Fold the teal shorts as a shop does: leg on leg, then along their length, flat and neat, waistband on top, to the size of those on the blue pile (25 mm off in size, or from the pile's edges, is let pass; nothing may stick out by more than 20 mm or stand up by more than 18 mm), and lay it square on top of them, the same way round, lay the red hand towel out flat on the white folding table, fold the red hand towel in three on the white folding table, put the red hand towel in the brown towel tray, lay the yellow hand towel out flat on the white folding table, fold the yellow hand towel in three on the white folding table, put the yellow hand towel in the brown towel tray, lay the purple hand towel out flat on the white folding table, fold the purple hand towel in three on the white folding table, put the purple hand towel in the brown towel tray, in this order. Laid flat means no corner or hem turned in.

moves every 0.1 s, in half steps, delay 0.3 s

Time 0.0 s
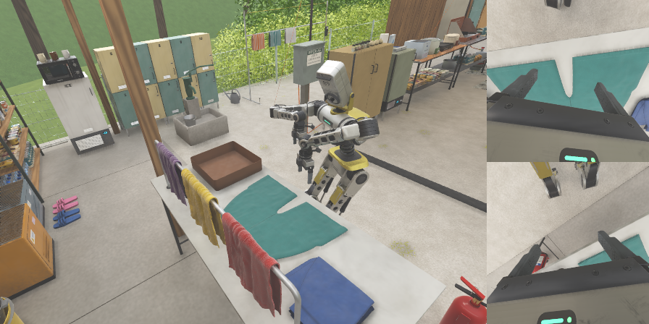C533 R573716617500600500524500403110e543675682 L567716536500600500524500403110e625632504

hold
B501500502
B503500508
B505500517
B507500526
B510500534
L502500498 B513501542
B515501549
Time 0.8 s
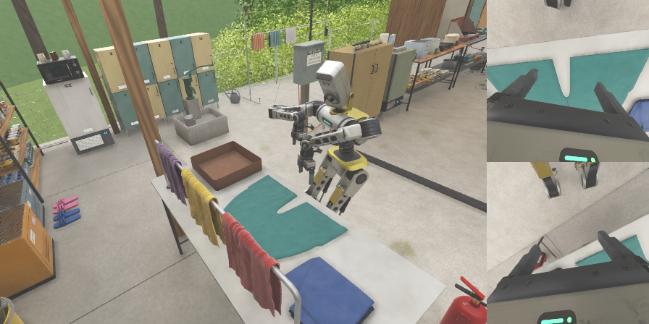C533 R572716615500600500527500404110e541675679 L569716533500600500527500404110e627632503

R500500498 B517501555
B519501561
B520501567
R500500498 B522501572
B523502576
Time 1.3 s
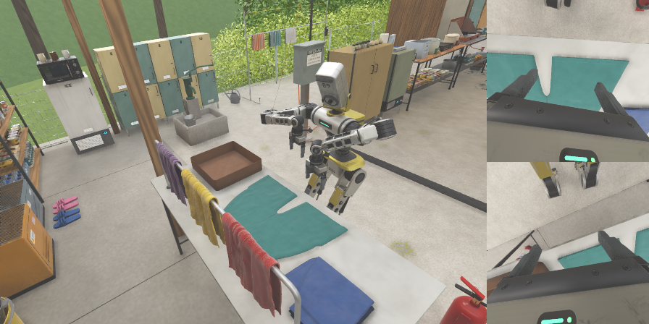C533 R567716600500600500544500410110e526675659 L578715518500600500544500410110e641633500

B524502579
B524502581
L502500500 B525502582
B525502582
B525502582
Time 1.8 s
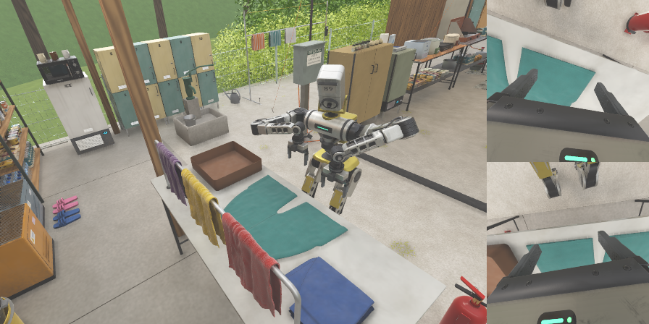C533 R565716574500600500567500426110e509675621 L598716500500600500567500426110e663633499

B524502581
B523501579
B523501575
B522501571
B520502566
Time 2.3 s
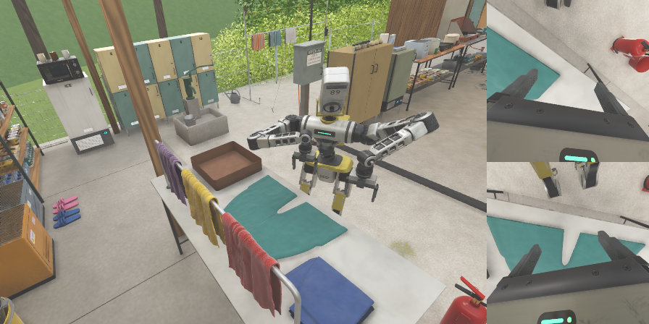C533 R570716547500600500587500450110e503675575 L625716487500600500587500450110e687633506

L500500500 B518502561
B517501555
L498500500 B515500548
B512500541
B509500533
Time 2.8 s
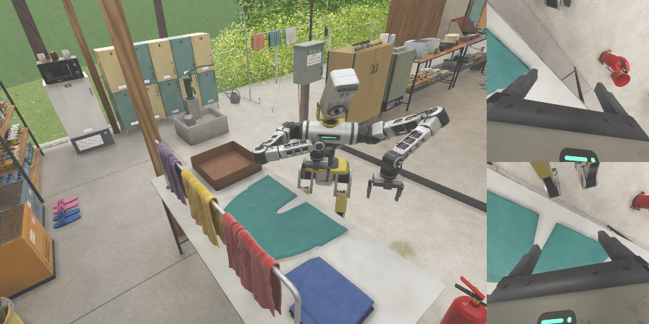C533 R581716528500600500597500474110e510675536 L650716483500600500596500474110e705633517

B507500525
B505500516
R498500500 L498500498 B503500508
B501500506
B500500515
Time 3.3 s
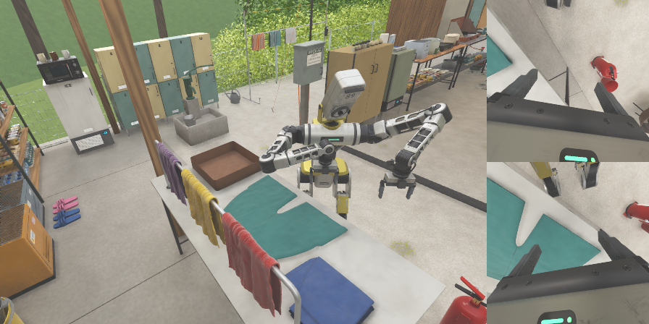C533 R588716519500600500599500487110e517675516 L662716483500600500599500486110e713633525

B500500530
L502500502 B500500544
B500500555
B500500563
R502500500 L502500500 B500500570
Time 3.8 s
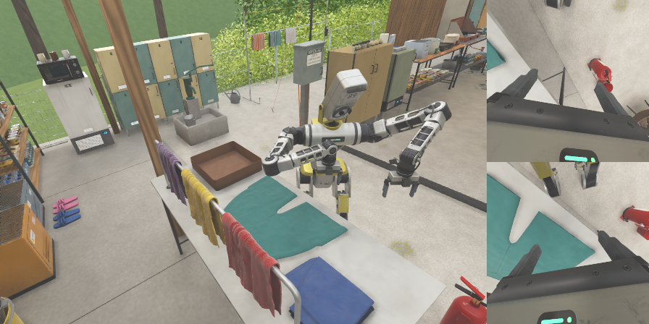C533 R593715517500600500600500494110e521675510 L669716486500600500600500493110e716632531

B500500573
B500500574
B500500571
B500500566
B500500557
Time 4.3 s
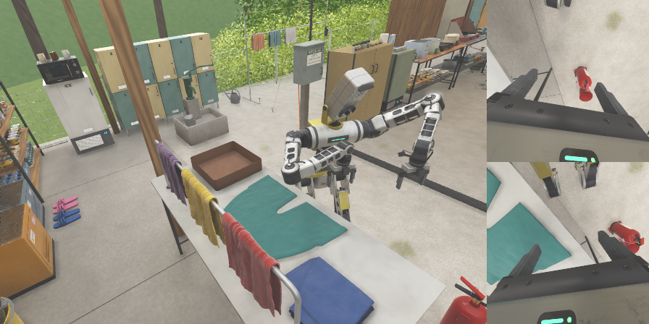C533 R608716515500600500599500516110e542675490 L689716502500600500599500516110e726633558

B500500547
R498500500 B500500534
L498500500 B500500521
L498500498
hold
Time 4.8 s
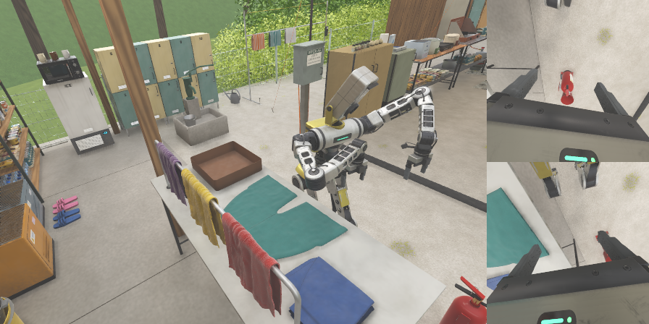C533 R626716517500600500592500540110e566675477 L707716524500600500592500540110e729633586

hold
hold
L500500500
hold
hold
R484500489498504500460e476488497
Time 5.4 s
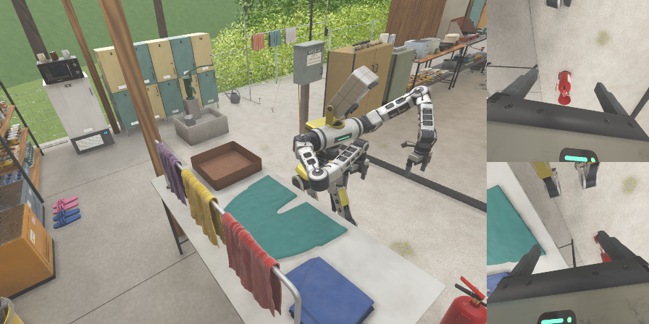C533 R627716517500600500591500542110e570675476 L708716526500600500591500542110e729632590

R469500479498510500460e450472496
R451500468498516500460e428480499
R439502462496518500478e416492505
R436504458496520500500
R436502458496520500500
R436504458496520500500
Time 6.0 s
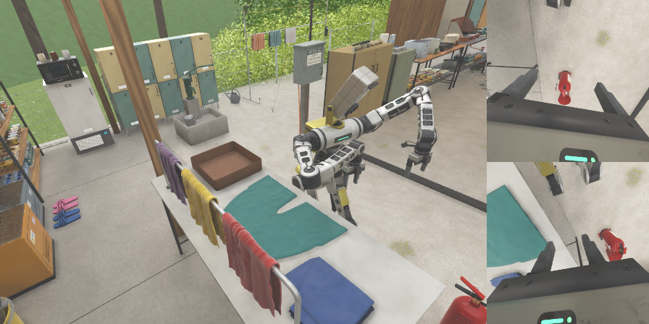C533 R619716512500600499594500534048e560672476 L708716526500600500591500542110e729632590

R436506458496520500500
R436506458496520500500
R435504460496520502500
R435506460496520502500
R435508460496520500500
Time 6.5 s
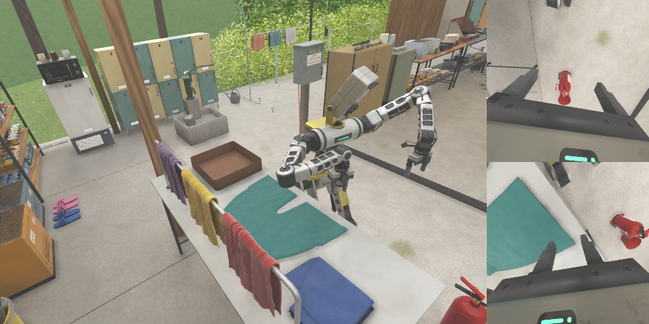C533 R601717500500600495599501516048e535673482 L708716526500600500591500542110e729632590

R435508460494520500500
R435508460494520500500
R435508460496520500500
R435508460496520500500
R435508460496520502500
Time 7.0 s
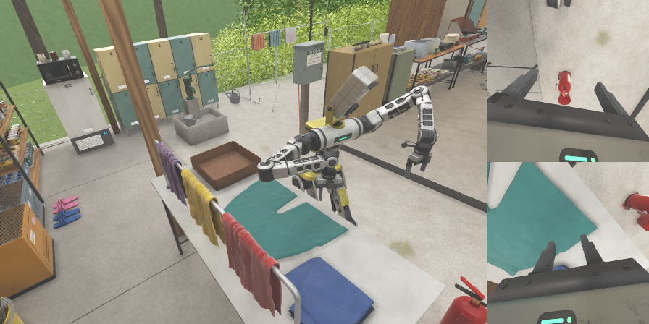C533 R585718491499600491600501498048e514673495 L708716526500600500591500542110e729632590

R437508460496520500500
R437508460496520500500
R435510460496520502500
R437512462496520502500
R437512462496522502500
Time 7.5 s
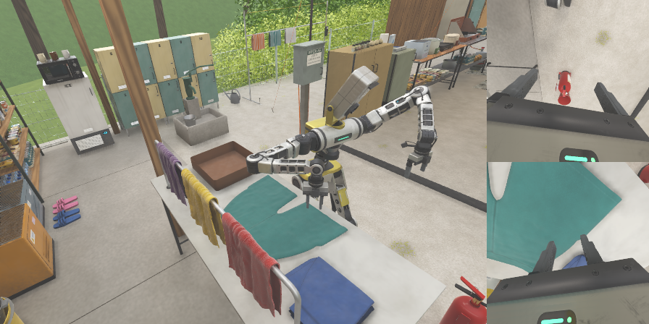C533 R566721479497599488597500478048e501672511 L708716526500600500591500542110e729632590

R435514462496522502500
R435516462496522504500
R437518464496522504500
R437518462496522502500
R437520462496522502500
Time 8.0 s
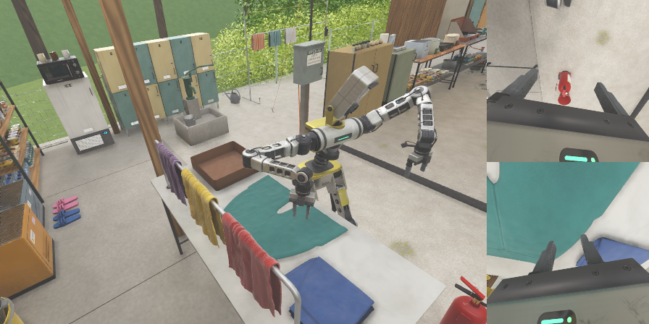C533 R548724468493599486591501459048e496670521 L708716526500600500591500542110e729632590

R437520464496522504500
R437522464496522504500
R437524464496522502500
R435526464496522502500
R435526464496522502500
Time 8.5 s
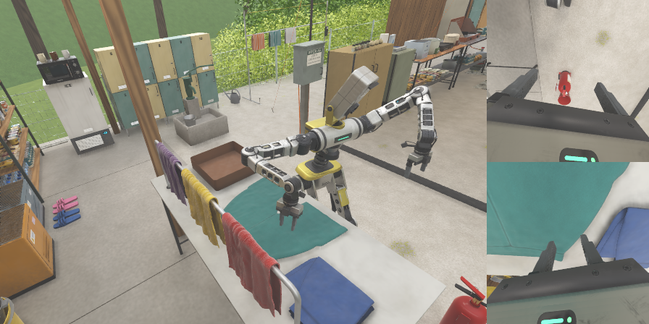C533 R531730458487598485581501441048e495669524 L708716526500600500591500542110e729632590

R437526466498522502500
R439528466498522504500
R445526468496520504500
R453522472496516502500
R463514481498512502500
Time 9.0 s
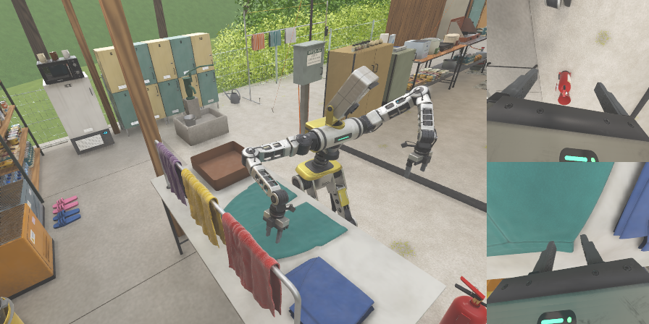C533 R513737449482597485566501425048e495669523 L708716526500600500591500542110e729632590

R474510487498510502500
R486506493
R496502498
hold
hold
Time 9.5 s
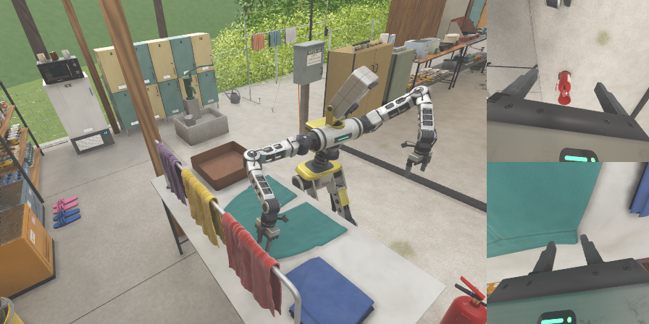C533 R503742443478597486556500417048e497671519 L708716526500600500591500542110e729632590

hold
L502498500498500500500
L504496498496498502500
L508494498494494504500
L512494498490492506500
L514492497488492508500e507510534
L516488495484492509500e507512538
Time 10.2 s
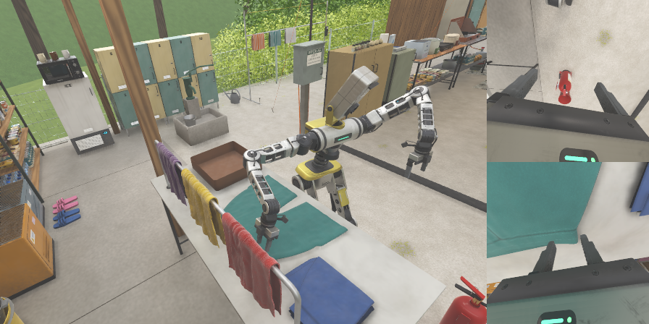C533 R503742443478597485556500417048e497671519 L709715526499600498590501543110e729633591

L516486493482490509500
L516486493480488511500
L516484493476488513500e510536554
L516482489473488517500e510540556
L513482486471488519500e510550554
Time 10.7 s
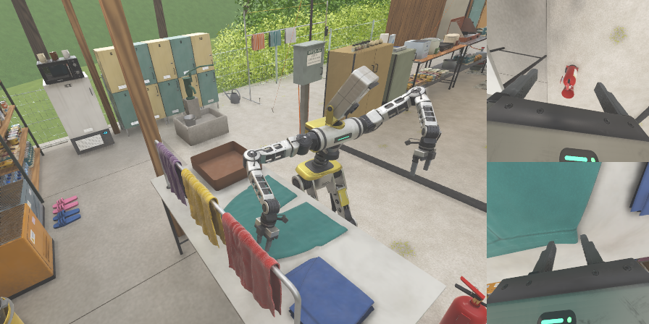C533 R503742443478597485556500417048e497671519 L713712525492598483586515549110e731637600

L511482482469488519500e510562554
L507480478465488521500e506568550
L505480476465490523500e504574544
L501482474465492523500e505588534
Re500500498 L499488470467494523500
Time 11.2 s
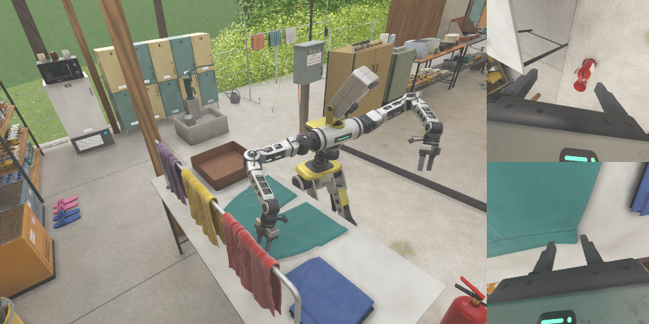C533 R503742443478597485556500417048e497671519 L716707521479588456575543550110e734650615

Re500500500 L497498466469496521500e500600510
L493510464473498519500e498606496
L486520457477502517500e495608480
Re500506502 L478538455483508515500e497560484
L462548447486514511500e490596448
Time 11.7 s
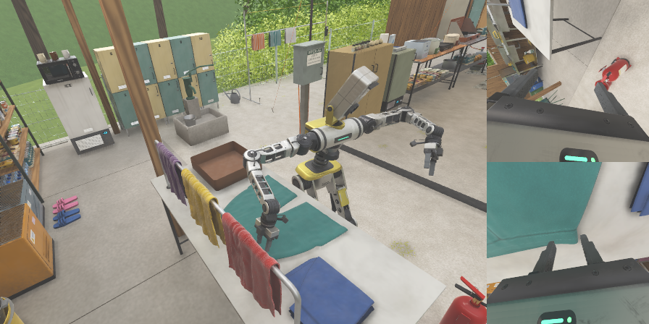C533 R503742443478597485556500417048e497671519 L716704513466564431560571537110e735673623

L444554440490518506500
L420556433494524504500
L401546428494530498500e480568403
L383540430492534494500e476552395
L370532433490538490500e472538391
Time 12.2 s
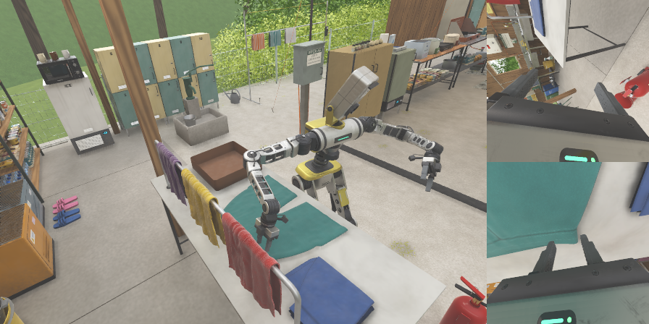C533 R503742443478597485556500417048e497672519 L705716499451550428555581520110e733701611

L360524439491542486500e466526387
L354516447491542480500e462512385
L353510459489544476500e460498386
L357508471487544472500e458488392
L365508479485544469500e454478398
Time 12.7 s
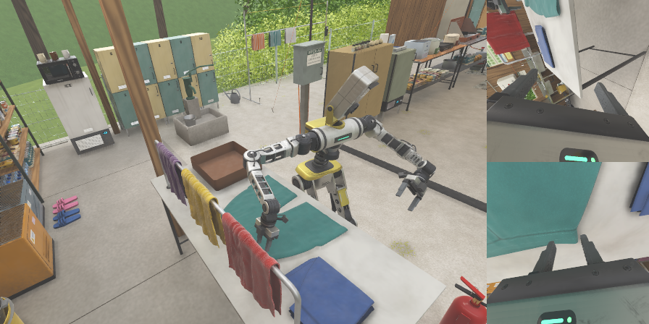C533 R503742443478597485556500417048e497672519 L671725481433551446564576492110e725714582

L374508487483542467500e451470406
L388508494483540465500e451464414
L402510498483536465500e451460424
L414510501483534465500e452458434
L428512503483532465500e452458442
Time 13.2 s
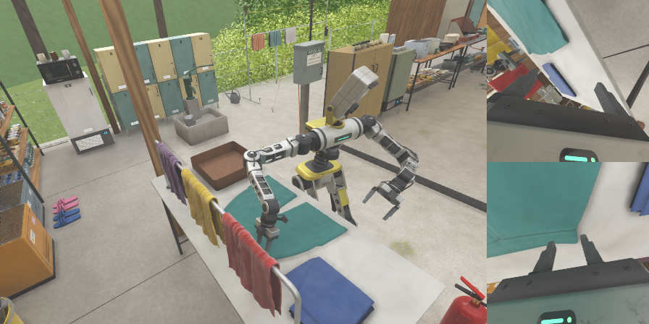C533 R503742443478597485556500417048e497672519 L634728475431564466572553455110e713710553

L440512504485528467500e456460450
L452510504485524471500e461462461
L462510505487520474500e465466469
L470508503487518476500e469470475
L476508501489514480500e473474479
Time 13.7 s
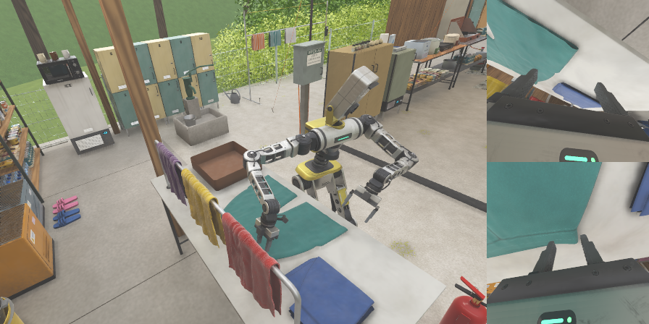C533 R503742443478597485556500417048e497672519 L613731475446580474566521428110e699699536

L484506499493510486500
L490504500496508490500
L494502500498506494500
L498500500498502498500
hold
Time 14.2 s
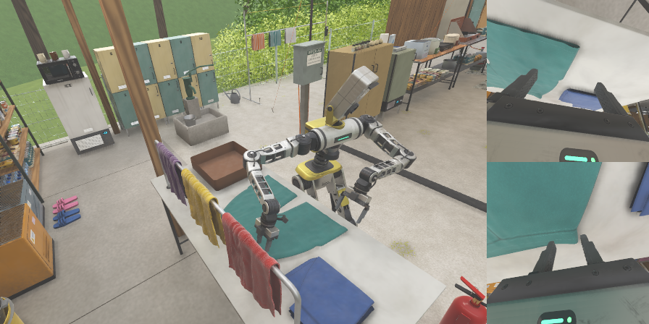C533 R503742443478597485556500417048e497672519 L607733476458586472557502418110e691692529

hold
hold
R494502498 L496510500500500500460
R488504496 L490520502500500500460
R482508495 L484530501500500500460
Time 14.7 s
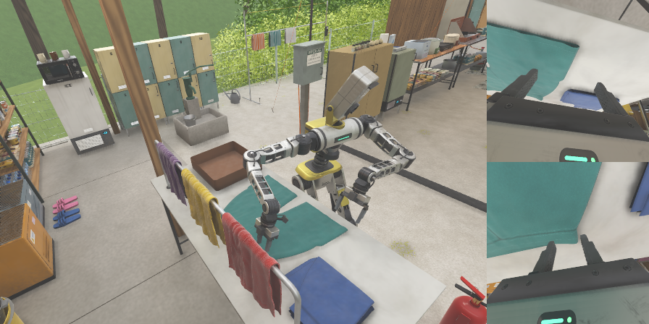C533 R503742443478597485556500417048e497672519 L606733476459587472556500417110e690691529

R480512495 L482536501500500500478
R480518495 L484538501
R482520495 L486538499
R486522495 L488538500
R490526496 L490540502
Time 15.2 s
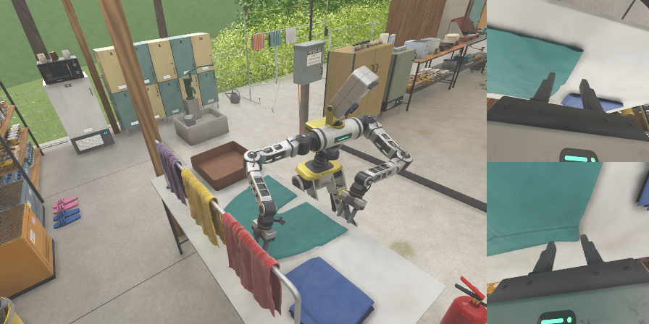C533 R499744442478597485556500417048e497672518 L603740476459587472556500417048e687694529

R492528498 L494538500
R496530498 L496538500
R498530498 L498534498
R500530500 L500528498
R500524500 L500520500
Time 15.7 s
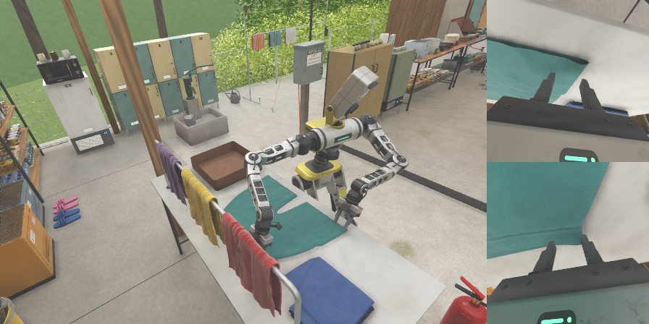C533 R496751441478597485556500417048e498673516 L600751476459587472556500417048e684700530

R500518500 L500514502
R500510500 L500508500
hold
hold
hold
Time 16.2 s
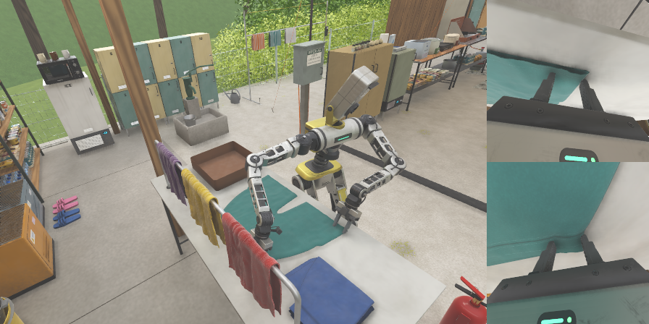C533 R496757441478596485556500417048e499674514 L600756476459587472556500417048e683703531

R496506504500500498490 L498504504500500500490
R494506508500500498490 L494504508500500500490e500496498
R496506508500500500497 L496504508500500500490
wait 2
R498506502 L500504500502500498500
hold
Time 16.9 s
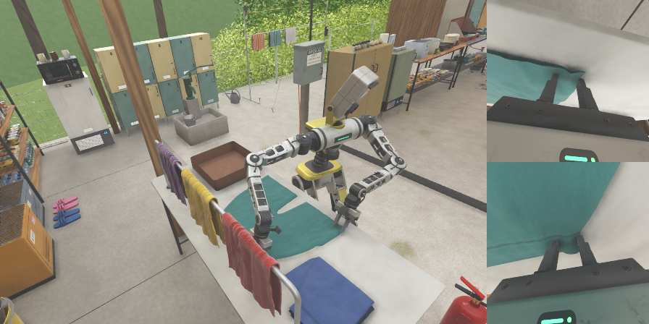C533 R495757442479597485556499417036e499674515 L599756477458586471556500417036e683703531

hold
hold
R496506506502500500490 L498504506500500500490
R492506510 L494504510500500500490
R494506508500500500497 L496504508500500498496
hold
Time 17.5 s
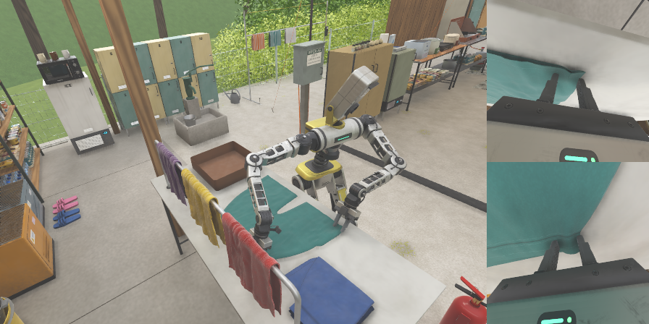C533 R495757442479597485556500417036e499674515 L599756477458586472556500417036e683702531

R496506504
hold
hold
hold
R494506506502500500490 L498504504502500500490
R492506510 L496504508
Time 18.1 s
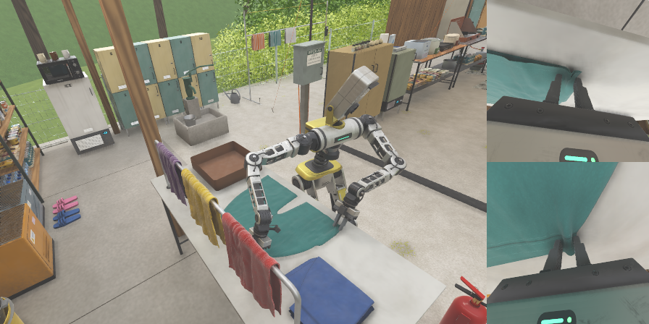C533 R494757443479597485556499417023e498673516 L598756478458586471556500417024e683703531

R492506508 L496504508
L500504504500500498497
L500504502
hold
hold
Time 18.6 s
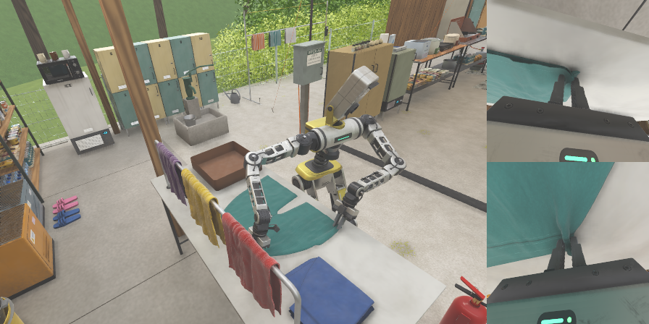C533 R494757444479597485556499417013e498673517 L597756479458586472556500417012e683703531

hold
R494506506500500502493 L498504504502500498494
R492506510500500502493 L496504508502500498494
R494506508502500500494
hold
R496506502
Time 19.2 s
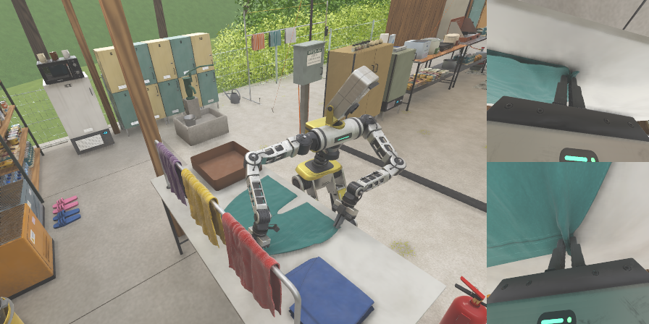C533 R493757445479597485556499417006e498673517 L597756480458586472556500417005e682703531

L502504500500500500490
R496506502500500502490
hold
hold
hold
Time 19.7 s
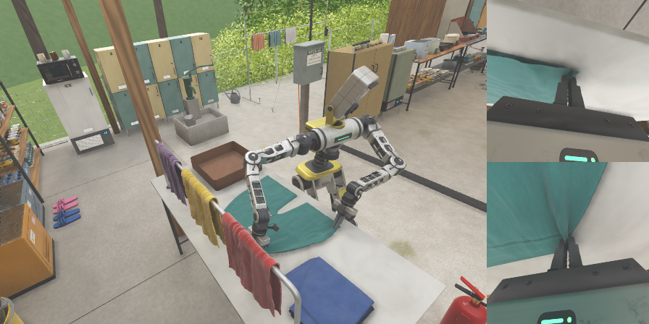C533 R493757445479597485556499417005e497673518 L597756480458586472556500417004e682703531

R496502504 L500490502498502498500
R496498504500500498500 L498472502494508500500
R496490502496500498500 L494452502490512502500
R496484502494500498500 L490440506486514501500
R496482502494500498500 L488436508486516501500
R496484502494500496500 L488440508486516501500
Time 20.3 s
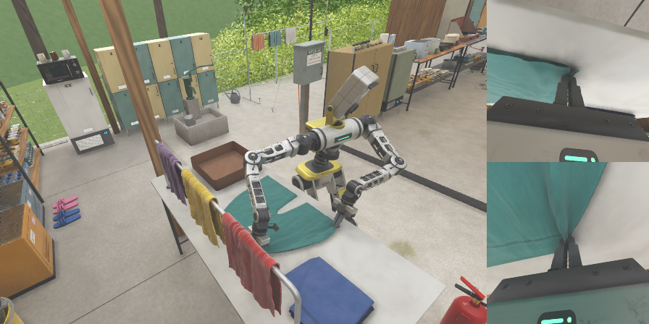C533 R493756445480597485556499417005e497672519 L596753480457586471554498416004e683702531

R498486500496500496500 L488442508486516501500
R500486502496500496500 L486444509484516501500
R500486502494500496500 L483446513482518501500e506472492
R498486502492500496500 L483448513480518501500
R498486502492500496500 L483450515480518499500
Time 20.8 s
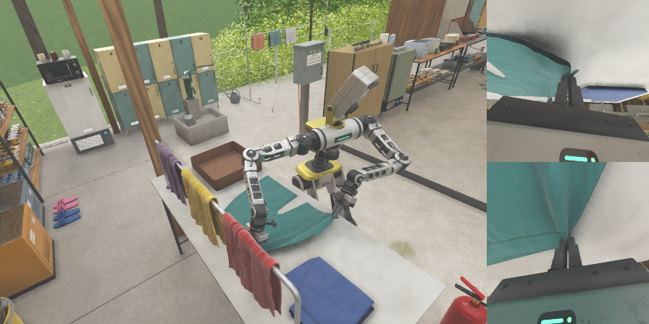C533 R492752446482596480556493418005e495671523 L593737482451581466542488410004e686696529

R498486502494500496500 L481450517480518499500
R498488502494500496500 L479450519480520499500
R500490502494500496500 L477454521480520499500
R498490502492500496500 L477456521480518499500
R496488502492500496500 L477458523480518499500
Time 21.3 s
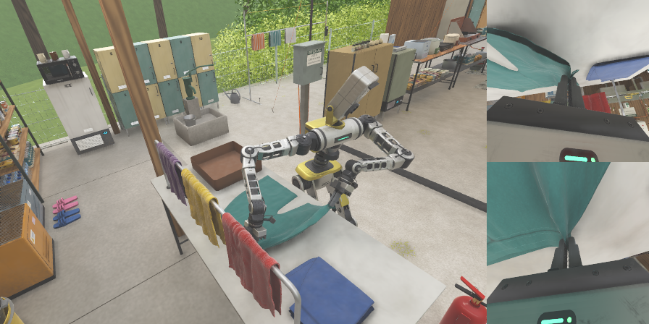C533 R492748447486596475556486418005e494669527 L589723486445574461526471408004e688689527

R498488504492500496500 L477462523478518497500
R498488504492500494500 L477464523478518495500
R498490506492500494500 L477466523478518495500
R496490506492500494500 L477468523478516495500
R496490504492500496500 L475470527478516495500
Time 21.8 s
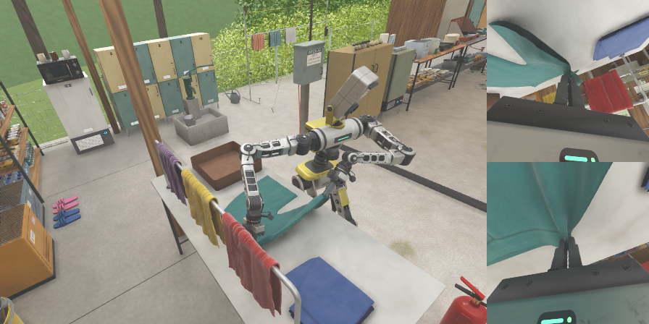C533 R491745447490594468555479419005e493668532 L582711492439567458510454412004e687684526

R496490504492500496500 L475470527478516495500
R498490504492500496500 L479476525480516497500
R498490504492500496500 L481480521484514497500
R498494502496500496500 L485486515488510498500
R498496502496500496500 L490490512490506498500
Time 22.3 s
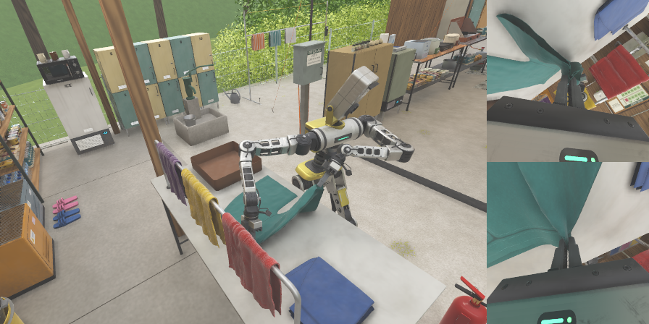C533 R490743449494592462554471421005e491667537 L576703499435561455494437423004e683678524

R498498502498500498500
hold
L500498500
hold
hold
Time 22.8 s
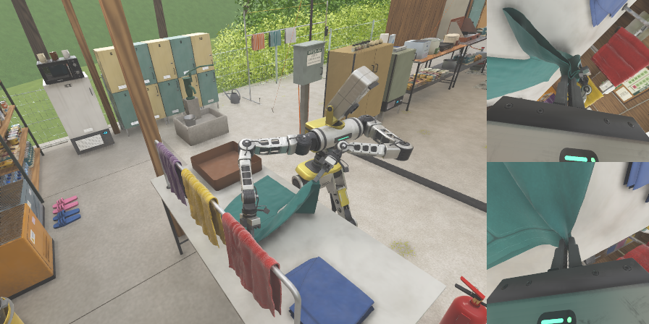C533 R490741449497591458553466422005e491666540 L572699503432557454487429431004e681676523

hold
hold
hold
hold
hold
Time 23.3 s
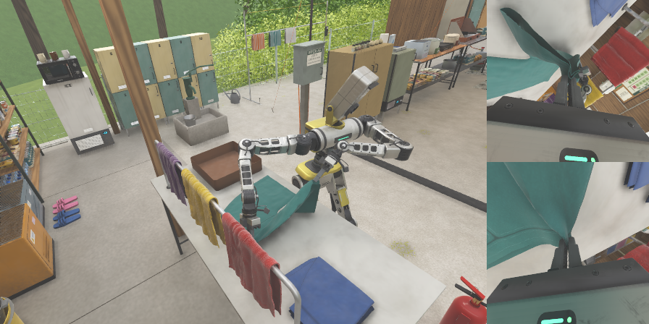C533 R490741449497591458553466422005e491666540 L572699503432557454487429431004e681676523

hold
hold
R500500498 L500500498 B499500501
R500500496 L502500496 B497500502
R502500494 L502500494500502500500 B496500502
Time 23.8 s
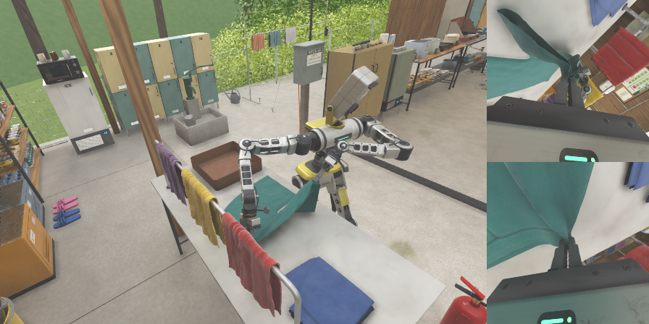C533 R490741449497591458553466422005e491666540 L572699503432557454487429431004e681676523

R502500492 L504500490 B494500503
R500500490500502500500 L505500486 B493500504
R500498490 L505498486 B491500506
R500498488498502500500 L505498484498502500500 B490500506
R503500486498502500500 L505500482 B489500507
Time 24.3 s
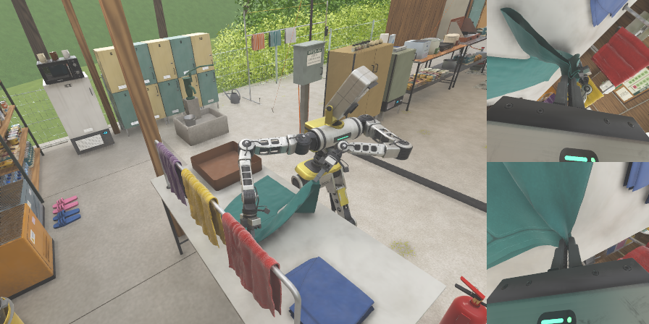C533 R490741449498591458553466423005e491666540 L573699503432557454487429430004e681676526

R501500486 L505500480500502500500 B488500508
R499500486500502500500 L505500478500504500500 B487500508
R497500486500504500500 L505498478500504500500 B486500509
R499500486500504500500 L505500478500504500500 B485500509
R499500486498504500500 L505500476 B484500510
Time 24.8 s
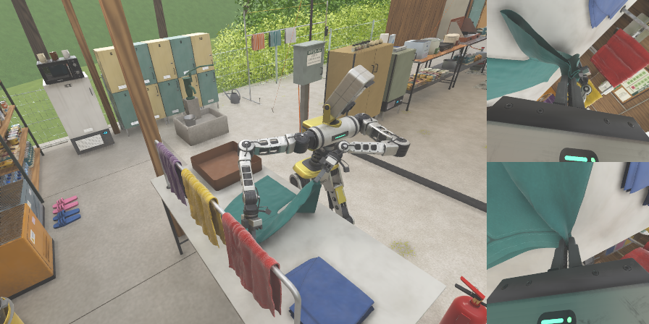C533 R492741448498591458554466423005e490667539 L573699502433557453488429431004e682676533

R497498486498504500500 L503500476500504500500e502488500 B484500510
R497500486500504500500 L503498476500504500500 B484499510
R495500486500504500500 L505498474498504500500 B483499510
R495500486500504500500 L505500474498504500500 B483500510
R497498486498504500500 L505500476500504500500 B483500510
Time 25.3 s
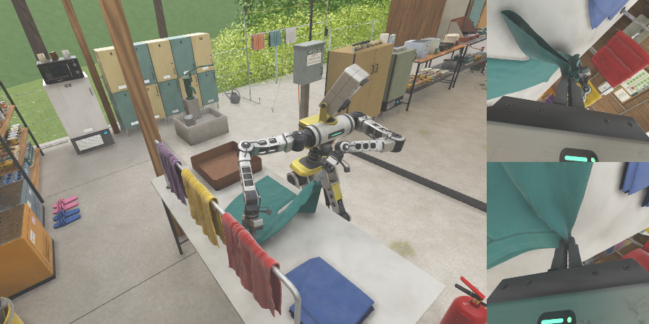C533 R492741447498591458554465423005e489668538 L574699502433557453488429430004e681674543

R499498486498504500500 L505498476500504500500 B484500510
R495500486500504500500 L503498476500504500500 B485500510
R494500488500504500500 L501498478500504500500 B485500510
R494500488 L501500480500504500500 B485500509
R492500490498504500500 L501500480498504500500 B486500509
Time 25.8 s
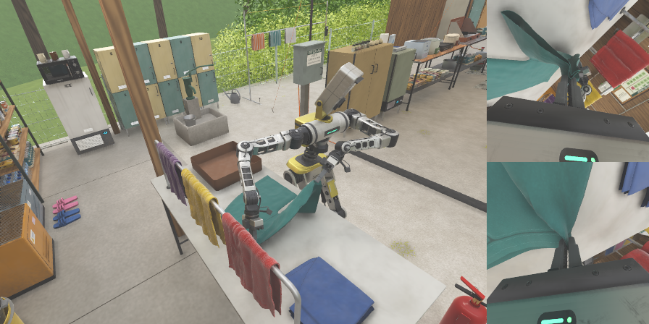C533 R493741447498591458554465423005e488669539 L574699502433557453488429430004e678673554

R492500492500504500500 L501500480498504500500 B487500508
R494500492500504500500 L501500482500504500500 B489500507
R492500494 L499498486500504500500 B490500506
R492500496500504500500 L498498488 B491500506
R492500496 L500500488500502500500 B492500505
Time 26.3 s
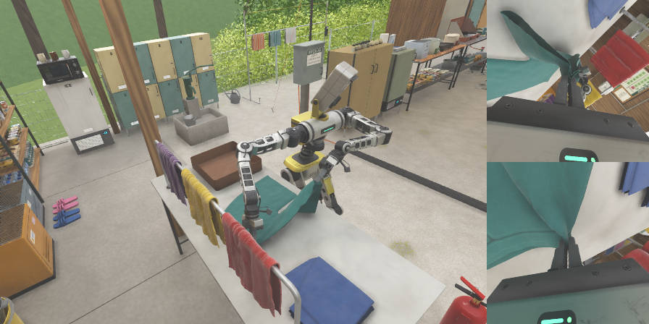C533 R493741447498591458554466423005e488670539 L574699502433557453488429431004e674674563

R494498496 L500500490500502500500 B493500504
R494500498498502500500 L498500492500502500500 B495500503
R494500500 B497500502
R494500502 L498500498500502500500 B498500501
R494500502 L496500500
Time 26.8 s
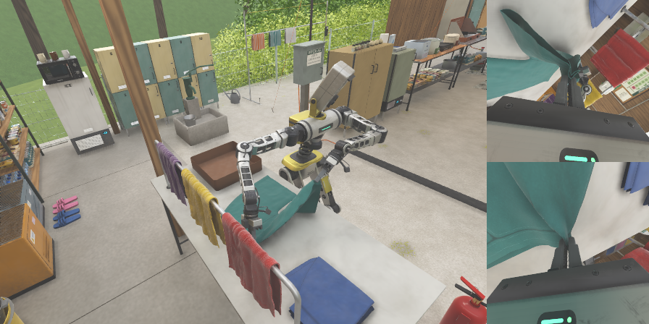C533 R491741448498591458554466423005e488670540 L574699502433557453488429430004e670674567

R496500502500502500500
R496500502
L500500500
hold
hold
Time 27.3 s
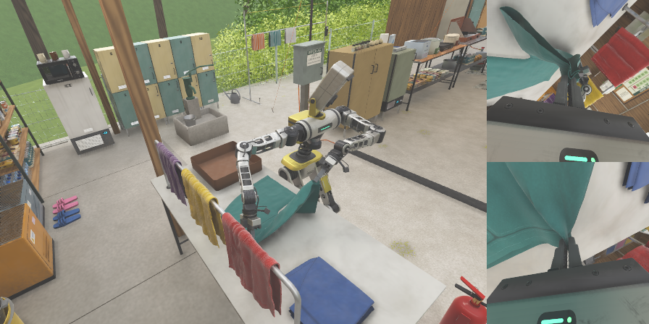C533 R490741449497591458553465422005e487670541 L573699503432558454487429431004e669675568

hold
hold
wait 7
B496500500
B487500500
B474500500
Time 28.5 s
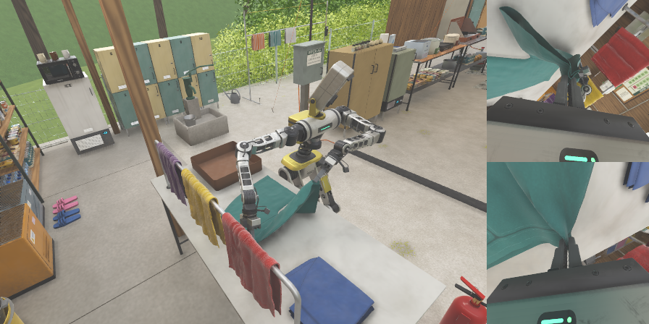C533 R490741449497591458553466422005e487670541 L573699503432558454487429431004e669675568

B461500501
B450500501
B443500501
B439500500
B438500501
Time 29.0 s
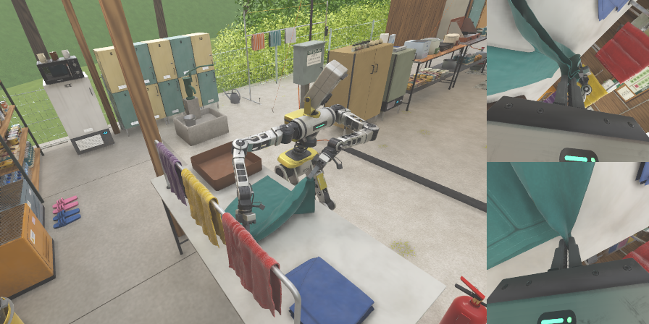C533 R483741459497591458553466422005e481670549 L566699513432558454487429430004e663675577

B439500501
B443500501
B451500500
B461500500
B473500500
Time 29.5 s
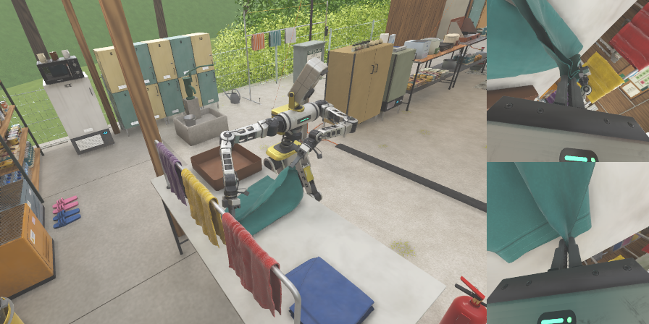C533 R465741486498591458553465422005e463670576 L547699540433558454487429431004e645675604

B486500501
hold
hold
hold
hold
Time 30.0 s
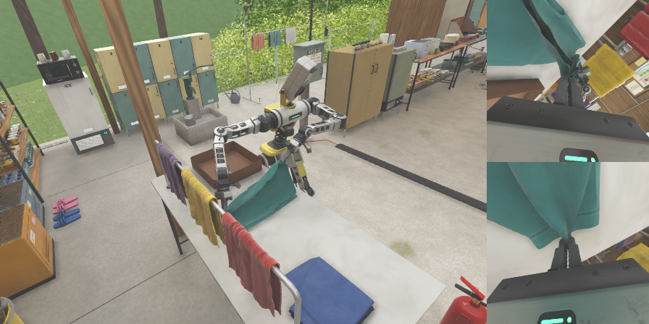C533 R456741500498591458553465423005e453670591 L538699554433558453487429431004e634675620

hold
hold
hold
hold
hold
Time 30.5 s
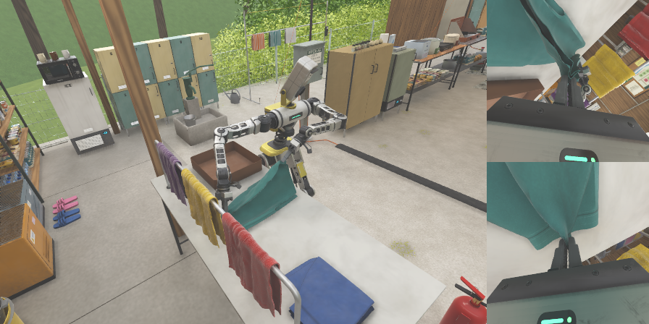C533 R457741499498591458553466423005e453670591 L539699553433558454487429430004e635675619

hold
R500502500498500498500 L496504508494504498500
R498504502496500498500 L489512518488508496500
R496506504494500496500 L485518527482510495500
R496506504492500496500 L483522533476514493500
R498506504492500496500 L481524533474514493500
R498508504492500494500 L481526533476514493500
R496508504492500494500 L483528531476516493500
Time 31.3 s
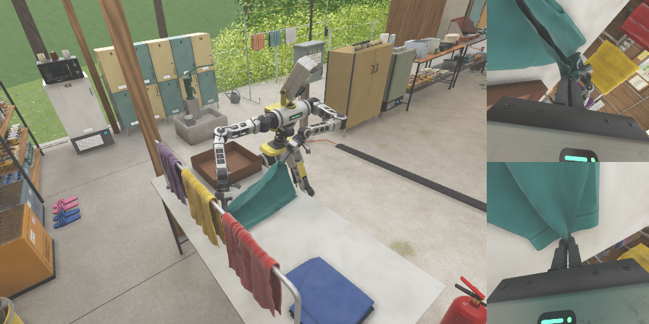C533 R456742499499590456552463423005e452669592 L537702557432555452483424437004e636676620

R496508504492500496500 L483528529476516493500
R498508502492500496500 L483526529476516493500
R496508502492500494500 L485528529474514491500
R496508502492500494500 L487530528474512491500
R496508504492500496500 L487532526474512491500
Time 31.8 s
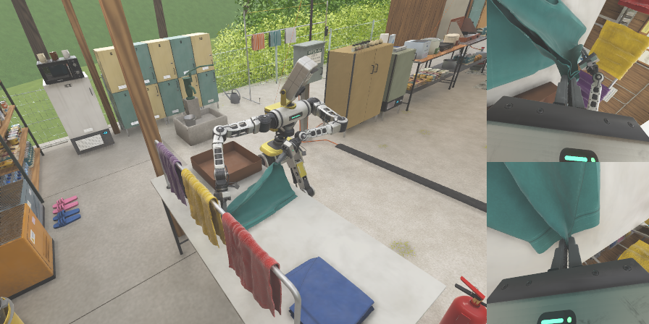C533 R455744500503587450551456426005e451669595 L532708565429549450471414457004e637681621

R498508502492500496500 L487532524474512491500
R498508502492500494500 L487532524474512489500
R498508502492500494500 L489532522474512489500
R498508502492500496500 L489534522474512491500
R498508502492500496500 L489536520474512491500
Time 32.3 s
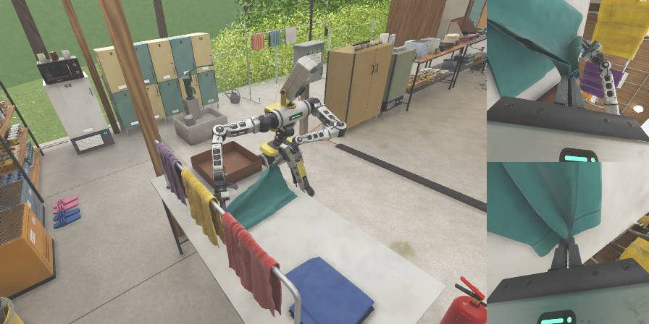C533 R454746501507582444548448430005e450669597 L528717573426542448459410485004e637691623

R496508502492500496500 L489536520474512489500
R496508502492500496500 L491536518476510489500
R498508500494500496500 L491536518476510491500
R498508500494500494500 L493538518474510489500
R498508500492500494500 L493538516474510489500
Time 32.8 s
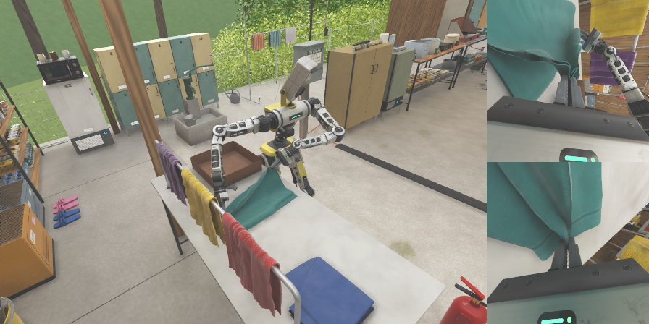C533 R454749502511578438546441434005e449670598 L525727578424537447451414512004e636700626

R498508502492500496500 L493538514474510489500
R498508502494500496500 L495538514474508487500
R498506500494500496500 L496540512474508487500
R498506500494500496500 L496540512474508489500
R498506500494502496500 L496536512476508491500
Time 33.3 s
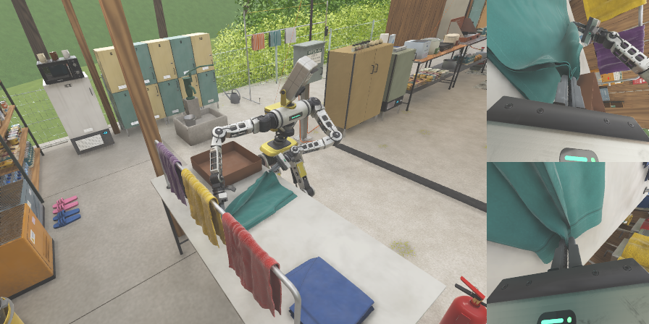C533 R453751502514573434543435438005e448673600 L523737583422531446445424536004e635710631

R500506500494502496500 L498532510480508491500
R500504500496500498500 L498524506486506491500
R500504500496500498500 L500518504490504494500
hold
L502502500498500500500
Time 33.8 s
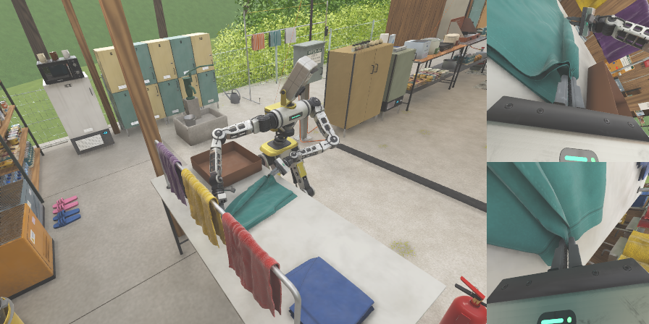C533 R453753503517569430541430441005e448677603 L521747586421527445442440555004e633719637

L500500500
hold
hold
R496500504500500500510 L498502508500504500510
R490502512500500500509 L493504516500510500500
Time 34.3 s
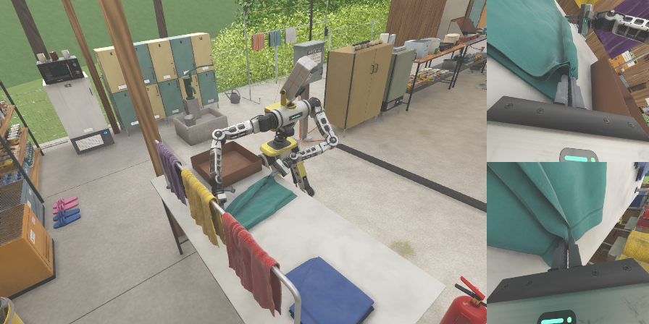C533 R453753503517568429540429442005e448679604 L521749586420526445441445559004e632721639

R483502519 L491506522500516500500
R481502525 L493506528500520500500
R479502529 L495504532500522500500
R479500529 L499502532500522500500
R479500529 L503498532500520500500
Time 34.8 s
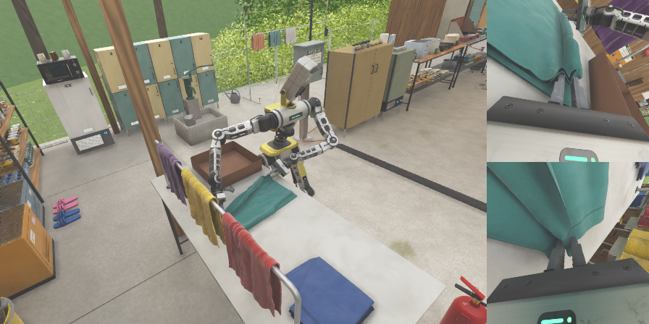C533 R451753505518568429540429442014e447679606 L520750589417526451446445563014e633720638

R481498527 L509496534500518500500
R483494523502500502500 L515496531500516500500
R487492522504500504500 L521496523500514500500
R491488520506500504500 L523494519500510500500
R491484518508500504500 L523490519500508500500
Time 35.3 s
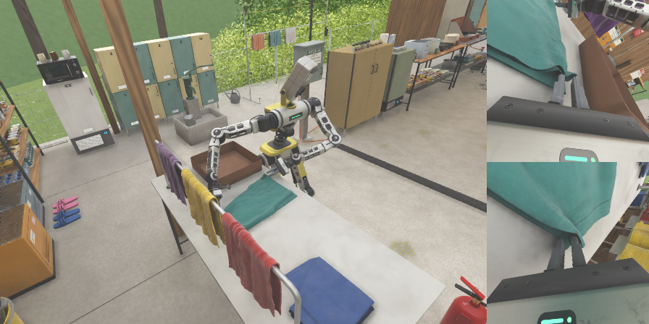C533 R445753513518568429540429442014e445681614 L520750598409526467458445572014e637717637

R493480514506500504500 L521490519500508500500
R500480512504500502500 L521490517500506500500
R500484508504500502500 L516492513500506500500
R502488504504500502500 L512494508
hold
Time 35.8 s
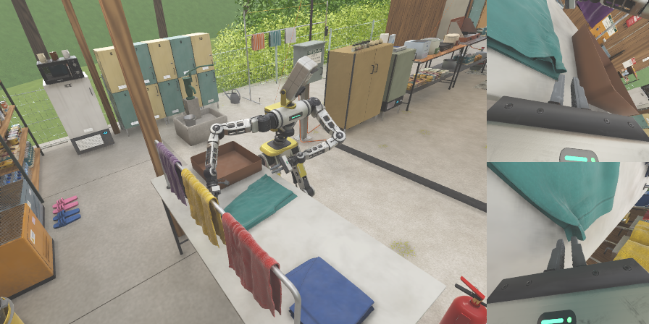C533 R443749518515572433543434438014e444674617 L527748604406526476466445576014e644713637

hold
hold
hold
L502500494502498500500
L511500482508492500500
L521500463516482499500
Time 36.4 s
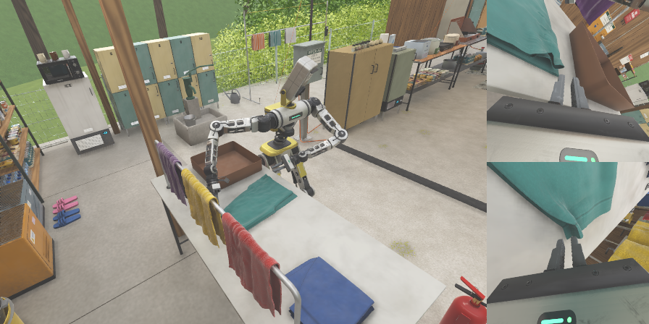C533 R443747519514574434544436437014e444670617 L529747606406526479468445577014e646711638

L534502443524472499500
L547504426530462501500
L561506412538452503500
L578504403544444504500
L596504397548436506500e522468497
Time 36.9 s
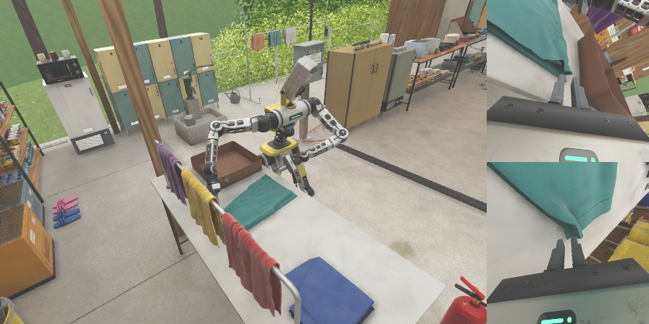C533 R443747519514574434544436437014e444670617 L533747598409529470458437565014e648708637

L614506398552428510500e524468501
L628506407556420514500
L639502415555414516500
L649500431555410518500e524454501
L650494453555408522500e524448501
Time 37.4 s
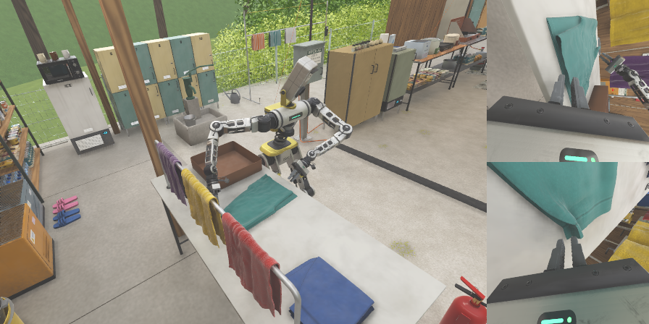C533 R443747519514574434544436437014e444670617 L556748572433544441442419505014e653700636

L647490475553406524500e524448505
L636486497551406524500e522450507
L623478517549408526500e520448507
L607472534545412524500e520452511
L588464545543416522500e516454511
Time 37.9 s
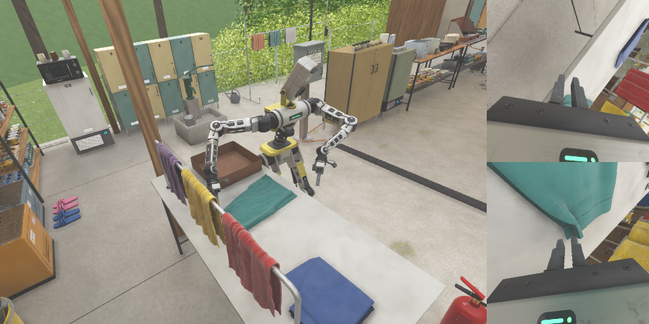C533 R443747519514574434544436437014e444670617 L596747556478571433489430429014e660688637

L568460555541422522500e516454513
L550458558539430519500e512456508
Re500504502 L538456559537438517500e510460510
L526454557533446515500e508464510
L516456551528456511500e506472508
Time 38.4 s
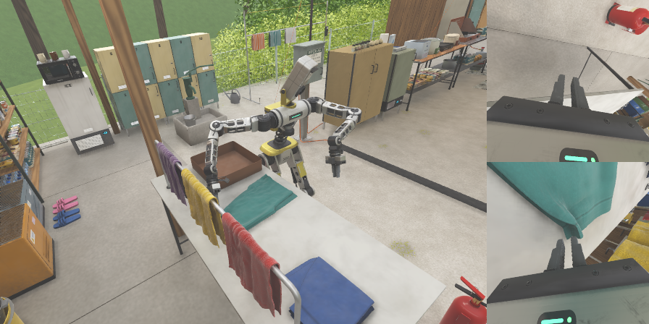C533 R443747519514574434544436437014e444670617 L623739565504593463563468429014e665675640

L508460542524466509500e506476510
L505466534520474509500
L503476526516480507500
L501484516510488502500
L500494508
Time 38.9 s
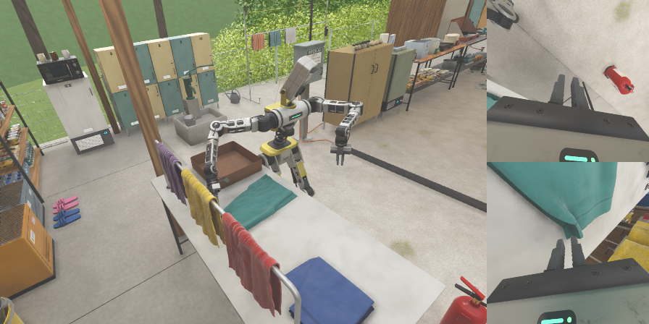C533 R443747519514574434544436437014e444670617 L630727579503600492592495462014e668666643

hold
hold
hold
hold
hold
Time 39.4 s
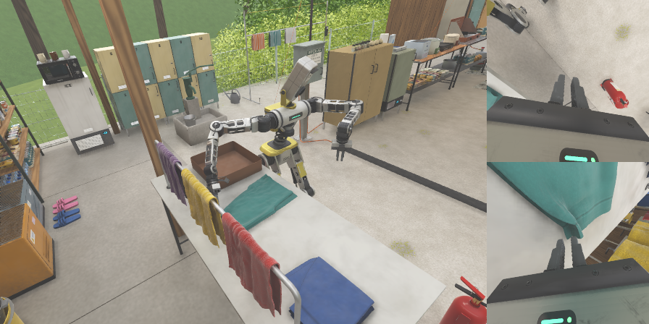C533 R443747519514574434544436437014e444670617 L630723583500600500596500471014e668664644

R506498494500500498500
R517492485498502492500
R531486471495506486500
R548480458493508480500e505496472 Le500498500
R564472444493510474500
R580466435493512466500
R597460428494514458500
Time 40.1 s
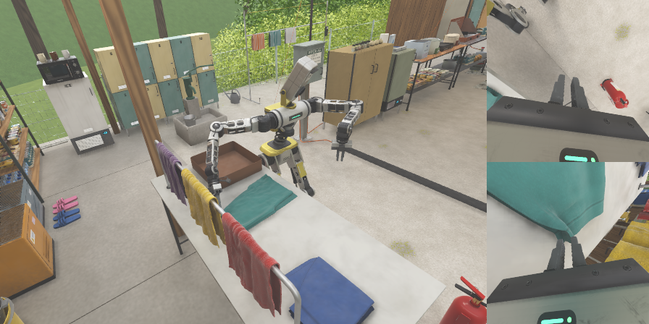C533 R448745514517571432537431437014e444671616 L630723583500600500596500471014e668664644

R613454424494516452500e516504445
R627450423496516444500e522502437 Le500500500
R641446425500516438500
R653444430506518432500
R664442438515518426500
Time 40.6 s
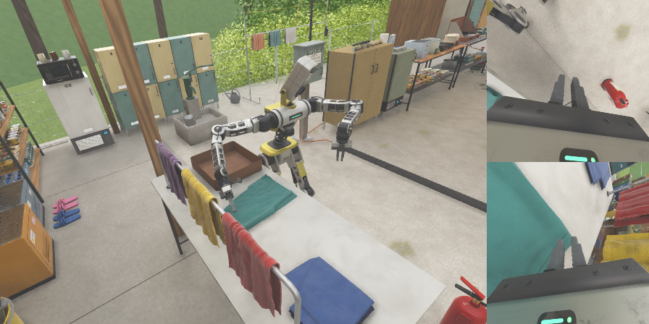C533 R473734495533557425500420440014e447671603 L630723583500600500596500471014e668664644

R672444450523518421500
R679448463529518419500
R687452477539516417500
R692460495549514418500
R692468507557514422500e578516435
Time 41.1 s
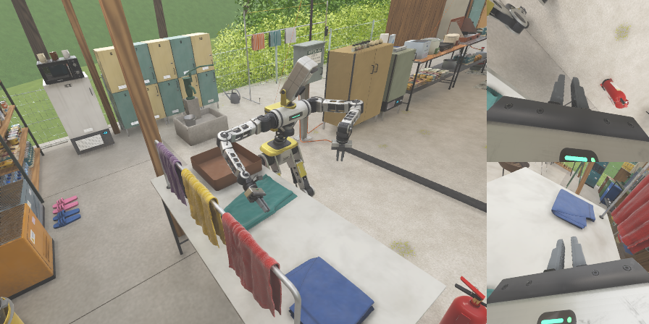C533 R517719478552537423442450436014e458673583 L630723583500600500596500471014e668664644

R678482511559518432500e582520441
R648508503560528452500e592520445
R610524490555538474500
R580540491554540494500
R570544505554538504500 L500502500
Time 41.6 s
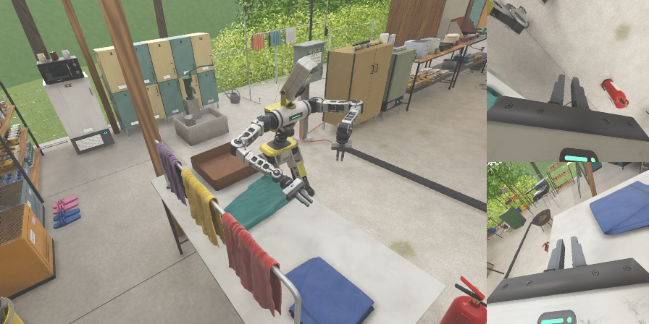C533 R567712477563532429423531445014e478677564 L630723583500600500596500471014e668664644

R569542529554534510500
R568542553554528514500
R565534572551524516500
R563524586551518518500
R558516598549514520500e588480501
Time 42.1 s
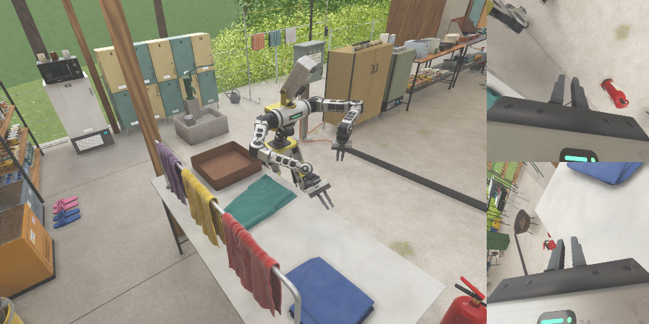C533 R589723479539566436412548496014e505676554 L630723583500600500596500471014e668664644

R552508604545508522500e580478507
R544500604541506522500e574480511 Le500500500
R536494599537502519500e566482514 Le500496500
R529490591533500519500e555482516
R523486581527498517500
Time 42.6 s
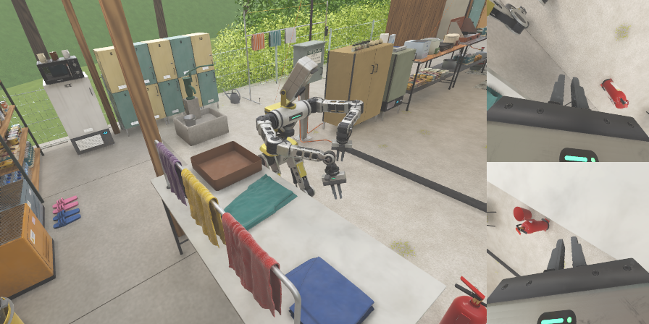C533 R605727504518593468407527525014e528672553 L630723583500600500596500471014e668664644

R519486571523498515500
R514488557518498511500
R509490540514498509500
R505494526
R502498512504500502500
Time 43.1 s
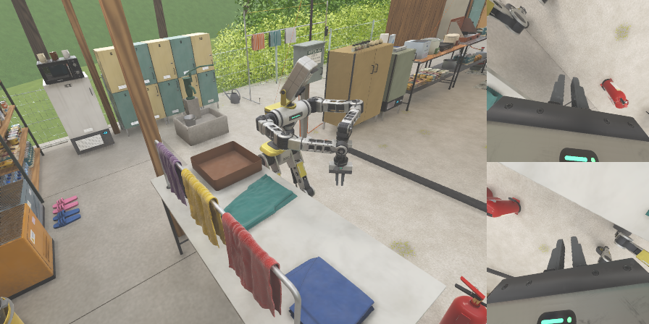C533 R613724527503600495405505530014e543668557 L630723583500600500596500471014e668664644

hold
hold
hold
hold
B501500500
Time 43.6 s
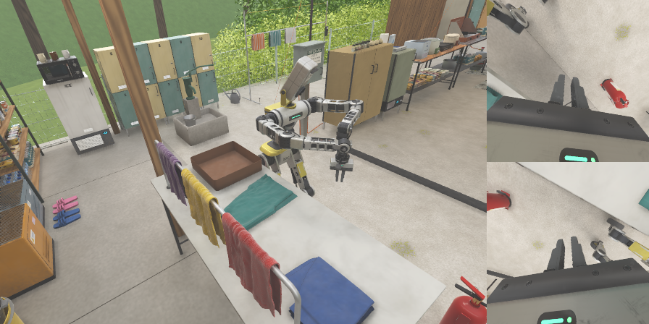C533 R613723532500600500404500529014e546668558 L630723583500600500596500471014e668664644

B505500500
B511500500
B519500500
B527500500
B534500500
B540500500
B546500500
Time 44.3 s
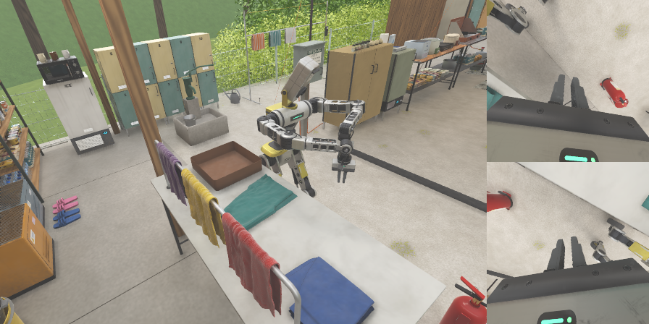C533 R616723528500600500404500529014e549668554 L632723579500600500596500471014e670664640

B552500500
B557500500
B561500499
B565500499
B568500500
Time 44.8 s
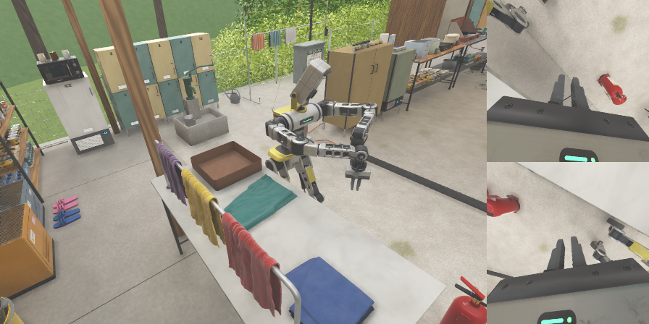C533 R629723509500600500404500529014e561668535 L645723560500600500596500471014e683664621

B570500500
B571500500
B571500500
B571500500
B570500500
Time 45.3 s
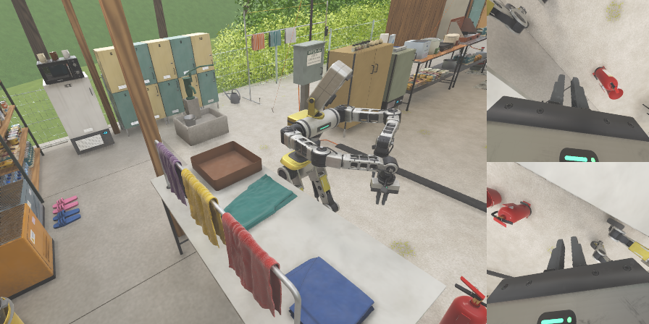C533 R649723480500600500404500529014e582668506 L666723531500600500596500470014e703664592

B568500500
B565500500
R500498500 B562500499
B558500499
B553500500
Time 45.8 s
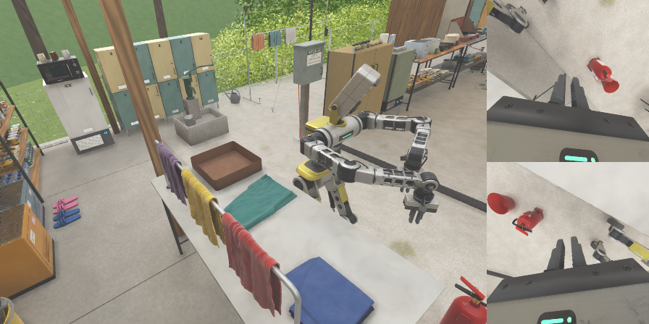C533 R671723448500600500404500529014e603668474 L687723499500600500596500470014e725664560

B548500500
B542500500
B535500500
B528500500
B521500500
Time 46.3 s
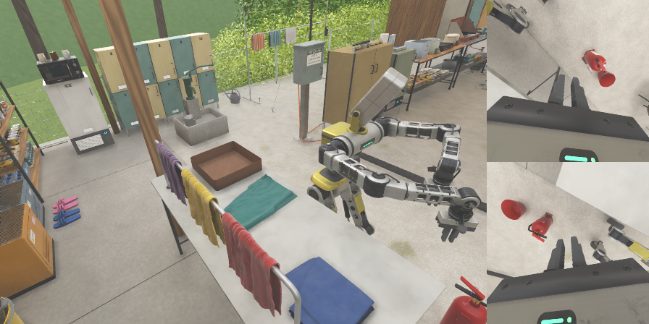C533 R688723422500600500404500529014e620668449 L704723473500600500595500470014e742664534

B514500500
hold
B501500497
B500500492
B502500485
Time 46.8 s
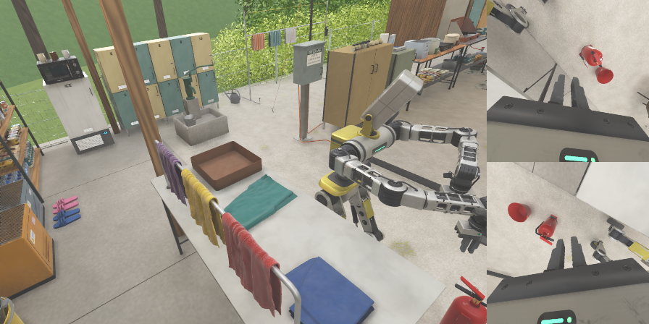C533 R696723410500600500404500529014e628668437 L712723462500600500595500470014e750664523

B503500478
B503500471
R498500500 B503500464
B504500458
L498500498 B505500452
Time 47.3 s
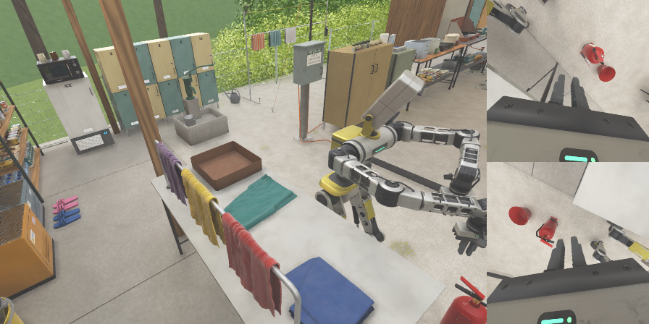C533 R690723408500600500406500533014e624668437 L709723458500600500594500466014e750664517

B505499446
R498500500 B505499441
B505500436
B506500432
R500500500 L500500500 B507500428
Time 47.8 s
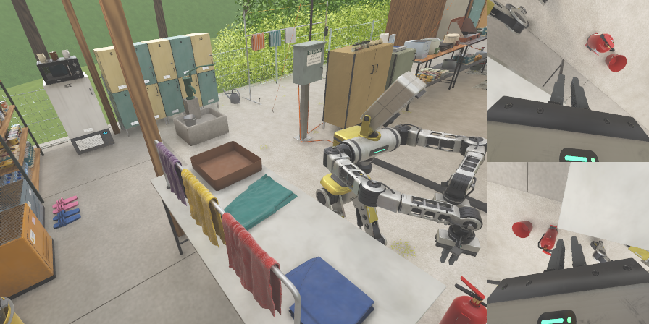C533 R667723399500600500413500548014e607668439 L694723446500600500587500451014e744664497

B507499425
B507499422
B507499419
B507500417
B507500416
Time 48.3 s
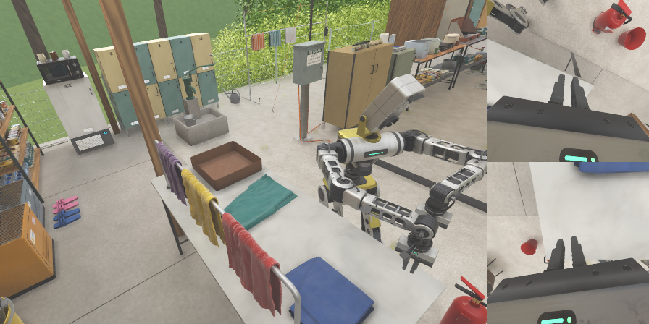C533 R629723394500600500428500570014e581668448 L667723432500600500572500430014e729664469

B507500416
B508499416
B508499417
B507499418
B507500419
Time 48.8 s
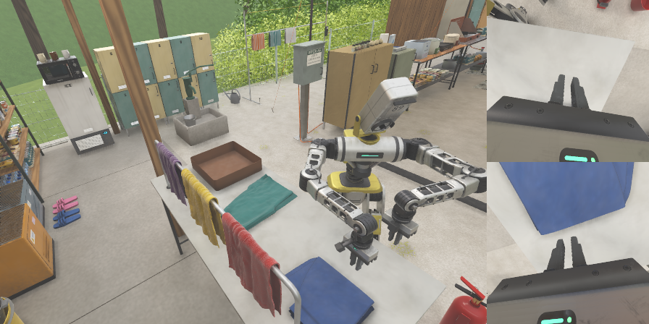C533 R584723402500600500453500588014e555668468 L632723426500600500546500411014e702664442

B507500421
B507500425
B506499428
B506499432
B506500436
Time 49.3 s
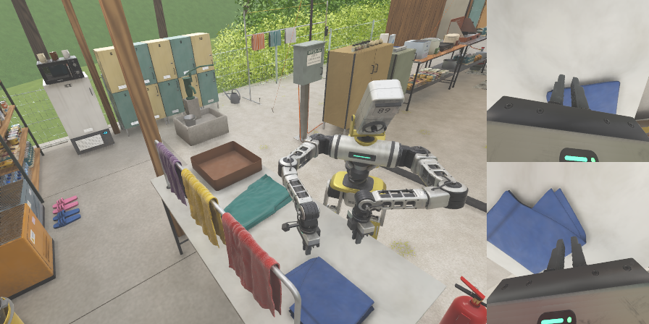C533 R543723422500600500482500598014e536668494 L597723430500600500517500401014e668664424

B505500441
B505500447
B504500453
B504500458
R502500498 B503500464
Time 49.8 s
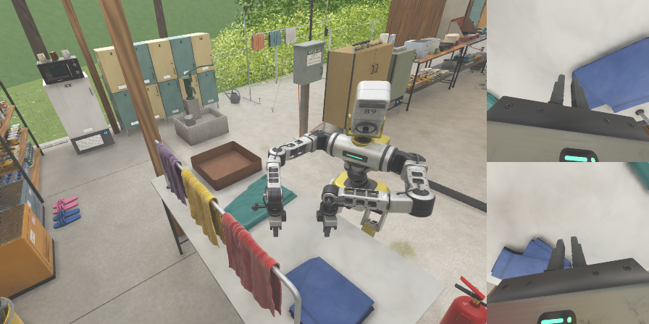C533 R516723447500600500508500600014e528668519 L570723442500600500492500400014e638664418

B503500471
L502500498 B502500478
B501500484
R502500498 B501500491
hold
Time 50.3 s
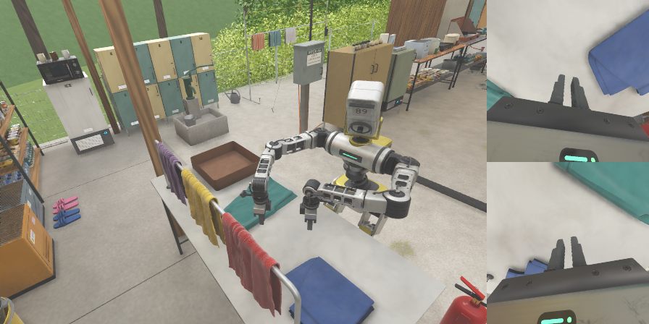C533 R504723465500600500523500597014e526668534 L556723452500600500477500403014e619664418

R500500498 B500500499
B500500498
B500500496
B501500494
B501500492
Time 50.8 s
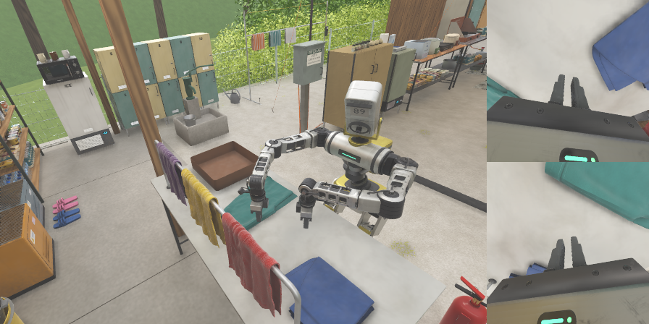C533 R502723469500600500526500597014e526668537 L553723454500600500474500403014e615664418

B501500491
B501500490
B501500489
B501500488
B501500487
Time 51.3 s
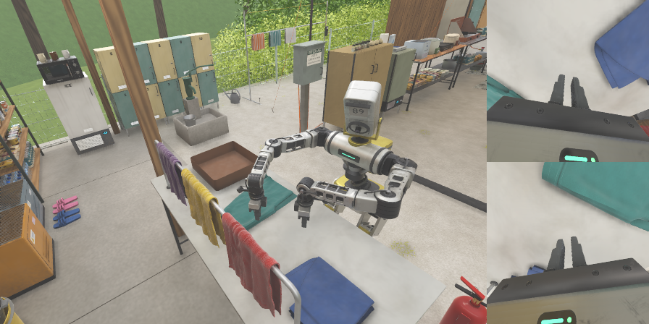C533 R500723472500600500528500596014e526668539 L551723456500600500472500404014e612664419

B501500485
B501499484
B501499484
B502500484
B502501483
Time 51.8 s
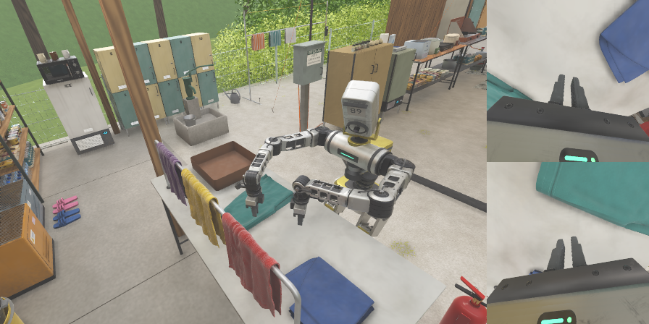C533 R497723477500600500532500595014e526668544 L548723459500600500468500405014e607664420

B502500483
B501500482
B501500482
B501500482
B502500483
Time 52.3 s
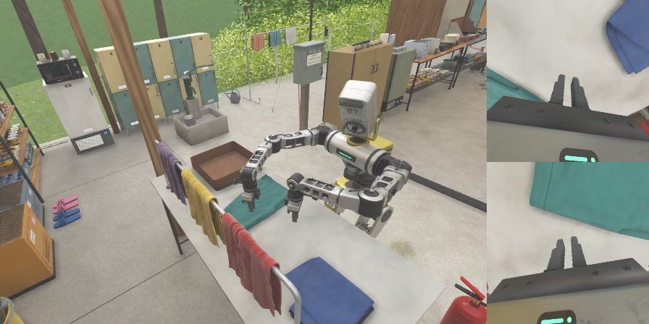C533 R493723486500600500538500593014e526668551 L543723464500600500462500408014e599664421

B502500483
B502500484
B501500484
B501500485
B501500485
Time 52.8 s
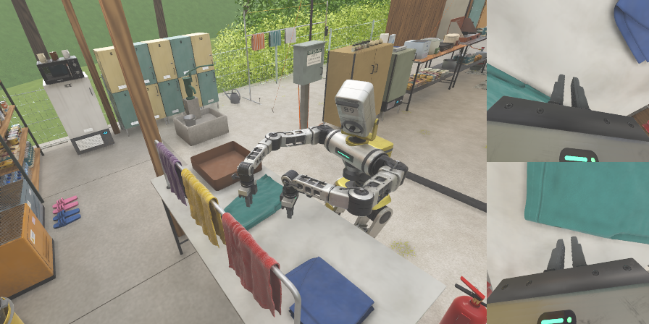C533 R490723495500600500544500590014e527668558 L538723470500600500456500410014e591664424

B501500486
B501500488
B501500489
B501500490
B501500491
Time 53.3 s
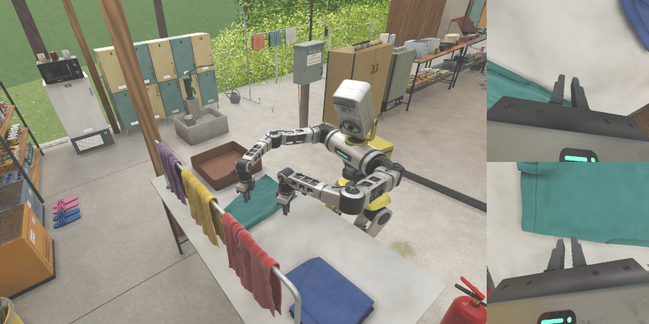C533 R488723504500600500550500587014e528668564 L534723476500600500450500413014e585664426

B501500493
B501500494
B500500496
B500500497
hold
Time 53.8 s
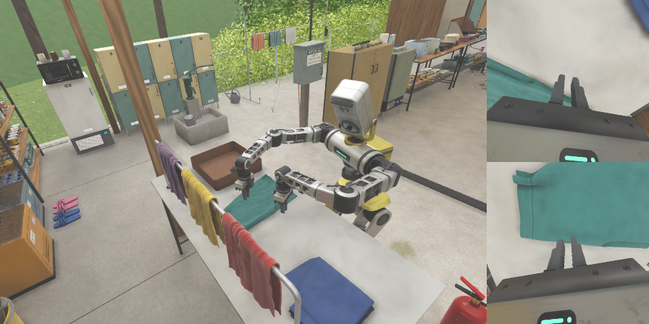C533 R486723509500600500553500585014e529668567 L532723480500600500447500415014e580664428

hold
hold
hold
hold
hold
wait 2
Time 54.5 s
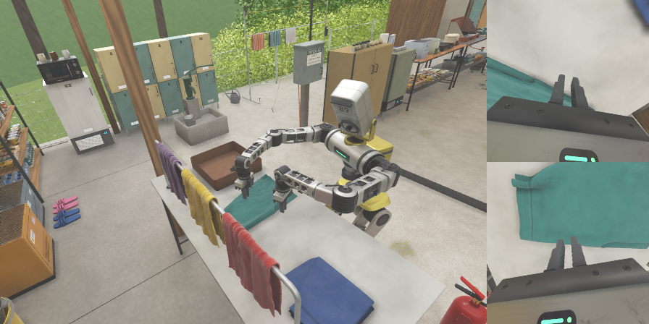C533 R486723510500600500553500584014e529668568 L531723481500600500446500416014e579664428

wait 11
R499500516500502498540 L496502510500502500540
R499502536498506498540 L491504520502506502540
R498506554496508496540 L487508532502508504540
R498508564496510496540 L485510537502510504520
R498512566496510496540 L485514539504510502500
R496516564496510494540 L483518539504510504500
R496520562496510494526 L483522539504510504500
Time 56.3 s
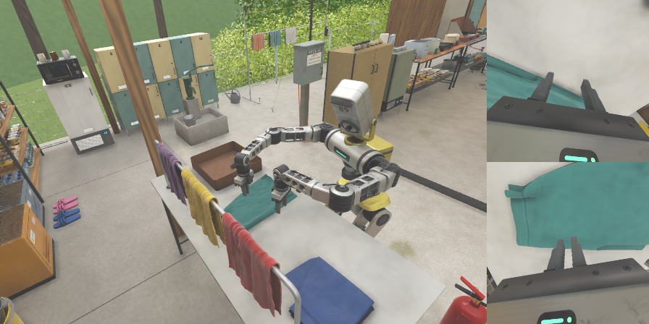C533 R486724519502600498557500582014e529669575 L529724486498600501442500418064e578664431

R496520560496510496500e508508550 L483524539504510504500
R496522558496510496500e508508546 L483526539504510504500
R496526554496510494500e509508540 L483526539502510504500
R496530552496512494500 L483528539502510504500
R494528550496512496500 L483528539504510504500e485512531
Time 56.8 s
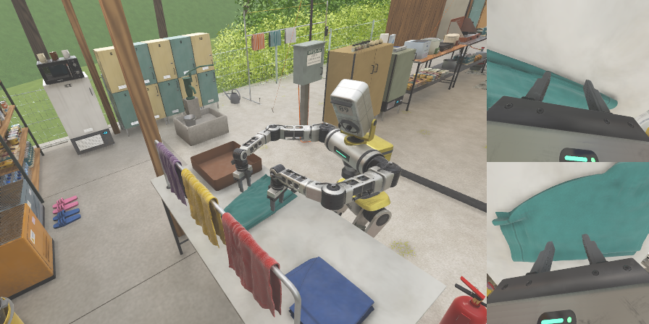C533 R485728536506600494565501576054e530671591 L524730497495600505435500424064e573668438

R496530548496510496500 L482528541504512504500
R494534548498510496500 L482532543504512504500
R494540548498512496500 L480538545504512502500
R494546546498512498500 L478542545504510502500
R495552534496510498500 L483546535502510504500
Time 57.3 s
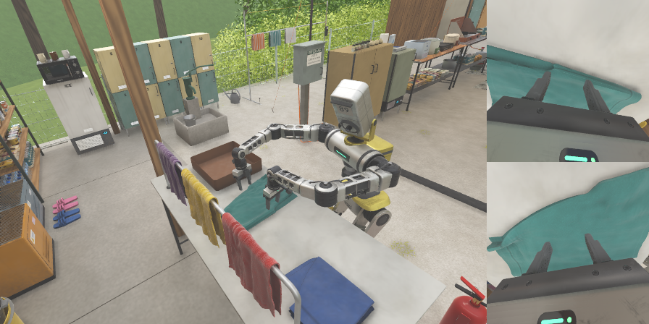C533 R484736549510599489572500569064e533675601 L519737508493599508427500431064e569672447

R495554520498508498500 L489550522502508504500
R498552510 L496550510502506502500
R500548502500502500500 L498546504
R500536500 L500536500500500500500
R500524500 L500526500
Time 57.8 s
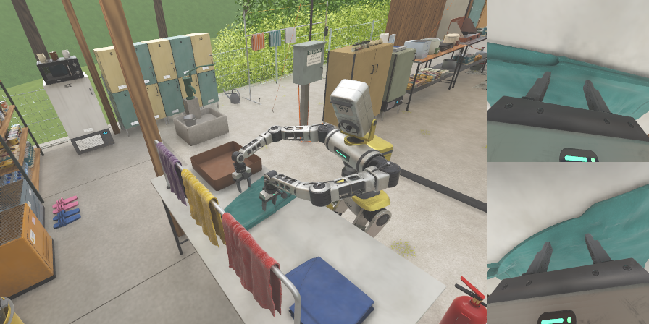C533 R483748558511598486578500562064e535681606 L515748516492599511422500438064e567681457

R500512500 L500514500
hold
R500504500
hold
R500504500500500500490 L500504500500500498490
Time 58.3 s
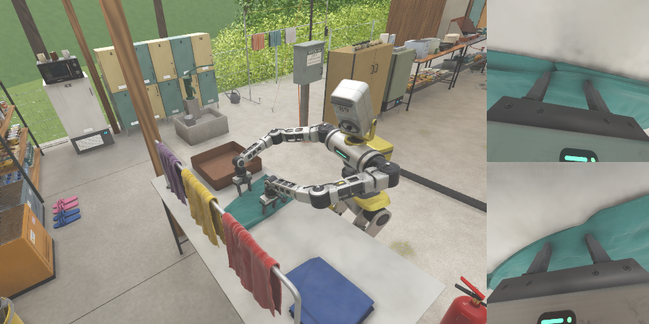C533 R483757559511598486579500562064e535685604 L515757517491599511421500439064e567686459

R500504500500500500490 L500504500500500498490
R500504500500500500496 L502504500500500500497
hold
hold
hold
hold
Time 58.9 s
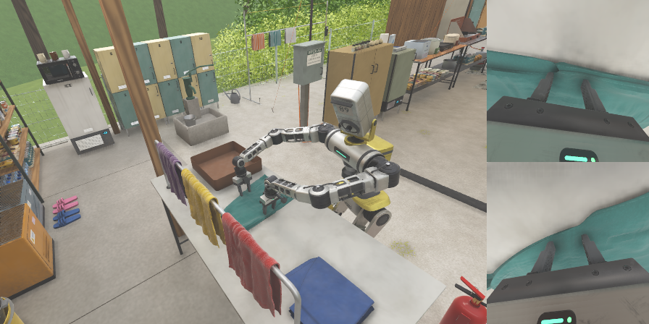C533 R483757559511598486579500561052e535685604 L515757517490599511421499439054e567686459

hold
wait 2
R500504500500500500490 L502504500500500498490
R500504500500500500490
R500504500500500500490 L502504500500498498497
R500504500500500500497
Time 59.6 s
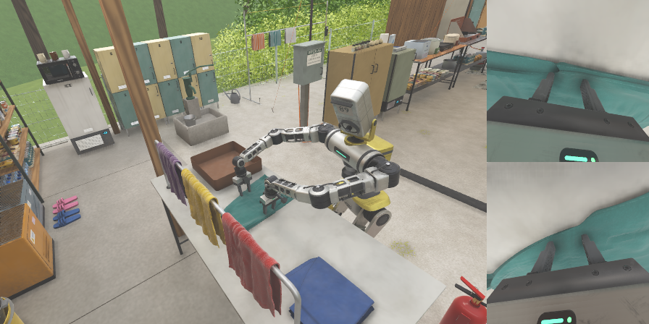C533 R483757559511599486579500561052e535685604 L515757517490599511421499439041e567686459

hold
hold
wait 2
R500504500500500500490 L500504500502500498490
hold
R500504500500500500497 L502504500500500500497
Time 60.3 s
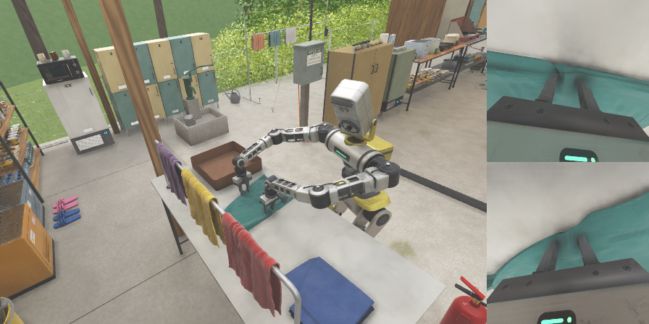C533 R483757559511599487579500561039e535685604 L515757517491599511421499438039e567686459

hold
hold
L500504500500500498500
hold
hold
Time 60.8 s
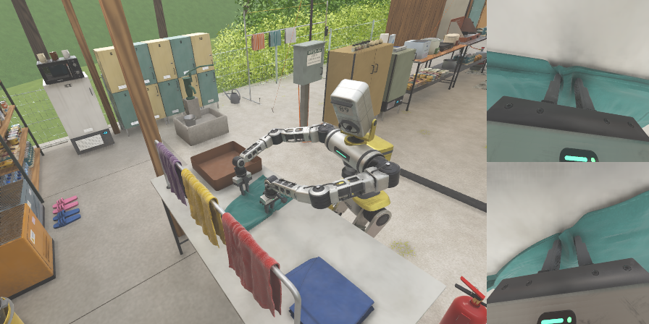C533 R483757559510599487579500561027e535685604 L515757517490599511421499438027e567686459

R500504500500500500490 L502504500500500498490
hold
L500506498500500500500
R500504502
hold
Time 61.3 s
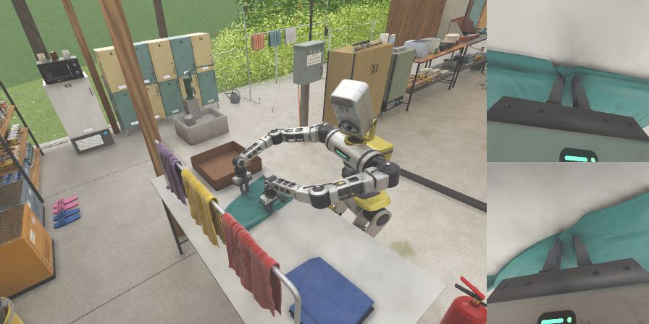C533 R483757559510599487579500561018e535685604 L515756517491599511421500439017e567686459

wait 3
R500504502500500500491 L502506500500500498491
R500504502500500500491 L502506500500500498491
R500504500500500498494 L502506498500500500495
R500506502500500498495 L500506498500500500495
hold
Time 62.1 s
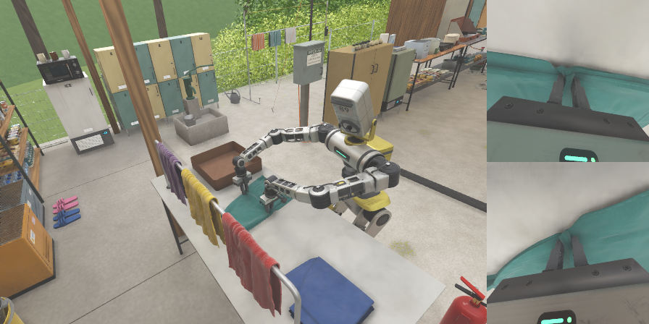C533 R483757559510599486579500561013e535685605 L515756517491599511421500439010e567686459

hold
hold
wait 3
R500494502 L502496498e496490502
R500482502 L500482498
R500466500 L500466498
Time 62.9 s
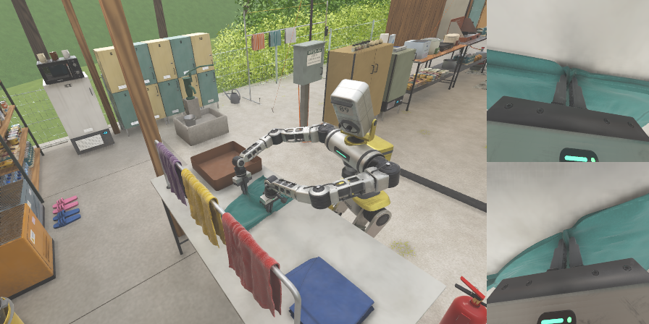C533 R483756559511598486579500561007e535685604 L515756517491599512421500439007e567686459

R500456500 L500456500
R498450500 L500452500
R498452500e502474508 L500452500
R500452500e502472508 L500452498
R500452500 L500452498
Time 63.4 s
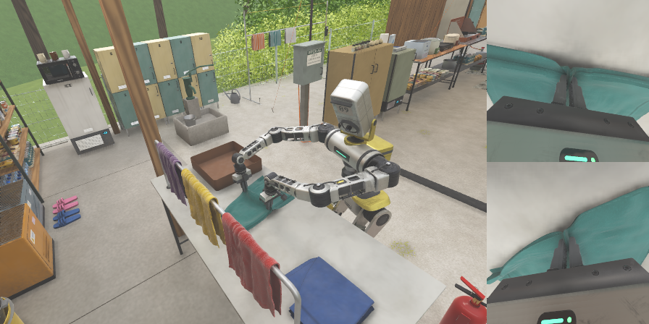C533 R483750559511598486579500561007e535682606 L515750517491599512421500439007e567682458

R500458500 L500458500
R498464498 L500464500
R500472500 L500472500
R500480500 L500480500
R500490500 L500490500
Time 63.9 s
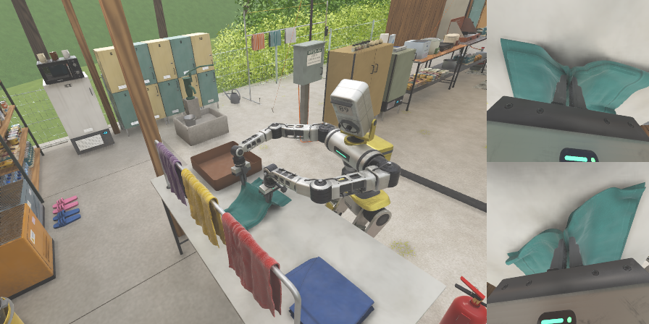C533 R482737559511598486579500561007e535676607 L515737517491599512421500439007e567675456

hold
hold
hold
hold
R500484500498500502500 L500484500498500500500
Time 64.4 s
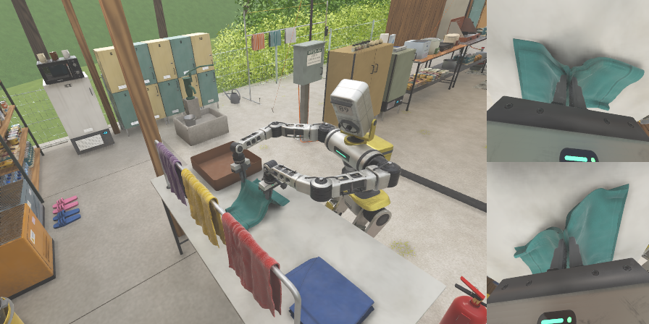C533 R482733559511598486579500561007e535674607 L515733517491599511421500439007e567673456

R500466500498500504500e502494508 L500466500496500502500e500472500
R500448500498500506500e505478514 L502448500496500506500e500462500
R500440500496500506500e506472512 L502440498496500506500e502460498
R500434498494500506500e504474510 L502434496496500506500
R502436498496500506500 L500434496494500506500
R502438498496500506500 L502438498494500506500
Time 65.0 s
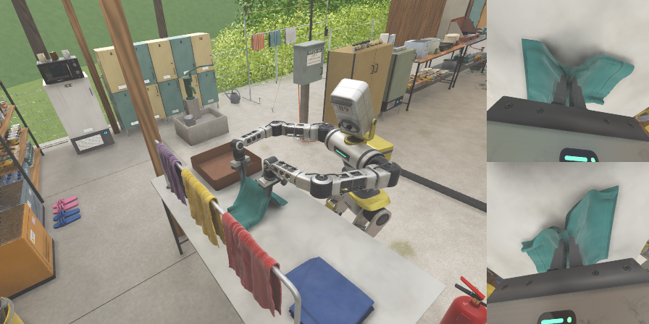C533 R482727559509599485579503562007e536672609 L515727517489599509421497438007e567668456

R500440498496500506500 L502442498496500504500
R502442496496500506500 L502444496496500506500
R502446496494500506500 L502444494496500506500
R502446494494502506500 L502446492494502506500
R504446490494504508500 L502446488494502508500
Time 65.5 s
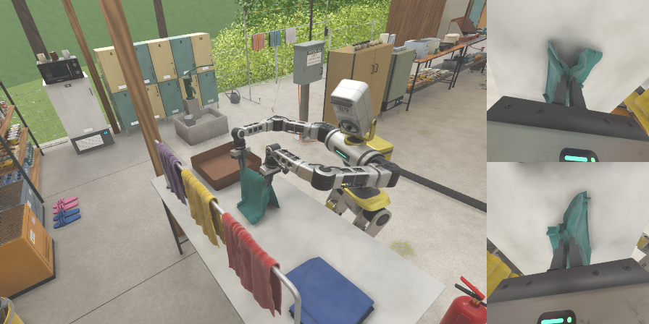C533 R483710558503598481578510561007e538666612 L515710516484599505422491439007e568658456

R507444480494504510500e506476504 L505446476492504510500
R511442470494504510500 L507444466492504510500
R515444463494504510500 L508444456494504510500e521464469
R516452459492504510500 L508450450494506510500
R516460455492504510500 L508460448492506510500
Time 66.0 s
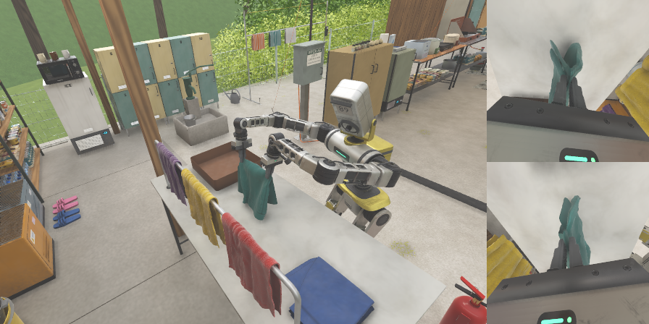C533 R483696556497597476579517559007e539661613 L516696514478598501422483440007e570650455

R518470455494506510500 L508470448492504508500
R518480455494506508500 L508480448494506508500
R516488455494506508500 L508490448496508508500
R516496457496508508500 L506496450496508508500
R518498457496510508500 L506498450496508508500
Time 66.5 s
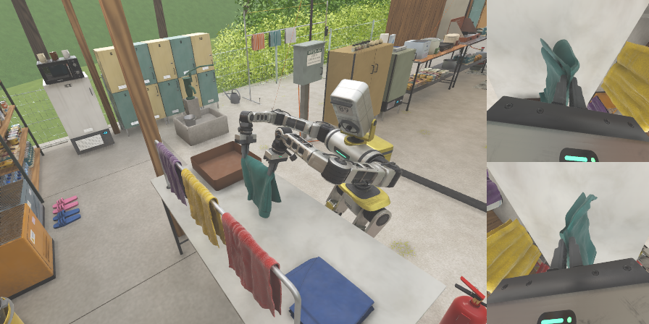C533 R488683544486594470579529554007e539657612 L518683500469595495421471446007e576644445

R518496455496510508500e497488486 L506498448496508508500e530500455
R518496453498508508500 L506496446496508508500
R516496453498508508500 L506496444496510508500
R518498451496508508500 L504498444496510506500
R518498449496510508500 L504498444496508506500
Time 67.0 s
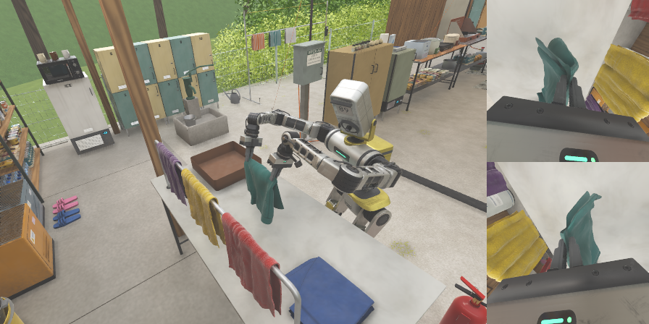C533 R492681532477592467581537546007e538656609 L520681486461592495420463453007e583644432

R518498449496510506500 L504496442496508508500
R518496449496508506500 L504496440498510508500
R518496447496508508500 L504498438498510508500
R520498445496510508500e493482462 L502498438496508508500e543510464
R520498445496510508500 L502498436496508508500
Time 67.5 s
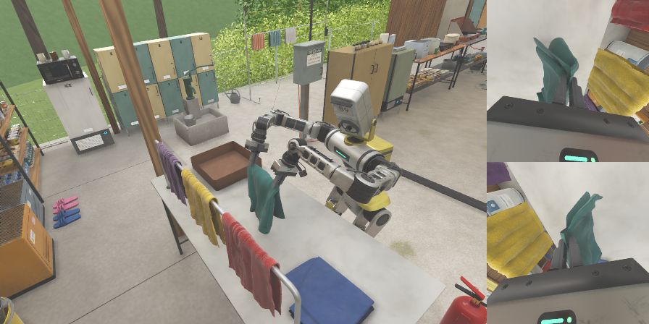C533 R497681518468589467581543538007e535653601 L521681471455589495419456461007e591647420

R520498443496508508500 L502498434496508508500
R520498441498508508500 L504500434496508506500
R520498439498508508500 L503498432496510508500
R520498441496508508500 L503496432496510508500
R518498445496508506500 L502498436498508508500
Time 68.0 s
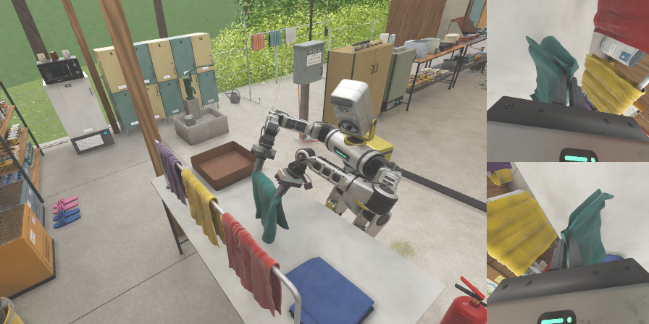C533 R502680503460585467581550530007e533650590 L521680453448585496419449469007e603651410

R516500453496508506500 L502500446498506506500
R513500462498506506500e505486464 L502500458498504504500
R509498474498504504500 L501498472498504504500
R504498488 L501498484
hold
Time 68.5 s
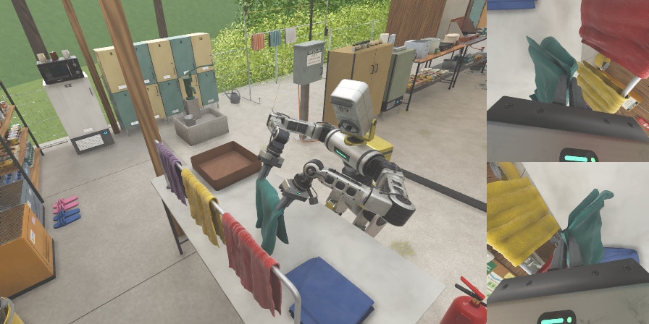C533 R507680487452582468580556523007e533647576 L522680436443582498420444477007e613657403

hold
hold
hold
hold
B500500501
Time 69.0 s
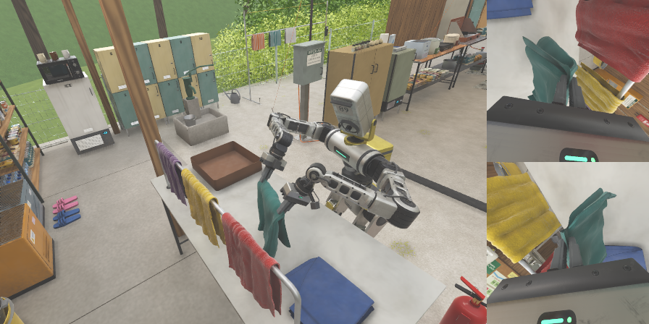C533 R508680484450581468579557521007e533646572 L522680432441581499421442479007e616658402

B500500509
B500500523
R502498498 B500500539
R502498496 L502500496 B500500552
B500500561
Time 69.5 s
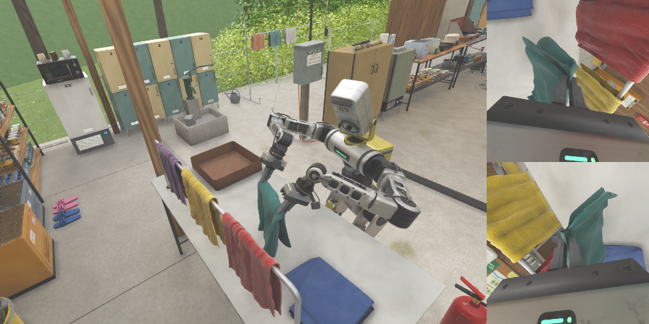C533 R508680483450581468579557522007e533646572 L523680431441581498421442478007e617658402

R502498498 L502498498 B500500567
L502498500 B500500571
L502498500500498500500 B500500570
B500500566
B500500558
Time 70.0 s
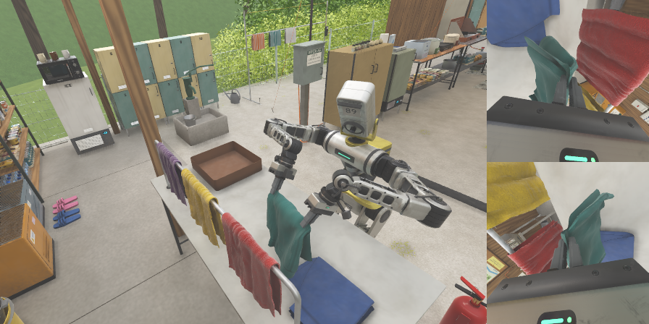C533 R520680458458581459573557537007e527646551 L544680411443581487427442463007e642658401

B500500546
R498500502 B500500532
L498500502 B500500518
R498500504
L496500502
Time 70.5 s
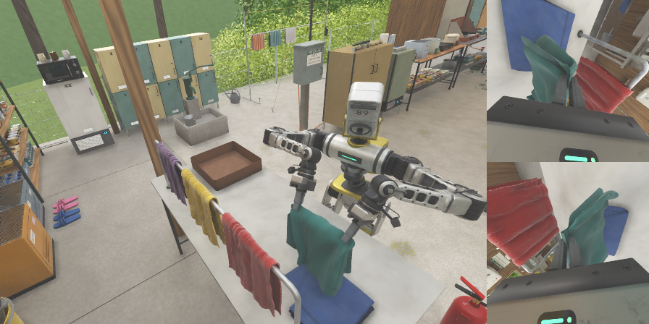C533 R539680434468581450563557553007e524646525 L574680394448581474438443447007e671658407

hold
L500498500500500500500
hold
hold
hold
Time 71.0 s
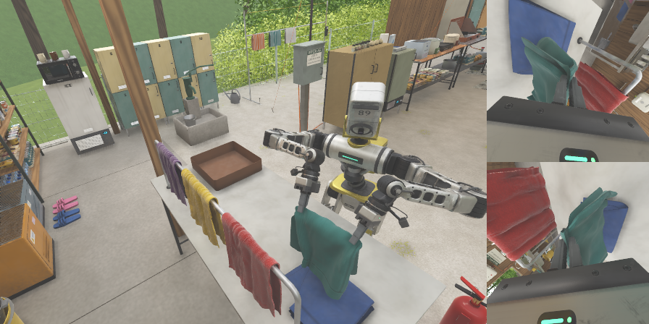C533 R542680432470581449561557555007e524646522 L577680392449581472439443445007e674658408

L500500500
hold
hold
hold
hold
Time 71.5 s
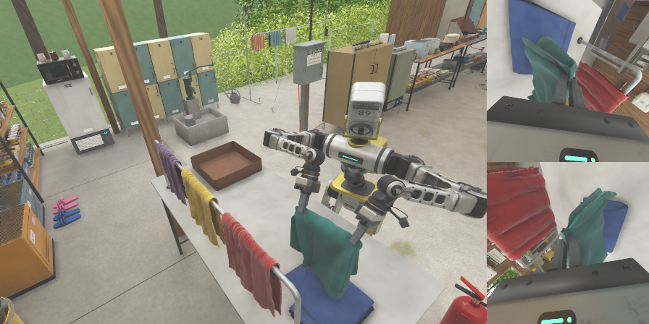C533 R542680432470581449561557555007e524646522 L578680392449581472439443445007e674658408

hold
hold
hold
hold
hold
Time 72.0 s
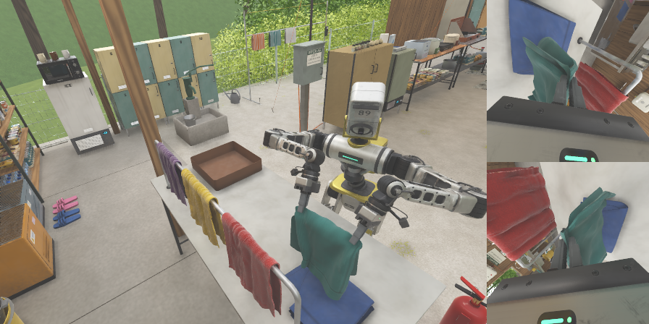C533 R542680432470581449561557555007e524646522 L578680392449581472439443445007e674658408

hold
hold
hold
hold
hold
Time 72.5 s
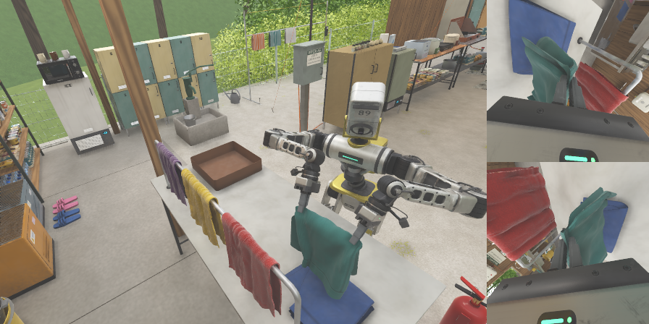C533 R542680432470581449561557555007e524646522 L578680392449581472439443445007e674658408

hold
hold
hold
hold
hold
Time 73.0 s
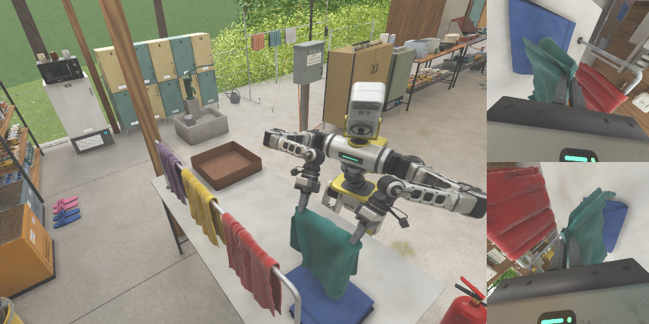C533 R542680432470581449561557555007e524646522 L578680392449581472439443445007e674658408

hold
R498500490498500502500 L496498488498500502500
R495500478496502504500 L491498476496502504500
R491500466496502506500 L487500464496502506500
R487500460494502508500 L484500455494502508500
R488500458494502510500 L482500451494502510500
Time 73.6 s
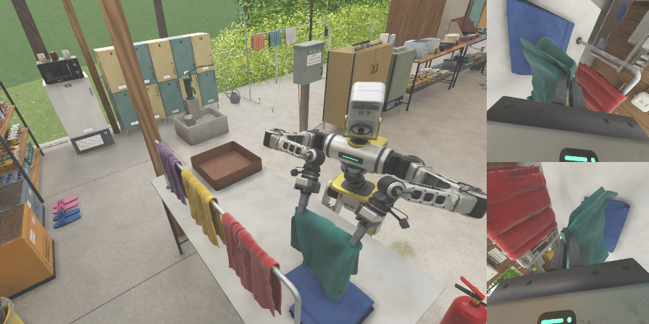C533 R542680430469580448561558554007e524646522 L577680390448580472439442446007e674658408

R485500459494502510500 L482500453494502510500
R485500459494502508500 L482502453494502508500
R485500461492502508500 L480502455492502508500
R483500461492504510500 L478500457492502510500
R483502461494504510500 L479500459494502510500
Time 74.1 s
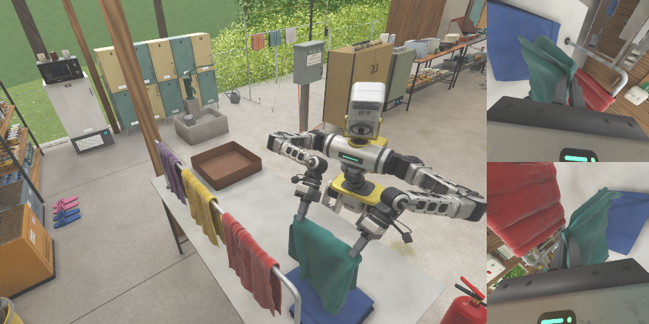C533 R538680419462575445558565550007e528647515 L572680378442575469443435450007e672660407

R483502463494502508500 L479500459494502510500
R481502465492502508500 L477502461492502508500e486500499
R479502467492502510500 L475502465492504508500
R479502467494502510500 L475500465492504510500
R477504469494504508500e517504483 L477504465494502510500
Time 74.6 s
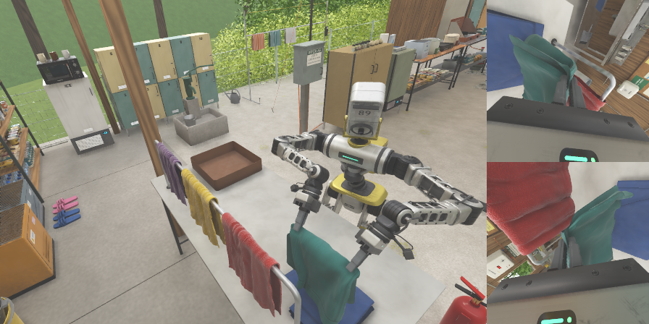C533 R534681409456568442554572544007e533649509 L566681367435568466447428456007e668663407

R477504471494504508500 L475504467494502508500
R475502473492502510500 L473504471494502508500
R473504475492502510500 L471504473492502510500
R471504475492502508500 L471506473492502510500
R471508475494502510500 L469506473492502510500
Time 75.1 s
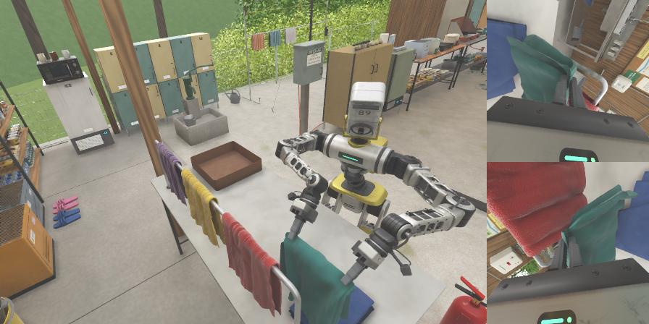C533 R527682400449561440549578538007e537651504 L559682358430562464451422462007e663664406

R467512475494500510500 L465512473492500510500
R465516473492500510500 L463516473492498512500
R463522473492500512500 L463522473492500512500
R465526473492500512500 L465526473492500512500
R469530477492500510500 L471530477492500510500
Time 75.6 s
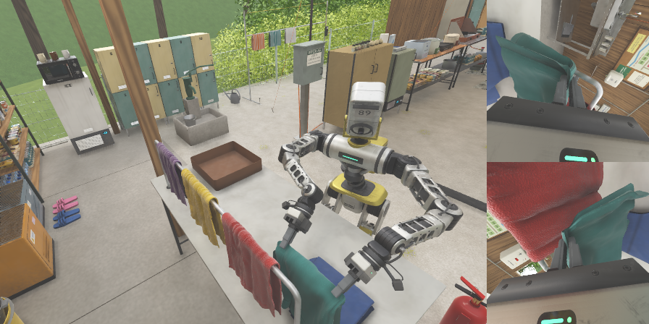C533 R519685393443553437543584532007e540656500 L550685350424553461457415468007e654668407

R475532483492500510500 L477532483492500510500
R486534489492500510500 L486534489494498510500
R494536496494500508500 L494536494496498508500
R500542500496500506500 L498540500496500506500
R502546502e502518496 L500546502496500504500
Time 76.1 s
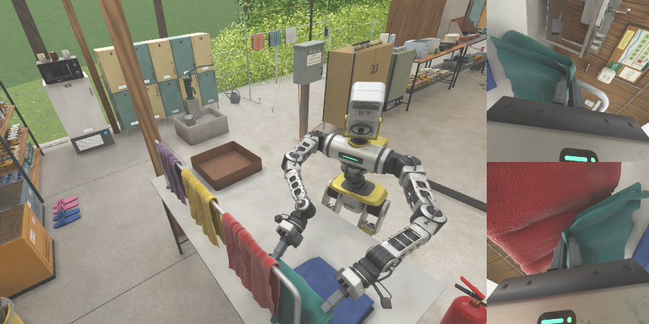C533 R510693387439542433534590526007e543664496 L542693344420543458465410475007e645675409

R502550502498500502500 L504550502
R504546502 L504548502498500502500e506522502
R506542504498500502500 L506540502e506516500
R508532506 L508532504498500502500e510512498
R516524513 L518524511
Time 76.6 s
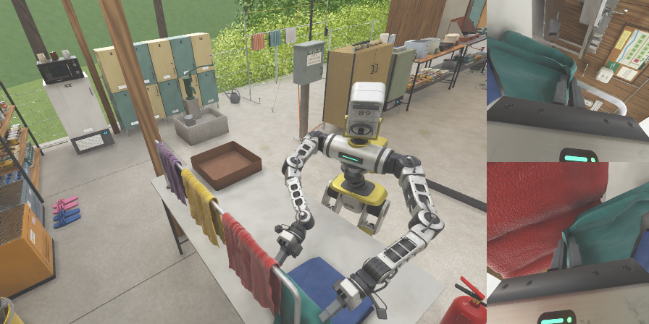C533 R510705387437538432531592523007e544670495 L542705344418538457469408477006e646682409

R525518521 L527520519
R535514527 L535514527
R539514531 L541516532
R539516531 L541516530
R537516527 L539516527
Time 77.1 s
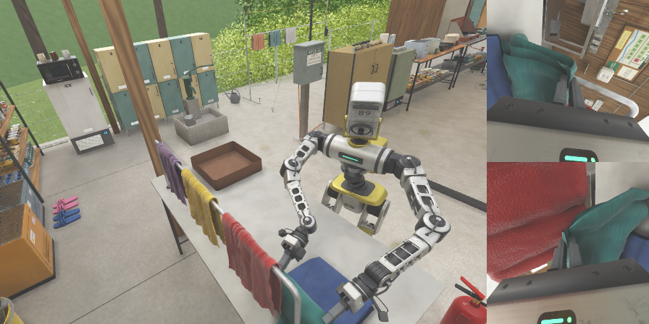C533 R515713390437537432530593522007e542674497 L547713348418537456470407478006e652685408

R535518525e494494506 L535516527
R535518525 L533518525
R533518525 L533518525
R531520525 L533518525
R531520525 L533518523
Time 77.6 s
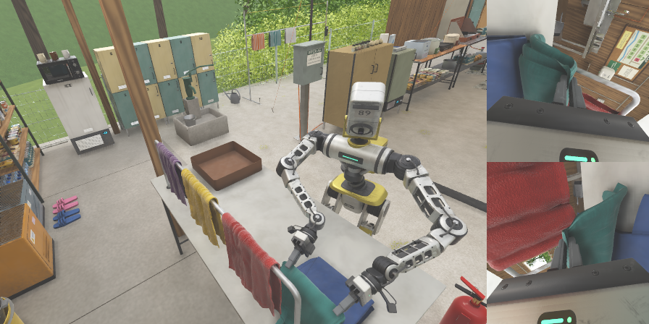C533 R526717398437537432530593522007e538673500 L557717356418537457470407478006e667689408

R533520525 L533520523
R531520523 L531522523
R531522523 L531522523
R531524523 L531524521
R531524523 L529524521
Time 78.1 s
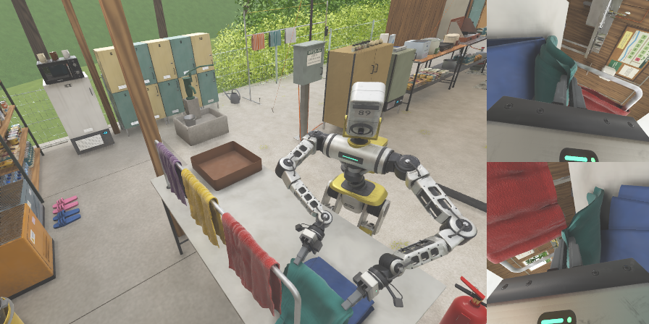C533 R535723405437537432530593522007e537675501 L566723362418537457470407478006e677693411

R529524523e506508496 L529524523
R529526521e508508494 L529526521
R527524519 L527524519
R523522517 L523522517
R518516513 L518516513
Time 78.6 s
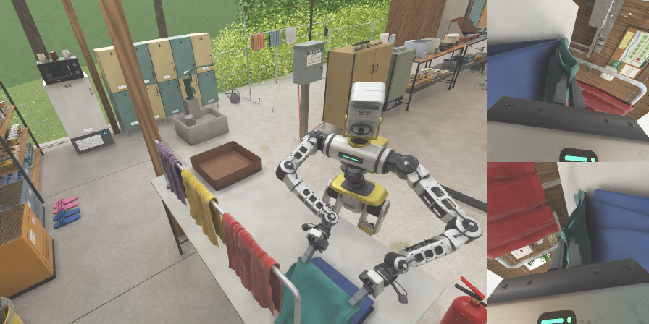C533 R543729411437537432530593522007e537678501 L574729368418537457470407478006e686697414

R512512510 L512512508
hold
hold
hold
hold
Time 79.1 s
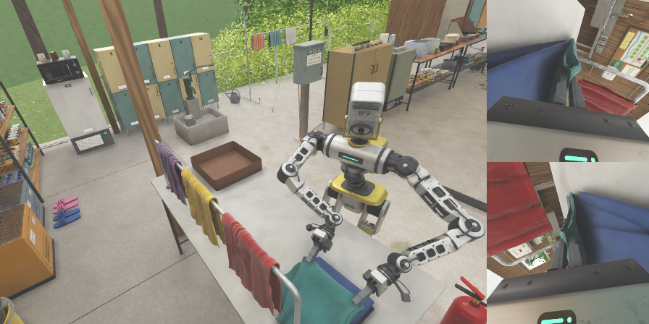C533 R548734415437537432530593522007e539681500 L579734372418537457470407478006e692700417

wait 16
R506506504 L506506504
R512514508 L512514508
R518522513 L518520513
R521524517 L521522515
R525524519 L525524519
R525522519 L525524519
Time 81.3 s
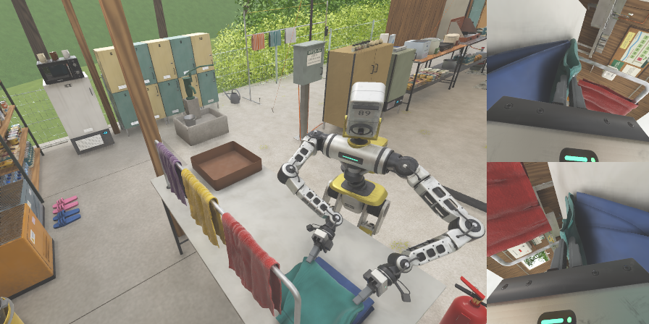C533 R549735415437537432530593522007e539682500 L580736373418537457469407478006e693701418

R525522519 L525522519
R525518521e512510494 L525518519
R527516521 L527516519
R527516521 L527516521
R525514519 L525514519500498500500
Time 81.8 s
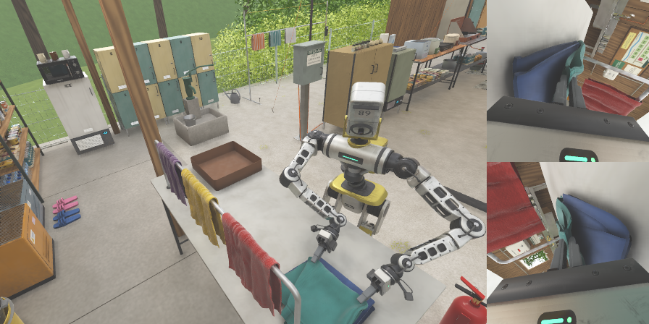C533 R554741419437537432530593522007e542687499 L586741377418537457470407478006e698704423

R523510517 L523510517
R517506515 L520506513
R512504510 L514504509
R506502504 L506502504
hold
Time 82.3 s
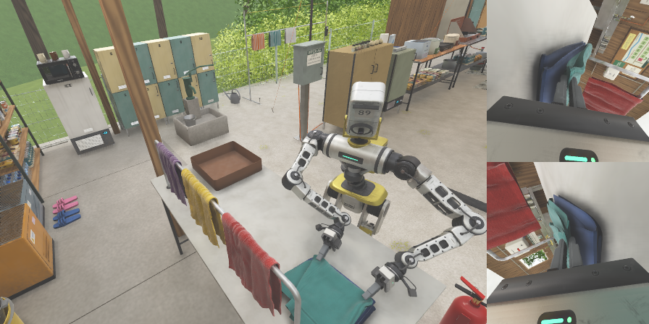C533 R562746425437537432530593522007e544690498 L593746382418537456470407478006e705706428

hold
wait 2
R502496502 L502498502
R506494504 L506494504
R506492506 L508492504
R506492504 L506494504
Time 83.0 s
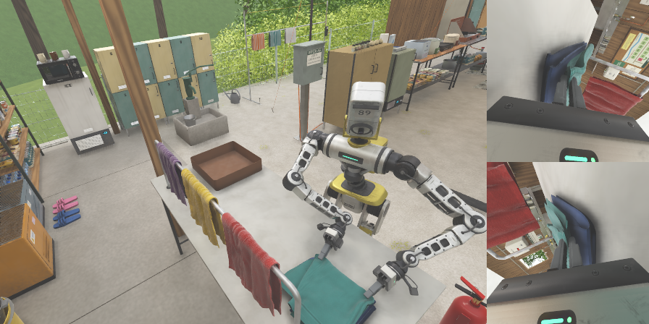C533 R564746426437537432530593522007e545691498 L595746384418537456470407478006e706706429

hold
R502498502 L502498500
hold
hold
R500500500 L500500500
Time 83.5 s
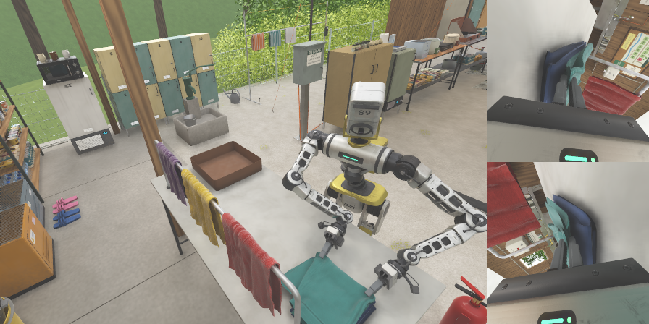C533 R565745427437537432530593522007e545691498 L596745385418537456470407478006e707705430

R500500500500500500526 L500500500500500500526
R504494502 L504494502
R506490504 L506490504
R504492504 L504492504
R504496504 L504496504
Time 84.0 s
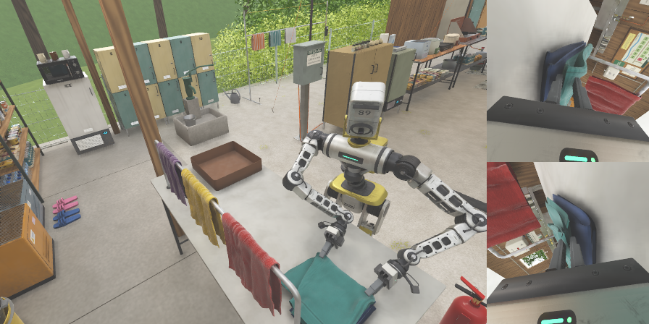C533 R565745427437537432530593522010e545691498 L596745385418537457470407478021e707704430

R514498511 L514498511
R525496519e514500491 L525496519
R533496523 L531494523
R531492523 L531492523
R529488523502500498500 L529488521502500498500
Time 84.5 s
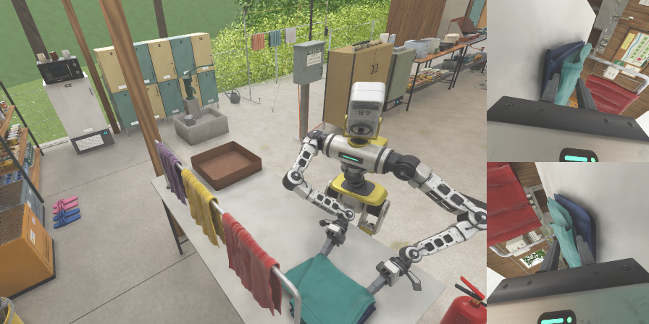C533 R568743429437537432530593522033e545690498 L599743387418537456470407478032e710703430

R527484521 L527484519
R523482517502500498500 L523482517502500498500
R520482513502502498500 L519482515502500498500
R514484511502502498500 L514484511502500498500
R508488506 L510488506
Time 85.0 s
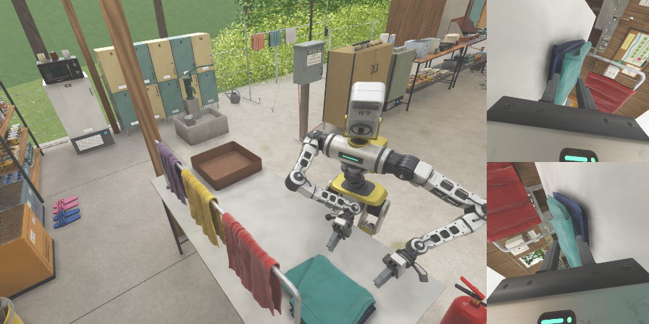C533 R576740435438538432531592523033e548690496 L607740392418539457469408477032e717697435

R504494504
hold
L500500500
hold
hold
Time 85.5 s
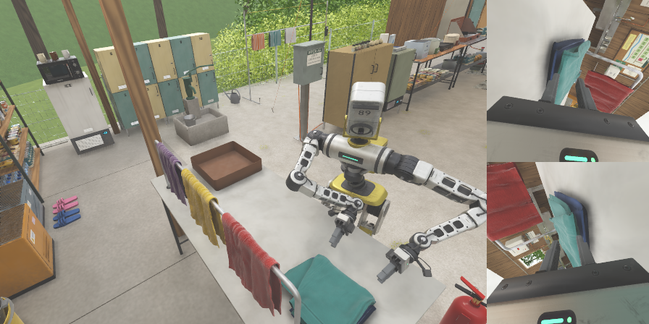C533 R579737437438540433532591524033e548689495 L610737395419540458468409476032e720690435

R494494494504496502468 L498496498496504496481
R487486485508492506500 L494492496492508492500
R477482479512488510500 L492488494488514490500
R473478475514484513500e478452503 L490486492484516487500
R473478473516482513500e478452505 L490486492483518485500
R473478473515482515500 L490486492483518485500
R473480471515484515500 L490488492485518485500
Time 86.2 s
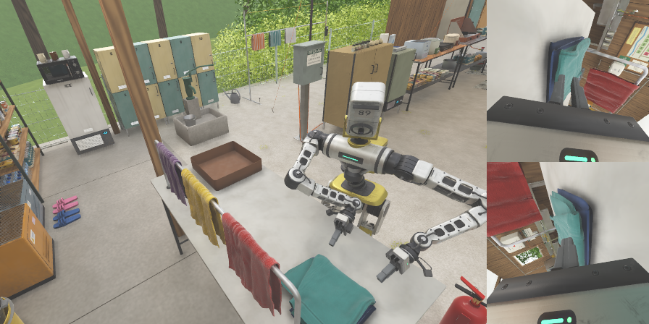C533 R576734435439541432527591531000e546686496 L609735394418542460462409483013e719685432

R473482471515484515500 L490488490485516485500
R473482471516482513500 L488488490483518483500
R471484473516482513500 L488490492483518483500
R473488471515484515500 L488490492483518485500
R473492471515484515500 L490494492483520485500
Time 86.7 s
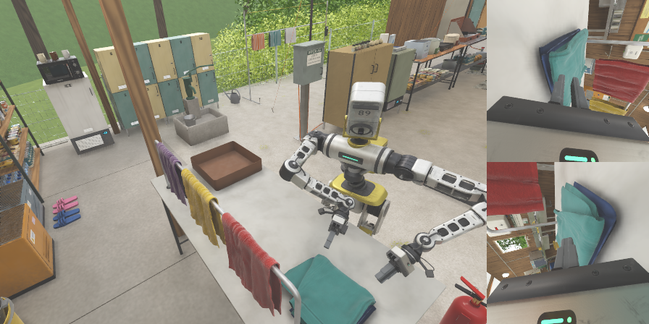C533 R568729427445544429509588547000e541674497 L607732391418547466449414504013e715676426

R473492471515484515500 L490496492483520485500
R473496471516484513500e496472506 L488496492485518485500
R473498469516482513500 L488498492485518485500
R473498469515482515500 L488500492483520485500
R473500471515484515500 L488500492483520485500
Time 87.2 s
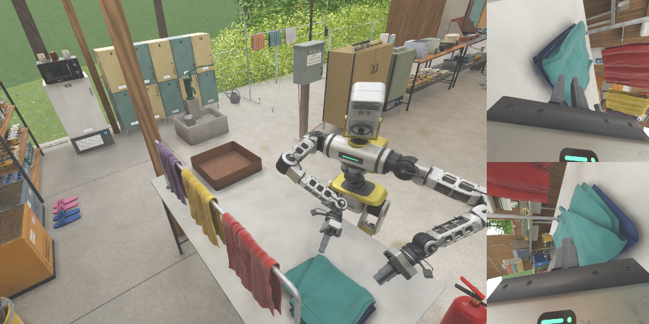C533 R561726419451548427489580559000e538667500 L604730389420553472440424527013e713679425

R475500471516484513500 L488498492483518485500
R475500469516482513500 L490500492483518485500
R473502469515482515500 L490500490483518485500
R473502469515484515500 L488500490483518485500
R475502469515484515500 L488500490485516485500
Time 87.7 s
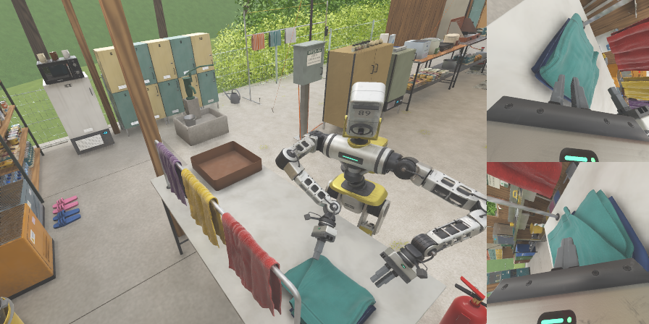C533 R553725411456553427470568567000e538662500 L601729386424560477437439548013e710685423

R475504469515484515500 L490500490485516485500
R475504467516482513500 L490500490483518485500
R475504467516482513500 L488500490483518485500
R473504469515484515500e508516492 L488500490483518485500
R475508467517484515500 L488500492485518485500
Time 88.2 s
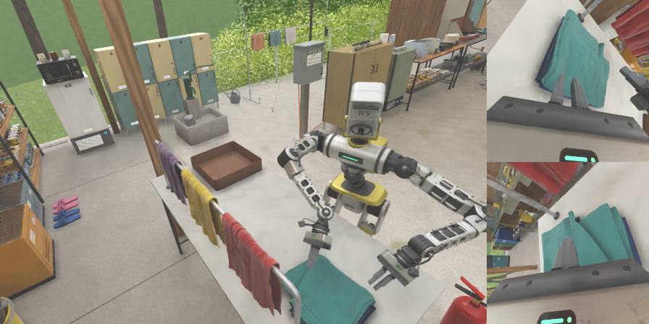C533 R546726403460558429451552570000e540660499 L598729384429567479439456567013e704690421

R475508467515484515500e515528487 L488500490485516485500
R477506471514484513500e513530486 L490500490484516487500
R481508475512486510500e512528492 L490500492486514489500
R485506481510490508500 L492500496490510492500
R491506486506492506500 L496498496494506494500
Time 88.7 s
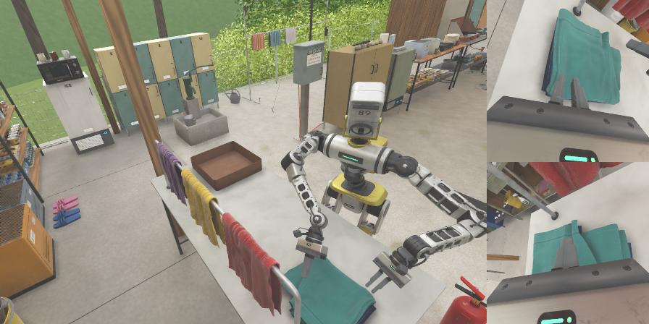C533 R539728394463564432435534568000e544664496 L595729381435573479447476582013e698694418

R494500492502496504500
L498500500498502500500
hold
hold
R489492514498498502500 L502506500500498500500
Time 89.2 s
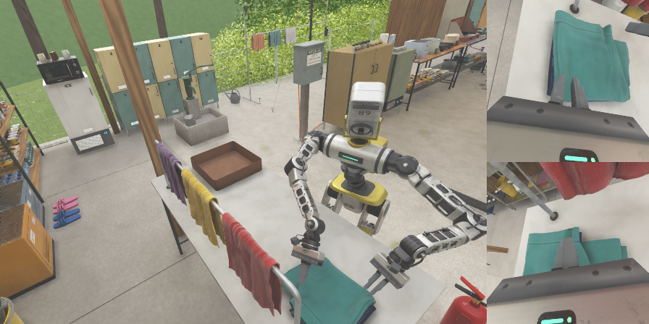C533 R535729389465566434427525564000e547670493 L593729379438576479453486587013e694695416

R479482529494496504500 L502512498498496498500
R466474547490494506500 L502518498496496498500
R460470557486490507500 L504524498494496496500
R456468560486490507500 L506528498494494496500
R458468560486492507500 L502526498494494496500
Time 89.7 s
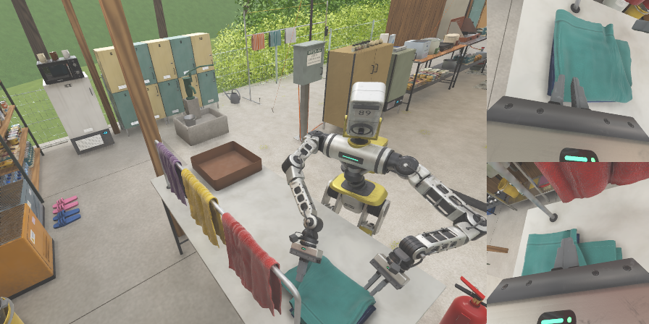C533 R533727392464564432426525562000e543667496 L593730379439576477452488587013e694695417

R460468561486492507500 L500526498496494498500
R458470560486490507500e447488576 L502526500496496498500
R456472562488490508500e453492578 L502526500
R456472562490492508500 L500526500
R456474562490492508500 L500526500
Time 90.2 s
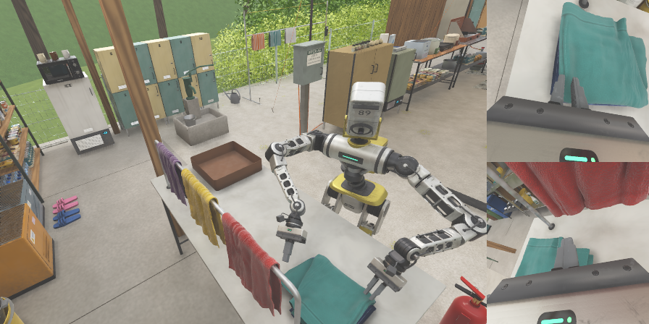C533 R522719408466552422419527553000e525660515 L594737379442576471448493585013e694697417

R458476560490492508500 L500524500
R460478557490494508500 L500522500
R464482549492494506500 L500520500
R473488537494496504500 L500516500
R481492523496496504500 L502512500
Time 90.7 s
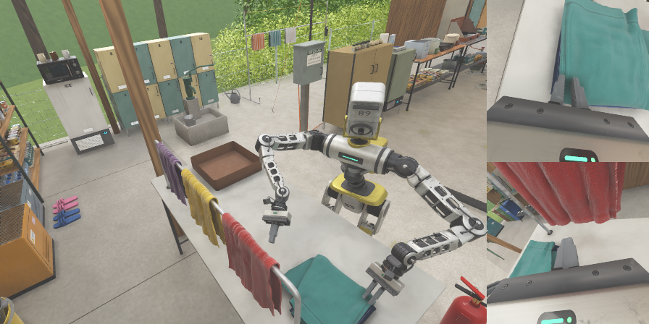C533 R512712424469542415414526544000e514659537 L594744379443576470447495585013e694700418

R492496512 L502508500
hold
hold
hold
L496482500500500500493
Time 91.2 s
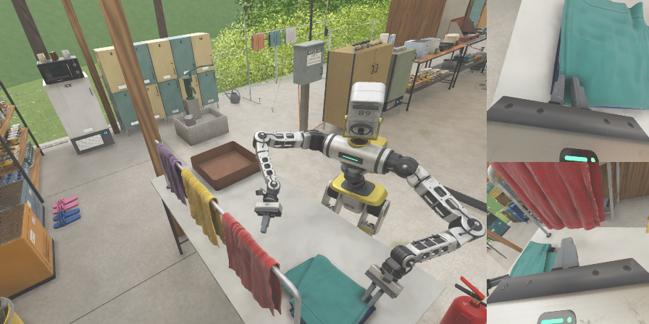C533 R504708435471535411411524538000e511662550 L594747379443576469448495585013e694701419

L490460498500500500493
R500500500498500500500 L480450497498500502495
L468456499
L456470498498500502500
L446486500498500504500
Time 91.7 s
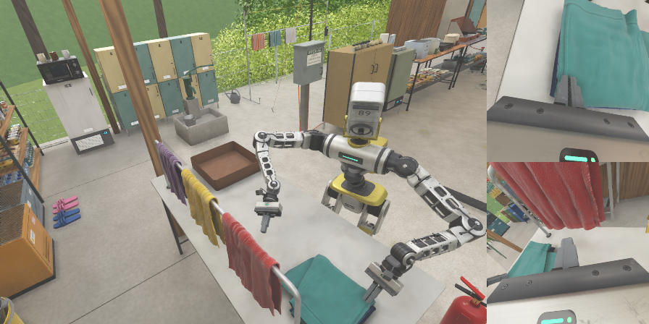C533 R504708434471535411411524538000e511662550 L593742378442576469448495585000e693700418

L436494502
L426494501498498502500
L418494501498498502500
L414496503498500504500
L412496503
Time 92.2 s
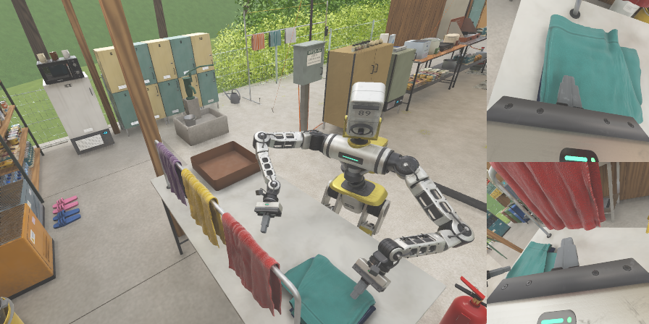C533 R504708434471534411411524538000e511662550 L579737379441574468448495585000e682703415

L410496503498500504500
L410498503
L412498503498500502500
L414500501498500502500
L416506499498500502500
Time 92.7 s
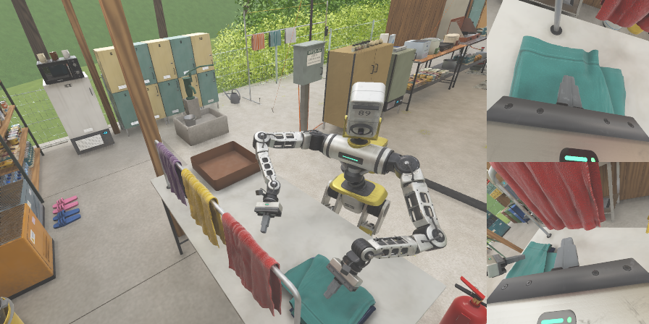C533 R504708434471534411411524538000e511662550 L555736379439572467448495585000e660707415

L424516499
L436524500
L460536503
L484546503
L500546504
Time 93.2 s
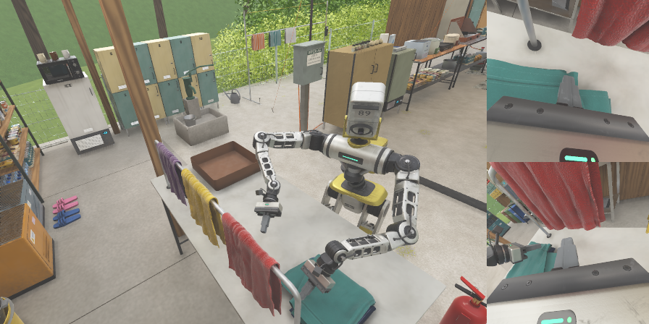C533 R504708434471534411411524538000e511662550 L532738380438571466448495585000e636704420

L502536500
L500520500
L500508500
hold
hold
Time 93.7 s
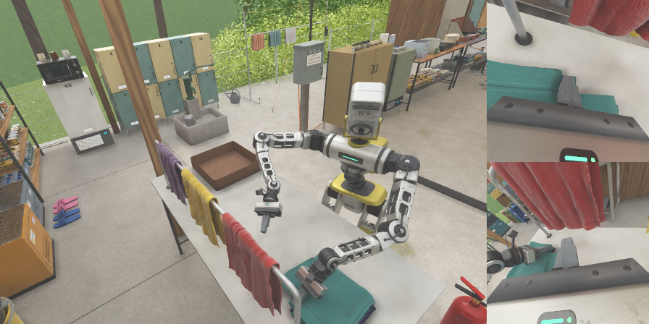C533 R504708434471534411411524538000e511662550 L529748380438571466448495585000e630706424

L498500502
L496500506
L494500508
L494500510
L494500510
L494500510
L496500506
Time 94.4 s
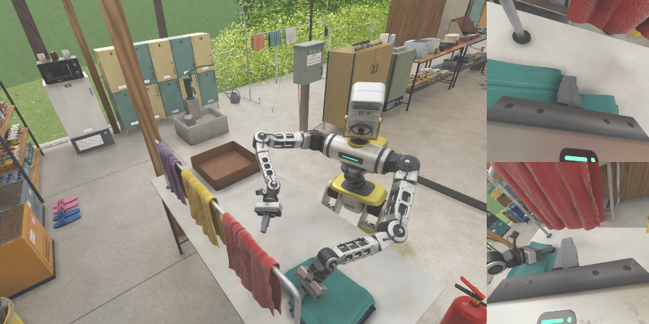C533 R504708434471534411411524538000e511662550 L528748381438571466448495585000e630707425

L498500504
L498500502
hold
hold
hold
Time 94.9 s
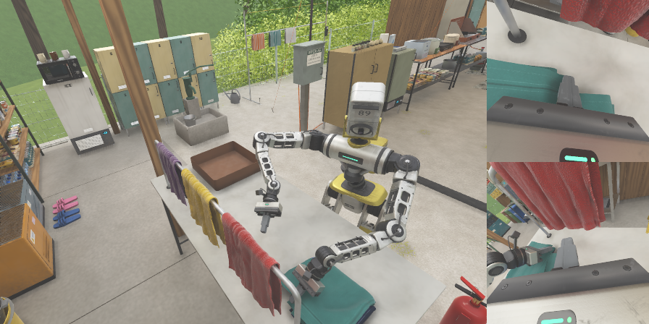C533 R504708434471534411411524538000e511662550 L527748383438571466448495585000e629707425

hold
L500482502
L502462504500500502500
L504446504500504506500
L508438504502510510500
L510434502501516516500
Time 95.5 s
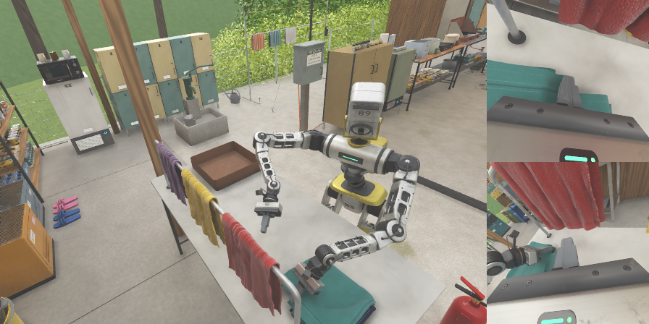C533 R504708434471534411411524538000e511662550 L526745384438571466448495585000e629706425

L510438500501518520500
L512442498503520520500
L514444497503520520500
L510456498501514516500e531486483
L506474498500510510500e527470479
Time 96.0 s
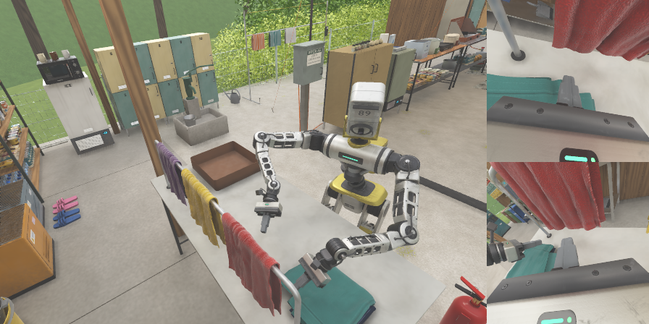C533 R504708434471534411411524538000e511662550 L529729385426562475459488591000e637705420

L502480502500508508500e525454473
L498478510500510508500e521430467
L502480506500510508500e523408467
L517486485502502506500e521408473
L519498481e515448487
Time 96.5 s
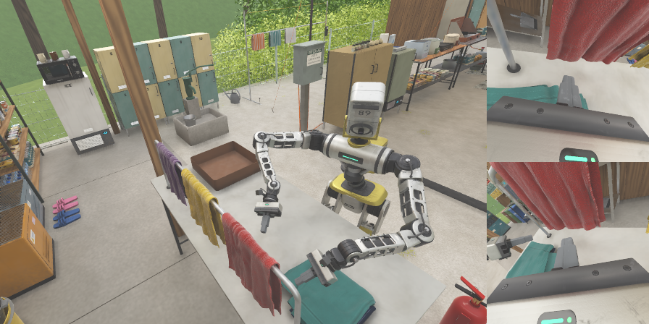C533 R504708434471534411411524538000e511662550 L531720385416553485472483595000e645698414

hold
hold
hold
L500500500
hold
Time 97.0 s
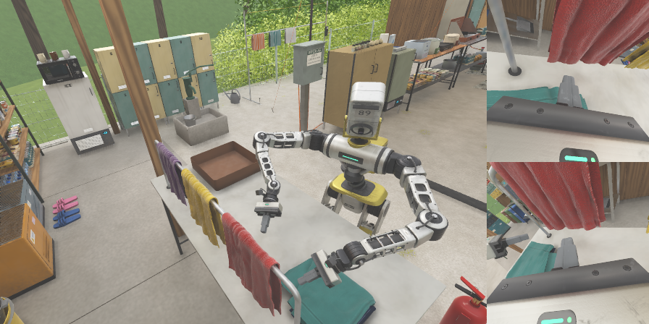C533 R504708434471534411411524538000e511662550 L533717383414550487475481595000e649682408

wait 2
L500500500500498500500
L500498498
L502496494500496502500
L502494492500496506500
L502492490498494508500
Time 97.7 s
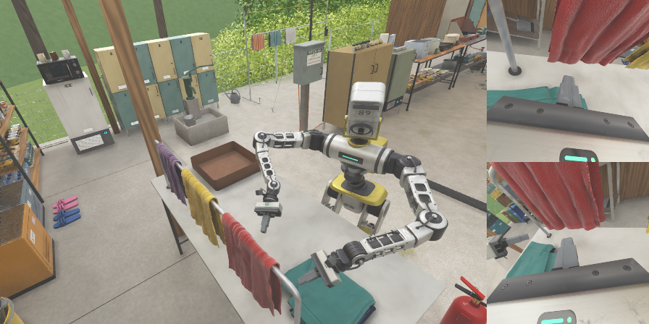C533 R504708434471534411411524538000e511662550 L533717383414550486474481595000e649682408

L502492488498494508500e510510500
L502488488498494510500
L504486488498492512500
L504480488497492514500
L506478490499494516500
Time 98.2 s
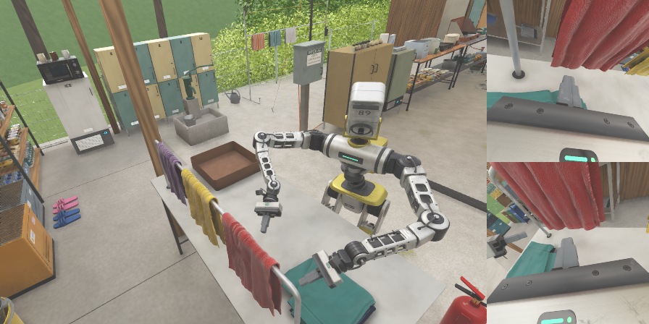C533 R504708435471534411411524538000e511662550 L533715380412544482471481594000e651682408

L506474494499496518500e516508499
L506472496499496518500e516506499
L506468500499498520500e520510501
L508468506499502522500e522512501
L512466512499504522500e526510501
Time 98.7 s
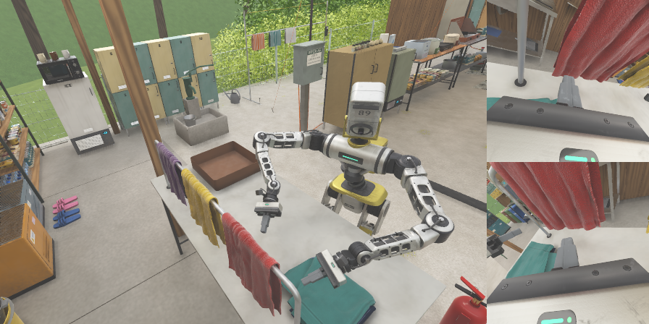C533 R504708434471534411411524538000e511662550 L535709378408531476469478592000e655685408

L511466520499508522500e524510501
L513468528501512522500e524510501
L515470535501516520500
L517474541501520516500
L518480549502522512500e526510503
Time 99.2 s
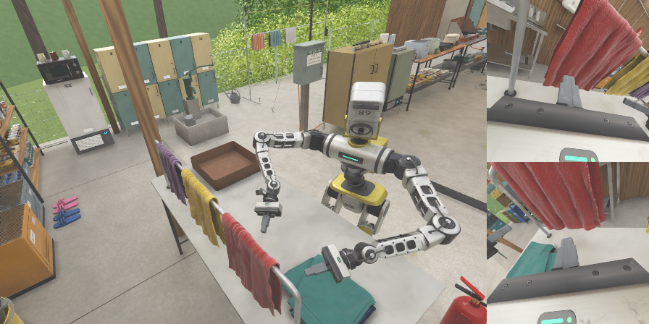C533 R504708434471534411411524538000e511662550 L538700381403512480477472593000e660687408

L522488553502524508500e526510503
L526498559504528502500e526508503
L530504559504528498500e530510505
L530516559502526492500e528508505
L534526555503524486500e528506505
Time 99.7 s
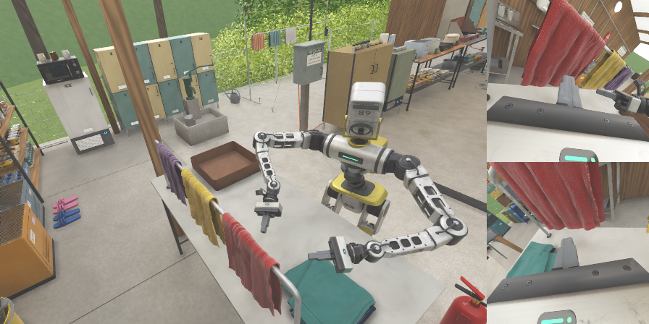C533 R504708434471534411411524538000e511662550 L543695394400501500500469595000e667690408

L536534549501522480500e528504505
L538544543501520476500e526504505
L541550536499514472500e526502505
L543554528499510468500e526504507
L545556516497506466500e526500507
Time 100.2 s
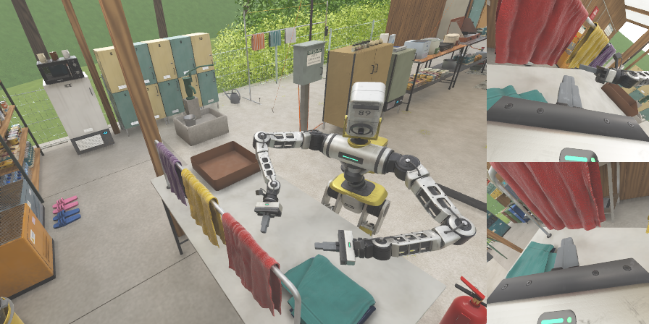C533 R504708434471534411411524538000e511662550 L552701409403513522517466592000e675691410

L546558506495500464500e524496505
L546558496493494464500e524496505
L547554486493488466500e524500507
L547550478493484468500e522500507
L547544472491482470500e520500507
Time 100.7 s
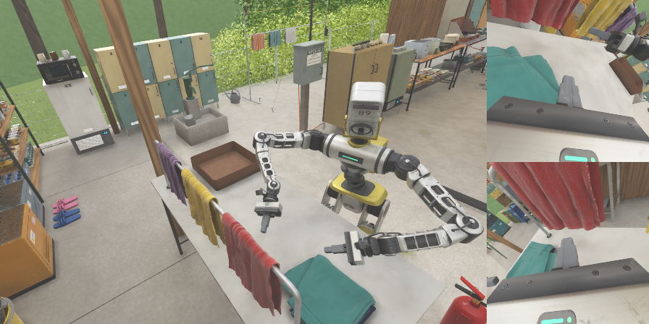C533 R504708434471534411411524538000e511662550 L564716414413542526510464593000e682692411

L545538466489480472500e520500507
L543532462489476476500e516494505
L542524460489474480500e516496505
L538518459489476482500e516498505
L535514461489476486500e512496504
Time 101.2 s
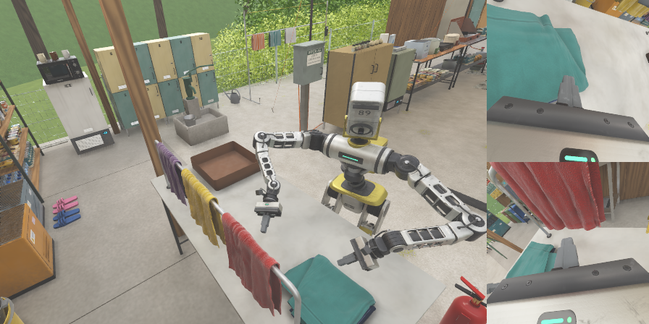C533 R504708434471534411411524538000e511662550 L577729406426567508485472595000e688691413

L531506463488476490500e512496504
L529504465488478492500e512498504
L525502469490480492500
L521498473492484494500
L519496479492486498500
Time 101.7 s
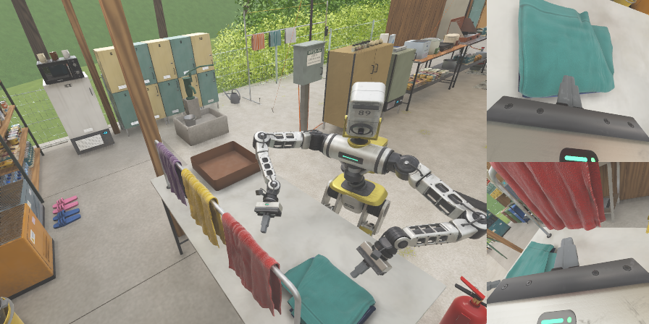C533 R504708435471534411411524538000e511662550 L587732395437576484461486591000e693690414

L515498483494488498500
L508500488496492498500
L504498494
hold
L500500500
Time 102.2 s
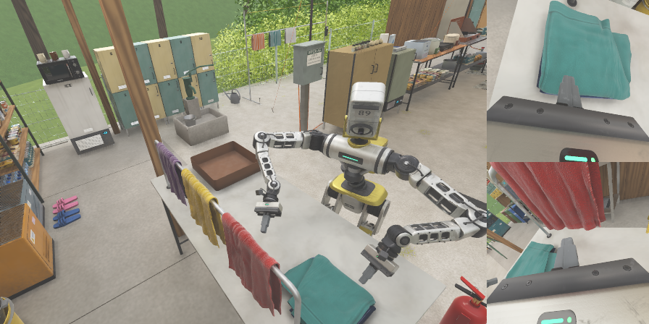C533 R504708434471534411411524538000e511662550 L592732389442577471449494586000e695689415

hold
hold
R518502497504504498524 L500500500500500500524
R538506495506506498500
R560510492510508496500 L500502500
R570516491512510494500 L500504500
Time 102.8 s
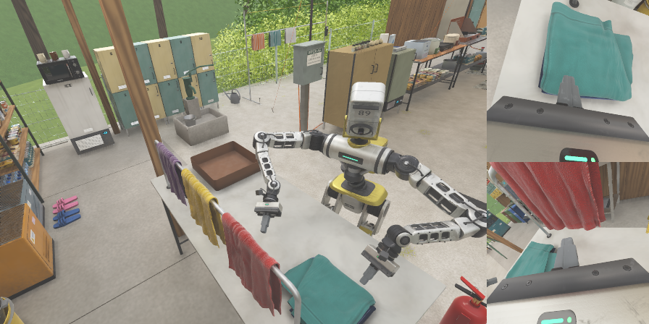C533 R505708435471535411411524539000e511662550 L592732389443576470447495585000e695689415

R574518491512512494500
R574524491512512494500 L502504500
R574526491514510495500 L500506500
R572528491514510495500 L500508500
R568528491512512494500e535494429 L500508500
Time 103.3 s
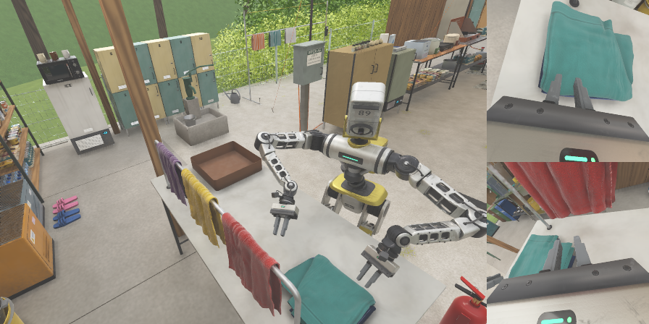C533 R522712432465544418416524549024e514658539 L592732389443576470447495585024e695690415

R566532490512512494500e537500431 L500508500
R564532488512512494500 L500508500
R564534488514512495500 L500508500
R564534488514512495500 L500508500
R566538488516512497500 L500510500
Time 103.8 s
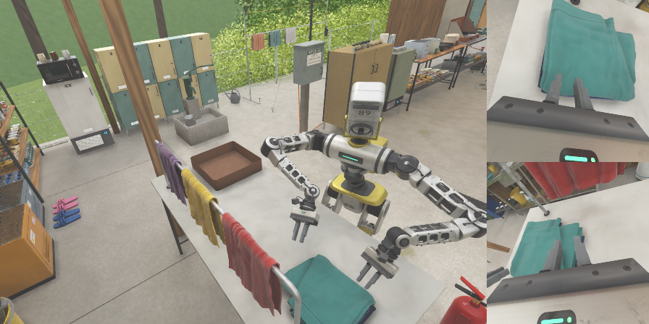C533 R541720429459556428423521560024e521657521 L592734389443577470447495585024e695690415

R567542486518512497500 L500512500
R567548486518514497500 L500514500
R556552490518514497500 L500518500
R542554492518514497500 L500522500
R524554495512508498500 L500530500
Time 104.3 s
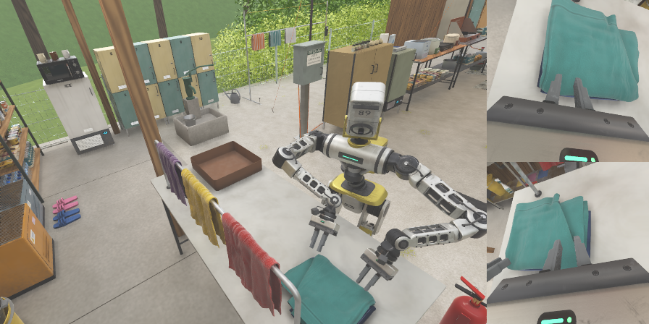C533 R559730426454568442432514571024e534662504 L592737389443576470448495585024e695691415

R510552498 L500538500
R502544500500500500500 L500536500
R500532500 L500528500
R500516500 L500516500
hold
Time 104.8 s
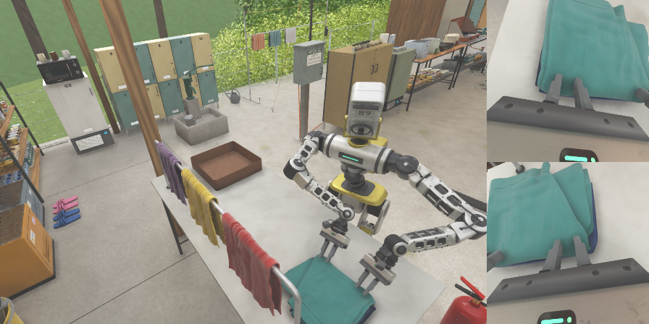C533 R567745424451574454438507578024e546672494 L592745388443577470448495585024e694693416

R498502500
hold
hold
hold
hold
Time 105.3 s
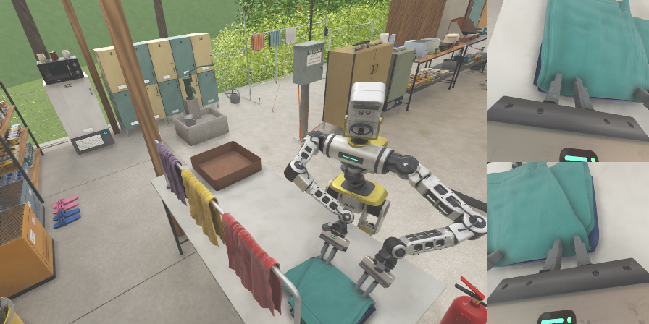C533 R567748424451574454438508578024e547675494 L592748389443576470448495585024e694695416

R500482500500502500530 L500482500500500500530
R498460500e494470502 L500462498
R494444500500498500500e490458508 L498444494500500502500e504488498
R492438500498494500500 L496436492500502504500e506480496
R488440498490488502500 L494440492498504510500
R484444495484482505500 L492442490495508516500
R480448497484480507500 L493446486495508518500
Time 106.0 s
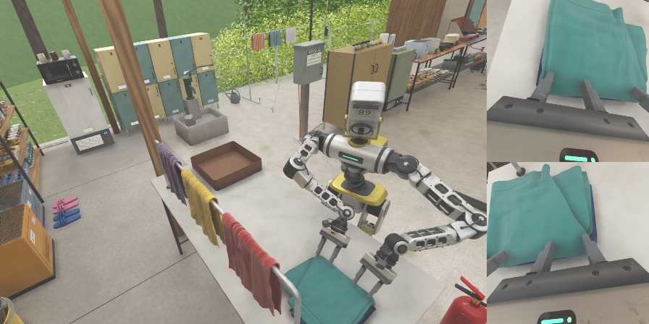C533 R566740424451574453438508578054e545669494 L592741388443576469447494585054e695693416

R474450495484480505500 L491446482495508520500
R468450493482480505500 L489450480497510520500
R464452493482478505500 L487452477497510520500
R460454493482478505500 L485454475495508520500
R454454490482480507500 L483456473495508518500
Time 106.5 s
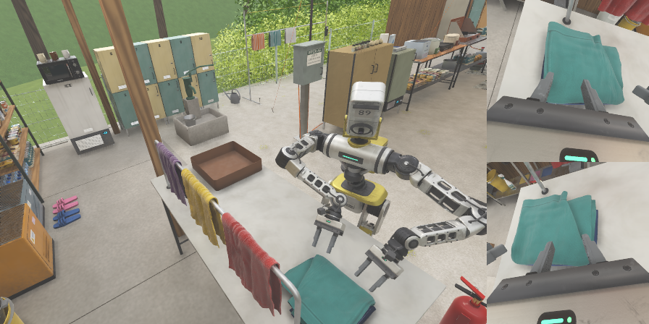C533 R561725423457565438426514566054e537660502 L590725385431567471454491588054e698688416

R448456488482480505500 L481456469495508518500
R444458488482478505500 L479460467495510520500
R440462488484478505500 L479462465495508520500
R434466486482480505500 L477464461495508518500
R431468483482480505500 L475470461495508518500
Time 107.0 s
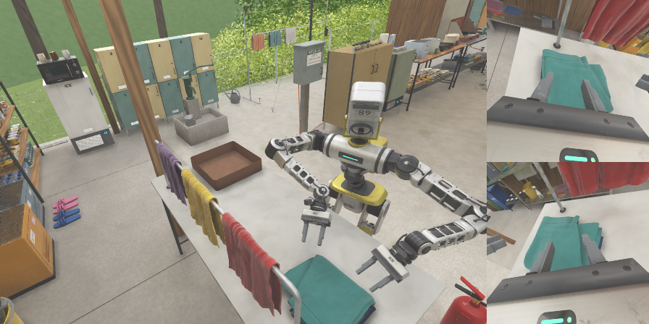C533 R551714421466552422415519549054e525655515 L586714379420554475463487592054e698686416

R425472483482480505500 L473474459495508520500
R421474481482478507500 L472480455495510520500
R419480483482478507500 L470484453495510518500
R423486483484482505500 L472488455495508516500
R430490485486484503500 L475490461497506514500
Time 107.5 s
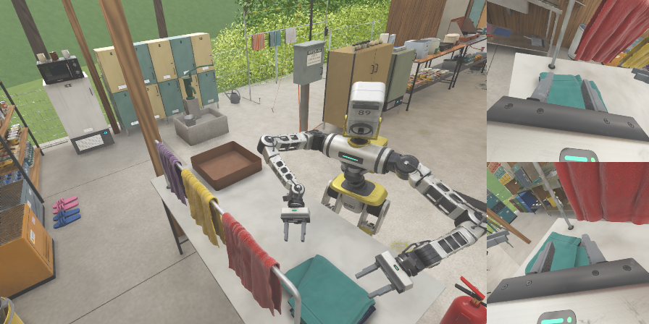C533 R532703417482535408406520526054e516658530 L579704368409536481474484595054e691691414

R446494488490488502500 L481496469498504510500
R462498493494492502500 L487498479498502508500
R482498497496496502500 L494500490
L498500496
hold
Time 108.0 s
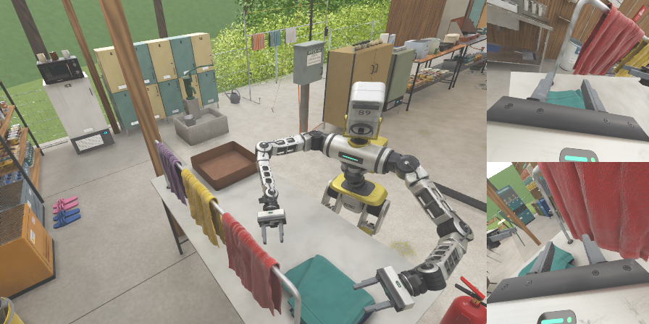C533 R512700413496521402402518508054e513671537 L572701357403522488484484597054e677699413

hold
B500500499
B500500489
B500500472
R496500502 L496500502500502500500 B500500455
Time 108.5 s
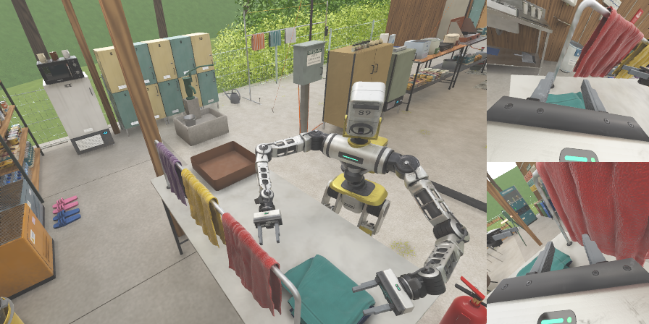C533 R510699413498520402402517506054e513674537 L571700355403520488484484597054e675700413

B500500446
R498500502 L498500502 B500500447
B500500457
B500500475
R502500496 L502500498 B504500493
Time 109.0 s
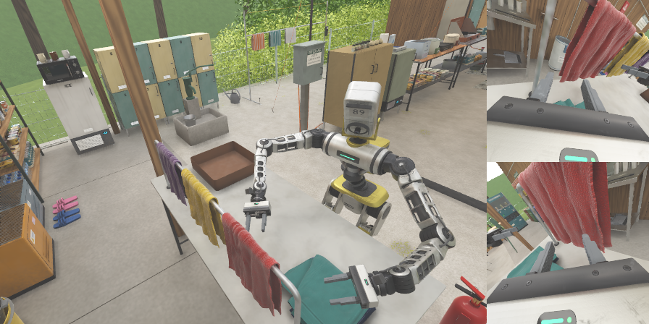C533 R494699431484520403403517519054e515674552 L547700366402520502499484599054e660700408

L504500496 B514500501
R500502496 L502502496 B523500502
B522500501
hold
hold
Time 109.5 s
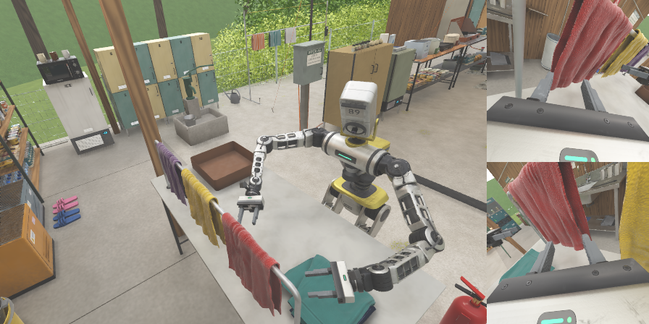C533 R486699438478520404405517525054e515674560 L535700369402520508505484599054e649700405

hold
hold
hold
hold
hold
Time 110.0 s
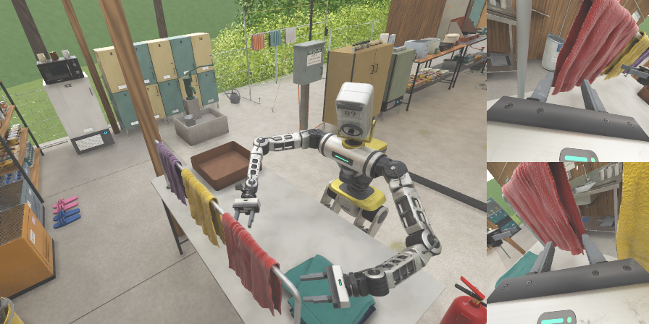C533 R483699435478520404405517525054e511674557 L532700367402520508505484599054e644700402

R500506500 L500504500
R500518500e500516500 L500516500e500516500
R500532500e500532500 L500532500e500534500
R500546500e500546500 L500548500e500544500
R500550500e500550500 L500552500e500546502
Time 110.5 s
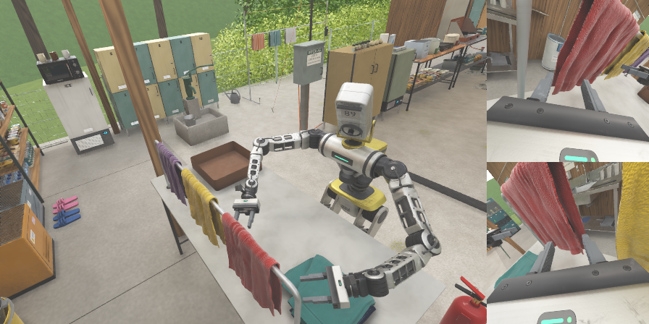C533 R483700435478520404405517525054e511674557 L532701367402521508505484599054e644700402

R500546500e500546500 L500546500e500544502
R500540500e500542500 L500542500e498542500
R500538500e500540500 L500538500e500538500
R500538500e500538500 L500538500e500538500
R500536500e500536500 L500536500e500538498
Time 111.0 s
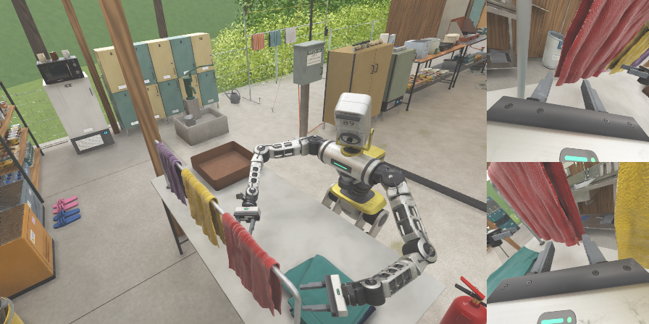C533 R483713435478520404405517525054e511685557 L532714367402521508505484599054e644711402

R500538500e500538500 L500538500e500540498
R500532500e500534500 L500530498e500538498
R500520500 L500518500e500524498
hold
R500500500 L500500500
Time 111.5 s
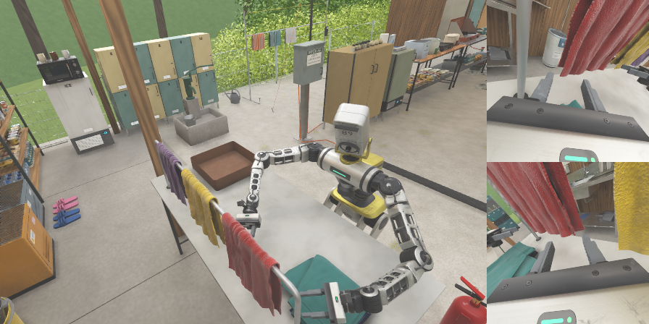C533 R483723435478520404405517525054e511696557 L532724367402520508505484599054e644722402

hold
hold
hold
R502504492 L494506504
R503508482 L484512509
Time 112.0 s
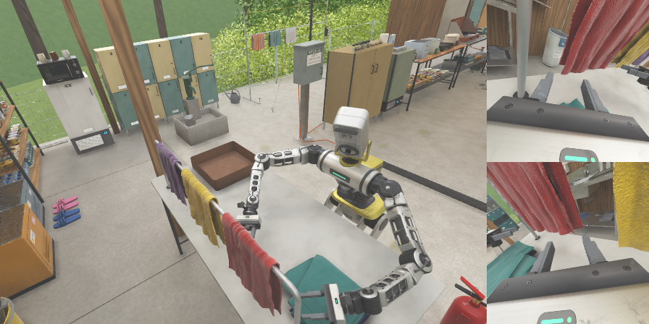C533 R483724435478520404405517525054e511699557 L532725367402520508505484599054e644724402

R501512472 L476518511
R501512464 L470518513
R501512462 L466516513
R499512462 L464514511
R497512464 L466514509
R495510464 L466512509
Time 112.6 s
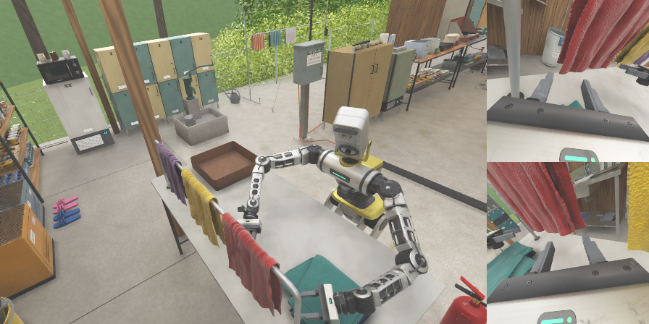C533 R483726430479520404405517525054e511701551 L527729369402521508505484599054e641726403

R495508462 L462510507
R493508462 L462508503
R491506466 L466508501
R491506472 L470504501
R493504480 L476504501
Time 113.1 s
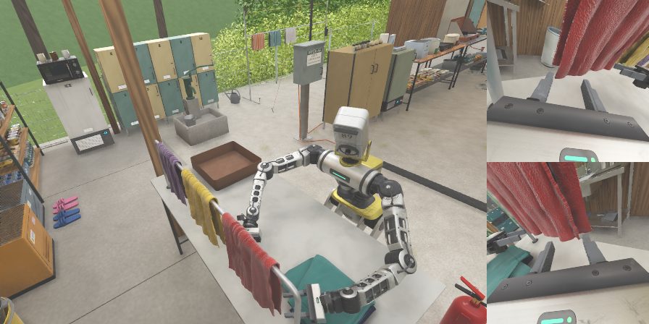C533 R482729419478520404405517525054e514704540 L517732371402520508505484599054e631727405

R497502486 L482502499
R498500492
L498500500
hold
hold
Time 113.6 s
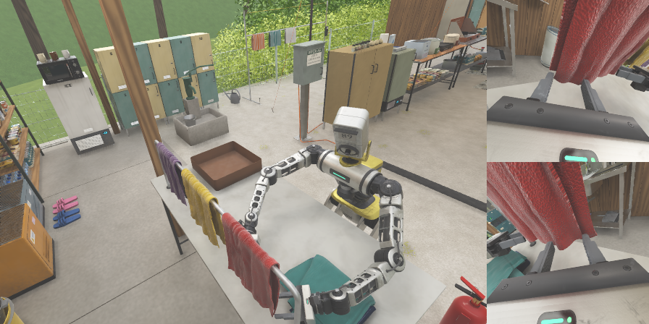C533 R480731412478520404405517525054e518706531 L509733372402520508505484599054e623726407

hold
hold
hold
hold
hold
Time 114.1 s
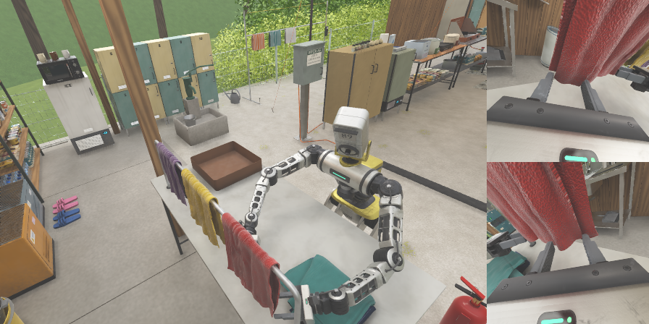C533 R480731412478520404405517525054e518706530 L509733372402520508505484599054e623726407

hold
hold
R500500500498500500524 L500504500500500500522
L500506500
hold
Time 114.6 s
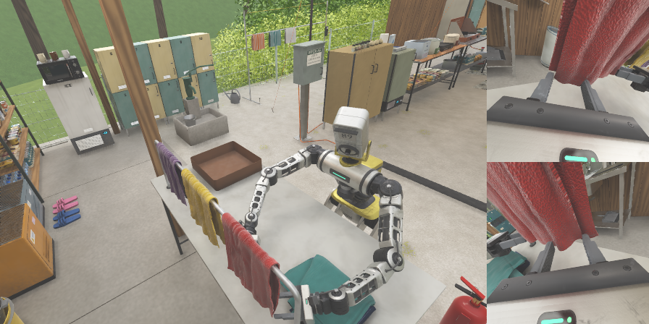C533 R480731412478520404405517525054e518706530 L509733372402520508505484599054e623726407

hold
hold
hold
hold
hold
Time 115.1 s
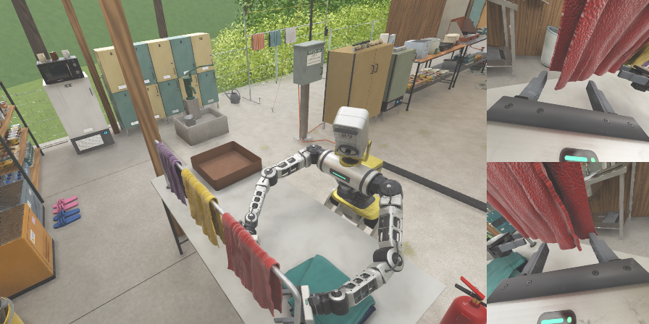C533 R480731412478519404405517525078e518707531 L509734372402520508505484599076e623726408

hold
hold
hold
hold
hold
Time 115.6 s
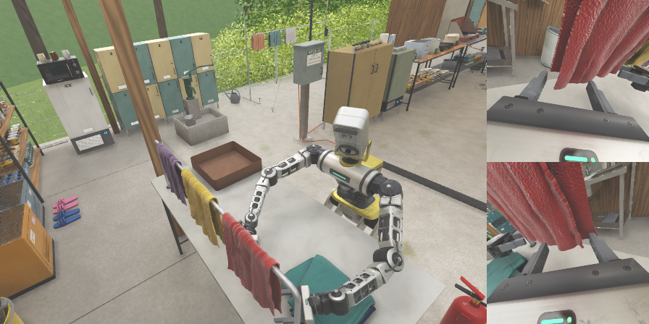C533 R480731412478519404405517525078e518707531 L509734372402520508505484599076e622726408

hold
hold
hold
hold
hold
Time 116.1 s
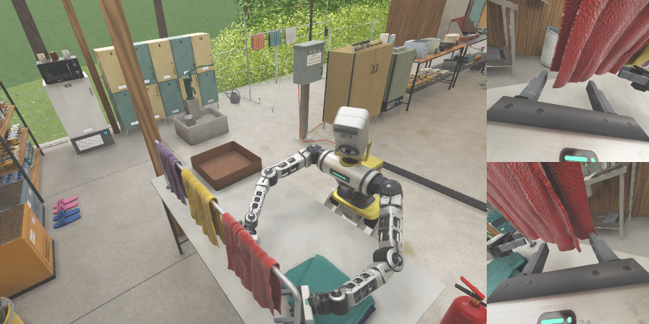C533 R480731412478519404405517525078e518707531 L509734372402520508505484599076e622726408

hold
R500500500500500500460 L502500498500500500462
L504500498
hold
hold
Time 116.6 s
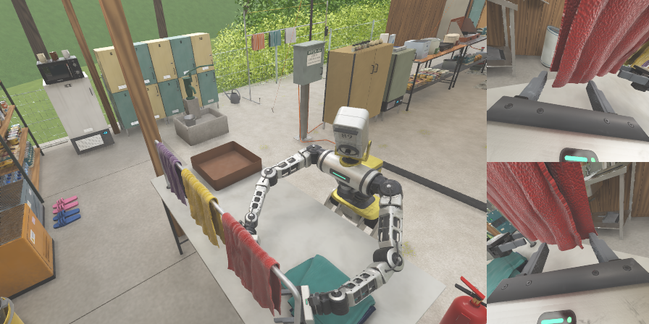C533 R480731412478519404405517525078e518707531 L509734372402520508505484599076e622726408

hold
hold
hold
hold
R500500500500500500462 L500500500500500500462
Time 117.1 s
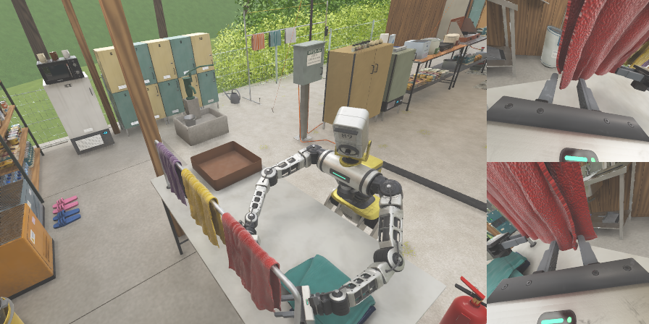C533 R480731412478519404405517525038e518707531 L510734371402520508505484599038e623726407

hold
hold
hold
hold
hold
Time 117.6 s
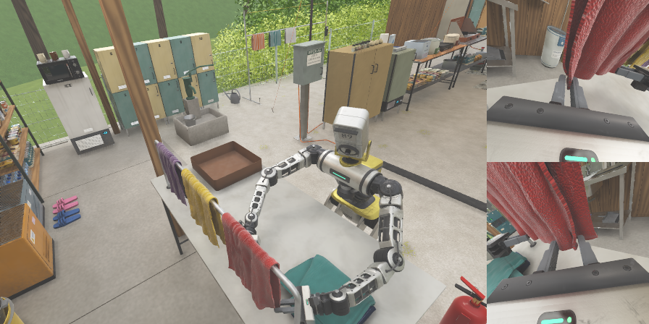C533 R480731412478519404405517525038e518707531 L510734371402520508505484599003e623726407

hold
hold
hold
hold
hold
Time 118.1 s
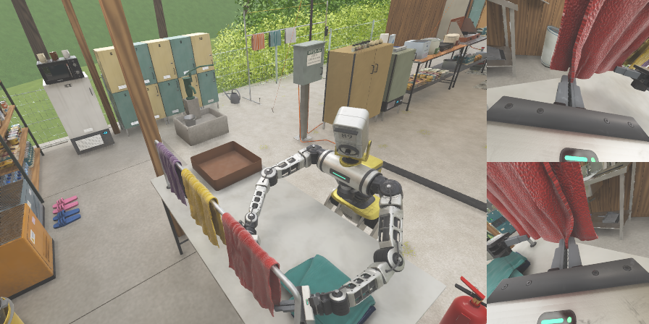C533 R480731412479519404405517525005e518707531 L510734371402520508505484599003e623726407

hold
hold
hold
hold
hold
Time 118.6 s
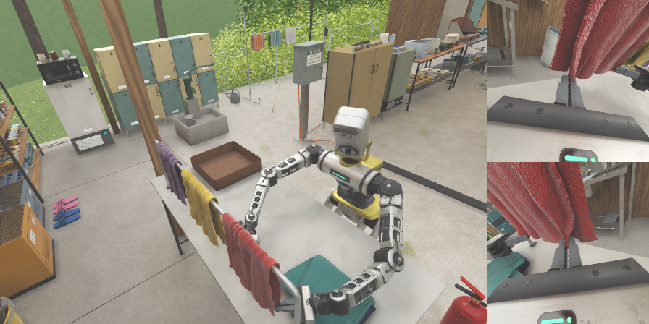C533 R480731412479519404405517525005e518707531 L510734371402520508505484599003e623726407

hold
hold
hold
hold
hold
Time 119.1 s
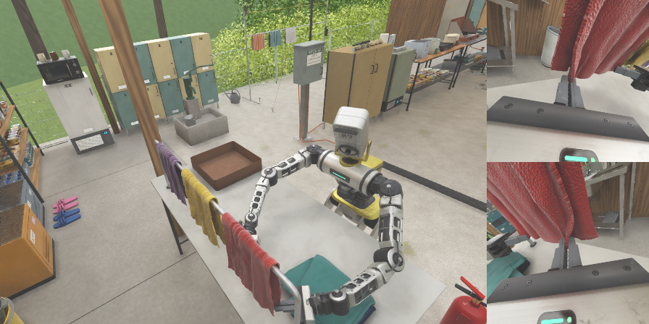C533 R480731412479519404405517525005e518707531 L510734371402520508505484599003e623726407

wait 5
R510500506502500498500 L510498506500502498500
R521500515 L520494513502504498500
R531496525504502496500 L531492519504504496500
R539498529504500494500 L535490525506506496500
R543496532504500492500 L539486527506508496500
R543496532504500492500 L539486527506508494500
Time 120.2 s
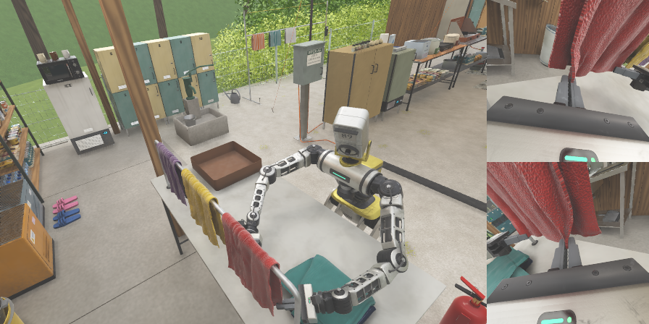C533 R483731414479520404405518525005e517706533 L513733373403522510506483598003e626726407

R541494530506500492500 L539484525506506494500
R539494529506498492500 L539482525506506492500
R537490527506498490500 L539480525508504492500
R537484527504498488500 L539478527508504492500
R537478527506498488500 L539476525508504490500
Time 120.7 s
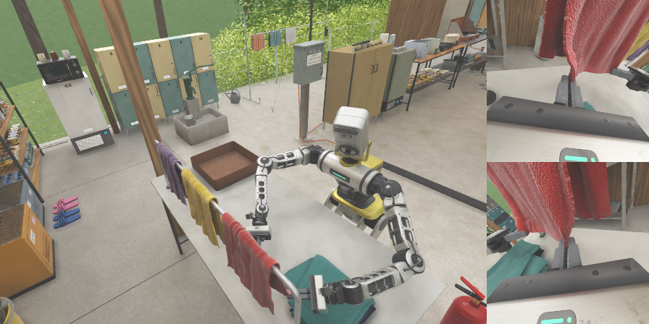C533 R495729422480526405406523526005e513696543 L523730380405526516510477597003e639725403

R537476527506496490500 L537474523508504490500
R535470527506496488500 L537470523508504490500
R535468527506498488500 L537470523508504490500
R531468523504498490500 L535470521508502492500
R525472519504498492500 L529474519506502494500
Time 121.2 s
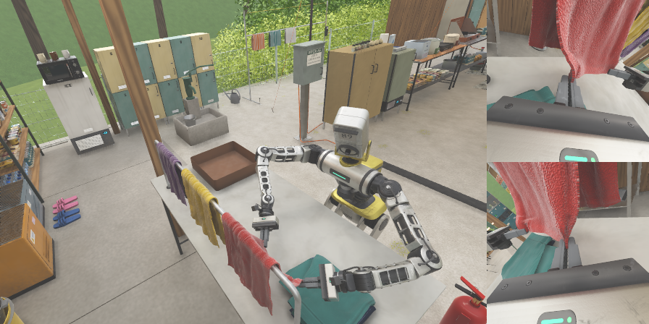C533 R505724430485532407408531525005e513684549 L534723387408533521510469595003e650719400

R519478515504498492500 L519480515506502496500
R514484511 L514486509504502496500
R508492504 L508492504
R502498500500500498500
R500500500
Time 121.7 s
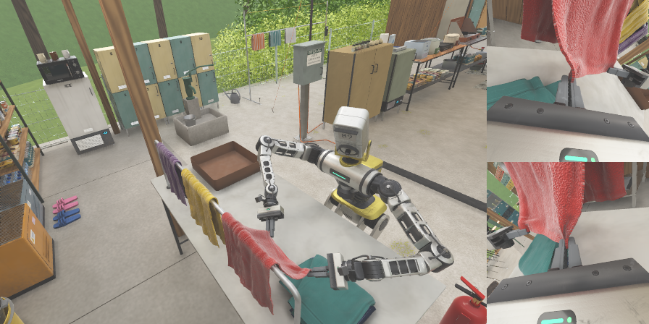C533 R512716435490537408410537525005e516670553 L542716392410537524510463592003e657714399

hold
hold
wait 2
R508488504 L508490504502502500500
R518476513 L518476511
R527462519500498498500 L529460517502502498500
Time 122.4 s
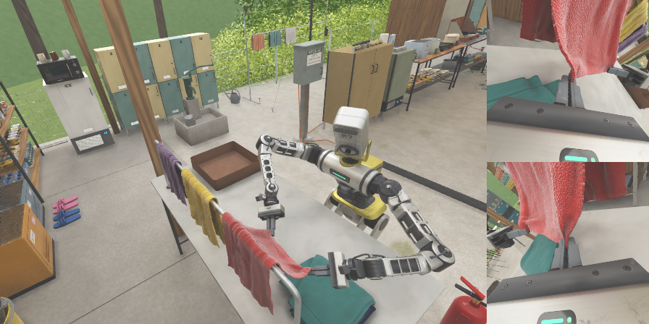C533 R512716436490537408411537525005e516669554 L542716392411538524510463592003e658713399

R531454523500498496500 L533452523
R533450525500498496500 L535450523502502500500
R533448523 L533450523504502500500
R531448521500498496500 L531448521504502498500
R531448521 L531446521
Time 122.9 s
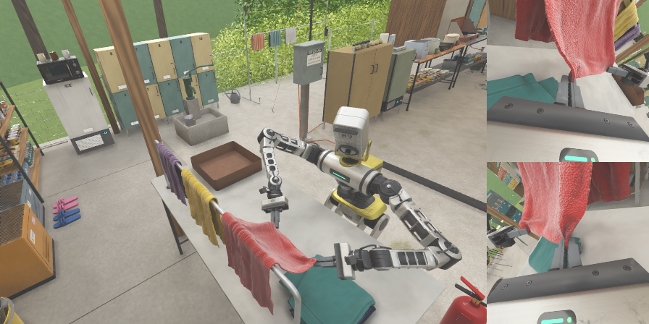C533 R519707440491537408411538524005e519661557 L549707396411538526511462592003e663709399

R529448521500498498500 L531446519502502500500
R529448521502498498500 L529446519504504500500
R525446519500498496500 L525446517
R525446517500498496500 L523446517502502498500
R521444515 L521446517502502498500
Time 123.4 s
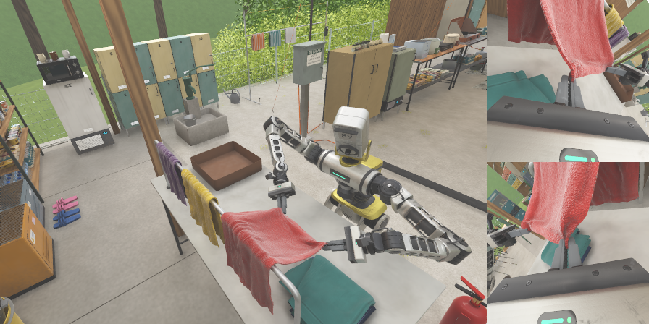C533 R527693446493538408411540523005e528647564 L557693401412538528512460591003e669704400

R521444515500498498500 L521444515
R520444513 L520442513502502500500
R518442513 L518442513
R518442513500500498500 L518442513
R518442511 L518442513
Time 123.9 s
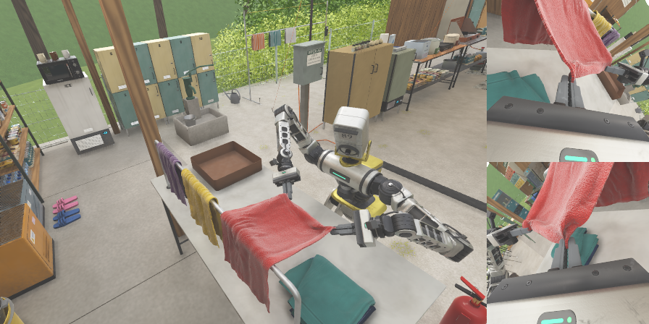C533 R533678451496538408412542521005e543635569 L564678406413538530513458590003e669700400

R516444511e531490515 L514446511
R514450509e499504524 L514450509
R512448508e485510525 L512448510
R514442511e487510522 L514442511
R512438510e489508518 L514440511
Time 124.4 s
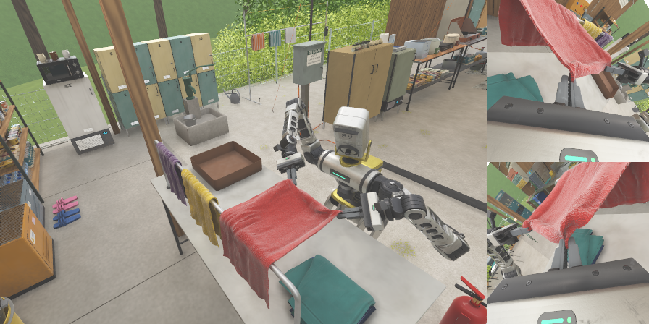C533 R538662453496539408412542521005e558627572 L568662409413538531513458590003e663696398

R512436508e492506512 L512438508
R512436506e496504508 L510438506
R510438506e498502502 L510436506
R510440506e498502500 L510440506
R508446506e494502498 L506446506
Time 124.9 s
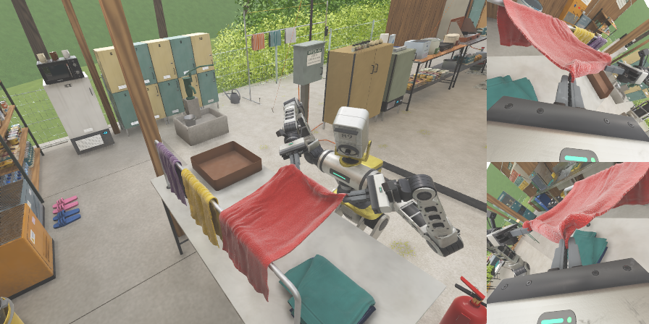C533 R541648456496538408412542521005e556629577 L571648411413538531513458590003e656689397

R504458502e492502496 L504458504
R502470502e492502494 L502470502
R502482500 L502482500
hold
hold
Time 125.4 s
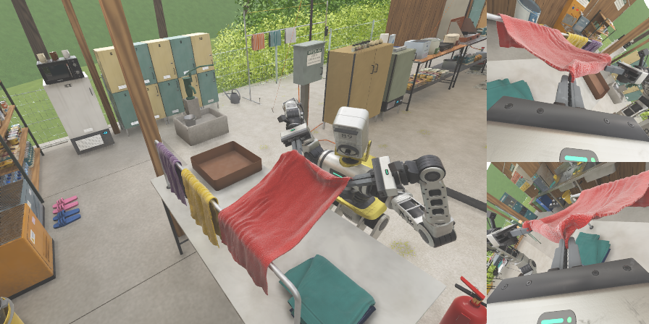C533 R543632457496538408412542521005e555630577 L573632413413538531513457590003e648679398

R500500500
hold
hold
R500496500 L500496500
R500486500e498486500 L500486500e502482500
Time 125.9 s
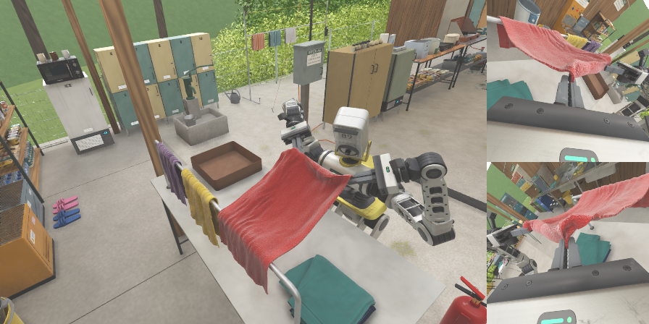C533 R543631457496538408412542521005e555630577 L574631412413538531513457590003e647677399

R502472500e498470500 L500472502e502470500
R502462502e500460500 L500460502e502460500
R500454502e500458498 L500454500e496452502
R500450500e500458496 L500450500e494450502
R500454500e500458498 L500454500e496454502
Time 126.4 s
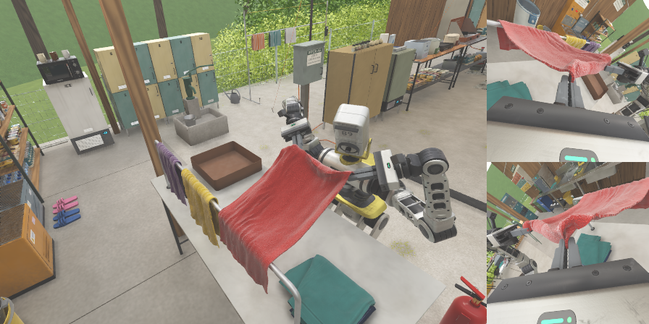C533 R543626457496538408412542521005e554627577 L574626413413538531513458590003e647674399

R500458500e500460500 L500458500e500458500
R500458500e498460500 L500460500e500458500
R500458500e498460500 L500460500e500458500
R500458500e500460500 L500458500e500458500
R500462500e500460500 L500462500e500460500
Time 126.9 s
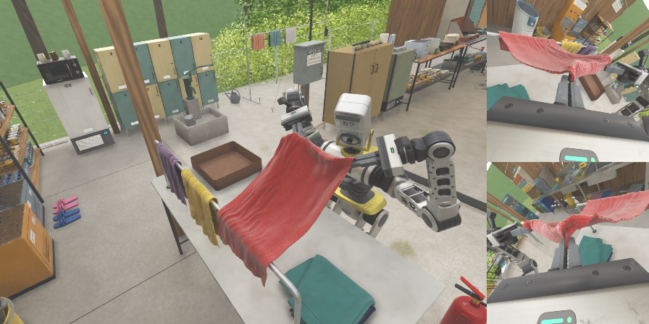C533 R543614457496538408412542521005e555615576 L573614413413538531513457590003e646662399

R500462500e500460500 L502462500e500462500
R500460500e500460500 L502460500e500458500
R500460500e498460500 L500460500e500458500
R500460500e498460500 L500460500e500458500
R500460500e500460500 L500460500e500458500
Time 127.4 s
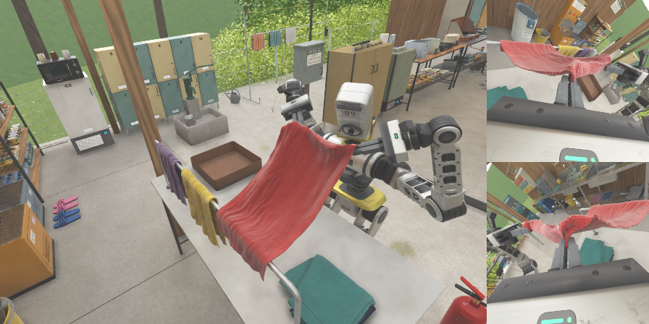C533 R543603457496538408412542521005e555604576 L574603413413538531513457590003e646651399

R500462500e500460500 L500462500e500460500
R500468500e498460504 L500470500e504468498
R500482500e498470504 L500482500e506478496
R500494500
L500498500
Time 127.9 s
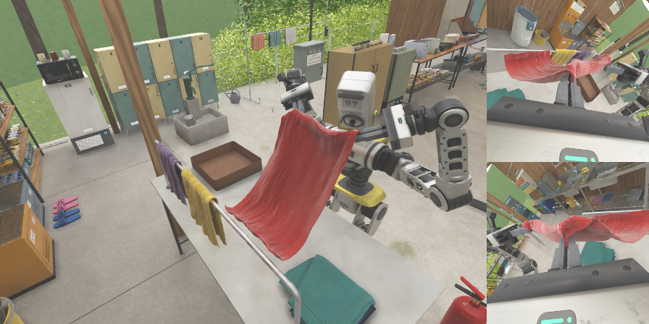C533 R543592457496538408412542521005e555593576 L574592413413538531513458590003e646640399

R500494500 L500496500
R500492502 L500494500
R500492500e500492500 L500492500e500492500
R500492500e498490500 L500492500e500490500
R502492500e498490500 L500492500e500490500
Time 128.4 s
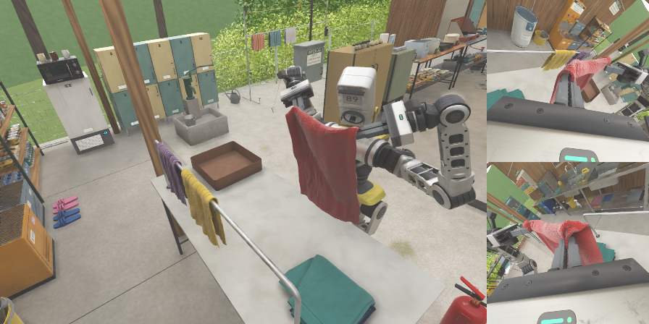C533 R543590457496538408412542521005e555590577 L574591413413538531513457590003e647637399

R500492500e500492500 L500492500e500490500
R500490500e500490500 L500490500e500488500
R500490500e500490500 L500490500e500490500
R500490500e500490500 L500490500e500490500
R500492500e500492500 L500492500e500490500
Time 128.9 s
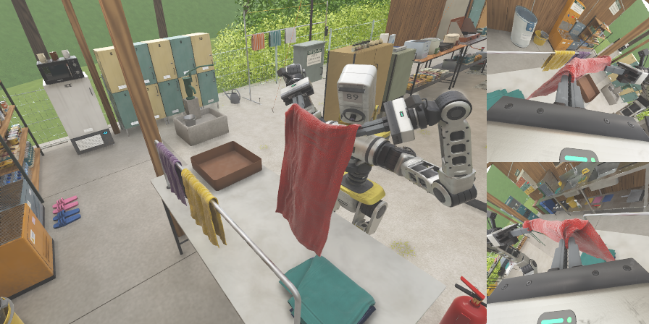C533 R543588457496538408412542521005e554587577 L573588413413538531513457590003e647635399

R500492500e498494500 L500492500e500492500
R500492500e498494500 L502492500
R500494502e500494500 L500494500
R500496502 L500496500
hold
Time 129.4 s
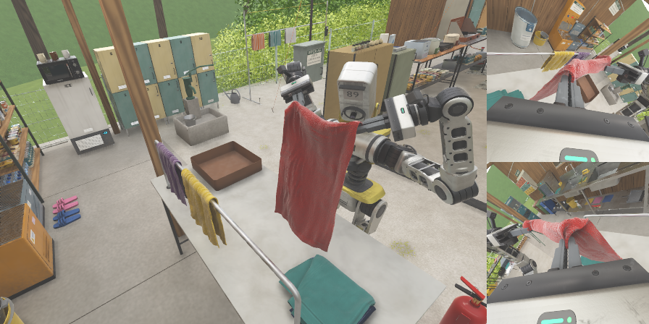C533 R543586457496538408412542521005e554585577 L573586412413538531513457590003e647633399

hold
hold
hold
hold
hold
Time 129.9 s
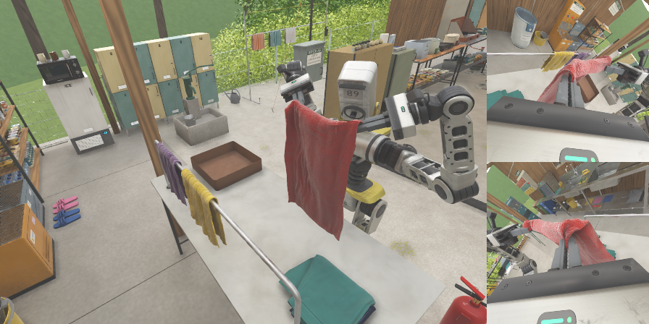C533 R543585457496538408412542521005e555584577 L573585412413538531513458590003e647632399

hold
hold
hold
hold
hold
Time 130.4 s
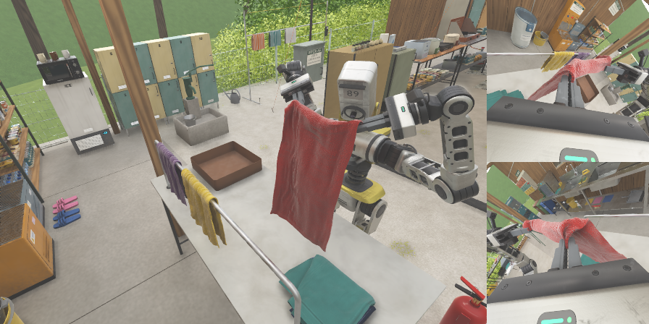C533 R543585457496538408412542521005e555584577 L573585412413538531513457590003e647632399

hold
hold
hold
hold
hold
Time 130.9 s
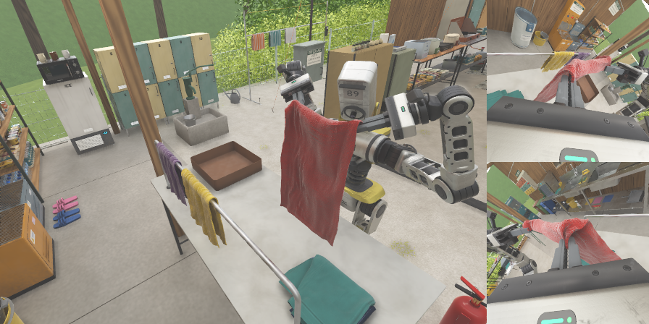C533 R543585457496538408412542521005e555584577 L573585412413538531513457590003e647632399

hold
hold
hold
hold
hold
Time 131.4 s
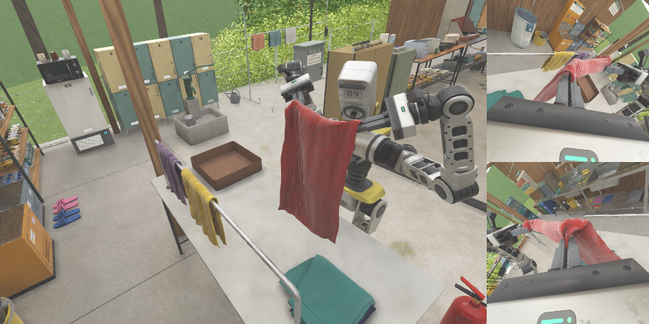C533 R543585457496538408412542521005e555584577 L573585412413538531513457590003e647632399

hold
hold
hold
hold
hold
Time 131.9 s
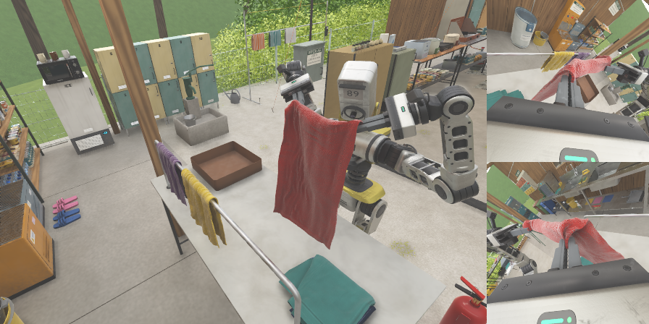C533 R543585457496538408412542521005e555584577 L573585412413538531513457590003e647632399

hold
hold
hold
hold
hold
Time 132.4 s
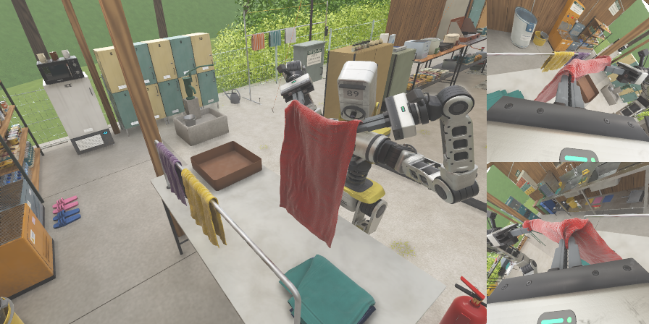C533 R543585457496538408412542521005e555584577 L573585412413538531513457590003e647632399

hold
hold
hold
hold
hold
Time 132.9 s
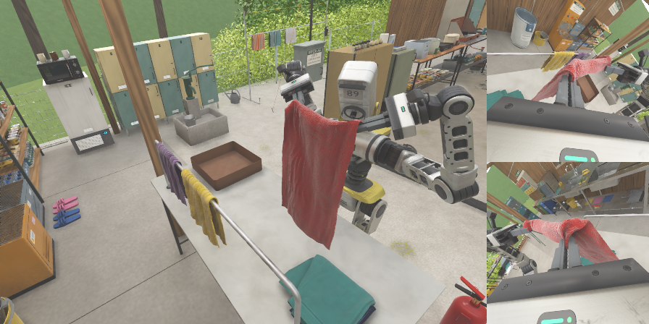C533 R543585457496538408412542521005e555584577 L573585412413538531513457590003e647632399

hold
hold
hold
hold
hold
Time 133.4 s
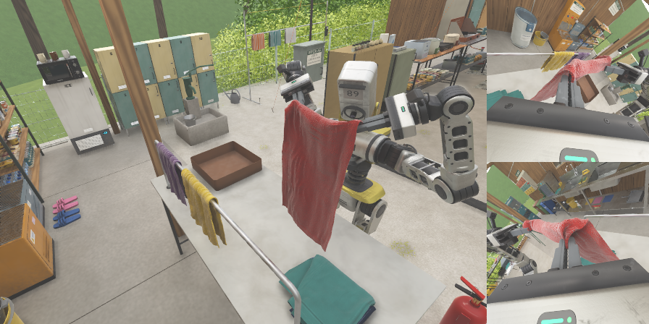C533 R543585457496538408412542521005e555584577 L573585412413538531513457590003e647632399

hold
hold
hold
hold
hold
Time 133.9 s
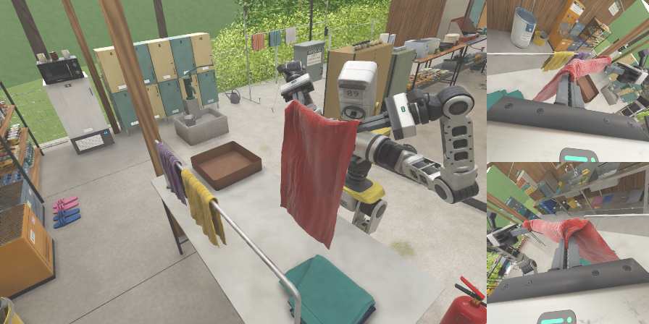C533 R543585457496538408412542521005e555584577 L573585412413538531513457590003e647632399

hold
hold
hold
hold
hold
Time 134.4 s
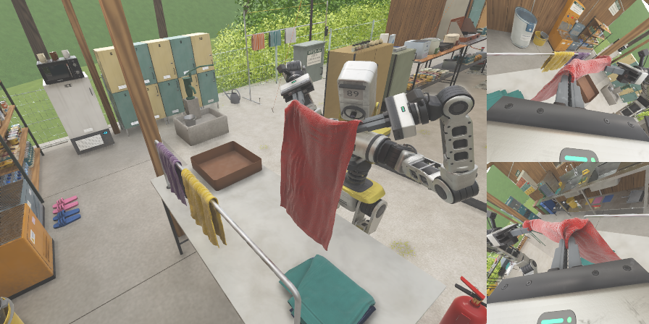C533 R543585457496538408412542521005e555584577 L573585412413538531513457590003e647632399

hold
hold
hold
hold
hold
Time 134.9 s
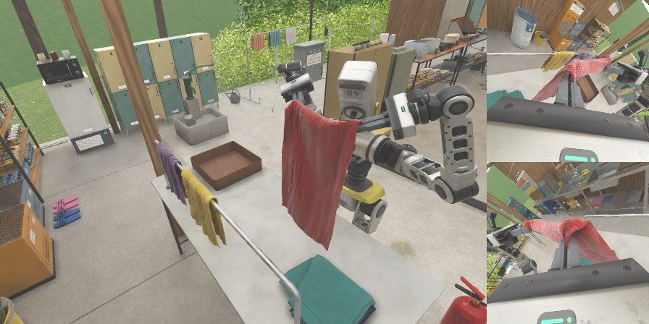C533 R543585457496538408412542521005e555584577 L573585412413538531513457590003e647632399

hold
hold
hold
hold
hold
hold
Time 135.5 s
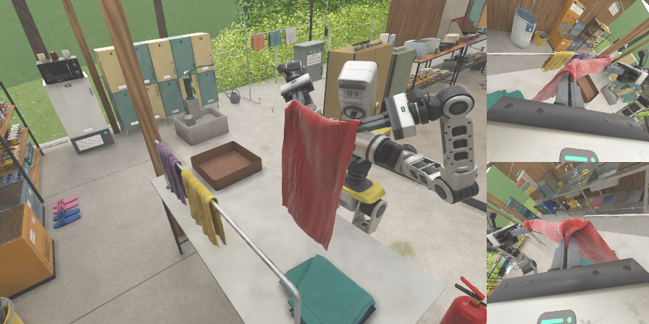C533 R543585457496538408412542521005e555584577 L573585412413538531513457590003e647632399

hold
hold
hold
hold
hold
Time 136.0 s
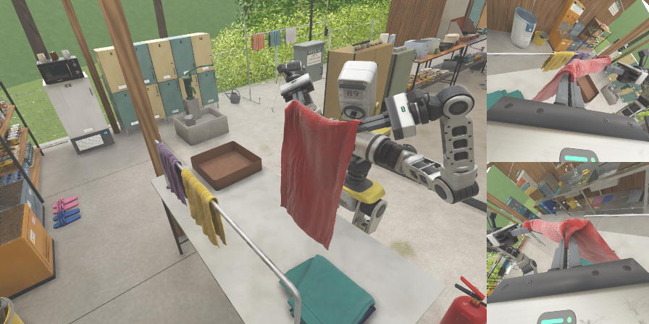C533 R543585457496538408412542521005e555584577 L573585412413538531513457590003e647632399

R492500508 L492500508
R479502515e474514513 L481502517
R467504525500500502500e461522519 L467504525498500500500
R459504529498500502500e461526523 L459504529498500502500
R459504529498502502500e463530523 L459504529
R459506529e463530521 L461504527498500504500
R457506526498500502500e465530519 L459506527498498504500
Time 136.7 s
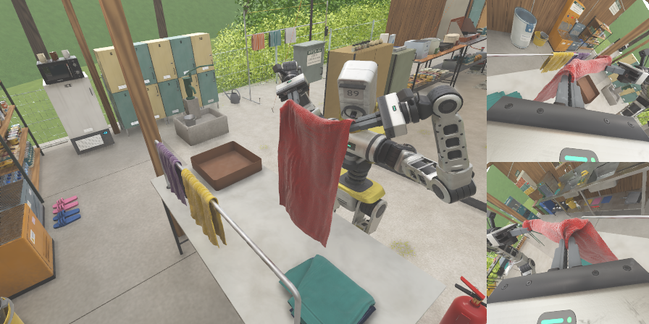C533 R538586461496538408411541521005e550587579 L568586416413538530513458590003e645631399

R455506524498500504500e465532515 L457508524498498502500
R457506522e468532513 L457508522498500502500
R457506520500502502500e470530511 L457506520
R457506518498502502500 L459506519498498502500
R457508518498502502500 L459506517498498504500
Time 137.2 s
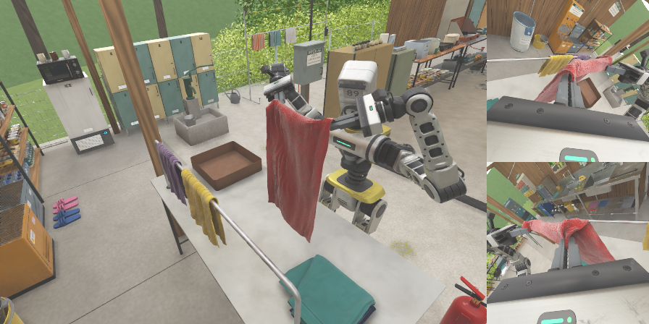C533 R527587469494537407411539521005e540595585 L557587423412537528513461591003e639631400

R457508518498502504500 L459508517
R457508514 L457510514498500502500
R456508512500500504500 L458508512498498502500
R458508510498502504500 L458508510498498504500
R458508510498504506500 L458508508496496504500
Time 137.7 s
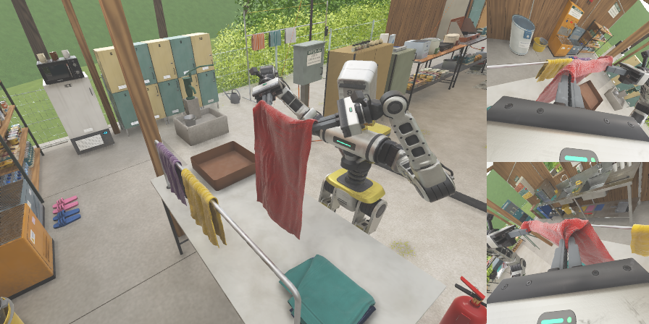C533 R515589474491535407410537522005e534602588 L546590429411536527513463592003e632631401

R456510508498504506500 L458510508494496506500
R454510508498504506500 L456510508494496506500
R450510508498506508500 L452512506494496506500
R450510506498506508500 L450510506494496506500
R450512504498504508500 L452512504494494506500
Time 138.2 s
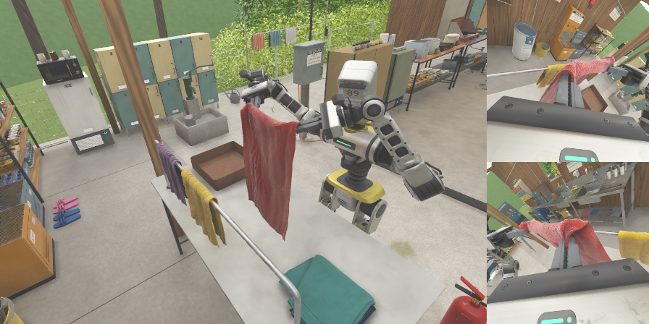C533 R503592476488533407409534524005e531606588 L534592431409533523512467594003e626631403

R450512502498504508500 L452512502494494504500
R450512500496506508500 L450514500494496504500
R450514498496506508500 L450514498494496506500
R450516498498506508500 L450516496494494506500
R452514494498504508500 L454514494494494506500
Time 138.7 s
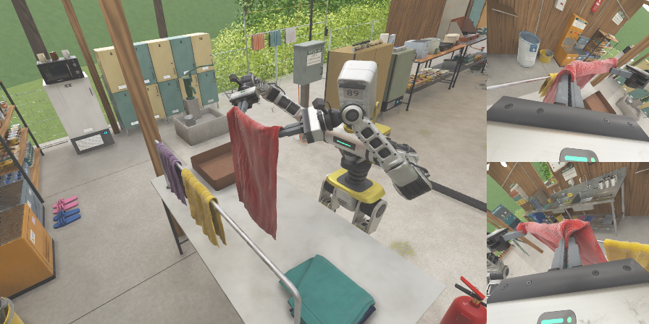C533 R490595478482530406408528527005e528610588 L520595433406531518509472596003e619631405

R454514492498504508500 L456514492494496506500
R456516488498506508500 L456516488494496506500
R458518486498506508500 L459518484494494506500
R463518485498504508500e493504482 L463520485
R465520483498504506500 L465520483496496504500
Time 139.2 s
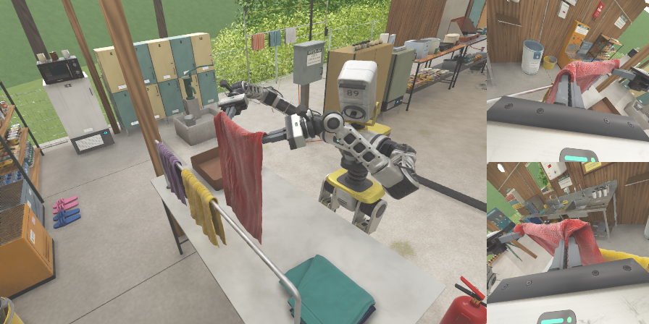C533 R476599476476526407407523530005e524614585 L507599432404527512507478597003e612632408

R465522483500506504500 L467522481496496504500
R465524481500506504500 L467524481496496502500
R465526481498504506500 L465526479496496502500
R467528481498504506500 L465528481496496504500
R469526483 L469528481498496504500
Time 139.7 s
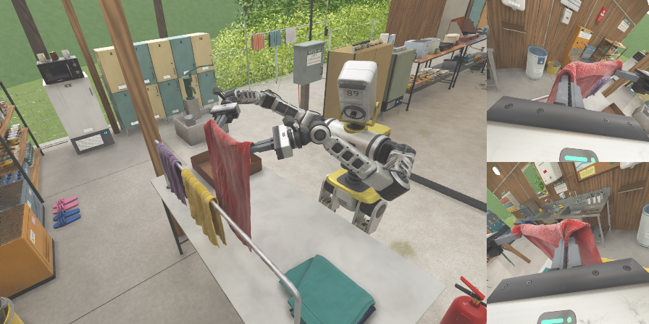C533 R466605472471524407408518534005e521616579 L497605427403524508504482598003e607635411

R475522483500504502500 L475522483498496502500
R480518487 L482516487
R486512491500502504500 L488512490498498500500
L494508496
R498502500
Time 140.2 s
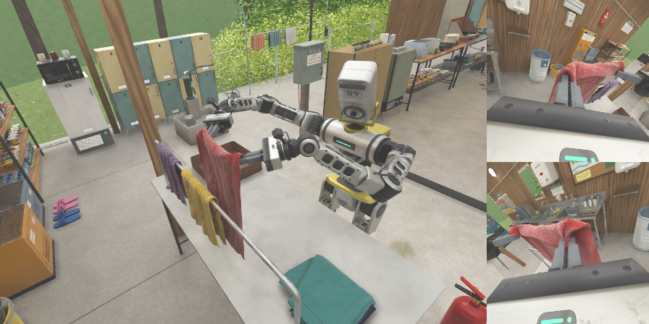C533 R458612467468522408408516536005e518620573 L489612422403522505501484599003e603639413

L502498500498498502500
hold
hold
hold
hold
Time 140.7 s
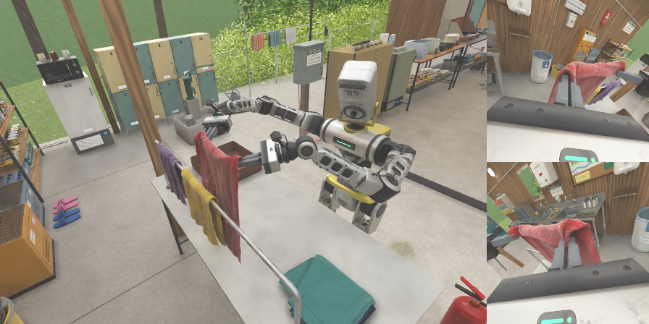C533 R457613466467522408408515536005e517621572 L488613421402521503500485599003e602640413

L500500500
hold
hold
hold
hold
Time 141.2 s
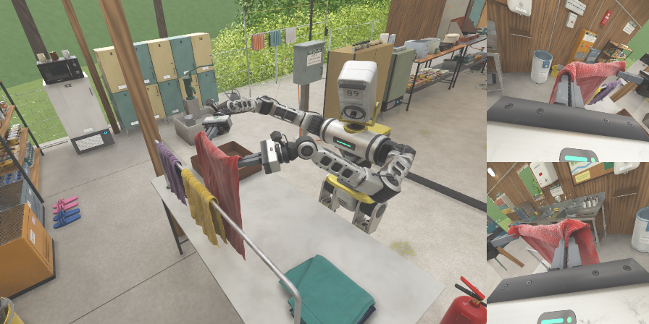C533 R457613466467522408408515536005e517621572 L488613421402521503500485599003e602640413

hold
hold
hold
hold
hold
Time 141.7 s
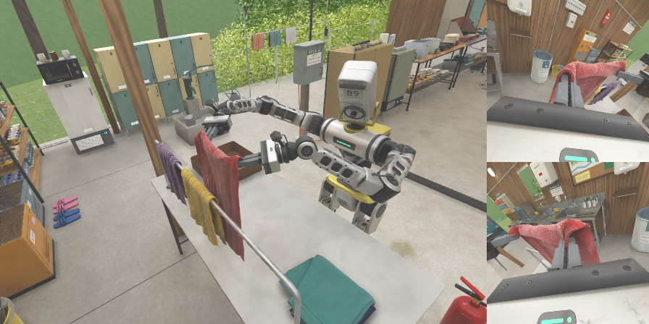C533 R457613466467522408408515536005e517621572 L488613421402521503500485599003e602640413

hold
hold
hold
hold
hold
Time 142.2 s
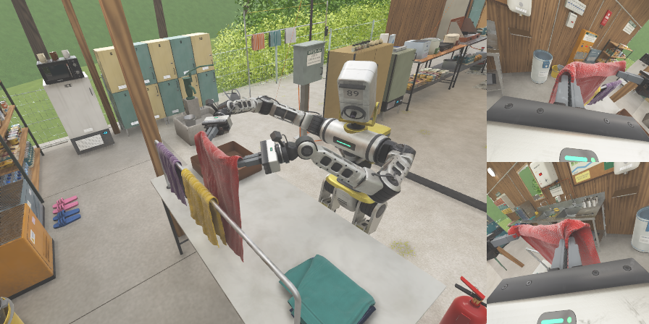C533 R457613466467522408408515536005e517621572 L488613421402521503500485599003e602640413

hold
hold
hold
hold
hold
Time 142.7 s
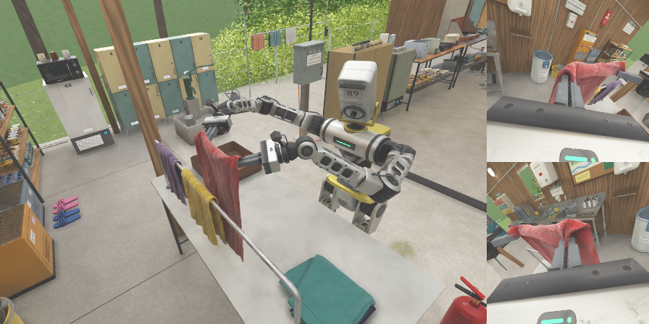C533 R457613466467522408408515536005e517621572 L488613421402521503500485599003e602640413

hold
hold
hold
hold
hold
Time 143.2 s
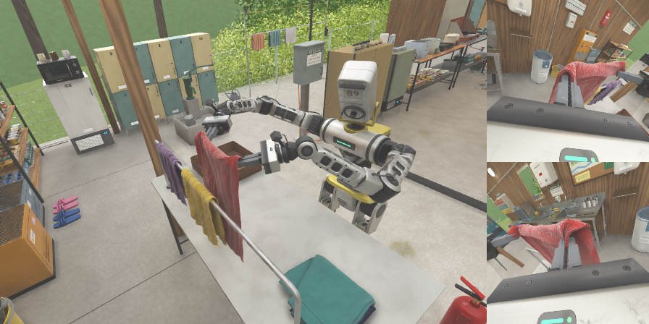C533 R457613466467522408408515536005e517621572 L488613421402521503500485599003e602640413

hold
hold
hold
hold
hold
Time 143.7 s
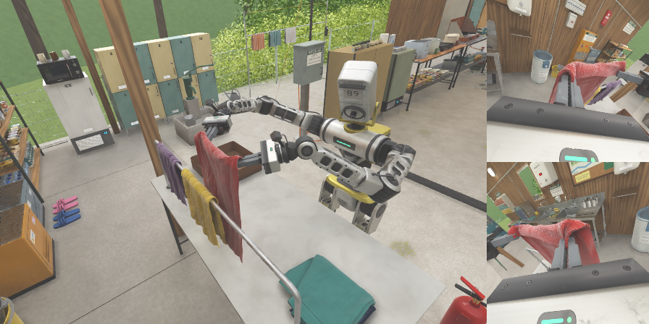C533 R457613466467522408408515536005e517621572 L488613421402521503500485599003e602640413

R500512500 L500514500500500498500
R502528498500500498500 L500528502
R504542498 L500542504
R506548500502500498500 L504548506502500498500
R512546504504500496500 L510546508504500496500
R516540511504500494500 L516540511504502494500
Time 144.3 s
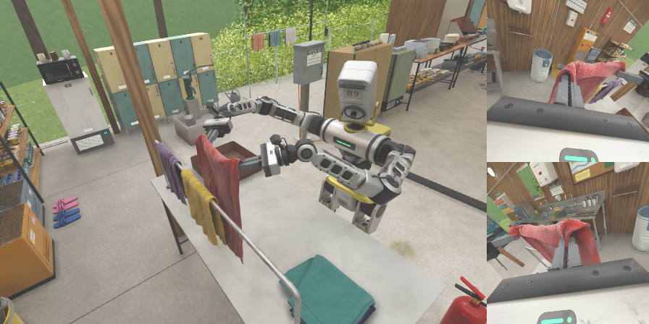C533 R457616466468522408408516536005e517622572 L488616422403522503500485599003e603641413

R525536519504498494500 L525536517504504492500
R533534523504496492500 L533534525506504492500
R537532527504496490500 L539532527506502492500
R539532527506496492500 L539532525506502492500
R537532525506498492500 L537534525506504492500
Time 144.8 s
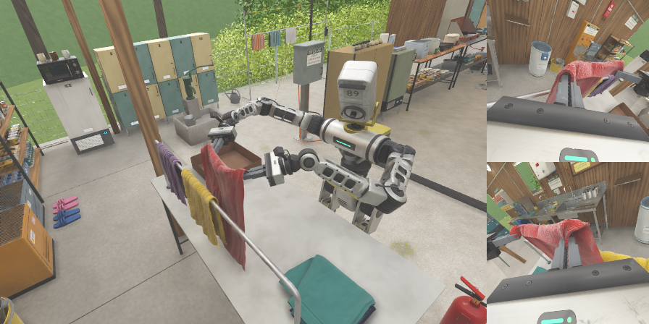C533 R462629469470526408409519536005e517625578 L492629425404526506501481598003e606648409

R535534523504498490500 L533534525506504492500
R533534523504498490500e511498528 L533534523506502490500
R533534523504496490500 L533534523508502490500
R535532523504496490500 L535532523508504492500
R533532523504498490500 L533532523506504492500
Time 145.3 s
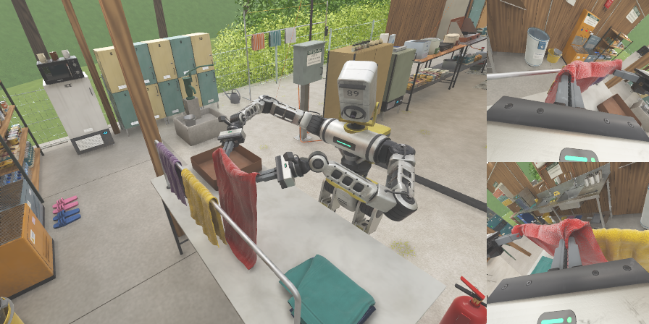C533 R472638476475533409410526534005e520626588 L502638432406533510502475597003e613652405

R533532523504498490500 L533532523506502492500
R533534523504498490500 L533534523508502492500e524508491
R535534523504496490500 L533534523508502492500
R535532523504496490500 L535534523508504492500
R533532523504498490500 L533534523506504492500
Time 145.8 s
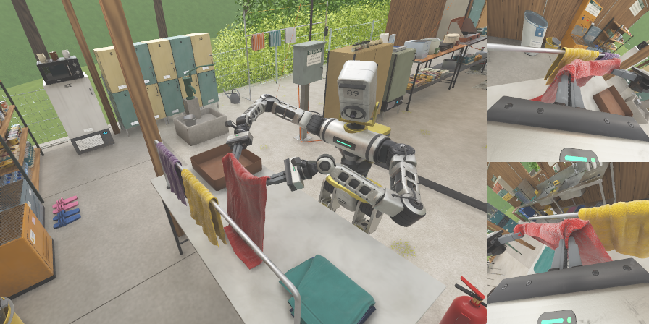C533 R481647482480538410411532533005e523627596 L511647438409539515502469595003e619656402

R533534523504498488500 L533534521506502492500
R533534523504496490500e509522524 L533534523508502492500
R533534521506496490500e507530524 L533534523508502492500
R533536521506498490500e507532522 L533534523508502492500
R533536523504498490500 L531536521508502492500
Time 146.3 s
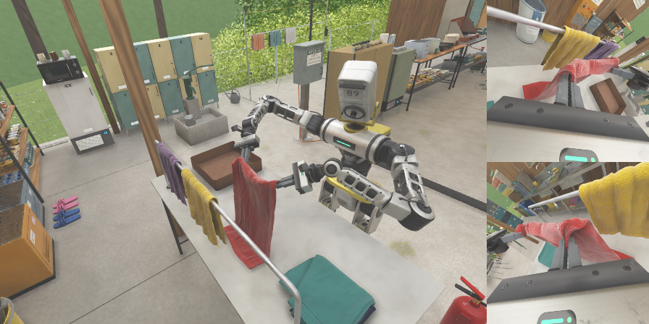C533 R490656488486543411413539532005e526631603 L521656444412544520502462593003e626659400

R533534523504498490500 L531534521508502492500
R531536521504498488500 L533534521508502492500
R531536521504498488500 L533536523508502492500
R533536523504498488500 L531536523508502490500
R533536523504498490500 L531536523508502490500
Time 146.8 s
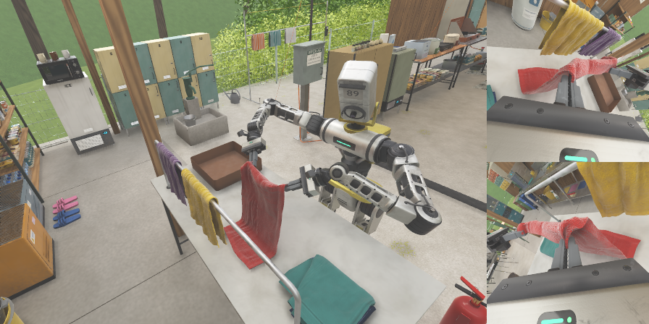C533 R499665494492548413416544532005e528638609 L530665450416548525501456590003e632663399

R531536521504498490500 L531536521506502492500
R531536521504500490500 L531536521508502492500
R531536521504500488500 L531536521508502492500e522508499
R531536521504498488500 L531536521508502492500e522506499
R531538521504498490500 L531536521508502492500
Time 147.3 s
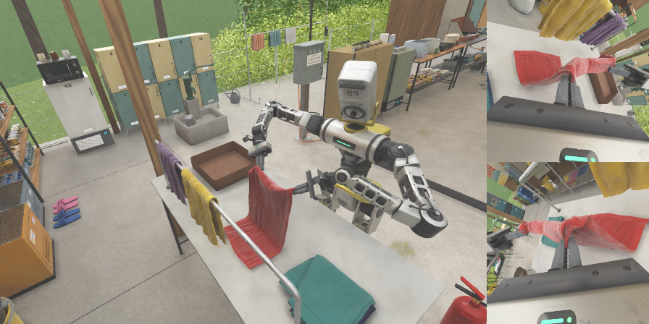C533 R508675500498552415420551533005e532644615 L538675456420553529499450586003e637667399

R531538521504498490500 L531538521508502492500
R531536523504498490500 L531538521508502492500
R531536523504498490500 L531536523508502492500
R531536521504498488500 L531536521508500492500
R531538521504498488500 L531538521508500490500
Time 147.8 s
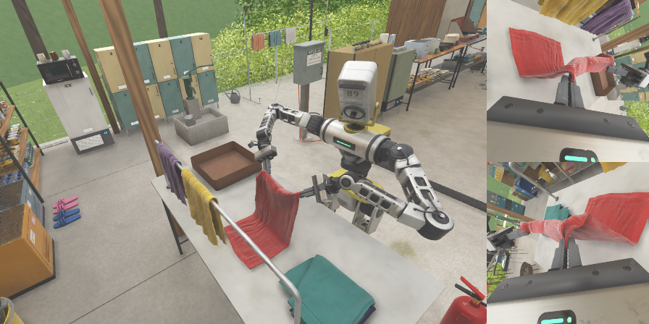C533 R517685506504556417425557534005e537650619 L547686462425556535496443582003e643670399

R531538521504498490500e516508513 L531538521508502492500
R531538521504500490500e516504513 L531538521508502492500
R531538521504500490500 L531538521508502492500
R531538521504498490500 L531538521508502492500
R529536521504498488500 L529536521506500492500
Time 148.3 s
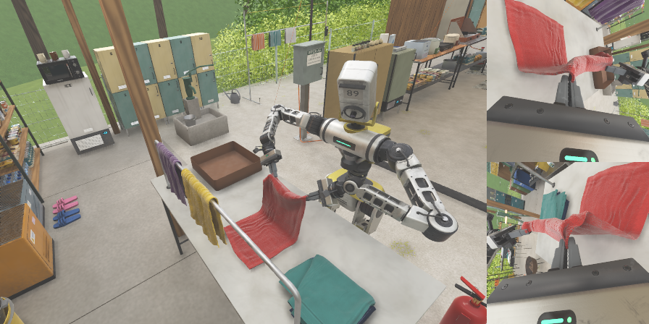C533 R525696512511558419430562535005e542654623 L555696468429558540493438578003e648674400

R529536521506498488500 L531538521506500492500
R531538521506498490500 L531538521508502490500
R531538521504500490500 L529538519508502490500
R529538521504500488500e506492506 L529538521508500492500
R529538521506500488500e502488504 L531538521508500492500
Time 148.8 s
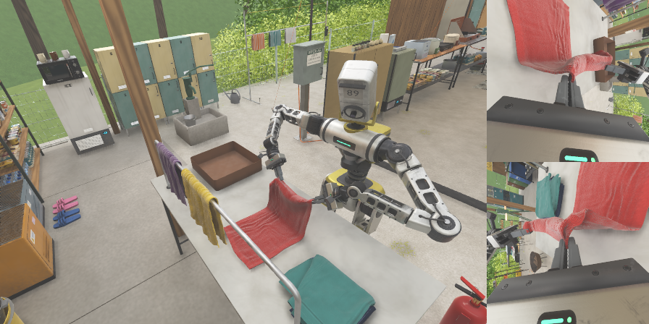C533 R533706517517561422435566537005e546655626 L564706474434561545489434574003e654678402

R529538519506500490500 L531538519508500490500
R529538519504500490500 L529538521508500490500e514508505
R529538521504500488500 L529538521506500492500
R529538521506500490500e496494500 L529538521506500492500
R531540521506500490500e492492496 L529538519508500490500
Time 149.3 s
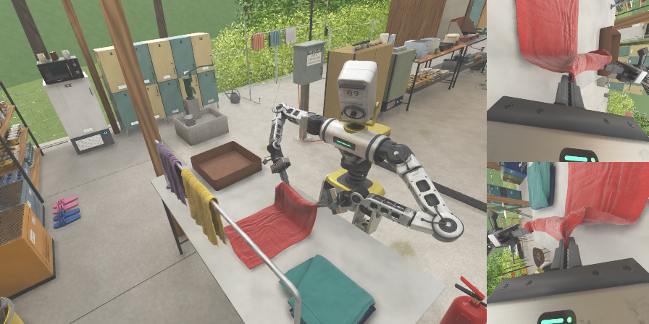C533 R542716523523562425441570540005e548654628 L572716479440562550484429569003e659682404

R529540521504500490500e488496494 L529538519508500490500
R527538521504500488500e488496494 L529540519508500490500
R529538521506500488500 L529540519508500492500
R529538519506500490500 L529540519506500492500
R525536517504500490500 L527536519506500492500
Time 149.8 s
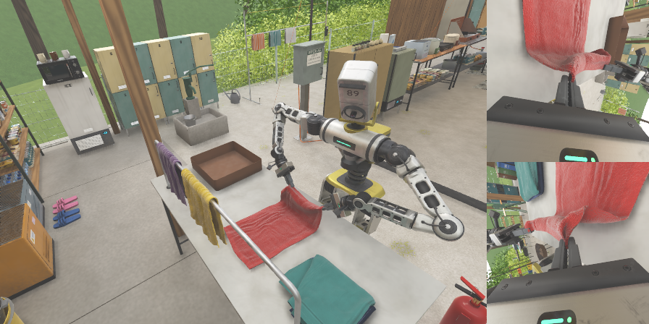C533 R550727529529563428448574543005e548653627 L580727485445563554478426564003e663684406

R521530515504500492500 L521530517506500492500
R518524513504500494500 L516522511504500494500
R512516508 L512516506502500496500
R506508504502500498500 L506508504502500498500
hold
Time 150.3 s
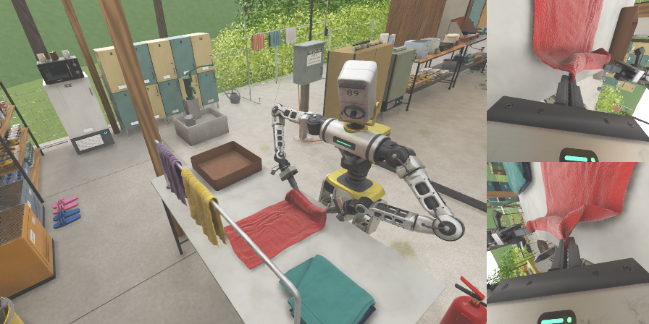C533 R557736533535563431454576547005e544653625 L587736489449564558473424560003e667687409

R500500500500500498500
hold
hold
hold
R506506504502500496500 L506506504504500496500
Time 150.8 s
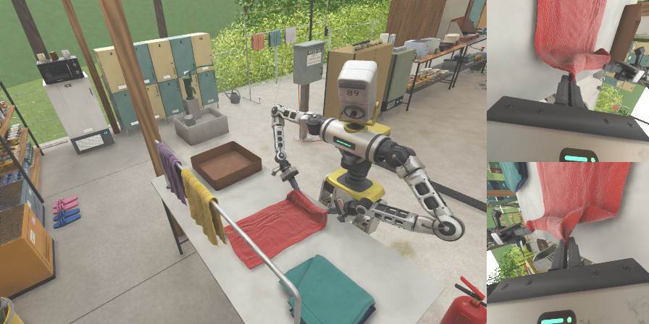C533 R558738534536564432455576547005e543654624 L588738490450564559472424559003e667688410

R512512508506500490500 L512514506506500492500
R518520513511500486500 L516520511509500486500
R519524515511500482500 L521524515511500482500
R521526517513500482500 L523526517513500482500
R523524517513500482500 L523526517513500482500
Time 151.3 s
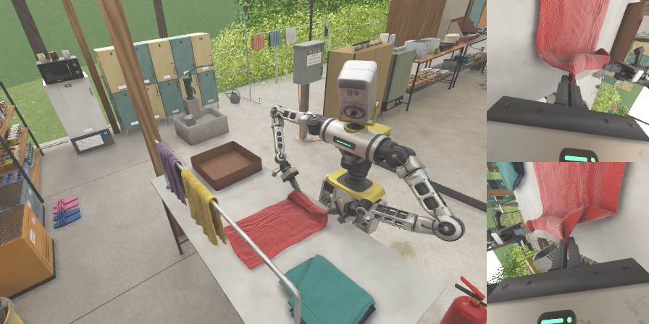C533 R560740535539564434458576549005e542654624 L590740491453564560470424557003e667688410

R525524517513502482500e488514490 L523524517513500480500e488504498
R525524517513502480500e490516490 L523522517513500480500e486502495
R525524519515500481500 L525522519513500480500e488504500
R523520519515500481500 L525522519513500480500e490506502
R521518517513500480500 L521518517513500480500
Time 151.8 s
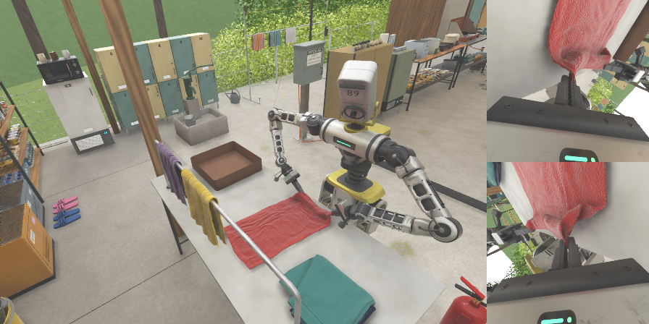C533 R566746540549564441471576558005e538657620 L596746496464564568456424548003e665690410

R519516515511500482500 L520516513511500484500
R516512513508500488500 L516512511508500488500
R512508508506500492500 L512508508506498490500
R506504504504500494500
hold
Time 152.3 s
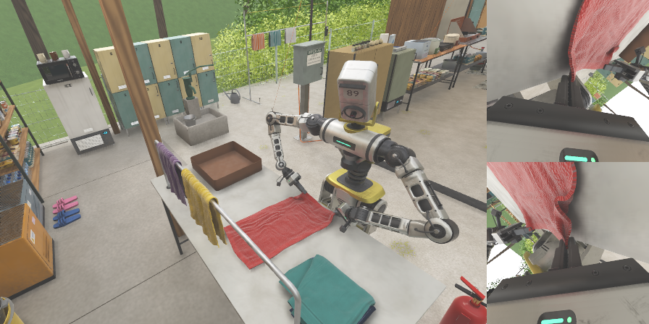C533 R572751544560561448483573566005e535661617 L602752500474561575444427540003e662691410

L500500500
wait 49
R496500506500502500510 L504500494500500500510
R491500514500502500509 L508502488
R487502520 L513502482
R483502523 L515500479
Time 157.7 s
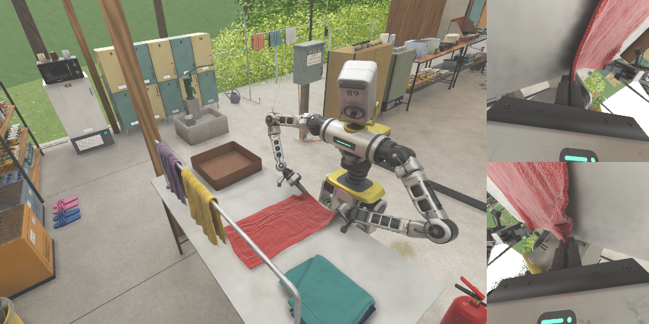C533 R573752545562560449485572568005e534662616 L603752501475561576442428539003e662692410

R481500527 L515500477
R481500527 L515500479
R481500527 L515500477
R481500525 L515500477
R481498523502498502500 L513498478498502500500
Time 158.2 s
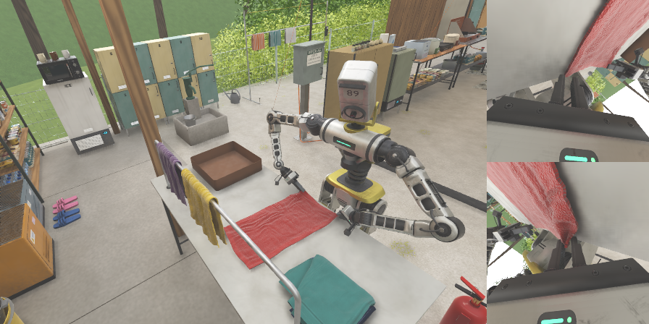C533 R569752550561560449486572568014e536659619 L607752496475561576442428539013e666687408

R483496519504498504500 L511496480496502500500
R485490515504498506500 L509490482494502500500
R486484511504498510500 L507484484490502498500
R484476507506496510500 L503476484488504498500
R484472505506496510500 L499470484488504500500
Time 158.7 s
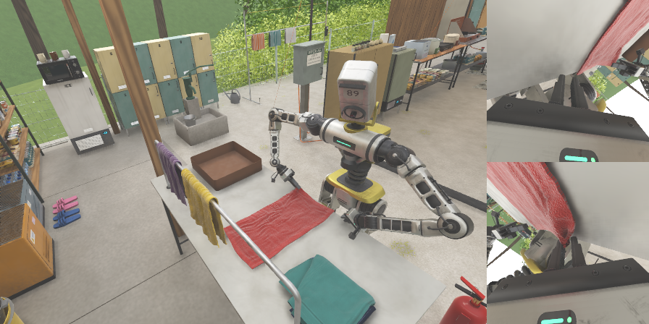C533 R564752557561562450484571569014e539657621 L610752490476562575442429540013e670682407

R488470504504496508500 L499470486490504500500
R490470502504498506500 L496470490492502498500
R492476500504498506500 L496476494494502498500
R494482498 L498484496496502500500
L498492498
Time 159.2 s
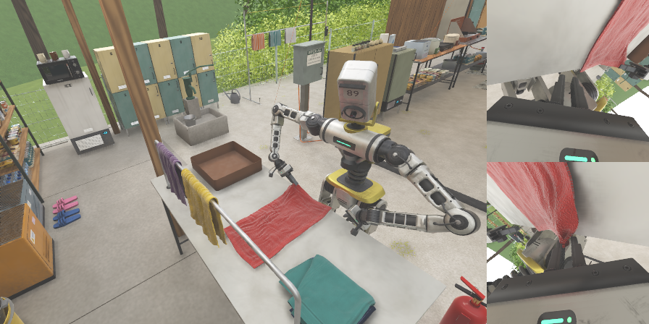C533 R561746559557569455476566571014e546651626 L611745486479569569443434549013e672676405

hold
hold
L500500500
hold
hold
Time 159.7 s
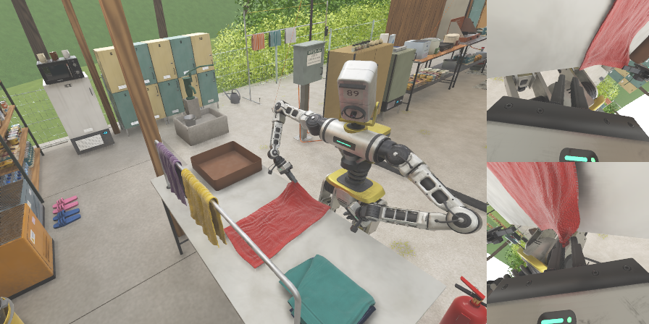C533 R559742559555571456474565572014e548649628 L610742484480571567443436551013e672675405

R502508498
R506518498498502498500
R508526498496502494500
R508530496496502494500
R508530496498502494500
R508526498498502496500
R504518498498502496500
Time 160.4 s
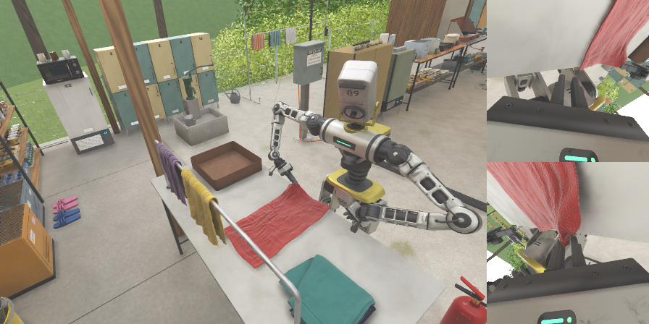C533 R560745558556569455476566571014e546651626 L610742484480571567443436551013e672675405

R504512498
hold
hold
hold
R498500500500500500517
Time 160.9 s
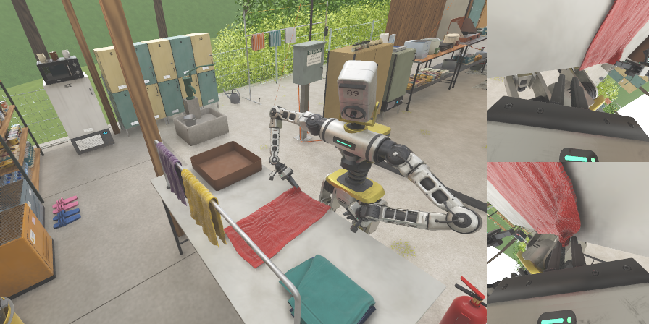C533 R562751558558566453480568570014e541655623 L610742484480571567443436551013e672675405

R498496500
R498494502
R496498506
R494502510
R487500518
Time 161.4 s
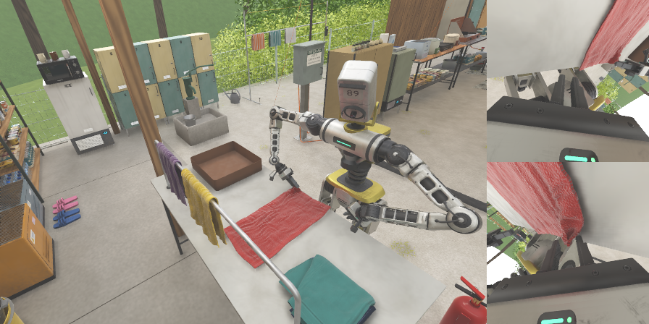C533 R562751558558566453480568570031e541655623 L610742484480571567443436551013e672675405

R483498525
R481496527
R483496525
R483494525
R481494523
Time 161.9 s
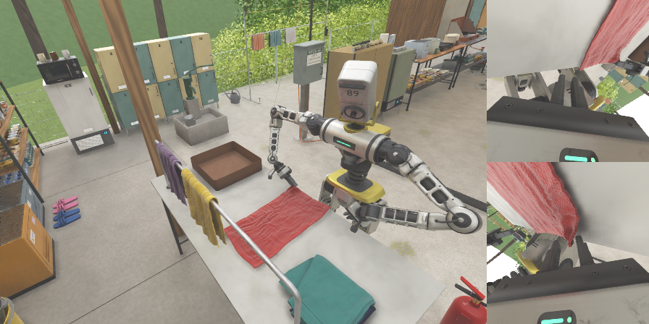C533 R559750561558566453480568570031e543654624 L610742484480571567443436551013e672675405

R483492519500498504500
R485486517502498508500
R485480513504498510500
R486476509506496510500
R488474506504496508500
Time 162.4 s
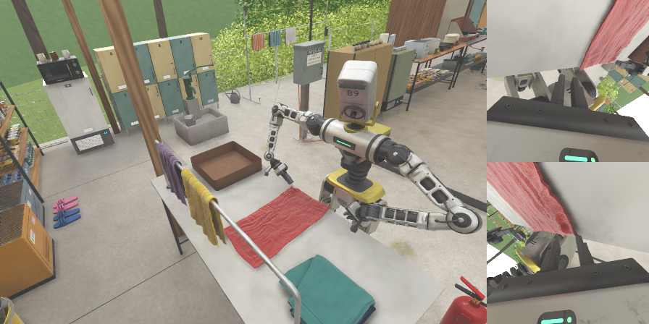C533 R555749568558567453479568570031e545651626 L610742484480571567443436551013e672675405

R490474504502498506500
R492478502502500506500
R494484500502500504500
hold
hold
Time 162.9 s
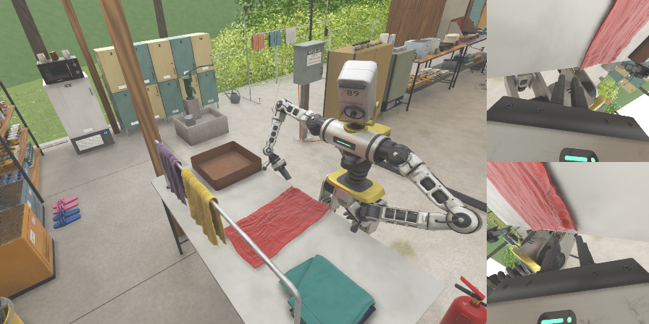C533 R551742570553573456471564572031e552647629 L610742484480571567443436551013e672675405

hold
R486498489500500504516 L484498493496500502533
R471494477500500510500 L467496485492500504500e478504493
R455492466499498514500 L449492474486500505500e466504491
R447490460499498516500 L439490468484502507500
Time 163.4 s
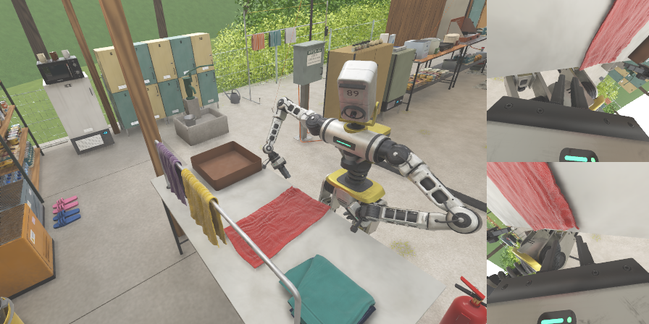C533 R550740570552574457470563572031e553645630 L610742484480571567443436551013e672675405

R446490456499500518500 L433488468484502509500
R446488454499500518500 L431488467482500509500
R446486454499500518500 L433486470482500509500
R444486454499500518500 L433486470482500509500
R446486454499500518500 L433486468482500509500
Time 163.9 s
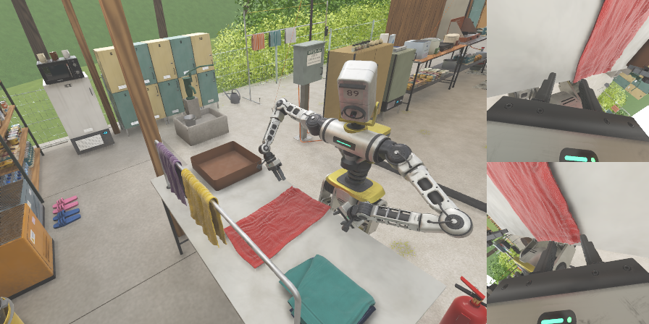C533 R539738562542580457462558572047e550647628 L597739478476578558447439559046e664676403

R446484454499498518500 L435484470482502507500e450500494
R448482454497498518500 L435482470484502507500e448496496
R448482454499500520500 L435482470484500509500e452496498
R448482452499502522500 L435482472482498509500
R450480452499504522500 L437482472480496509500
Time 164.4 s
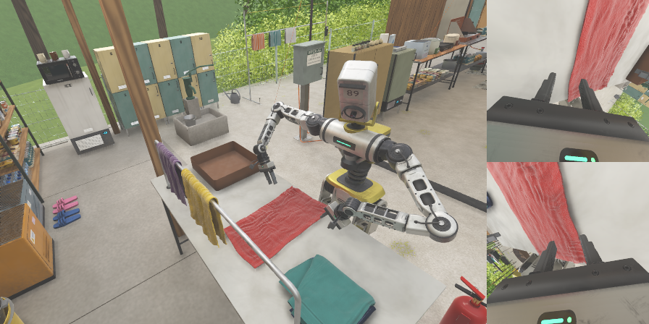C533 R524734549528586457452551571047e543651624 L578735470470584545453446570046e651678402

R450480454499506524500 L435480472480496511500
R450478452499506524500 L435478472480496511500
R452478450499506524500 L437476472480496511500
R452476450499506524500 L437474472480494511500
R454474450499506524500e473504473 L437474474480494511500
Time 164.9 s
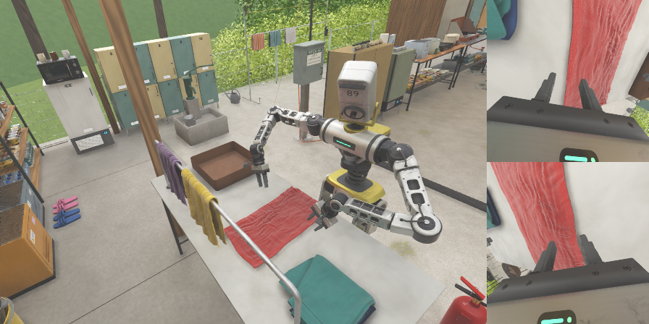C533 R509729537510590457444541572047e537654619 L561730462462588529456455577046e639678402

R454472450499508526500e471498469 L437472474480496511500
R454472450499508526500e471502465 L437472474480496511500
R454472448499506524500 L437470474480494511500
R454470448499506524500 L437468474480494511500e456482510
R456468446499506524500 L437466476480496511500e456478512
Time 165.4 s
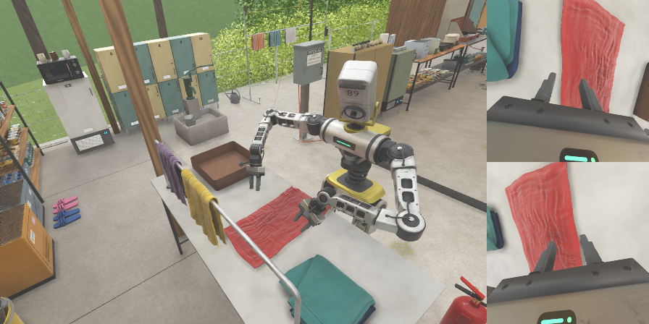C533 R496722523487589456441528576047e529656612 L543723454452587510456466583046e626676404

R458468446499506524500 L439466476480496511500e457482514
R458468446499506524500 L439466476480496511500e459484517
R458464446499506526500 L439466476480494511500e459484519
R458464446499506526500 L439464476482494511500
R464468453499506522500 L445466480482496511500
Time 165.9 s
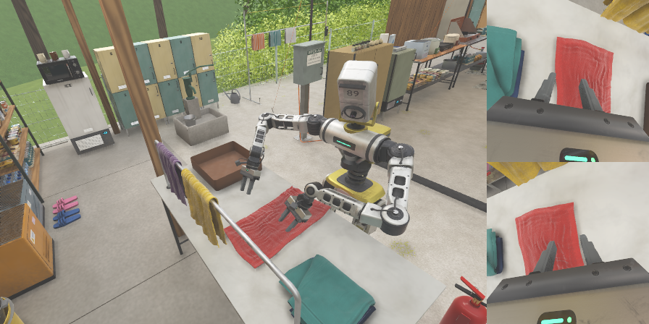C533 R484714509465583458440515579047e521657601 L526715448443582492455477587046e614671408

R469472459499506518500 L453468482484496509500
R477478469499504514500 L464476487488498508500
R485484477500502510500 L476484491492498506500
R492490488 L488492496
hold
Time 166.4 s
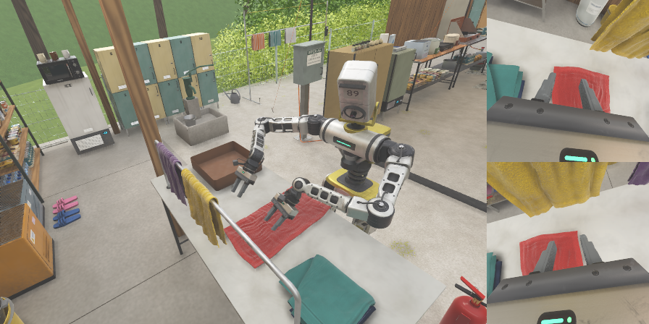C533 R473705495446574460443503582047e515658588 L510705442436573476453488588046e604667413

hold
hold
R500504500 L500504500
R500514500e500512500 L500514500e500510500
R500528500e500526500 L500528500e500524500
R500542500e500536500 L500540500e500536500
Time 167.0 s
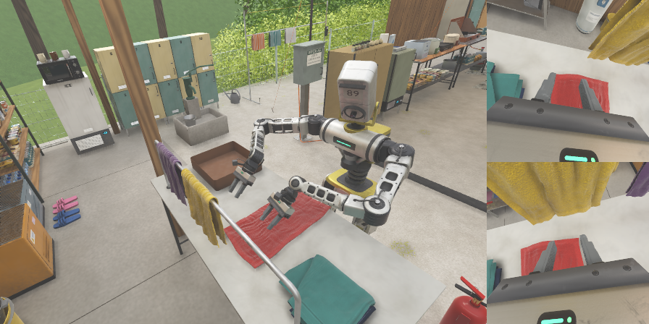C533 R471703492442571460444500583047e514658585 L507703440434570473453490588046e602666414

R500548500e500540500 L500548500e500542500
R500546500e500544500 L500548500e500544500
R500542500e500544500 L500542500e500542500
R500540500e500540500 L500538500e500540500
R500540500e500538500 L502538500e500540500
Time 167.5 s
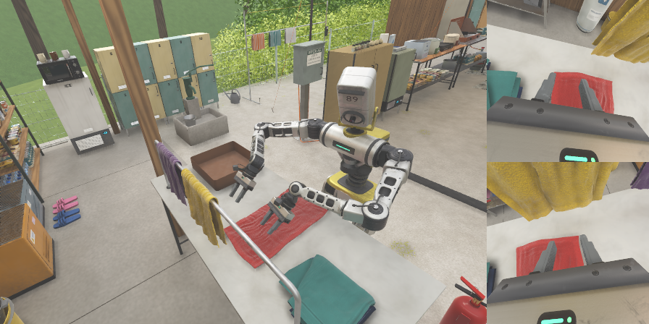C533 R471712492442571460444500583047e514665585 L507712440434570473453490588046e602674414

R500538500e500540500 L502540500e500540500
R500538500e500540500 L500540500e500540500
R500540500e500540500 L500540500e500540500
R500540500e500540500 L500540500e498540500
R500542500e500542500 L500542500e498542500
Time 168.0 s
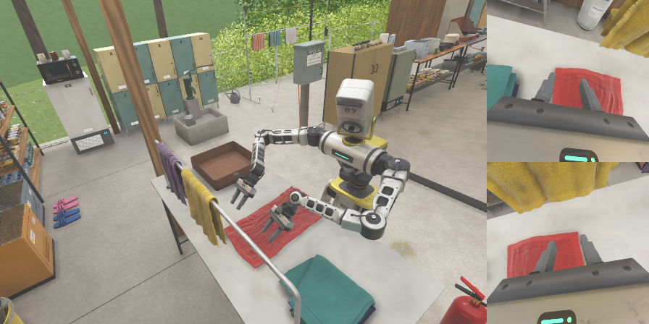C533 R471723492442571460444500583047e514677585 L507723440434570473453490588046e602685414

R500538500e500542502 L500538500e498542500
R500528500e500536502 L500528500e498534500
R500512500 L500512500e498518500
hold
L500500500
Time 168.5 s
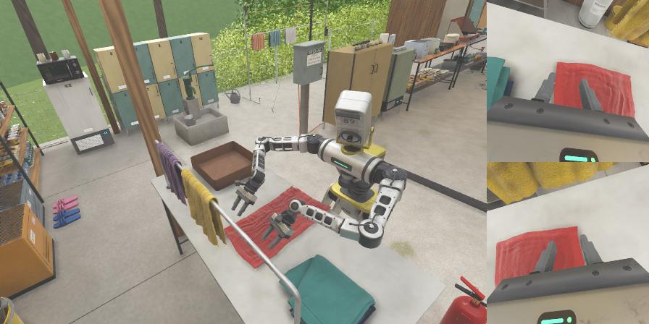C533 R471734492442571460444500583047e514688585 L507734440434570473453490587046e602696414

hold
R500504500
R500502500500500500496 L500502500500500500496
R494506496 L492504498500500498500
R486510489502500498500 L482510491498498496500
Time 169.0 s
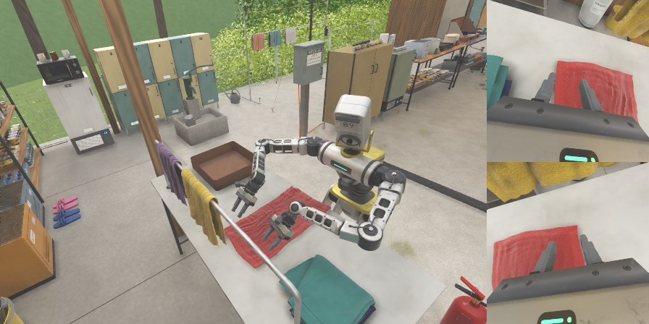C533 R471735492442571460444500583047e514690585 L507735440434570473453490588046e602698414

R479516483502500496500 L470516487498496494500
R475522479502500496500 L463522485498494492500
R473528477504500494500 L463526485500494490500
R475530479504500494500 L465530485498494490500
R477532481504500494500 L470532487498494490500
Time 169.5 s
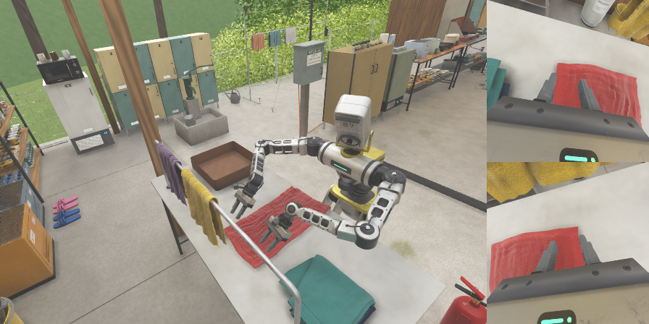C533 R469737490443572461444500583043e513691582 L504738439437572471451492587042e599699416

R481536483504500494500 L474534491498494490500
R485536485504500496500 L478536491498496492500
R486536487504500496500 L480538493500496494500
R488536490 L484536493500498496500
R492536492 L490534496
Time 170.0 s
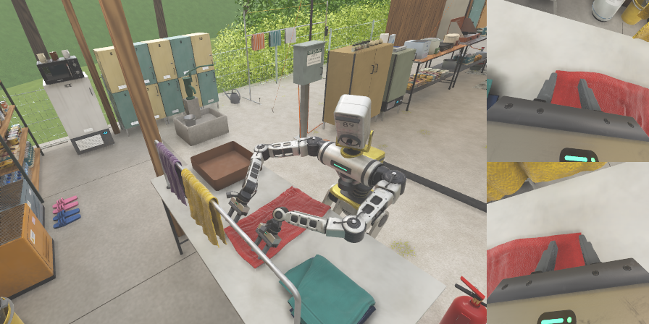C533 R462746485447577464444500583043e512694573 L495746435446577467446498584042e591700426

R496530494 L494528498
R498520496 L496522498
R500512500e500498498 L498512500
hold
R500508500
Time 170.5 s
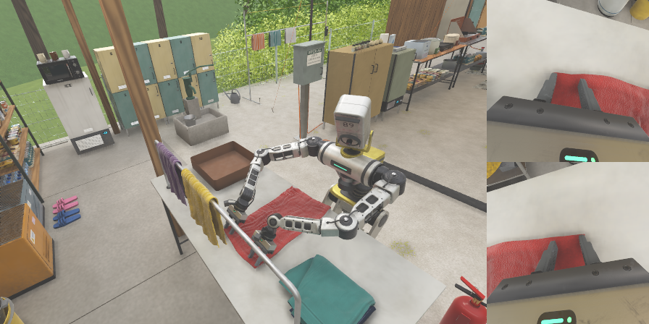C533 R459755482449579465444500583043e512698568 L491755434449579466444500583042e587703432

hold
hold
R498506498 L498508500
R492506496 L496508498
R486506491 L494508494
R482506489 L492508490
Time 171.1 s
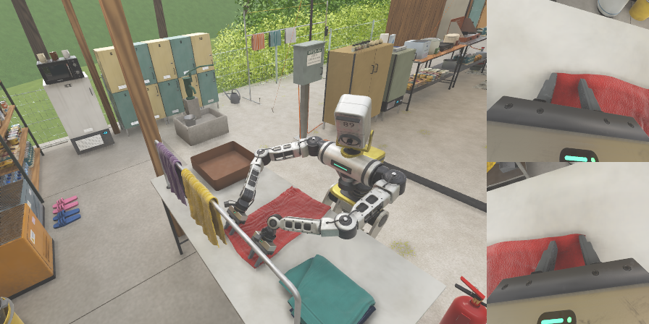C533 R459756482448578465444500583043e512698567 L491756434449578465444500583042e587703432

R480506489 L492508488
R480506489 L492508488
R478506489 L490508488
R478506487 L490508488
R480506489 L492508490
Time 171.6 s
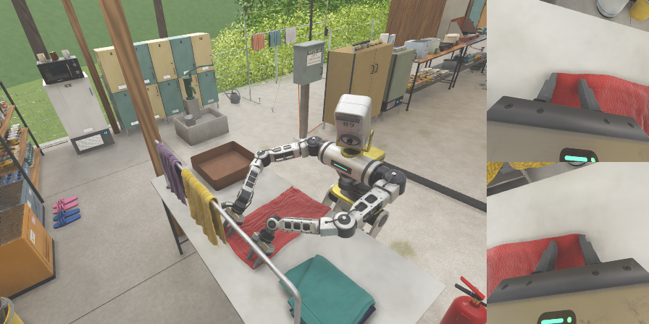C533 R455756480449578465444500583043e512698564 L489756432448579466445500583042e586703434

R484506491 L492508490
R486506493 L494508490
R488506494 L496508492
hold
R496506500
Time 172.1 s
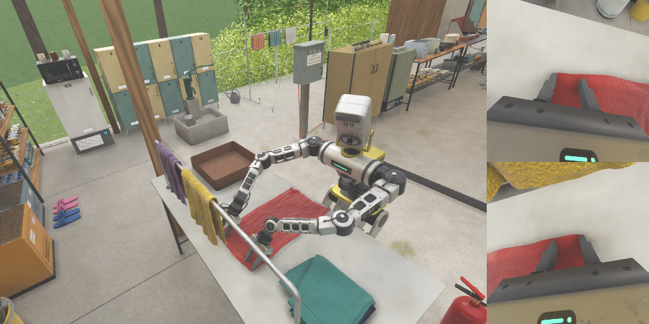C533 R451756477449578465444500583043e512698559 L486756430448579466445500583042e585703436

L500508496
hold
L500506496500498498500
R498502502 L500502496
R498494502 L502496498
R498488502 L502488498
R500482502 L502484498
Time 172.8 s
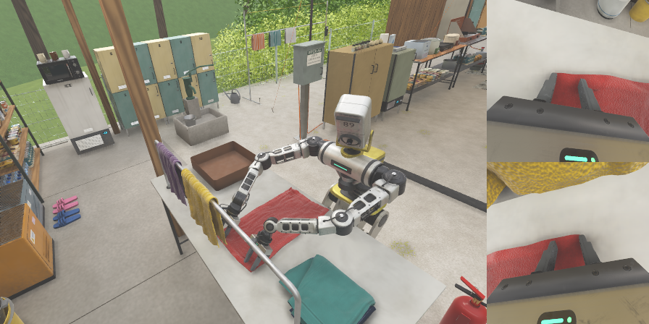C533 R450756476449578465444500583043e512698557 L486756429449579466444500583042e584702437

R502482500 L500480502
R502484500 L500482502
R502488500 L502488500
L502496500
hold
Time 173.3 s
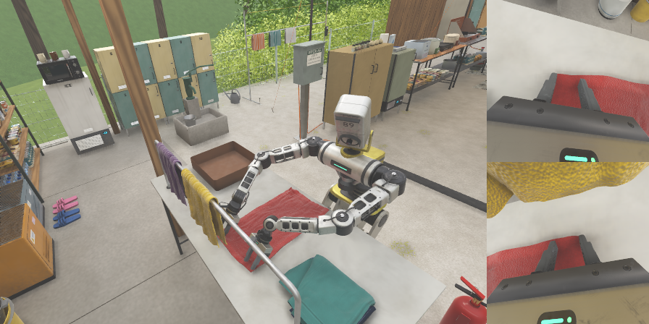C533 R450753476449578465444500583043e512697558 L486753429449579465444500583042e585701436

hold
R498508500 L498508498
R496514498 L498514498
R496518496 L498518500
R498518496 L496518500
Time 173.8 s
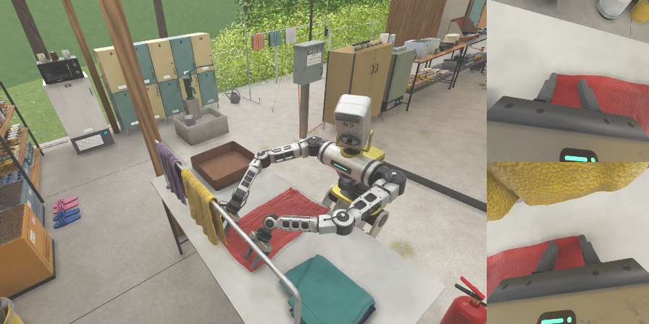C533 R450751476449578465444500583043e512696559 L486751429449579465444500583042e585700435

R498518498 L496518500
R498516498 L498516500
R498510498 L498510498
hold
hold
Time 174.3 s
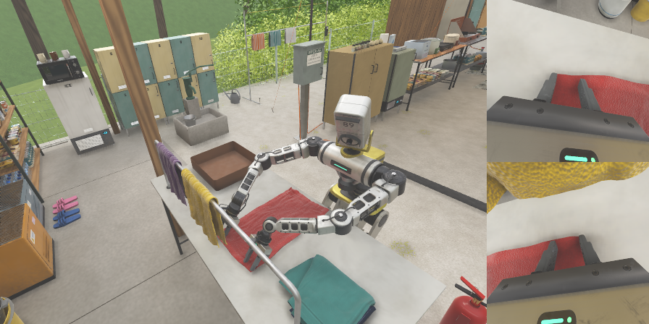C533 R449756476449578465444500583043e512698557 L486756429449579465444500583042e584702437

hold
R504506494500500498490 L496508504500500500490
R506506490500500498490 L494508510500500500490
R504506492502500500496 L496508508500500498495
hold
hold
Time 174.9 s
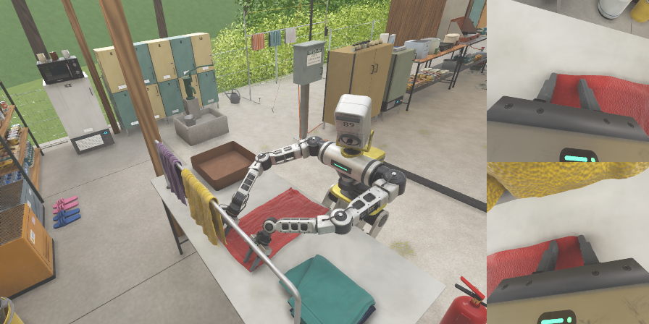C533 R449756475449578465444500583033e512699556 L485756429449578465444500583034e584702438

R500506500500500498500 L500508500502500500500
hold
hold
R504506494500500500490 L496508506500500498490
R506506490500500500490 L494508510500500498490
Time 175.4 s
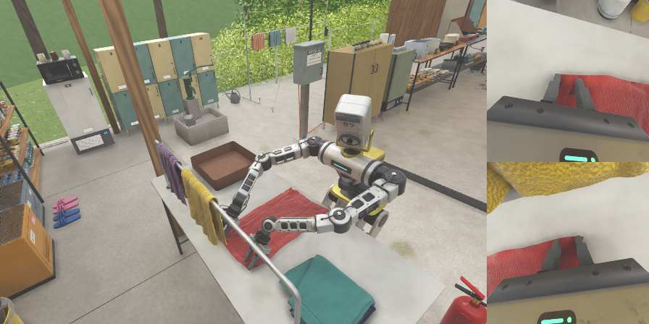C533 R450756474448578465444500583029e512699555 L485756430449578465444500583029e583702439

R506506492500500498490 L496508506500500498496
hold
hold
R500506500502500500500
hold
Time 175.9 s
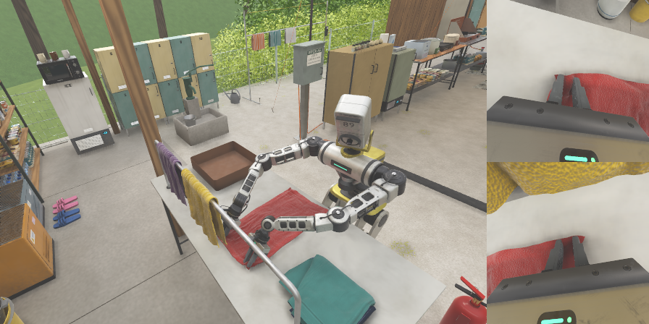C533 R451756473449578465444500583015e512699555 L484756431449578465444501583015e582702441

hold
R502506494500500498493 L498508506502500500492
R506506490500500498493 L494508510502500500492
R504506494500500500495
hold
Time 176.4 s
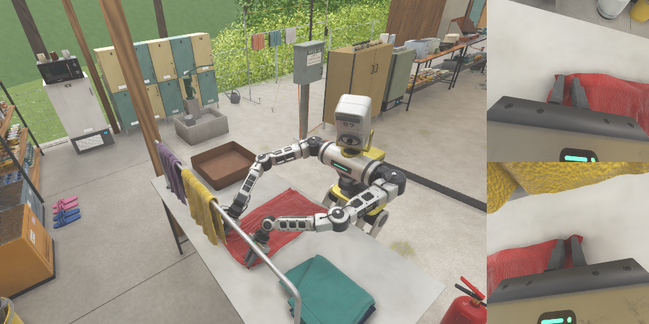C533 R451756473448578465444500583014e512699554 L484756431449578465444501583015e582702441

hold
hold
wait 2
R504496502500496498500 L504496504502498500500
R508482506496490496500 L508484508504496502500
R514464511492484498500 L512466510504494504500
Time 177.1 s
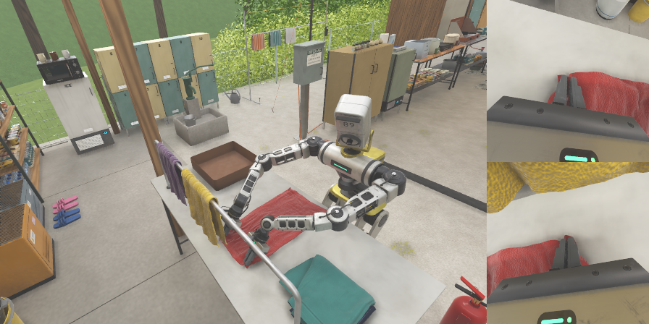C533 R452756472448578465444500583003e513699554 L483756433448578465444500583006e582702442

R517452515488482498500 L518452513502494508500
R521448517488484498500 L521448517502500510500
R525448519488488500500 L525448519502504510500
R527450521486490499500e502478560 L527448521500504510500
R529452523486490499500 L529452523500506510500
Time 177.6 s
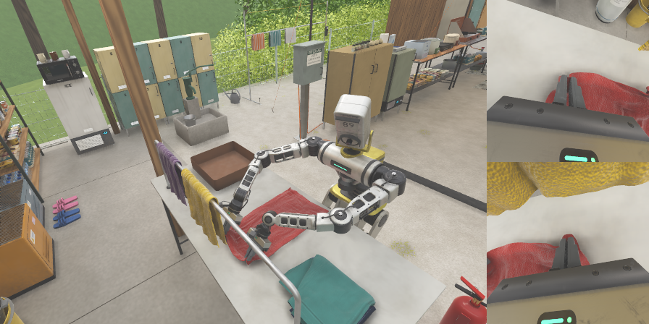C533 R454749474454577456436505576003e512697562 L485749435447577465441496581006e584700436

R531454525488490500500 L529456525500506510500
R533458525488492502500 L531458525498504510500
R533460527486492501500 L533458527498504510500
R535464529488492502500 L535462529498504510500
R535468527490492504500 L533470527498504508500
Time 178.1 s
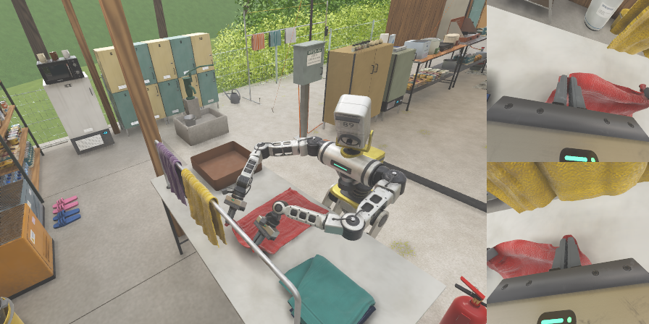C533 R462736480459571443428514568003e512692578 L493736441438572468446491584006e591697425

R531474523490492504500 L531476525498504508500
R523484519492494502500 L523482519498502506500
R517490515494496500500 L516488513498500504500
R510494506 L508494506
R502498502
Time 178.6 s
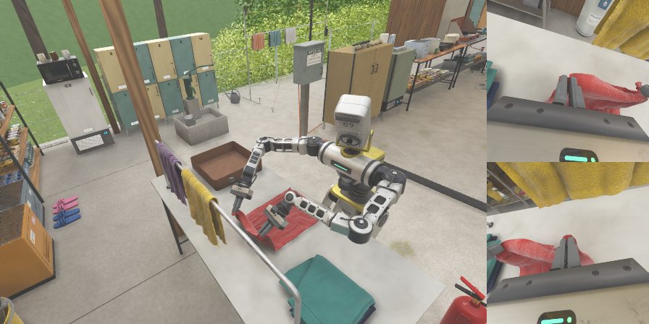C533 R471726487461563433423518562003e517690592 L502726448431565469450488586006e595695419

hold
hold
R500500500
hold
hold
hold
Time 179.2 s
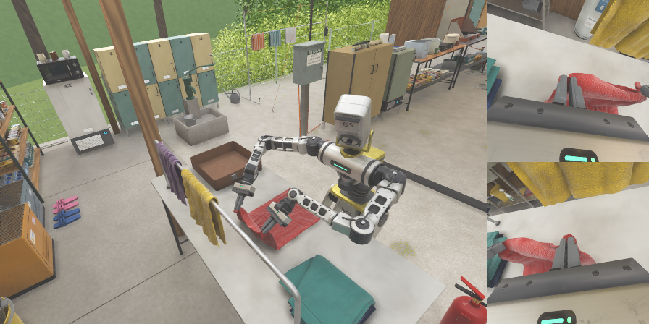C533 R474725489462561430422520560003e518690595 L504724450429563468450488586006e596695419

B496500500
B483500500
B467500500
B455500501
B451500501
B454500500
B464500500
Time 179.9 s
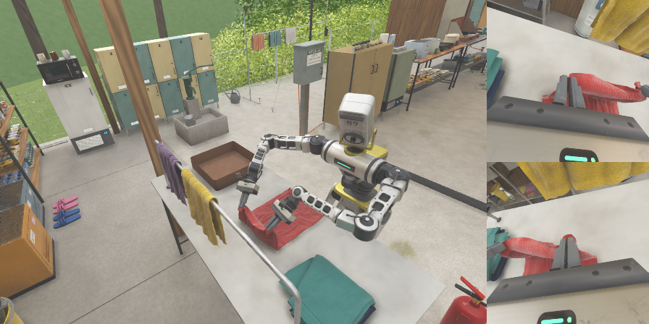C533 R481725494462561430422520560003e524690599 L512725455430563468450488586006e602695423

B481500500
hold
hold
hold
hold
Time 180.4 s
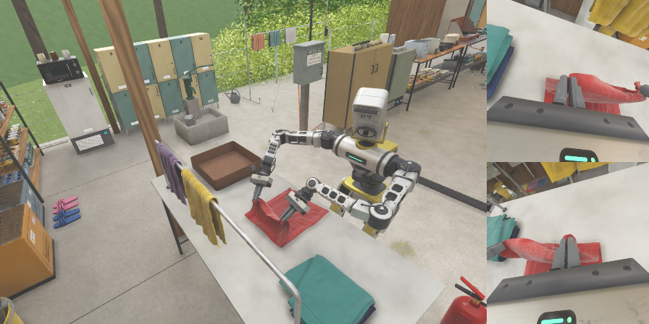C533 R497724505462561430422520560003e541690611 L528724466429563468450488586006e619695435

hold
hold
hold
hold
hold
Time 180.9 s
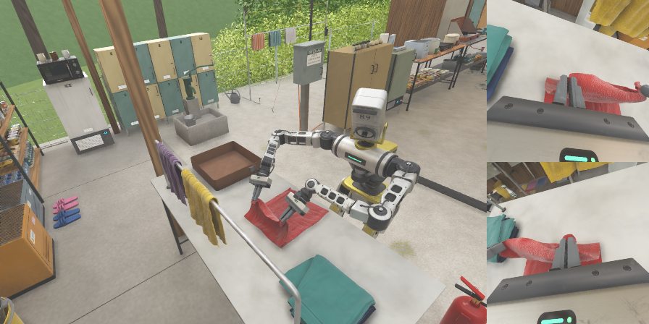C533 R496725504462561430422520560003e541690610 L527725465430563468450488586006e618695434

R508506510496498502500 L510506508498502504500
R517514521492496504500 L519514519496502508500
R525524531490494508500 L527524529494504512500
R531532535488494510500 L533532531493504514500
R535536533486494509500 L535536531493504514500
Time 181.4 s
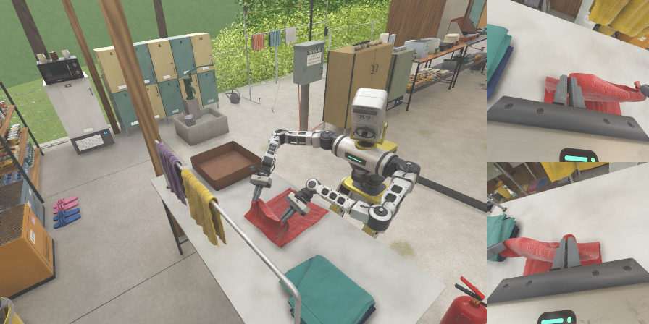C533 R497725506462559429422520559003e541690612 L528725466428562468451488586006e619696434

R535536531488494510500 L535538533493504514500e498482496
R533540527490496508500 L533542531494504512500e476422503
R531542525492498508500 L531540525494502510500e461396519
R525534519 L523534515496500506500e461418529
R518524513498500504500 L516526509498500502500e471448529
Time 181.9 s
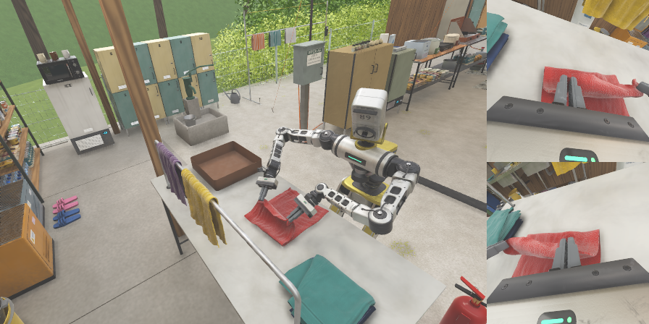C533 R506734514461548421417519553003e549692623 L537734475420550467456487589006e621699433

R512520508498500504500 L514522509498500502500e477462525
R512520506496500504500 L514520509498500502500e477470529
R512522508 L512522510498500502500e477476531
R514524511498500504500 L514526511498500502500e477480533
R514526513 L516526511498500502500e474484541
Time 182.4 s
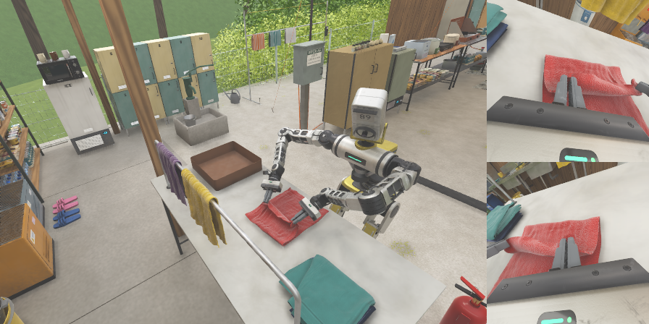C533 R511742518459543419416517552003e554696628 L543742479417544467458488590006e612681440

R514530513498500502500 L514526511498500502500e479494535
R510522510498500504500 L510522508498500502500e483500529
R506514506498500502500 L506516504e489502520
R502506504 L504506502e496498508
R500502500
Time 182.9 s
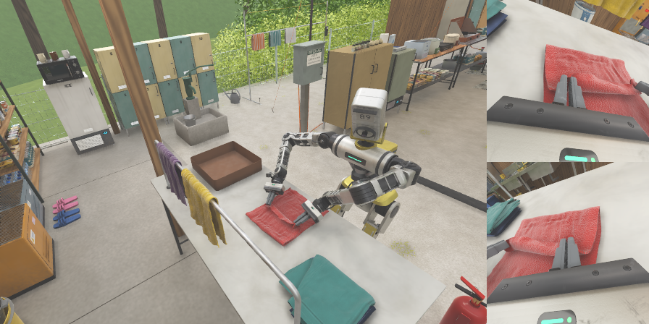C533 R515749521458540419416516551003e560706631 L546749482416541466458489590006e606676449

hold
hold
R502500502500500500528 L500500502500500500524
R506500510502500498500 L508500504
R511500516504500496500 L518500507502500496500
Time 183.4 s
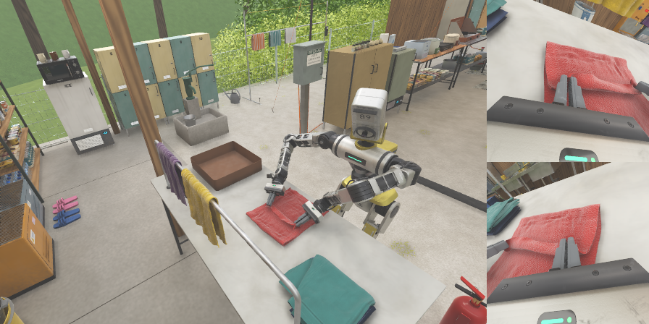C533 R515750522457539418416516552003e563710632 L547750482415541466458489590006e605676452

R517498525506500494500e511480518 L528500511504500494500
R521498529506502492500 L533498515506498492500
R525498531508502492500 L535496519506498490500
R527494529508502492500e511462520 L533492519506498490500
R525492525508502492500e513470519 L529492519506500492500
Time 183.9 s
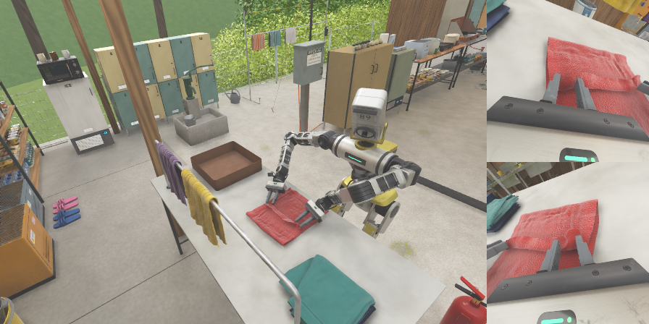C533 R518750526459543420417517552031e564707634 L551750484417544467458488590030e605676451

R523492521506502494500 L525492517506500492500
R517494517504502496500 L520494513504498494500
R512494510504502496500 L514494509502498496500
R506496504 L508498506e498492504
hold
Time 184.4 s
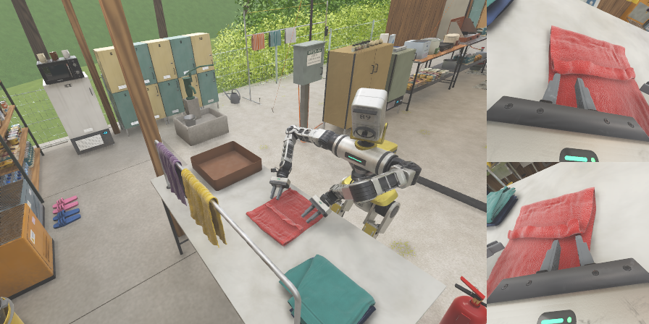C533 R525748533460551424419519555031e568698639 L559748489421553469456487589030e606674450

hold
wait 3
L498500500
hold
hold
hold
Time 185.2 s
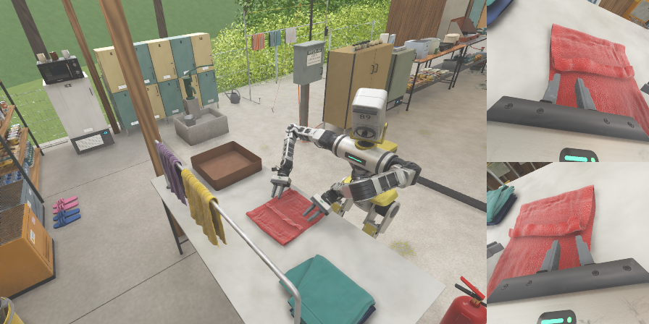C533 R526747534460553425419519556031e568696640 L561748490422554469455486588030e606673451

R498496492504500496540e488496494 L494494498502500494540
R492490488510504492500 L486488495506498488500
R488486488512506492500 L482488493507496486500
R490488490512504492500 L484490495507496486500
R492488488512504492500 L484488495506498488500
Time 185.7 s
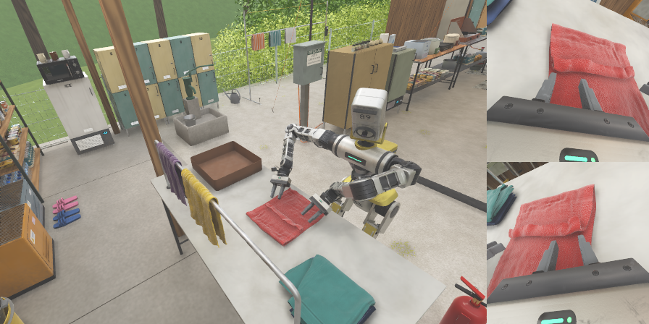C533 R526747532461555426420520557054e567695640 L560747489424557469455487588060e606672450

R491488484514506491500 L484486495509498484500
R489486480519506487500 L480486491511496480500
R487486477521506485500 L476486491513494478500
R485490477521506485500 L476490491513494476500e510482494
R485494479523506485500 L476494491511496476500
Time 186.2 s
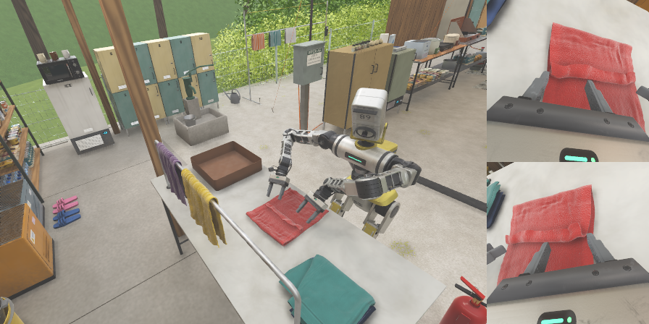C533 R523744529462567436425518564071e562701635 L555743488433569471450487586070e610667446

R485498481523506485500 L476496489511496476500
R485500481523504483500 L478500489513496474500
R485500481525504483500e461506431 L480502489513498474500
R485502483525504485500e462496435 L480502489513498476500
R485502483523502485500 L480502489513498476500
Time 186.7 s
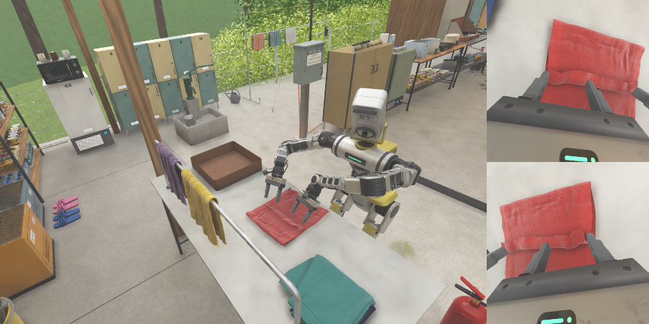C533 R519742523471583453431516570071e553715618 L549741485452584477443490582070e612664445

R485504483523502485500 L480504491511498476500
R487504483523504485500 L480506489511498476500
R487504485523504485500 L482506489513498476500
R487506485523502485500 L482506489513498474500
R487508485523502485500e480474443 L482508489511500476500
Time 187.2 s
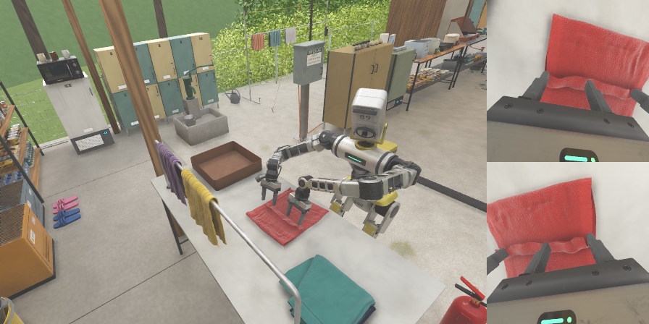C533 R515743518484595474435510575071e544716599 L543742482473595486440495580070e610668445

R487512485523502485500e482466449 L482512489511500478500
R486522487521502485500e486468453 L484524489513498478500
R486544487519500487500e490478454 L484544489515498481500
R492552494516500489500e497494466 L492552496513500484500
R508542506510500492500 L508542506506500490500
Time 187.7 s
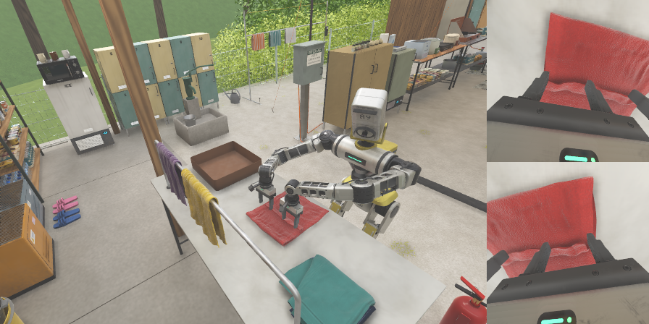C533 R511745514499600495437503578071e538710583 L539745479496600497438500578070e606675451

R525524519506500496500 L523524521502500496500
R537508529 L535506529
R541496536e500494550 L541494532
R543488538e498484554 L545488532
R543490536 L545492532
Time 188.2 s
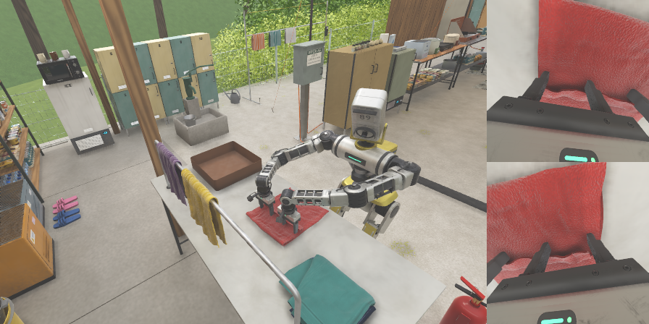C533 R513755516507600506438500578071e537709578 L541755482507600505438500578070e603685456

R541500534 L545500532
R541508536 L543508534502500498500
R543512538 L543510534
R541510536 L543508534
R537504533 L541502530
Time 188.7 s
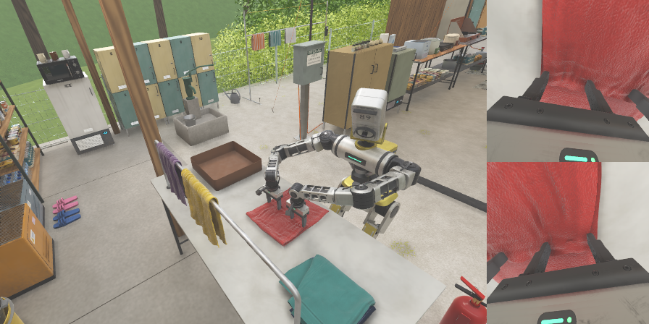C533 R525754525506600506438500578071e538708591 L553754490506600505438500578070e606681449

R531492529 L537492523
R523476523 L529478517
R515468519 L520468513
R508470512 L512468506
R504478506 L508478502
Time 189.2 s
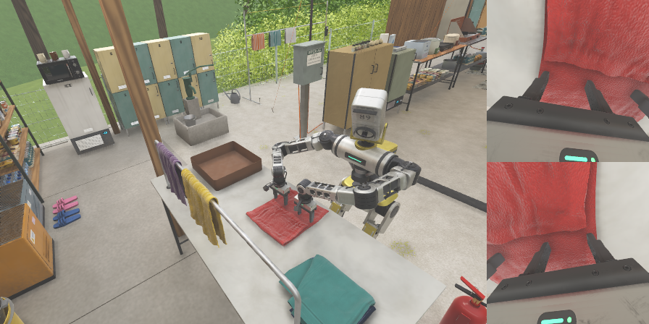C533 R535754534506600506438500578071e541708601 L563754498507600505438500578070e608679446

R500488502
L500498500
hold
hold
R504502502500508498472 L504502502500494500472e502494498
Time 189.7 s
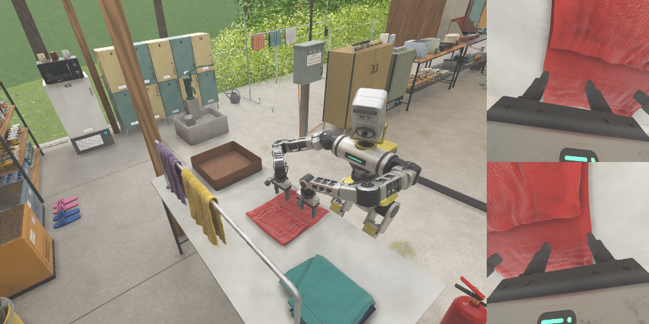C533 R536748537507600506438500578071e541705604 L566748499507600506438500578070e609675445

R506502506500516496500 L508502504502486500500e504490496
R508502510498522496500 L510500504504476500500e506496492
R508502510498526496500 L514502505506472498500e511498486
R510502512500530494500 L514502505506470498500e511498486
R510502512500530494500 L516502505506470500500e511498486
R509502514500530494500 L516502507506470500500e511502486
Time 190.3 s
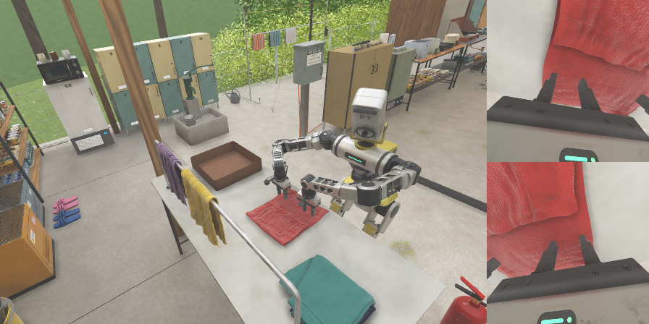C533 R537748538509599504446501584043e542705606 L567748500506600508430499572042e610674444

R510502512498530494500 L514502507506470498500
R510504512498530496500 L514502507506470498500
R510502512500530496500 L516502507504470500500
R512502512500530494500 L516502507504470500500
R510502512498530494500 L516502507506470498500
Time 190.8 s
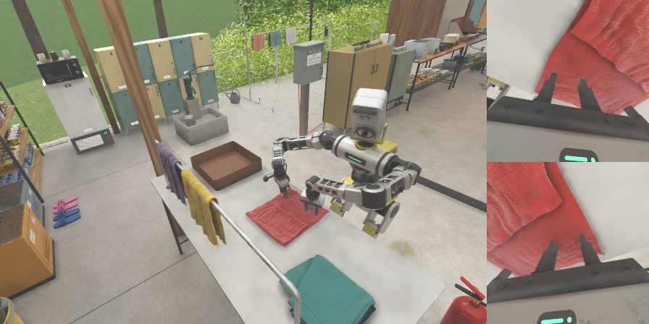C533 R540749541515599500472504596043e544705611 L571749501504599515413496549042e613674440

R509502514498530494500 L514504505506470498500
R509502514500530494500 L516504507506470498500
R510502512500530494500 L516502507506470498500
R510502512500530494500 L514502507506470500500
R510502512498530494500 L514502507506470500500
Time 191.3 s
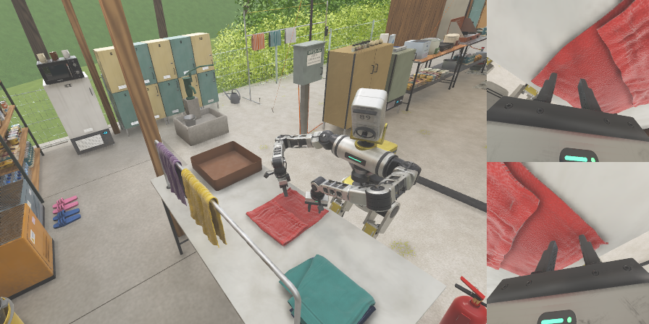C533 R543750545519598494500506600043e547703618 L575750503499598520403495522042e616673437

R510504512498530494500 L516502507506470498500
R510502512500530494500 L516502505506470498500
R510502512500528494500 L514502505504472500500
R508502510500524496500 L512502504504476500500
R506502508500518496500 L512502508504484498500e500484504
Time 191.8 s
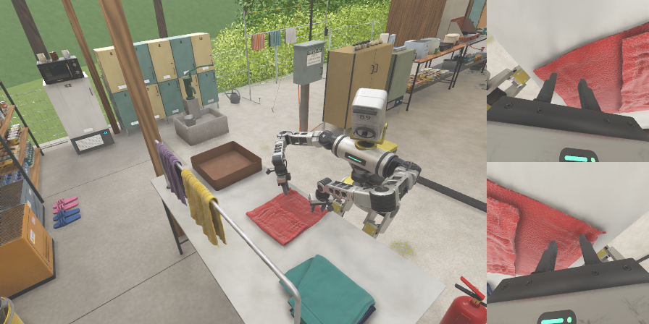C533 R545750548522597488529506596043e551699625 L579750505493597525400495493042e619673434

R506500506500514498500 L513502517504490496500e482418543
R506502508500516498500 L512502510504486498500e476346595
R506502510498522496500 L508500498502476500500e485328642
R510502512498526494500 L508500494504470500500e495370644
R510502512498528494500 L508500500504468502500e500422618
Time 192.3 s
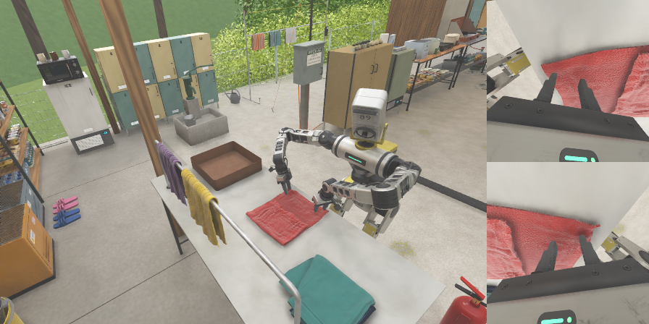C533 R547751550523596484547504588043e554695629 L583751507490596527403497475042e619665436

R510502512500530494500 L512502504506468500500e501456588
R508502512500528496500 L514502505506472500500
R508502510500524496500 L510502504504478500500
R506502508500518496500 L508502504504482500500
R504500504500512498500 L506500502502488500500
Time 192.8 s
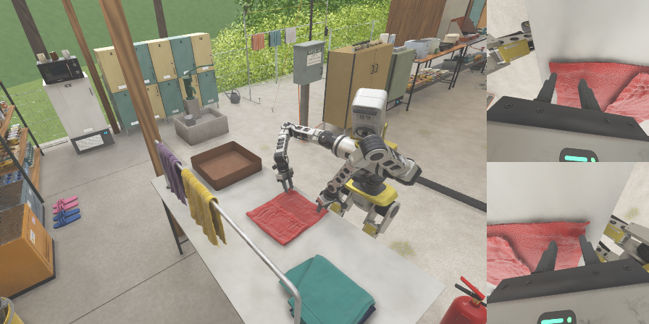C533 R550751554523595477568502573043e559688634 L586751508483595527413498450042e617635469

L504500500500494500500
hold
hold
hold
hold
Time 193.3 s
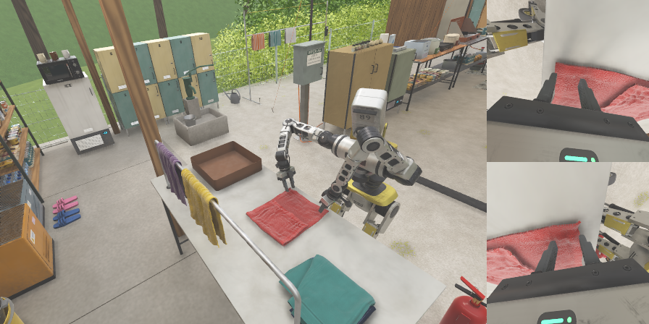C533 R551751555521594474578500562043e562684637 L588751508478594526422499438042e617632478

R500508500 L498508502
R500514500 L498514504
R500518498 L496516504
R500518498 L496516504
R502518498 L496518504
R500516498 L496516504e486516495
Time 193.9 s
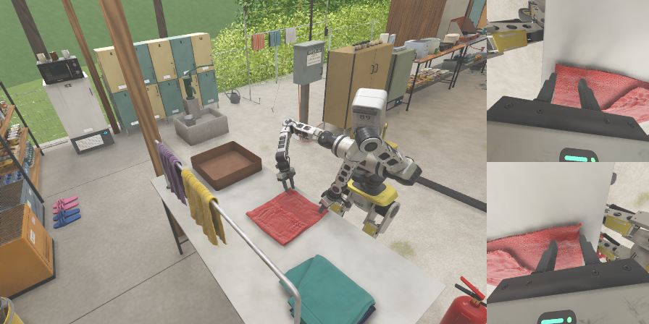C533 R551753555521594474578500562043e561685637 L588753509478594526422499438042e616633479

L498510502e490510492
Le496504498
hold
hold
R496504498500500498490 L496506496500500498490
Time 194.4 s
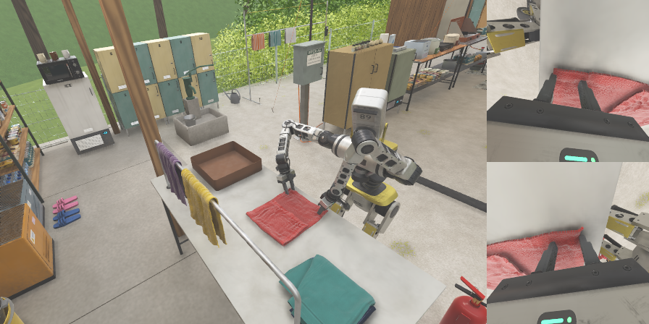C533 R551756555521594474578500562043e561686636 L587756509478594526422499438042e613636480

R492504494500500498490 L492506494500500498490
R494506494500500500497 L494506494502500498497
R496504498
hold
hold
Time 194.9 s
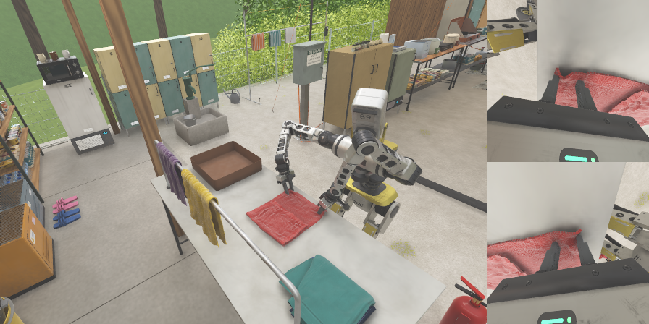C533 R550756554521594473578500562030e560687635 L586756509478594526422499438029e613636479

hold
hold
R494504496500500500490 L496506496498500498490
R490504492500500500490 L492506492498500498490
R492506494500500500495 L494506494500500500497
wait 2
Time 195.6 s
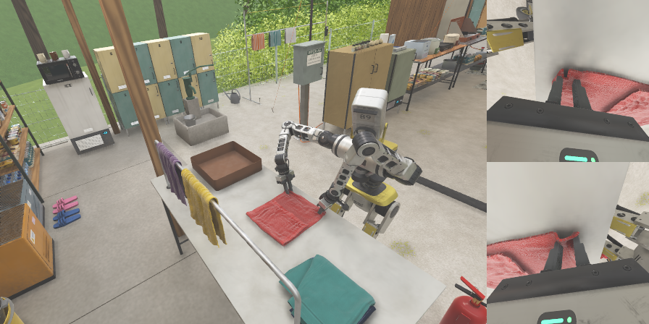C533 R549756553521594473578501562020e560688635 L585756508478594527422500438019e613636477

hold
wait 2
R494504498502500498492 L496506494500500498492
R490504494502500498492 L492506492500500498492
R490506494500500500495 L492506492500500498494
hold
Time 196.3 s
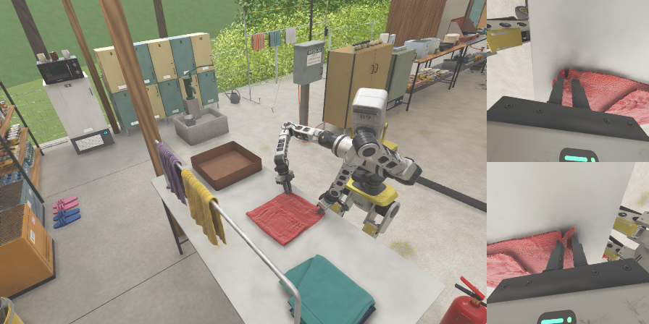C533 R549756553521594473578501562008e559689635 L584756508478594527422499438016e613637476

R498506502
hold
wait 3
R496492500504502498500 L498492496500500498500
R492476498 L494476494502500496500
R488460492504500496500 L490460490504500494500
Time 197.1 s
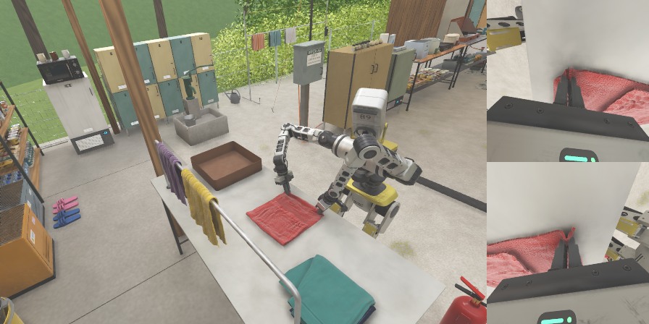C533 R548756552522594473578500563005e558690634 L583756507478594527422500438004e613637474

R482450487506500492500 L486450487504500492500e532486445
R479452483506500492500 L479452483506500492500
R475456481506500492500 L475458481506500492500
R469460477508500490500 L471460475508500490500
R463462473508500490500 L465462469508500490500
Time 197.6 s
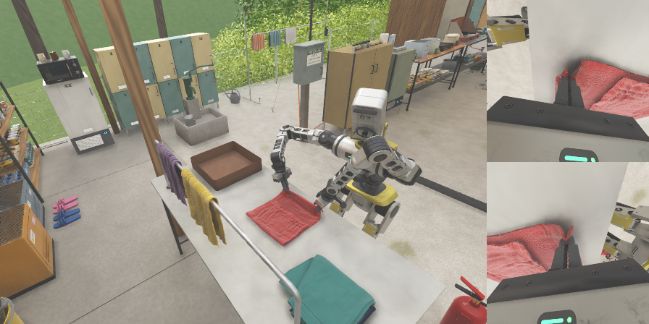C533 R545747550526594476578494562005e556692631 L580747504483594530422505438003e618635464

R459468468506500490500 L461468465508500492500e514530444
R457474466506500490500 L459474464508500492500e506536454
R457486466506500490500 L457484464508500492500e497538466
R457496466506502490500 L457496464508498492500e489540474
R455508466504502490500 L457508464508498494500
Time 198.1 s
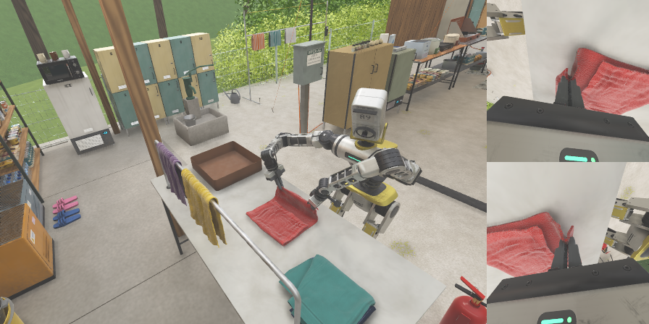C533 R535737542534592482577484562005e547700619 L571737497490592537422516439003e624639448

R455516466504500492500e478498445 L457516464508500494500
R457524466504500492500e480492447 L457522464506500494500
R459526468502502492500 L459528466506498496500
R463532471502502494500 L465532471506498498500
R467536475 L469536475504500498500e482556493
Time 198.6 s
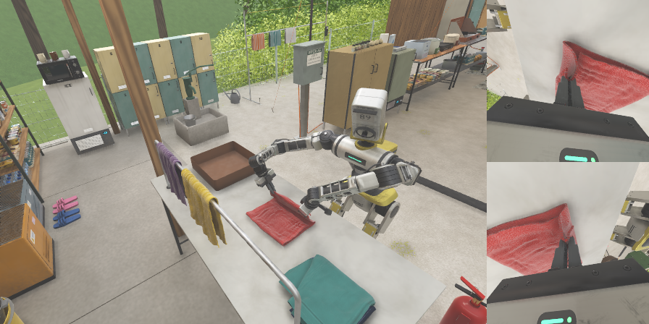C533 R523738533542589485575474561005e540703602 L559738487496589545424526440003e621651441

R473538481500500498500 L475538479502500498500e486558491
R479536485500500498500 L481538483502500500500e488552494
R486530489500502498500 L486530487e494536496
R490522494 L490522494500498500500e496522500
R496512498 L494512498e494510504
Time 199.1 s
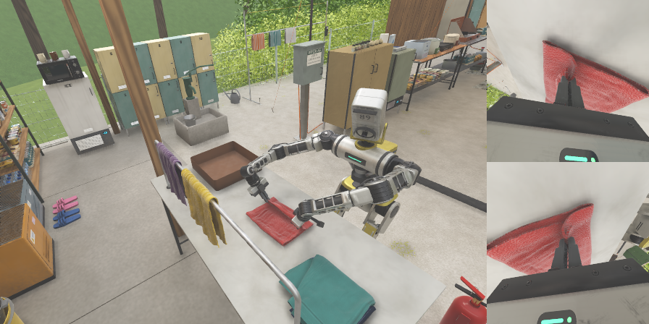C533 R515747526547587486574470560005e537704589 L551747480497587549425531441003e616666439

L498504498500500500500
R500500500
hold
hold
R490496494498500504500 L492496494496500504500
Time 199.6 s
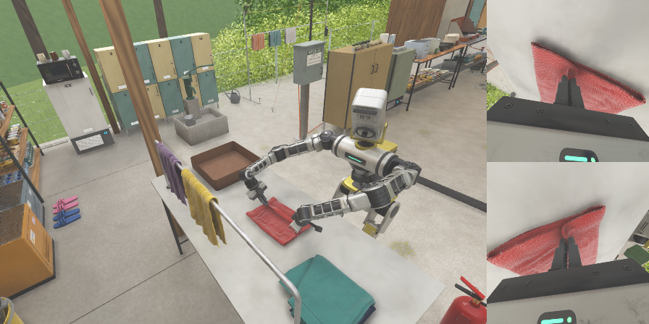C533 R513751525547587485575470559005e537706585 L549751479497587549426531441003e614672439

R481494485494500508500 L483494485494500508500
R477494481492500510500 L479496481492500510500
R477498483492500512500 L479498481490500512500
R479502483489500514500 L479502481487500514500
R481506485489500514500 L481506483489500514500
R486504491494500510500 L488506490494500508500
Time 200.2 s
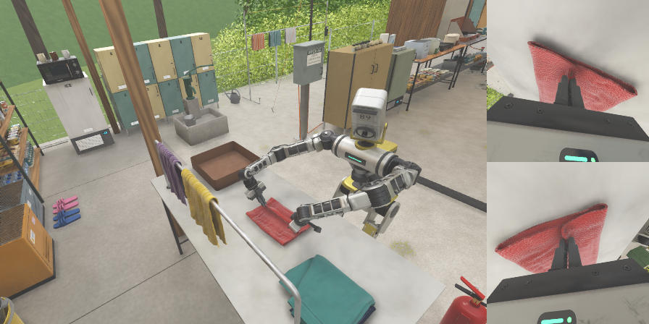C533 R510750522543588482576475560005e536705584 L546750477493588546424525440003e614671439

L496502496
R498500500
hold
R500500500500500500540 L500500500498500500540
R502500500498500506540 L500500502496500504540
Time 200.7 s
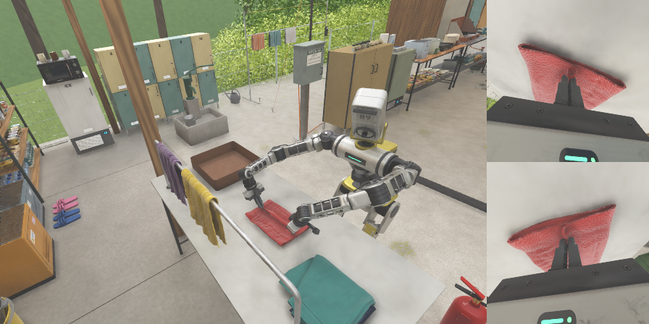C533 R506751519535591476578486562004e536705584 L542751473485590540422514438003e614670440

R506500498494500512532 L500498506492500508540
R512500498489500516500 L502498510486500511518
R514500499489500520500 L501500514481500515500
R514502497489500520500 L499502516483500515500
R514504495491500516500 L497504514486500511500
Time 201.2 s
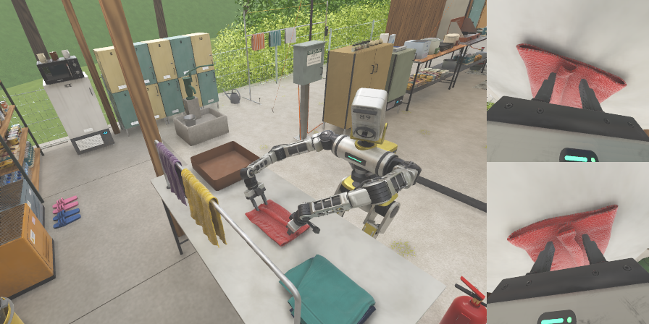C533 R507751519530592473578492562054e537705587 L542751474481591536422508438054e614668440

R510506496494500512500 L498506510488500508500
R508504496496500510500 L500506508492500506500
L500502504496500504500
hold
hold
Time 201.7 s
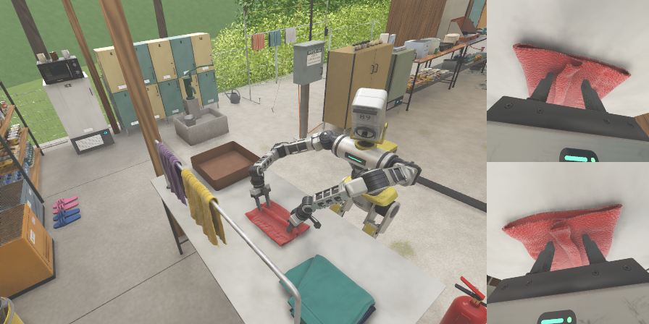C533 R510752518516593466578509562054e539707597 L542752477471593523422491438054e613659445

L500500500
R500502500
R496504496500500502500 L494504498496500500500
R492506490500500506500 L488506496494500500500
R487504483 L480506491
R481502477 L477502485
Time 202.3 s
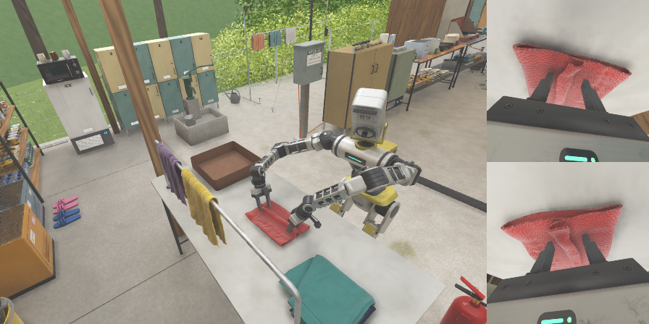C533 R510752518514593466578511562054e540707598 L542752478470593522422489438054e613658447

R479498477 L475498483
R479494477 L473494483
R479490479 L475492485e496522494
R479490479 L475490485e498526490
R477492479 L475490481
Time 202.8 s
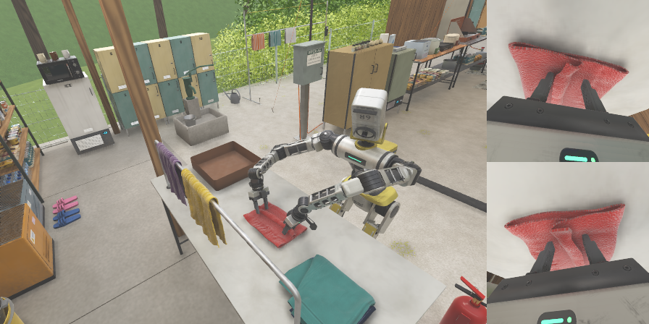C533 R506753513512593466578512562054e538708593 L536752475470593520422488438054e611661448

R477494479 L475494481
R477500481 L477500483
R477504481 L477504483
R477508481 L477508481e496536498
R477508481 L477508481
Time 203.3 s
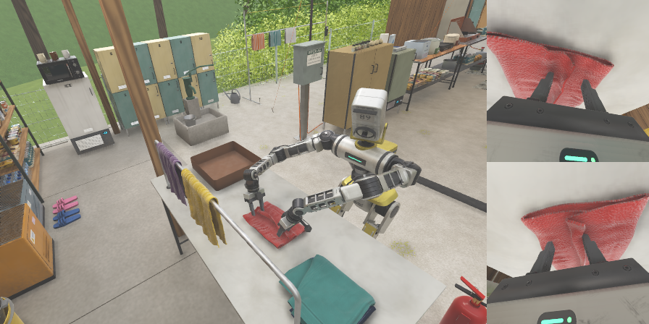C533 R500750507512593466578512562054e537706584 L529750470470593520422488438054e609667447

R477508481 L477508477
R475504483 L477504481
R478496487 L483498483
R484488491 L489488486
R488480494 L492478490
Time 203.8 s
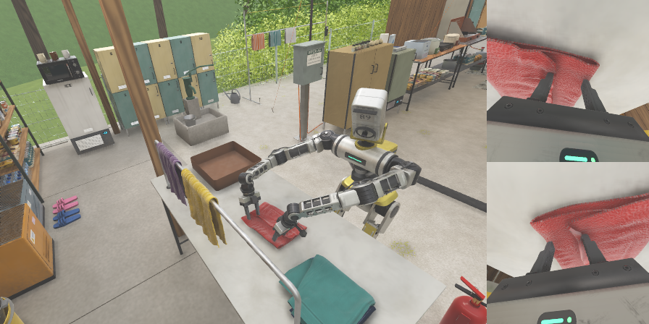C533 R493752502512593466578512562054e536705574 L523752465470593520422488438054e607676448

R492476498 L494474494
R494476500 L498476496
R496482502 L500482498
R498490500 L500490498
hold
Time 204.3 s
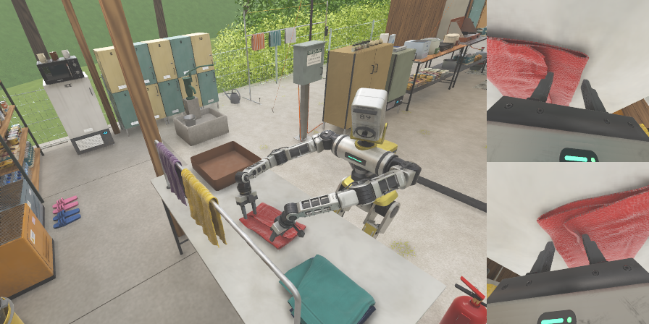C533 R490748501512593466578512562054e536701569 L520748462470593520422488438054e606677450

L500500500
hold
R502500500502500500478 L502500502500500500478
R502500498502498502500 L506500510498498500500
R504500498502496504500 L511502518496494498500
R508504498504494506500 L515502527492492496500
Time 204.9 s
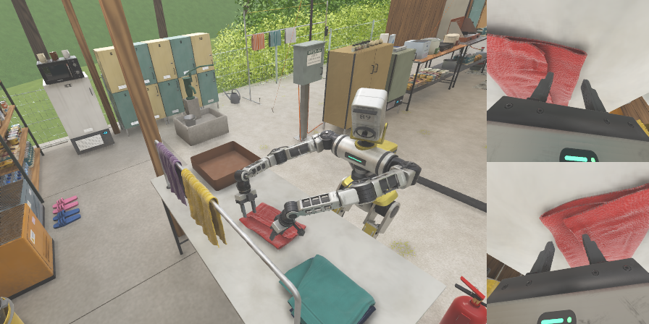C533 R489746501512593466578512562054e535700568 L520746462470593520422488438054e606676449

R510506500508494506500 L519504533492492494500
R512506502508494508500 L519506535492492494500
R516506503506494508500 L517508529490490494500
R516514505508496508500 L511512524490492494500
R514518505510500508500 L507516518490496492500
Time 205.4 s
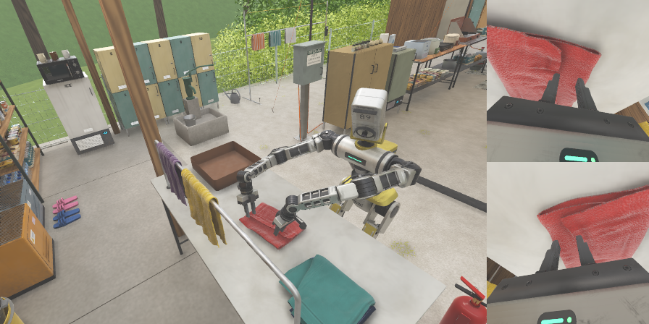C533 R491747500509595471574513566032e535700569 L524747468472595513426487434032e606670451

R512518504508502506500 L506518512492500494500e489514514
R510514504504500504500 L504514508496500496500e494516504
R506508502502500502500 L502508504e496510502
Le498502502
hold
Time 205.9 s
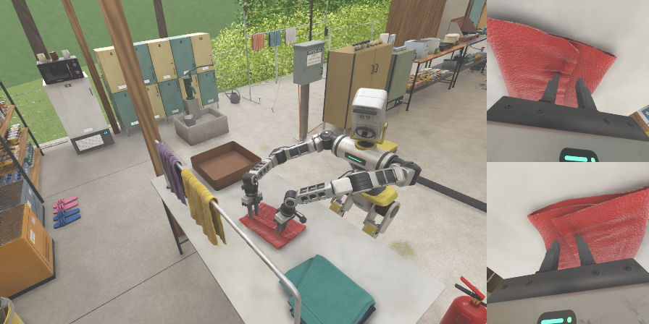C533 R495751501503597477572514568032e535702572 L526750473477597504428486432032e604668456

hold
R500504500502500502500 L500506500498500498500
R500510500 L500512500e496514502
R500512498502500502500 L502514500498500498500e498518496
R500512500 L502512500498498498500e498516498
R500512500502500502500 L500510500498498498500
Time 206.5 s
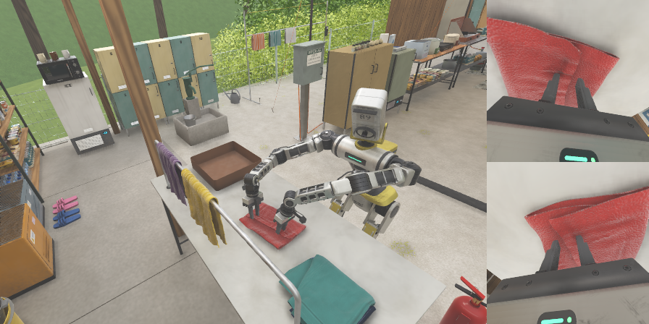C533 R495751502501598478572514568032e536702573 L526751473478598503428486432032e603670457

R500512500 L500512502498500498500
R500508500502500502500
hold
hold
R504502504500500500486 L506502504498500500486
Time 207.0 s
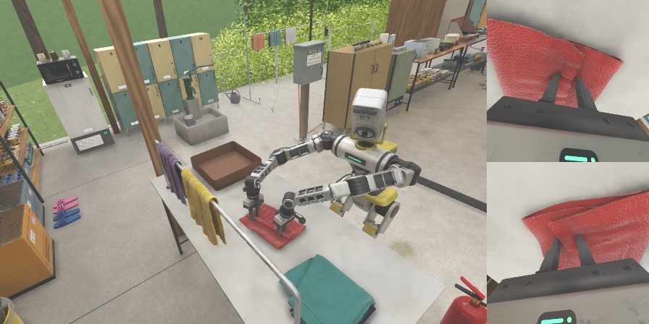C533 R495754502500598480572514568032e536704572 L527754474480598501428486432032e602673457

R510500508 L510500508
R508500508 L508500506500500500500
hold
hold
hold
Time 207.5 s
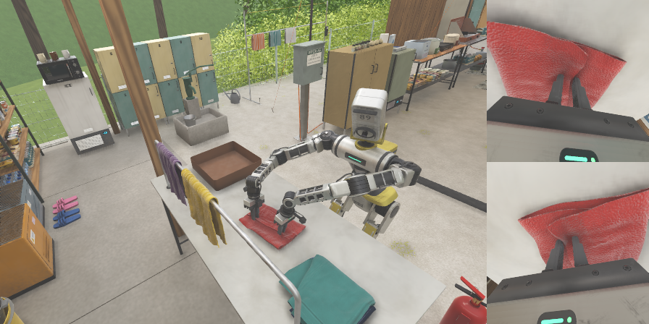C533 R496754502499598480572514568018e536704574 L528754474480598500428485432018e603672457

hold
hold
R504500504500500500491 L504500504500500500491
R508498508500500500491 L508498508500500500491
R508498506500502500495 L508498508500500500493
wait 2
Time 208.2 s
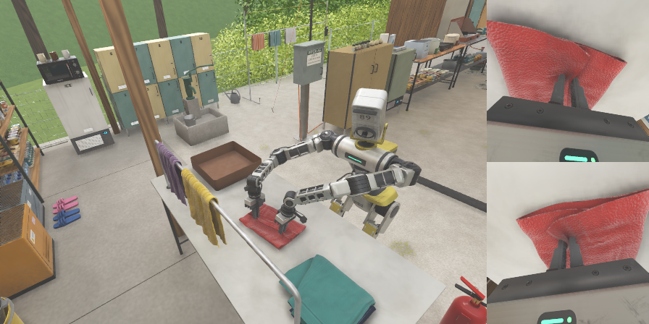C533 R497754503499598480572514568008e536704575 L529754475480598501428486432009e603672457

hold
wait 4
R496502500
hold
hold
hold
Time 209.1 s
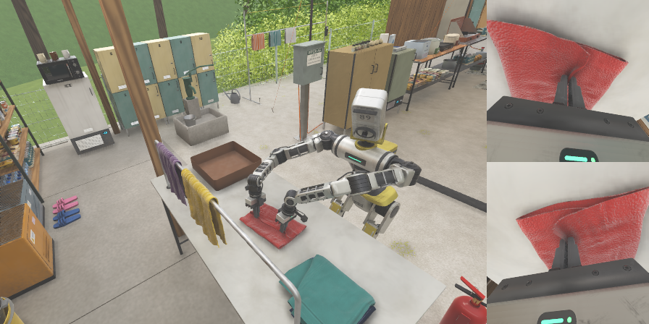C533 R498754504499598480572514567003e536704576 L529754476480598501428486432005e603670457

R502492504500498498500 L502492502
R504480506500498496500 L504482504502500498500
R506468506500500496500 L506470506506500498500
R506462504500500494500 L506462506508502500500
R504456504500500492500 L504456502506502500500
R502454502500500492500 L500454500506500500500
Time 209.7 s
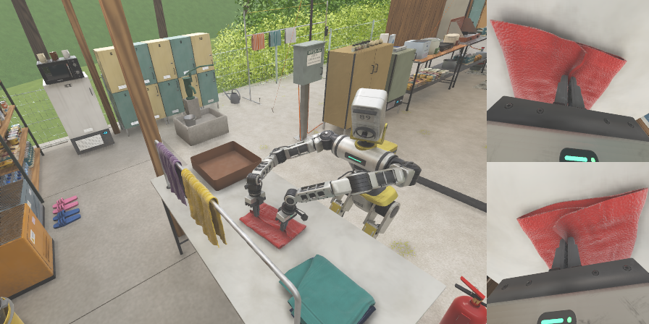C533 R498751505501598480572513568003e536704577 L530751477481598502428487432004e604669456

R500458498500498492500 L498456498508500500500
R496464496500498492500 L496464494508500498500
R488480490498500494500 L485480483506500500500
R481498481496500496500 L475498477506500502500
R477510477 L473510475504500504500
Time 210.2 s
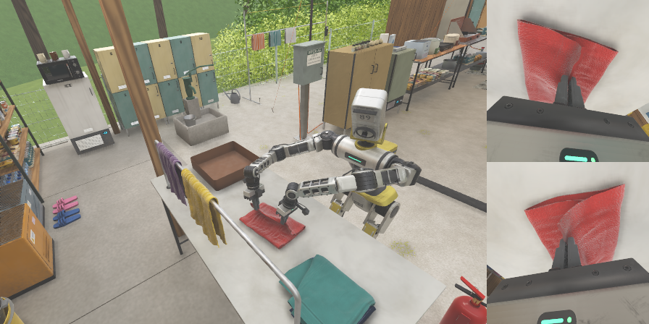C533 R499740505508598480572508569003e534699575 L530740477480598509427492432004e607664453

R477514477498500498500 L475514475
R483520483 L479520481502502502500
R486524489 L484526487
R492524494 L492524492500500500500
R496518496 L496518496
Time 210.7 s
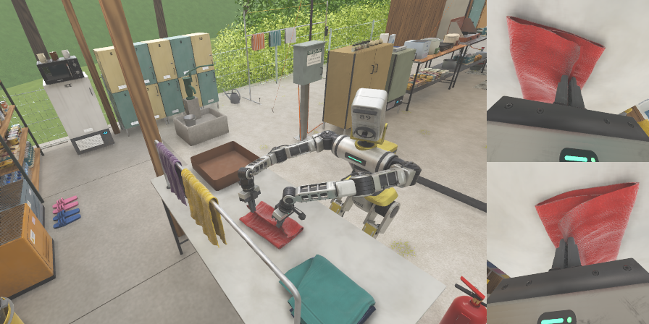C533 R494740500512597478573507568003e535696567 L524740471479597513427493432004e605669453

R498510498 L498510498
R498504500
hold
hold
hold
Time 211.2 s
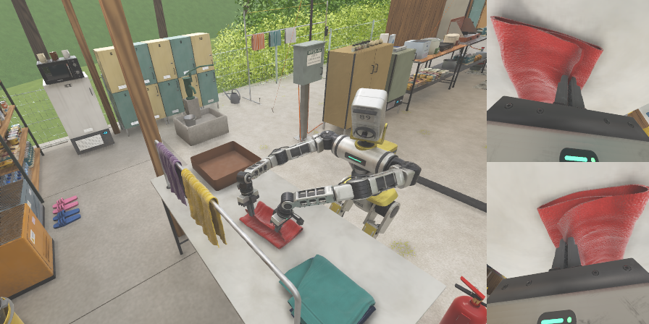C533 R492745499511597478573507568003e536697563 L522745469479597513427493432004e604675454

hold
hold
R502498500
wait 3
R498506500 L498506498498500500500
R496512498500500502500 L494512496496500502500
R494518496498500506500 L492518494496500502500
R494522494498500506500 L492520492494500502500
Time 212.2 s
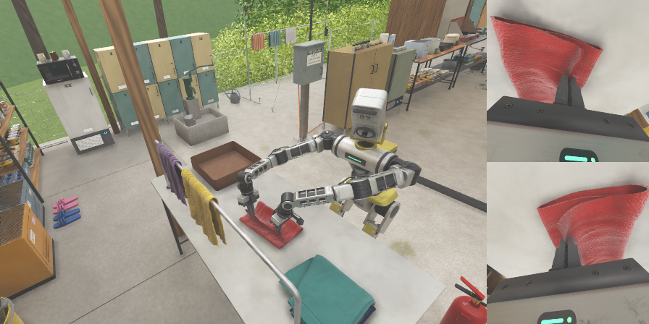C533 R492745499511597478573507568003e536697563 L522745469479597513427493432004e604674454

R496522494498500506500 L494522494494500502500
R496520496498500506500 L496520496494500502500
R496514498498500506500 L496514498494498502500
R496510498 L498510498
R498506498500500502500 L500506498498500502500
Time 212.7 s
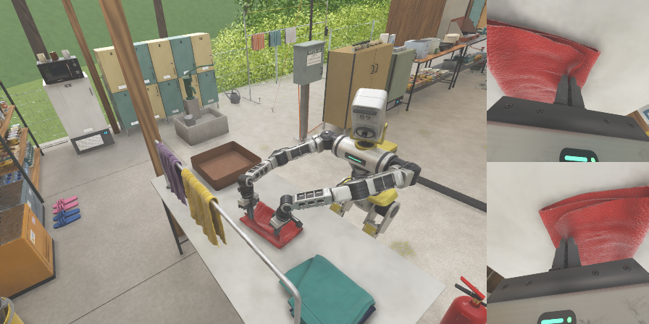C533 R491750497507597476572512568003e536699563 L521750468477597508427489432004e603677456

hold
hold
hold
R498498500496500506521 L498498498496500504520
R496498498492500510500 L496498496492500508500
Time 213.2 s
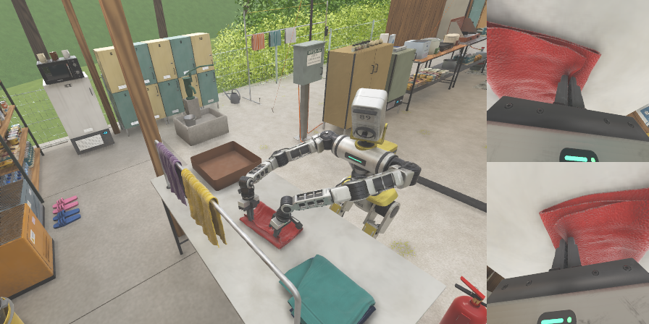C533 R490752497505597476572514568003e536701564 L520752467475597506428486432004e602678457

R488498492490500512500 L488498488490500512500
R477498483490502512500 L479498475490500512500
R471498475490500510500 L471498467490500510500
R469496473490500510500 L467496467490500510500e494526508
R477490481492500508500 L477492473492500508500
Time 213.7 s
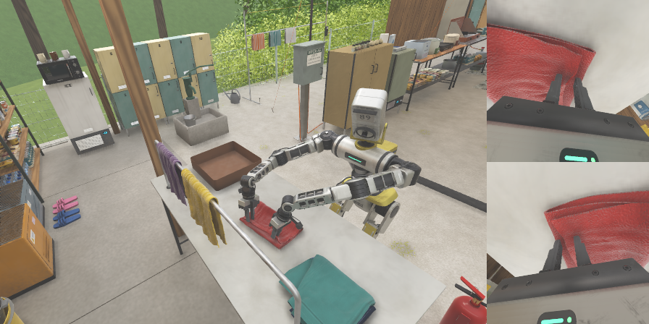C533 R488752496498595470571523567024e536702568 L518752465469595500429477433024e603676456

R486482489494500506500 L491484482496500506500
R492466498 L498466490498500504500
R494454504 L502454494
R498456508502500496500 L504456500502500498500
R502466510504498492500 L508466506506500496500
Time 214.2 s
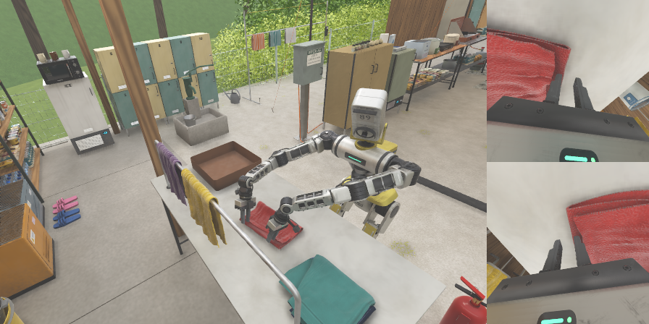C533 R482749491491592463569533565024e536701564 L513749459463593494431468435024e602679457

R509472514504498490500 L514472509510500496500
R517474523504500490500 L523474515510502496500
R523478531504500490500 L531476523510502494500
R529482535504498488500 L535480527512502494500
R531486535502498488500 L537488527510502496500
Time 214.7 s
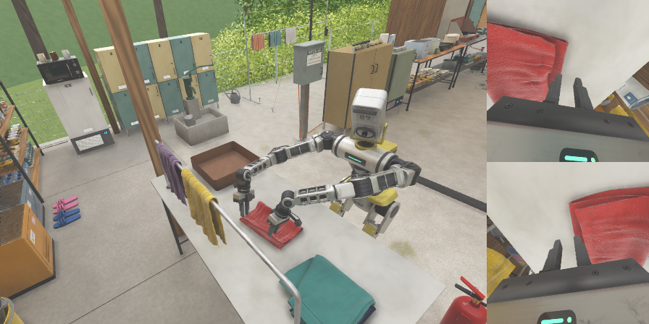C533 R483739494496594465570527566024e535696564 L515739459464593498430472434024e604672454

R529490531502500490500 L535492525508500496500
R523494525502500494500 L527494521506500496500
R517498519502498496500 L519496515506500498500
R510500510 L512500508
hold
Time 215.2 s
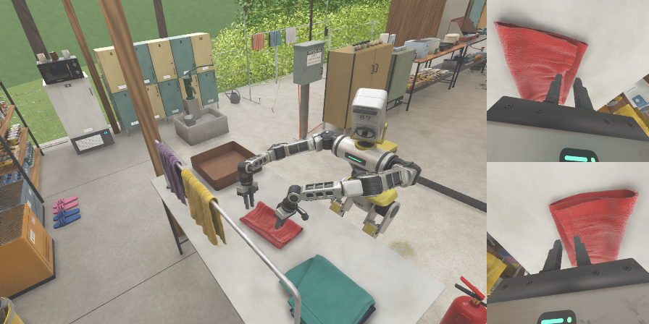C533 R491734503505595468572519567024e534696573 L525734466468595507429481433024e610665447

hold
hold
L500500502
R502500500500500500489 L500500504500502498489
R510502502500500498500 L504502510502502498500
R522504505500500494500 L507504520504500500500
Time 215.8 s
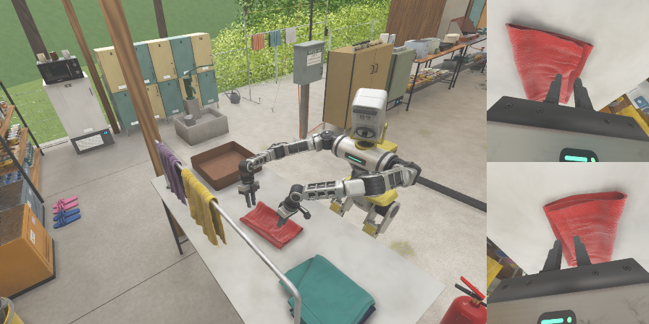C533 R492734505506595468572518568024e534696576 L527734468468595509429482432024e611663446

R534506509500500492500 L511506530506500500500
R540508511500500492500 L513508536508500498500
R542512510500500490500 L513512540510500498500
R542514510500500490500 L515514541510500498500
R542516510500498490500 L513516538510502500500
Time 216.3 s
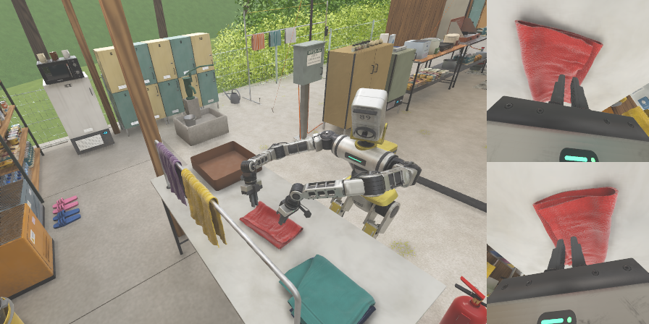C533 R498735506510594469572515568013e534698579 L528735473469594512428485432013e611663446

R540516509500498490500 L513518538510502500500
R540520507502500490500 L511520538510500498500
R540520507502500490500 L511520538510500496500
R540522507502500492500 L511522540508500496500
R540524507502500494500 L511524540506500496500
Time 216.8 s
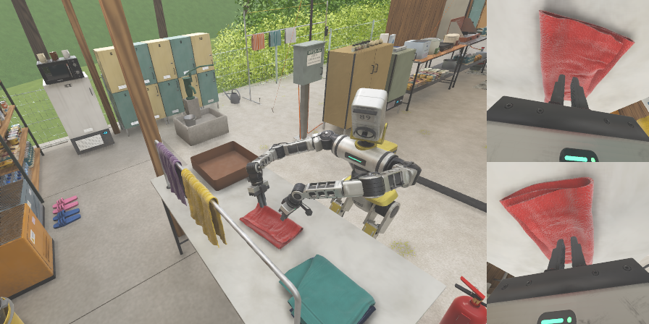C533 R509739508519593469573508568013e535702585 L532740484470593521427492432013e611665445

R534530507504500494500 L509528534504500496500
R526532505504500496500 L505532526504500496500
R516538501 L499540514
R506542500 L502542504
R492532512 L510530490
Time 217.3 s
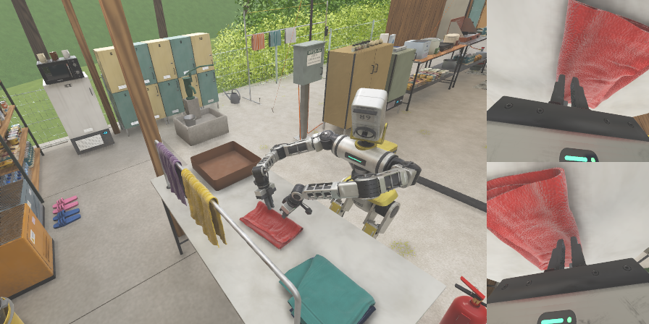C533 R519746510525593472573501568013e537705589 L535746494474593527427499431013e609668448

R477516523 L523516477
R471506531 L529508469
R467504535502500500500 L531502465
R467502535 L533502465
R467502533 L533502465
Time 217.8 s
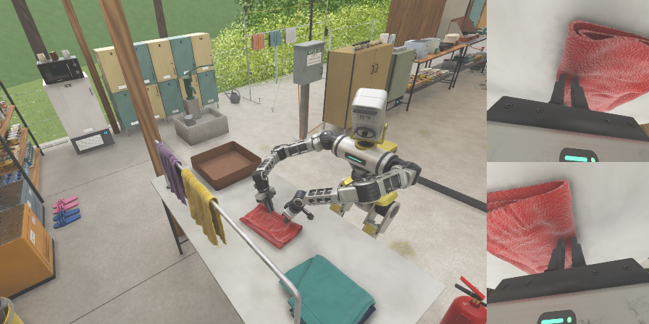C533 R518754513525593472573501568013e538708591 L538754492474592528427500431013e608672447

R467502533500500500500 L531502467
R469500533 L529500469
R475492527 L525494475498500498500
R481484517502500502500 L517484481
R492474508504500502500 L506474490496500496500
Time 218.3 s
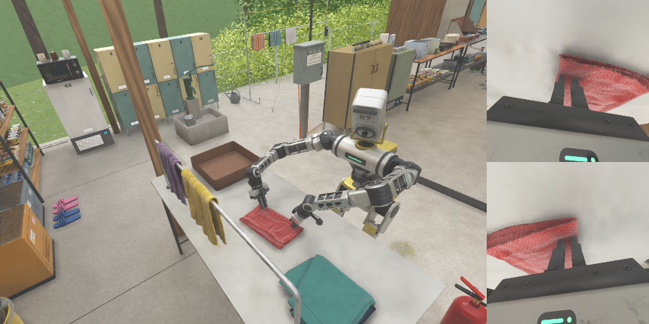C533 R509754522526593472573500568013e539707595 L546754483474592528427500431013e615669438

R500468500504500502500 L500468500
R504470496502500504500 L496468506498500498500
R504476496502500502500 L498476504498500498500
R502486498 L498486502
L498496502
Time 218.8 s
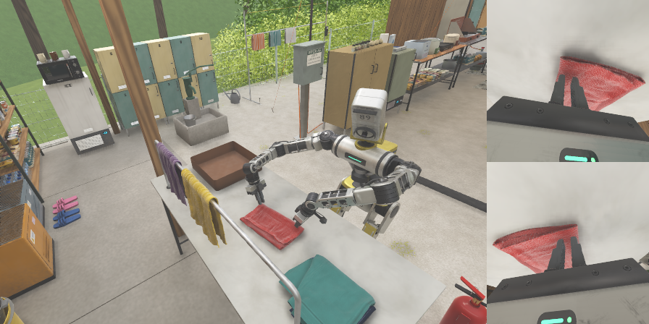C533 R506748525524594474573500568013e538704596 L549748480476594526427500431013e619665436

hold
hold
R502500498500500500540 L498500502490538510540
R504500494500500500540 L496500504481576519540
R504500494500500500527 L496500504477590523530
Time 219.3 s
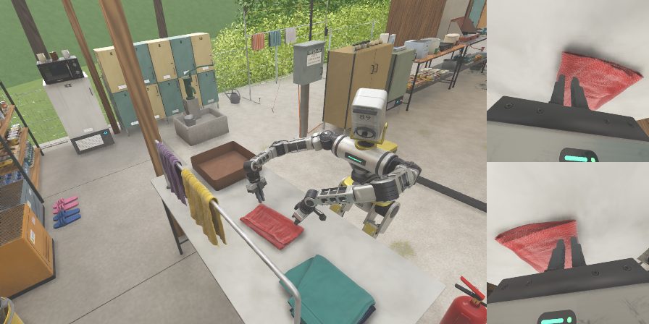C533 R507746525523594475573500568013e538703596 L548745480476594525427500431013e619663436

R504500494 L496500504477590525500
R504500496 L496500504477592525500
R504500496 L496500504477592525500
R504500496 L496498504477590525500
R504498496 L496498504477590523500
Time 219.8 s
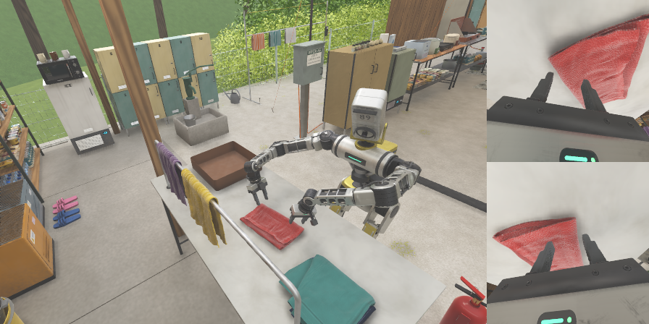C533 R508745524523594475573500568055e537703595 L547745481476594525403477496054e619667435

R504498494 L496500504477590523500e496508502
R504500494 L496500506477590525500
R504500496 L496500506477592525500
R504500496 L496500506477592525500
R504500494 L494500506477590525500
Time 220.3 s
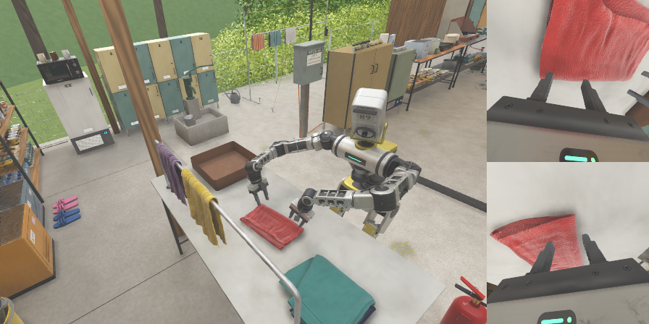C533 R509745522523594475573500568055e537703595 L546745482477594525441466573054e619672434

R504500494 L496500504477590523500
R506498496 L496500504477590523500
R504498496 L496498504479584523500
R502500498 L498498502487554516500
hold
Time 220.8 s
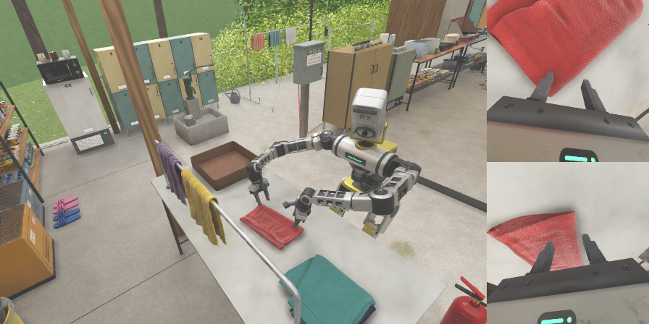C533 R510745521523594475573500568055e537703594 L545745484477594525525481595054e618676434

hold
R500500500 L500500502500500500500
L500502502498500500500
R500502500502500504500 L500504500494504500500
R500506500504500508500 L500506500492510500500
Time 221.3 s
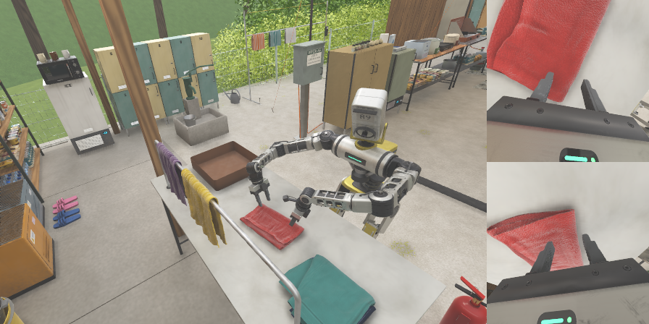C533 R511745521523594475573500568055e537703594 L545745484476594525555491583054e618678434

R502510498504500510500 L498510502488514500500
R502514498504500512500 L498514502484518497500
R502518498506500512500 L498518502482520497500
R500520498505500514500 L500520502480520499500
R502522498506500512500 L500522502482516499500
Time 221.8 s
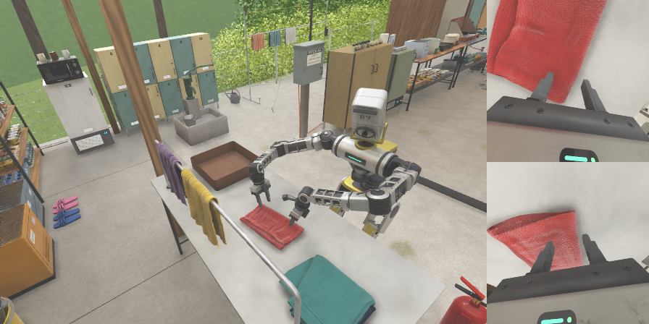C533 R511747521518596477573503568055e537703595 L545747485479596520562497578054e616677436

R502524500506500510500 L498522502486510497500
R502524498504500510500 L498524502490504498500
R502524498504502508500 L498524500492502498500
R500518500 L498520500496500498500
R500514498502500502500 L500514500498500498500
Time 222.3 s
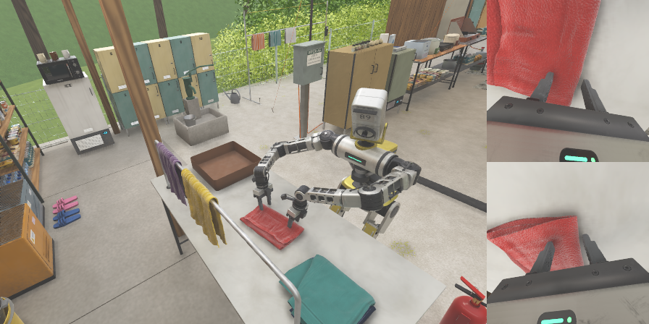C533 R511753520507598482572507569055e538704595 L544752485483598508572507569054e611677442

L500506502
hold
R500502500500500500500
hold
R500504500500500500485 L498502500500500500485
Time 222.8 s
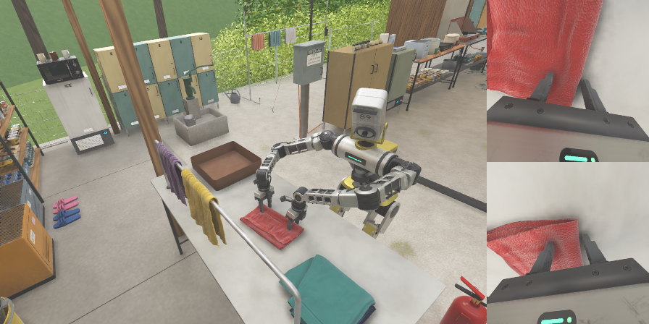C533 R511756520503599484573509568055e538706595 L544756485484599504573509568054e609679444

R494502496 L494502496
R490502492 L492502492500500498497
R492502494 L492502494500498498490
hold
L500504498502500500509
R500502500500500498497
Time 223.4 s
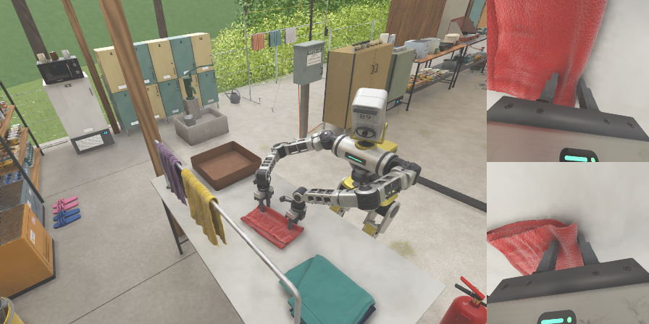C533 R510756519503599484573509568040e538706594 L543756484484599504573509568037e609679445

R500502500500500498509
R500502500502500500500 L500502500
hold
hold
hold
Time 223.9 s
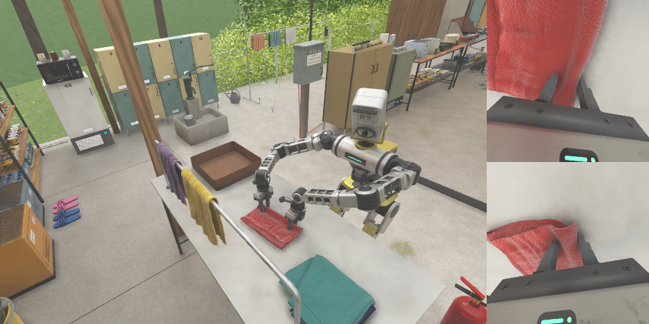C533 R510756519503599483573509568039e538706593 L542756484484599504573509568039e609679445

R494502496500500498490 L496502496500500500490
R490502492500500498490 L492502492500500500490
R492500494500500500490 L492502494500500498495
R496502498500500500495
hold
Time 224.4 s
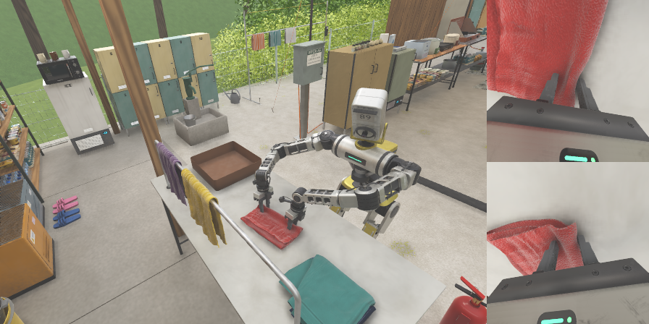C533 R510756518503599484573509568037e538706593 L542756484484599504573509568029e609679445

hold
R500502500
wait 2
R492502494500500500490 L494502492500500500490
R486500487500500500490 L488500488500500500490
R488500490500500500490 L490502490502500500492
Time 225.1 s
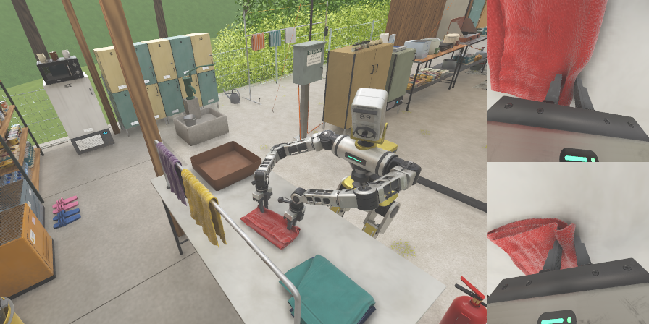C533 R509756518503599484573509568025e538706592 L541756483484599504573509568024e608680445

R494500496500500500491 L496502494502500500492
R498502500500500500493 L500502498500500500493
R500502500500500500494 L500504498500500500495
R500502500500500500495 L500504498500500500495
R500502500500500500495
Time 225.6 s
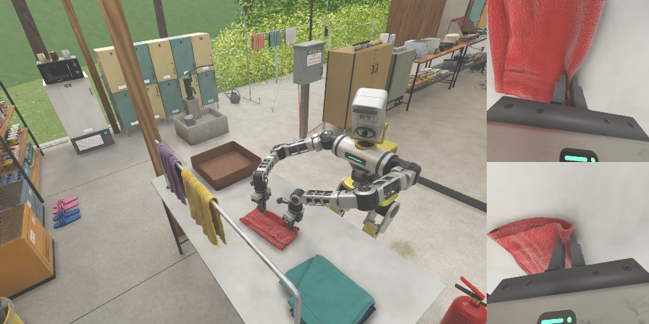C533 R507755516503599484572509568010e537706589 L539755481484599505573509568009e608680445

R498502500502500500495
hold
hold
hold
R496488498496502504500 L498488496496500502500
R494470496494502506500 L496472494494500504500e502468502
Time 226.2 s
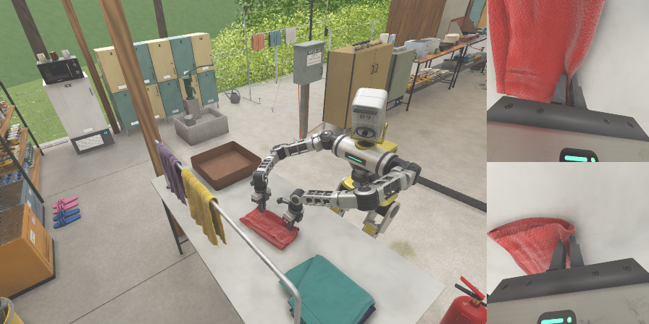C533 R507755516504599484572508569009e537705589 L539755481483599505573509568009e608680445

R492452494492500510500 L494454492492500508500e504458500
R490440490490500512500 L490440490490500512500e508458496
R488434488488500512500 L486434487488498512500
R486436487488500512500 L485436485488500512500
R484438487487500514500 L481436485487500514500
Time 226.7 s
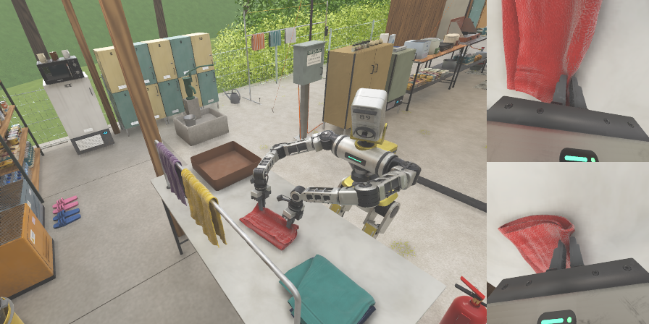C533 R506750515499598481572514568009e537704590 L538750480480598501573514567008e609675445

R483436485487500514500 L479436481485500513500
R483436483487500514500 L479436481485500513500
R481438481487500514500 L481438481487500514500
R483440481488500512500 L487442483487498514500
R483444481488496512500 L492444488488496512500
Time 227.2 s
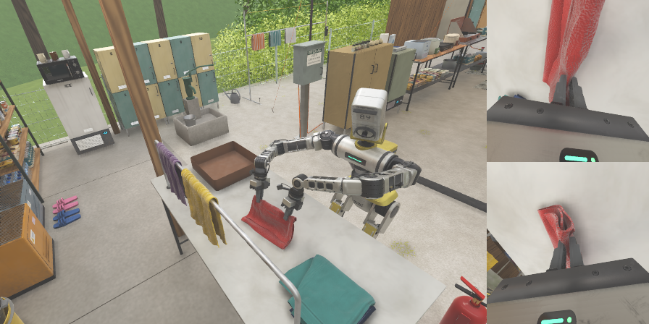C533 R502732511488595470569530566009e536699592 L534732476469595490570530565008e611664445

R483446477490490510500 L500446490490490508500
R487448474492484506500 L506448490492484506500
R491448468492482506500 L508450488492480504500
R493450464492480506500 L511450486492480504500
R495452460494480506500 L513452482494480504500
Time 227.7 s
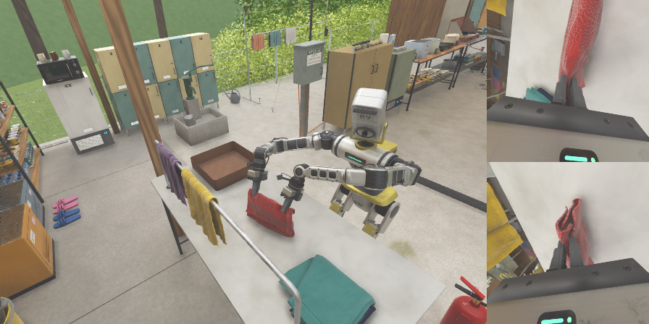C533 R497716506480589460563543564008e535694590 L531716472460589479563543564008e614656447

R498452454494480504500 L515454479494480506500
R500454450494480504500 L517454477494480506500
R502456448494480506500 L519454475494480504500e516468509
R504456444494482506500 L521456473494480504500
R506458442494482506500 L521460471494480504500
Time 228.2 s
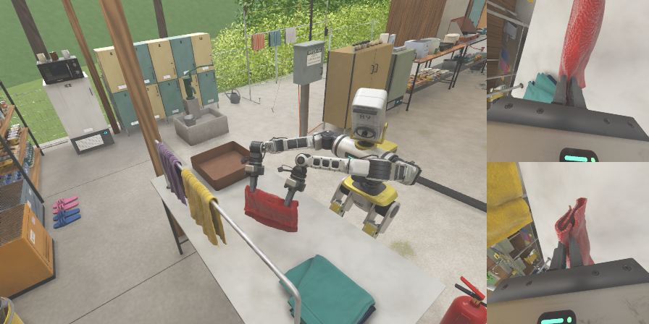C533 R496703496485586451549550571008e533689580 L534703468461586467549550571008e616648449

R508464444494482504500 L521466473494480504500
R506470450494484504500 L519470477494482504500
R505478462496488504500 L515478483496488502500
R505484474496492504500 L510486488498492502500
R501494486 L506492492
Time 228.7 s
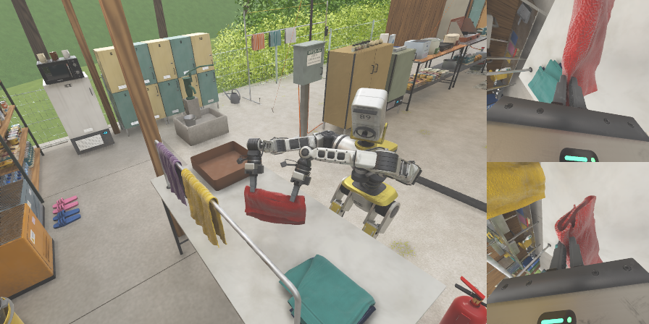C533 R497691481491583444534555576008e534681566 L539692461465583456534555576007e621641450

R498498496 L502496498498498500500
hold
hold
hold
hold
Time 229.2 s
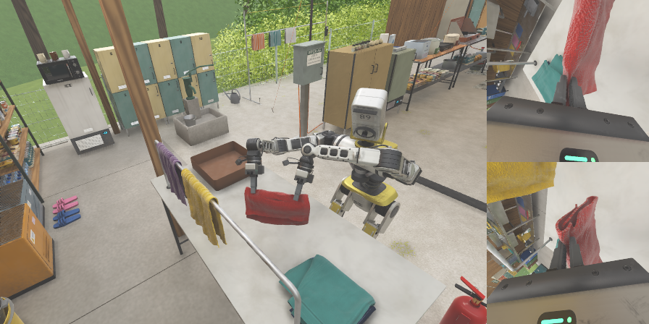C533 R497688475493581442529558577008e535679560 L542688458467581452529557577007e623639450

R500500500500498500500
hold
hold
hold
hold
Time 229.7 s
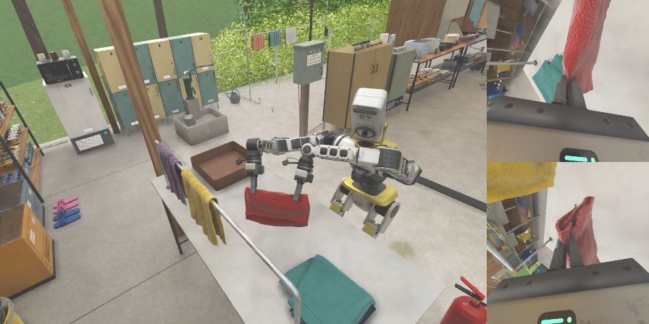C533 R497688475493581442528558577008e535678560 L542688458467581452529557577007e623639450

hold
hold
L500500500
hold
hold
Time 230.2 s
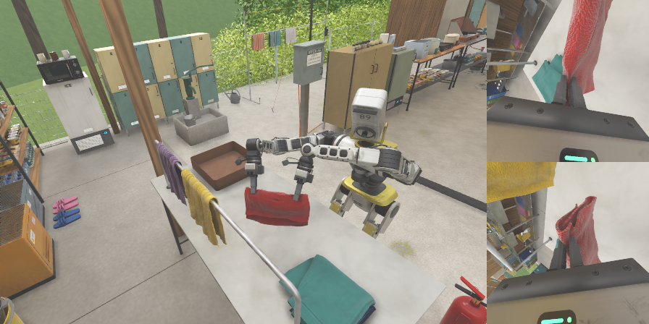C533 R497688475493581442528558577008e535678560 L542688458467581452529557577007e623639450

hold
hold
hold
hold
hold
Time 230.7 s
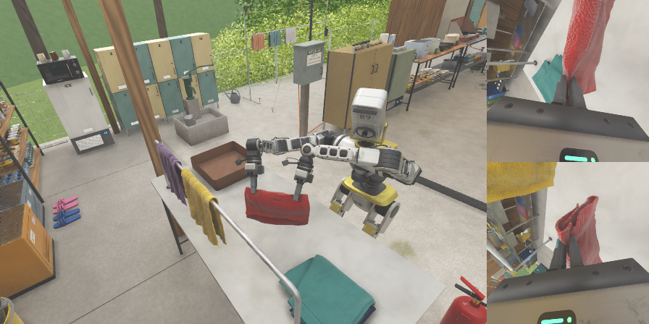C533 R497688475493581442528558577008e535678560 L542688458467581452529557577007e623639450

hold
hold
hold
hold
B500500496
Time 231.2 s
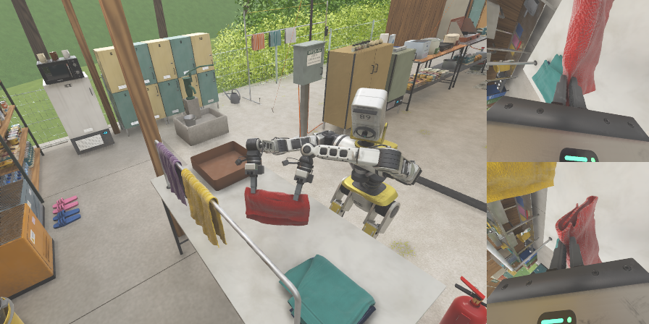C533 R497688475493581442528558577008e535678560 L542688458467581452529557577007e623639450

B500500490
B500500483
B499500476
R500498502500500500500 B499500470
R500498504 L500500502 B498500464
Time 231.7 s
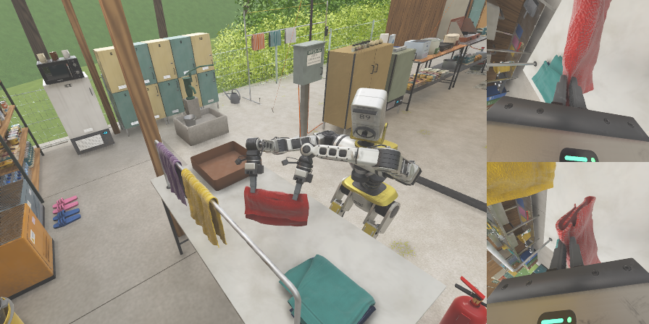C533 R497688477492581442529558576008e536678561 L541688459467581452530557576007e621639450

B498500458
B498500453
B498500448
R500500500500502500500 B498500443
R500500502 L500498502 B497500438
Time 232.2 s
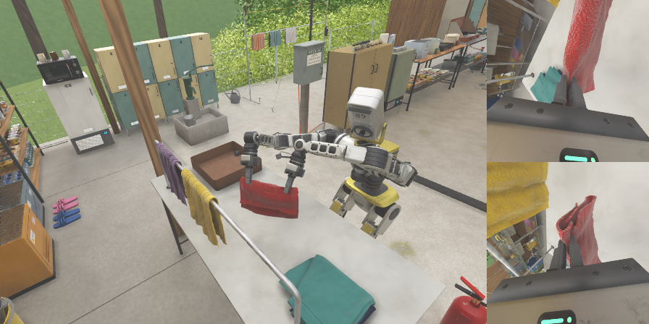C533 R491688496486581443538557573008e540678575 L532688474461581456538557572007e612639455

L500498502500502500500 B497500433
B497500429
B497501426
B497501423
R500498502 B497500421
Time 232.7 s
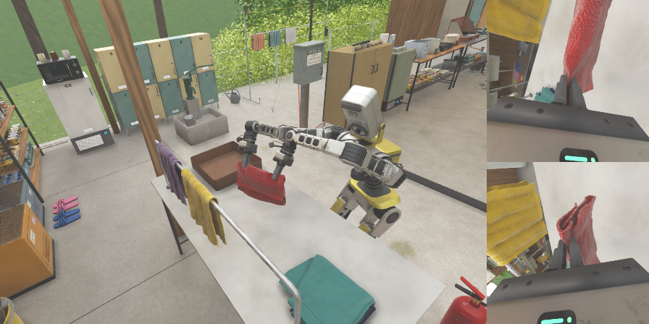C533 R486688533473581448553557562008e551678600 L522688502452581466553557562007e595639466

L500500502 B496500419
R500500502 B496500417
B496500416
B497500415
B497501415
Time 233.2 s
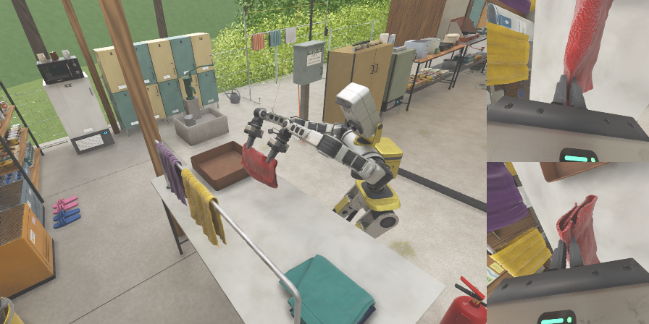C533 R493688582459581458569557544008e575678626 L518688541444581482569557544007e578639486

B497501415
B496500416
B496500418
B496500420
B497500422
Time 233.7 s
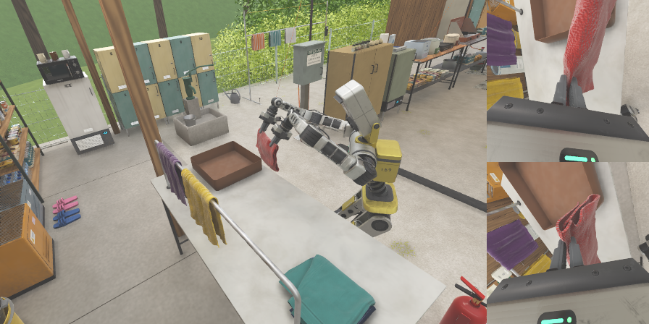C533 R516688630448581473579557520008e608678646 L527688584441581500579557520007e566639512

B497500425
B497500428
L500500498 B497501432
B497501436
B498500441
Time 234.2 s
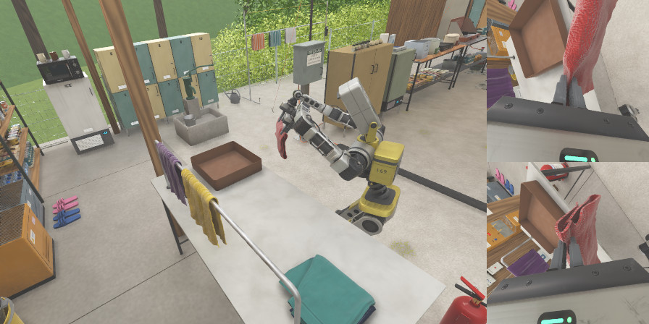C533 R551688666442581490582557495008e643678654 L548688619444581517582557495007e563639539

B498500446
R498500500498502500500 L500500500 B498500451
B498500456
B498500462
B499500468
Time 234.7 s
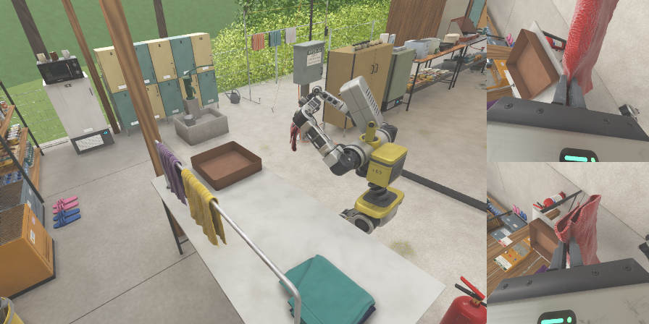C533 R585688686442581504578557476008e672678653 L570688641450581530578557476007e567639560

L498500498 B499500474
R498500500 B499500480
B499500487
R498500498 B500500494
L498500500 B504500499
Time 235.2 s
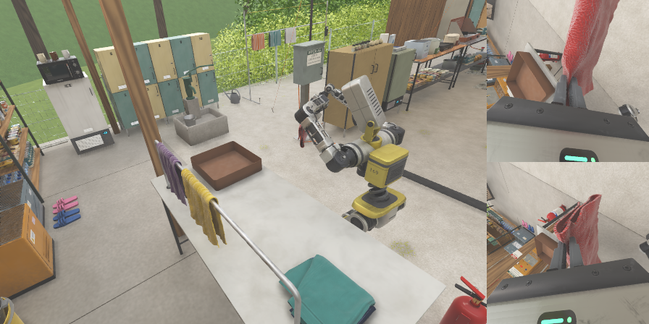C533 R606688694443581511574557465008e688678649 L586688651454581537574557466007e571639571

R498500500500500500500 B513500500
B526500500
B539500500
B550500500
B557500500
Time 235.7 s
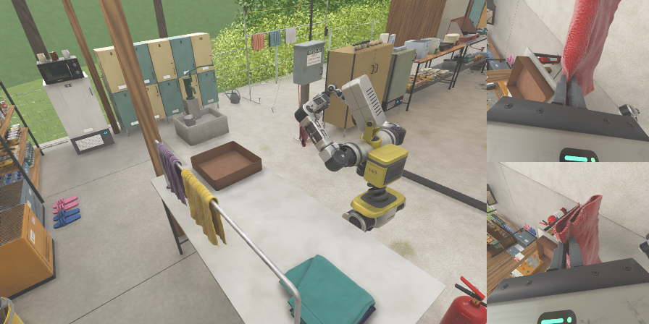C533 R609688696443581513573558464008e689678650 L587688654455581538573558464007e571639575

B562500500
B563500500
L500500500 B561500500
B557500500
B550500500
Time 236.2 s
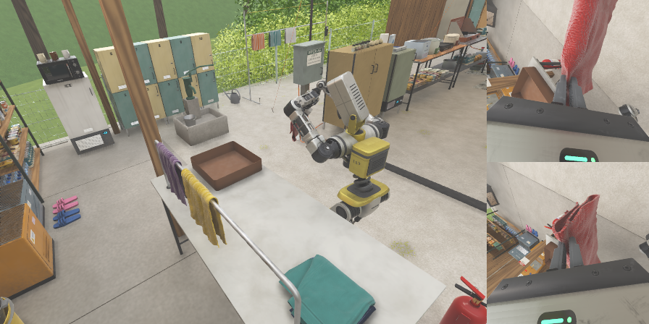C533 R595688720443581513573557464008e676678674 L574688678455581538574557464007e558639598

B540500500
B529500500
B516500500
B505500502
B501500508
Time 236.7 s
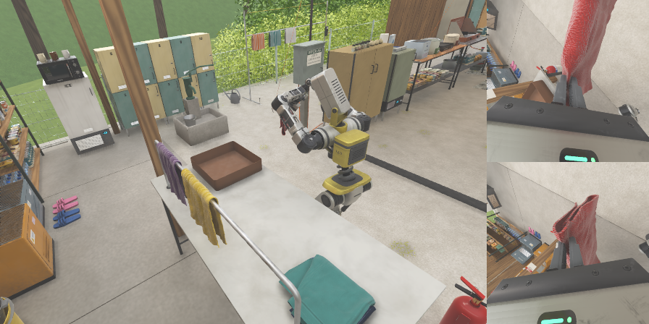C533 R581688747443581513573557464008e662678700 L560688704456581538574557464007e544639624

B503500516
B507500525
L496502500 B511500534
R498500500 B513501543
R496500500 B515501551
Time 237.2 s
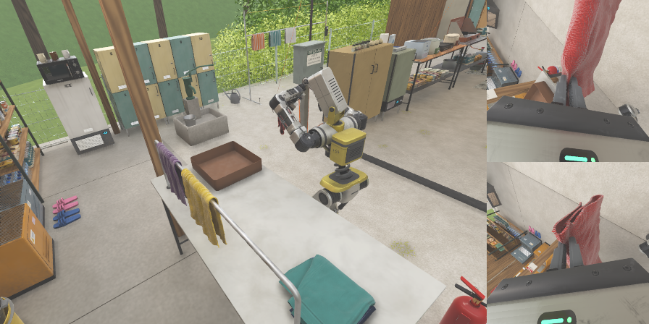C533 R576688749442581512574558465008e657678705 L556688706454581537574557466007e541639626

B517501557
B519501563
R500500500 L498500500 B520501569
R498500498502498500500 L498500498500498500500 B521501574
B522502577
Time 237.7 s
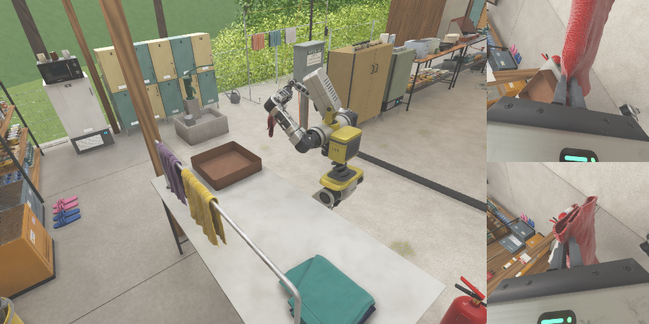C533 R545688744441581502579557478008e633678714 L533688698449581529579557478007e532639617

B523502579
B523502581
B523502582
B523502581
B523501580
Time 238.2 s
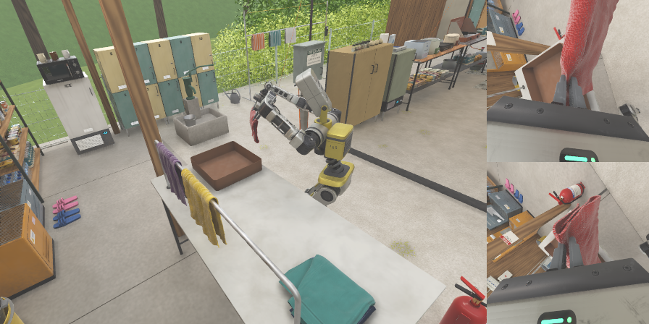C533 R499688724443581485582557501008e592678720 L500688677443581513582557501007e522639598

B522501577
B521501573
B520502569
B518501564
B516501557
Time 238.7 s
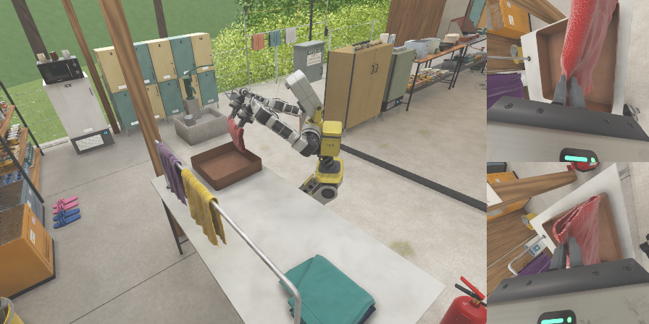C533 R458688689450581469578557526008e548678713 L473688644442581495578557525007e517639576

B514501549
R502498502 B513500542
B510500534
L500498502 B507500526
R502498502 L502498502 B505500517
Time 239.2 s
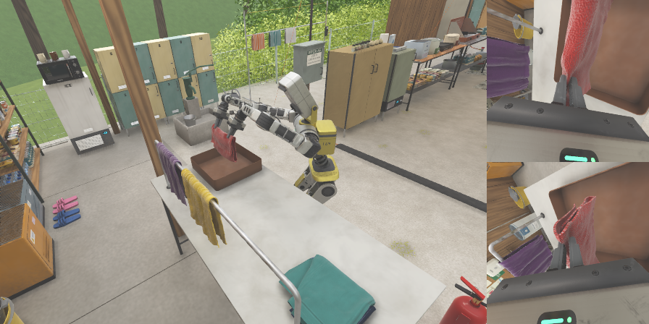C533 R435688655459581459570557543008e517678699 L460688615444581482570557543007e518639559

R502500504 L502498504
L500500504
hold
hold
hold
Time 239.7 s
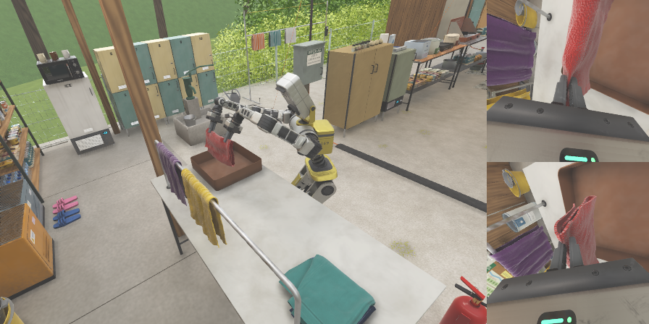C533 R428688642462581455566557549008e506678693 L456688604446581478566557549007e520639553

hold
R500498500
hold
hold
hold
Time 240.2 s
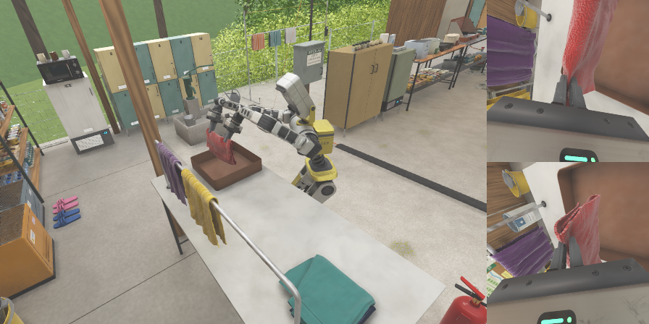C533 R428688643462581455566557548008e507678693 L456688605446581477566557548007e520639553

hold
hold
hold
hold
hold
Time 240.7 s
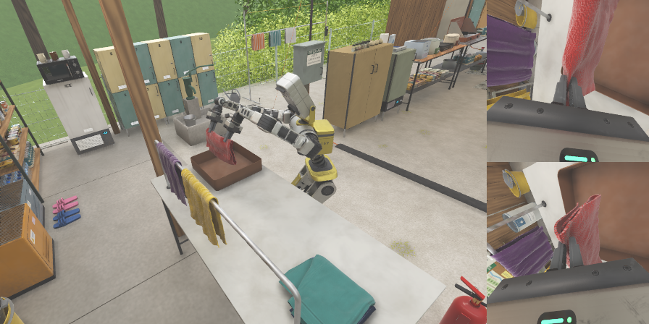C533 R428688643462581455566557548008e507678693 L456688604446581477566557548007e520639553

hold
hold
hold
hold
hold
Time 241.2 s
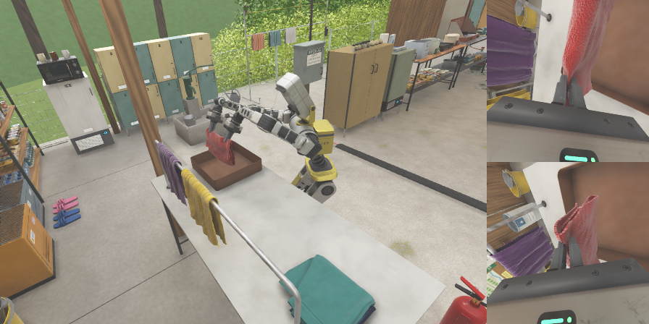C533 R428688643462581455566557548008e507678693 L456688604446581477566557548007e520639553

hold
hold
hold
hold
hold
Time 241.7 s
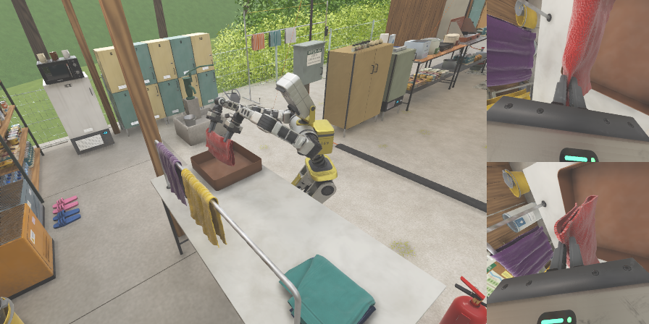C533 R428688643462581455566557548008e507678693 L456688604446581477566557548007e520639553

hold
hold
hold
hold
R490510500 L490510500
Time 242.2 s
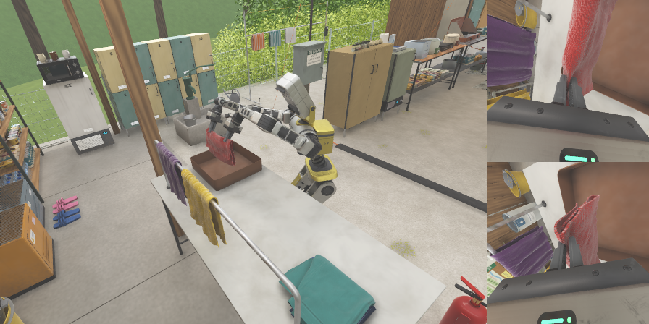C533 R428688643462581455566557548008e507678693 L456688604446581477566557548007e520639553

R480520501500500502500 L478520497500500502500
R472534501500502502500 L466532497498502502500
R466540499498502504500 L462540495498502504500
R466546497498502504500 L464546495
R470548495498502502500 L466548493500502504500
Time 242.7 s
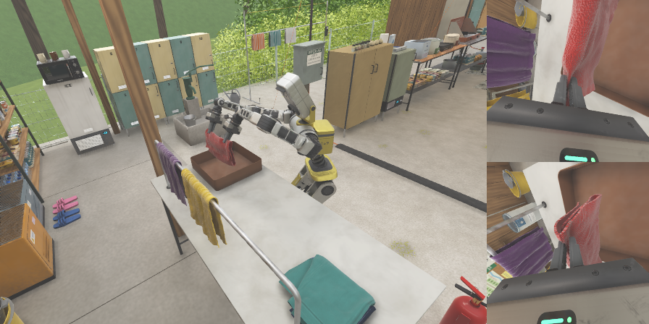C533 R426690643462581455566558548008e506679692 L454690604446581478566558548007e519640554

R474548493500502502500 L472548489
R478550489500502504500 L476550487498500502500
R480552487 L479554485498500502500
R480556489498500502500 L482556487
R484556489498500502500 L486554489500500504500
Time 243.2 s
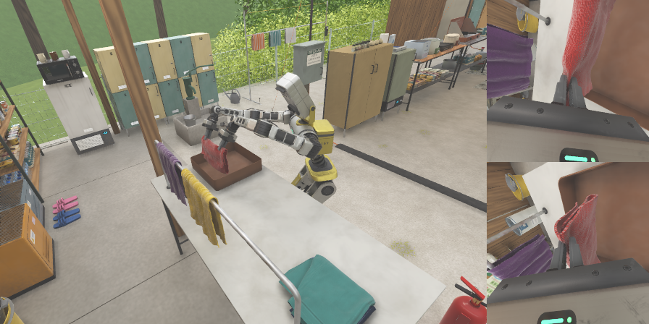C533 R418702642460580455566560546008e505683688 L445702603443579478566560546007e514647555

R492554494 L492552494
R508546506 L508548504
R523542517 L523542517
R535536525502500500500 L537536525500498498500
R539532527502500498500 L541532528502498496500
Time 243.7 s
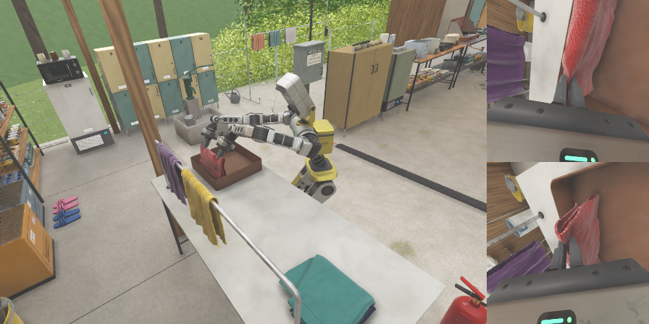C533 R414717639458578454565561545008e504690684 L440717600442578477565561545007e511655554

R541530530504500494500 L543530530502498494500
R543530530506500492500 L543530530504498492500
R541530530508500492500 L541530530504498490500e499504514
R541532530508500492500 L539532527504498488500
R537534527510500490500 L537534525507498486500
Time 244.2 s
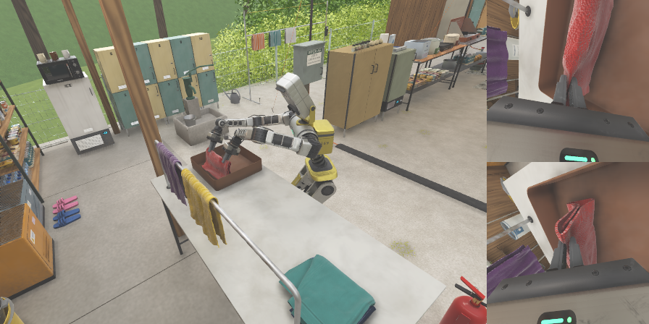C533 R422727645459580456567559545008e510699697 L449727606444580478566559546007e509658557

R535540525511500486500 L537538525509498486500
R533542523511500486500 L535542523509498486500
R533544523513500486500 L533542523511500484500
R531544521515500483500 L531544521513500480500
R527542519515500479500 L527544517515498479500
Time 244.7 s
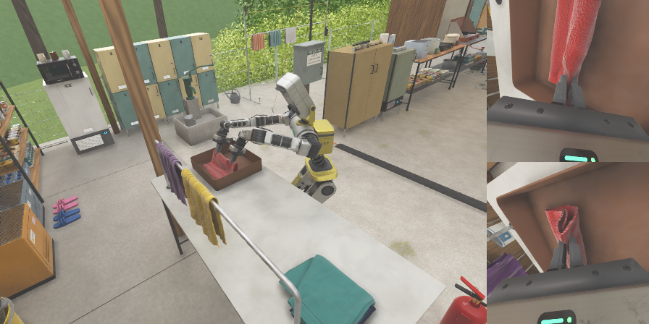C533 R433736652466586463572549549008e515702705 L460736613453587482572549549007e508661561

R523540517515500479500 L523540515515498479500
R519534515515500481500 L519534515513500480500
R514526509511500484500 L514526511511500484500
R510518506508502488500 L508518506508500490500
L504508502
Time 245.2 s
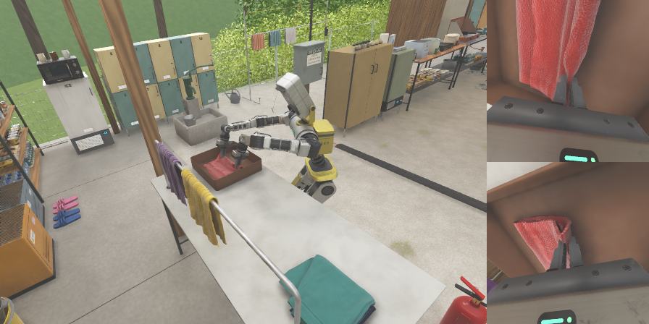C533 R440747657479594473578533554008e515704706 L467747618467594490578532554007e506669560

hold
R500502500 L502502500500500498500
hold
hold
hold
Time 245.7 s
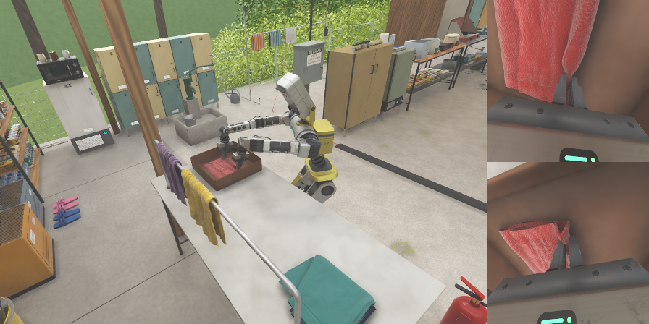C533 R443752659488597480581521555008e514703703 L470752620476597497580521556007e506673559

R500502500
hold
hold
R500502500
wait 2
R506498504504500494526 L504498502504502494527
R512494508508500488500 L510494506508502488500
R518492511513500482500 L518494513513500482500
R523494515515500479500 L523496517515500479500
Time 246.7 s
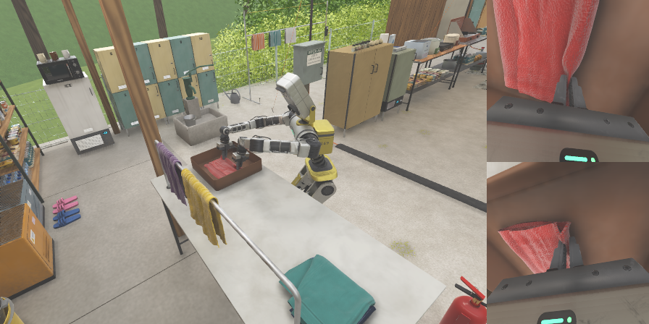C533 R443752659489597480581521555012e514704703 L470752620477597497581521555007e506673559

R527498519513500480500 L527500517513500480500
R529502523509500484500 L529500519509500486500
R531502527506500490500 L533500523506500490500
R531500525504500494500 L535500523504500494500
R523496517 L527496517
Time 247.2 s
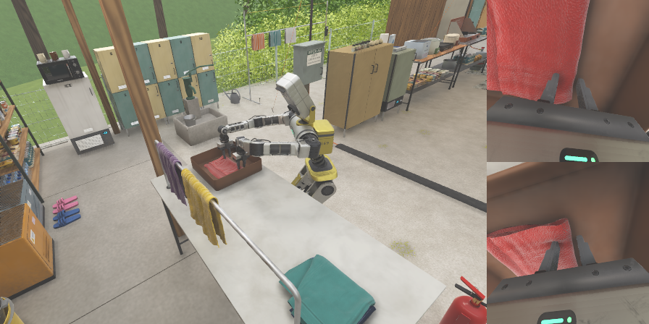C533 R449751663505599491583501556034e511701700 L476751624493599508583501556034e505676555

R514488511500500500500 L514488509
R506472504498500502500 L504472502498500502500
R500458500496500504500 L498458498498500504500
R496454498496500506500 L498454498496500506500
R494458498496500508500 L496458496496500508500
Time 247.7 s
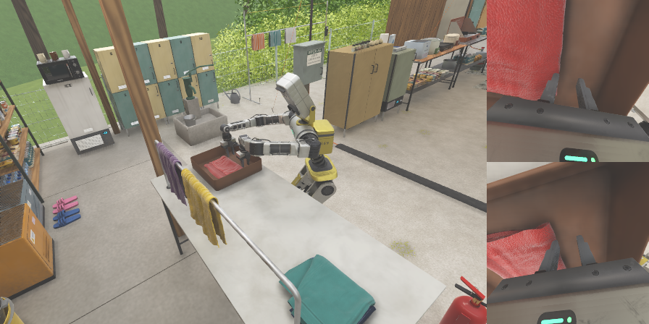C533 R455750668508599493583497556034e514701705 L483749628496599510583497556034e505676556

R494462496494500508500 L494462496496500510500
R492462494492500508500 L490464494496500510500e508464500
R490464492492500508500 L490464494496500510500e508466504
R488464492492500508500 L488464492494500510500
R486464489492500508500 L486464489494500512500
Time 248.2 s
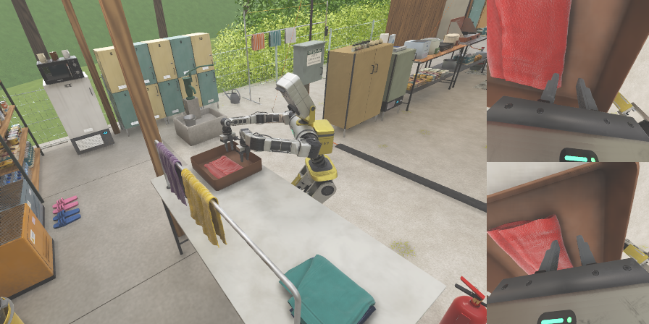C533 R454738667502599488582506556034e515697708 L481738627489599507582505556034e506668556

R484466489492498508500 L484466489496500512500
R484470489492498508500 L484470489496500510500
R484474489494500508500 L484474489496500508500
R488480492496500506500 L488480494496500506500
R492486494496500504500 L492486494498500504500
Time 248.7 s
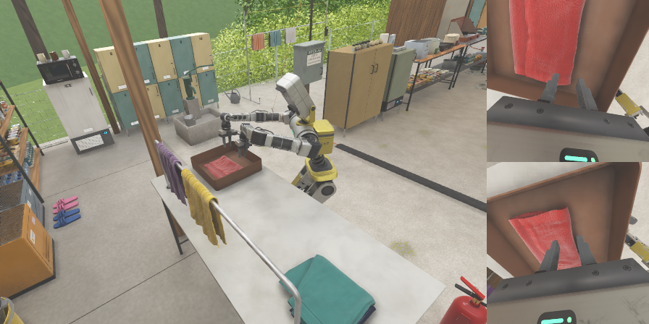C533 R451728665494598480581516556034e515694709 L478728625479598502581516556034e509660556

R496492498 L496492498
R498498500
hold
hold
hold
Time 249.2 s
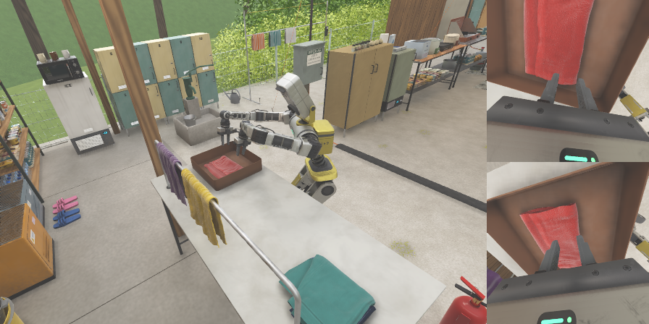C533 R448724663491597477581521555034e514693708 L476724623475597500581521555034e510657555

hold
L502502500
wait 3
B500500501
B500500506
B499500513
B499500520
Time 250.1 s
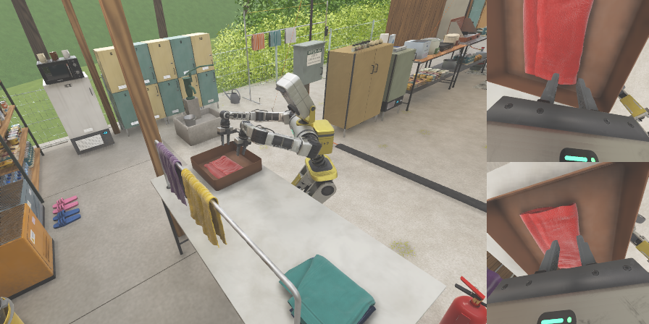C533 R448725663491597477581521555034e514693708 L476724623475597500581521555034e510657556

B499500526
R500500498 L500500498 B499500533
B498500539
B498500545
R500500498 B498500550
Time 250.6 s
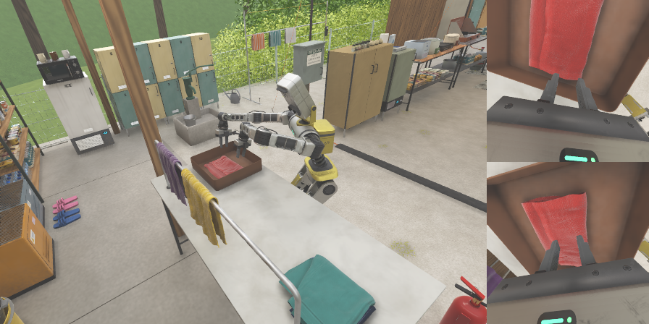C533 R446725653492597476577521561034e509693704 L476724615475597498577521561034e513657551

B497500556
B497500561
B497500565
L500500498 B497500569
R500500498 B497499573
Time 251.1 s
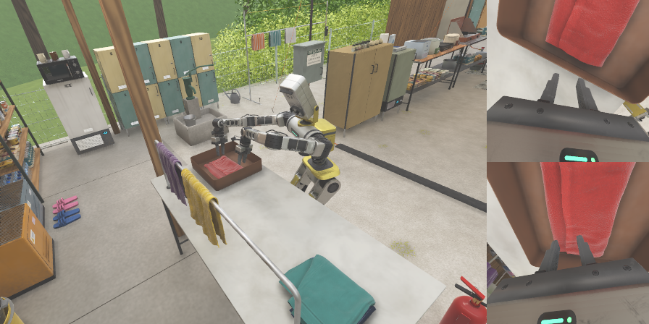C533 R442725625497597475564521574034e496693688 L479724594476597494564521574034e527657538

R500498498 B496499576
B496500579
B496500581
B497500583
B496500584
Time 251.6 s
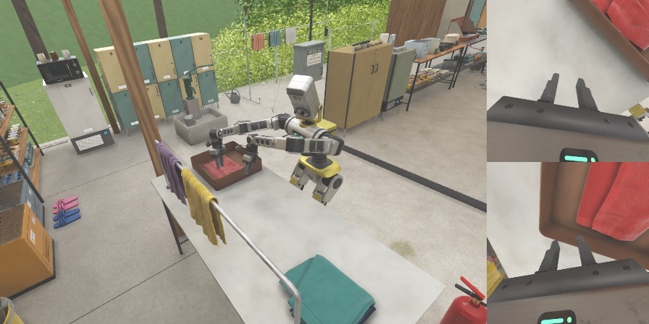C533 R446725585504597475542521589034e481693660 L490724564479597487542521589034e551657524

B496500585
B496499585
B496499584
B496500583
B497500582
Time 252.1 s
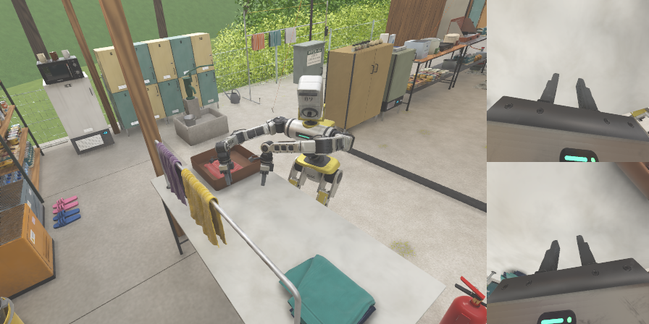C533 R465724541511597478512521597034e474693624 L513724536484597481512521597034e583657517

B497500580
B496500577
B496500573
B497499570
B497499566
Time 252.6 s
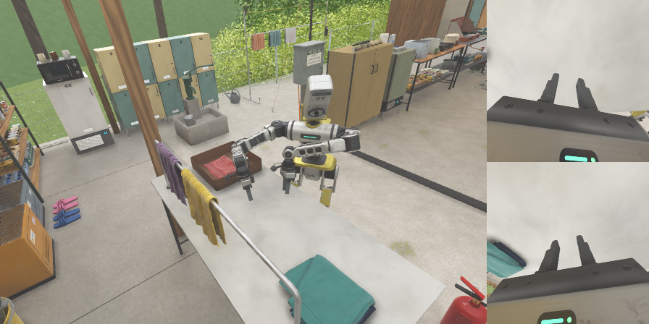C533 R495725506518597482481521596034e479693588 L542724516490597477481521596034e615657519

B497500562
B498500557
B498500551
R498502500 L498500500 B498500545
R498500502 B498500540
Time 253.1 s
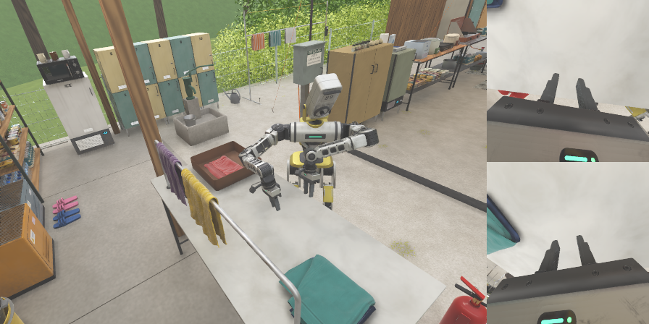C533 R526724486521597487458521588034e491693560 L570724507496597475458521588034e640657529

B498500534
R498500500 B499500528
L498500500 B499500521
B499500514
R498500502 L498500500 B500500507
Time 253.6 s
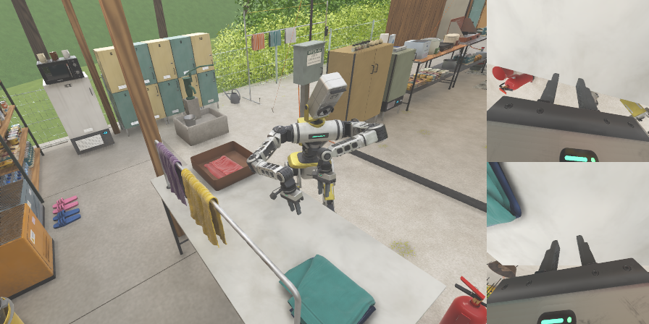C533 R548725478523597491445521581034e502693545 L588724506500597475445521581034e655657539

B501500499
B503500489
B505500478
R498500500 L498500500 B508500466
B511499455
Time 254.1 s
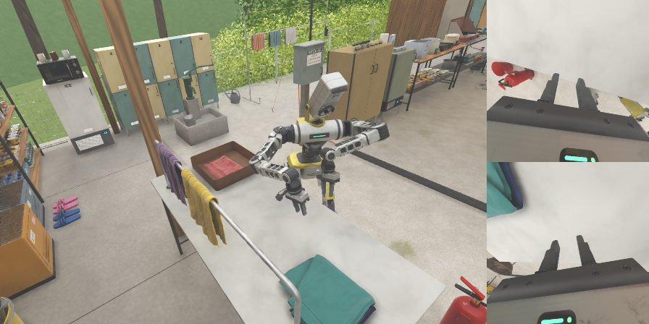C533 R552725477523597491442521579034e505693541 L591724505501597475442521579034e658657541

R496500500 B513499445
L498500500 B515499437
L498500500 B516499430
B517499426
B518499423
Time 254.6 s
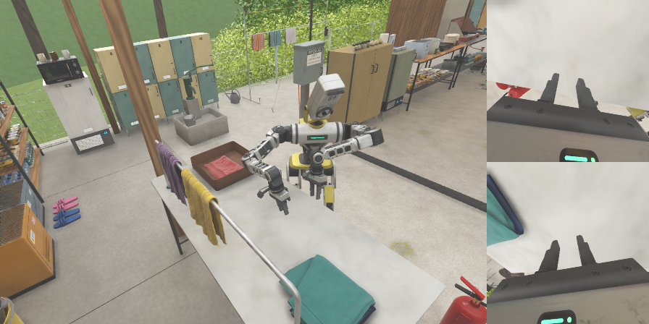C533 R529725480522597488456521587034e494693550 L572724502497597475456521587034e646657529

B518499422
B518499423
B517499426
B516499431
B515499438
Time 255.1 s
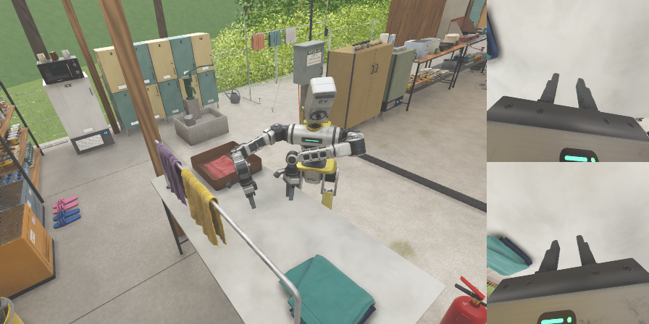C533 R491724496518597482482521596034e478693572 L539724505490597477482521596034e618657510

B513499446
B511499455
B508500465
R502500498 B505500477
L502500498 B502500489
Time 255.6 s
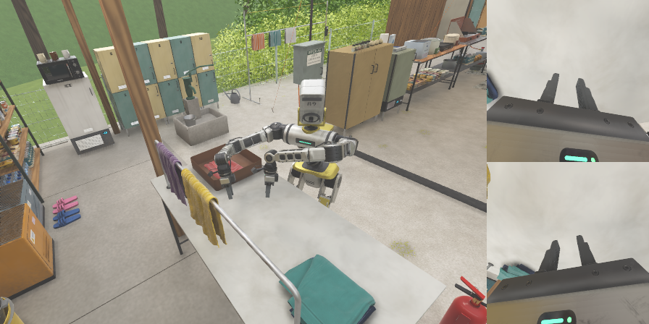C533 R464725516513597478505521598034e469693594 L512724514485597480505521598034e589657500

R502500498 B502500491
B505500480
R498500500 B510500462
L498502502 B514499447
R498500504 B517499438
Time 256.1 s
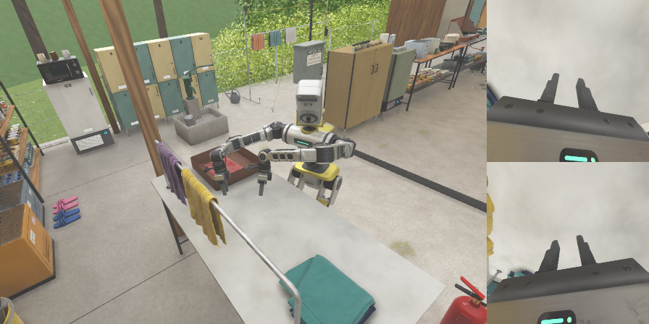C533 R457724523511597478512521597034e468693602 L505724517483597481512521597034e579657498

L500500502 B517499437
B515499442
B512499453
R500500498 B508500469
B503500487
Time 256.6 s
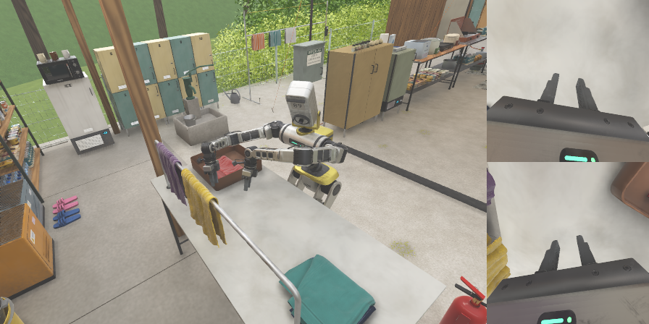C533 R439724547506597476532521592034e466693621 L485725531480597485532521592034e555657496

R502500496 L502500496
R502498498
L500500500
hold
hold
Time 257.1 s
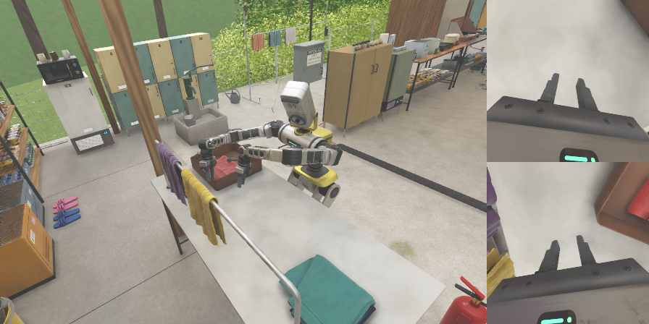C533 R434725557504597475539521590034e466693630 L478724537479597487539521590034e543657498

hold
R500500494498496506540 L501500486502498504540
R501500486496490512500 L501500472506498510500
R501502478491486518500 L502502456509496514500
R499502474489482522500 L502502446509494518500
R497504472489482524500 L502502442509494518500
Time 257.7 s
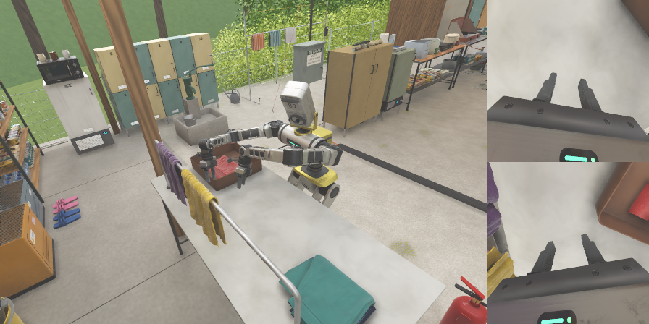C533 R434724556502597474536523590067e466693630 L478724535477597488538521590058e544657497

R499502472489482526500 L502502442511494518500
R501502472489480526500 L500502442511494520500
R501502472489480524500 L500502442511494520500
R499504472489482524500 L502502442511494518500
R499504472489482524500 L502502442511494518500
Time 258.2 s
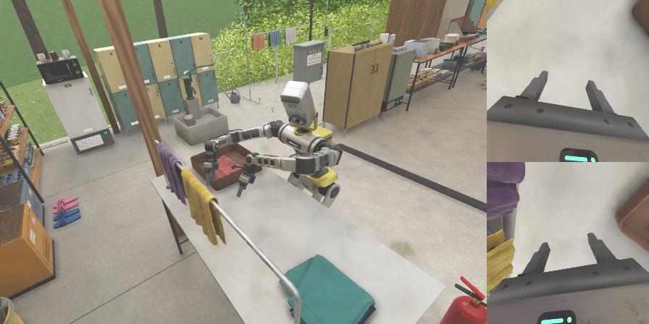C533 R434725548487593464515537592074e467695632 L479725521461592495530517594074e555660483

R499502472489480524500 L500502442511496520500
R499502472489480524500 L500502442509496520500
R499502472489482526500 L502500442509494520500e553520474
R499502472489482526500 L502500444511494518500e551520478
R501502472489480524500 L502502442511494518500e551524480
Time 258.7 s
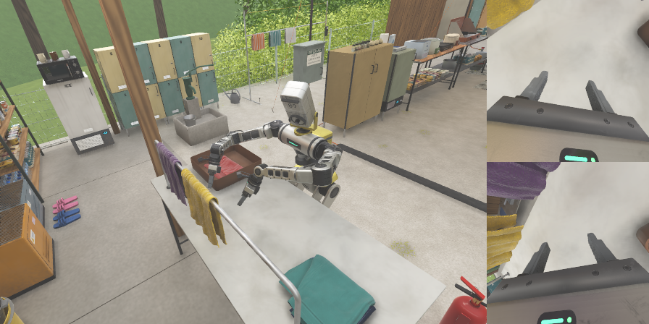C533 R433726541474584452488546588074e467698634 L479725505445583503523512597074e570666471

R499504472489480524500 L500502440511494520500e547526484
R499502472487482524500 L500502442511494520500
R501502472487482524500 L500500442511494520500
R499500472489482524500 L500500442509494520500
R499502472489482524500 L502502442509494518500
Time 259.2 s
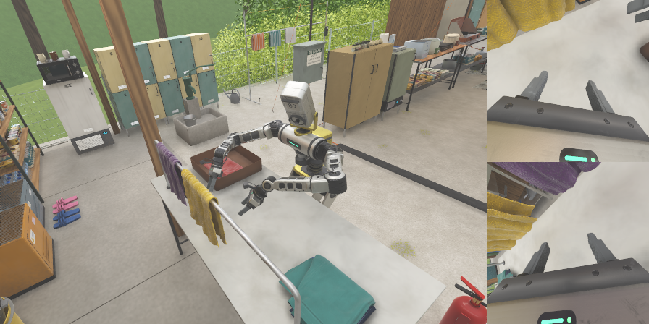C533 R433726533466571439462549578074e468702635 L479726489430571507516505599074e584672465

R499502472489480526500 L502502442511494518500
R499504472489480526500 L500502444511494520500
R499504472489482524500 L500502442511494520500
R501502472489482524500 L502502442511494520500
R501502472489480524500 L502500442511494520500
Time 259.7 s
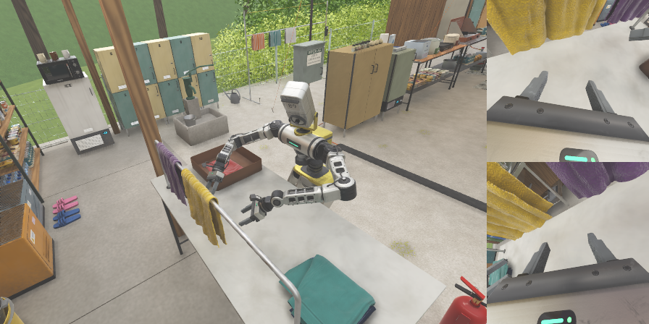C533 R433727525463556426438545564074e469706636 L479726474418557510510497599074e594679462

R499502472489480524500 L502502442509494520500
R499502472489482524500 L500502440509494518500
R499502472489482524500e498496490 L500502442509494518500
R499502476489482522500e496490490 L502502450509496518500
R499502480491486520500e496488490 L502502456507496516500
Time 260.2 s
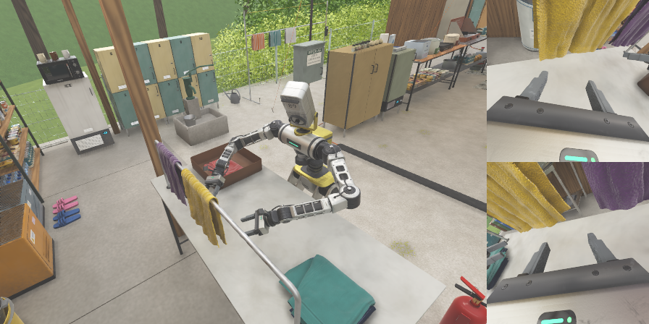C533 R433728518467540415419534548074e470709634 L480727458409539510506488599074e600691462

R501502484493490514500e496486492 L501500466506496512500
R500500488496492510500e494486490 L501498478504498508500
L500500488502498504500
R500500498
hold
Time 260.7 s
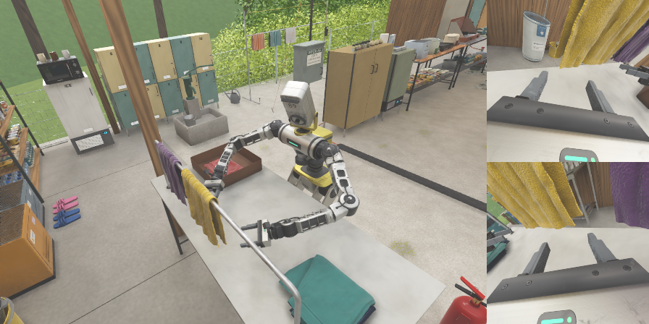C533 R433728512473528408409522534074e469707631 L480727446404526509504481598074e600704465

hold
R496500490 L490502504
R493502480 L478506505
R489504468 L468512507
R485506459 L462512507
R486504457 L460512507
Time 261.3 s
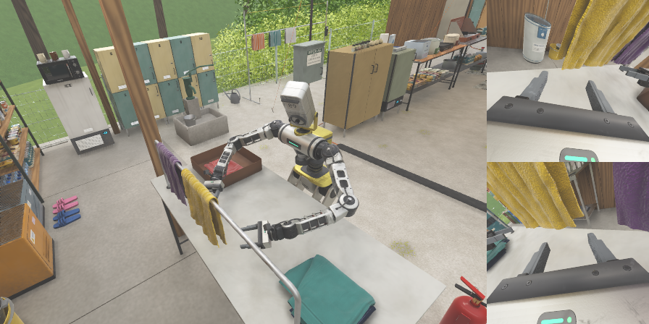C533 R432728511473527408408521533074e469705630 L479727445403525508504481598074e600706465

R483504461e504486452 L460512507
R483506461e514520452 L460512507
R487512460500500500500e522542449 L458512504
R489512462e524538449 L460512503
R491512466e524528453 L464508503
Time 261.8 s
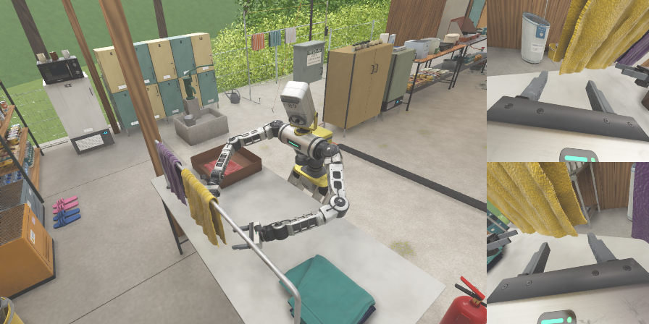C533 R429729501473527408408521533074e468700618 L469730447403525509504481598074e590709467

R493510474e519518461 L472504503
R495508482e515512471 L480504501
R496504490e509506484 L490502500
Re502502494
hold
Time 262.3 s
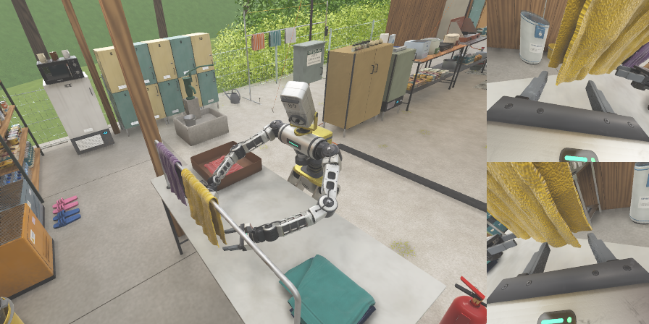C533 R426732491474527408408521533074e474709605 L459733448403525509504481598074e578710471

hold
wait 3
L502500498
hold
hold
hold
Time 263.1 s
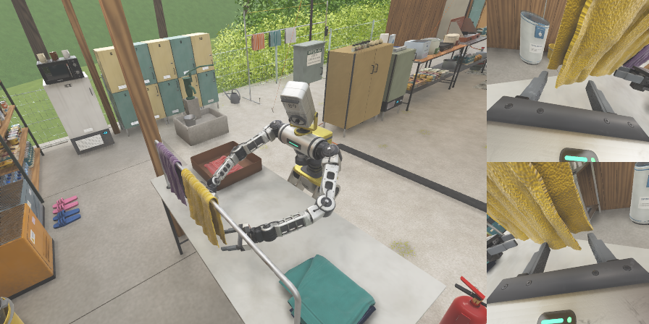C533 R426733490473527408408521533074e475710603 L458733448403525508504481598074e577711471

R500500498500500500464 L496502500500500500464
R498502496 L494502500
R500502496
hold
hold
R498500500
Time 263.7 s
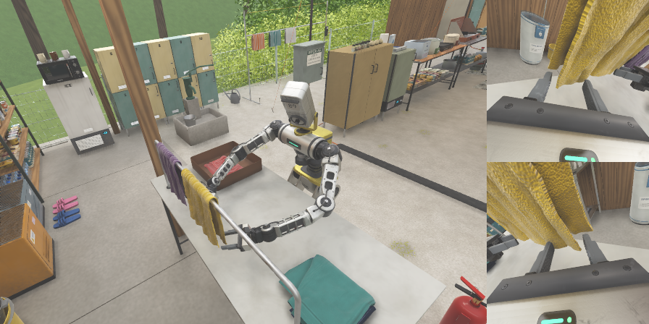C533 R425733489473527408408521533041e476710602 L457734448403525508504481598044e576711471

hold
hold
hold
hold
R500500500500500500490 L500500500500500500462
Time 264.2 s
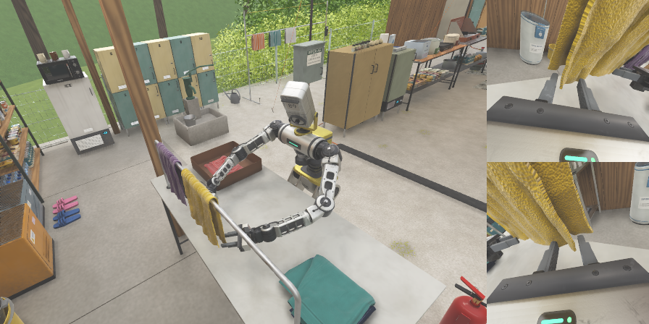C533 R425733489473527408408521533038e476710602 L457733448403525508504481598038e576711471

R500500500500500500490
R500500500500500500490
R500500500500500500472
hold
hold
hold
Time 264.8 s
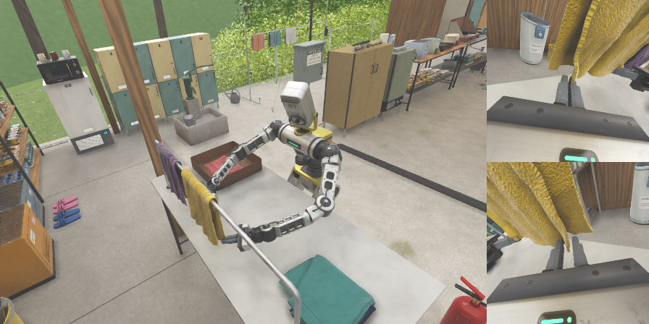C533 R425733489473527408408521533005e476710602 L457733448403525508504481598003e576711471

hold
hold
hold
hold
hold
hold
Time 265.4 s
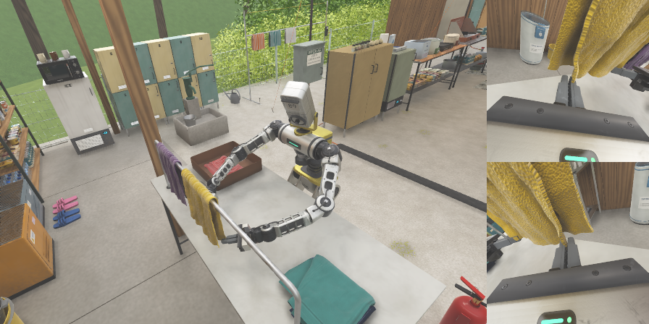C533 R425733489473527408408521533003e476710602 L457733448403525508504481598003e576711471

R514496511500498500500 L510498508502502500500
R529494521500496498500 L523496517504504498500
R541490532500494496500 L537490523504506496500
R551490536500494496500e466440559 L541488528506506496500
R549490536500494494500e474450555 L539486527506506496500
R545492532500494494500 L535486523506506496500
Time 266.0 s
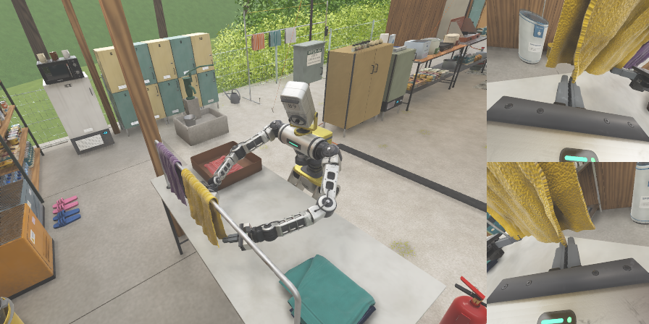C533 R428732491474527407408521532003e474708607 L460733450404525510505480598003e579710470

R539494527500494494500 L531486521504506496500
R539484529500496494500 L533482523506506494500
R547476534504496490500 L543476530508504492500
R551470538506496488500 L551468534510504490500
R553462538506496488500 L553464536510506490500
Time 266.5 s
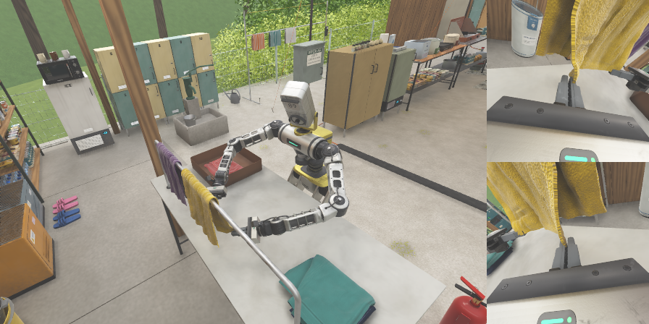C533 R440730500480528406407525527003e469704620 L470729456405528516509475596003e591705466

R549462534506496488500 L549462534508506490500
R543464530504496488500 L545464530508504490500
R533468523504496490500 L535468523508504492500
R523476517504498492500 L525476519506502494500
R514484509 L516486513
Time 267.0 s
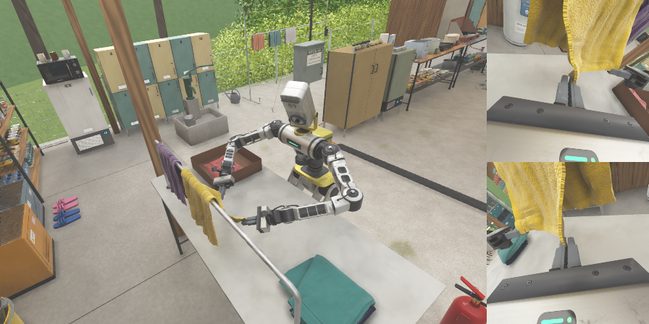C533 R453721509486535407409533526003e469705632 L483721465409534521510467594003e604694463

R506494502500498498500
R502498500 L500500500502502500500
hold
hold
hold
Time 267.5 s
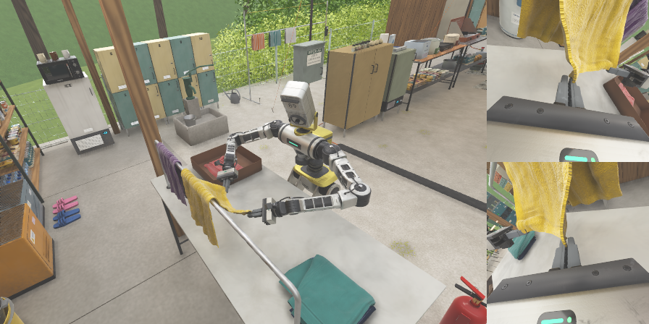C533 R459715513490538408410537525003e468702636 L489716469410538524509463592003e610689463

hold
hold
L500498502
hold
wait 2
R512484508500500498500 L512484508
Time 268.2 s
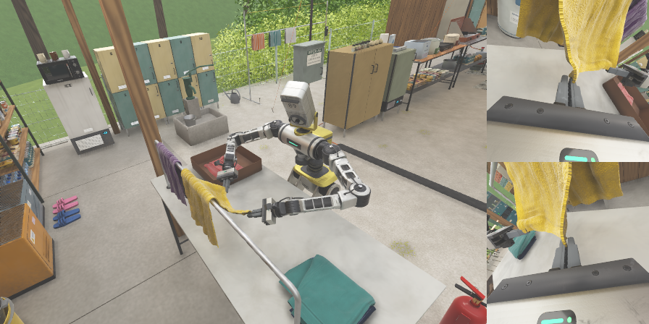C533 R459715513490538408410537525003e468702636 L489715469411537525510462592003e610690463

R523466519e497482518 L523466517
R535448527500498498500 L535446525502502498500
R541436532500496496500 L543436532504504498500
R543430534 L545430534504504498500
R543428534500498496500 L543428534504504498500
R539426531500498496500 L539426531
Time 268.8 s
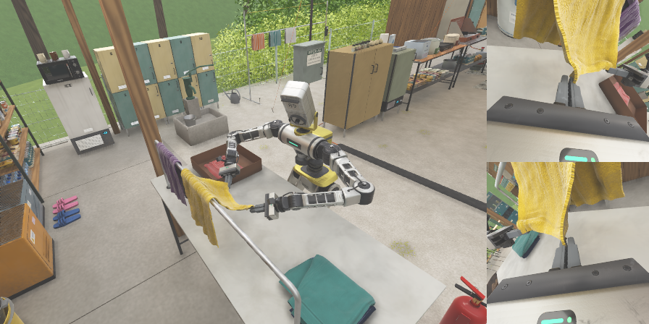C533 R463709517491538408411538524003e468699639 L493709472411538525510462592003e614686463

R535426529500496496500e497460516 L535426529504502498500
R533426527500496496500 L533426527504504498500e520482509
R529424525500498496500 L529424525e514478507
R527422523 L527420525502502500500
R523422523498498500500 L523422523502502500500
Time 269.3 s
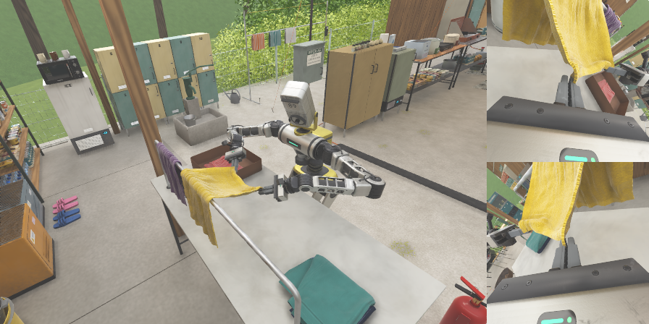C533 R474689526494538408411541522003e467690644 L505689481412538528511459591003e624682465

R521420523 L521420521500502502500
R519418521498500502500 L521418521500502504500
R519416521496500504500 L521416521498500506500
R517416521496500504500 L519414519
R515414519496500504500 L515414519498500504500
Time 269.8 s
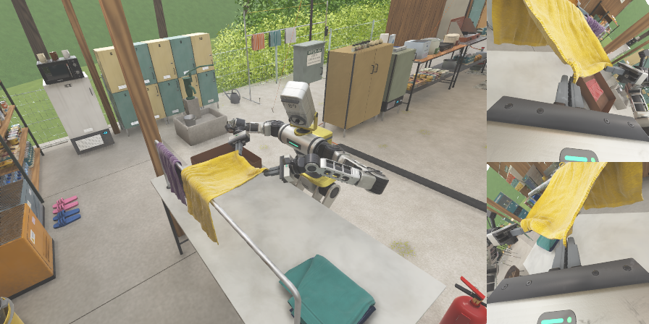C533 R481668532496538407412542521003e467680645 L512668487413538530513458590003e626677466

R511414516498500504500 L513414519498502504500
R509414514498498504500 L509414514498502506500
R505414514496500504500e510450488 L506414512498500506500
R502414510496500504500 L502414508498500504500
R498414508496500504500 L500412506496498504500e466450507
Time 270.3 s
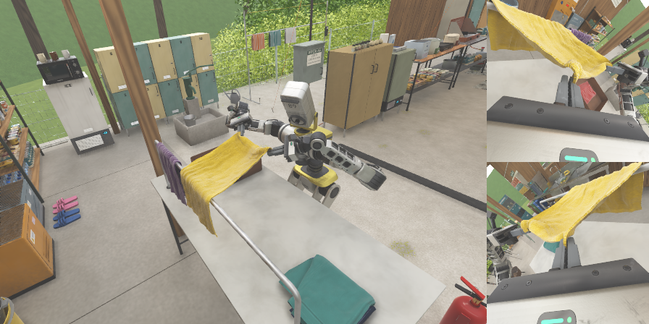C533 R486645537494535407410539520003e468669642 L517645492411535529515461591003e621671466

R496414506496502506500 L496414506496498506500
R496412506496502506500 L496414506496498506500
R498412506498502506500 L498414504496498506500
R496412506498502506500 L498414504
R496412506496502506500 L496414506496498504500
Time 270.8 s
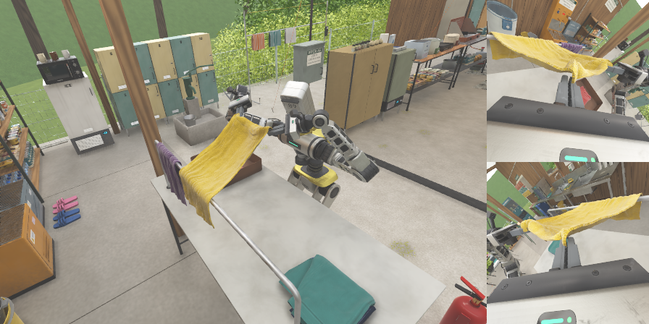C533 R486622540493532406409536519003e471656638 L517621494410532528515464592003e612659467

R496414506496502506500 L496414506496498506500
R498422504496502504500 L496420506496498506500
R498432504498502504500 L498432504496500504500
R498448504498502504500 L498448502498500504500
R498464502 L498464502
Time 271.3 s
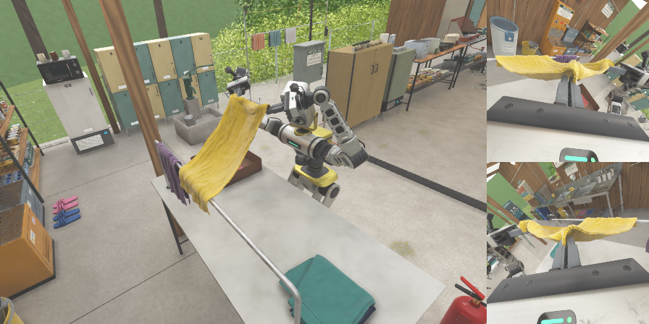C533 R485598542490530405407531520003e478642630 L516598495408530525515468594003e601644473

R498482500498500502500 L500482500498498502500
hold
R500500500
L500500500
hold
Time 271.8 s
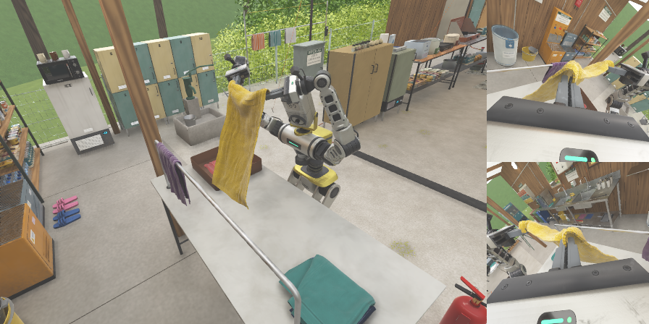C533 R484585542488528405407530520003e484635626 L516585496407528524515470594003e596636479

hold
hold
hold
hold
hold
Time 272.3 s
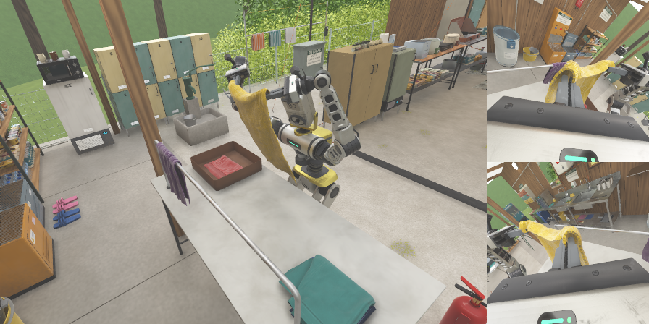C533 R484585542488528405407530520003e484635626 L516585496407528523515471594003e596636479

hold
hold
hold
hold
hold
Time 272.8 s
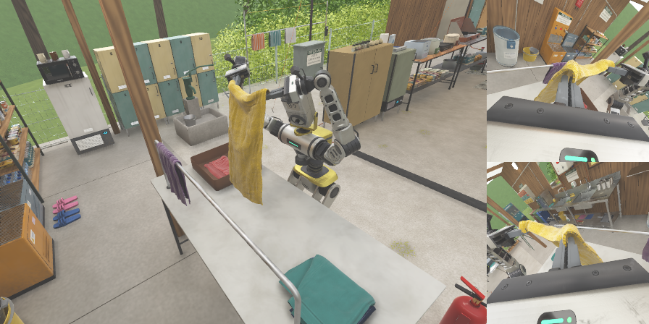C533 R484586542488528405407530520003e484635626 L516585496407528523515471594003e596636479

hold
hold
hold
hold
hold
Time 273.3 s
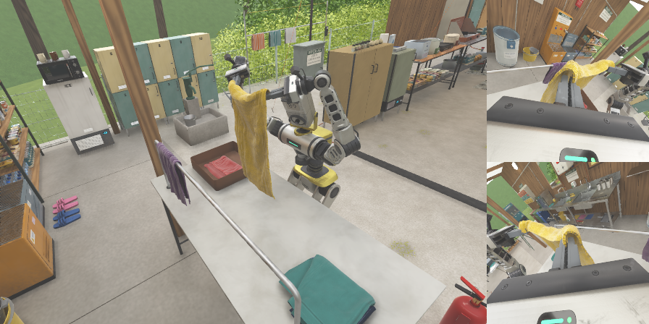C533 R484586542488528405407530520003e484635626 L516585496407528523515471594003e596636479

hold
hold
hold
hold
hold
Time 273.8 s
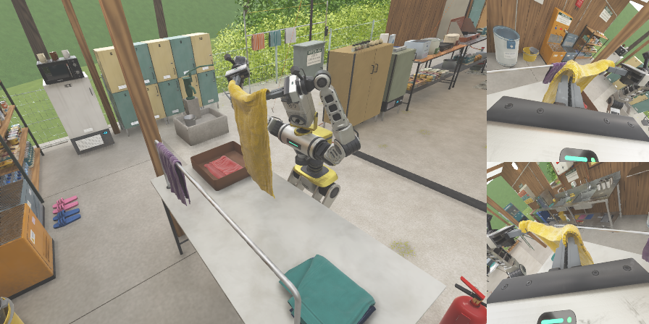C533 R484586542488528405407530520003e484635626 L516585496407528523515471594003e596636479

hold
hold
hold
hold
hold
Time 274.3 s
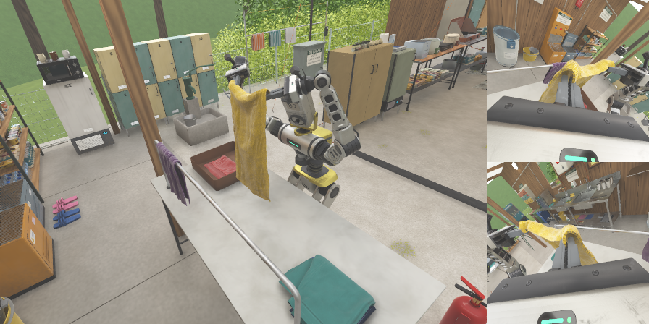C533 R484586542488528405407530520003e484635626 L516585496407528523515471594003e596636479

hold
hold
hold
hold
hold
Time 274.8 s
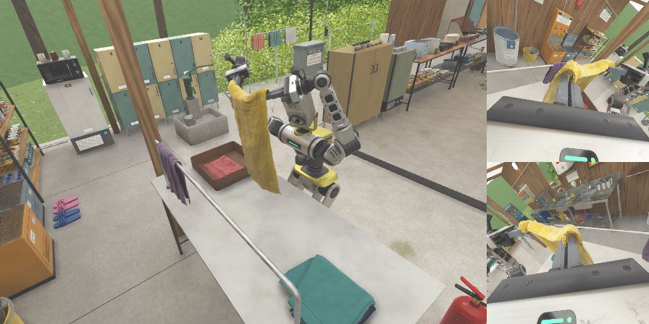C533 R484586542488528405407530520003e484635626 L516585496407528523515471594003e596636479

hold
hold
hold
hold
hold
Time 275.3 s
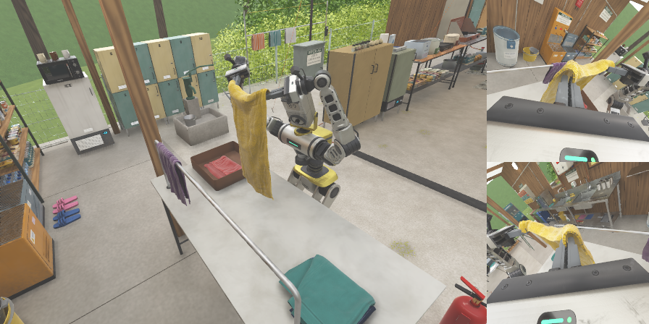C533 R484586542488528405407530520003e484635626 L516585496407528523515471594003e596636479

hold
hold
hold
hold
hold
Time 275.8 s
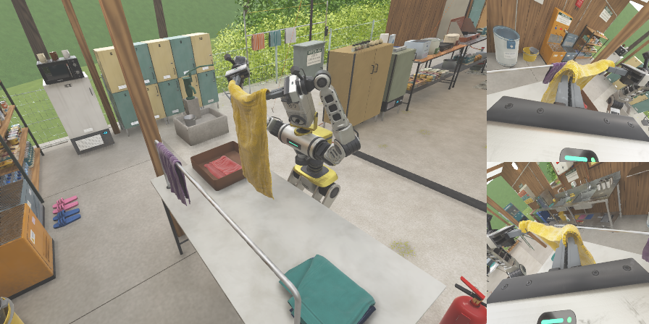C533 R484586542488528405407530520003e484635626 L516585496407528523515471594003e596636479

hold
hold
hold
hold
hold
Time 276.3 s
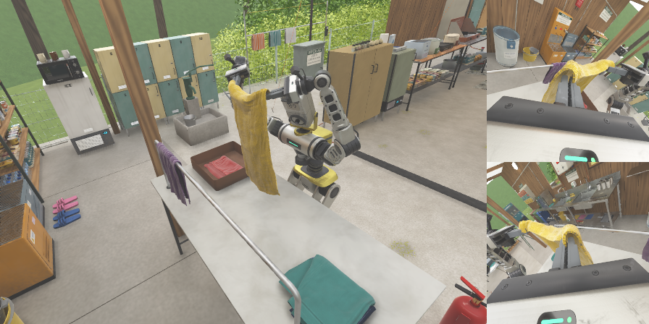C533 R484586542488528405407530520003e484635626 L516585496407528523515471594003e596636479

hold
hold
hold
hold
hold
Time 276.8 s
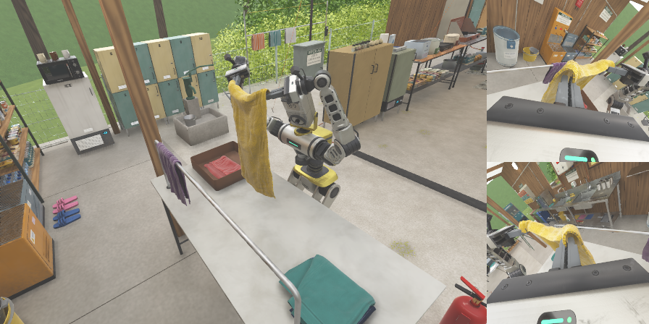C533 R484586542488528405407530520003e484635626 L516585496407528523515471594003e596636479

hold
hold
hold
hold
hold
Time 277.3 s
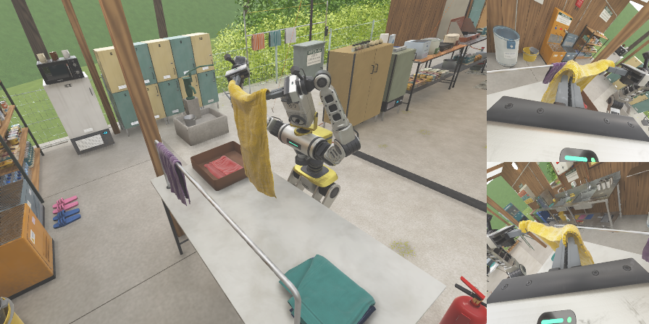C533 R484586542488528405407530520003e484635626 L516585496407528523515471594003e596636479

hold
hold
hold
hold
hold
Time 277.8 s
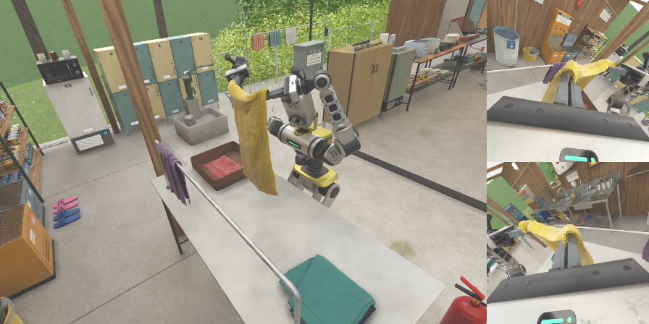C533 R484586542488528405407530520003e484635626 L516585496407528523515471594003e596636479

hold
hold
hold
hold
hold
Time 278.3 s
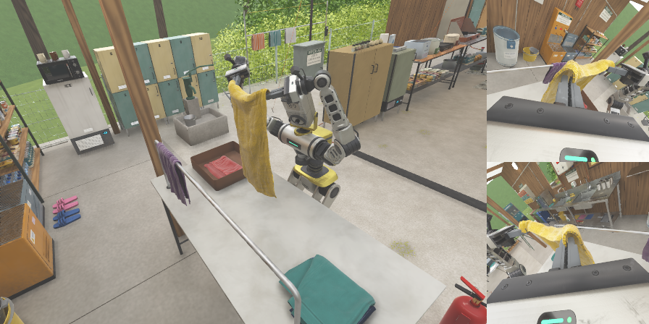C533 R484586542488528405407530520003e484635626 L516585496407528523515471594003e596636479

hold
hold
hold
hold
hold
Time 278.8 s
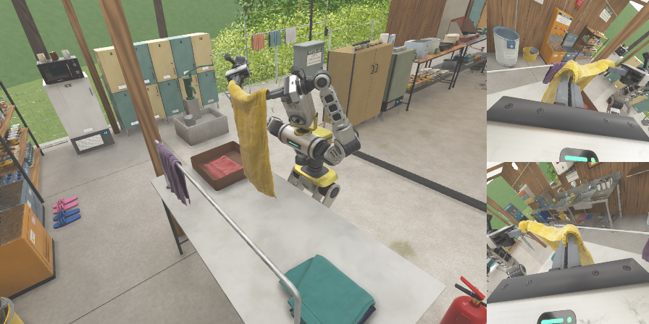C533 R484586542488528405407530520003e484635626 L516585496407528523515471594003e596636479

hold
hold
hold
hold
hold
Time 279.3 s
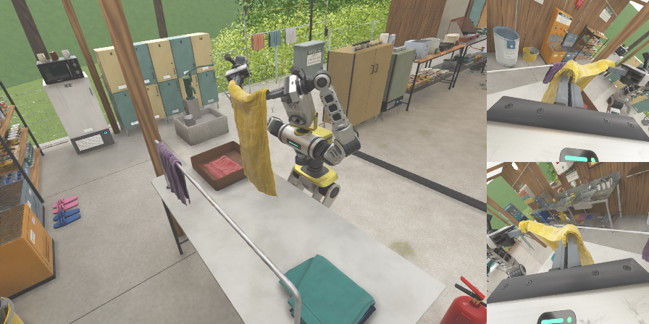C533 R484586542488528405407530520003e484635626 L516585496407528523515471594003e596636479

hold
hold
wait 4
R484504489500500502500 L484504489498500502500
R467508477500502504500 L467508475496498502500
R447514464500504506500 L447514462496496502500
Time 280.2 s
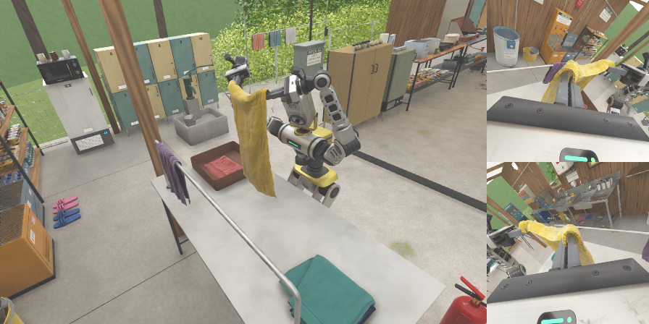C533 R484586542488528405407530520003e484635626 L516585496407528523515471594003e596636479

R438516458498506506500 L438516456496494504500e478504499
R434520458498506508500 L436520454494494506500
R434522456498506508500 L438522454494494506500
R434524456498506508500 L436524454494494506500
R434526458498506508500 L436526454494494506500
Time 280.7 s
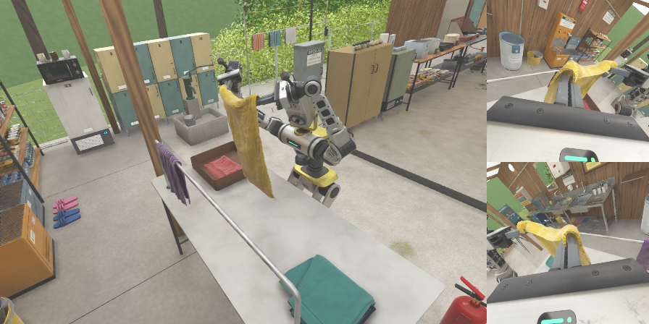C533 R472589534484527405406526523003e483636622 L504589488406527519512474596003e591637479

R436528458496506508500 L436528454494494506500
R436530458496508508500 L438530456494494506500
R438534458498508508500 L440534456494492506500
R440536458498506508500 L440538456494492504500
R440540458498506506500 L440540458494494504500
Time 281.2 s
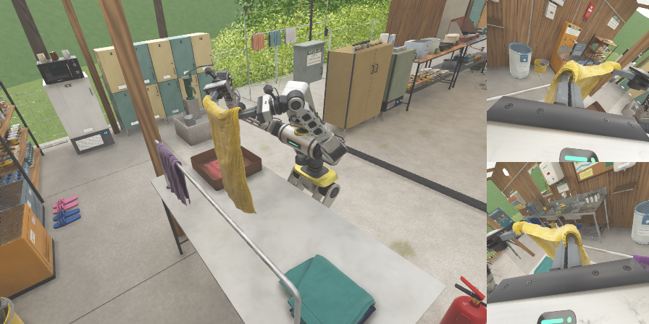C533 R454596523477523405406520528003e480641616 L487596475404523513509480598003e583640478

R439546460498506504500 L440544458496494502500
R441550462500506502500 L444550458498492500500
R447556464502506502500 L449556462498492500500
R465564475504506500500 L465564475500494498500
R482570489504504496500 L484572487502496494500
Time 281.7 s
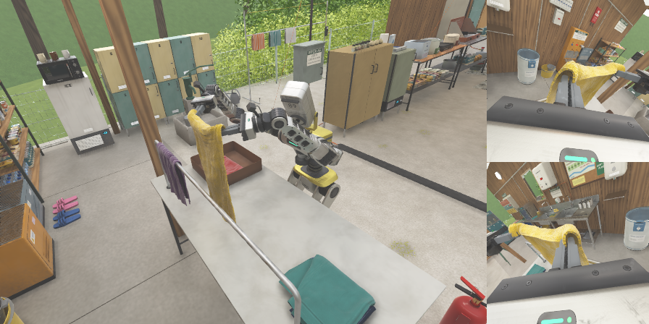C533 R438607511471521407407516533003e479647608 L470607464402521507503484599003e573645479

R496574500506502490500 L498574496506500490500
R506574506509500486500 L508574504509502486500
R525568519513498482500 L527568519513502482500
R547558534513496480500 L547560532515504481500
R557552540513496478500 L557552540517506481500
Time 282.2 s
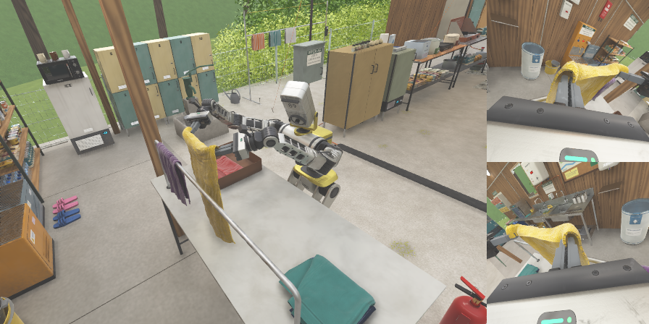C533 R431626507469526409409519537003e475655607 L464625459404526504500481598003e572653475

R555554538513496476500 L557552540517506481500e557510482
R553556536513494476500 L553554536517504481500e551512484
R555554538513494478500 L553552536517504481500e545518486
R553552538511496478500 L553552538517504481500e540518487
R553552536511496476500 L553554536517504481500e542518490
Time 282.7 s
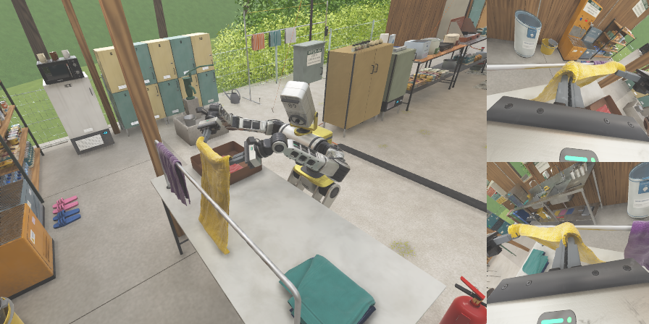C533 R444642516478541411413532536003e469663619 L477642468410541512499468595003e584659468

R553552536513496476500 L553554536517504483500e540516491
R553552536513496478500 L553552536517504483500
R551552536511496478500 L553552536517504481500
R551554536511496478500 L551554536517504481500
R551554536513496478500 L551554536517504481500
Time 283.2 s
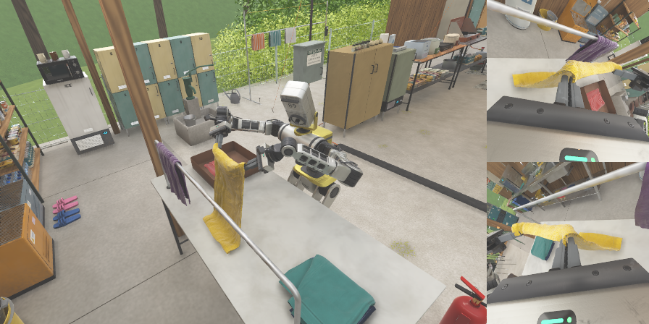C533 R458656526491553416419545537003e467669629 L491656478418553522495455589003e597663465

R551554534513498478500 L551554534517502481500
R551556534513500478500 L551554534515500481500
R551556536513500478500 L551554536515500481500
R551556536513498478500 L551556536515502481500
R551554534513498478500 L551556534517502481500
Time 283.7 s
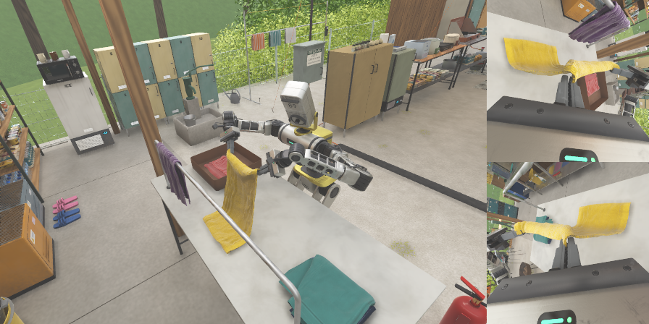C533 R472671535505562422428557541003e467675638 L505671487429562533488443581003e607669463

R551554534513500480500 L549556534515500481500
R549556536515500481500 L549556534515500481500
R549556536515500479500 L549556534515500481500
R549556534513498478500 L551556534515500481500
R551556534513498478500 L551556534515502481500
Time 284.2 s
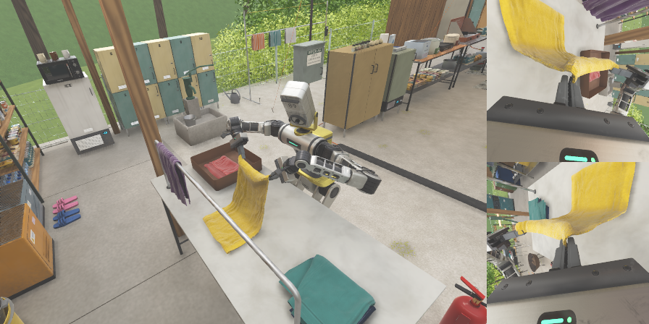C533 R486686545517569429440564548003e468680646 L519686497441569542478436573003e617674464

R549556534513500480500 L549556536517502481500
R549558534513500480500 L549556534515500481500
R549558534513500478500 L549556534515500481500
R549558536513500478500e513516530 L549558534515500481500
R549558534513500480500e513510528 L547558532515500481500
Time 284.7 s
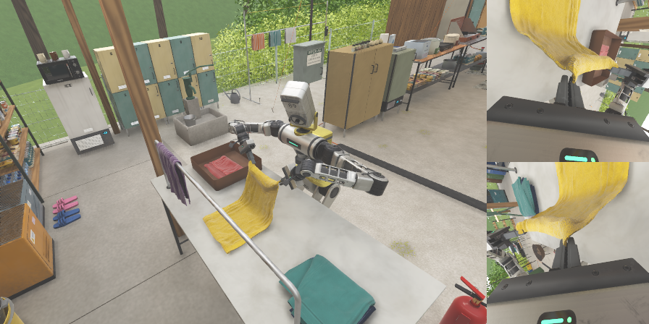C533 R500701554531572438452568555003e470686654 L532701506454572552466431564003e626679466

R547558534513500480500e513516524 L547558532513500480500
R547558534515500481500 L547558532513500480500
R547560534515500483500 L547560532513500480500
R545560532513500482500 L547560532513500480500
R547560532513500480500 L547560532513500480500
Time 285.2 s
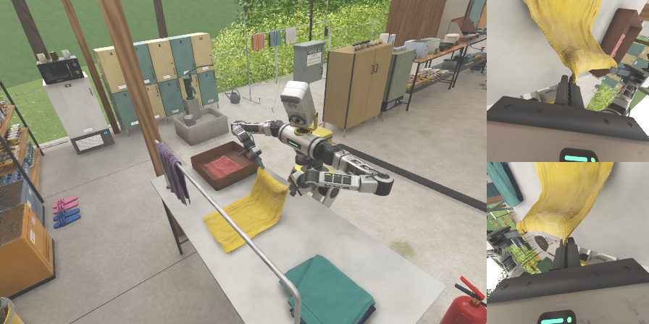C533 R513717563546571447466569563003e473691661 L546717515467571562454431555003e634682469

R547558534513500480500 L547560532513500480500
R547558534513500482500 L549558532513500482500
R547558534513500482500 L549556532511500482500
R549556534513500484500 L549556534511500484500
R549554536511500486500 L549556534509500484500
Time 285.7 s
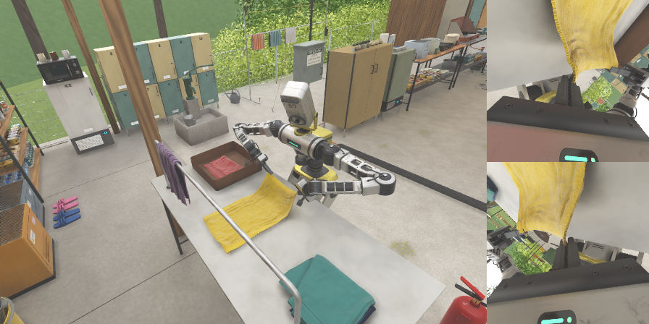C533 R526733572558568455478566571003e477697666 L559733524480568570442434547003e639684472

R547548532508500488500 L547548532507500486500
R541540528508500490500 L541540528506500490500
R529528521506500492500 L531530521506500492500
R519520515 L521520515
R510512508502500498500 L510510506
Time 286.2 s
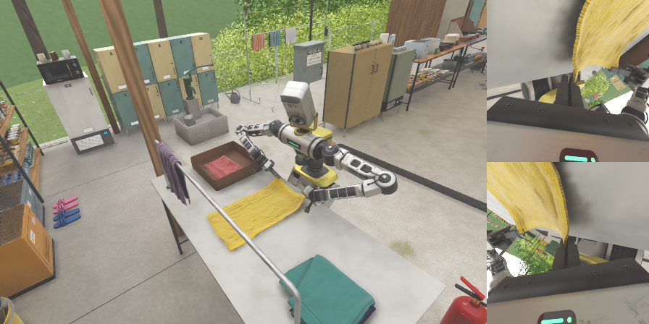C533 R539748581567564461486562577003e481703670 L572748533489564576433439542003e642685474

R504502504 L504502502500500498500
hold
hold
hold
hold
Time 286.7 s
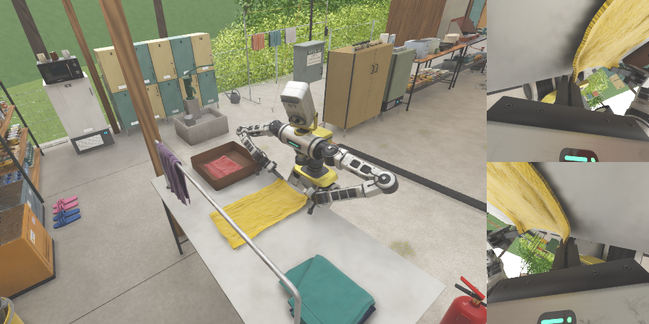C533 R543751583569562463488560579003e483705671 L576751535491562578431440540003e643685474

hold
hold
L500500500500498498500
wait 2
R485498515506498496527 L511500482502502496527
R473496529510498494500 L519498465502504490500
R465492527510496498500 L514492456498504490500
R463486517508494500500 L504484458496504492500
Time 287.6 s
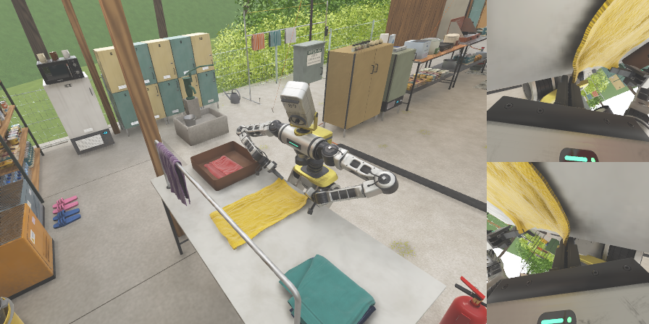C533 R543751584569562463488560579005e483705671 L576751535491562578430440540003e643685474

R462478507508494502500 L491478462494506494500
R460472497508496504500 L481472465492506496500
R464470487504496508500 L475470471492504500500
R469472481500496512500 L473472475490504504500
R471474479499496514500 L471474479488504506500
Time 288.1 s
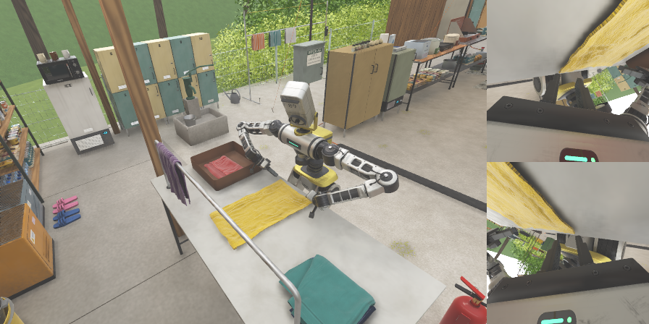C533 R533747589571565472485553583030e483700675 L577747524499565576428447545030e644684475

R469474479497496514500 L469474481488504506500
R469474477497496514500 L467474481488502508500
R471474475497498514500 L467474481488502508500
R471474471497498514500 L465472481488504508500
R469474471497496516500 L461474483488504508500
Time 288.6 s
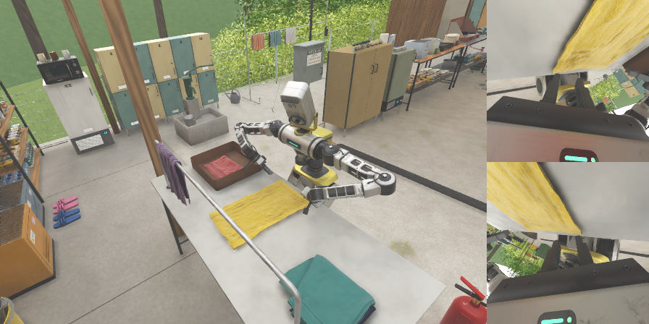C533 R524740584564573474476551583030e479698670 L569740518499573569432449553030e640684473

R467484471497498516500 L461484481486502507500
R465492469497500516500 L461492479486500507500
R455496462497498520500 L449496472482500511500
R446496454495498526500 L437498466477502513500
R442498450495498528500e482488453 L431498461475502515500
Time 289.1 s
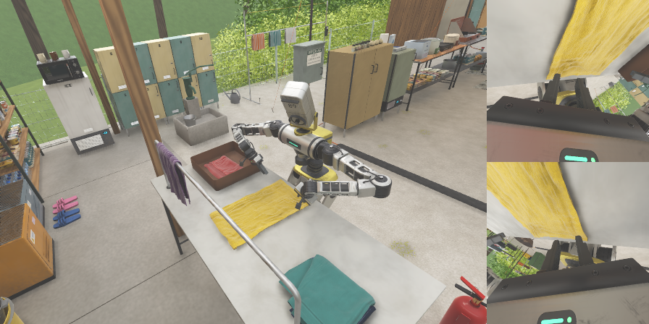C533 R515734576553580474467548581030e474696662 L559734512495581559437452561030e633685469

R440498450495498530500e482482457 L431498461475502515500
R440498448495500530500e486488453 L431498461475500515500e453492484
R440498448495500528500e488492456 L431498461475500515500
R440498450495498528500 L431498461473502515500
R440500450495498530500 L431500461473502515500
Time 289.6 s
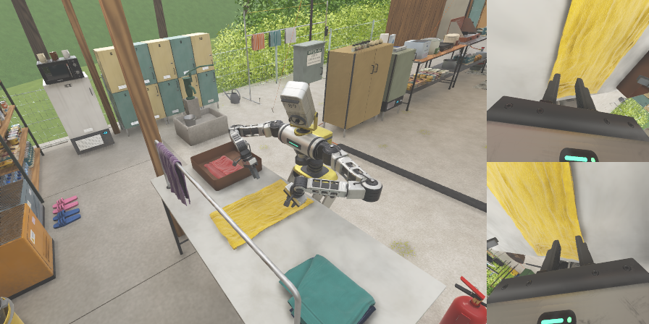C533 R500733564533590471454542579030e469694651 L542733503485590541444458571030e621685465

R440500450495500530500 L431500461475500515500
R442502450495500528500 L433502462477500513500
R440502450495502526500 L433502462477498513500e454492496
R440504450495504524500 L431504461477496513500
R440506450495504524500 L431506461478496511500
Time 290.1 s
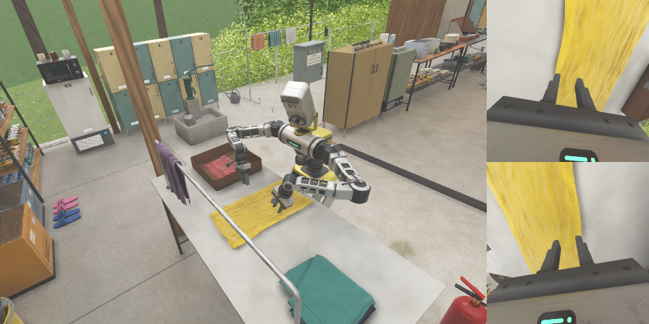C533 R484733550508594468444531577030e467692639 L523733493473594520449469580030e608684462

R440508450495504524500 L433510462480496511500
R440510450497504524500 L433512462479494513500
R440512450497506524500 L433514462477494513500
R440514450495506524500 L431514461478496511500
R440516452495504524500 L433516462480496511500
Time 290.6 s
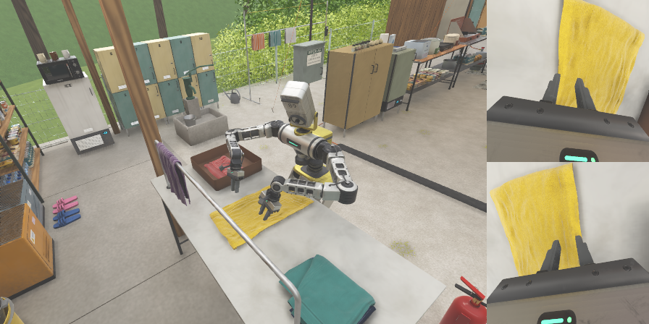C533 R467735536486593465440521577030e466691628 L504735482462593500450480584030e595684462

R442518452497504524500 L433516462480496511500e454506510
R444518452497504524500 L435518462480496511500e454506512
R444520452497504522500 L435520462480496511500e453510514
R444524454497506518500 L439524464484494507500
R449526460499506514500 L445526466486494505500
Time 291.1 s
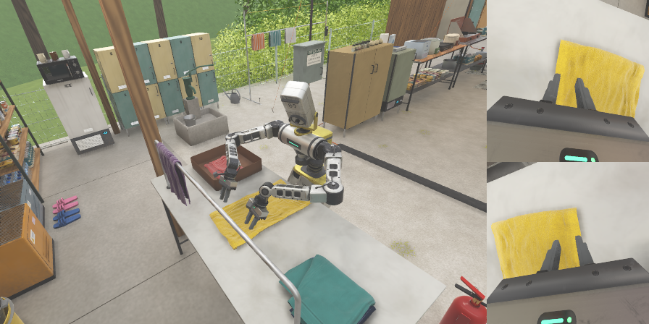C533 R451739523465586464440509580030e467692616 L486739472453586480448491585030e582686464

R457526466500504512500 L453524472490496504500
R469522475500502508500 L465520479492496504500
R479516483500502506500 L477516485
R490508492 L488508494498498502500
R498502496
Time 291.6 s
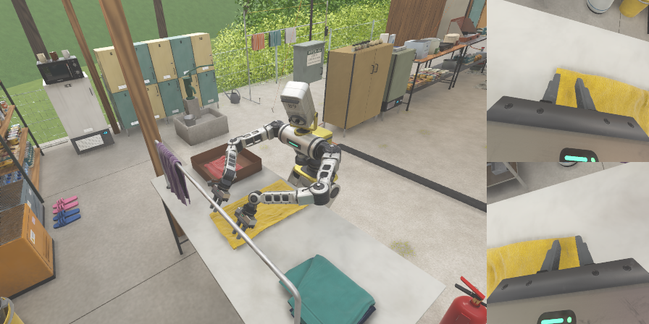C533 R437745512451580465443501582030e471695604 L471745463449580468445499583030e569690469

hold
hold
R506504502500500500508 L500504500500500500508
R514508503 L500508502
R520516505e498500504 L500516504
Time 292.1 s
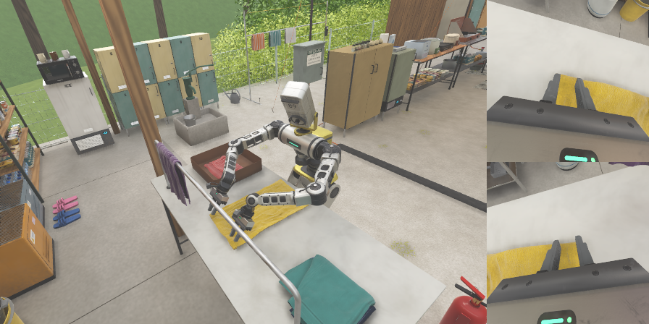C533 R435747510449579465443500582030e473696601 L468747462449579465444500583030e567691471

R520520505 L500520504
R518522505 L500522504
R514524503 L500522502
R508524502 L502524502
R506522502 L502524502
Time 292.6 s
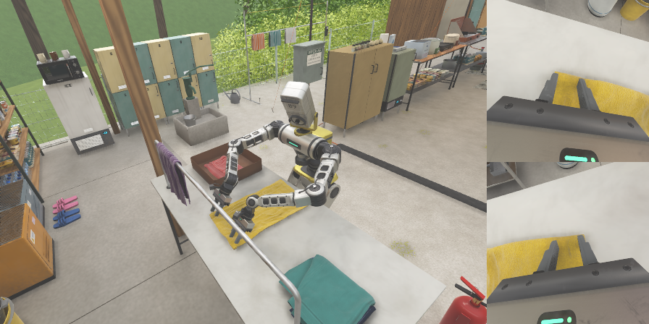C533 R439750511449579465443500582038e472697601 L468750462449579466444500583038e566693471

R502518502 L500518500
R502514500 L500512500
hold
hold
R504508496500500498490 L498506506500500498490
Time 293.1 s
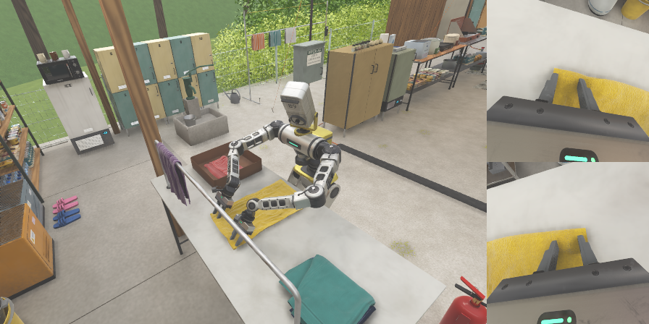C533 R441755512449579465443500582038e473700602 L468755463449579465444500583038e566696472

R506508492500500498490 L494506510500500498490
R506508494500500498490 L496506508500500498497
R502506498
hold
hold
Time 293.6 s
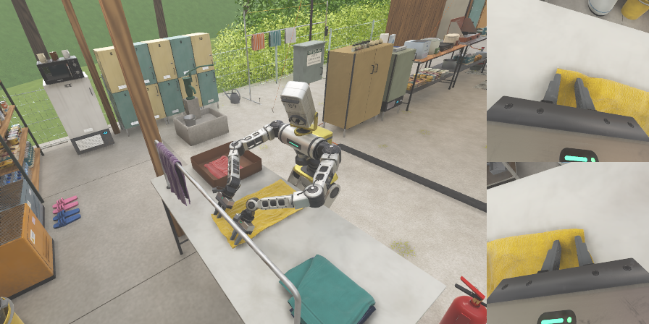C533 R442755511449578465443500583028e473700601 L468755464449578465443500582028e565696472

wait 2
R504506494502500500490 L496506506502500500490
R506506490502500500490 L494506510
R504506492500500498492 L496504508500500498497
R502506498500500498500
L498506500
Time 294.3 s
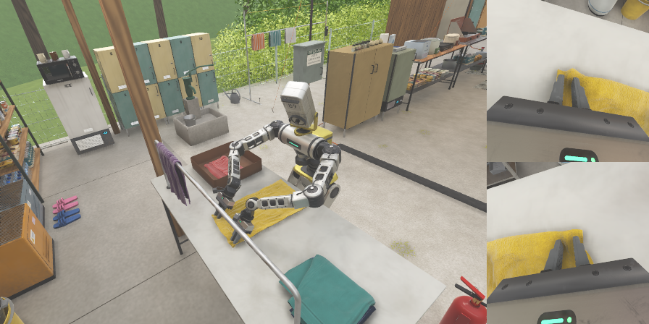C533 R442755510449579465444500583016e473700600 L467755465449578465443500582015e564696473

hold
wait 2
R502506496500500500493 L498504504502500500494
R506506492500500500493 L496504508502500500494
L496504506500502500494
R502506498502500498500
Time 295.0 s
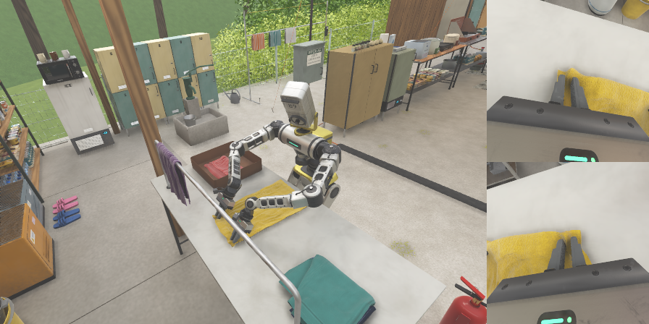C533 R443755509449579465444500583013e474700599 L467755465449579465443501582013e563696473

hold
R500506500500500498490
hold
hold
hold
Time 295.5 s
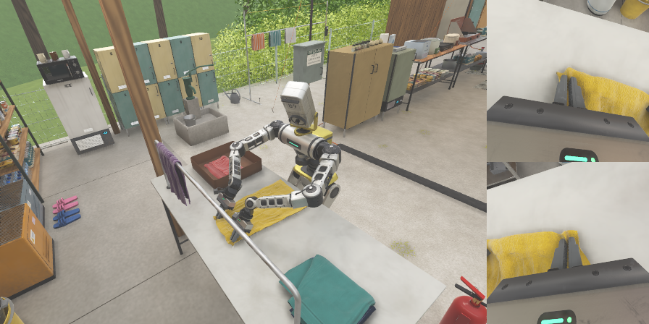C533 R443755508449578465444500583006e474700598 L466755466449578465444500583005e563696473

hold
R500498500500500502500 L500496502500500502500
R500490500496500508500 L500486502496500508500e506490494
R500476500491500514500 L500474500491500514500
R502468502487500518500 L502466500487500518500
R500466502487500518500 L502468500487500518500
R498472502489500518500 L502472498489498518500
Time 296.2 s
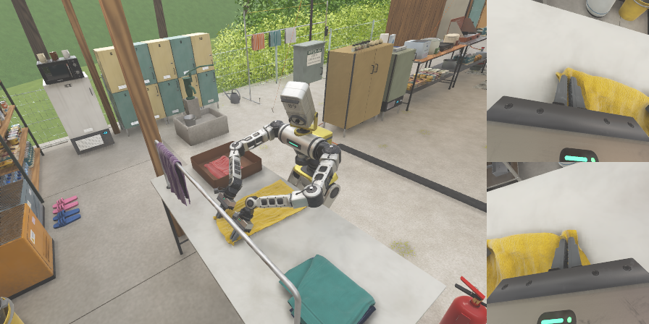C533 R444754508447577464444500583004e474700599 L466754467447577464444500583005e564695473

R498478502491500514500 L500478498491500514500
R500486502494502510500 L502486498494500510500
R500492502 L500494500
R500498500498500502500 L500498500
hold
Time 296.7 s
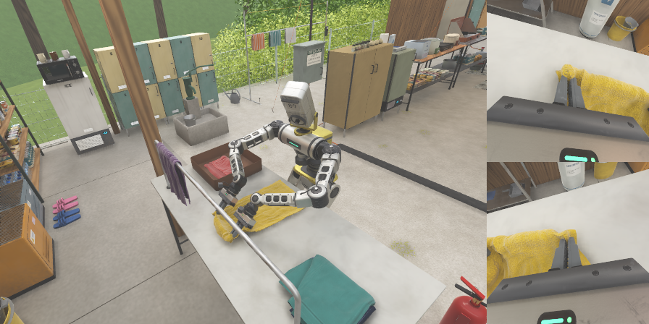C533 R444746509437564456443500582004e472699604 L467746466436564457444500583005e569695470

hold
hold
hold
L500502500
L500502498
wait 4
L500500500498500502500
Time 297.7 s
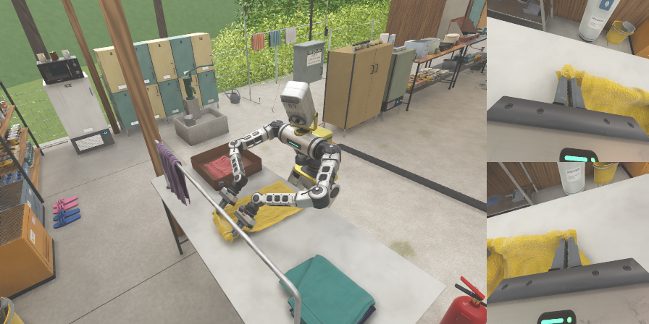C533 R444745509435561455444500583004e472699604 L467746466435562456444500583005e569695470

R492494496496500506500 L494496494494500506500
R484488491491500514500 L486490487492500512500
R480488489489500516500 L483486485489500516500
R482486489489500516500e502498496 L482486491489500516500e494500502
R484486489491500514500e500482490 L478490505491502514500e474456505
R486488491492500512500e499468486 L482492501493502514500e456412510
R486492495494500510500e498468488 L495488480494498510500e461406515
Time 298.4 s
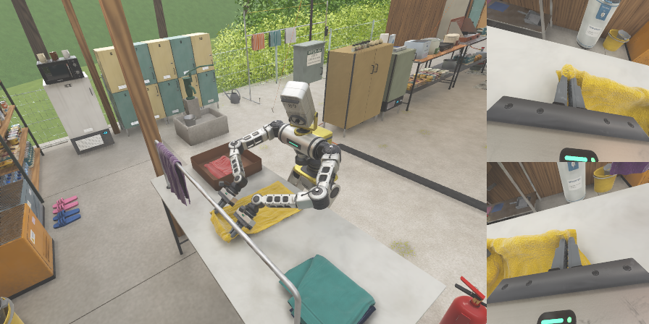C533 R441744507431554452443500583004e472700604 L464744464431554453444500583005e570697470

R492494498e500482490 L503490476e484446511
Re500494496 L502498490498498500500e494484504
R500500500500502500500
hold
hold
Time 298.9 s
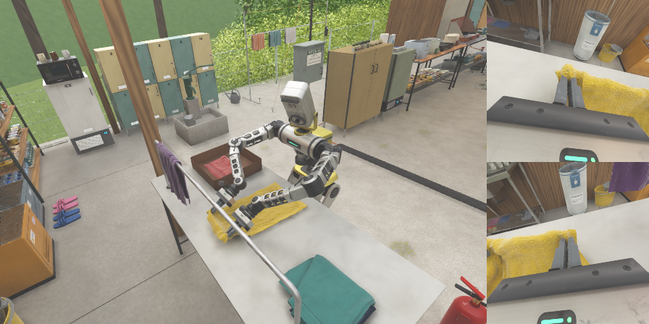C533 R437741506426544449443500582004e472694602 L461741462425544450444500583005e562681473

hold
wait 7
R500506500 L502506500
R502514502 L502512500502500498500e494496504
R504520504502500498500 L504518502e492492506
R508520504502500496500 L506518506502500498500e494498504
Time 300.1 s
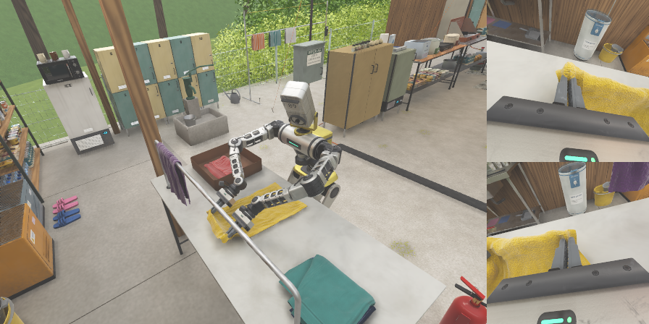C533 R437741506426544450444500583004e472694601 L461741462426544449444500583005e562681473

R512518508502500496500 L512518508502500496500e500500500
R516516511502500496500 L518516511502500496500e504496498
R518512513504500496500e498496504 L520514513504500496500
R517512515504500494500 L520512513504500494500
R519510515504500494500 L520510513504500494500e508504494
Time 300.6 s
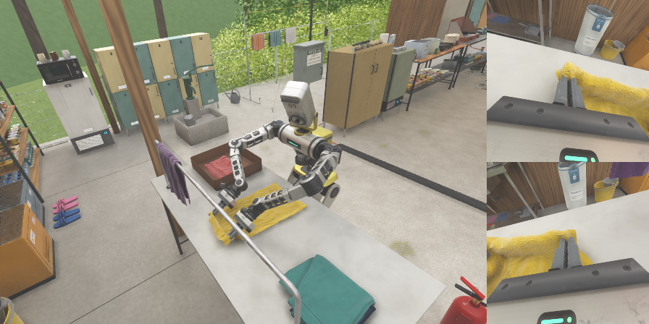C533 R440746507427547450444500583004e472696602 L463746463427547450444500583005e561680474

R519512515504500494500 L520512513504500494500e512508492
R518508511504502494500 L518510511504500494500e512508492
R514506511504502496500 L514506511502500494500e510506494
R512506508502500496500 L512506508
R508504506 L508504506502500498500
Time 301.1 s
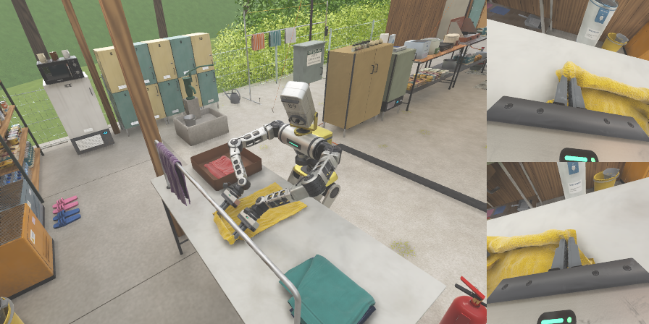C533 R445749511430552452443500582004e471696604 L469749466429552452444500583005e563680472

hold
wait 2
R500502500
R498498498 L498498500
R494492496 L494492496498500502500
R488486494500500502500 L488486492
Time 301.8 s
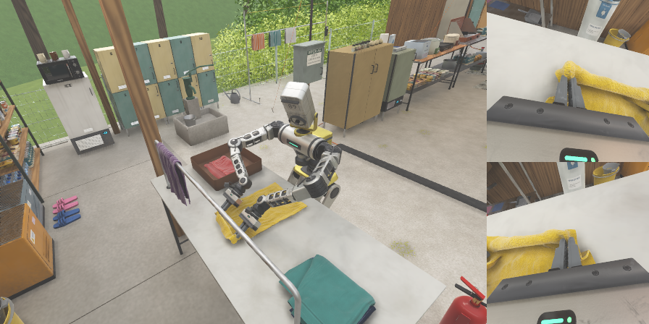C533 R447750512431554453444500583004e471696605 L471750468431555453444500583005e565681471

R484484489498500504500 L484482489498500504500
R482484487498500504500 L482484489498500504500
R481486485498500504500 L480490487498500504500
R477490485498500504500e505494486 L477492483
R475494483498500504500e504494488 L475494481498500502500
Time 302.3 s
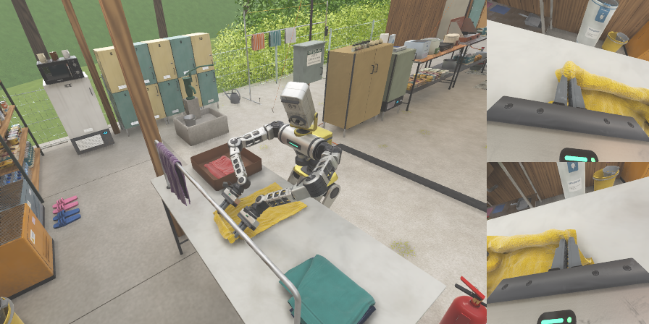C533 R444747510430553452444500583004e471695604 L468747466429552452444500583005e565681471

R475494481e507500484 L475494483498500502500
R477498483498500502500e507504486 L477498485498500502500
R482500487e504498490 L482498487
R488508494502500498500e504504488 L488508492502500498500
R494514496504502494500e504502494 L494516496504500494500
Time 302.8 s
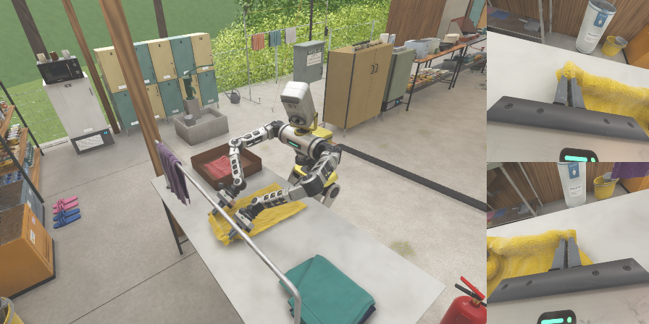C533 R438745506429550451443500583004e472694601 L462745462428550451444500583005e562681473

R498526500506502490500 L500524498506500490500
R504528502511500486500 L504530502509500486500
R508526504511500484500 L506526504511500484500
R508524506511500484500 L508522506513500484500
R506522504513500482500 L506520504513500484500e496498504
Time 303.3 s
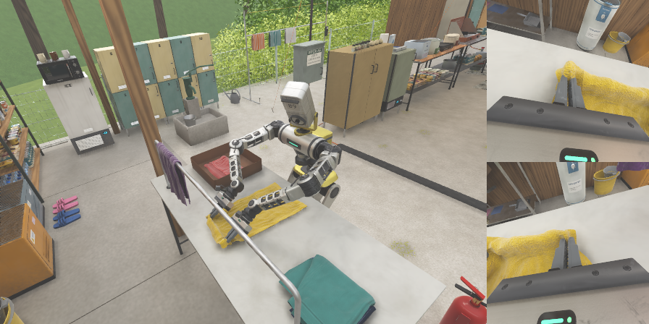C533 R435749504431555453444500583004e473695599 L460749460431555453444500583005e559682475

R504516502511500484500 L504518502511500484500e496504504
R502512502508500488500 L502514502506500488500
R502508502 L502508502504500492500
R500502500502500498500
R500502500
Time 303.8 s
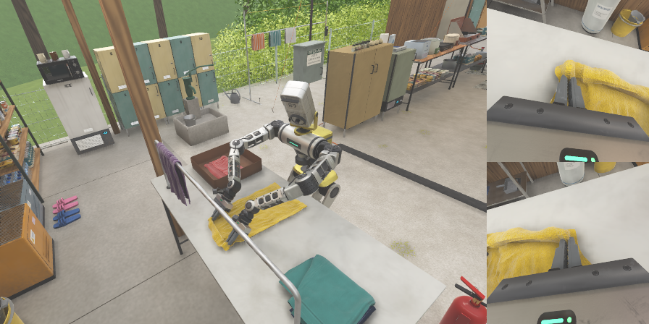C533 R437754505440569459444500583004e474695597 L461755461440569459444500583005e557682476

hold
hold
L500502498
R500504500 L500504498
hold
R500506500 L500506500
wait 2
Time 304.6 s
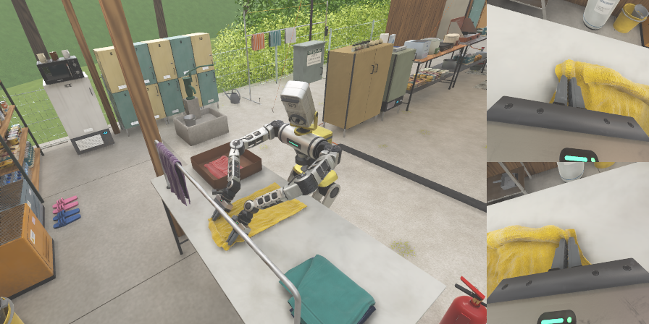C533 R437755505441570460443500582004e474695596 L461755462442571460444500583005e556682477

R496506506500500498512 L502504494500500500511
R494506510 L506504490
R494504508
hold
hold
hold
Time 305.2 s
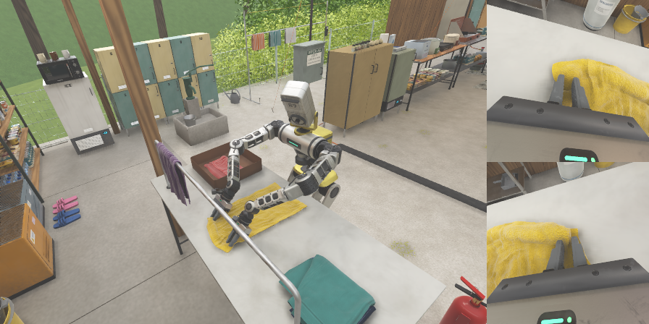C533 R437755506442571460443501582016e474695597 L462755461441570460444500583016e557682476

hold
hold
R496504504502500500513 L504504494500500498513
R492504510 L506504490
L504504492
L502504496
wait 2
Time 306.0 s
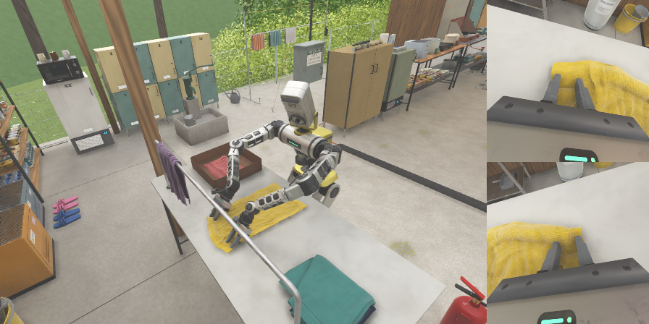C533 R436755508442571460443500582029e473695598 L463755459442571460444500583028e557682476

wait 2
R496504506500500500513 L504504494500500500514
R492504510 L506504490
R494504508 L506504492
hold
L500504498
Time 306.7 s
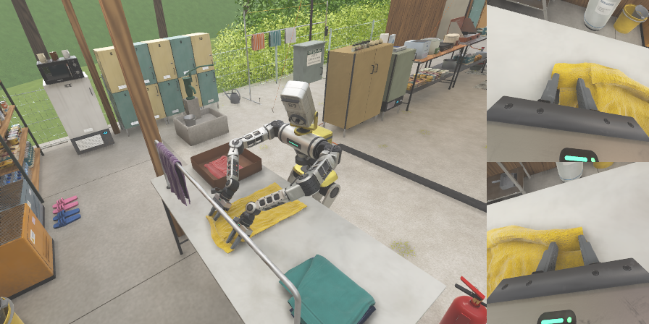C533 R435755509441570460443500582042e473695599 L463755458441570460444500583042e558682476

hold
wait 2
R500492502500502498500 L502494500502500498500
R500478504502502496500 L504480500
R500464504502500496500 L504464500502500496500e514484493
R504454504504500494500 L506454502504500494500e514480493
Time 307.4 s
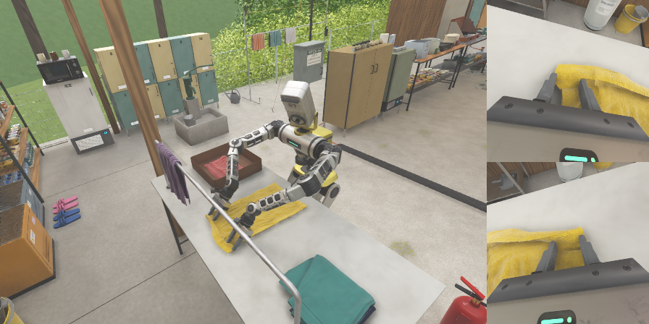C533 R435755509441570460443500582042e473695600 L464755457441570460444500583042e559682475

R508452506506500492500 L508450504506500492500
R512450506506500492500 L510452508506500492500
R510456508504500492500 L510456508504500492500
R510464508504500492500 L510464508504500492500
R510474506504500494500 L508472506504500494500
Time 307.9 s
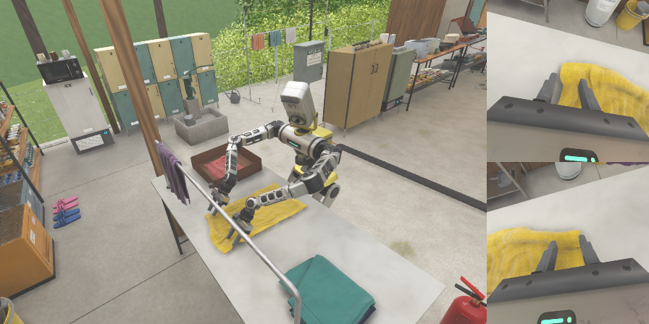C533 R435746511445574463444500583042e471689601 L465746458445574463444500583042e562677473

R508482504 L506482504
R502492502 L504490502
R500498500
hold
hold
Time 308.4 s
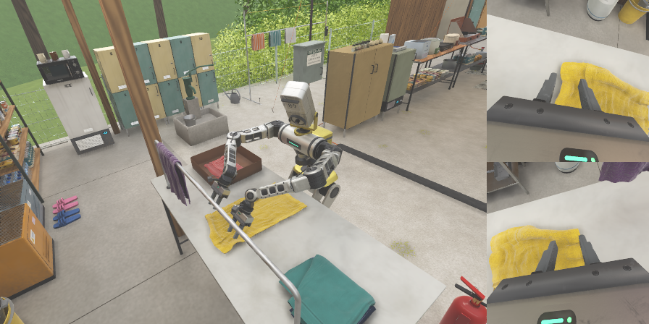C533 R438737512449579465444500583042e470684603 L468737460449579465444500583042e564671473

R506508502
R512518506
R516528509e498502504
R518534509e498506504
R518536509 Le496496502
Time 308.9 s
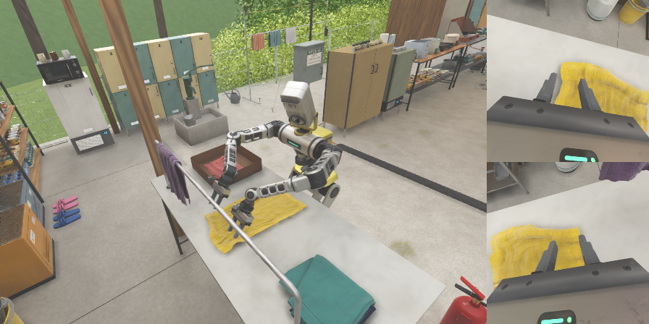C533 R439738513449579465444500583042e470684603 L468737460449579465444500583042e564671473

R514538507
R510538504 L498498500500500500500
R508542502
R504536500
R502532500
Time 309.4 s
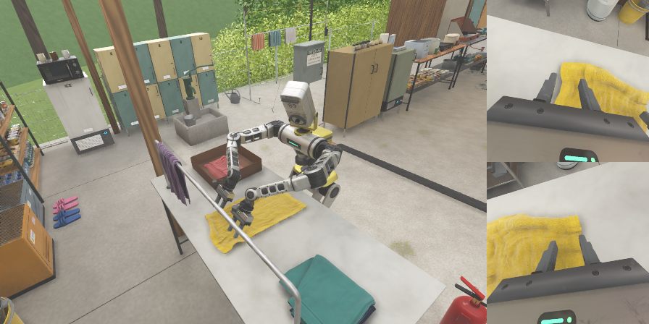C533 R443747515449579465444500583042e470686604 L468737460449579465444500583042e564670473

R502526500
R502516500
R502508500
hold
hold
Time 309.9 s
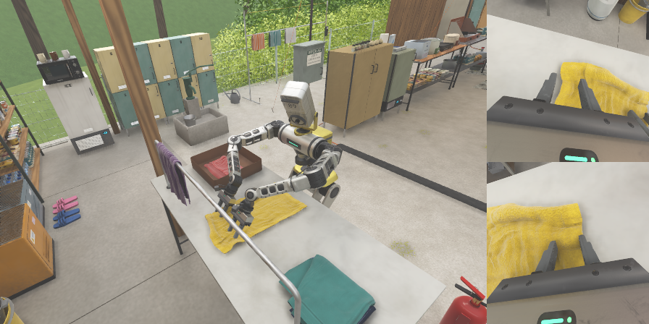C533 R444756515449578465444500583042e471691603 L468737460449579465444500583042e564670473

R504504496502500498490
R506504492502500498490
R506504492500500498490
R502504498500500498497
hold
R500504502500500500500
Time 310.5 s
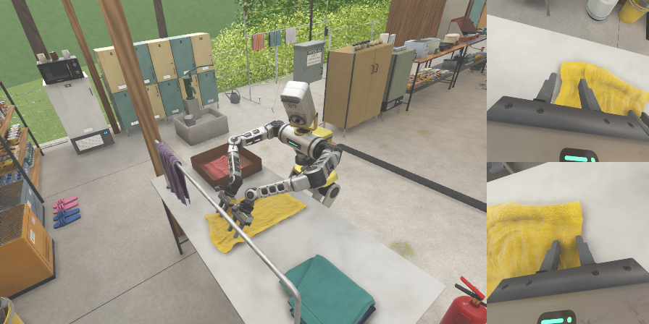C533 R445756514449579466444500583032e471691602 L468737460449579465444500583042e564670473

hold
hold
R502504496502500500490
R506504492502500500490
R506504492500500498497
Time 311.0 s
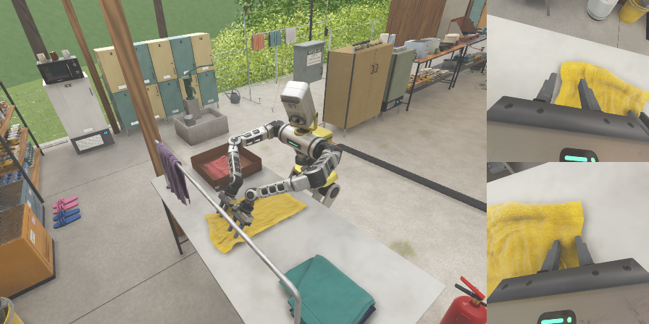C533 R445756514449578465444500583029e471692602 L468737460449579465444500583042e564670473

hold
hold
hold
hold
R504504494500500500492
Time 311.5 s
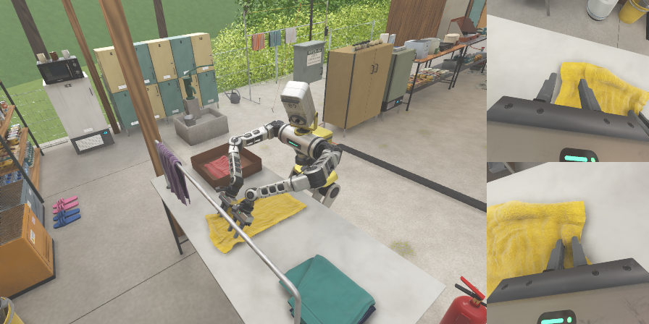C533 R446756513449579465444500583016e472692601 L468737460449579465444500583042e564670473

R506504490500500500492
R506502492500500500495
hold
hold
hold
R502496500500500500500
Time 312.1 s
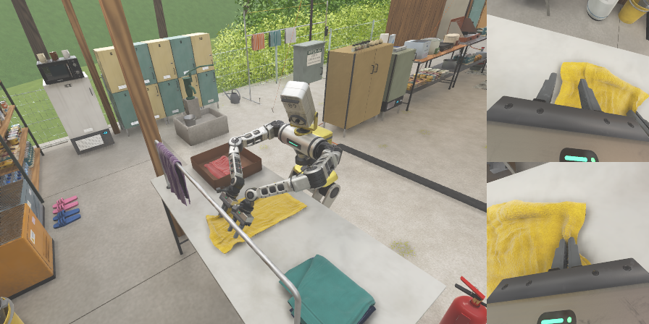C533 R447756511449578465444500583004e472692599 L468737460449579465444500583042e564670473

R502486500498500504500
R502474500494500508500
R504468500494500510500
R504466500492500512500
R506466500491500514500
R508466500489500514500
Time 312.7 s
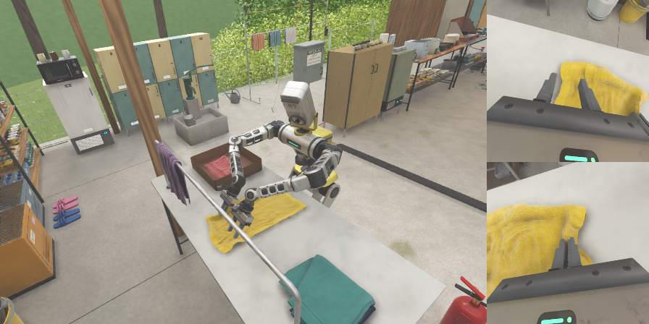C533 R447752511446575463444500583004e472691600 L468737460449579465444500583042e564670473

R510466500489500514500
R510470500491500514500
R508474500492500512500
R506482502494500508500
R504488502496500506500
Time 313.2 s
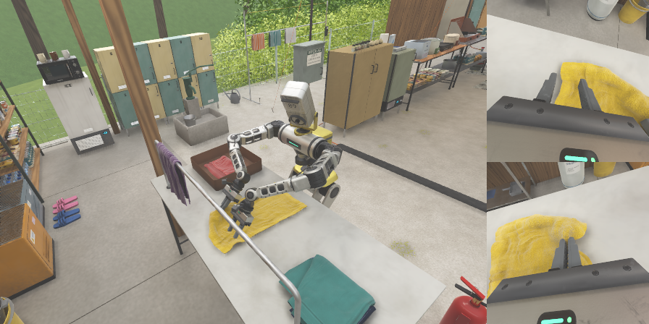C533 R450743511437565457444500583004e470688603 L468737460449579465444500583042e564670473

R502494500
hold
hold
R504494500500500502500
R508486500498500502500
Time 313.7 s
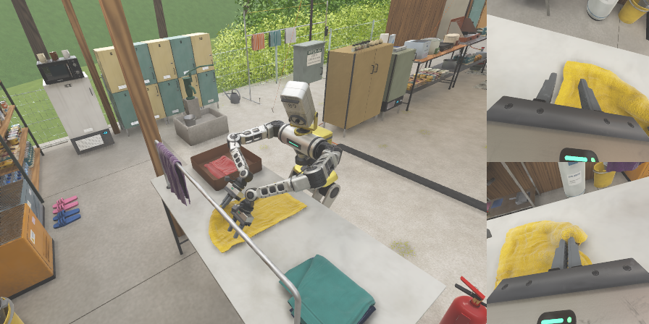C533 R451739511433559454443500583004e470687604 L468737460449579465444500583042e564670473

R510480500498500504500
R510476500498500504500
R514474501498500504500
R514472501496500504500
R512474500496502504500
R510478500498502504500
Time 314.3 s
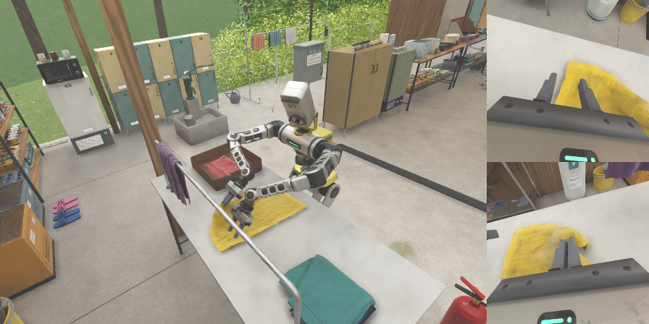C533 R453735512432557453443500582004e470686604 L468737460449579465444500583042e564670473

R508486498e500488496
R506490498e502488496
hold
hold
R500500500498500502500
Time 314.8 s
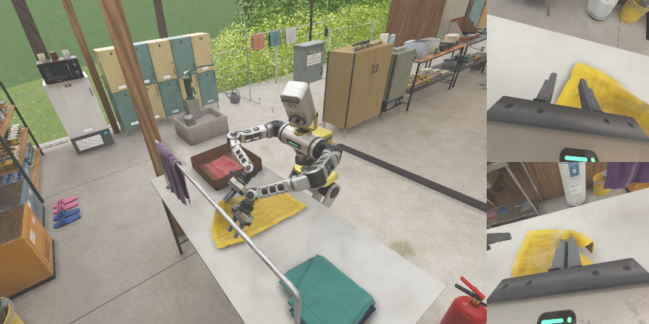C533 R456729512430554453444500583004e470683603 L468737460449579465444500583042e564670473

hold
R500500502500500500500
hold
hold
hold
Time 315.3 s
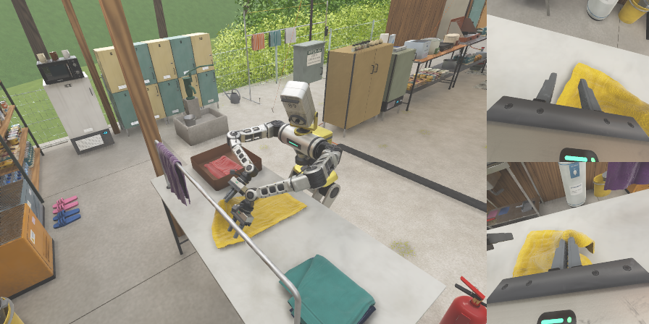C533 R456729511430553452444500583004e470683603 L468737460449579465444500583042e564670473

hold
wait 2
R500506500
R500514500
R500522498
R502524498
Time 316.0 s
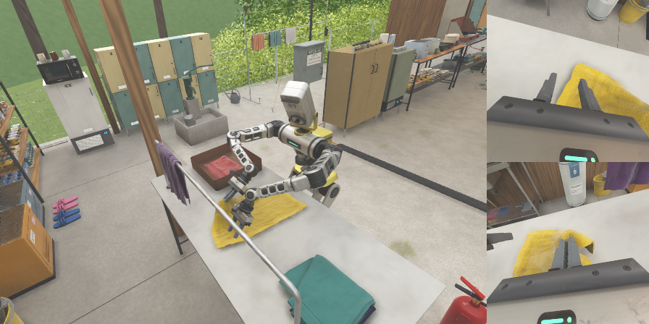C533 R456728512430553452444500583004e470683603 L468737460449579465444500583042e564670473

R504524500
R504522500
R510520498
R518518499
R522516501
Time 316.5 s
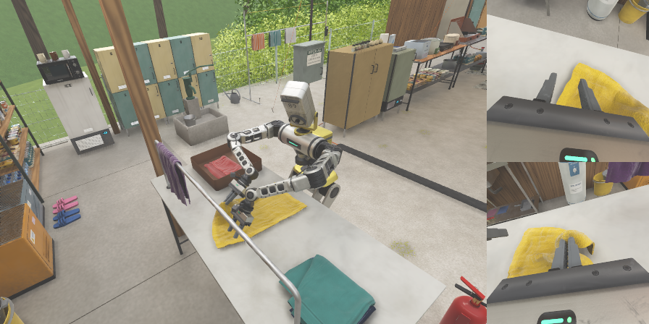C533 R457734511430553452444500583004e470686603 L468737460449579465444500583042e564670473

R522512501
R522512499
R524512499
R524510501
R522508503
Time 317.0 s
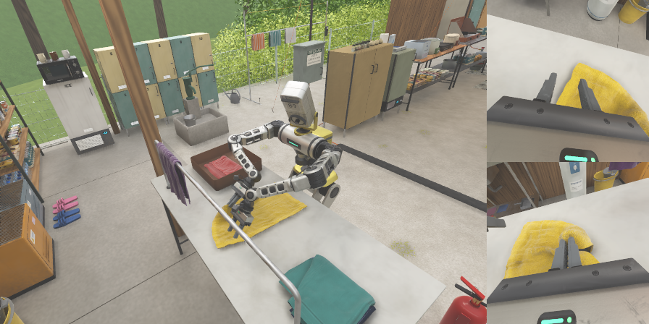C533 R461738511430553452444500583004e471689601 L468737460449579465444500583042e564670473

R520506503e504498490
R520506501
R516504499
R510502500
hold
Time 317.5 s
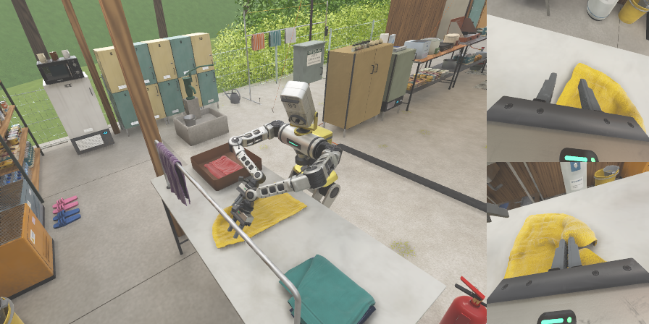C533 R467741512430553452444500583004e473690598 L468737460449579465444500583042e564670473

R502500500
hold
hold
R504502496500500498500
R508504490
R513506484502500496500
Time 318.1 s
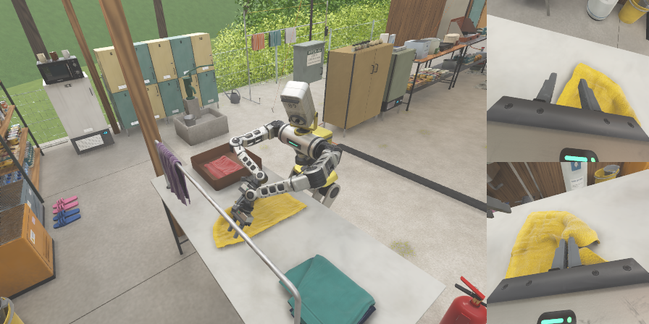C533 R470741512430553452444500583004e473691597 L468737460449579465444500583042e564670473

R515508483504500496500
R515510485504500494500
R515512485504500494500
R513516486506500492500
R513516486506500490500
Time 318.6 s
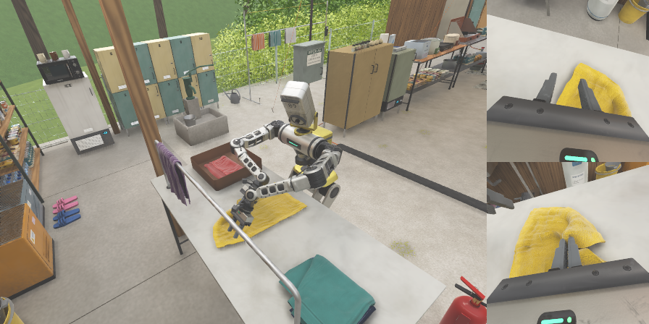C533 R472743508431556454444500583004e475692594 L468737460449579465444500583042e564670473

R508516488506500488500
R508516490506500490500
R506514494504500492500
R504510496
R500506498502500498500
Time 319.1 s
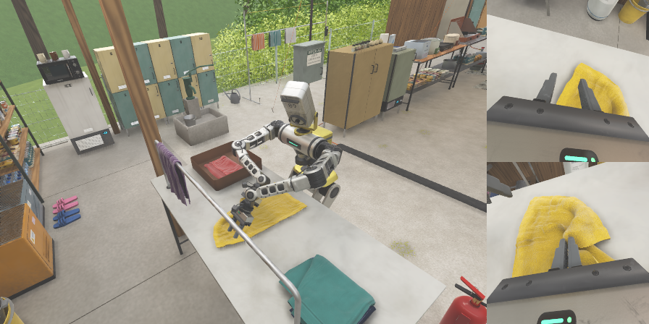C533 R475747505437564457444500583004e477693590 L468737460449579465444500583042e564670473

hold
hold
hold
R500498500500500500538
hold
R500500500
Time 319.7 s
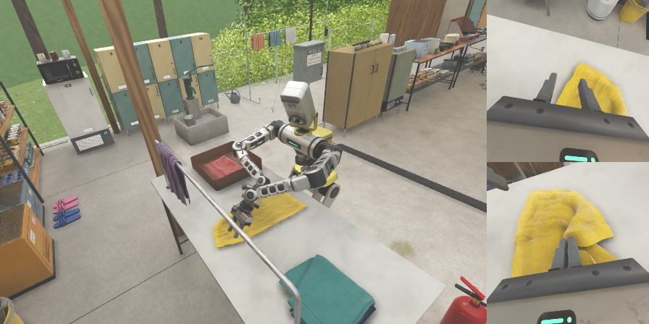C533 R476749504439567458444500583004e478694589 L468737460449579465444500583042e564670473

hold
hold
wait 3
R500490502502500494500 L494502502
R502478502506502490500 L486502503498500502500
R500470502509510486500 L480502503498502504500
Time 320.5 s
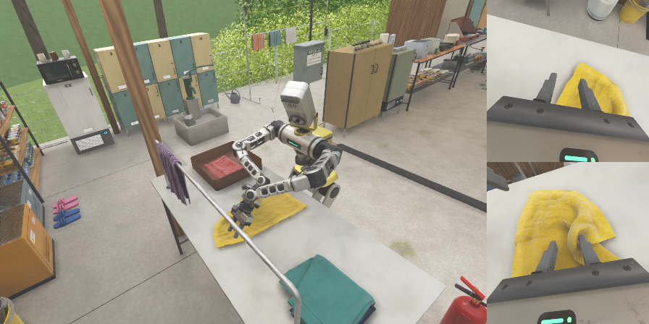C533 R476749504439567458444500583042e478694589 L468737460449579465444500583042e564670473

R498466502509520484500 L480502503498506504500
R496466502509524484500 L482504503500506502500
R496472504509524484500 L484502503500506500500
R494480506507522484500 L486502501498506502500
R494486506507522486500 L488504502498506502500
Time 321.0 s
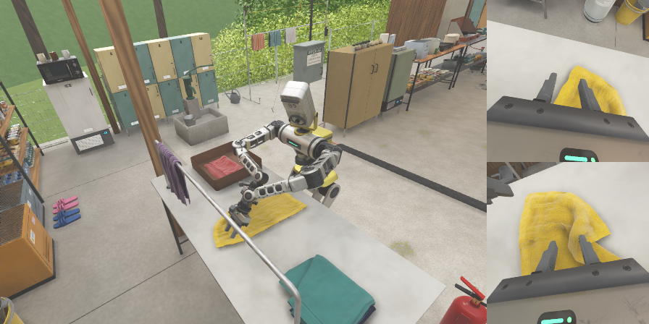C533 R476742504443576468452501588042e479691588 L464738461446577466446500584042e562672474

R492490506504524488500 L488504502500506500500
R490494506502526488500 L488502502500504502500
R488498508500528488500 L488502502500504502500
R488498508500526488500 L488504504500504502500
R488498508498526490500 L488504502498504502500
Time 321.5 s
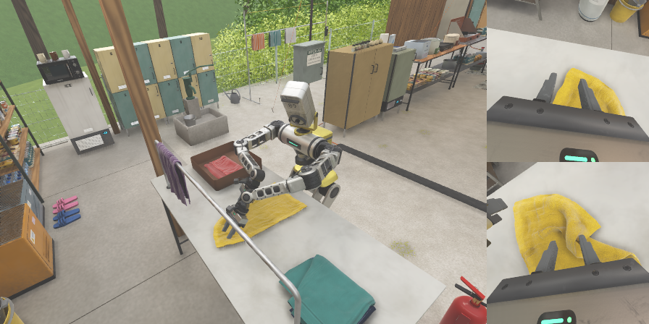C533 R474738506449584485473501596042e481688584 L460738461444577468450500587042e559673475

R486498507498526490500 L490504502498504500500
R484500509500526488500 L490504502500504500500
R484498509500526488500 L490502502500504502500
R484498509500526488500 L490504502500504502500
R484498509500526490500 L490504502500504502500
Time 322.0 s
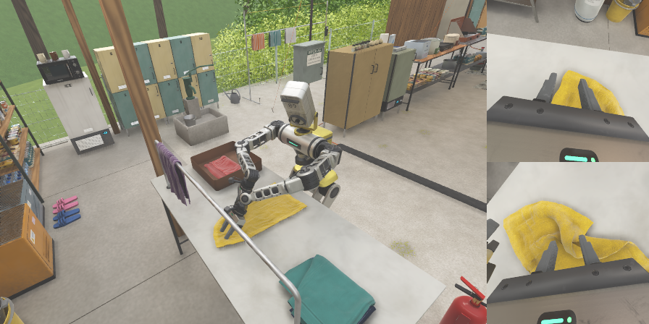C533 R471737508456590497498503600042e483689581 L457739462442576470454500589042e558675476

R484500509500526490500 L490504502500504502500
R486500509500526488500 L490504502498504502500
R486500507498526488500 L490506502498504500500
R486500507498526490500 L490506502500504500500
R486502507498528492500 L490506502500504502500
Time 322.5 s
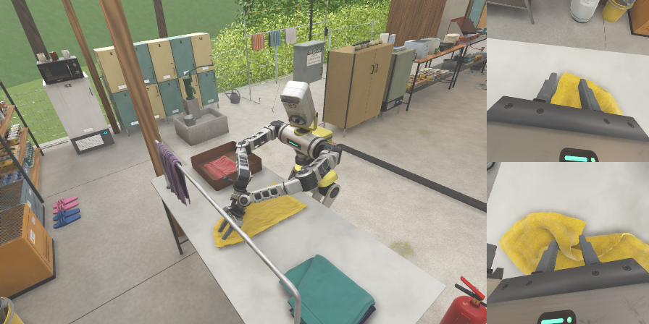C533 R466737511466594507523501597042e485688579 L454740462440575472457500590042e556677477

R488504508496528492500 L490508502500504502500
R490508508494526492500 L488508502498504502500
R488510508494526492500 L488508504498504502500
R488514508494526492500 L490510502500504502500
R490516508494526492500 L490510502500504502500
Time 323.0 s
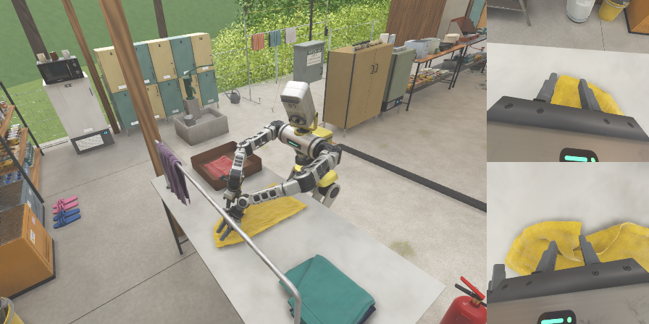C533 R463737513478597511547500588042e487688578 L452742463438574474460500592042e554679478

R490516508496524492500 L492510502498504502500
R490514506496522494500 L492508502498504502500
R494510502496516496500 L494506500500504502500
R496506502498510498500 L496504502
R498502502498506498500 L498502500
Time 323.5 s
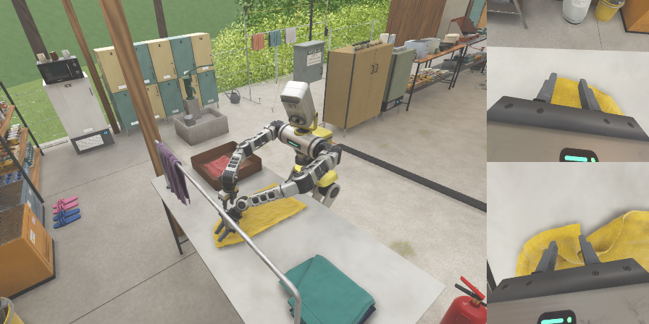C533 R460741515488599511567500575042e486690578 L449745463436572475464500593042e553682480

hold
R500500500500500500500
hold
R500502500 L500502500
R498508502 L498506500
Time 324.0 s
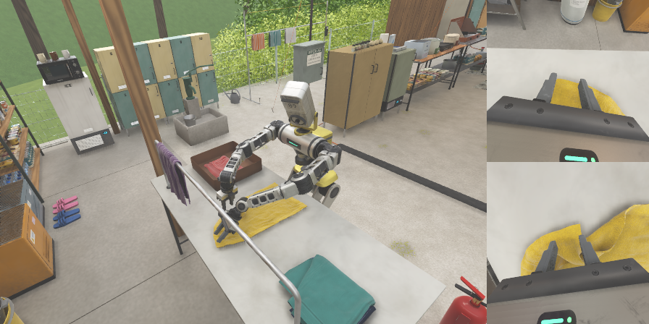C533 R459742515491599510572500570042e486691579 L448746463435572476465500594042e552683480

R498518504 L496512500
R500528506 L496520500
R500534506 L496524500
R498538504 L496526500
R498538502 L494526500
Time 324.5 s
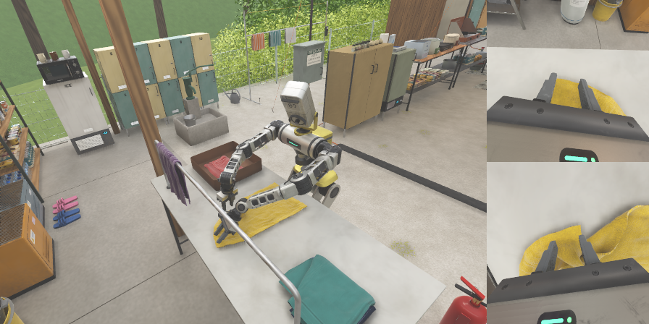C533 R459745516491599510572500570042e486692579 L447747463435572476465500594042e551684481

R500534500 L496524498
R502528500 L498522498
R502522500 L498516500
R500514500 L498512500
R500508500 L500506500
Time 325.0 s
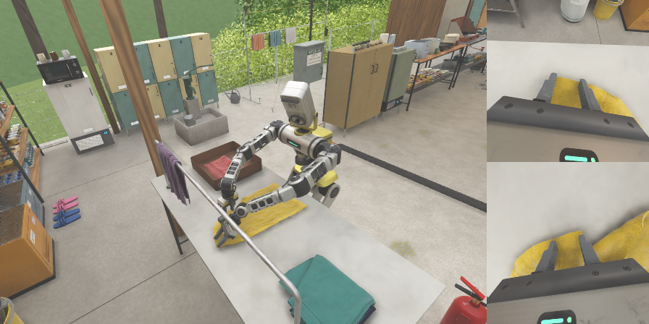C533 R459755517491599510572500570042e486696580 L446754463435572476465500594042e549689483

hold
hold
hold
R494504496500500500490 L498506506500500500490
R492504492500500500490 L498506510500500500490
R494504494500500500492 L498506508500500498497
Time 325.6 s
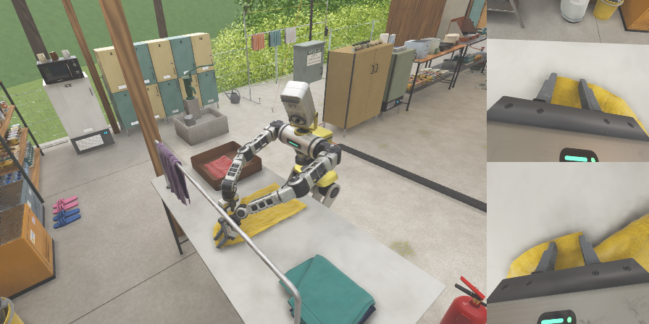C533 R459757517490599510572500570042e487698579 L446756463435572476465500594042e549690484

hold
hold
hold
hold
hold
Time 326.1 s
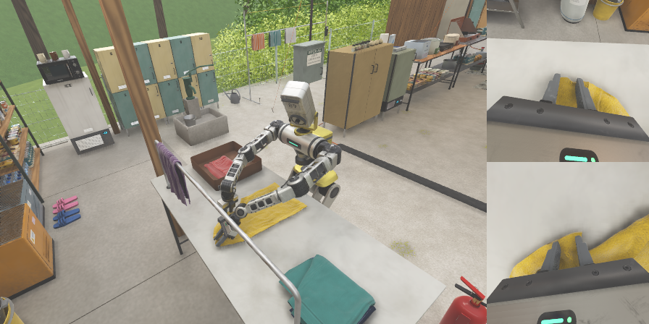C533 R458757515490599510572500570029e488697578 L446756464435572476465500594030e548690484

R494504494502500500490 L498506506500500500490
R490504492502500500490 L496504512500500500490
R492504494500500500492 L498504510500500498497
hold
hold
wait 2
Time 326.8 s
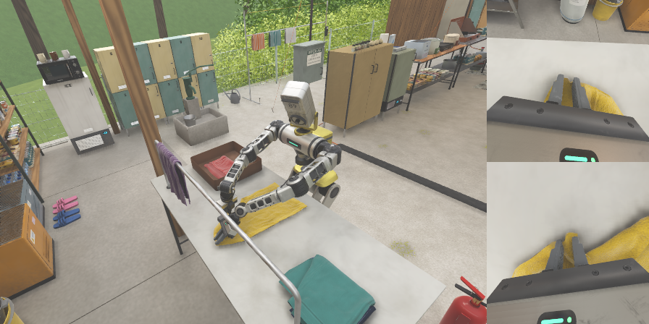C533 R457757514490599510572500570016e492696574 L445756466435572475465500594017e548690485

hold
R494504496500500500492 L498506506502500500491
R490504492500500500492 L496506512502500500491
R494504494500500500495 L498504510500500498495
L500504504500500498494
L500504500500500500495
hold
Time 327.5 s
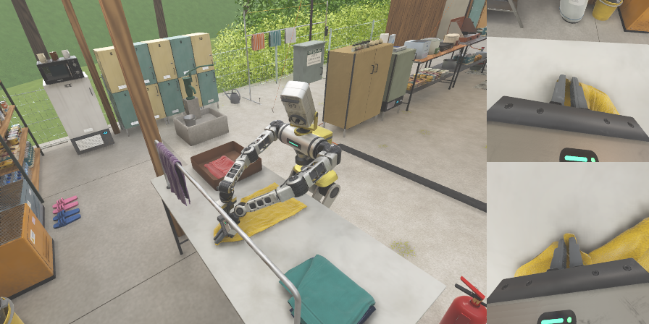C533 R456757513490599510572500570007e495695571 L445756467434571476465500594011e547690485

hold
L500504500500500498500
hold
hold
hold
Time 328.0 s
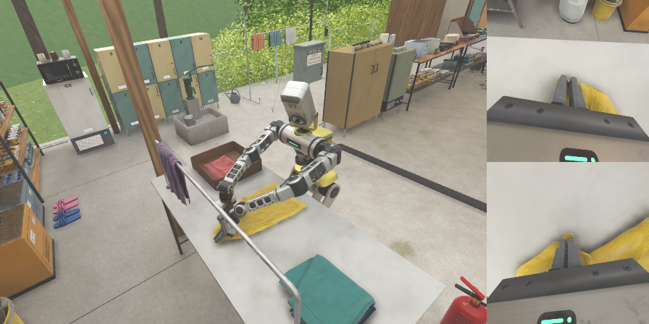C533 R455757513490599510571500570004e496694570 L444756468434571476465500594008e547690485

R496492500502494502500 L502494500
R494480500506488504500 L504484500500498500500
R490474500508482506500 L506478498500496500500
R490472500508476510500 L506476498500496500500
R484476499506474512500 L504480498500496500500
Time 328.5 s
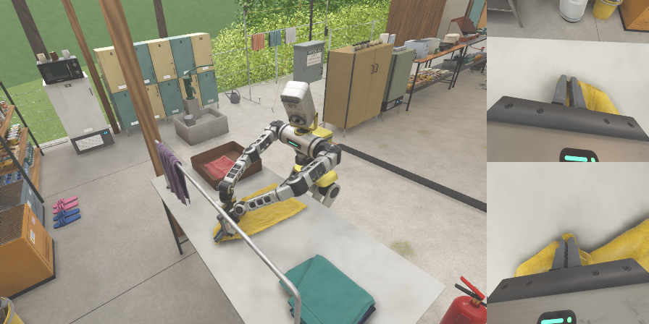C533 R455756513489599510569500572004e496694570 L445755468435572476465500594008e547690485

R480482499506474512500 L504484498500496500500
R478486497506474512500 L506486498500496500500
R478486497506472512500 L506488496500496500500
R474488499504472512500 L506492496
R472490497504474512500 L506492496500496500500
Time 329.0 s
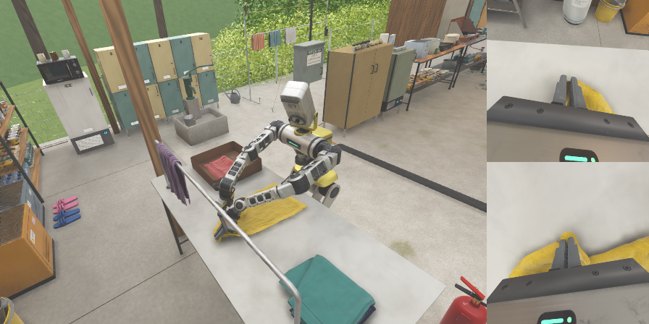C533 R451750513476596513552501586003e494692571 L446749467436572473461500592008e549685483

R474492495506474512500e496500502 L506492496e500486500
R476494493506474512500e494498508 L506492496500496500500
R474496493504474512500e490502506 L504494494500496500500
R474496491504474512500e492504506 L504498492500496500500
R478498487504474512500e492500512 L506498492500496500500
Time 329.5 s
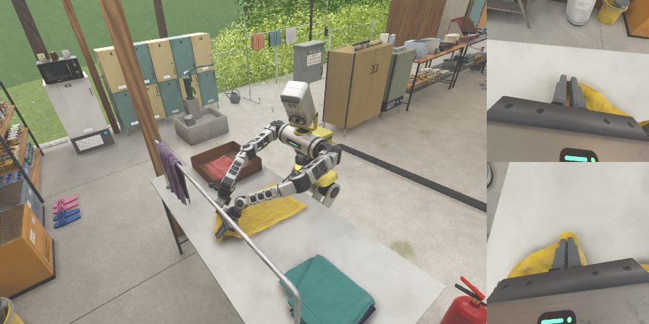C533 R445747512464593510531502595003e491691573 L448747466437572471459500591008e550683482

R480500487501472514500e483504513 L506500492500496500500
R480498487500472512500e479504519 L504500492500494500500
R481500485498474512500 L504500492500494500500
R481502483498474512500 L506504490500494500500
R483500483498472512500 L507498486
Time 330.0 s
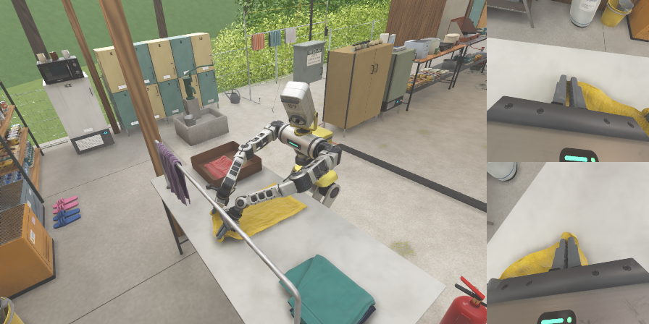C533 R438746509451587502504500600003e489692576 L449746464438572468455500589008e551681481

R483500483498472512500 L508500488500496500500
R481500481498474512500 L506500488498494502500
R481500481498474512500 L507500486498494502500
R481500479498472510500 L507500486500494500500
R479502479496472510500 L505502486500494500500
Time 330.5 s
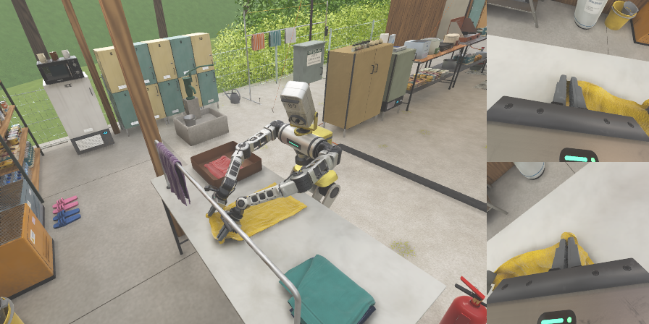C533 R433746505443581487479501598003e484693581 L451746461439571465450500587008e552681481

R477506477496474512500 L503506486500494500500
R477516473496474512500 L499518484500494500500
R479528471496474510500 L497528482
R483534479496480508500 L495532484500496500500
R488530490496488504500 L492530490
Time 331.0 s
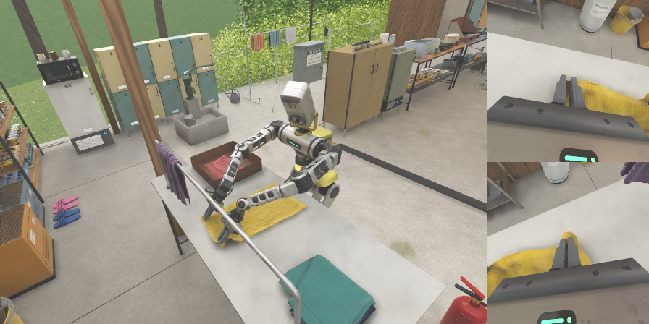C533 R427747499440574470455500589003e482694583 L452747458441571461446500584008e552682480

R492524496498494502500 L494524494
R496516496500496500500 L496518496
R500510498
L500504500
hold
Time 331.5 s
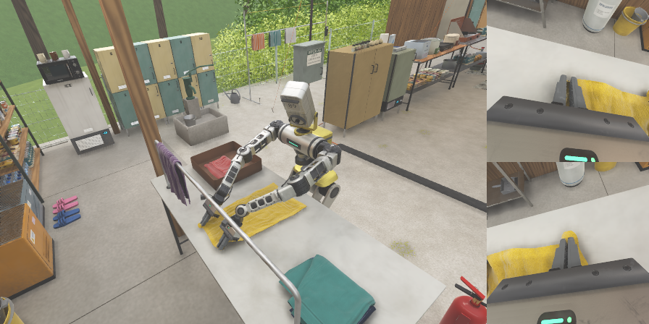C533 R423754495441571460444500583003e486700581 L450754454442571460444500583007e549688483

hold
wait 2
R498502500500500500514 L500504498500500500510
R496504504 L504506494
R494506508 L506506490
L504504492500500500497
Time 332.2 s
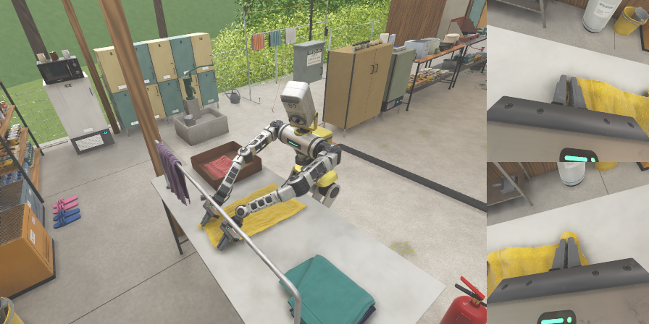C533 R423755495442571460444500583003e487700580 L450755454442571460444500583010e549689484

R498504504
hold
hold
hold
hold
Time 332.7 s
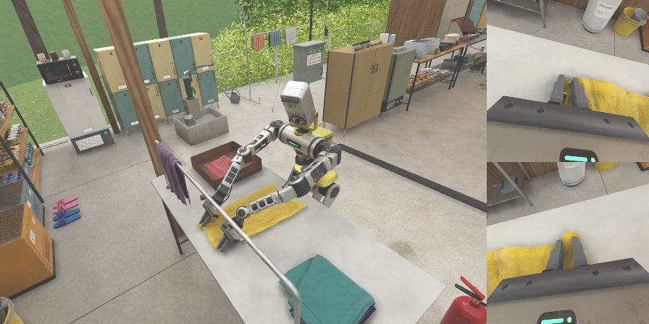C533 R423755496442570460443500582017e486700581 L451755453441570460444500583015e549689483

hold
R496504506500500500513 L504504494500500498515
R492504510 L508504490
R494502508 L506504490
hold
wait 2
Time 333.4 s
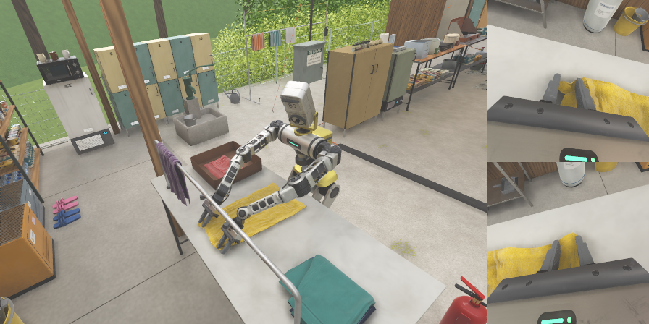C533 R422755497441570459443500582030e484700583 L452755452441571460444500583030e550689482

hold
hold
R496504506502500498513 L504504494500500500513
R494504510 L508504490
R494502508 L506504492
L502504496
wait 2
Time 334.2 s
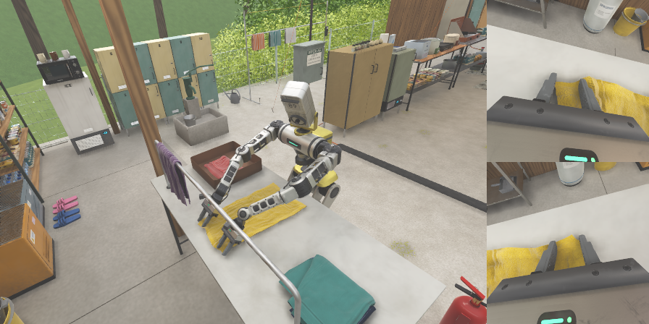C533 R421755499442571460443500582043e483700584 L453755451441570460444500583043e551689481

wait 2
R498492502 L502492498
R500480504 L504480498
R502466504 L504466500500500498500
R506456504500500498500 L506456504502500498500
R508452506502500496500 L510454506502500496500
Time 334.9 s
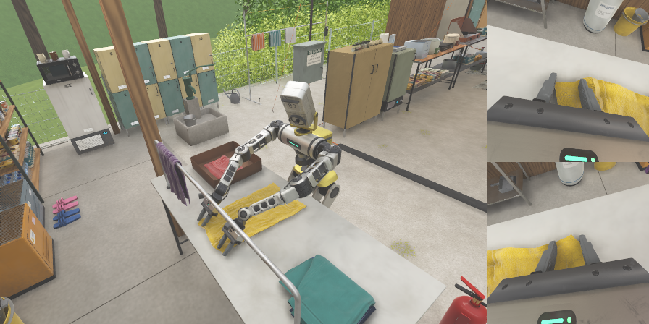C533 R421754499442571460444500583043e483700585 L453754450441571460444500583043e551688481

R512456506 L512456508502500496500e510460492
R514460509502500496500 L512460508502500496500e512466492
R514466509502500496500 L512466508502500496500e514474493
R510474506502500498500 L512476506
R508484506502500498500 L510484504502500498500
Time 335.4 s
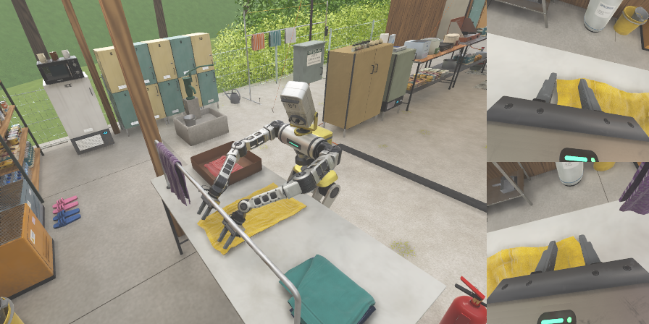C533 R423743501443573461443500582043e478694589 L456743451443573461444500583043e554680478

L504492502
R502498500
hold
hold
R498508496 L496508500
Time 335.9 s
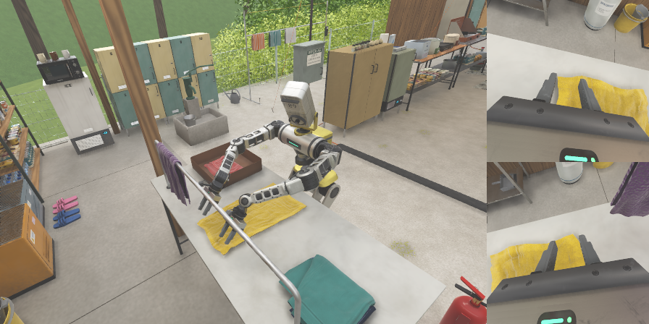C533 R425738503445574462443500582043e476690592 L458738453445574462444500583043e557676477

R494518490498500502500 L492516500498500502500
R491528486 L488526500
R489532486498500504500 L486532497498500504500
R491534484498500504500 L486534497498500504500
R491536486498500504500 L486536497498500504500
R492534488498500504500 L488536496
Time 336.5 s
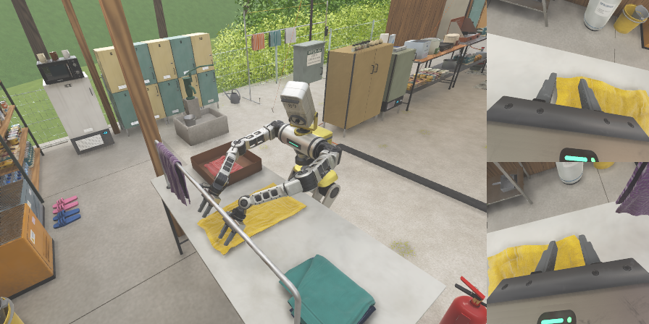C533 R424741501444574462443500582043e478692590 L456741453444574462444500583043e555678478

R494536490 L490536498498500502500
R494532490498500502500 L494532498498500502500
R496530494 L496530498
R496522496 L496522498
R498516498 L496516500
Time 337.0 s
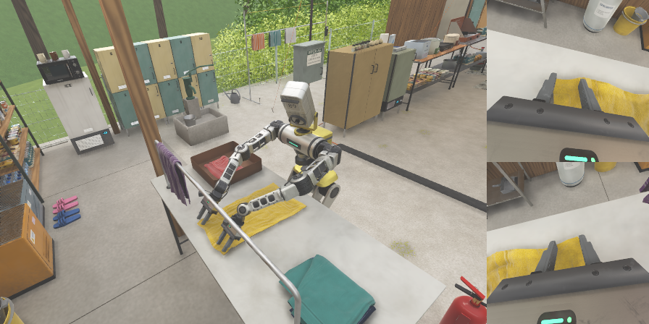C533 R421751497442571460443500582043e483698583 L453751452442571461444500583043e552685481

R500506498500500500497 L500508500500500500497
R500506500 L500506500500500500496
hold
L502506500500500498503
hold
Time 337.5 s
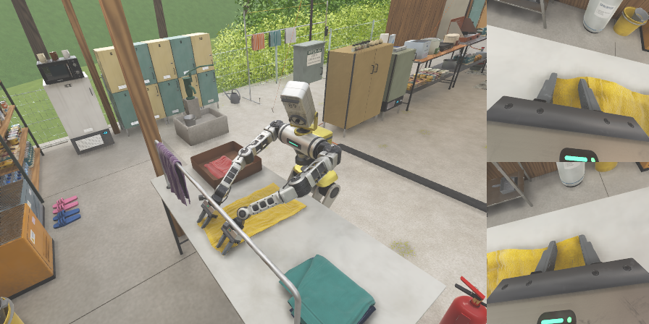C533 R421755496442570460443500582040e488701579 L452755452441570460444500583040e550689482

hold
R502504496502500500490 L498506504500498500490
R506504492 L494506508500498500490
R506504492500500498500 L496506506502500498497
hold
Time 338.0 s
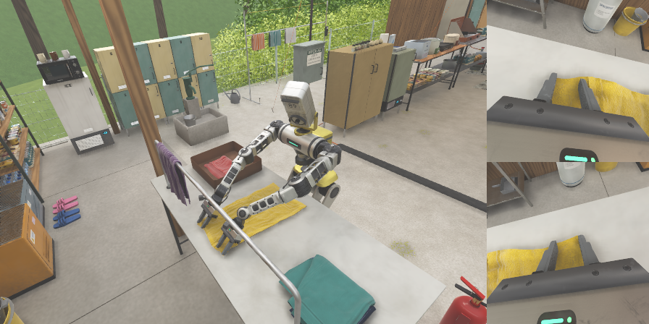C533 R421756496442570460443500582040e488701579 L452755452441570460444500583042e550689482

hold
hold
hold
R504504494500500500490 L498506506500500498490
R506504490500500500490 L494506512500500498490
R506504492500500500490 L496506510500500500497
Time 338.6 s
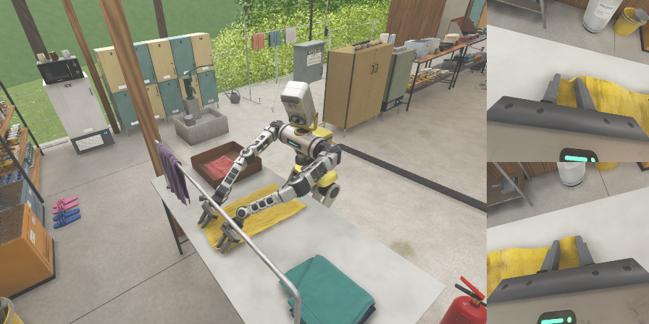C533 R421755495442571460444500583030e490701577 L451755453441570460444500583029e549689483

R502504498502500500497
hold
hold
R500504500500500498500
hold
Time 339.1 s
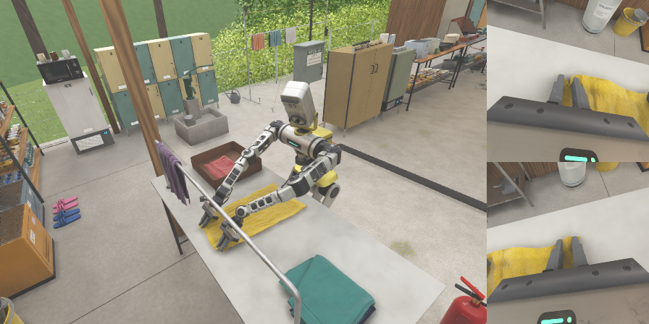C533 R422755493441570460443500582017e493701574 L450755454441570460444500583016e549689484

hold
R506506496500500500492 L498506506502500498492
R508506492500500500492 L494506510502500498492
R506506496502502498495 L496506508500500498495
hold
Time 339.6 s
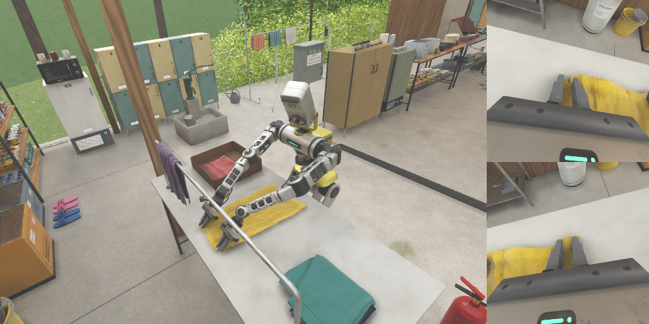C533 R422755493442571460443500582017e494701574 L450755454441570460444500583016e549689484

R502506500500500498500
hold
hold
hold
hold
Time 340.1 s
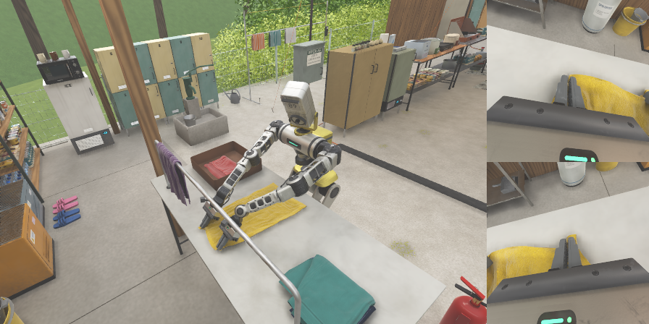C533 R423755492441571460444500583004e496700571 L449755455441570460444500583004e548689484

R500494502500500500500 L502496504
R504484508500502500500 L502486506500502500500
R507470518498502502500 L504472506500502502500
R513458521498502502500 L510458508500502504500
R517454521498502502500e454464548 L516452511500504504500e523458481
R521452519 L520452511
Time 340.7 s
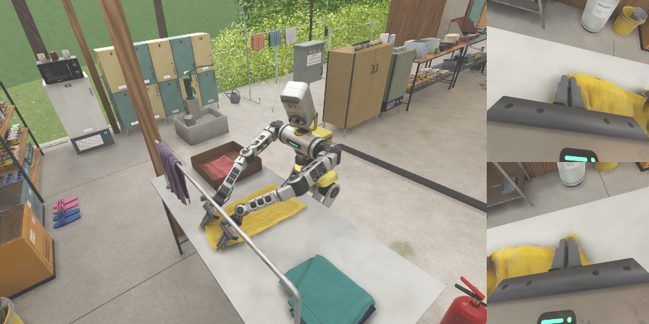C533 R424753493441570460444500583004e490700577 L450753456441570460445500583004e549688484

R523454519498500502500 L524454513500502502500
R523456519 L527456515502504504500
R525458519498500502500 L529458517502504504500
R527460519 L531460517500504504500
R529462521498500502500 L531462521502504504500
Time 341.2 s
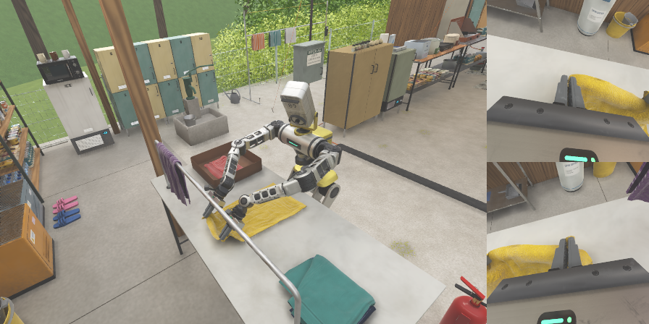C533 R429741499439568459445500583004e477692590 L455741459438568462447498585004e555678478

R531464521496498502500 L533464521504506506500
R535466523496496500500 L535466523504508506500e545476482
R537468525496496500500 L537468525504508506500
R539474525494496500500 L539476527504506504500
R541482526494494500500 L541482526504506504500
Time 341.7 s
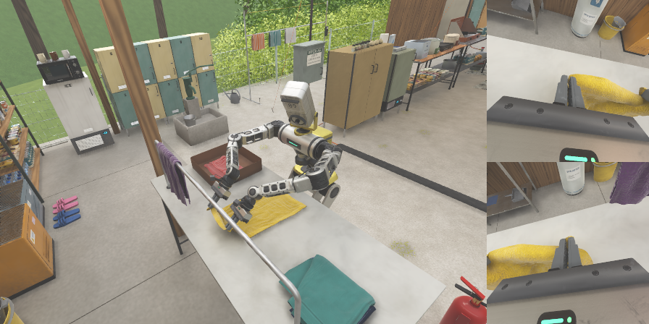C533 R437730504438566457444501583004e472685599 L464730465433566466451494587004e566671471

R541492528496496500500 L541492528504508506500
R541500528496496500500 L541502528502508506500
R543510528496496500500e493500524 L543510530502508506500e540508487
R543516530496498502500 L543514530504508506500
R543518530496498502500 L543516530504506506500
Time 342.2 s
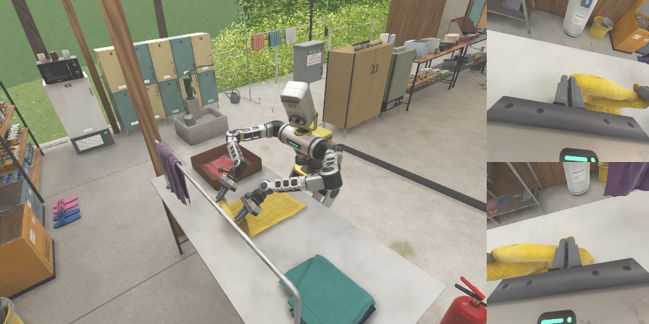C533 R449725512440564452440505580004e469683608 L475725472427563473457489590004e579669467

R541520528 L541520528504506504500
R539522525498498500500 L539522525504506504500
R537526523498496500500 L537526525504506502500
R535532523 L535532523502506502500e528522495
R533534523498498498500e500516508 L533536523502506502500e522518497
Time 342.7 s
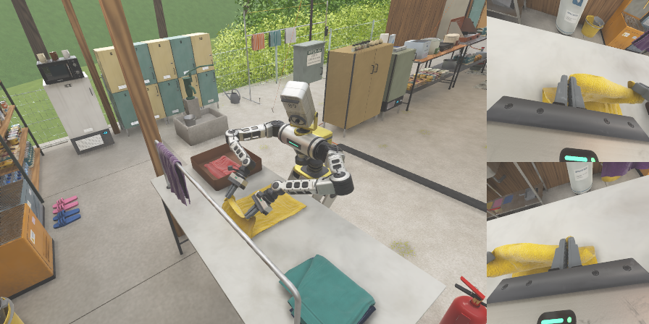C533 R460729519440561448439507579004e467685614 L486729480423560478463485591004e590673463

R533536521e500516506 L533538523504504502500e522524497
R533538521500498498500e500518506 L533538521504504502500e526534497
R531540521500498498500e500510502 L531540521502504500500e528544499
R531538521e502526504 L529538521502504500500e532560503
R525532517 L523532519e536578507
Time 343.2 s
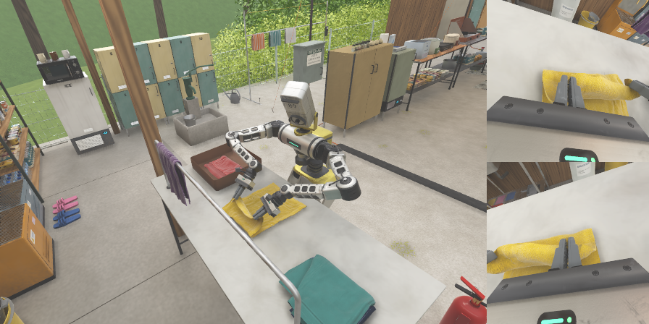C533 R470738526442561446437508577004e467690617 L496738486421559483467481592004e597679462

R518526513 L518526513e538584513
R516522509 L516522509e535580519
R514520509 L514520509500500502500e533572521
R510516506 L510516506e525562523
L506510502e519536515
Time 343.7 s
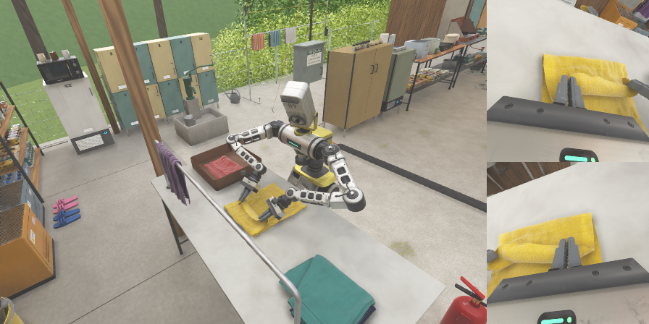C533 R476747530443561446437509577004e468695617 L502747491421559485468481593004e606697463

R502504500
hold
hold
hold
hold
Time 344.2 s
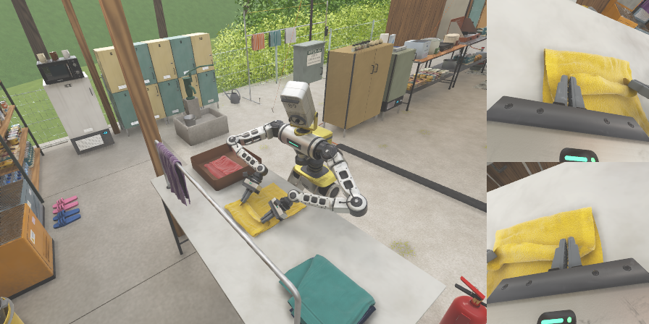C533 R478750531443561446437508577004e468698617 L504750491420558485468481593004e612709467

L500500502
hold
hold
L500500502
hold
hold
hold
R500500500500500500526 L500500500500500500526
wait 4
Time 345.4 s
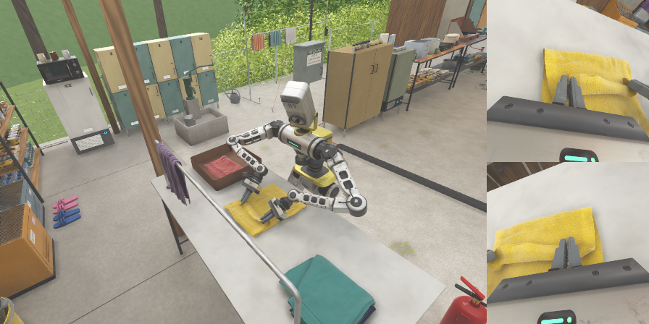C533 R478750531442561446437508577007e468698617 L504750492420558485468481593019e612709467

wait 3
R506492510502500498500 L512492500500498496500
R509482518504500494500 L520482503502496490500
R508472512508502488500 L512472502505496484500
R500470502515502483500 L502468500507494478500
R496468498519502479500 L496466498509494474500
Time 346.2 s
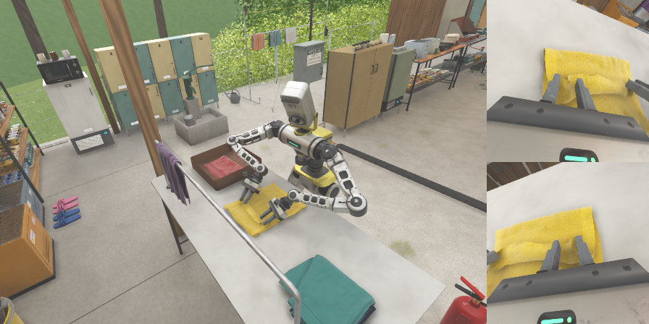C533 R479749532443562446437508577030e468697618 L505749492421559485468481593030e612709467

R496468498517502481500 L496470500507494474500
R500480498510502488500 L498482500505496484500
R502494498
hold
R498500500
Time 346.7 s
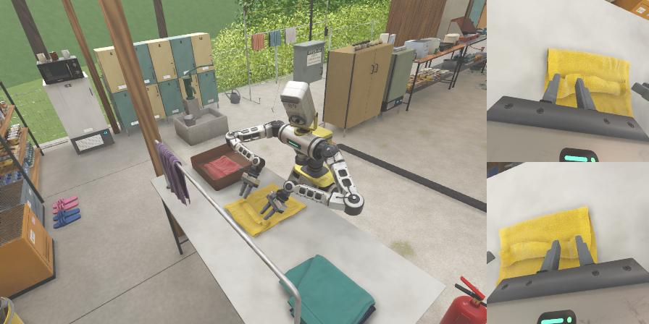C533 R479741533453576456439508579030e467690618 L506741492435575485459483590030e605704465

hold
hold
R498492498506502492540 L496492500502498488540
R494486496515502483500 L492484498507494478500
R492486492519502479500 L490484498509494474500
R494492490519502479500 L490492496509496472500
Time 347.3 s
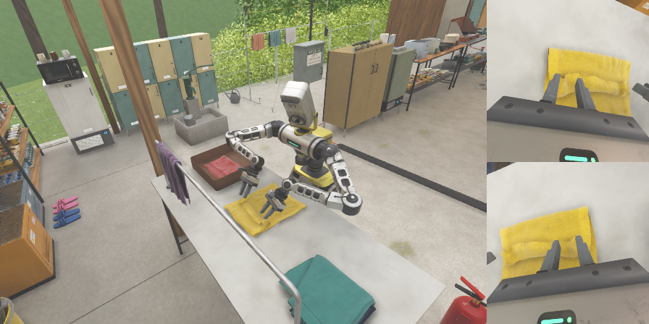C533 R479740533454578457440508579030e467689618 L506740492437576485458483589030e604703465

R492494488517502481500e503482480 L486496495509498472500
R487496485517502481500 L480496493509498472500
R485496485519500479500 L478496493509498472500
R485496483519500479500 L478496491509498474500
R485498483517502479500 L478498491507496474500
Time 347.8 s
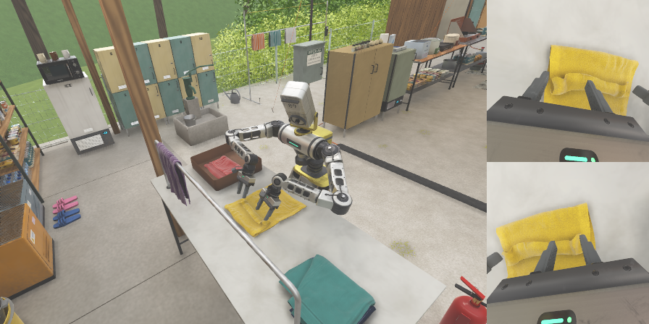C533 R477737531468590471443506582060e467685614 L504738491457590489451487586070e590701465

R485500483517502479500 L478500491507496474500
R485504485517500481500 L480504493509498472500
R487508485519500481500 L484508491509500474500
R488514490517500483500 L484512493507500476500
R488518492515500485500 L486518493507500480500
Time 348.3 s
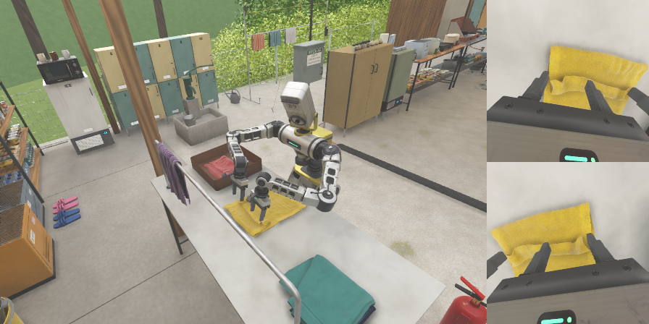C533 R473737527487598487445504583070e470684605 L498737489481598495446494584070e575698468

R490516494510500488500 L490516496505500484500
R494512494508500494500 L494512496502500490500
R498506498504500498500
hold
L500500500500500500500
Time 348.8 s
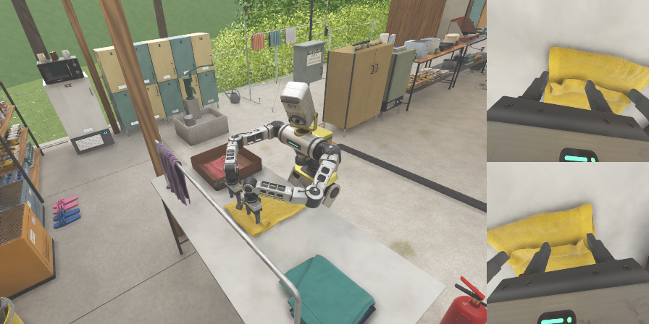C533 R470740524503600501445501583070e474686595 L494740487502600502445499584070e563697474

hold
hold
R500508500500500498492 L500508502500500500492
R500518500 L498518502502500498500
R502528500502500498500 L500528504502500496500
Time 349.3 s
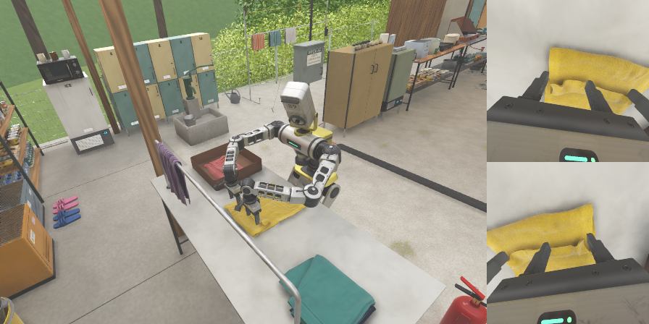C533 R469741523504600503445500583070e475686594 L494741487504600503445500584070e562697474

R502532500504502498500 L502534504502500496500
R504536500502502496500 L502538504
R506538502 L504538504502500498500
R506536504 L506534506
R510532506 L510530506
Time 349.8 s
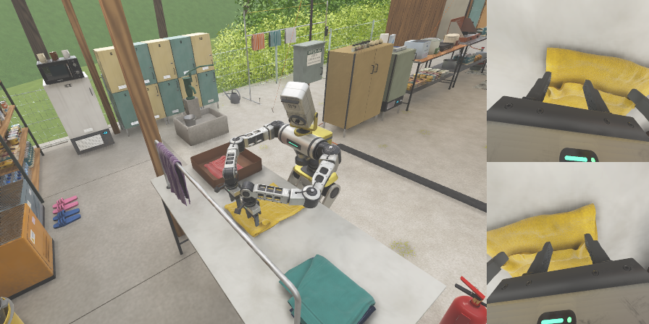C533 R470746523506600504445500584062e475689593 L494746487506600504445500584062e561699475

R516518511 L518520511
R523508517 L525508515
R529500521 L529500519
R533498521 L531498521
R531496521 L531496521
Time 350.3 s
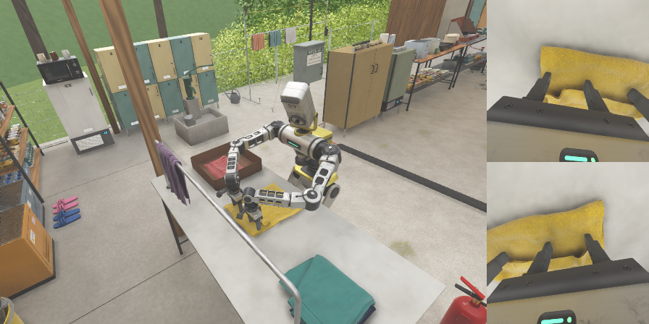C533 R472755525507600504445500584062e475693594 L496755489507600505445500584062e563703475

R529492521 L531492519
R529492519 L529492519
R529494519 L529494521
R529496521 L529496521
R529498521 L529498521
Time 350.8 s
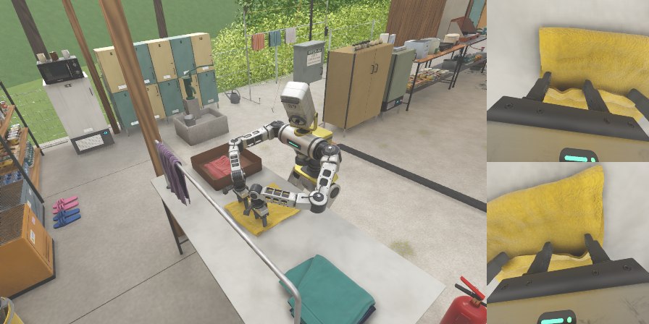C533 R481754530507600504445500584062e472693600 L504754494507600505445500584062e569705472

R529500519 L531500519
R531502519 L531502519
R529504521 L529504519
R529506521 L529506519
R529506519 L529508519
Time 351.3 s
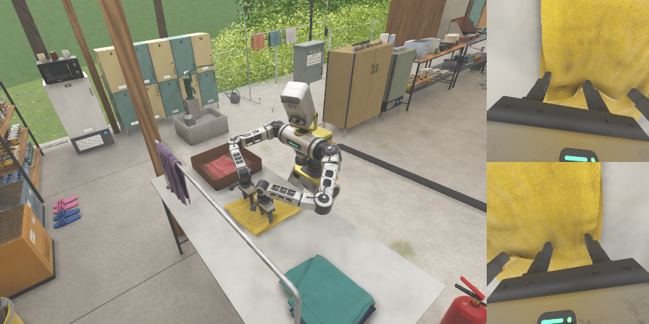C533 R489753536507600504445500584062e471693604 L512753500507600505445500584062e575705470

R529506519 L529508519
R529504519 L529504521
R531502521 L529500521
R527494521 L529492517e514492495
R521486521 L528486511
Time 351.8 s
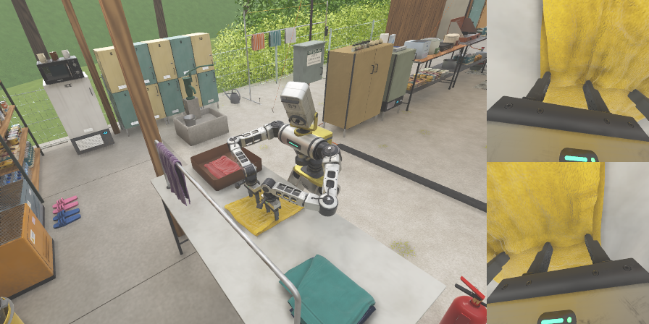C533 R496754541507600504445500584062e470694607 L520755505507600505445500584062e580707469

R515476519 L524478507
R511472516 L520472505
R509468514500498502500 L518468503498500502500
R509468514 L516468503
R508468512500500502500 L516468503
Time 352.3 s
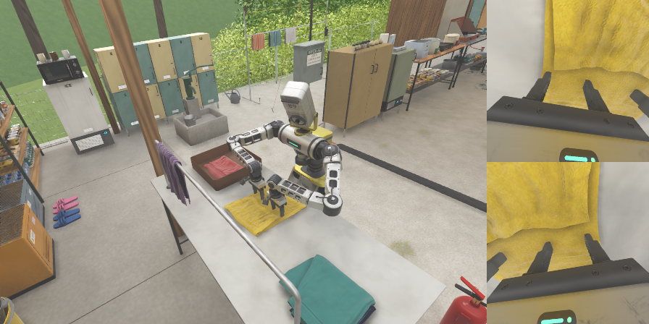C533 R503752547507600504445500584062e469694610 L528752509507600505445500584062e584705467

R506468512 L514468501498500502500
R506468510498500502500 L510468500
R504472508 L508472500e502476494
R502478504 L504478500e500472494
R500486502 L502486500e502476494
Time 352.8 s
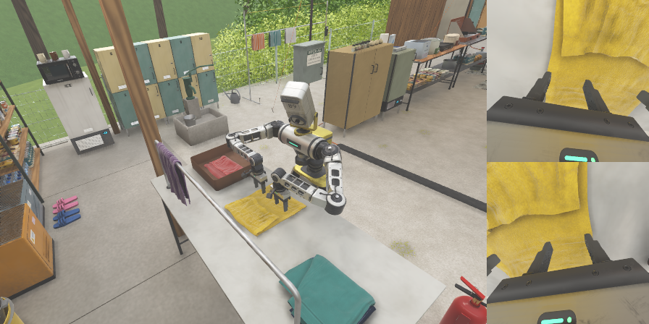C533 R506743550506600504445500584062e468689611 L533743510505600503445500584062e586702466

R500492500 L502492500
hold
L500500500
hold
B499500500
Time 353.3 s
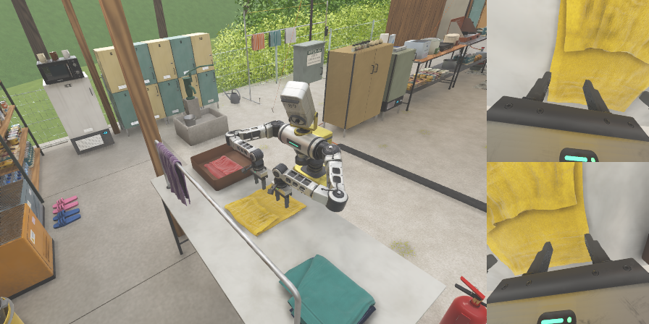C533 R506738551505600503445500583062e468686612 L534738510505600503445500584062e587696464

B490500500
B475500500
B461500500
B456500500
B460500500
B473500499
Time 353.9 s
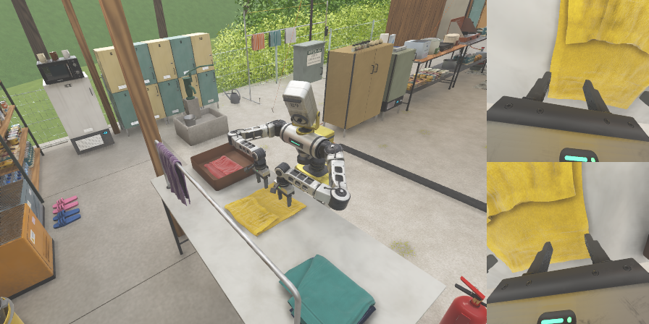C533 R512738555505600503445500584062e471686615 L539738513505600503445500584062e591696467

hold
R496502498500500500500
L496502498500500500500
L500500500
hold
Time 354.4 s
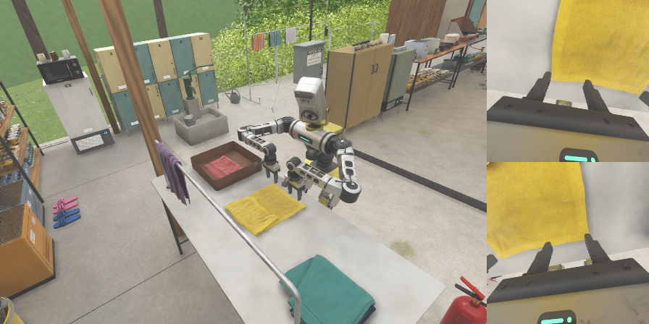C533 R524738564505600503445500584062e486686624 L552738522505600503446500584062e605696476

hold
R500502500500506498480 L500500500500506502480
R500502502500514498500 L502502500500514504500
R500502504498522496500 L504504500502520506500
R502502504498526494500 L504504500502524508500
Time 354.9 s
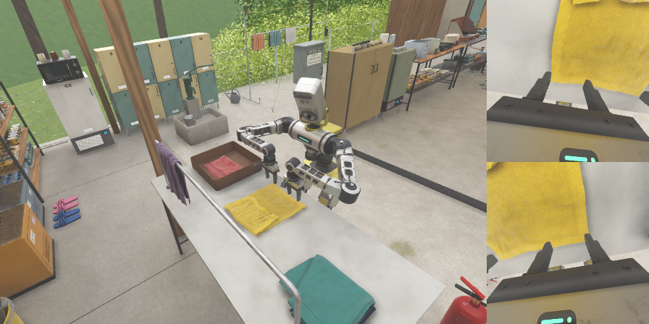C533 R524738563505600503445500584062e485686624 L551738521504600503446500584061e604696476

R502504504500526494500 L504502500502528508500
R502504504500526494500 L504502500502528508500
R500504504498528494500 L504504498502528508500
R500504504498528494500 L504504500502528508500
R502504504498528494500 L504504500502526508500
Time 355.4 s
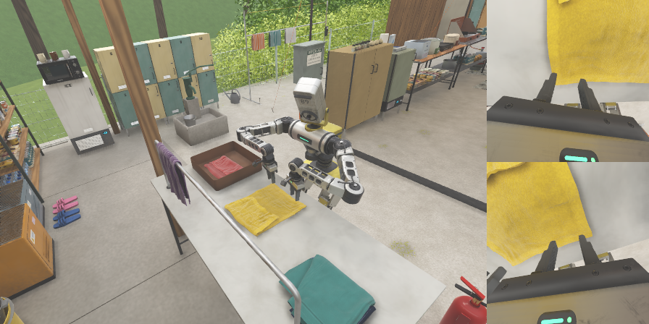C533 R524739564510600501465503594042e485688627 L552739522499600504466496594042e608697475

R502502504498528494500 L504502500502526508500
R500502504498528494500 L504502500502528508500
R500504504500528494500 L504504500502528508500
R502504504500528494500 L504504500502526508500
R502504504500528496500 L504504500502526508500
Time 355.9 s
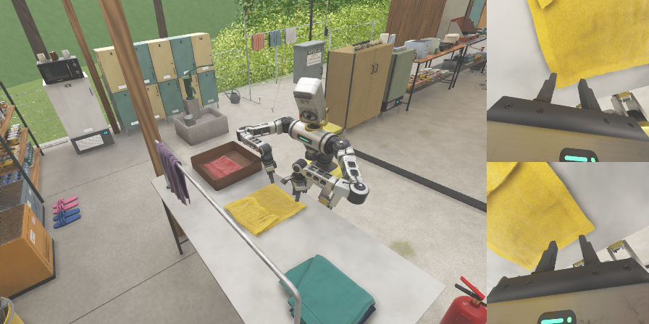C533 R524740565515599496491506599042e484690631 L553740521493600506491493599042e613697475

R500504504498526496500 L504504500502528508500
R500504504498526494500 L504502500502528508500
R500504504498528494500 L504502498502528508500
R500504504498528494500 L504504500502526508500
R502502502498528494500 L504504500502526508500
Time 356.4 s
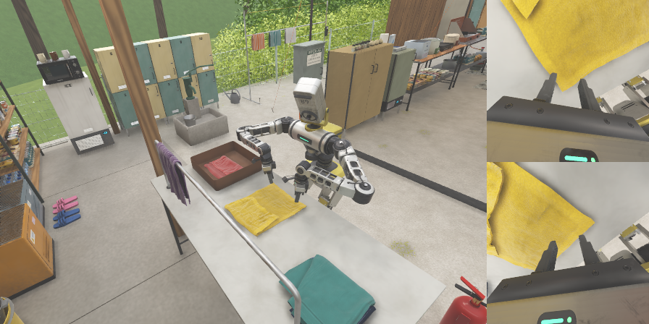C533 R524741566518598491517506598042e484691636 L554741521487599511518492598042e619697475

R502502504500528494500 L504504500500528508500
R502504504500528494500 L504504500502528508500
R500504504498526494500 L504504500502526508500
R500504504498526494500 L504502500502526508500
R500504504498528494500 L504502500502528508500
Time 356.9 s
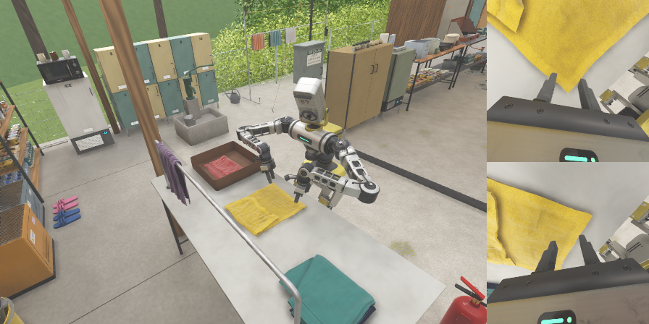C533 R525741567520597485543505590042e484693641 L555742521483597516543493590042e625697475

R502504504500528494500 L504504498502528508500
R502504504500528494500 L504504500502526508500
R500504504498528494500 L504504500502526508500
R500504504498526494500e501498518 L504504500502528508500
R502502504500524496500 L504502500502524506500
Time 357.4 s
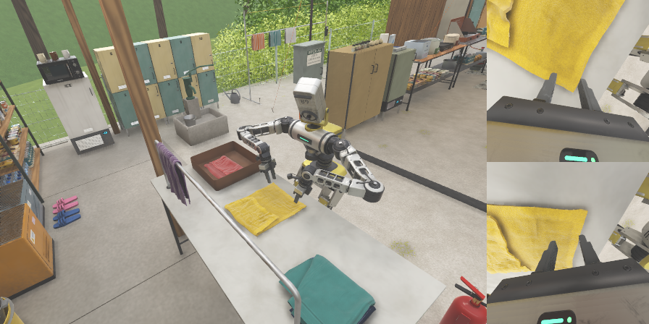C533 R525743568521595478565503576042e484695646 L557743521481596522565495576042e630696475

R502502502500520496500 L502502498500520506500
R502502500498514496500e510542506 L502502498500516504500
R500502500498512498500e518574505 L502502500500512502500
R500502502e514556503 L500500500500506502500
hold
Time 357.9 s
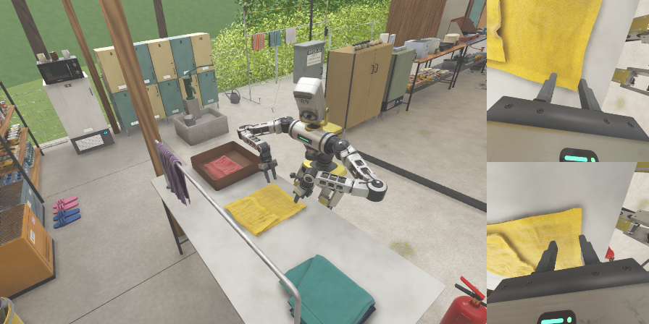C533 R525743569520594473580500560042e485695649 L557743521481594527580499559042e633695476

R500500500500500500500
hold
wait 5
R500508502 L502508502
R502516502 L504518502
R504524502 L506526504
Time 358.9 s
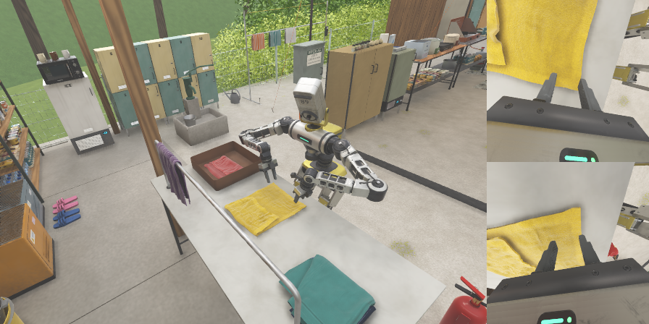C533 R525744569519594472583500556042e487706650 L558743521481594528583500556042e634696476

R506530502 L506530504
R504534504 L506534504e502500502
R502534502 L504534502
R502530500 L502530500
R502526500 L502526500
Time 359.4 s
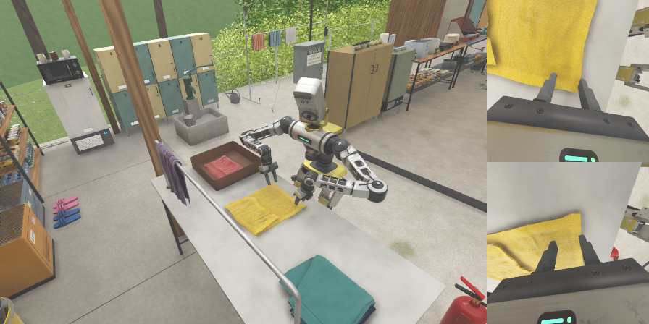C533 R526749570519594472583500556042e488708651 L559749522481594528583500556042e635697476

R500520500 L500520500
R500514500 L500514500
hold
hold
R494504498502500500490 L496506498502500498490
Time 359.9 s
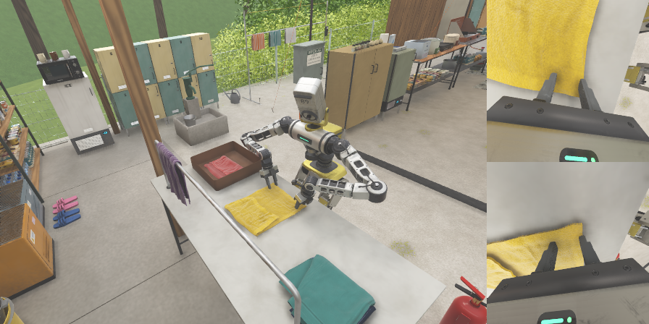C533 R526756570519594471583500556042e490711653 L559756522481594528583500556042e635698477

R490504496502500500490 L492504494502500498490
R492504496500500500497 L492504494500500500495
hold
L500504500
hold
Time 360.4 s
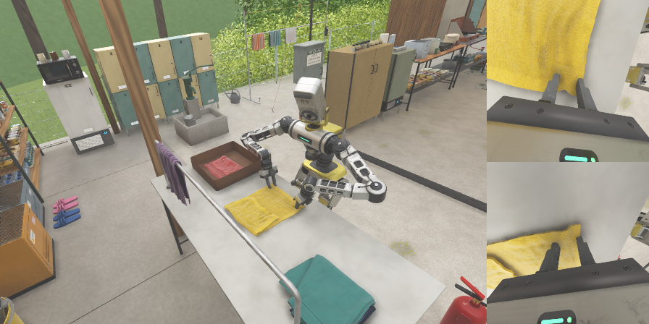C533 R525756569519594472583500556032e490711652 L558756522481594529583500556029e634698477

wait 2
R494504496502500500490 L496504496500500498490
R490504494502500500490 L490504494500500498490
R490504496500500500497 L492504494500500500492
hold
R498504500
hold
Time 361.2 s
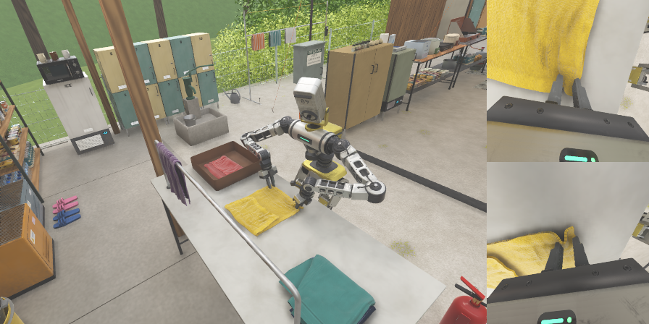C533 R524756569519594472582500557019e490711652 L557756521481594529583500556019e633699476

hold
hold
R494504496502500500492 L494504494500500498492
R490504494502500500492 L490504492500500498492
R490504496 L492504494500500500494
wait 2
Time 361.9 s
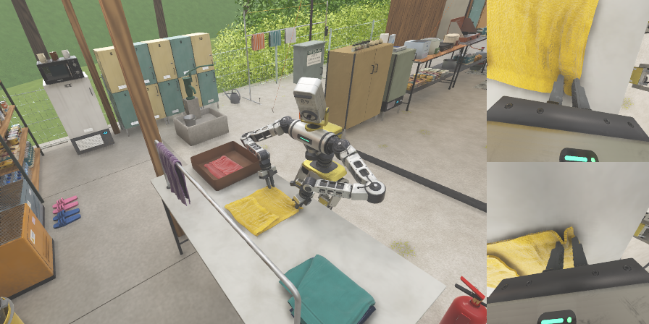C533 R523756568519594471582500557009e490711652 L556756521481594529583500556011e633699476

hold
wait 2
R496492500 L496492496
R494478498 L494478494
R490462494500500500495 L488464492
R488452492 L484454489
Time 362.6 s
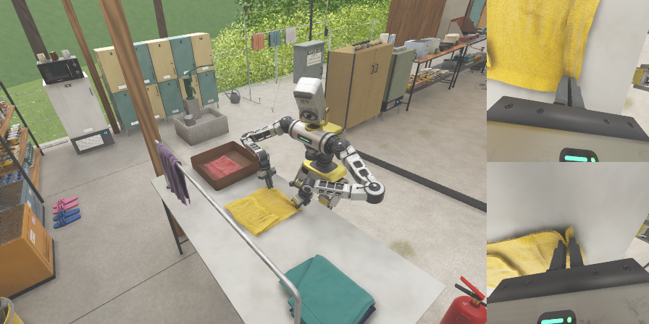C533 R522756567519594472582500557008e489711651 L555756520480594529583500556003e632699476

R484450487500500502500 L480450487498500500500
R481452485498500502500 L479450485498500502500
R475454483498500502500 L475452483498500502500
R471454481498500504500 L473456481498500502500
R469460479 L471460479498500502500
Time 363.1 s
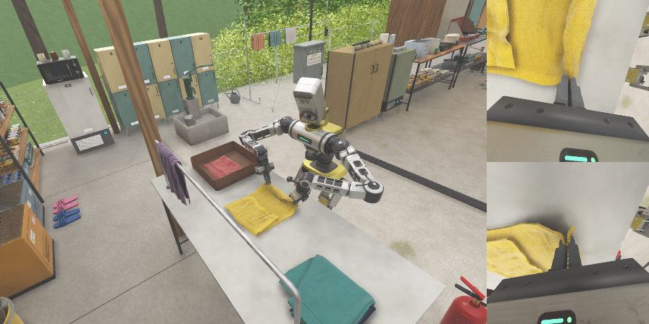C533 R519745565519594472582501557004e488707649 L551745517480594528583501556003e630697475

R469464477498500502500 L469464477498500502500
R465468475498502504500 L465468477
R463470475 L463470475498500504500
R461472473498500504500 L461474473
R459476470 L459476470
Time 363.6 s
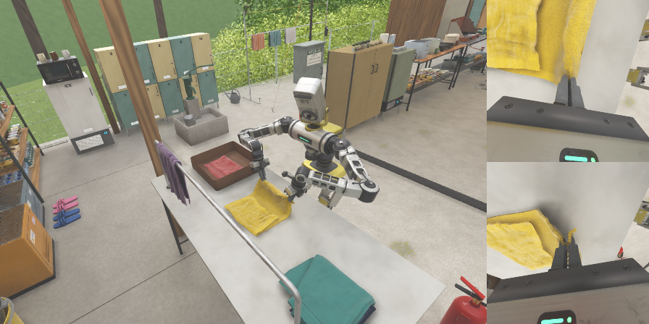C533 R511734560517594470582503557004e486701644 L543734512479594526583503556003e623695474

R457480470498500502500 L457480470498500502500
R455484470498500504500 L455484470498500504500
R455492470 L457492470
R457500470498500504500 L457500468498498502500
R457508468496500504500 L455510468498498504500
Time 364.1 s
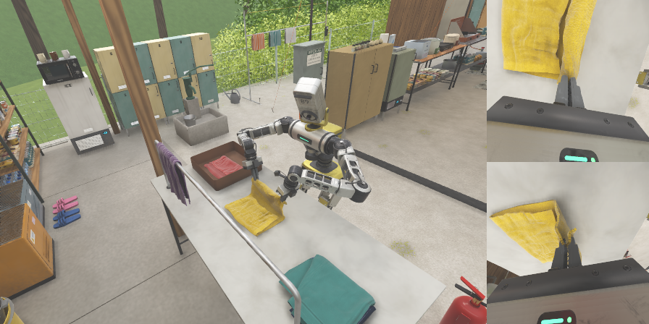C533 R500727552515594469582505556004e485697638 L532727504477594525583506556003e614694474

R455516470 L455516470498500504500
R457522470498502502500 L457522470
R459526470498502504500 L459524470498500502500
R461526473498500504500 L461526473498500504500
R463528475498500504500 L465528475
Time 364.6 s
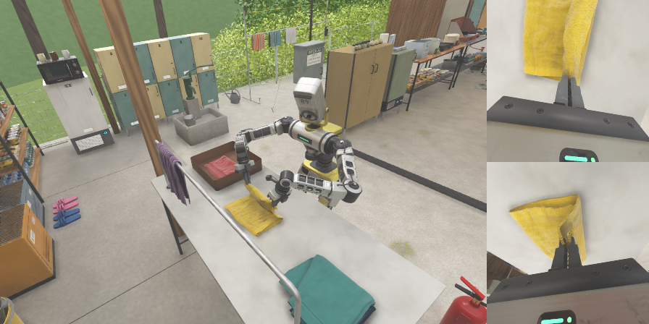C533 R488729544513594467582508556004e485696632 L520729496474594524582508556003e605695475

R465532475 L469532479498500502500
R467536477498500502500 L471538481498500502500
R469540479498500502500 L473540481498500502500
R471542481498500504500 L475540481498498502500
R473538483 L479538485498498502500
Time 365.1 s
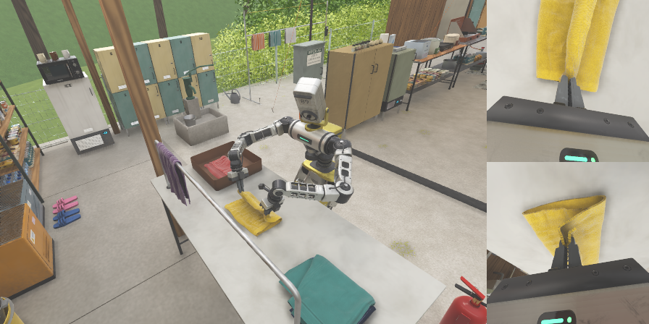C533 R478737537511593466582511556004e486698625 L510737489473593523582510556003e597697478

R477530483 L482534487
R482524489 L486524489
R490518494 L490516494
L496508498
R498502498
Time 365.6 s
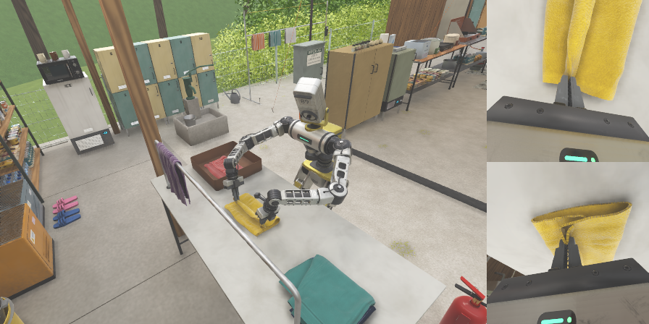C533 R470747532510593465582512556004e489701620 L504747485472593522582512556003e592701480

hold
hold
hold
hold
hold
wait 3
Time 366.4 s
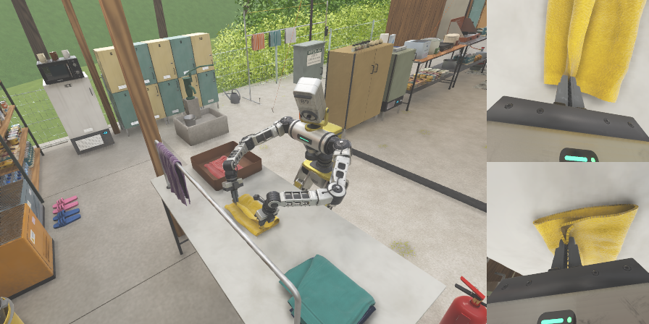C533 R469749531510593465582512556004e489702618 L504749485471593522582512556003e591702481

hold
hold
hold
hold
hold
hold
hold
hold
hold
R500500500500500500500
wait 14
R500500500500500500540 L500500500500500500540
R500500500500500500540 L500500500500500500540
R500500500500500500540 L500500500500500500533
R500500500500500500517
hold
hold
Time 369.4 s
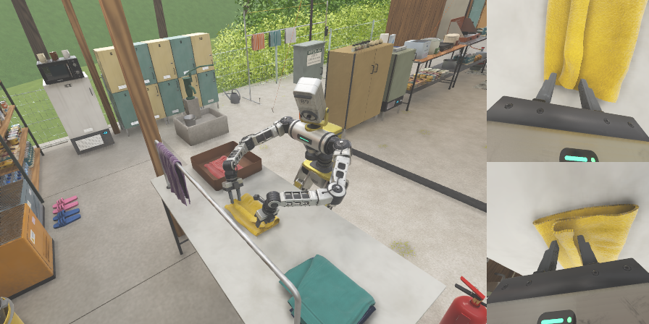C533 R469749531510593465582512556045e489702618 L504749485471593522582512556054e591702481

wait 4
R506506498 L502506506
R512512496 L500512510
R512514492 L494514512
R505512484 L486514509500500502500
R487508477498500502500 L474510497
R473502473 L467504483498500502500
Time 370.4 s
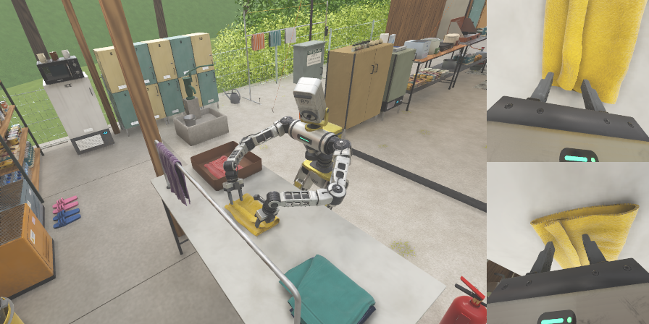C533 R471750531510593465582512556054e490703618 L504750486471593522582512556054e591702481

R465500473498500504500 L465498479496500504500
R467500475498500506500 L467500479496500504500
R469498479496500506500 L469498479496500506500
R469498479496500506500 L469498479496500506500
R467500477496500508500 L469500477496500508500
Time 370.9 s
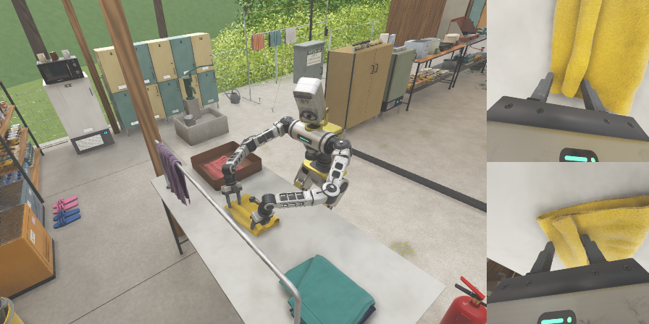C533 R467752525509593464582514556054e492701610 L497752484470593521582514556054e585702484

R465500477494500508500 L469500475494500508500
R467500481494502508500 L471500477494500508500
R473498485494502508500 L475498481494500508500
R484484489496500506500 L485484485
R492468494 L490468492
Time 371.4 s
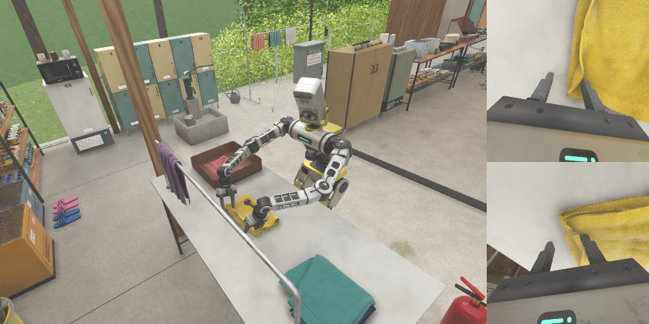C533 R458751519503592461581521555054e497698600 L488752478464592517581521555054e577701488

R498462498502500502500 L494462498
R502466502504500500500 L500466500498498498500
R506468504506502500500 L504468504498498494500
R512470506508502498500 L510470508498500492500
R518472511508502498500 L514472513498500492500
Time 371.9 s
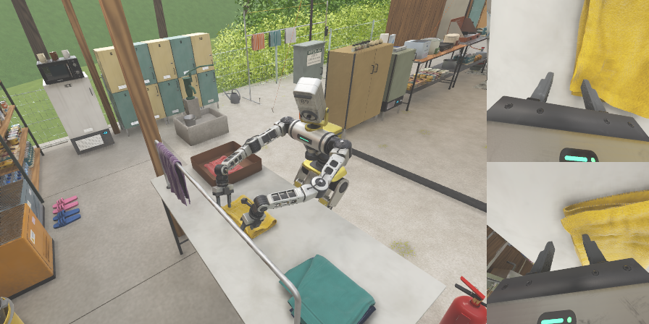C533 R454746517499591458580526555054e499694596 L484746475461591515580525554054e573697490

R522474513508502498500 L520474513498498492500
R527478517508500500500 L523478517498498492500
R531478519508500500500 L525478521498500494500
R531482521506502498500 L525480521498500494500
R529486519504502498500 L525486521500498494500
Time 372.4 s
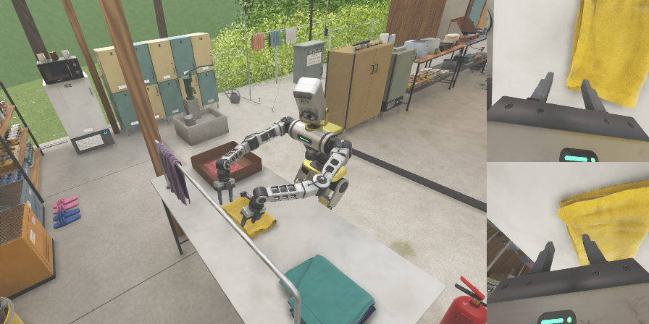C533 R457738519499594465581521555054e496690599 L487738477467594512581521555054e575693489

R525492515504500498500 L521492517500498496500
R520494511504500498500 L516494513500500496500
R510496504 L508498506
hold
hold
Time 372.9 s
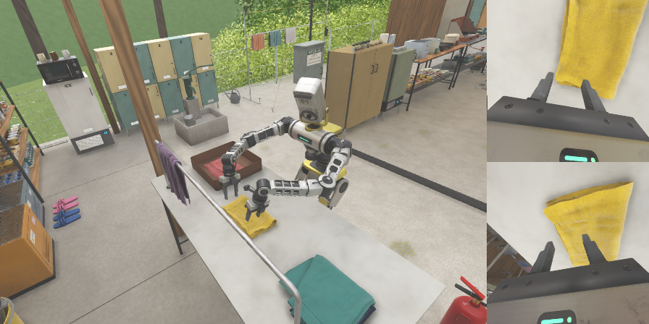C533 R465734524499595470581518555054e492691607 L494734482472595511581518556054e580692485

L500500500
hold
hold
R512502508502498500500 L512500510498500498500
R525502517504498500500 L525502521498498496500
R535506523506500500500 L537506531498496494500
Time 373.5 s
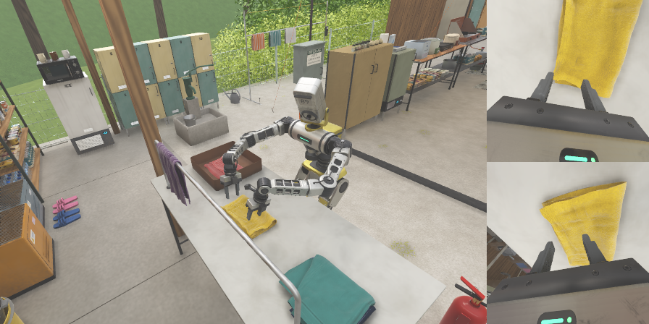C533 R466733525500596470582517555054e491690608 L495733483473596511581517556054e580692484

R541512526508498500500 L543510536498496494500
R541516528508498498500 L541516536498496492500
R537518525508498498500 L539520533498496492500
R533522523508498500500 L535522529498496492500
R531526521508498500500 L531524525500496492500
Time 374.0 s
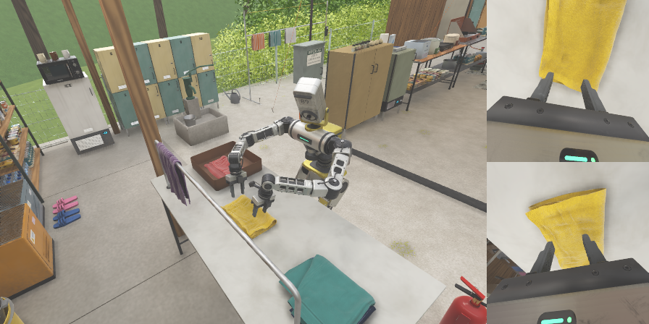C533 R475735530500597475581515557054e489692613 L503735490476597508581515557054e586693482

R527532519506498498500 L527532523500498494500
R523538517506498498500 L525538519500500494500
R519546515 L519546515500500496500
R516550511502500500500 L514552511500500496500
R508548506 L508548506
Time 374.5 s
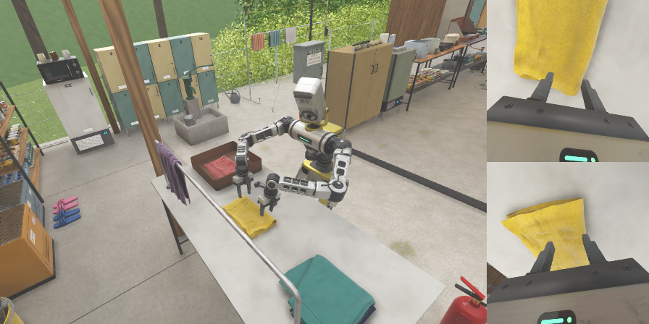C533 R483742536501598482580510559054e488696617 L512742497483598506580510560054e591696480

R504542502 L504540504e500510502
R500532502 L502532502
R500522500 L500522500
R500512500 L500512498
hold
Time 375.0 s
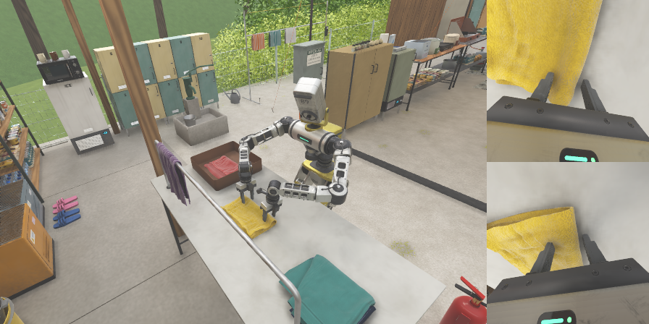C533 R486753538501599483580509560054e489702619 L514753499485599506580508559054e593701480

R500502500502500498500
hold
hold
R494502496500500500485 L494502496500500500485
R490500492 L490502492
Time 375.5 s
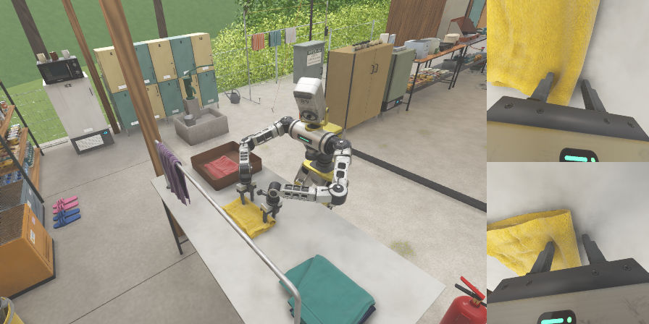C533 R486756538501599484580509560054e489703619 L514756499484599506580509559054e593702480

R492500494 L492502494
hold
hold
hold
hold
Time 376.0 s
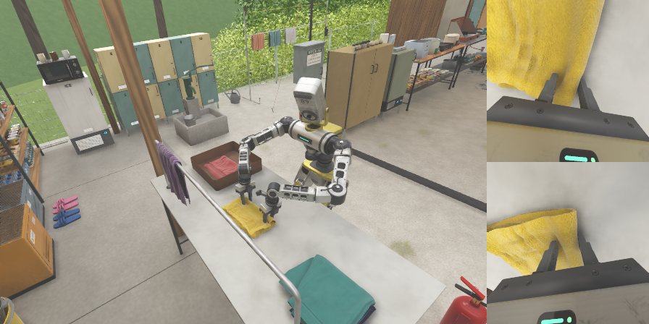C533 R485756537501599483580509560039e490703618 L513756498484599506580509559039e592701481

R494502496500500500490 L494502494500500498490
R488502492500500500490 L490502492500500498490
R492502494502500500495 L492502494500500498490
R496502498
L500502498500498500500
L500502500500498500495
hold
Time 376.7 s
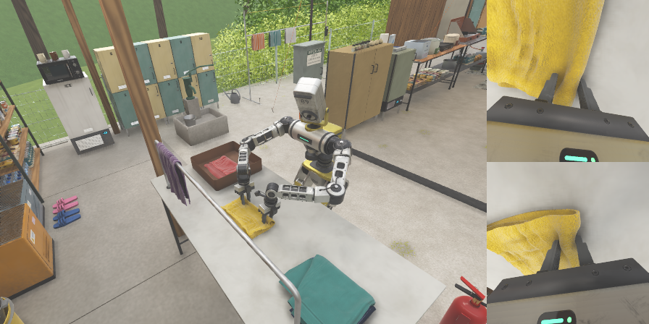C533 R483756536501599484580509560030e490702616 L512756497485599506580508559039e591701481

hold
hold
R492502494500500498490 L492502494500500500490
R484500489500500498490 L486500487500500500490
R486502491500500500492 L488502490500500498492
R494502496500500502492 L494502496500500498492
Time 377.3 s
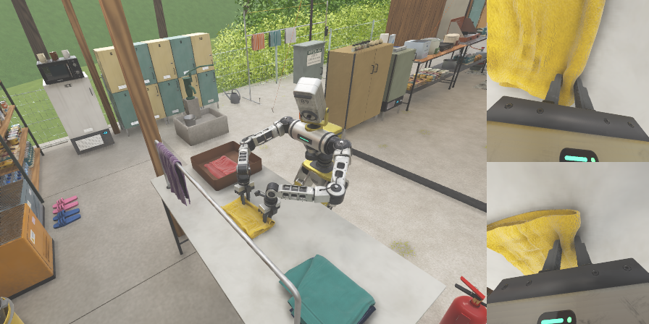C533 R483756535501599484580509560016e490702616 L511755497484599506580509560016e591701481

R498502500500500500495 L500502498500500500495
R498504500502500500495 L500504498500500500495
L500504498500500500495
hold
hold
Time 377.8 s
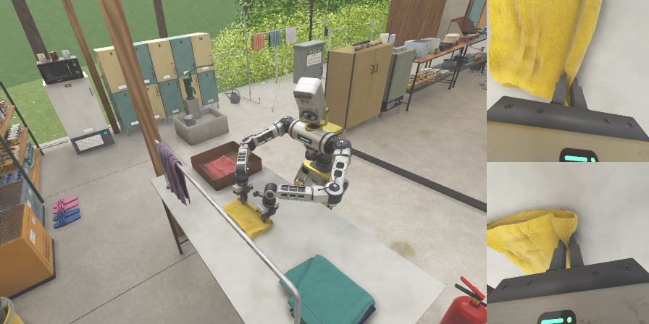C533 R481755534502599483580509560009e491702614 L509755496484599506580509560010e589701482

R498504502500500500500
hold
hold
R496490498500500502500 L498492496498500500500
R494476498498500504500 L496476494498500502500
R490458496498500506500 L492460494496500504500
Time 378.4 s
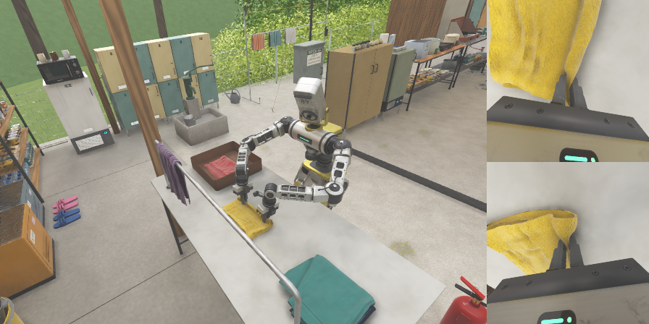C533 R481755534502599483580509560009e491702614 L509755496484599506580509559009e589701482

R488448494496500506500 L490448492494500506500
R488444490494500508500 L486442489494500510500
R484444487494500510500 L484444487492500512500
R481444485492500512500 L481446485492500512500
R479448483492500512500 L479446483492500512500
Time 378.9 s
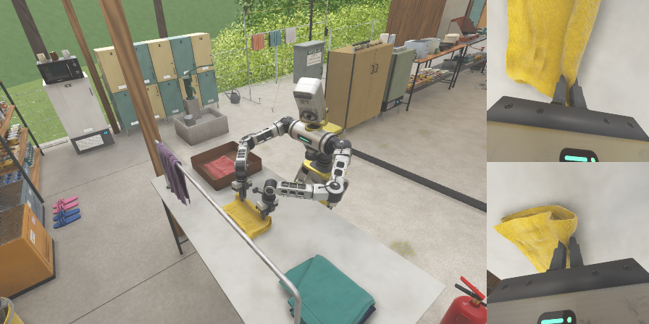C533 R479747533498598481579513559008e490698615 L508747495482598504580513559009e589698481

R477450483492500510500 L477448483492500512500
R479448481492500510500 L477450481490500512500
R479446483492500512500 L477448481490500512500
R479446483492500512500 L479446483492500512500
R479446485492500510500 L479444483492498512500
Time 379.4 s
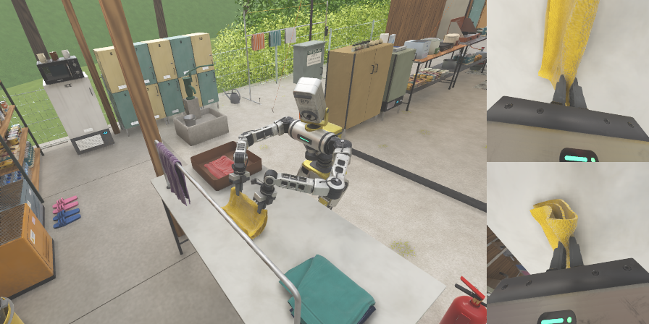C533 R474733529489596474578525558008e489691614 L503733491472596497578525558009e588692480

R479442485494500510500 L477442481492498512500
R481444485494500512500 L477442483492500510500
R483446485492500512500 L481446485492500510500
R484450489492496510500 L488452492492496510500
R486456491494492508500 L494456498492492510500
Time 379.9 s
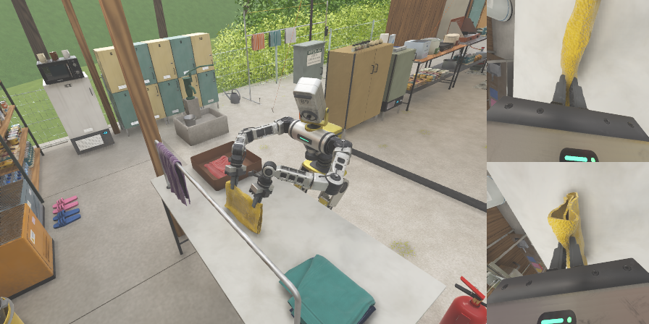C533 R469719525481593468575535556008e489684612 L497719486463593490575535556008e586686481

R486460495494488506500 L494458506494488508500
R484462501496484504500 L494462512494484506500
R480462507496482504500 L491462520494482504500
R478462511496480504500 L491464526496480504500
R475466517496480504500 L489466532496480504500
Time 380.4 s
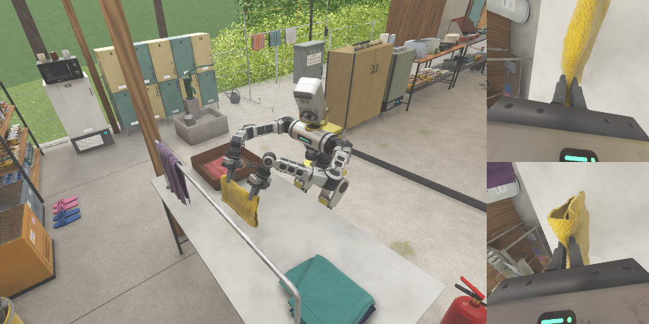C533 R464705522474588460568546557008e490678611 L493705484457588482568545557008e584680482

R473466521494482504500 L489468538496480504500
R471468525494482504500 L488468548496480504500
R471470527496480504500 L486468554496480504500
R469472531496480504500 L486472560496480504500
R467474535496482504500 L488474564496480504500
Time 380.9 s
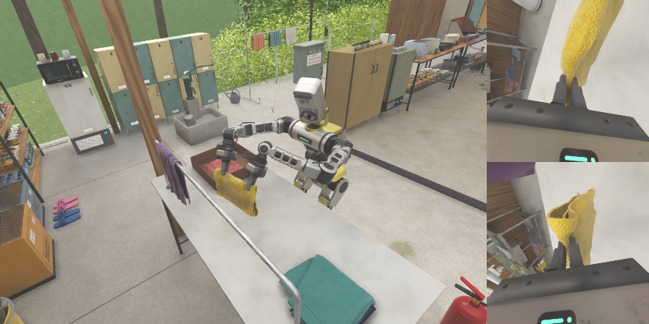C533 R458695525479586453556550566008e488675616 L491695492458586471556550566008e577674486

R464476541496482504500 L489476570496480504500
R466480543496482504500 L489478574496482504500e464462549
R468484541496482502500 L491484574496484504500e472454549
R471486537498484502500 L494488566496484504500e476454549
R479490527498488504500 L496492552498488502500e483468539
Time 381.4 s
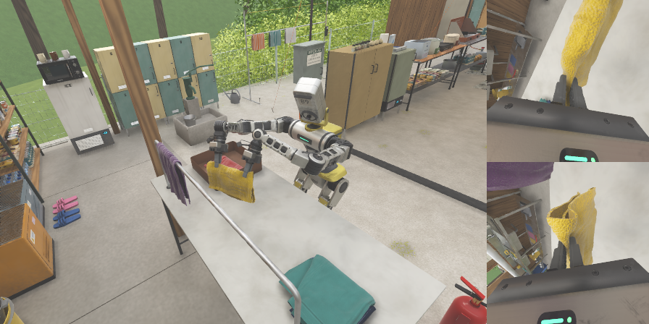C533 R449688534485583446542555572008e486674622 L487687509462583460542554573008e567667497

R487494522498492502500 L499494536500492502500e489478528
R494498512 L501498518e495486514
hold
R500500498 L500500500
hold
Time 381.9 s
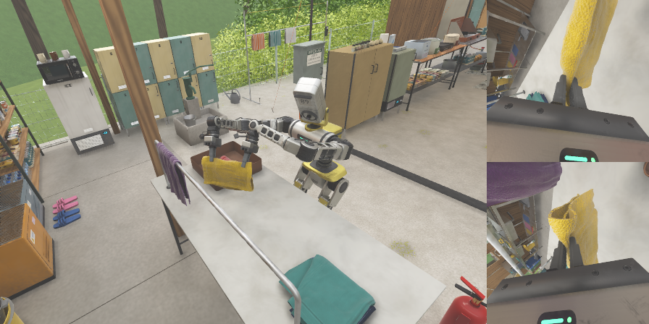C533 R443684543491581442532557575008e485673627 L486684524465581454532557576008e561657508

L500500500498498500500
hold
hold
hold
hold
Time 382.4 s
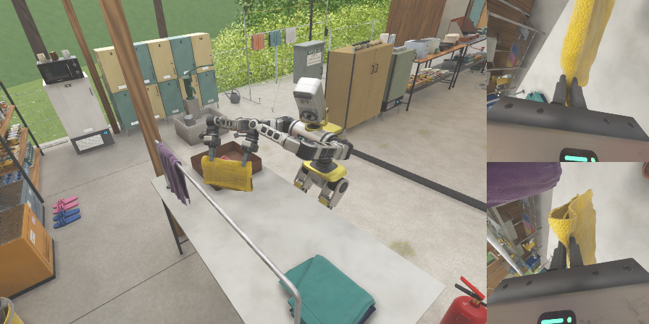C533 R442684544491581442532557575008e485673627 L486684525465581453532557576008e561656509

hold
hold
hold
hold
hold
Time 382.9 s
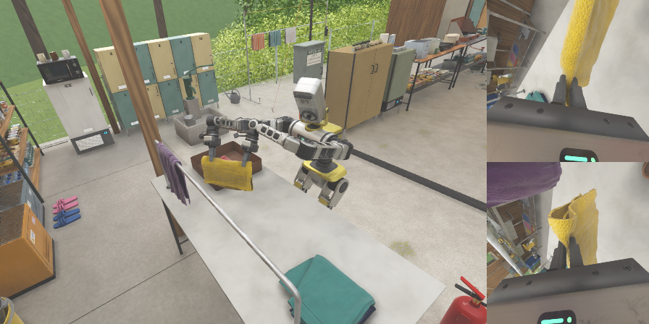C533 R442684544491581442532557575008e485673627 L486684525465581453532557575008e561656509

hold
hold
hold
hold
hold
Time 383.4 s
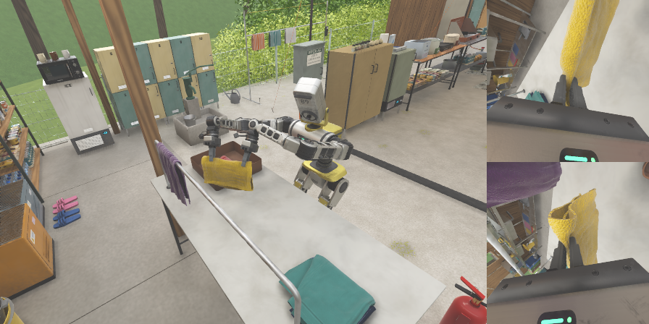C533 R442684544491581442532557575008e485673627 L486684525465581453532557575008e561656509

hold
hold
B496500500
B485500500
B470500500
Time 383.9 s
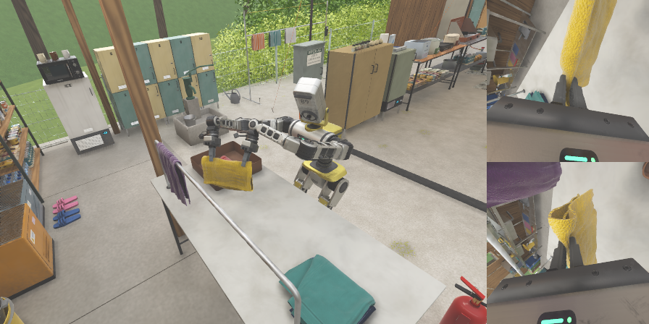C533 R442684544491581442532557575008e485673627 L486684525465581453532557575008e561656509

R504494504500500502500 B456500499
B446500499
B442500499
B442500500
B446500500
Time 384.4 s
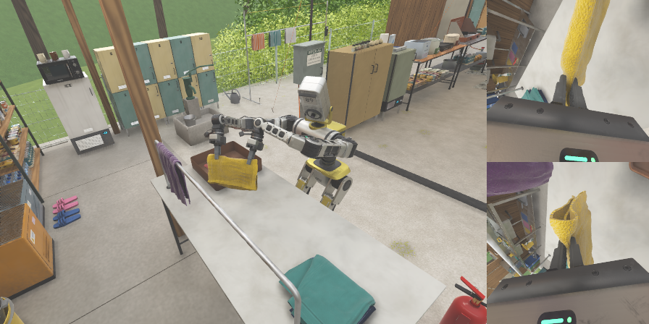C533 R452684550491581442532557575008e495673633 L495685531466581453532557575008e570656515

B455500500
B467500499
B482500500
B496500497
B508500488
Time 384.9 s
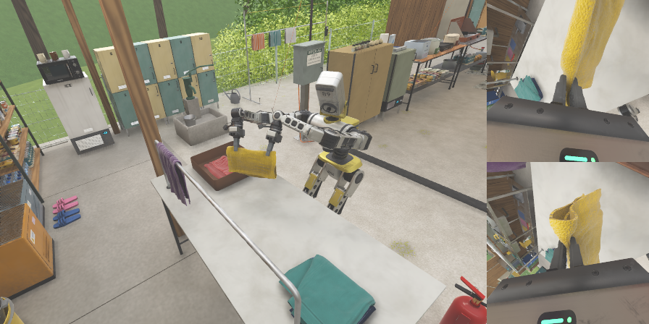C533 R477684567490581442532558575008e520673650 L521684548465581453532558575008e595656531

B517500475
R498502502 L498500502 B524499461
L498500502 B530498449
R498502504 B536498439
L498500502 B540498432
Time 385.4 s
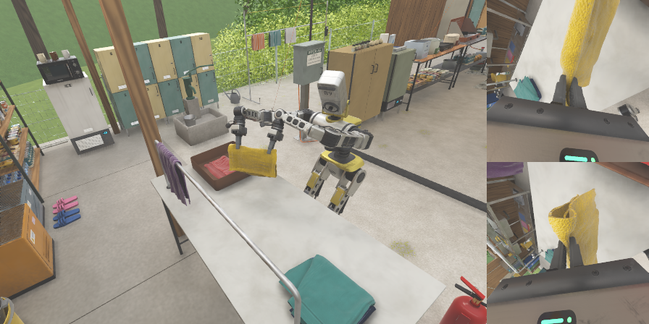C533 R476684573488581443535557574008e522673655 L519684553463581454535557574008e593656534

R498500502 B543497427
L498500502500502500500 B544497426
B543497427
B540497431
B537498438
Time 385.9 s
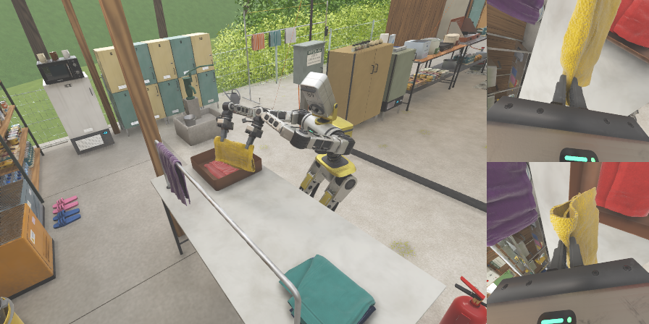C533 R450684603476581447551557564008e514673672 L487684574454581464550557565008e555656538

R500498500500502500500 B531498447
R500500498 L502500498 B524499458
R502498498 L504498498 B517499471
R502498498 B509500486
R500498496 L502498496
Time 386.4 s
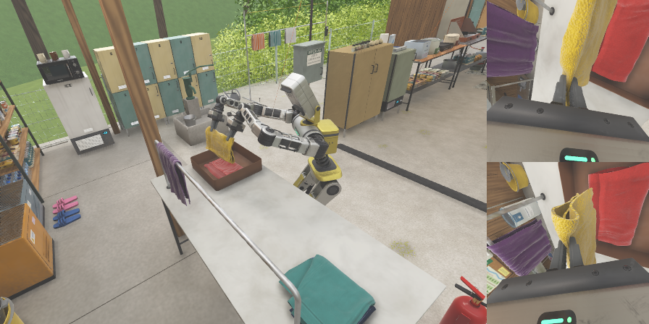C533 R431684641463581454565557550008e510673692 L459685603447581477565557550008e517656552

L502498496
R502498498500500500500
hold
hold
hold
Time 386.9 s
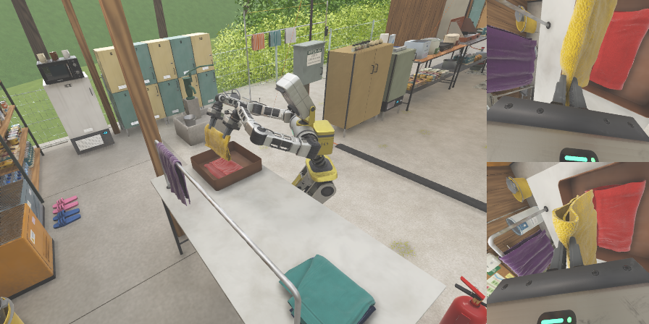C533 R428684649461581457568557546008e510673696 L455684610445581480567557547008e509656555

hold
hold
hold
hold
hold
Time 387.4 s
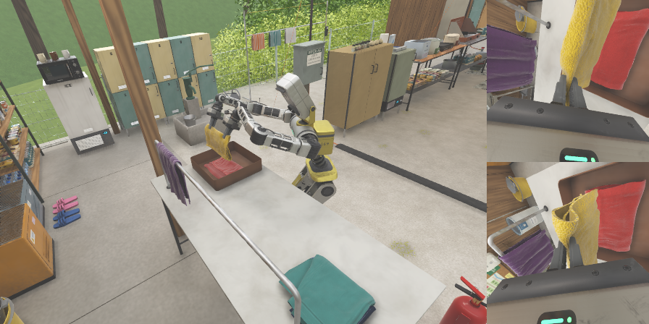C533 R428684649461581457568557546008e510673696 L455684610445581480567557547008e509656555

hold
hold
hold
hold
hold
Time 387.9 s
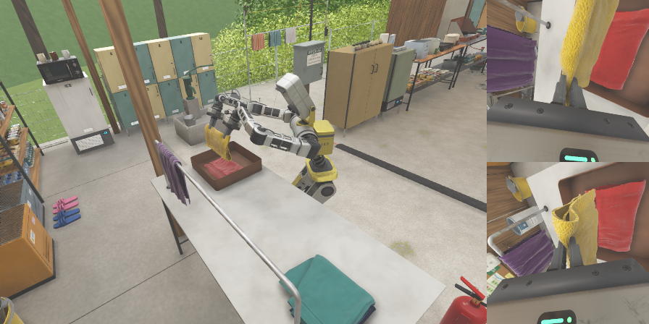C533 R428684649461581457568557546008e510673696 L455684610445581480567557547008e509656555

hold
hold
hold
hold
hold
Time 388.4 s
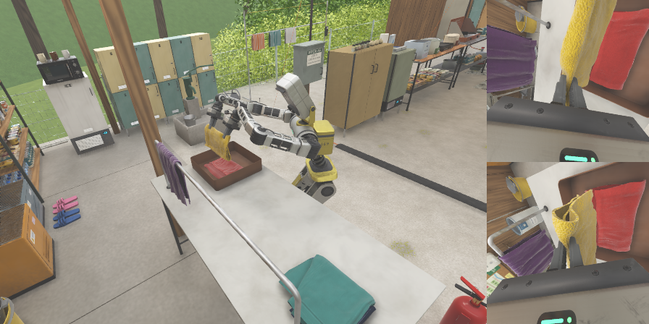C533 R428684649461581457568557546008e510673696 L455684610445581480567557547008e509656555

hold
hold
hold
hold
R494506494 L494506494
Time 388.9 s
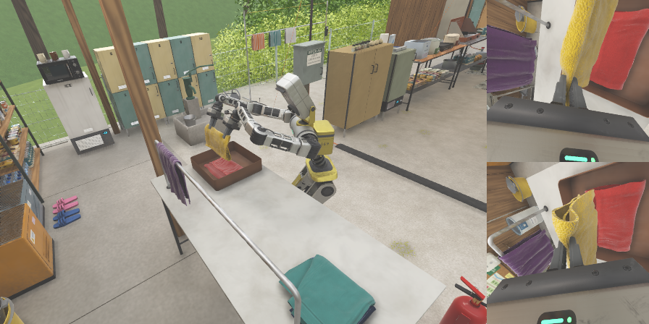C533 R428684649461581457568557546008e510673696 L455684610445581480567557547008e509656555

R488514488 L489514486
R483524479498500502500 L483524479498502502500
R479530477 L481530477
R479534479 L479532477
R479534477498502502500 L481534479498502502500
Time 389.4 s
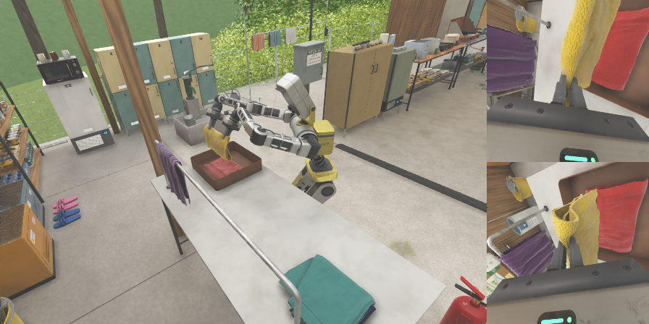C533 R427686648461581456568557546008e509673694 L454686608445581480567557547008e509657554

R481534481 L483534479
R483536483 L483534483496500502500
R482536487500500502500 L483536485
R482536487 L482538487
R482540489498502502500 L484540487498502502500
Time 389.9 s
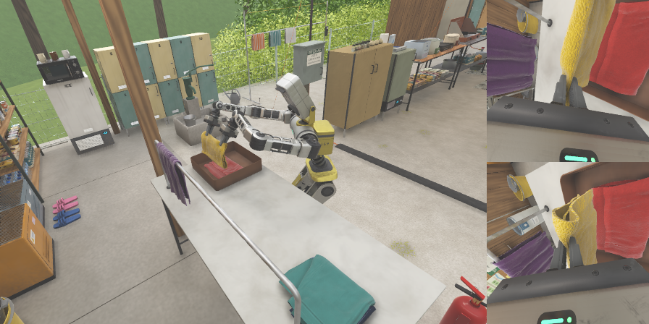C533 R422695642459580455567559545008e507677690 L448694603443580479567559545008e507662549

R484542489 L484542487
R486544491 L486544489
R486542491498500502500 L488544492
R490540494 L492540494498500502500
R496538498 L496538496
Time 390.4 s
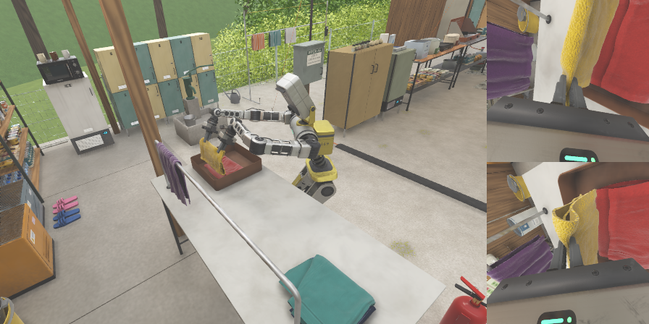C533 R417705639458579455566560544008e506682686 L444705599443579478566561544008e506668547

R506536504 L506536504
R518534513 L518534513
R525530519 L525530519
R529528521502500498500 L531528521500500498500
R531526521504502496500 L531524521502500494500
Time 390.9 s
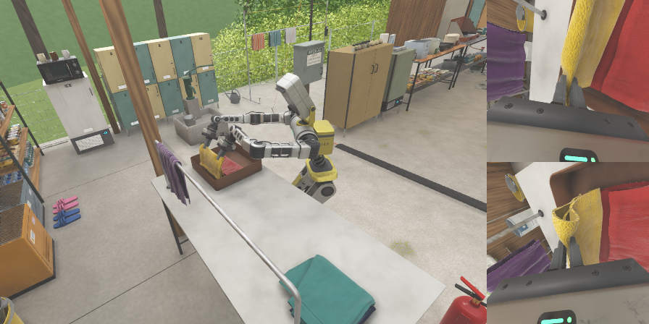C533 R416716637458578454565561544008e506688686 L442716598442578477565561544008e505673546

R531522523504502496500 L531522521502500492500
R531522523504500494500 L533522521502500492500
R531522523504500494500 L533524523502500494500
R531524521506502494500 L531524521502500492500
R529524521506502492500 L531524519502500490500
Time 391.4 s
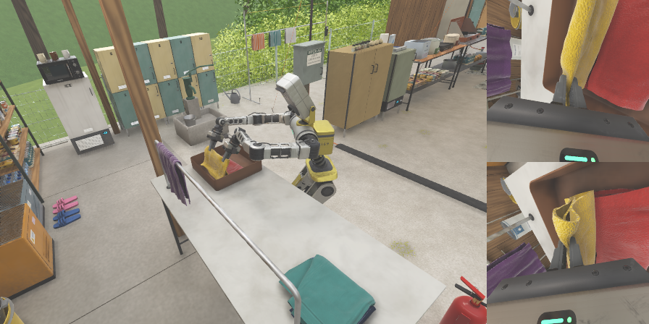C533 R423724643459580457567559545008e510694697 L450724603445580478567559546008e505676548

R527528519506502490500 L529526519504500490500
R527530519508500490500 L527530519506500488500
R527530519508500490500 L527530519507500486500
R525530519508502488500 L525532517507500486500
R525534519508502488500 L525532517506500488500
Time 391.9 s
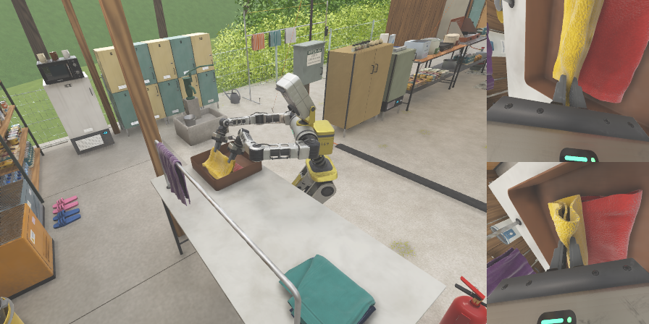C533 R432730648464585461571552547008e514696704 L458730609450585480570553548008e504680550

R523534517510500488500 L523534517509500486500
R523534517513500484500 L523534517511500482500
R521534515513500480500 L521534515513500480500
R518532513513500480500 L520532513513500480500
R514528511513500482500 L516530509513500482500
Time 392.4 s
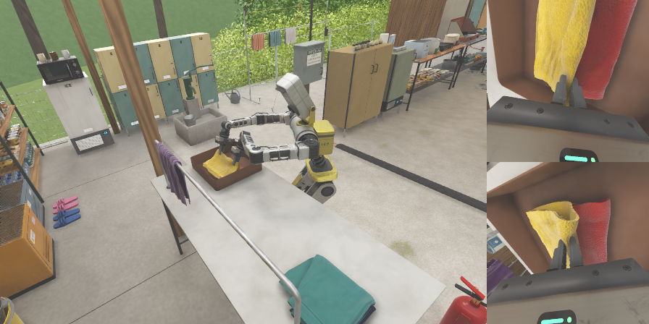C533 R439739653472591468575541551008e516698707 L465739614460591486576541551008e504685552

R512522508511500486500 L512522506511500486500
R508516504506500490500 L508516504506500490500
L504508502504500494500
hold
hold
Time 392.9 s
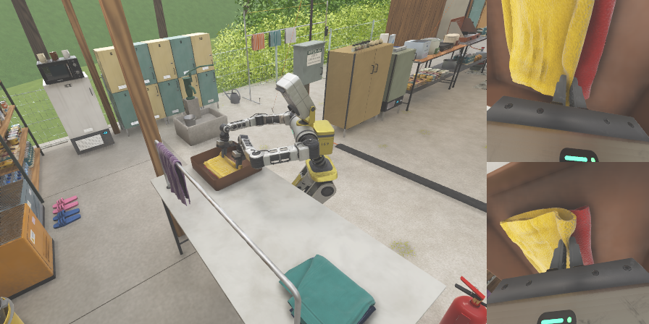C533 R443747656487597478580523555008e514698703 L470747617475597495581524554008e504691551

R506498504504500496526 L506498504504500496526
R510494508506500492500 L510494506506500492500
R512492508508500490500 L512492508506500488500
R510492506506500490500 L510490506506500490500
R506494502 L508494504504500494500
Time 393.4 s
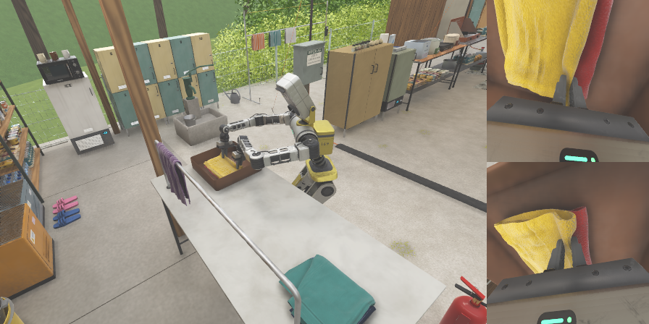C533 R444748657490597480581520555029e513698702 L471748618477597498581520555015e505692550

R502498500502500498500
L500500502
R500500500
R502500502
R508498506502500494500 L506496504504500496500
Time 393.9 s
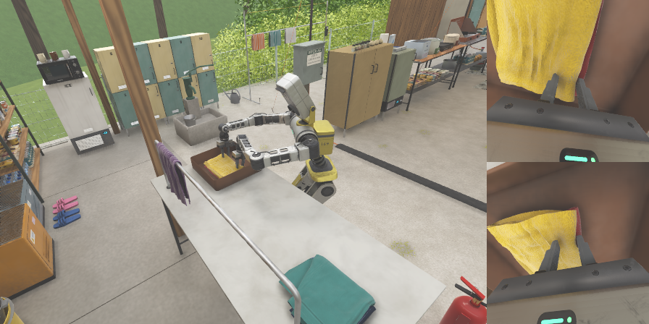C533 R446746658496599485582512556034e512696701 L473746619484599502582512556034e505692550

R514494511506500490500 L514494511506500490500
R522494513509500486500 L521496515509500486500
R527498519511500486500 L529498519511500486500
R529500523508500488500 L533498519508500488500
R529498525506500492500 L533498519506500490500
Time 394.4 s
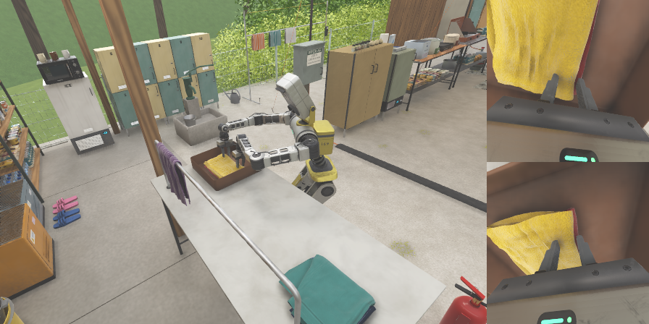C533 R448746659499599487583508556034e512695700 L474746620488599504583508556034e505693550

R523494519502500496500 L525494515502500496500
R516488511 L516488509
R506474504498500502500 L506474504498500504500
R500462502496500504500 L500462500496500504500
R498458498496500506500 L498458498496500506500
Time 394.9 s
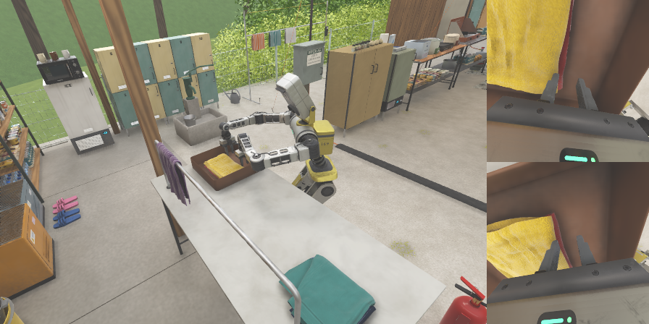C533 R455745665508599493583497556034e514694704 L482745625497599510583497556034e505694550

R498462496494500506500 L496462498496500508500
R494464496494500508500 L494466496496500510500
R492466496492500508500 L492466496496500510500
R490466494492500508500 L490466494496500510500
R488466492492500508500 L488466492496500510500
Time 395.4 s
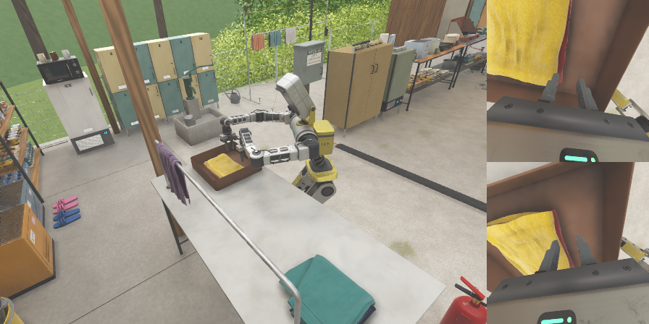C533 R456736665504599490583502556034e515691707 L483736625492599507583503556034e504689551

R484466489492500510500 L486466489494500510500
R484468489492500510500 L484468487494500510500
R484472489494498508500 L484472489496500510500
R484476489494500506500 L484476489496500508500
R488482490494500504500 L488482492498500506500
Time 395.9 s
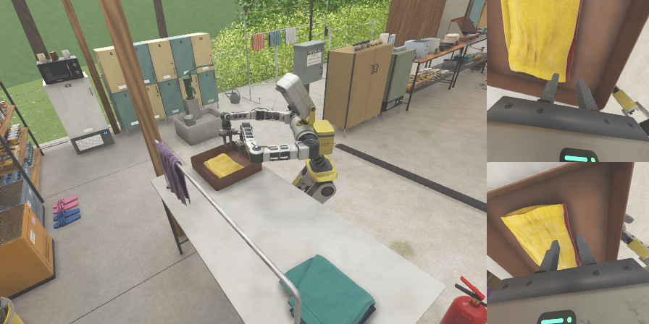C533 R453727663496598482582513555034e515689708 L480727623482598503582513556034e504682551

R492488494496500504500 L492488496498500504500
R496494498 L494494498
R498498500 L498498500500500502500
hold
hold
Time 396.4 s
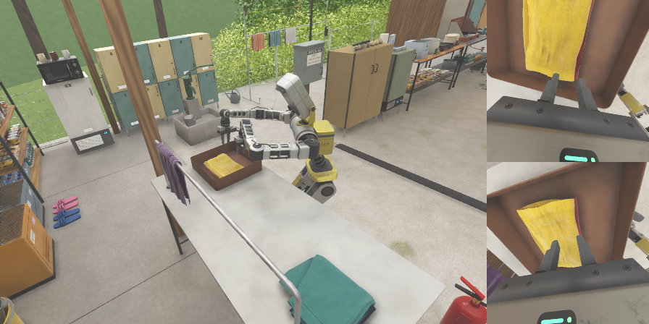C533 R449721661491597477581521555034e515687707 L476721621476597500581520555034e504678551

B500500501
B501500507
B505500519
B509500533
R498502496 L498502496 B512500545
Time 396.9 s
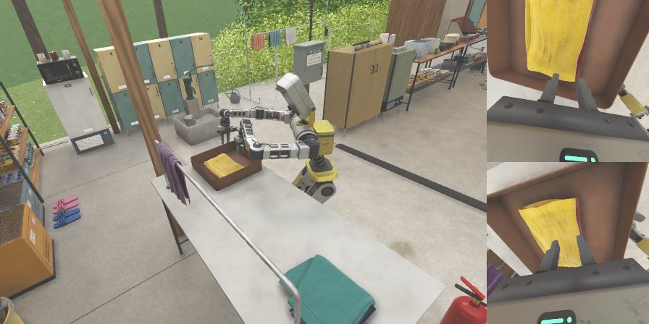C533 R449720660491597477581521555034e515687707 L476720620475597500581521555034e504678551

B514501556
L500500498 B516501564
R498500498 B518501570
B519501574
B519502575
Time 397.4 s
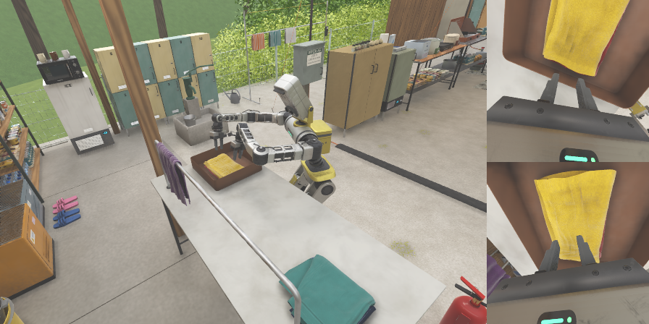C533 R437720637494597475571521567034e498687695 L471720601475597496571521567034e509678539

B519502573
B517501568
B515501561
B513501551
B511500540
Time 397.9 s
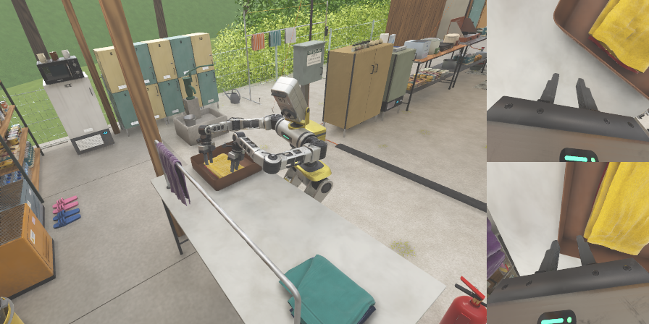C533 R426720592501597475550521584034e468687665 L468720567477597490550521584034e522678518

R500500502 B507500528
R500500504 B503500514
R500498504 L500498504
hold
R500500502
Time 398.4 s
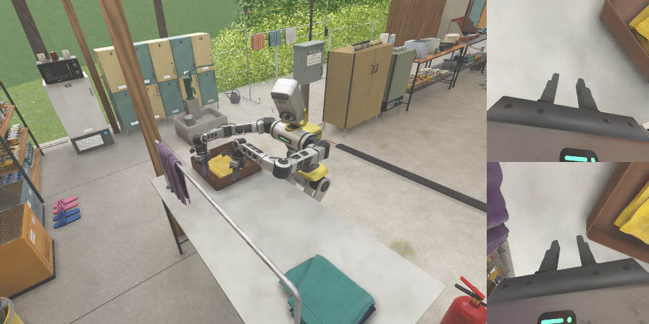C533 R426721566505597476536521591034e454687642 L471721548479597486536521591034e533678507

hold
hold
hold
R494496504500496506540 L494500496504498504540
R488494508500492512500 L488500492508496508500
R484490511499488518500 L484500487512494510500
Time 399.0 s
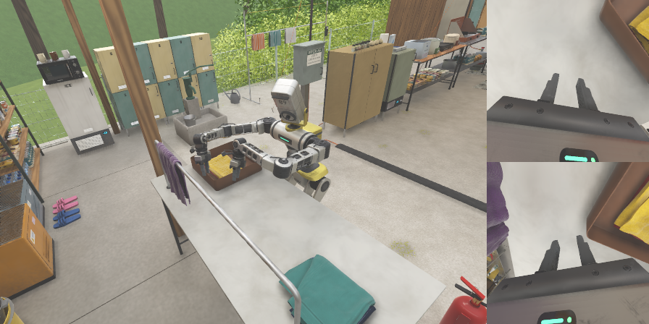C533 R426720566505597476536521591034e454687642 L471720549479597486536521591034e533678507

R479488513499486522500 L479500485513492515500
R475488515499486524500 L477500481513492517500
R475490515497484524500 L477502483515492517500
R475492515497484524500 L477500483515492517500
R477492513499484526500 L479502483515492515500
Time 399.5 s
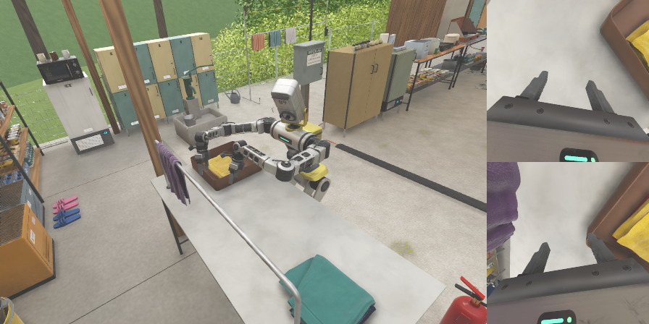C533 R422718569493597475524526594074e454686645 L467720546471595493529516594074e536680503

R477492513499486526500 L477500483515492517500
R476492513499486524500 L477502483515490517500
R476496513499484524500 L477502485515492517500
R478496511499484524500 L477502483515492517500
R478496511499484524500 L477500483515492517500
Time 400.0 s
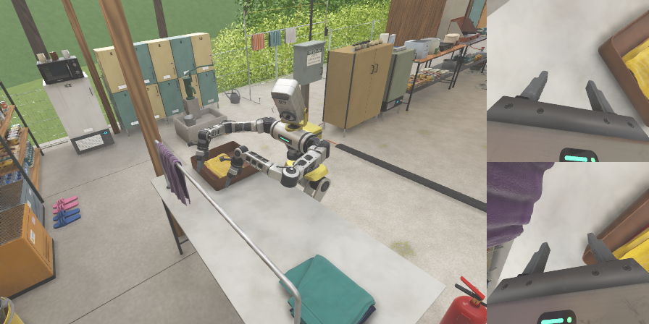C533 R416716573476593472505530595074e454685652 L461721541458591503521506597074e541685498

R478496511497486524500 L477502483515492515500
R476498511497486524500 L477502483513492515500
R476500511499484524500 L477502483513490517500
R478498509499484524500 L477502483515490517500
R478498509499486524500 L477502483515492517500
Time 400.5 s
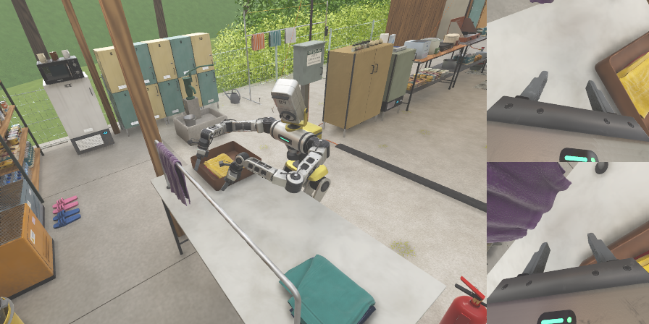C533 R409715576459584465483530594074e456686660 L454721537444582513513493599074e546691495

R476500509499486524500 L477502483515492517500
R476500509497484524500 L477502483513492517500
R476500509493482522500 L477502483509494516500
R478502507489480518500 L477502483503494518500
R478502507487478514500 L477504483499494520500
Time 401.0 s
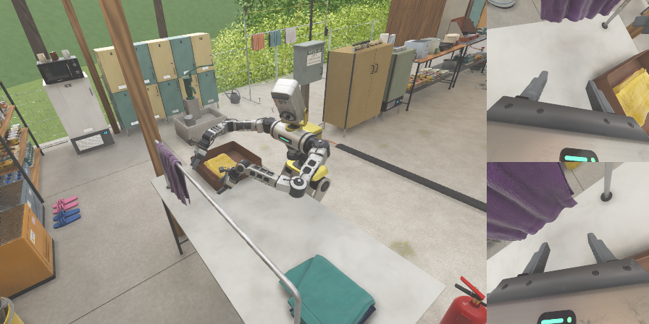C533 R402714579447573458463524590074e458688667 L448722532431570519507481598074e549698493

R476504507487478514500 L477504485499496520500
R476506507487478516500 L477504485499496518500
R476508505487478516500 L475506485499494518500
R476508505487478514500 L475506485501494520500
R478508505487478514500 L477508485501496520500
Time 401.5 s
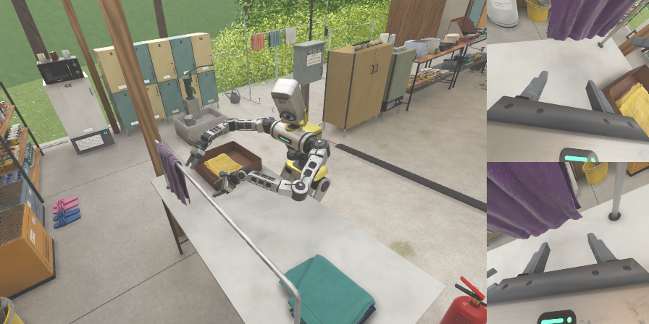C533 R396715581446560441443525578074e461691675 L441723528419556517506479598074e552703493

R478510505487478516500 L477508483499496518500
R476512505487478516500 L475506485499494518500
R474514503487478516500 L475508485499494518500
R476514503489480516500 L477508485499496520500
R480512501489480514500 L479508485499496518500
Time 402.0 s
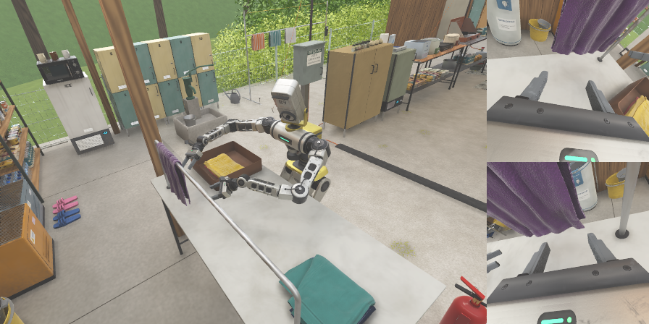C533 R390718582453545424425524561074e463694679 L434724524410541513505480598074e552710495

R484510501490482512500 L480508489499496514500
R488508502492486510500 L484504491500496510500
R490506502496492508500 L490502494500498508500
R496502500498496504500 L496502496
hold
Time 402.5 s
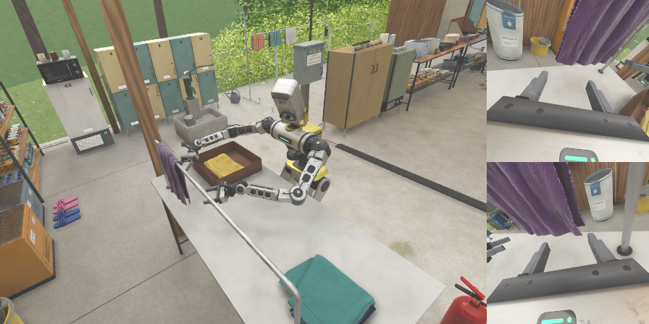C533 R384721583463531413413520545074e463704674 L428727520404527509504481598074e551717500

hold
hold
R496506494500498500492 L492500502502502500482
R494510488 L484502501502504502500
R491516482500496500500 L474504499502508502500
R489518480498496500500 L470506499502510502500
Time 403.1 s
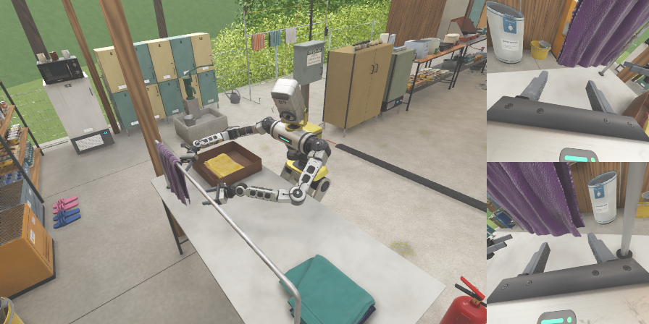C533 R383721583464529411411519542074e463706672 L427727519403525509504481598074e551718501

R489518480498496500500 L470504499502510502500
R493518484 L474506503502510500500
R493516486500498498500 L476504499504508500500e460406507
R491514484498496498500 L476506497504506500500e451418524
R491512484 L480506495502506500500e459438531
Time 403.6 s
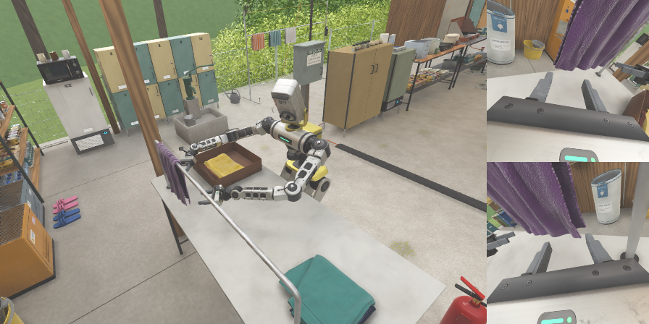C533 R381725579467528410410519538066e461709664 L421728520404523516512479597056e545708501

R494512488500498500500 L484500493500504502500
R496508494500498500500 L490502496500504500500
R498502496
hold
hold
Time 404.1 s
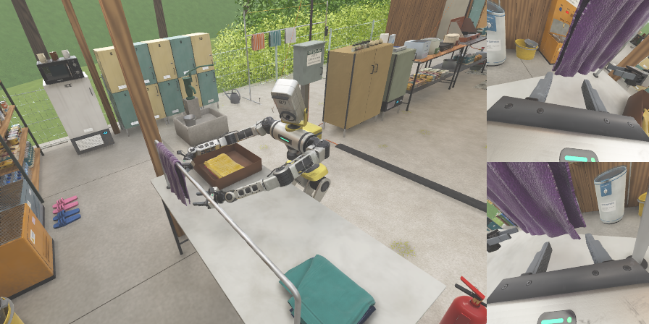C533 R379729575470528409409520536066e460710657 L415728519405521523518477596056e534690506

L500500500
R498502498 L498502500
R498504494 L494502502
R497506486 L488504502
R493508482 L482506501
R493510476 L478506503
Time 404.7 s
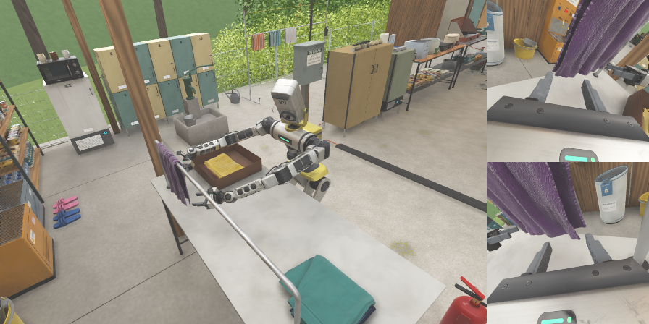C533 R378730574470528409409520535066e460710655 L414729519405521524519477596056e533689507

R493510476 L478506503
R493508476 L480504503
R493508480 L482504503
R495506482 L484504503
R496506488 L488502502
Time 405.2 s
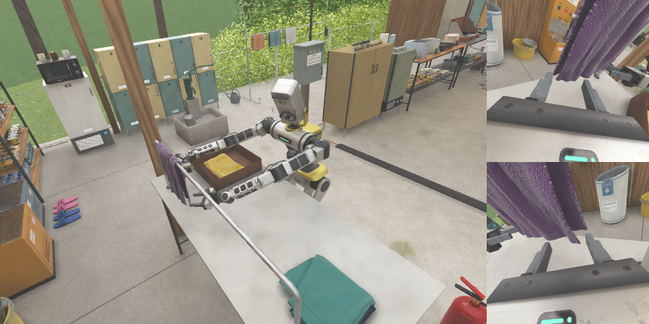C533 R377732569471527408409520535066e459710648 L409730519405521524519477596056e528691515

R498504492 L492502500
hold
hold
hold
hold
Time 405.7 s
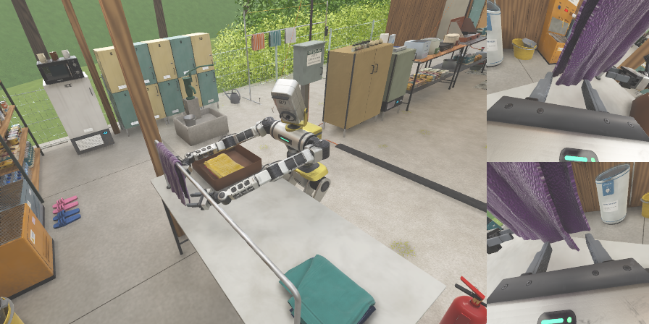C533 R375734565470528409409520536066e458708641 L406731520405521524519477596056e524695523

hold
R498502502
hold
hold
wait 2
R500500500500500500470 L500500500500500500476
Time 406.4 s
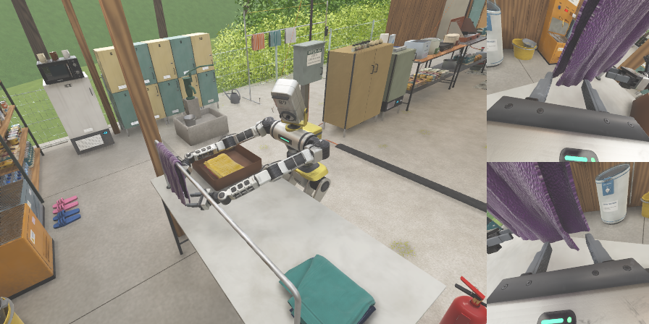C533 R375734565470528409409520536066e458708640 L406731520405521524519477596056e524696524

hold
hold
hold
hold
hold
hold
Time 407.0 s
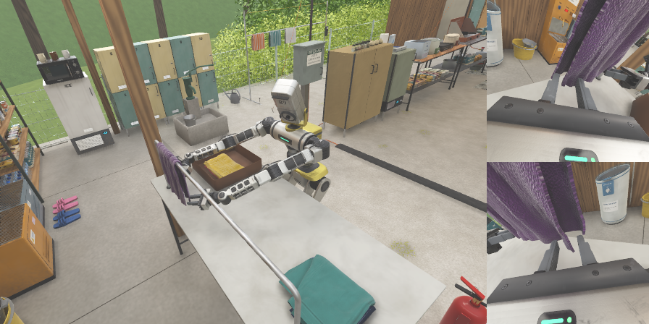C533 R375734565471527408409520535036e458708640 L406731520405521524519477596032e524696524

hold
hold
hold
hold
hold
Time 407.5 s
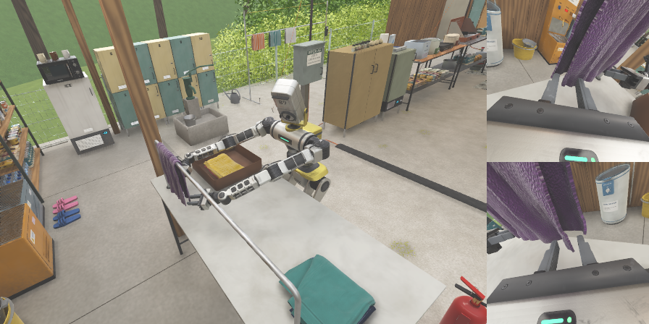C533 R375734565471527408409520535036e458708640 L406731520405521524519477596032e524696524

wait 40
R500500500500500500464 L500500500500500500490
L500500500500500500490
L500500500500500500490
L500500500500500500490
L500500500500500500494
L500500500500500500488
hold
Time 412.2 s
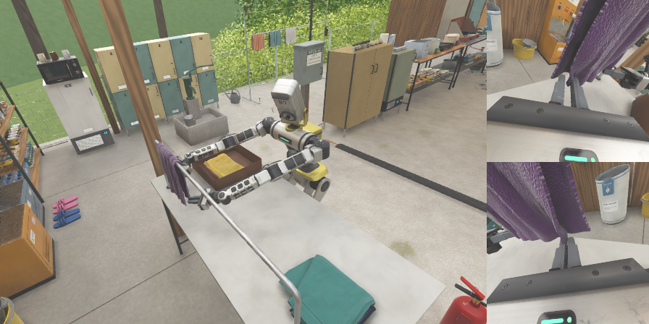C533 R375734565471527408409520535003e458708640 L406731520405521524519477596012e524696524

hold
hold
hold
hold
hold
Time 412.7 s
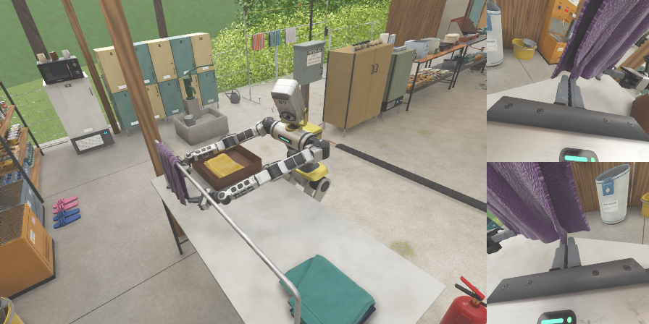C533 R375734565471527408409520535003e458708640 L406731520405521523519477596003e524696524

hold
hold
hold
hold
hold
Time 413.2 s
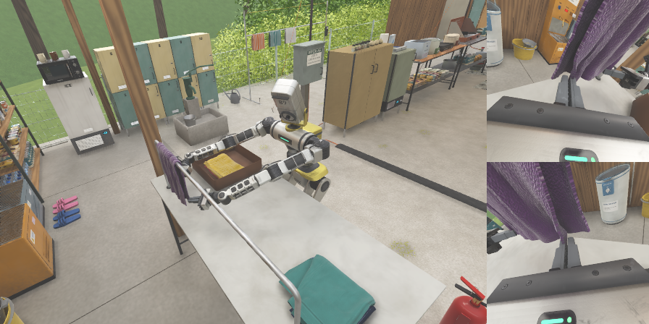C533 R375734565471527408409520535003e458708640 L406731520405521523519477596003e524696524

hold
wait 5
R502498500 L502500500
R508492504500498498500 L508500502500498498500
R518486511500496498500 L516494511500496498500e522472449
R527478517500494498500 L525486523500494496500e535476431
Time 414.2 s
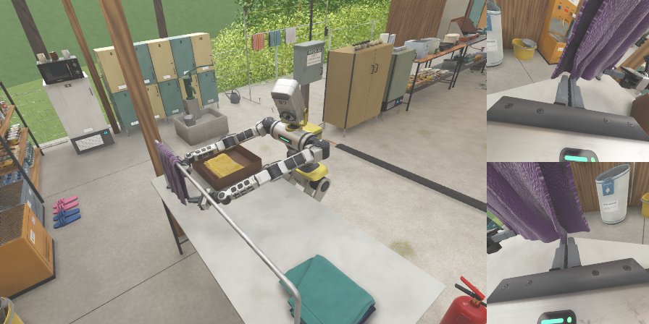C533 R375734565471527408409520535003e458708640 L406731520405521523519477596003e524696524

R535474521498492496500 L531482531502494494500e543498432
R535474519498492496500 L533480533502496494500
R531478517498492496500 L531482529500498494500e544558460
R529478519500492496500 L529478521500496494500e539558475
R533476523500492494500 L531474521502496494500e533548483
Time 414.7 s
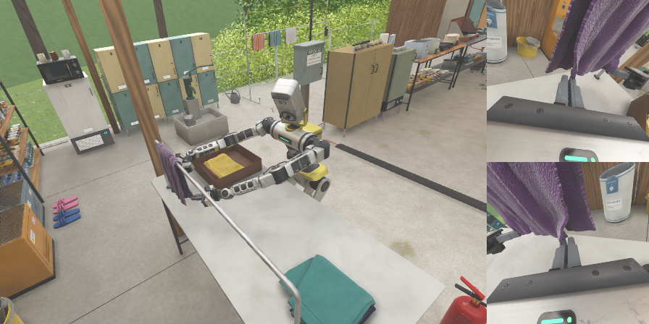C533 R381729568475528407408522532003e459710651 L410729524405524519513476596003e531692510

R537474525502494492500 L535474521504498494500
R537474525504496492500 L535476523506500494500
R537474525504498492500 L537478525506500494500
R537474525504498490500 L537476527506502492500
R537476527504496490500 L537476525508502492500
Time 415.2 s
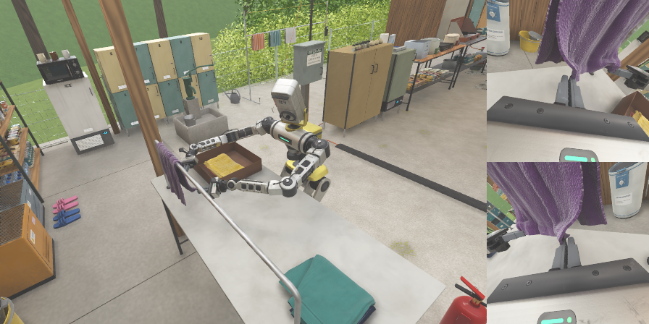C533 R390723574482529406407527527003e461708664 L420723530406530517509474596003e541705503

R537476527504496492500 L537474525508502492500
R535476525504498492500 L535478525506502492500e513486484
R531478523504498492500 L531478521506502492500
R525482519502498492500 L525482517504502494500
R519488515502498494500 L520488513504500496500
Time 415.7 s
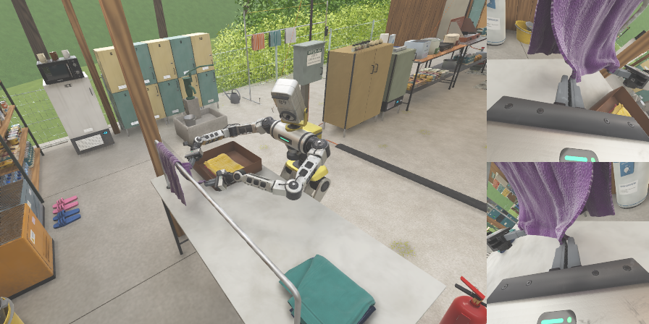C533 R400716581486535407409533526003e464703677 L430716537408534520509467594003e546705498

R512494508 L512492508502500496500
L506496504
R500500500
L500500500502500500500
hold
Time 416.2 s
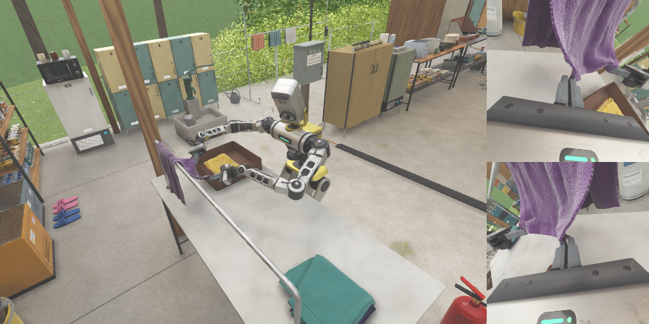C533 R406712586489538408411537526003e467699683 L436712541410538522508464593003e548703495

hold
hold
R510486508500500498500 L510488506
R521472515 L521472515
R535456523500498498500 L533456521502500500500
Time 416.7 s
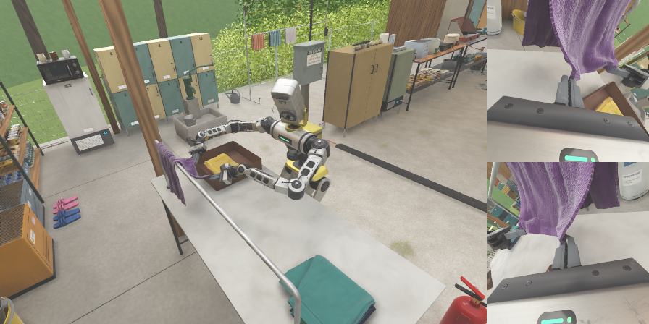C533 R406712586489538408411537526003e467699683 L436712541411538523508463593003e548703495

R541448528 L541448526502502498500
R543442528500498496500 L543444526502502498500
R543442526 L543444526502502498500e506468488
R539442523500498496500 L541442524504502498500e506464488
R537440523 L539440521
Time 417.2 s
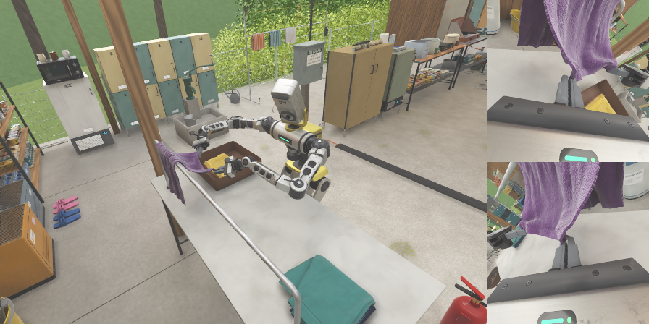C533 R414702591490538408411538526003e470694690 L444702546411538524508462592003e550700493

R535440521502496498500 L537440519502502498500
R535440519502496496500 L535440517502502498500
R533440517 L533438515
R529438515 L532436513502500498500
R528436513498498498500 L530436511
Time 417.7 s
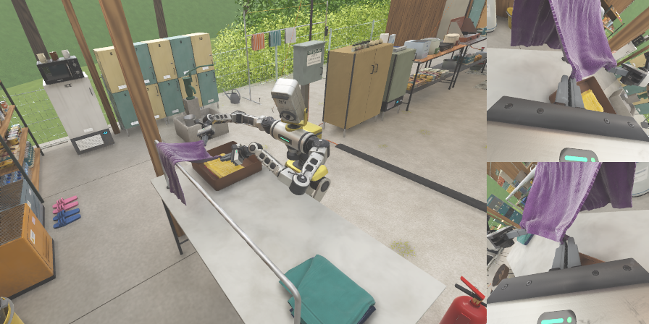C533 R424686597492540409412540525003e475687697 L455686552412539526509460591003e551692491

R526434511498498500500 L528436509502502500500
R526434509498498502500 L528434507500502504500e506458498
R526432507496498502500 L528432505
R526430505496498502500 L528432503498500504500
R526430503498500504500 L526430501498502504500
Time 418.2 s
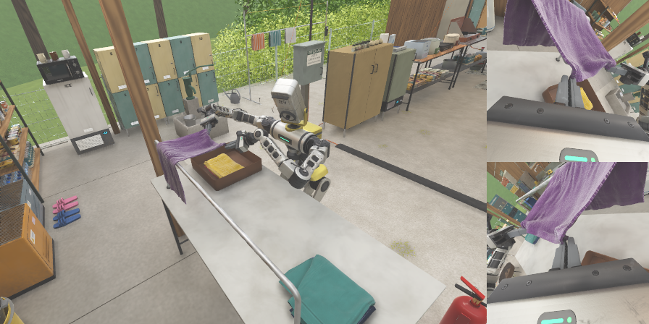C533 R432668601494539408412541524003e477684698 L463668555412539527510459591003e551682490

R526430499498500504500e483486479 L526430497e504480498
R526430499496500502500 L528428495500500504500e510460502
R524428497496498502500 L526430495498500504500
R524428495496498504500 L524428493498500504500
R522432491 L522432489500502504500
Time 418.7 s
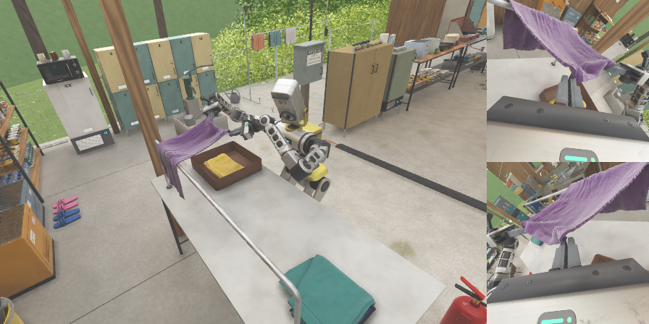C533 R438652602493537407410539522003e473682694 L470651555411537527512461591003e552672491

R520434489498500502500 L523432487498502504500
R519432487498500504500 L523432485498500504500
R519430485496500504500 L521432485498498504500
R521430483496500504500 L521430481498498504500
R521428481498502504500 L523426477
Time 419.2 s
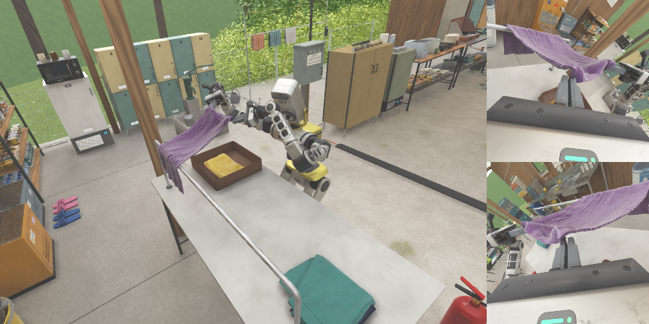C533 R445631599493534406409537521003e466675684 L477630552410534527514464592003e555661492

R523428477498502504500 L525426475498498502500
R525428475498502504500 L525428473496498504500
R525432473498502504500 L525432471496498504500
R525434471498500504500 L527436467498498504500
R525440469498500504500 L529440465498498504500
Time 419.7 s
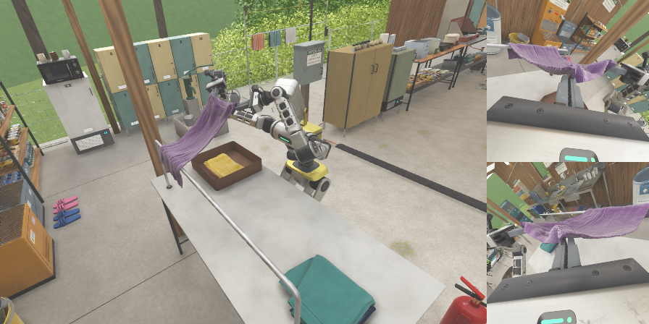C533 R451611594490532406408534521003e462663672 L484611546409533525513466593003e558651495

R527446465498502504500 L527444463496498504500
R527454463496502504500 L527454461496498504500
R527460461496502504500 L530462459
R528466457498502504500 L530468453498498502500
R532470451498502504500 L532470447496498502500
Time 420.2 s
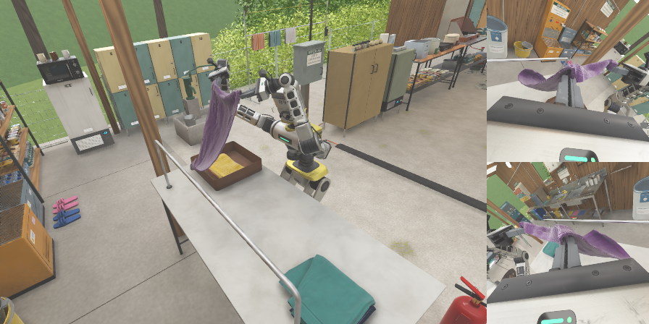C533 R458595585488531406407531522003e465648660 L491595537408531523513469594003e563642498

R532476445498502504500 L534474441496496502500
R532478441500502504500 L534478439498496502500
R530482443 L530484441498498502500
R528488449498502502500 L528488447498498502500
R519494461498502502500 L522492459498498502500
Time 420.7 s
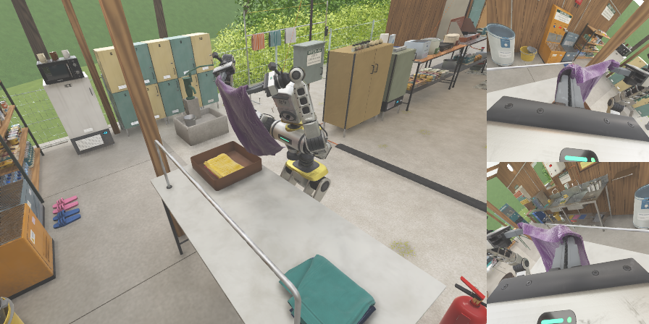C533 R466587572485529405407528523003e469639650 L500587523406529520511472595003e568639498

R515496473 L515496473
R509498486500500502500 L507498486
hold
L498500500
hold
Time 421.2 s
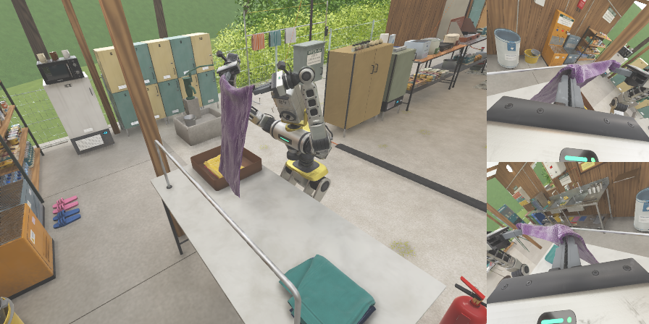C533 R472584561483529406407527525003e472634642 L506584511406529519511473596003e573639496

hold
hold
hold
hold
hold
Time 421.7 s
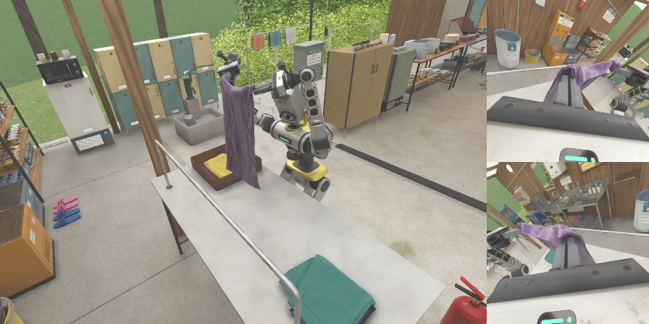C533 R472584561483528406407527525003e472634642 L505584511406529518511473596003e573639496

hold
hold
hold
hold
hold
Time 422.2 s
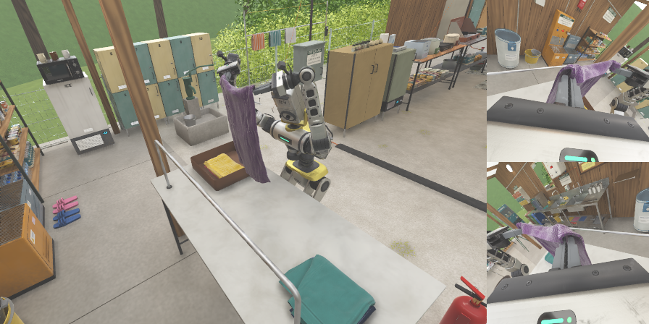C533 R472584561483528406407527525003e472634642 L505584511406529518511473596003e573639496

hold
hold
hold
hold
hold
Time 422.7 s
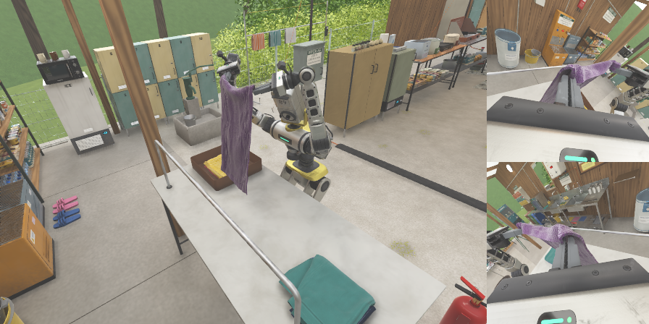C533 R472584561483528406407527525003e472634642 L505584511406529518511473596003e573639496

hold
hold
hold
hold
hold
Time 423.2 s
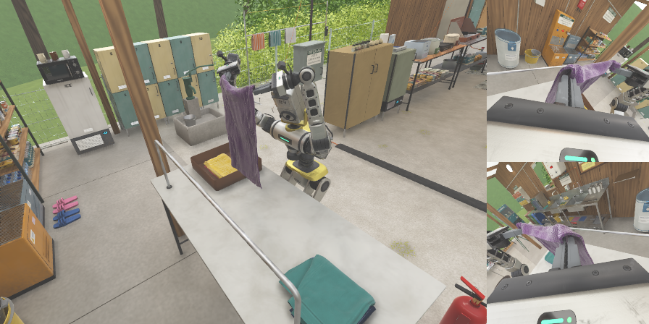C533 R472584561483528406407527525003e472634642 L505584511406529518511473596003e573639496

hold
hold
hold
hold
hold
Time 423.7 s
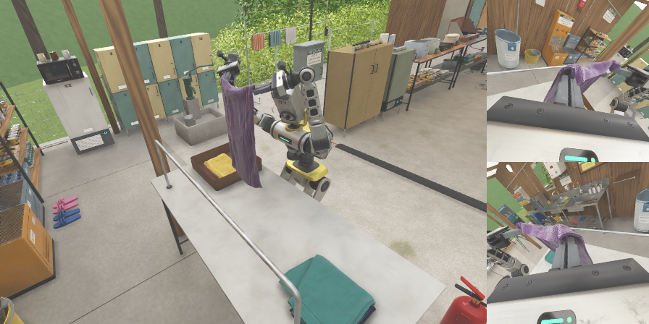C533 R472584561483528406407527525003e472634642 L505584511406529518511473596003e573639496

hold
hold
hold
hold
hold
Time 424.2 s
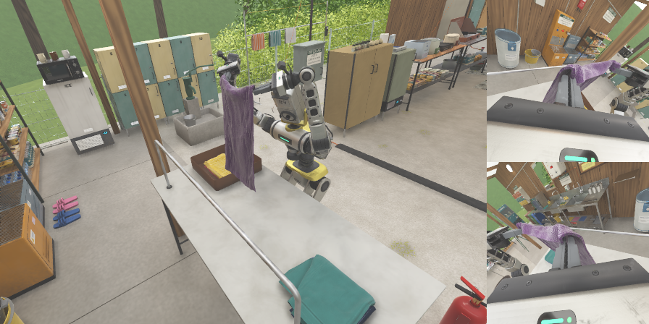C533 R472584561483528406407527525003e472634642 L505584511406529518511473596003e573639496

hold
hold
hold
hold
R494500490 L496502488498498500500
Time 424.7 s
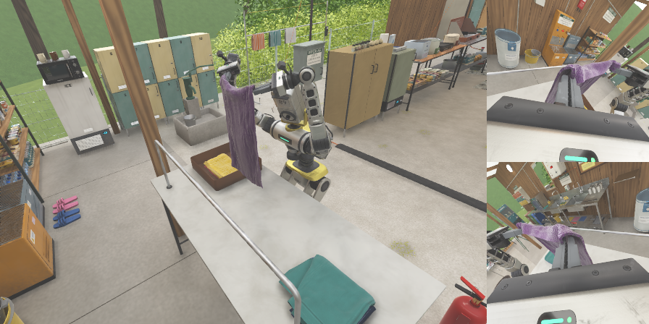C533 R472584561483528406407527525003e472634642 L505584511406529518511473596003e573639496

R491504476500502502500 L493504474498498502500
R485508459500504504500 L487508460498498502500
R484508451498504504500 L484508451496496502500
R482510451498504504500 L482510449496496502500
R478510455498504504500 L480510451496496504500
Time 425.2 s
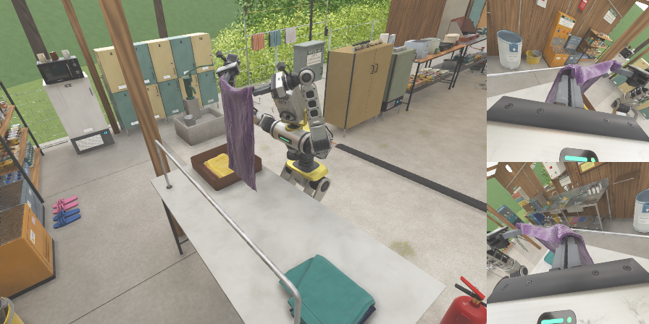C533 R470585558482528406407526525003e473634641 L504585508406528517510474596003e573639496

R478512453500502504500 L478512451496496504500
R476512453500502504500 L478512453496496502500
R476512457498504504500 L478512455498496502500
R473512459498504506500 L474512457498496502500
R471512461498504506500 L471514459496494504500
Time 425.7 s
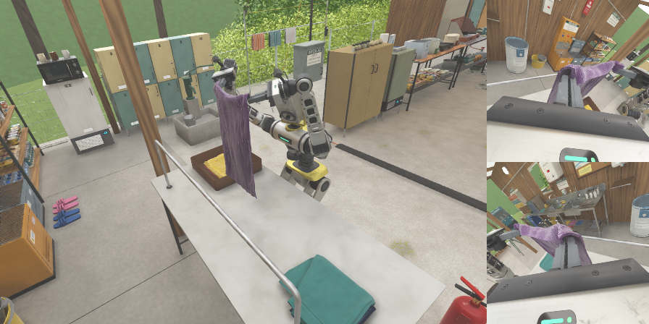C533 R465588544479527406407523528003e473635634 L499588494405527514507477597003e572642494

R469514461498506504500 L469512461494494504500
R467514463498506506500 L469514461494494504500
R467514463498506506500 L467514461496494504500
R467516463498506506500 L467516459496492504500
R467518463500508506500 L467516461494492504500
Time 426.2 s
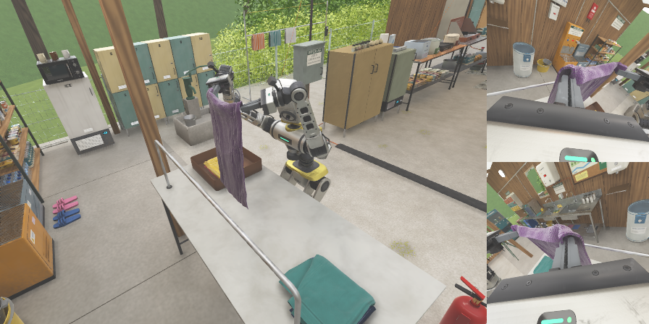C533 R457591533474524407407520531003e473637627 L491591483403525509504481598003e570643494

R465518465500508506500 L467518463494494504500
R463516465498506506500 L465518465496494504500
R463518467498506506500 L463518467496492504500
R463520469498508508500 L463520467494492504500
R461520471498508508500 L463520469494492504500
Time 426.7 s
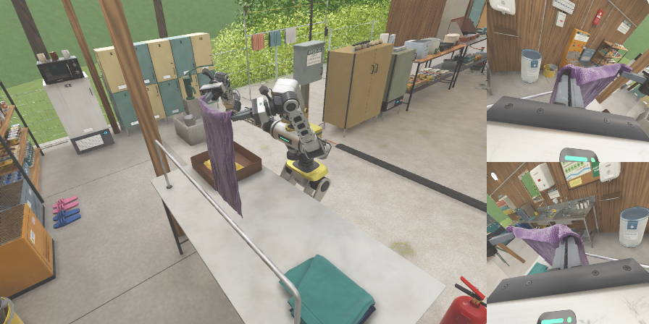C533 R447596523467522408408515537003e474639621 L482596472402522502499485599003e566645494

R461520471498508506500 L461520471496492504500
R461522473498508506500 L461522473496492504500
R461524475498508506500 L461524473496492504500
R463524473496508506500 L461524473494492506500
R463524475496508506500 L463524475494492506500
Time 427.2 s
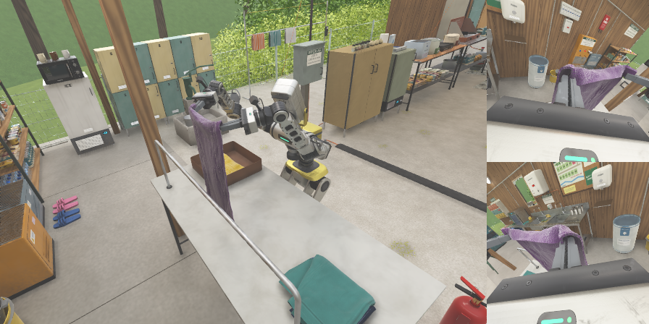C533 R437602515460518410410511542003e475641614 L472602464402518495493489599002e562648495

R465524477498506506500 L467524475496492504500
R471518481498506506500 L471520479496494504500
R479514485498506504500 L479514485496496502500
R484510489 L486510489498496502500
R492504496500502502500 L494504494
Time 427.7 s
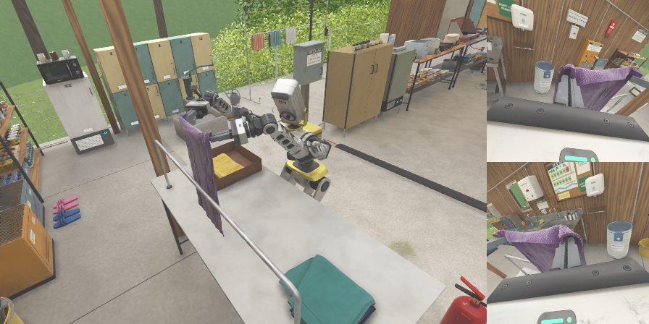C533 R427608508454514412412507548003e476645609 L462608457402514488487493599002e557651495

R498502498 L498502498
hold
hold
hold
hold
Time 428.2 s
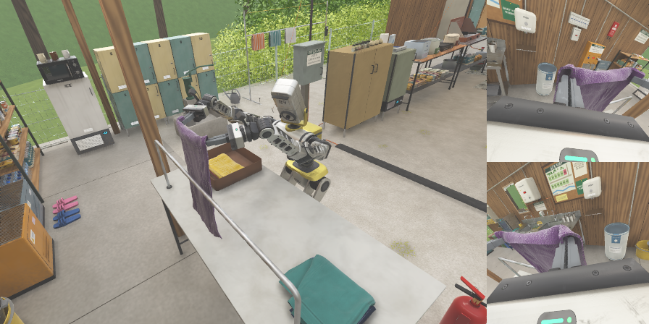C533 R424610506452512413413506549003e477646606 L459610455402512486485494599002e555652496

R500498500
R500496500
hold
hold
hold
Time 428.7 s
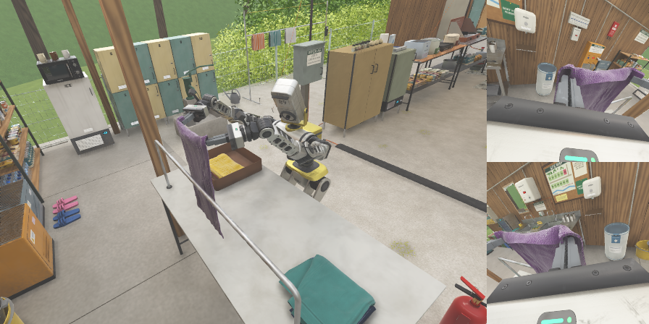C533 R424610506452512413413506549003e477646606 L459610455402512486485494599002e555652496

R500500500
hold
hold
hold
hold
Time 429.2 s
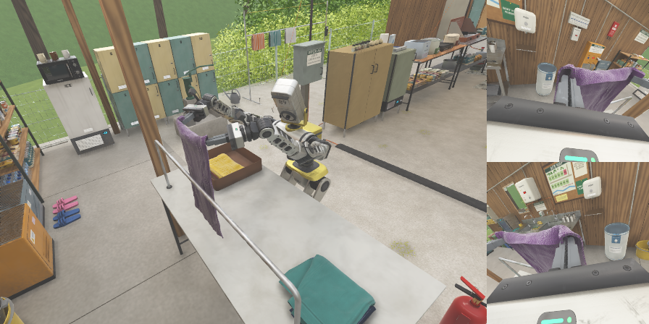C533 R424610506452512413413506549003e477646606 L459610455402512486485494599002e555652496

hold
hold
hold
hold
hold
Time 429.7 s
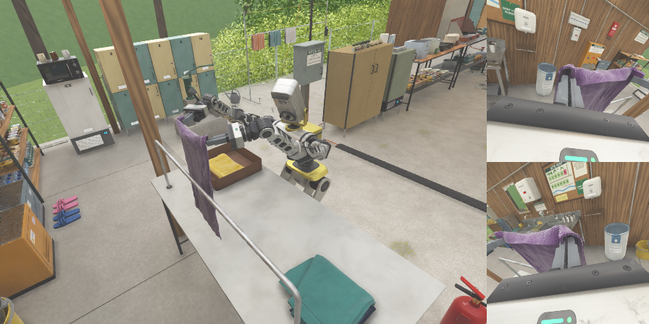C533 R424610506452512413413506549003e477646606 L459610455402512486485494599002e555652496

hold
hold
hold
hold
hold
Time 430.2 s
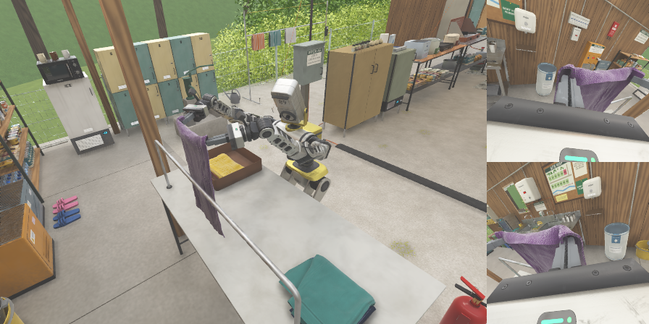C533 R424610506452512413413506549003e477646606 L459610455402512486485494599002e555652496

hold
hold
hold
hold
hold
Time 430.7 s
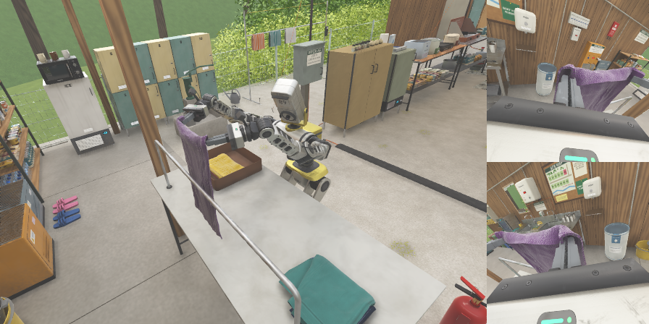C533 R424610506452512413413506549003e477646606 L459610455402512486485494599002e555652496

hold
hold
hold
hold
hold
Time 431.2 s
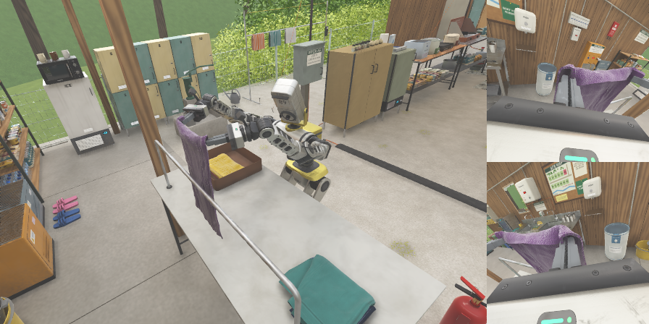C533 R424610506452512413413506549003e477646606 L459610455402512486485494599002e555652496

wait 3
R500508500 L500508498
R498518500502500498500 L498518498500500498500
R496528500 L498528498502502498500
R498534498502498498500 L498532498502502498500
R498534498 L500534498502500498500
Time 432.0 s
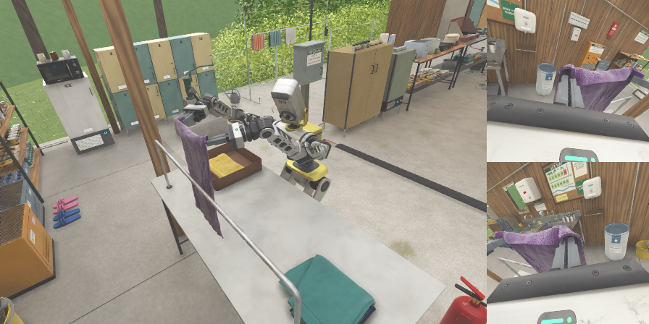C533 R424610506452512413413506549003e477646606 L459610456402512486485494599002e555653495

R500532500502498498500 L500532500502500498500
R502530502502498496500 L502530502502502496500
R504530502502498494500 L504530502504504494500
R510528508504498492500 L510528506506504492500
R518526513506496490500 L518526513506504492500
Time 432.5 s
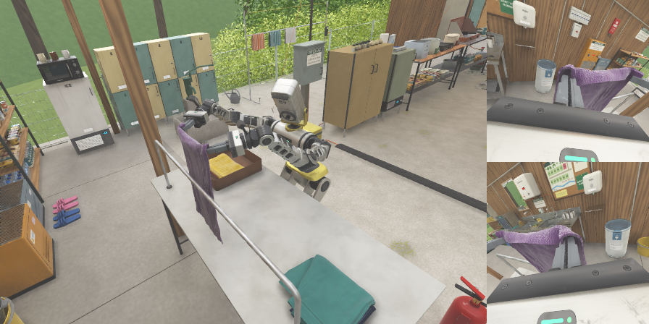C533 R424619506453515413413507548003e471651610 L459619455402514487486492599002e557660491

R521522515506494490500 L523522517506506492500
R523520515506494490500 L521522515508506492500
R523520515506494488500 L521518515508506490500
R523518517504494488500 L523518517508506490500
R523518517504494488500 L525518517508506490500
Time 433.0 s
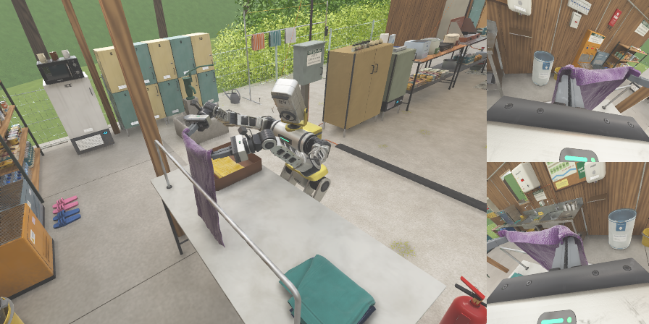C533 R427626508457521412412512546003e467654614 L462626458403521492489488599002e561664488

R523518517506494488500 L523518517508506490500
R523518515506494488500 L523518517510506490500
R521518517504496488500 L523518517510506490500
R521520517504496488500 L521520515508506492500
R521520515504494488500 L521520515508504492500
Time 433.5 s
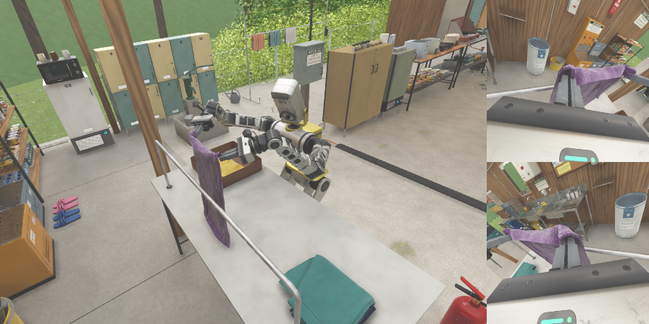C533 R434631513465530411411519541003e464656619 L468632462405530499493481598003e566667485

R521520515506494488500 L521520515508504492500
R521520515506496490500 L521520515510504490500
R519518515504496490500 L520518513508504492500
R518516511502496490500 L518516513506504492500
R514514509502498492500 L512514510506504494500
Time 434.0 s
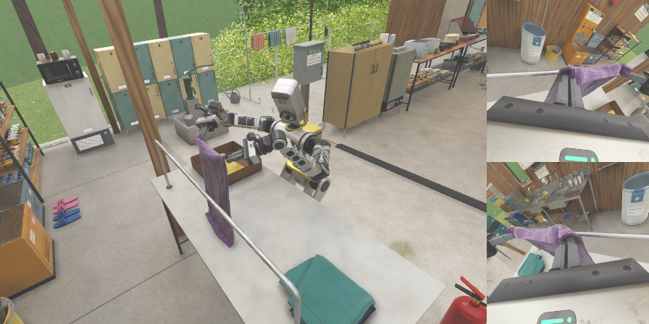C533 R439637517473538411412527539003e462658624 L474637466407537506496474596003e570669483

R508510506502498496500 L508510506
R504504502 L504504502
R502500500500500498500 L502500500502500500500
hold
hold
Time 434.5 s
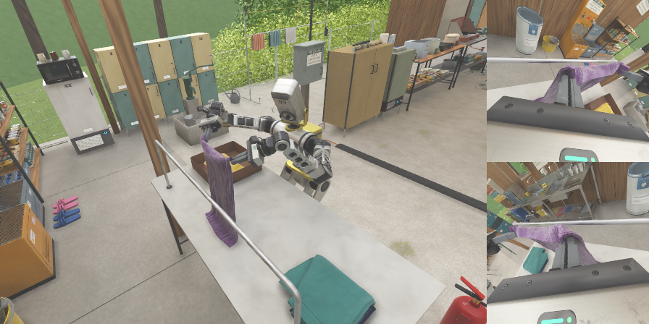C533 R444641520478542412413531537003e460660626 L478641469410542511497469595003e573671482

hold
hold
hold
hold
hold
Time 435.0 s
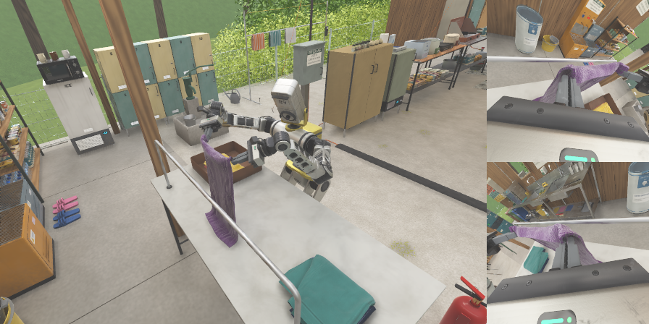C533 R444641520478542412413532537003e460660626 L479641469410542511497468595003e573671482

hold
hold
hold
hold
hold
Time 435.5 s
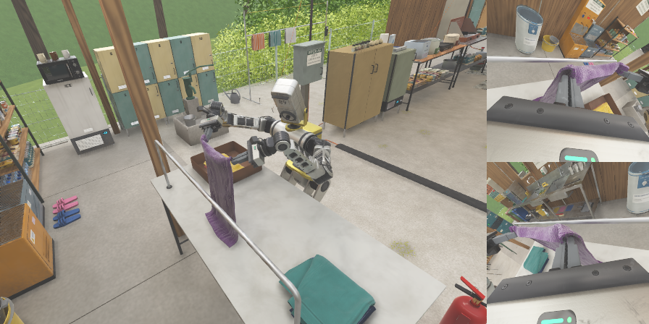C533 R444641520478542412413532537003e460660626 L479641469410542511497468595003e573671482

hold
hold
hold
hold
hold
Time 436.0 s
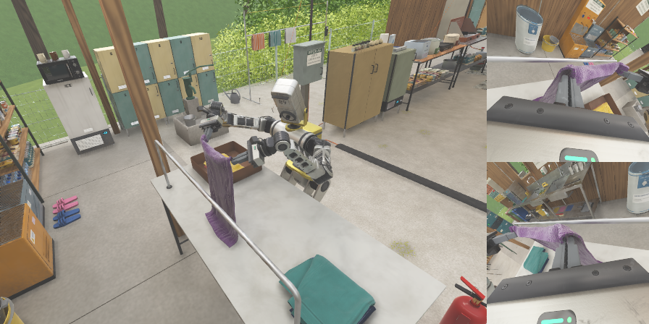C533 R444641520478542412413532537003e460660626 L479641469410542511497468595003e573671482

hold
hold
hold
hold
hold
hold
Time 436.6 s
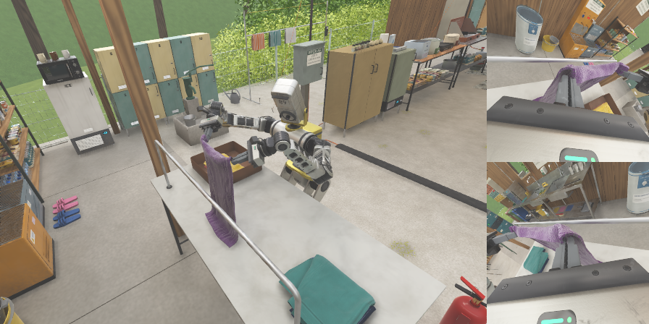C533 R444641520478542412413532537003e460660626 L479641469410542511497468595003e573671482

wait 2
R508510506502498496500 L508510506504502496500
R518520513504498490500 L516520513506502492500
R525532519507498486500 L525532517510504490500
R531540523507498482500 L531538521513506486500e518526495
R535544523507498482500 L533542523515506485500
R535542525509496482500 L533542523515504485500
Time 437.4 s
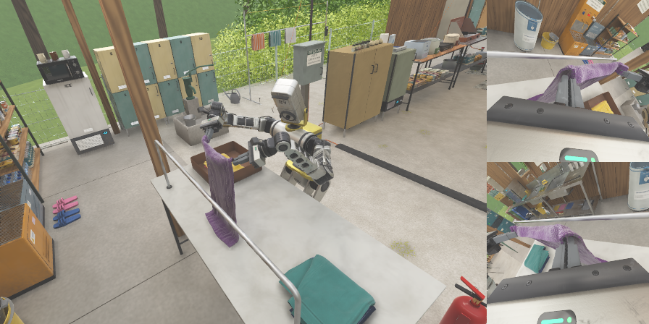C533 R446643521480544413414534537003e460661627 L480643470411544513497466594003e574672481

R535540525509496482500 L533542523515504487500
R535542523509498480500 L533542523515506487500
R535542523509498480500 L533542523515506487500
R535542525509496482500 L535542523515504485500
R535542525509498484500 L535542523513504484500
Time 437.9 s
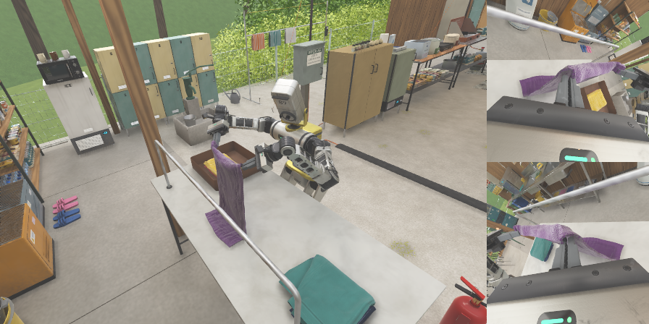C533 R455654527490553416419545538003e457666633 L489654476418553522495455589002e580678480

R535542525509498484500 L533542523511504486500
R535540523509500484500 L533542523511502486500
R535540523509500484500 L535540523513500486500
R537542525509500484500 L535540523511500486500
R535542525509500484500 L535540525511502486500
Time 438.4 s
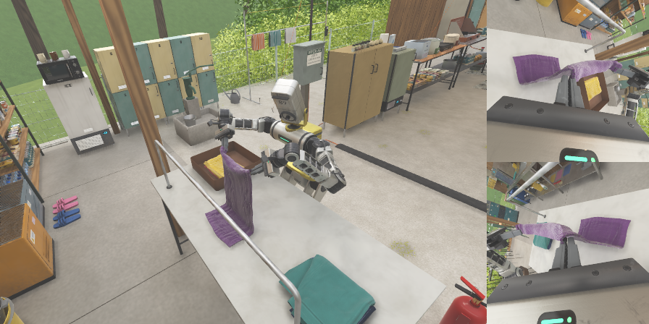C533 R464666534500560420426554540003e455671639 L498666482427560532492446584002e588683479

R535542525511500484500 L535540525511502486500
R537540525511500484500 L535542523511500486500
R537540523509500484500 L535542523511500484500
R535540523509500486500 L535540523511502484500
R535542525509500486500 L535540523511502486500
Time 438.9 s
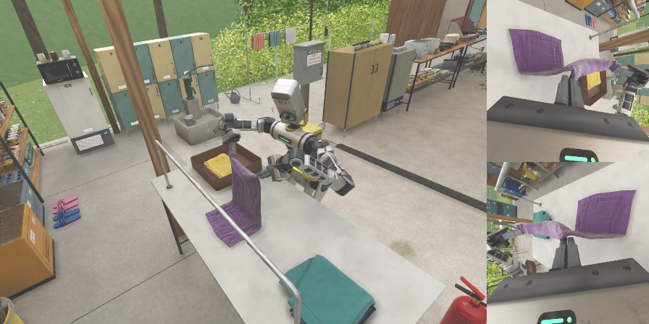C533 R474677541509565425435561545003e454676643 L508677489435565538486440578002e598687479

R537540525509500484500e499512520 L535540523511500486500
R537540525509500484500 L535540525511500486500
R535542523509500484500 L535542525511502486500
R535542523509500484500 L535542523511502486500
R535540523509500484500 L535540523511500486500
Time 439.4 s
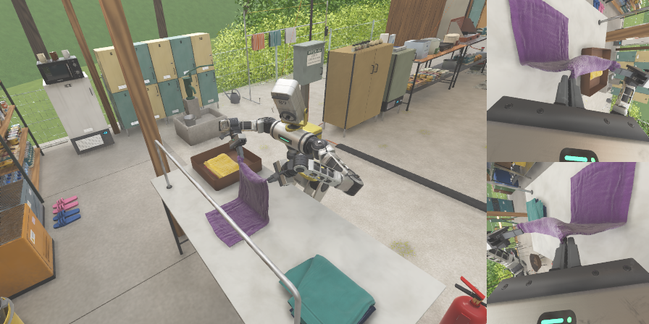C533 R484688547518569430443566550003e454680648 L517688495444570545477435572002e608689481

R535542525511500486500 L535540523511500486500
R535542525511500486500 L535540523511500486500
R537542523509500484500 L535542523511502484500
R537540525509500484500 L535542523511502484500
R535540525509500486500 L535542523511500486500
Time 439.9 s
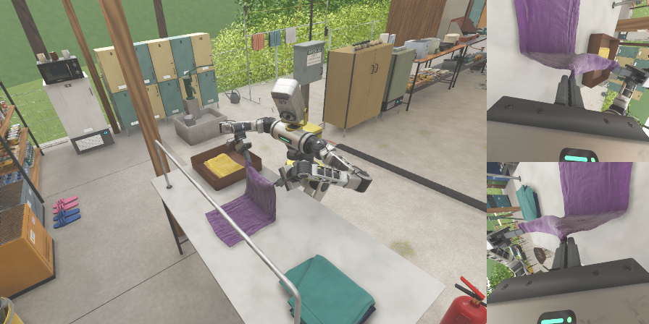C533 R494699554528571436453568555003e454685652 L527699502453571552470432566002e619687484

R535542523509500486500 L535542523509500486500
R535542523511500484500 L535542523509500486500
R533542523511500484500 L533542523509500486500
R533542523509502486500 L535542523511500484500
R535542525509502486500 L535542521511500484500
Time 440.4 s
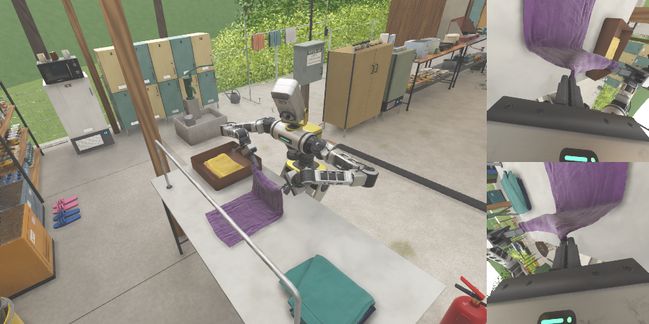C533 R504711560538572442462570561003e455691656 L537711508463572559461430560002e627684488

R535542523509500486500 L533542521509500486500
R535544523511500486500 L533542523509500486500
R535542523511500486500 L535542523509500486500
R535542523509500486500 L535542521509500486500
R535542523509500486500e505520516 L535542523509502484500
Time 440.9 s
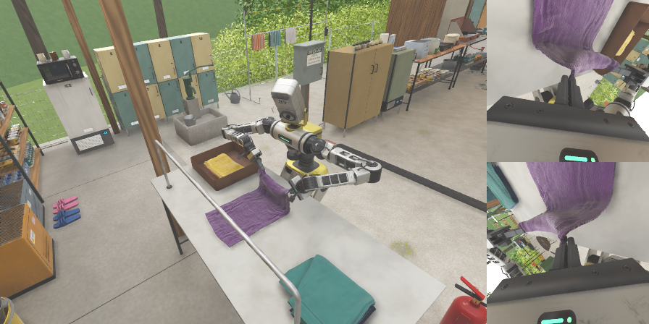C533 R513722567547571447471569567003e457698659 L546722514473571565452431554002e632680491

R535542525511502484500 L535542523509502484500
R535540525509502486500 L535542523509500486500
R535540525509500486500 L535540523509500486500
R535540523508500488500 L537540523506500488500
R537540523506500490500 L537540523506500490500
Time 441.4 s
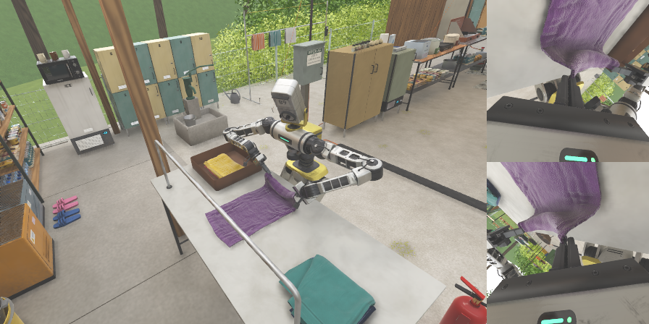C533 R523734573556568453481566573003e459704662 L556734521483568571443434549002e634678492

R539538525506500490500 L537540525506500490500
R537536525506500490500 L537538525504500490500
R535532523506500492500 L535532523504500490500
R531528521504500494500 L531526519504500492500
R523520515504500494500 L525520515504500494500
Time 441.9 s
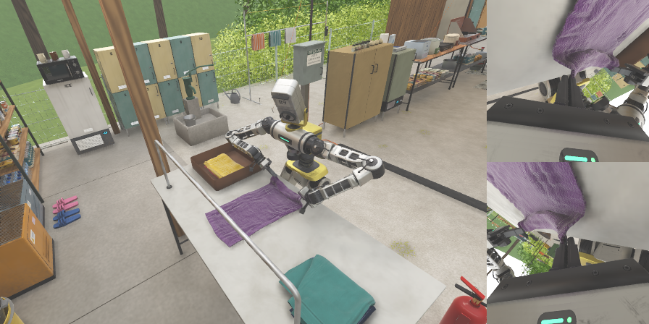C533 R533745579564565458488563577003e463711665 L566745527490564576437437545002e635677493

R518512511 L518512511
R510506506 L510506504500498498500
L502502500
L500500500500500498500
hold
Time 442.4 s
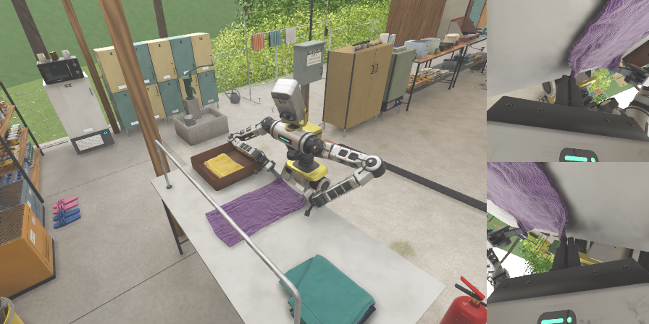C533 R541751584567563460491560579003e465716667 L573751532494562578433439543002e635675494

hold
hold
hold
R498502500500502498500
hold
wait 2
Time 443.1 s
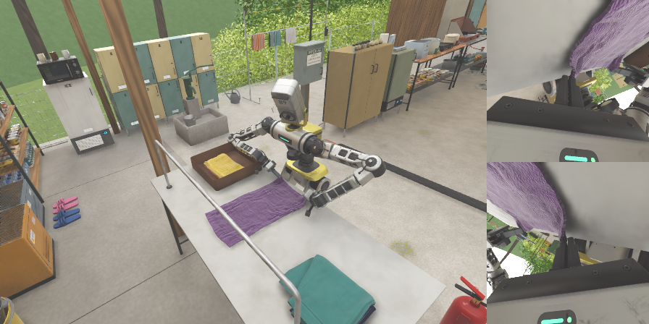C533 R541751585567563460491560579003e466716667 L574751532494562578433440543002e636675494

R500500498500500500527 L500500500500500500527
hold
R500500500
hold
hold
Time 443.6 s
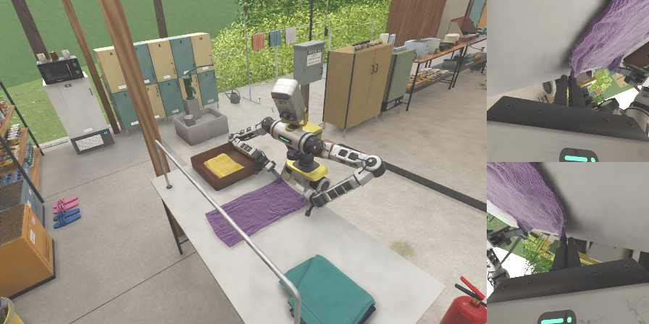C533 R541752585567562460492560579014e466716668 L574751532494562578433440543020e635675494

hold
R494500508502500498500 L504500492500500498500
R487500516504498496500 L509500482502500496500
R479498521508496498500 L511498470500502492500
R473494523510496498500 L509494464498504490500
R469486517508496500500e492468512 L501486464496506492500
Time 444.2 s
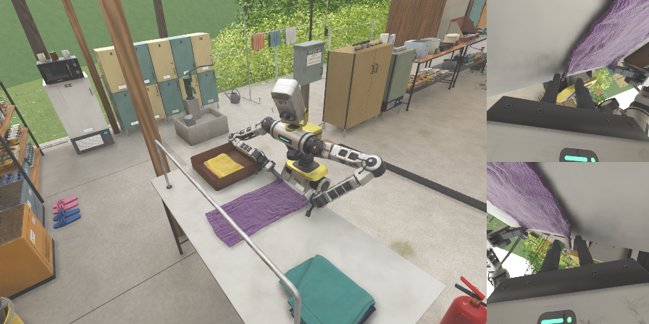C533 R540752586568562460492560580030e466716669 L574751531495562578432440543029e636675494

R466478507506494502500 L493478466494506494500
R466476497506494504500 L485476469492504496500
R468474489506496506500 L479474473492504498500
R473474485504496508500 L475474477492504502500
R473476483502496512500 L475476481490504506500
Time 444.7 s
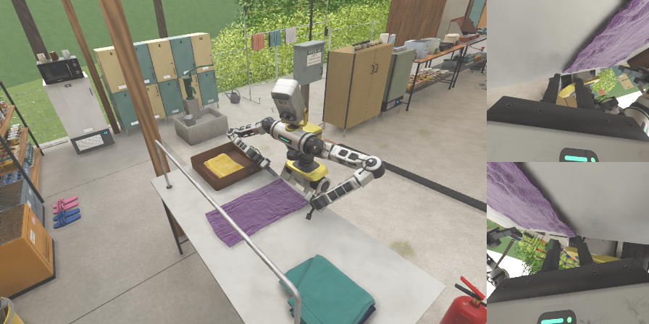C533 R532748590569564468489554583030e464709673 L575748522502565576430447547029e635677493

R475476481499498514500 L473476483490504508500
R475476481497498514500 L473476483490504508500
R473476479498496512500 L471476483488502508500
R473476477498496512500 L471476483488502508500
R477478477498498512500 L473478485490502506500
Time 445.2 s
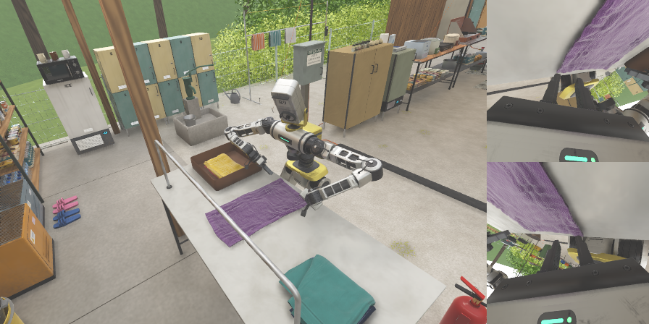C533 R525741585563572471481551584030e461704667 L568741516502571570433449554029e634679492

R481482481500498510500 L476482487492502504500
R485486485500498508500 L480486491494502504500
R488490488 L486490495496502504500
R494494494500500502500 L492494498
hold
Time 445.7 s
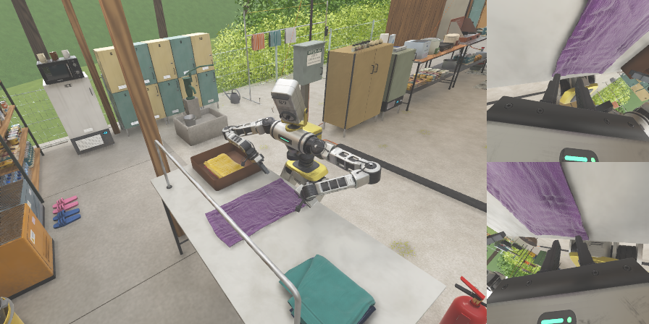C533 R518735580556578472473549583030e458700661 L561735512500578563437451561029e631682490

hold
hold
R486498489498500506512 L484498493496500504512
R471496479497500514500 L466496487490500508500
R457494468497498520500 L451494478484500509500
R447494460497498524500 L439494474479502513500
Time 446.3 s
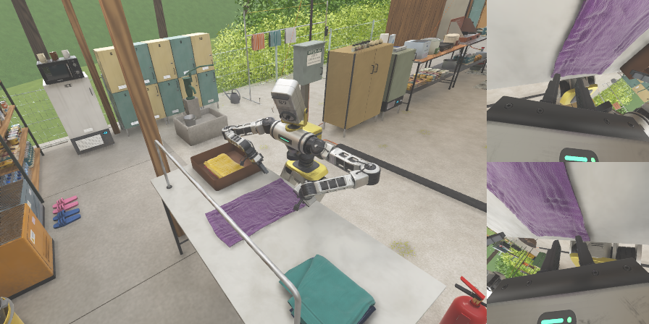C533 R517734579555579472472549583030e457699659 L559734512499579562439451562029e630683489

R444494456497498526500 L433494472477502515500e457528480
R442494456497500528500 L433494472477500513500e457524482
R442496458497500528500 L433496472477500513500e453522482
R444498458497498526500e495478468 L433498472477502515500e456524486
R444498456497498526500 L433498470477502515500e454522488
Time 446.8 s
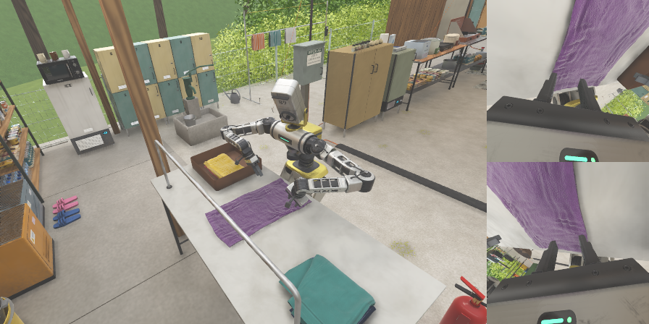C533 R506733570540587471462545581042e455695652 L545733506491587549444455570041e622690485

R442496456495500528500 L435498470477500515500
R442498458495500528500 L435500470477500515500
R442500458497500526500 L435500470477500515500
R444502456497500524500 L435500468477500513500
R444502456497502524500 L435502468477498513500
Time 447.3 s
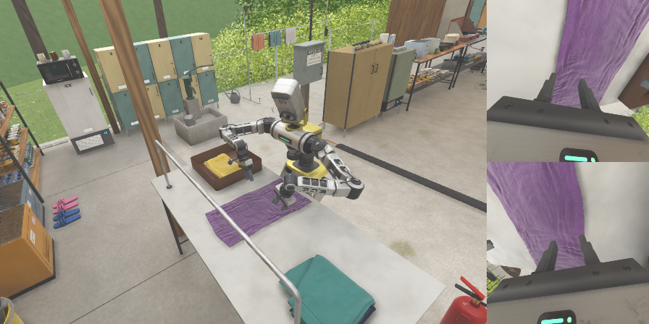C533 R490732558518593468451536579042e454689643 L527732498479593530450463579041e609696482

R442502458497504524500 L435504468479496513500
R442504458497504524500 L435506466482496511500
R442506456497504524500 L435506466480496511500
R442510456497504524500 L435508466479496513500
R442510456497504522500 L437510466479496513500
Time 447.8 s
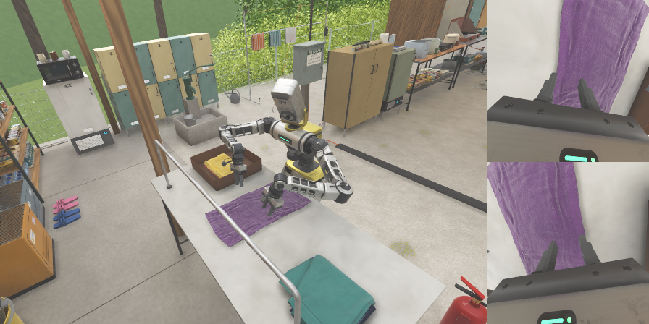C533 R474732547496594466445526579042e455686634 L509732489467594511453474585041e597700481

R442512458497504522500 L437512466480496511500
R442512458497504524500 L437514466480496511500
R444514458497504524500 L437514466481496513500
R446514456497504522500e513500462 L439516468481496513500
R446516458497504522500e515502461 L439518468480496511500
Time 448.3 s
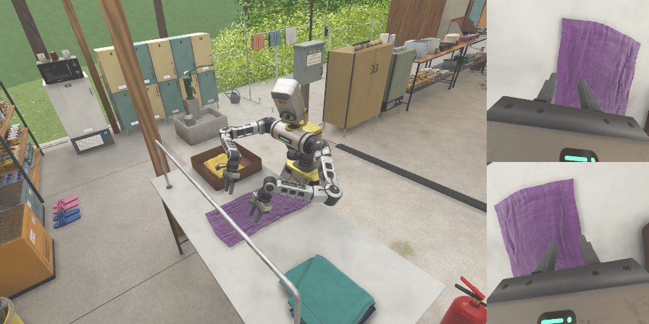C533 R458735535475590465443515581042e457686625 L492735480457590492453485587041e585703481

R446520458495504522500e515506465 L439520470482494511500
R447526460495506520500e517514465 L441524472484494511500
R453526464497506518500 L447528474486494511500e468514513
R461522469497504516500 L455524476488496510500
R473520477496502512500 L469520483490496508500
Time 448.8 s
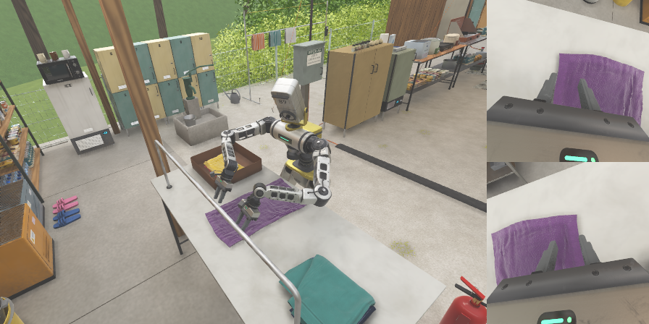C533 R442739524455582465444505583042e461687615 L475739471448582475450495587041e574706484

R481518485498502508500 L478518489494498506500
R490508492
L498502500
L500500500
hold
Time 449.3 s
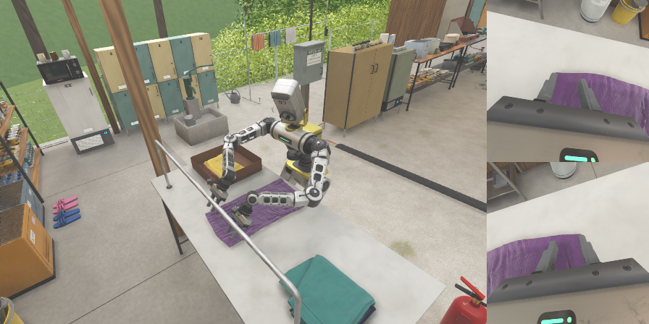C533 R432745516444575465447500585042e465691607 L464745466443575465447500585041e567710488

R498500500 L498500500
R494508496 L494506498
R492516492 L490516494
R490526490 L486528491
R488532490 L484534493
R490534492 L486532495
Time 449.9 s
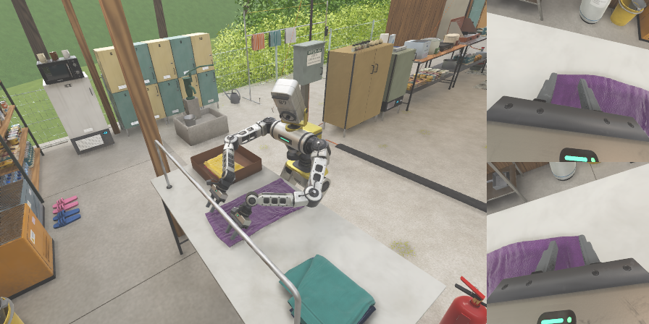C533 R432746516443574465447500585042e466691606 L463746466443574465448500585041e566710488

R492530494 L492528496
R496522496 L496522498
R498516500 L498518498
R498508500
hold
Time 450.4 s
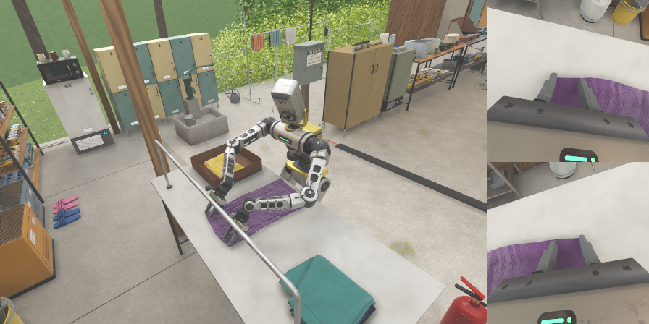C533 R429754513444575465447500585042e469696602 L459754464443575465448500585041e562712491

hold
hold
R502504496500500500490 L498506506500498500490
R504504492500500500490 L496506510
R504506492500502500497 L496506508500500498500
L498506504500500498497
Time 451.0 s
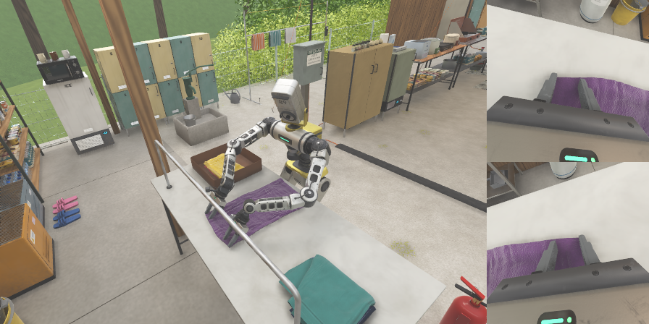C533 R429756513443574464447500585042e469697602 L459755464443574465448500585041e562713491

R502504500502500498500
hold
R500506500
hold
hold
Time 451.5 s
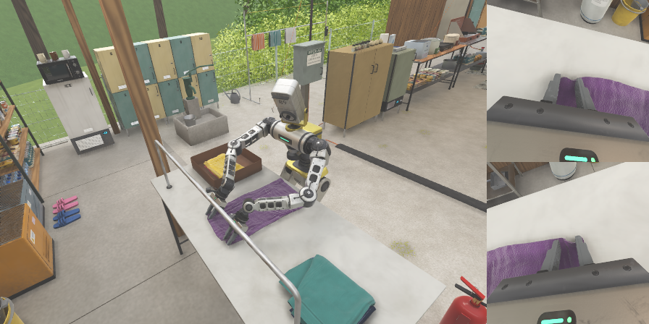C533 R430756512443574465447500585029e470697600 L458755465443574464447500585029e561713492

R504504494500500500490 L496506506502500498490
R506504490500500500490 L494506510502500498490
R504504492500500498497 L496506508
L500506504500500500497
hold
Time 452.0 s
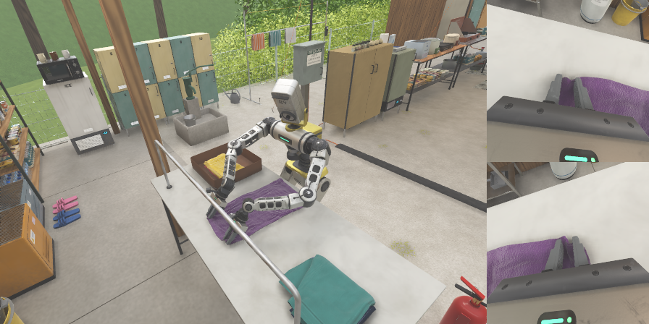C533 R430756511443574465447500585019e471697600 L458755466443574465447500585019e561713492

hold
L500506500
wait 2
R504504494500500500492 L498506506500500498492
R506504490500500500492 L496506510500500498492
R506504492502500500495 L496506508502500498493
hold
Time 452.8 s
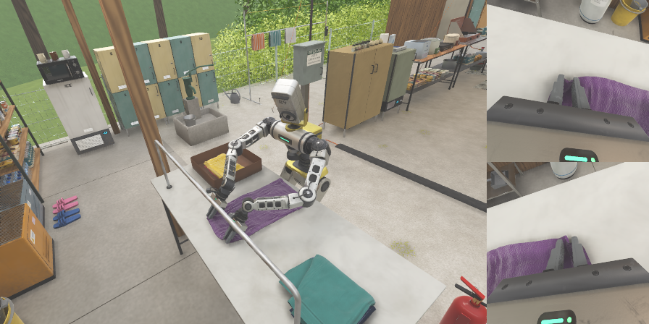C533 R430756510443574464447500585016e471697599 L458755466443574464447500585016e561714492

R502506498500500498500
hold
R502504500
hold
hold
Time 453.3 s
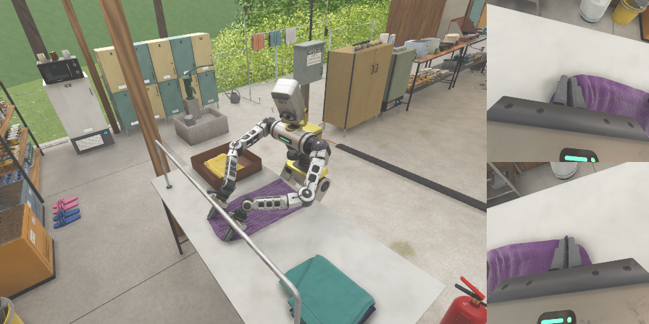C533 R431756509443574465447500585005e473698598 L457755468443574464447500585006e560714492

R504494502500500500500 L502494504500500502500
R508482504498500502500 L506480506498500502500
R510466508498500504500 L512466506498500504500
R514454513498500506500 L516454509498502506500
R518452513496500506500 L520454511498502506500
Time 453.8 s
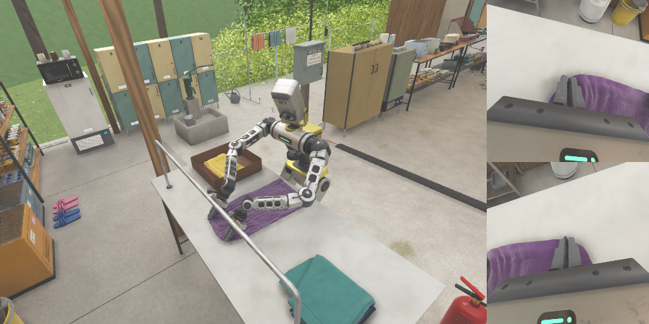C533 R432755509443574464447500585005e472697598 L457755468443574464447500585006e560714492

R520456513496500504500 L522456513498502506500
R521458515498500504500 L523458515498502506500
R525458517498500504500 L525458515500502506500
R525460517498500504500 L527460515500502504500
R525462517498500506500 L527462517498502506500
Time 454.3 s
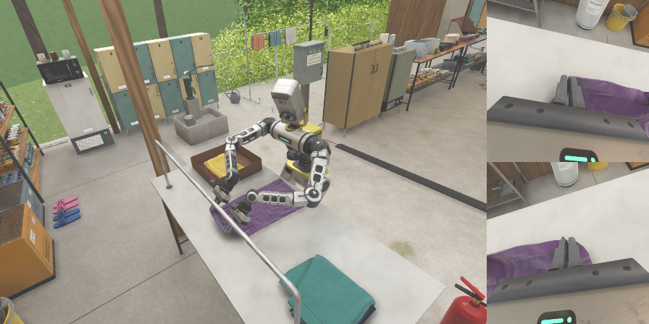C533 R436743512439570462447500585005e467692604 L462743471438570463448499586005e567712488

R529464519496500506500 L529464517498502506500
R531466521496500504500 L529466519500504506500
R531468521496498504500 L531468521500504506500
R531470519496498504500 L533470521500504506500
R531474519496498504500 L531474519500502506500
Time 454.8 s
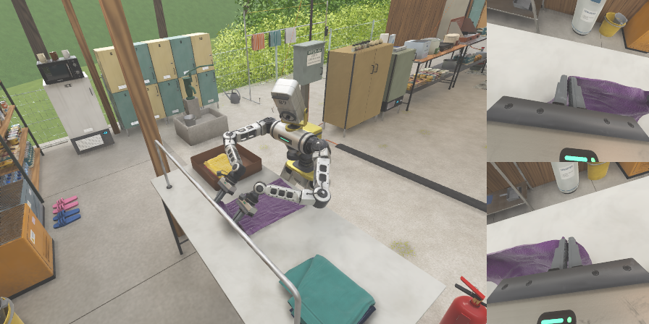C533 R444732517436566460447501585005e463686609 L470732475434566464450497587005e575709485

R527480517496498502500 L527480517500502506500
R522484513498498502500 L522486513500502504500
R516490509 L514488509500502502500
R508496504 L508494506
R502500502 L502500502
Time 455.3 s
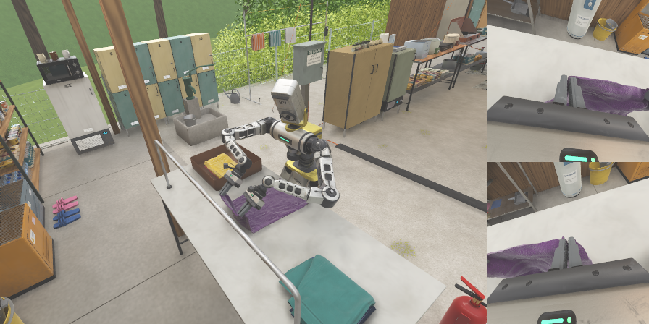C533 R452725522435562456445502584005e461683613 L478725481429562465453495588005e584708483

hold
hold
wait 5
B498500500
B489500500
B474500500
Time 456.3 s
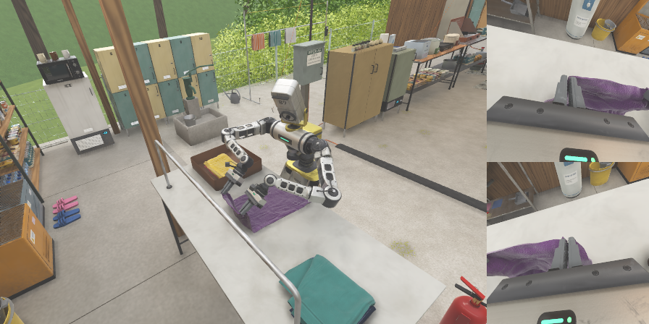C533 R454724523435562456445502584005e461682613 L479724482429561466453495588005e586707483

B460500500
R504496502498500502500 B453500500
B454500500
B463500499
B479500499
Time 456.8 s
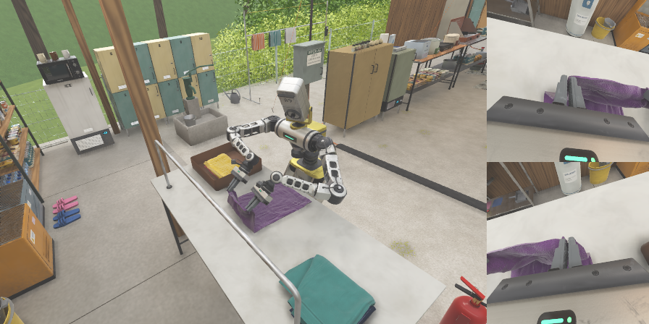C533 R464724530435562456445502583005e469682619 L490724489429561466453495588005e594707488

hold
hold
hold
hold
hold
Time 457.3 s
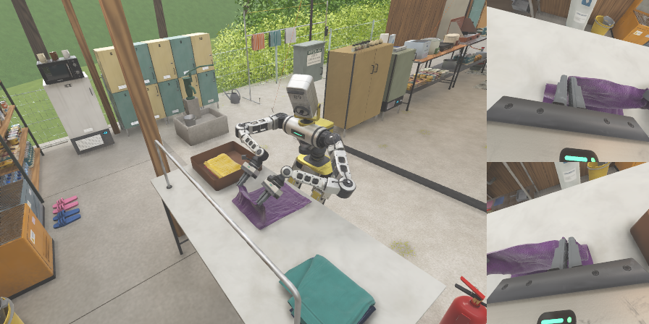C533 R475724538435561455445502584005e482682628 L501724496429561466453495588005e608707497

hold
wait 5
R506510502 L506510502502502502500
R512520506498498500500 L512520506502504504500
R518530509498498502500 L518530509502506504500
R520536511498498502500 L520536511504508506500
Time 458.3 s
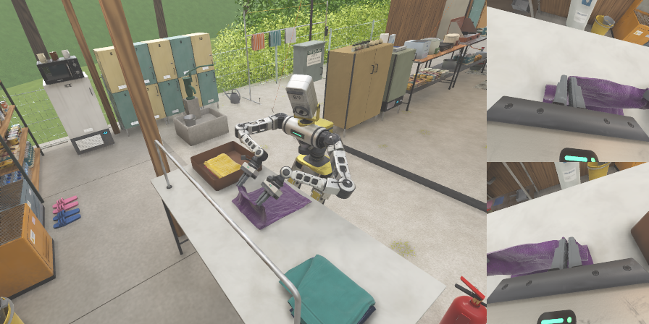C533 R474724538435561456445502584005e482682628 L500724496429561466453495588005e607707497

R522540511496496502500 L522540511506510506500
R520540511 L522540511504510506500
R520542511498498500500 L520540513504508506500
R522542511498498500500 L520542513
R520542513 L520542511502504502500
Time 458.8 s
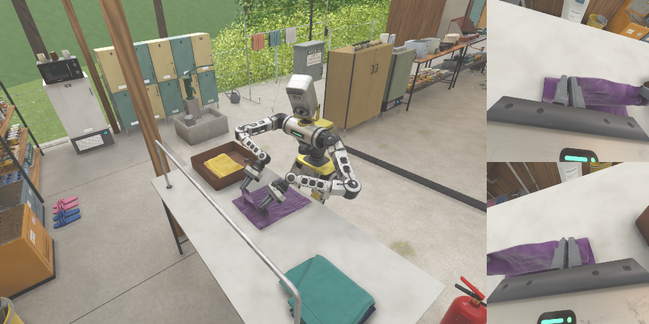C533 R479732540435559453443503582005e482687629 L505733498424559472459490591005e616709498

R518540513500498500500 L518542511
R516538509500498500500e502516500 L516538511502502500500
R514534507e502514500 L514532509502502500500
R510524506e502512500 L510526506
R506516504e500508502 L506518504
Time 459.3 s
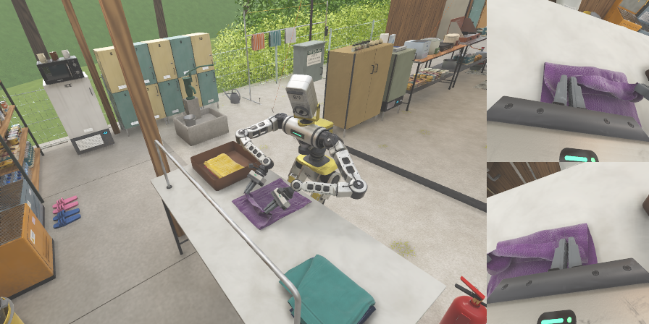C533 R484744543436559451442504581005e482694629 L510744501421557478464487592005e624712499

R504510502 L504510504
R502504502500498500500
hold
hold
hold
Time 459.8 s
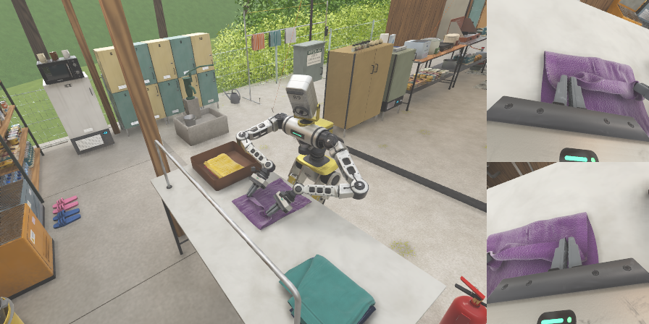C533 R487750545436559451442505581005e483697629 L512750503421557479465486593005e626713500

hold
R498490500 L500490498
R496482500 L502478498
R496476502 L504470500
R498474502 L506470500498498500500
R498476500 L508472500e502480494
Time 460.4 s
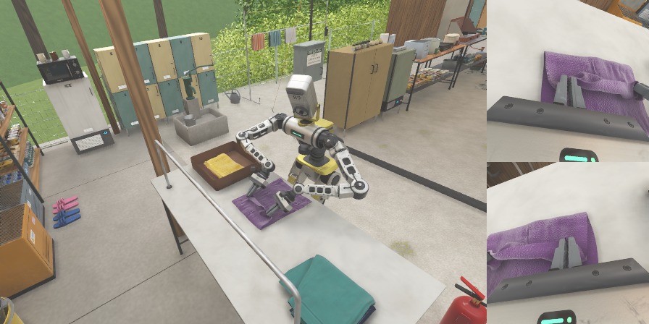C533 R487749545436559450441505581005e483696629 L513749503421557479465486593005e627713500

R498484502 L508478502498498498500
R498492502 L510488504
L512496504500498500500
R502504502 L514504507
R502510504 L514510509
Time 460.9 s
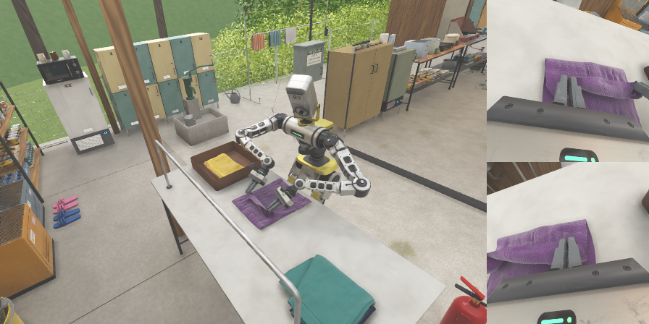C533 R486743545436559450441505581005e482693631 L514742503421557477464487592005e627709499

R504516504 L516514509
R504520504 L516516509
R504518502 L512516506
R502512502 L508512504
R502506500 L504508504
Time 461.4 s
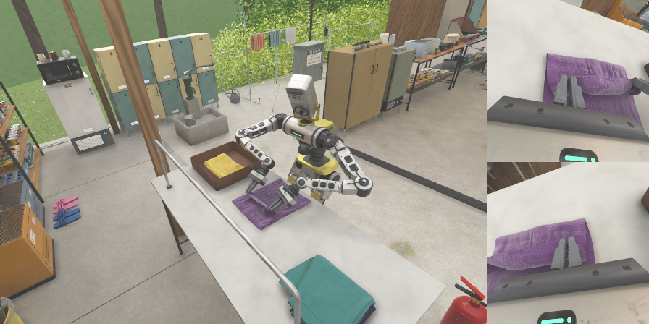C533 R486745546436559450441505581005e482694631 L518743505422557476463487592005e631708499

L502502502
hold
hold
L500500500
hold
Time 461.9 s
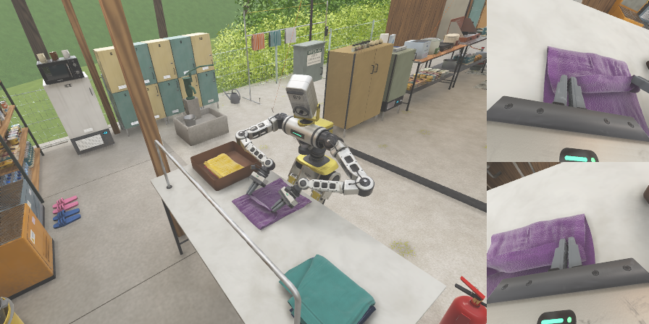C533 R487748546436559450441505581005e482696631 L520746506422557476463487592005e632709500

hold
R500500500500500500525 L500500500500500500525
hold
hold
hold
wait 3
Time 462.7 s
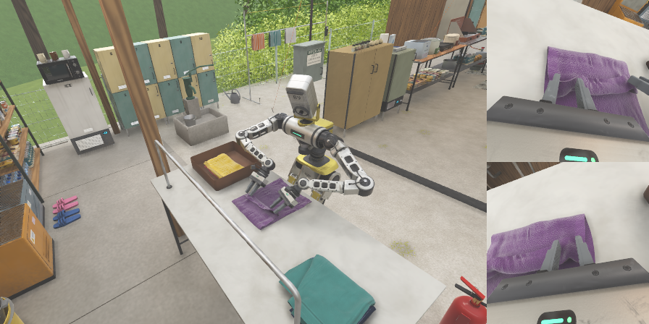C533 R487748546436559450441505581030e482696631 L520746506422557476463487592030e632708500

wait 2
R500498502
R504490506502500496500 L504490498502500496500
R506478510504500492500 L506480494504498492500
R502468508509502486500e494472506 L500472494507498484500
R500466500515502481500e494462502 L492470496509498476500
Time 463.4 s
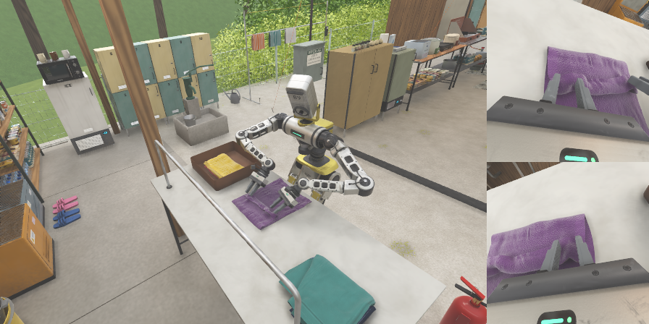C533 R487747546436559450441505581030e482696631 L520746506422557476463487592030e632708500

R500466494517500477500 L484472493511496474500
R502468494515500479500 L482476493511496476500
R502480496509500486500 L488484498507498484500
L496494500
hold
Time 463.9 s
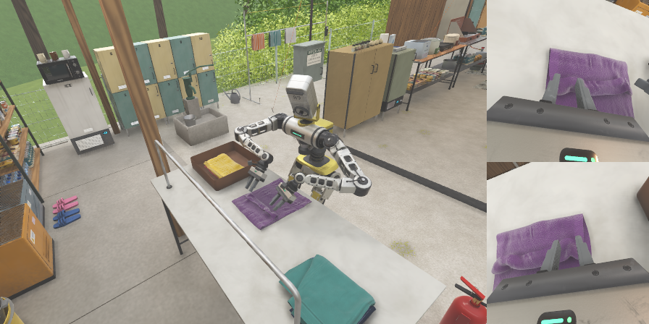C533 R488740547445572457442505582030e481689632 L519739505433571479459487590030e625706497

hold
R500494496506502490532 L488494496506498490532
R500486492513502480500 L478490491511498478500
R496488490517500477500 L476490491511498474500
R496496492517500477500 L480496495511498474500
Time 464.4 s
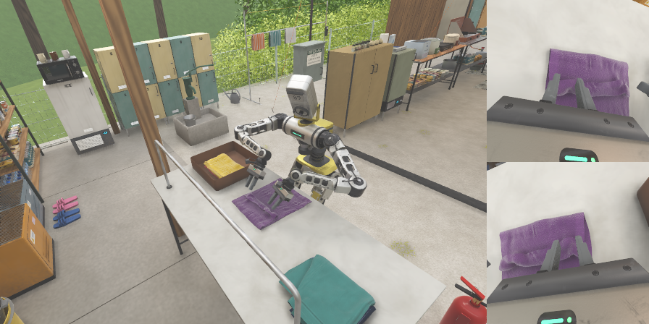C533 R488737547450577460443506582030e480687632 L518737504438576480457488589030e621706497

R492498490517502479500 L482498495509498474500
R491498486517502479500 L482500495509498472500
R487498483517500479500 L480500495511498472500
R485500483517500477500 L480500495511498474500
R485500483517500477500 L482500495509498474500
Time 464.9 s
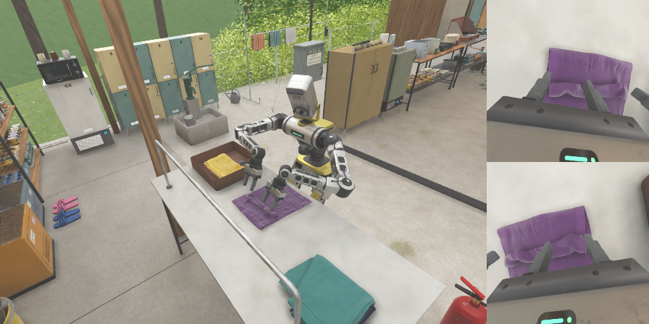C533 R487735544466590472445505583062e482685628 L512735503457589487452489587062e604705496

R485500483517500479500 L482500495509498474500
R485504485517502481500 L482504493509498472500
R485510485517502481500 L482510493507498472500
R486518487517500481500 L484516495507500476500
R488522492515500485500 L486520495507500480500
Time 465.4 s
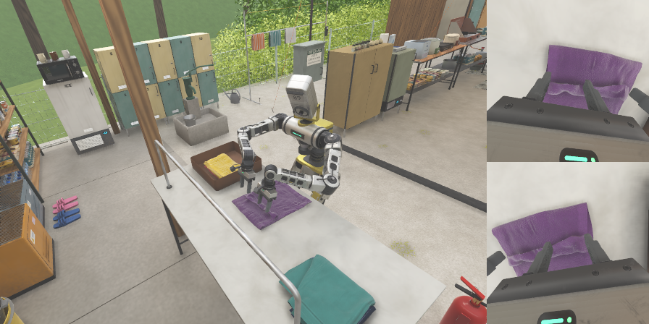C533 R483735540487598487446504584062e487685619 L507735501481598496449494586062e587701499

R492520494510500490500 L488520494505500486500
R494514496506502492500 L492514496502500490500
R496508498504502496500 L496508498500500494500
L498502500
hold
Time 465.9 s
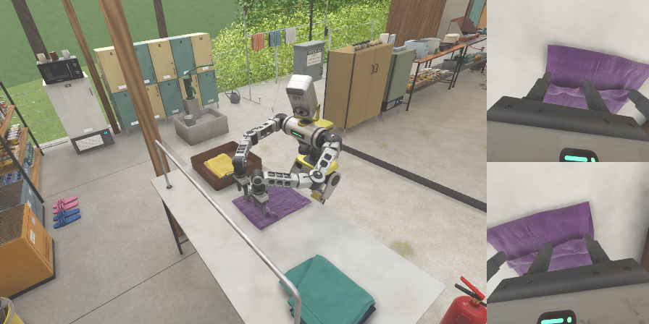C533 R480739537503600501447500585062e498686606 L503739500502600503447499585062e572698506

hold
R500508500 L502508500
R502518500500500498500 L502518502502500498500
R504528500 L502528502
R504532500502500498500 L504534504502500498500
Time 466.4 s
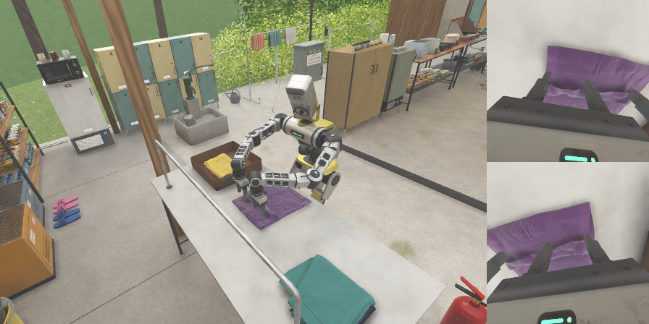C533 R480740537505600503447500585062e500686603 L502740500505600503448500585062e570697507

R506536502502500496500 L506538504502500496500
R508536502 L506538504
R506538506502500498500 L508538504
R508538506 L512536506
R514526507 L514524509
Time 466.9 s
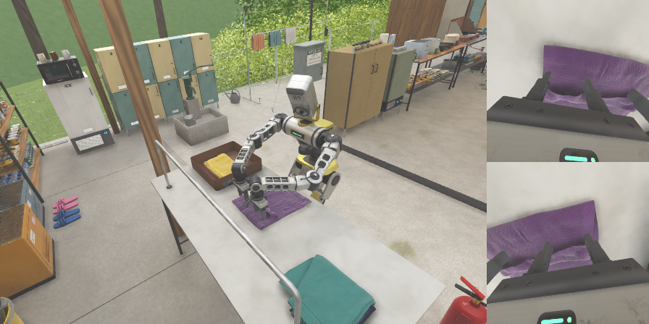C533 R481748537507600504447500585062e502690602 L504749500507600505447500585062e571700508

R520512513 L520512513
R525504519 L525504517
R531502521 L533502519
R533498521 L533498521
R533496521500500500500 L531496521
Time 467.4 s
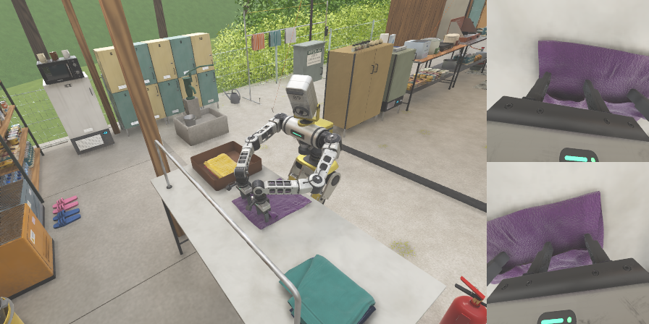C533 R485755539507600505447500585062e499694606 L508755503507600504448500585062e575705507

R533494521 L531494519
R531492519 L531492519
R529492519 L531494519
R529494519 L531496519
R531496519 L531496519
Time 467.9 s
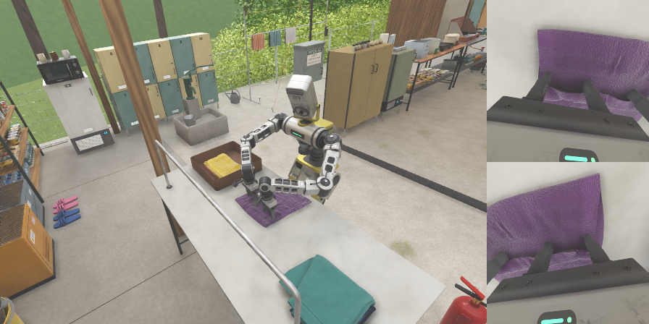C533 R493755544507600505447500585062e492696614 L515754508507600504448500585062e583707503

R531498519 L529498519
R531502519 L529500519
R529504519 L531504519
R529506519 L531506521
R531508519 L529508519
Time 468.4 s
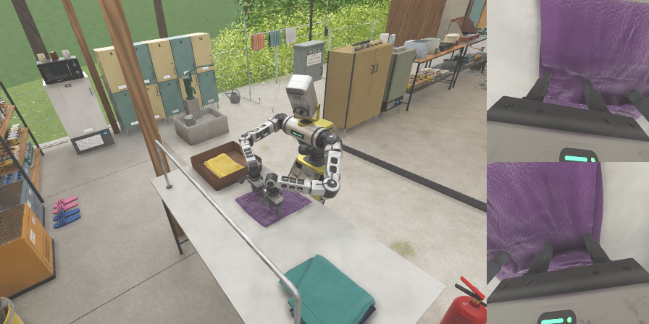C533 R502753550507600505447500585062e488696619 L525753514507600504448500585062e591708500

R531506519 L529506519
R531502519 L531502519
R527494519 L529492517
R521486521 L528486511
R515476519 L524478507
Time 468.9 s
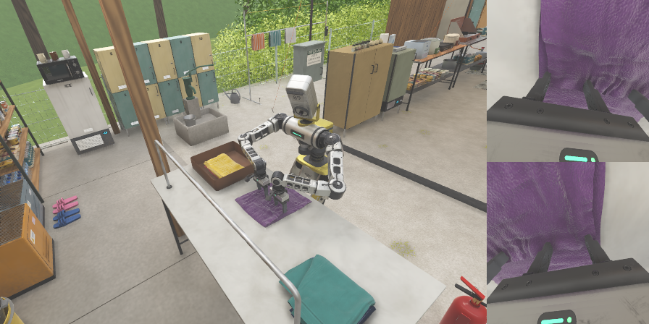C533 R510755555507600505447500585062e487698622 L533755519507600504448500585062e598710499

R513472517 L522472505e516478491
R511470516498500502500 L520468503e516468489
R509468516 L518468503498500502500e516472491
R509466514 L516468503
R510468512500500502500 L516468503
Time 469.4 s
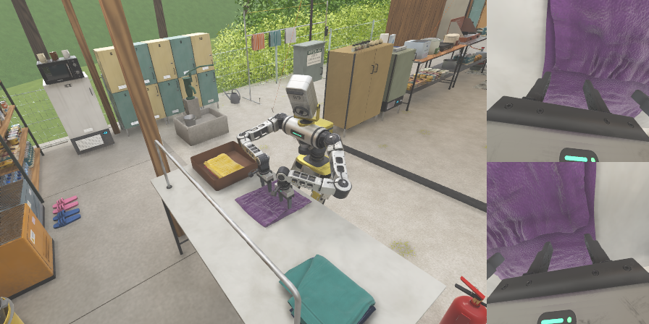C533 R516749560507600504447500585062e485696624 L540749521507600504448500585062e603707497

R508470510 L512470502500500502500e512476492
R504472508500500502500 L508472500e508470492
R502478506 L506478500
R502486502 L504486500500500500500
R502492500 L502492500
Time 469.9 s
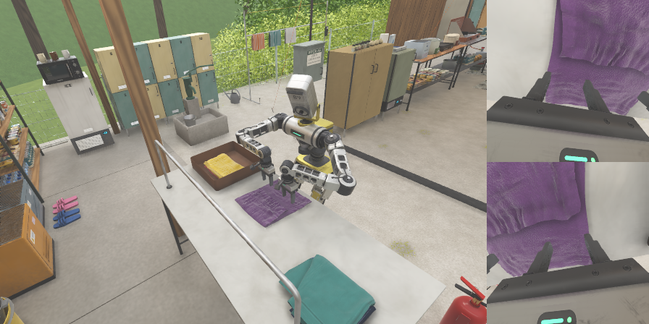C533 R518741564505600503447500585062e483692626 L544741522505600503448500585062e607701495

hold
hold
hold
R502502502498494502480 L504502502500506502480
R506502506496486502500 L508502502500512504500
R510500510494480502500 L514500505500520506500
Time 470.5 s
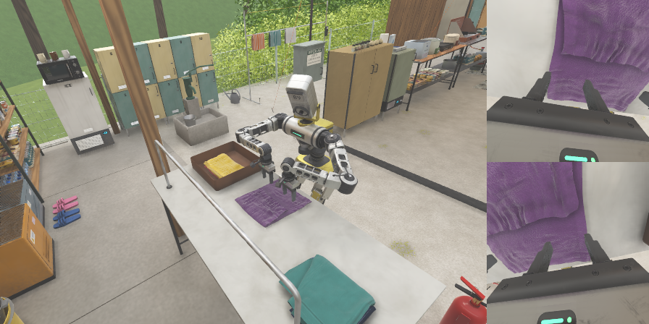C533 R518738564505600503447500585062e483690626 L545738522505600503448500585062e608698494

R512500510492474504500 L516500505498526508500
R514500511492472506500 L516500507498528510500
R512500512494472504500 L516502507500526510500
R512502512494472504500 L518502505500526508500
R512502510494472504500 L516500505500528508500
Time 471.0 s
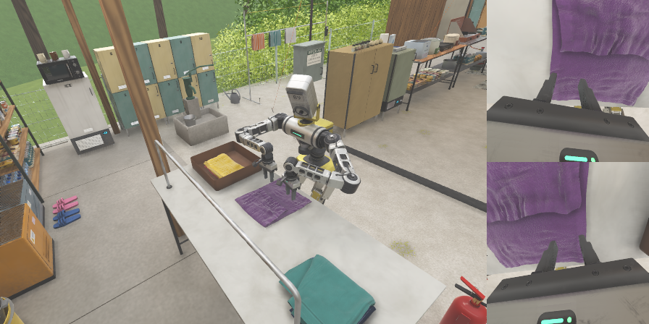C533 R520738566502600499436502577042e482690628 L547738523501600502460499592042e612697494

R514502511494474504500 L516502507500528508500
R512502510492474504500 L516502507500528508500
R512502512492472504500 L516502507500526508500
R514502513494472504500 L516502507500526508500
R514504511494472506500 L516502505500528508500
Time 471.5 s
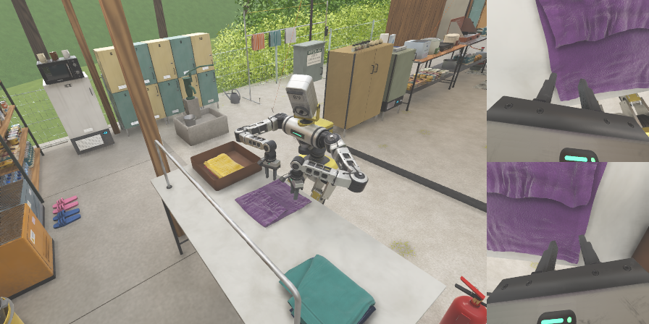C533 R524738569499600493418503557042e481690630 L552739524493600502485497599042e620696494

R512504510492474504500 L516502505500528508500
R512502510492474504500 L514502507500526508500
R512502510494472504500 L514504507500526508500
R512502510494472504500 L514504505500528508500
R512504510492474504500 L514504505500528508500
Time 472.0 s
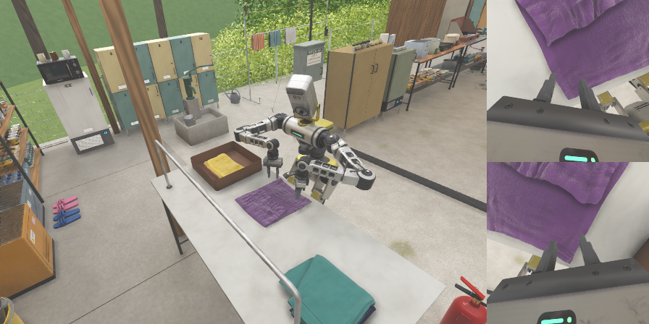C533 R527739572498599485406503534042e480691634 L556739526486599504511497599042e629694496

R512504510494474504500 L514502507500528508500
R512504508494472502500 L514502507500526508500
R512504508494472500500 L514504505502526506500
R512504510494472500500 L514504507504528504500
R514504511494472500500 L512504506504528504500
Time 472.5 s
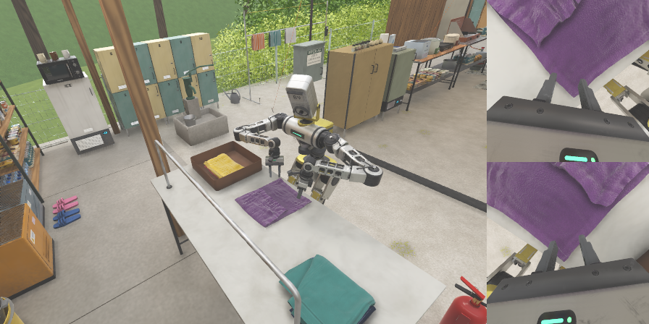C533 R530740575498598479401501511042e479691637 L559740527481598508534499594042e638691498

R512506510494472498500 L512506504504528504500
R512506508494472498500 L512508504504528504500
R510508508496472498500 L512508504504528504500
R512508510496472498500 L512508506504528506500
R512510510494472498500 L514510507504528504500
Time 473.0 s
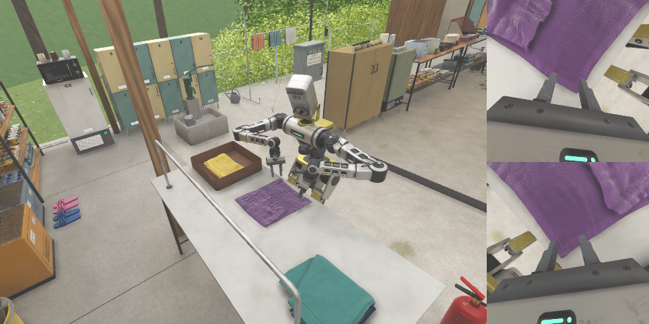C533 R534741578506596473402501482042e478693641 L563741529479596517560499580042e644688500

R512512508494472500500 L514512507504528504500
R512516508494474498500 L512516506504526504500
R514528509496480498500 L512526506502520504500
R512538508498488500500 L512538508502512502500
R510544506500494500500 L510544506502506500500
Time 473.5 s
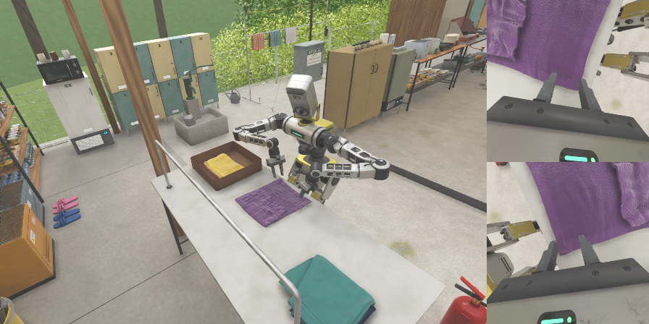C533 R537744580514595471410500457042e477695646 L567744531481595526579500562042e648686502

R506544504e504520504 L506544502
R502536502e504514502 L502536502
R500526500 L502526500
R500514500 L500514500
hold
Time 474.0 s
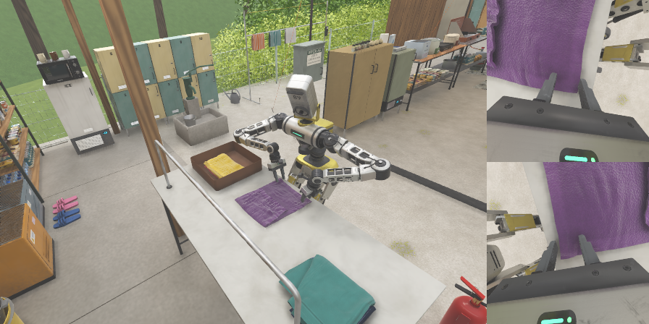C533 R539754582518594471415500447042e478701648 L569754532482594529585500553042e648687502

hold
hold
R496504498500500500490 L496504496500500500490
R492504496500500500490 L492504494500500500490
R490504496502500500490 L492504494500500498490
R494504498502502500497
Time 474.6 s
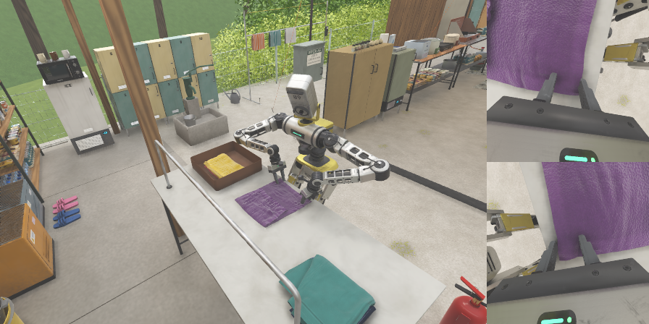C533 R540757582518594471415500447042e478703649 L569757532482594529585500553042e648687502

hold
hold
hold
hold
R494504496502500500490 L494504496500500500490
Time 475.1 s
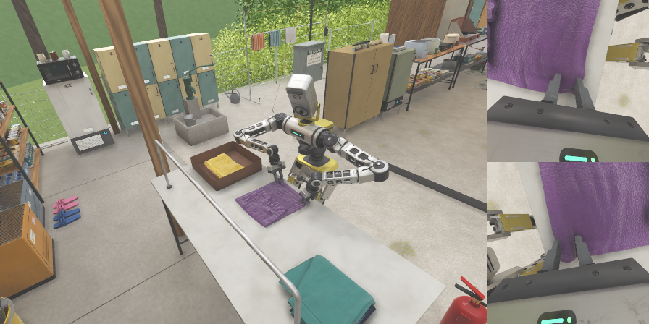C533 R538756581518594470415499447029e478702649 L568756531482594529585500553027e647688502

R490504494 L490504494
R492504496500500500497 L492504496
hold
hold
L498506498
hold
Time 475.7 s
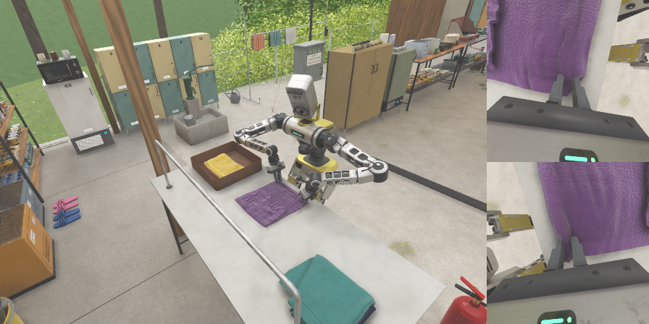C533 R537756580518594470415500447016e478702649 L567756531482594529585500552017e646689501

hold
R492504496502500500492 L494504496500498500491
R488504494502500500492 L490504494500498500491
R490504496 L492504494500500498494
R494504498
hold
L500506498
hold
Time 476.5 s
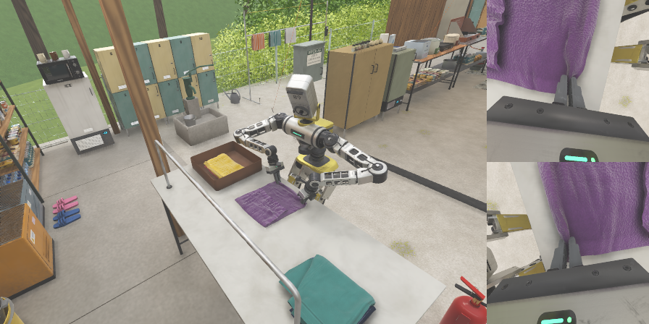C533 R536756579518594471415500447006e478702649 L566756530482594529585500553005e645690501

hold
R500500502 L502502500
R502496502 L506498502
R504492504 L512494504
R506490504500500500495 L516492509
R508490506 L516492511
R508494506 L516492509
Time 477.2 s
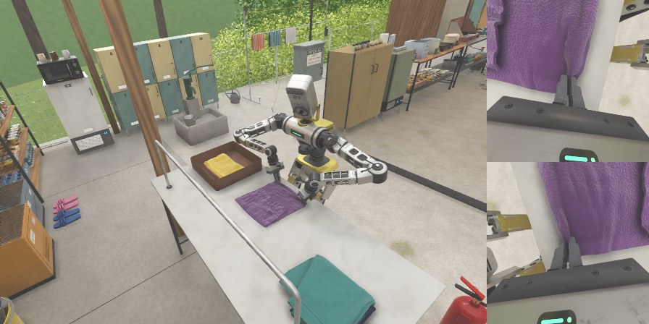C533 R536756580518594471415500447006e478702649 L566756530482594529585500553005e645690501

R508496504 L516494509
R508498504 L514496509
R506498504 L510500506
R504500504 L508500504
R502500502 L506500502
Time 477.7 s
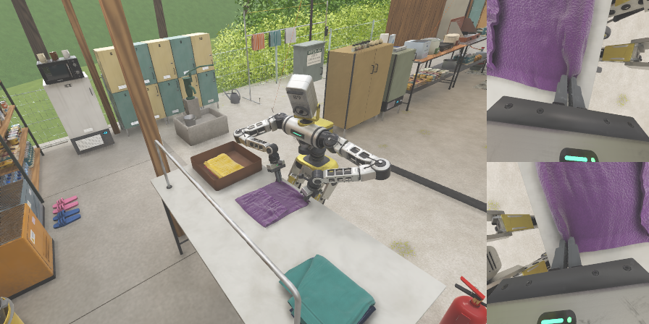C533 R538754581518594471415500447004e478701649 L570754533482594529585500553005e649686502

hold
hold
hold
R498488500 L498488498
R496474498 L494474496
R492462496 L490462494
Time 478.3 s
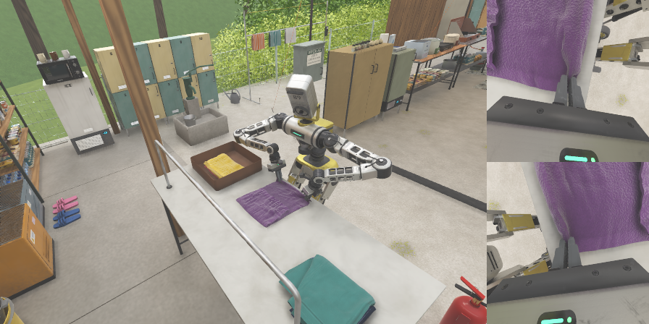C533 R539754582518594471415500447004e478701649 L572754534482594529585500553005e650685503

R488456492 L486456491498500502500
R480454487500500502500 L480454487
R475456485 L475456485500500502500
R469458481498500502500 L469458481500500502500
R467460479498500502500 L467460479498500504500
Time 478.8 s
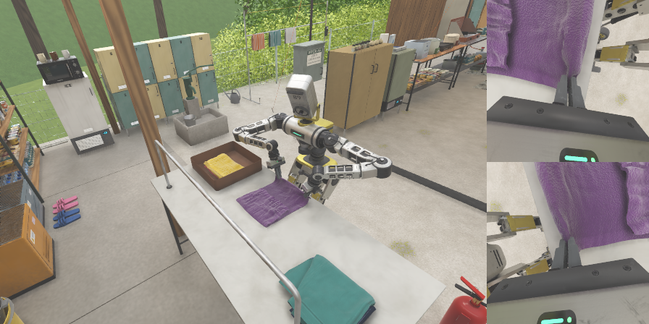C533 R537746580518594471415500447004e477697648 L570746532482594529585500553005e650684503

R465466479 L467466477
R463470477500500504500 L465470477498500502500
R461474475498500504500e498478500 L463474477498500502500
R461476475e498478502 L461476475498500502500e463506485
R459478474498502502500 L459476474498500502500e465502485
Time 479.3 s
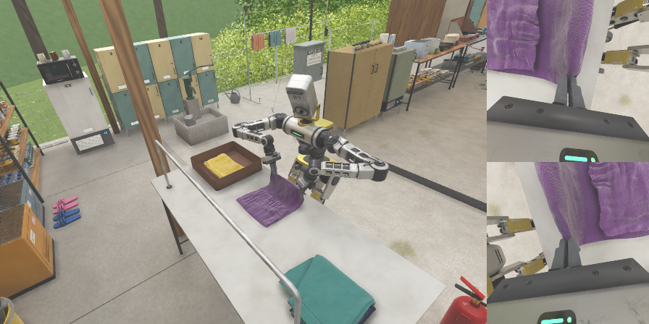C533 R529735575516594470415498447004e476690649 L562735527479594528585503553005e644688500

R455480472498502504500 L457478472498500504500
R455484472 L459486472
R457488472498500502500 L459490472498500502500
R457498472498500504500 L457498474498500502500
R455506472 L457504472498500504500
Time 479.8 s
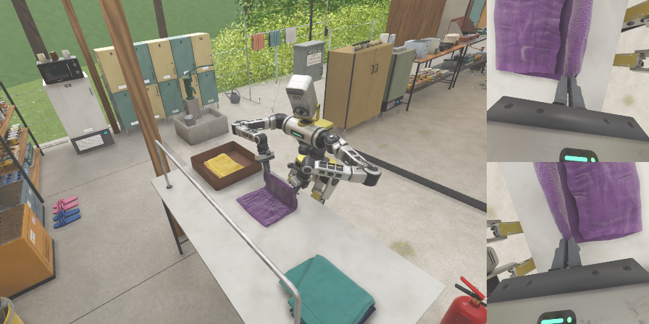C533 R518729568514594468415495448004e476686649 L551729521477594526585506553005e633691496

R455514472498500504500 L459512472
R457520474 L459520472498500504500
R459524474498500504500 L459526474
R461528475498500504500 L463530477498500502500
R465532479 L467532479498500502500
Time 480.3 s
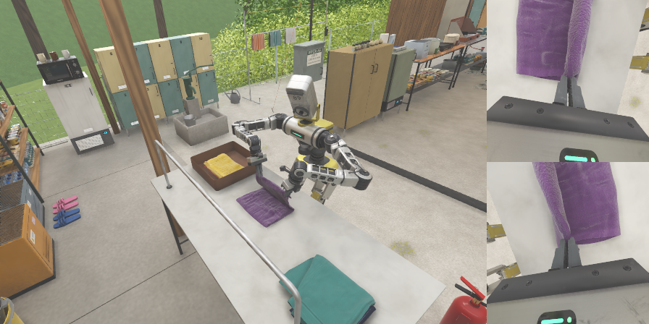C533 R506729561512594467415492447004e476686647 L539729513476594525585508553005e623694494

R469534481 L469532479498498504500
R471536481498500504500 L473536481
R473540483 L477542483498500502500
R478540487 L478542487
R484538491 L482536489498500502500
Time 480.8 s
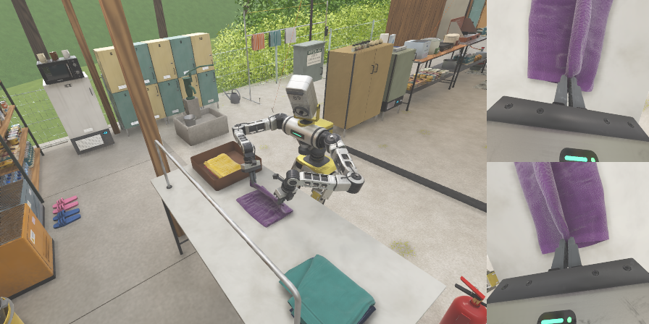C533 R496737555510593466416490447004e477690644 L529737507473593524584510553005e615698494

R488530494 L490530492
R492522496 L494522496
R494510498 L496510498
hold
hold
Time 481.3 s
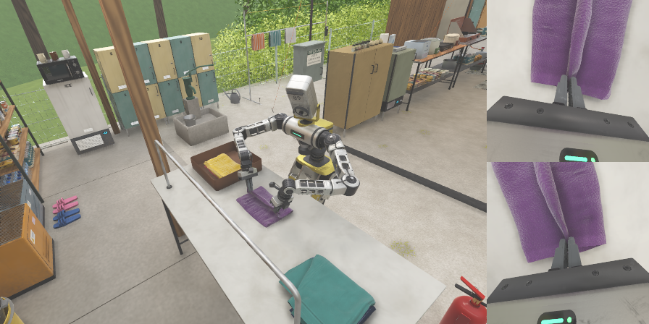C533 R491747551509593465416489447004e478695642 L524747504472593523584512552005e611702495

R500500500
hold
R494500496 L496498496
R490498494 L490498494
R488498494 L488500494
R488500494498500502500 L490502494
R490504494 L490504494
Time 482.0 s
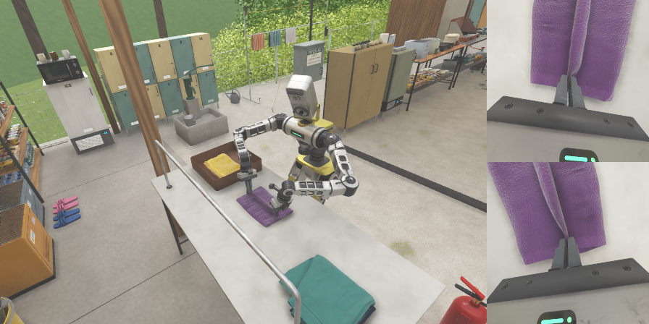C533 R490748551509593465416489447004e478696642 L523748503472593523584512552005e610702495

R492508494 L490508494
R494506496
hold
hold
hold
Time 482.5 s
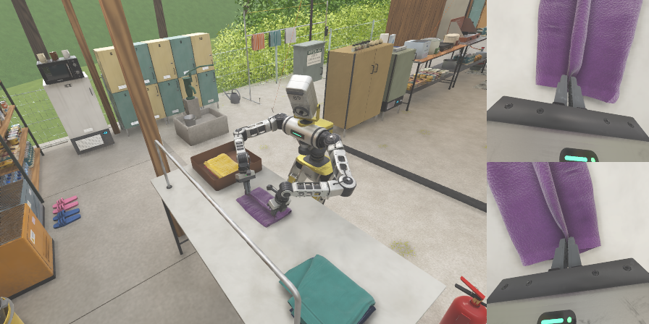C533 R487749549509593465416488448004e479696641 L520749502472593523584512552005e607703495

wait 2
R500500502500500500540 L500500498500500500540
R500500500500500500540 L500500498500500500540
R500500500500500500529 L500500500500500500540
L500500502500500500513
hold
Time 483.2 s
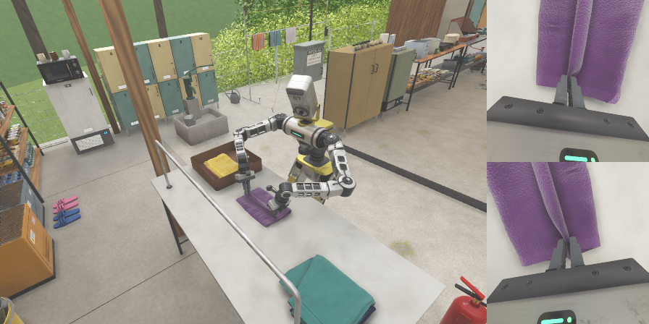C533 R487749549509593465416488448025e479696640 L520749502472593523584512552010e607703495

L500500500
hold
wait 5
R508504500 L502504506
R516510499 L502508512
R520516493 L499514518
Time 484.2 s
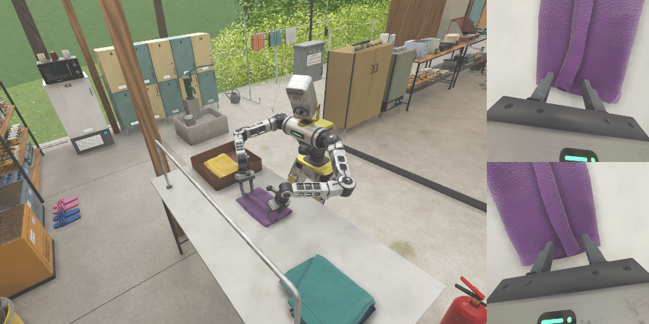C533 R487749549509593465416488448054e479696640 L520749502472593523584512552054e607703495

R518516489 L495518520
R503512486 L486512509
R485504483 L476504495
R471500479 L469500483
R465498477 L467500479
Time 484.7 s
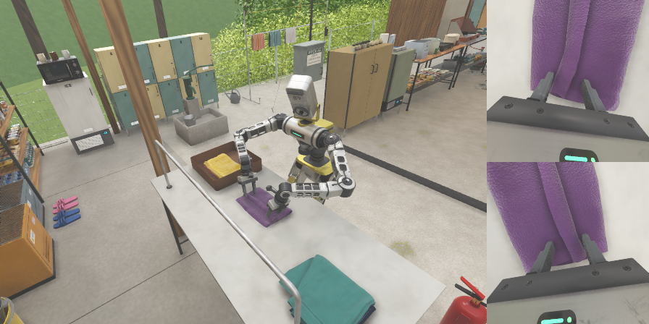C533 R490752547509593465416488448054e479698639 L520752505472593523584512552054e607704496

R467496477500500502500 L467498479498500502500
R469494479 L469496481
R471494481498500502500 L469494481
R471496481498500502500 L471494481498500502500
R471498483498500504500 L471496481498500504500
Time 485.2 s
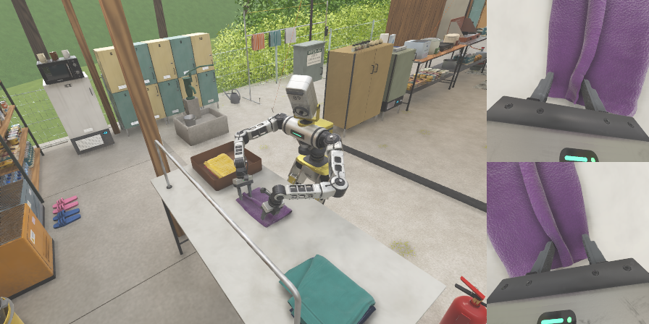C533 R483752542508593465416488448054e481698634 L511752501472593523584513552054e599705497

R471500483498500506500 L473500479498500506500
R469500483498500506500 L471500479498500506500
R469500483496500504500 L471502479496500504500
R467502483496500504500 L469502477496500504500
R467502483498500506500 L471502477496498506500
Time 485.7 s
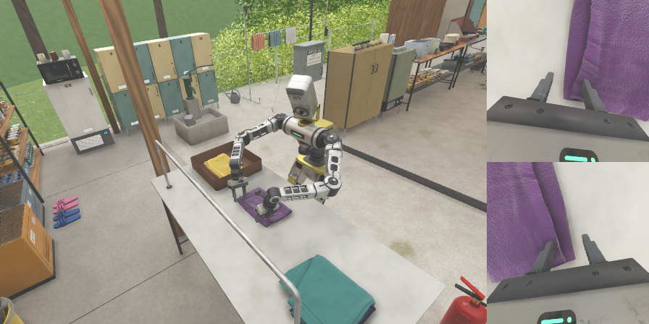C533 R474751537505593463416484448054e483697629 L503751495469593522584516552054e591704499

R476496487 L479494483
R486486491500502504500 L486486489498500502500
R494474498 L492474494496500500500
R498464500502500502500 L496466498
R502466502 L500466502498500498500
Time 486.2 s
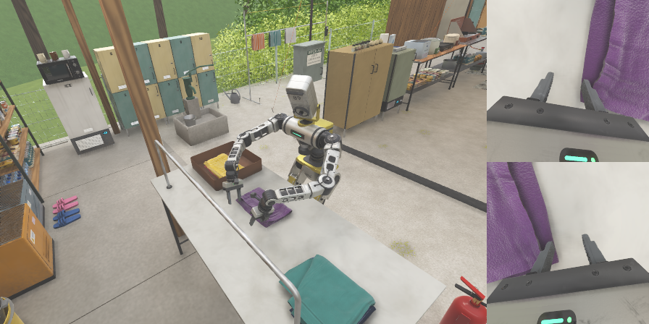C533 R467751533502592462417480448054e485697624 L496751490466592519583520552054e584703501

R506472502504500500500 L504472504498498496500
R508476504506502500500 L508474504498498494500
R514476507506502500500 L512476506498500494500
R518476511506500500500 L514476511498500494500
R520478513506500500500 L516478513498498496500
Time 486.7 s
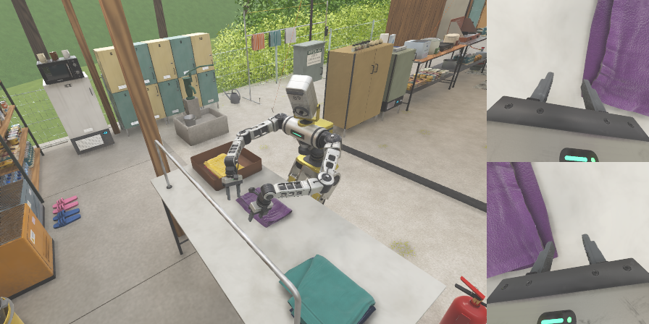C533 R467743533501593464417480448054e485692623 L496743490468593516583520552054e583699501

R525480515506500498500 L521480515498500496500
R529482517506502498500 L525482517498500494500
R533482519506502500500 L527482519498500494500
R537486519 L529486521498500496500
R535488519504500500500 L531488521498498496500
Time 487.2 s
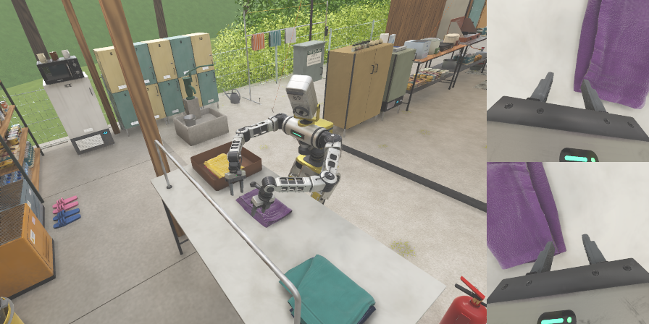C533 R473737536501595469416483448054e484688624 L501737493472595514584517552054e585697499

R531492519506500498500 L527492521498500496500
R525494515 L521494517
R518498511502500500500 L516498511500500498500
R510500506 L508500506
L502500502500500498500
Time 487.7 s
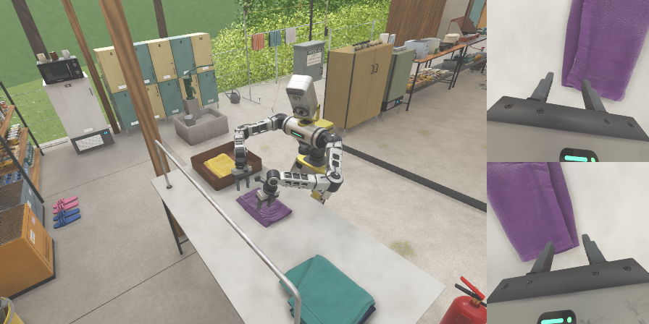C533 R482733541500596473416486448054e482686628 L508733499476596512584515552054e592695497

L500500500
hold
R502500500500500500494 L502500502500500500494
R512500504 L512500508
R526502513502498500500 L527502519500498498500
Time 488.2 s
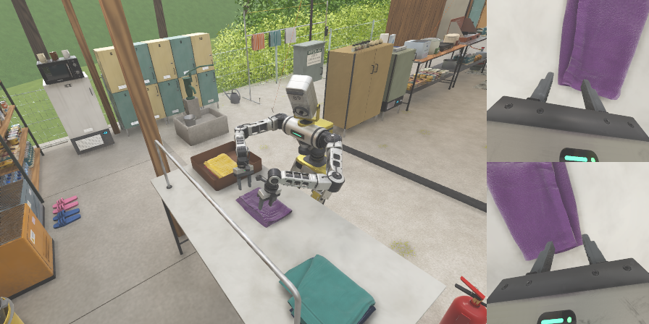C533 R483733542500596474416486448054e482685629 L510733500477597512584514552054e593695496

R537504519 L541504528500496498500
R545506522504498500500 L549506532498496498500
R545510524504496498500 L549510534498496496500
R545512524504496498500 L547514534500496496500
R541516524504496500500 L543516532500496496500
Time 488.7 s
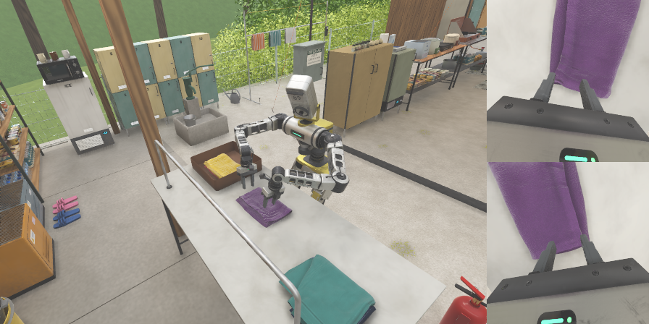C533 R490734545500597475417486447048e481685630 L517734504477597511583513554048e598696495

R539518521504496500500e498498506 L541516528500496496500
R535520521504496500500 L539520525498496496500
R533522521504498500500 L535522523498496496500
R533528523504498498500 L533530523500498496500
R529536521504500498500 L531536521500498496500
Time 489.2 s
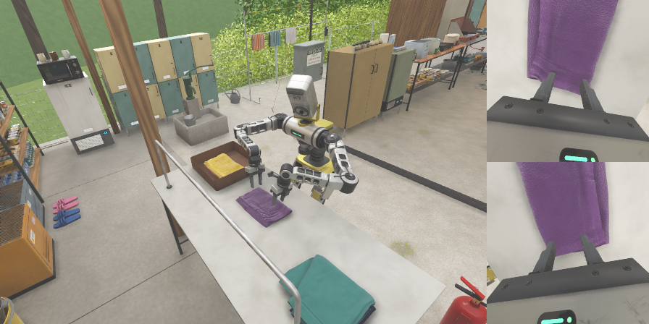C533 R501738551501598478419488443048e480686632 L529738513480598509582511557048e608697494

R525544517504500500500 L525544519500500496500
R520550513 L518550513500500496500
R510548508 L510550508
R504542504 L504544504
R500532502 L500532500
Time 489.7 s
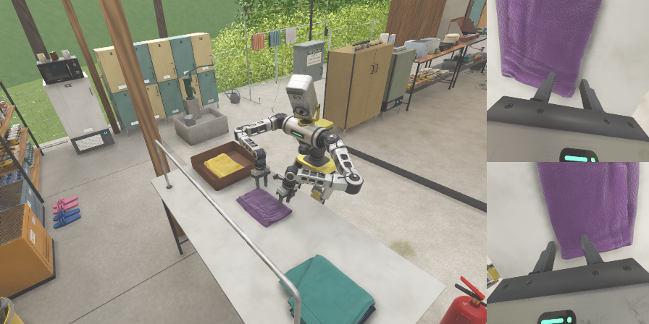C533 R509747557502598482419491442048e480690633 L537747518483598508581509558048e615699494

R500524500 L500522500
R500512500 L500512500
R500506500
R500504500502500498500
R500504500
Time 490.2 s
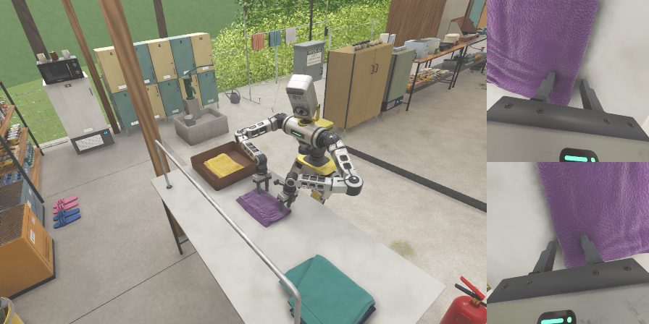C533 R510756558502598482419490442048e481695633 L538756519484598508581509558048e616702495

hold
R500504500500500500487 L500504500500500498487
R494504496 L496504496
R490504494 L492504494
hold
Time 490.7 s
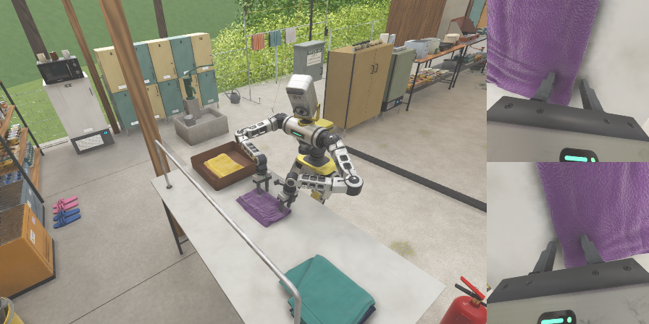C533 R510756557502598482419491442048e481695633 L538756519483598507581509558048e616702495

R496504498
hold
hold
hold
hold
R494502496502500498490 L494504494502500500490
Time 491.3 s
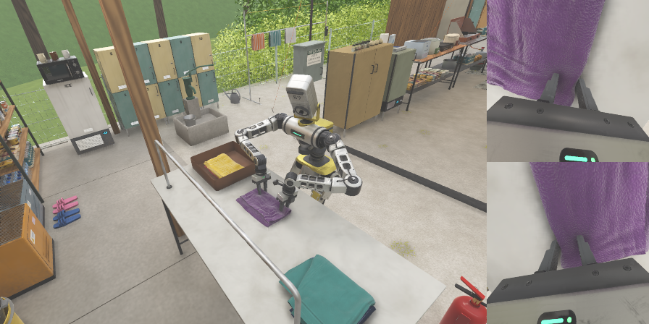C533 R509756557502598482419490442035e481695633 L537756518484598507581509558035e615702495

R490502494502500498490 L490504492502500500490
R492504496502500500496 L492504494500500498490
L498504498500500498496
hold
L500506498
hold
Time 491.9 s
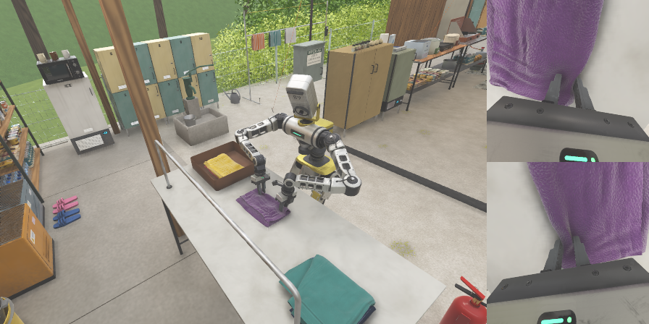C533 R508756556502598482419491442022e481695632 L535756517483598508581509558025e614702495

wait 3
R492502496500500500490 L494504494500500500490
R486502491500500500490 L488502490500500500490
R488502494502500500493 L490504490500500498493
R492504498502500500493 L496506494500498498493
R496504500500500500495 L500506496498498498494
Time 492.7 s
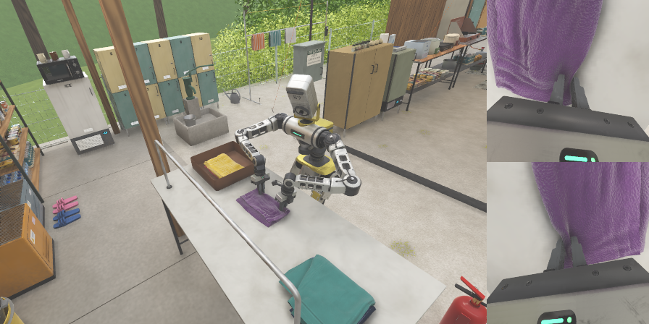C533 R507755555502598482419491442014e481694632 L534755517483598508581509558014e614702495

R498506500500500500495 L500506496498500498495
L502508496500500498495
L502508496500498498495
L502508496500498498495
R498508502
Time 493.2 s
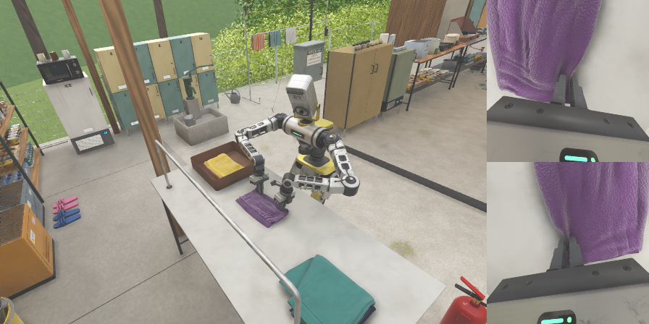C533 R506755554502598481419490442008e481694632 L533755516483598508581509558010e612703495

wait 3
R494494498 L498496494498500500500
R490480496500500502500 L494482490496500502500
R486466491498500504500 L489464486496500504500
R482452489496500506500 L485452485496500506500
R478444487494500508500 L481446485494500508500
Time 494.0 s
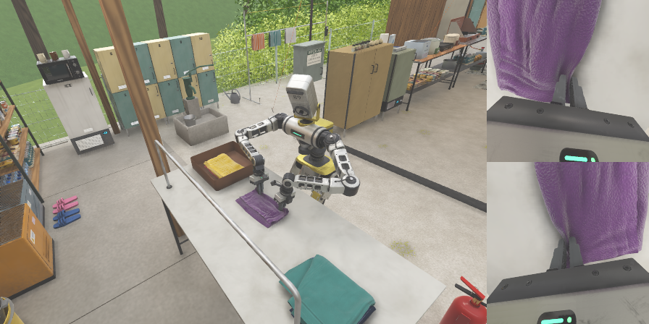C533 R505754554502598481419490442007e481694632 L533754516483598508581509558009e612702495

R479444485494500510500 L479446483492500510500
R479448483494500512500 L479446481492498510500
R477448483492500512500 L477448481492498510500
R475448483492500512500 L477448483492500510500
R475448483492500512500 L477448483492500512500
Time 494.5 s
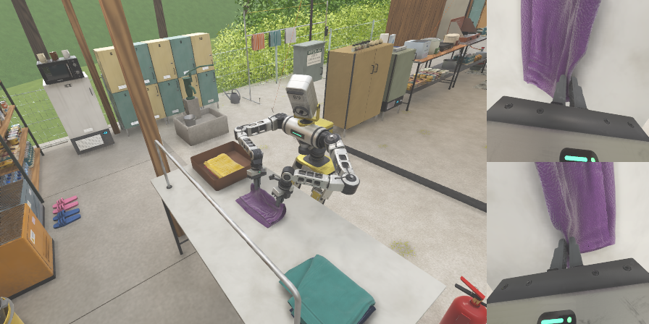C533 R501742551496597477420483442007e480687632 L528742512477597503580517557008e610699494

R479450483494500510500 L477450481492500512500
R477448483494500510500 L477450481492500512500
R477446483492500510500 L475448481492500510500
R477446483492500512500 L473446479492500510500
R477446485494500510500 L471444479492500510500
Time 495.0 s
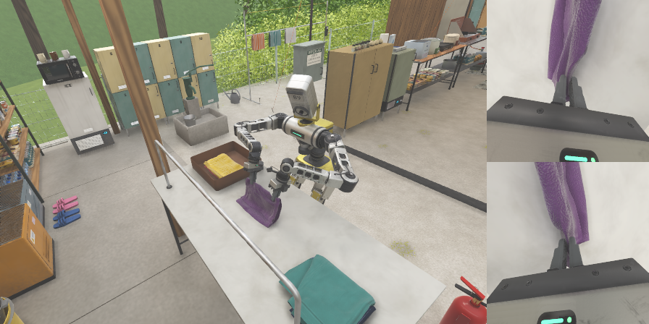C533 R494728546486595471422472444007e481680631 L522728508468595497578528556008e607695494

R479446485494500510500 L475446481492500510500
R477448483492500510500 L481450485492500510500
R477452483494500510500 L486452487492498510500
R476456487494494508500 L490456496494492508500e492476500
R476460489494486506500 L494460504494486506500
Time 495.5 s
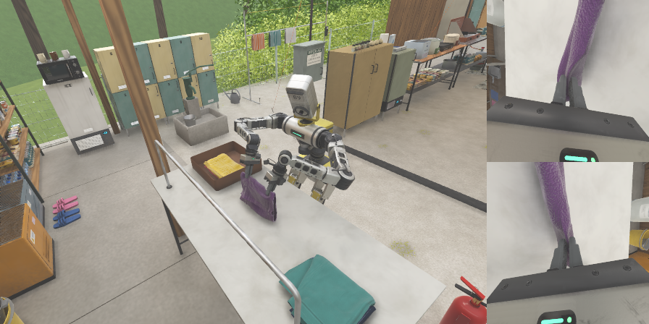C533 R488713542478591465425461446007e482673630 L515713503460591491575539554008e602690494

R470460495494482504500 L492462512494482504500
R468462499496480504500 L489464516496480502500
R464464503496482504500 L485464521496480504500
R462464509496482504500 L481464527496480504500
R460464513496480504500 L479466533496480504500
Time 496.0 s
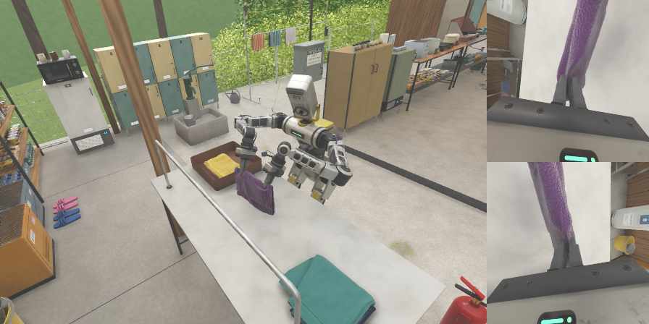C533 R481702538476588458432454442007e482669631 L512702502456588482568546558008e599684494

R455466516496480504500 L475466539496480504500
R453468520494482504500 L472468543494480504500e453458520
R453470524494482504500 L470470549494480502500e453442526
R451472526496480504500 L468472555496482502500e457436530
R447474528496480504500 L466474557496482504500e455434538
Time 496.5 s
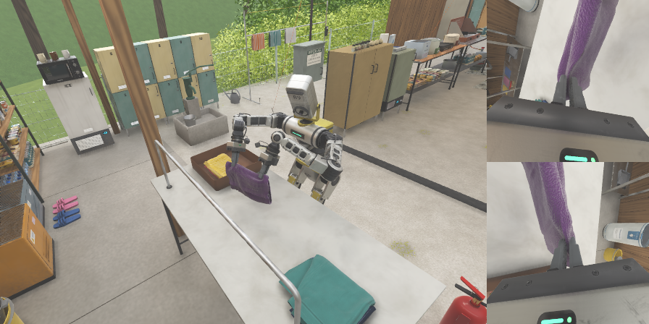C533 R471692541482585451445450433007e481668636 L507692511457586471555550567008e587678497

R445476534496480504500 L464476561496480504500e454434546
R445476536496482504500 L462478565496480504500e450440554
R447480534496484504500 L464480561498482504500e454448556
R455484530498484504500 L470484553498486504500e460458553
R465490525498488504500 L476490541498490502500e468474541
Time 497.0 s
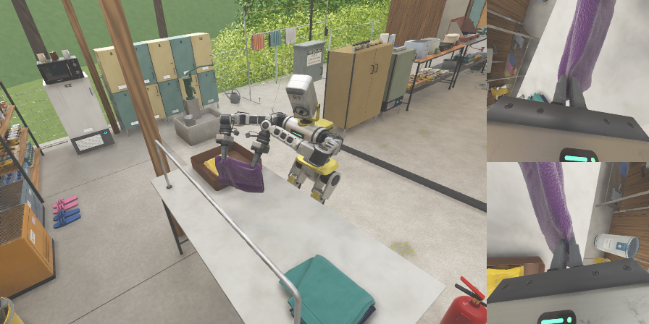C533 R457684549489583445459445427007e479668643 L498684525461583460541554573008e574661507

R475494517498492502500 L485494529498492502500e479480531
R488498508 L493498514e491488518
hold
R500498500500500502500 L502500498
hold
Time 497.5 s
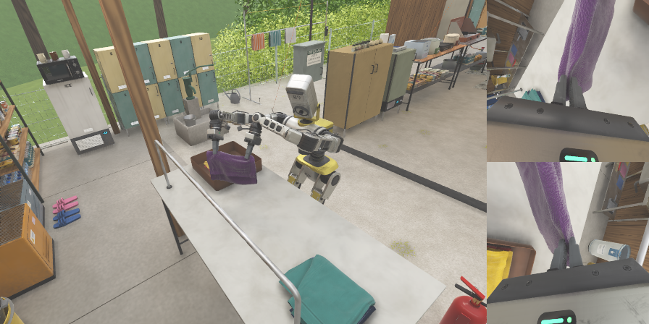C533 R446681556494581441469443424007e478668647 L490681539464581454531557576008e565651520

hold
hold
hold
L500500500
hold
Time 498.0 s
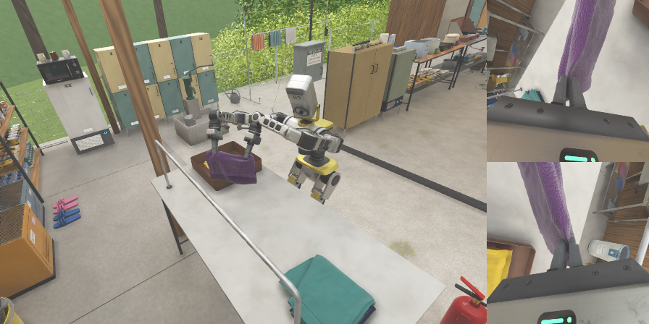C533 R446681556494581441470443424007e478668647 L490681539464581453531557576008e565651521

hold
hold
hold
hold
hold
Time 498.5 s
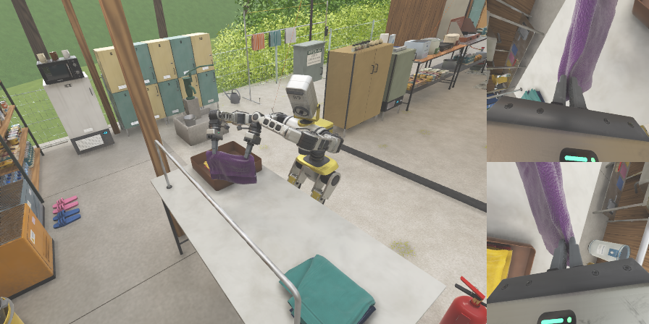C533 R446681556494581441470443424007e478668647 L490681539464581453531557576008e564651521

hold
hold
hold
hold
hold
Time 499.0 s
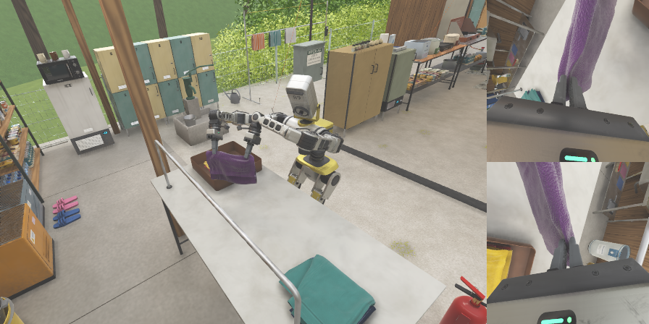C533 R446681556494581441470443424007e478668647 L490681539464581453531557576008e564651521

hold
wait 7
B501500498
B501500491
B501500479
B502500465
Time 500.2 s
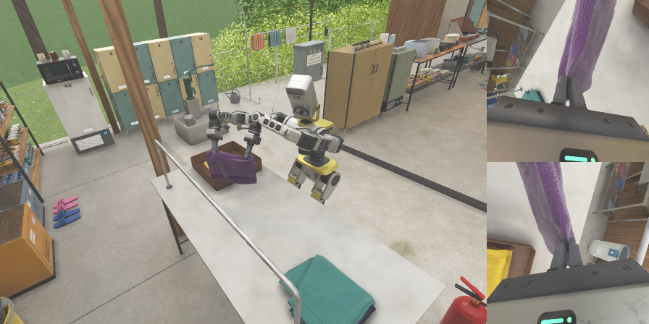C533 R446681556494581441470443424007e478668647 L490681539464581453531557576008e564651521

R498500504 L500500502 B503500452
R498500504 L498500502 B503500442
B503500434
B503500429
B504499426
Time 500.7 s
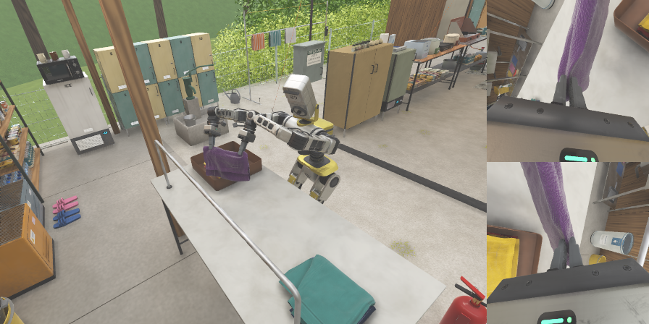C533 R438681574487581443461443428007e480668657 L480681551459581458539557572008e554651523

R498500502 B504499425
L500500502 B504500427
B504500432
L502500498 B503500440
B502500450
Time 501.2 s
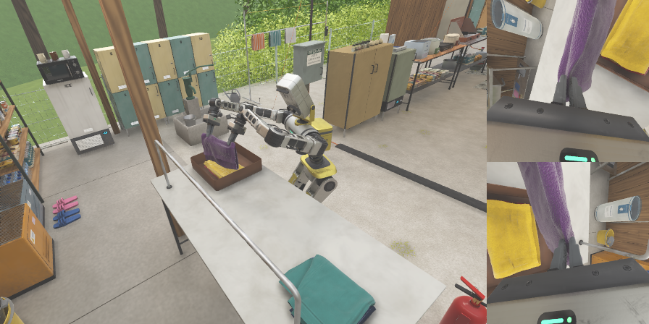C533 R429681617472581448443442441007e492668685 L463681584449581471557557559008e528651536

B502500461
R500498498 L502500496 B502500473
R498500496 L500500496 B501500487
L500500494
hold
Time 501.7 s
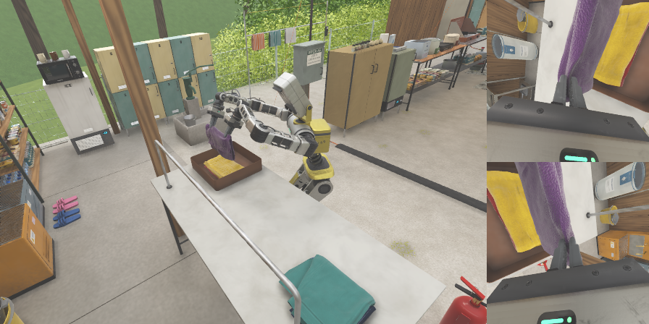C533 R431681648462581455433442453007e507668703 L457681609444581481567557547008e510651551

hold
hold
hold
hold
R500500500 L500500500500500500500
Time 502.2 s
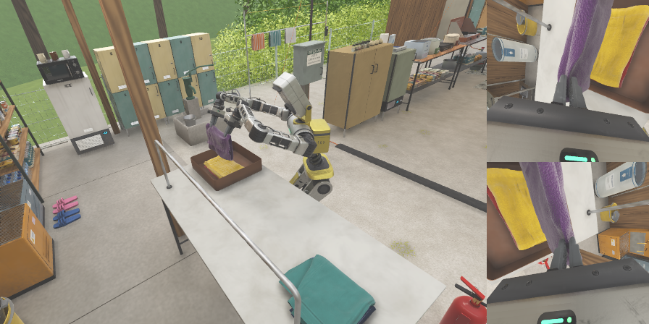C533 R431681649462581455432442454007e508668705 L457681609444581482568557546008e508651552

hold
hold
hold
hold
hold
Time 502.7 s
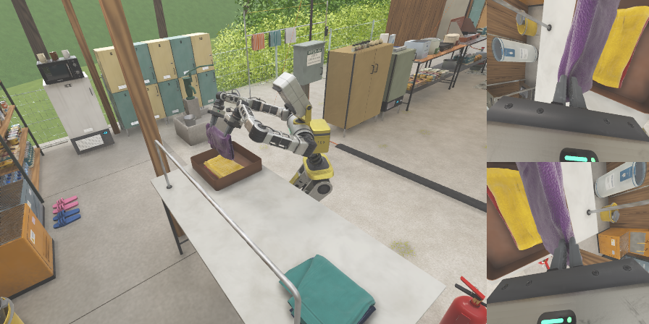C533 R431681649462581455432442454007e508668705 L457681610444581482568557546008e508651552

hold
hold
hold
hold
hold
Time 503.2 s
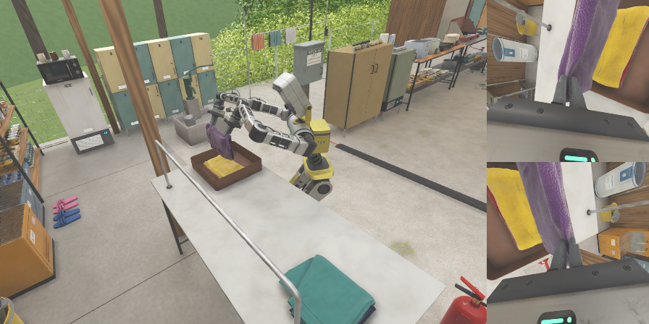C533 R431681649462581455432443454007e508668705 L457681610444581482568557546008e508651552

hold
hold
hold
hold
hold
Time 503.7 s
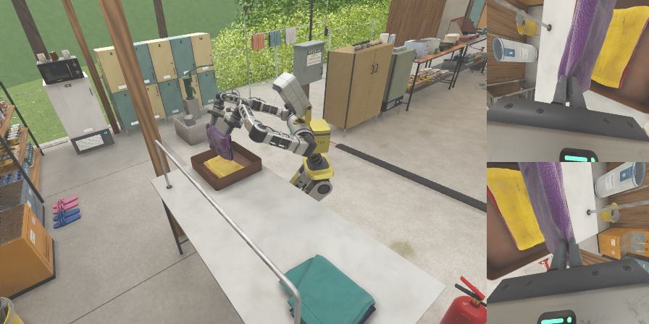C533 R431681649462581455432443454007e508668705 L457681610444581482568557546008e508651552

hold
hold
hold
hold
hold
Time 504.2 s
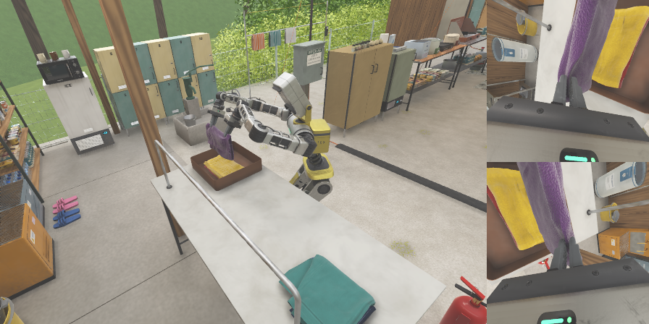C533 R431681649462581455432443454007e508668705 L457681610444581482568557546008e508651552

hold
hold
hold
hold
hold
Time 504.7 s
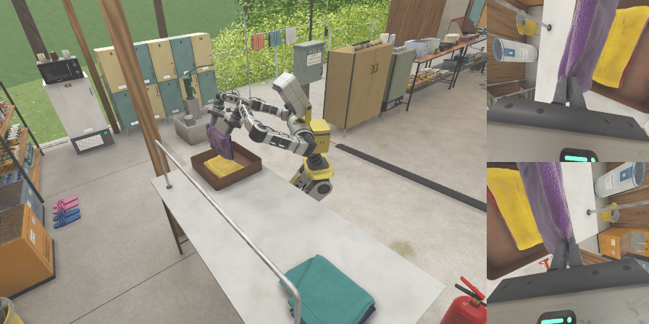C533 R431681649462581455432443454007e508668705 L457681610444581482568557546008e508651552

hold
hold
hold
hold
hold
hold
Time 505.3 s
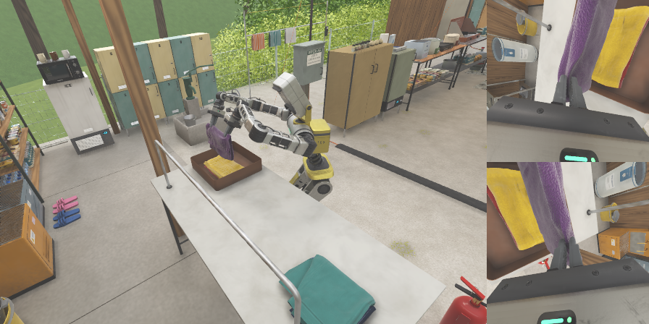C533 R431681649462581455432443454007e508668705 L457681610444581482568557546008e508651552

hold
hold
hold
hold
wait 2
R492504496 L494506494
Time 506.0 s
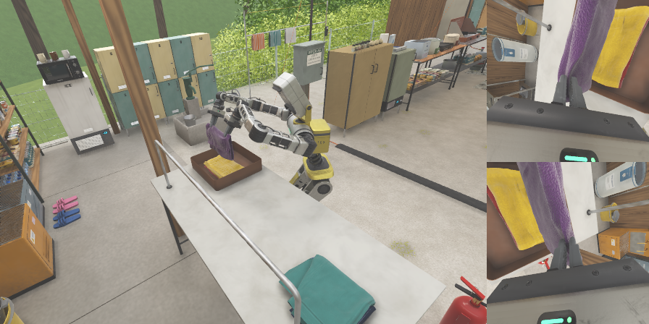C533 R431681649462581455432443454007e508668705 L457681610444581482568557546008e508651552

R484512489500500502500 L486512487498500500500
R477520481 L477520481
R473524479498500502500 L473524477498500502500
R471528479 L473528477
R473530481498500502500 L475530479498500502500
R477530483 L479532481
R479532485498502502500 L481532483496500502500
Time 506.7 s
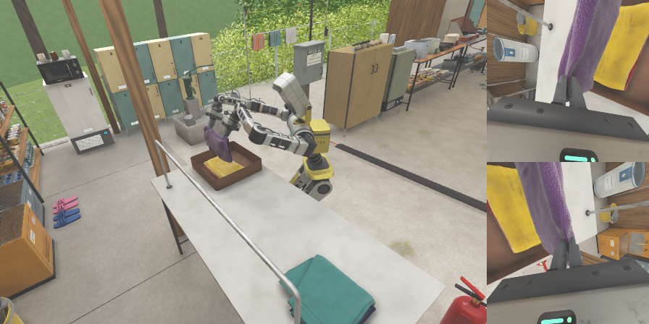C533 R426685645461580455433442454007e506670701 L453684606443580481567558546008e507653550

R478534487498502504500 L481536485
R480536489 L482538487
R482538489 L482540487498500502500
R484540489498500502500 L484542487
R488542492 L488542492
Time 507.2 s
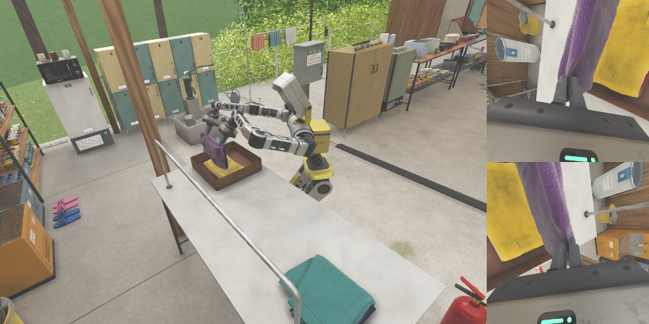C533 R420693641460579454434440455007e504674695 L446693601442579480566560545008e506658547

R492540496 L492542494
R500538502 L502538500
R510534508 L512536506
R521534517 L521532515
R527530521 L527530519
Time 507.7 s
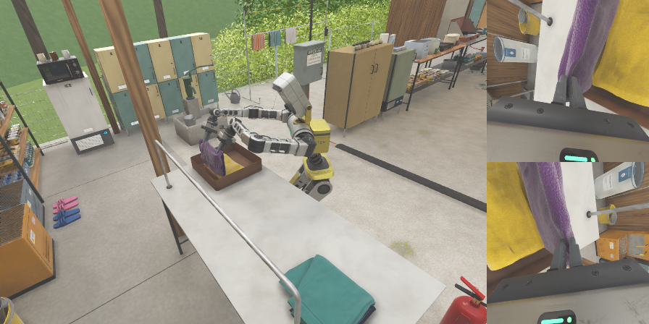C533 R416704638459578453435439455007e502679693 L443704599441578479566561545008e505664545

R529528521502502498500 L529530519500500498500
R527526521504502496500 L529528519502498494500
R529526521504502494500 L529526519502498492500
R529526523504502494500 L531526521502500492500
R529526523504500494500 L531526519502500494500
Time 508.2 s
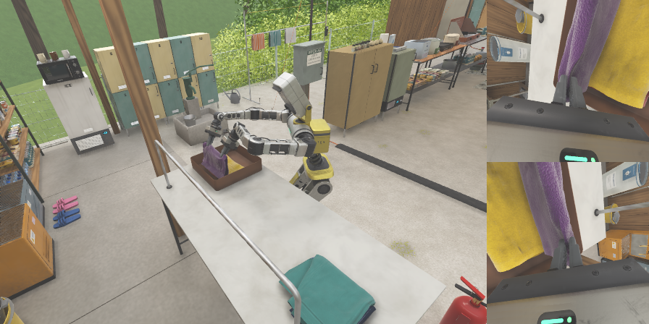C533 R422713642459579454435439455007e505685702 L448713603441578480566561545008e503667546

R529526521504500494500 L529526519502500494500
R529526521504502494500 L527528519502500492500
R527528521506502492500 L527530517504500490500
R527530521508500490500 L527530517506500490500
R525532519506500488500 L525532517506500488500
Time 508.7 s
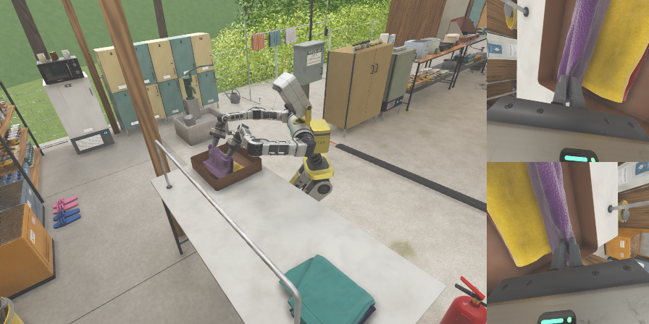C533 R429721647463582457432444453007e509688710 L456721608446582481568556547008e502670548

R525532519506500488500 L525532517506500488500
R525534519508502490500 L525532517506500488500
R523532517508502490500 L525534515506500488500
R523534517509500486500 L523534515509500486500
R521536517511500482500 L521536515511500482500
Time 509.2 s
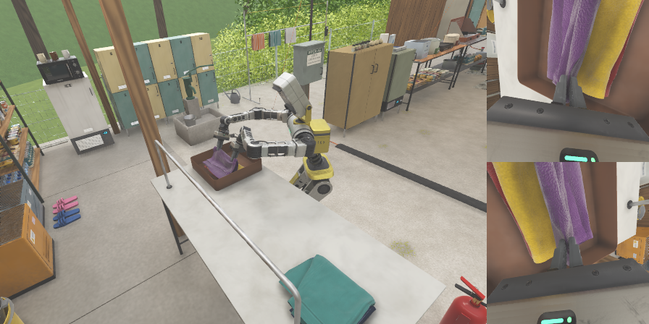C533 R436729652470587462427453450007e512690714 L463729613454587486573547550008e501675550

R519534517513500480500 L520536513513500480500
R518532513513500482500 L518532511513500482500
R516528511513500484500 L516528509511500484500
R512522510508500488500 L512522506508500488500
R508514506506500492500 L508516504506500490500
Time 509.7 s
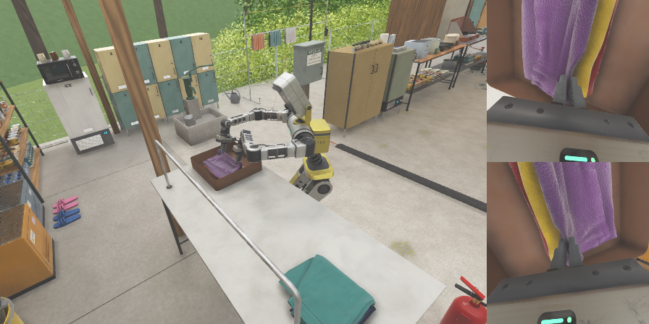C533 R442738656481594470422467447007e512691714 L469738617466594493578532553008e501681550

R504508504
R502502502502500498500
hold
hold
hold
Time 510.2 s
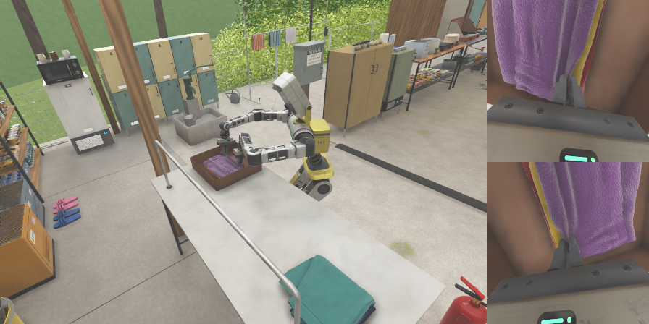C533 R445743658490597477419478445007e510692712 L472743619475597500581521555008e501685549

R498500500502500498515 L500502498500500498514
R498500500502500496500 L500502498502500496500
R498500496502500496500 L498502498
R498502496 L496500500502500498500
R498502498502500498500 L496500500502500498500
R498502498502500496500 L498500500502498498500
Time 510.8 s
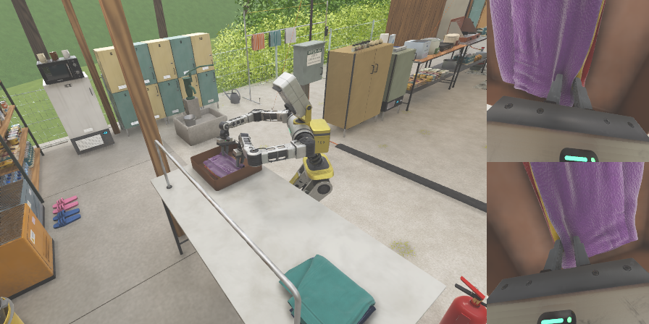C533 R445744658492597478419480445022e510691711 L472744618476597501581519555022e501686548

R498500498
L500500500500500498500
hold
hold
R500500500500500500516 L500502500502500500516
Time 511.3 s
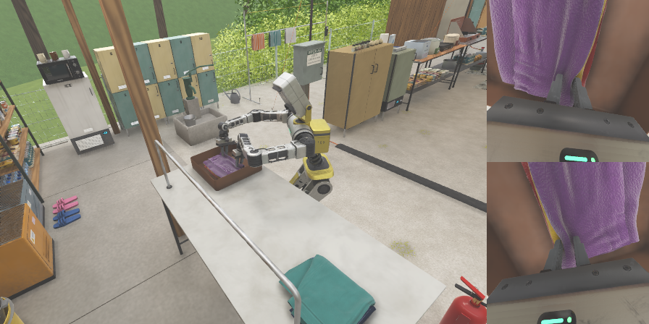C533 R445744658494598479418483445022e509691708 L471744618478597502581518556022e501686548

R498500498502500498500 L498502500502500498500
R498500498502500496500 L498500498502500496500
R498500498502500496500 L498500498502500496500
L498500498502500498500
hold
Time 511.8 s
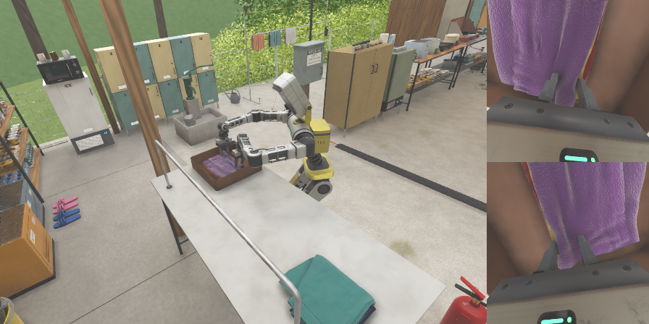C533 R444744657495598480418484444038e508691708 L471744618479598503582516556038e501686547

hold
hold
R500494500502500498500 L500494500500500498500
R500486502 L500486500
R500478502502500496500 L502478500502500496500
R500472504502500496500 L502472500504500496500
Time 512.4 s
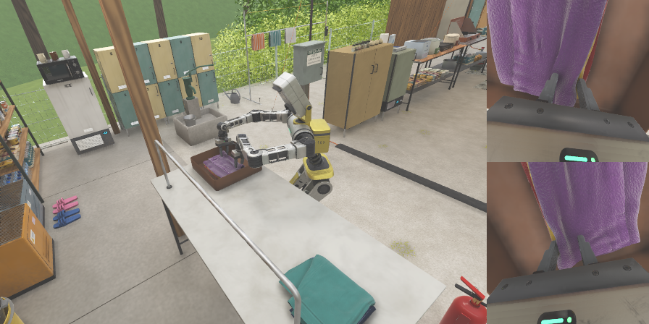C533 R444744657496598481418486444038e508691706 L471744618481598504582514556038e501687547

R502470502 L502470500
R504472502498500500500 L504472500500500502500
R504472504 L506472502
R504472504498500502500 L506472504500500504500
R504474502498500502500 L506474504
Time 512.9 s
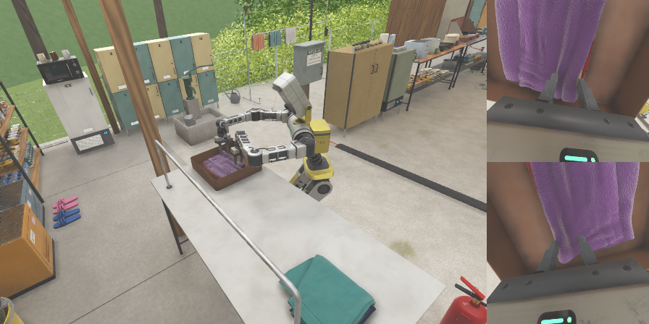C533 R445737658499598482418489444038e507688705 L472737618483598506582511556038e502684546

R504478502 L504478502
R502484504498500500500 L502484502500500502500
R502490502 L502490502
R502494502 L502494502
hold
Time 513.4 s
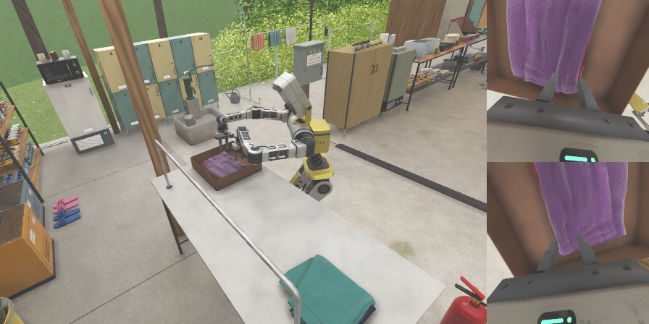C533 R446730659497598480418487444038e508685707 L473730619481598505582513556038e502681546

hold
hold
R504488502498500502540 L504486500498500502540
R508472504498500502540 L508472504498500502540
R512456508498500502521 L514458509500502502531
R514450513 L516452509500502502500
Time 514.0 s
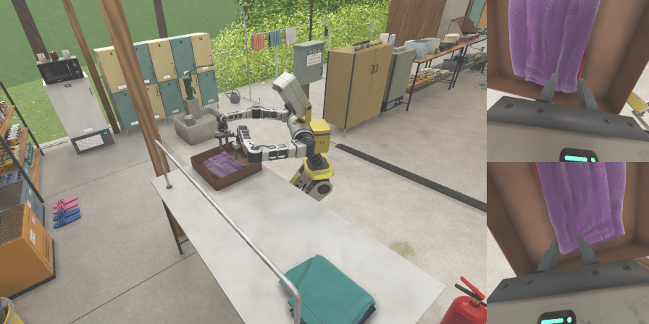C533 R446729659498598480418486444038e508684708 L473729619480598506582514556038e502680546

R517448515498500500500 L520448511500500504500
R519450517496500500500 L524450513
R521454519 L526454513500500502500
R523458519498498502500 L527458515500500502500e504466512
R525460521498498500500 L529460517
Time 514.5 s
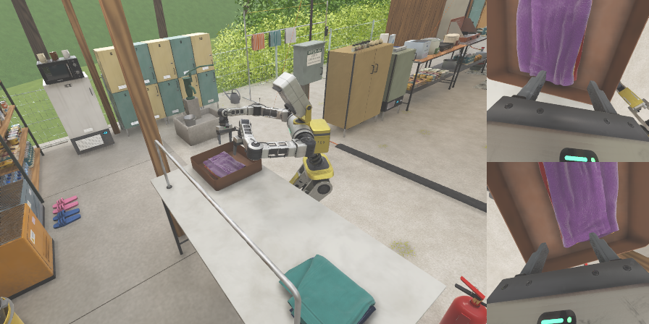C533 R449718662496597478418484445080e510680712 L477718621477597505582516555080e502674548

R527462525 L531460519502500502500
R531464527498500498500 L535464519
R533464529 L539466517
R535466531498500498500 L543466522502502500500
R535470533 L543470522
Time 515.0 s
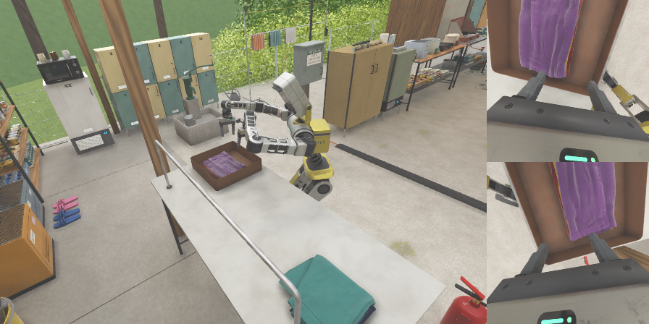C533 R456706667496597476419483444080e515676719 L485706625475597506581517556080e503666551

R535476531498500498500 L541474522
R531478529 L537480519
R523484523 L529486515502500502500
R515490515 L520490509
R508496508 L510496504
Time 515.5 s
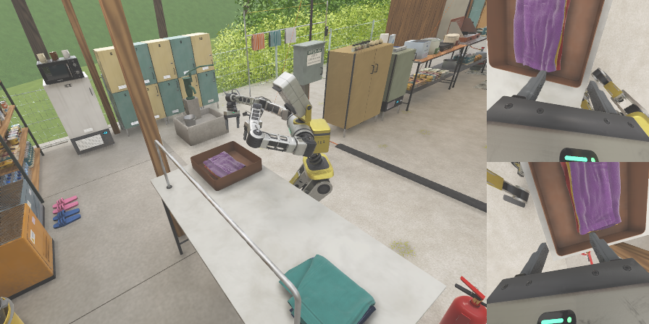C533 R465698676497597474418483445080e522674726 L496698631475597507582517555080e504660557

hold
L500500500
hold
hold
hold
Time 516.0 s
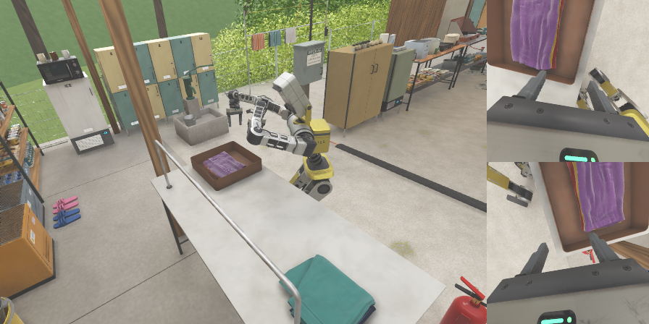C533 R469695679497596474418483445080e525674729 L501696633474596508581518555080e504658559

hold
hold
hold
hold
hold
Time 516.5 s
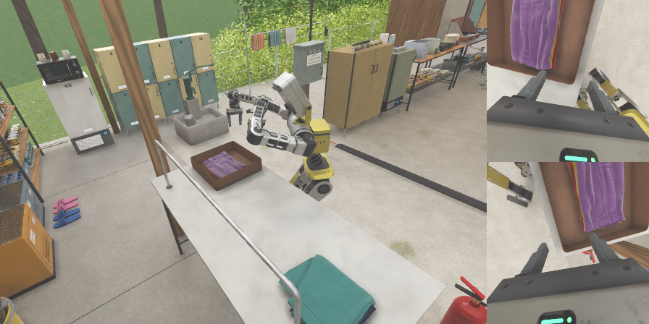C533 R469695679497596474418483445080e525674729 L501695633474596508581517555080e504658559

hold
hold
hold
hold
hold
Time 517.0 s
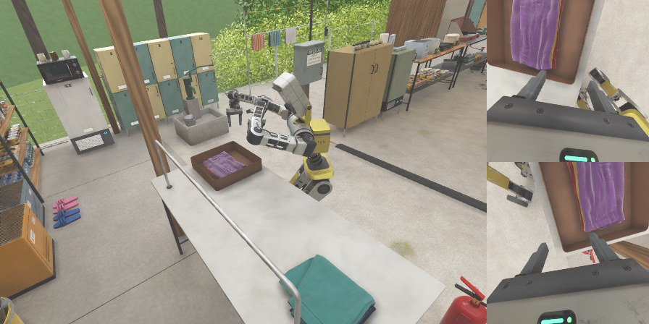C533 R469695679497596474418483445080e525674729 L501695633474596508581517555080e504658559

done
